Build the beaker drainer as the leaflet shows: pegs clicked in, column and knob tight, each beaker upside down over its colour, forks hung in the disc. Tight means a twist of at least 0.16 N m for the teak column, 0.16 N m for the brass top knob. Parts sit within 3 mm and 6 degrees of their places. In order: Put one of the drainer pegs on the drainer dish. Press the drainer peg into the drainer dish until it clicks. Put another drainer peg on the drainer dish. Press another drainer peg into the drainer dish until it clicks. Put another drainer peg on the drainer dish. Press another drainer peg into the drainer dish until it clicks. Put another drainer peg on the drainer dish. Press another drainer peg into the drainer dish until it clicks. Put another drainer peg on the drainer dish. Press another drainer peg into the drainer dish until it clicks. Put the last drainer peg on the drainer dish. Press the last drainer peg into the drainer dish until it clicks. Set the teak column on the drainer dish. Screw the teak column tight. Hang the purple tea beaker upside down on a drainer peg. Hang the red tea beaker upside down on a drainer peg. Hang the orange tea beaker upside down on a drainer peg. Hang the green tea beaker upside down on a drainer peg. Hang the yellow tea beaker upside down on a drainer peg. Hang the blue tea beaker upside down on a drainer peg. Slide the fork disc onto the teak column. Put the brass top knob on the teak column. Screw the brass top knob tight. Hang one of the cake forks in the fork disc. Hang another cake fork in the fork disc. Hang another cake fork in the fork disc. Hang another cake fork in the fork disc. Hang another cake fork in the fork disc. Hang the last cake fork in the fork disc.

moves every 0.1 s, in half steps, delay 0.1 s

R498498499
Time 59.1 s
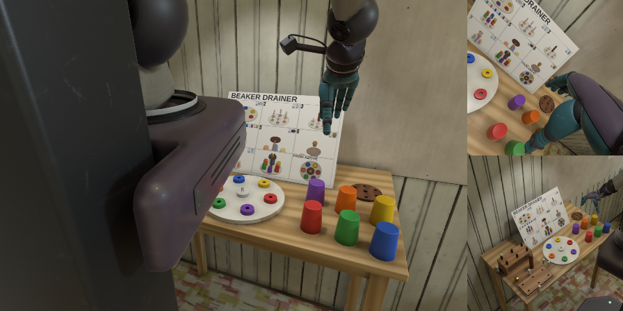C524 R548548396500600500527500596096t515488623i521606624m504606625r487607622l472604602e521423325

B503504500
B510514500
B518525500
B521530500
B517524500
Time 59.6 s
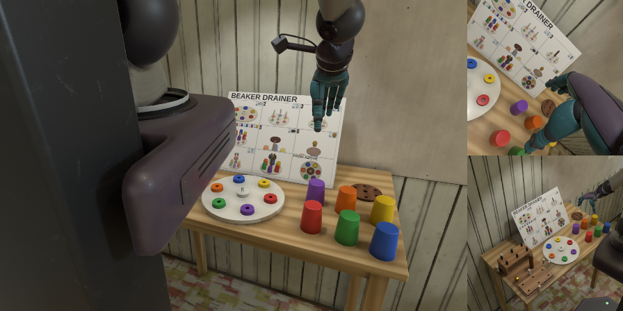C524 R543548403500600500527500596096t515488623i521606624m504606625r487607622l472604602e517423330

hold
hold
hold
R502500497
hold
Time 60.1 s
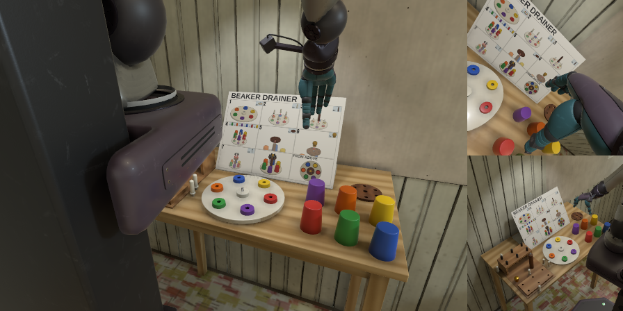C524 R540548406500600500527500596096t515488623i521606624m504606625r487607622l472604602e512423336

hold
hold
hold
hold
R498504499e500506500
R498518499e500520500
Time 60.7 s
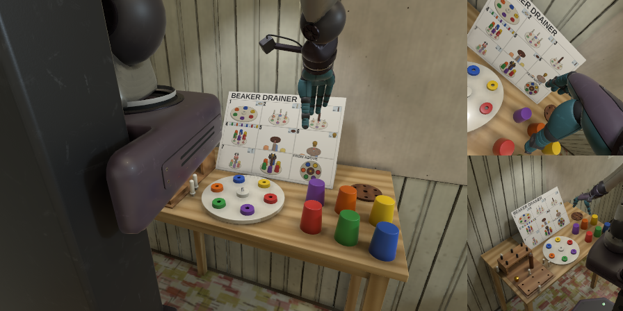C524 R539548407500600500527500596096t515488623i521606624m504606625r487607622l472604602e513423336

R498534499e500536500
R498544499e499544502
R498540499e499542502
R498526499e497526500
hold
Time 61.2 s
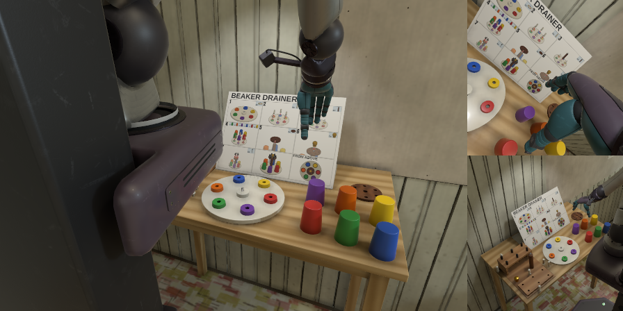C524 R539554407500600500527500596096t515488623i521606624m504606625r487607622l472604602e513430336

hold
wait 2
Rr500499500
Ri501500500m501500500r500482501l500495503
Ri502500500r501452490l503467506
Ri502500500m502500500r502438461l507440489
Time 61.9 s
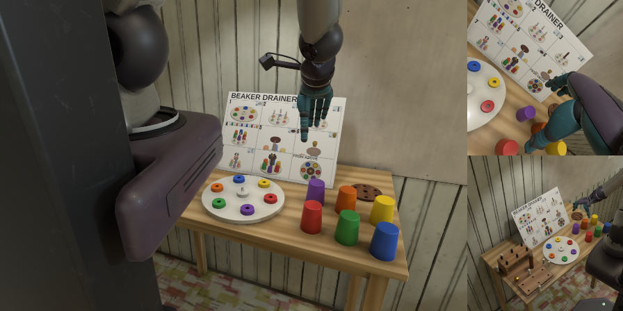C524 R539556407500600500527500596096t515488623i522605624m504606625r488595623l472601604e513431336

Rr502456449l507443460
Rr501482461l502470455
Rr501498481l500494469
Rl501501489
R497500500t500504501i501494501m500495500r500500495l501501496
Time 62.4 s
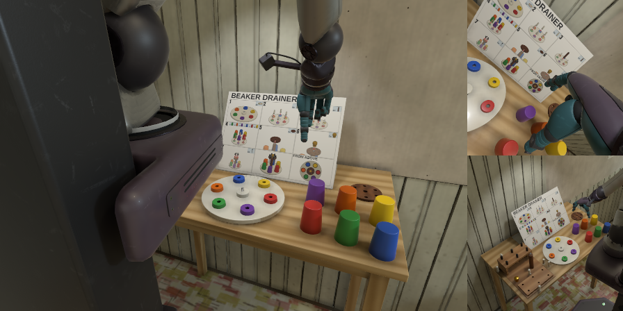C524 R539556407500600500527500596096t515488623i523606624m506606625r490540569l478539562e513431336

R482506507t500512501i501485501m500488500
R462512514500498500500i500486501m500488500l500500499
R435522523500492500500t500513500i500489500m500488500
R415526533500484500500t500512500i500489500m500488500
R391532545500472500500t500513500i500489500m500488500e590604460
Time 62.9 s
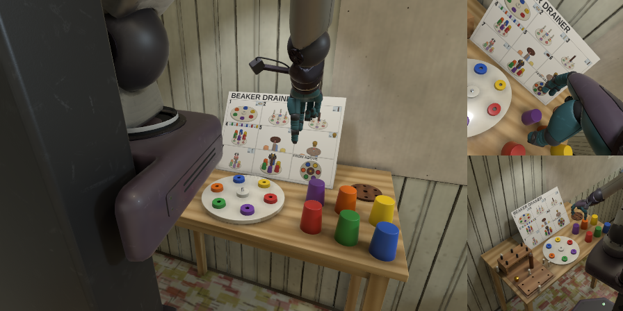C524 R532559410500600499524501597072t515502624i524589626m506591625r490540566l478539560e518436330

R373538555501462498500t500513500i500489500m500488500e584600506
R359544561501452498500t500512500i500488500m500488500e578594546
R356546561503446500500t500510500i500488500m500488500e562582580
R356548561502442501500t500509500i500494500m500488500e548570606
R354550560500440500500t500508500i500494500m500495500e534564628
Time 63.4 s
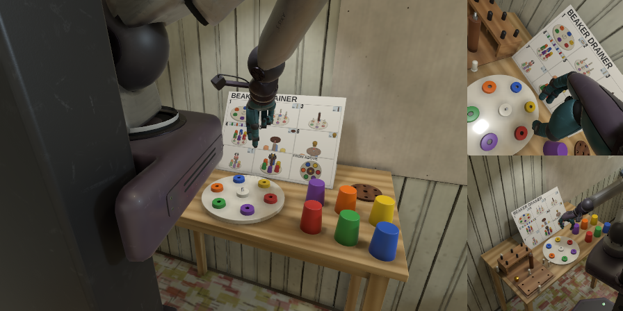C524 R508566421500600500498500600038t515519624i524571626m506574625r490540566l478539560e535456331

R355556559500440500500t500503500m500496500e520562643
R357560557500442500500t500503500e505564652
R365570556502446501500t500504499i500497499m500496499e498574649
R373576552502452501500t500502500i500500499m500499500e488584642
R396582542500462500500e485592619
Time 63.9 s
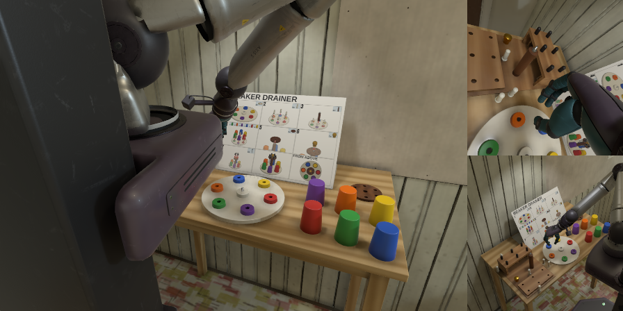C524 R476580435500600500453500588022t515528624i524565625m506565625r490540566l478539560e539470361

R420582530500472500500i500501500e487594590
R448572519500484500500e496586555
R471558508e501574528
R488538503e506550509
Re503526502
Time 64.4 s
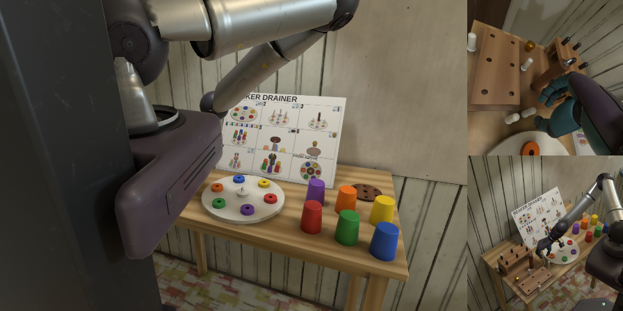C524 R463596440500600499440501580023t515528624i524565625m506566625r490540566l478539560e537488379

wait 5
R500498497
hold
hold
R500498497
hold
hold
R498516499
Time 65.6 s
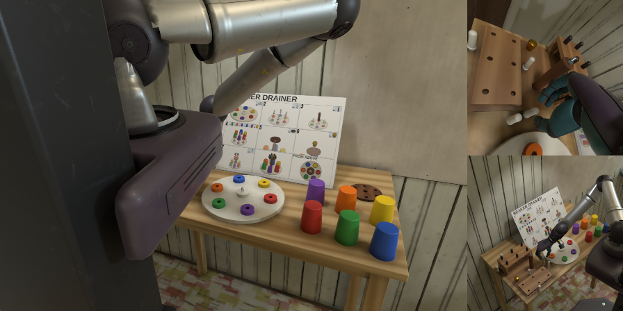C524 R462597440500600500440500580023t515528624i524565625m506566625r490540566l478539560e538491379

R497534500502500501500
R497554500
R497560500
R498556499
R498546499
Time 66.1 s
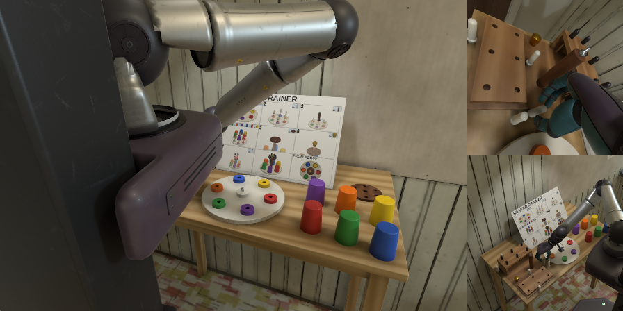C524 R462606441500600500440500580023t515528624i524565625m506566625r490540566l478539560e538499379

R500528497
hold
R500502497501500498500
hold
hold
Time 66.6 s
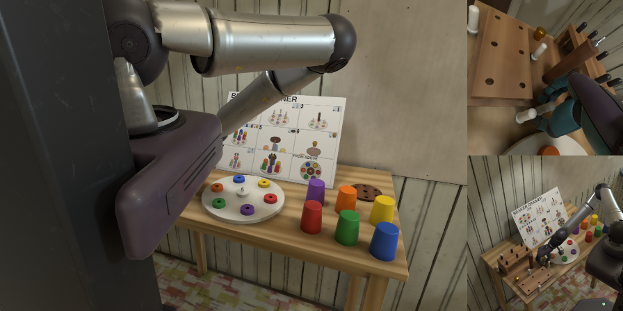C524 R462611441500600500440500580023t515528624i524565625m506566625r490540566l478539560e538506379

hold
Rt500505500i500497501m500495500
hold
Rt500505500i500495500m500495500
Rt500505500i500493500m500495500
Rt500504500i500494500m500495500
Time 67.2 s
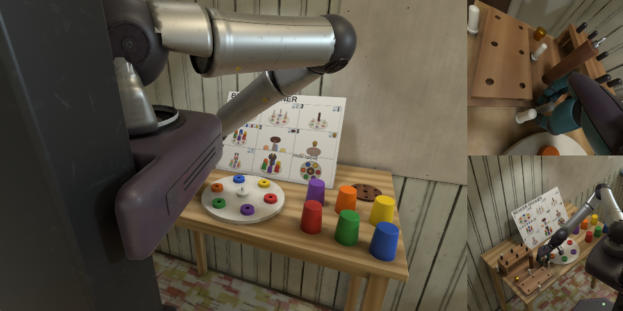C524 R462610441500600500440500580013t515533624i524561626m506560626r490540566l478539560e538506379

Rt500504500i500494500m500495500
R500500500t499500500i500493500m500499500
Rt500505498i499497498m500498498
Rt501512496i498495497m500495497r500501498l501501498
Rt502517494i498495496m500493496r500500497
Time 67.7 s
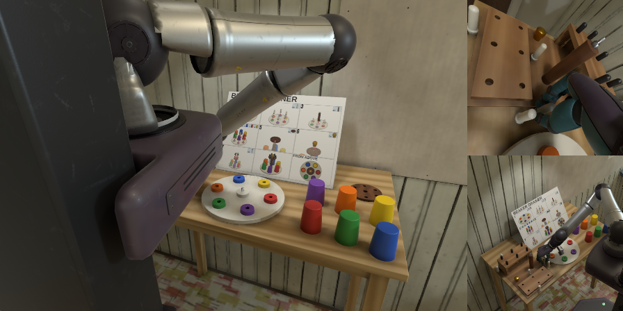C524 R462610441500600500440500580007t515534625i524555627m506557626r490540566l478539560e538506379

R500488497t502513496i499495498m500494498l501500497e501492498
R500470497r500500497l501500498e503472500
R514450491500502500500r500500497l501500498
R539436482500506500500i498493498m499493497r500500497l500500498e518426463
R571434469500514500500r500500497l500500498e526426432
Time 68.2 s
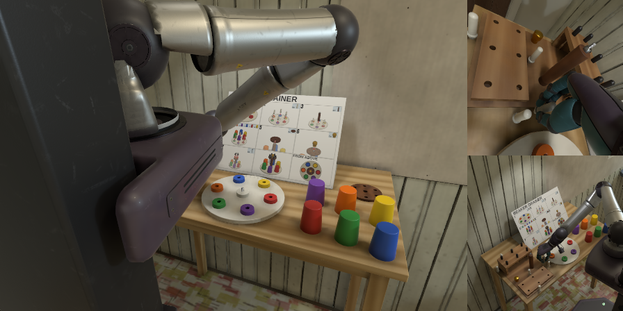C524 R463605440500600501440500580005t515536624i524556625m506557626r490540562l479540556e539502379

R598444456500522500500t502513496l500500498
R614458448500530500500r500501497l500501498
R624470446499536502500t502514495l500501498e530458375
R627480445499538502500i498492497m500493496r500501498l500501498
R628486444500540500500r500501498
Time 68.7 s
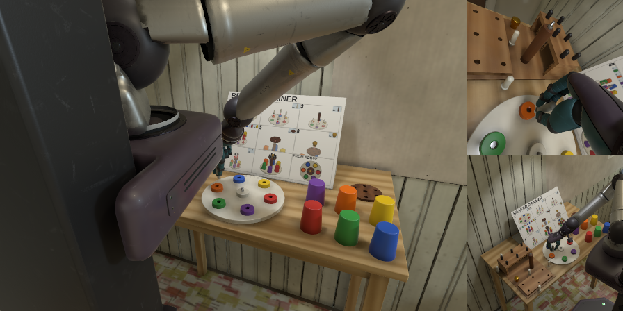C524 R485595431500600501456499590005t515537624i524556626m505557625r490541558l478541552e545489359

R628492444500538500500r500501499l500501499e506478382
R628500444500536500500e500484394
R620512448500532500500t501515495r500502499
R606526452498526499500
R581536463498518499500i499491497m500493497
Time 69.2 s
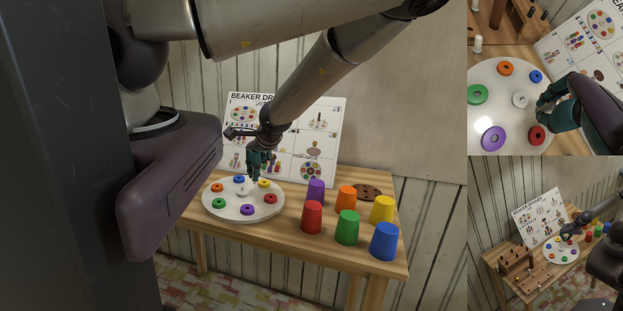C524 R511595420499600501481499598005t515537624i523556626m505556625r490542556l478542551e547485335

R551542479
R526536489i498491496
hold
R502508497
hold
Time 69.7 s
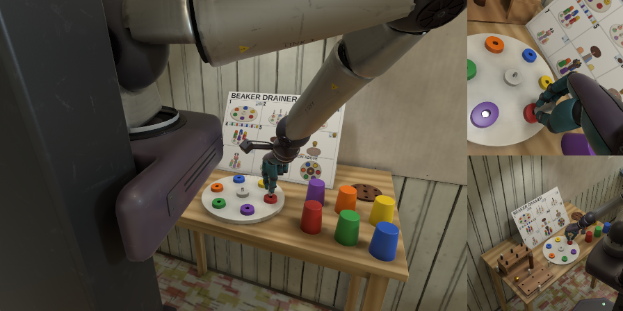C524 R520602416500600500487500599004t515537624i524555625m506557625r490543556l478542551e547488330

hold
hold
R494502498504500495500
R491504498507502490500
R491508498507506490500
R496508499505514494500e495572446
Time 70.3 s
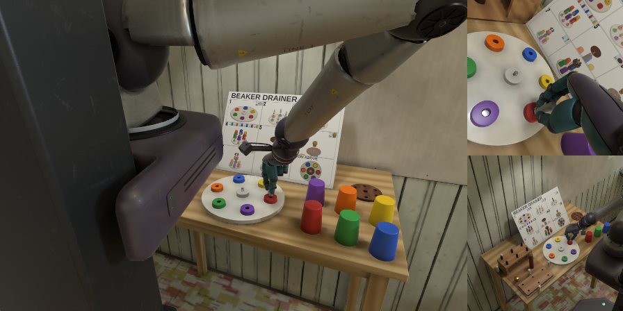C524 R520603416502600501487499599004t515537624i524556625m506557625r490543556l478542551e547492326

R498510499501528498500e489584444
R497510500500538500500e483600442
R497506500500532500500
R498504499
hold
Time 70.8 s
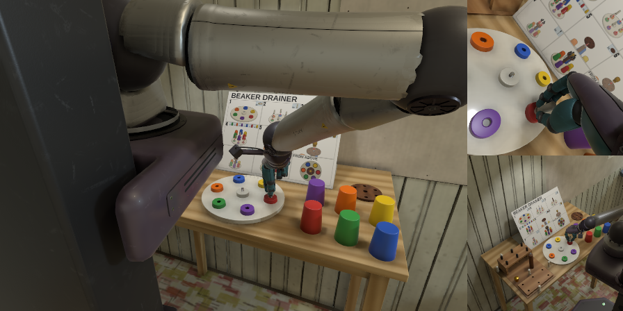C524 R520605416505600503505497600004t515537624i524555625m506557625r490543556l478542551e545509315

hold
hold
Rt501512496i499494498m500494497
Rt500504499i500498499m500498499
Rt500499500i500501500m500501500
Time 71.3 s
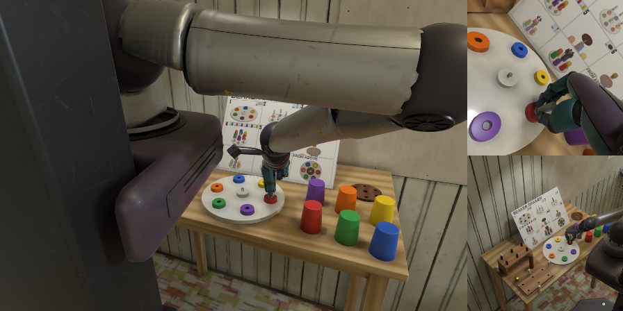C524 R520605416505600503508497600004t515537624i524556625m506557625r490543556l478542551e544511314

Rt500497500i500503500m500503500
Rt500495500i500505500m500505500
Rt500491500i500509500m500509500r500498504l501498502
R497498500t500494500i499508500r500499504l500499503
Ri499505500m501504500r500498507l501498506
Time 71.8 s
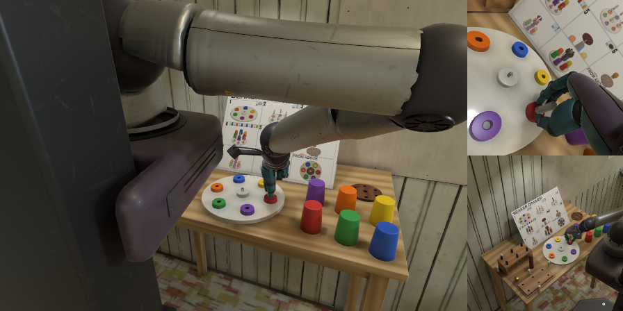C524 R520605416505600502508497600019t515529624i524563625m506564625r490542558l478541552e544511314

R498494499i500501500m501500500l500500504
R498480499r500500504l500500502
R498460499r500500502l500500502
R498438499r500500502
R500430497502500501500
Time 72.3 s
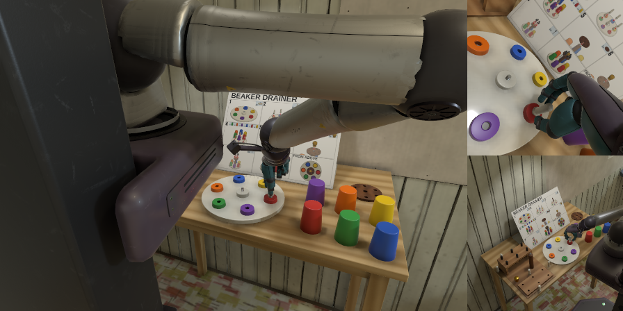C524 R520601416505600502508497600023t515528624i524566625m506566625r490541564l478540558e545508314

R503442490511500508500r500499502l500500501e489452464
R510464480519500514500e478480436
R513486472519500514500e476498429
R513498472l501499501e482496454
R509502482e490498477
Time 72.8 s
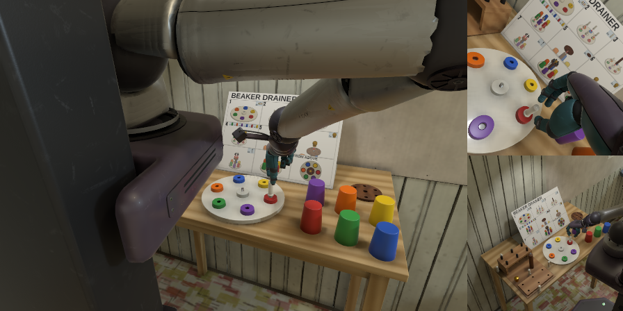C524 R521592413498599511508489599023t515528624i524566625m506566625r490540566l478540559e542499307

hold
hold
R498500499
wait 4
R497500500
hold
hold
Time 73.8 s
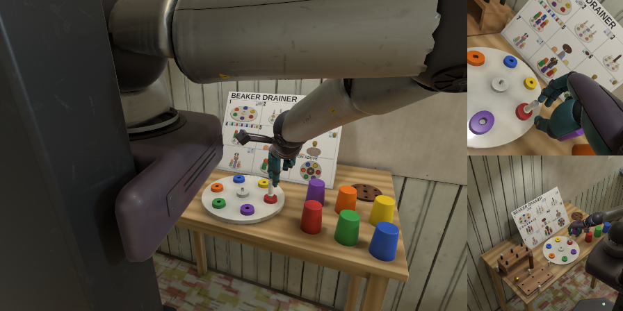C524 R522592412498599512508488599023t515528624i524566625m506566625r490540567l479539560e541499304

hold
R498504499
R500506497
R500510497
R498510499
R499510502
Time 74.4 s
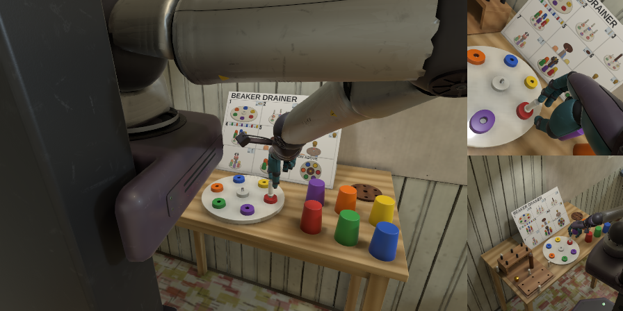C524 R522594411498599512508488599023t515528624i524566625m506566625r490540567l479539560e541500304

R499508502
R500510500
R498516499
R498520499
R500522500
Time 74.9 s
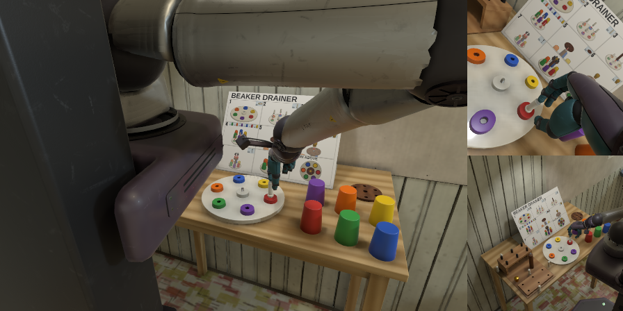C524 R522595412497599513508487599023t515528624i524566625m506566625r490540567l479539560e541502304

hold
R501514498i499500501
hold
Ri500501501
hold
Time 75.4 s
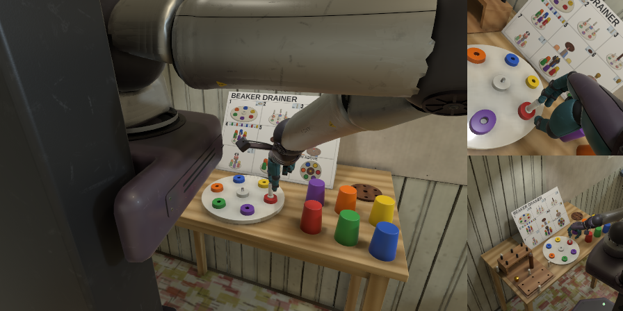C524 R522596412497599514508486599023t515528624i523565625m506566625r490540567l479539560e541504303

hold
R500494497i500502501
R496474502
R478458529496498499500i500501501
R455450559497494500500e523480560
R430456590497486500500i500499499e532492600
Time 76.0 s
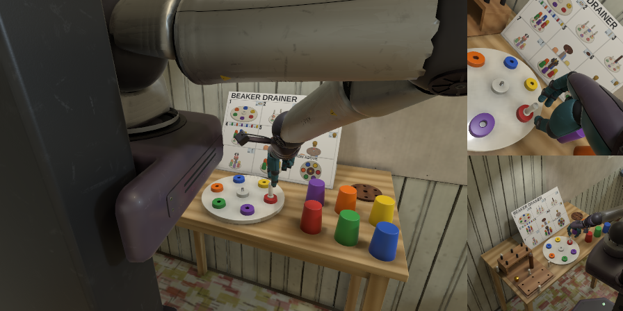C524 R520592414498599512508488599024t515528624i523567626m506566625r490540567l479539560e541500305

R417464610497476498500e535490637
R407470623497466498500e530464673
R404474628497460498500e514442694
R401478628496456499500e489420710
R402480624496454499500e460398715
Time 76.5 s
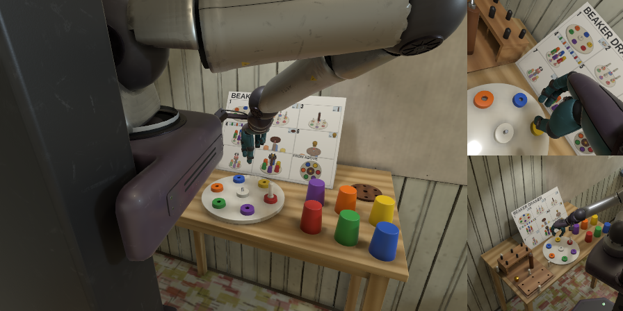C524 R503585437496600509487491599023t515528624i523566625m506566625r490540567l479539560e548494334

R414482608497458498500e437392696
R431484588498464499500e414386673
R443488572500470497500
R448488569500472497500e342372666
R442486579500468497500e319394664
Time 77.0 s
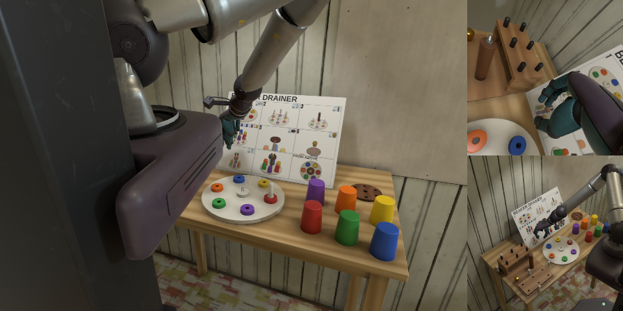C524 R487583458495600504460494592023t515528624i523566625m506566625r490540567l479539560e535472374

R433482592500462497500e321432643
R420484602497456498500e337478623
R410490612496452495500e347512610
R404498620496450495500
R400506625496452495500
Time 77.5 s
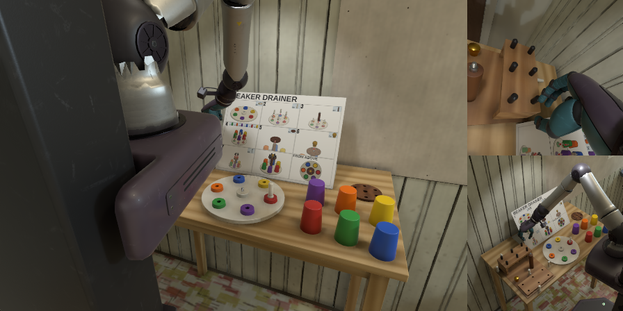C524 R472581479496600502435496576023t515528624i523566625m506566625r490540567l479539560e500459404

R403520622496456495500
R408534616499462494500
R420550600501470496500
R438562579501478498500
R461566551501486498500
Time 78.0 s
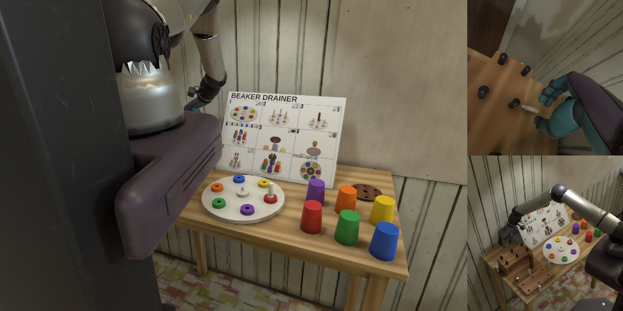C524 R455586502500600499417500556023t515528624i523566625m506566625r490540567l479539560e477478421

R479558527
R492540511
R498522503
hold
hold
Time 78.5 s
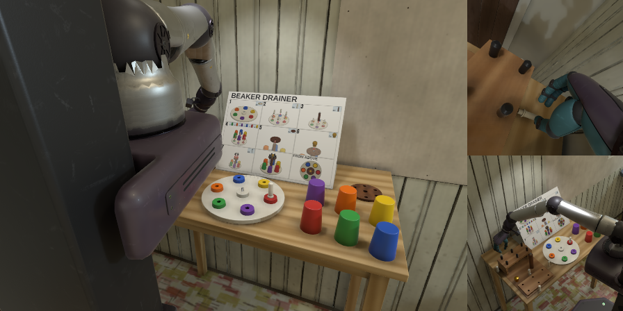C524 R449597509500600499414501550023t515528624i523566625m506566625r490540567l479539560e472496425

hold
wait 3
R504496495
hold
R505496496
hold
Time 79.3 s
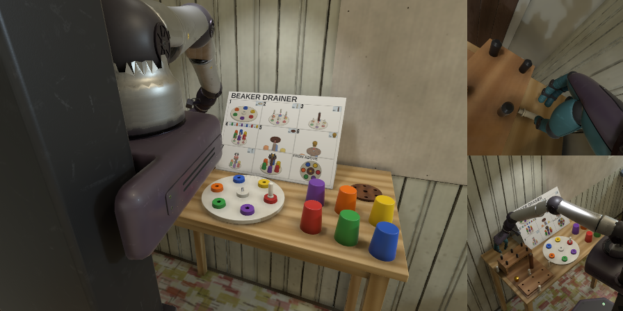C524 R449597509500600499414501550023t515528624i523566625m506566625r490540567l479539560e472495425

hold
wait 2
R504498495
R505498494 B501502500
R509496492 B502505500
R511498488 B502507500
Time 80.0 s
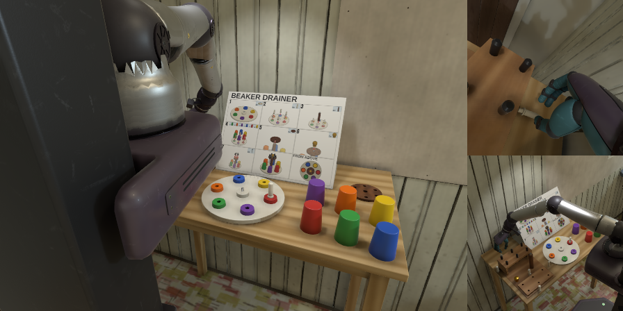C524 R450597509500600500414500550023t515528624i523566625m506566625r490540567l479539560e473495425

R515498486 B503508500
R519498482 B504509500
R523496482 B504511500
R526498479 B504512500
R530498477 B505513500
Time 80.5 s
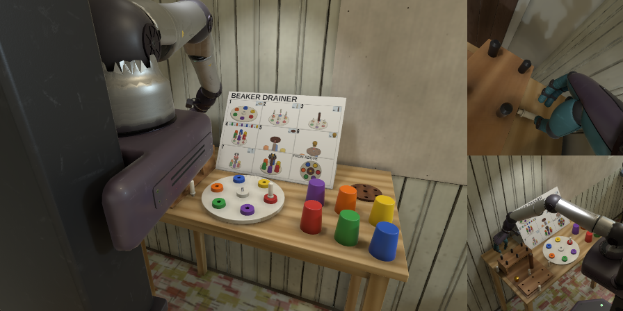C524 R449597509500600499414501550023t515528624i523566625m506566625r490540567l479539560e471493428

R531498476e518484493 B505514500
R534498475e515486496 B506515500
R534498475 B506515500
R533498473 B506515500
R535500474 B506515500
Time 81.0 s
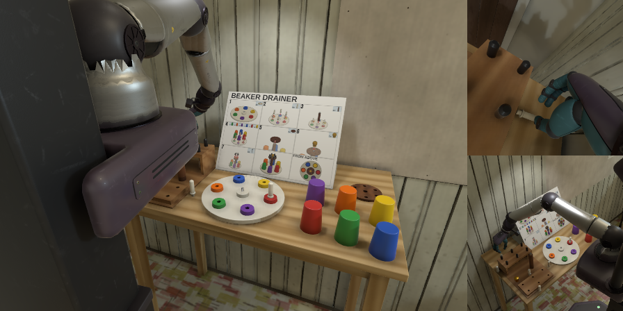C524 R449597510500600500414500550023t515528624i523566625m506566625r490540567l479539560e469489431

R535496474 B506515500
R532498474 B505515500
R532498474 B505514500
R529498475 B505514500
R530498477 B505513500
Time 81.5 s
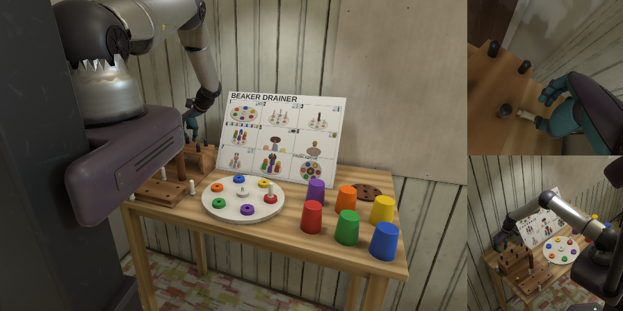C524 R449597509500600500414501550023t515528624i523566625m506566625r490540567l479539560e467485434

R527498481 B504511500
R524498481 B504510500
R522498481 B503509500
R518498486 B503507500
R513498490 B502505500
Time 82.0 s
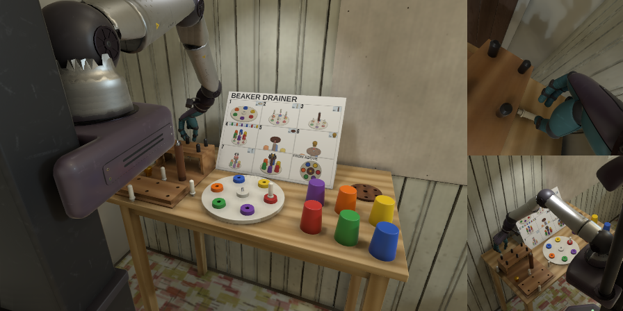C524 R449597509500600500414501550023t515528624i523566625m506566625r490540567l479539560e466483436

R510498493 B501503500
hold
R504498495
hold
hold
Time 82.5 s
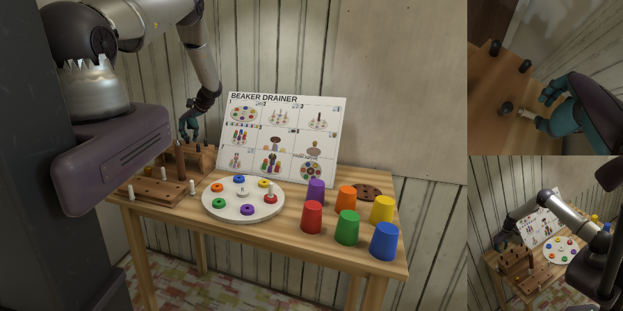C524 R450597509500600500414501550023t515528624i523566625m506566625r490540567l479539560e466483436

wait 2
Rt500494501i500508502m499495497
Rt500481503i498522503m499483483
Rt500469501i495530501m499478465
Rt500468498i495529497m500487460
Rt501478496i497519496m501494471
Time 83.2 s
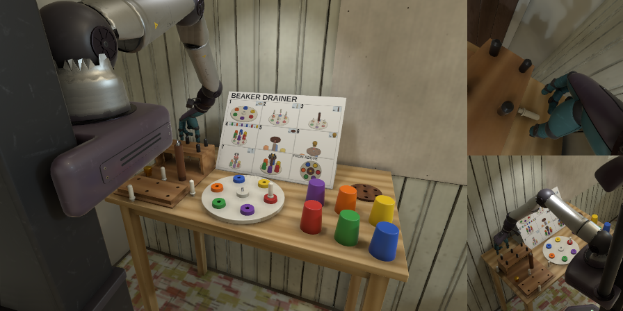C524 R450597509500600499414501550050t515504627i520592628m505545598r490540567l479539560e466483436

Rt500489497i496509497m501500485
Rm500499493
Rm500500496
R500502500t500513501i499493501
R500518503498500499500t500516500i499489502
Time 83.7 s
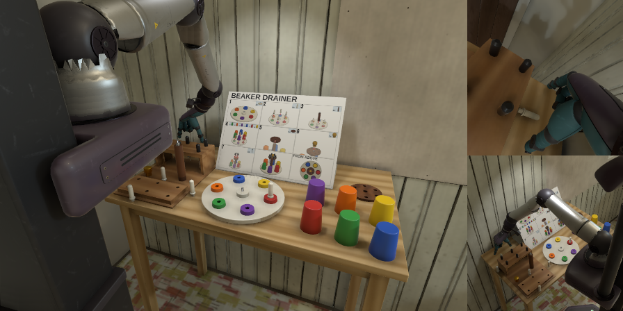C524 R450597509500600499414501550071t515488623i516605624m506543575r490540567l479539560e466483436

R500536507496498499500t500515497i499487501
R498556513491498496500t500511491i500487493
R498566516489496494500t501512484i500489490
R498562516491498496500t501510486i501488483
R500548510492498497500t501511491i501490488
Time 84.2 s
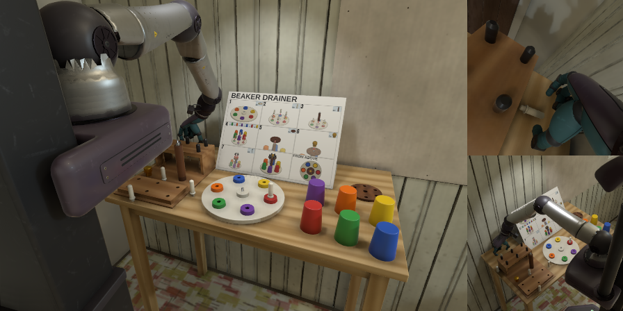C524 R449607511502600494413505549035t516513612i515583617m506543574r490540567l479539560e463492439

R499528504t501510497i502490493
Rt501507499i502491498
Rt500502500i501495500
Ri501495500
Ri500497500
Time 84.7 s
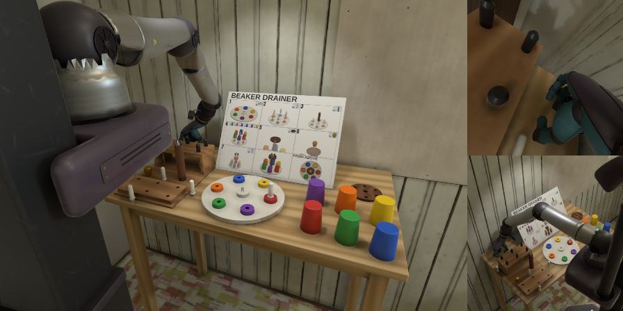C524 R449612512503600492413507548018t517523607i517570608m506543574r490540567l479539560e461501440

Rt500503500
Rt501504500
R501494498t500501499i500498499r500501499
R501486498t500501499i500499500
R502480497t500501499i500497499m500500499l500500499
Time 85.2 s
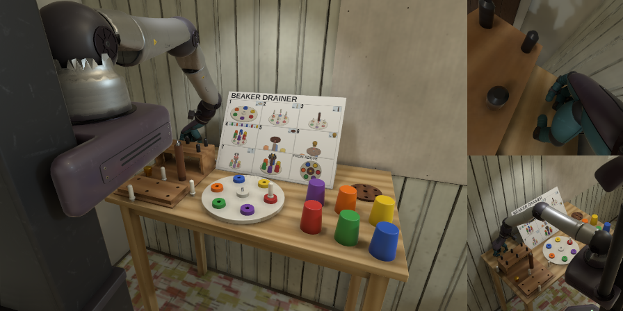C524 R449612513503600492413507548014t517526607i517567607m506543574r490540566l479539560e461501440

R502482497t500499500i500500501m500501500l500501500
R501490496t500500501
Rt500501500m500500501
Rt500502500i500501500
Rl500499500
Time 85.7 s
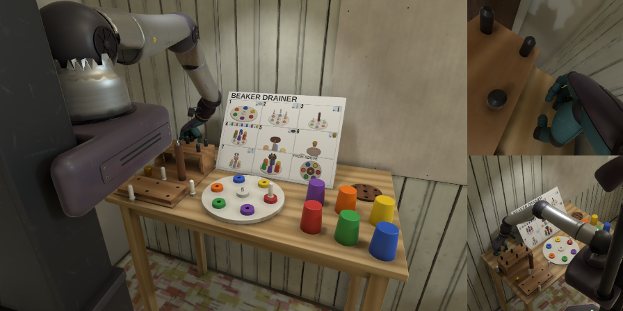C524 R449609512503600492413507548014t517526607i518566608m506544574r490541566l479540560e461499440

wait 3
Rt501497505i499506507m500501503
Rt501485515i499518516m499505524
Rt501472518i501531516m499529545
Rt498470512i504531508m500551544
Rt499475502i506516501m501551525
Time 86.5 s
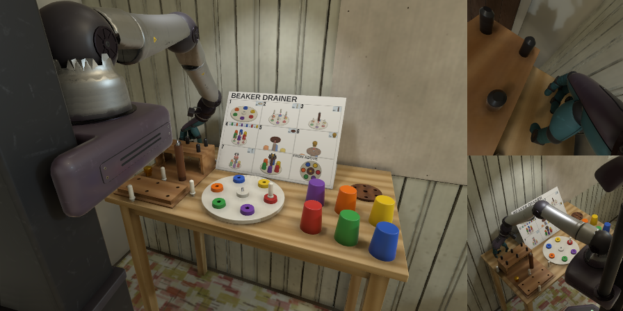C524 R449609512503600492413507548053t518507624i517593626m504558611r490541566l479539560e461499440

Rt498487498i506504500
Ri504503499m501516499
Rt499497499m500509500
Rt499499500i500502499m500506500
hold
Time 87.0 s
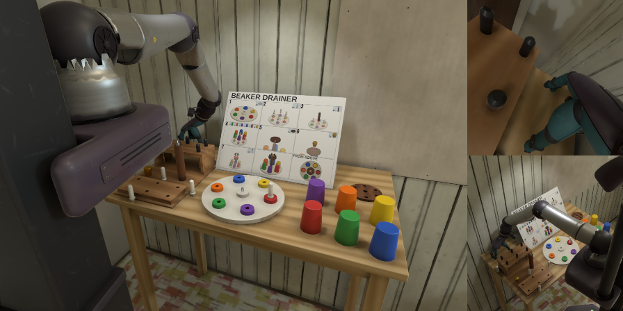C524 R449609512503600492413507548096t516488623i524602625m506605625r490541566l479539560e461499440

hold
hold
R502480497500502497500t500508501i500494500m500492500
R506462492496504495500t500513501i500491500m500488500
R517440480491508488500t500514501m500488500
R528434466484514481500i501491499m500488500
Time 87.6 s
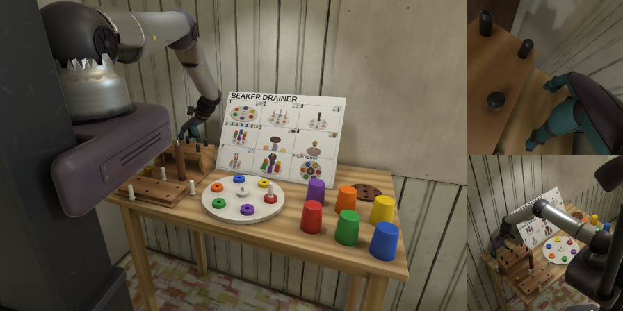C524 R450607512505600491413508549089t515493624i523596626m506599625r490541566l479539560e461496440

R542436454479518474500i501490500m500488500
R551448446476520472500t500503498i500489500m500488500
R559464439475520474500t500509499i500488500m500488500e460448497
R559480439475518476500t500511500i500489500m500488500
R549500449480514483500t500512500i500488500m500488500
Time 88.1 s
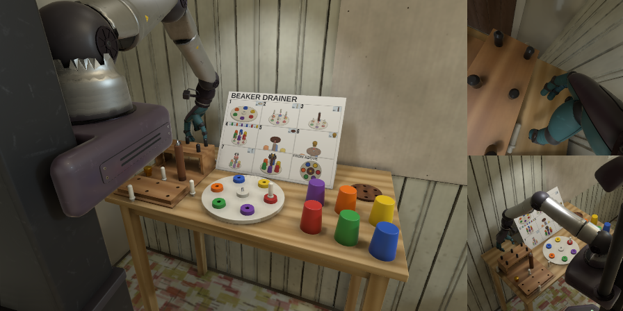C524 R459595503519595476423529556058t515507624i524580626m506580625r490541566l479539560e455479439

R532514464488508489500t500511500m500489500
R517516480t500510500i500494500m500495500
Rt500510500i500496500m500497500
Rt501507499i499494499m500495499l500500499
R502500497t500503500i500499500m500499500l500501500
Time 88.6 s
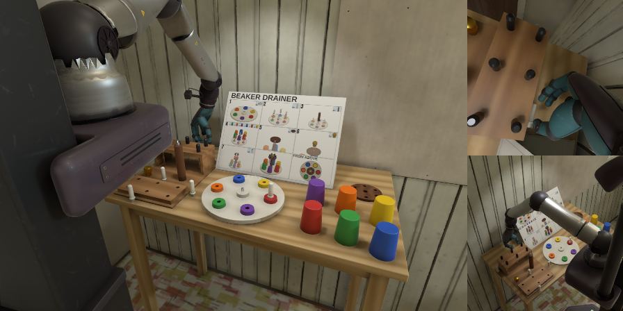C524 R465597496524591467429540558029t515523624i524567626m506567625r490541566l479539560e452478439

Rt500507499i500496499m500496499l500500499
Rt501517495i499492498m500493497r500500497l500501498
Rt500500501i500501500m500502500r500500501l500500501
Rt500495501l500500501
R500500497
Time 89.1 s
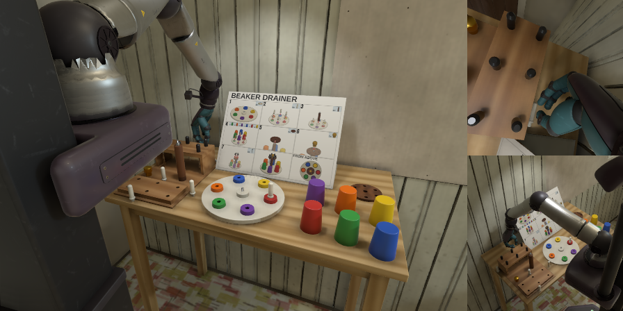C524 R466597495525591467429540558008t516537622i523560624m506560623r491541564l478539558e452478439

hold
hold
hold
hold
R501488498
R501480498
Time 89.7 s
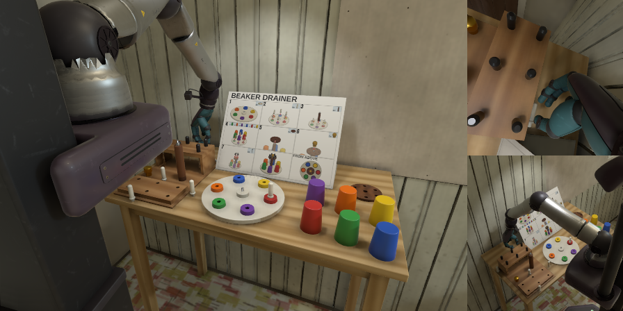C524 R466597495525591467429540558022t515528624i524565625m506566625r490541566l478539560e452478439

R501480498
hold
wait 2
Ri500501500
Rt500495502i500506502m500496498
Rt499483503i498519503m499484486
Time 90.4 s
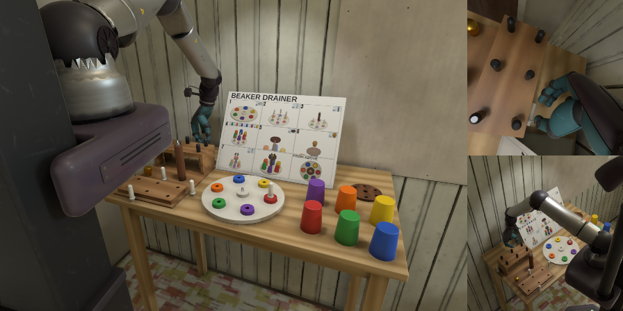C524 R466594495525591467429540558022t515528624i524565625m506566625r490541566l478539560e452476439

Rt499470501i497531501m499479470
Rt500467498i494532497m500482460
Rt501475496i494521495m501494466
R500498497i495509497m501499481
Rm501500492
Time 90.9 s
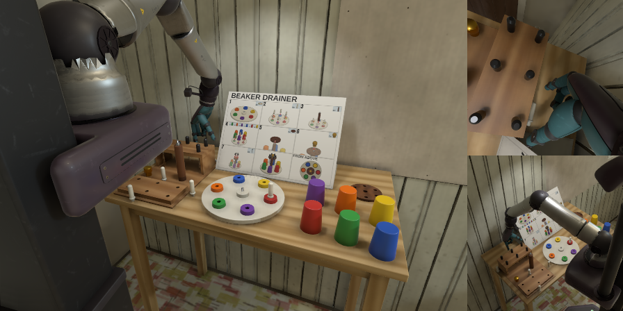C524 R466594496525591467429540558065t515493624i518602625m505543583r490541566l478539560e452476439

Rm500500497
hold
hold
R501496498t500502501i500499500
R501480498t500516501i500489501
R503460500500502500500t500516500i500488501
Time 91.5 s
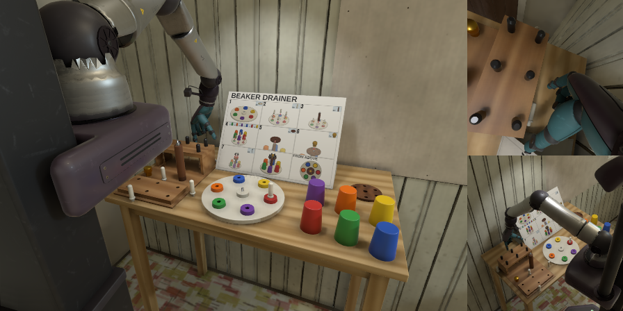C524 R465594495525591467429540558071t515488623i516605624m506544574r490541566l478539560e452476439

R504432501504512498500t500513500i499485495
R506408502509524494500i499487488
R508384503518542489500t500501499i500487483
R509368504523556482500t500499497i502489488e440386447
R511362506525566476500t501505493i502490494e415392443
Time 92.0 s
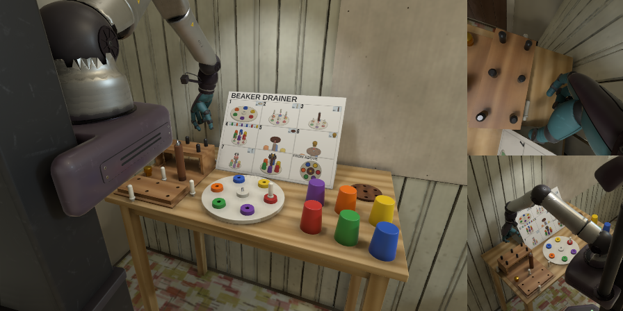C524 R466580496523592468438539568042t515505625i515581614m506544574r490541566l478539560e449464434

R510368507525572474500t501511485i501490499e393412446
R513384510523574470500t500510484i500495500
R515412514518574466500t500509488i501495500
R512478514513574462500t500509495
R509544512509574462500t501510499
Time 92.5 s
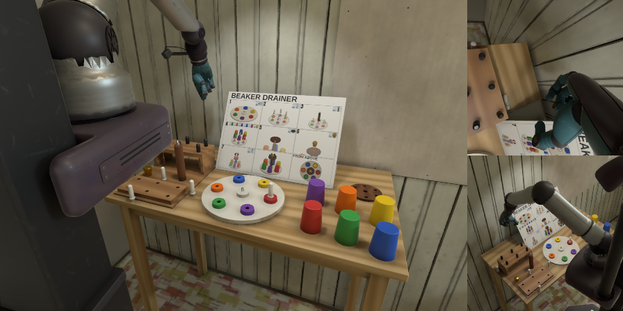C524 R469555498526592471487533594025t516516608i517569608m506544574r490541566l478539560e428447424

R506592509506574459500t500501499i500498499r500500499
R504612508501574458500t500500499i500496499m500500497r500500497l501500498
R502622507494574458500t501502500i499500500m501500500r499500500l501500500
R502630507490572460500m500500501
R504634505488568463500t501504500l500500501
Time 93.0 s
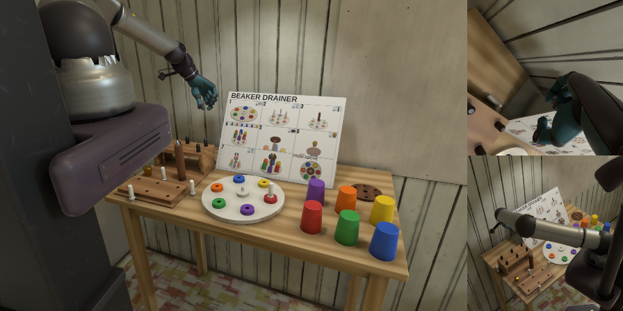C524 R470570500531585458546526585016t516523606i518565607m506543572r490541565l479539558e401477432

R503636502487562468500t500501499i500499499m499500500r501500500e559704535
R504626498486550475500t500501500i500501500r501500500e589674528
R502612497489538482500t500501500i500501500
R502588494493524490500i500501500m500500501
R499564494r499500500
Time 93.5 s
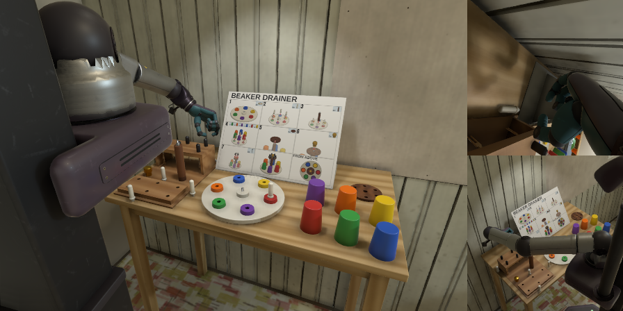C524 R471596501527573437581518556013t517527606i517567607m506543574r491541566l479539559e411517438

R499538494
hold
hold
hold
hold
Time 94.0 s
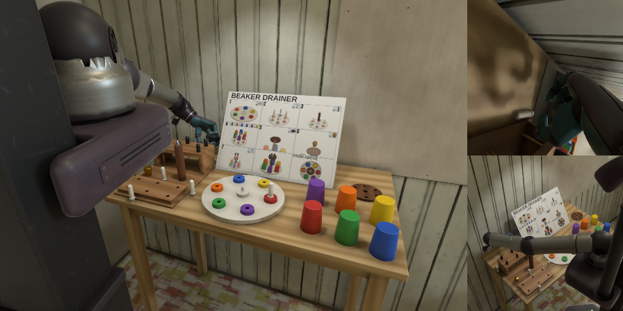C524 R470605501525572435584517551013t517528606i517567607m506543575r490540566l479539559e419525439

R502518491
R502538484502498501500
R501548476
R497542470
R497532468
R498528466
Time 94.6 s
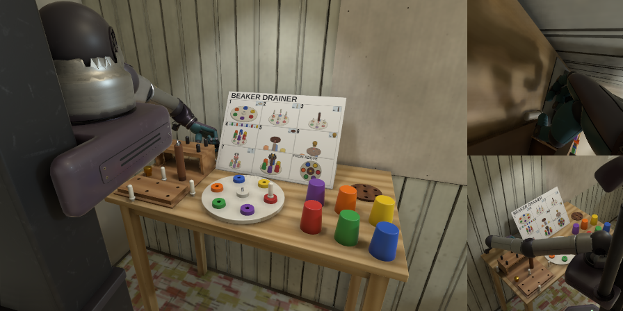C524 R470612498525572435584517552013t517528606i517567607m506543575r490540566l479539559e418528437

R500524470
R504520475
R505512484
hold
Ri500500501
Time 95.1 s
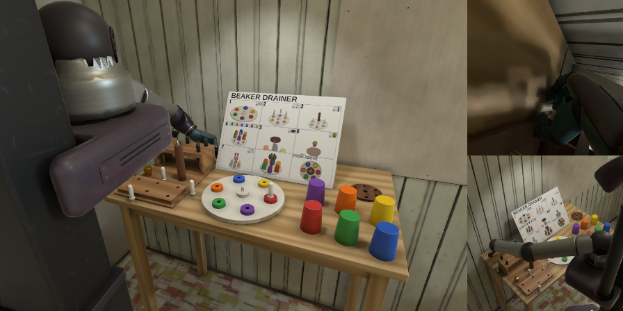C524 R470617492525572436584517552012t517528606i518567607m506543575r490540566l479539559e412529436

R501502496
Ri500500502
hold
Rt500505500i500496501
hold
Ri500495500
Ri500495500
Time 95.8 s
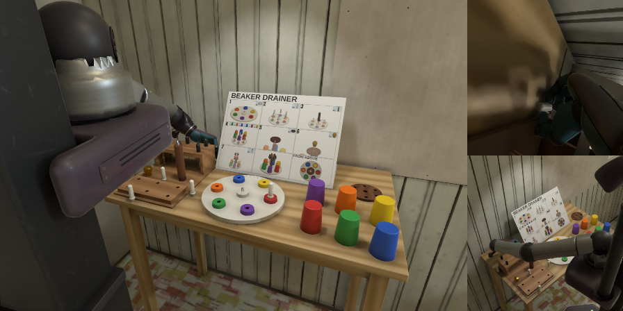C524 R470617492526572436584517552007t517532606i518565608m506543574r490540566l479539559e412529436

Ri501495500
Rt500497500i501495500
Rt500496500i501495500
Ri500495500
Ri500495500
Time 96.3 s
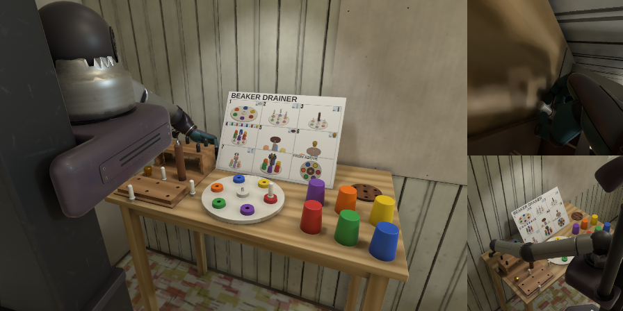C524 R470617492525572436584517552006t517530606i518559608m506543574r490540566l479539559e412529436

Rt500501500i500499500
Rt500504499i500498499m500500498r500500499l500500499
Rt501505498i501497498m501500497r500500497l500500497
R500500497l501500497
R498496499m500500497r500500497
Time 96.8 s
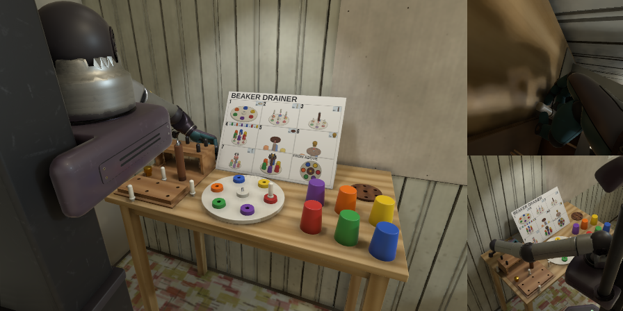C524 R470617492525572436584517552005t517531606i518558608m506543573r490540565l478539558e412529436

R498492503t500502499m500500497r500500497l501501498
R498490506m500500497l500500498
R500484513t499500500m500500497r500500497l500500498
R502478521m500500497r500501498l500501498
R502472527t500499500m500501498l500501499
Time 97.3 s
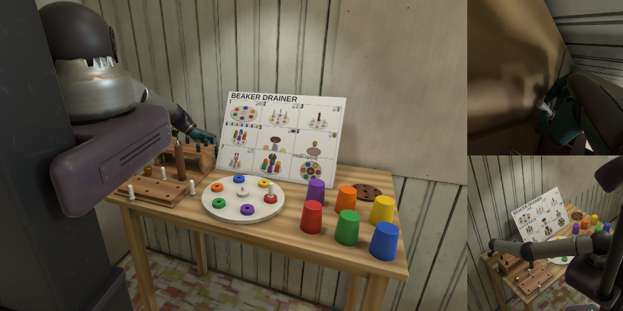C524 R470615494525572436584517552003t518533606i519558608m507543568r490540560l479539554e413528436

R505468529i500497499m500501500r500501500
R508460526t500501500i500497499l500500501
R506452522
R504440518
R501430508
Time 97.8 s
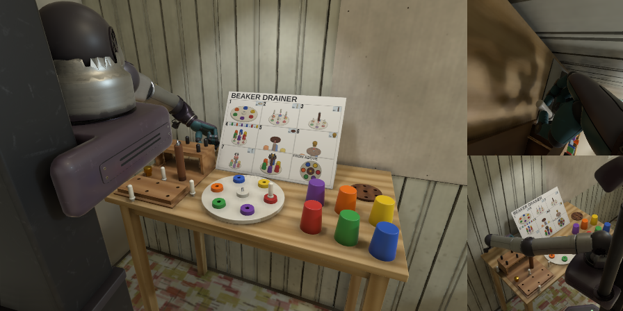C524 R471608500525572436584517552003t518532606i518557608m507544567r490541560l478540554e418526438

R502438501
R500460497
hold
hold
hold
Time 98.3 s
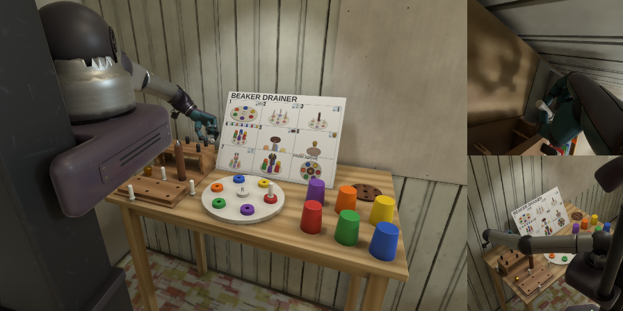C524 R471599501525572436584517552003t518532606i518557608m507544567r490541560l478540554e415519439

R502478497
R502454497e481476498
R503422492505502504500e459444494
R505400484512504507500e440420490
R508388466522506511500
R511386446531506516500
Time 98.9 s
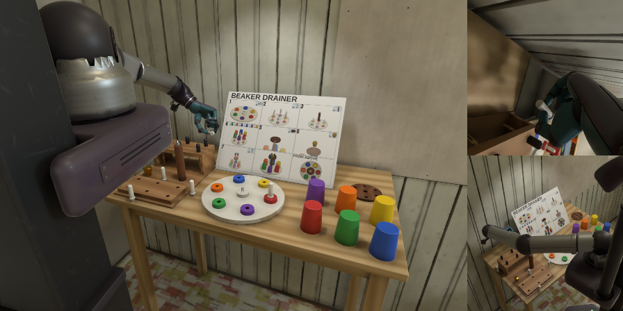C524 R471591500524573436584517552003t518532606i518557608m507544567r490541560l478540554e409511438

R515404421537508521500
R521432396545510524500
R525462374548512526500
R531494356558512529500i501496498l501500500e503342450
R532518349561514531500t499502499i501495498e573322460
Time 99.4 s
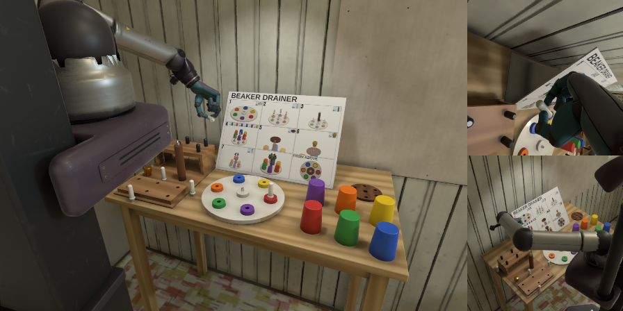C524 R474571485508591460584516551003t518532606i518557608m507544567r490541560l478540554e394482430

R531524370552514524500t499503499m500500499r500501499l501500499e616336472
R525520404538512516500i501495497m500500498r500501498e647364481
R518514436526508509500l500501498
R516514449521506508500
R515510454520504507500i501495497e701430464
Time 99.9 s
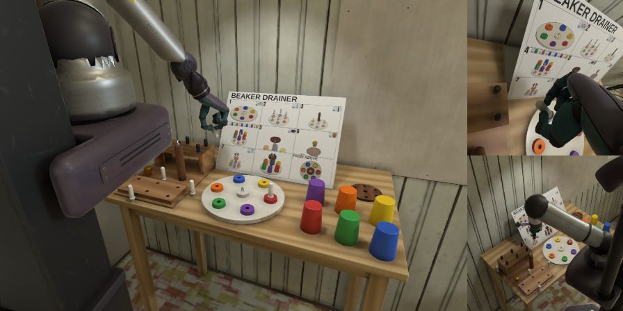C524 R478576463489599493586513549003t517533607i519557608m507544565r490542558l479541553e416450423

R517506458521504508500t500501499i501496498m500500501l500499501e695450457
R515506461521504508500r500500501e668474457
R515508456524504511500i500496498m500500502r500499502e658492457
R525516444532506514500l501500501e666512453
R532520431538508516500e673530447
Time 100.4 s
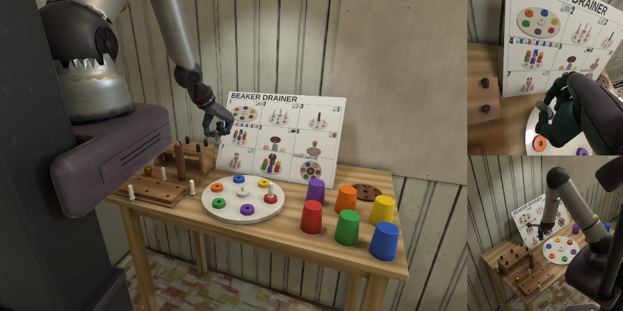C524 R481578454484598508587510548003t518533607i519557609m507544566r490542559l478540553e454440415

R535526424543508520500e668548447
R542530414549510522500i501495497e664572446
R554538398556510525500t499502499e680602428
R567544385562512527500t499503498i501494496m500500499r500501499l500500499e696632387
R581550376567514528500m500500498r500501498e693654348
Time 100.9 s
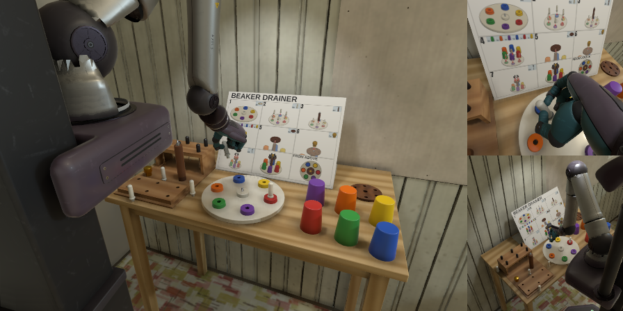C524 R488583442476591534589507545003t518533607i518557608m507544567r490541560l479541554e489450404

R591554373567514528500i501495497e663662327
R592560374562512524500l500501499e621660333
R585564381553510520500m500500499e582644352
R570566397538506513500
R556562419524504508500
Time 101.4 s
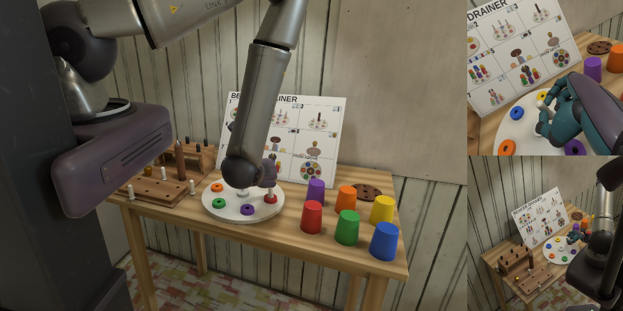C524 R508593417466557575592503539002t517533607i518557608m507544565r490542558l478541553e520481373

R537554448512502504500
R522542471
R508526486
Rt500501499i501496498
Rm500500501l500499501
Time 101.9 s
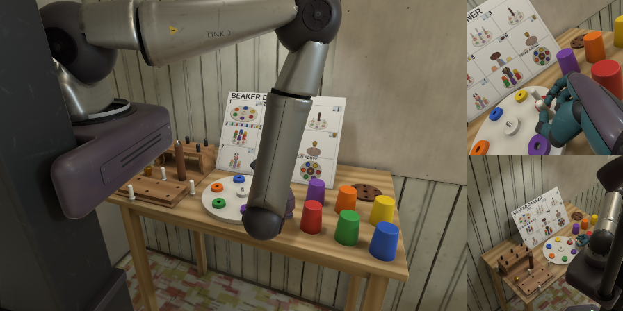C524 R515603406466547581593503538003t517533607i518557608m507544565r490542558l478541552e524496362

Rm500500502r500500501
Rm500500503r500499502l501499502
hold
hold
hold
R496498502
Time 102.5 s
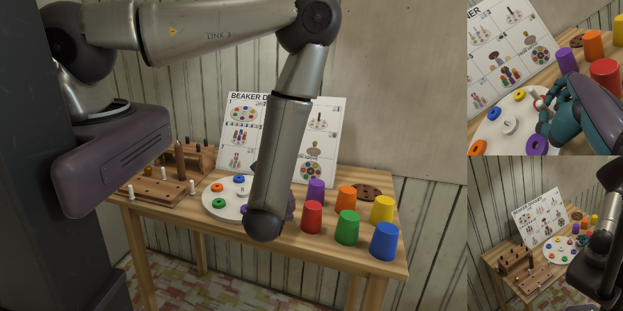C524 R516604405466547581593503537003t518533607i519557608m507544568r490541560l479540554e524497362

hold
hold
hold
R498506499
R498512499499500502500
R498516499
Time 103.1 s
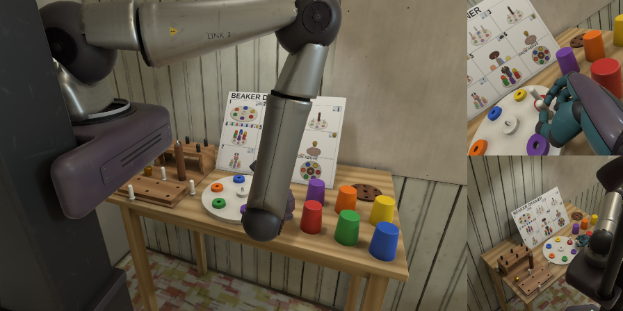C524 R515604406466547581593503537003t518533607i519557608m507544568r490541560l479540555e524497362

R498516499
hold
hold
hold
hold
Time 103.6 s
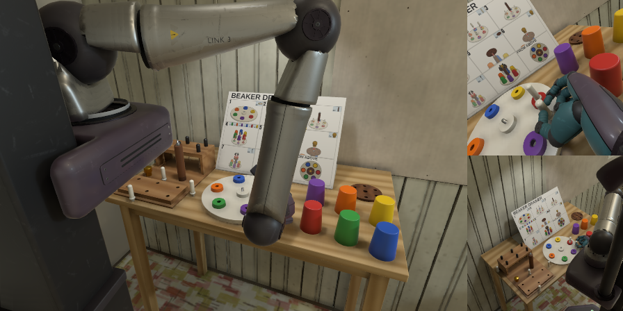C524 R515607405465547581593504537003t518533607i519557608m507544568r490541560l479540555e524499362

Rt499500500i500498499
Rt500499500i500500501
Rt500498500i500502500
Rt500496500i500505500
Rt499490500i499512499m500500502r500500502l500500501
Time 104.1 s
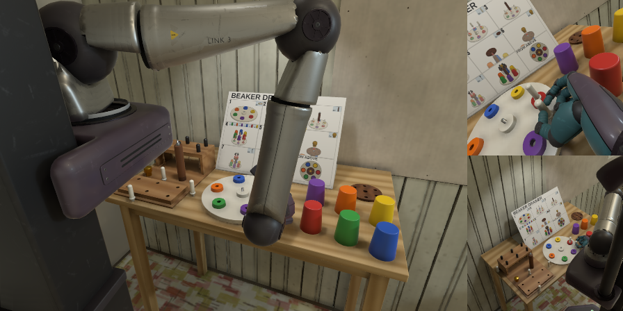C524 R515607405465548581593504537004t518532607i519557609m507544568r490541560l479540555e524499362

Rt499494500m500499504r500499503l500500502
Ri499506500m500499505r500499504l500500503
Rt500501500i499501500
R498484499m500500503r500500502
R498456499r500500502l500500501
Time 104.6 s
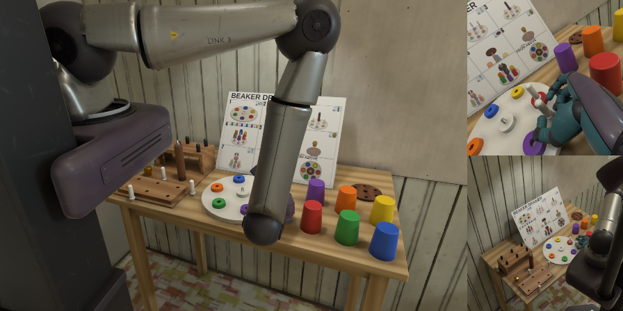C524 R515607405465548581593504537017t517524607i518569608m507543572r491540564l479540557e524499362

R498436499
R497434500l500499501
R497450500
Rl500499501
hold
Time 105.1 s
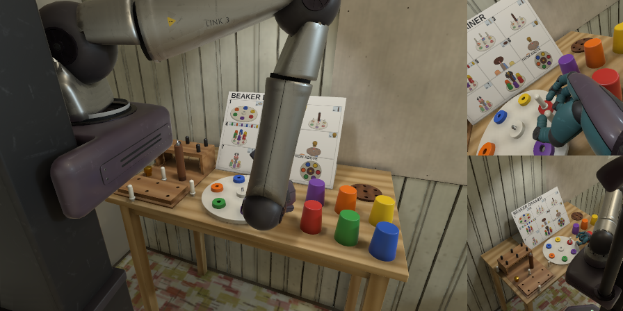C524 R515597405466548581593504537016t518525607i517569608m507543574r491540566l479539559e523489362

hold
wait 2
Rt500498504i500504506m499500504
Rt500488513i500515515m499505522
Rt500475517i504528516m498527543
Rt499471512i506530509m499552544
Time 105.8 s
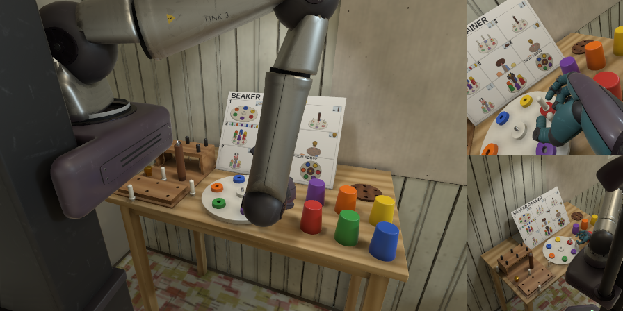C524 R515595405465548581593504537018t518524609i517571612m506543577r491540566l479539559e523488362

Rt500474503i505518502m500551527
Rt498486499i504506500m503537508
Rt498493499i502503499m502518500
hold
hold
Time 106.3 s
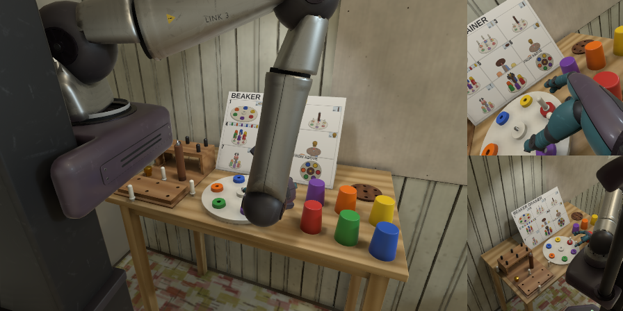C524 R515595405465548581593504537096t516488623i523604625m506603626r491540566l479539559e523488362

Rm500501500
R498498499497502498500t500505501i500496500m500493500
R497492500479514492500t500512501i500490500m500487500
R494486501459526484500t500514501m500488500
R492484501439536481500t500513500m500488500
R489484502430540483500t500512500i500493499m500488500
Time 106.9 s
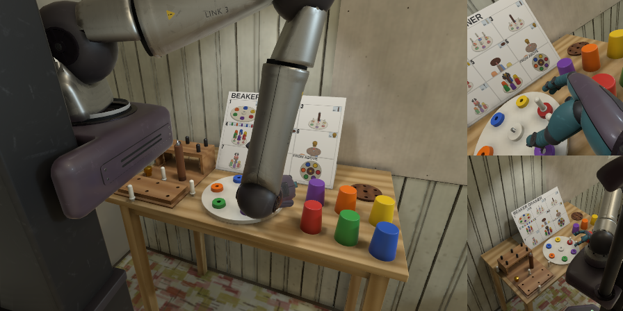C524 R516595405470553579594503533084t515496624i523594627m506597625r491540566l479539559e522483365

R489486502425542486500t500513500i500489500m500488500
R488488503426542489500t500513500i500489500m500488500
R490490503426542495500t500511500i500489500m500488500
R492490504428540499500t500510500i500488500m500488500
R494490505436538502500t500509500i500488500m500489500
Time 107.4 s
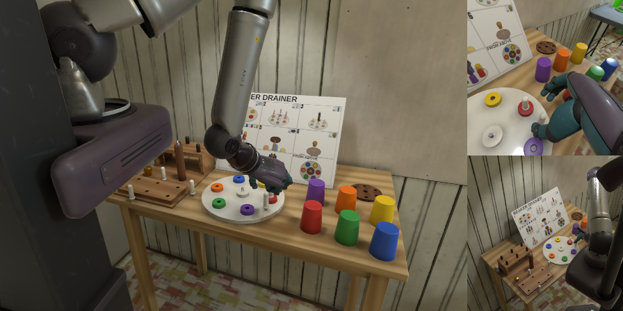C524 R516594405497588548600502503049t515516624i523581626m506578625r491540566l479539559e508464390

R494492505444534505500t500508500i500494500m500495500
R496494505450532507500t500503500i500494500m500497500
R497496508462522507500t500503500
Rt500503499i500496499m500497499
Rt500501500i500499500m500499500
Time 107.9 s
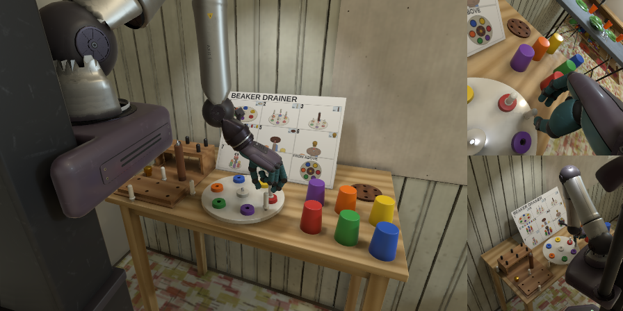C524 R515593403501600504597500476025t515526624i523567626m506567625r491540566l479539559e481455415

R502500501497502500500
R501500498
hold
hold
hold
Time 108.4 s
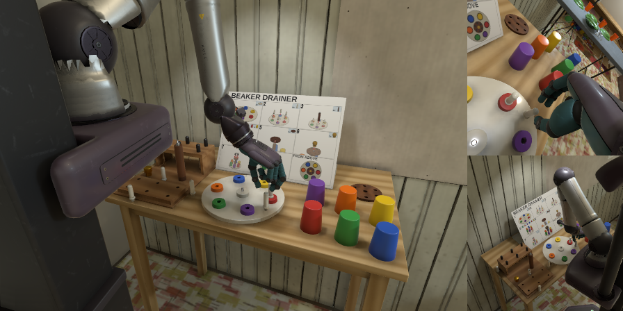C524 R515593404500600500597500474023t515527624i523566626m506566625r491540566l479539559e477455418

hold
hold
R501500496
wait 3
R500516500
R499534502
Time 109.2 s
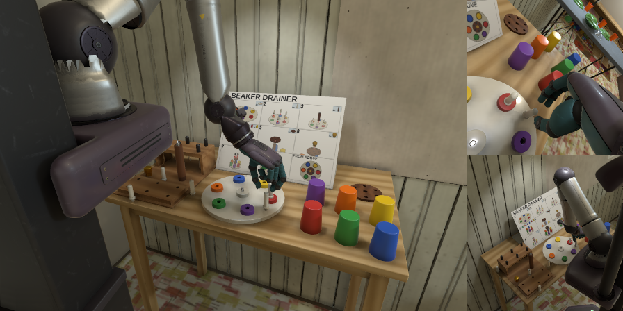C524 R515593404500600500596500474023t515527624i523566626m506566625r491540566l479539559e477455418

R499552502
R500560500
R498556499
R500546500
R500528497
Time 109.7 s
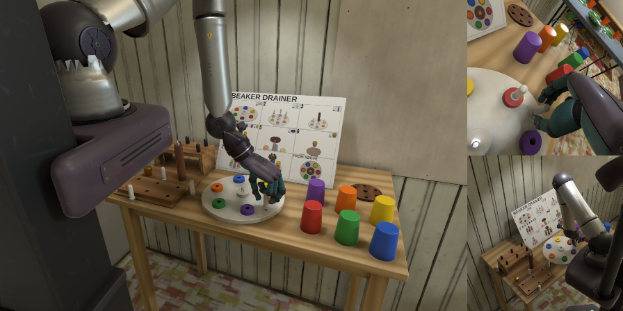C524 R515603404500600500597500474023t515527624i523566626m506566625r491540566l479539559e482465421

hold
hold
R498500499
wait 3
Rt500505500i500494500m500495500
hold
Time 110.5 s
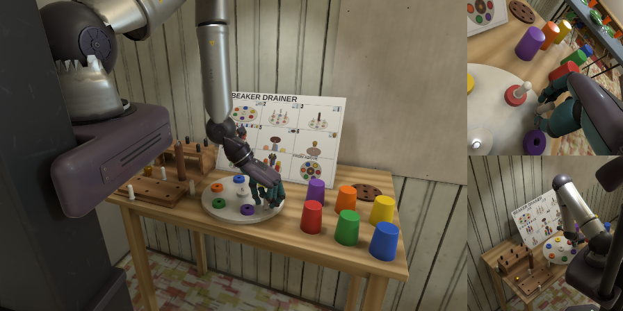C524 R515606404500600500597500474023t515528624i523565626m506565625r491540566l479539559e483468422

Rt500505500i500494500m500495500
Rt500505500i500494500m500495500
Rt500504500i500494500m500495500
Rt500504500i500493500m500495500
Rt500501500i500497499m500499500
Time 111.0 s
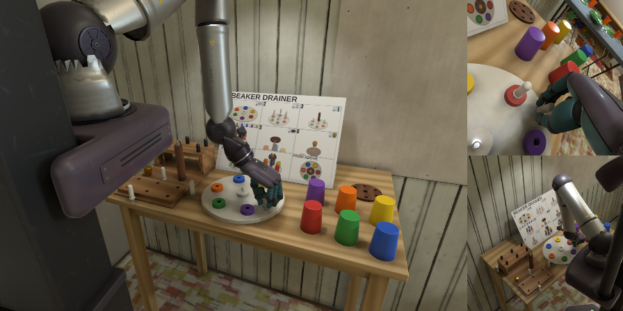C524 R515606404500600500597500474008t515534625i524557626m506558626r491540566l479539559e483468422

Rt501508497i499496498m500497498r500500499l500500499
Rt502515495i498494497m499495497r500500497l501500497
Rt502519493i498492496m499493496
R501498498i498491496r500500497l501501497
R501486498i498490496m500492496r500500497l501501498
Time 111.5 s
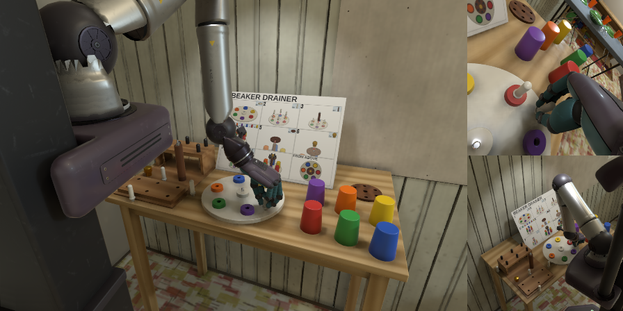C524 R515606404500600500597500474005t515536624i524556626m506557625r491540563l479539557e483468422

R497472498l500500498
R477464498r499500497l500500498
R458466496
R441478495r500500497l500501498
R435490496
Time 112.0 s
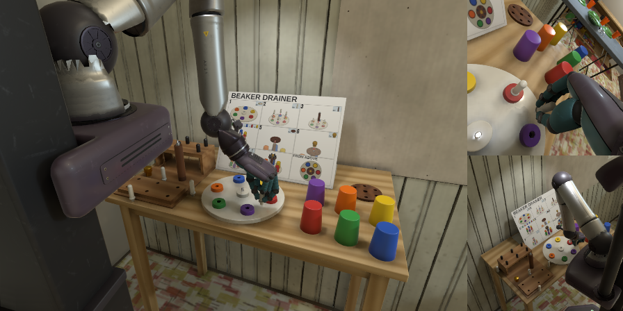C524 R511601404500600500596500474005t515536624i524555625m506557625r490540559l479540554e480463422

R445504496
R460512497r500501499l500501499
R478512499
hold
Rr499501499l500501499
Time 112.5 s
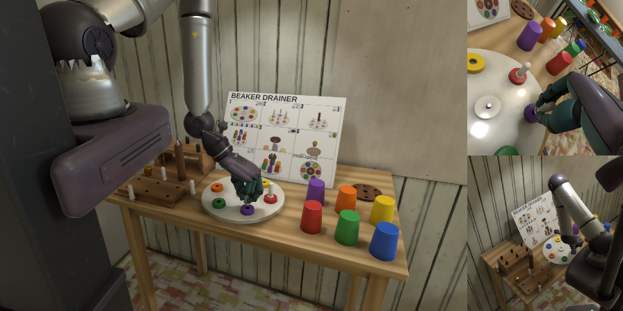C524 R502602404500600500597500474005t515536624i524555625m506557625r490541557l478541552e476464425

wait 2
R501502498498500499500r500502499
R502506497494500498500
R502508497494494498500
R501510498497488498500
R500510497498474499500
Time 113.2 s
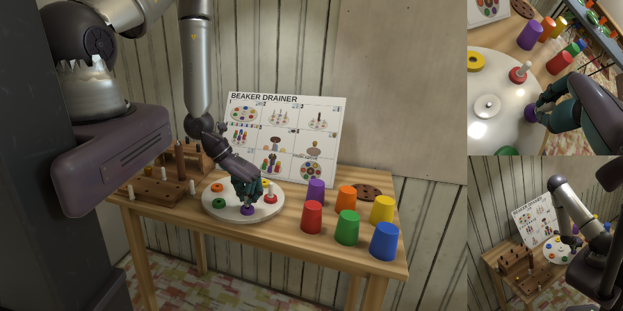C524 R502603404501600498597499474005t515536624i524555625m506557625r490543556l478542551e475466426

R500510497500462500500
R500508497502468501500
hold
hold
hold
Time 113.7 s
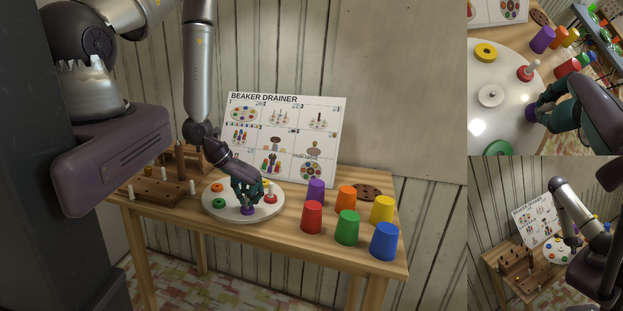C524 R502605404501600498600499493005t515536624i524555625m506557625r490543556l478542551e478469426

hold
R498502499500500500500t501512496i498493497m500494497
Rt500504499i499498499m500498499
Rt500499500i500501500m500501500
Rt500497500i500503500m500503500
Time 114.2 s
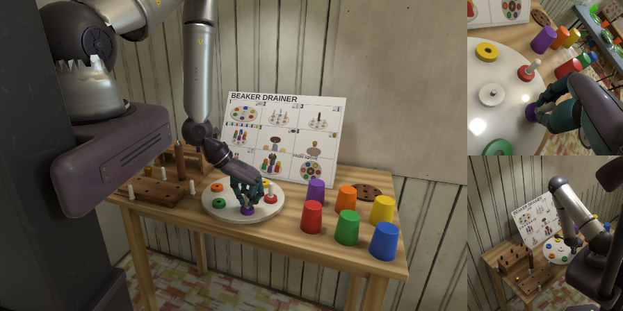C524 R502605404501600498600499494006t515535624i524556625m507557625r490543556l478542551e478469426

Rt500495500i500505500m500505500
Rt500492500i500510500m500508500r500498504l501498503
Rt500495500m500507500r500499504l500499503
Ri500505500m500504500r500498507l500499504
R501494498l500499502
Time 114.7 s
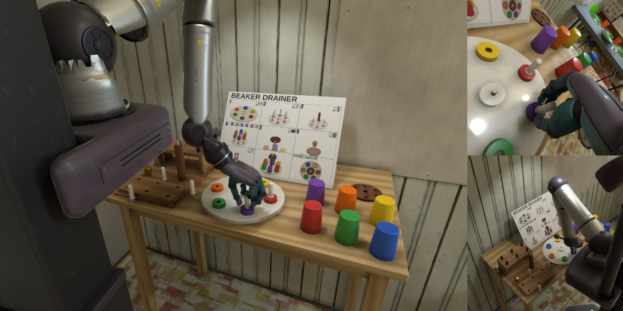C524 R502605404501600498600499494023t515528624i524566625m506566625r490542559l478541554e478470426

R500478497m500500501r500500504l501497504
R500460497i500499500r500500502l501498503
R500440497r500500502
R497430498501500498500l500500502
R489442494506500489500r500500501
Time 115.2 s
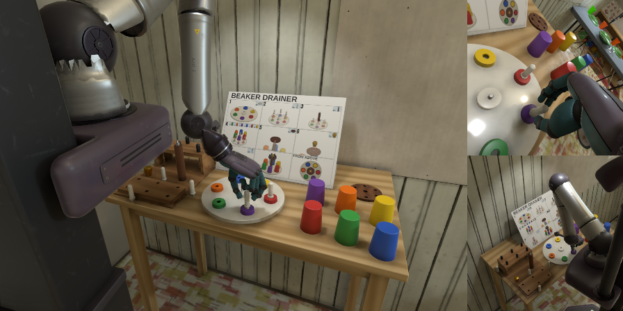C524 R502598404501600498600498494023t515528624i524566625m507566626r490541565l479538558e477464424

R478464489510500480500
R474486485510500480500l500501501
R474498485
R481502488
hold
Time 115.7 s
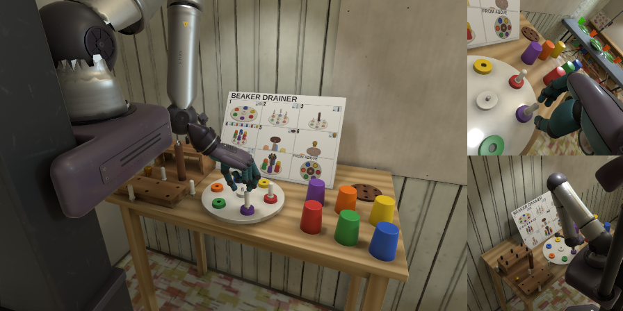C524 R498592402512599503599489494023t515528624i524565625m507566626r490541566l478539560e472461425

hold
hold
R505504496
R506508495
R506510495
R502512497
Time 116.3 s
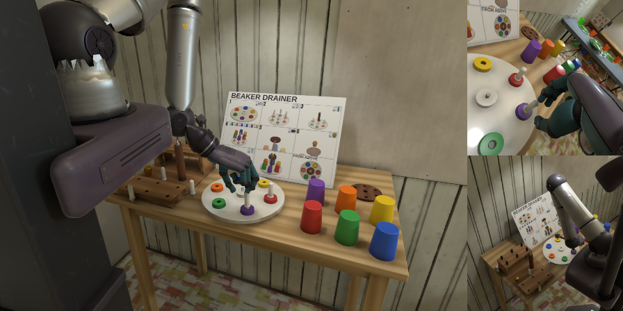C524 R498593401512599503599488494023t515528624i524565625m507566626r490541566l478539560e473463426

R498510499
R497508500
R496510502
R496512502
R497516500i499501500
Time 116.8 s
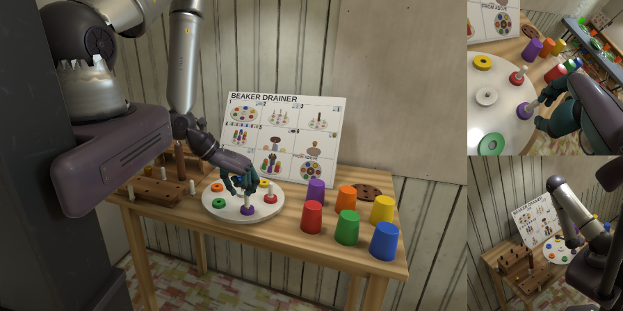C524 R498595401512599503599488494023t515528624i524565625m507566626r490541566l478539560e473465427

R498518499
hold
hold
hold
Ri500498500
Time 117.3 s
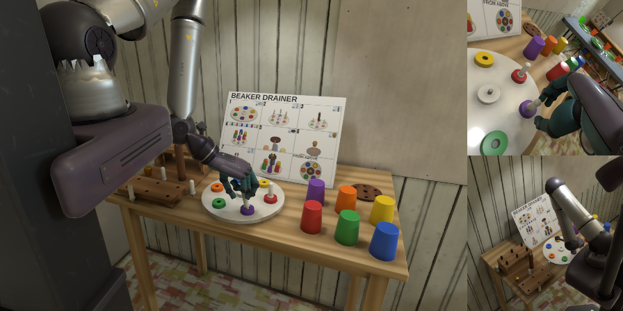C524 R498598401512599503599488494024t515528624i523567626m507566626r490541566l478539560e474468428

hold
Ri501497500
R500488497
R500468497
R498462499i500497499
R500470500
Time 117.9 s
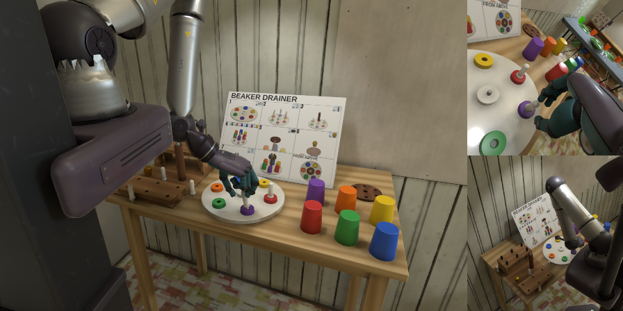C524 R498595401512599503599489494023t515528624i524566626m507566626r490541566l478539560e473467427

Ri499500500
Ri500501500
hold
Ri500501500
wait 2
R490506500
R483510502
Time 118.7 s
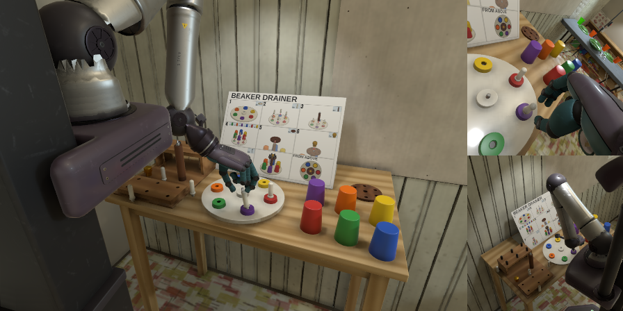C524 R498592402512599503599489494023t515528624i524565625m507566626r490541566l478539560e472462426

R483514502
R492512501
R502510497
R509508494
R510510493
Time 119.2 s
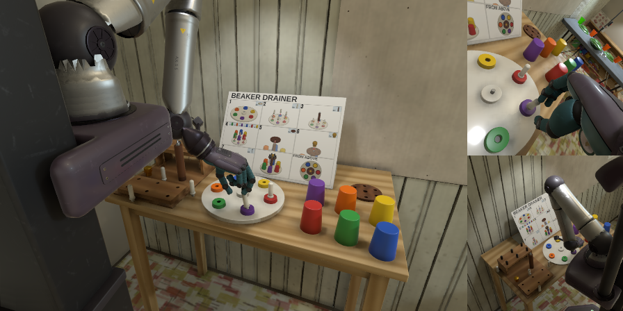C524 R496595402512599503599488494023t515528624i524566625m507566626r490541566l478539560e471465428

R510514493
R506516495
R502518497
R501514498
hold
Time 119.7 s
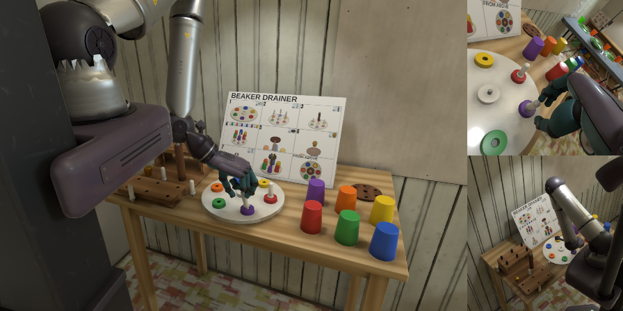C524 R497597401512599503599488494024t515528624i524567626m507566626r490541566l478539560e473468428

hold
Ri500498500
hold
Ri500497500
R498488499
R498468499
R500460497i500496499
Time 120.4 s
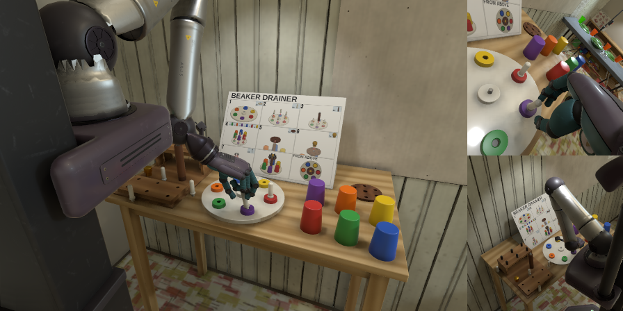C524 R498598401512599503599488494024t515528624i524567626m507566626r490541566l478539560e474469428

R501468498
Ri500500499
R501496498i500502500
hold
hold
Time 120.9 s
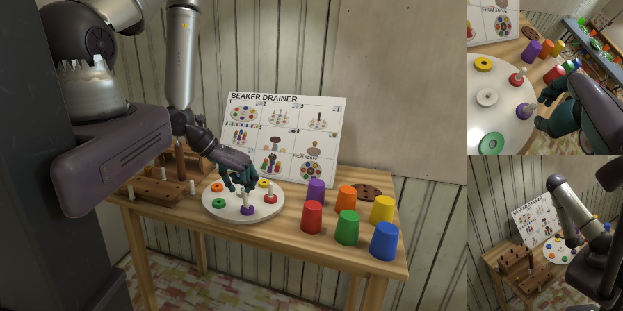C524 R498593401512599503599489494023t515528624i524565625m507566626r490541566l478539560e472462426

R492504501
R485508504
R485512504
R493512502
R504510498
R511508496
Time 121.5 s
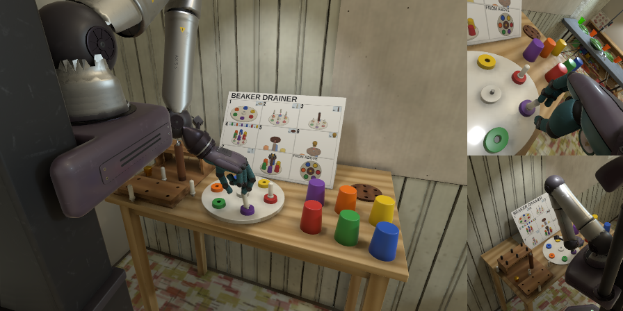C524 R496594402512599503599488494023t515528624i524566625m507566626r490541566l478539560e471464428

R513508492
R510512493
R506518495
R502522497i500502501
R500522497i500503501
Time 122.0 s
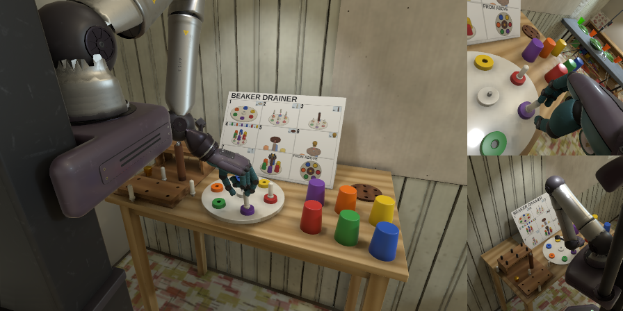C524 R498596402512599503599488494022t515528624i524564624m507566626r490541566l478539560e473466428

hold
Ri500502501
Ri500501502
hold
hold
R497496498
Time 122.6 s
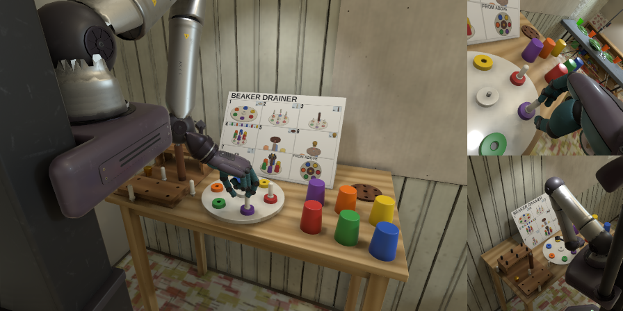C524 R498596401514599504599486493023t515528624i524566625m507566626r490541566l478539560e473468428

R494474501
R490446510499498504500
R480420523498496503500e451394458
R458412549495488504500i500499499e421380452
R438416576492478504500
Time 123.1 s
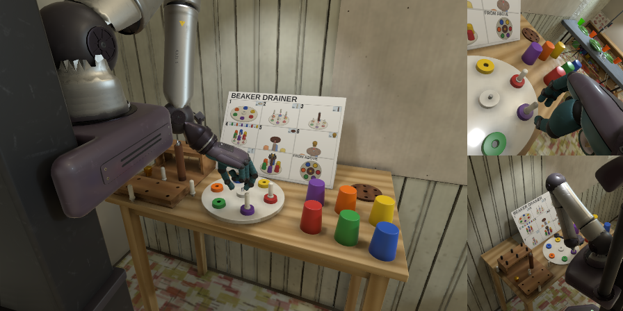C524 R497589403512599503599488495024t515528624i524567627m507566626r490541566l478539560e469458425

R421430598488468506500i500499499
R411444611485460506500
R406458617481454506500
R405468619479450504500
R404474620478446503500
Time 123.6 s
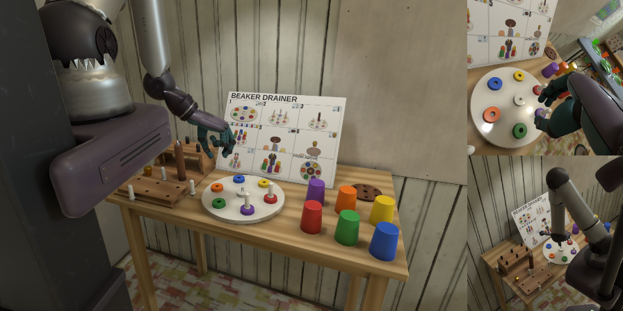C524 R481575423509600496598492518023t515528624i524566625m507566626r490541566l478539560e447438415

R404480620478444503500
R403482622476442502500
R403486622474440498500
R401490621474438495500
R401494621475438494500
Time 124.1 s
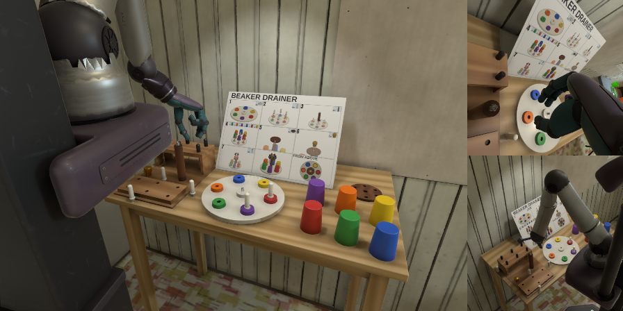C524 R461571448512598483583500555023t515528624i524566625m507566626r490541566l478539560e438436413

R401500618477440490500
R402506619480442490500
R401512618481442488500
R404520618482444487500
R404534613484448488500
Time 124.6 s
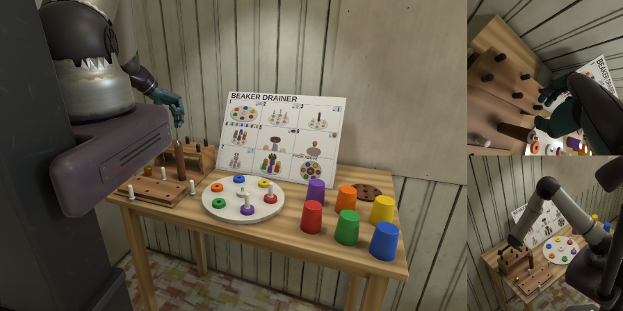C524 R441571474528593474553508585023t515528624i524566625m507566626r490541566l478539560e434444422

R408548608487454488500
R419568597490460487500
R430584583493464490500
R451592558496474492500
R468588539498482496500
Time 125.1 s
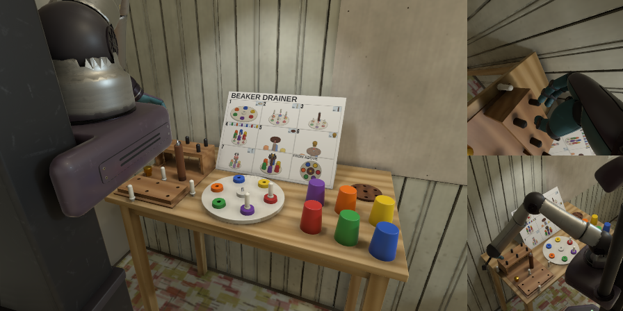C524 R422582497544587476524514596023t515528624i524566625m507566626r490541566l478539560e427463434

R484572518
R495554506
R500532500
hold
hold
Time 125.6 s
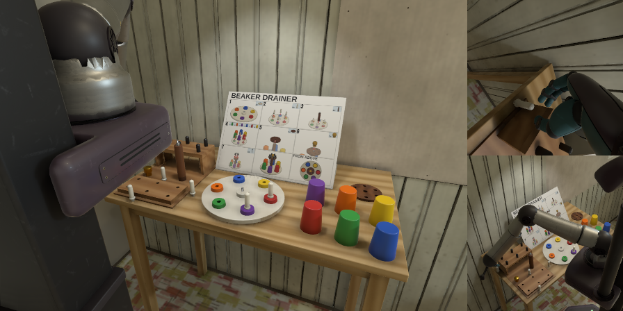C524 R418596502548585479516515597023t515528624i524566625m507566626r490541566l478539560e423478439

hold
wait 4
R504498498
hold
hold
hold
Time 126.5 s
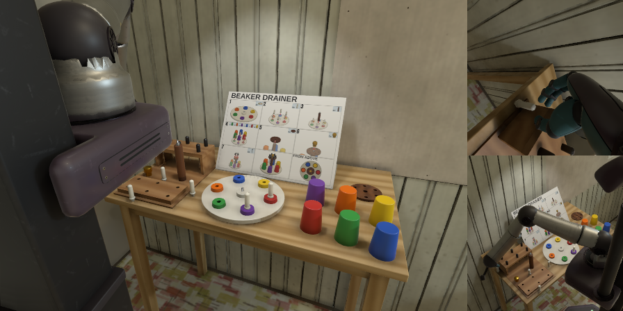C524 R418597502547586479516515598023t515528624i524566625m507566626r490541566l478539560e423478439

hold
R501514498501504498500
R504534498501508498500
R504552498
R504560498500506500500
R502556497e487552508
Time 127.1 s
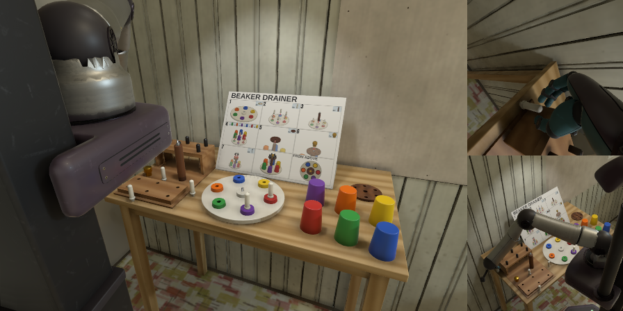C524 R419603502547585478520515597023t515528624i524566625m507566626r490541566l478539560e422482440

R502546497e488540503
R501526498
R501512498
hold
hold
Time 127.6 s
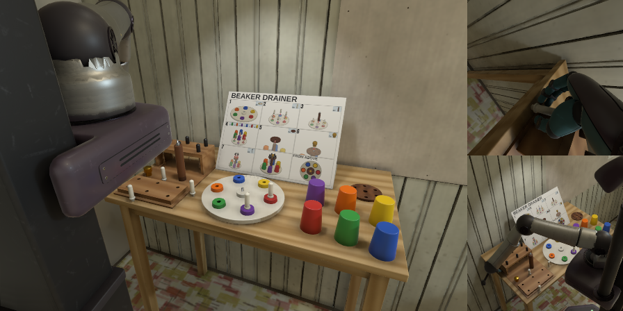C524 R419610502547585477521515597023t515528624i524566625m507566626r490541566l478539560e420490441

hold
Rt500504500i500495500m500494499
hold
Ri500495500m500495500
Rt500503500i500495500m500496500
Rt500503500i500495500m500496500
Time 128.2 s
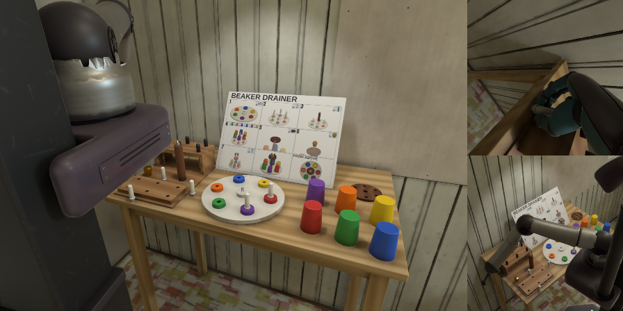C524 R419611502547585477521515597014t515532624i524560625m507560625r490541566l478539560e420490441

Rt500503500i500494500m500495500
Rt500499500i500498500m500495500
Rt500502499i499498499m500499499
Rt501510497i499496498m499498498r500500499l501500498
R501498498t502517495i499493497m499496497r500500497
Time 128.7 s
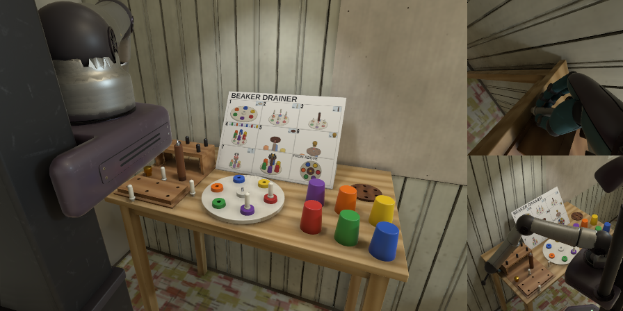C524 R419611502547585477521515597009t515532624i524556625m507556625r490541566l478539560e420490441

R501494498l501500497
R501476498t501513496i498493497m500494497r500500497
R501452498i498492497m500493497r500500497l501500497
R501420496t501513496
R501392496r500500497l500500498
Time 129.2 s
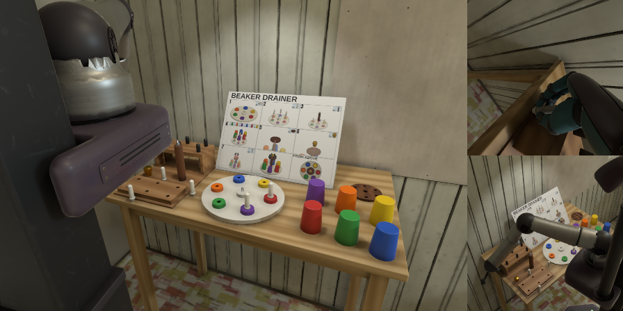C524 R419606502547585477521515597005t515536624i524555625m506557625r490540561l479539556e420487441

R502366491500500503500l500500498
R503348490502500504500t502514495m500492496r500501497l500500498
R503338482502498504500l500501498e532372451
R505334474504500505500e532374441
R506336462502500507500r499501498l500501499e534374428
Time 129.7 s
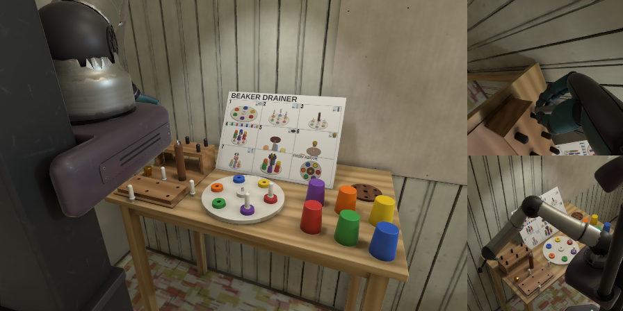C524 R419577501545587479519514597005t515536624i524555625m507557625r490541558l479540552e426465435

R507342448502500507500
R511358423502500507500
R513384397502498507500r500501499l500501499
R516436369503498510500
R521488353503500510500
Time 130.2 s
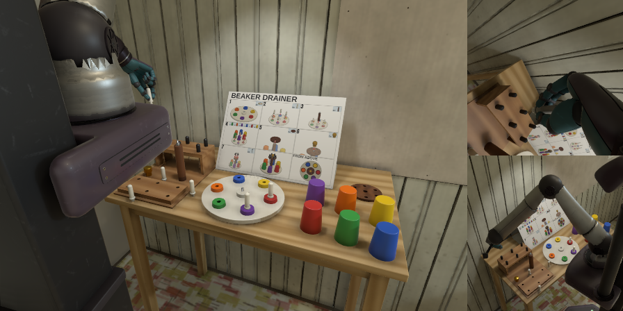C524 R420548487541589482518512598005t515535624i524555625m507556625r490542556l478541551e433439417

R530534347503500510500
R542558351503500510500
R562570361503500510500
R581572373503500510500
R602574392503500510500
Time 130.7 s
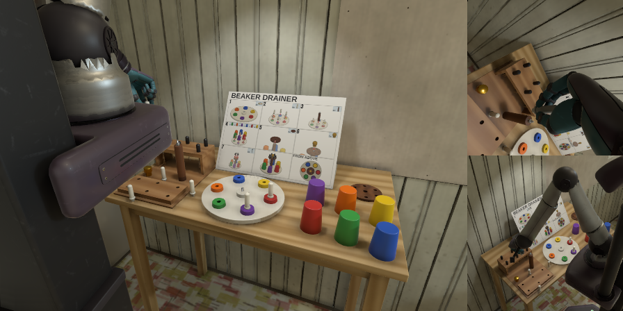C524 R428556457535593485517510598005t515535624i524555625m507556625r490543556l478542551e435428403

R617574408501500508500
R629572425501500508500
R637570441503498510500
R639574452503498510500e643560543
R637582461504498508500e661576536
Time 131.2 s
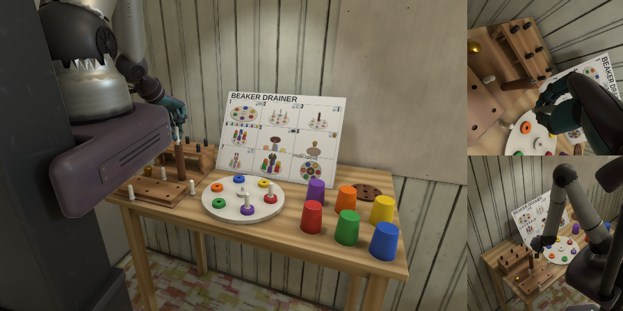C524 R451570441530594486516509598005t515535624i524555625m507556625r490543556l478542551e447431407

R624594466502498507500e663596533
R609604472504498505500e652610527
R581604479
R554600485503500502500
R529580492
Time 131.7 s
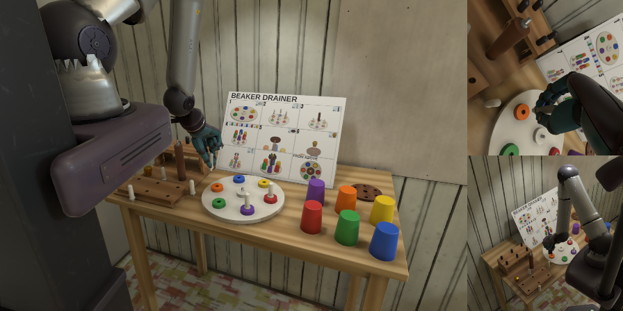C524 R477592434525596488515508599005t515535624i524555625m507556625r490543556l478542551e478451414

R514560495
R505534496
hold
hold
hold
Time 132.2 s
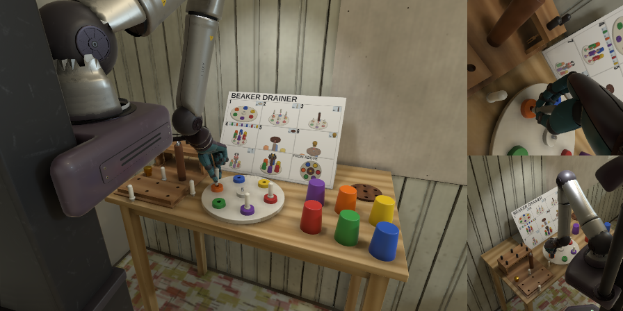C524 R480602434525596489515508599005t515535624i524555625m507556625r490543556l478542551e486464418

hold
hold
hold
R497500500
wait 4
R498500499509500494500
R498504499516500489500
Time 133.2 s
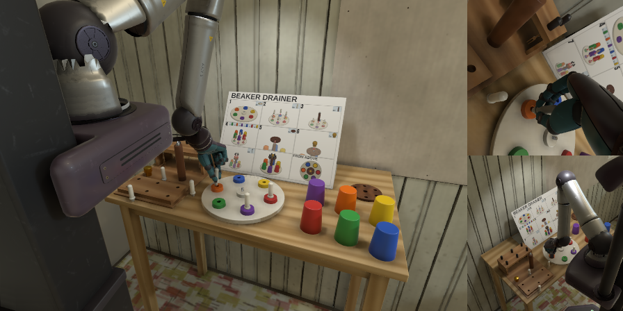C524 R479602434525596489515508599005t515535624i524555625m507556625r490543556l478542551e486464419

R497508498516504489500
R498510499509512492500
R498510499504528498500
R499510502501538498500
R498508499500532500500t503515495r500501500
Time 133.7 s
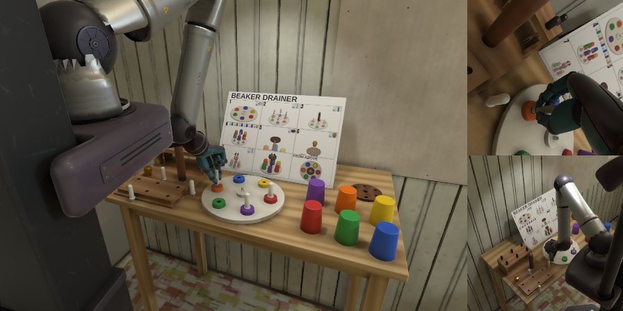C524 R479604434530595494521499598005t515535624i524555625m507556625r490543556l478542551e486470422

hold
hold
hold
hold
Rt501508498i499496499m499496499
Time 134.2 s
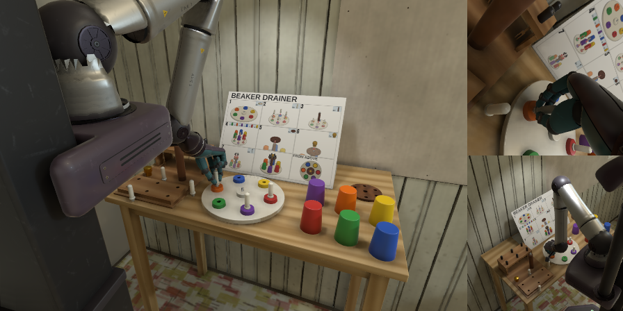C524 R479604434529595490535499594005t515535624i524555625m507556624r490543556l478542551e484472424

R500500500t499500500i500499500m500499500
Rt500498500i500502500m500502500
Rt500496500i500504500m501504500
R500500497t500494500i500510500m500509500r500499502l500499501
Rt500493500i500510500m500509500r500500504l501497503
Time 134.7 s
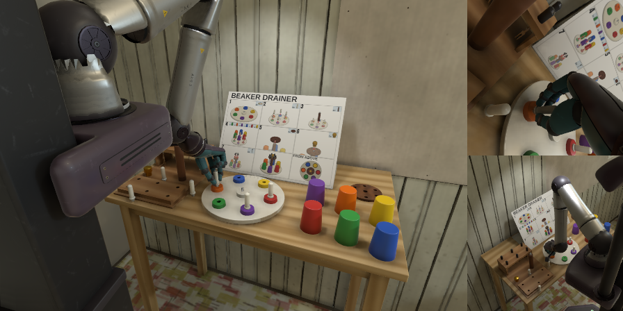C524 R479605434529595490535499594012t515532624i524558625m507559625r490543556l478542551e484472424

Rt500497500i499506500m499505500r500499504l501498505
Rr500497504
R501488498r500497504l500500502e504490491
R501470498r500499504l500500502
R501448498r500501504
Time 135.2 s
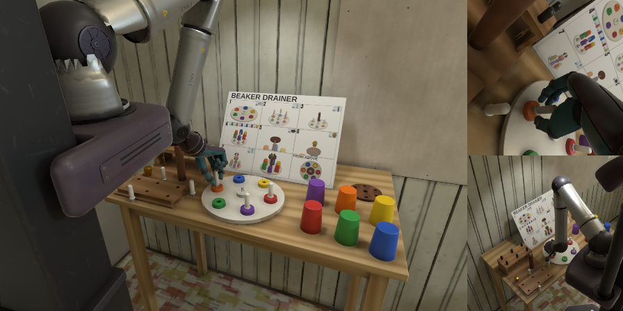C524 R479604434529595490535499594023t515528624i523566625m506566625r490540562l479539556e484471423

R500432497r500500502l500500502
R502436494509500512500r500500502
R506454485526498532500l500500502
R514474475540498553500e644502353
R514488468539496552500l501500501
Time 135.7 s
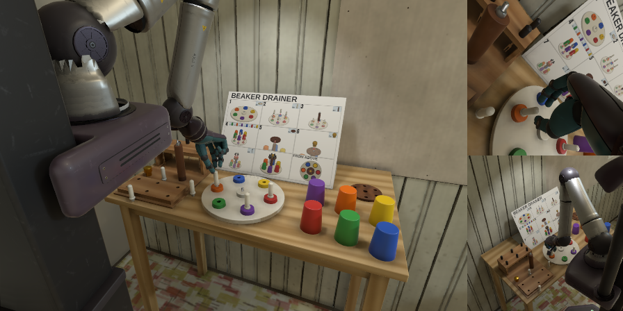C524 R479593434520598498535495594023t515528624i523566625m506566625r490540566l478539559e486459415

R511498466
R503502472514498515500
hold
hold
hold
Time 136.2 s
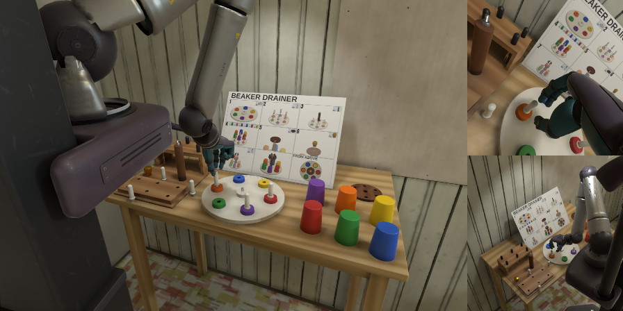C524 R480592429501599512535488593023t515528624i523566625m506566625r490540566l479539559e505463395

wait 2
R498500499
R497504498
R494508498
R495512496
R497512498
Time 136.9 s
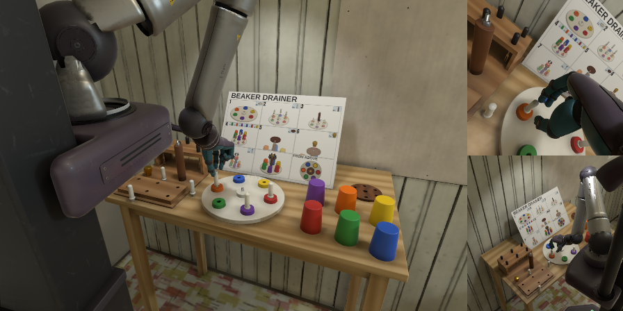C524 R480593429501599513535488593023t515528624i523566625m506566625r490540566l479539559e506464395

R501510498
R501508498
R501510498
R500516497m500500501
R500520497
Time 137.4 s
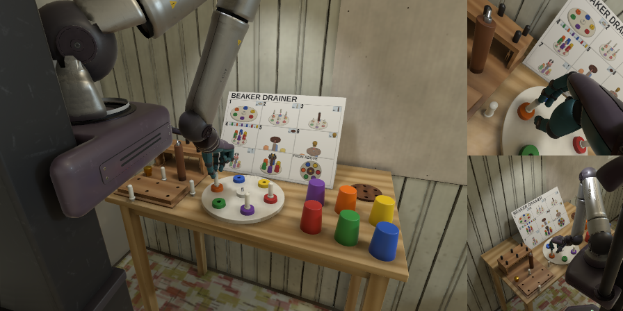C524 R480595429501599513535487593023t515528624i523565625m506566625r490540566l479539559e507466395

R501522496
Ri501501501
hold
R498514496
hold
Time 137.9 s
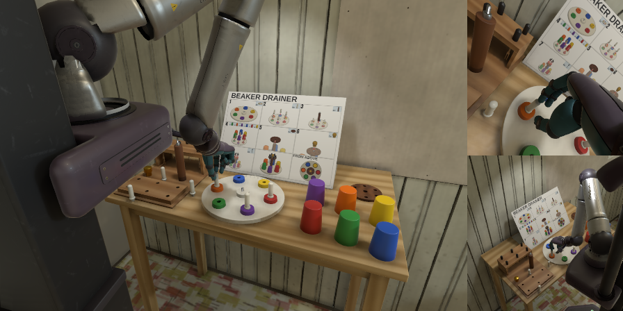C524 R480596429501599514535486593023t515528624i524565625m506566626r490540566l479539559e508469396

R497514498494500501500i500502502
hold
hold
Ri501503501
R498506496
R498488496i501504501
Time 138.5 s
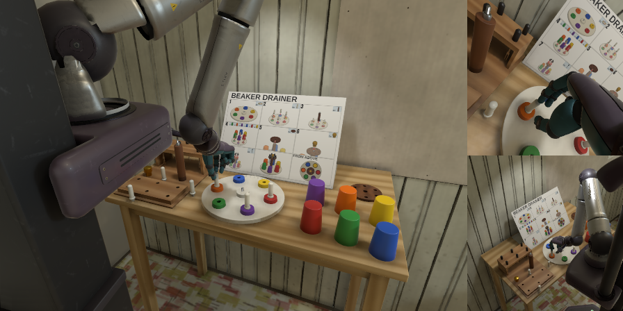C524 R480596429501599514535486593022t515528624i523564625m506566626r490540566l479539559e507468396

R489462502496502502500
R473432512497508500500
R450412523497520500500i500499499
R429404534497536500500i500498499
R420406540496550499500
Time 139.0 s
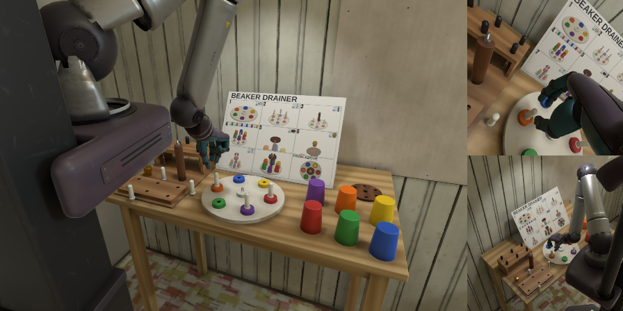C524 R477587431501599512539489591024t515528624i524568626m506566626r490540566l479539559e501458397

R418412538496558499500
R421418535494562501500e337408533
R421424535496566502500
R419428537496568502500
R418432538495570504500
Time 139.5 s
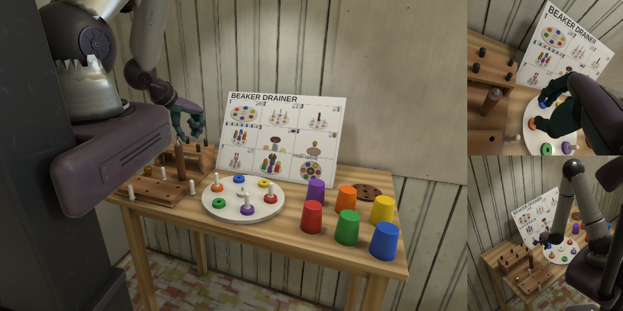C524 R460568440505600508575491565023t515528624i524566625m506566626r490540566l479539559e471438406

R409448544495576506500
R394472550495584506500
R395522549494590508500
R409576541494592508500
R437618527495588506500
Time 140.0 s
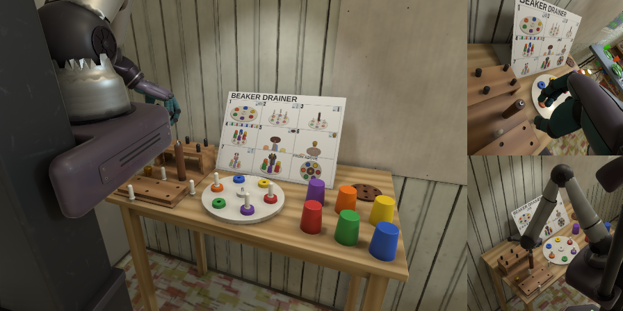C524 R440562450504600502599496513023t515528624i524566625m506566626r490540566l479539559e454437413

R462638517498578506500
R482632507499562504500
R493616500499546504500
R498590499500528503500
R501568498
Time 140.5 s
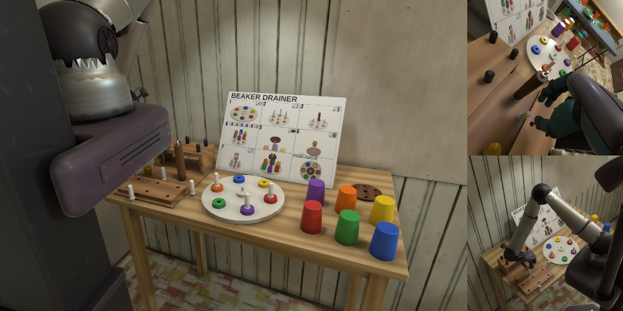C524 R432588453501600499593499464023t515528624i524566625m506566626r490540566l479539559e449464434

R501542498
hold
hold
hold
hold
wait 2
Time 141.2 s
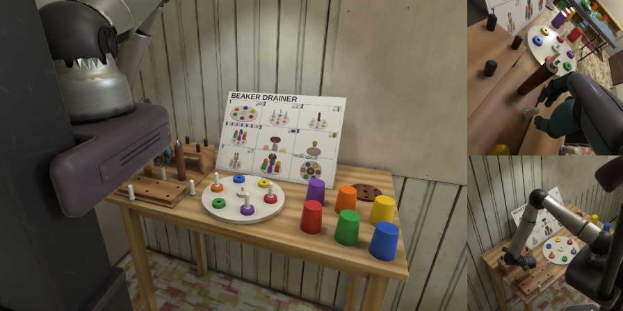C524 R432596453500600500592500461023t515528624i524566625m506566626r490540566l479539559e448471437

hold
R502498497
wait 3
R502518497
R504536495
R504554495
R504560495
R502554497
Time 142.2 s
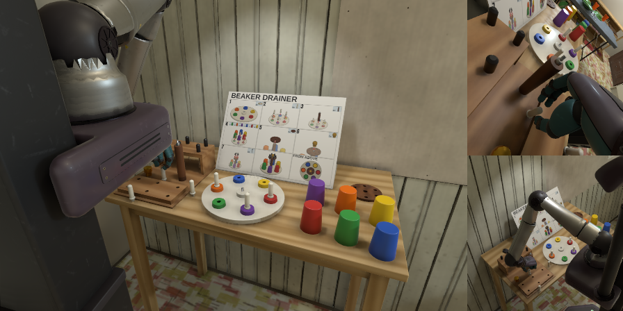C524 R433600453500600499592500461023t515528624i524566625m506566626r490540566l479539559e448475439

R502544497
R501528498
hold
hold
hold
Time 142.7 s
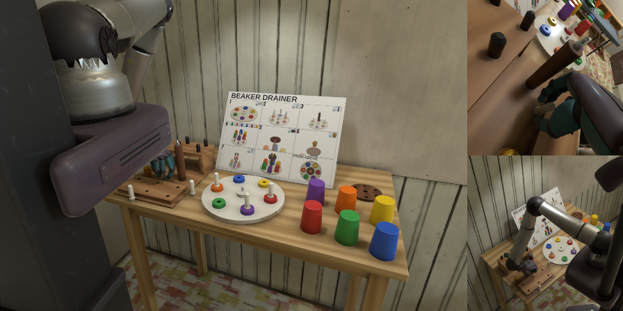C524 R433609453500600500592500461023t515528624i524566625m506566626r490540566l479539559e446482441

hold
Rt500504501i499495500m500494500
hold
Rt500504500i500494500m500494500
Rt500506500i500494500m500494500
Rt500506500i500494500m500494500
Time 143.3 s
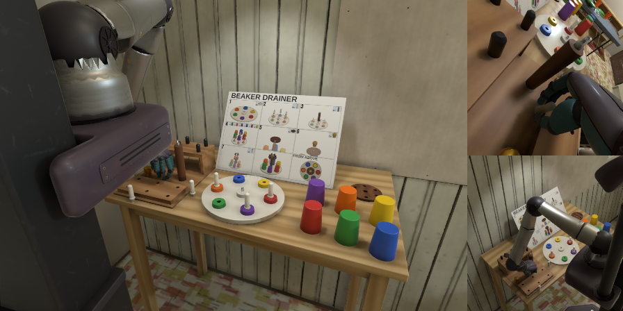C524 R433609453500600500592500461014t515531625i524561626m506560626r490540566l479539559e446482441

Rt500505500i500494500m500494500
Rt500502499i500497499m500498499
Rt501509497i499497498m500496497r500500499
Rt501516495i498495498m500493496r500500497l500500498
Rt502520493i498492497m499491496
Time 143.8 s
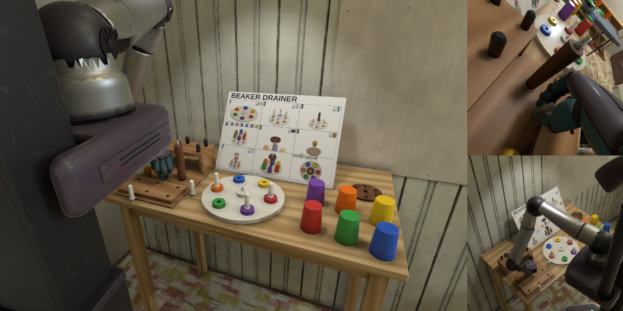C524 R433609453500600500592500461007t515535625i524556625m506556626r490540566l479539559e446482441

R501488496m499491496r500500497l501500497
R501470496i498491496r500500497
R509452482t501516494r500500497l501501498
R524442455i498490496r500500497l500500498
R542444424
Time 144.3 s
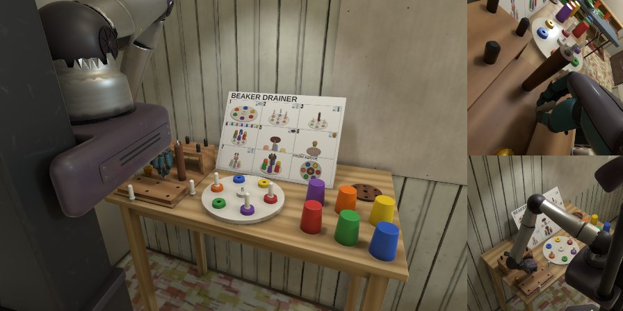C524 R433605452500600500592500461005t516537624i523557625m506556626r490540561l479539556e447479440

R560456395r500500497l500500498
R570468375
R575478364
R578486361r499501498l500501498
R584490363
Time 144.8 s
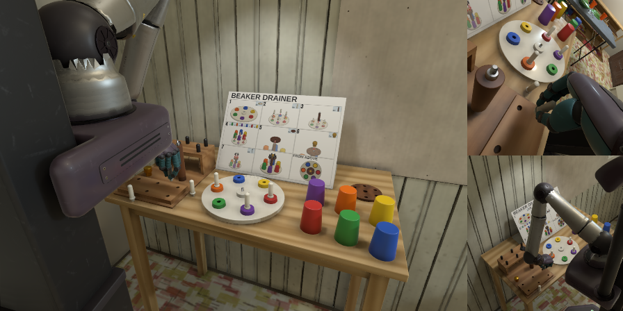C524 R444597432500600500592500461005t515537624i524557625m506555626r491540558l479540553e454466434

R597492375e548482476
R614492393r500502499l500501499e562482471
R630492428e575478461
R641490469
R642492515
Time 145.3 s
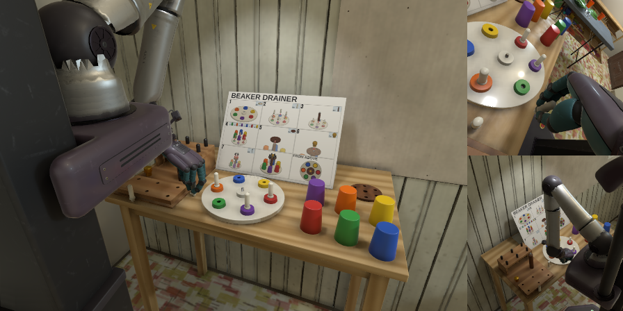C524 R469595407500600500592500461004t515537624i524557625m506555626r490542556l478541551e465461428

R639492552
R631494579
R626496595
R620500600
R614506601
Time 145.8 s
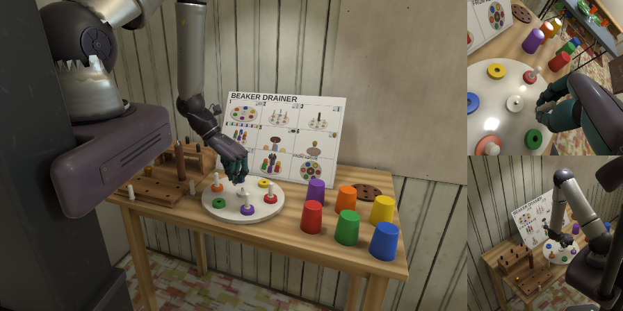C524 R494594418500600499592500461004t515537624i524557625m506555626r490543556l478541551e477456419

R601516592
R586528578
R564534558t500516494
R541538536
R520530517
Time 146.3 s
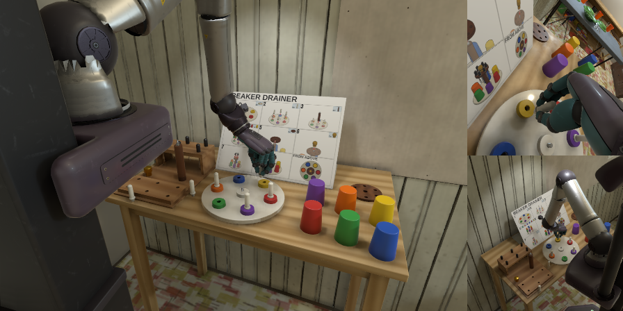C524 R516599437500600499592500461004t515537624i524557625m506555626r490543556l478541551e485463418

R506518505
hold
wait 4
R498500499
hold
hold
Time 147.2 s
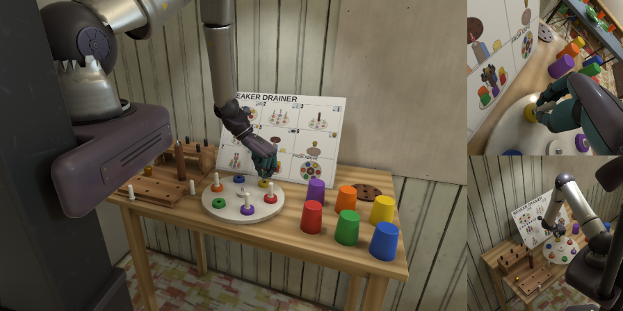C524 R517602438500600500592500461004t515537624i524557625m506555626r490543556l478541551e486467420

R496502502492500494500
R495504504484500491500
R495508504486496492500
R497510500491488496500
R500510497497472498500
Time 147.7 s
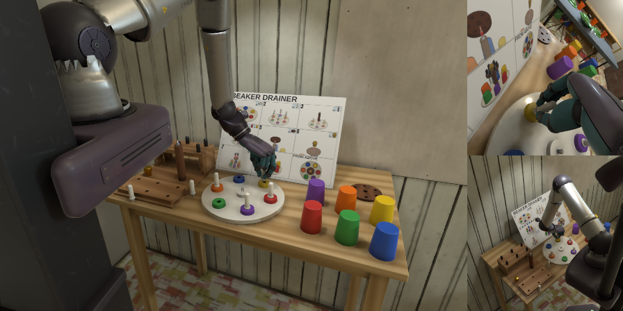C524 R517603439504600493592494462004t515537624i524557625m506555626r490543556l478541551e484470422

R498510496498462499500
R497508498500468500500
hold
hold
hold
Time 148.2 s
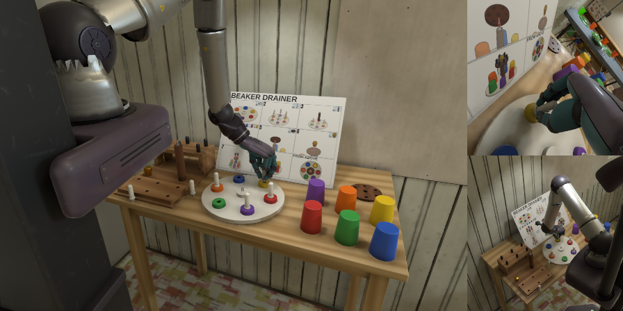C524 R517604439506600493598492480004t515537624i524557625m506555625r490543556l478541551e482469424

hold
R498496499
R498488499
R498486499
hold
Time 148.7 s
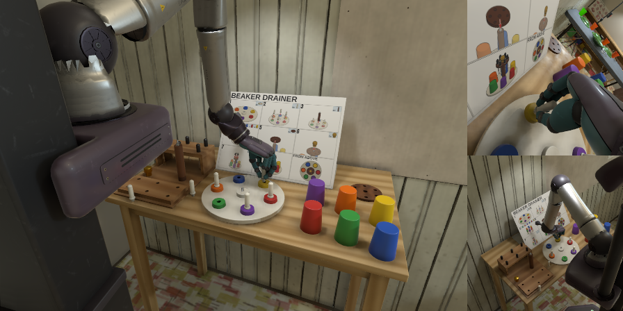C524 R517603439506600493598493481004t515537624i524557625m506555626r490543556l478541551e482469424

hold
Rt499515495
hold
hold
R501502496
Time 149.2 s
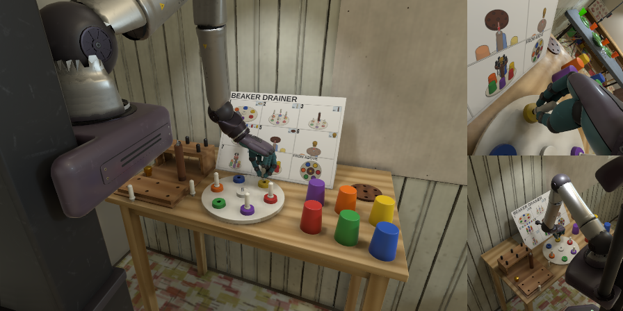C524 R517602439506600493598493481004t514536624i524556625m506555626r490543556l478541551e481468423

R502506494
R502508494498504499500
R502510497500512500500t501516494m500491495
R500510500500528500500
R500512500500538500500
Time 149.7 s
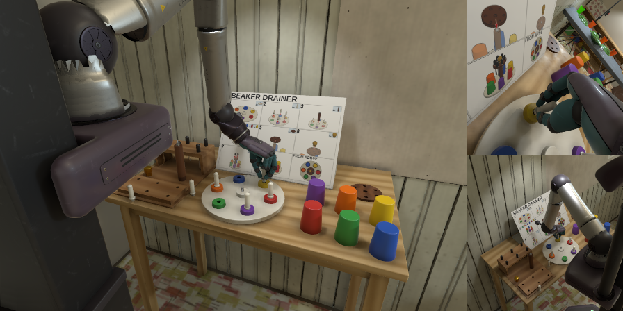C524 R517604438506600492597492479004t514536624i524556625m506555626r490543556l478541551e482469424

R498508499500532500500
hold
hold
hold
hold
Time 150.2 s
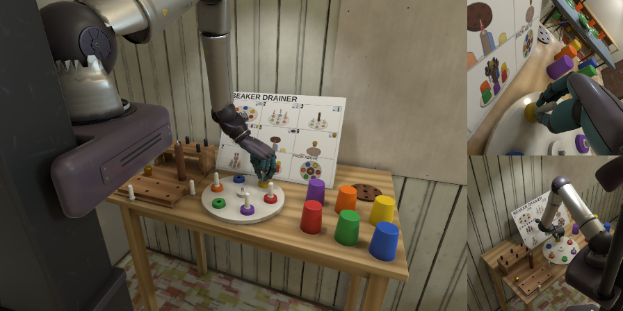C524 R517605438505600491592492462004t514536624i524556625m506556625r490543556l478541551e484472424

Rt501508498i499496499m500495498
Rt500499500i500499500m500499500
R500500500t500498500i500502500m500502500
Rt500496500i500504500m500504500
Rt500493500i500509500m500510500r500499502l500499501
R500500497t501493500i500509500m500511500r500497503l501498505
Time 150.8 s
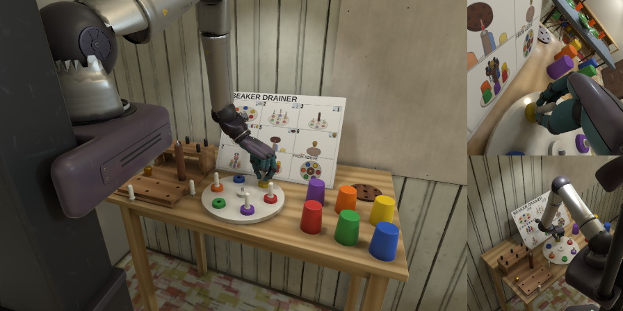C524 R517605439505600491592492462008t514534624i524557625m506557625r490543556l478541551e484472424

Rt501496500i500506500m500506500r500498506l501498505
Rt501499500i500502500r500499504l501498504
R500488497r500500503l500500504
R500470497m500499500r500500502
R501448498r500500502l500500503
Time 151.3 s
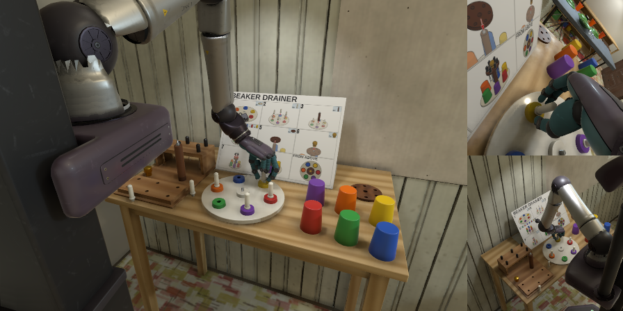C524 R517605439505600491592493462024t515527624i524566625m506567625r490540562l479539556e484472424

R500430497r500500502
R494430498505500496500r500500502
R484448495514500488500r500500502
R474474495516498485500
R471494495
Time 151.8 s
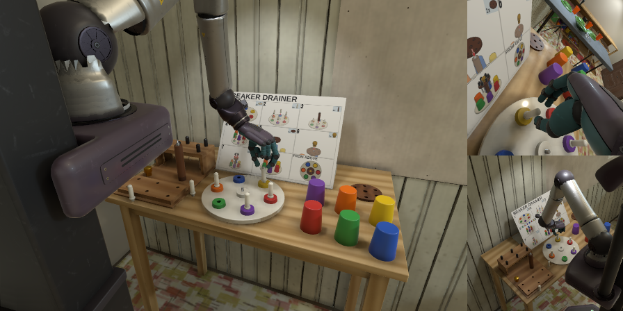C524 R517593438507600494592492461023t515527624i524566625m506566625r490540565l479539560e481461419

R478502496
hold
hold
R497500498
hold
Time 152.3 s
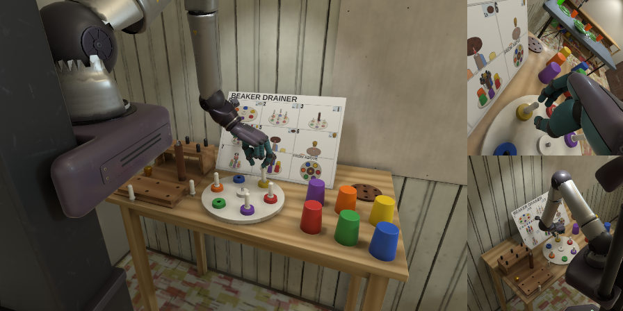C524 R513592438512599499592489462023t515527624i524566625m506566625r490540566l479539560e477460421

hold
R496504499
R494510498
R494512498
R497512498
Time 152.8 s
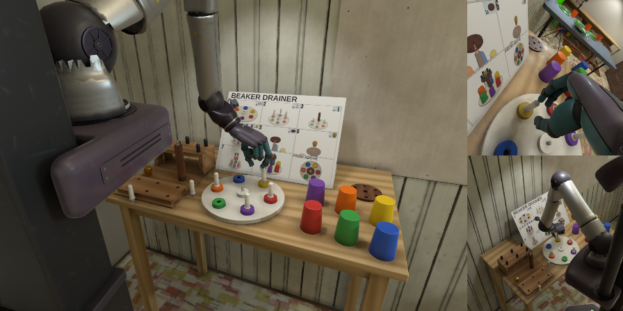C524 R512593438512599499592489462023t515527624i524566625m506566625r490540566l479539560e477461422

R500510497
R501508498
R503510500
R503514500
R501518498
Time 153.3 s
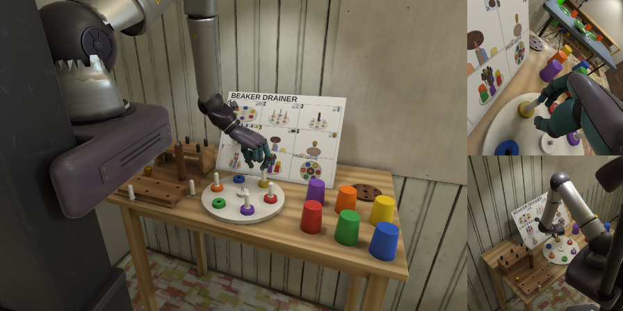C524 R512595438512599499592488462023t515527624i524565625m506566625r490540566l479539560e477462423

R500520497
R500518497i500501501
hold
hold
hold
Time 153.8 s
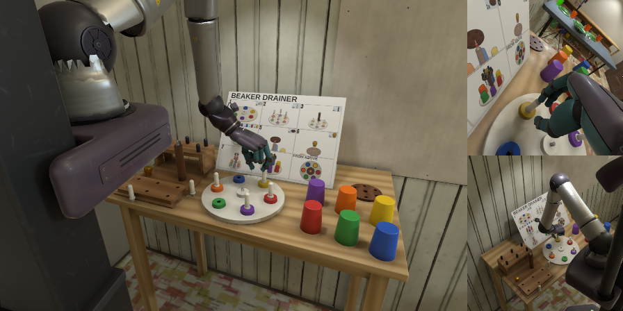C524 R513596438513599499591487462023t515527624i524566625m506566625r490540566l479539560e477464424

R497496498i500500501
R492476497
R482450494500492503500
R464432491500480503500
R430438487499454504500
R402460484498432506500i500500499
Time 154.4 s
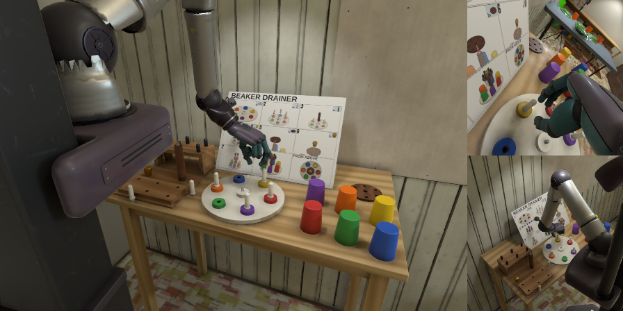C524 R511592438512599500592488464023t515527624i524566626m506566625r490540566l479539560e475457421

R386484482497416508500
R386502482497410508500e472482501
R389512481496408509500e491498506
R390518482496408509500e504512508
R388524483494408508500e507524518
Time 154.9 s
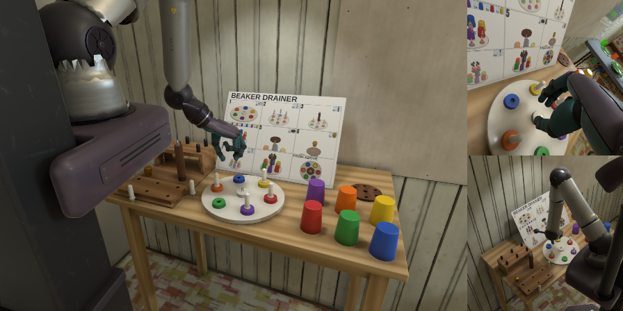C524 R488586435507600503597493521023t515527624i524566625m506566625r490540566l479539560e467449419

R386530484494410508500
R392534486495422506500
R407538487496440505500
R433538489499462502500
R458536493
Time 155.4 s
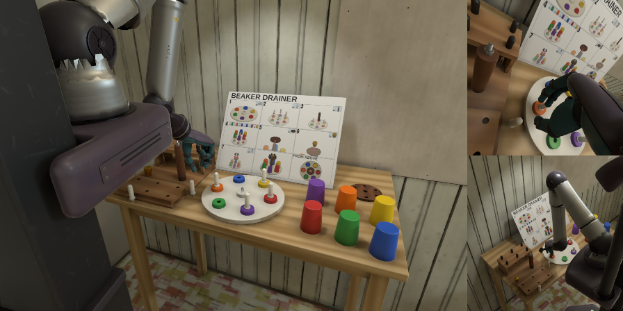C524 R467591432501600500571499570023t515527624i524566625m506566625r490540566l479539560e467456425

R481524496502492501500
R492512497
R500504497
hold
R501500498
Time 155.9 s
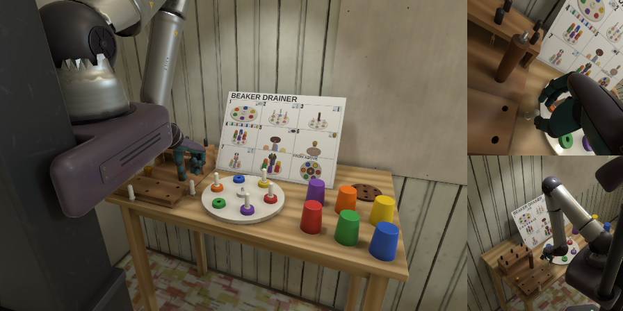C524 R460597432500600500562500579023t515527624i524566625m506566625r490540566l479539560e466463429

hold
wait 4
R504516495
R506536495
R506554495
R502560497
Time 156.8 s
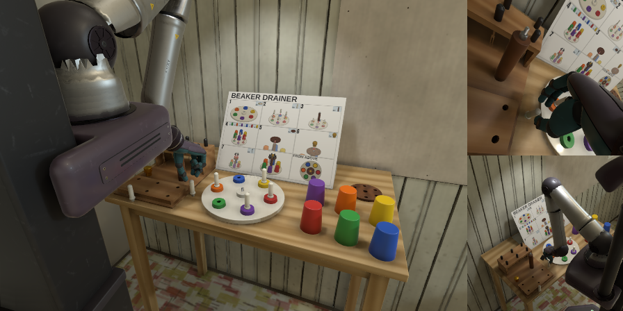C524 R460598431500600500562500579023t515527624i524566625m506566625r490540566l479539560e467466430

R500556497
R500544497
R501528498500500500500
hold
hold
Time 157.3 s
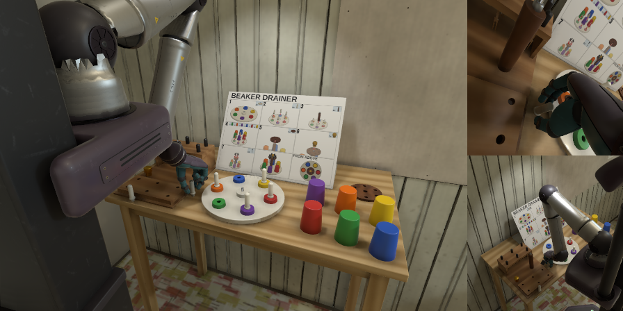C524 R461610431500600500562500579023t515527624i524566625m506566625r490540566l479539560e469479434

hold
hold
Rt500505500i500496500m500495500
hold
Rt500505500i500496500m500495500
Rt500505500i500496500m500495500
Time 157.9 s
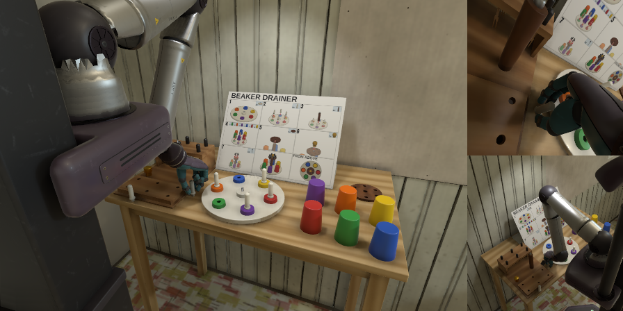C524 R461611431500600500562500579015t515531624i524563625m506562625r490540566l479539560e469479435

Rt500504500i500496500m500495500
Rt500504500i500496500m500495500
Ri500496500m500495500
Rt500501499i499500500m500499499
Rt501508497i499498499m500497498r500500499l500501499
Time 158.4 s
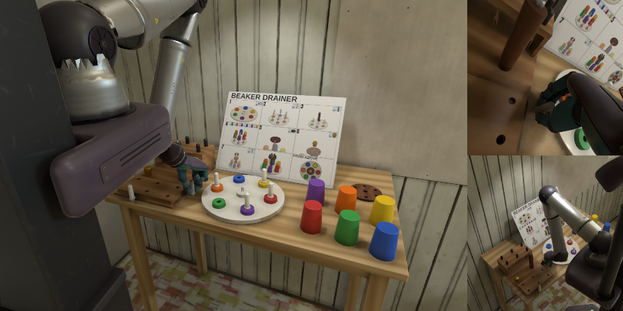C524 R461610431500600500562500579007t515534625i524558626m506556626r490540566l479539560e469479435

Rt501515495i499495498m500495497r500500497l501500498
Rt502518494i499492497m500492496l501500497
Rr500500497l501501497
R501488498i498491497r500500497l501500497
R501470498r500500497l500500498
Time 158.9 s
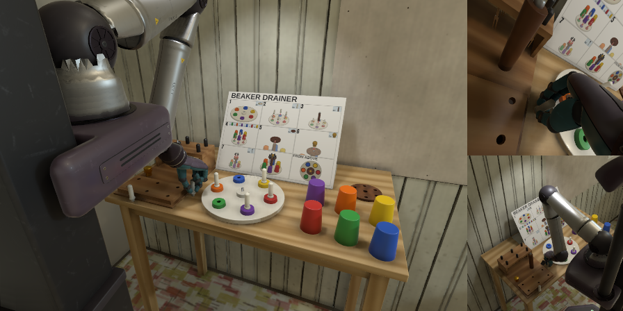C524 R461610431500600500562500579005t515537624i524559625m507556625r490540562l479540556e469479435

R511454516500498500500r500500497l500500498
R525448544500494500500
R549454575500486500500r500501497l500501498
R574464598500478500500e529426452
R601472592500474500500e555446444
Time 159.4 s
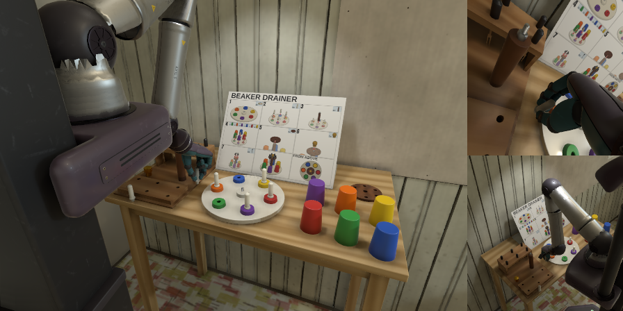C524 R466602439500600500558500581005t515537624i523559625m507556625r490540558l479540553e468467430

R627476561500472500500r499501499l500501498
R636484523500472500500
R629494492500476500500
R603506480500484500500t501515495r500502499l500501499
R570520480
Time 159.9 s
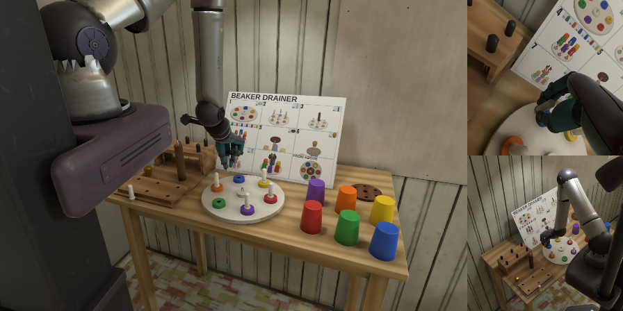C524 R491599448500600499541501591005t515537624i523559625m507556625r490541557l478541551e484460417

R538524489500496500500
hold
hold
hold
hold
hold
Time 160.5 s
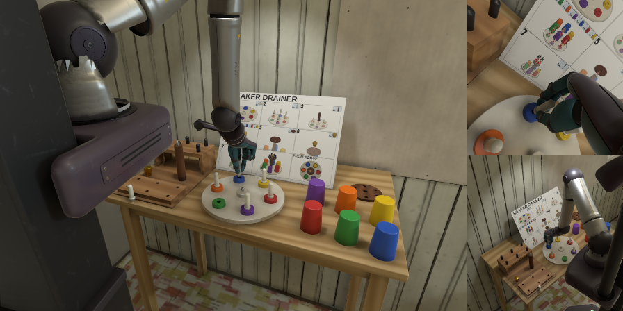C524 R498602447500600499539501592005t515537624i523559625m507556625r490543556l478542550e493463411

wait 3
R496500495510500497500
R495504494518500496500
R495508494518506496500
R497510498511514496500
R496510499504528498500
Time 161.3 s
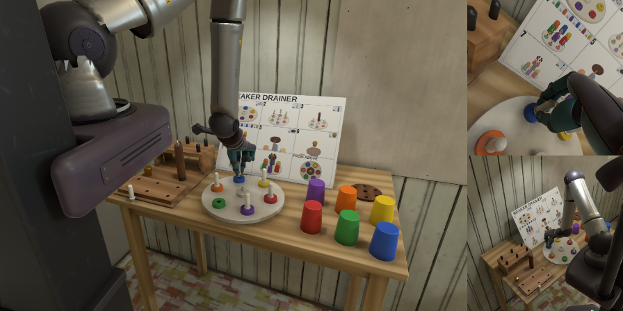C524 R497603446502600507540493591005t515537624i523559625m507556625r490543556l478542550e495466411

R496510499500538500500
R495508496500532500500
hold
hold
R497502498
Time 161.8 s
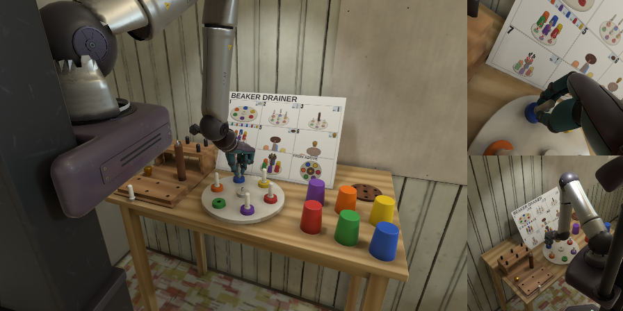C524 R497604446505600508557491582005t515537624i523558625m506556625r490543556l478542550e491468416

hold
hold
Rt500508498i500496499m500496499
Rt500501500i500499500m500499500
Rt500498500i500502500m500502500
Rt500496500i500504500m500505500
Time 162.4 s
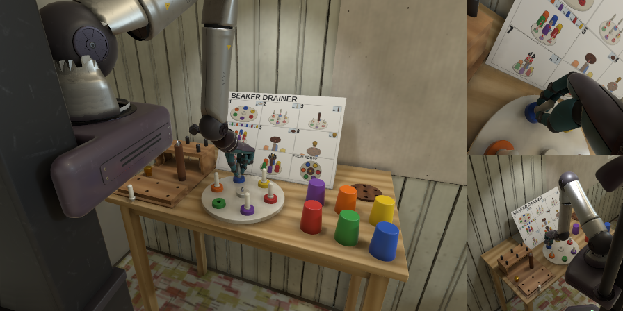C524 R497605446505600507557491582007t515536625i524559626m506556625r490543556l478542550e491468417

Rt500492500i500508500m500510500r500499502l500499501
Rt500493500i500508500m500511501r500500504l501498505
Ri500503500m500506500r500499504l500498504
Rm500501500r500498506l501498506
R501488498r500498505
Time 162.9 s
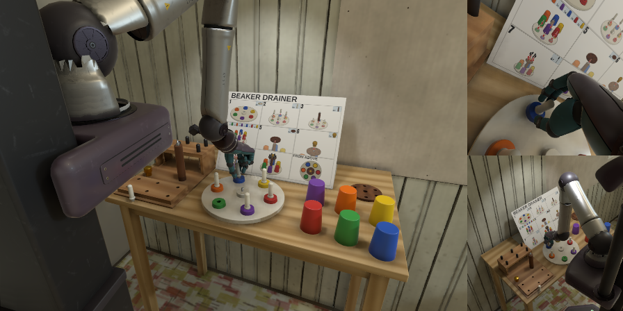C524 R497605446504600507557492582024t515528624i524567626m506567625r490542560l478540555e491469417

R501470498r500499504l501500504
R500448497r500500502l500500502
R498430499r500500502
R498434493502500501500l500500501
R496452485507500500500
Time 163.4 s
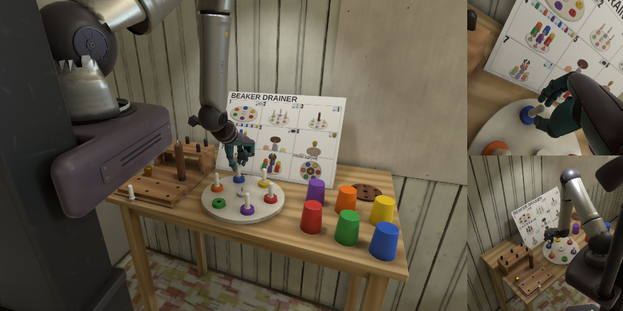C524 R497596446505600507557491582023t515528624i524566626m506566625r490540566l478539559e489462414

R498476476509500502500
R498492473509500502500
R497500478
hold
hold
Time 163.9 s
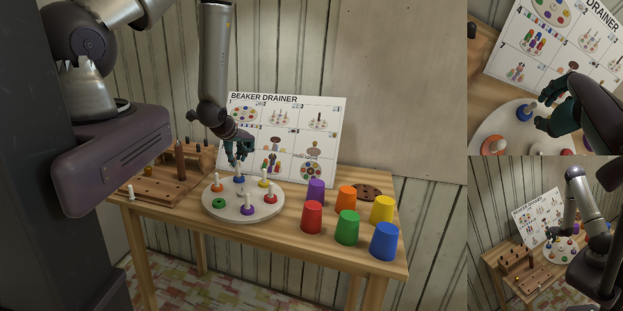C524 R496592442504599512557488581023t515528624i524566626m506566625r490540566l479539560e490457409

hold
R500500497
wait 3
R495504496
R492508497
R492512497
R497512498
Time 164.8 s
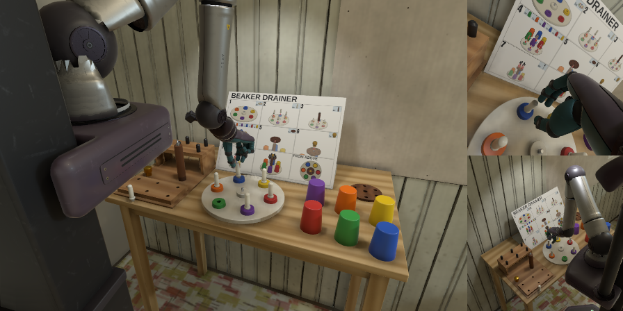C524 R496593442504599512557488581023t515528624i524566626m506566625r490540566l478539560e491458409

R501510498
R506508499
R506510499
R506514499
R503518500
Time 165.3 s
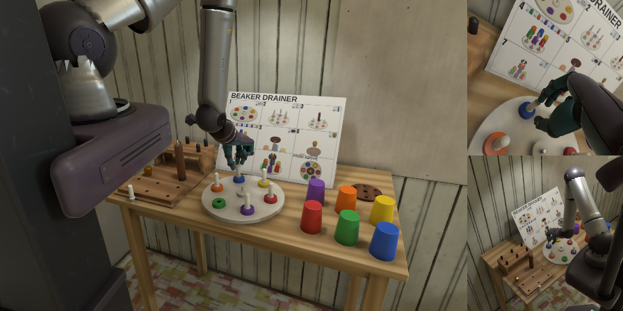C524 R496595442504599513557488581023t515528624i524565625m506566625r490540566l479539560e492460410

R500520497
R498518496
hold
hold
R496494495e500490493
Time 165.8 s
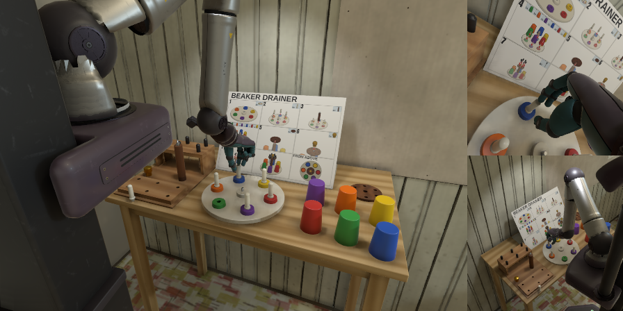C524 R497596443504599513557487581023t515528624i524566625m506566625r490540566l479539560e493462411

R494474495
R478450493496504502500
R457432490497512500500
R421438485497530500500
R389456481496550502500
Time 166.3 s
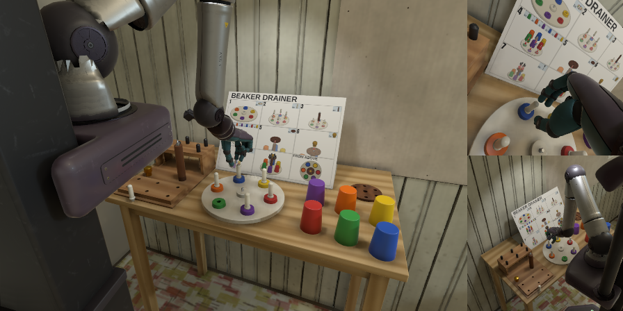C524 R495592442504599512558488580023t515528624i524566626m506566625r490540566l479539560e489455409

R371478478496566502500
R369492474493574502500e379500571
R372500471493582502500e389512564
R370506469494588505500e405522556
R367512470495592506500e421534551
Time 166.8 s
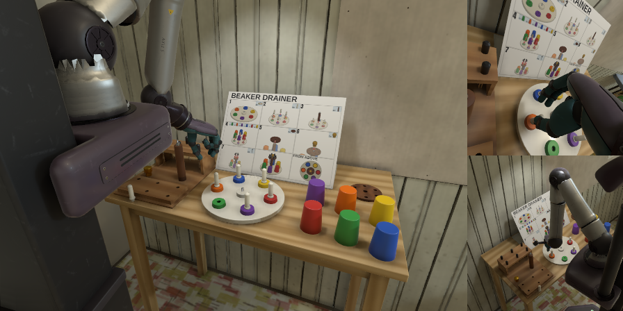C524 R470585438506600507588491547023t515528624i524566626m506566625r490540566l479539560e466451421

R366516469494594508500
R365520470494594508500
R362520471496594509500
R360524469497590508500
R362526471497582508500
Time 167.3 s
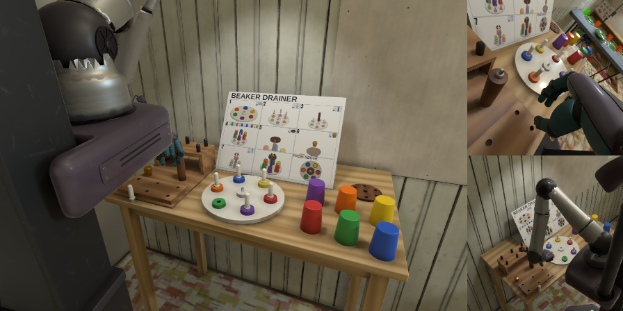C524 R442588432504600501598496482023t515528624i524566626m506566625r490540566l479539560e452459431

R375530473498566506500
R394532478499548504500
R420532482500530503500
R447532487500516503500
R470524493
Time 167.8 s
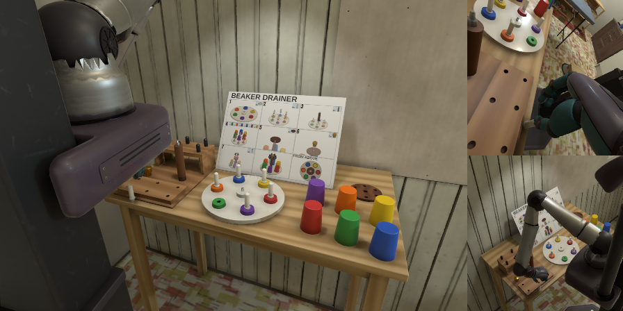C524 R417594428501600499581499441023t515528624i524566626m506566625r490540566l479539560e443472438

hold
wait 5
R502500497
hold
hold
R504498498
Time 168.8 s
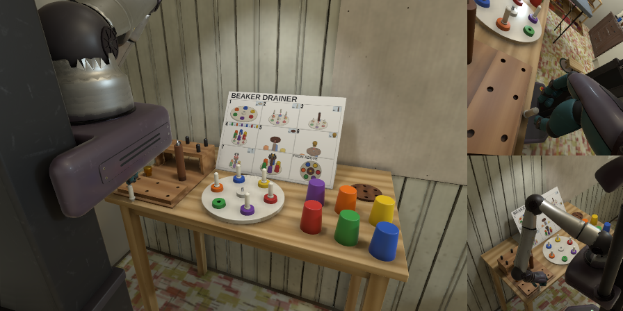C524 R413597427500600500579500439023t515528624i524566626m506566625r490540566l479539560e441475439

hold
hold
R502516497
R502534497
R502554497
R501560498503500500500
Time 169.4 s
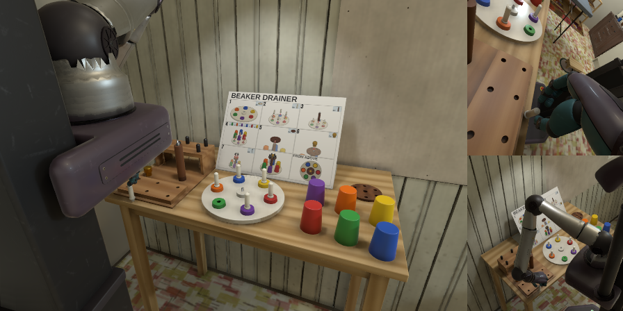C524 R414598427500600499579500439023t515528624i524566626m506566625r490540566l479539560e441477440

R501556498
R501544498
R501528498
hold
hold
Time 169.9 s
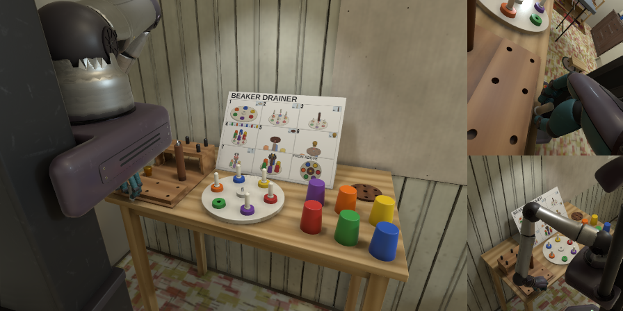C524 R414610427500600500579500439023t515528624i524566626m506566625r490540566l479539560e438485442

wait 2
Rt500505500i500494500m500495500
hold
Rt500505500i500494500m500495500
Rt500505500i500494500m500495500
Rt500504500i500494500m500495500
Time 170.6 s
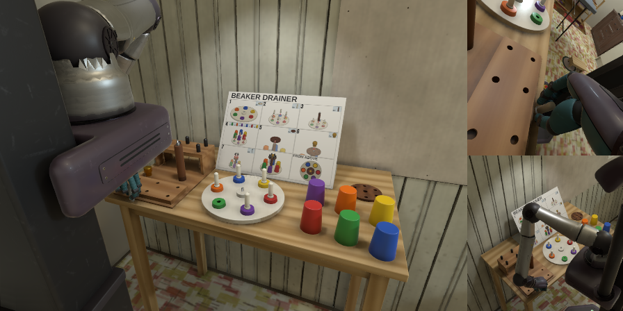C524 R414610427500600501579500439015t515532624i524561626m506562625r490540566l479539560e438486442

Rt500505500i500494500m500495500
Rt500501499i500498499m500499499
Rt500508497i499496498m500497498r500500499l500500499
Rt501515495i498494497m499495497r500500497l501500497
Rt502518494i498492497m499492497
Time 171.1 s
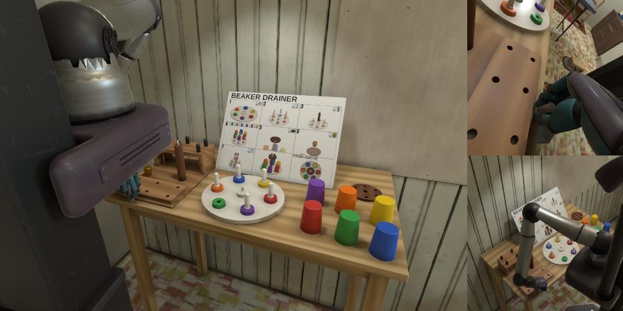C524 R414610427500600501579500439007t515534624i524556626m507558625r490540566l478539560e438486442

R502490497r500500497l501501497
R502472497i498491497m500492496r500500497l501500497
R518452493l500500498
R543442490r500500497l500500498
R579444482
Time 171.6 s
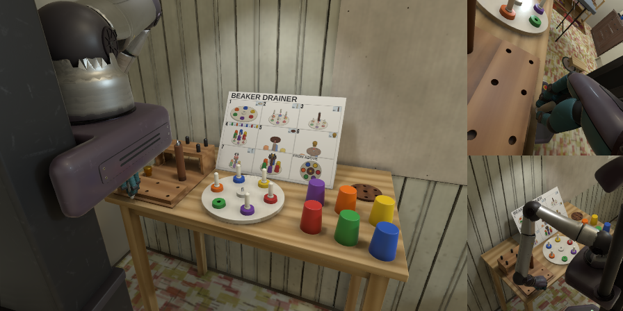C524 R414607427500600501579500439005t515536624i524555626m506557625r490540561l479539555e439483442

R611454476r500501497l500501498
R635468471
R647480468
R653488467r500501498l500501498
R654494466
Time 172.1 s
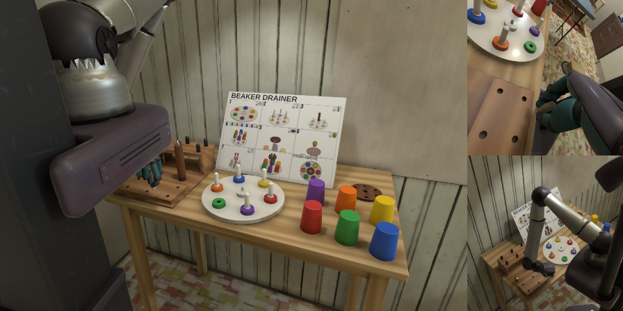C524 R436598422500600501579501439005t515536624i524555626m506557625r490541558l479540553e455470436

R654498466
R651502466r499501499
R639506469
R621512473
R594518478
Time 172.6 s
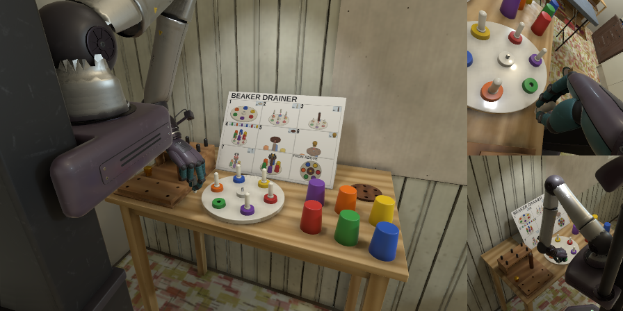C524 R468598416500600501579501439005t515536624i524555626m506557625r490542556l478541551e472464426

R566522485
R540520490
hold
hold
hold
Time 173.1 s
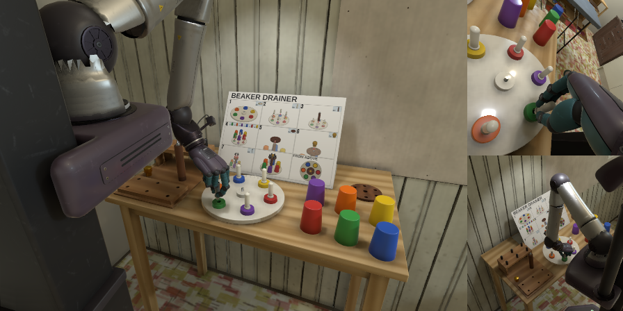C524 R482602413500600500579500439005t515536624i524555626m506557625r490542556l478541551e479465424

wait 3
R498500499
hold
hold
R498502499497500498500
R498504499496500495500
R497508498496494495500
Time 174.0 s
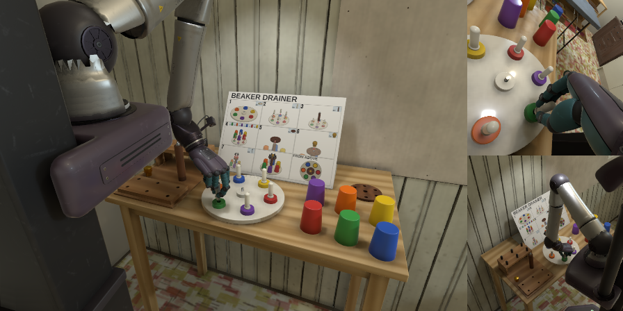C524 R482602413500600500579500439005t515536624i524555626m506557625r490542556l478541551e479466424

R500510497500486497500
R500512497500472500500
R500510497500464500500
R497508498500468500500
hold
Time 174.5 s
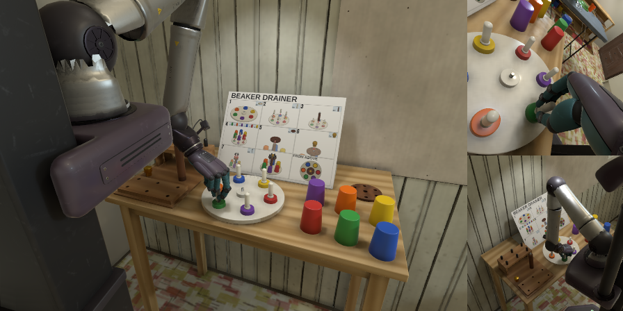C524 R482604413503600499586497449005t515536624i524555626m506557625r490542556l478541551e475468427

hold
hold
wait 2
Rt502510497i499495498m499495498
Rt500502500i500499500m500499500
Rt500498500i500502500m500502500
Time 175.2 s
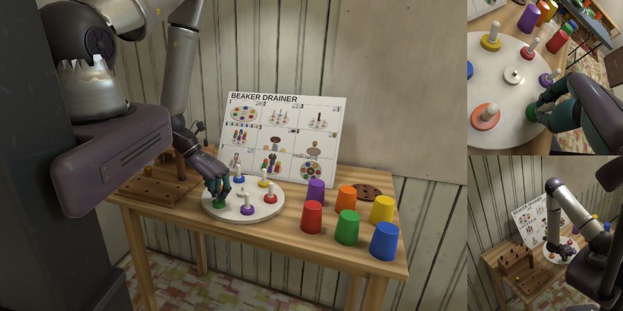C524 R482605413503600499590497457005t515536624i524555626m506557625r490542556l478541551e474469428

R500500500t500496500i500504500m501504500
Rt500492500i501512500m500508500r500499501l500499501
R501500498i500511499m500509500r500497503l501498503
Rt500496500i499507500m500505501r500498506l501498505
Ri499501500
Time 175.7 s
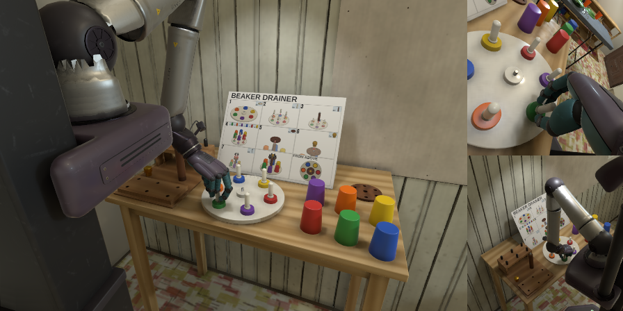C524 R482605413503600499590497457021t515529625i525565626m506565625r490541557l478540552e474469428

R501492498m500499500
R501474498r500500502l500500502
R501452498i500499500r500500502
R500434497r500500502l500500502
R495432496500500497500r500500502
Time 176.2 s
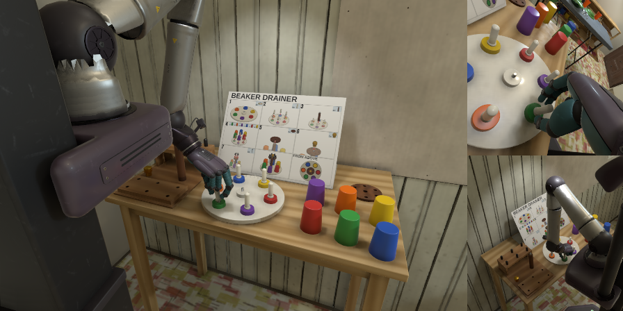C524 R482602413503600499590497457023t515528624i524566625m507566625r490540563l478539557e474466427

R485448496498500489500r500500502l501500502
R475470496497500480500r500500502
R470490497
R474502498
R484504498
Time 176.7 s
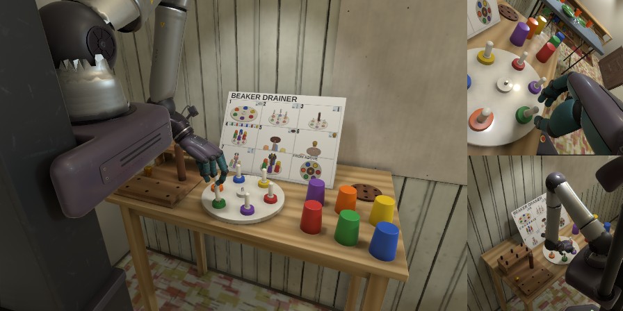C524 R479592412510600498590491457023t515528624i524566625m507566625r490540566l479539559e468459426

R492502497
hold
hold
hold
R498506499
R497510498
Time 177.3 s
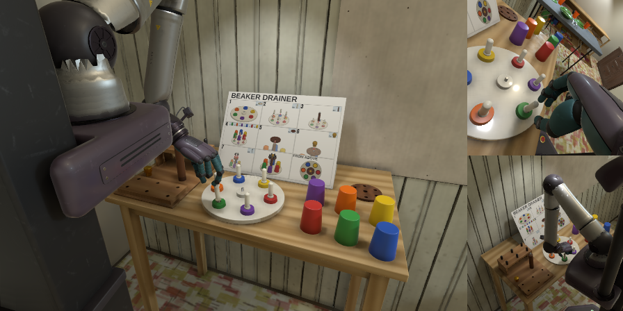C524 R477592412512599498589488457023t515528624i524566625m507566625r490540566l479539559e466460427

R497514498
R500512497e508516506
R501510498
R504508498
R506510499
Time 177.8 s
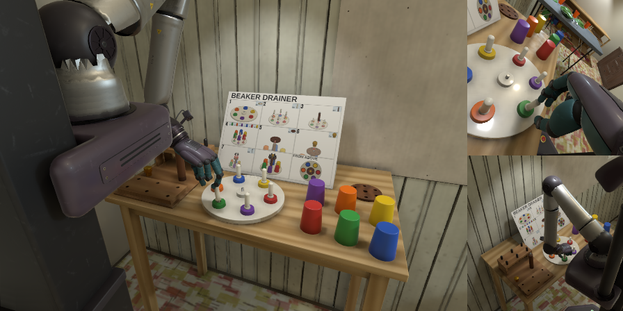C524 R476595412512599498589488457023t515528624i524565625m507566625r490540566l479539559e467463429

R506514499
R504518498
R501520498
Ri500502501
hold
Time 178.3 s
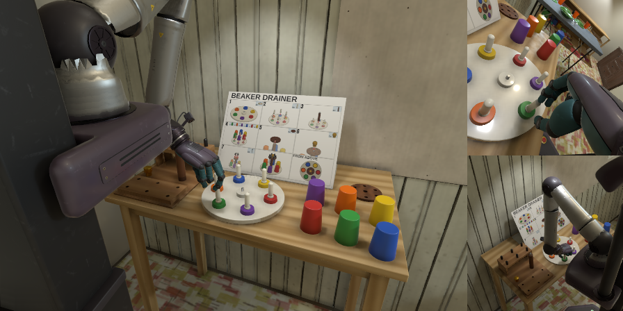C524 R477596412513599498589487456023t515528624i524565625m507566625r490540566l479539559e467464429

R498512499
hold
hold
R498492499t500488500i500513500m500512500
R496472502499498504500i500516500
R486448519499486504500i499516500
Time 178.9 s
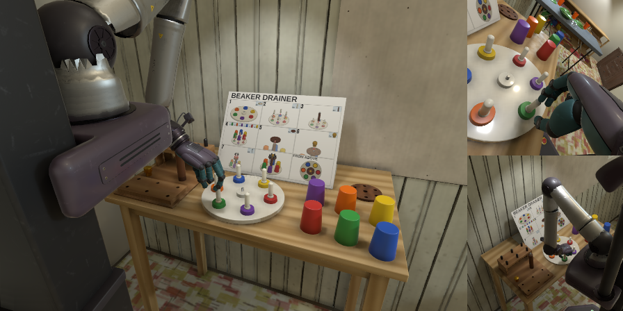C524 R477596412513599498589487457027t515526624i524568625m507568625r490540566l479539559e467465430

R470432540502470504500i500504500
R455432563501444506500i500497500
R446438577500422507500
R444448581498408506500
R445454579500402507500
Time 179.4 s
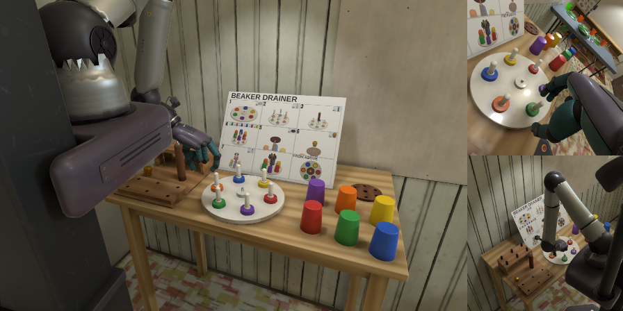C524 R471584422509600501598491482048t515516624i524579625m507578625r490540566l479539559e461451423

R448460576498400506500
R448462576497400508500
R447464580495400506500e501454453
R444464583495402506500e506458452
R444468583495412504500e505466461
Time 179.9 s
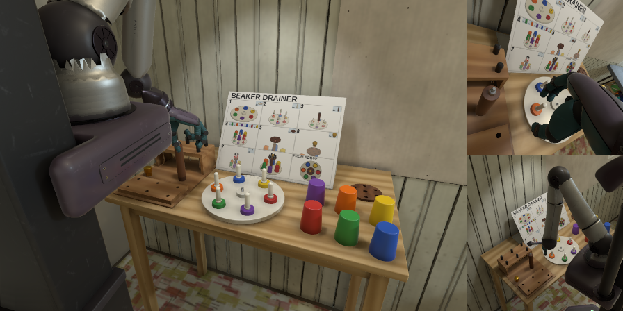C524 R459576439503600502586496551047t515516624i524578625m507578625r490540566l479539559e455440416

R447474580496426502500
R455488566498450503500
R468502549
R482508527500490503500
hold
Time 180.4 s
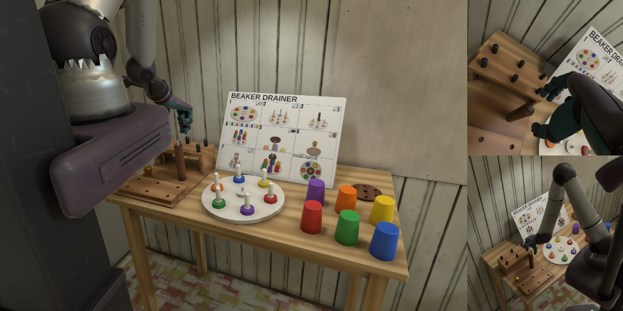C524 R449572455500600500552500586047t515516624i524578625m507578625r490540566l479539559e455436411

hold
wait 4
R502498497
hold
hold
R504516495
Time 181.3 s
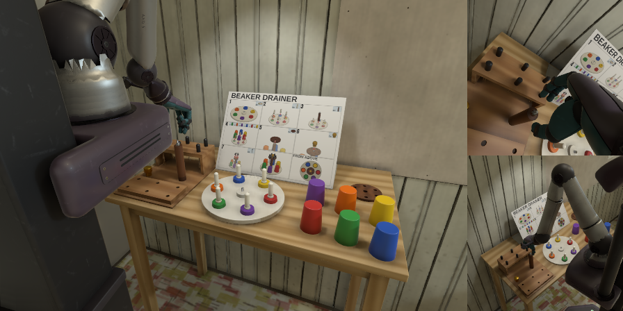C524 R448573456500600500551500586047t515516624i524578625m507578625r490540566l479539559e455437412

R504536495
R504554495
R504560498501500498500
R502554497
R501544498
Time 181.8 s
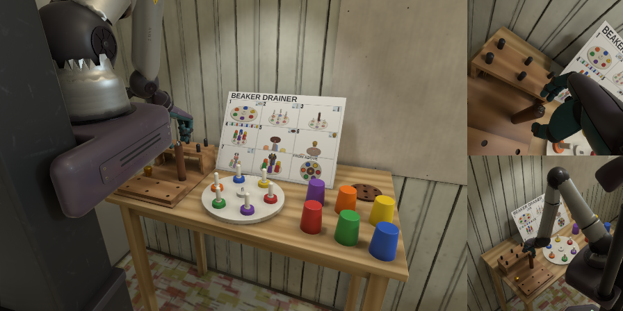C524 R448581456500600500551500586047t515516624i524578625m507578625r490540566l479539559e458444418

R500526497
hold
hold
hold
R501500498t500505500i500495500m500495500
hold
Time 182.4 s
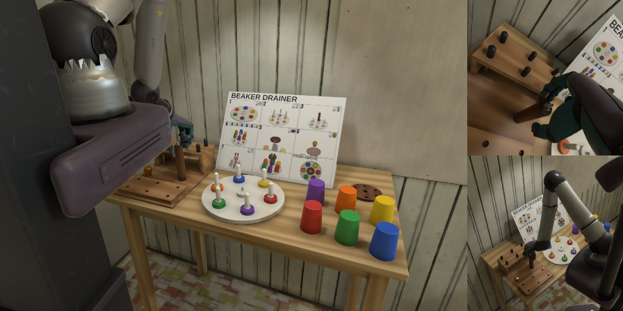C524 R448586456500600500551500586047t515516624i524578625m507578625r490540566l479539559e459450423

Rt500505500i500495500m500495500
Rt500504500i500495500m500495500
Rt500504500i500495500m500495500
Rt500504500i500495500m500495500
Rt500504500i500495500m500495500
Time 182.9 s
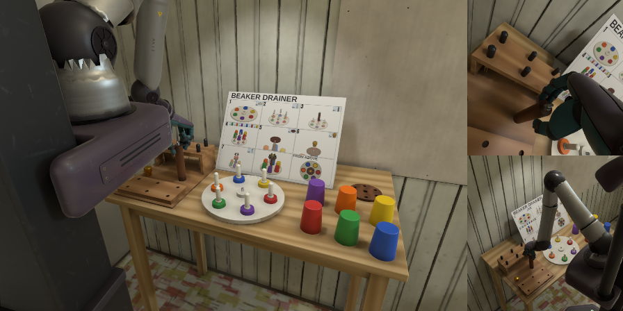C524 R448586456500600500551500586033t515522624i524570625m506570625r490540566l479539559e459450423

Rt500504500i500495500m500495500
Rt500504500i500495500m500495500
Rt500505500i500494500m500495500
Rt500502500i500499500m500499500
Rt501512497i499495498m500496498r500500499l500500499
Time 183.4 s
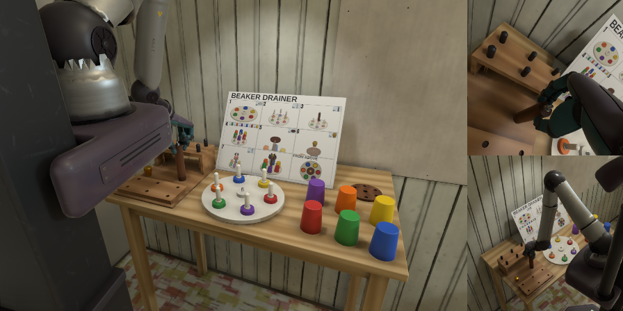C524 R448586456500600500551500586023t515526625i524565626m506564625r490540566l479539559e459450423

Rt502523492i498490496m499492496r500500497l500500497
Rt503529489i498486495m499488494
R501496498i498485495m499488494r500500497
R500478497t503527490i498483494m500486494r500500497l501501497
R505460496
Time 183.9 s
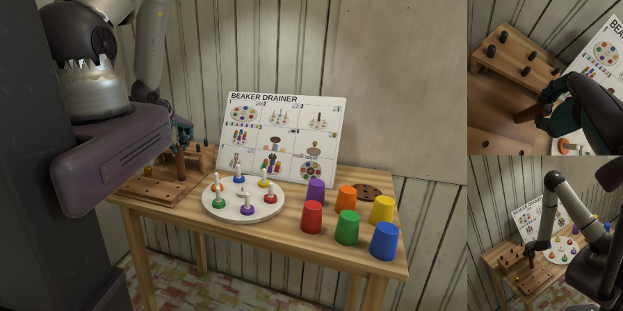C524 R448586456500600500551500586019t515529624i524564626m506563625r490540563l479539557e459450423

R531446496500496500500r500500497
R563444493500492500500r500501497l500500498
R600454490500486500500e564456428
R621468486500482500500i496484495r500501497l500500498e589472425
R634480476500476500500
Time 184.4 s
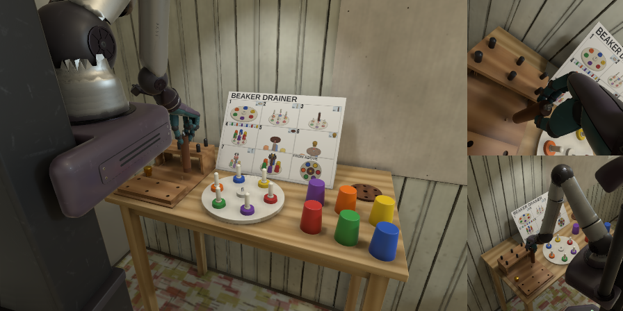C524 R456577455500600500547499588019t515529624i525564625m507563625r490541559l479540553e462441413

R635484464500472500500
R626486442500470500500r500501499l500501499
R615486424500470500500
R604486406500472500500
R590490395500472500500r499502499l500501500
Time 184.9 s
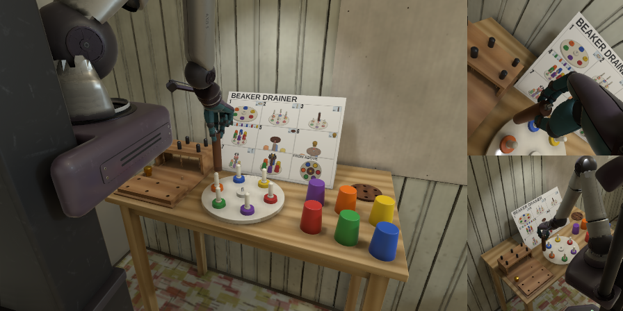C524 R483573447500600500529500596019t515529624i524564626m507563625r490542556l478541551e485438392

R576496397500478500500
R563506407500482500500
R545516431
R528522453
R514518475
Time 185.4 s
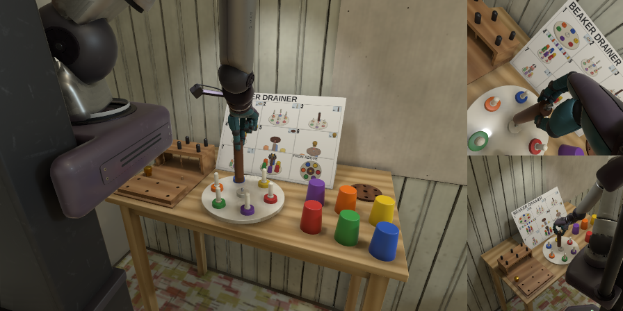C524 R498573429500600500515500599019t515529624i524564626m507563625r489543556l478542551e501443362

hold
hold
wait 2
Rt504528490
hold
R497498500
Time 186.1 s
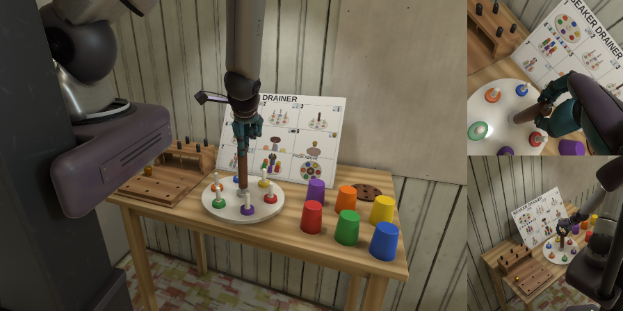C524 R501576424500600500514500599019t515529624i524564626m507563625r489543556l478542551e504445358

hold
hold
hold
R495502504
R494506508
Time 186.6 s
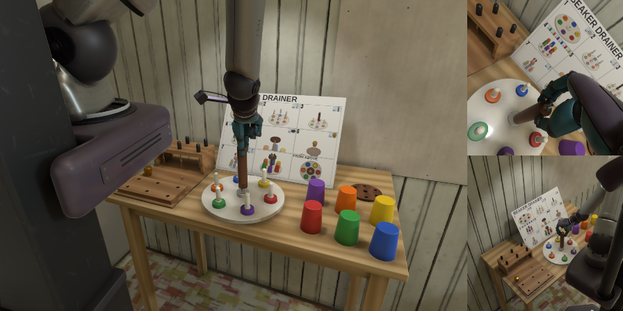C524 R500576425500600500514500599019t515529624i524564626m507563625r489543556l478542551e504445358

R494508508
R496508505
R498508499
R498510499
hold
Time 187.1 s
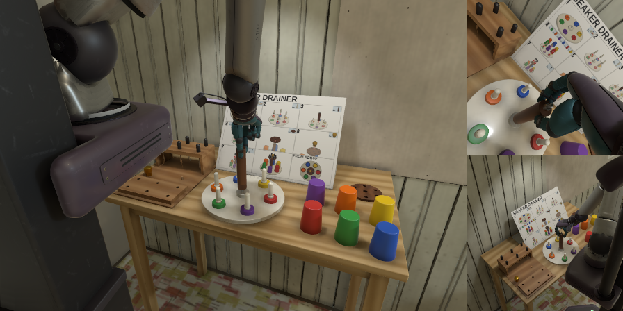C524 R500578426500600500514500599019t515529624i524564626m507563625r489543556l478542551e504446361

hold
R498500499
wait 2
R498502499t502514496i499491497m499493497
R498506499500504500500t500501500i500499500m500499500e506508499
R498506496502524501500t500501500i499500500m501500500e491496531
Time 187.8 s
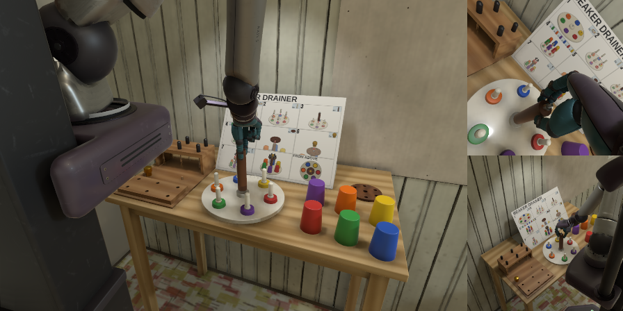C524 R500579426500600500514500599020t515528624i524564626m506563625r489543556l478542551e505447362

R498504496502550501500t500501500i499500500m501500500
R495502496502582501500
R495500496500606500500e437474636
R498498496498620499500t501503499m499498499
R499498494497622498500t501504499m499497499
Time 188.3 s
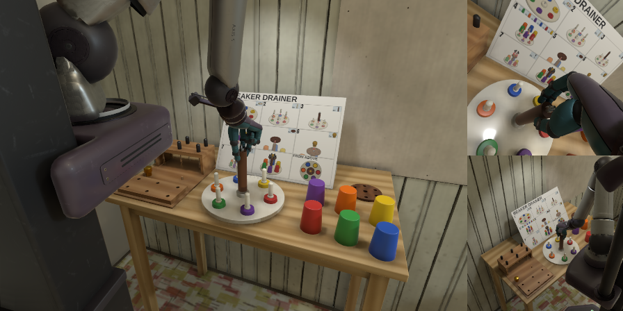C524 R499580426498600501558500581024t514526625i523564626m508565626r489543556l478542551e499444377

R498498493497622498500t501504499m499496499
R498498493497622498500t501506499i500496499m499497499r501497510l501497508
R497498498498624499500t501511498i499493498m499494498r501497508l501498507e446508577
R497498498498630499500t502517496i499491497m499492497r500499503l501499503e475518554
R494500498500636500500m500492497r500500497l501501498
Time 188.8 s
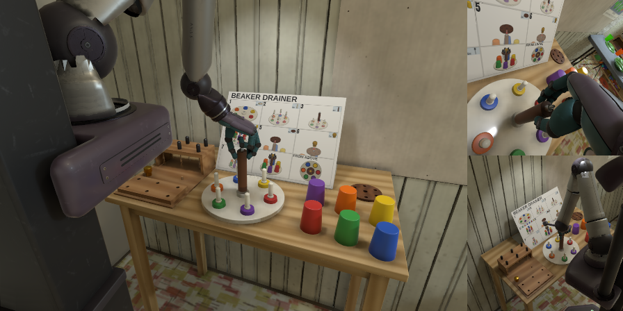C524 R500580426500600501600500507021t514527624i524563626m506565626r490540563l479539558e485443400

R494500498499640502500t502515496
R494500498499640502500t501513496i499494498m500493497r500500497l500500498
R493500500499640504500t501512497m500494498l500500498
R494500501500640503500t501511498r500501497l500500498
R494500501500640503500l500501498
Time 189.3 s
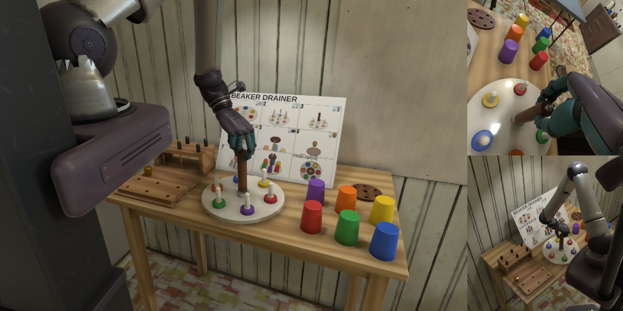C524 R500580426501600501559500419021t515528624i524564625m507565626r490541559l479540554e487450405

R494500501500640503500t500510497l500501498
R496500502500640503500t500509498i499494499m499495498r499501499e560542467
R496500502500632503500t499507498l500501499e576546442
R496500502500614503500e584550423
R497500500502588501500i498494498r500501500e579548419
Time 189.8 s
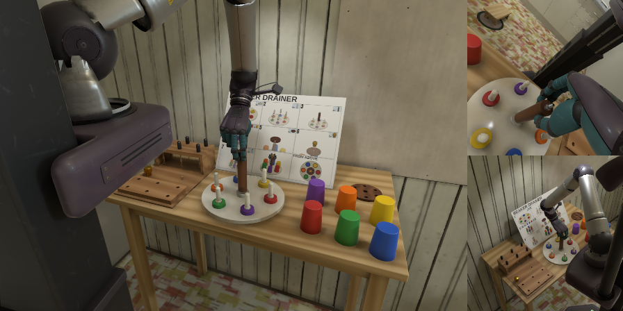C524 R500580426501600500464500407021t515529624i525564626m506565626r490542557l478542551e499458401

R496498502502554501500t499506498
Rl501499501
Rt499508498i498493498
Rt499512497i498491498m500494498
Rt500515496i498489497m500492497l500501500
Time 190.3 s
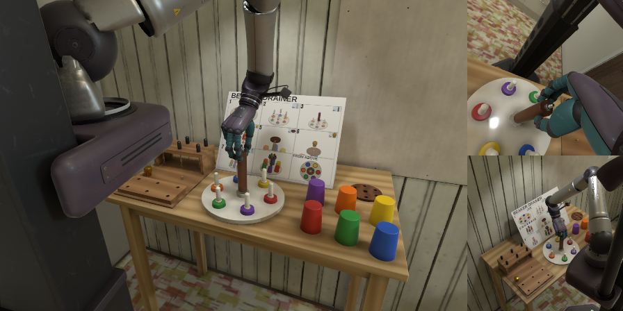C524 R500580426500600500437500423021t515528624i524564626m506564625r490543557l479541552e508464390

Rt499513497i498490498m500493498r500500499l500501499
Rt500506499i499496499m500497499e504504495
Rt500499500i500501500m500501500r500500501l500499500
Rt500497500i500503500m500503500r500500501e507508490
Rt499495500i500504500m500505500
Rt499491500i499509499m500509500r500500502l501499502
Rt500494500i499509499l501499505
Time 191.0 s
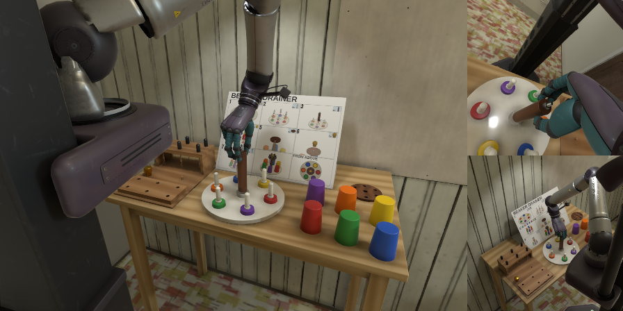C524 R499580426500600500437500423027t515526624i525568626m506567625r490543557l478541552e509465389

Rt500496500i499505499r500497504
Ri499500500r500499504
Ri500498500l500500502
Rr500500502l500500502
R500498497500482500500r500500502e503506502
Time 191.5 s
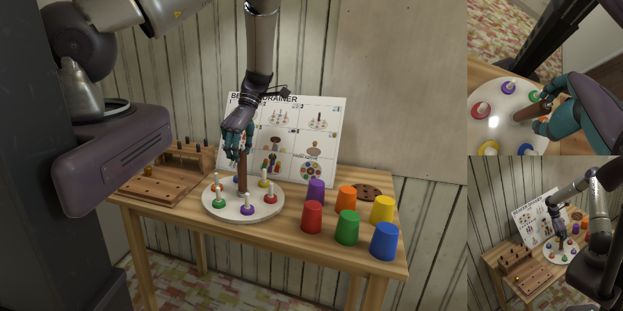C524 R499580426500600500437500422040t515520624i523575625m506574625r490541562l479540556e510465389

R501498498500456500500r500500502l500500502
R501500498500420500500r500500502
R498500499501390498500
R496498499500368497500r500499501l501499501
R496498499500360497500
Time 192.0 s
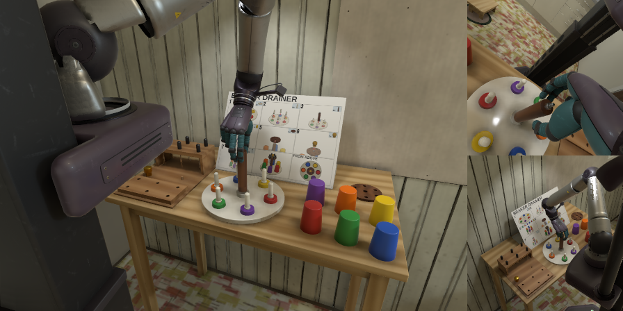C524 R500580426500600501462500408040t515519624i524574625m506574625r490541565l478540559e508465392

R497498498500356497500
R497498498498356499500e466460512
R497496498498356499500
R497496498500356497500
R497498498501356498500
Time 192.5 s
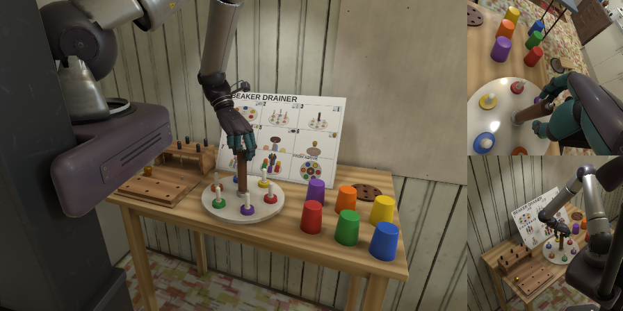C524 R500580426500600500566500425040t515519624i524574625m506574625r490540566l479539560e500457397

R497498498501356498500e489458464
R496498495500358500500
R496498495500360500500e516470429
R496498495500360500500
R496500495500362500500
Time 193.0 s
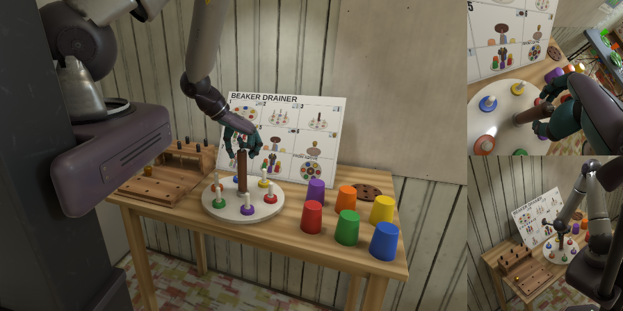C524 R500580426500600500598500519040t515519624i524574625m506574625r490540566l479539560e498448390

R498500493503362500500e541498370
R496500492502360501500
R499500492502358501500
R501500488501356498500
R507500488501356498500e571630293
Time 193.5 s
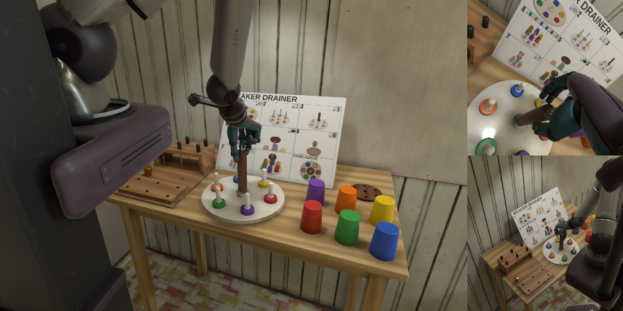C524 R498580427499600500535500594040t515519624i524574625m506574625r490540566l479539560e505448365

R514498488502356497500
R516496492501356498500
R514496495503358500500
R507496498502358501500
R503498500500356503500
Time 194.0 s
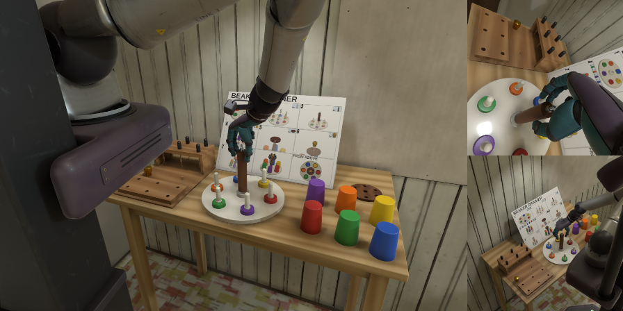C524 R500580425501600500436501577040t515519624i524574625m506574625r490540566l479539560e518477335

R499498502499366502500
R499498502499386502500
R499496502497420500500
R500496500497456500500
hold
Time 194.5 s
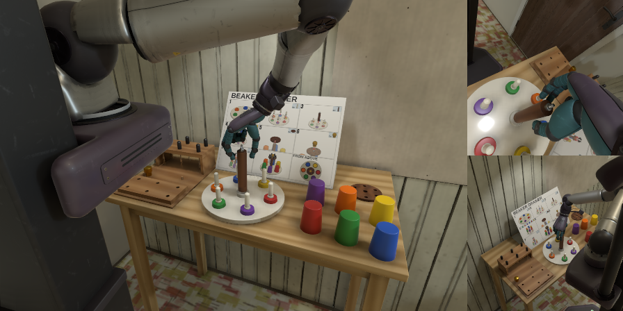C524 R500580426500600501400500498040t515519624i524574625m506574625r490540566l479539560e523488351

hold
hold
R496500499500500500500
Rt500506500i500494500m500494500
Rt500504500i500498500m500498500l500500499
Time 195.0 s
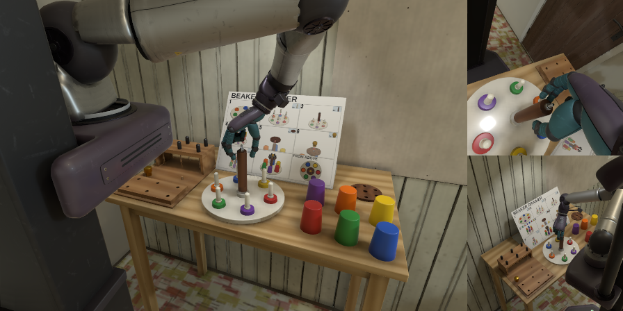C524 R500580426500600500400500490040t515519624i524574625m506574625r490540566l479539560e523488354

R498498499t501516497i499492499m500493498r500500498l500501498
Rt500504500i500495500m500495500r500500501l500501500
Rt500503500r500500501
Rt500496501i500501500m500497501l500500501
Rt500507498i499496499m500497499
Rt502522493i498489497m500491496r500500497l500500498
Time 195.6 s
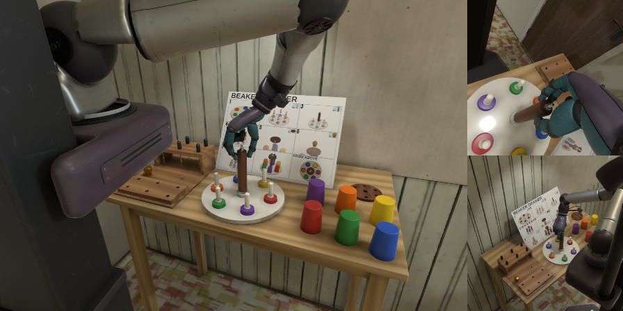C524 R500580426500600500400500490024t515527624i524567626m506566625r490540566l479540560e523488354

Rt503531488i498484495m499487493
Rt503528489r500500497l501500497
R497498498500504500500t503528489i498484495m500486494r500500497
R497498498500526500500m500487495r500500497l501501498e499504474
R497500498500554500500m500488495r500500497l501500498
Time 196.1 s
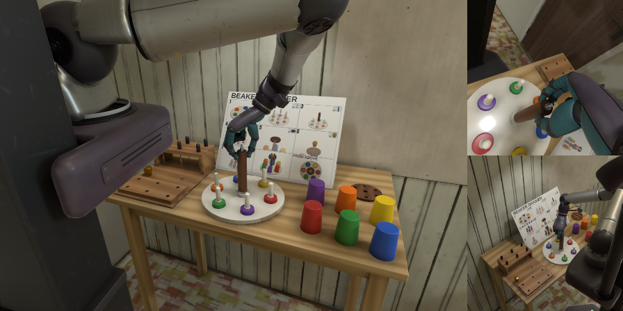C524 R500580426500600500400500492020t515530624i524566625m506564624r490540562l479540557e523488354

R498500496500590500500t503525491i498486496m500489496r500500497l500500498
R498500496503616500500t503524491m500490496l500500498
R495502496502634501500t503523492i498487496r500501497l500500498
R495502496502642501500t503522493m500491497l500501498
R494502498502642501500t503520493i498489497m500492497l500501498
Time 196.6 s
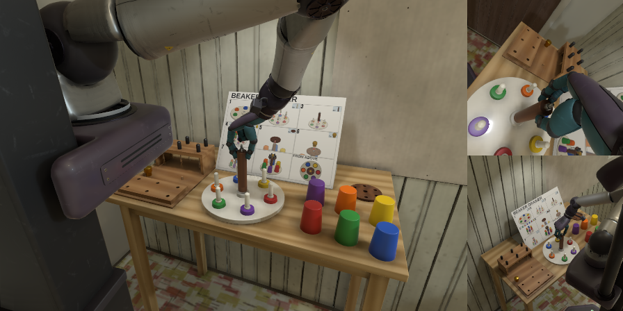C524 R500580425500600500420500560020t514530624i524565625m505564624r490540558l479540553e521483339

R493502500502640501500t504519494r499501499
R491502498502640501500i499490497m500493497l500501499
R492502501502638501500i499491498m500493498r499501499l500501499
R494500501500638500500t507519494i499492498r500502499e430382703
R497500500501638498500i499494498
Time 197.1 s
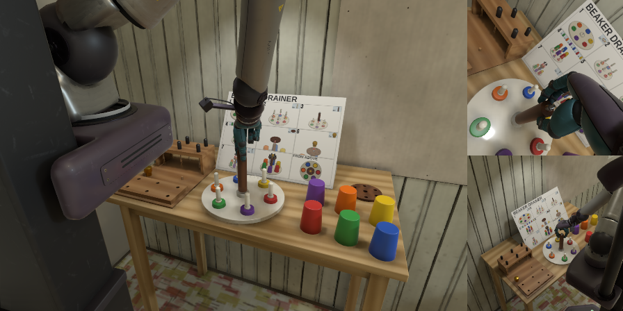C524 R500580425499600500498500600020t511529624i524563625m506564624r490541557l478542551e511456349

R498500499500638497500t510519495m500494498
R498500499498634496500t510518495i499495498e438482659
R496500499497632498500t510518495m500495498
R496500502497632498500t509519494i499493498e448506616
R496500502496634499500t507521494i498491498m500494498
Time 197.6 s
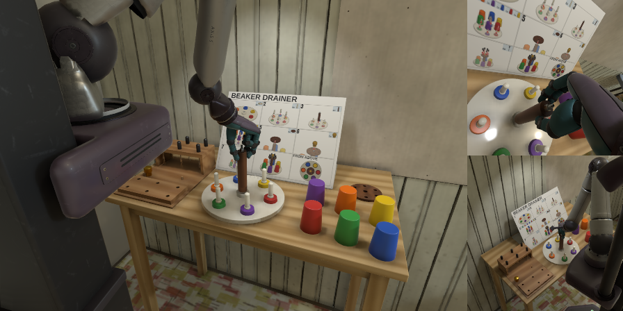C524 R500580425499600502587500549020t514529624i524564625m505564624r490543556l478542551e499446383

R495500504497636500500t506522493i498490497m500493498e475524576
R495500504497640500500
R496502505499642502500
R496502505499644502500t505520494i499490497m501494498e518546529
R496502505500644503500t505519494i499491497
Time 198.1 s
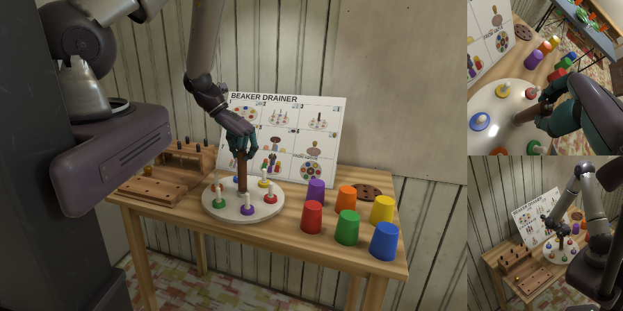C524 R500580425501600501592500462020t515529624i523564625m505563625r490543556l478542551e494450399

R498502503500646503500
R499502504500646503500t505518494m500494498
R499502504500644503500
R500502503500644503500
R502500501502636501500
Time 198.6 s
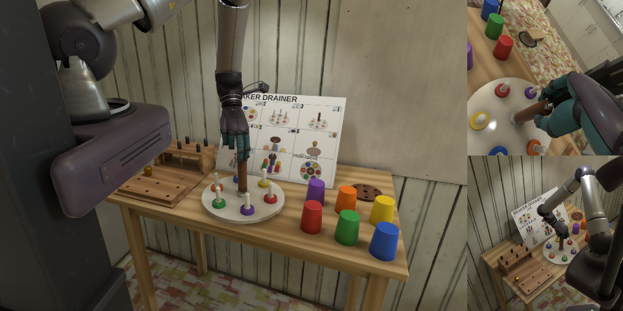C524 R499580426501600500503500400020t516529624i524565625m506564625r490543556l478542551e500459399

R502500501502618501500t503519494i498489497e547530448
R502500501502590501500e548532443
R502500501502554501500
hold
hold
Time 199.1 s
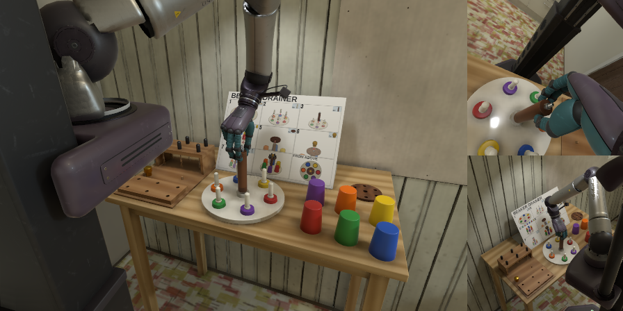C524 R500580426500600500438500421020t516530624i524566625m506564625r490543556l478542551e509465390

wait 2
Rt501511497i499493498m500496499
Rt500502500i500499500m500499500
Rt500498500i500502500m500502500
Rt500496500i500504500m500504500
Rt500492500i500507500m500508500r500499501l500499501
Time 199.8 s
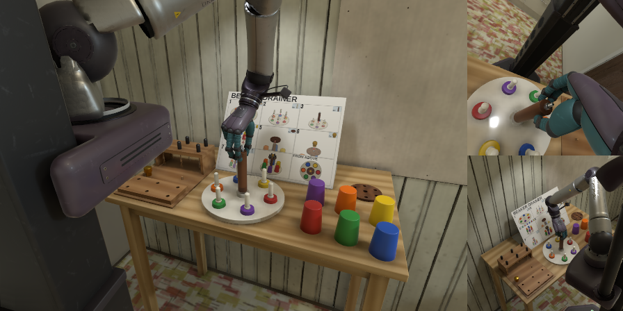C524 R500580426500600500437500422024t516528624i524568626m506566625r490543556l478542551e510466389

Rt499492500i500508500m500509500r500499502l500500503
Ri500504500m500506500r500498506l500499504
Rm500502500r500499504l501497504
R498498499500490500500i500499500r500497504l501498505
R498498499500466500500i500499500r500498503
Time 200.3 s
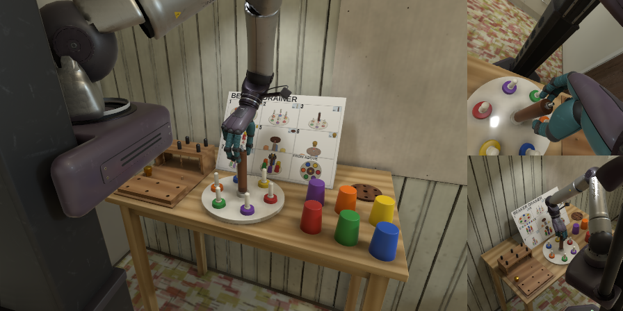C524 R500580426500600500437500422040t516520624i524575626m506575625r490541561l478539556e510466389

R497498498500436500500r500499503
R496498499500402500500l500500502
R496498499500376500500r500501502
R496498499498362499500
R497498498500358497500
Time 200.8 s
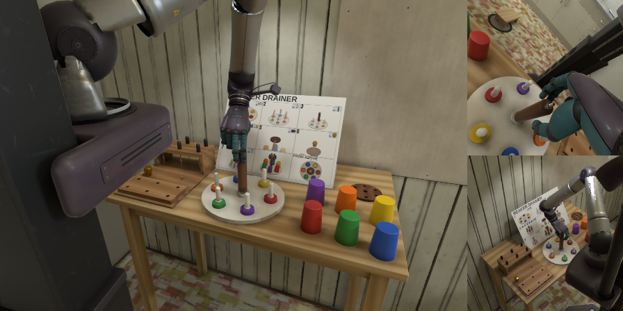C524 R500580426500600501481501402040t515520624i524574625m506575625r490539565l478539559e506464394

R497498498500356497500r500500501
R497496498501356498500
R497496498498356499500e470454493
R497498498498356499500
R498498496501356498500
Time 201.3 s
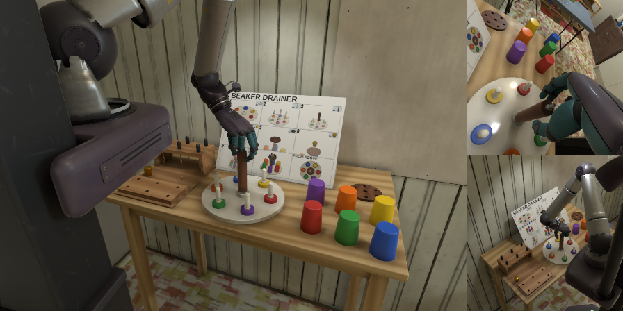C524 R500580426500600500582500443040t515520624i524574625m506575625r490540566l478539560e498455398

R498498496501356498500e495462456
R496498495500358500500
R495500494500360500500e525478421
R495500494500362500500e535486401
R495500494502364501500e543494380
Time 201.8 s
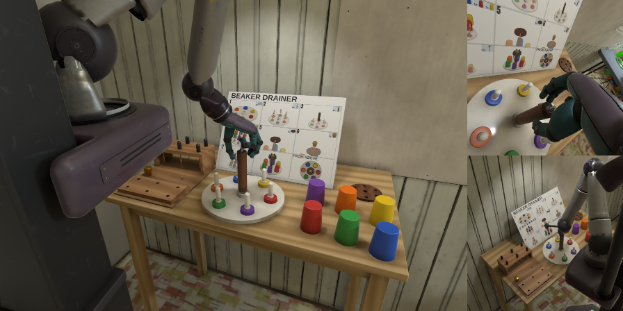C524 R500580426500600500591500541040t515520624i524574625m506575625r490540566l478539560e497447389

R498498493502364501500e548506361
R500498493502364501500
R502500491503362500500
R503502490501362498500
R508500489501364498500e568650301
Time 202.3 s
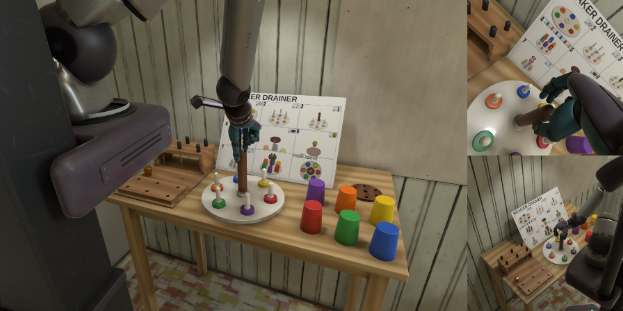C524 R498580427499600500525500597040t515520624i524574625m506575625r490540566l478539560e507449362

R516498489502364497500e558670341
R515496494501364498500e550672405
R511496498502360501500e543644480
R506498499502358501500e537610543
R504498501500358503500
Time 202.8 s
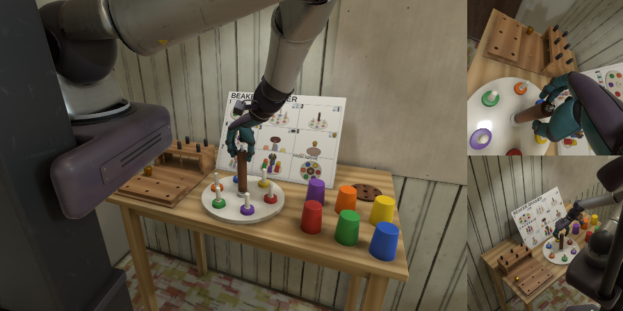C524 R500580425501600500424501565040t515520624i524574625m506575625r490540566l478539560e519480335

R499496502499374502500
R499496502499396502500
R499496502499430502500e508516566
hold
hold
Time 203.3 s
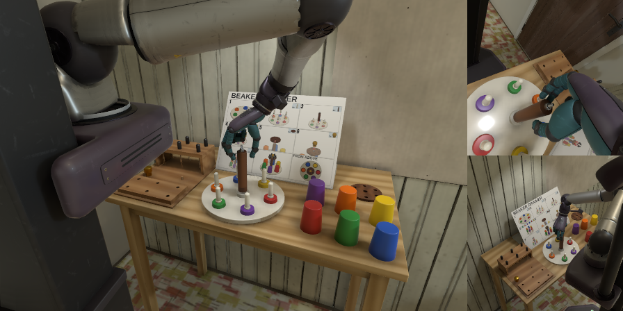C524 R500580426500600501400500493040t515520624i524574625m506575625r490540566l478539560e523489351

hold
hold
Rt500503500i500496500m500497500
R497500498t500506500i500494500m500494500
Rt500512498i499494499m500494499r500501499l501500499
Rt500503500i500494500m500495500r500501500l501500500
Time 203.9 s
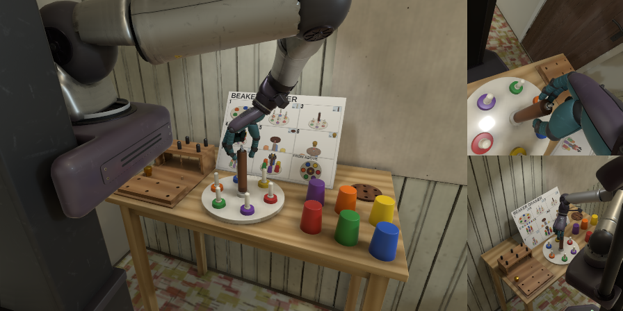C524 R500580426500600501400500490031t515524624i524570626m506570625r490540566l478539560e524490353

Rt500502501i500495500m500496500
Rt500495501i500501500m500496500r500500501
Rt500502500i500497500m500499500
Rt501516495i499491497m500494497r500500498l500500498
Rt503529489i498484495m500488494r500500497
Rt504533486i497481493m499484493l500500497
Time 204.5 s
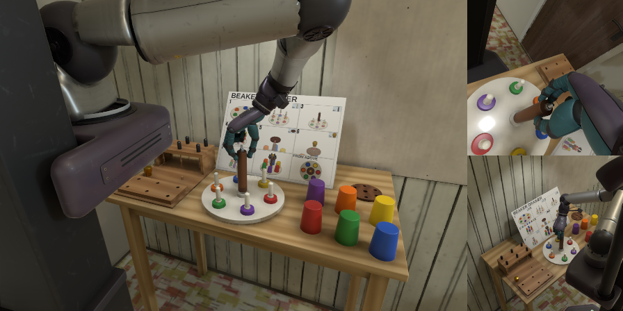C524 R500580426500600501400500490022t515528624i524566626m506565625r490540566l479539559e524490353

Rr500500497l501500497
R498498499500520500500i497480493m500484493r500500497
R498500499500546500500t503529488i498481494m500486495l501501498
R498500496500584500500t503526490i498483495m500488496r500500497l500500498e491486426
R498500496500614500500t502523492i497486496m500489496l500500498
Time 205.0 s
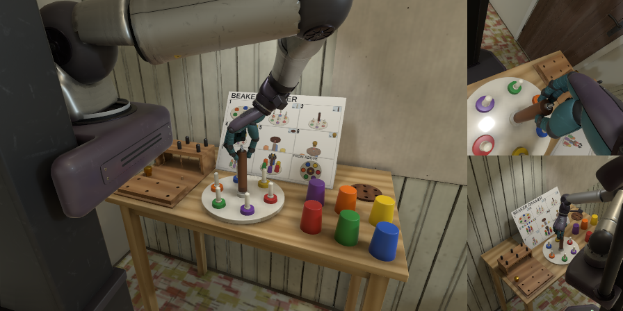C524 R500580426500600501400500500019t515530623i524565625m506564624r491540561l479540555e523490351

R498500496500634500500t503520493i497488496m500491496r500500497l500500498
R497500498500642500500t503517495i497489497m500493497l500501498
R495502496500642500500t503515496i498490497m500494498r499501498
R494502498502640501500t502513496i498491497m500495498l500501499
R491502498502638501500l500501499
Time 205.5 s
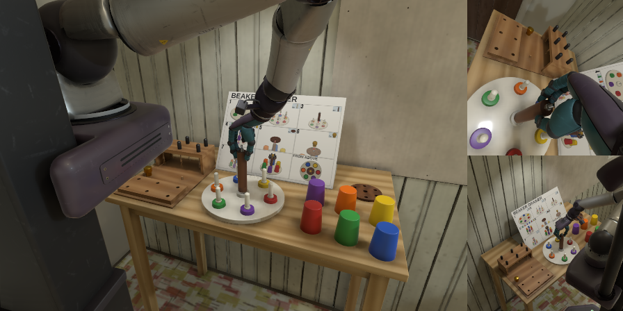C524 R500580425500600499439501579020t515529624i524565625m505563624r490540558l479540552e518477335

R490502500502638501500t503514496r500501499
R494500501503638500500t505520494i499491497m500493498l500501499e423368708
R497498500501638498500t508526491i499489496m500490496r500502499
R498498499500638497500t509530489i498489496m500489496e430454683
R498500499497636498500t509529490
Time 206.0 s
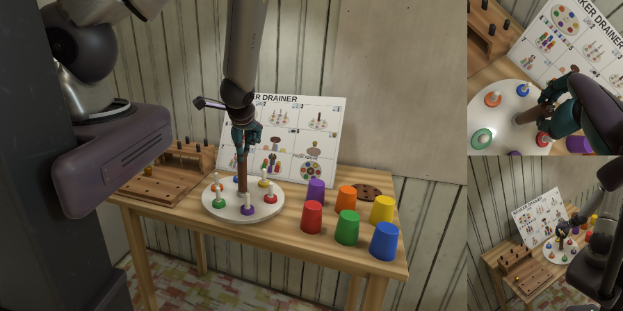C524 R500580426498600501534500594020t511528623i524562624m505563624r490542556l478542551e506448365

R497500498497632498500t509527491i498489497m500490496e437494643
R497500500497632498500t509525491i499490497m501491496e441502621
R496500502497632498500t508522493i499490497m501492497
R496500502497636500500t506520494i498491497m500493498e465520579
R495500504497640500500t505518495i498492498m500494498
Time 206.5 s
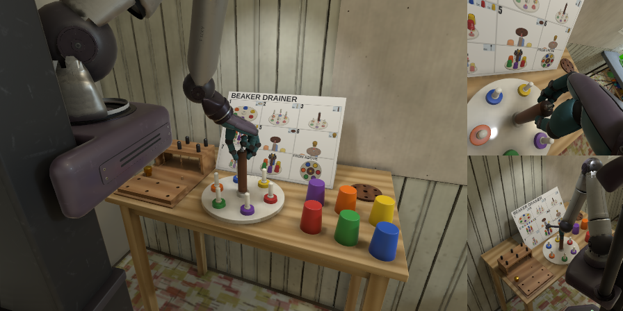C524 R500580425500600502597500525020t514528624i524563625m506563624r490543556l478542551e494446392

R496500505499642502500t505516495m500495498e503538542
R495500506499644502500t505515496i499493498m500496498
R496502505499644502500t505514496i499494498m500497498
R496502505500644503500
R498500506500644503500t505515496i499492498m500495499
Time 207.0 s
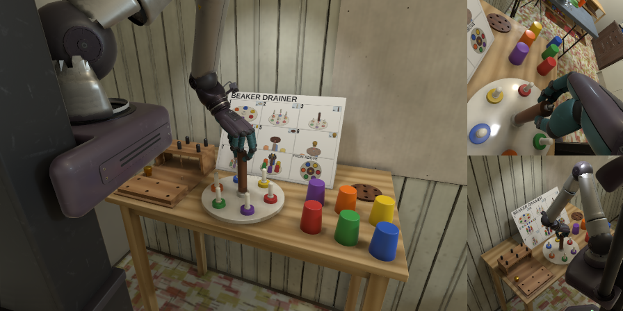C524 R500580425501600501572500430021t515528624i524564625m506564624r490543556l478542551e494453401

R499500504500644503500t505519494i498489497m500493498
R500500503500646503500t505522492i498487496m500490496
R500500503503640502500
R502500501503622502500t504521493m500492497e556536442
R502500501502596501500t503520494e559540432
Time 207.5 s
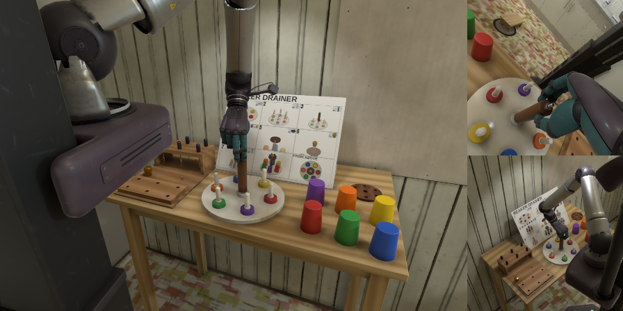C524 R500580426501600500476500403020t516529624i524565625m506564624r490543556l478542551e502461398

R502500501502560501500t503519494i498488496
R502500501502530501500t503518494m500493497
Rt503517495i498490497m500494498
Rt503515495
hold
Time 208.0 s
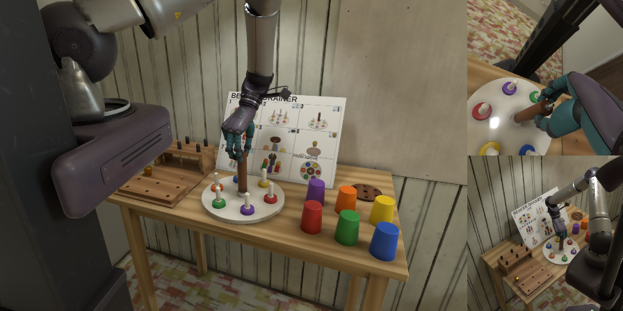C524 R500580426500600500437500422020t516529624i524565625m506564625r490543556l478542551e510466389

Rt503514496i498491497m500494498
Rt501507499i499495499m500497499
Rt500499500i501500500m500501500
Rt500498500i500502500m500502500
Rt500496500i500504500m500504500
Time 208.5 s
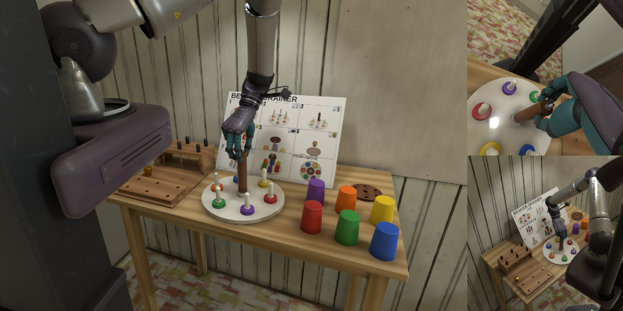C524 R500580426500600500437500423023t516528624i524566626m506565625r490543556l478542551e510466389

Rt500491500i499508500m500508500r500499502l500499502
Rt500493501i499508500m500509500r500499504l500499503
Rt500495500i500505500m501506500r500497505l501498506
Ri500501500m501502500r500499506l500499504
R498498499500484500500r500500504l500500503
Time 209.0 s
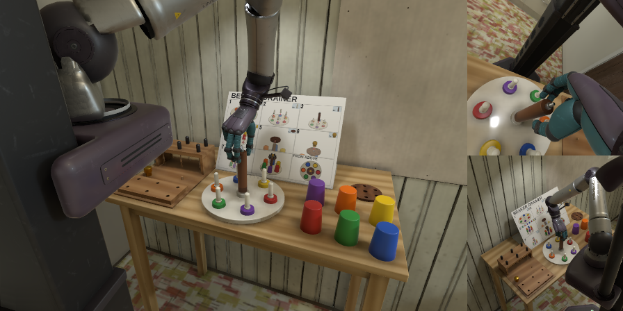C524 R500581426500600500437500422040t515520624i524575626m506575625r490540561l478540555e510466389

R497496500500458500500m500499500r500500504l500500502
R496496499500424500500r500500502
R496498499501392498500r500500502
R496498499501370498500r500500501l500500501
R496498499500360497500
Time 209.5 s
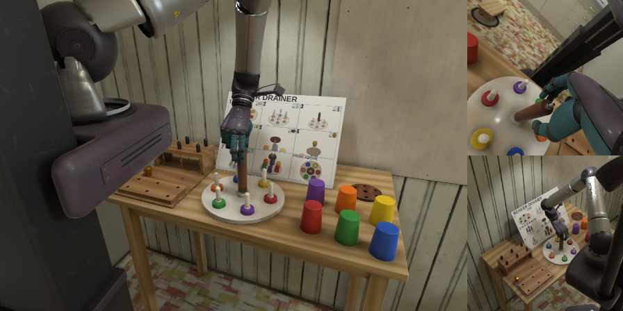C524 R500580426500600501478501403040t515520624i524574626m506574625r490541565l478540558e507465393

R496498499498356499500
R497498498498356499500l501499501
R497498498500356497500e470460503
R497498498501356498500
R497498498501356498500
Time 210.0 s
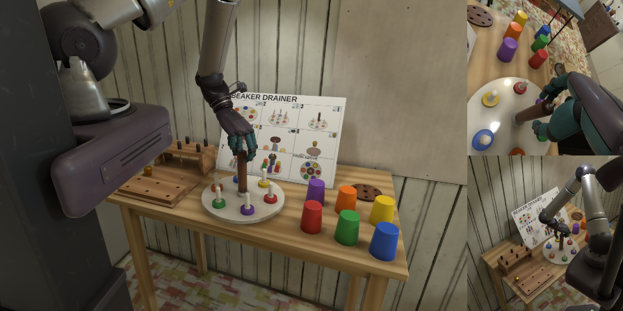C524 R500580426500600500573500431040t515520624i524574626m506574625r490540566l479539559e499457398

R498498496500356500500
R498498496501358498500e498462453
R496498495500360500500
R495498494500362500500e527480415
R495500494500362500500e538488396
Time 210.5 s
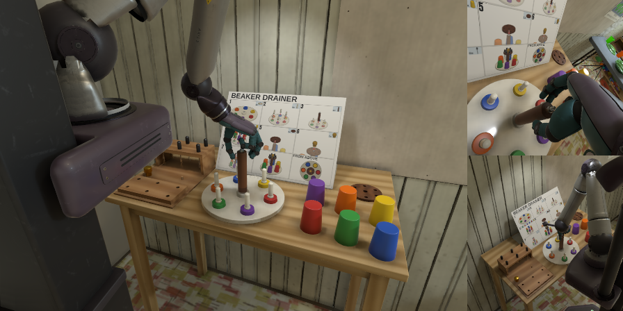C524 R500580426500600500596500527040t515520624i524574626m506574625r490540566l479539559e497448391

R496500495503362500500e548498373
R498500493503362500500
R499500492502362501500
R498500489500362500500
R504500488501362498500
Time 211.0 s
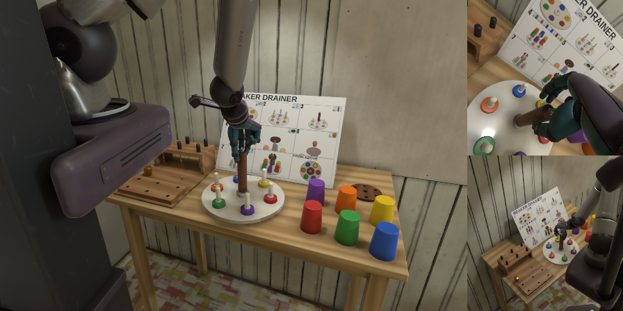C524 R498580427499600500529500596040t515520624i524574626m506574625r490540566l479539559e505448367

R511500488500364497500e568664301
R517498490502364497500e555678354
R515496494501362498500e545660431
R508496499502360501500
R504496501500358503500
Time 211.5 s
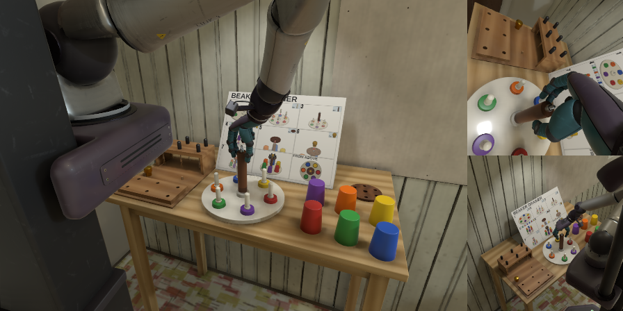C524 R500581425501600500434501575040t515520624i524574626m506574625r490540566l479539559e518476335

R502498501500360503500
R499498502499378502500
R497498500499404502500
R498496499499442502500e506514552
R498498499499472502500
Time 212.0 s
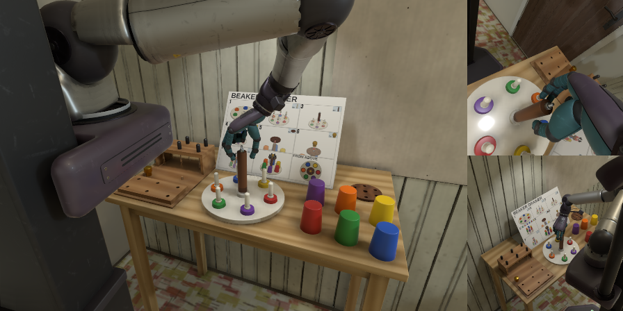C524 R500580426500600501400500498040t515520624i524574626m506574625r490540566l479539559e523490350

hold
hold
hold
Rt500506500i500492499m500493500
Rt500503500i500497500m500498500
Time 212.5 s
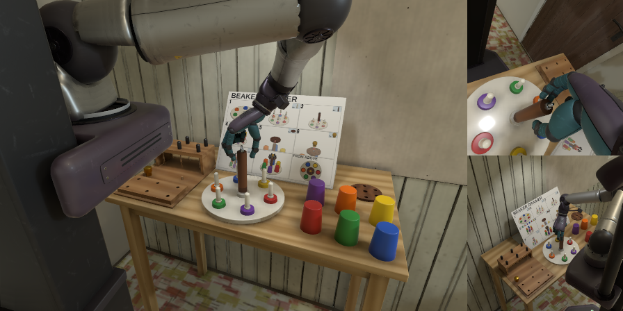C524 R500580426500600501400500490040t515520624i524574626m506574625r490540566l479539559e524491353

Rt501516497i499492498m500493498r500500498l500500498
Rt499503500i500496500m500495500r500500501l500500501
Rt499501501m500496501r500500501l500500501
Rt499494501i500502500m500500501l500500501
Rt501511497i499495499m500496498r500500498l500500499
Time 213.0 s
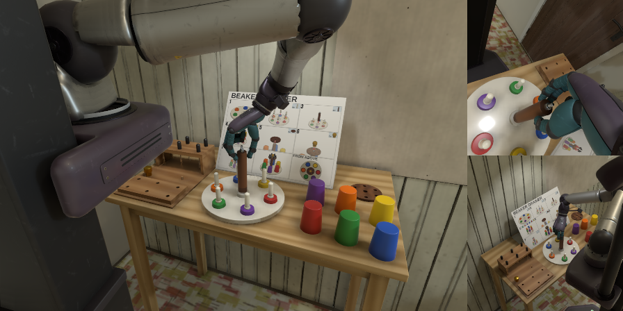C524 R500580426500600501400500490025t515527624i524567625m506566625r490540566l479539560e524491353

Rt503527490i498488496m499489494r500500497l501500497
Rt504535485i498482494m499484492r500500497
Rt503526490i499486496m499488495r500500497l501501497
R497498498500506500500t503527490i498484495m500487495r500500497
R497498498500528500500r500500497l500500498
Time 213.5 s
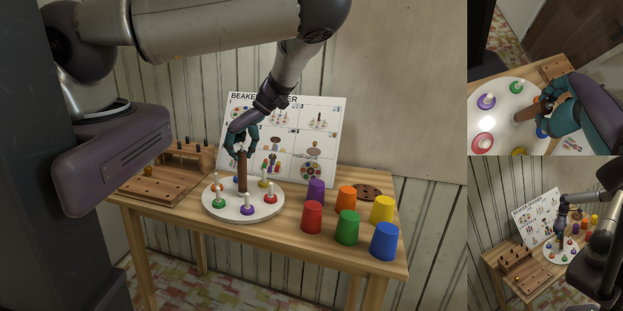C524 R500581426500600501400500491020t515531623i524567625m506565624r490540563l479539557e524491353

R498500496500556500500r500500497l500500498
R498500496500592500500t503525491i498486496m500489496l500500498
R498500496500620500500r500501497l500501498e480470400
R495500496500636500500t504526490i498485496m500488496l500501498
R495500496500642500500t504525491i498486496m500489496l500501498
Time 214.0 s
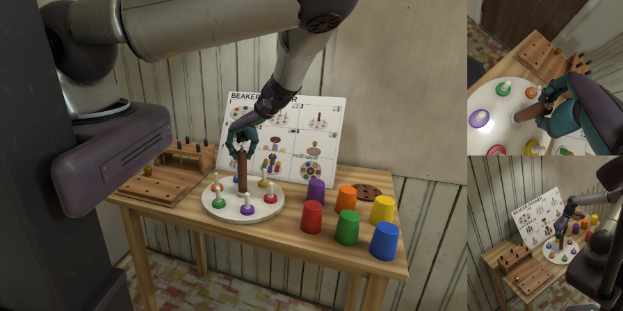C524 R501580426500600500410500544020t514531623i524566625m506564624r490541558l479540553e522488342

R494502498502642501500t504524491i498487496r499501498
R491502498502640501500t504522492i498488496m500490496l500501499
R490502500502638501500t504521493i498489497m500491497
R490502503502638501500t505521493i498490497m500492497r500502499e429338697
R493500502502638501500t507521493i499492497e423380715
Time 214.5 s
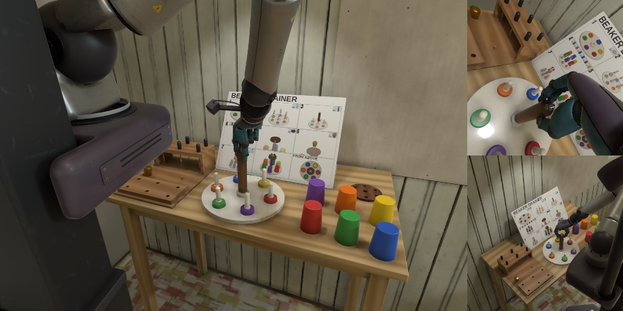C524 R500581425499600500480500598020t512530623i523565625m506564624r490542556l478542551e514462342

R497500500501638498500t507520494i499493498e425428702
R497500500498636496500e431462681
R497500500498634496500
R497500500497632498500
R497500500497632498500e443506615
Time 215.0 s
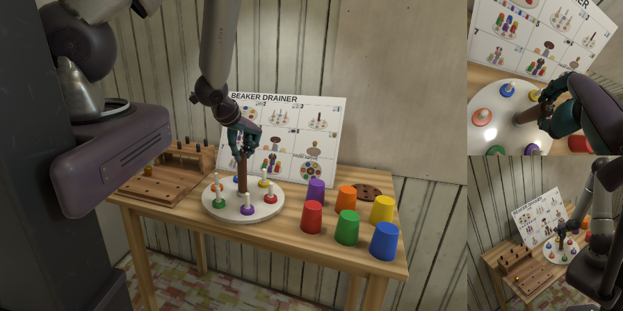C524 R500581425499600502578500563020t510529623i523564625m506564624r490543556l478542551e500446380

R498500503497634498500
R498500503497638500500e470524573
R496500505499642502500
R496502505499644502500e509540537
R496500505499644502500
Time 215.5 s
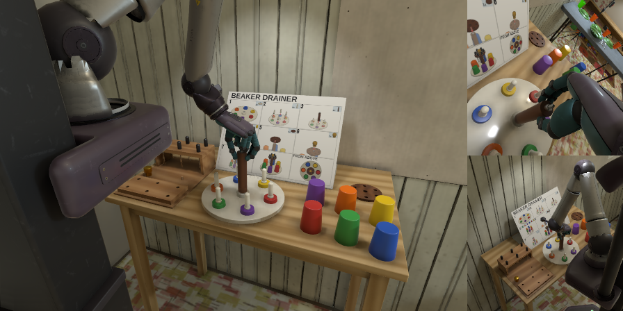C524 R500581425500600501595500469020t511529623i523564625m507564624r490543556l478542551e492448399

R496500505499644502500
R499502504500644503500
R499502504500644503500t505519494m499492497
R500502503500644503500
R500500503500644503500
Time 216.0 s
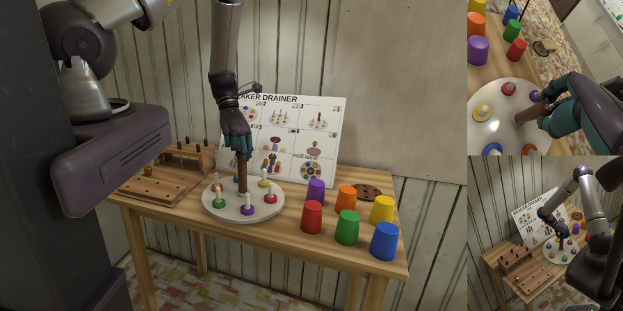C524 R500581426501600500521500402020t511530623i524565625m506565624r490543556l478542551e497457401

R500500503502636501500t504519494i499491497m500491497
R500502503502616501500e559540439
R500500503502586501500e557538435
R500500503502550501500
hold
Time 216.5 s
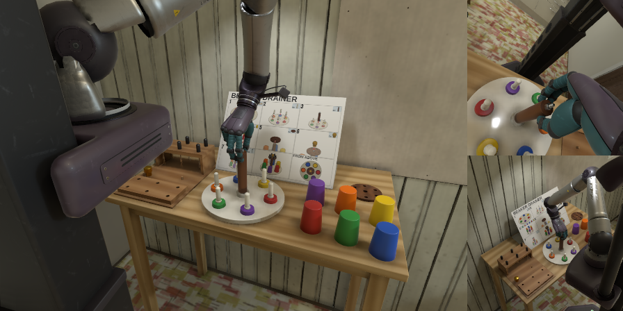C524 R500581426500600500441500419020t511530623i524565625m506565624r490543556l478542551e508465392

hold
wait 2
Rt502511497i499494498m500494498
Rt500501500i500499500m500499500
Rt500498500i500502500m500502500
Rt500496500i500504500m500504500
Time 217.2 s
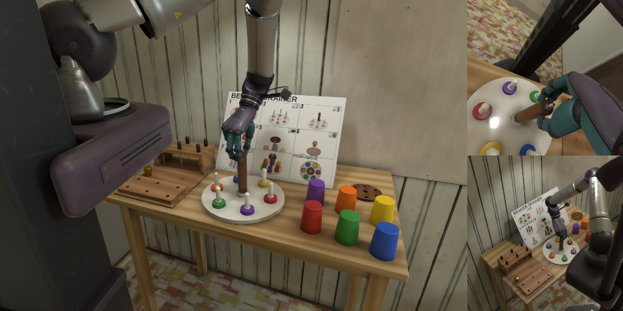C524 R500581426500600500437500422021t511530623i525566625m506566625r490543556l478542551e510467389

Rt501491500i500508500m500508500r500499502l500499501
Rt502491501i499508500m500508500r500498504l501498503
Rt503494501m500505500r500497505l501497504
Ri499501500m500501500r500499506l501499505
R500498497500488500500t502499500
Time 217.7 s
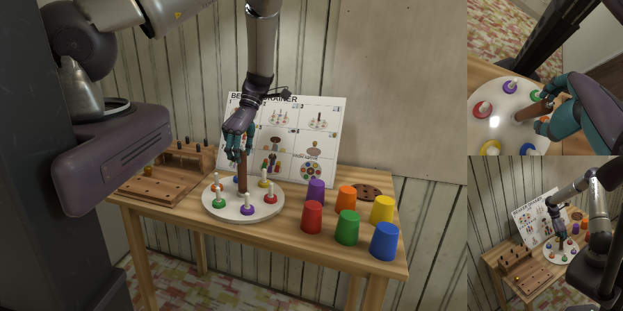C524 R500581426500600500437500422040t513520624i524575625m506575625r490541559l479540554e510467389

R498498499500464500500r500500504l500499502
R497498498500432500500l500500502
R496498499500398500500r500500502
R496498499501374498500l500500502
R496498499501362498500r500500501
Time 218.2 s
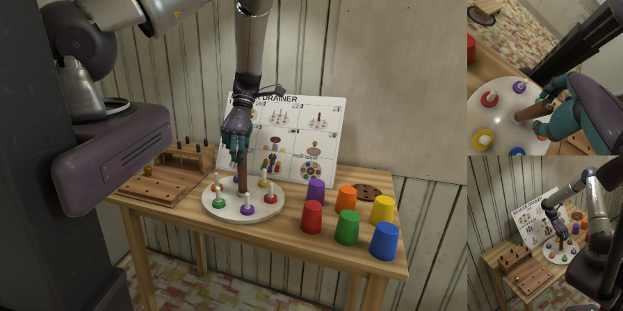C524 R500581426500600500465500406040t514519624i524574625m506574625r490540565l479539558e508465393

R496498499500358497500
R497498498498356499500
R497498498498356499500
R497498498498356499500e472456494
R497498498501356498500
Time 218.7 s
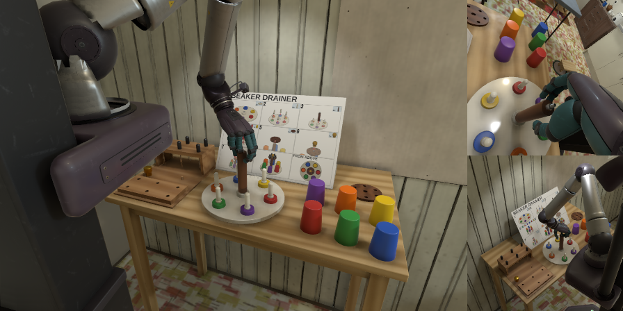C524 R500581426500600500562501421040t515519624i524574625m506574625r490540566l478539560e499457399

R497498498501356498500
R498498496501356498500e497462455
R496498495500358500500
R495498494500362500500e527478418
R495498494500362500500e537486398
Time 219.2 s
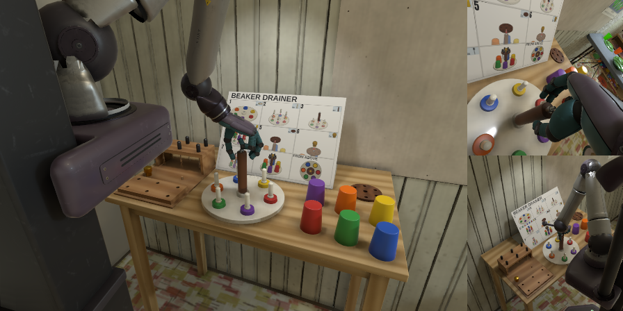C524 R500581426500600500597500524040t515519624i524574625m506574625r490540566l478539560e497449392

R496500495502364501500
R498500493502362501500
R499500492502362501500
R500500490503362500500
R504500488501364498500
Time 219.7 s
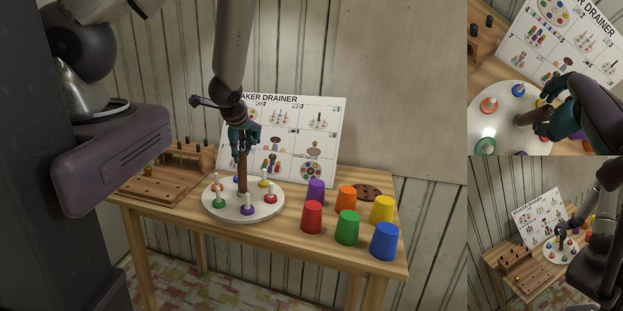C524 R499581427499600500532500595040t515519624i523574625m506574625r490540566l478539560e505448369

R511500488501364498500e569656296
R517498490501364496500e558678341
R515496494503362500500e546668412
R510496497502360501500e540640487
R504496501500358503500e535604549
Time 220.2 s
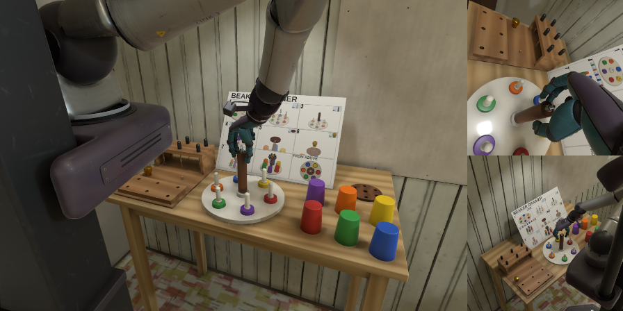C524 R500581425501600500437501578040t515519624i523574625m506574625r490540566l478539560e518475335

R502498501500360503500
R499498502499376502500
R499498502499398502500
R499496502499434502500
R498498499499466502500
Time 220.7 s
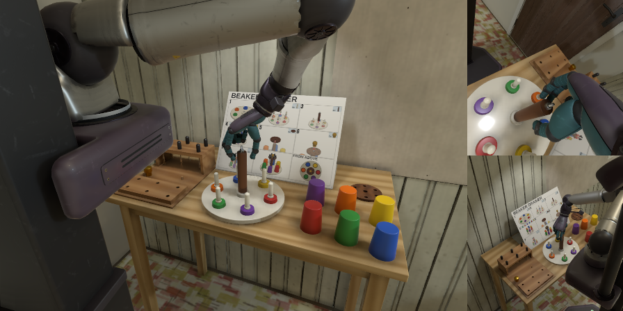C524 R500581426500600501400500499040t515519624i523574625m506574625r490540566l478539560e523490349

hold
hold
hold
R497498500
hold
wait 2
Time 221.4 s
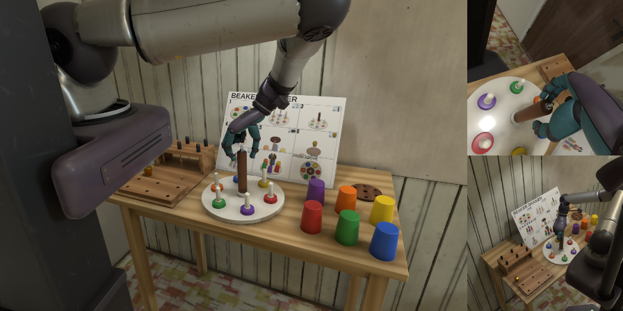C524 R500581426500600501400500490040t515519624i523574625m506574625r490540566l478539560e524490353

hold
Rt500510500i500491500m500490500
Rt500511500i500489500m500489500
Rt501502500i500498500m500498500
Rt501511497i499496499m500496498r500500498l501501499
R498498499t503524491i498489496m499490495r500500497l501500497
Rt504536484i498481494m499482493r500500497l501500497
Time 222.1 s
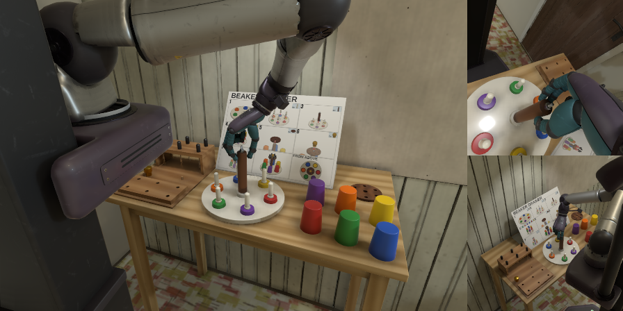C524 R500581426500600501400500490025t515528624i523568625m506567625r490540566l479539559e524490353

Rt504533485i498481494r500500497l501500497
Rr500500497l501500497
R497498498500512500500r500500497e501506486
R497500498500536500500t503530487i498483494m500486494r500500497l500500498
R497500498500568500500t503528489i498484495m500487495r500500497l500500498
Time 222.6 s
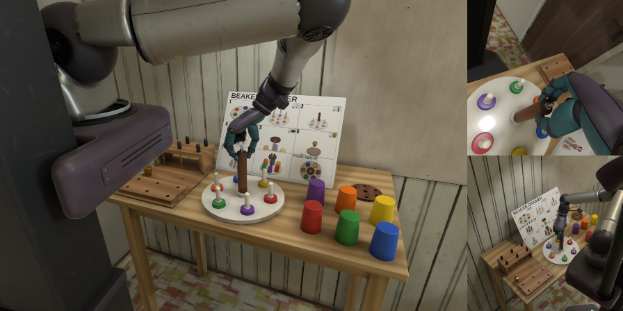C524 R500581426500600500400500492019t515531623i524566625m506564624r490540561l480539555e524491353

R497502498500602500500t503526490i498485496m500488496
R495502496500626500500t503524491i498487496m500489496r500501498l500501498e477462398
R495502496500638500500t503523491i498488496m500490496
R495502496500642500500t503521493i498489497m500492497
R494502498502638501500t504520493i498490497r499501499l500501499
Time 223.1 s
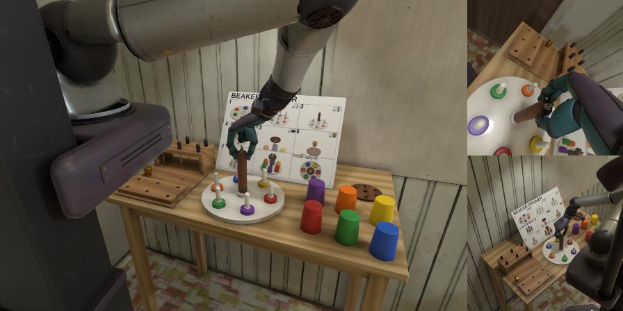C524 R500581426500600500419500558019t514531623i524565625m506564624r491541557l479540552e521485337

R491502498502634501500i498491497
R490502500502632501500m499493497r499501499
R490502503502632501500t505520494i498492498r500502499l500501500e430348698
R493500502503632500500t508523492i498492498m500492497e425390709
R496500502500632497500t507525491i499491497m500490496e430436693
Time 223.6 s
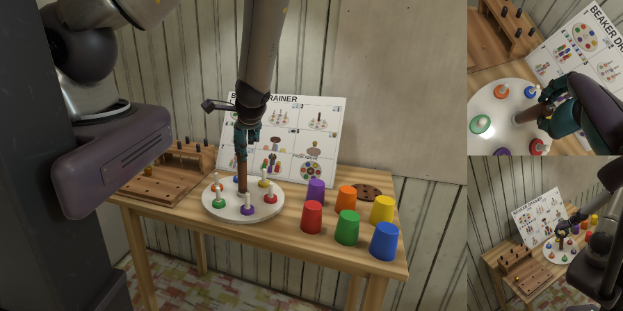C524 R500581425498600500503500600020t510529623i524564624m505564624r490542556l478541551e510454352

R497500500498632496500i499491497
R497500500497632498500m500491496
R497500500497632498500t508524492e439498634
R498500503497630498500
R498500503498632499500e456514592
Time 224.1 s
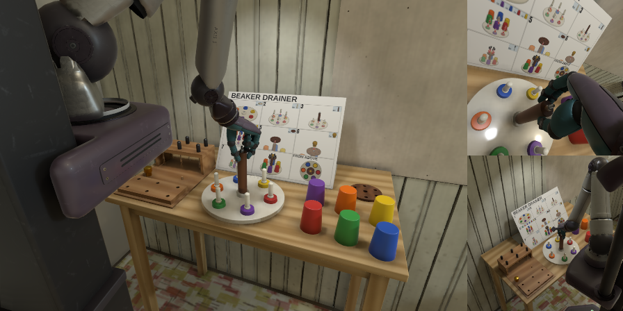C524 R500581425499600501584500555019t510530623i524563624m506564624r490543556l478542551e497446386

R496500505498636499500t507523493i498492498m500491497
R496500505497642500500e489532554
R496500505499644502500t507522493
R496502505499644502500t507521493
R496502505500644503500t507520494m500491497
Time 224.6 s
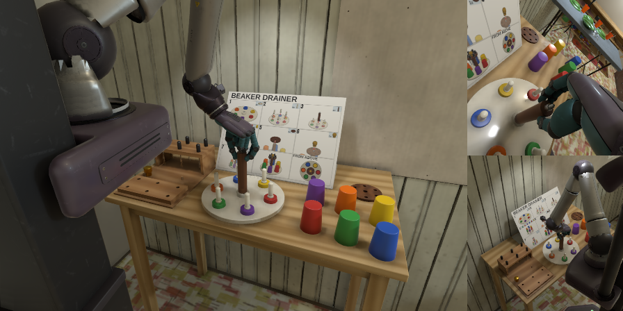C524 R500581426501600501595500470020t510530623i523564625m506564624r490543556l478542551e492450401

R498502503500644503500t506519494i499492497m500492497
R499502504500646503500
R499502504500644503500t505518495
R500502503500644503500t505519494i498490497m500491496
R500502503502636501500t505521493i498489497m500490496e553536453
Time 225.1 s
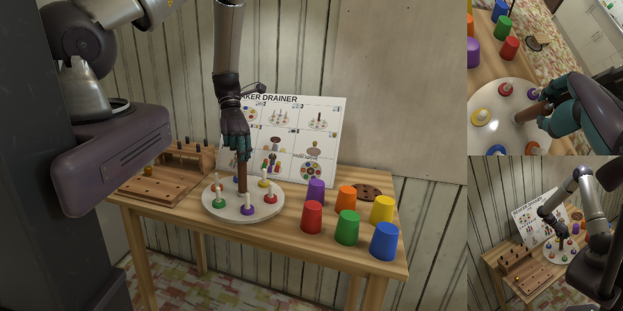C524 R500581426501600500511500401020t512530623i524565625m506565624r490543556l478542551e499459401

R500502503502616501500e560540437
R500500503502586501500t504522492m499489496e557538435
R502500501502550501500i498488496
hold
hold
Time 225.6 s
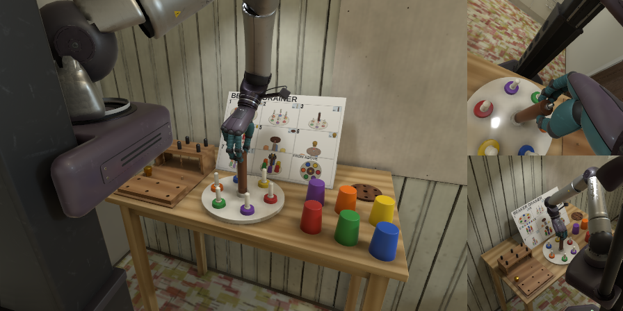C524 R500581426500600500439500421019t512531623i524565625m506565624r490543556l478542551e509466390

R499500502
Rt503521493
Rt502517495i499490497m500491497
Rt501506498i499496499m500497499
Rt500499500i500501500m500501500
Rt500497500i500503500m500503500
Rt500495500i500505500m500504500
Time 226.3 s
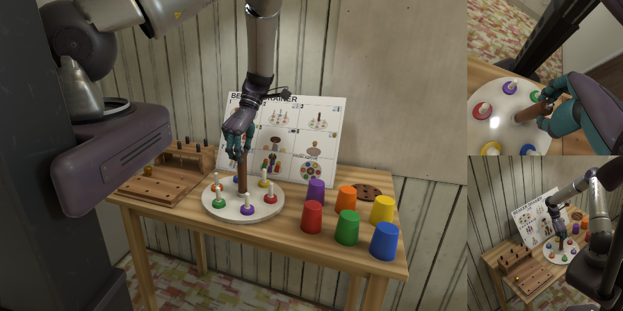C524 R500581426500600500437500422021t512530623i524566625m505566625r490543556l478542551e510467389

Rt501490500i500508500m500508500r500500503l500500502
Rt502492501i499508500r500497506l500499504
Rt502495501i500503500m501504500r500499504l501497504
R498498499500498500500t502498501m501501501r500498505l501498505
R498498499500484500500i500498500r500499505l500500503
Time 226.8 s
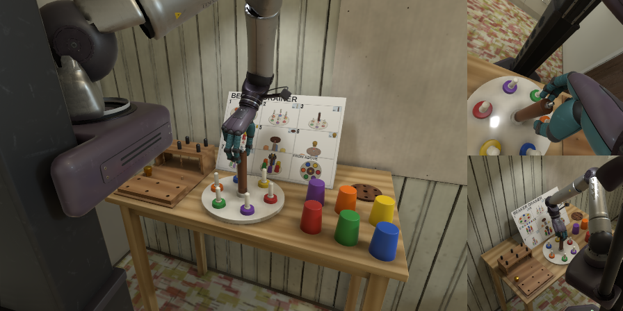C524 R500581426500600500437500422039t513520624i524576625m505574625r490541560l478541554e510467389

R498498499500466500500l500500503
R497498498500442500500
R496498499500424500500r500500501
R497498500500422500500l501500501
R497498500500434500500
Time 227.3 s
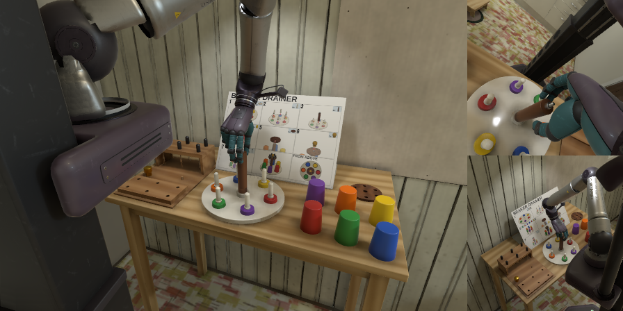C524 R500581426500600500455500411040t515519624i524574625m506575626r490540565l478539559e508466393

R498498499500456500500
hold
hold
hold
hold
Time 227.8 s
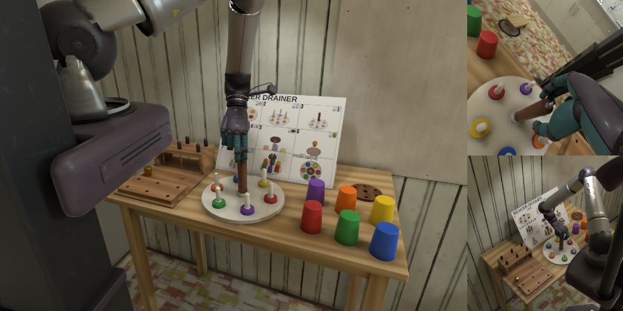C524 R500581426500600500491500400040t515519624i524574625m506575626r490540566l479539559e505464396

hold
hold
R500500497
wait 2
R500500497t500511500i500490500m500489500
Rt500512500i500489501m500487500
Rt500512500i500489500m500487500
Rt501501499i500500499m500499498
Rt502513495i499495497m499494496r500500498l500500499
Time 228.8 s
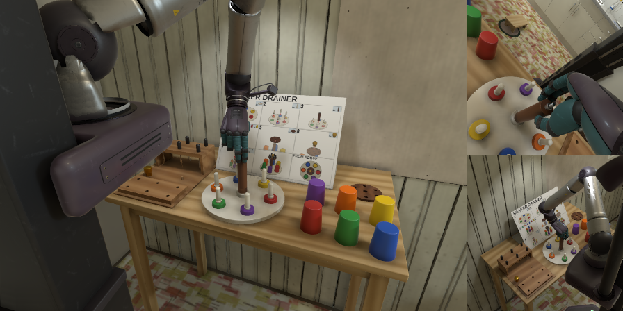C524 R500581426500600500491500400022t515529625i524566626m507566627r490540566l479539559e505464396

Rt503528488i498488495m499487492r500500497l500500497
Rt504534485i497483494m499482492
Rt504531486r500500497l501500497
R500496497501504498500t503526489i498484495m500483493r500500497
R498498499501514498500t502522492i498487497m500486495l501501498
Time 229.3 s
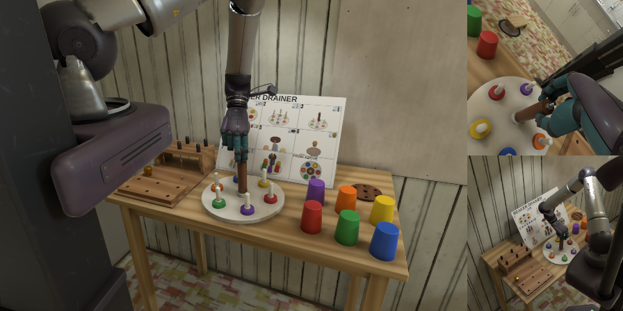C524 R500581426500600500491500400019t515532623i523566625m506566625r490540563l479539556e505464396

R500500497500526500500r500500497l500500498
R501500498500538500500l500500498
R501500498500548500500
R500500500500552500500r500501498l500501498
R500502500502550501500t503527489i498485495m499484493
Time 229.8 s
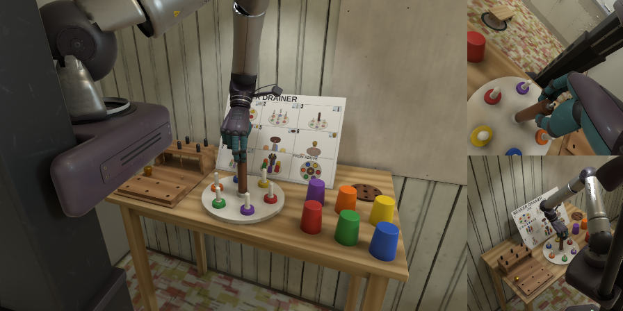C524 R500581426500600500472500404020t514531623i523566625m506566625r491540559l479540553e507465394

R500502500502542501500t503526489i498486495r500501498
R498500499502532501500r499501499l500501499
Rt504530487i498484494m500483492r499501499
Rt505533485i498482494m500481492r499501499
Rr500501499
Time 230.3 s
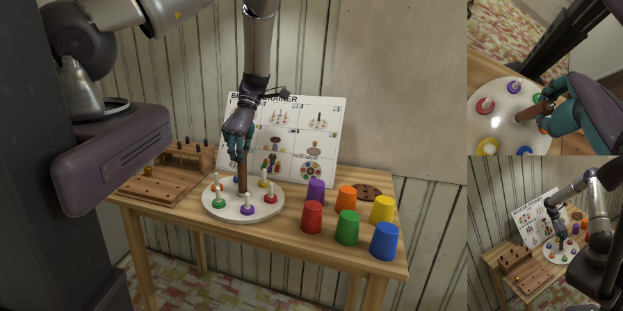C524 R500581426500600500447500415019t514531623i524565625m506566625r490541557l479541551e509467391

Ri497483494r500502499
hold
Rt504527489i497486496m499484494r500501500
Rt501511497i499495499m499494498r500499500
Rt500499500i500501500m500501500
Rt500497500i500503500m500503500
Rt500495500i500504500m500504500
Rt501490501i500509500m500508500r500498503l501498502
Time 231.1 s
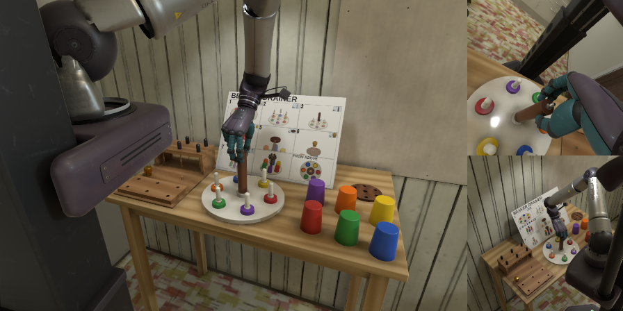C524 R500581426500600500446500416023t514529624i525567625m507568626r490542556l478542551e509467390

Ri499509500m500506500r500498506l500498505
Ri499504500m500503500r500500505l501498505
Ri499499500r500500503l500499503
Rr500500502l500500502
Rr500500502l500500502
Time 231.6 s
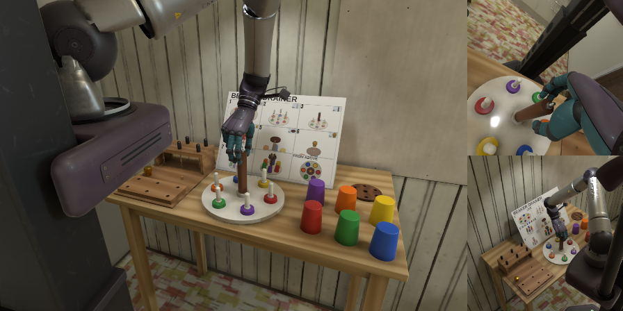C524 R500581426500600500446500416040t515520624i524575625m507575626r490541562l479539556e509467390

R498498499500488500500r500500502
R498496499500472500500r500500502l500500502
R498496499500452500500r500500502
R498496499501438498500r500500502
R498498499500436497500l501500501
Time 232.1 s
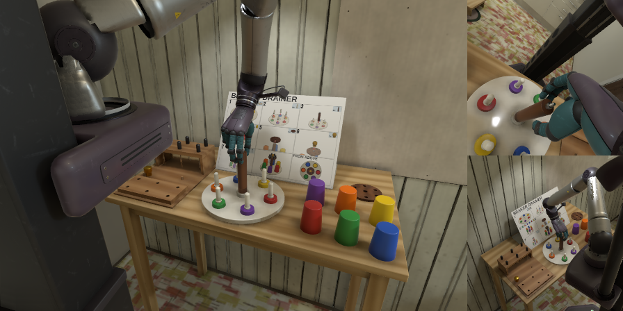C524 R500581426499600501457500410040t515519625i524574625m507575626r490540565l478539559e508466392

R496498499498444499500
R498498499498464499500
R498498499500482500500
hold
hold
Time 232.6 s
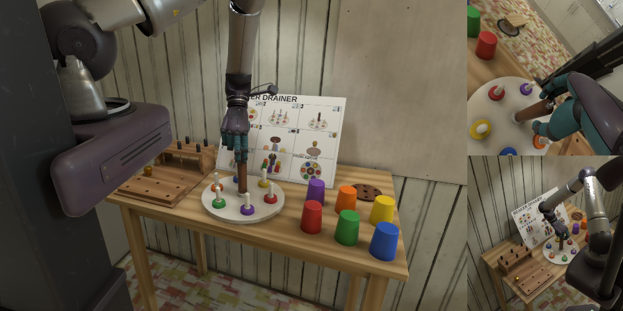C524 R500581426500600500490500401040t515519625i524574625m507575626r490540566l479539560e505464396

hold
Rt500511500i500490500m500489500
Rt500512500i500488500m500487500
Rt500512500i500488500m500487500
Rt500501499i499500499m500499498
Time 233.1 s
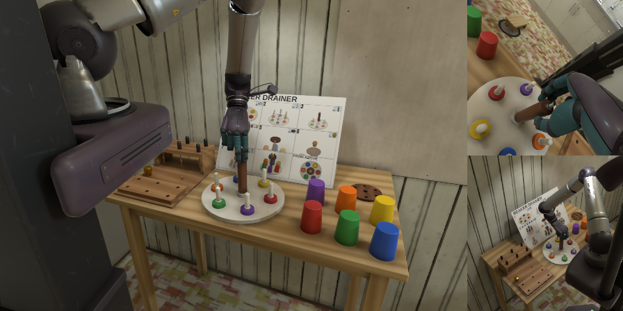C524 R500581426500600500491500400025t515527625i524567626m507568626r490540566l479539560e505464396

Rt502514495i498495497m499494496r500500498l500500498
Rt503528488i497488495m499487493r500500497
Rt504533485i498482494m499483492l501500497
Rt504531486i498482494m499482492r500500497
R498498499500504500500t504532485i497479493m499480491r500500497l501501497
R500500497500514500500
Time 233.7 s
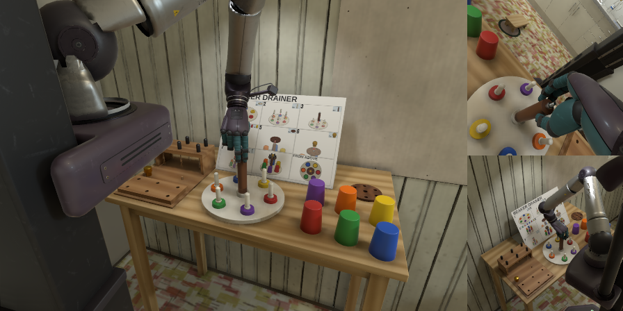C524 R500581426500600500491500400019t515532623i524566625m506567625r490540563l479539557e505464396

R500500497500526500500m500481492r500500497l500500498
R498500499500538500500l500500498
R500500500500548500500t506533485r500501497l500500498
R500502500500552500500
R498502499502550501500i497481493m498480491r499501498l500501498
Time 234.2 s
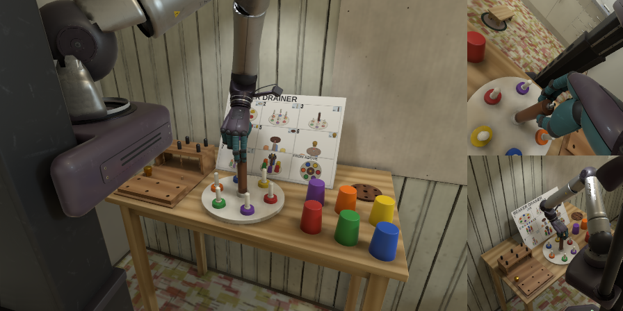C524 R500581426500600500472500404019t512532623i524565625m507566625r491540559l479540553e507465394

R497502500503544500500
R497502500503532500500t510533485i497482494r499501499
R496502502500520500500
Rt512533485r500501499l500501499
hold
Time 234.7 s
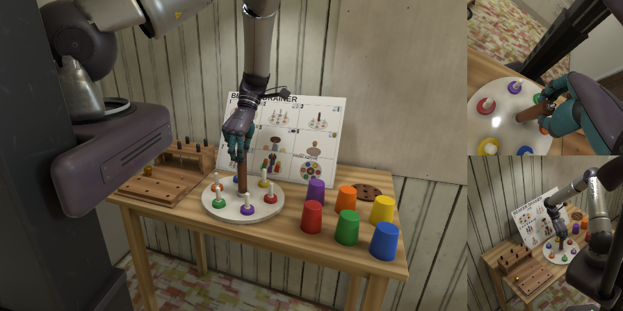C524 R501581426500600500447500415018t510532623i524564625m505567625r490542557l479541551e509466391

hold
R497502500503510500500
R497502500503520500500
R497502500503528500500
R497502500502528501500t513533484i496482493r500501500e515512476
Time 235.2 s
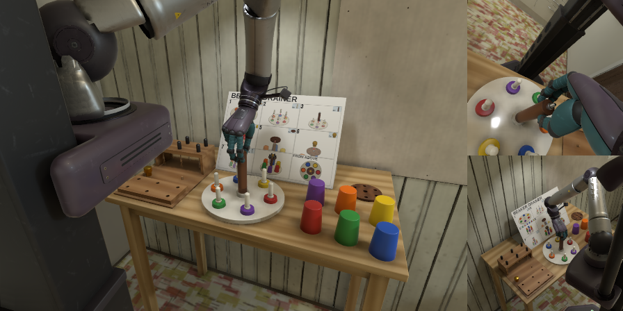C524 R501581426500600500444500417018t510532623i525564625m505566625r490542556l478542551e510467390

R497502500502522501500
hold
hold
hold
Rt511525490i497486495m500485494
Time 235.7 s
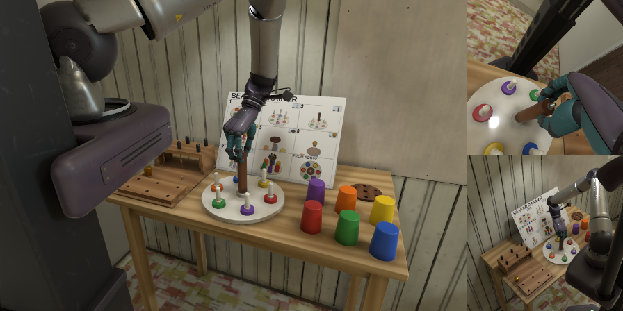C524 R501581426500600500432500426018t510532623i525564625m505566625r490543556l478542550e512468387

R496500502t504509498i499495499m500495499
Rt500499500i500501500m500501500
Rt500497500i500503500m500503500
Rt500495500i499505500m500505500
Rt502481500i500516499m500516499r500498503l500499503
Rt504479501i500521499m501517500r500497504
Rt504484501i499515500m501511500r500498506l501498506
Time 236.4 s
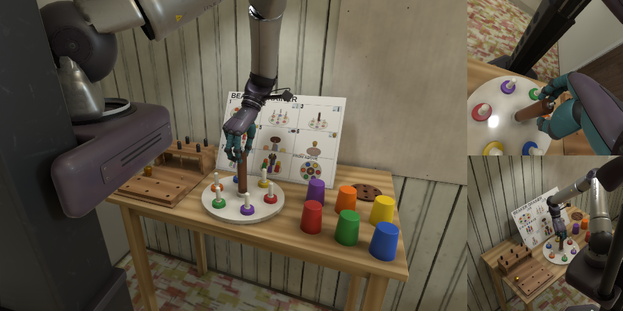C524 R500581426500600501432500427033t510525623i525572625m505574626r490543557l478541551e512468387

Ri498504500m501503500l500499503
hold
R500496497t501500500r500500502l500500502
R500480497r500500502
R500460497r500500502
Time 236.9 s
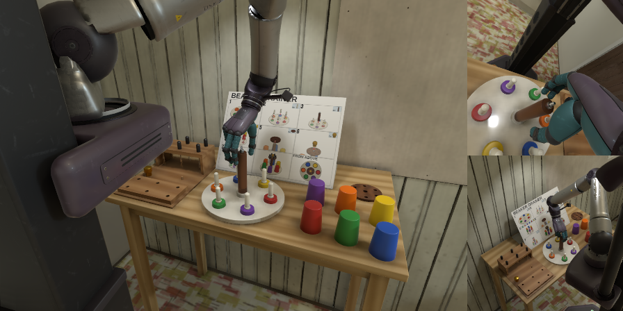C524 R500581426500600501432500427061t514509624i523585625m506585625r490540563l478540556e512468387

R498432499r500500502l501500502e492464474
R501408498500498500500r500500502e495460456
R522388494500486500500e491454456
R546386489498472499500e485452464
R584424486498454499500
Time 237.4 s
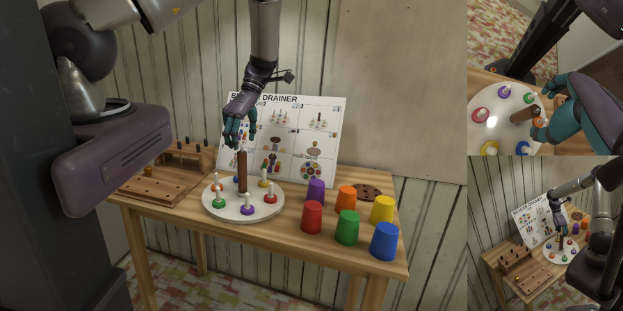C524 R501567426500600501433500426061t515509624i523585625m506585625r490540566l479539559e510461381

R614476481498442499500
R633528480500432500500
R636562480500426500500e518544523
R630582478498424499500
R624592478500424497500
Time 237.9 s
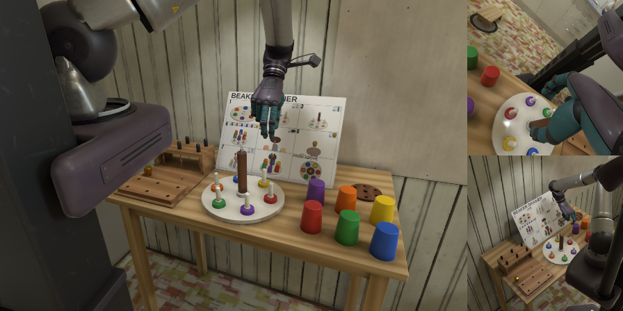C524 R521561423499600501463501407061t515509624i523585625m506585625r490540566l479539559e511461379

R616598480500428497500
R606602482500436497500
R586598485500448497500
R566590489500462497500
R540574493501476498500
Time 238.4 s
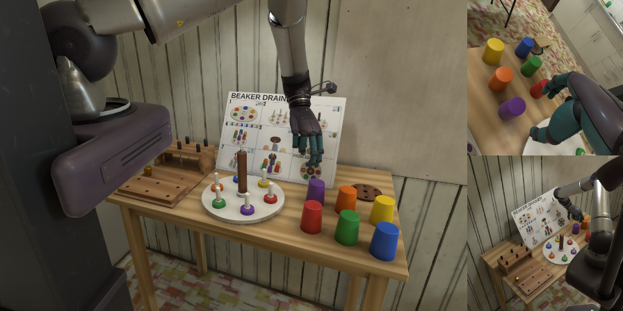C524 R548582419499600500515500401061t515509624i523585625m506585625r490540566l479539559e516474383

R522558497
R510536497
hold
hold
hold
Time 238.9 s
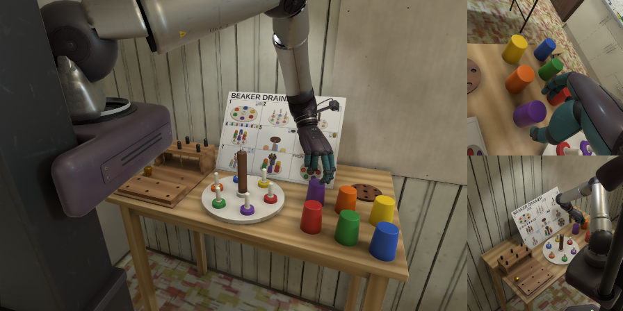C524 R553594418499600501526501403061t515509624i523585625m506585625r490540566l479539559e517482384

hold
R495506496498500499500
R495514494
R495526494498500499500
R495534496
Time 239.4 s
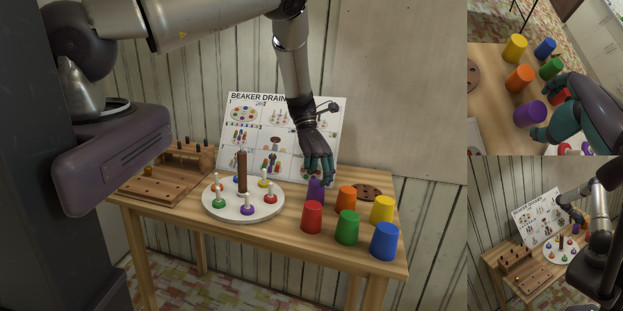C524 R553595417500600500526500403061t515509624i523585625m506585625r490540566l479539559e517483385

R497534498
R497528498
R498516499
hold
hold
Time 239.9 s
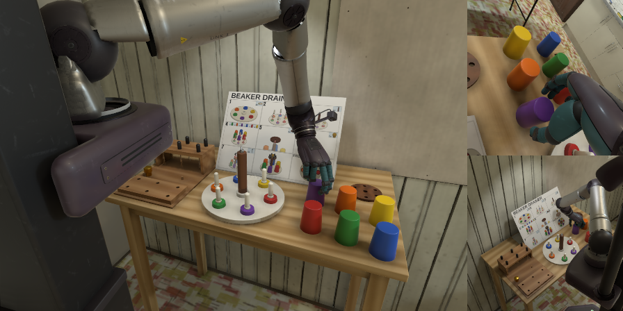C524 R553601417500600500526500403061t515509624i523585625m506585625r490540566l479539559e518487386

hold
Rt500506500i500493500m500494500
Rt500504500i500498500m500498500
Rt501517499i500492500m500493499r500500498l500500499
Rt500504500m500495500r500499500l500499500
Rt500503500
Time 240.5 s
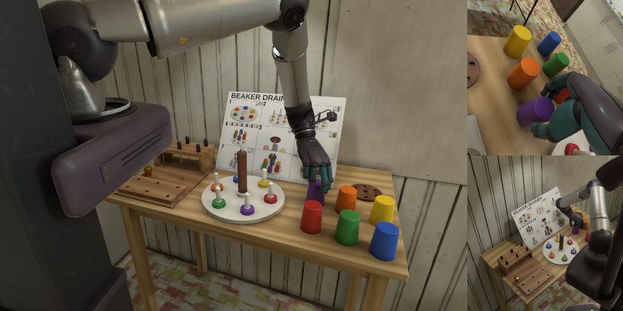C524 R553601417500600500526500403045t516519624i523579625m506579625r490540565l479539559e518488386

Rt499497500i500501500m500496500r500500501l500500501
Rt500508499i500497500r500501500
Rt502523495i499489498m500490497r500501498l500501498
Rt503536489i499482497m500484495r500500497l501500497
Rt503532489m500484494r500500497l501501497
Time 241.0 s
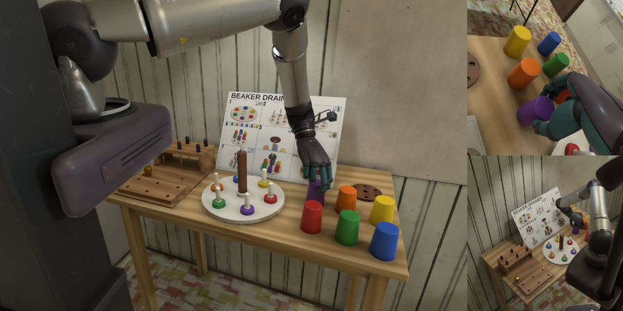C524 R553601417500600500526500403039t515522624i523575625m506576625r490541565l478539558e518488386

R498494499t502529491m500483495r500500497l501501498
R497480498t502523493i498487497m500487496r500500497l501500498
R492458497t501518495i498489498m500490497r500500497l500500498
R476434492500494500500t501513497i499492498m500493498r500500497l500500498
R457416487500484500500t501510498i499495499m500495499l500500498
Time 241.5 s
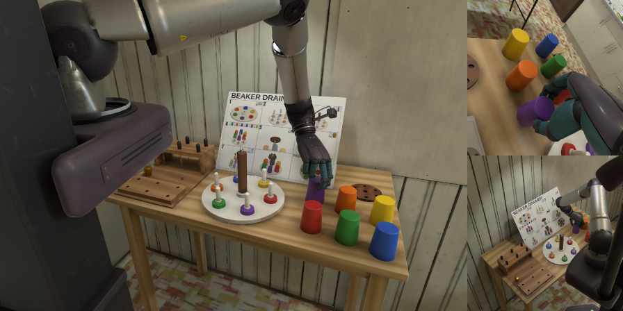C524 R553599417500600500526500403038t515522624i524575625m506575625r490540561l479540555e518485386

R429410481500474500500t501508499i499496500m500496500r500501497l500501498
R408410476500466500500t501507499m500495499l500501498
R393418472500460500500t501509499m500494499
R387426467500456500500t500510498i499495499r499501499l500501499
R383436466499454502500l500501499
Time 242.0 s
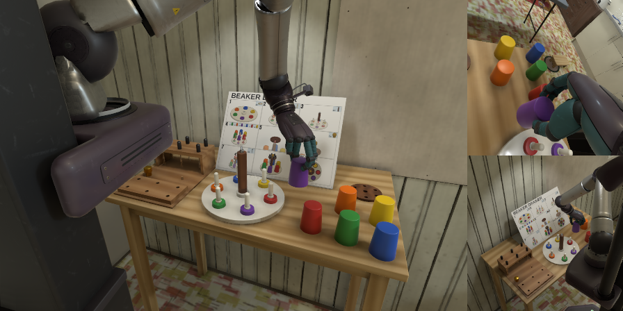C524 R536580413501600500546500411040t516520624i524575626m506575625r490541557l479541552e513464380

R378446466497454500500t500509499m500495499r500501499e454422478
R373460466499454502500
R372482464500458500500t501511498r500501499
R389522468500464500500
R412564474499472502500t501511498
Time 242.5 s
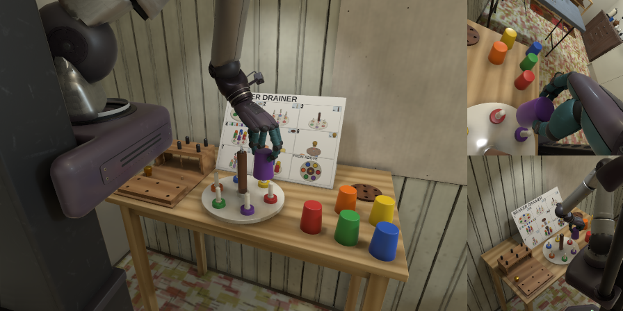C524 R511571406501600500572499431039t515520624i523575625m506575625r490542556l478542551e503448376

R445592483499482502500t500509498e535576559
R473598492e539590555
R491584496e534580541
R498562496t501511498
R500536497t501512498i500495499m500494498
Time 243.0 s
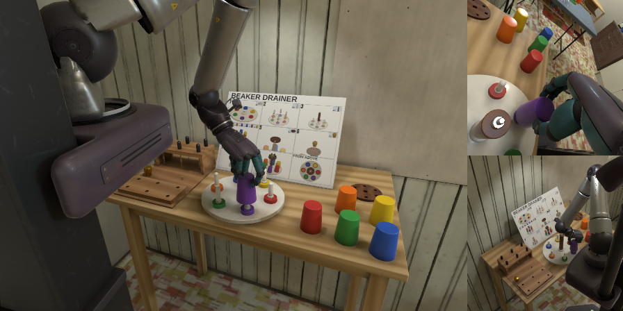C524 R502587404500600499579499439040t515520624i523575625m506575625r490543556l478542551e508461386

Rt501513498i500494499
hold
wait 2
R498506499t501511498i499495499
R500514497501500498500
R500522497
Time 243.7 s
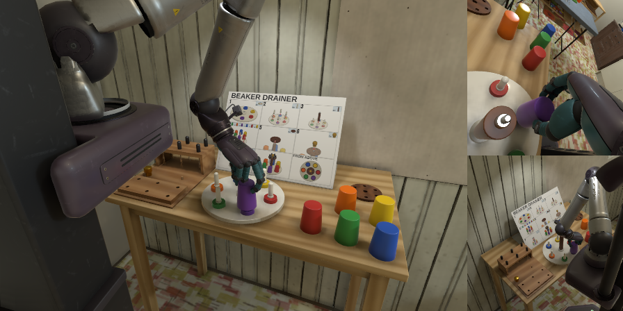C524 R502592404501600499579499439039t515520624i524574625m506575625r490543556l478542551e510465389

R500524497
R498522499
R498516499
hold
hold
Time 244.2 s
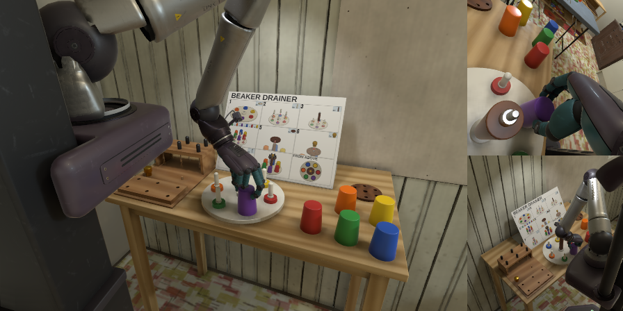C524 R502597404501600500579499439039t516520624i524574625m506575625r490543556l478542551e511470391

hold
Rt500509499i499496500m500496499
Rt500503500i500499500m500499500
Rt500499500i500501500m500501500
Rt500497500i500503500m500503500
Rt500495500i500505500m500505500
Rt500489500i500510500m500510500r500500503l501498502
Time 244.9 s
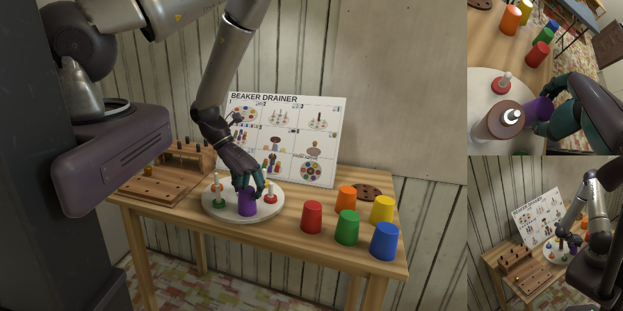C524 R502597404501600500579499439044t515518624i524577625m506577625r490543556l478542551e511470391

Rt500491500i500507500m500507500r500499504l501497504
Rr500498507l500499504
Rt500499500r500499504l500499503
Rm500499500r500500504
R500496497r500500502l500500502
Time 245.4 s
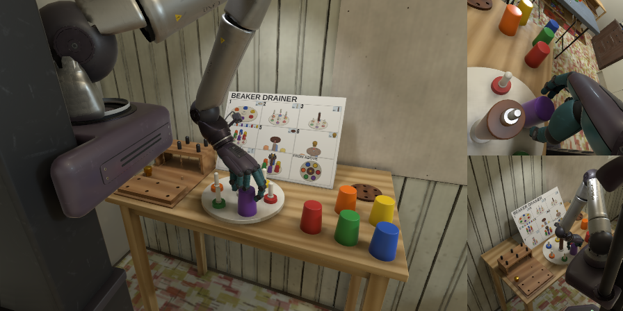C524 R502597404501600500579499439061t515509624i524585625m506585625r490541562l478540555e511470391

R500482497r500500502l500500502
R501466498r500500502
R508442496500492500500l500500502
R522430491500480500500r500499501e482424451
R549434482502456501500r500499501e480418430
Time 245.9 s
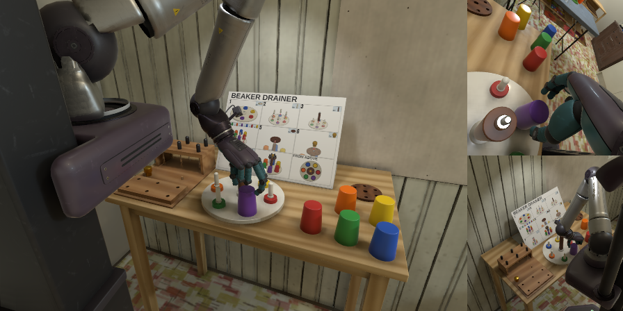C524 R503591404501600500580499441060t515509625i524585625m506584625r490541565l478539558e509465389

R573452473502434501500l501500501e484426415
R587474465500418500500e490444410
R587490465500412500500e498462406
R584504468500410500500e505480404
R583512467500408500500e510494394
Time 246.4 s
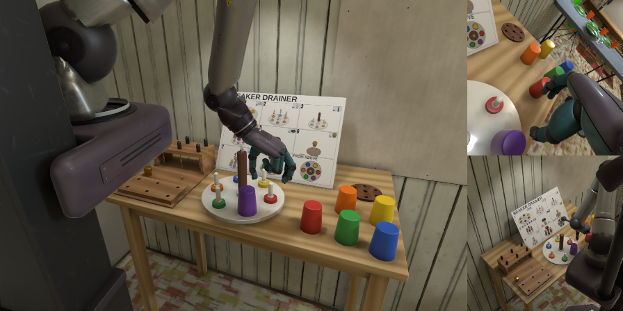C524 R518584398500600501599500487060t515509625i524585625m506584625r490540566l479539559e506451372

R585518467500408500500e512508384
R587522465501410498500e515520374
R582528464500420497500e518536373
R575532467498434499500e519550382
R556536475500456500500e519552412
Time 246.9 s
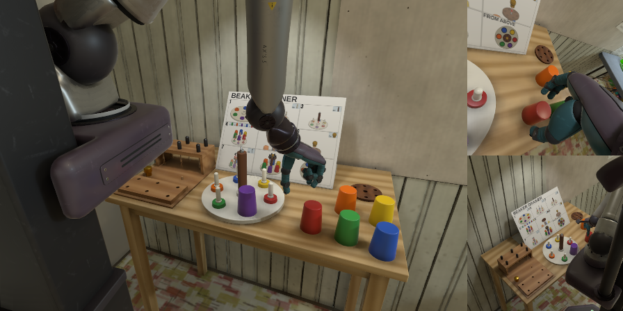C524 R536588392500600500588500548060t515509625i524585625m506584625r490540566l479539559e509452350

R538534483e518546443
R519524492
R507512498501498498500
hold
hold
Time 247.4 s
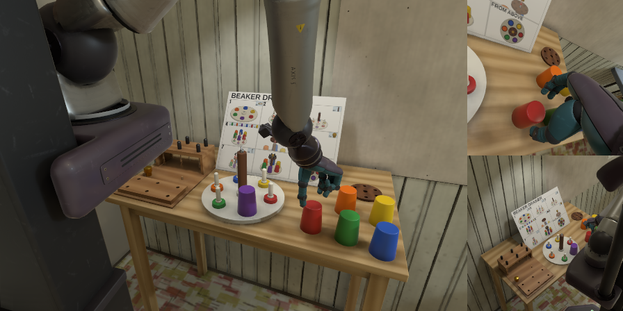C524 R543593389500600500580500560060t515509625i524585625m506584625r490540566l479539559e512460338

hold
hold
hold
hold
R498498503
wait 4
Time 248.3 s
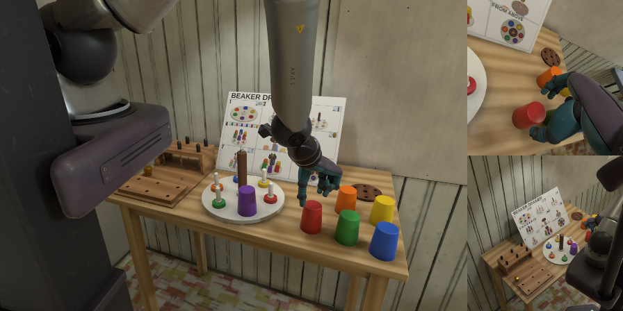C524 R543593390500600500580500560060t515509625i524585625m506584625r490540566l479539559e512460338

R498514496
R498530496
R498544496
R498544499
R498530499
R498516499
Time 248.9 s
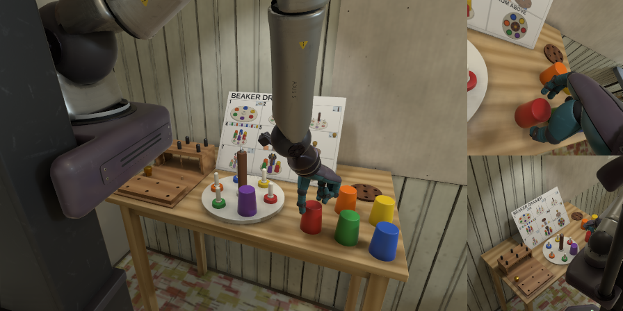C524 R543598389500600500580500560060t515509625i524585625m506584625r490540566l479539559e515466338

hold
hold
hold
Rt500506500i500494500m500494500
Rt500503500i500498500m500498500
Rt500516499i499492500m500492499r500500498l500500499
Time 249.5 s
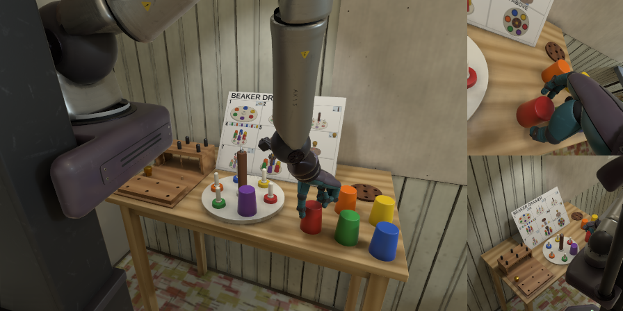C524 R543601389500600500580500560058t515510625i524584625m506583625r490540566l479539559e516468338

Rt500504500i500495500m500495500r500501500l500499500
Rt500504500i500495500m500495500r500500501
Rr500500501l500500501
Rt501516497i499493499m500494498r500500498l500501499
Rt502530492i499486497m500487496r500500497l501500497
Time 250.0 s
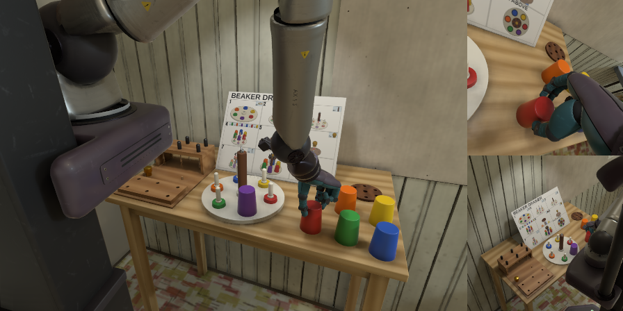C524 R543601389500600500580500560043t515518625i524577625m506576625r490540566l479539559e516468338

R497496500t503533489i498484496m500485495r500500497l501500497
R495480504t502527492i498486497m500487496r500500497l501501497
R491462508500496500500t502524494r500500497l501500497
R480442523498488499500t501519495i499488498m500490497r500500497l500500498
R465428539498474499500t501515497i499491499m500492499r500500497l500500498
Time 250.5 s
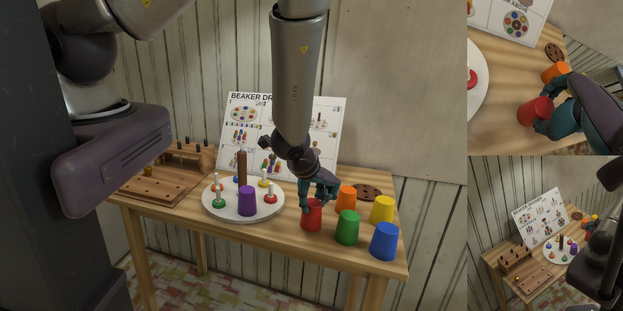C524 R542600389500600500580500560038t515522624i524576625m506575625r490540562l479540556e515466338

R448416559500456500500t501511498i499493499m500494499r500500497l500500498
R435410573500442500500t501508498i499494499m500495499l500501498
R424408583500432500500t501507498i499496499m500496499r500501498l500501498
R417418590500428500500t500506499m500497499
R422460586500436500500t500509499i499495500m500496499l500501499
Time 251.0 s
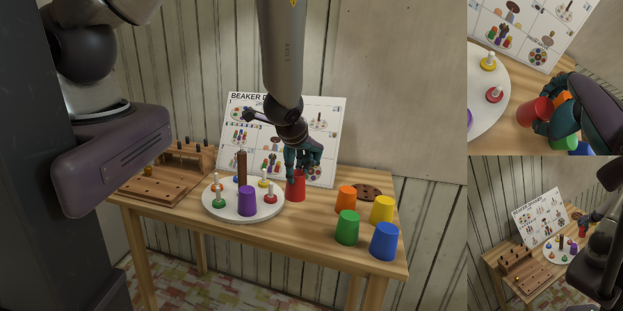C524 R534584400500600500562500579039t515521624i524575625m506575625r491540558l479540552e507452339

R432510577500448500500t501514497i499493499m500493498r499502499
R454556551502468501500t501518496i499491499m500492498
R475578526502484501500t501517496
R491574508t501515497r500501499
R497558500500498500500t501514498i499492499m500493499
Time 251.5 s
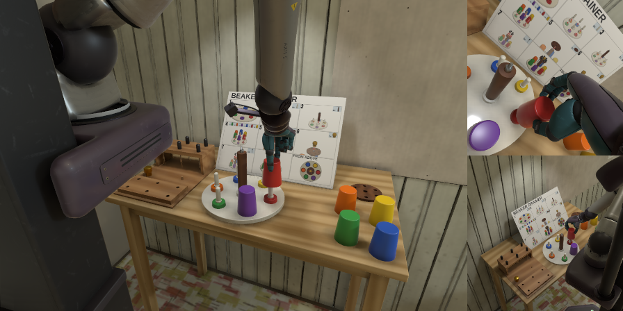C524 R520582415501600500528500596039t515521624i524575625m506575625r490542557l478541551e511457342

R497534500t501513498i499493499m500494499
Rt501512498
Rt501510498i499495499m500496499
Rt501508499i499496499m500497499
Rt500507499
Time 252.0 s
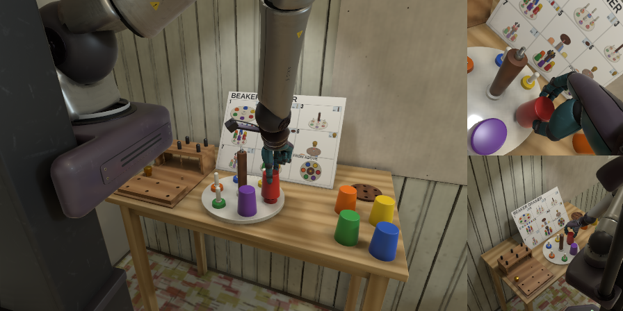C524 R520592416500600500526500597039t515521624i524575625m506574625r490543556l478541551e515464344

Rr500500501l500500501
R498502499t500508498
R497510500501500498500t501510498i499495499m501496499
R497518500t501511498r500500499l500500499
R497524500t501513498i499493499m500494499
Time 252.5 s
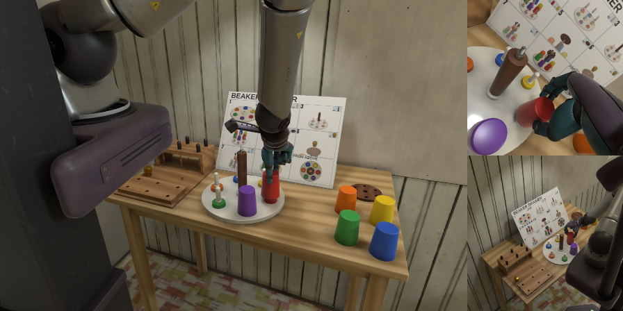C524 R520592416500600500526500597040t515520624i524575625m506575625r490543557l478541552e515465344

R498524499t501515497i499492499m500493498e511528496
R498520499e509524494
R498512499t501514497e506516495
Rt501513498i499493499m500494499e503508500
Rt501512498
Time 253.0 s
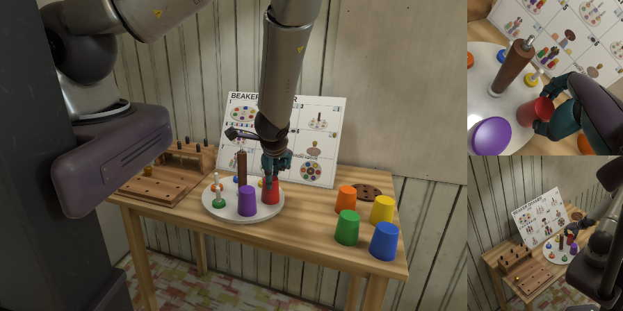C524 R520597416501600500526500597039t515521624i524575625m506574625r490543556l478541551e517469344

Ri499494499m500495499
Rt501511498
Rt501510498i499495499
Rt500507499i499496500m500497499
Rt500503500i500499500m500499500
Rt500499500i500501500m500501500
Rt500497500i500503500m500503500
Rt500495500i500505500m500505500
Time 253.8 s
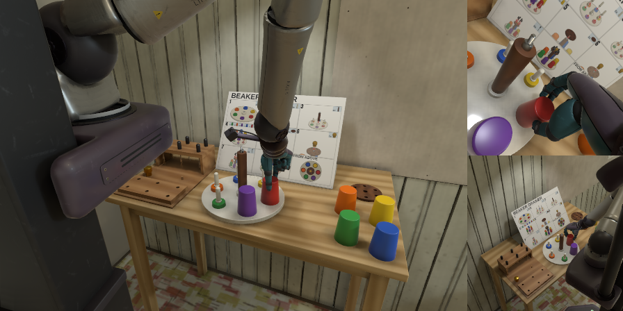C524 R520597416501600500526500597041t515520625i524576626m506575625r490543556l478541551e517470344

Rt500489500i500510500m500510500r500500503l501499504
Rt500491500i500506500m500507500r500499504l500499503
Rt500495500r500498507l501498506
Rr500499504l500499503
Rr500501503l500500503
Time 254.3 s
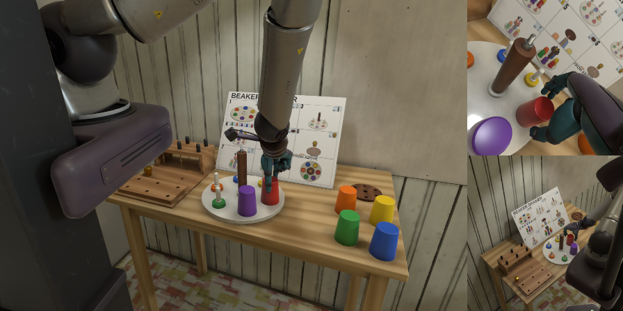C524 R520597416501600500526500597060t515509625i524585626m506584625r490541560l478540555e517470344

R498496499r500500502l500500502
R498480499
R503458500
R521434496501506498500r500499502l501500501
R544424491500512500500
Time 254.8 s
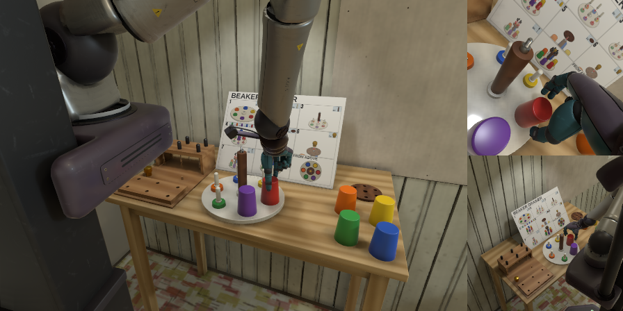C524 R520595416501600500526500597060t515509625i524584626m506584625r490541564l478539558e516467344

R579436482500524500500
R607460478500532500500l500500501
R628486474502542501500
R635502474502546501500
R636514473499548502500
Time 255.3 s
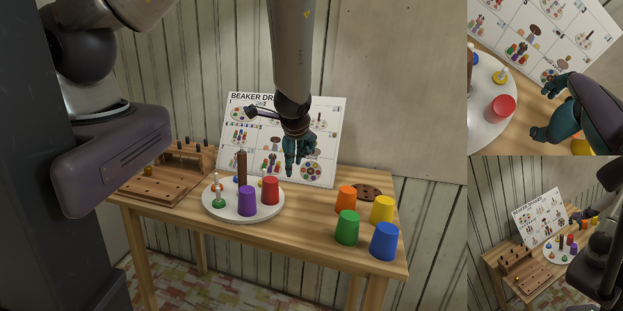C524 R537584413501600500542499591060t515509625i524584626m506584625r490540566l479539560e512459340

R633520473500546500500
R624528476500538500500
R607532478500530500500
R580534483498520499500
R551532489
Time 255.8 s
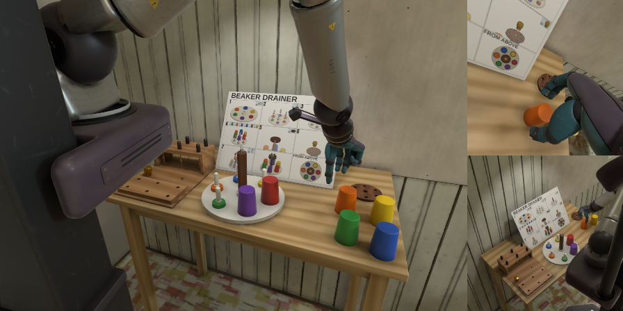C524 R564589407499600501568500574060t515509625i524584626m506584625r490540566l479539560e516465345

R525524494
hold
hold
hold
hold
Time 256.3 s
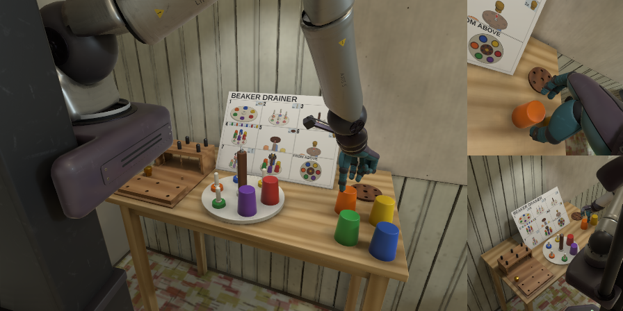C524 R571593406500600500571500570060t515509625i524584626m506584625r490540566l479539560e518470346

R499514502501500498500
R500530500
R500542500
R500542500
R497530500
hold
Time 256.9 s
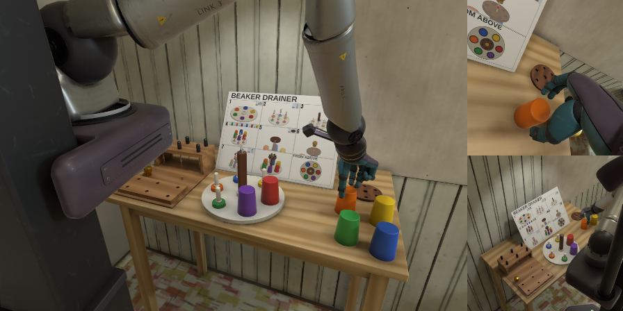C524 R571598406500600500571500570060t515509625i524584626m506584625r490540566l479539560e520475346

hold
hold
hold
Rt500511500i500489500m500489500
Rt500509500i500496500m500495500r500500499l500500499
Rt500503500i500497500r499500500l501500500
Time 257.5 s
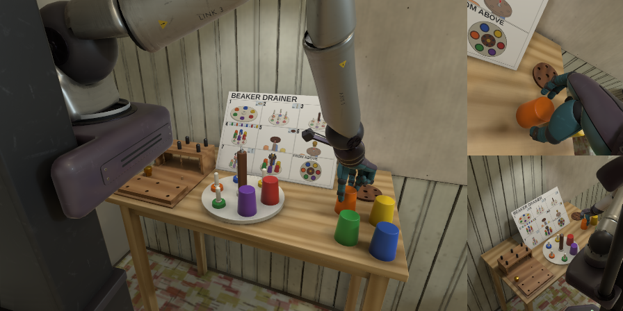C524 R571601406500600500571500570056t515511625i524582626m506582626r490540566l479539560e520477346

Rt500503500i500495500m500495500
Rt500505499i500496499m500496499
Rt501521496i499490498m500490497r500500498l500500498
Rt500503500i500497500m500498500r501500500l500500499
Rt501511498i499492499m500493499r500500498l500500498
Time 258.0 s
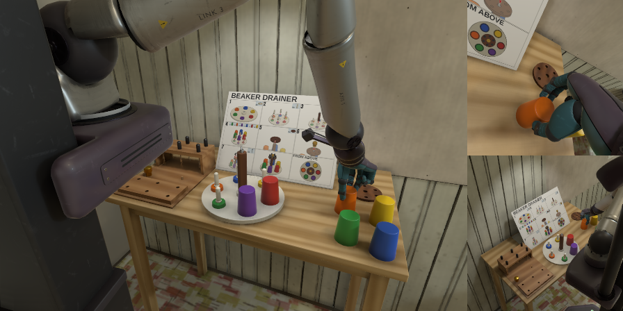C524 R571601406500600500571500570040t515520624i524575625m506575625r490540566l479539559e520477346

Rt502521495i499487498m500489497r500500497l500500497
Ri498488498l501500497
R497488500t501519496m500490497r500500497
R495468504t501515497i499491498m500492498r500500497l501501498
R485446516500502500500t501513498i499492499m500493499l500501498
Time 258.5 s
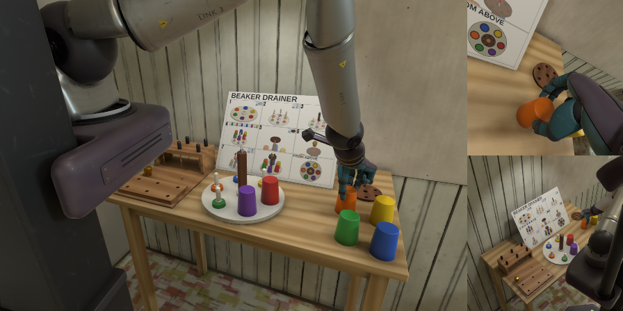C524 R571601406500600500571500570038t515520624i524574625m506573625r490540562l479539556e520477346

R468430536500506500500t501510498i499494499m500495499r500501497l500500498
R446426562500510500500t500508498i499495499m500496499r500501497l500500498
R426430587500516500500t500506499i499496499m501497499l500501498
R410438605500520500500t500505499i499497499r500502499l500501499
R402448616500526500500t501508499i499496499l500501500
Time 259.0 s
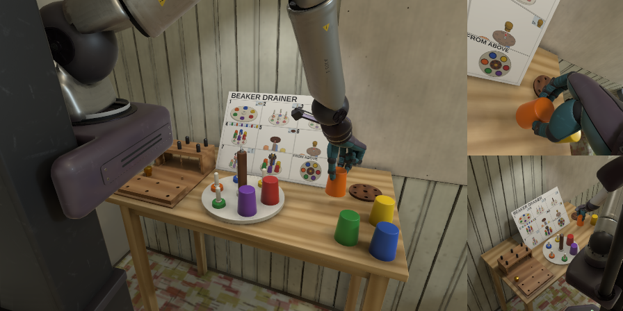C524 R564588415500600500574499567039t515519624i524573625m506573625r490541558l479540552e515462359

R393456615500528500500t501510499i499495500m500496499
R385458609500530500500t501513498i499494499m500495499r499501499
R374458593500532500500l500500499
R365458573498534499500t501511498e329454644
R357458547498534499500t500509499i500495500m500496499e316458617
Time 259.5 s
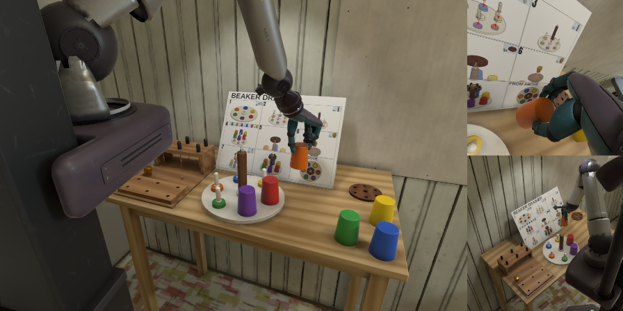C524 R542579439500600501586500551039t515519624i524573625m506573625r490543557l478541552e492447397

R349460521498534499500e310462589
R344462497500532500500e309464561
R342466476500530500500t501507499i499496499e317466532
R342476461499530502500t501506499i499497499m500497499r500500501l501500501e341470508
R343490452499528502500t501504499i499498499m500498499r500499502l501500502e372476494
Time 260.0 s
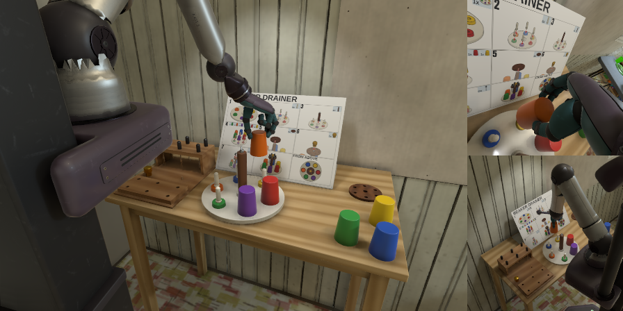C524 R510571444501600501596499529039t515519624i524573626m506573625r489543557l478541551e455438414

R353518452499522502500m500499500r500499503l501499503e404496505
R377558457497516500500t500507499i499497499m500498499e432532537
R410590467497512500500t500511498i499495499m500496499
R449606481t501515498i499492499m500493498r500501498l500501499
R480598490t501516497l500501498
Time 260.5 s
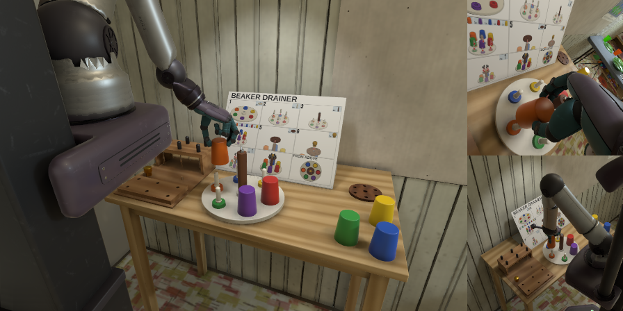C524 R482576436501600501599499513040t515519624i524574625m506573625r490542560l479540554e434440418

R496578495t501515498r500501497
R501552496t501513498i499493499l500501498
R500526497t501511498i499494499m500494499
Rt501509498i499495499m500495499r500500499
Rt501507499m500496499
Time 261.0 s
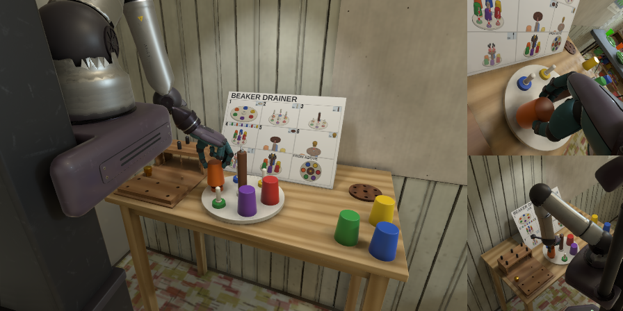C524 R479592435501600500599499512039t515520624i524574625m506573625r490543557l478542551e435454430

Rt500506499i499496499m500497499
Rt500507499r500500501l501499501
Rt500509499
Rt500511498i500495499m500496499
R502500497i500494499m500495499r500500499l500500499
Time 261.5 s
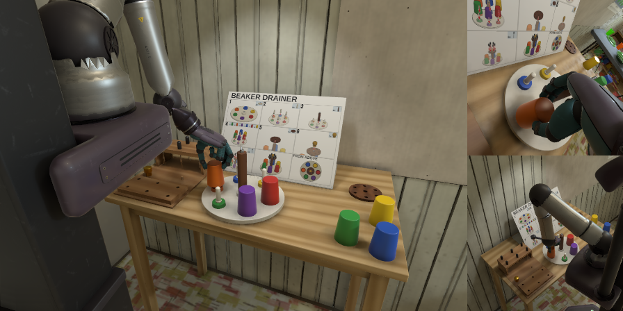C524 R479592435501600500599499512040t515519624i524574625m506573625r490543557l478541552e435454430

R504500495t501511498
Rl500501499
R502498497r500501499
Rt501510499
hold
Rt501509499
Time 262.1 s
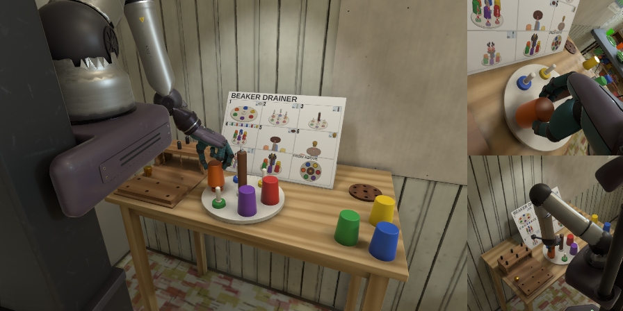C524 R480592435501600500599499512039t515519624i525573625m506573625r490543556l478542551e436454430

R501500498t501509499i499495500m500496499
R502506497497500500500t501508499i499496500
R504514495t500507499m501497499r500499501l501499501
R504522495497500500500t500506499i499497499m501498499r500499502
R502526497t500504499r500499503l501499502
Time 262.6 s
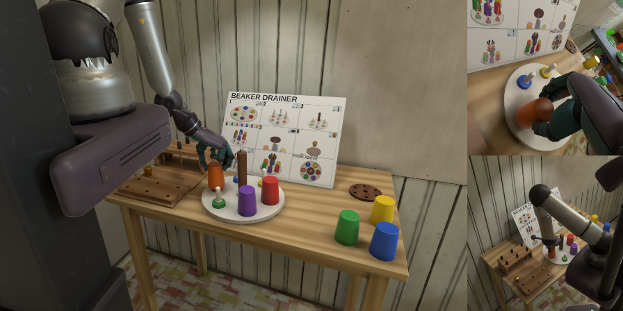C524 R480593434500600499599500512040t515519624i524573626m506573625r490543556l478541551e436455430

R502524497i499498500m500498500r500499503l500499503
R501516498t500507499i499497500m500497500
R501510498t501512498i499495499m500495499r499500500l500500501
Rt501513498i499493498r500501498l500501498
Rt501511499i499494499
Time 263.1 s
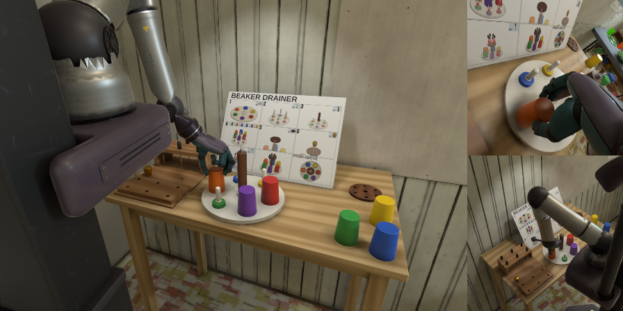C524 R480597434501600499599500512040t515518624i524573626m506573625r490542560l478540554e437459433

Ri499495499r500501498
Rr500501498l500501499
Rm500496499
Rt501506500i500498500m500498500
R501500498t500501500i500499500m500499500r500499501l500499501
Rt500498500i500502500m500502500
Rt500496500i500504500m500504500
Rt500491500i500510500m500510500r500500502l501500501
Rt501491500i500510500m500511500r500500503l500500503
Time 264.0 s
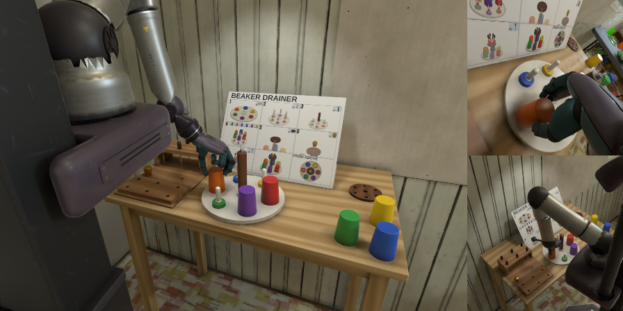C524 R480597434500600499599500512044t514516625i524575625m506575625r490542557l478541552e437460433

Rt501495500i500507500m500507500r500499504l501498505
Rr500500504
R501490498r500500502l501500502
R501472498r500500502l500500502
R501446498r500500502
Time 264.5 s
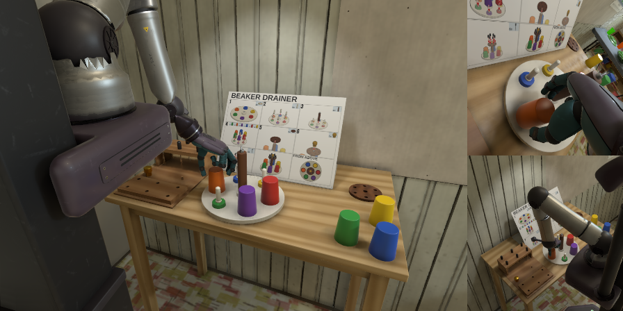C524 R480597434500600499599500512061t515509625i524584625m506585625r490542563l478539557e437459433

R504418495
R510392490500498500500r500499501l501500501
R523372482r500499501
R543368470500496500500
R566378452500496500500r500499501
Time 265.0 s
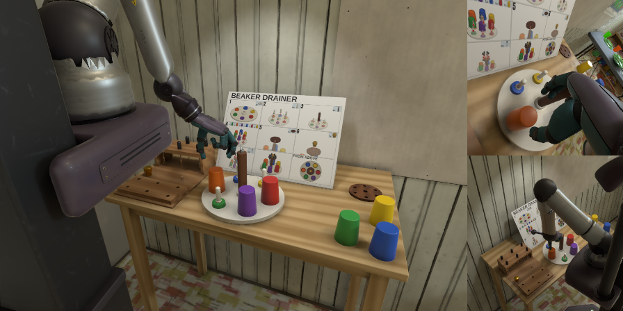C524 R481580434501600499599500513061t515509625i524584625m506585625r490541565l479539559e434443421

R592404434500494500500
R612440422
R621474416500494500500
R618502416500494500500
R613520420502494501500e633510470
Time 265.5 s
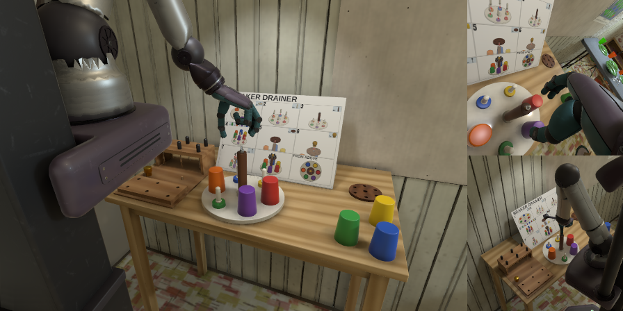C524 R500562421501600499599500516061t515509625i524584625m506585625r490540566l479539559e444428402

R613536420502494501500e639526472
R613546420502494501500e648536464
R617556418500494500500e655546447
R618560416503494500500e652552432
R620564415503494500500e643560420
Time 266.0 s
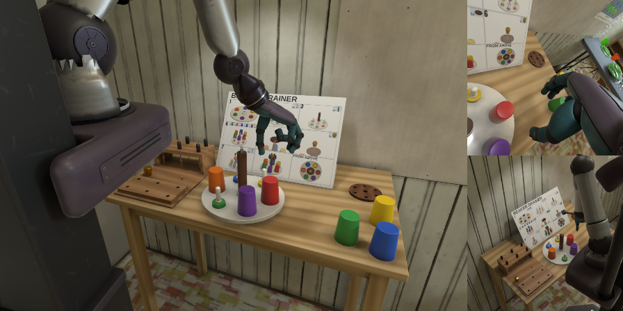C524 R524569404500600499598501520061t515509625i524584625m506585625r490540566l479539559e474433395

R620564415503494500500
R616566417501494498500
R612566419
R597562428501496498500
R580556440
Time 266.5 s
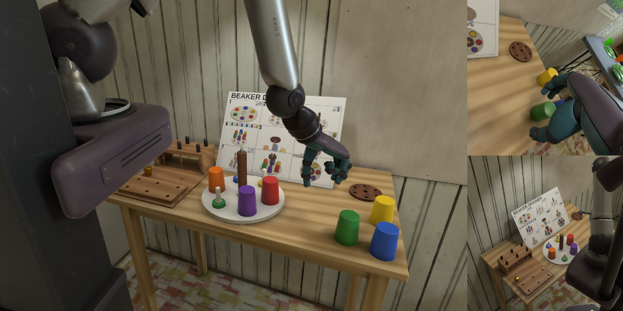C524 R549583387500600500597501525061t515509625i524585625m506585625r490540566l479539559e501446378

R557546458
R536538472
R518526486
hold
hold
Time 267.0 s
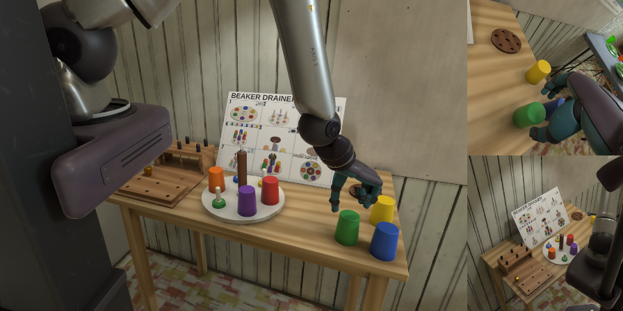C524 R561593378500600500597500526061t515509625i524585625m506585625r490540566l479539559e511457368

hold
hold
R498498499
hold
R496498499
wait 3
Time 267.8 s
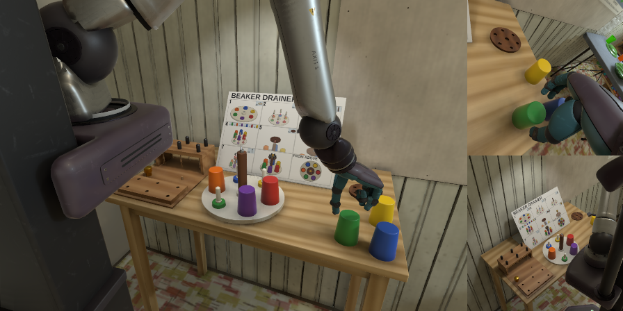C524 R562594378500600500597500526061t515509625i524585625m506585625r490540566l479539559e511457368

R498512499
R497528498
R497540498
R497542498
R498528499
R497514500
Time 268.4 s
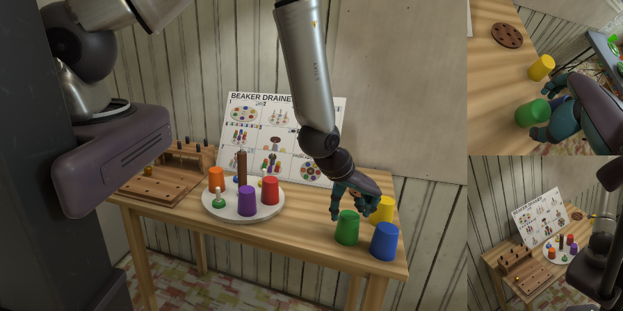C524 R561599378500600500597500526061t515509625i524585625m506585625r490540566l479539559e514462368

R497504500
hold
hold
hold
Rt500511500i500488500m500488500
hold
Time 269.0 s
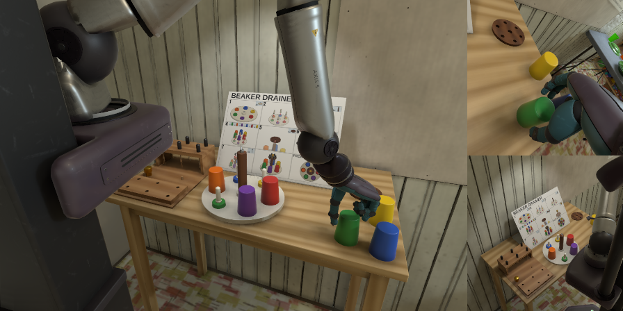C524 R561601378500600500597500526061t515509625i524585625m506585625r490540566l479539559e515464369

Rt500510500i500495500m500495500
Rt500503500i500497500m500497500
Rt500505499i500496500m500496499
Rt501516496i499489498m500489497r500501498l500500498
Rt502528492i498486497m500485495r500500497
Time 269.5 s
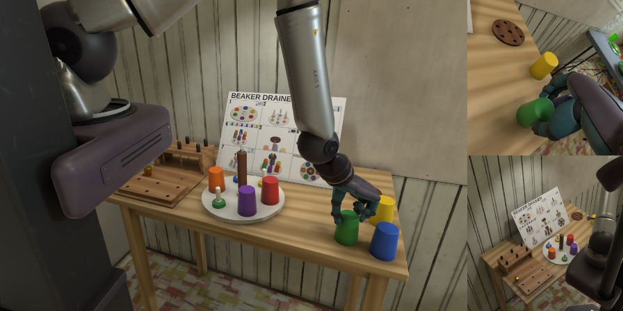C524 R561601378500600500597500526040t515518625i524573626m506574625r490540566l479539559e515464369

Rt501522495i499490498m500489497l501500497
R496488499t501518496r500500497
R494470501t501514497i499492498m500492498r500500497l501500498
R482450507500502500500t501510498i499494499m500493498r500500497l500500498
R461434515500506500500t500508499i499496499m500495499r500500497l500500498
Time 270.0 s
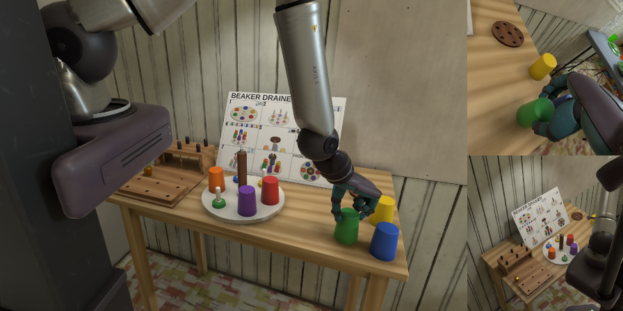C524 R561599378500600500597500526038t515519624i524572625m506573625r490540561l479539556e514463369

R434426528500514500500t500506499i500497500m500496499l500500498
R408426538500522500500i500498500r499501498l500501498
R389430547500530500500l500501499
R376436552500536500500t501506499r499502500
R370442552500540500500
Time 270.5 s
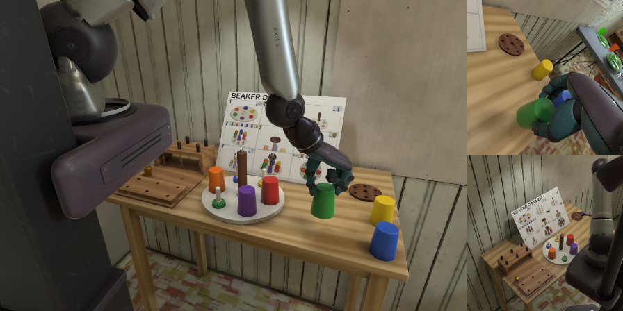C524 R545584385500600501599500512040t515518624i524572626m506573625r490541558l479540553e502448381

R367448553497542500500t501507499
R371456551497542500500t500509499i499496499
R384464548500540500500m500495499r500500499
R395470543500536500500l500501499e339486584
R405474539500532500500r500501498e337496573
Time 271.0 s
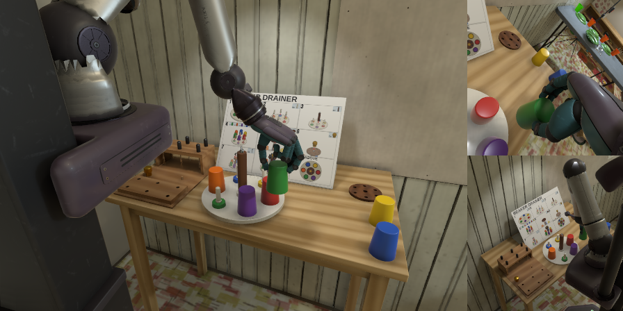C524 R521575396501600500599499486039t515518624i524572625m506573625r490542559l479541553e472439405

R414480538500528500500e354498550
R418484536502526501500e397490517
R419488537502524501500e449476484
R404496540500526503500t500508499i500497500m500496499e476474475
R386508544499530502500
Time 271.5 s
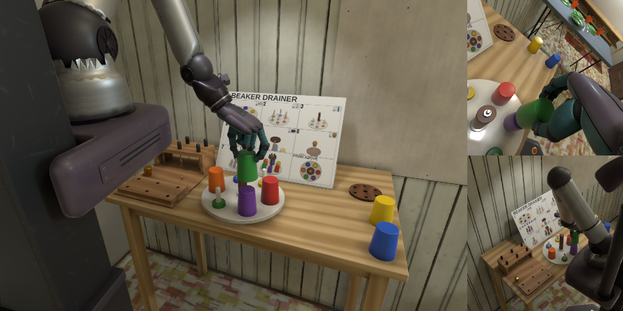C524 R501570405501600501593499464039t515518624i524572625m506573625r490543557l478541552e447436413

R387540543499526502500t500507499r500500501
R405570536499520502500
R439592521499512502500t500506499i499498499r500499501l501499501
R470594510m500497499r500499501
R490580500t500505500r500499501l501499502
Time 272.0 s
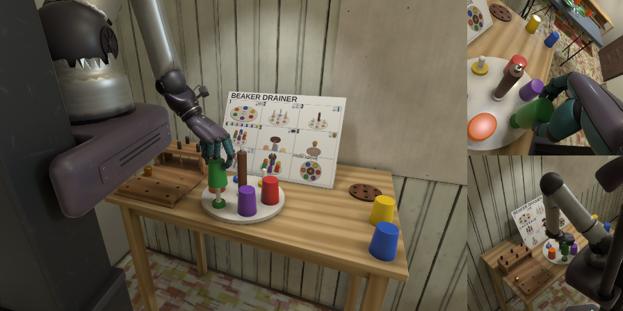C524 R482582413501600500587499450040t515518624i524572625m506573625r490542558l478541553e442442420

R500560497t501508499i500497500m500496499r500500501
R502536497t501512499i500495500m500494499r500500499l500501500e488540529
Rt501512498r500501498l500501498e492520514
Rt500510499
Rt500507499i499497499m500495499
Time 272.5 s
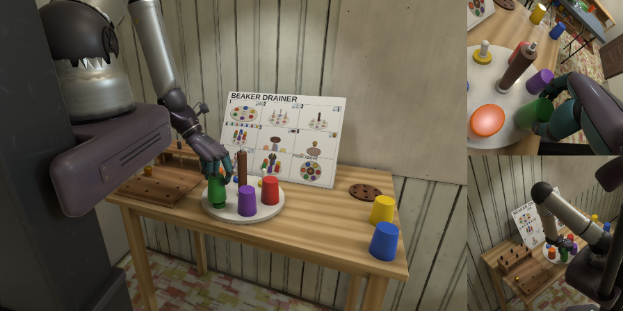C524 R482592413500600500586499450039t516518624i524572626m507573626r490542558l478541552e439454430

Rt500505499m500496499
Rt500504499i499498499m500497499r500499501l500500501
Rt500504500i500499500r500499503l500499502
Rt500505500i500498500l501499503
Rt500509499i500497500m499496499
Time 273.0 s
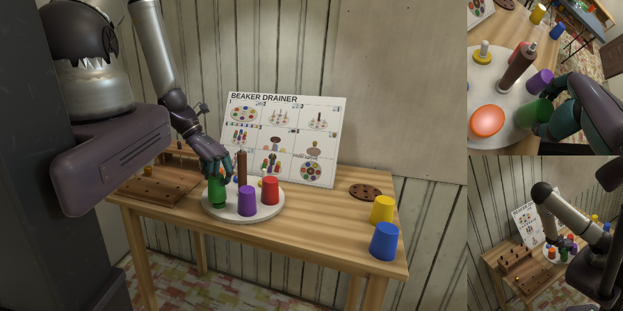C524 R482592413500600500586500450040t515517625i524572625m507573626r490541559l478541553e439454430

R502500497t500508499r500500499l501500500
Rt500506499i499498499m500497499r500500499
Rt500504499
Rr500500501l500500501
Rt500506499i500498500r500500502
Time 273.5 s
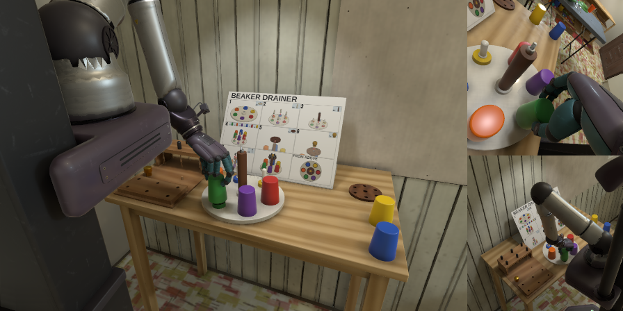C524 R482592413500600500586499450040t515517624i524572625m506573625r490541559l479540554e439454430

Rt501511499i500497500m500496499r500500501
R501502498t501515498i500495499m500494498r500501498l500501499
R504512498499500502500t501513498l500501498
R505520496t500510498i499495499r500501497
R505526496t500508499i499496500m500495499r500501497l500501498
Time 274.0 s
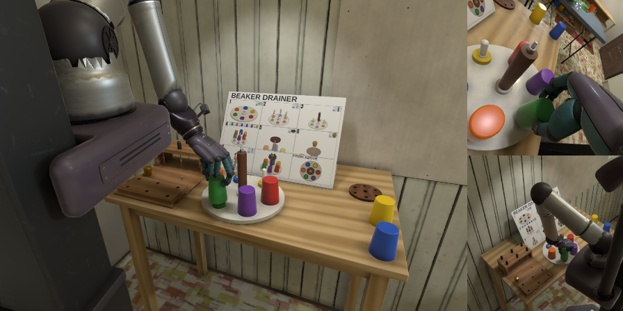C524 R482593413500600499586500450039t516519624i524572625m506573625r490542559l478541553e439455430

R502524497499500502500t500507499i499497500
R501520498m500496499r499500500l500500499
R500514497t500506499l501499501
Rt500505499i500498499r500499502
R501502498t500505500m500497500r500499502l501499502
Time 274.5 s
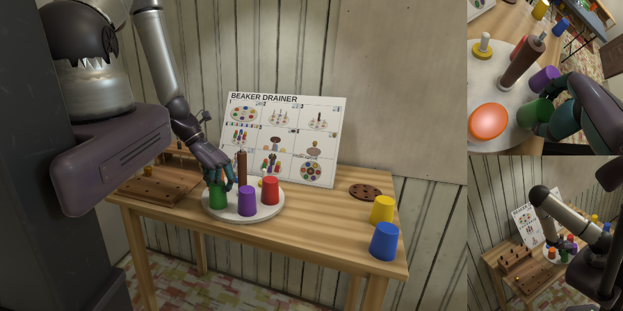C524 R482597412499600498586500450040t515518624i524572626m506573625r490543557l478541552e440460433

Rt501508499m500497499
Rt501511499i500496500m500495499
Rt501512498m500494498r500501498l500501499
Rt501509499m500495499l500500499
Rt500503500i500499500m500498500r500500499
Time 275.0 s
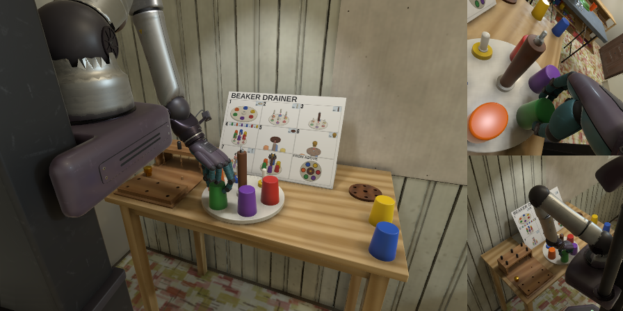C524 R482597412499600499586500450039t515518624i524572625m506573625r490542558l478541553e440460433

Rt500499500i500501499m500501500r500499501l500499501
Rt500497500i500504500m500503500
Rt500495500i500506500m500505500
Rt500490500i500511500m500512500r500500502l501500502
Rt500494500m500509500r500500504l501499504
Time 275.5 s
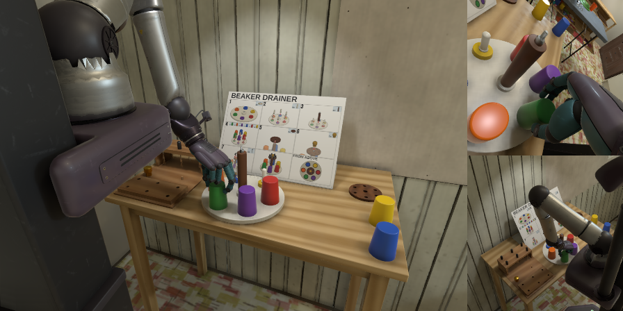C524 R483598413499600499586500450045t515515624i524575625m506576625r490541559l478540554e440460433

hold
Ri499502500r500500503l500499504
Rr500500502l500500502
R501496498r500500502
R500480497
R502460497r500499501
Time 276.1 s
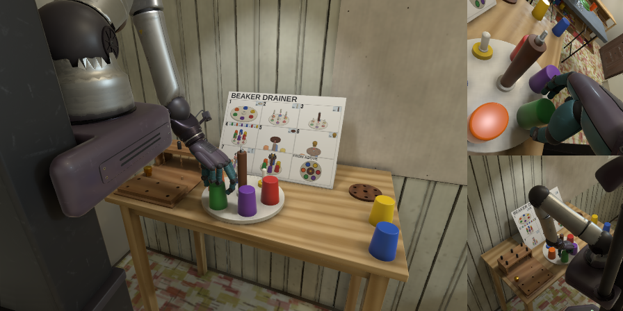C524 R483597413499600499586500450060t515509624i523584625m506584625r490541564l478539559e440460433

R515434494r500499501
R534416491e533414437
R572416484e551420433
R610428478e566438439
R639452472e578468456
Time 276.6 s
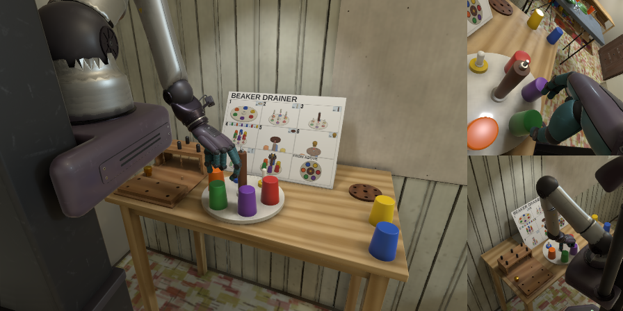C524 R487585412499600499587500450061t515509624i523584625m506584625r490540566l479539559e445447424

R655474471
R659492469501502498500
R660502468
R661510466
R660514468501500498500e601538479
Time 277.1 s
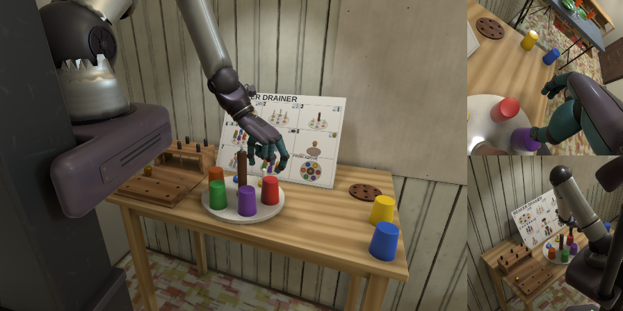C524 R518579406499600499586500449061t515509624i523584625m506584625r490540566l479539559e464444417

R660518468e605542471
R659522469
R659524469
R659526469
R656528470502500497500
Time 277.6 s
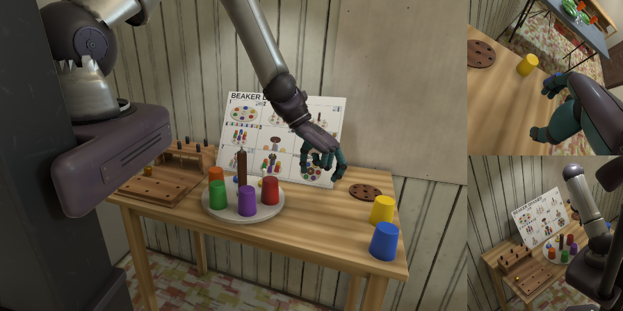C524 R552583400499600499586500449060t515509624i523584625m506584625r490540566l479539559e487453409

R650530471e596564432
R632530475e583566437
R611530479e568566446
R581530486e549558462
R553528490e534548478
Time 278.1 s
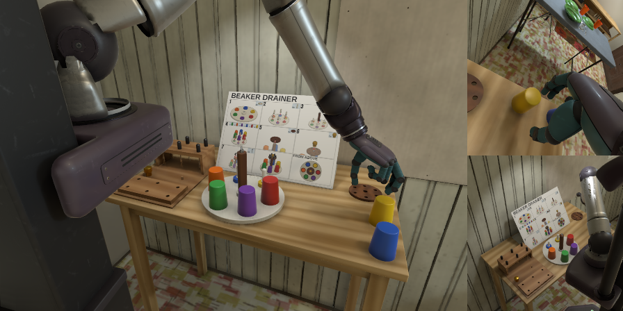C524 R582590394499600500586500449060t515509624i523584625m506584625r490540566l479539559e507466394

R526520495e518530489
Re507514498
hold
R500498500
hold
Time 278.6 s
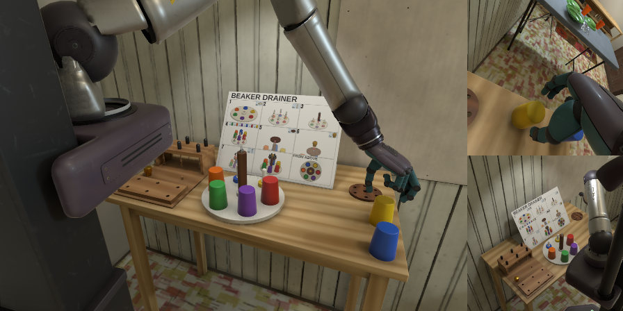C524 R589594392500600500586500449060t515509624i523584625m506584625r490540566l479539559e512472391

hold
R498512499
R497528500
R497540500
R497540500
R498528499
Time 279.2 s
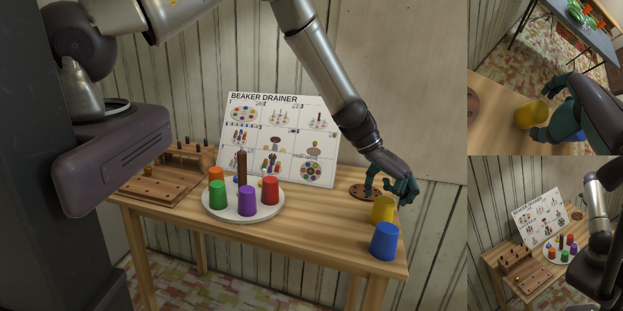C524 R590598393500600500586500449060t515509624i523584625m506584625r490540566l479539559e512475391

hold
hold
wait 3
R496498499
R494498498
hold
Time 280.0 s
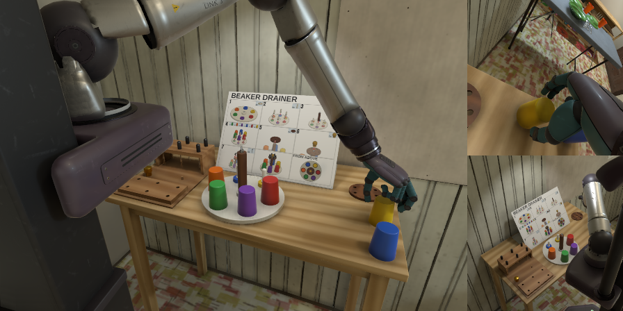C524 R590601393500600500586500449060t515509624i523584625m506584625r490540566l479539559e513478392

hold
hold
Rt500506500i500494500m500494500
Rt500504500i500498500m500498500
Rt501516499i500492500m500492499r500500499l500500499
Rt500504500i500495500m500495500r500500501l500500501
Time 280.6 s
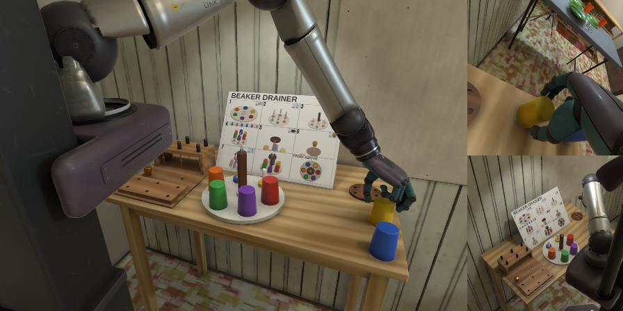C524 R589601393500600500586500449055t515511624i523581625m506582625r490540566l479539559e513478392

Rt500504500m500495500
Rt500497500i500496500m500496500r500500501
Rt501514497i500493499m500494498r500500499l501500499
Rt502529492i499487497m500488496r500500497l501500497
R497494500t503536489i499485496m499486495
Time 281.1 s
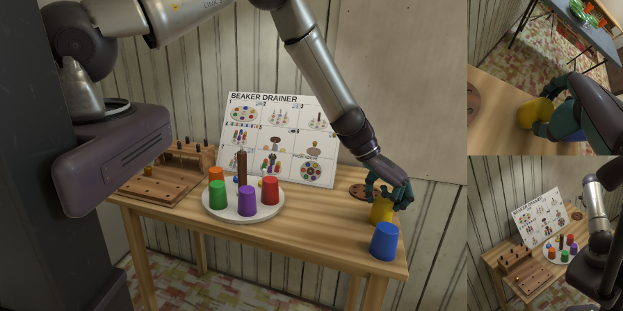C524 R589601393500600500586500449042t515518624i523575625m506575625r490540566l478539560e513478392

R493480502t502529491i498486497m499487496r500500497l501500497
R488462506t502526493r500500497e488468503
R470444517t502521495i499489499m500490498l501501497e472446514
R447434530t501517496i499491498m501492498r500500497e459432524
R421428548t501513498i500493499m501494499l500500498e443422535
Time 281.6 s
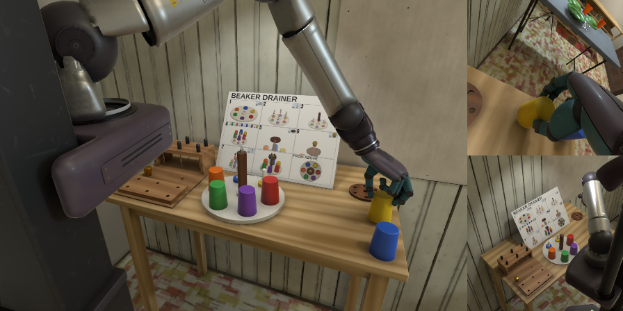C524 R588597394500600500586500449038t515521624i523574625m505575625r490540561l479539555e511474393

R403428559t500509499i499495499m500495499r500501497l500500498e431418541
R389430567t500507499i500497499m500497499l500500498e421418541
R383432569t500506499i499497500e418422538
R379436571r499501499l500501499e416428532
R376440574t501508498i499495499m500495499e416432524
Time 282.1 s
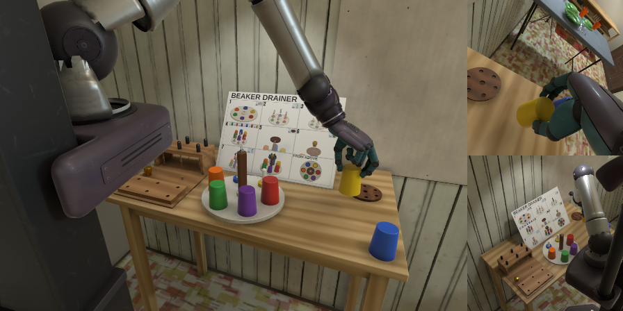C524 R568582406501600500586499449040t515520624i524575625m506575625r490541558l479540552e496457402

R375444576t501510498r500501499e418440518
R375448576t501511498i500494499m500494499r500501499l500501499e421446515
R372456576t501515497i500493499m500493498e425454513
R372464576t501517497i499492499m500492498e430464517
R371484578t501516497r500501499e436480525
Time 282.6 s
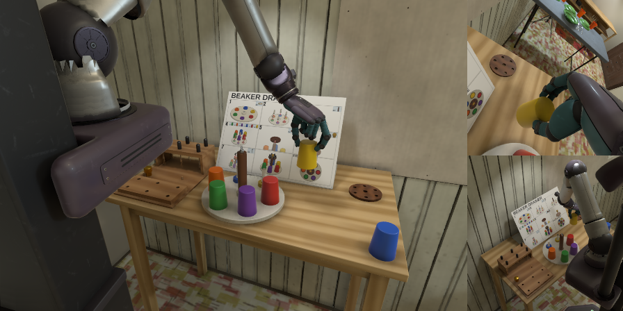C524 R543571422501600500586499449039t515520624i524574625m506575625r490542557l478541551e479444407

R378508576t501515497e445500536
R397550563t501513498i499493499m500493499e465530553
R426584545t501512498i499494499m500494499e482558567
R458602523t501511498m500495499e497572568
R481598508t501510498i500495499m500496499e504574558
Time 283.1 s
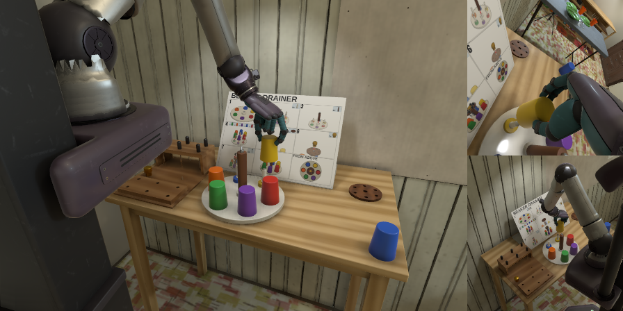C524 R519575437501600500586499449039t515520624i524574625m506574625r490543556l478541551e469446415

R494578501502500501500t501509499e506560542
R498556499i500496500
R498532499
hold
Rt500507499i499496499m500497499
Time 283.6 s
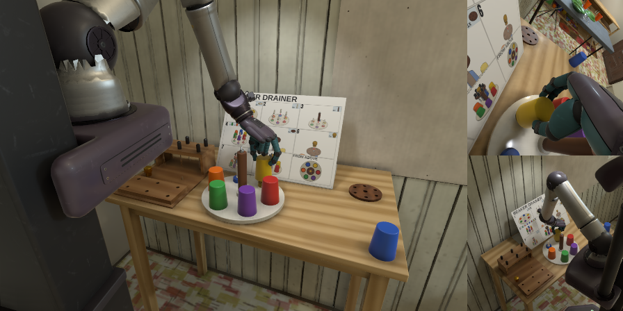C524 R517591439500600500586500449039t516520625i524574626m506575625r490543556l478541551e470458424

R501500498t500506499i499497499r500499501l500500501
Rt500505499i499498499m500498499r500499502l500499502
Rr500499503
Rt500508499i500496500m500496500
Rt501512498i499494499m500494499r499500500
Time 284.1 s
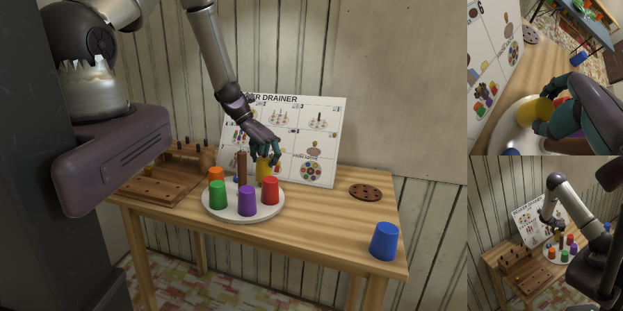C524 R517591439500600500586500449040t515520624i523574625m506575625r490542558l478541552e470458425

R502498497t501515497i499492499m500493498r500501498l501501499
Rt501513498i499493499m500494498r500501498
Rt501511498i499495499m500495499r500501498
hold
Rt500509498i500496499m500496499l500500499
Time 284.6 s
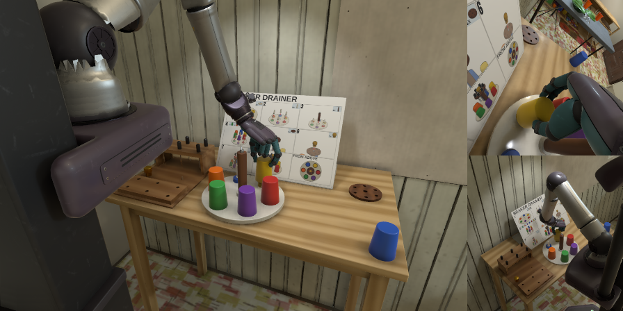C524 R517591439500600500586500449039t515520624i523574625m506574625r490543557l479541552e470458424

Rt500508499
hold
R500506497t501510499
R501516498
R502526497
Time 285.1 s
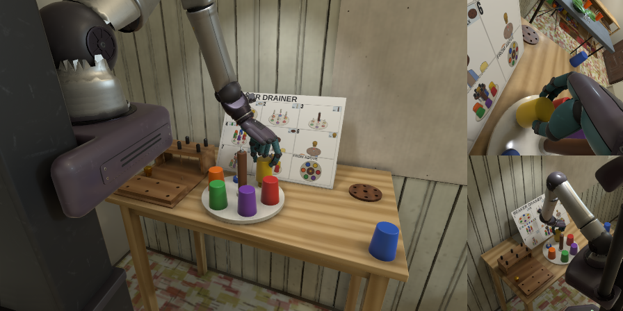C524 R517591439500600500586500449039t515520624i524574625m506575625r490543556l478541551e470458424

R501528498t500509498
R501526498500500500500t500508498m500496499
R500520497t500507499i499496500l500500501
R500512497t500508499
Rt501511498i499495499m500495499
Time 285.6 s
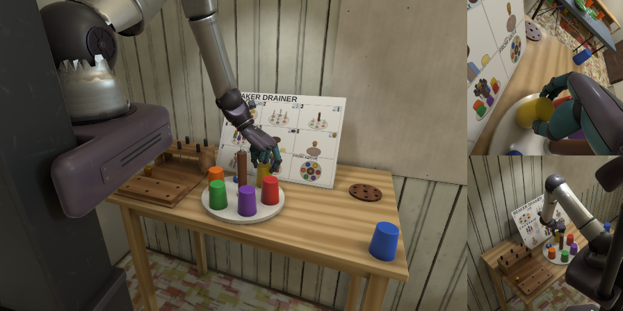C524 R518597439500600500586500449039t515520624i524574625m506575625r490543556l478541551e471463427

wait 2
Rt500505500i500498500m500498500
Rt500499500i500500501m500499500
Rt500497500i500502500m500502500
Rt500496500i500504500m500504500
Rt500490500i500510500m500510500r500499502l500500502
Ri500509500r500500504l501498503
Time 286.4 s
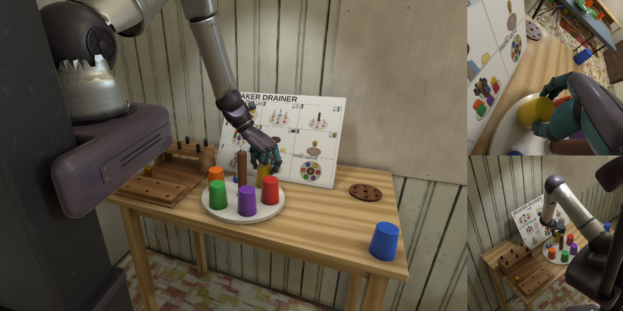C524 R518598438500600500586500449044t515517624i524576625m507577625r490543556l478541551e471464427

Rt500494500m500505500r500499504l500499503
Ri500501500l501498504
Rr500497504l501498503
Rr500498504l501499503
R501488498
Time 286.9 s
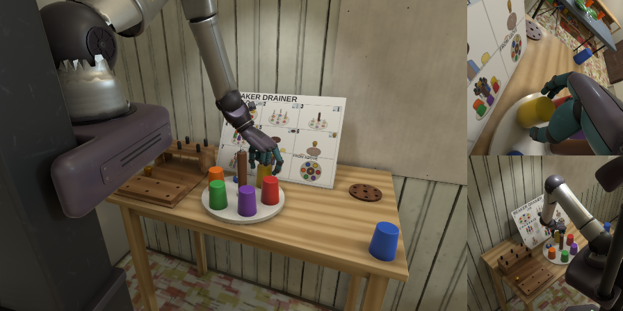C524 R518598438500600500586500449061t515509624i524584626m507584625r490541561l479539556e471464427

R501470498r500500502
R506446492r500500502l500500501
R517426478l500500501
R536422452500502500500l500500501
R562432424500506500500e523444447
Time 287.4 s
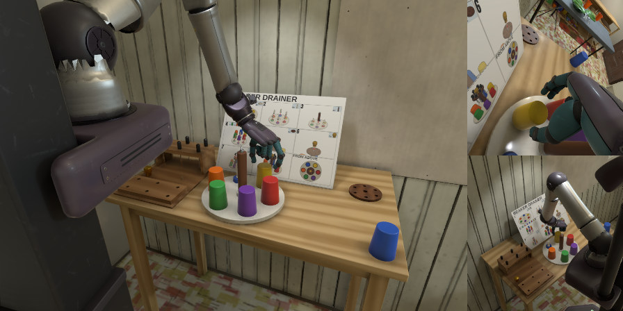C524 R518592438500600500586500449061t515509624i524584626m507584625r490540565l479539559e471457423

R584454398500510500500e536462449
R598474384500512500500e547480455
R600490378500514500500e557496458
R601500376500514500500e563508460
R601510376500516500500e567518461
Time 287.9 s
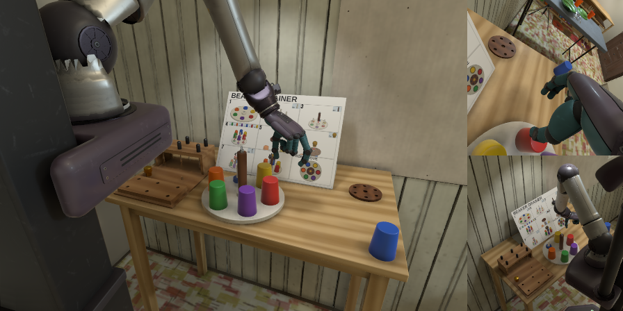C524 R535581418500600500583500444061t515509624i524584626m507584625r490540566l478539559e478449413

R601514376500516500500
R601518376500516500500
R601520376498514499500
R600522378500514497500
R596524382500512497500
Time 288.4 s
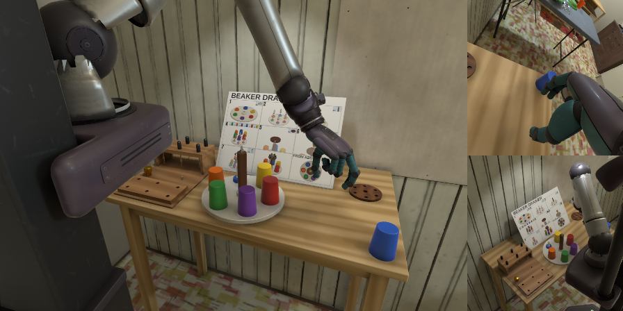C524 R557584392499600500576501435061t515509624i524584626m507584625r490540566l478539559e494454403

R588526391501510498500
R577528405501508498500e558544446
R559530425e546542459
R541528449e532540477
R523522470
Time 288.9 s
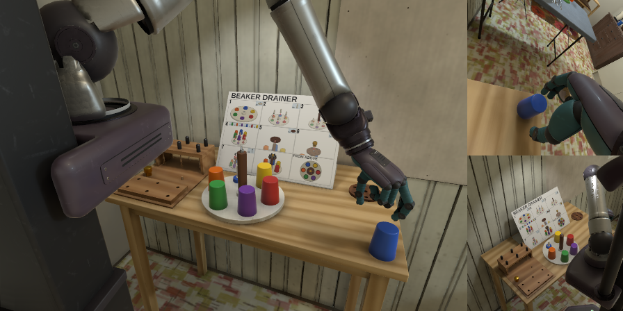C524 R575590370500600500571500429061t515509624i524584626m507584625r490540566l478539559e508463390

R509512484
R502504494
hold
hold
hold
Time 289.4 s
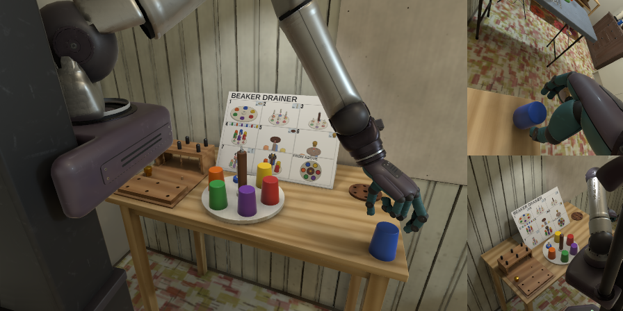C524 R578594366500600500571500429061t515509624i524584626m507584625r490540566l478539559e510466388

hold
hold
R496498499
hold
R496496499
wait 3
R497514498
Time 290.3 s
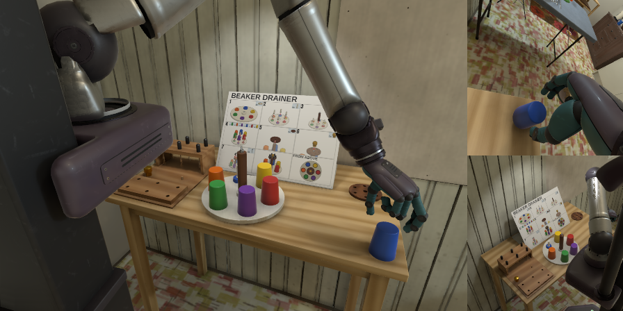C524 R578593367500600500571500429061t515509624i524584626m507584625r490540566l478539559e510466389

R496530495
R496544495499500502500
R496544495
R497530498
hold
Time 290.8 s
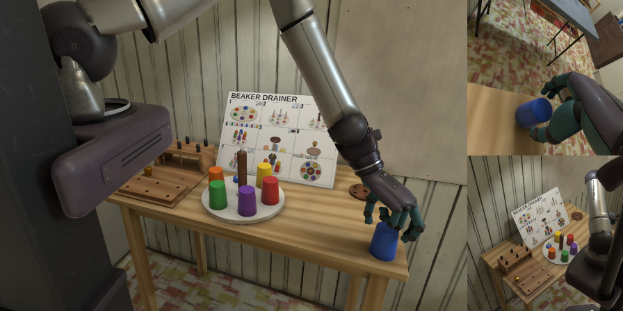C524 R578599366500600500571500429061t515509624i524584626m507584625r490540566l478539559e512471390

hold
hold
Rt500506500i500495500m500494500
Rt500501500i500500499m500498500
Rt500511499i499495499m500495499r500500499l500500499
Rt500504500i500495500m500495500r500501500l501500500
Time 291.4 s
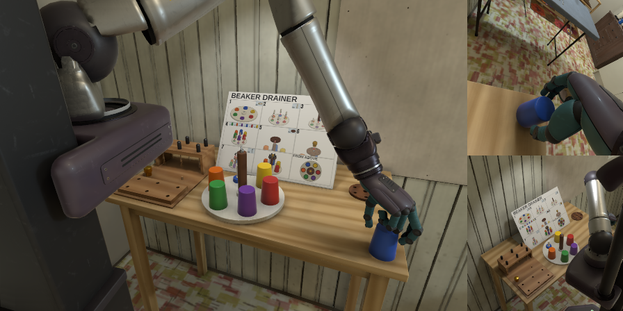C524 R577601366499600500571500429056t515511625i524582626m507582625r490540566l478539559e512473390

Rt500504500
Rt500503500i500496500m500496500r500500501l500500501
Rt500504500i500496500m500496500
hold
Rt501512498i500494499m500494498r500500498l500501499
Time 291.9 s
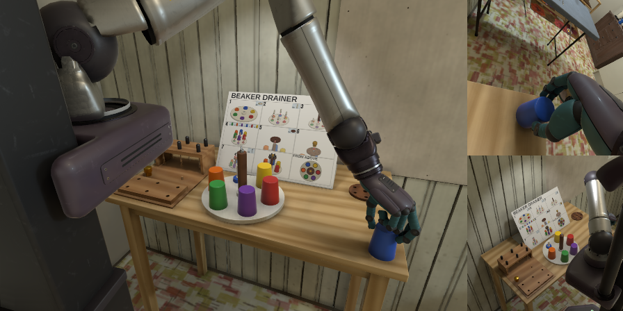C524 R577601366499600500571500429042t515518624i524575625m506575625r490540566l478539560e512473390

Rt502525494i499489498m499489497r500500497l501500497
R497496500t502528492i499487497m499488496r500500497l501501497
R495482504t502523494i499489498m500490497r500500497
R489464514t502521495i499488498m500489497r500500497l501501498
R478450536t501517497i499490499m500490498r500500497l500500498
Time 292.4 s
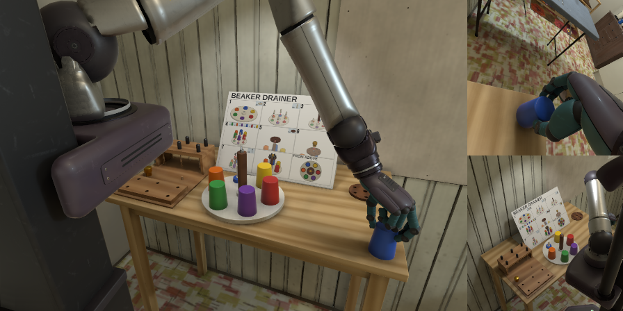C524 R577601366499600500571500429038t515521624i524574625m506573625r490540563l479540557e512473390

R461446561500502500500t501514498i499492499m500492499r500500497l500500498
R447448590t501511498i499494499m500494499r500500497l500500498e451448541
R435450609500504500500t501508499i499495499m500496499l500501498
R426452622500504500500t501506499i499497499m500497499r500501498l500501498
R422456624500506500500t500505499m500498499
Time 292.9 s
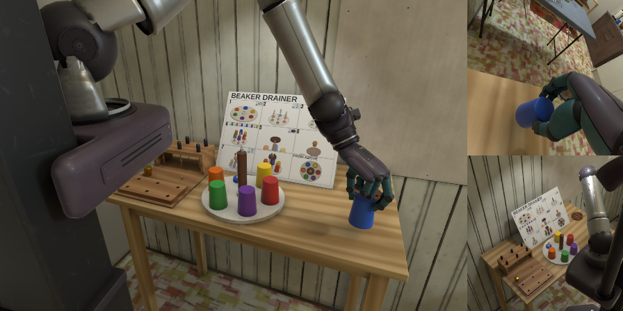C524 R568590383500600500570500428039t515519625i524574625m506573626r490540559l479540553e504462396

R419458624500506500500t500504500i500498500r500502500l500500501
R413458622500506500500t500506499r500501502e440466543
R407458620500506500500t501510498i499495499m500496499r499501501e437468540
R400460615502506501500i499495499r499501499l500500499e437470537
R395460606502506501500r500501498l500501498e437470533
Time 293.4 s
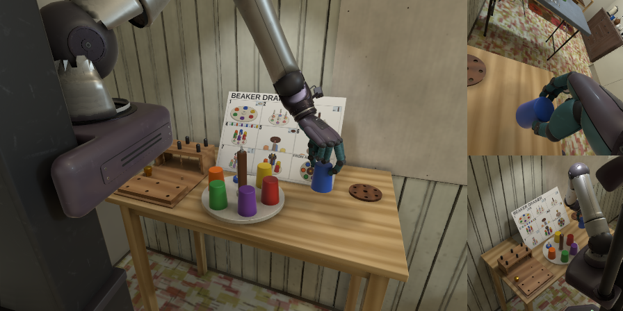C524 R553582406500600500567499426040t515519624i524574625m506573625r490542559l478541554e492454405

R388460601502506501500t501510499m500495499r500501498
R383458595499506502500t501511498i499494499r500501498
R378460588499506502500t501512498
R374462583499506502500t500511498l500500499
R371468578500506500500e436482525
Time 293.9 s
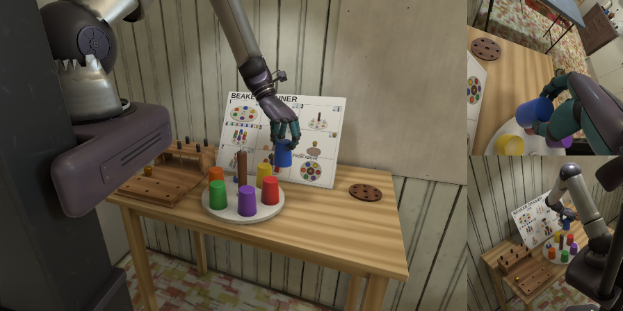C524 R530573428500600500563500423039t516519624i523574625m506573625r490543556l478542552e478448411

R369484577e439494531
R372506574500504500500e444512541
R391544561e461538551
R418578546t501510499e477562560
R454598525e494574558
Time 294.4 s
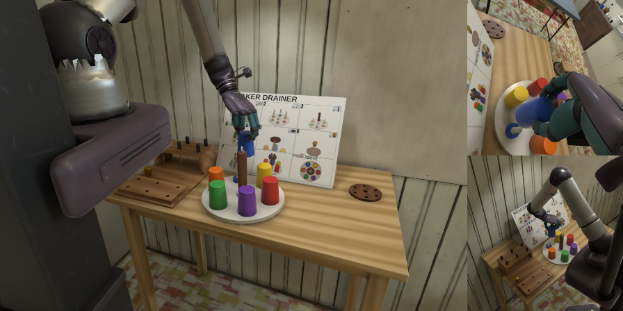C524 R502574445501600499561499421039t515519624i523574625m506573625r490543556l478542551e466448418

R479596512502502501500e503572550
R494578501t501509499i500495500m500496499e506560535
R500556497t501508499e505544524
R501532496t501507499i500496499m500497499l501500500
Rt500506499i499497499r500499501l501500501
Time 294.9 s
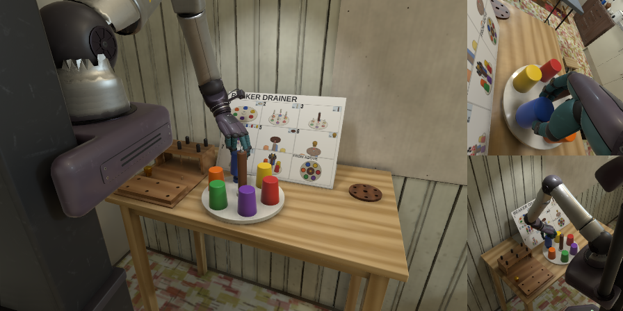C524 R497590448500600500560500420039t515519625i524574626m506573625r490543556l478542551e466461428

R501504498t500504499m500498499r500499502l501499502
Rt500505499r500499503
Rt500508499i500496500m500497500
Rt501513498i500494499m500495499r500500499
Rt501515498i500493499m500494499l500501499
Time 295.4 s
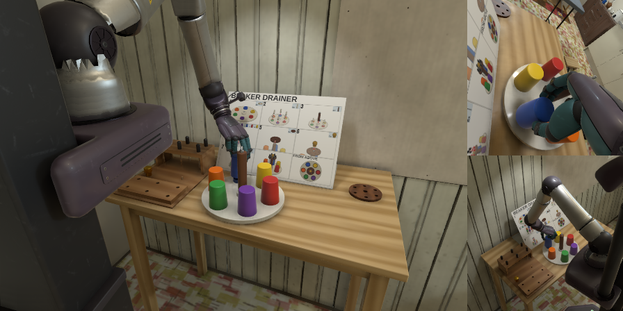C524 R497592448500600500560500420040t515519624i524574625m506573625r490542559l479541553e466463429

Rt501513498r500501498
Rt501511498i499494499r500501498l500501499
R502500497t501509499i499495499m500495499l500500499
Rt501507499i499496499m500496499
Rt501506499m500497499r500499501l501499501
R501498498t500505499i499497499m500498499r500499502l501499502
Ri500497500r500499503
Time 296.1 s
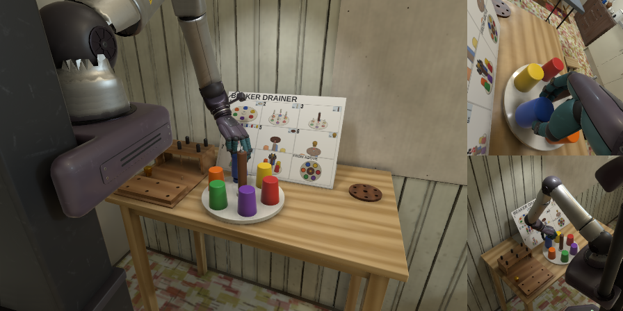C524 R498592448500600500560500420040t516519625i524574625m506573625r490543556l478541551e466463429

Rt500508499i500496500m500497499l500500502
R500502497499500502500t501513498i499494499m500495499r499500500l500501500
R498510493498500503500m500494499r500501498l500501499
R499518492t501511498i499494499m500495499l500501498
R499524492r500501498
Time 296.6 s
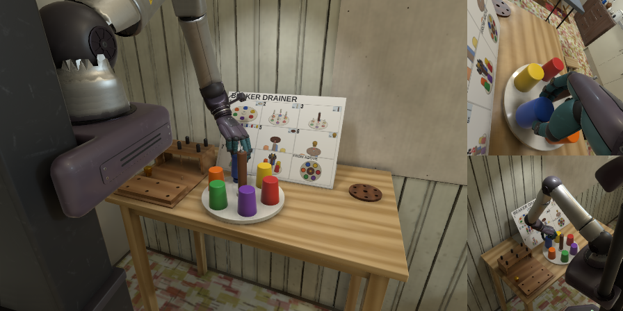C524 R498592448500600500560500420039t515519624i524574625m506573625r490542559l478541553e467463429

R501522496t501510499i500495500m500496499
R500518497t501509499
R501512498t501508499
Rt500507499i499496499m500497499
Rt500505499i499497499m500498499r500499501l501499501
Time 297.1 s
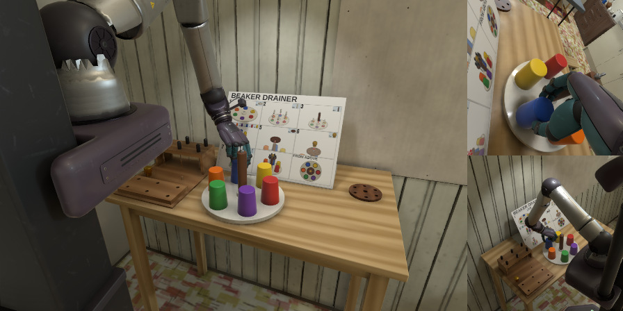C524 R497597447499600499560500420039t515519625i524574626m506573625r490543557l478542551e468467430

Rt501504499i499498499r500499502l501499502
Rr500499503l501499503
Rt501509499i500496499m500497499
Rt501509499l500500501
Rt500503500i500499500m500499500r500500499l500500499
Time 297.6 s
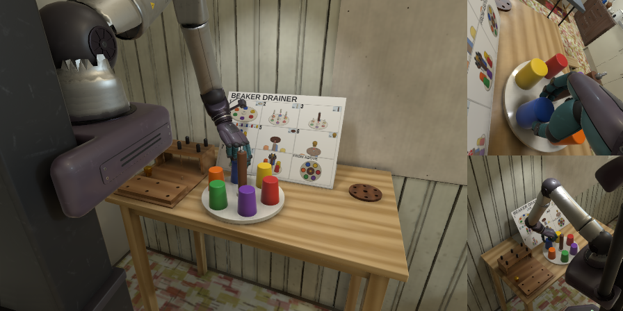C524 R498597447499600499560500420040t515518624i523574625m506573625r490542559l479541554e468467430

Rt500498500i500501500m500501500
Rt500496500i500504500m500503500
Rt500494500i500505500m500505500
Rt500484500i500516500m500518500r500500502l500500502
Rt500477500i500526500m500528500l500500503
Rt500478499m500526500l500500503
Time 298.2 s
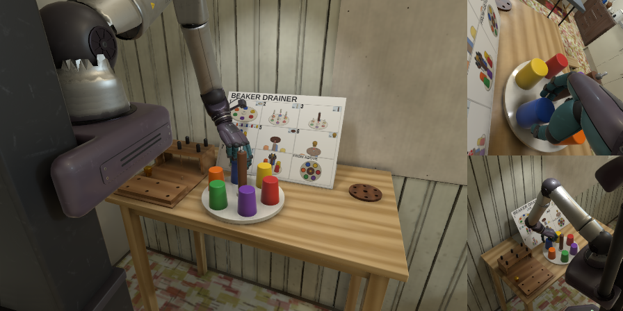C524 R498597447499600499560500420055t515511624i524581625m506580625r490542559l478540554e468467430

R498498499t500486498r500500502l500500503
Ri500505499
Rr500500502
Rr500500502l500500501
Rr500500502
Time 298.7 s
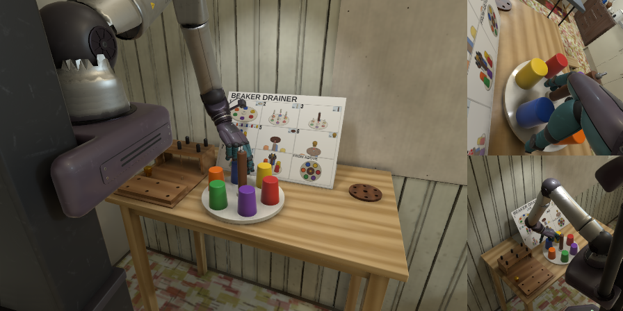C524 R497597447499600499560500420096t515488623i524606624m507606625r490542563l478540558e467467430

hold
Rr500499501l501499501
Rr500499501
hold
Rr500499501
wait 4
R500496497
R500480497
R502460497
R514432495500496500500
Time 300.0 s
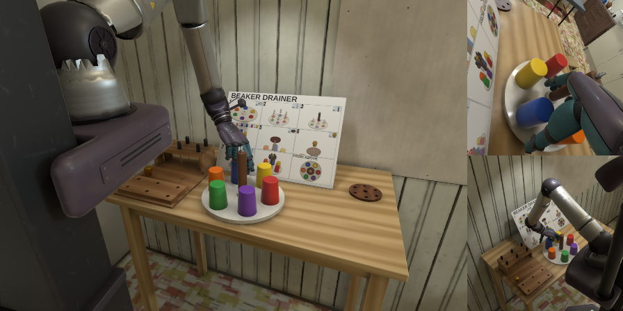C524 R497597447499600499560500420096t515488623i524606624m507606625r490540566l479539559e467466430

R532416491499492502500
R568420486500478500500e513440457
R607438478500466500500e525452456
R635468474500450500500e536472462
R649490469500442500500e547490468
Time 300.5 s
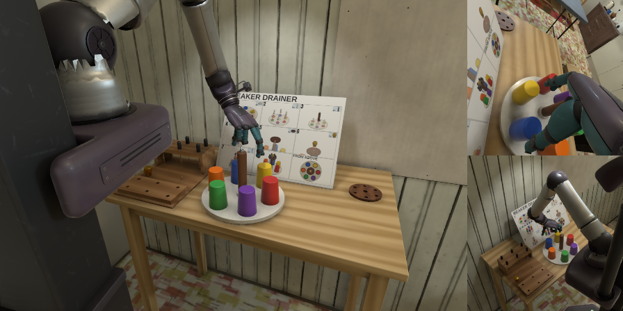C524 R507582445499600499568500427096t515488623i524606624m506606625r490540566l479539559e469455422

R653512467500432500500e551504473
R651524469501428498500
R651534469503422500500
R646538470503422500500
R628534474503432500500
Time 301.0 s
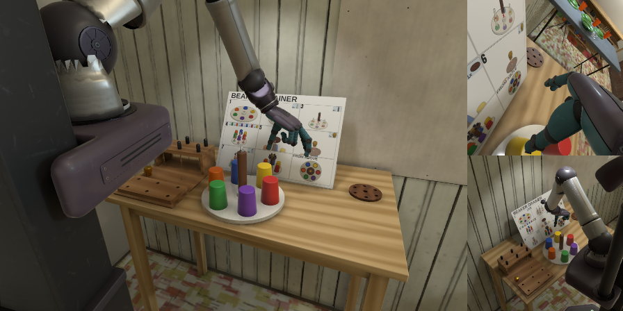C524 R539584439499600498594500466096t515488623i524606624m506606625r490540566l479539559e480455416

R605532477501442498500e535546504
R589528482501452498500e527548511
R584530481501454498500e552544481
R592534482503452500500e593544433
R603538480503450500500e619550392
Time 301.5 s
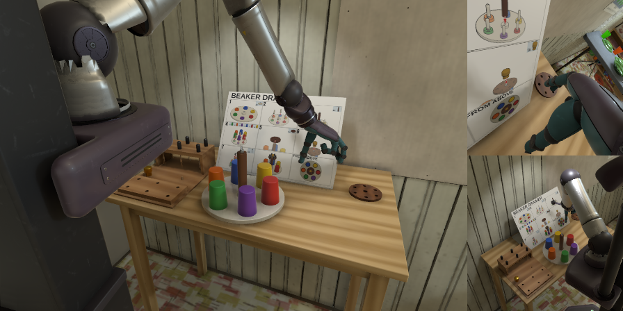C524 R562591435500600498600500508096t515488623i524606624m506606625r490540566l479539559e491464414

R616544480503448500500e623568377
R625550477503450500500
R615556477503460500500
R598558479503470500500
R568552486503482500500
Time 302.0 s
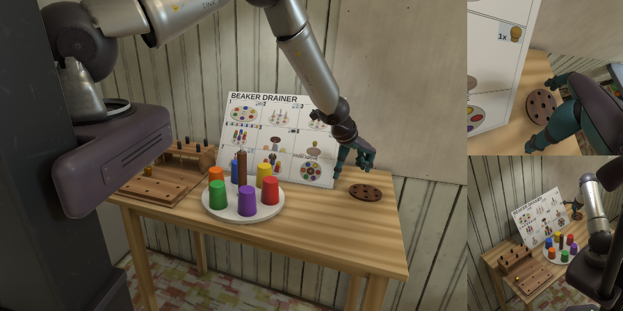C524 R583599431499600499591501540096t515488623i524606624m506606625r490540566l479539559e512479394

R542546491
R518530496
R507516498
hold
hold
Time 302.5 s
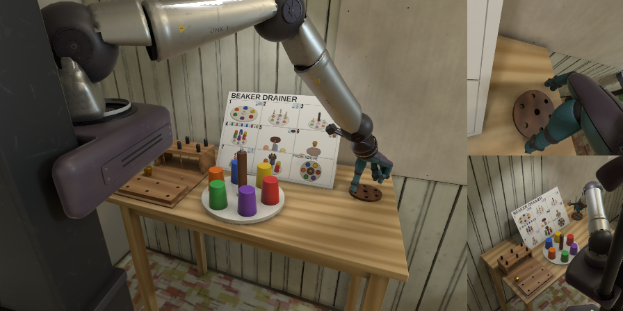C524 R595609428499600499587501550096t515488623i524606624m506606625r490540566l479539559e517492390

hold
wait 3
R496498502
hold
hold
hold
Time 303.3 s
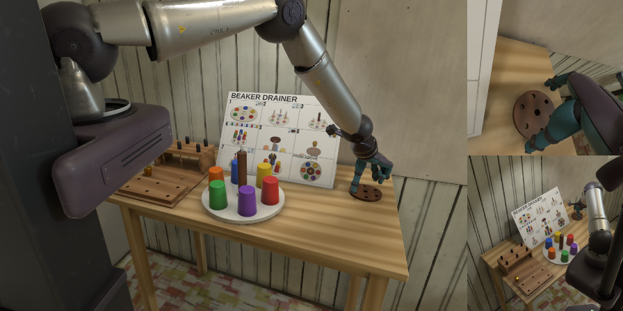C524 R595609428500600500587501550096t515488623i524606624m506606625r490540566l479539559e517493390

R497498498
hold
R498500496501500498500
R499506494502500497500
R498516493504500495500
R498526493
R498530496
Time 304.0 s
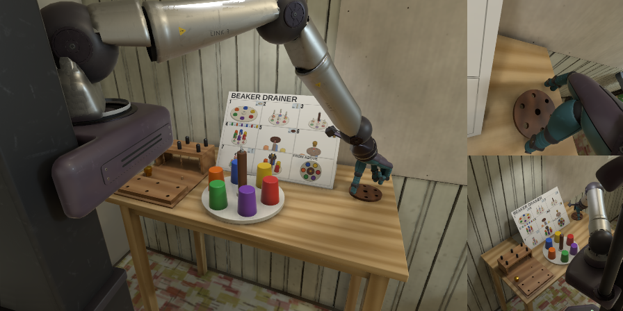C524 R595611428501600501587499550096t515488623i524606624m506606625r490540566l479539559e518493387

R498522499
hold
hold
hold
hold
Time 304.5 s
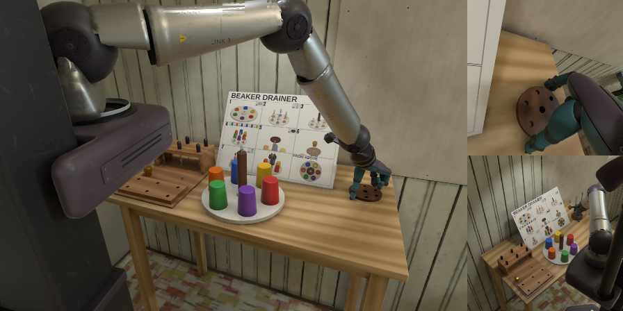C524 R595615428502600501587498550096t515488623i524606624m506606625r490540566l479539559e519497385

hold
Rt501500500
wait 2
Rm499501500
Rt500501500
hold
Rt500511502i500493501m500495500
Rt500512502m500494500
Ri500493500
Rt500508501i500495500m500494500
Rt500503500i500499500m500494500
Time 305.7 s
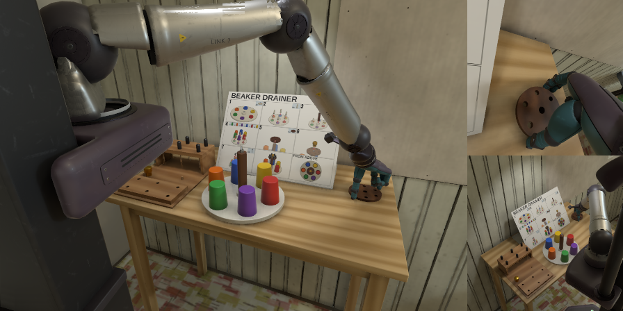C524 R595615428502600501587498550091t515494624i524599625m506602625r490540566l479539559e519497385

Rt500502501m500494501
Rm500494501
Rm500494501
Rt500511501i500495501m500497500
Rt501522502i499490502m500492500r500500498l500500498
Rt501532501i499486502m500487500r500500497
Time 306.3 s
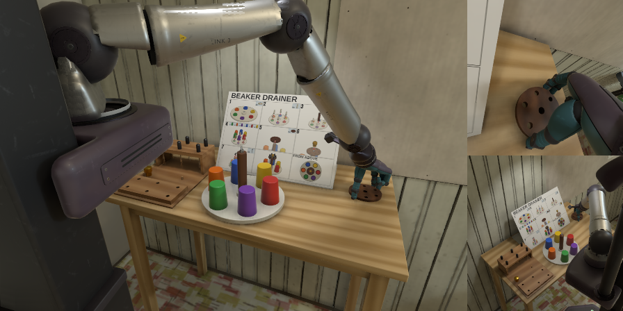C524 R595614428502600501587498550089t515494624i524598625m506597625r490540566l479539559e519497385

Rt501532500i499486501l501500497
R496498499r500500497
R496482499m500487499r500500497l501501498
R491460498t501530500i499485501l501500498
R478432499m500486499r500500497l500500498
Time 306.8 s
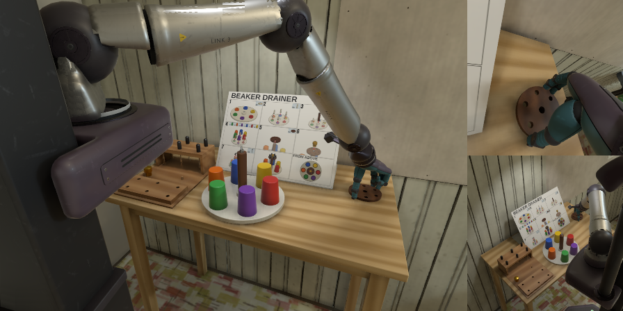C524 R595614428501600501587498550085t515497624i524598625m506597625r490540561l479540556e519496386

R458412496
R428402496r500501497l500500498
R404400495499500502500
R384406495e471378455
R371412495499502502500r499501499l500501499
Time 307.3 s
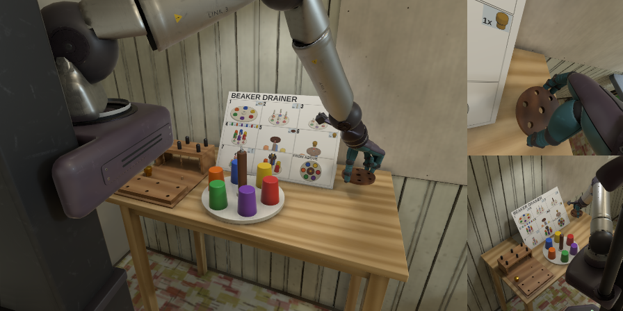C524 R585597427502600501587497549085t515497624i524597625m506596625r490541558l479540553e517476380

R362420493
R358428493
R355434493r500501499l500501499
R353440492
R350442492e447426487
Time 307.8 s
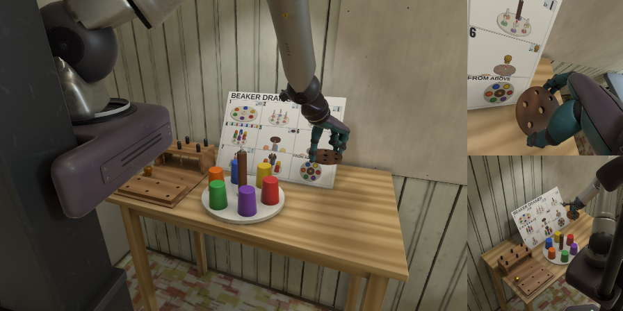C524 R558581427502600501587498549085t515497624i524597625m506596625r490542557l478541552e509455370

R350446492499502504500e443430492
R350450492e440434500
R350454492e440440507
R350460492499502502500e443448512
R355470493e451460518
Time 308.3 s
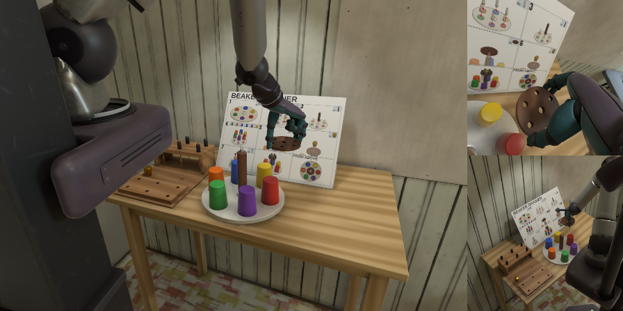C524 R527569426501600501588499548085t515497624i524597625m506596625r490542556l478542551e498440369

R373486492e468478523
R395500493e487496528
R428516496
R457524497t502529501r500501500
R480522500
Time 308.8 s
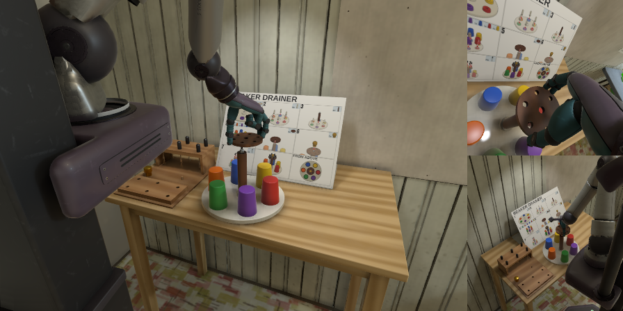C524 R502567425501600501588499547085t515497624i524597625m506596625r490542556l478542551e492436373

hold
hold
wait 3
R500498497
R501500496
hold
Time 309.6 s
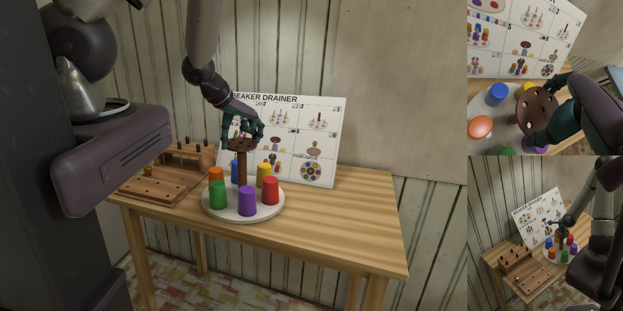C524 R499570425501600500588499547085t515496624i524597625m506596625r490543556l478542551e494439376

hold
hold
hold
R500500500500502500500
R502502501500504497500
R502510501
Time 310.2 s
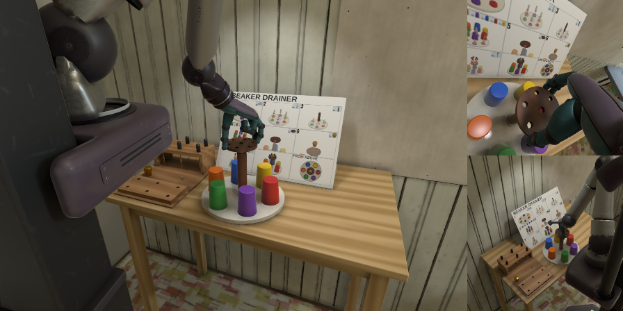C524 R500570425501600500588499547085t515496624i524597625m506596625r490543556l478542551e495439375

R500518500
R500522500
R501522498
R501518498
R500514497
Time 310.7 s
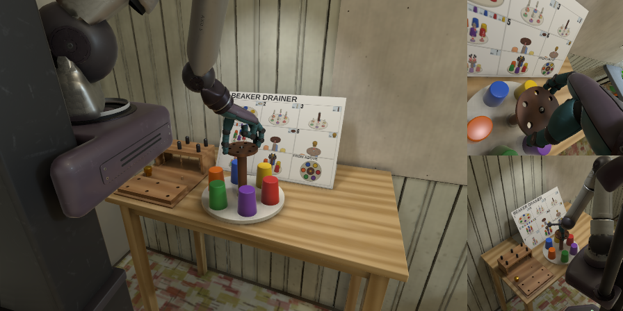C524 R500574425502600500589499546085t515496625i524597625m506596625r490543556l478542551e498443378

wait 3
Rt500522501i499488502m500490500
Rt500507501i500496501m500497500
Rt500499500i500501500m500501500
Rt500497500i500503500m500503500
Rt500495500i500505500m500505500
Rt500493498i500506499m500509500r500499502l500499501
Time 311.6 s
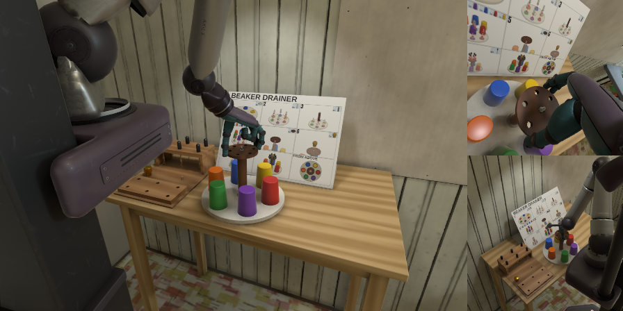C524 R500575425502600500589498546089t516495624i524599625m506598625r490543556l478542551e499445379

Rt500496499m500506500r500498506l501498505
Rr500499504l500499504
Rr500499503l500499503
Rr500500502l500500502
R498496499
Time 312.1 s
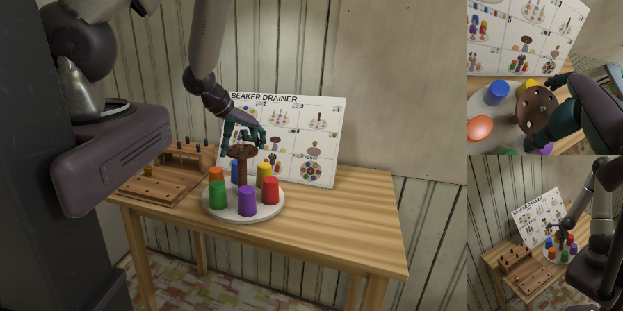C524 R500575425502600500589499546096t515489623i524605624m506606625r490541561l478540555e499445379

R498480499r500500502l501500502
R498466499r500500502
R498468499r500500502l500500502
R498480499r500500502l500500502
hold
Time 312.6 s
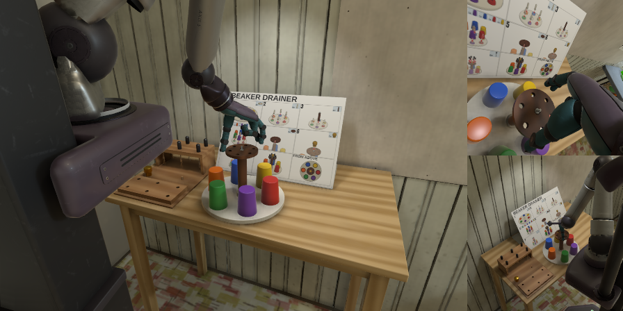C524 R500571425502600500589498546096t515489623i524606624m506606625r490541564l478539558e496440378

Rr500499501
Rr500499501
hold
R494494501t500511501i500484501m500488500
R481484508e487490500
R458482519500492500500t499513500i500486500m500488500e483488510
R431488531500478500500t499511500i500488500m500488500e485496524
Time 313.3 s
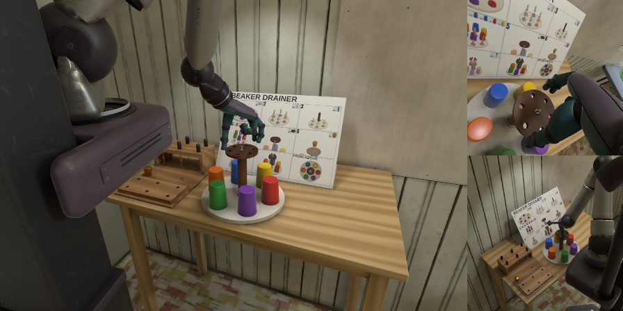C524 R499570426502600500589498546082t516497625i524593625m506597625r490540566l478539559e494439377

R406500542500458500500t500512500i500487500m500488500e495508536
R387512553499436502500t500514500i500488500m500488500e503522545
R377520557500420503500t500511500i500495500m500489500e513532545
R377526557500410503500t500503500i500497500m500495500e518538546
R381528555502406501500t500502500m500496500e520542543
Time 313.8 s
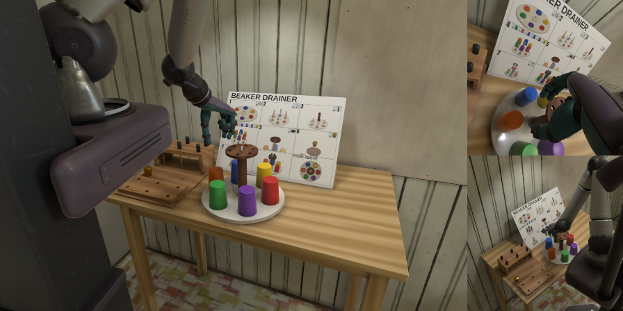C524 R483569434502600500574499567050t515514624i524577625m506581625r490540566l478539559e493441385

R387528553502404501500t500501500i499498500m500499500e518542539
R391528551502402501500t501511499i499494500m500495499r500501498l501500498e517542538
R395528549502402501500t500504500i500498500m500498500r500501500l501500500e513542540
R395530549502402501500t500499500i500502500m500500501r500500501e511546546
R397534547500402500500t500496500r500500501e506550552
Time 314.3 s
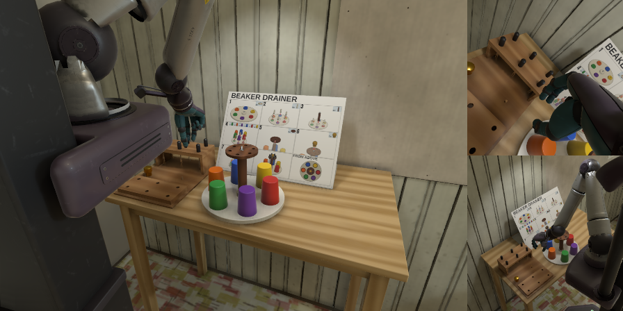C524 R456576447500600500508500600035t515523624i523571625m506573625r490541565l479539558e496449394

R395538549500402500500t500497500m500501500e499556562
R391542551499402502500
R387548553499406502500
R387558553499412502500
R395564549502424501500
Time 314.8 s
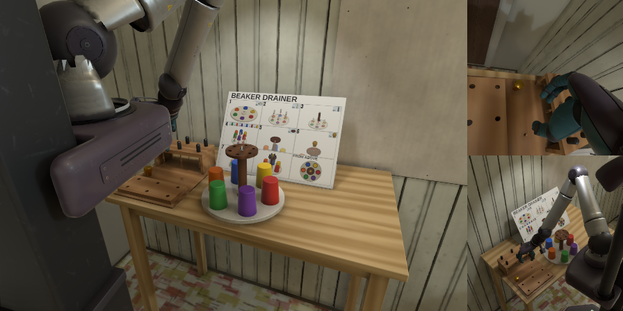C524 R434584458500600500441500581041t515519624i523575625m506575625r490541566l479539559e494460408

R414568540502442501500
R438562529502462501500
R462554517
R482540507
hold
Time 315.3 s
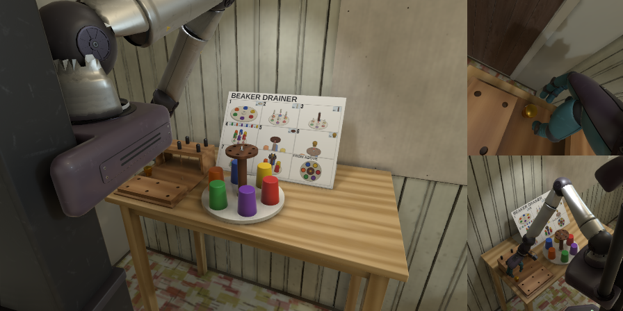C524 R417598466500600500414500551041t515519624i523575625m506575625r490541566l479539559e487476423

hold
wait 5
R501498498
hold
hold
R501514496
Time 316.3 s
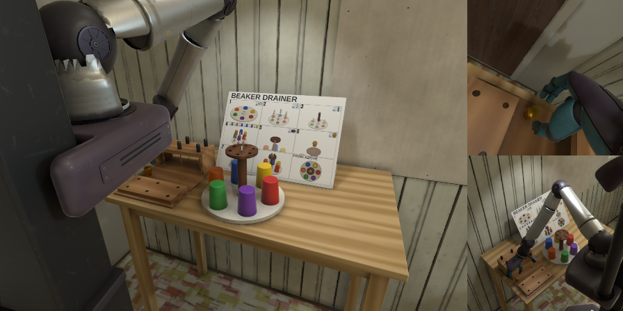C524 R416600467500600500414500551041t515519624i523575625m506575625r490541566l479539559e487480425

R501530496
R501540496
R500538497
R500528497
R500522497
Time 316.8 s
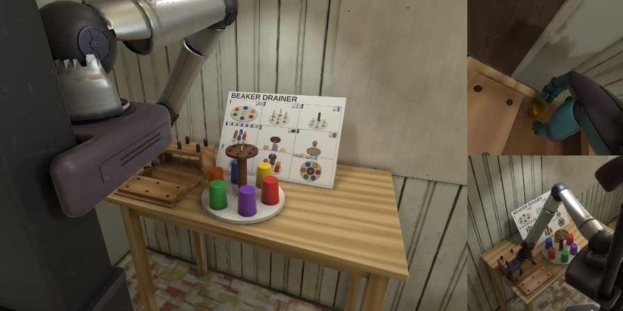C524 R416606466500600500414500551041t515519624i523575625m506575625r490541566l479539559e487485426

hold
hold
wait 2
Rt500505500i500496500m500495500
hold
Rt500505500i500496500m500495500
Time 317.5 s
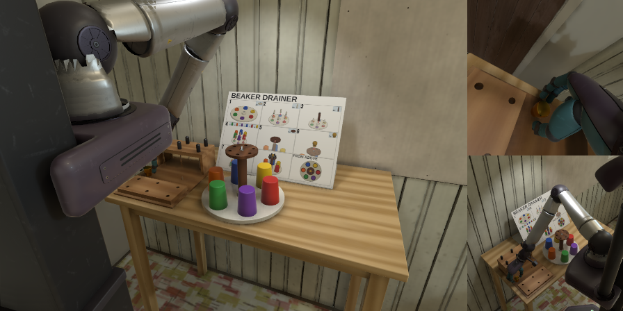C524 R416609466500600500414500551041t515519624i523575625m506575625r490541566l479539559e487488426

Rt500504500i500496500m500495500
Rt500504500i500496500m500495500
Rt500504500i500496500m500495500
Rt500504500i500496500m500495500
Rt500499500i500496500m500500499
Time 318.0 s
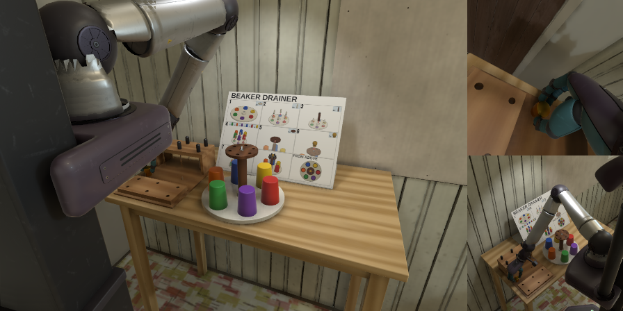C524 R416609466500600500414500551026t515526624i523568625m506566626r490541566l479539559e487488426

Ri500498500m500500499
Rt500509498i500497499m500495498r500500499l500500499
Rt501519495i499494498m500491497r500500497l500500497
hold
R504490495i499494498r500500497
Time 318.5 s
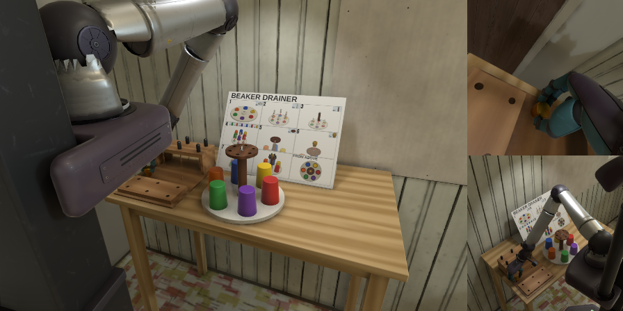C524 R416609466500600500414500551023t515527624i524565625m506565625r490540565l479540558e487488426

R508470493m499492497r500500497l500500498
R524448485500504500500l501500498
R548432476500510500500r500500497l501501498
R573422463500518500500t501517495i499493498m500491497r500500497l500501498
R599418452500530500500t502519495i499492498m500490497l500500498
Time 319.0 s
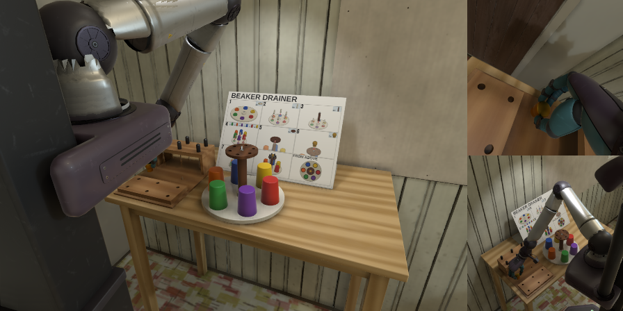C524 R419602464500600500415500552022t515528624i524566625m506565625r491540561l479540555e490481423

R616416442500540500500t502521493i499491497m500489496r499501497l500500498
R625418437500548500500t502522493i499490497m500488495l500501498
R628420434500554500500
R629424432498558499500r500501499
R631428433498562499500
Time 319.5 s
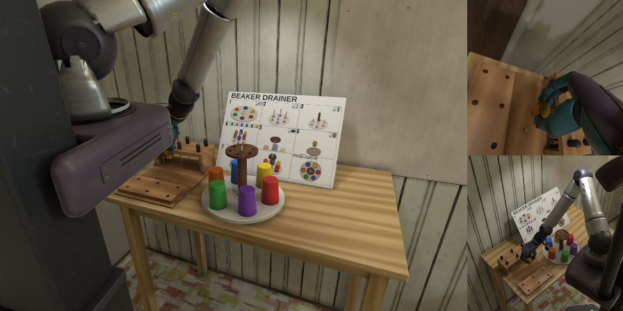C524 R440587455500600501430499572021t516528624i524565625m506564625r490541557l479541552e503463399

R632430435498562499500
R633432433500560500500r500502499
R635432431500558500500
R633438430500554500500
R632442432500548500500
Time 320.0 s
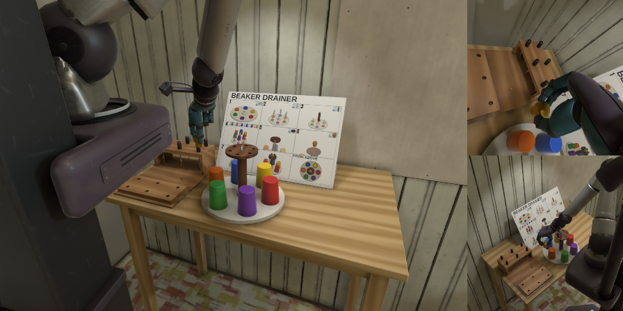C524 R471570439500600500472500596021t516528624i524565625m507564625r490543556l478541551e504447367

R624456436500540500500
R613470443498530499500
R589492455498518499500
R560512470
R533520483500504500500
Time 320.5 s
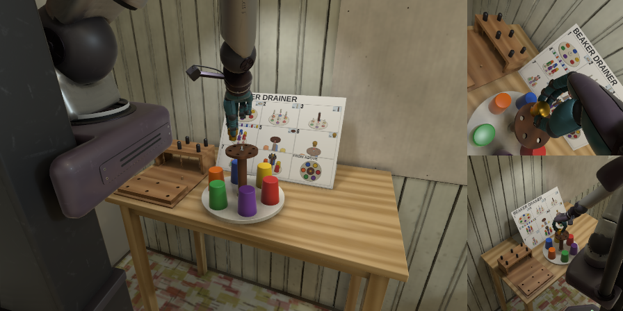C524 R496562427500600500499500600021t516528624i524565625m507564625r490543556l478541551e499441345

hold
hold
hold
hold
hold
hold
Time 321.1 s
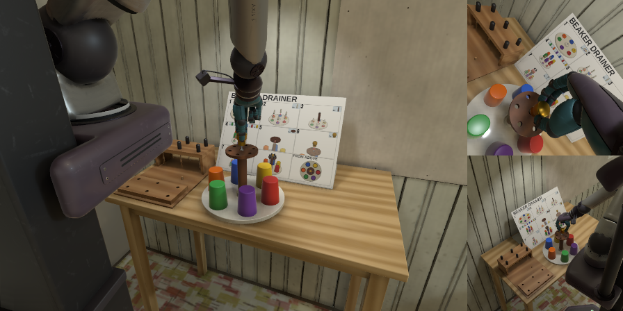C524 R500564424500600500501500600021t516528624i524565625m507564625r490543556l478541551e501444342

R497500500
hold
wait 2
R497502500504500495500
R496504502506500492500
R496506502506500492500
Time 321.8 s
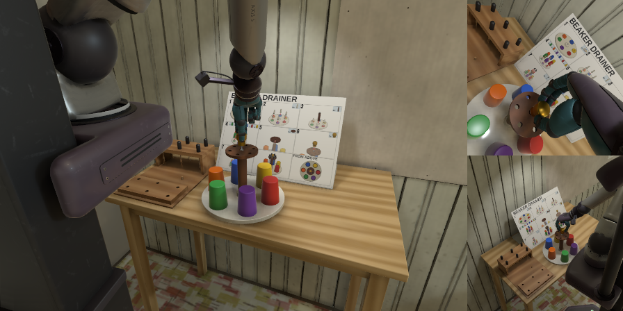C524 R500565425501600501501499600021t516528624i524565625m507564625r490543556l478541551e501444342

R497506500
R498510499
R498510499
R498508499
hold
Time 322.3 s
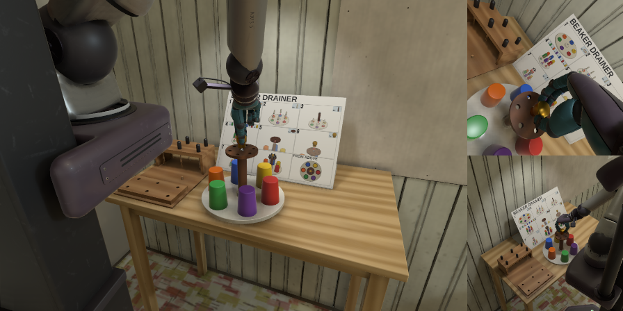C524 R500567425504600503501497600021t516528624i524565625m507564625r490543556l478541551e503446342

hold
hold
R498502499
R498506499502504501500
R500506500498526506500e496492522
R499502502496554509500
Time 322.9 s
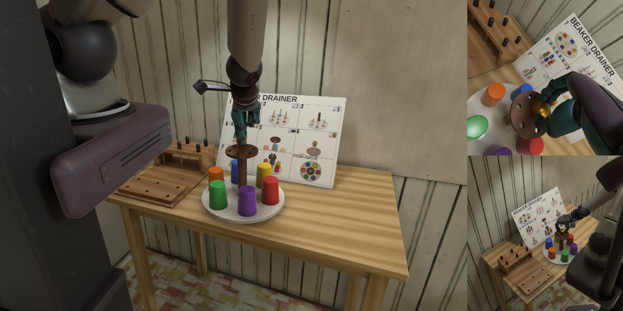C524 R500568425504600503502497600021t516529624i524565625m507565625r490543556l478541551e504447342

R498500503496590509500e470456590
R496500502496618505500e469458614
R497500500499636502500
R497500498497642500500t504522493i498493498
R497500498498644499500e480506633
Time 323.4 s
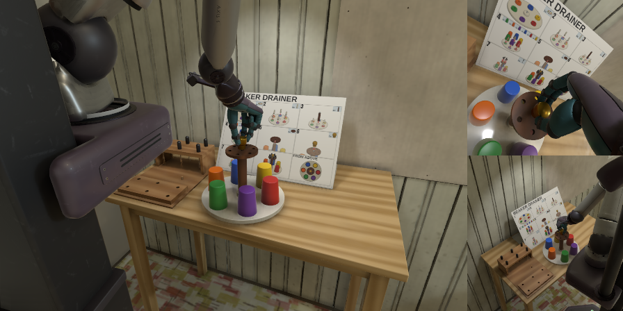C524 R500568426499600501568500573021t514528624i524564625m507564625r490543556l478541551e499440359

R497500498497646498500
R496502499496646499500e498536606
R496502499497646500500
R494500501497644500500
R494500501497644500500e518552559
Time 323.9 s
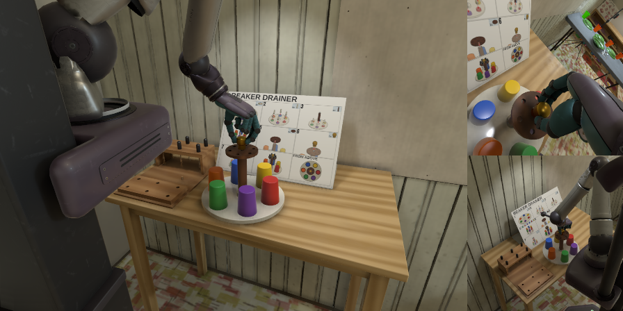C524 R500568425500600501599500488022t514528624i523564625m507564625r490543556l478541551e497444382

R494502501497646500500
R496502502499646502500
R496502502499646502500
R498502503502646501500
R499502502500646500500
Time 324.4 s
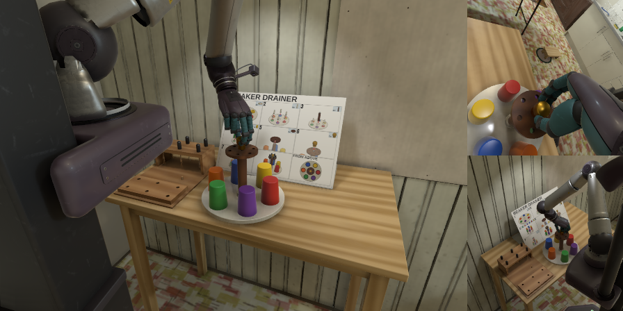C524 R500568425500600500530500404022t516528624i523565625m507564625r490543556l478541551e501453391

R500500503500642500500t503522493i499490498m499487495
R500500503502624501500e536528459
R502500501502600501500
R500502500502564501500
Rt501520494i498491497m500488495
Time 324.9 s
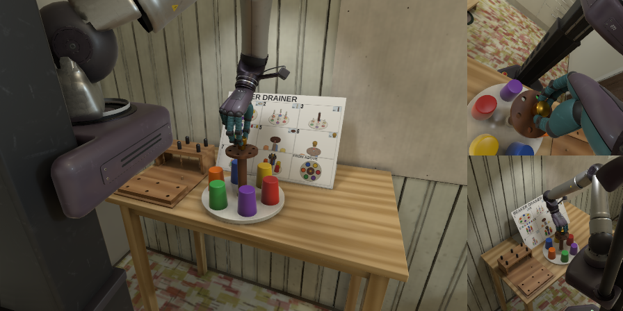C524 R500568426500600499444500417021t517528624i524566625m506564625r490543556l478541551e507459386

Rt501519494m500489495
Rt501518495i499492498
Ri499492498
Rt501520494i499491498
Rt500510497i499496499m499494498
R500500500t500500499i499500500m500499500
Rt500498500i500502500m500502500
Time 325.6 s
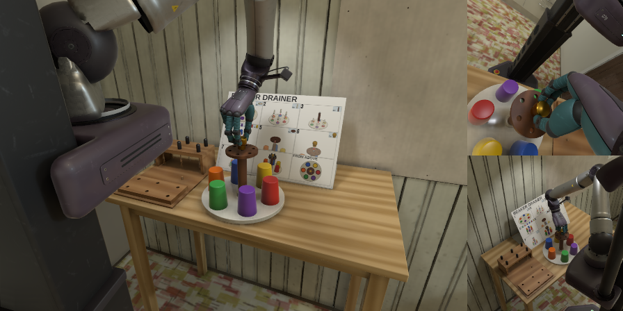C524 R500568426500600499437500422022t517528624i524566625m506564625r490543556l478541551e509460384

Rt500496500i500504500m501504500
Rt500492500i500508500m500509500r500499502l500499502
Rt499493500i500508500m500509500r500496503l500499504
Rt499496500i500504500m500506500r500499505l500499503
Rm500501500r500499503l501499505
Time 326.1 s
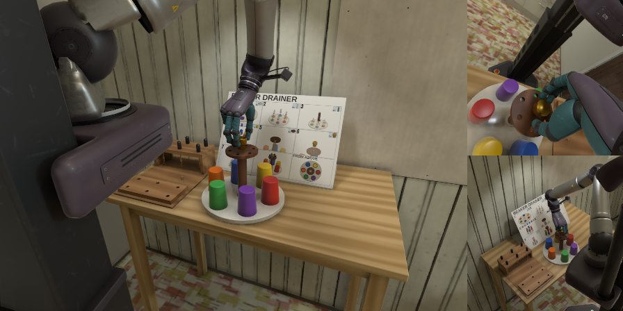C524 R500568426500600500437500422038t516520624i524574626m507573625r490542558l478540553e509460384

R498498499500488500500t499500500i500499500r500501505
R500498497500464500500l501499504
R498498499500428500500l500500502
R498498499500396500500r500500502
R496498499500372500500
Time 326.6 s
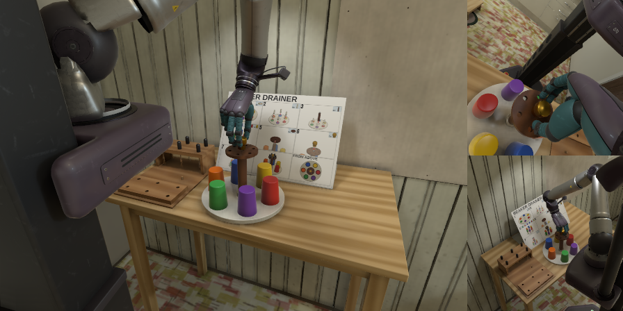C524 R500568426500600500458500409040t515519624i524574625m507574625r490541564l479539559e508460386

R496498499500362500500
R497498498501358498500r500499501
R497498498500356497500
R497498498500356497500
R496498499498356499500e478456476
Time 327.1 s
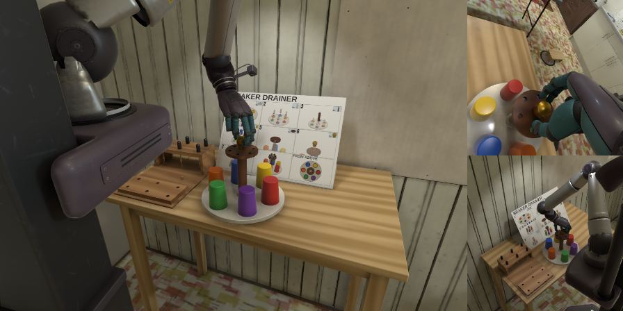C524 R500568426500600500554500416040t515519624i524574625m507574625r490540566l479539559e501453390

R497498498500358500500
R498498496500358500500
R498498496500358500500e490456430
R496498495500358500500
R496500495502356501500
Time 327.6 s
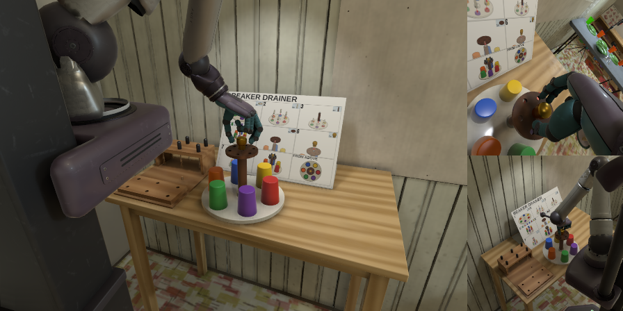C524 R500568426500600500600500494040t515519624i524574625m507574625r490540566l479539559e497443382

R495500494502356501500e511480383
R496500492502356501500e519496369
R498498493502358501500e528516361
R499500492502358501500
R503500492503358500500
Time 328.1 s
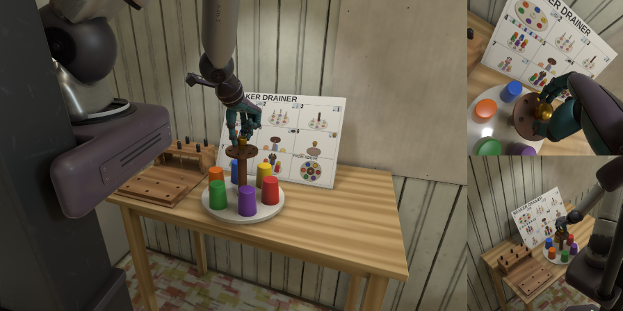C524 R499568426500600499555501583040t515519624i524574625m507574625r490540566l479539559e498440360

R506500489503356500500
R509500492502358501500
R509500492500358500500
R508500496499358502500e558588506
R507498498499358502500e553580545
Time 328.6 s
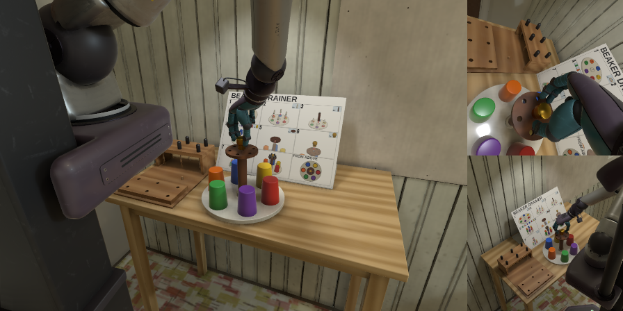C524 R499568425501600500447501585040t515519624i524574625m507574625r490540566l479539559e509454340

R503498500499358502500
R502498501500368503500
R500498500499388502500
R499498502499420502500
hold
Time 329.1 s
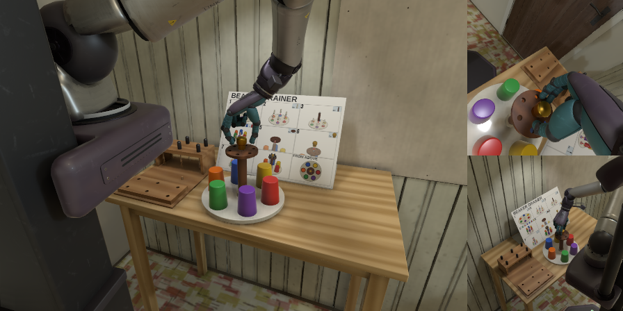C524 R500568425500600501400500507040t515519624i524574625m507574625r490540566l479539559e518468352

hold
R500498497497496500500
hold
hold
R497500500500500500500
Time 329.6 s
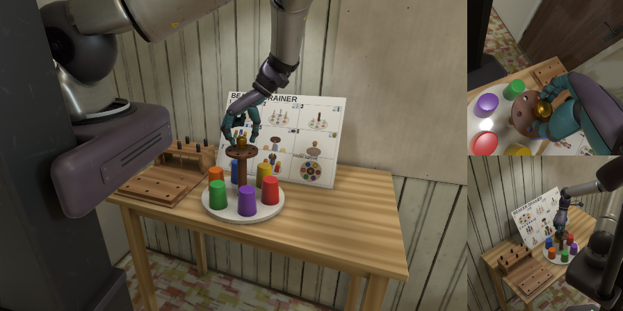C524 R500568425500600500400500494040t515519624i524574625m507574625r490540566l479539559e518469358

hold
hold
R498498499t500511500i500489500m500489500
Rt500509499i500495499m500496499
Rt500503500i500496500m500497500
Rt500503500i500499500m499500500
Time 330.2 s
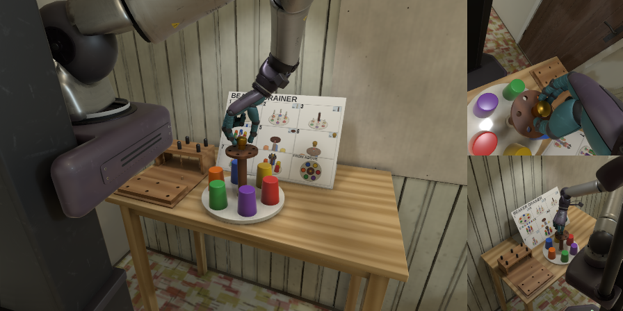C524 R500568426500600500400500494030t515524624i524569626m507569625r490540566l479539559e518470358

Rt501509498i499494499m499495499r500500499
Rt502524492i498487496m499488496r500500497l500500498
Rt504535484i498481493m500482492
Ri498481493m500484493r500500497l501500497
R497498498500514500500t504534485i498480493m500483493r500500497
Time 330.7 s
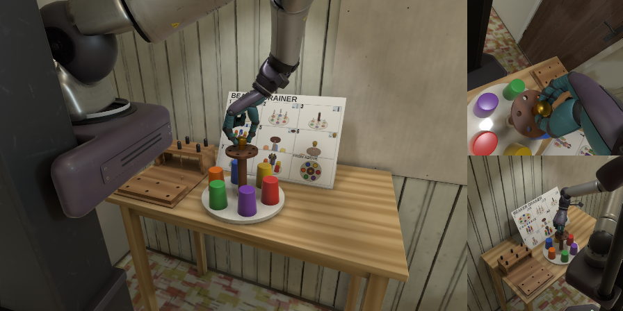C524 R500568426500600500400500494021t515530623i524566625m506566624r490540563l478539557e518470358

R498500496500538500500t503527489i497484495m499486495l501501498
R498500496500572500500t502521492i497487496m499489496r500500497l500501498
R498500496501604498500t503520493i497489497m499490496l500500498
R497500498501626498500t504521493i498488497r500500497l500500498
R497500498501638498500t504523492i498487496m500489496l500501498
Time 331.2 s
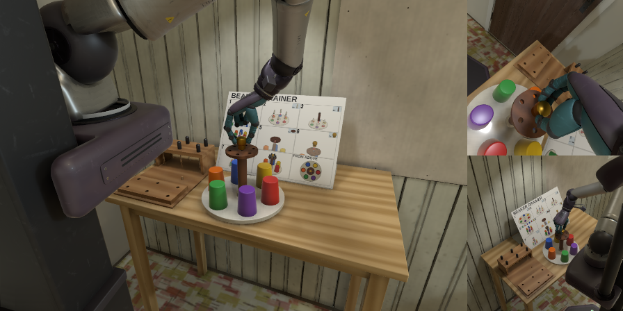C524 R500568425500600499407500536021t514530623i524566625m506566624r491540559l479540554e517466350

R497500498502644501500t504525491i498486496m500488496r499501498l500501498
R497500498502644501500t504524491i498487496m499489496l500501498
R494502498502644501500t504523492
R494502498500644500500i498488496m499490496r500501499
R494500501501644498500t504522493i498489497m500491497
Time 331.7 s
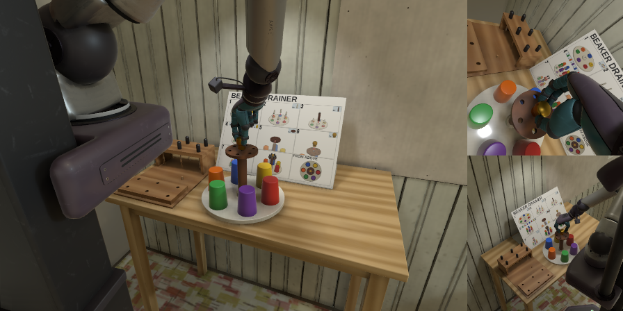C524 R500568425499600500483500599021t514529624i524565625m505565624r490541557l478541551e507451341

R494500501500644497500r500502499e452436624
R497500500500644497500
R497502500498644499500t505522493i499491497m500492497
R498502499498644499500t506521493e472498637
R497502500497644498500
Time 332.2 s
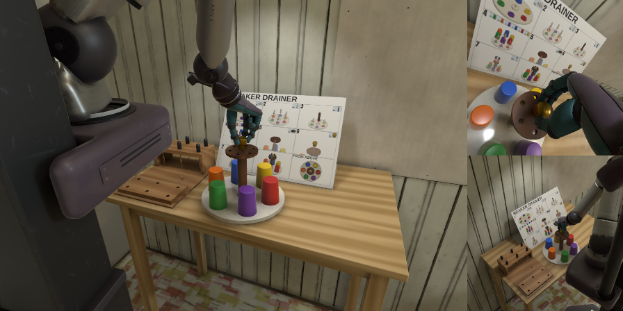C524 R500568425499600501577500564021t513528624i524564625m506565624r490543556l478541551e498439364

R497502500497644498500m500493497e491528611
R496502502496644499500t505522492m500492497
R496502502497644500500t505524492i498490497e511546578
R496502502497642500500
R496502502499642502500t505525492i498489497m500491497
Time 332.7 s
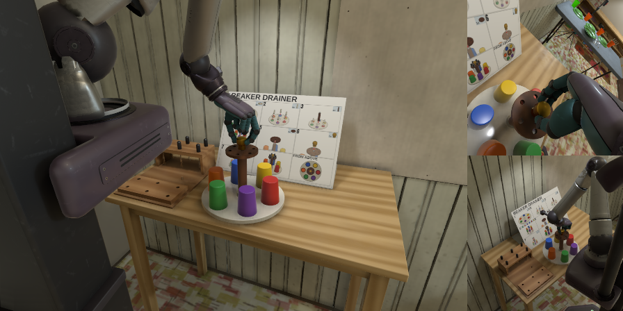C524 R500568425500600501594500466021t515528624i524565625m506564624r490543556l478541551e495444386

R498502503499644502500e527554533
R499502502499644502500
R499502502499644502500t504522492
R500502500499644502500t504521493i498489497m500491497
R502502501500644500500t503520494m500492497
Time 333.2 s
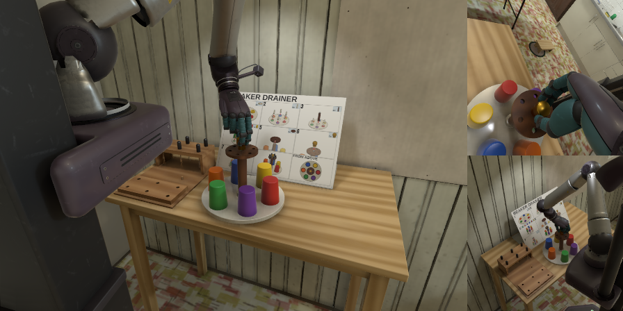C524 R500568426500600500519500402021t515529624i524566625m506565625r490543556l478541551e501453392

R502502501502632501500t503519494i498490497
R502502501502612501500i499490497m500493497
R500502500502582501500
R500502500
R500502500500520500500
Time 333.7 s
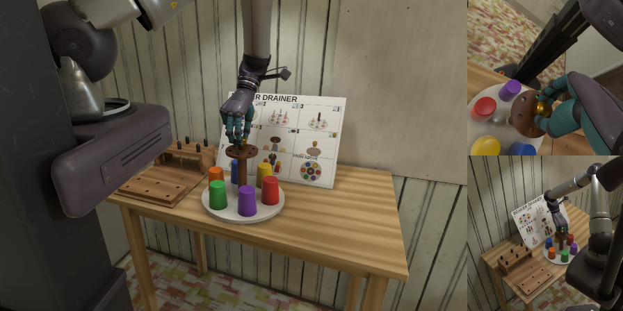C524 R500568426500600500441500419021t515529624i524566625m506565625r490543556l478541551e507458386

Rt503520493i498489497m500492497
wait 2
Rt502511497i499494498m500495498
Rt501500500i501500500m500499500
Rt500498500i500502500m500502500
Rt500496500i500504500m500504500
R500500500t500492500i499508500m500508500r500499502l500499501
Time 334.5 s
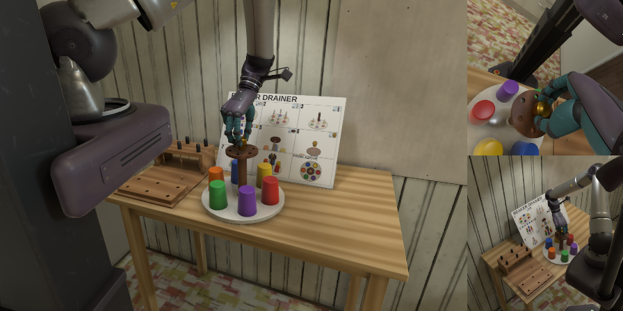C524 R500568426500600499437499423024t515527624i525567625m506566625r490543556l478541551e507458385

Rt500492500m500509500r500497503l501497503
Rt500495500i500504500m500505500r500498506l500498505
Rm500501500r500499504l500499503
R498498499502486501500l500500502
R498498499502462501500r500500502l501500502
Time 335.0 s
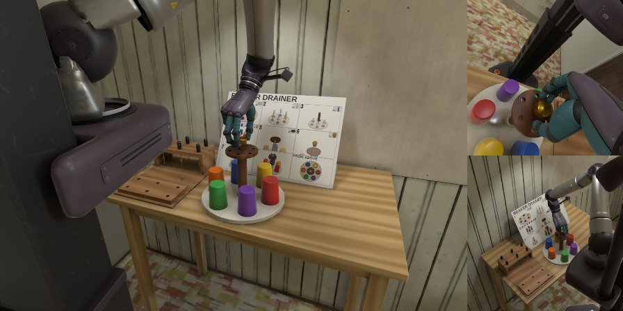C524 R500568426500600499437500422040t515519624i524574625m506575625r490540561l478539555e507458385

R496498499500428500500
R496498499500396500500r500500502
R496498499500374500500r500500502l500500502
R496498499501362498500r500500502
R496498499501358498500r500500502l500500502e466466515
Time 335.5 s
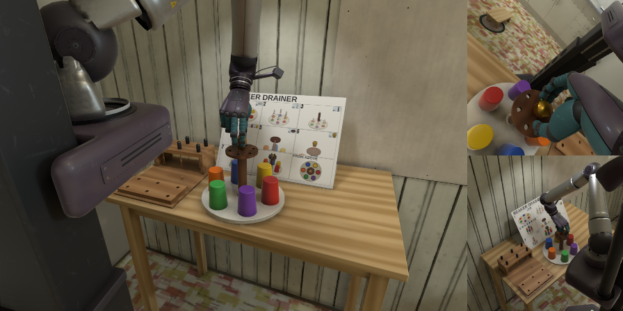C524 R500568426499600500485500401040t515519624i524574625m506574625r490540564l479539558e504457390

R496498499500356497500
R497498498498356499500r500500501
R497498498498356499500
R497498498500356500500e480454460
R498498496501358498500
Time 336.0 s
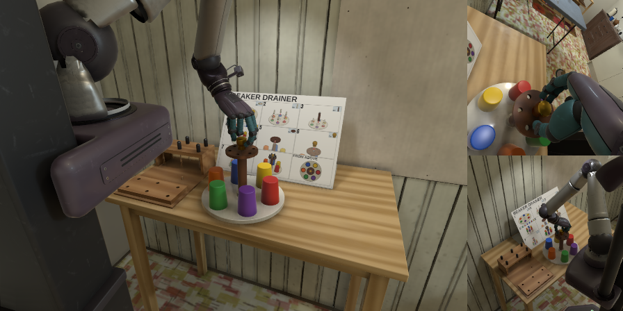C524 R500568426500600500570500429040t515519624i524574625m506574625r490540566l479539559e497448390

R498498496503358500500e493458430
R496498495500358500500
R496498495500356500500e506470399
R496498495500356500500
R498500493502356501500e526498366
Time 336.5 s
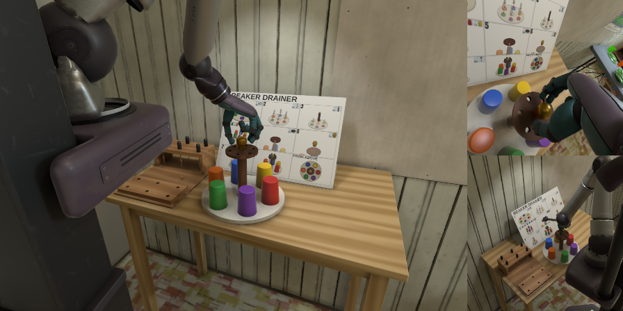C524 R500568426500600499594500535040t515519624i524574625m506574625r490540566l479539560e495440377

R496500492502356501500
R499500492502356501500
R503500490502358501500
R506500489500358500500e558586376
R508500489500358500500e562600409
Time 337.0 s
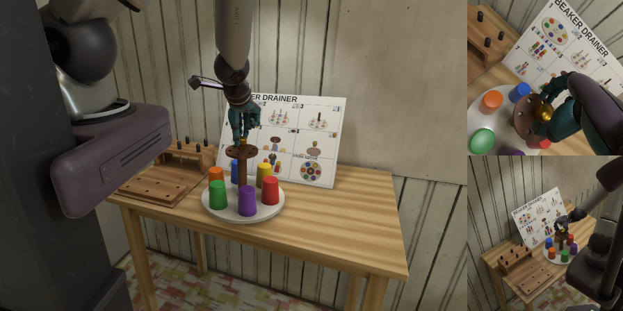C524 R499568426500600500527500596040t515519624i524574625m506574625r490540566l479539560e502443350

R508498493502358501500e561602453
R508498496502358501500
R506498499500358503500
R503498500500358503500
R502498501499368502500
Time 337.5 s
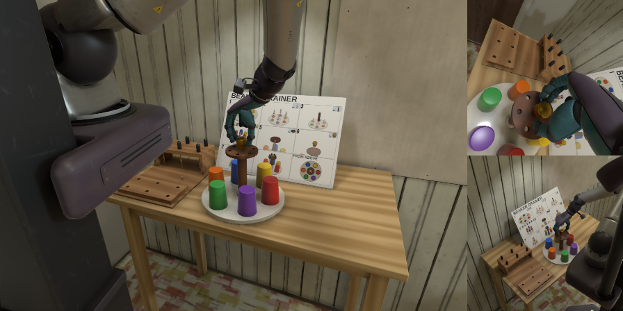C524 R500568425501600500423501564040t515519624i524574625m506574625r490540566l479539560e514462342

R502498501499388502500
R500498500499420502500
R500498500499456502500
hold
hold
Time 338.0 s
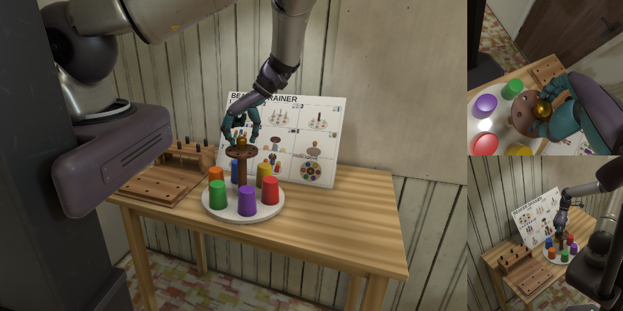C524 R500568426500600501400500496040t515519624i524574625m506574625r490540566l479539560e519471356

hold
hold
Rt500511501i500489500m500489501
hold
Rt500504500i499497500m500498500
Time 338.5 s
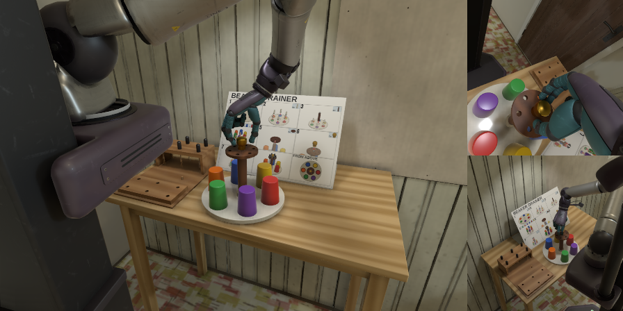C524 R500568426500600500400500494030t515524625i524569626m506569626r490540566l479539560e519471356

Rt502514496i498493498m500494497r500500498l500500498
Rt502521492i498489496m500491495r500500497l501500497
Rt503524491i499487496m500488495
R497500498500512500500t503526490i498485495m499487495r500500497l501501497
R497500498500538500500t503528489i498483495m499485494r500500497
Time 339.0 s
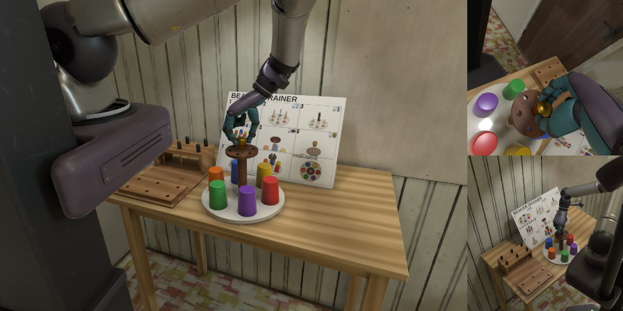C524 R500568426500600500400500494021t515530623i524566625m506566625r490540563l479539557e519471356

R497500498500572500500l501500498
R498500496500604500500m500486495r500500497l500500498
R498500496500626500500
R496500495500638500500t503527490i497485495m500488495r500501497l500500498
R495500496500642500500t503524492i497487496m500489496l500501498
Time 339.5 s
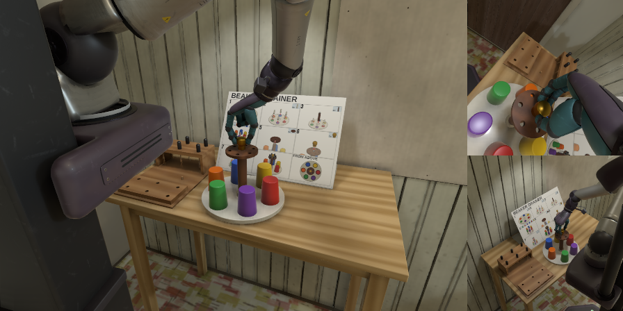C524 R500568425500600500416500554020t514530624i525565625m506565625r490540559l479540553e516466346

R495502496501644498500t504522492i497488496m500490496
R496502499501644498500t504520493m500491496r499501498
R496502499500644500500t504520494i498490497m500492497l500501499
R494500501500644500500t504519494r500501499
R496500499500644500500r500502499e446430635
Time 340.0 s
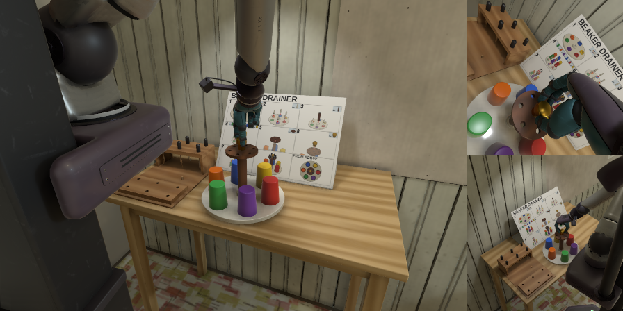C524 R500569425499600500504500600021t513529624i524565625m506565624r490542556l478541551e505448343

R497500500500644497500t505521493
R498500499498644496500t506522493e459476647
R498500499498644496500
R497502500497644498500t507523492i498490497m500491497
R497502500497642498500i498489497e484524611
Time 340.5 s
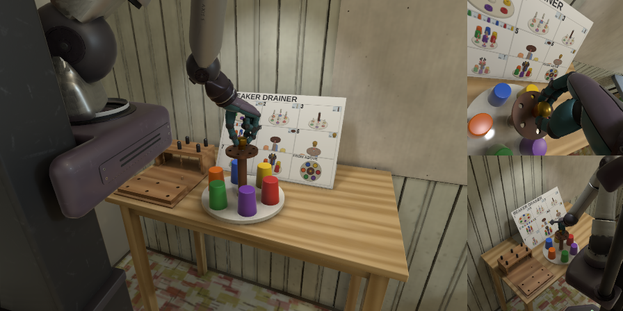C524 R500569425499600501588500547021t513528624i524565625m506565624r490543556l478541551e495438371

R496502502497642500500m500492497
R496502502497642500500t505523493
R496502502497644500500e517550560
R496502502499644502500
R498502503499644502500t505521494i498490497m500493498
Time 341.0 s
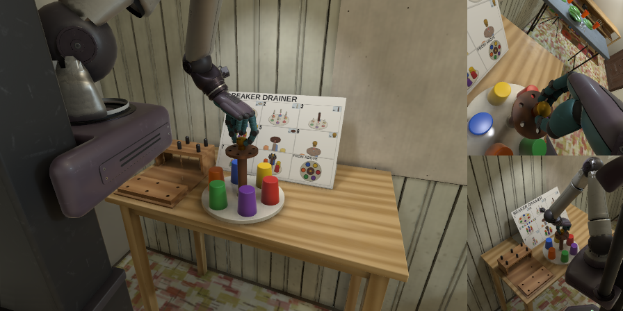C524 R500569425501600501585500448021t514529624i524565625m506565625r490543556l478541551e494444389

R499502502499644502500t505520494
R499502502499644502500t505519494i498490497m500494498
R499502502500644503500t504518495i498490497
R500502500502644501500
R502502501502632501500
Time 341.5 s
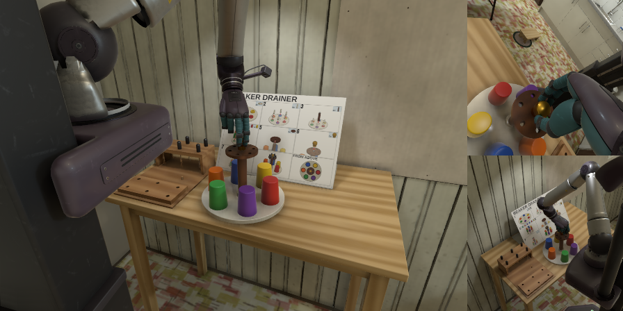C524 R500569426501600500508500400021t515529624i524565625m506565625r490543556l478541551e500454393

R502502501502612501500t504519494e537526461
R502502501500580503500e535524461
R500502500502546501500
hold
Rt504520493m501493497
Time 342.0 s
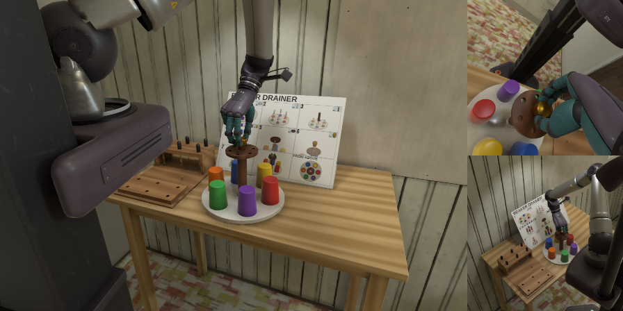C524 R500569426500600499438499422021t515529624i523565625m505565625r490543556l478541551e507458386

Ri499489496
hold
Rt503516495i499491497m500494498
R500500500t501505499i499497500m500498500
Rt500499500i499501500m500501500
Rt500497500i499503500m500503500
Rt500495500i499505500m500505500
Rt500492500i500508500m500508500r500498504l500500503
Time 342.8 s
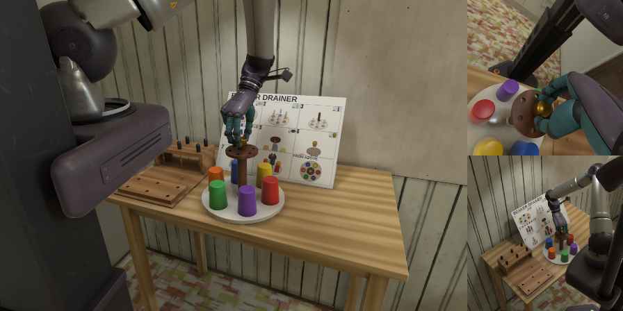C524 R500569426500600500437500423027t515526624i524568625m506568625r490543556l478541551e507458385

Ri500506500m500507500r500499503l500499503
Rt500496500i500503500m500503500r500498507l501498506
R498498499500496500500r500499504l500499504
R498498499500474500500r500500504
R498498499500446500500r500500502l500500502
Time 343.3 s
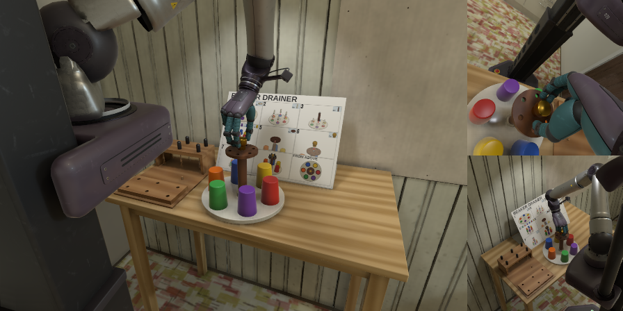C524 R500569426500600500438500422040t515519624i523575625m506574625r490541562l478540557e507458385

R496498499500412500500r500500502
R496498499500384500500r500500502
R496498499500366500500r500500502l501500501
R496498499500358500500r500499501
R496498499500358497500r500499501
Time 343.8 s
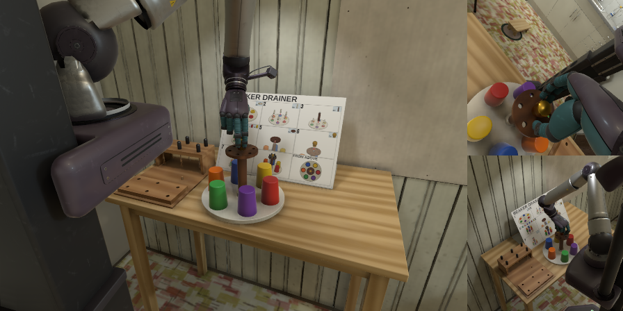C524 R500569426499600500505500400040t515519624i523574625m506574625r490541565l479540559e503456391

R497498498500358497500e470458497
R497498498501356498500
R497498498500356500500
R498498496500356500500e481452453
R498498496501358498500
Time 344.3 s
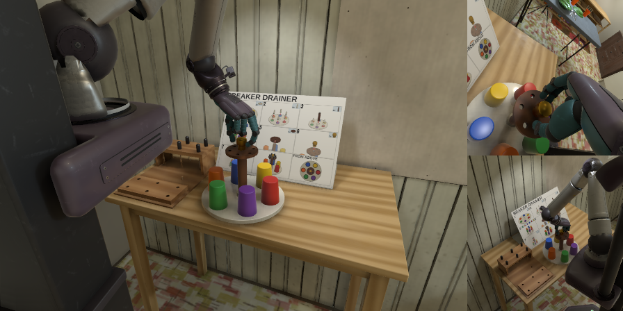C524 R500569426500600500589500454040t515519624i523574625m506574625r490540566l479540559e496447390

R496498495501358498500e495460424
R496498495500358500500
R496498495500356500500e512476391
R495498494502356501500
R496498492502356501500
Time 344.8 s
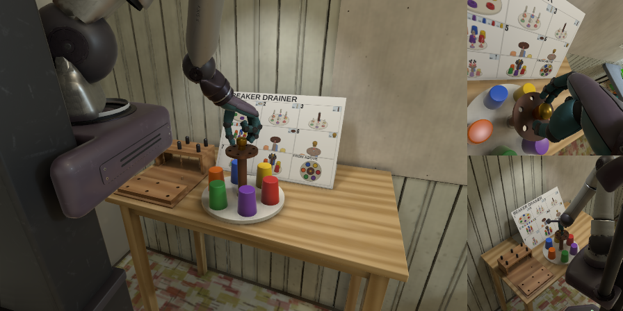C524 R500569426500600499584500553040t515519624i523574625m506574625r490540566l479540559e495439375

R497500490502356501500
R500500490500356500500
R503500490500358500500
R508500489500358500500e564600385
R510500490502358501500e565608424
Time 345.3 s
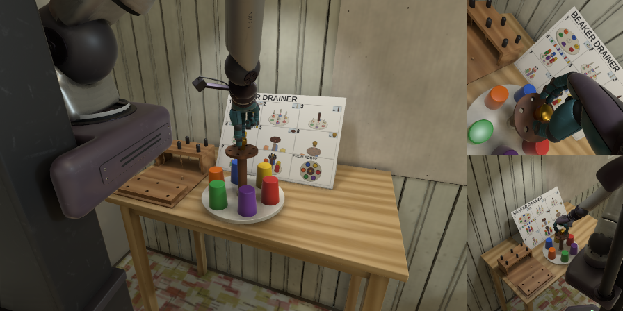C524 R498569426500600499496501600040t515519624i523574625m506574625r490540566l479540559e503445348

R509498494502358501500e562606471
R506498499502358501500e558596516
R504498501500358503500
R503498500499360502500
R502498501499378502500
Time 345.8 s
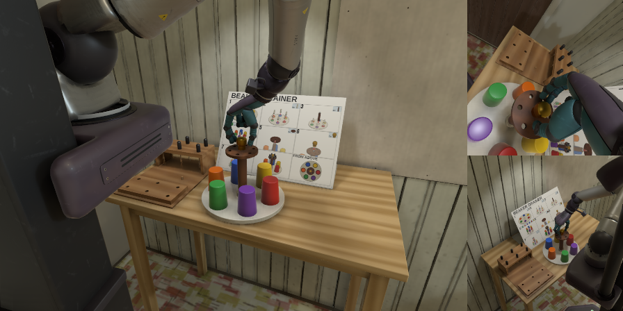C524 R500569425501600501412501547040t515519624i523574625m506574625r490540566l479540559e515465342

R500498500499402502500
R500498500499440502500
R498498499497470500500
R498498499497490500500
hold
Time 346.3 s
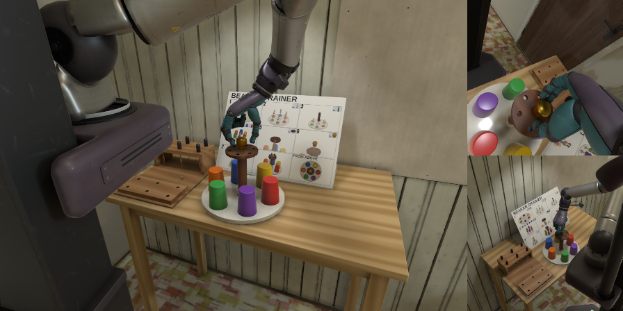C524 R500569426500600500400500494040t515519624i523574625m506574625r490540566l479540559e519472356

hold
R497500498
hold
Rt500505500i500494500m500495500
Rt500503500i500496500m500498500
R498498499t501510499i500495499m500495499r500500499
Rt500503500i500495500m500496500r499500500
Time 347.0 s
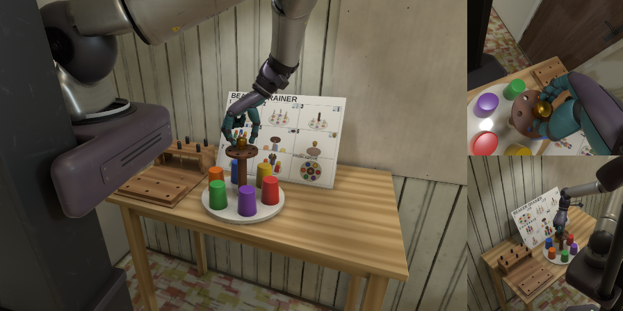C524 R500569425500600500400500494034t515522624i523570625m506571625r490540566l479540559e519472356

Rt500503500r500500501
Rt499501501m500496501r500500501
Rt500502501i500501500m500496500
Rt500503501m500501500
Rt501508498i499494498m500496498r500500499
Rt502521493i499487497m499489496r500500497l500500498
R498500499500504500500t502522492i499486496m499487495
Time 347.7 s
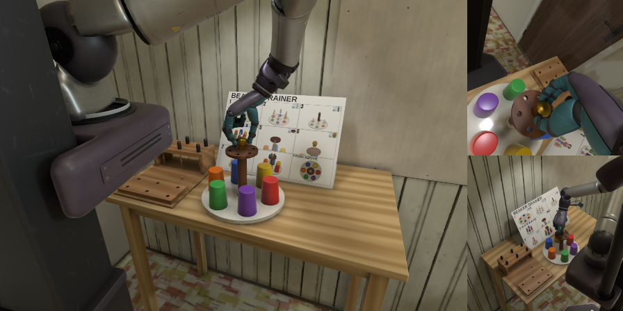C524 R500569426500600500400500494025t515528625i524568625m506567625r490540566l479540559e519472356

R497500498500526500500m499487496r500500497l501500497
R497500498500554500500i498488497m500488496r500500497
R498500496501590498500t502520493i498489497m500489496r500500497l501501498
R498500496501616498500t501519494m500490496r500500497l500500498
R498500496501634498500t502521493m500489496r500500497l500500498
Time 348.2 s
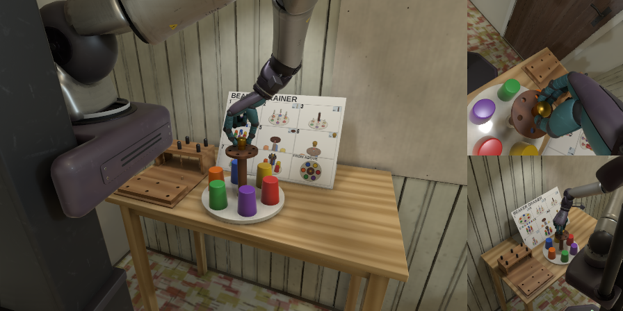C524 R500569425500600499402500519021t515529624i524565625m506565625r490540562l479540556e518470351

R498502496502642501500t502522493i498489497l500500498
R497502498502644501500t503524492i498488497r500501497l500501498
R497502498500644500500t503522493i498489497l500501498
R496502499500644500500t503521493
R496502499501644498500t503520494i498490497m499490496r500501499l500501499
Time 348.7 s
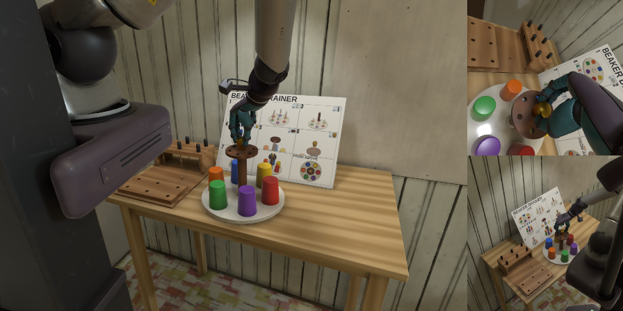C524 R500569425499600500454500589021t514528624i524564625m507565625r490540558l479541553e509455340

R496502499501644498500t503519494i498491497l500501499
R496500499500644497500t504519495i499493498m500492497r499501499e445438646
R497500498498644499500t504518495i499493498r499501499
R497502498497644498500t505519494
R497502498497644498500t505520494r500502499e465500636
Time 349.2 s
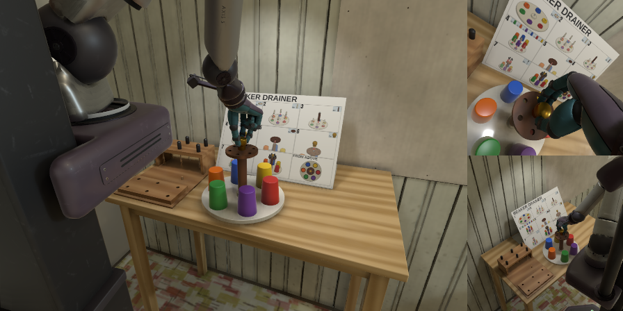C524 R500569426498600501553500585022t513527624i524563625m506564625r490542556l478542551e498439363

R497502498497644498500
R496502499496642499500e491530598
R494502501497642500500
R494502501497644500500
R494502501499644502500e520550553
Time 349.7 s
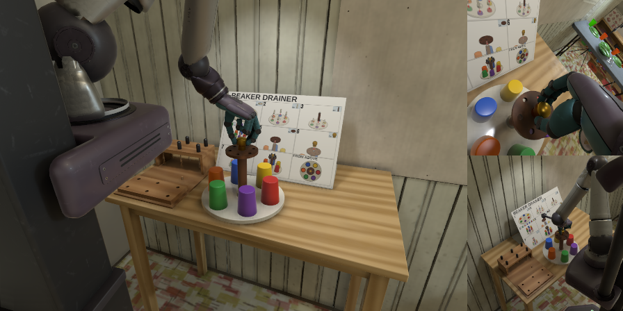C524 R500569425500600501600500497022t514527624i524564625m507564625r490543556l478542551e493442386

R496502502499644502500
R496502502499644502500t505521494i498492498
R496502502499644502500
R498502503500644503500
R499502502500644503500
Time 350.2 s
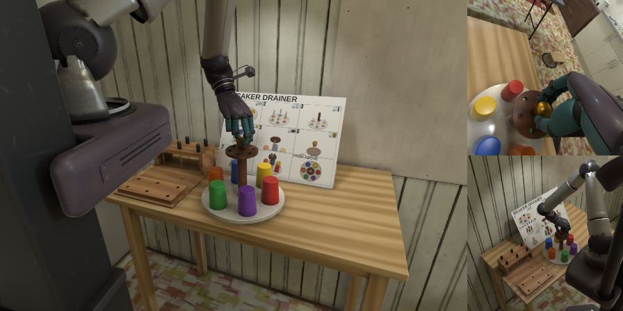C524 R500569425501600500538500408022t515528624i524565626m507565625r490543556l478542551e498451394

R502502501500640503500t503518494
R502502501502622501500e540530460
R502502501502598501500e544532448
R500502500502562501500
R500502500502532501500
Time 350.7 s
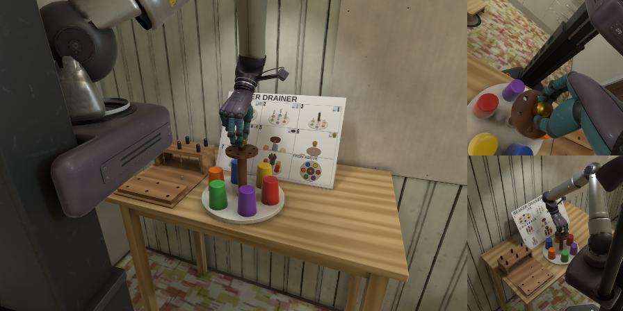C524 R500569426500600499448500414022t516528624i524565626m507565625r490543556l478542551e505458388

hold
Rt502519494i499490497
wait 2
Rt501510498i499495499m500496499
Rt501500500i499500500m500499500
R500500500t500498500i500502500m500502500
Rt500496500i500504500m500504500
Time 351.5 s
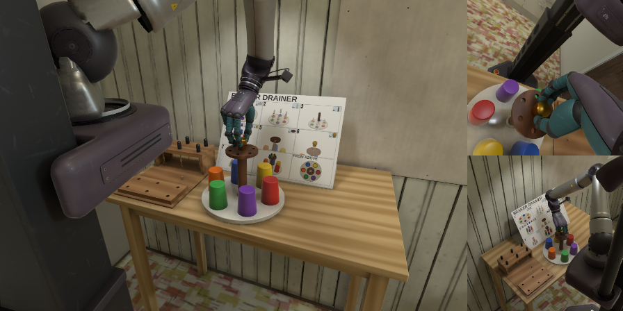C524 R500569425500600499437499423023t516527624i524565626m507565625r490543556l478542551e508459385

Rt500492500i500509500m500509500r500499502l500499501
Ri499509500m500509500r500496504l501497503
Rt499496500i500505500m500505500r500499505l500499504
Rr500499503l500499503
R497498500500486500500i500499500m500499500r500500506l500499505
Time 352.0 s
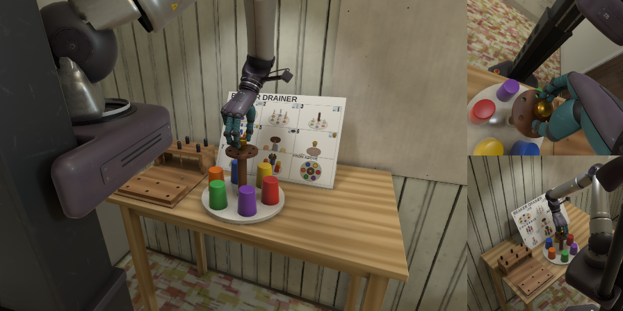C524 R500569426500600500437500422041t516519624i524575626m507575625r490541559l478540554e508459385

R497498500500462500500
R497498500500428500500r500500504l501500504
R496498499500396500500r500500502l501500502
R496498499500374500500
R496498499500362500500e471474525
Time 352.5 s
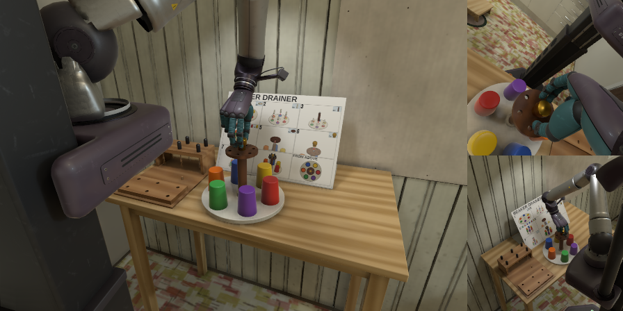C524 R500569426500600500466500406040t515519624i524574626m507574625r490541565l479539559e505458389

R496498499501358498500
R497498498501356498500
R497498498501356498500
R497498498498356499500
R497498498498356499500e481454463
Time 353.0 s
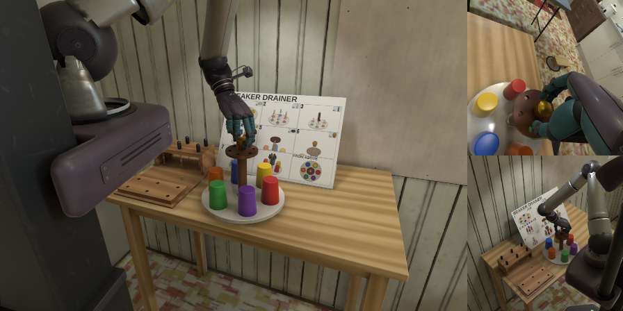C524 R500569426499600500563501422040t515519624i524574626m507574625r490540566l479539560e499451391

R497498498500356500500
R498498496501358498500
R496498495503358500500e498462416
R495500494502358501500
R495500494502356501500e515482381
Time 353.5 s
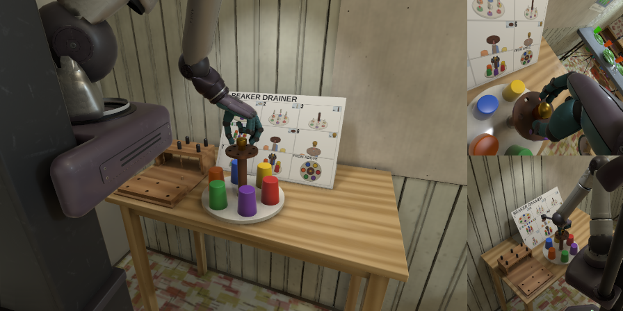C524 R500569426500600500600500504040t515519624i524574626m507574625r490540566l479539560e496442381

R495500494500356500500e523498370
R498498493500356500500e533516357
R499498492502356501500
R504498491502356501500
R506500489502358501500
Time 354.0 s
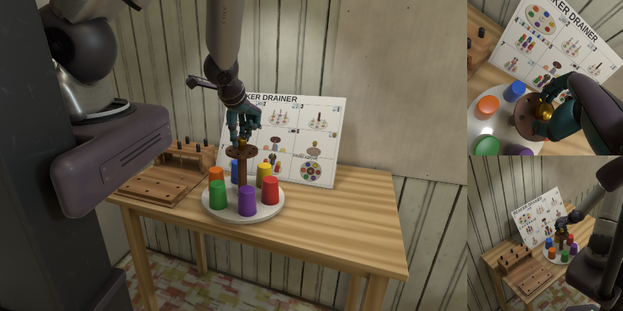C524 R499569426500600499546501589040t515519624i524574626m507574625r490540566l479539560e500441356

R508500489501358498500
R509500492502358501500
R508500496502358501500
R507500498500358503500
R503498500499358502500
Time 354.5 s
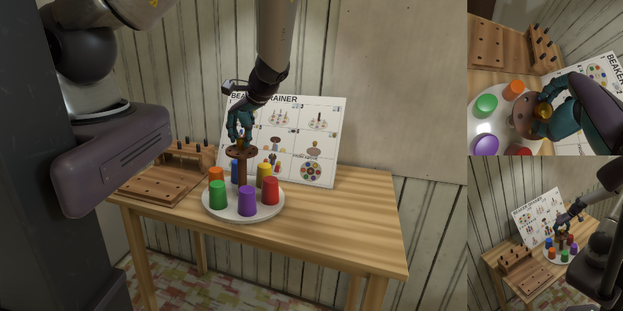C524 R499569425501600500447501585040t515519624i524574626m507574625r490540566l479539560e512460339

R502498501499368502500
R502498501499388502500
R500498500499420502500
R500498500499456502500
R498498499
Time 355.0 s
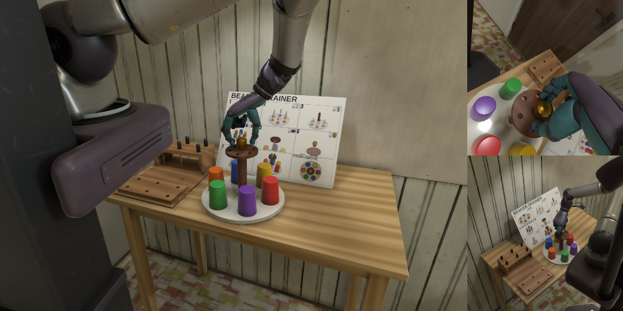C524 R500569426500600501400500502040t515519624i524574626m507574625r490540566l479539560e519472354

hold
hold
Rt500506500i500493500m500494500
Rt500503500i500497500m500498500
Rt501516497i499492498m499493498r500500498l500501498
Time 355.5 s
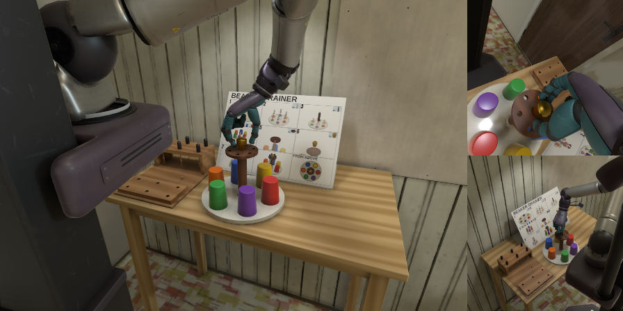C524 R500569426500600500400500494034t515522624i524571626m507571625r490540566l479539560e519472356

Rt500504500i500494500m500495500r500499500l500501500
Rt500502500i500495500r500500501l500500501
Ri501500500m500501500r500500501
Rt502516496i499494498m500495498r500501498l500500499
Rt503530489i498487496m499488495r500500497l501500497
R498500499500504500500t504535484i497483494m499484493r500500497
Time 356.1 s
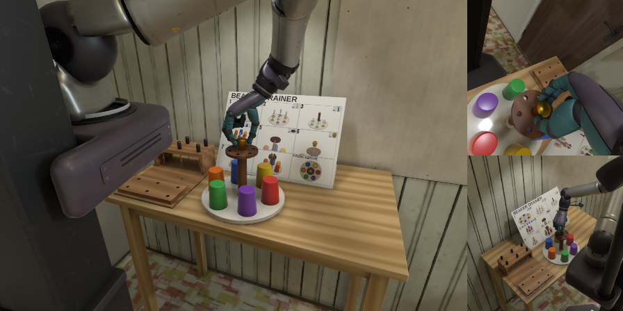C524 R500569426500600500400500494024t515528624i524567625m506567625r490540566l479539560e519472356

R497500498500524500500t504533485i498482494r500500497l501500497
R497500498500552500500t504534485i498480493m500482493r500500497
R495500496501590498500t504533485m500483493r500500497l500500498
R495502496500618500500t504531487i497482494m499484494r500500497l500500498
R495502496500634500500t504528489i497485495m499486495l500501498
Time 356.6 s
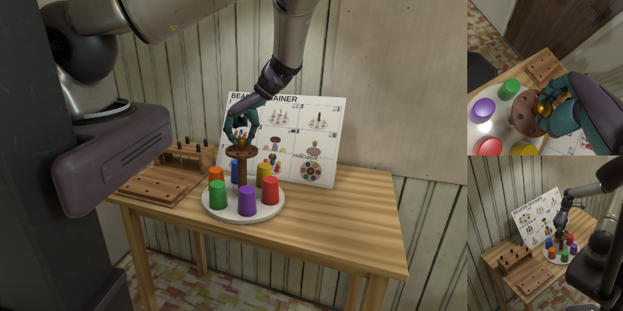C524 R500569426500600500402500519020t515530624i525566625m507566624r490540561l479539555e518470351

R495502496500642500500t504526491i497487496m499488496r500501497l500501498
R495502496500644500500t504523491i497488496m500489496l500501498
R494502498500644500500t504522493i498489497m500490497l500501498
R496502499500644500500t504520493m500491497r499501499
R494502501501644498500t504521493l500501499
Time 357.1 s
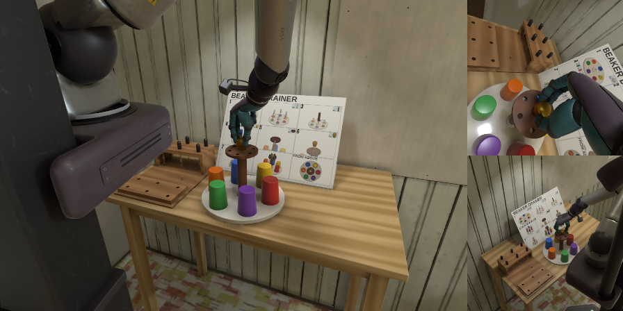C524 R500569425499600499463501593021t514529624i524566625m506565625r490541557l478541552e509455340

R494502501501644498500i498490497r500501499e444422623
R496502499501644498500t505521493m500492497r500501499
R496502499500644497500e457468646
R497502500497644498500
R497502500497644498500t506524492r500501500e470504635
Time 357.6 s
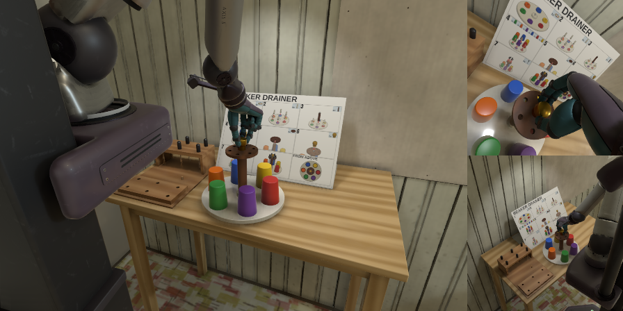C524 R500569425498600501553500585021t513528624i523565625m506565624r490542556l478542551e498439362

R497502500497644498500
R496502499496644499500e494532601
R494502501497644500500
R496502502497644500500
R496502502497644500500e520552553
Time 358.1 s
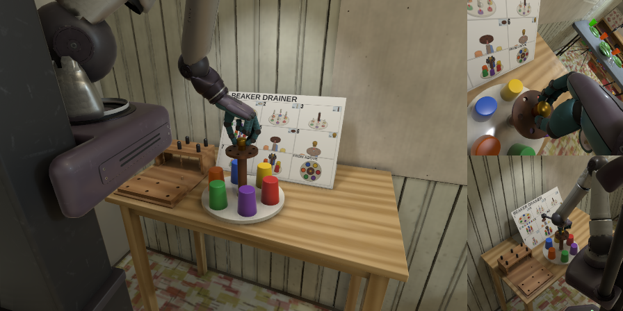C524 R500569425500600501599500487021t515529624i523565625m506565624r490543556l478542551e494442386

R496502502499644502500
R497502500499644502500t506524492i498489497m500491497
R499502502499644502500
R499502502499644502500
R500502500500644500500
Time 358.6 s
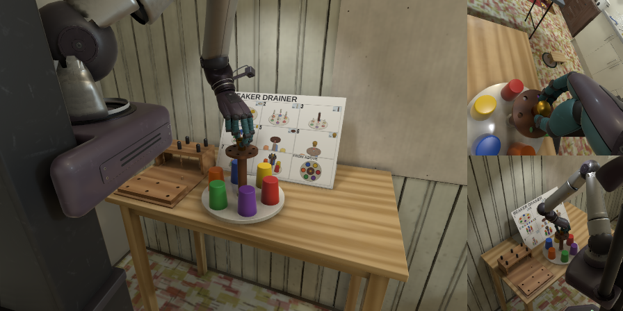C524 R500569426500600500538500408021t516529624i523566625m506565625r490543556l478542551e499452393

R501502498500640500500t503522492i498487496
R501502498502624501500
R498502499500600503500t507521493i498489497e539526455
R497502500500564503500t511521493i498491497
R496502502502534501500
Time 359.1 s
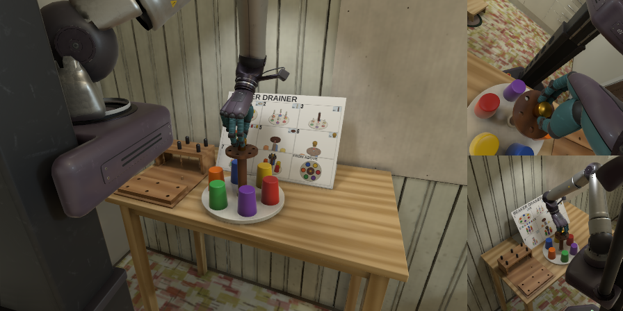C524 R500569425501600499449500414021t509529623i524564625m507567625r490543556l478542551e506458388

hold
Rt514520494m499491497
hold
Rt515521493i498490497
Rt508511498i499495499m500496499
Rt499500500i500499500m501500500
Rt499498500i500502500m500502500
Rt500496500i500504500m500504500
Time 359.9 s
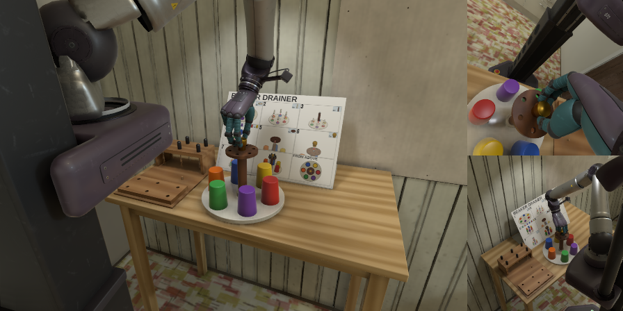C524 R500569426500600500437500422022t510529624i524566625m507566625r490543556l478542551e508459385

Rt502491500i499508500m500508500r500499502l500499501
Rt504492500i499509500r500500504l500500503
R498498499t504495501i500504500m500504500r500499504l500499504
Rt503498501r500497504
R498498499500490500500t502500501i500499500r500498504l501498505
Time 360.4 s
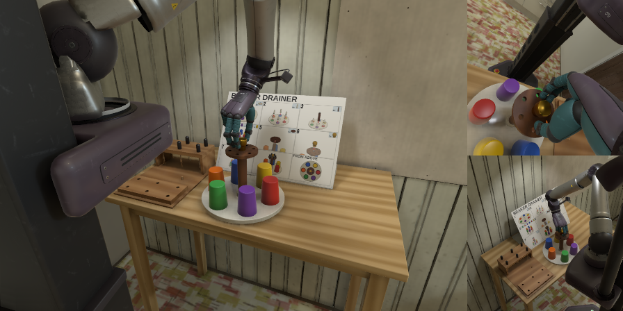C524 R500570426500600500437500423040t512520624i524575625m507574625r490542560l478541554e508459385

R498498499500474500500r500499505l501498503
R497498500500452500500l501499503
R496498499500430500500t501500500
R496498499500422500500r500500501l500500501
R496498499500426500500l500500501
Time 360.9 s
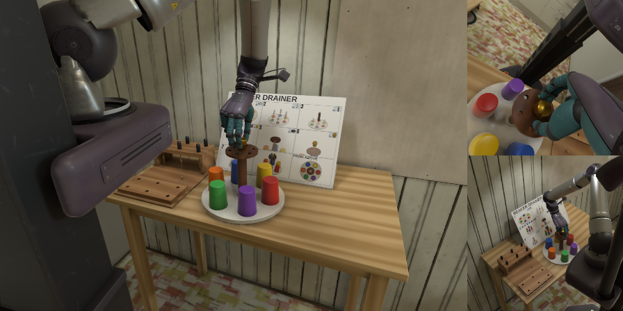C524 R500569426500600500456500410040t514520625i524574625m507574625r490540565l479539559e506459388

R498498499500446500500
hold
hold
hold
hold
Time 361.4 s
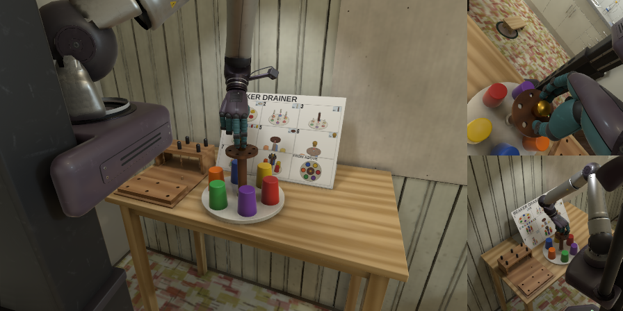C524 R500569426499600500490500400040t515519625i524574625m507574625r490540566l479539560e504457391

Rt500513500i500488500m500488500
hold
Rt500513500i500488500m500488500
Rt501505498i499498499m500499499
Rt502520492i498492496m499493495r500500497l500500498
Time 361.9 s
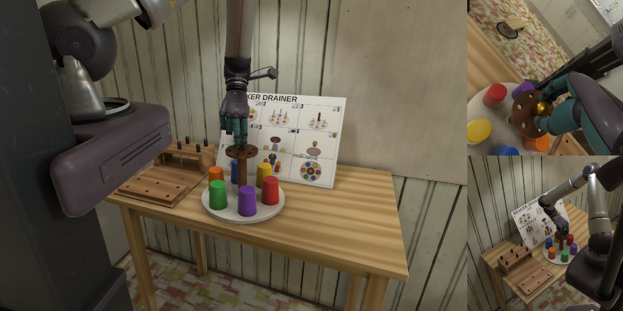C524 R500569426500600500490500400023t515528626i524566626m507566627r490540566l479539560e504457391

Rt504533485i497485494m499486492l501500497
R498500499500504500500t504534484i498482493m499484492r500500497
R498500499500514500500t504535484i498479493m499482492r500500497l501501497
R500500497500526500500r500500497
R500500497500538500500r500500497l500500498
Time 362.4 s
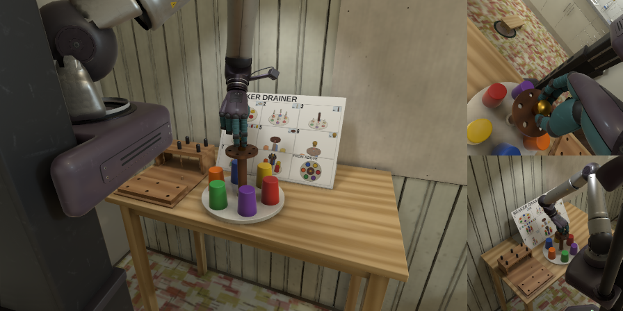C524 R500569426500600500486500401020t515531624i525567625m506566624r490540562l479540556e504457391

R500502497500548500500i496480493r500500497l500500498
R500502497500552500500
R498502499500550500500t509535484r500501497l500501498
R498502499500544500500
R496502499500532500500t513535484l500501498
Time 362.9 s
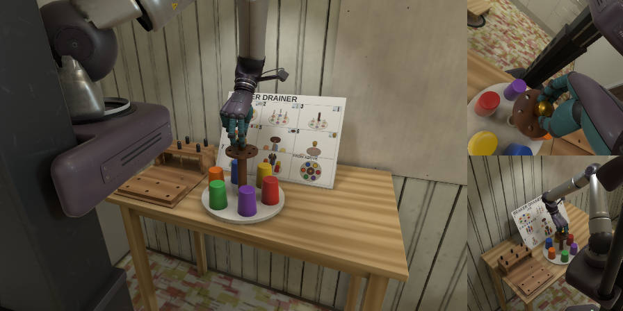C524 R500570426500600499455499411019t508531623i525564625m505566624r490541558l479540553e506459388

Rt515535484r499501499
hold
Rt517535483m500481492r499502499l500501499
R496500499
Rt518535483i495482493
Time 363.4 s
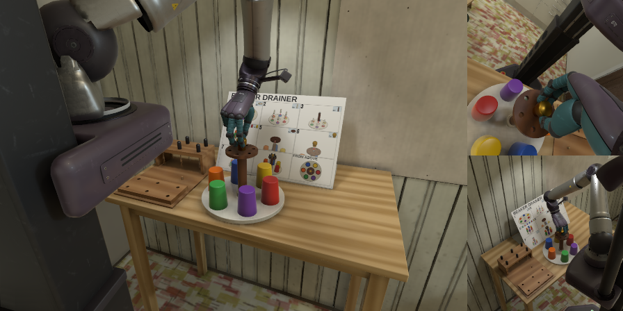C524 R500570426500600499446499416018t507532623i526564625m505566624r490542556l478542551e507459387

Rt515527489i496486495m500486494
Rt505510498i498495499m500495499
Rt499499500i500501500m500501500
Rt500497500i500503500m500503500
Rt500496500i500505500m500505500
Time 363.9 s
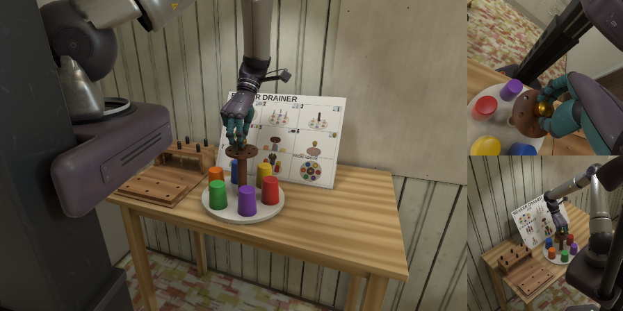C524 R500569426500600499446499416022t507529623i526565625m505567625r490543556l478542551e507459387

Rt504490500i500508500m500509500r500500503l500500503
Rt506491501i498508500m501505500r500499504l500499504
Rt506495501i498504500m501501500r500498507l501498506
R498496499i498500500l501499503
R498482499t502501500r500500503l500500503
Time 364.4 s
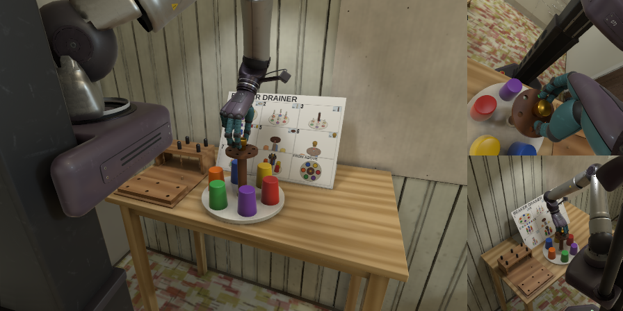C524 R500570426500600499445499416039t512520624i524575625m506574625r490542560l478541555e507459387

R498462499t502500500r500500502l500500502
R497436500501496498500r500500502
R490418507501490498500t501500500r500499503
R469412531500476500500r500500501l501499501
R447422557500458500500r500499501
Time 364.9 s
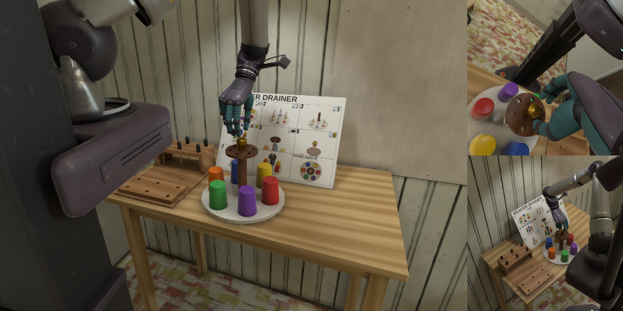C524 R500561426500600500447500415038t515520624i523573625m506573625r490541565l478540558e504454385

R426458585500440500500
R414498598500426500500l500500501
R410534602500418500500
R408554601500412500500
R411566598500412500500
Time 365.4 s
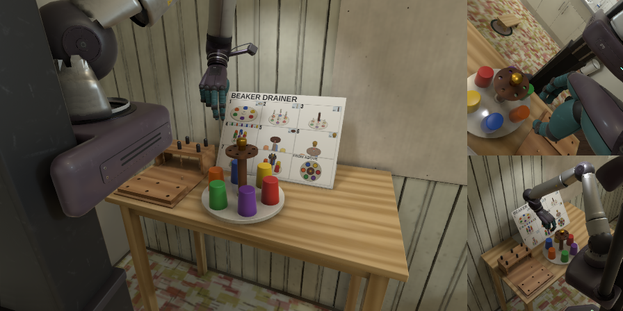C524 R486554443500600500487500401037t515521624i523573625m506573625r490540566l478539559e496454399

R413574595500412500500
R418578588500420500500
R426582582503430500500
R439578567503446500500
R453574552503462500500
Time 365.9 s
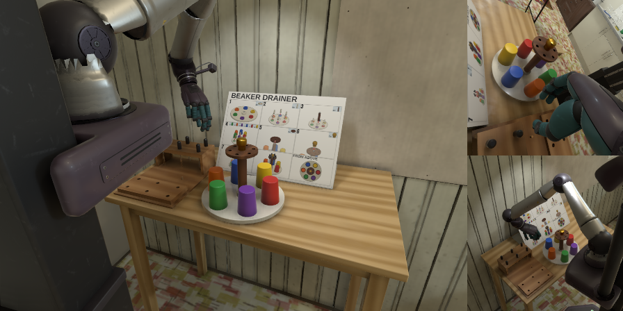C524 R468569463500600499546499411037t515521624i523573625m506573625r490540566l478539560e483468422

R472562534503478500500
R484548518
R495530506
hold
R501504498500500500500
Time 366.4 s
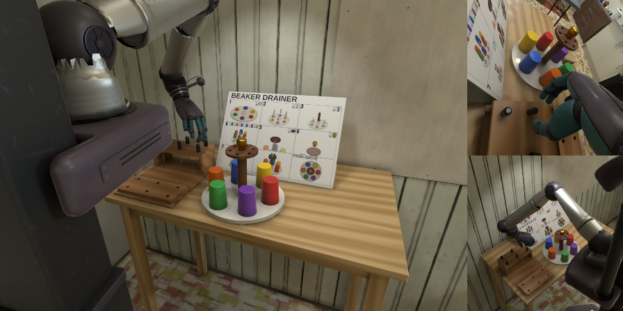C524 R461582471500600500560500420037t515521624i523573625m506573625r490540566l478539560e477477430

hold
hold
R500498497
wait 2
R502498497
hold
R502498497
hold
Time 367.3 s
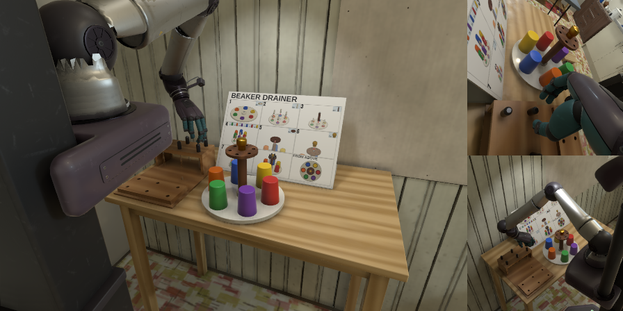C524 R462583471500600500560500420037t515521624i523573625m506573625r490540566l478539560e477478430

hold
Rt500510500i500489500m500490500
Rt501509499i500497500m500497500r500501499l501500499
Rt500503500i500497500m500497500r500501500l501500500
Rt500503500i500496500m500496500
Ri500496500m500496500
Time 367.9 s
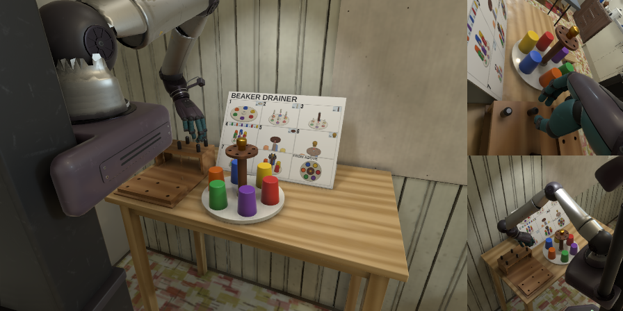C524 R462582471500600500560500420025t515528624i523568625m506568625r490540566l479539559e477478430

Ri500495500m500496500
Rt500507498i500496499m500497499r500500499
Rt502519494i499490497m499491497r500500497l500500498
Rt500503499i500498499m500498499r500499500l500499500
Rt501508498i499496499m500495499r500500498l500500498
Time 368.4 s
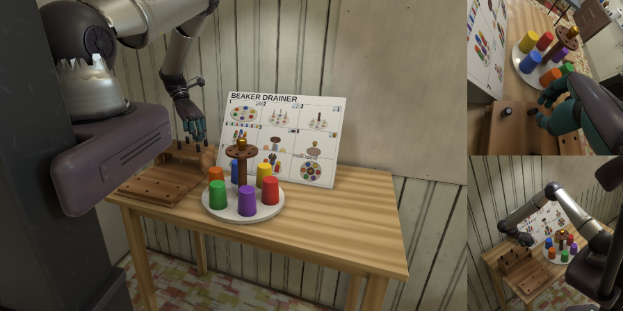C524 R462582471500600500560500420009t516537622i523560624m506561624r490541565l479540559e477478430

R502506497t499489504i501506502m500504502r500500502l500500501
R504518495l500500501
R504530495m500504502
R504536495
R502532497
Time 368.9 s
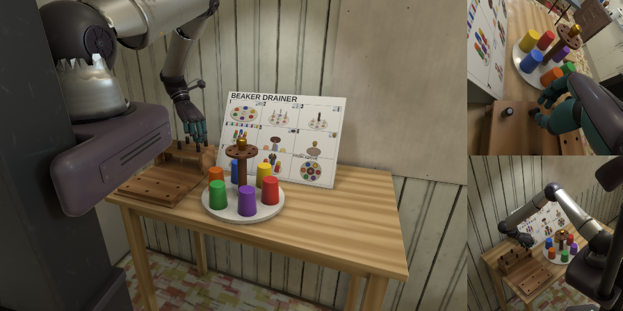C524 R462584471500600500560500420014t515533624i524562625m506561625r490540566l479539559e477479431

hold
hold
hold
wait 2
Rt500506500i500495500m500494500
hold
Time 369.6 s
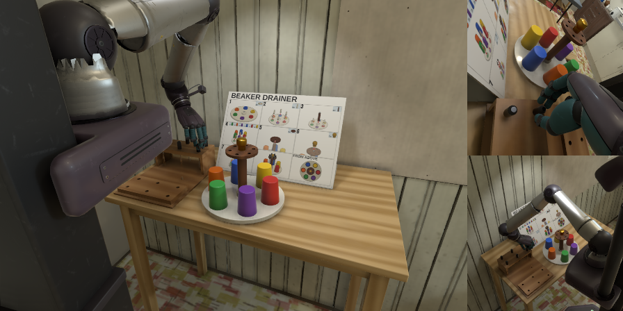C524 R462589470500600500560500420017t515531625i524563625m506562626r490540566l479539560e477482432

Rt500506500i500495500m500494500
Rt500501500i500495500m500499500
Rt500505498i499498499m500498498r500500499
Rt500510496i499497498m500496497r500500497l500500498
R501498498t501513496m500495497l501500497
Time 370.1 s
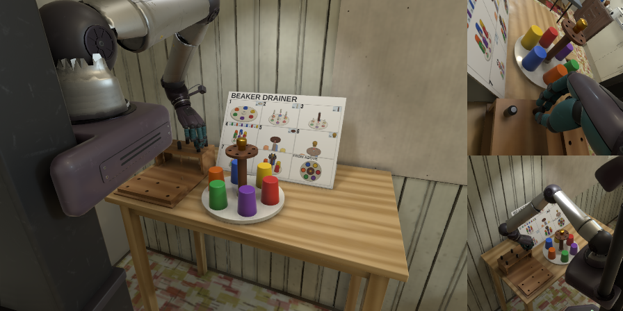C524 R462589470500600500560500420008t515534625i524558626m506558626r490540566l479539560e477482432

R500488497t501509498m500496499r500500497
R500472497t501508498i499496499r500500497l501501497
R500448497r500500497
R501428498i499495499m500495498r500500497l500500498e509460482
R501414498r500500497l500500498
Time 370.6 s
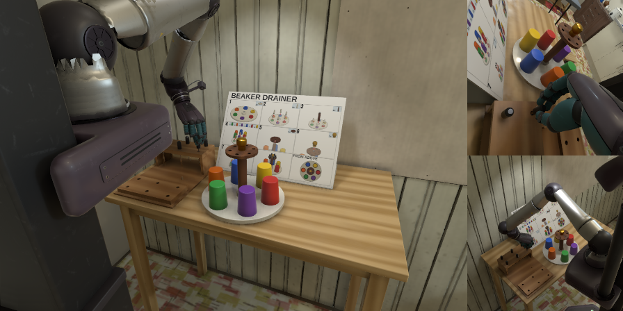C524 R462584470500600500560500420007t516536624i524559625m506557626r490540561l479540555e477479431

R501410498t500509497l500500498
R500422497r500501497l500501498
R500442497l500501498
R500466497
Rt501510497r500501499l500501499
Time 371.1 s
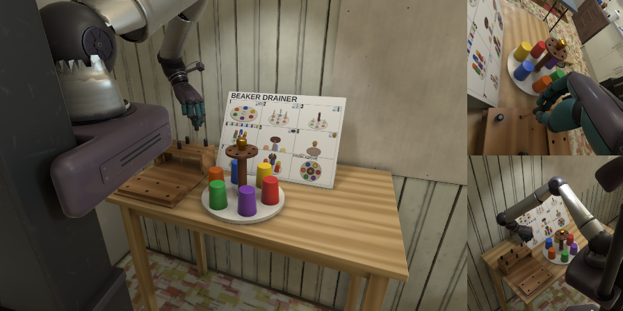C524 R462569470500600500560500420007t515536624i524559626m507557626r490541557l478541552e478469426

Ri499495498l500501499
Rr500501499
Rm499494497r499501499
Rr499502499
Rt501511496
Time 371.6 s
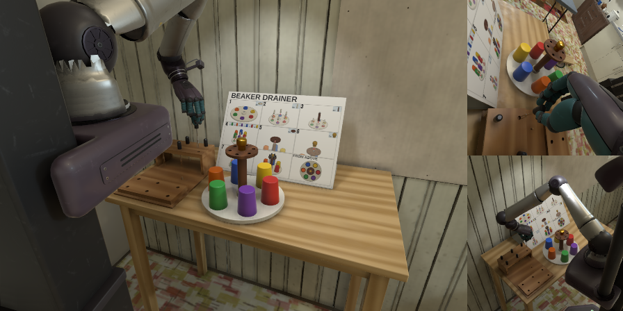C524 R462567470500600500560500420006t515536624i524558625m506557625r490542556l478542551e478468426

Ri498494498m500495498
R501500498
hold
hold
R512486487
R523472472500502500500
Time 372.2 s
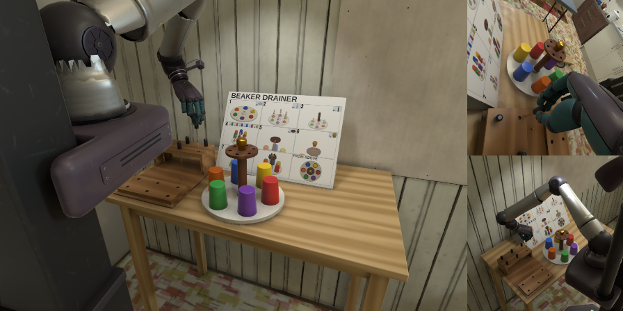C524 R462567470500600500560500420006t515537624i524559625m506557625r490543556l478542551e478468426

R541450453501512498500
R551434439501524498500
R565418424500542500500
R575406414498556499500
R581400406498570499500
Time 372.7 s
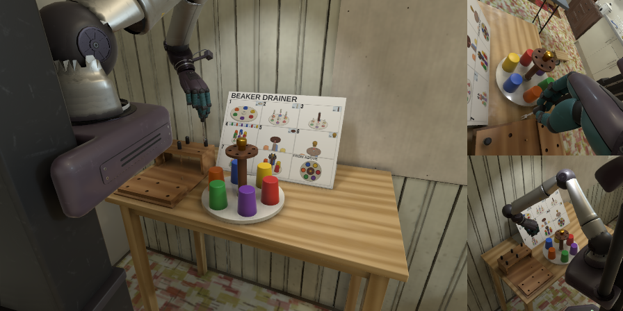C524 R470557461501600500551500414006t515537624i524559625m506557625r490543556l478542551e484459416

R584398403497578498500
R585398401496584499500
R587402398496588499500
R591416393497588500500
R594442388497584500500
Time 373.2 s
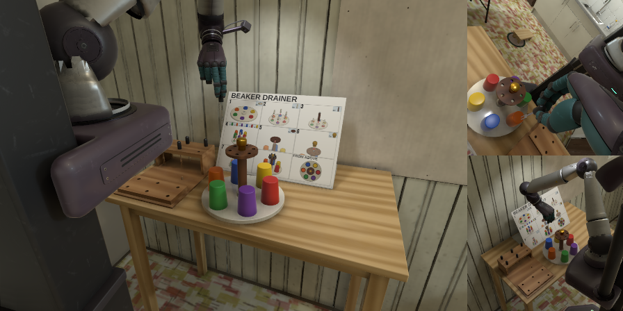C524 R488536441501600498498498400006t516537624i524559625m506557625r490543556l478542551e491444393

R588494396497576500500
R578546411497568500500
R553584437497552500500
R531596463497538500500e550546490
R513584482498522499500
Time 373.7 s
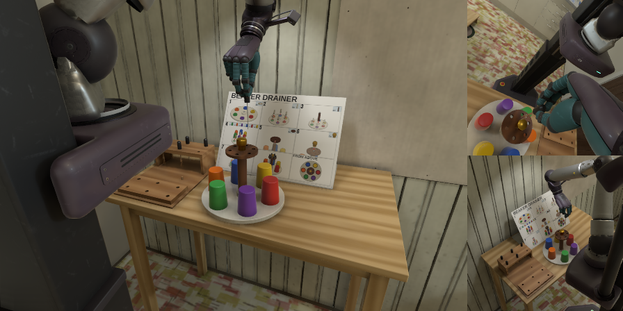C524 R505537422500600496446497416006t516537624i524559625m506557625r490543556l478542551e496441377

R503564492
R500536497
R497516498
hold
hold
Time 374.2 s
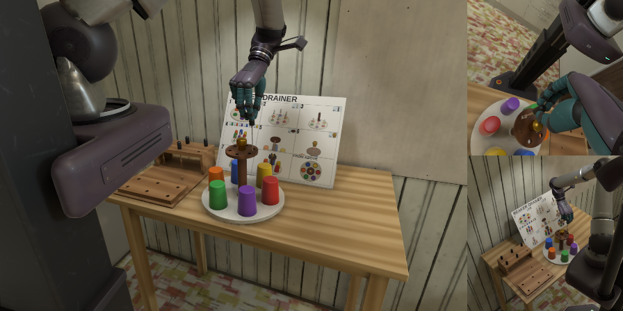C524 R507549420500600496438496421006t516537624i524559625m506557625r490543556l478542551e502447378

hold
hold
hold
hold
R496498499
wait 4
R491500496
R483500492
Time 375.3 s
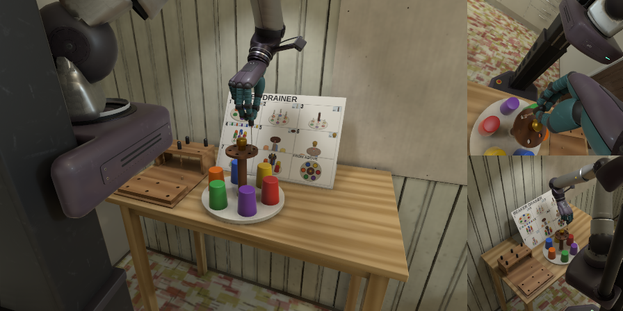C524 R506549420500600496439496421006t516537624i524559625m506557625r490543556l478542551e502447378

R483502492t500510497
R489502494
R495506496
R498508499
R498510499
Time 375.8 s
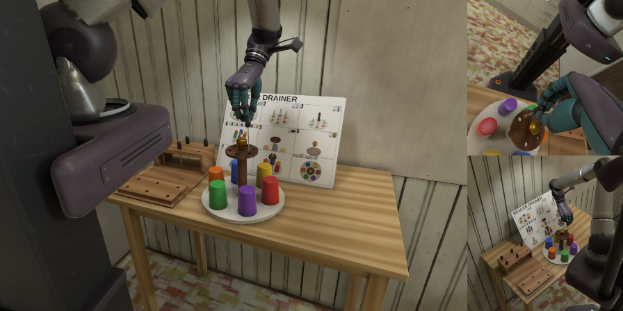C524 R504550419500600496439496421006t515536624i524559625m506557625r490543556l478542551e501447378

R498510499
hold
hold
hold
hold
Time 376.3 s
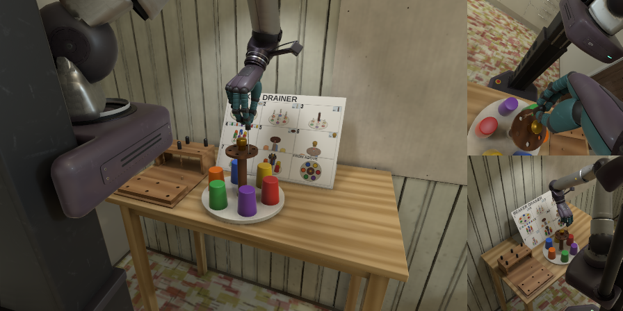C524 R504552419500600496439496421006t515536624i524559625m506557625r490543556l478542551e502448378

R500512497500500503500
R501524498
R501542498
R501552498
R501562498499500502500
R501564498
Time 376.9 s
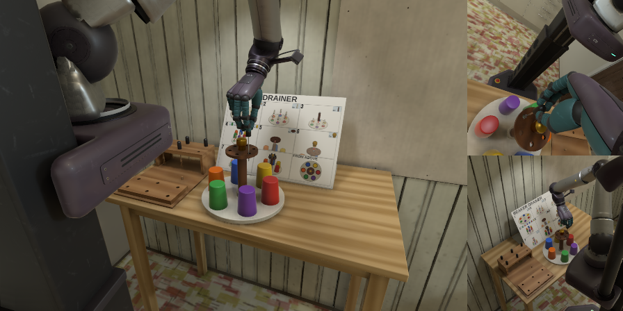C524 R504558419498600496439496421006t515536624i524559625m506557625r490543556l478542551e504451380

R500558500
R498544499
R497526498
hold
hold
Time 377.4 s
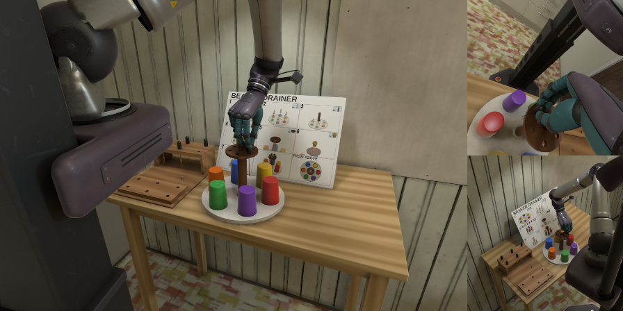C524 R505568419497600495439494421006t515536624i524559625m506557625r490543556l478542551e508459383

R498500499
hold
hold
hold
Rt500509497i499495498m500497498
Rt500504499i500498499m500499499
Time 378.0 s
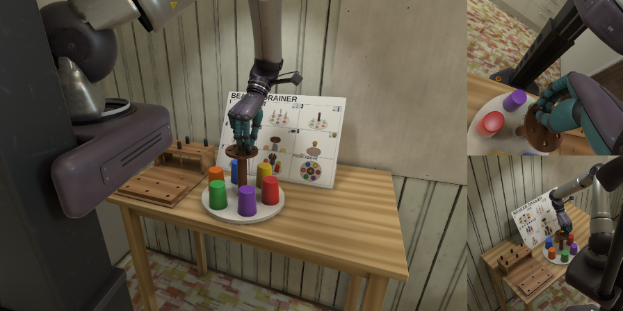C524 R505569419498600495439495421006t515536624i524559625m506557625r490543556l478542551e508459383

R498498499t500499500i500501500m500501500
Rt500497500i500503500m500503500
Rt500496500i500504500m500504500
hold
Rt500498500i500501500m500503500r500499502l500499501
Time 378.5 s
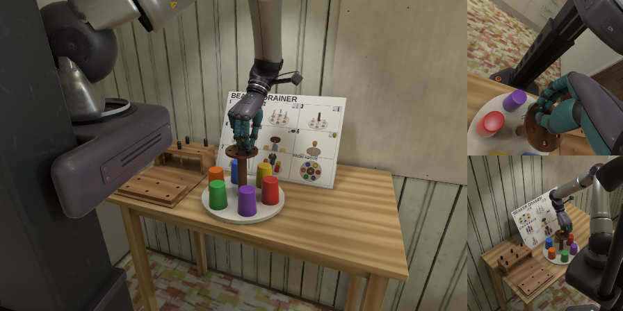C524 R505569419498600495439495421012t515534624i524562625m506560625r490543556l478542551e508459383

Rr500498504l500498504
Rt500499500r501497505l501497504
R500484497r500499506l501499505
R498464499
R490442513502496501500r500500504l501500503
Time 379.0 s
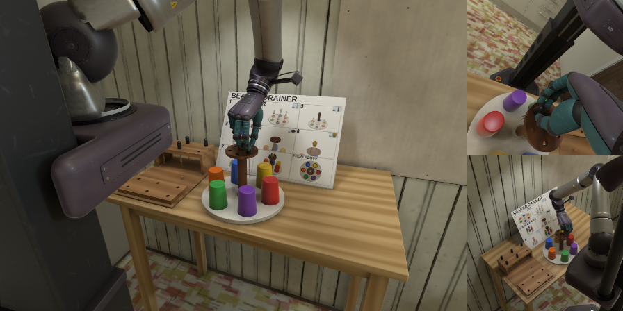C524 R505569419498600495439495421016t515531624i524563625m506563625r490540561l478539555e508459383

R479430532502490501500l500500502
R459442564503474500500r500500502l500500502
R442464597501458498500
R428492619501442498500r500500501
R421512628503432500500
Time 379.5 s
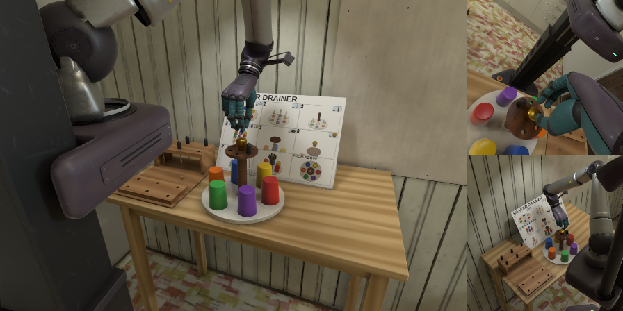C524 R500558428498600496449496414016t515531624i524563625m506563625r490541565l478539559e503454387

R419528630504424498500
R421538628506420499500
R422544626504418501500
R423548625504418501500
R426552622504424501500
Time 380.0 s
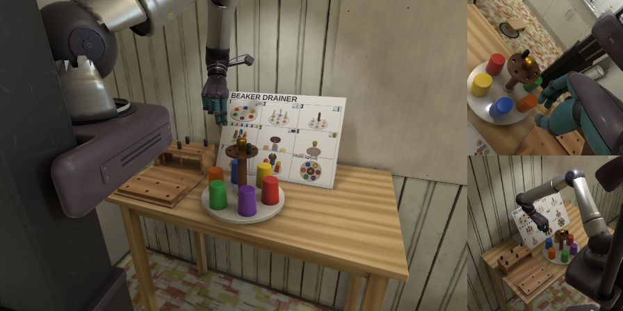C524 R484563456500600498500498400016t515531624i524563625m506563625r490541566l478539559e493464412

R429558614504432501500
R440562600504446501500
R451562581503460500500
R468556556503476500500
R480548533
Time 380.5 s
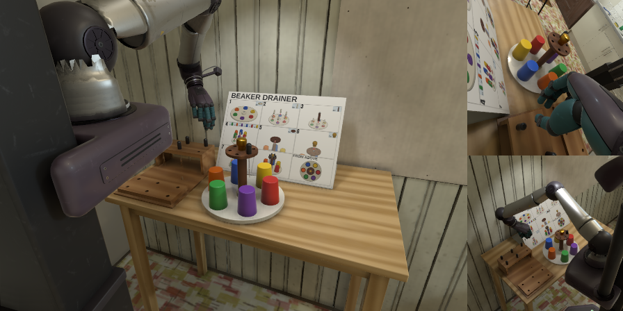C524 R470575479499600499545499411016t515531624i524563625m506563625r490541566l478539559e477479431

R494532515
hold
hold
hold
hold
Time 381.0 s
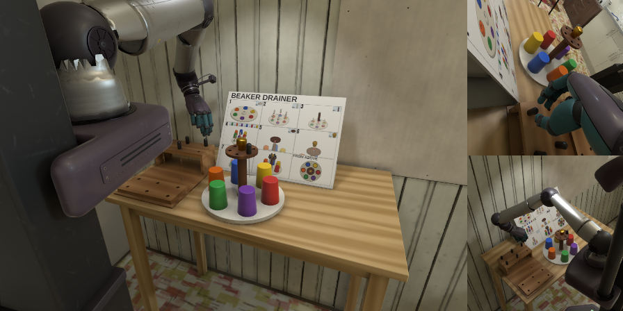C524 R467582484499600500550500413016t515531624i524563625m506563625r490541566l478539559e473485434

hold
hold
R504498495
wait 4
R500514497
R501528496501500498500
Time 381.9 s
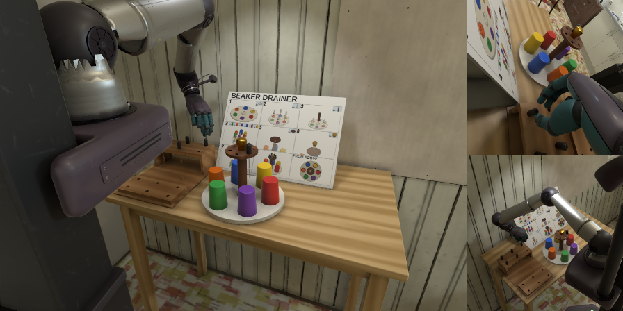C524 R468582484499600500550500413016t515531624i524563625m506563625r490541566l478539559e473485434

R501540496
R501538498
R500528497
hold
hold
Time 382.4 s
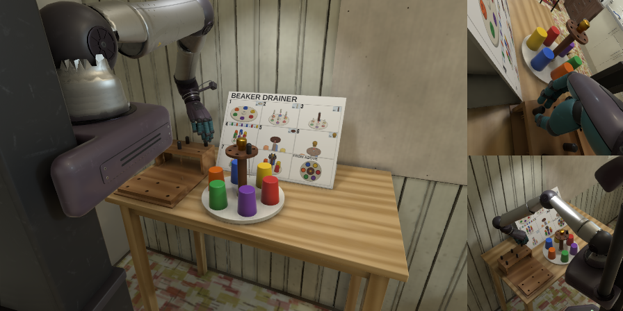C524 R468589483500600500550500413016t515531624i524563625m506563625r490541566l478539559e472489435

hold
hold
Rt500505500i500496500m500496500
hold
R501498498i500496500m500496500
Ri500495500m500495500
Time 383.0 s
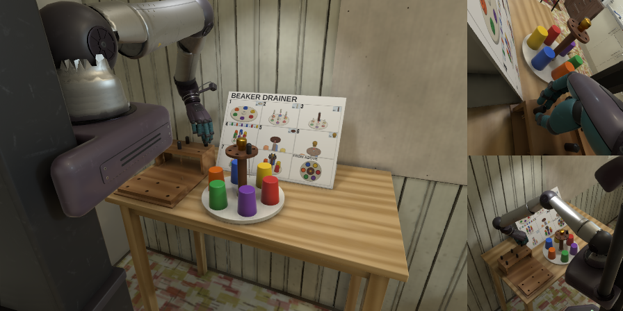C524 R468589483500600500550500413012t515533624i524561625m506561625r490541566l478539559e472490435

Rt500499500m500501500
Rt500504498i499499499m500499499
Rt501510497i499499499m500498498r500500498l501500499
Rm500496498r500500497l501500497
R500492497t501508498i499497499
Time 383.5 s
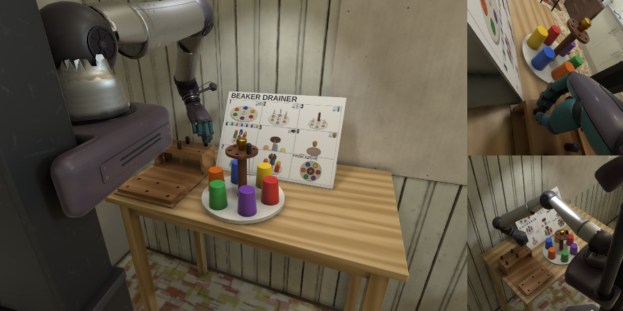C524 R468589483500600500550500413008t515535624i524558625m506559625r490541566l479539559e472490435

R500482497r500500497
R501460498r500500497l500500498
R501438498l501500498
R501420498r500500497l501501498
R501410496i499496499l500501498
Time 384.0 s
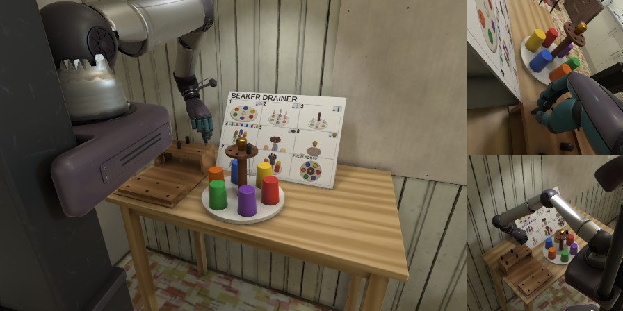C524 R468584483500600500549500413007t515536624i523559625m506559625r490540561l479539555e473486434

R501414496t501508498r500501497l500500498
R500430497l500500498
R501454498r500501498l500501498
R501476498i500495498m500495498
Rr499501499
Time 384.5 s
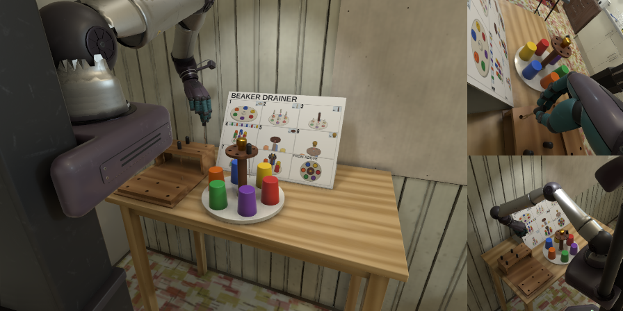C524 R468568483500600501550500413007t515536624i523559626m506559625r490541557l479540552e474476431

Rt501509497l500501499
hold
Rm499495498r500501499
R499498494t501510497
R494494481
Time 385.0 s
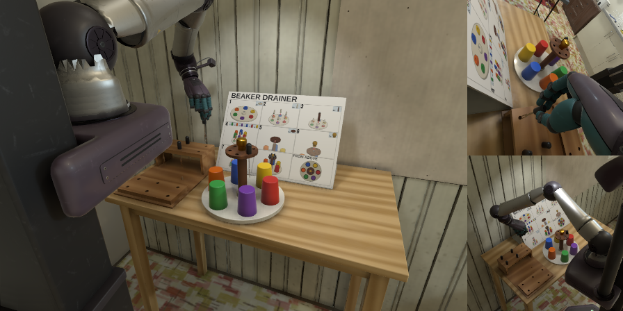C524 R468567483500600500550500413007t515536624i524558625m507559625r490542556l478542551e474476431

R487488460
R478478433
R470470410500498500500
R463464387500496500500
R461460370498494499500
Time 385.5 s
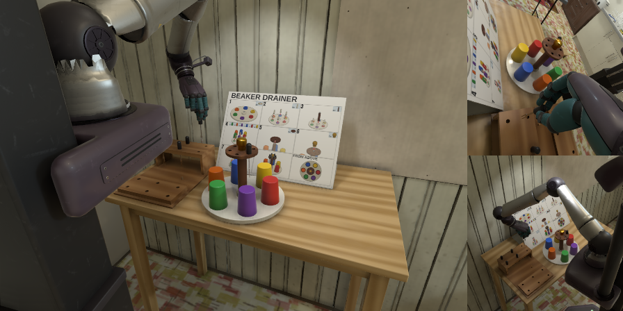C524 R465565476500600500550500413006t515537624i524558625m506558625r490543556l478542551e477469427

R467456357498494499500
R482450351497492500500
R515446354497492500500
R548444363497492500500
R584446383498492499500
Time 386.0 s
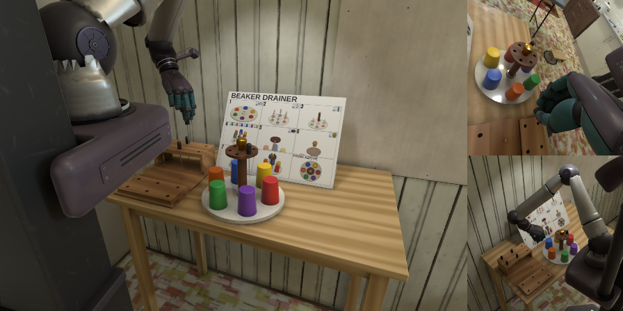C524 R459555446501600500554500416006t515537624i524558625m506558625r490543556l478542551e481450411

R609450402498492499500
R626458420498492499500
R632466432
R621484443497496500500
R602500452e519490442
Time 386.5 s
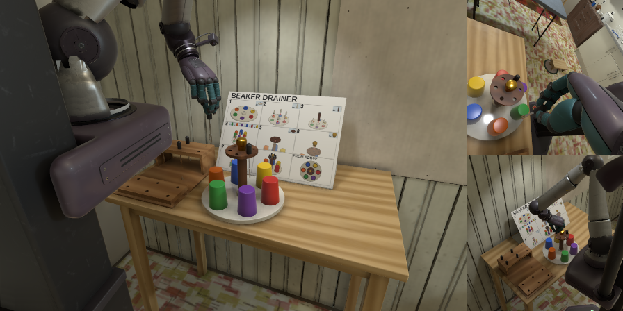C524 R481546426501600500559499419006t515537624i524558625m506558625r490543556l478542551e485435386

R570518467498498499500e525506471
R541526479
R518522489
R506512495
hold
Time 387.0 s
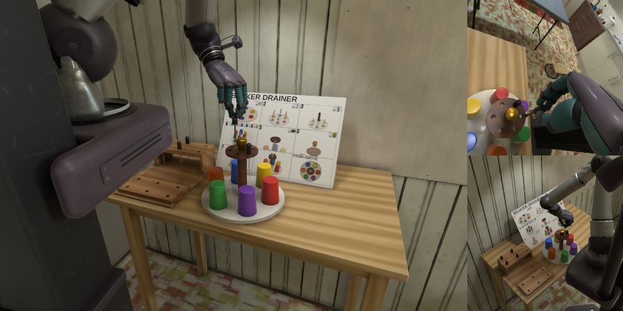C524 R496548419501600499560498420006t515537624i524558625m506558625r490543556l478542551e489435379

hold
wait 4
R497500498t500509497i498495498
hold
hold
hold
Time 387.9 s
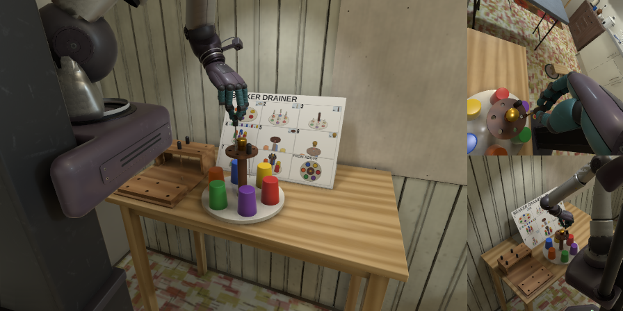C524 R496549419502600499560498420007t515537624i523558625m506558625r490543556l478542551e489436380

R502500494
R503502492
R504504491
R502504494
R501506496
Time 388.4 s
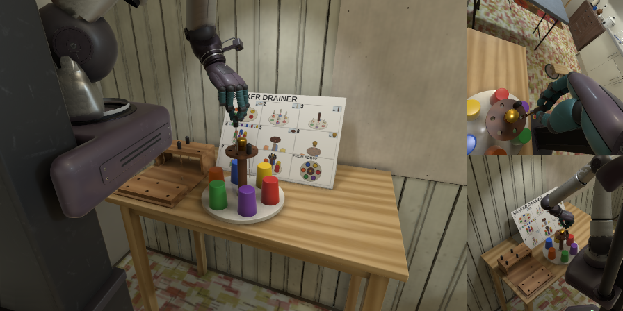C524 R496550418502600499560498420007t515537624i523558625m506558625r490543556l478542551e489436380

R500508497
R498510499
R498510499
hold
hold
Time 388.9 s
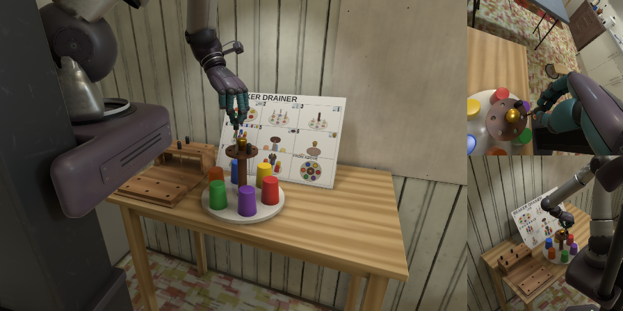C524 R496551418502600499560498420007t515537624i523558625m506558625r490543556l478542551e490437381

R500500497
R500500497
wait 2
R500510497
R498524496503500500500
R498542496
R498554496
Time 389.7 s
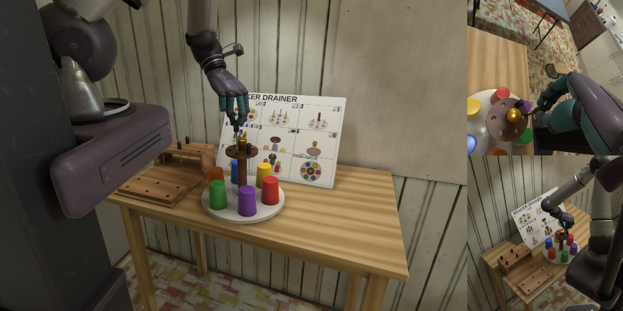C524 R496554418502600499560498420007t515537624i523558625m506558625r490543556l478542551e491438382

R500562497
R500564497
R500556497
R500544497
R498526496
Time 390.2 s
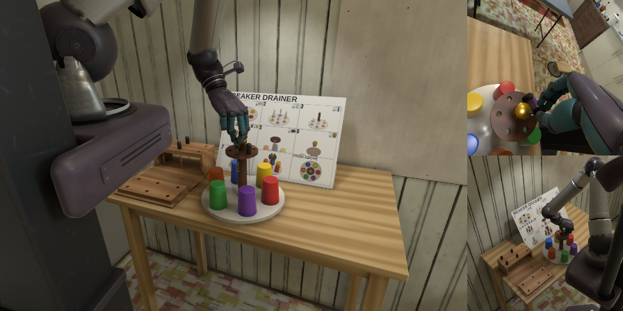C524 R496565418502600500560499420007t515537624i523558625m506558625r490543556l478542551e496446388

hold
hold
hold
Rt500507498i500496499m500496499
Rt500502500i500499500m500499500
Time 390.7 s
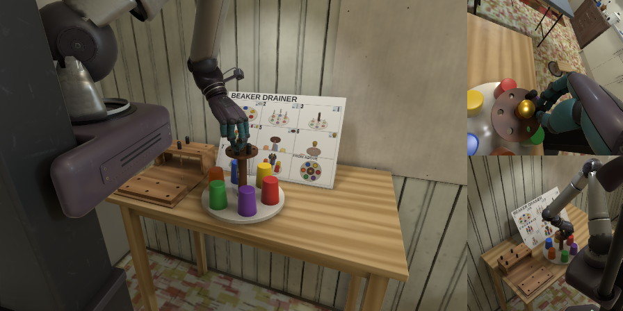C524 R496569418502600500560499420007t515537624i523558625m506558625r490543556l478542551e497448390

R500498500t500499500i500501500m500501500
Rt500497500i499503500m500503500
hold
Ri500502500
Rt500498500r500499501l500499501
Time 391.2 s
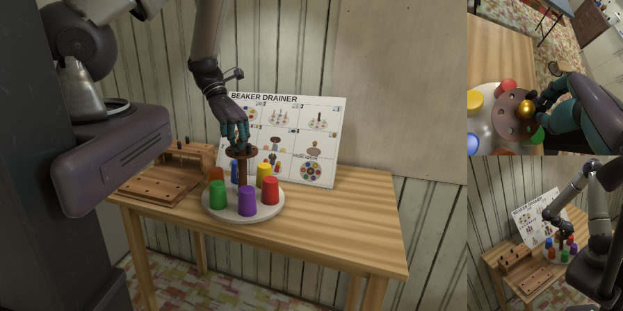C524 R496569418502600500560499420013t515534624i523561625m506561625r490543556l478542551e497448390

Rm500501500r500497503
R500496497r500498506l501498505
R500480497t501499500i500501500l501499504
R496462502r500500503l501499506
R479450522r500500502l500499504
R458450546r500500502l500499504e479484512
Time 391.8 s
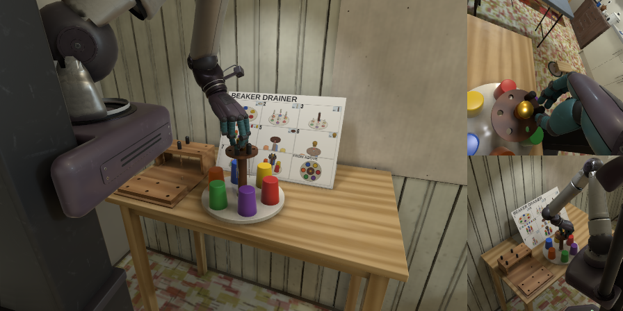C524 R496567418502600500560499420016t515532624i523562625m506562625r490540562l479540556e496446389

R431466575r500500502l500500502e481508546
R412486599r500500502
R401506611502498501500r500500502
R396518617r500500502
R395526616
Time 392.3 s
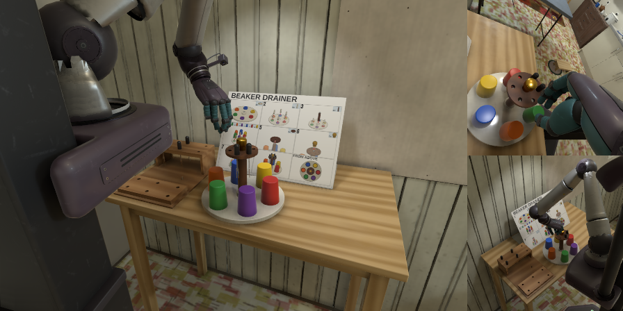C524 R485561431502600500560499420016t515532624i523563625m506562625r490540565l478539559e491448399

R396530614499500502500
R396536614
R397540613500500503500
R401546611
R407548603
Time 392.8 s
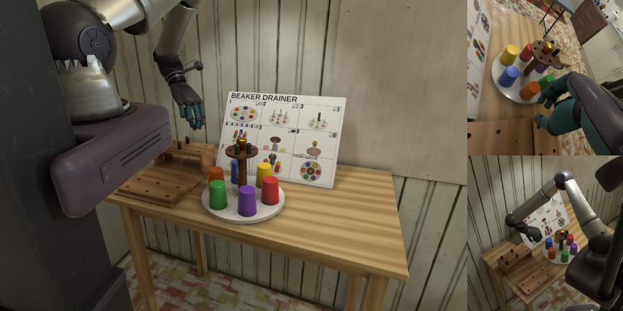C524 R461568459501600499561499420016t515532624i523563625m506562625r490540566l478539560e480463422

R421552588
R436554572
R457552547
R475544526
R490528510
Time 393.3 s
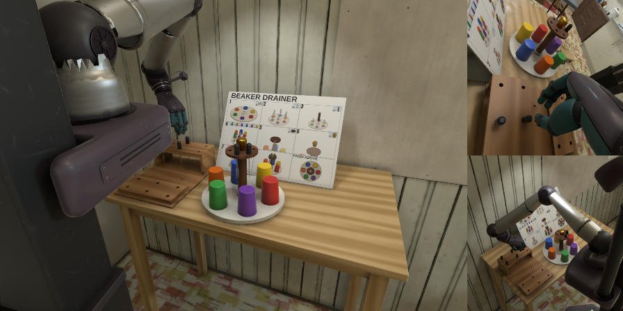C524 R446577477500600500561499420016t515532624i523563625m506562625r490540566l478539560e465479436

R498512503
hold
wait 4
R504498498
hold
hold
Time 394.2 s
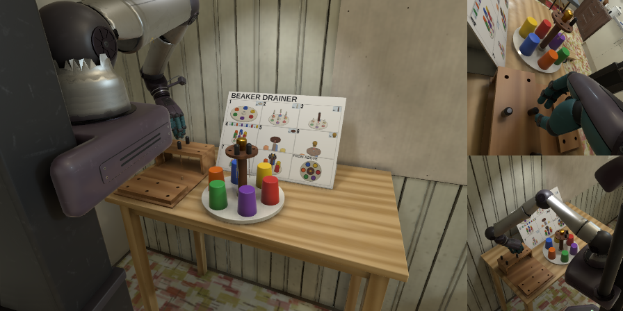C524 R443582479500600500561500421016t515532624i523563625m506562625r490540566l478539560e464483437

hold
hold
R502512494
R503526492
R503538492499500502500
R501538496
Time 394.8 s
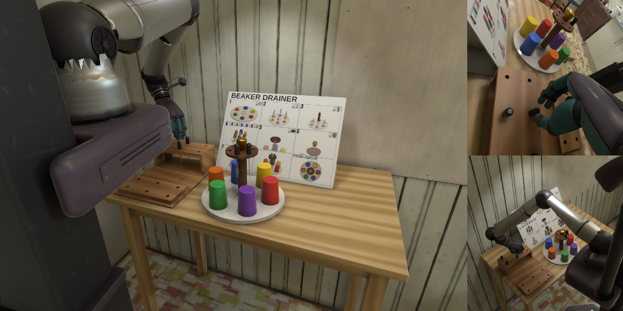C524 R444583479500600500561500421016t515532624i523563625m506562625r490540566l478539560e464484437

R501528496
hold
hold
hold
R501498498
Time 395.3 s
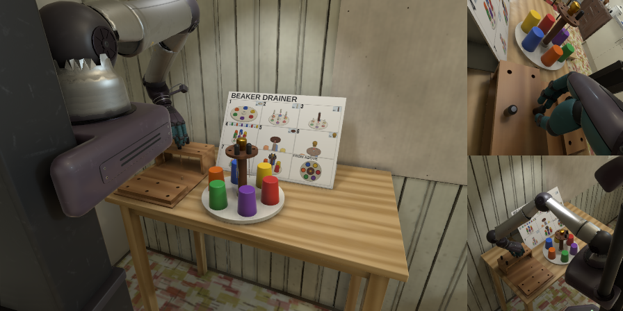C524 R444589478500600500561500421016t515532624i523563625m506562625r490540566l478539560e463487438

hold
Rt500504500i500496500m500495500
hold
Rt500504500i500496500m500495500
Ri500495500m500495500
Rt499500500i500499500m500499500
Rt500505498i500499499m500498498r500500499
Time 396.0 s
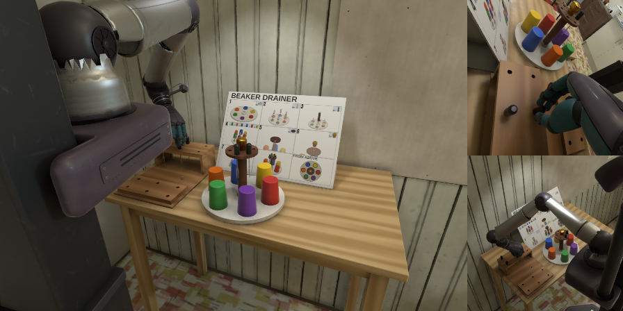C524 R444589479500600500561500421009t515534625i524558626m506557626r490540566l478539560e463487438

Rt501510497i499498499m500497498r500500497l500500498
Rt501513496i499496498m500496497l501500497
R502492497t501511497i499495498m500495498r500500497
R502480497i499494498r500500497l501501497
R501460498r500500497
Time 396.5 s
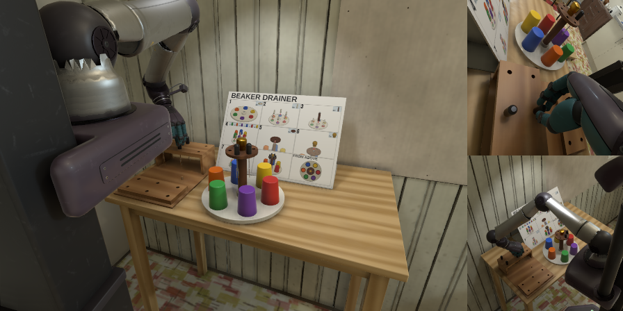C524 R444589479500600500561500421006t516536624i524559625m506557625r490540563l479539557e463487438

R501438498r500500497l500500498
R501420498r500500497l500500498
R502410497
R501414498r500501498l500501498
R501430496
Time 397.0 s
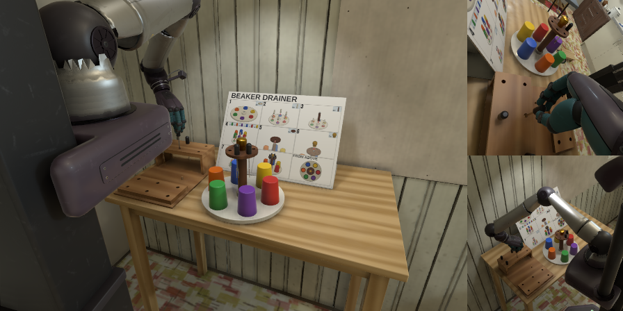C524 R444575479500600500561500421006t516536624i524559625m506557625r490540559l479540553e465479436

R500454497
R501476498r500501499l500501498
hold
hold
Rr499501499
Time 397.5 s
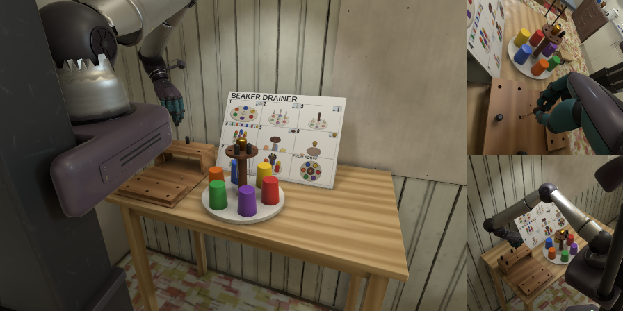C524 R444567479500600500561500421006t516536624i524559625m506557625r490542557l478542551e466473434

hold
R505498496
R519490492
R536482485
R560470477
R580460470501502498500
R602450464501504498500
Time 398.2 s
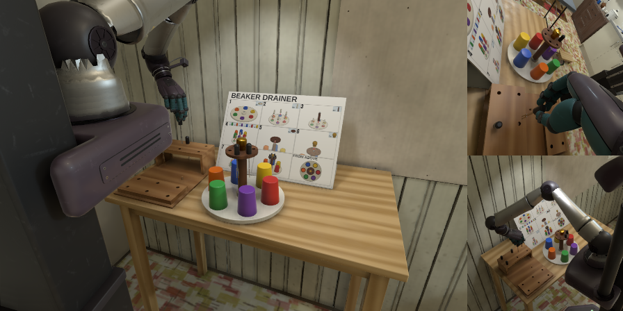C524 R447566477500600500561500421006t516536624i524559625m506557625r490542556l478542551e469471431

R618442456500506497500
R626436450498506499500
R627434441498506499500
R623434430500508497500
R616432420500508497500e550438407
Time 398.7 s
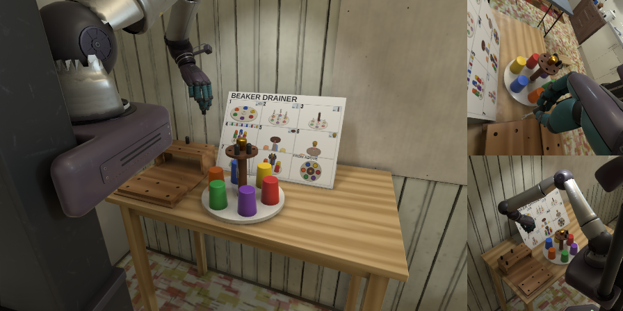C524 R472553468500600500558500418006t516536624i524559625m506557625r490542556l478542551e481459418

R606432407500508497500
R597432398500508497500
R587438388498508496500
R581446383497508498500
R575474381498506499500
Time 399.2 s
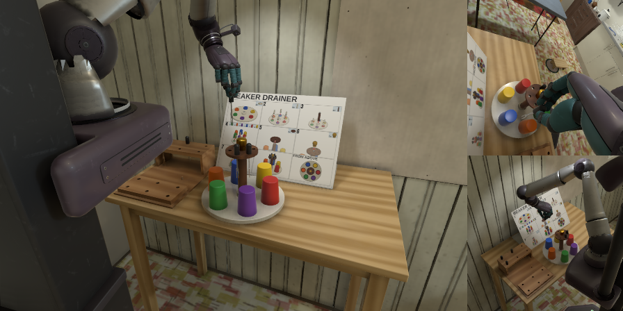C524 R493541451502600500554499416006t516536624i524559625m506557625r490542556l478542551e489444396

R567504388498506499500
R551542413
R533564443498504499500
R516566469
R506554485
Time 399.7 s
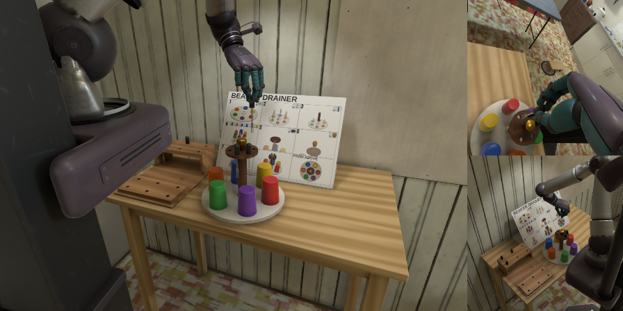C524 R507540429503600499550498413006t516536624i524559625m506557625r490542556l478542551e491438382

R500532493
hold
R498504499
hold
hold
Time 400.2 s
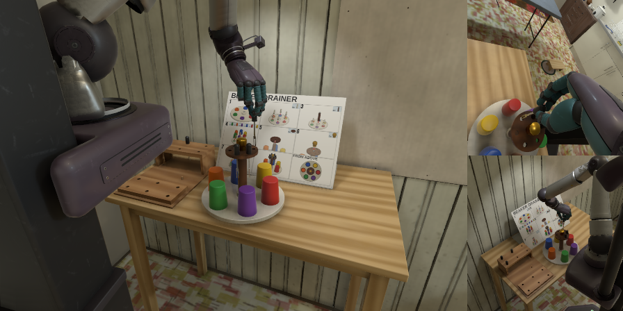C524 R508549427503600499549497413006t516536624i524559625m506557625r490542556l478542551e494441383

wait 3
R497498498
hold
hold
R495502496
R495506494
R495506494
R496506495
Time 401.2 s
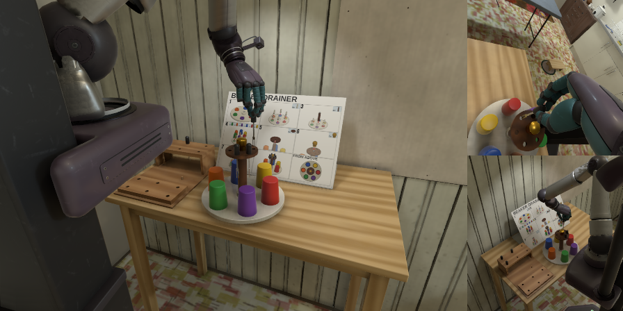C524 R508550427503600499549497413006t516536624i524559625m506557625r490542556l478542551e494441384

R497506498
R498508499
R498510499
R500510497
hold
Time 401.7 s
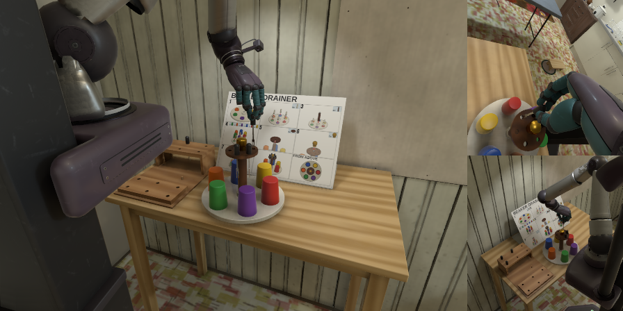C524 R508551426503600499549497413006t516536624i524559625m506557625r490542556l478542551e494442384

hold
hold
hold
R500512497e510510500
R498524496503500500500e515518504
R498542496
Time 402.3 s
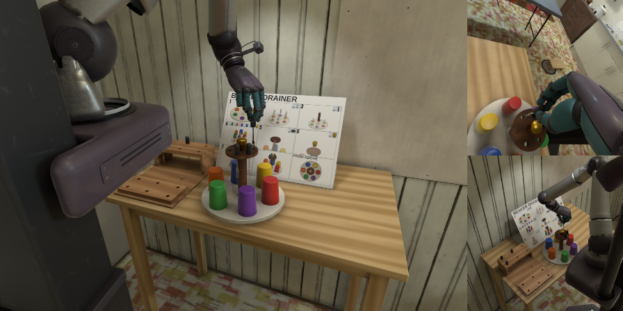C524 R508553426503600499549497413006t516536624i524559625m506557625r490542556l478542551e495443385

R498552496
R498562499503500500500
R498564499
R498558499t501509497i499493498r500501499
R500544497
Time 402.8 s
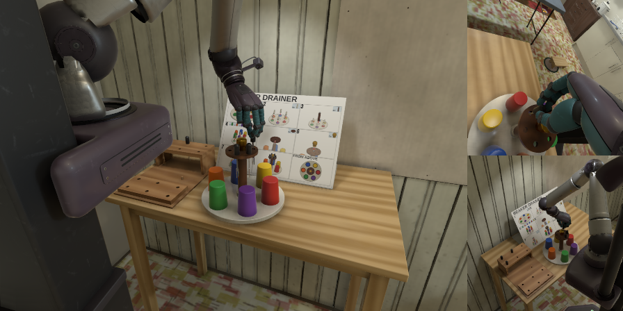C524 R507565426504600500549499413006t516536624i524559625m506557625r490542556l478542551e499450388

R498526499
hold
hold
hold
Rt501507498i499496498m500497499
Rt500502500i500498500m500499500
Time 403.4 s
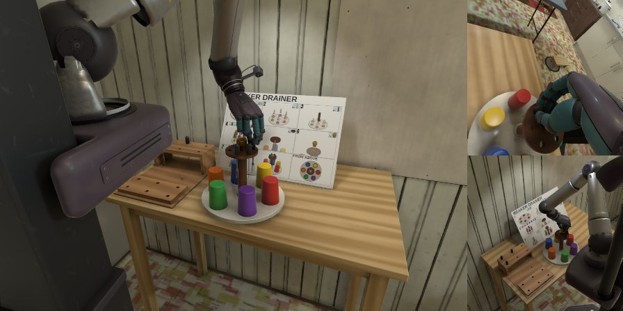C524 R507569426504600501549499413006t516536624i524558625m506557625r490543556l478542550e501453391

Rt500499500i500501500m500501500
Rt500497500i500503500m500503500
Rt500497500i500504500m500504500
Rm500503500
Rm500503500r500499502l500499501
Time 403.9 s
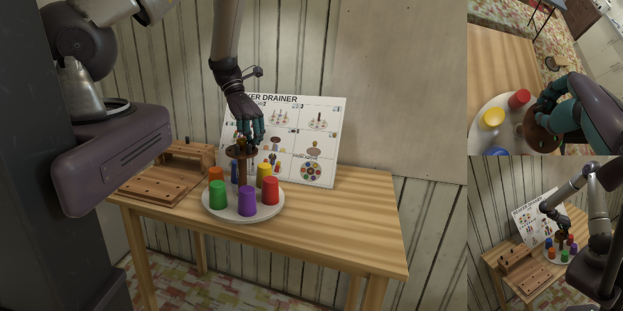C524 R507569426504600501549499413012t516533624i524561625m506559625r490543556l478542550e501453391

Rt500499500i499500500r500497503l501498505
R500494497i499500500r500498506l500499504
R500480497r500499504l501498504
R497462500l500499504
R485442514r500500502l501499504
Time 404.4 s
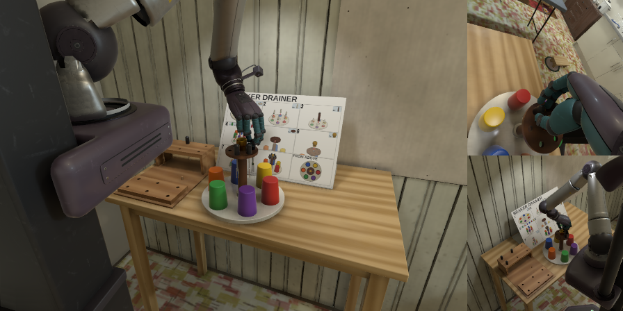C524 R507569426504600501549499413016t515532624i524562626m506562625r490540561l478540555e501453390

R467434533r500500502
R442446564r500500502
R418468588r500500502l500500501
R403492605500500503500r500500502
R397508610r500500502
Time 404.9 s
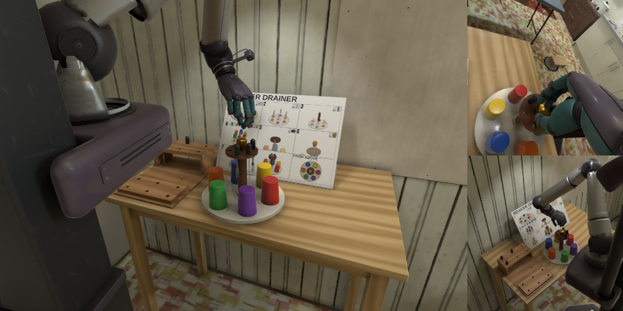C524 R500558435504600501549499413016t515532624i524562626m506562625r490540564l479539559e495448394

R397520610
R397528610e460570603
R398534608500498503500
R398538608
R399542607500500503500
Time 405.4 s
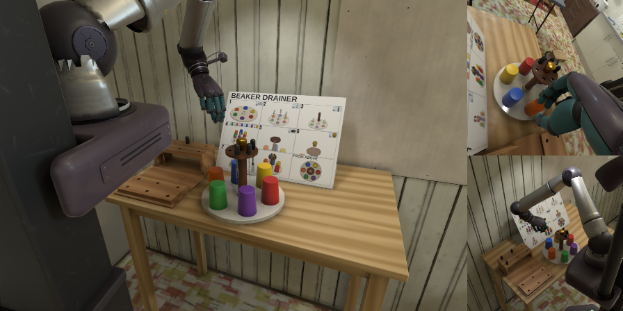C524 R480561457503600501549499413016t515532624i524562626m506562625r490540566l478539559e488461415

R399546607500500503500
R404550603
R409554597
R424556581
R441554565
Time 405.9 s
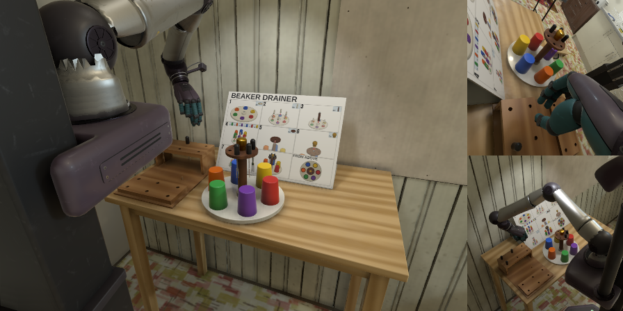C524 R458572482500600500549499413016t515532624i524562626m506562625r490540566l478539559e471479433

R462550544
R478542526
R490526510
hold
R501502498
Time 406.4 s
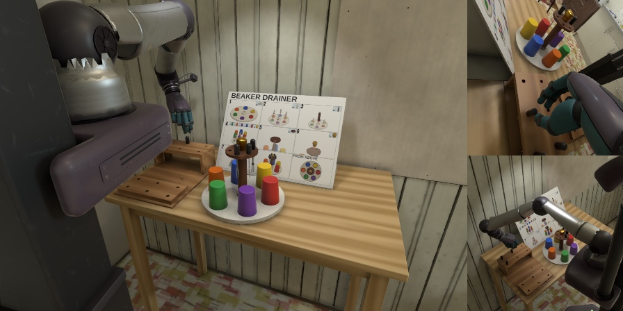C524 R449582492501600500550499413016t515532624i524562626m506562625r490540566l478539559e460492440

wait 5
R502498497
hold
hold
R504506495499500502500
R506514495
R506524495
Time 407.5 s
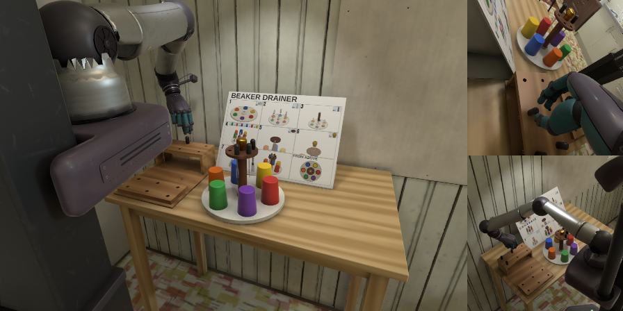C524 R449583492500600500550500413016t515532624i524562626m506562625r490540566l478539559e460492440

R504530495
R502528497
R501524496
hold
hold
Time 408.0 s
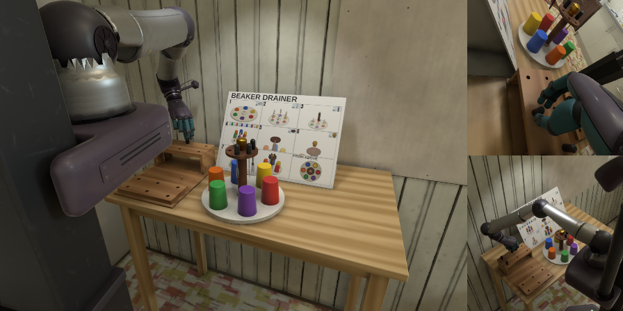C524 R450588491500600499550500413016t515532624i524562626m506562625r490540566l478539559e459496441

R501500498
hold
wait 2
Rt500505500i500495500m500495500
hold
Ri500494500m500495500
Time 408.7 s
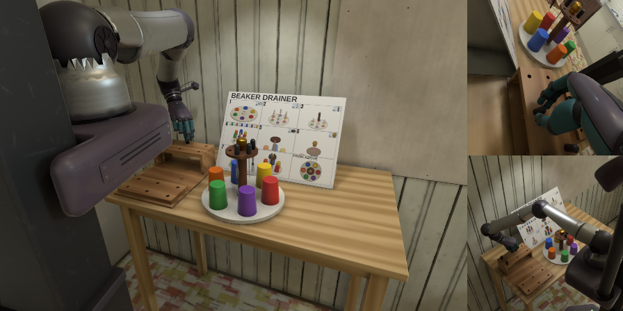C524 R450589491500600500550500413011t516534624i524560626m506560625r490540566l478539559e459497441

Rt499500500i500494500m501500500
Rt500504499i500498499m500498499
Rt500509497i499497498m500497498r500500498l501500498
Rt502512496m499495498r500500497
Rt501509498m500496499l501501497
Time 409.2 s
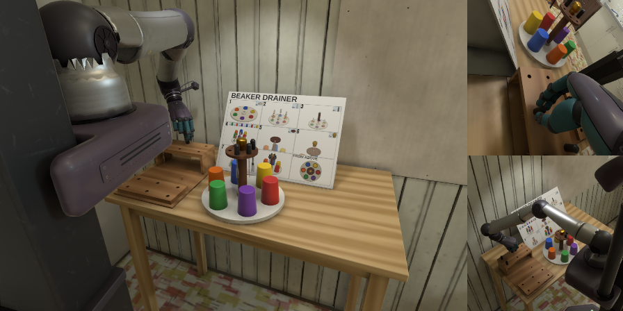C524 R450589491500600500550500413007t515535624i524557625m506558625r490540565l479539558e459497441

R502492497t501508498i499496499r500500497
R502480497m500495498r500500497l501500498
R502460497l500500498
R501438498t501508497i499495498r500500497l500500498
R501420498t501509497l500500498
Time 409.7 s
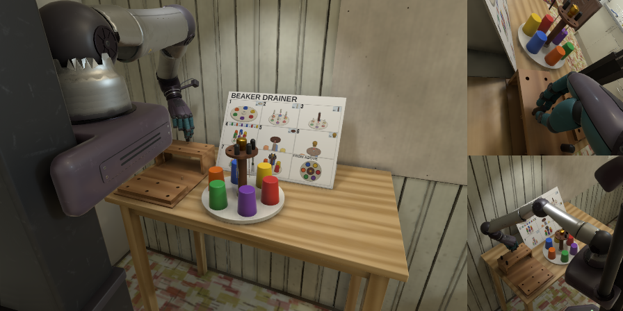C524 R450585491500600500550500413007t515536624i524558626m506558625r490540561l479540555e460495440

R501408498r500501497l500501498
R502414497l500501498
R501430496r500501498l500501498
R501454496t501510497m500495498r500501499
Rr500501499l500501499
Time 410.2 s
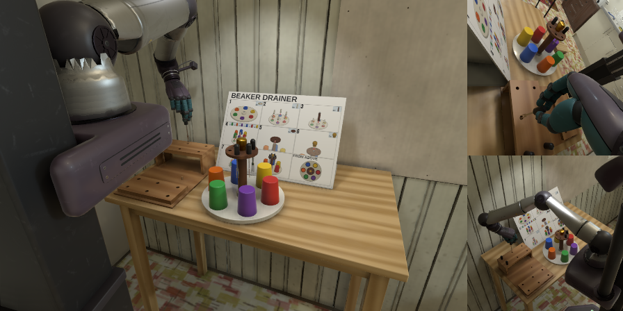C524 R450569491500600500550500413007t515536624i524557625m506558625r490541557l478541552e462484438

R501490498
hold
Rt501511497m499494498r499501499
Ri499495498m499494497
R504498495
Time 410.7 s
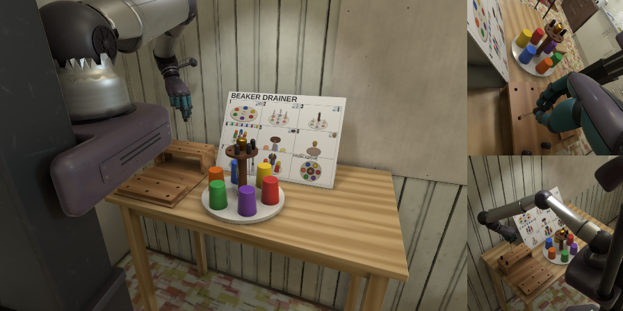C524 R450567491500600500550500413007t515536624i524557625m506558625r490542556l478542551e462483438

R515492484
R530486467500496500500
R548474446502488501500
R565468427499476502500
R584458408499458502500
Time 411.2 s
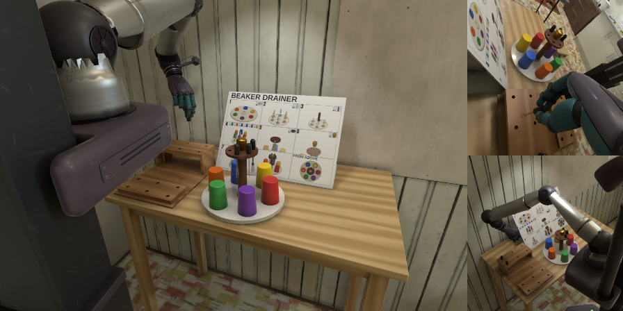C524 R455565486500600500553500415006t515536624i524557625m506558625r490543556l478542551e467478435

R595454394497444500500
R603448387497432500500
R605448384497426500500
R606448382496422499500
R605452381497420498500
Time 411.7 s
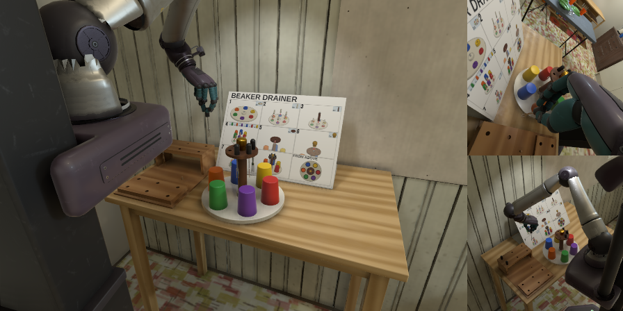C524 R475555464499600499584500446006t515536624i524557625m506558625r490543556l478542551e483457415

R604456383497424498500
R601462383497432498500
R590474395497448498500
R577488408498462499500
R555504434498478499500
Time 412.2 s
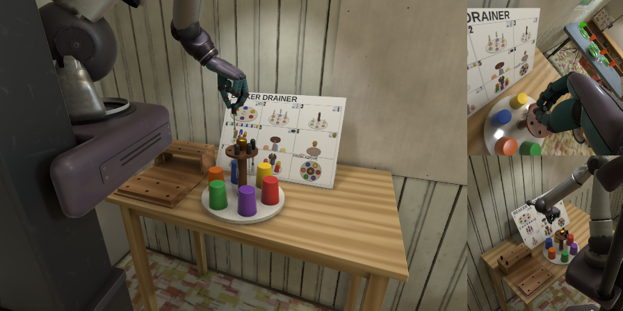C524 R495547442501600498599498489006t515536624i524557625m506558625r490543556l478542551e488436383

R537516458
R518516479500496500500e514506485
R507510490
hold
hold
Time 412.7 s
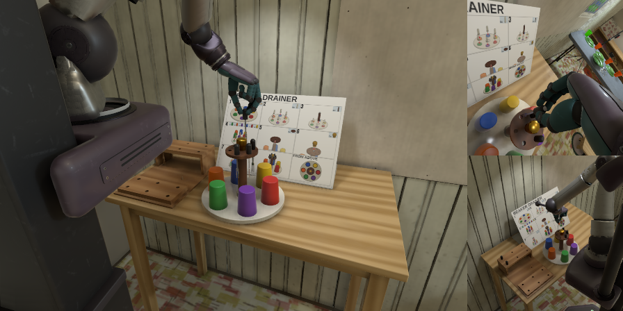C524 R503549434502600497600498500006t516536624i524557625m506558625r490543556l478542551e489434374

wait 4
R498500499
hold
hold
hold
R501498496
R502500494
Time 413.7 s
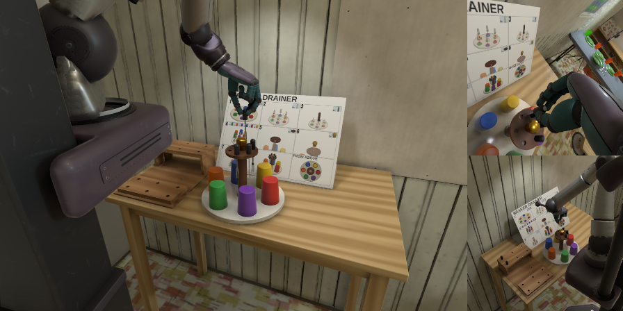C524 R502550434502600497600498500006t516536624i524557625m506558625r490543556l478542551e489434374

hold
R501502496
R500506497
R500508497
R500510497
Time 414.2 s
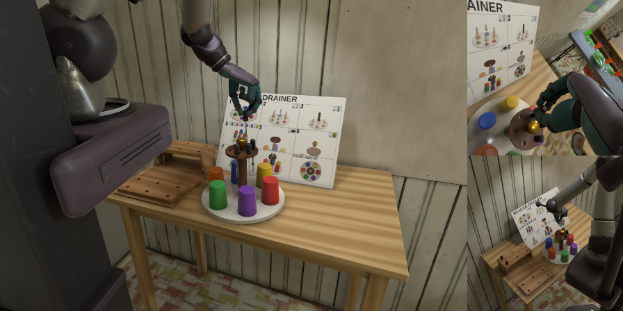C524 R503550433502600497600498500006t516536624i524557625m506558625r490543556l478542551e489434374

R500510497
Rt501512496i499495499
hold
hold
hold
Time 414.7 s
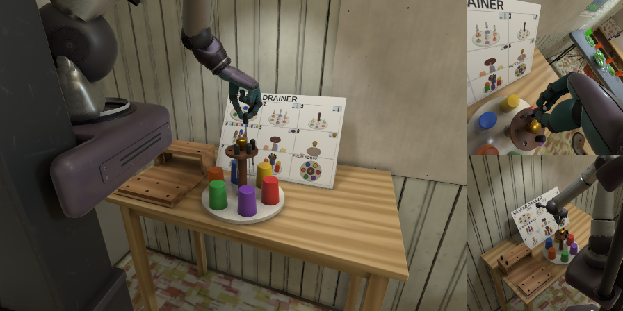C524 R503552433502600497600498500006t516536624i524557625m506558625r490543556l478542551e490435375

R500510497
R498524496
R498542496502500501500
R498554496503500500500
R498562496
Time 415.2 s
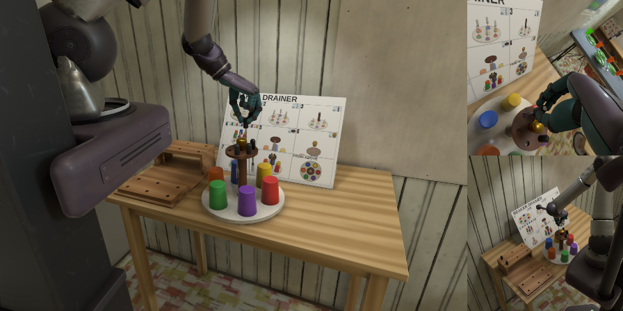C524 R503555433502600497600498499006t516536624i524557626m506558625r490543556l478542551e492437377

R498564496
R498556499
R498544499e526540522
R498526499e517526510
Re509514504
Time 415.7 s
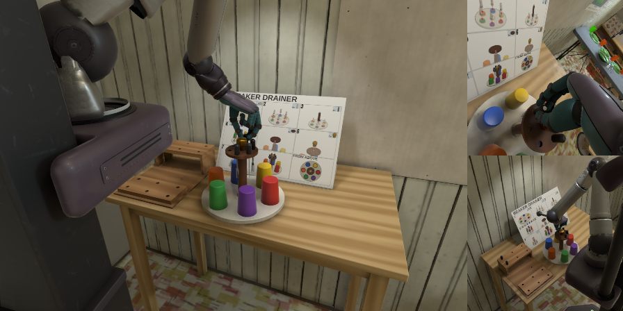C524 R503569433502600498600498500006t516536624i524557626m506558625r490543556l478542551e498446384

hold
R500500497
hold
hold
R500498497
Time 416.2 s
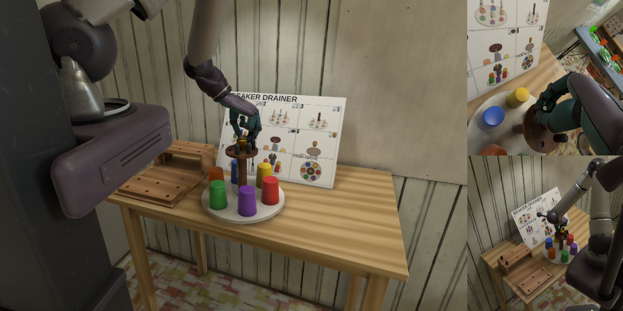C524 R503569433502600498600498500006t516536624i524557626m506558625r490543556l478542551e499448385

R500496500
R500498500
R500500500
hold
hold
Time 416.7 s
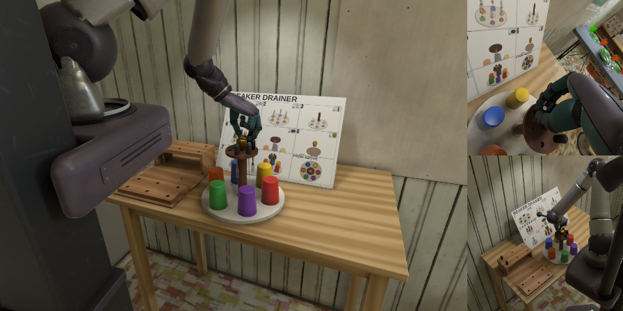C524 R503569433502600498600498500006t516536624i524557626m506558625r490543556l478542551e499448385

hold
Rt501506498i499497499m500497499
Rt500499500i500499500m500499500
Rt500498500i500502500m500502500
Rt500496500i500505500m500504500
Rm500504500
Rm500503500
Ri500502500m500501500r500498504l501498502
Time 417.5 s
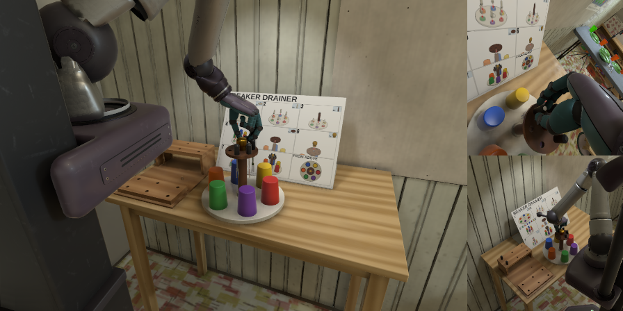C524 R503569433502600498600498500014t516532624i524561626m506562625r490543556l478542551e499448385

Ri500501500r500499504l501497503
R500488497r500498507l500499504
R498468499l500499503
R488446506500496500500r500500504
R467430520502486501500t499499500r500500502l501500502
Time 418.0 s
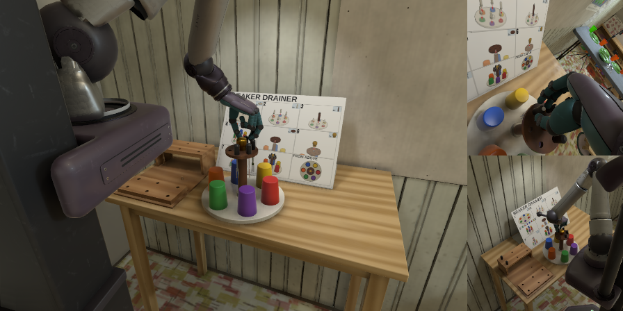C524 R503568433502600498600498499016t516532624i524563626m506563625r490540562l478539555e499446384

R437434540502466501500r500500502l501500502
R405452563500442500500r500500502e468472506
R385478576500420500500l500500502
R378498581500408500500
R385512576500402503500l500500502
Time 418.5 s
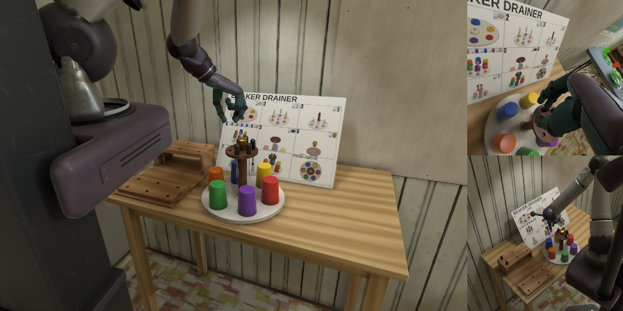C524 R489557442502600499596498527017t515531624i524563626m506563625r490540566l479539558e491439383

R391520571500398503500e511524528
R397524567500398503500e521532526
R399526564502396501500e524538528
R401528565502396501500e520540533
R401530565502396501500e514540541
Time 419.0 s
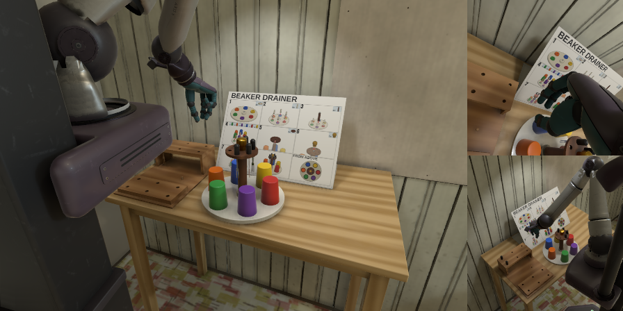C524 R467561458501600499554500584017t515531624i524563626m506563625r490541566l478539560e493443389

R401534565500398503500e501538551
R398538568500398503500e484534568
R394544570500400503500e456530587
R388550576502402501500e425526606
R393556572502414501500
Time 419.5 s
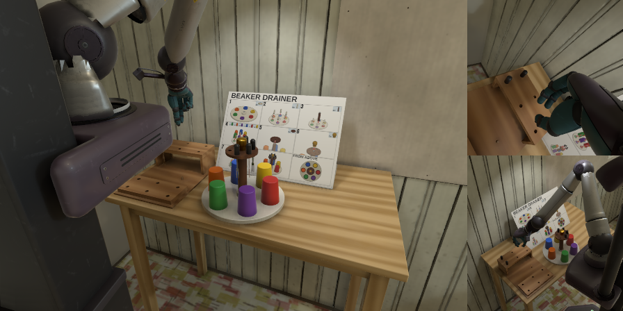C524 R447567471501600500489500599017t515531624i524563626m506563625r490541566l478539560e491450402

R406558564500432500500
R429556547500456500500
R455550529
R478538513
R492520504502498501500
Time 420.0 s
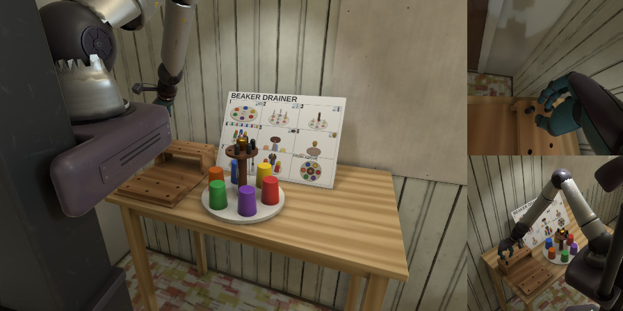C524 R427580486501600500441501580017t515531624i524563626m506563625r490541566l478539560e475457421

hold
R500500500
R501500498500500500500
hold
hold
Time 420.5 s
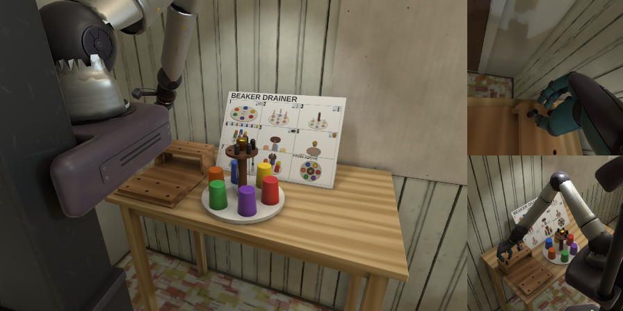C524 R426582487500600500440500580017t515531624i524563626m506563625r490541566l478539560e476461423

R501512496
R501524496
R501536496
R502534497
R500524497
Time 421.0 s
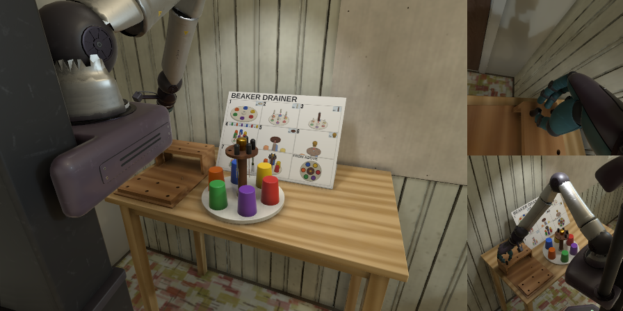C524 R426586486500600500440500580017t515531624i524563626m506563625r490541566l478539560e478464424

R500512497
hold
hold
hold
Rt500505500i500494500m500495500
R501498498
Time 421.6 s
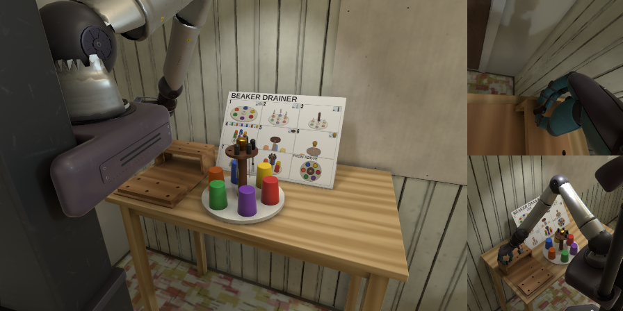C524 R426589486500600500440500580017t515531624i524563626m506563625r490541566l478539560e480468425

Rt500505500i500493500m500495500
Ri500493500
Rt500501499i499497499m500499499
Rt501506498i499497498m500497498r500500499l501500499
Rt501511497i498497498m500496498r500500497l501500497
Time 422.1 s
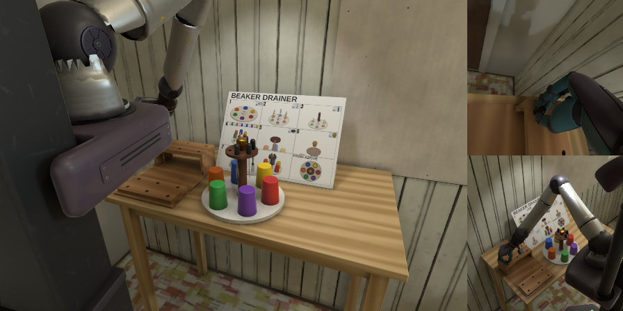C524 R426589486500600500440500580008t515534625i525556627m506558626r490541566l478539560e480468424

Rt501510498i499497499
R500496497t501508498r500500497l501500497
R500486497i499495498r500500497l501500497
R500472497
R501450498t501508497r500500497l500500498
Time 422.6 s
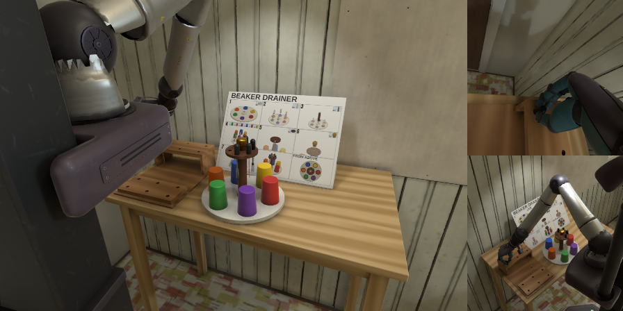C524 R426589486500600500440500580007t515535624i524556626m506558625r490540562l479539556e479467424

R501430498r500501497l500500498
R501412498l500501498e443410472
R500408497r500501497l500501498e434408468
R500420497t500508498e437422470
R501442498e451444478
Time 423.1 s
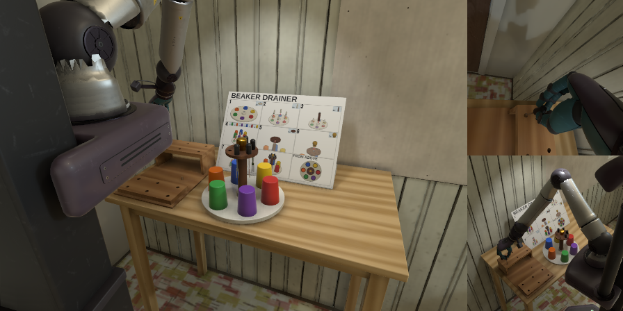C524 R426575486500600500440500580007t515535624i524556625m506558625r490541558l479540552e471453420

R501466498m500495498r500501499l500501499e470468487
R501484498e484486495
Re493496500
Rt501509497r499501499l500501500
Rt501510497
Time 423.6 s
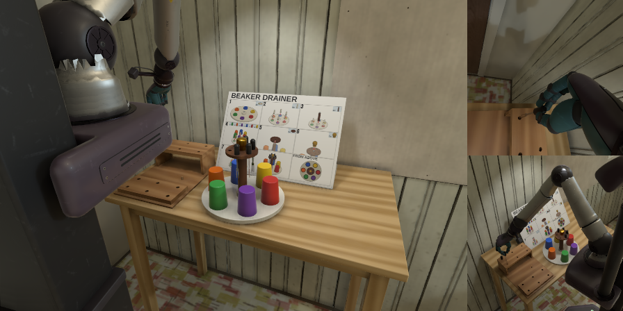C524 R426567486500600500440500580007t515535624i524556625m506558625r490542556l478541551e465445417

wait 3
R502498497
Rt501510497
Rm500494498
Rt501511496i499495498
hold
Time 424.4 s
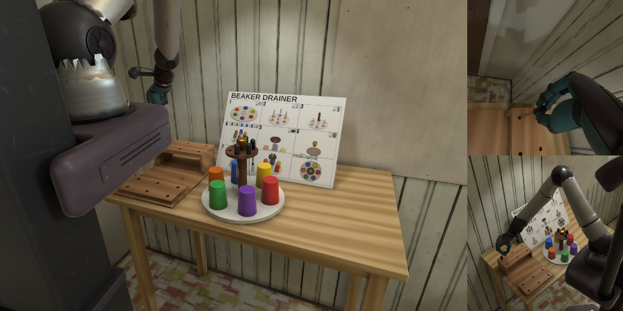C524 R426567486500600500440500580006t515535624i524556625m506558625r489543556l478542551e465445417

hold
R515494484
R530488470
R553480450500506500500
R569476432500512500500
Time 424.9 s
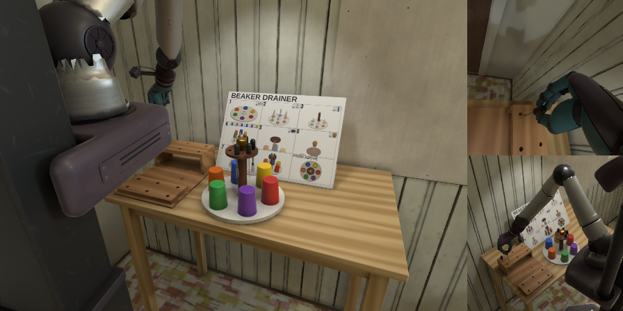C524 R429566483500600500440500580006t515536624i524556625m506558626r489543556l478542551e467444415

R587470415502520501500
R599466402502528501500
R608462394501534498500
R610460390501538498500
R610462390500542497500
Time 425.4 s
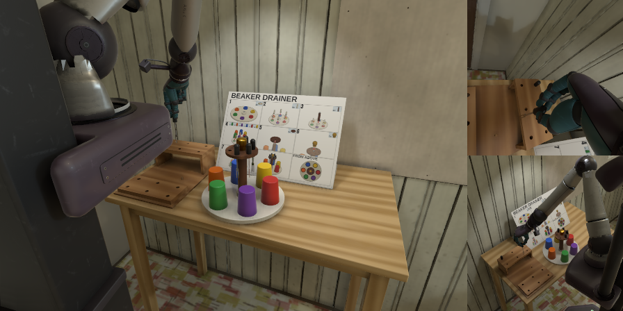C524 R445560467500600501453499588006t515536624i524556625m506558626r489543556l478542551e484439395

R610462390501544498500
R612464389500544497500
R612464389500542497500
R610468390500538497500t501510497m499493496
R604472396500532500500
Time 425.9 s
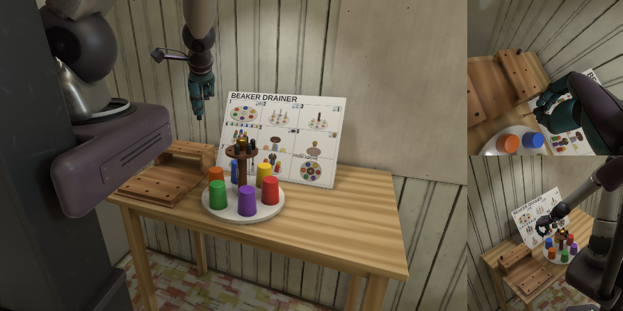C524 R471551442503600501485499599006t515536624i524556625m506558626r489543556l478542551e489432364

R594480406500526500500
R582488419498518499500e454478438
R560498440498510499500t500510497m500495498e475490461
R541506459e492498477
R522508477500502500500e504504488
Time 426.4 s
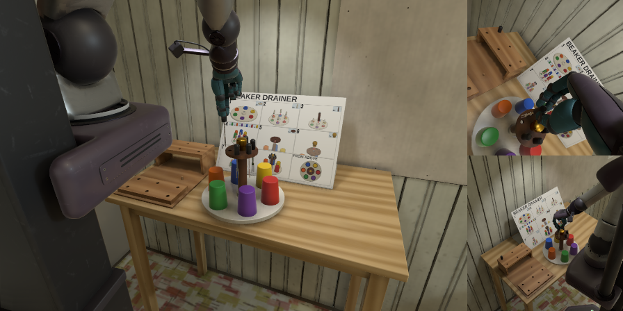C524 R489548425503600501500499600006t515536624i524556625m506557625r489543556l478542551e481427345

hold
hold
hold
hold
hold
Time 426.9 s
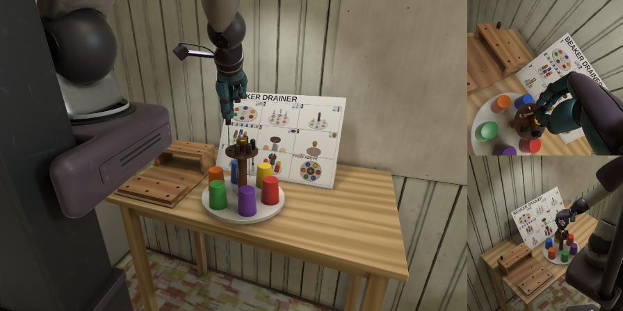C524 R491549423503600501501499600006t515536624i524556625m506557625r489543556l478542551e481427343

hold
hold
R497500500
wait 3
R501500506
R503500510
R504502508
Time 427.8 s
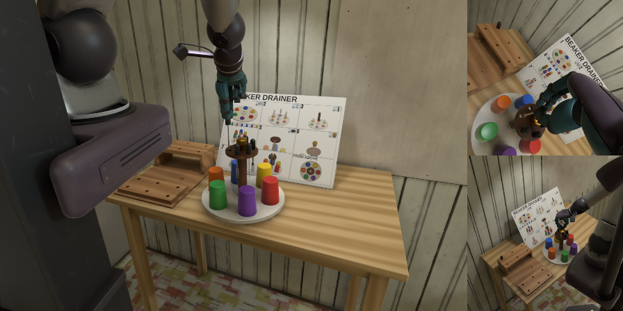C524 R491550423503600501501499600006t515536624i524556625m506557625r489543556l478542551e482428344

R502504504
R500506500
R498508499
R498510499
R498510499
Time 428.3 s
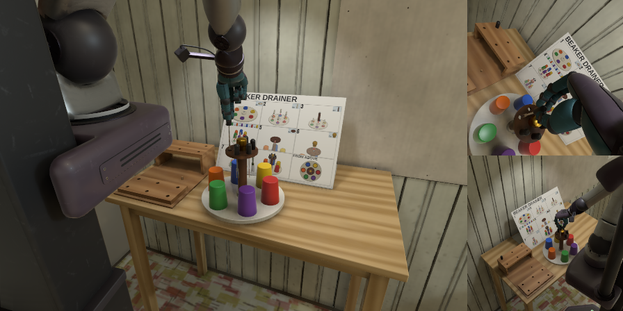C524 R491551424503600501501499600006t515536624i524556625m506557625r489543556l478542551e484429344

hold
hold
hold
Rt499510497i499496499
R500500500
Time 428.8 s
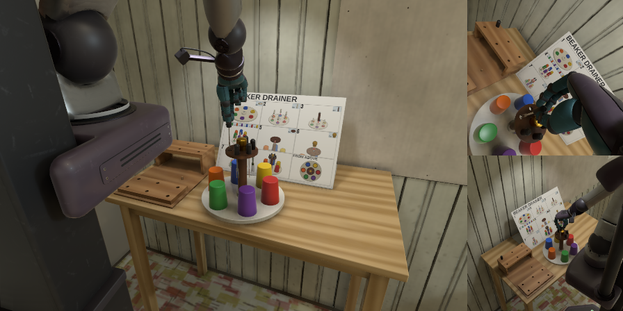C524 R491552424503600501501499600006t515536624i524556625m506557625r489543556l478542551e486430344

hold
R500506500
R498518499
R498532499
R498548499
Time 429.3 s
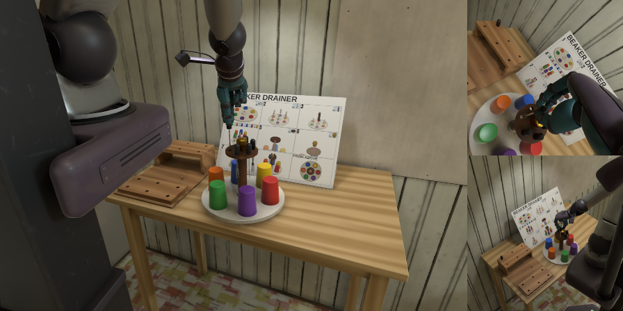C524 R491554425503600501500499600006t514536624i524556626m506558625r489543556l478542551e488432343

R498558499
R500566497
R500562497
R498552499
R498534499
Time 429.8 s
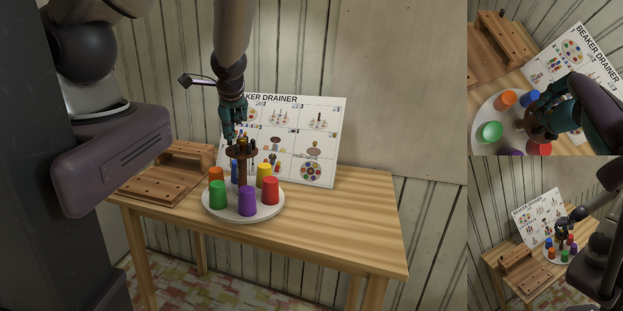C524 R491566424503600501501499600006t514536624i524556626m506558625r489543556l478542551e503448338

R497518500
hold
hold
hold
Rt500508498i499497499m500495498
Rt500503499i500499499m500498499
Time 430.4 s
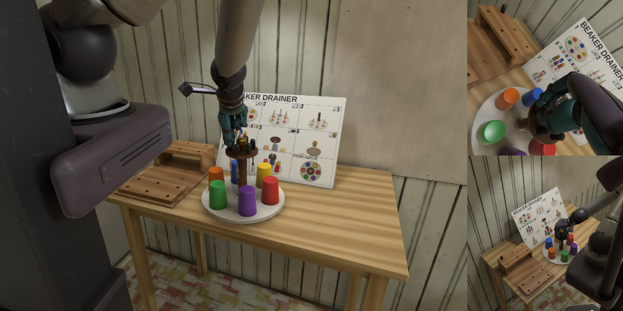C524 R491569424503600501501499600006t514536624i524556625m506558625r489543556l478542551e508454337

Rt500499500i500501500m500501500
Rt500497500i500503500m500503500
Rt500496500i500504500m500504500
hold
Rt500499500i500504500r500499502l500499501
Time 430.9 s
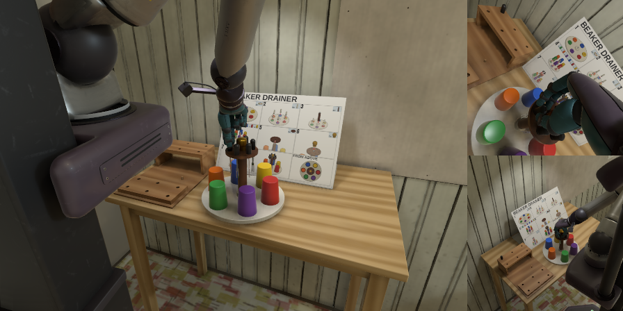C524 R491569424503600501501499600012t514533624i524559625m506561625r489543556l478542551e508454337

Rr500499504l501498503
R498496499l501498506
R498478499t501500500r500499506l500500504
R496460502l500500503
R480444523501498498500r500499505l500500502
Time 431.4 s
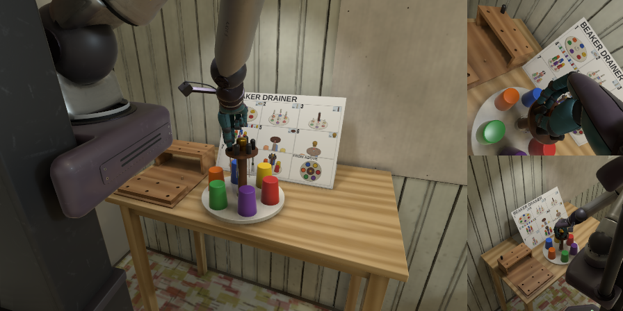C524 R491569424503600501500499600016t514531624i524563625m506562625r490541561l478540556e507453338

R458442549500496500500
R432458579500492500500l501500502e483464585
R413478605499488502500e505494609
R404500618499484502500e522522630
R399512624499480502500l500499501
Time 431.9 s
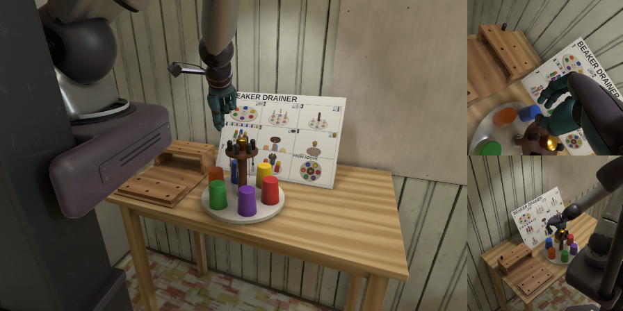C524 R482559436503600501497499600016t515531624i524563625m506562625r490540566l478540559e501443350

R397520623499478502500
R397524623500478503500e497542650
R398528621502478501500e485546646
R398532621502476501500l501500500e470546645
R397536620502476501500e451542644
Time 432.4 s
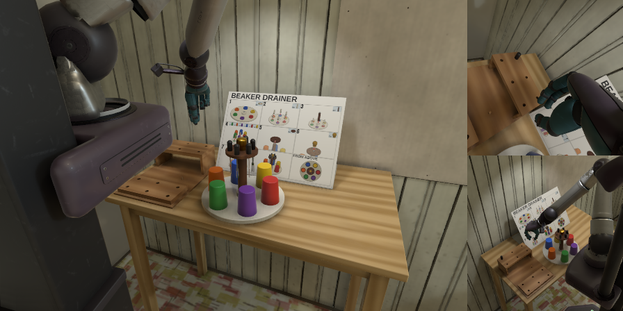C524 R461563462502600500482500598016t515531624i524563625m506562625r490540566l478539560e502449382

R398538618499478502500e435540639
R402544616499480502500e423540632
R407546610500482500500e416542622
R420550595502486501500
R435550579
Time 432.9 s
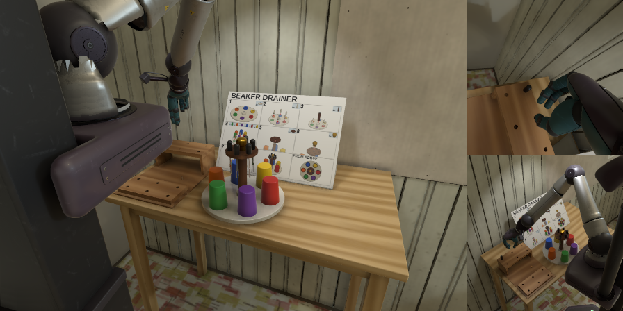C524 R441572487501600499466501594016t515531624i524563625m506562625r490540566l479539560e488457412

R457548553502496501500
R476540532
R489526514
hold
hold
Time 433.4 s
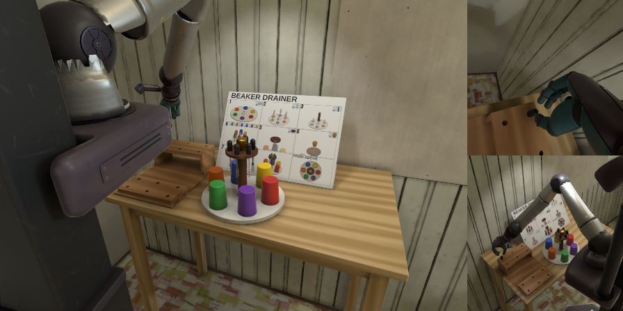C524 R431582499500600499462501593016t515531624i524563625m506562625r490540566l479539560e480467424

hold
hold
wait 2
R504498495
hold
hold
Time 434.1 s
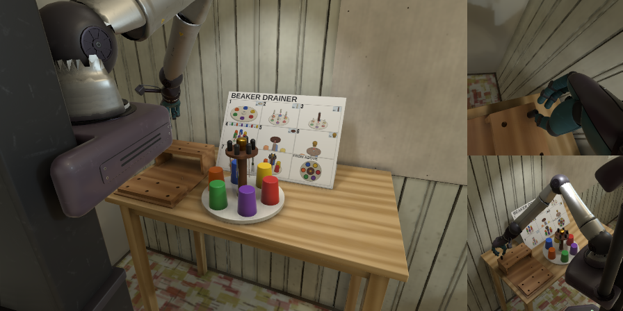C524 R431583499500600500463500593016t515531624i524563625m506562625r490540566l479539560e480468424

hold
hold
R498512496
R498524496
R499536494
R501536496
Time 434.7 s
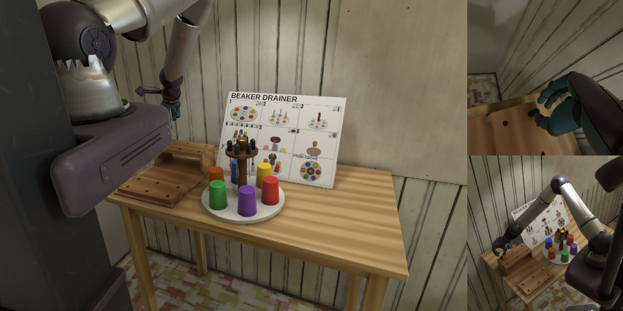C524 R431584499500600500462500593016t515531624i524563625m506562625r490540566l479539560e481470424

R501526496
hold
hold
hold
Rt500504500i500495500m501495500
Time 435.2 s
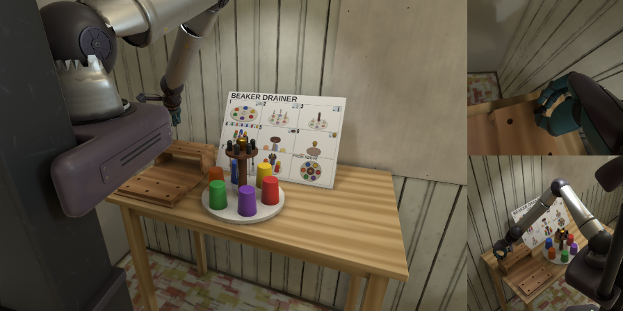C524 R431589499500600500463500593016t515531624i524563625m506562625r490540566l479539560e484475425

hold
Rt500504500i500495500m500495500
Rt500499500i500494500m500499500
hold
Rt500502499i499499499m500498499
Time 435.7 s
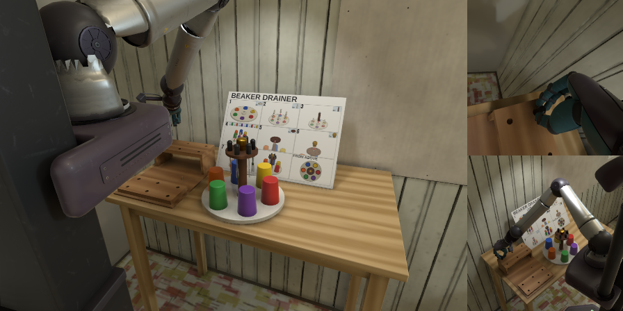C524 R431589499500600500463500593009t515533624i524556626m506558626r490540566l479539560e484475425

Rt501509498i499499499m500496499r500500499l500500499
Rr500500497l500500497
R501496498t501509498i499497499m500496498l501500497
R501486498r500500497
R501472498t500507498m499495498r500500497l501501498e491474496
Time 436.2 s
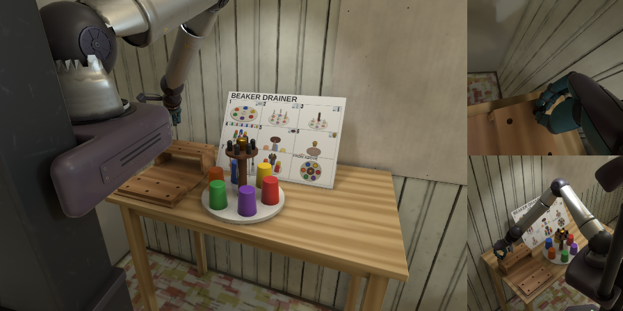C524 R431589499500600500463500593007t516535624i524557626m507558626r490540563l479539557e484475425

R498450499t500508498m499495498l501501498
R498430496r500500497l500500498
R498414496r500501497l500500498
R500408497
R500422497r500501497l500501498
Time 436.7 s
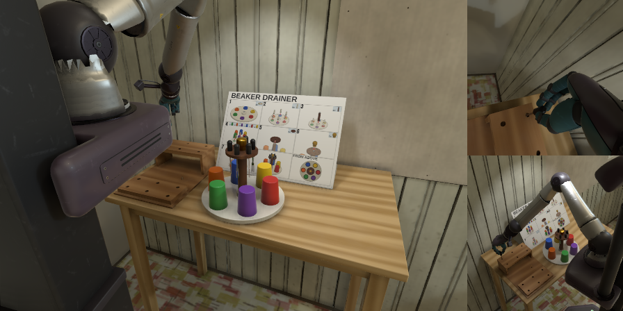C524 R431577499500600500463500593007t516535624i524557626m506558626r490541559l479540554e479464423

R498442496
R501466496
Rr500501499l500501499
hold
hold
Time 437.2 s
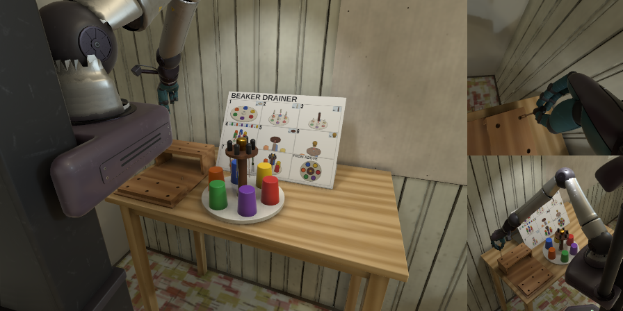C524 R431567499500600500463500593007t516535624i524557626m506558626r490541557l478541552e480457418

hold
R513494482
R530488467
R551480446500504500500
R566476429500510500500t499507498r500501499
R583470410500516500500
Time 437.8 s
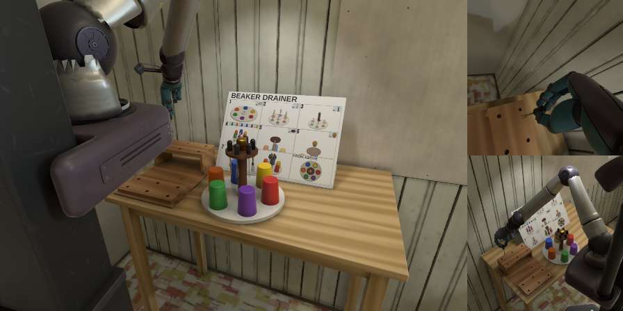C524 R435566495500600500463500593007t516535624i524557626m506558626r490542556l478541551e482454414

R594466396500522500500e510426410
R604464386498528499500t499508497i499496498e539444389
R606464382498532499500t500509497m500494497e558462373
R608464381498534499500t500511496i499495498
R606464382500534500500
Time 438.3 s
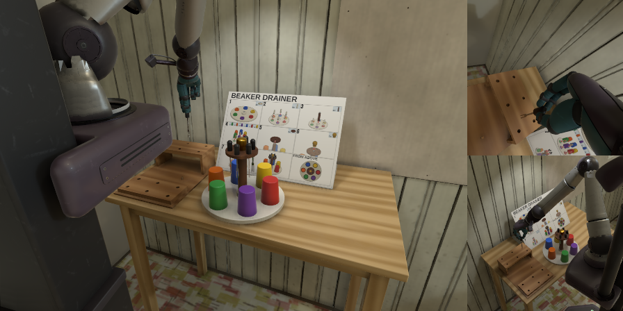C524 R457558472501600500481500598007t515535624i523556625m506557625r490543556l478541551e487441394

R606464382500534500500
R605466384498532499500t500510497e475448381
R604468386497530500500e454444395
R602472389497526500500e440446414
R592480399498520499500e439456434
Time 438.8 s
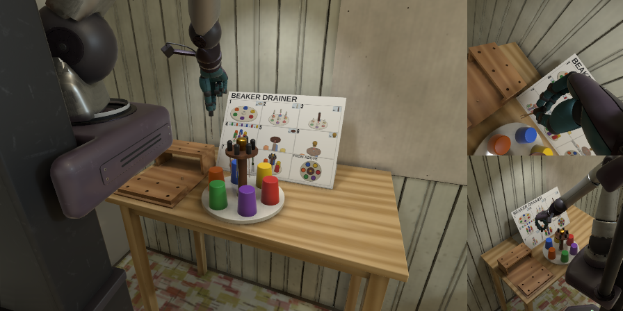C524 R479550447501600499505500600007t515535624i523556625m506558625r490543556l478541551e487431366

R578488414498516499500e451468453
R557500435e477486465
R541508453e499500474
R522510474e509504484
R510506487e508504493
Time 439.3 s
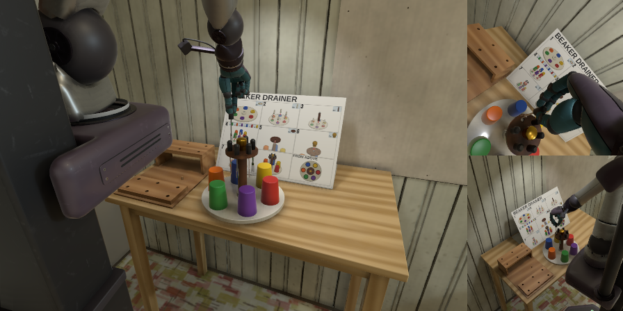C524 R493549432501600499513501599007t515535624i523556625m506558625r490543556l478541551e480426355

Re503500500
hold
hold
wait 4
Ri500496499m500493497
hold
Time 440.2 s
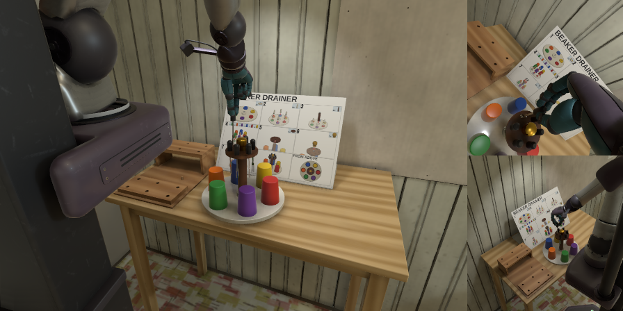C524 R494549431501600499513501599007t515535624i523556625m506558625r490543556l478541551e481426354

R497500500
hold
hold
R500498500
hold
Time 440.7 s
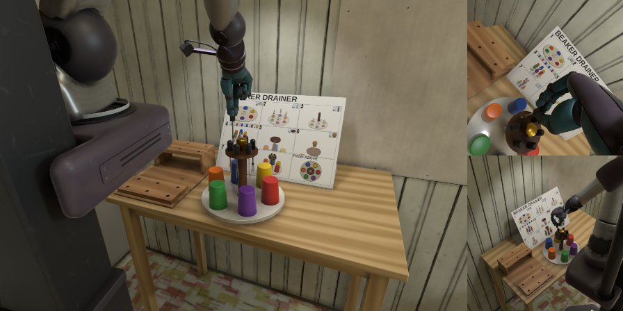C524 R494550432501600499513501599006t515535624i524556625m507558625r490543556l478541551e481426354

R502498501
R505500504
R506500505
R506502505t501510497i499497499
R503504502
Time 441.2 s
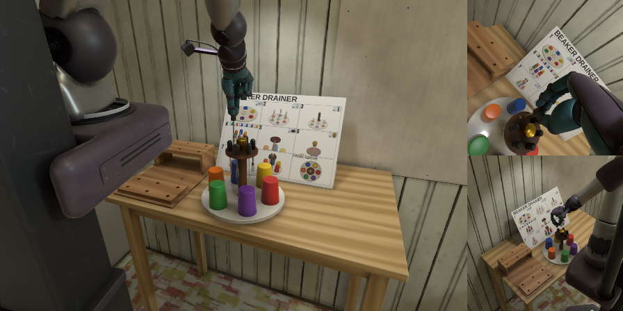C524 R495550432501600499513501599006t515535624i524556625m507558625r490543556l478541551e481426355

R501506498
R501508498
R500510497
R498510499
hold
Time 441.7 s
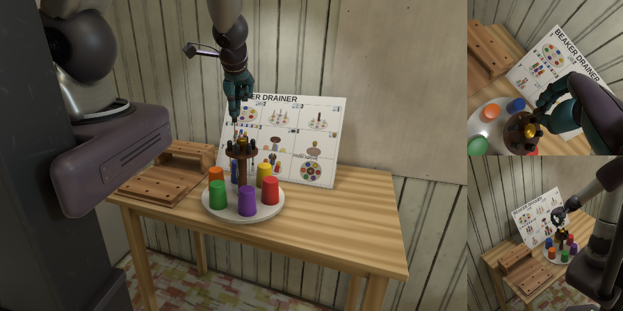C524 R495551433501600499513501599007t515535624i524556625m507558625r490543556l478541551e484428355

hold
hold
hold
R500512497
R500524497503500500500
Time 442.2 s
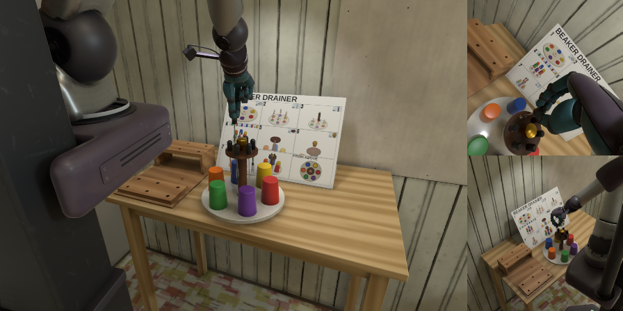C524 R495552433501600499513501599007t515535624i524556625m507558625r490543556l478541551e486429354

R499542494e596584440
R501552496504500501500
R500560497
R498564499503500500500
R497556500
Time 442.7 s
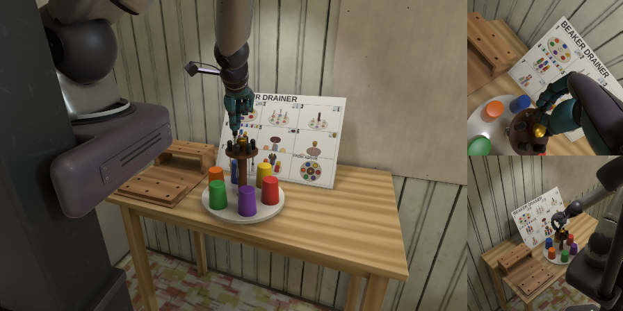C524 R495562432500600500513500599007t515535624i524556625m507558625r490543556l478541551e502445344

R497544500
R498526499
hold
hold
hold
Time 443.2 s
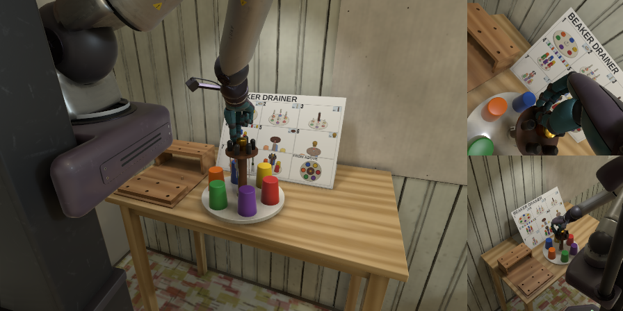C524 R495569432501600501513499599007t515535624i524556625m507558625r490543556l478541551e512459341

Rt502510497
hold
Rt501505498i499498499m499496498
Rt499500500i500499500m500501500
Rt499498500i500502500m500503500
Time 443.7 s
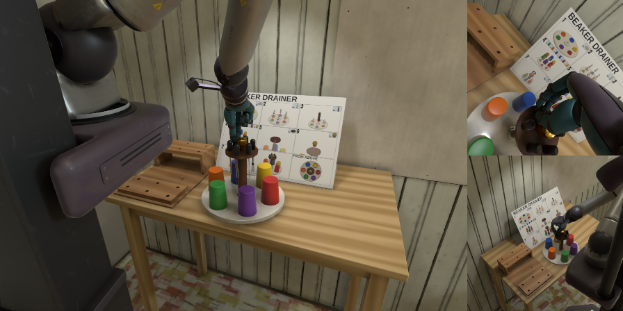C524 R495569432501600501513499599007t516535624i524556625m506557625r490543556l478541551e512459341

Rt499496500i500504500m501505500
hold
Rt500498500i500504500r500500501
Rt500501500i500503500m500501500r500497503l500499504
Rt500501500r500498506l500499503
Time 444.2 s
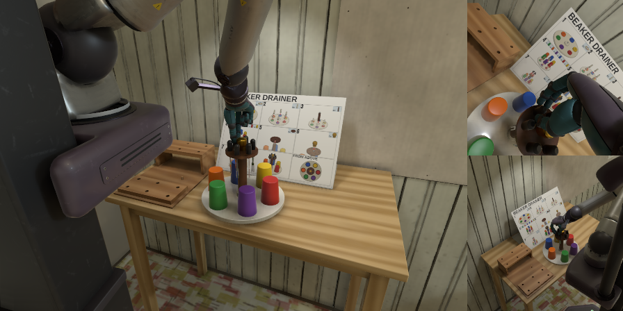C524 R495569432501600501513499599016t515531624i524561625m507562625r490543556l478541551e512459341

R498488499m499500500r500499504l501498506
R498470499r500500503e477464500
R497456500t500499500r500500502l501499504
R497454500r500500502
R497464500r500500502
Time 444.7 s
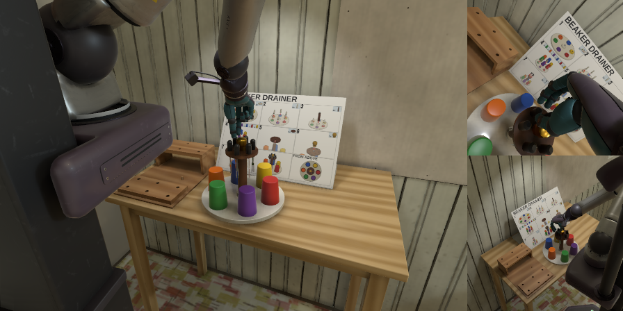C524 R495565432501600501513499599016t515531624i524562625m506563625r490540562l479539558e509454341

Rr500500502l500500501
Rr500500502
Rr500500502
hold
hold
R498488489500494500500t500488500i500513500m500513500
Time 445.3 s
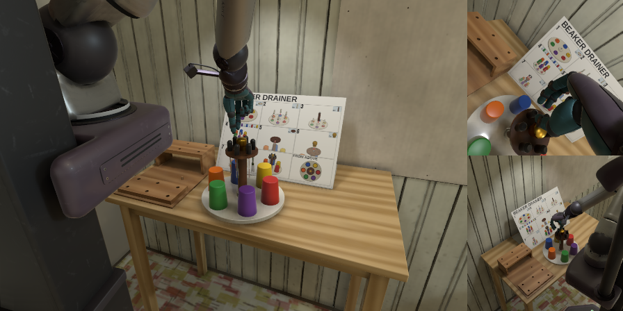C524 R495561432501600501513499599017t515531624i524562625m506563625r490540566l479539560e504447343

R497474480500486500500t500476500i500524500m500523500
R496462472500468500500t500474500i500526500m500524500
R495452471500452500500m500517500
R496444469500438500500t500492500
R497438465500428500500m500503500
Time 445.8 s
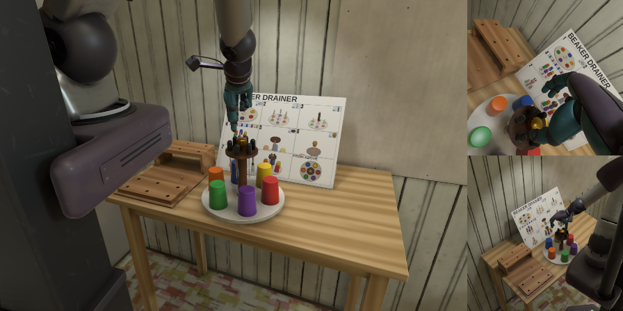C524 R494555428501600501494499600070t515504624i524590625m506589626r490540566l479539560e491434350

R497438458497422500500
R498440453496422502500
R497450455496436502500
R496466462496456502500
R498480473
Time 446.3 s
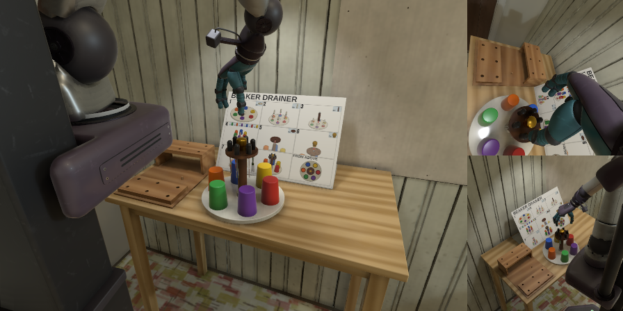C524 R494543420500600501445499584073t515503624i524591625m506591625r490540566l479539560e476424356

R499492484499490502500
hold
R500500497
hold
hold
R506510505500506500500t500507500i500493500m500493500
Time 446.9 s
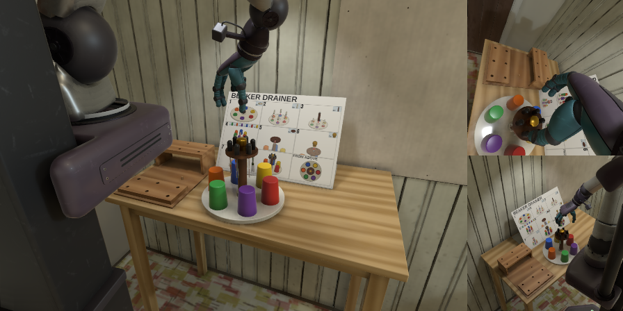C524 R494541417500600500440500580073t515503624i524591625m506591625r490540566l479539560e475423356

R517522510500516500500t500512500i500488500m500488500
R531538519501536498500t500512500i500488500m500488500
R539548522501556498500t500511500i500488500m500488500
R542554524501574498500t500510500i500488500m500488500
R542556524500582500500t500509500i500488500m500487500
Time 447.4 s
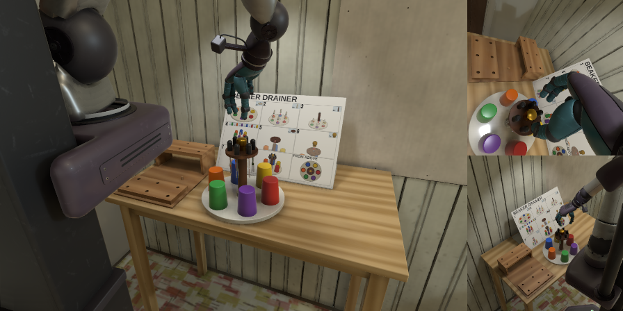C524 R498547420500600500454500589047t515515625i524577625m506577626r490540566l479539560e480425356

R540558523500582500500t500510500m500492500
R537558521500574500500t500510500i500494500m500494500
R529552512498556499500t500503499i499497499m500497499
R520540507498536499500t501514496i498490498m500490497r500500498l500500498
R510524503t500505499i499497500m500497499r499500500l501500500
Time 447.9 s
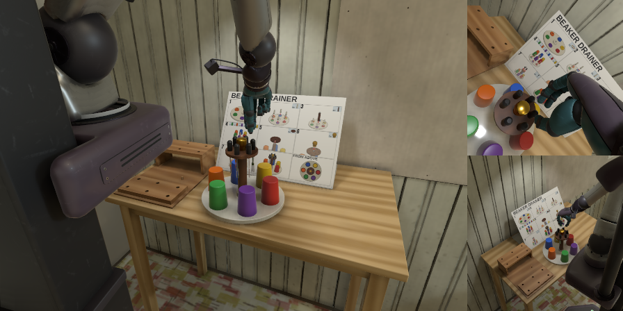C524 R507560425500600500509500600019t515529624i524563625m506563625r490540566l479539560e492434351

Rt501514496i499494498m500494497r500500498l500500498
R500502500501502498500t500495502i501504501m500504502r500500501l500500501
Rm500504502r500500501
Rt499492503
hold
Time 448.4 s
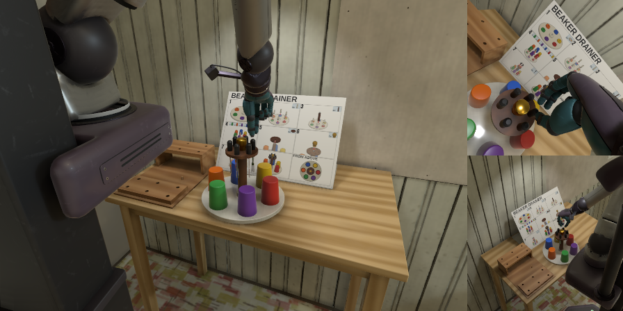C524 R508562426500600500514500599014t515533624i523562625m506562625r490540566l478539559e498440346

R500506500
R500520500
R500532500
R500540500
R500532500
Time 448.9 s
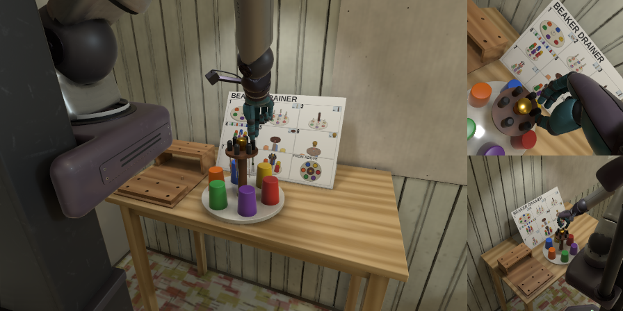C524 R508566426500600500514500599016t515531625i524562625m506562626r490540566l478539559e501444344

R498520499
hold
hold
hold
Rt500507500i500495500m500495500
hold
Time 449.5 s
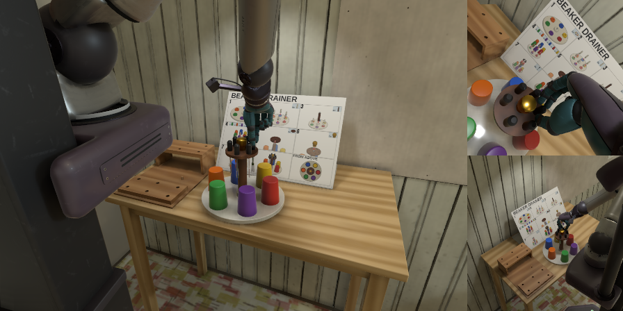C524 R508569426500600500514500599016t515531625i524562625m506562626r490540566l478539559e506451341

Rt500507500i500495500m500494500
Rt500502499i500499500m500499499
Rt501507497i499498499m500497498
Rt501511496i499496498m500495497r500500497l501500497
Rt501513496i499494498m500494498
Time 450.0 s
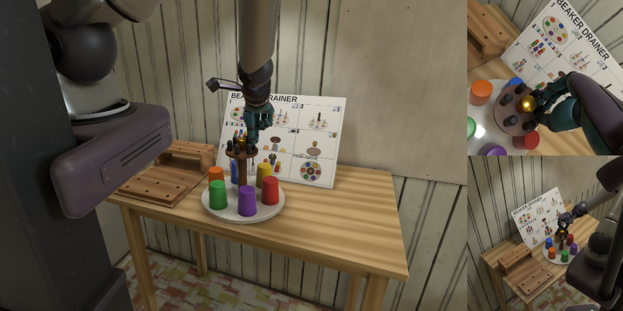C524 R508569426500600500514500599009t515535625i524559626m506559626r490540566l478539559e506451341

R500498500m499494497r500500497
R500496500r500500497l501501497
hold
R500496500m500495498r500500497
R500500500r500501497l500500498
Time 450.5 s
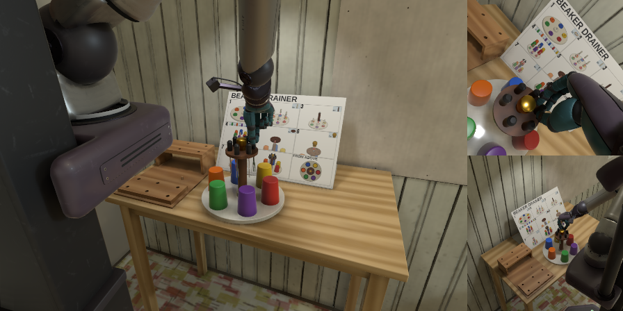C524 R508569426500600500514500599006t515537624i524559626m506558625r490540561l479540555e506450341

R500502500
Rr500501497l500500498
hold
hold
R498498499i498493497r499501499l500501499
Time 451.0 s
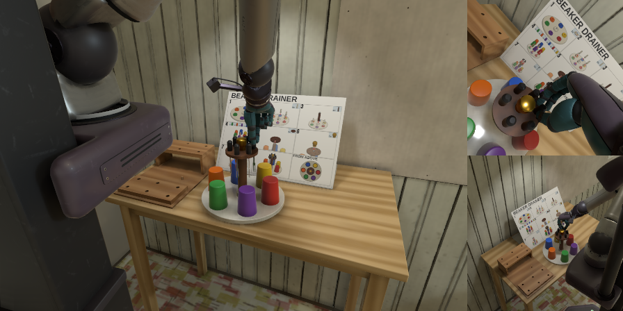C524 R508569426500600500514500599006t515537624i524559626m506558625r490541557l479540552e506450341

R500498497
hold
R500500497
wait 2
Rt500505498i500497499m500498499
Rt499500500i500499500m500499500
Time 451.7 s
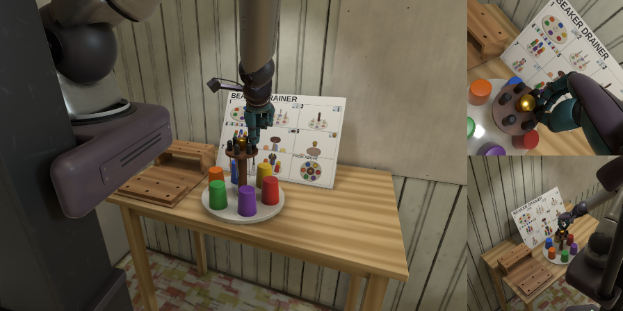C524 R508569426500600500514500599006t515537624i523559625m506558625r490542556l478541551e506450341

Rt500498500i500502500m500502500
Rt500496500i500504500m500504500
hold
hold
Rt500498500i499500500r500498503l500499502
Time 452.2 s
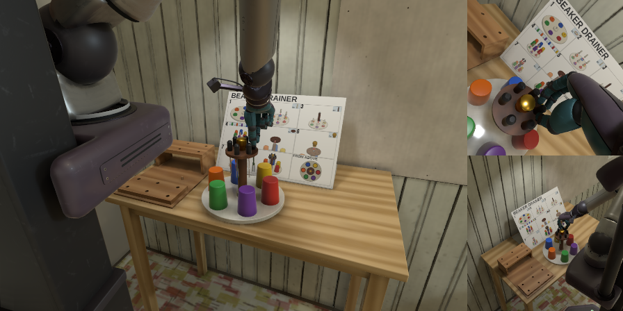C524 R508569426500600500514500599014t515533624i524562625m506561625r490542556l478541551e506450341

Ri500499500r500498506l500498505
R498488499l500499504
R498470499
R497456498r500500502l501500502
R496456499i500501500r500500502
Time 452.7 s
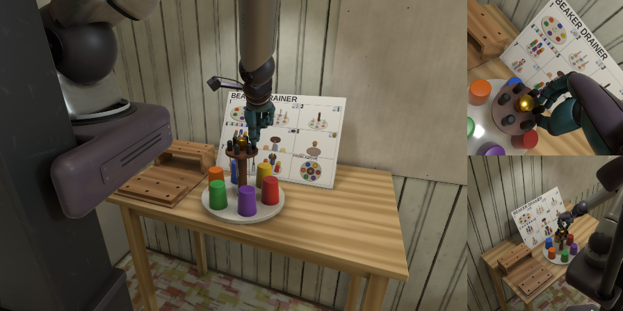C524 R509568426500600500514500599016t515531624i524562625m506562625r490540562l478539556e504448342

R497466500m500501500
R498480499r500500502l500500502
Rr500500502
Rl500500502
hold
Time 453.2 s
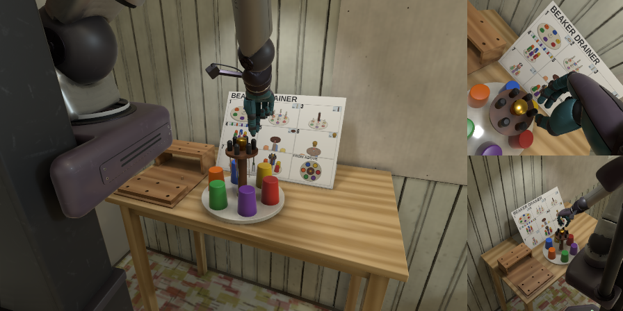C524 R508561426500600500514500599016t515531624i524563625m506563625r490540565l478539559e497439347

hold
R491486496500494500500t500487500i500512500m500512500e478478516
R482472491500484500500t500476500i500524500m500523500e453456532
R471456485501464498500t500474500i500525500m500524500e426436552
R462444481500444500500m500517500e417436553
R458438479500426500500e423448545
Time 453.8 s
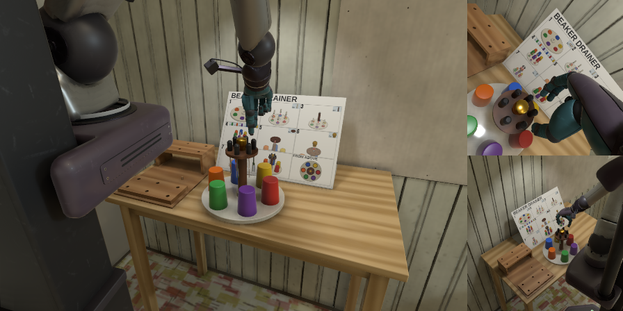C524 R506558424500600500506500600057t515511625i524584626m506583625r490540566l478539560e491433351

R458438476499418502500
R458438473499418502500
R459442471499426502500
R462456474499444502500
R467472480499464502500
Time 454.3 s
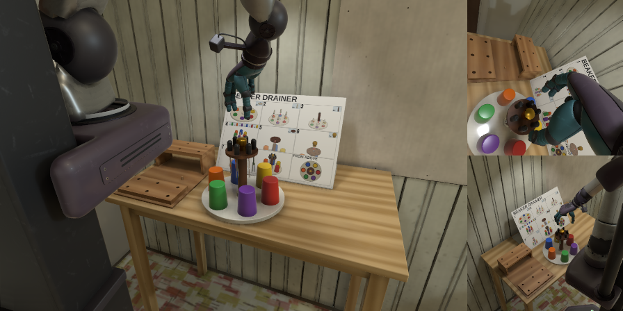C524 R498545420501600501453499588072t515503624i524590625m506591625r490540566l478539560e477424357

hold
R489494494
hold
hold
hold
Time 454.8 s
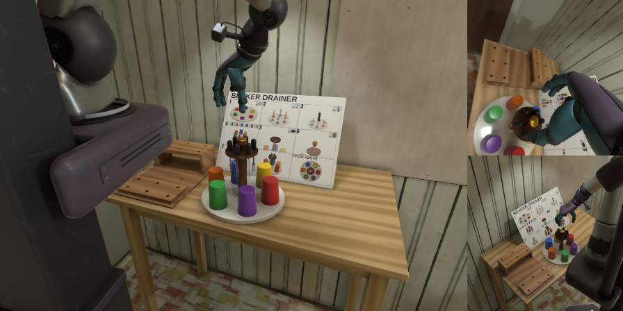C524 R493541418500600501440500580072t515503624i524590625m506591625r490540566l478539560e474423356

hold
hold
hold
hold
hold
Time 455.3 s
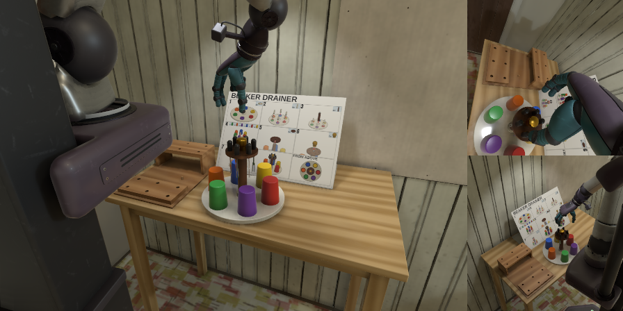C524 R493541418500600500440500580072t515503624i524590625m506591625r490540566l478539560e474423356

done
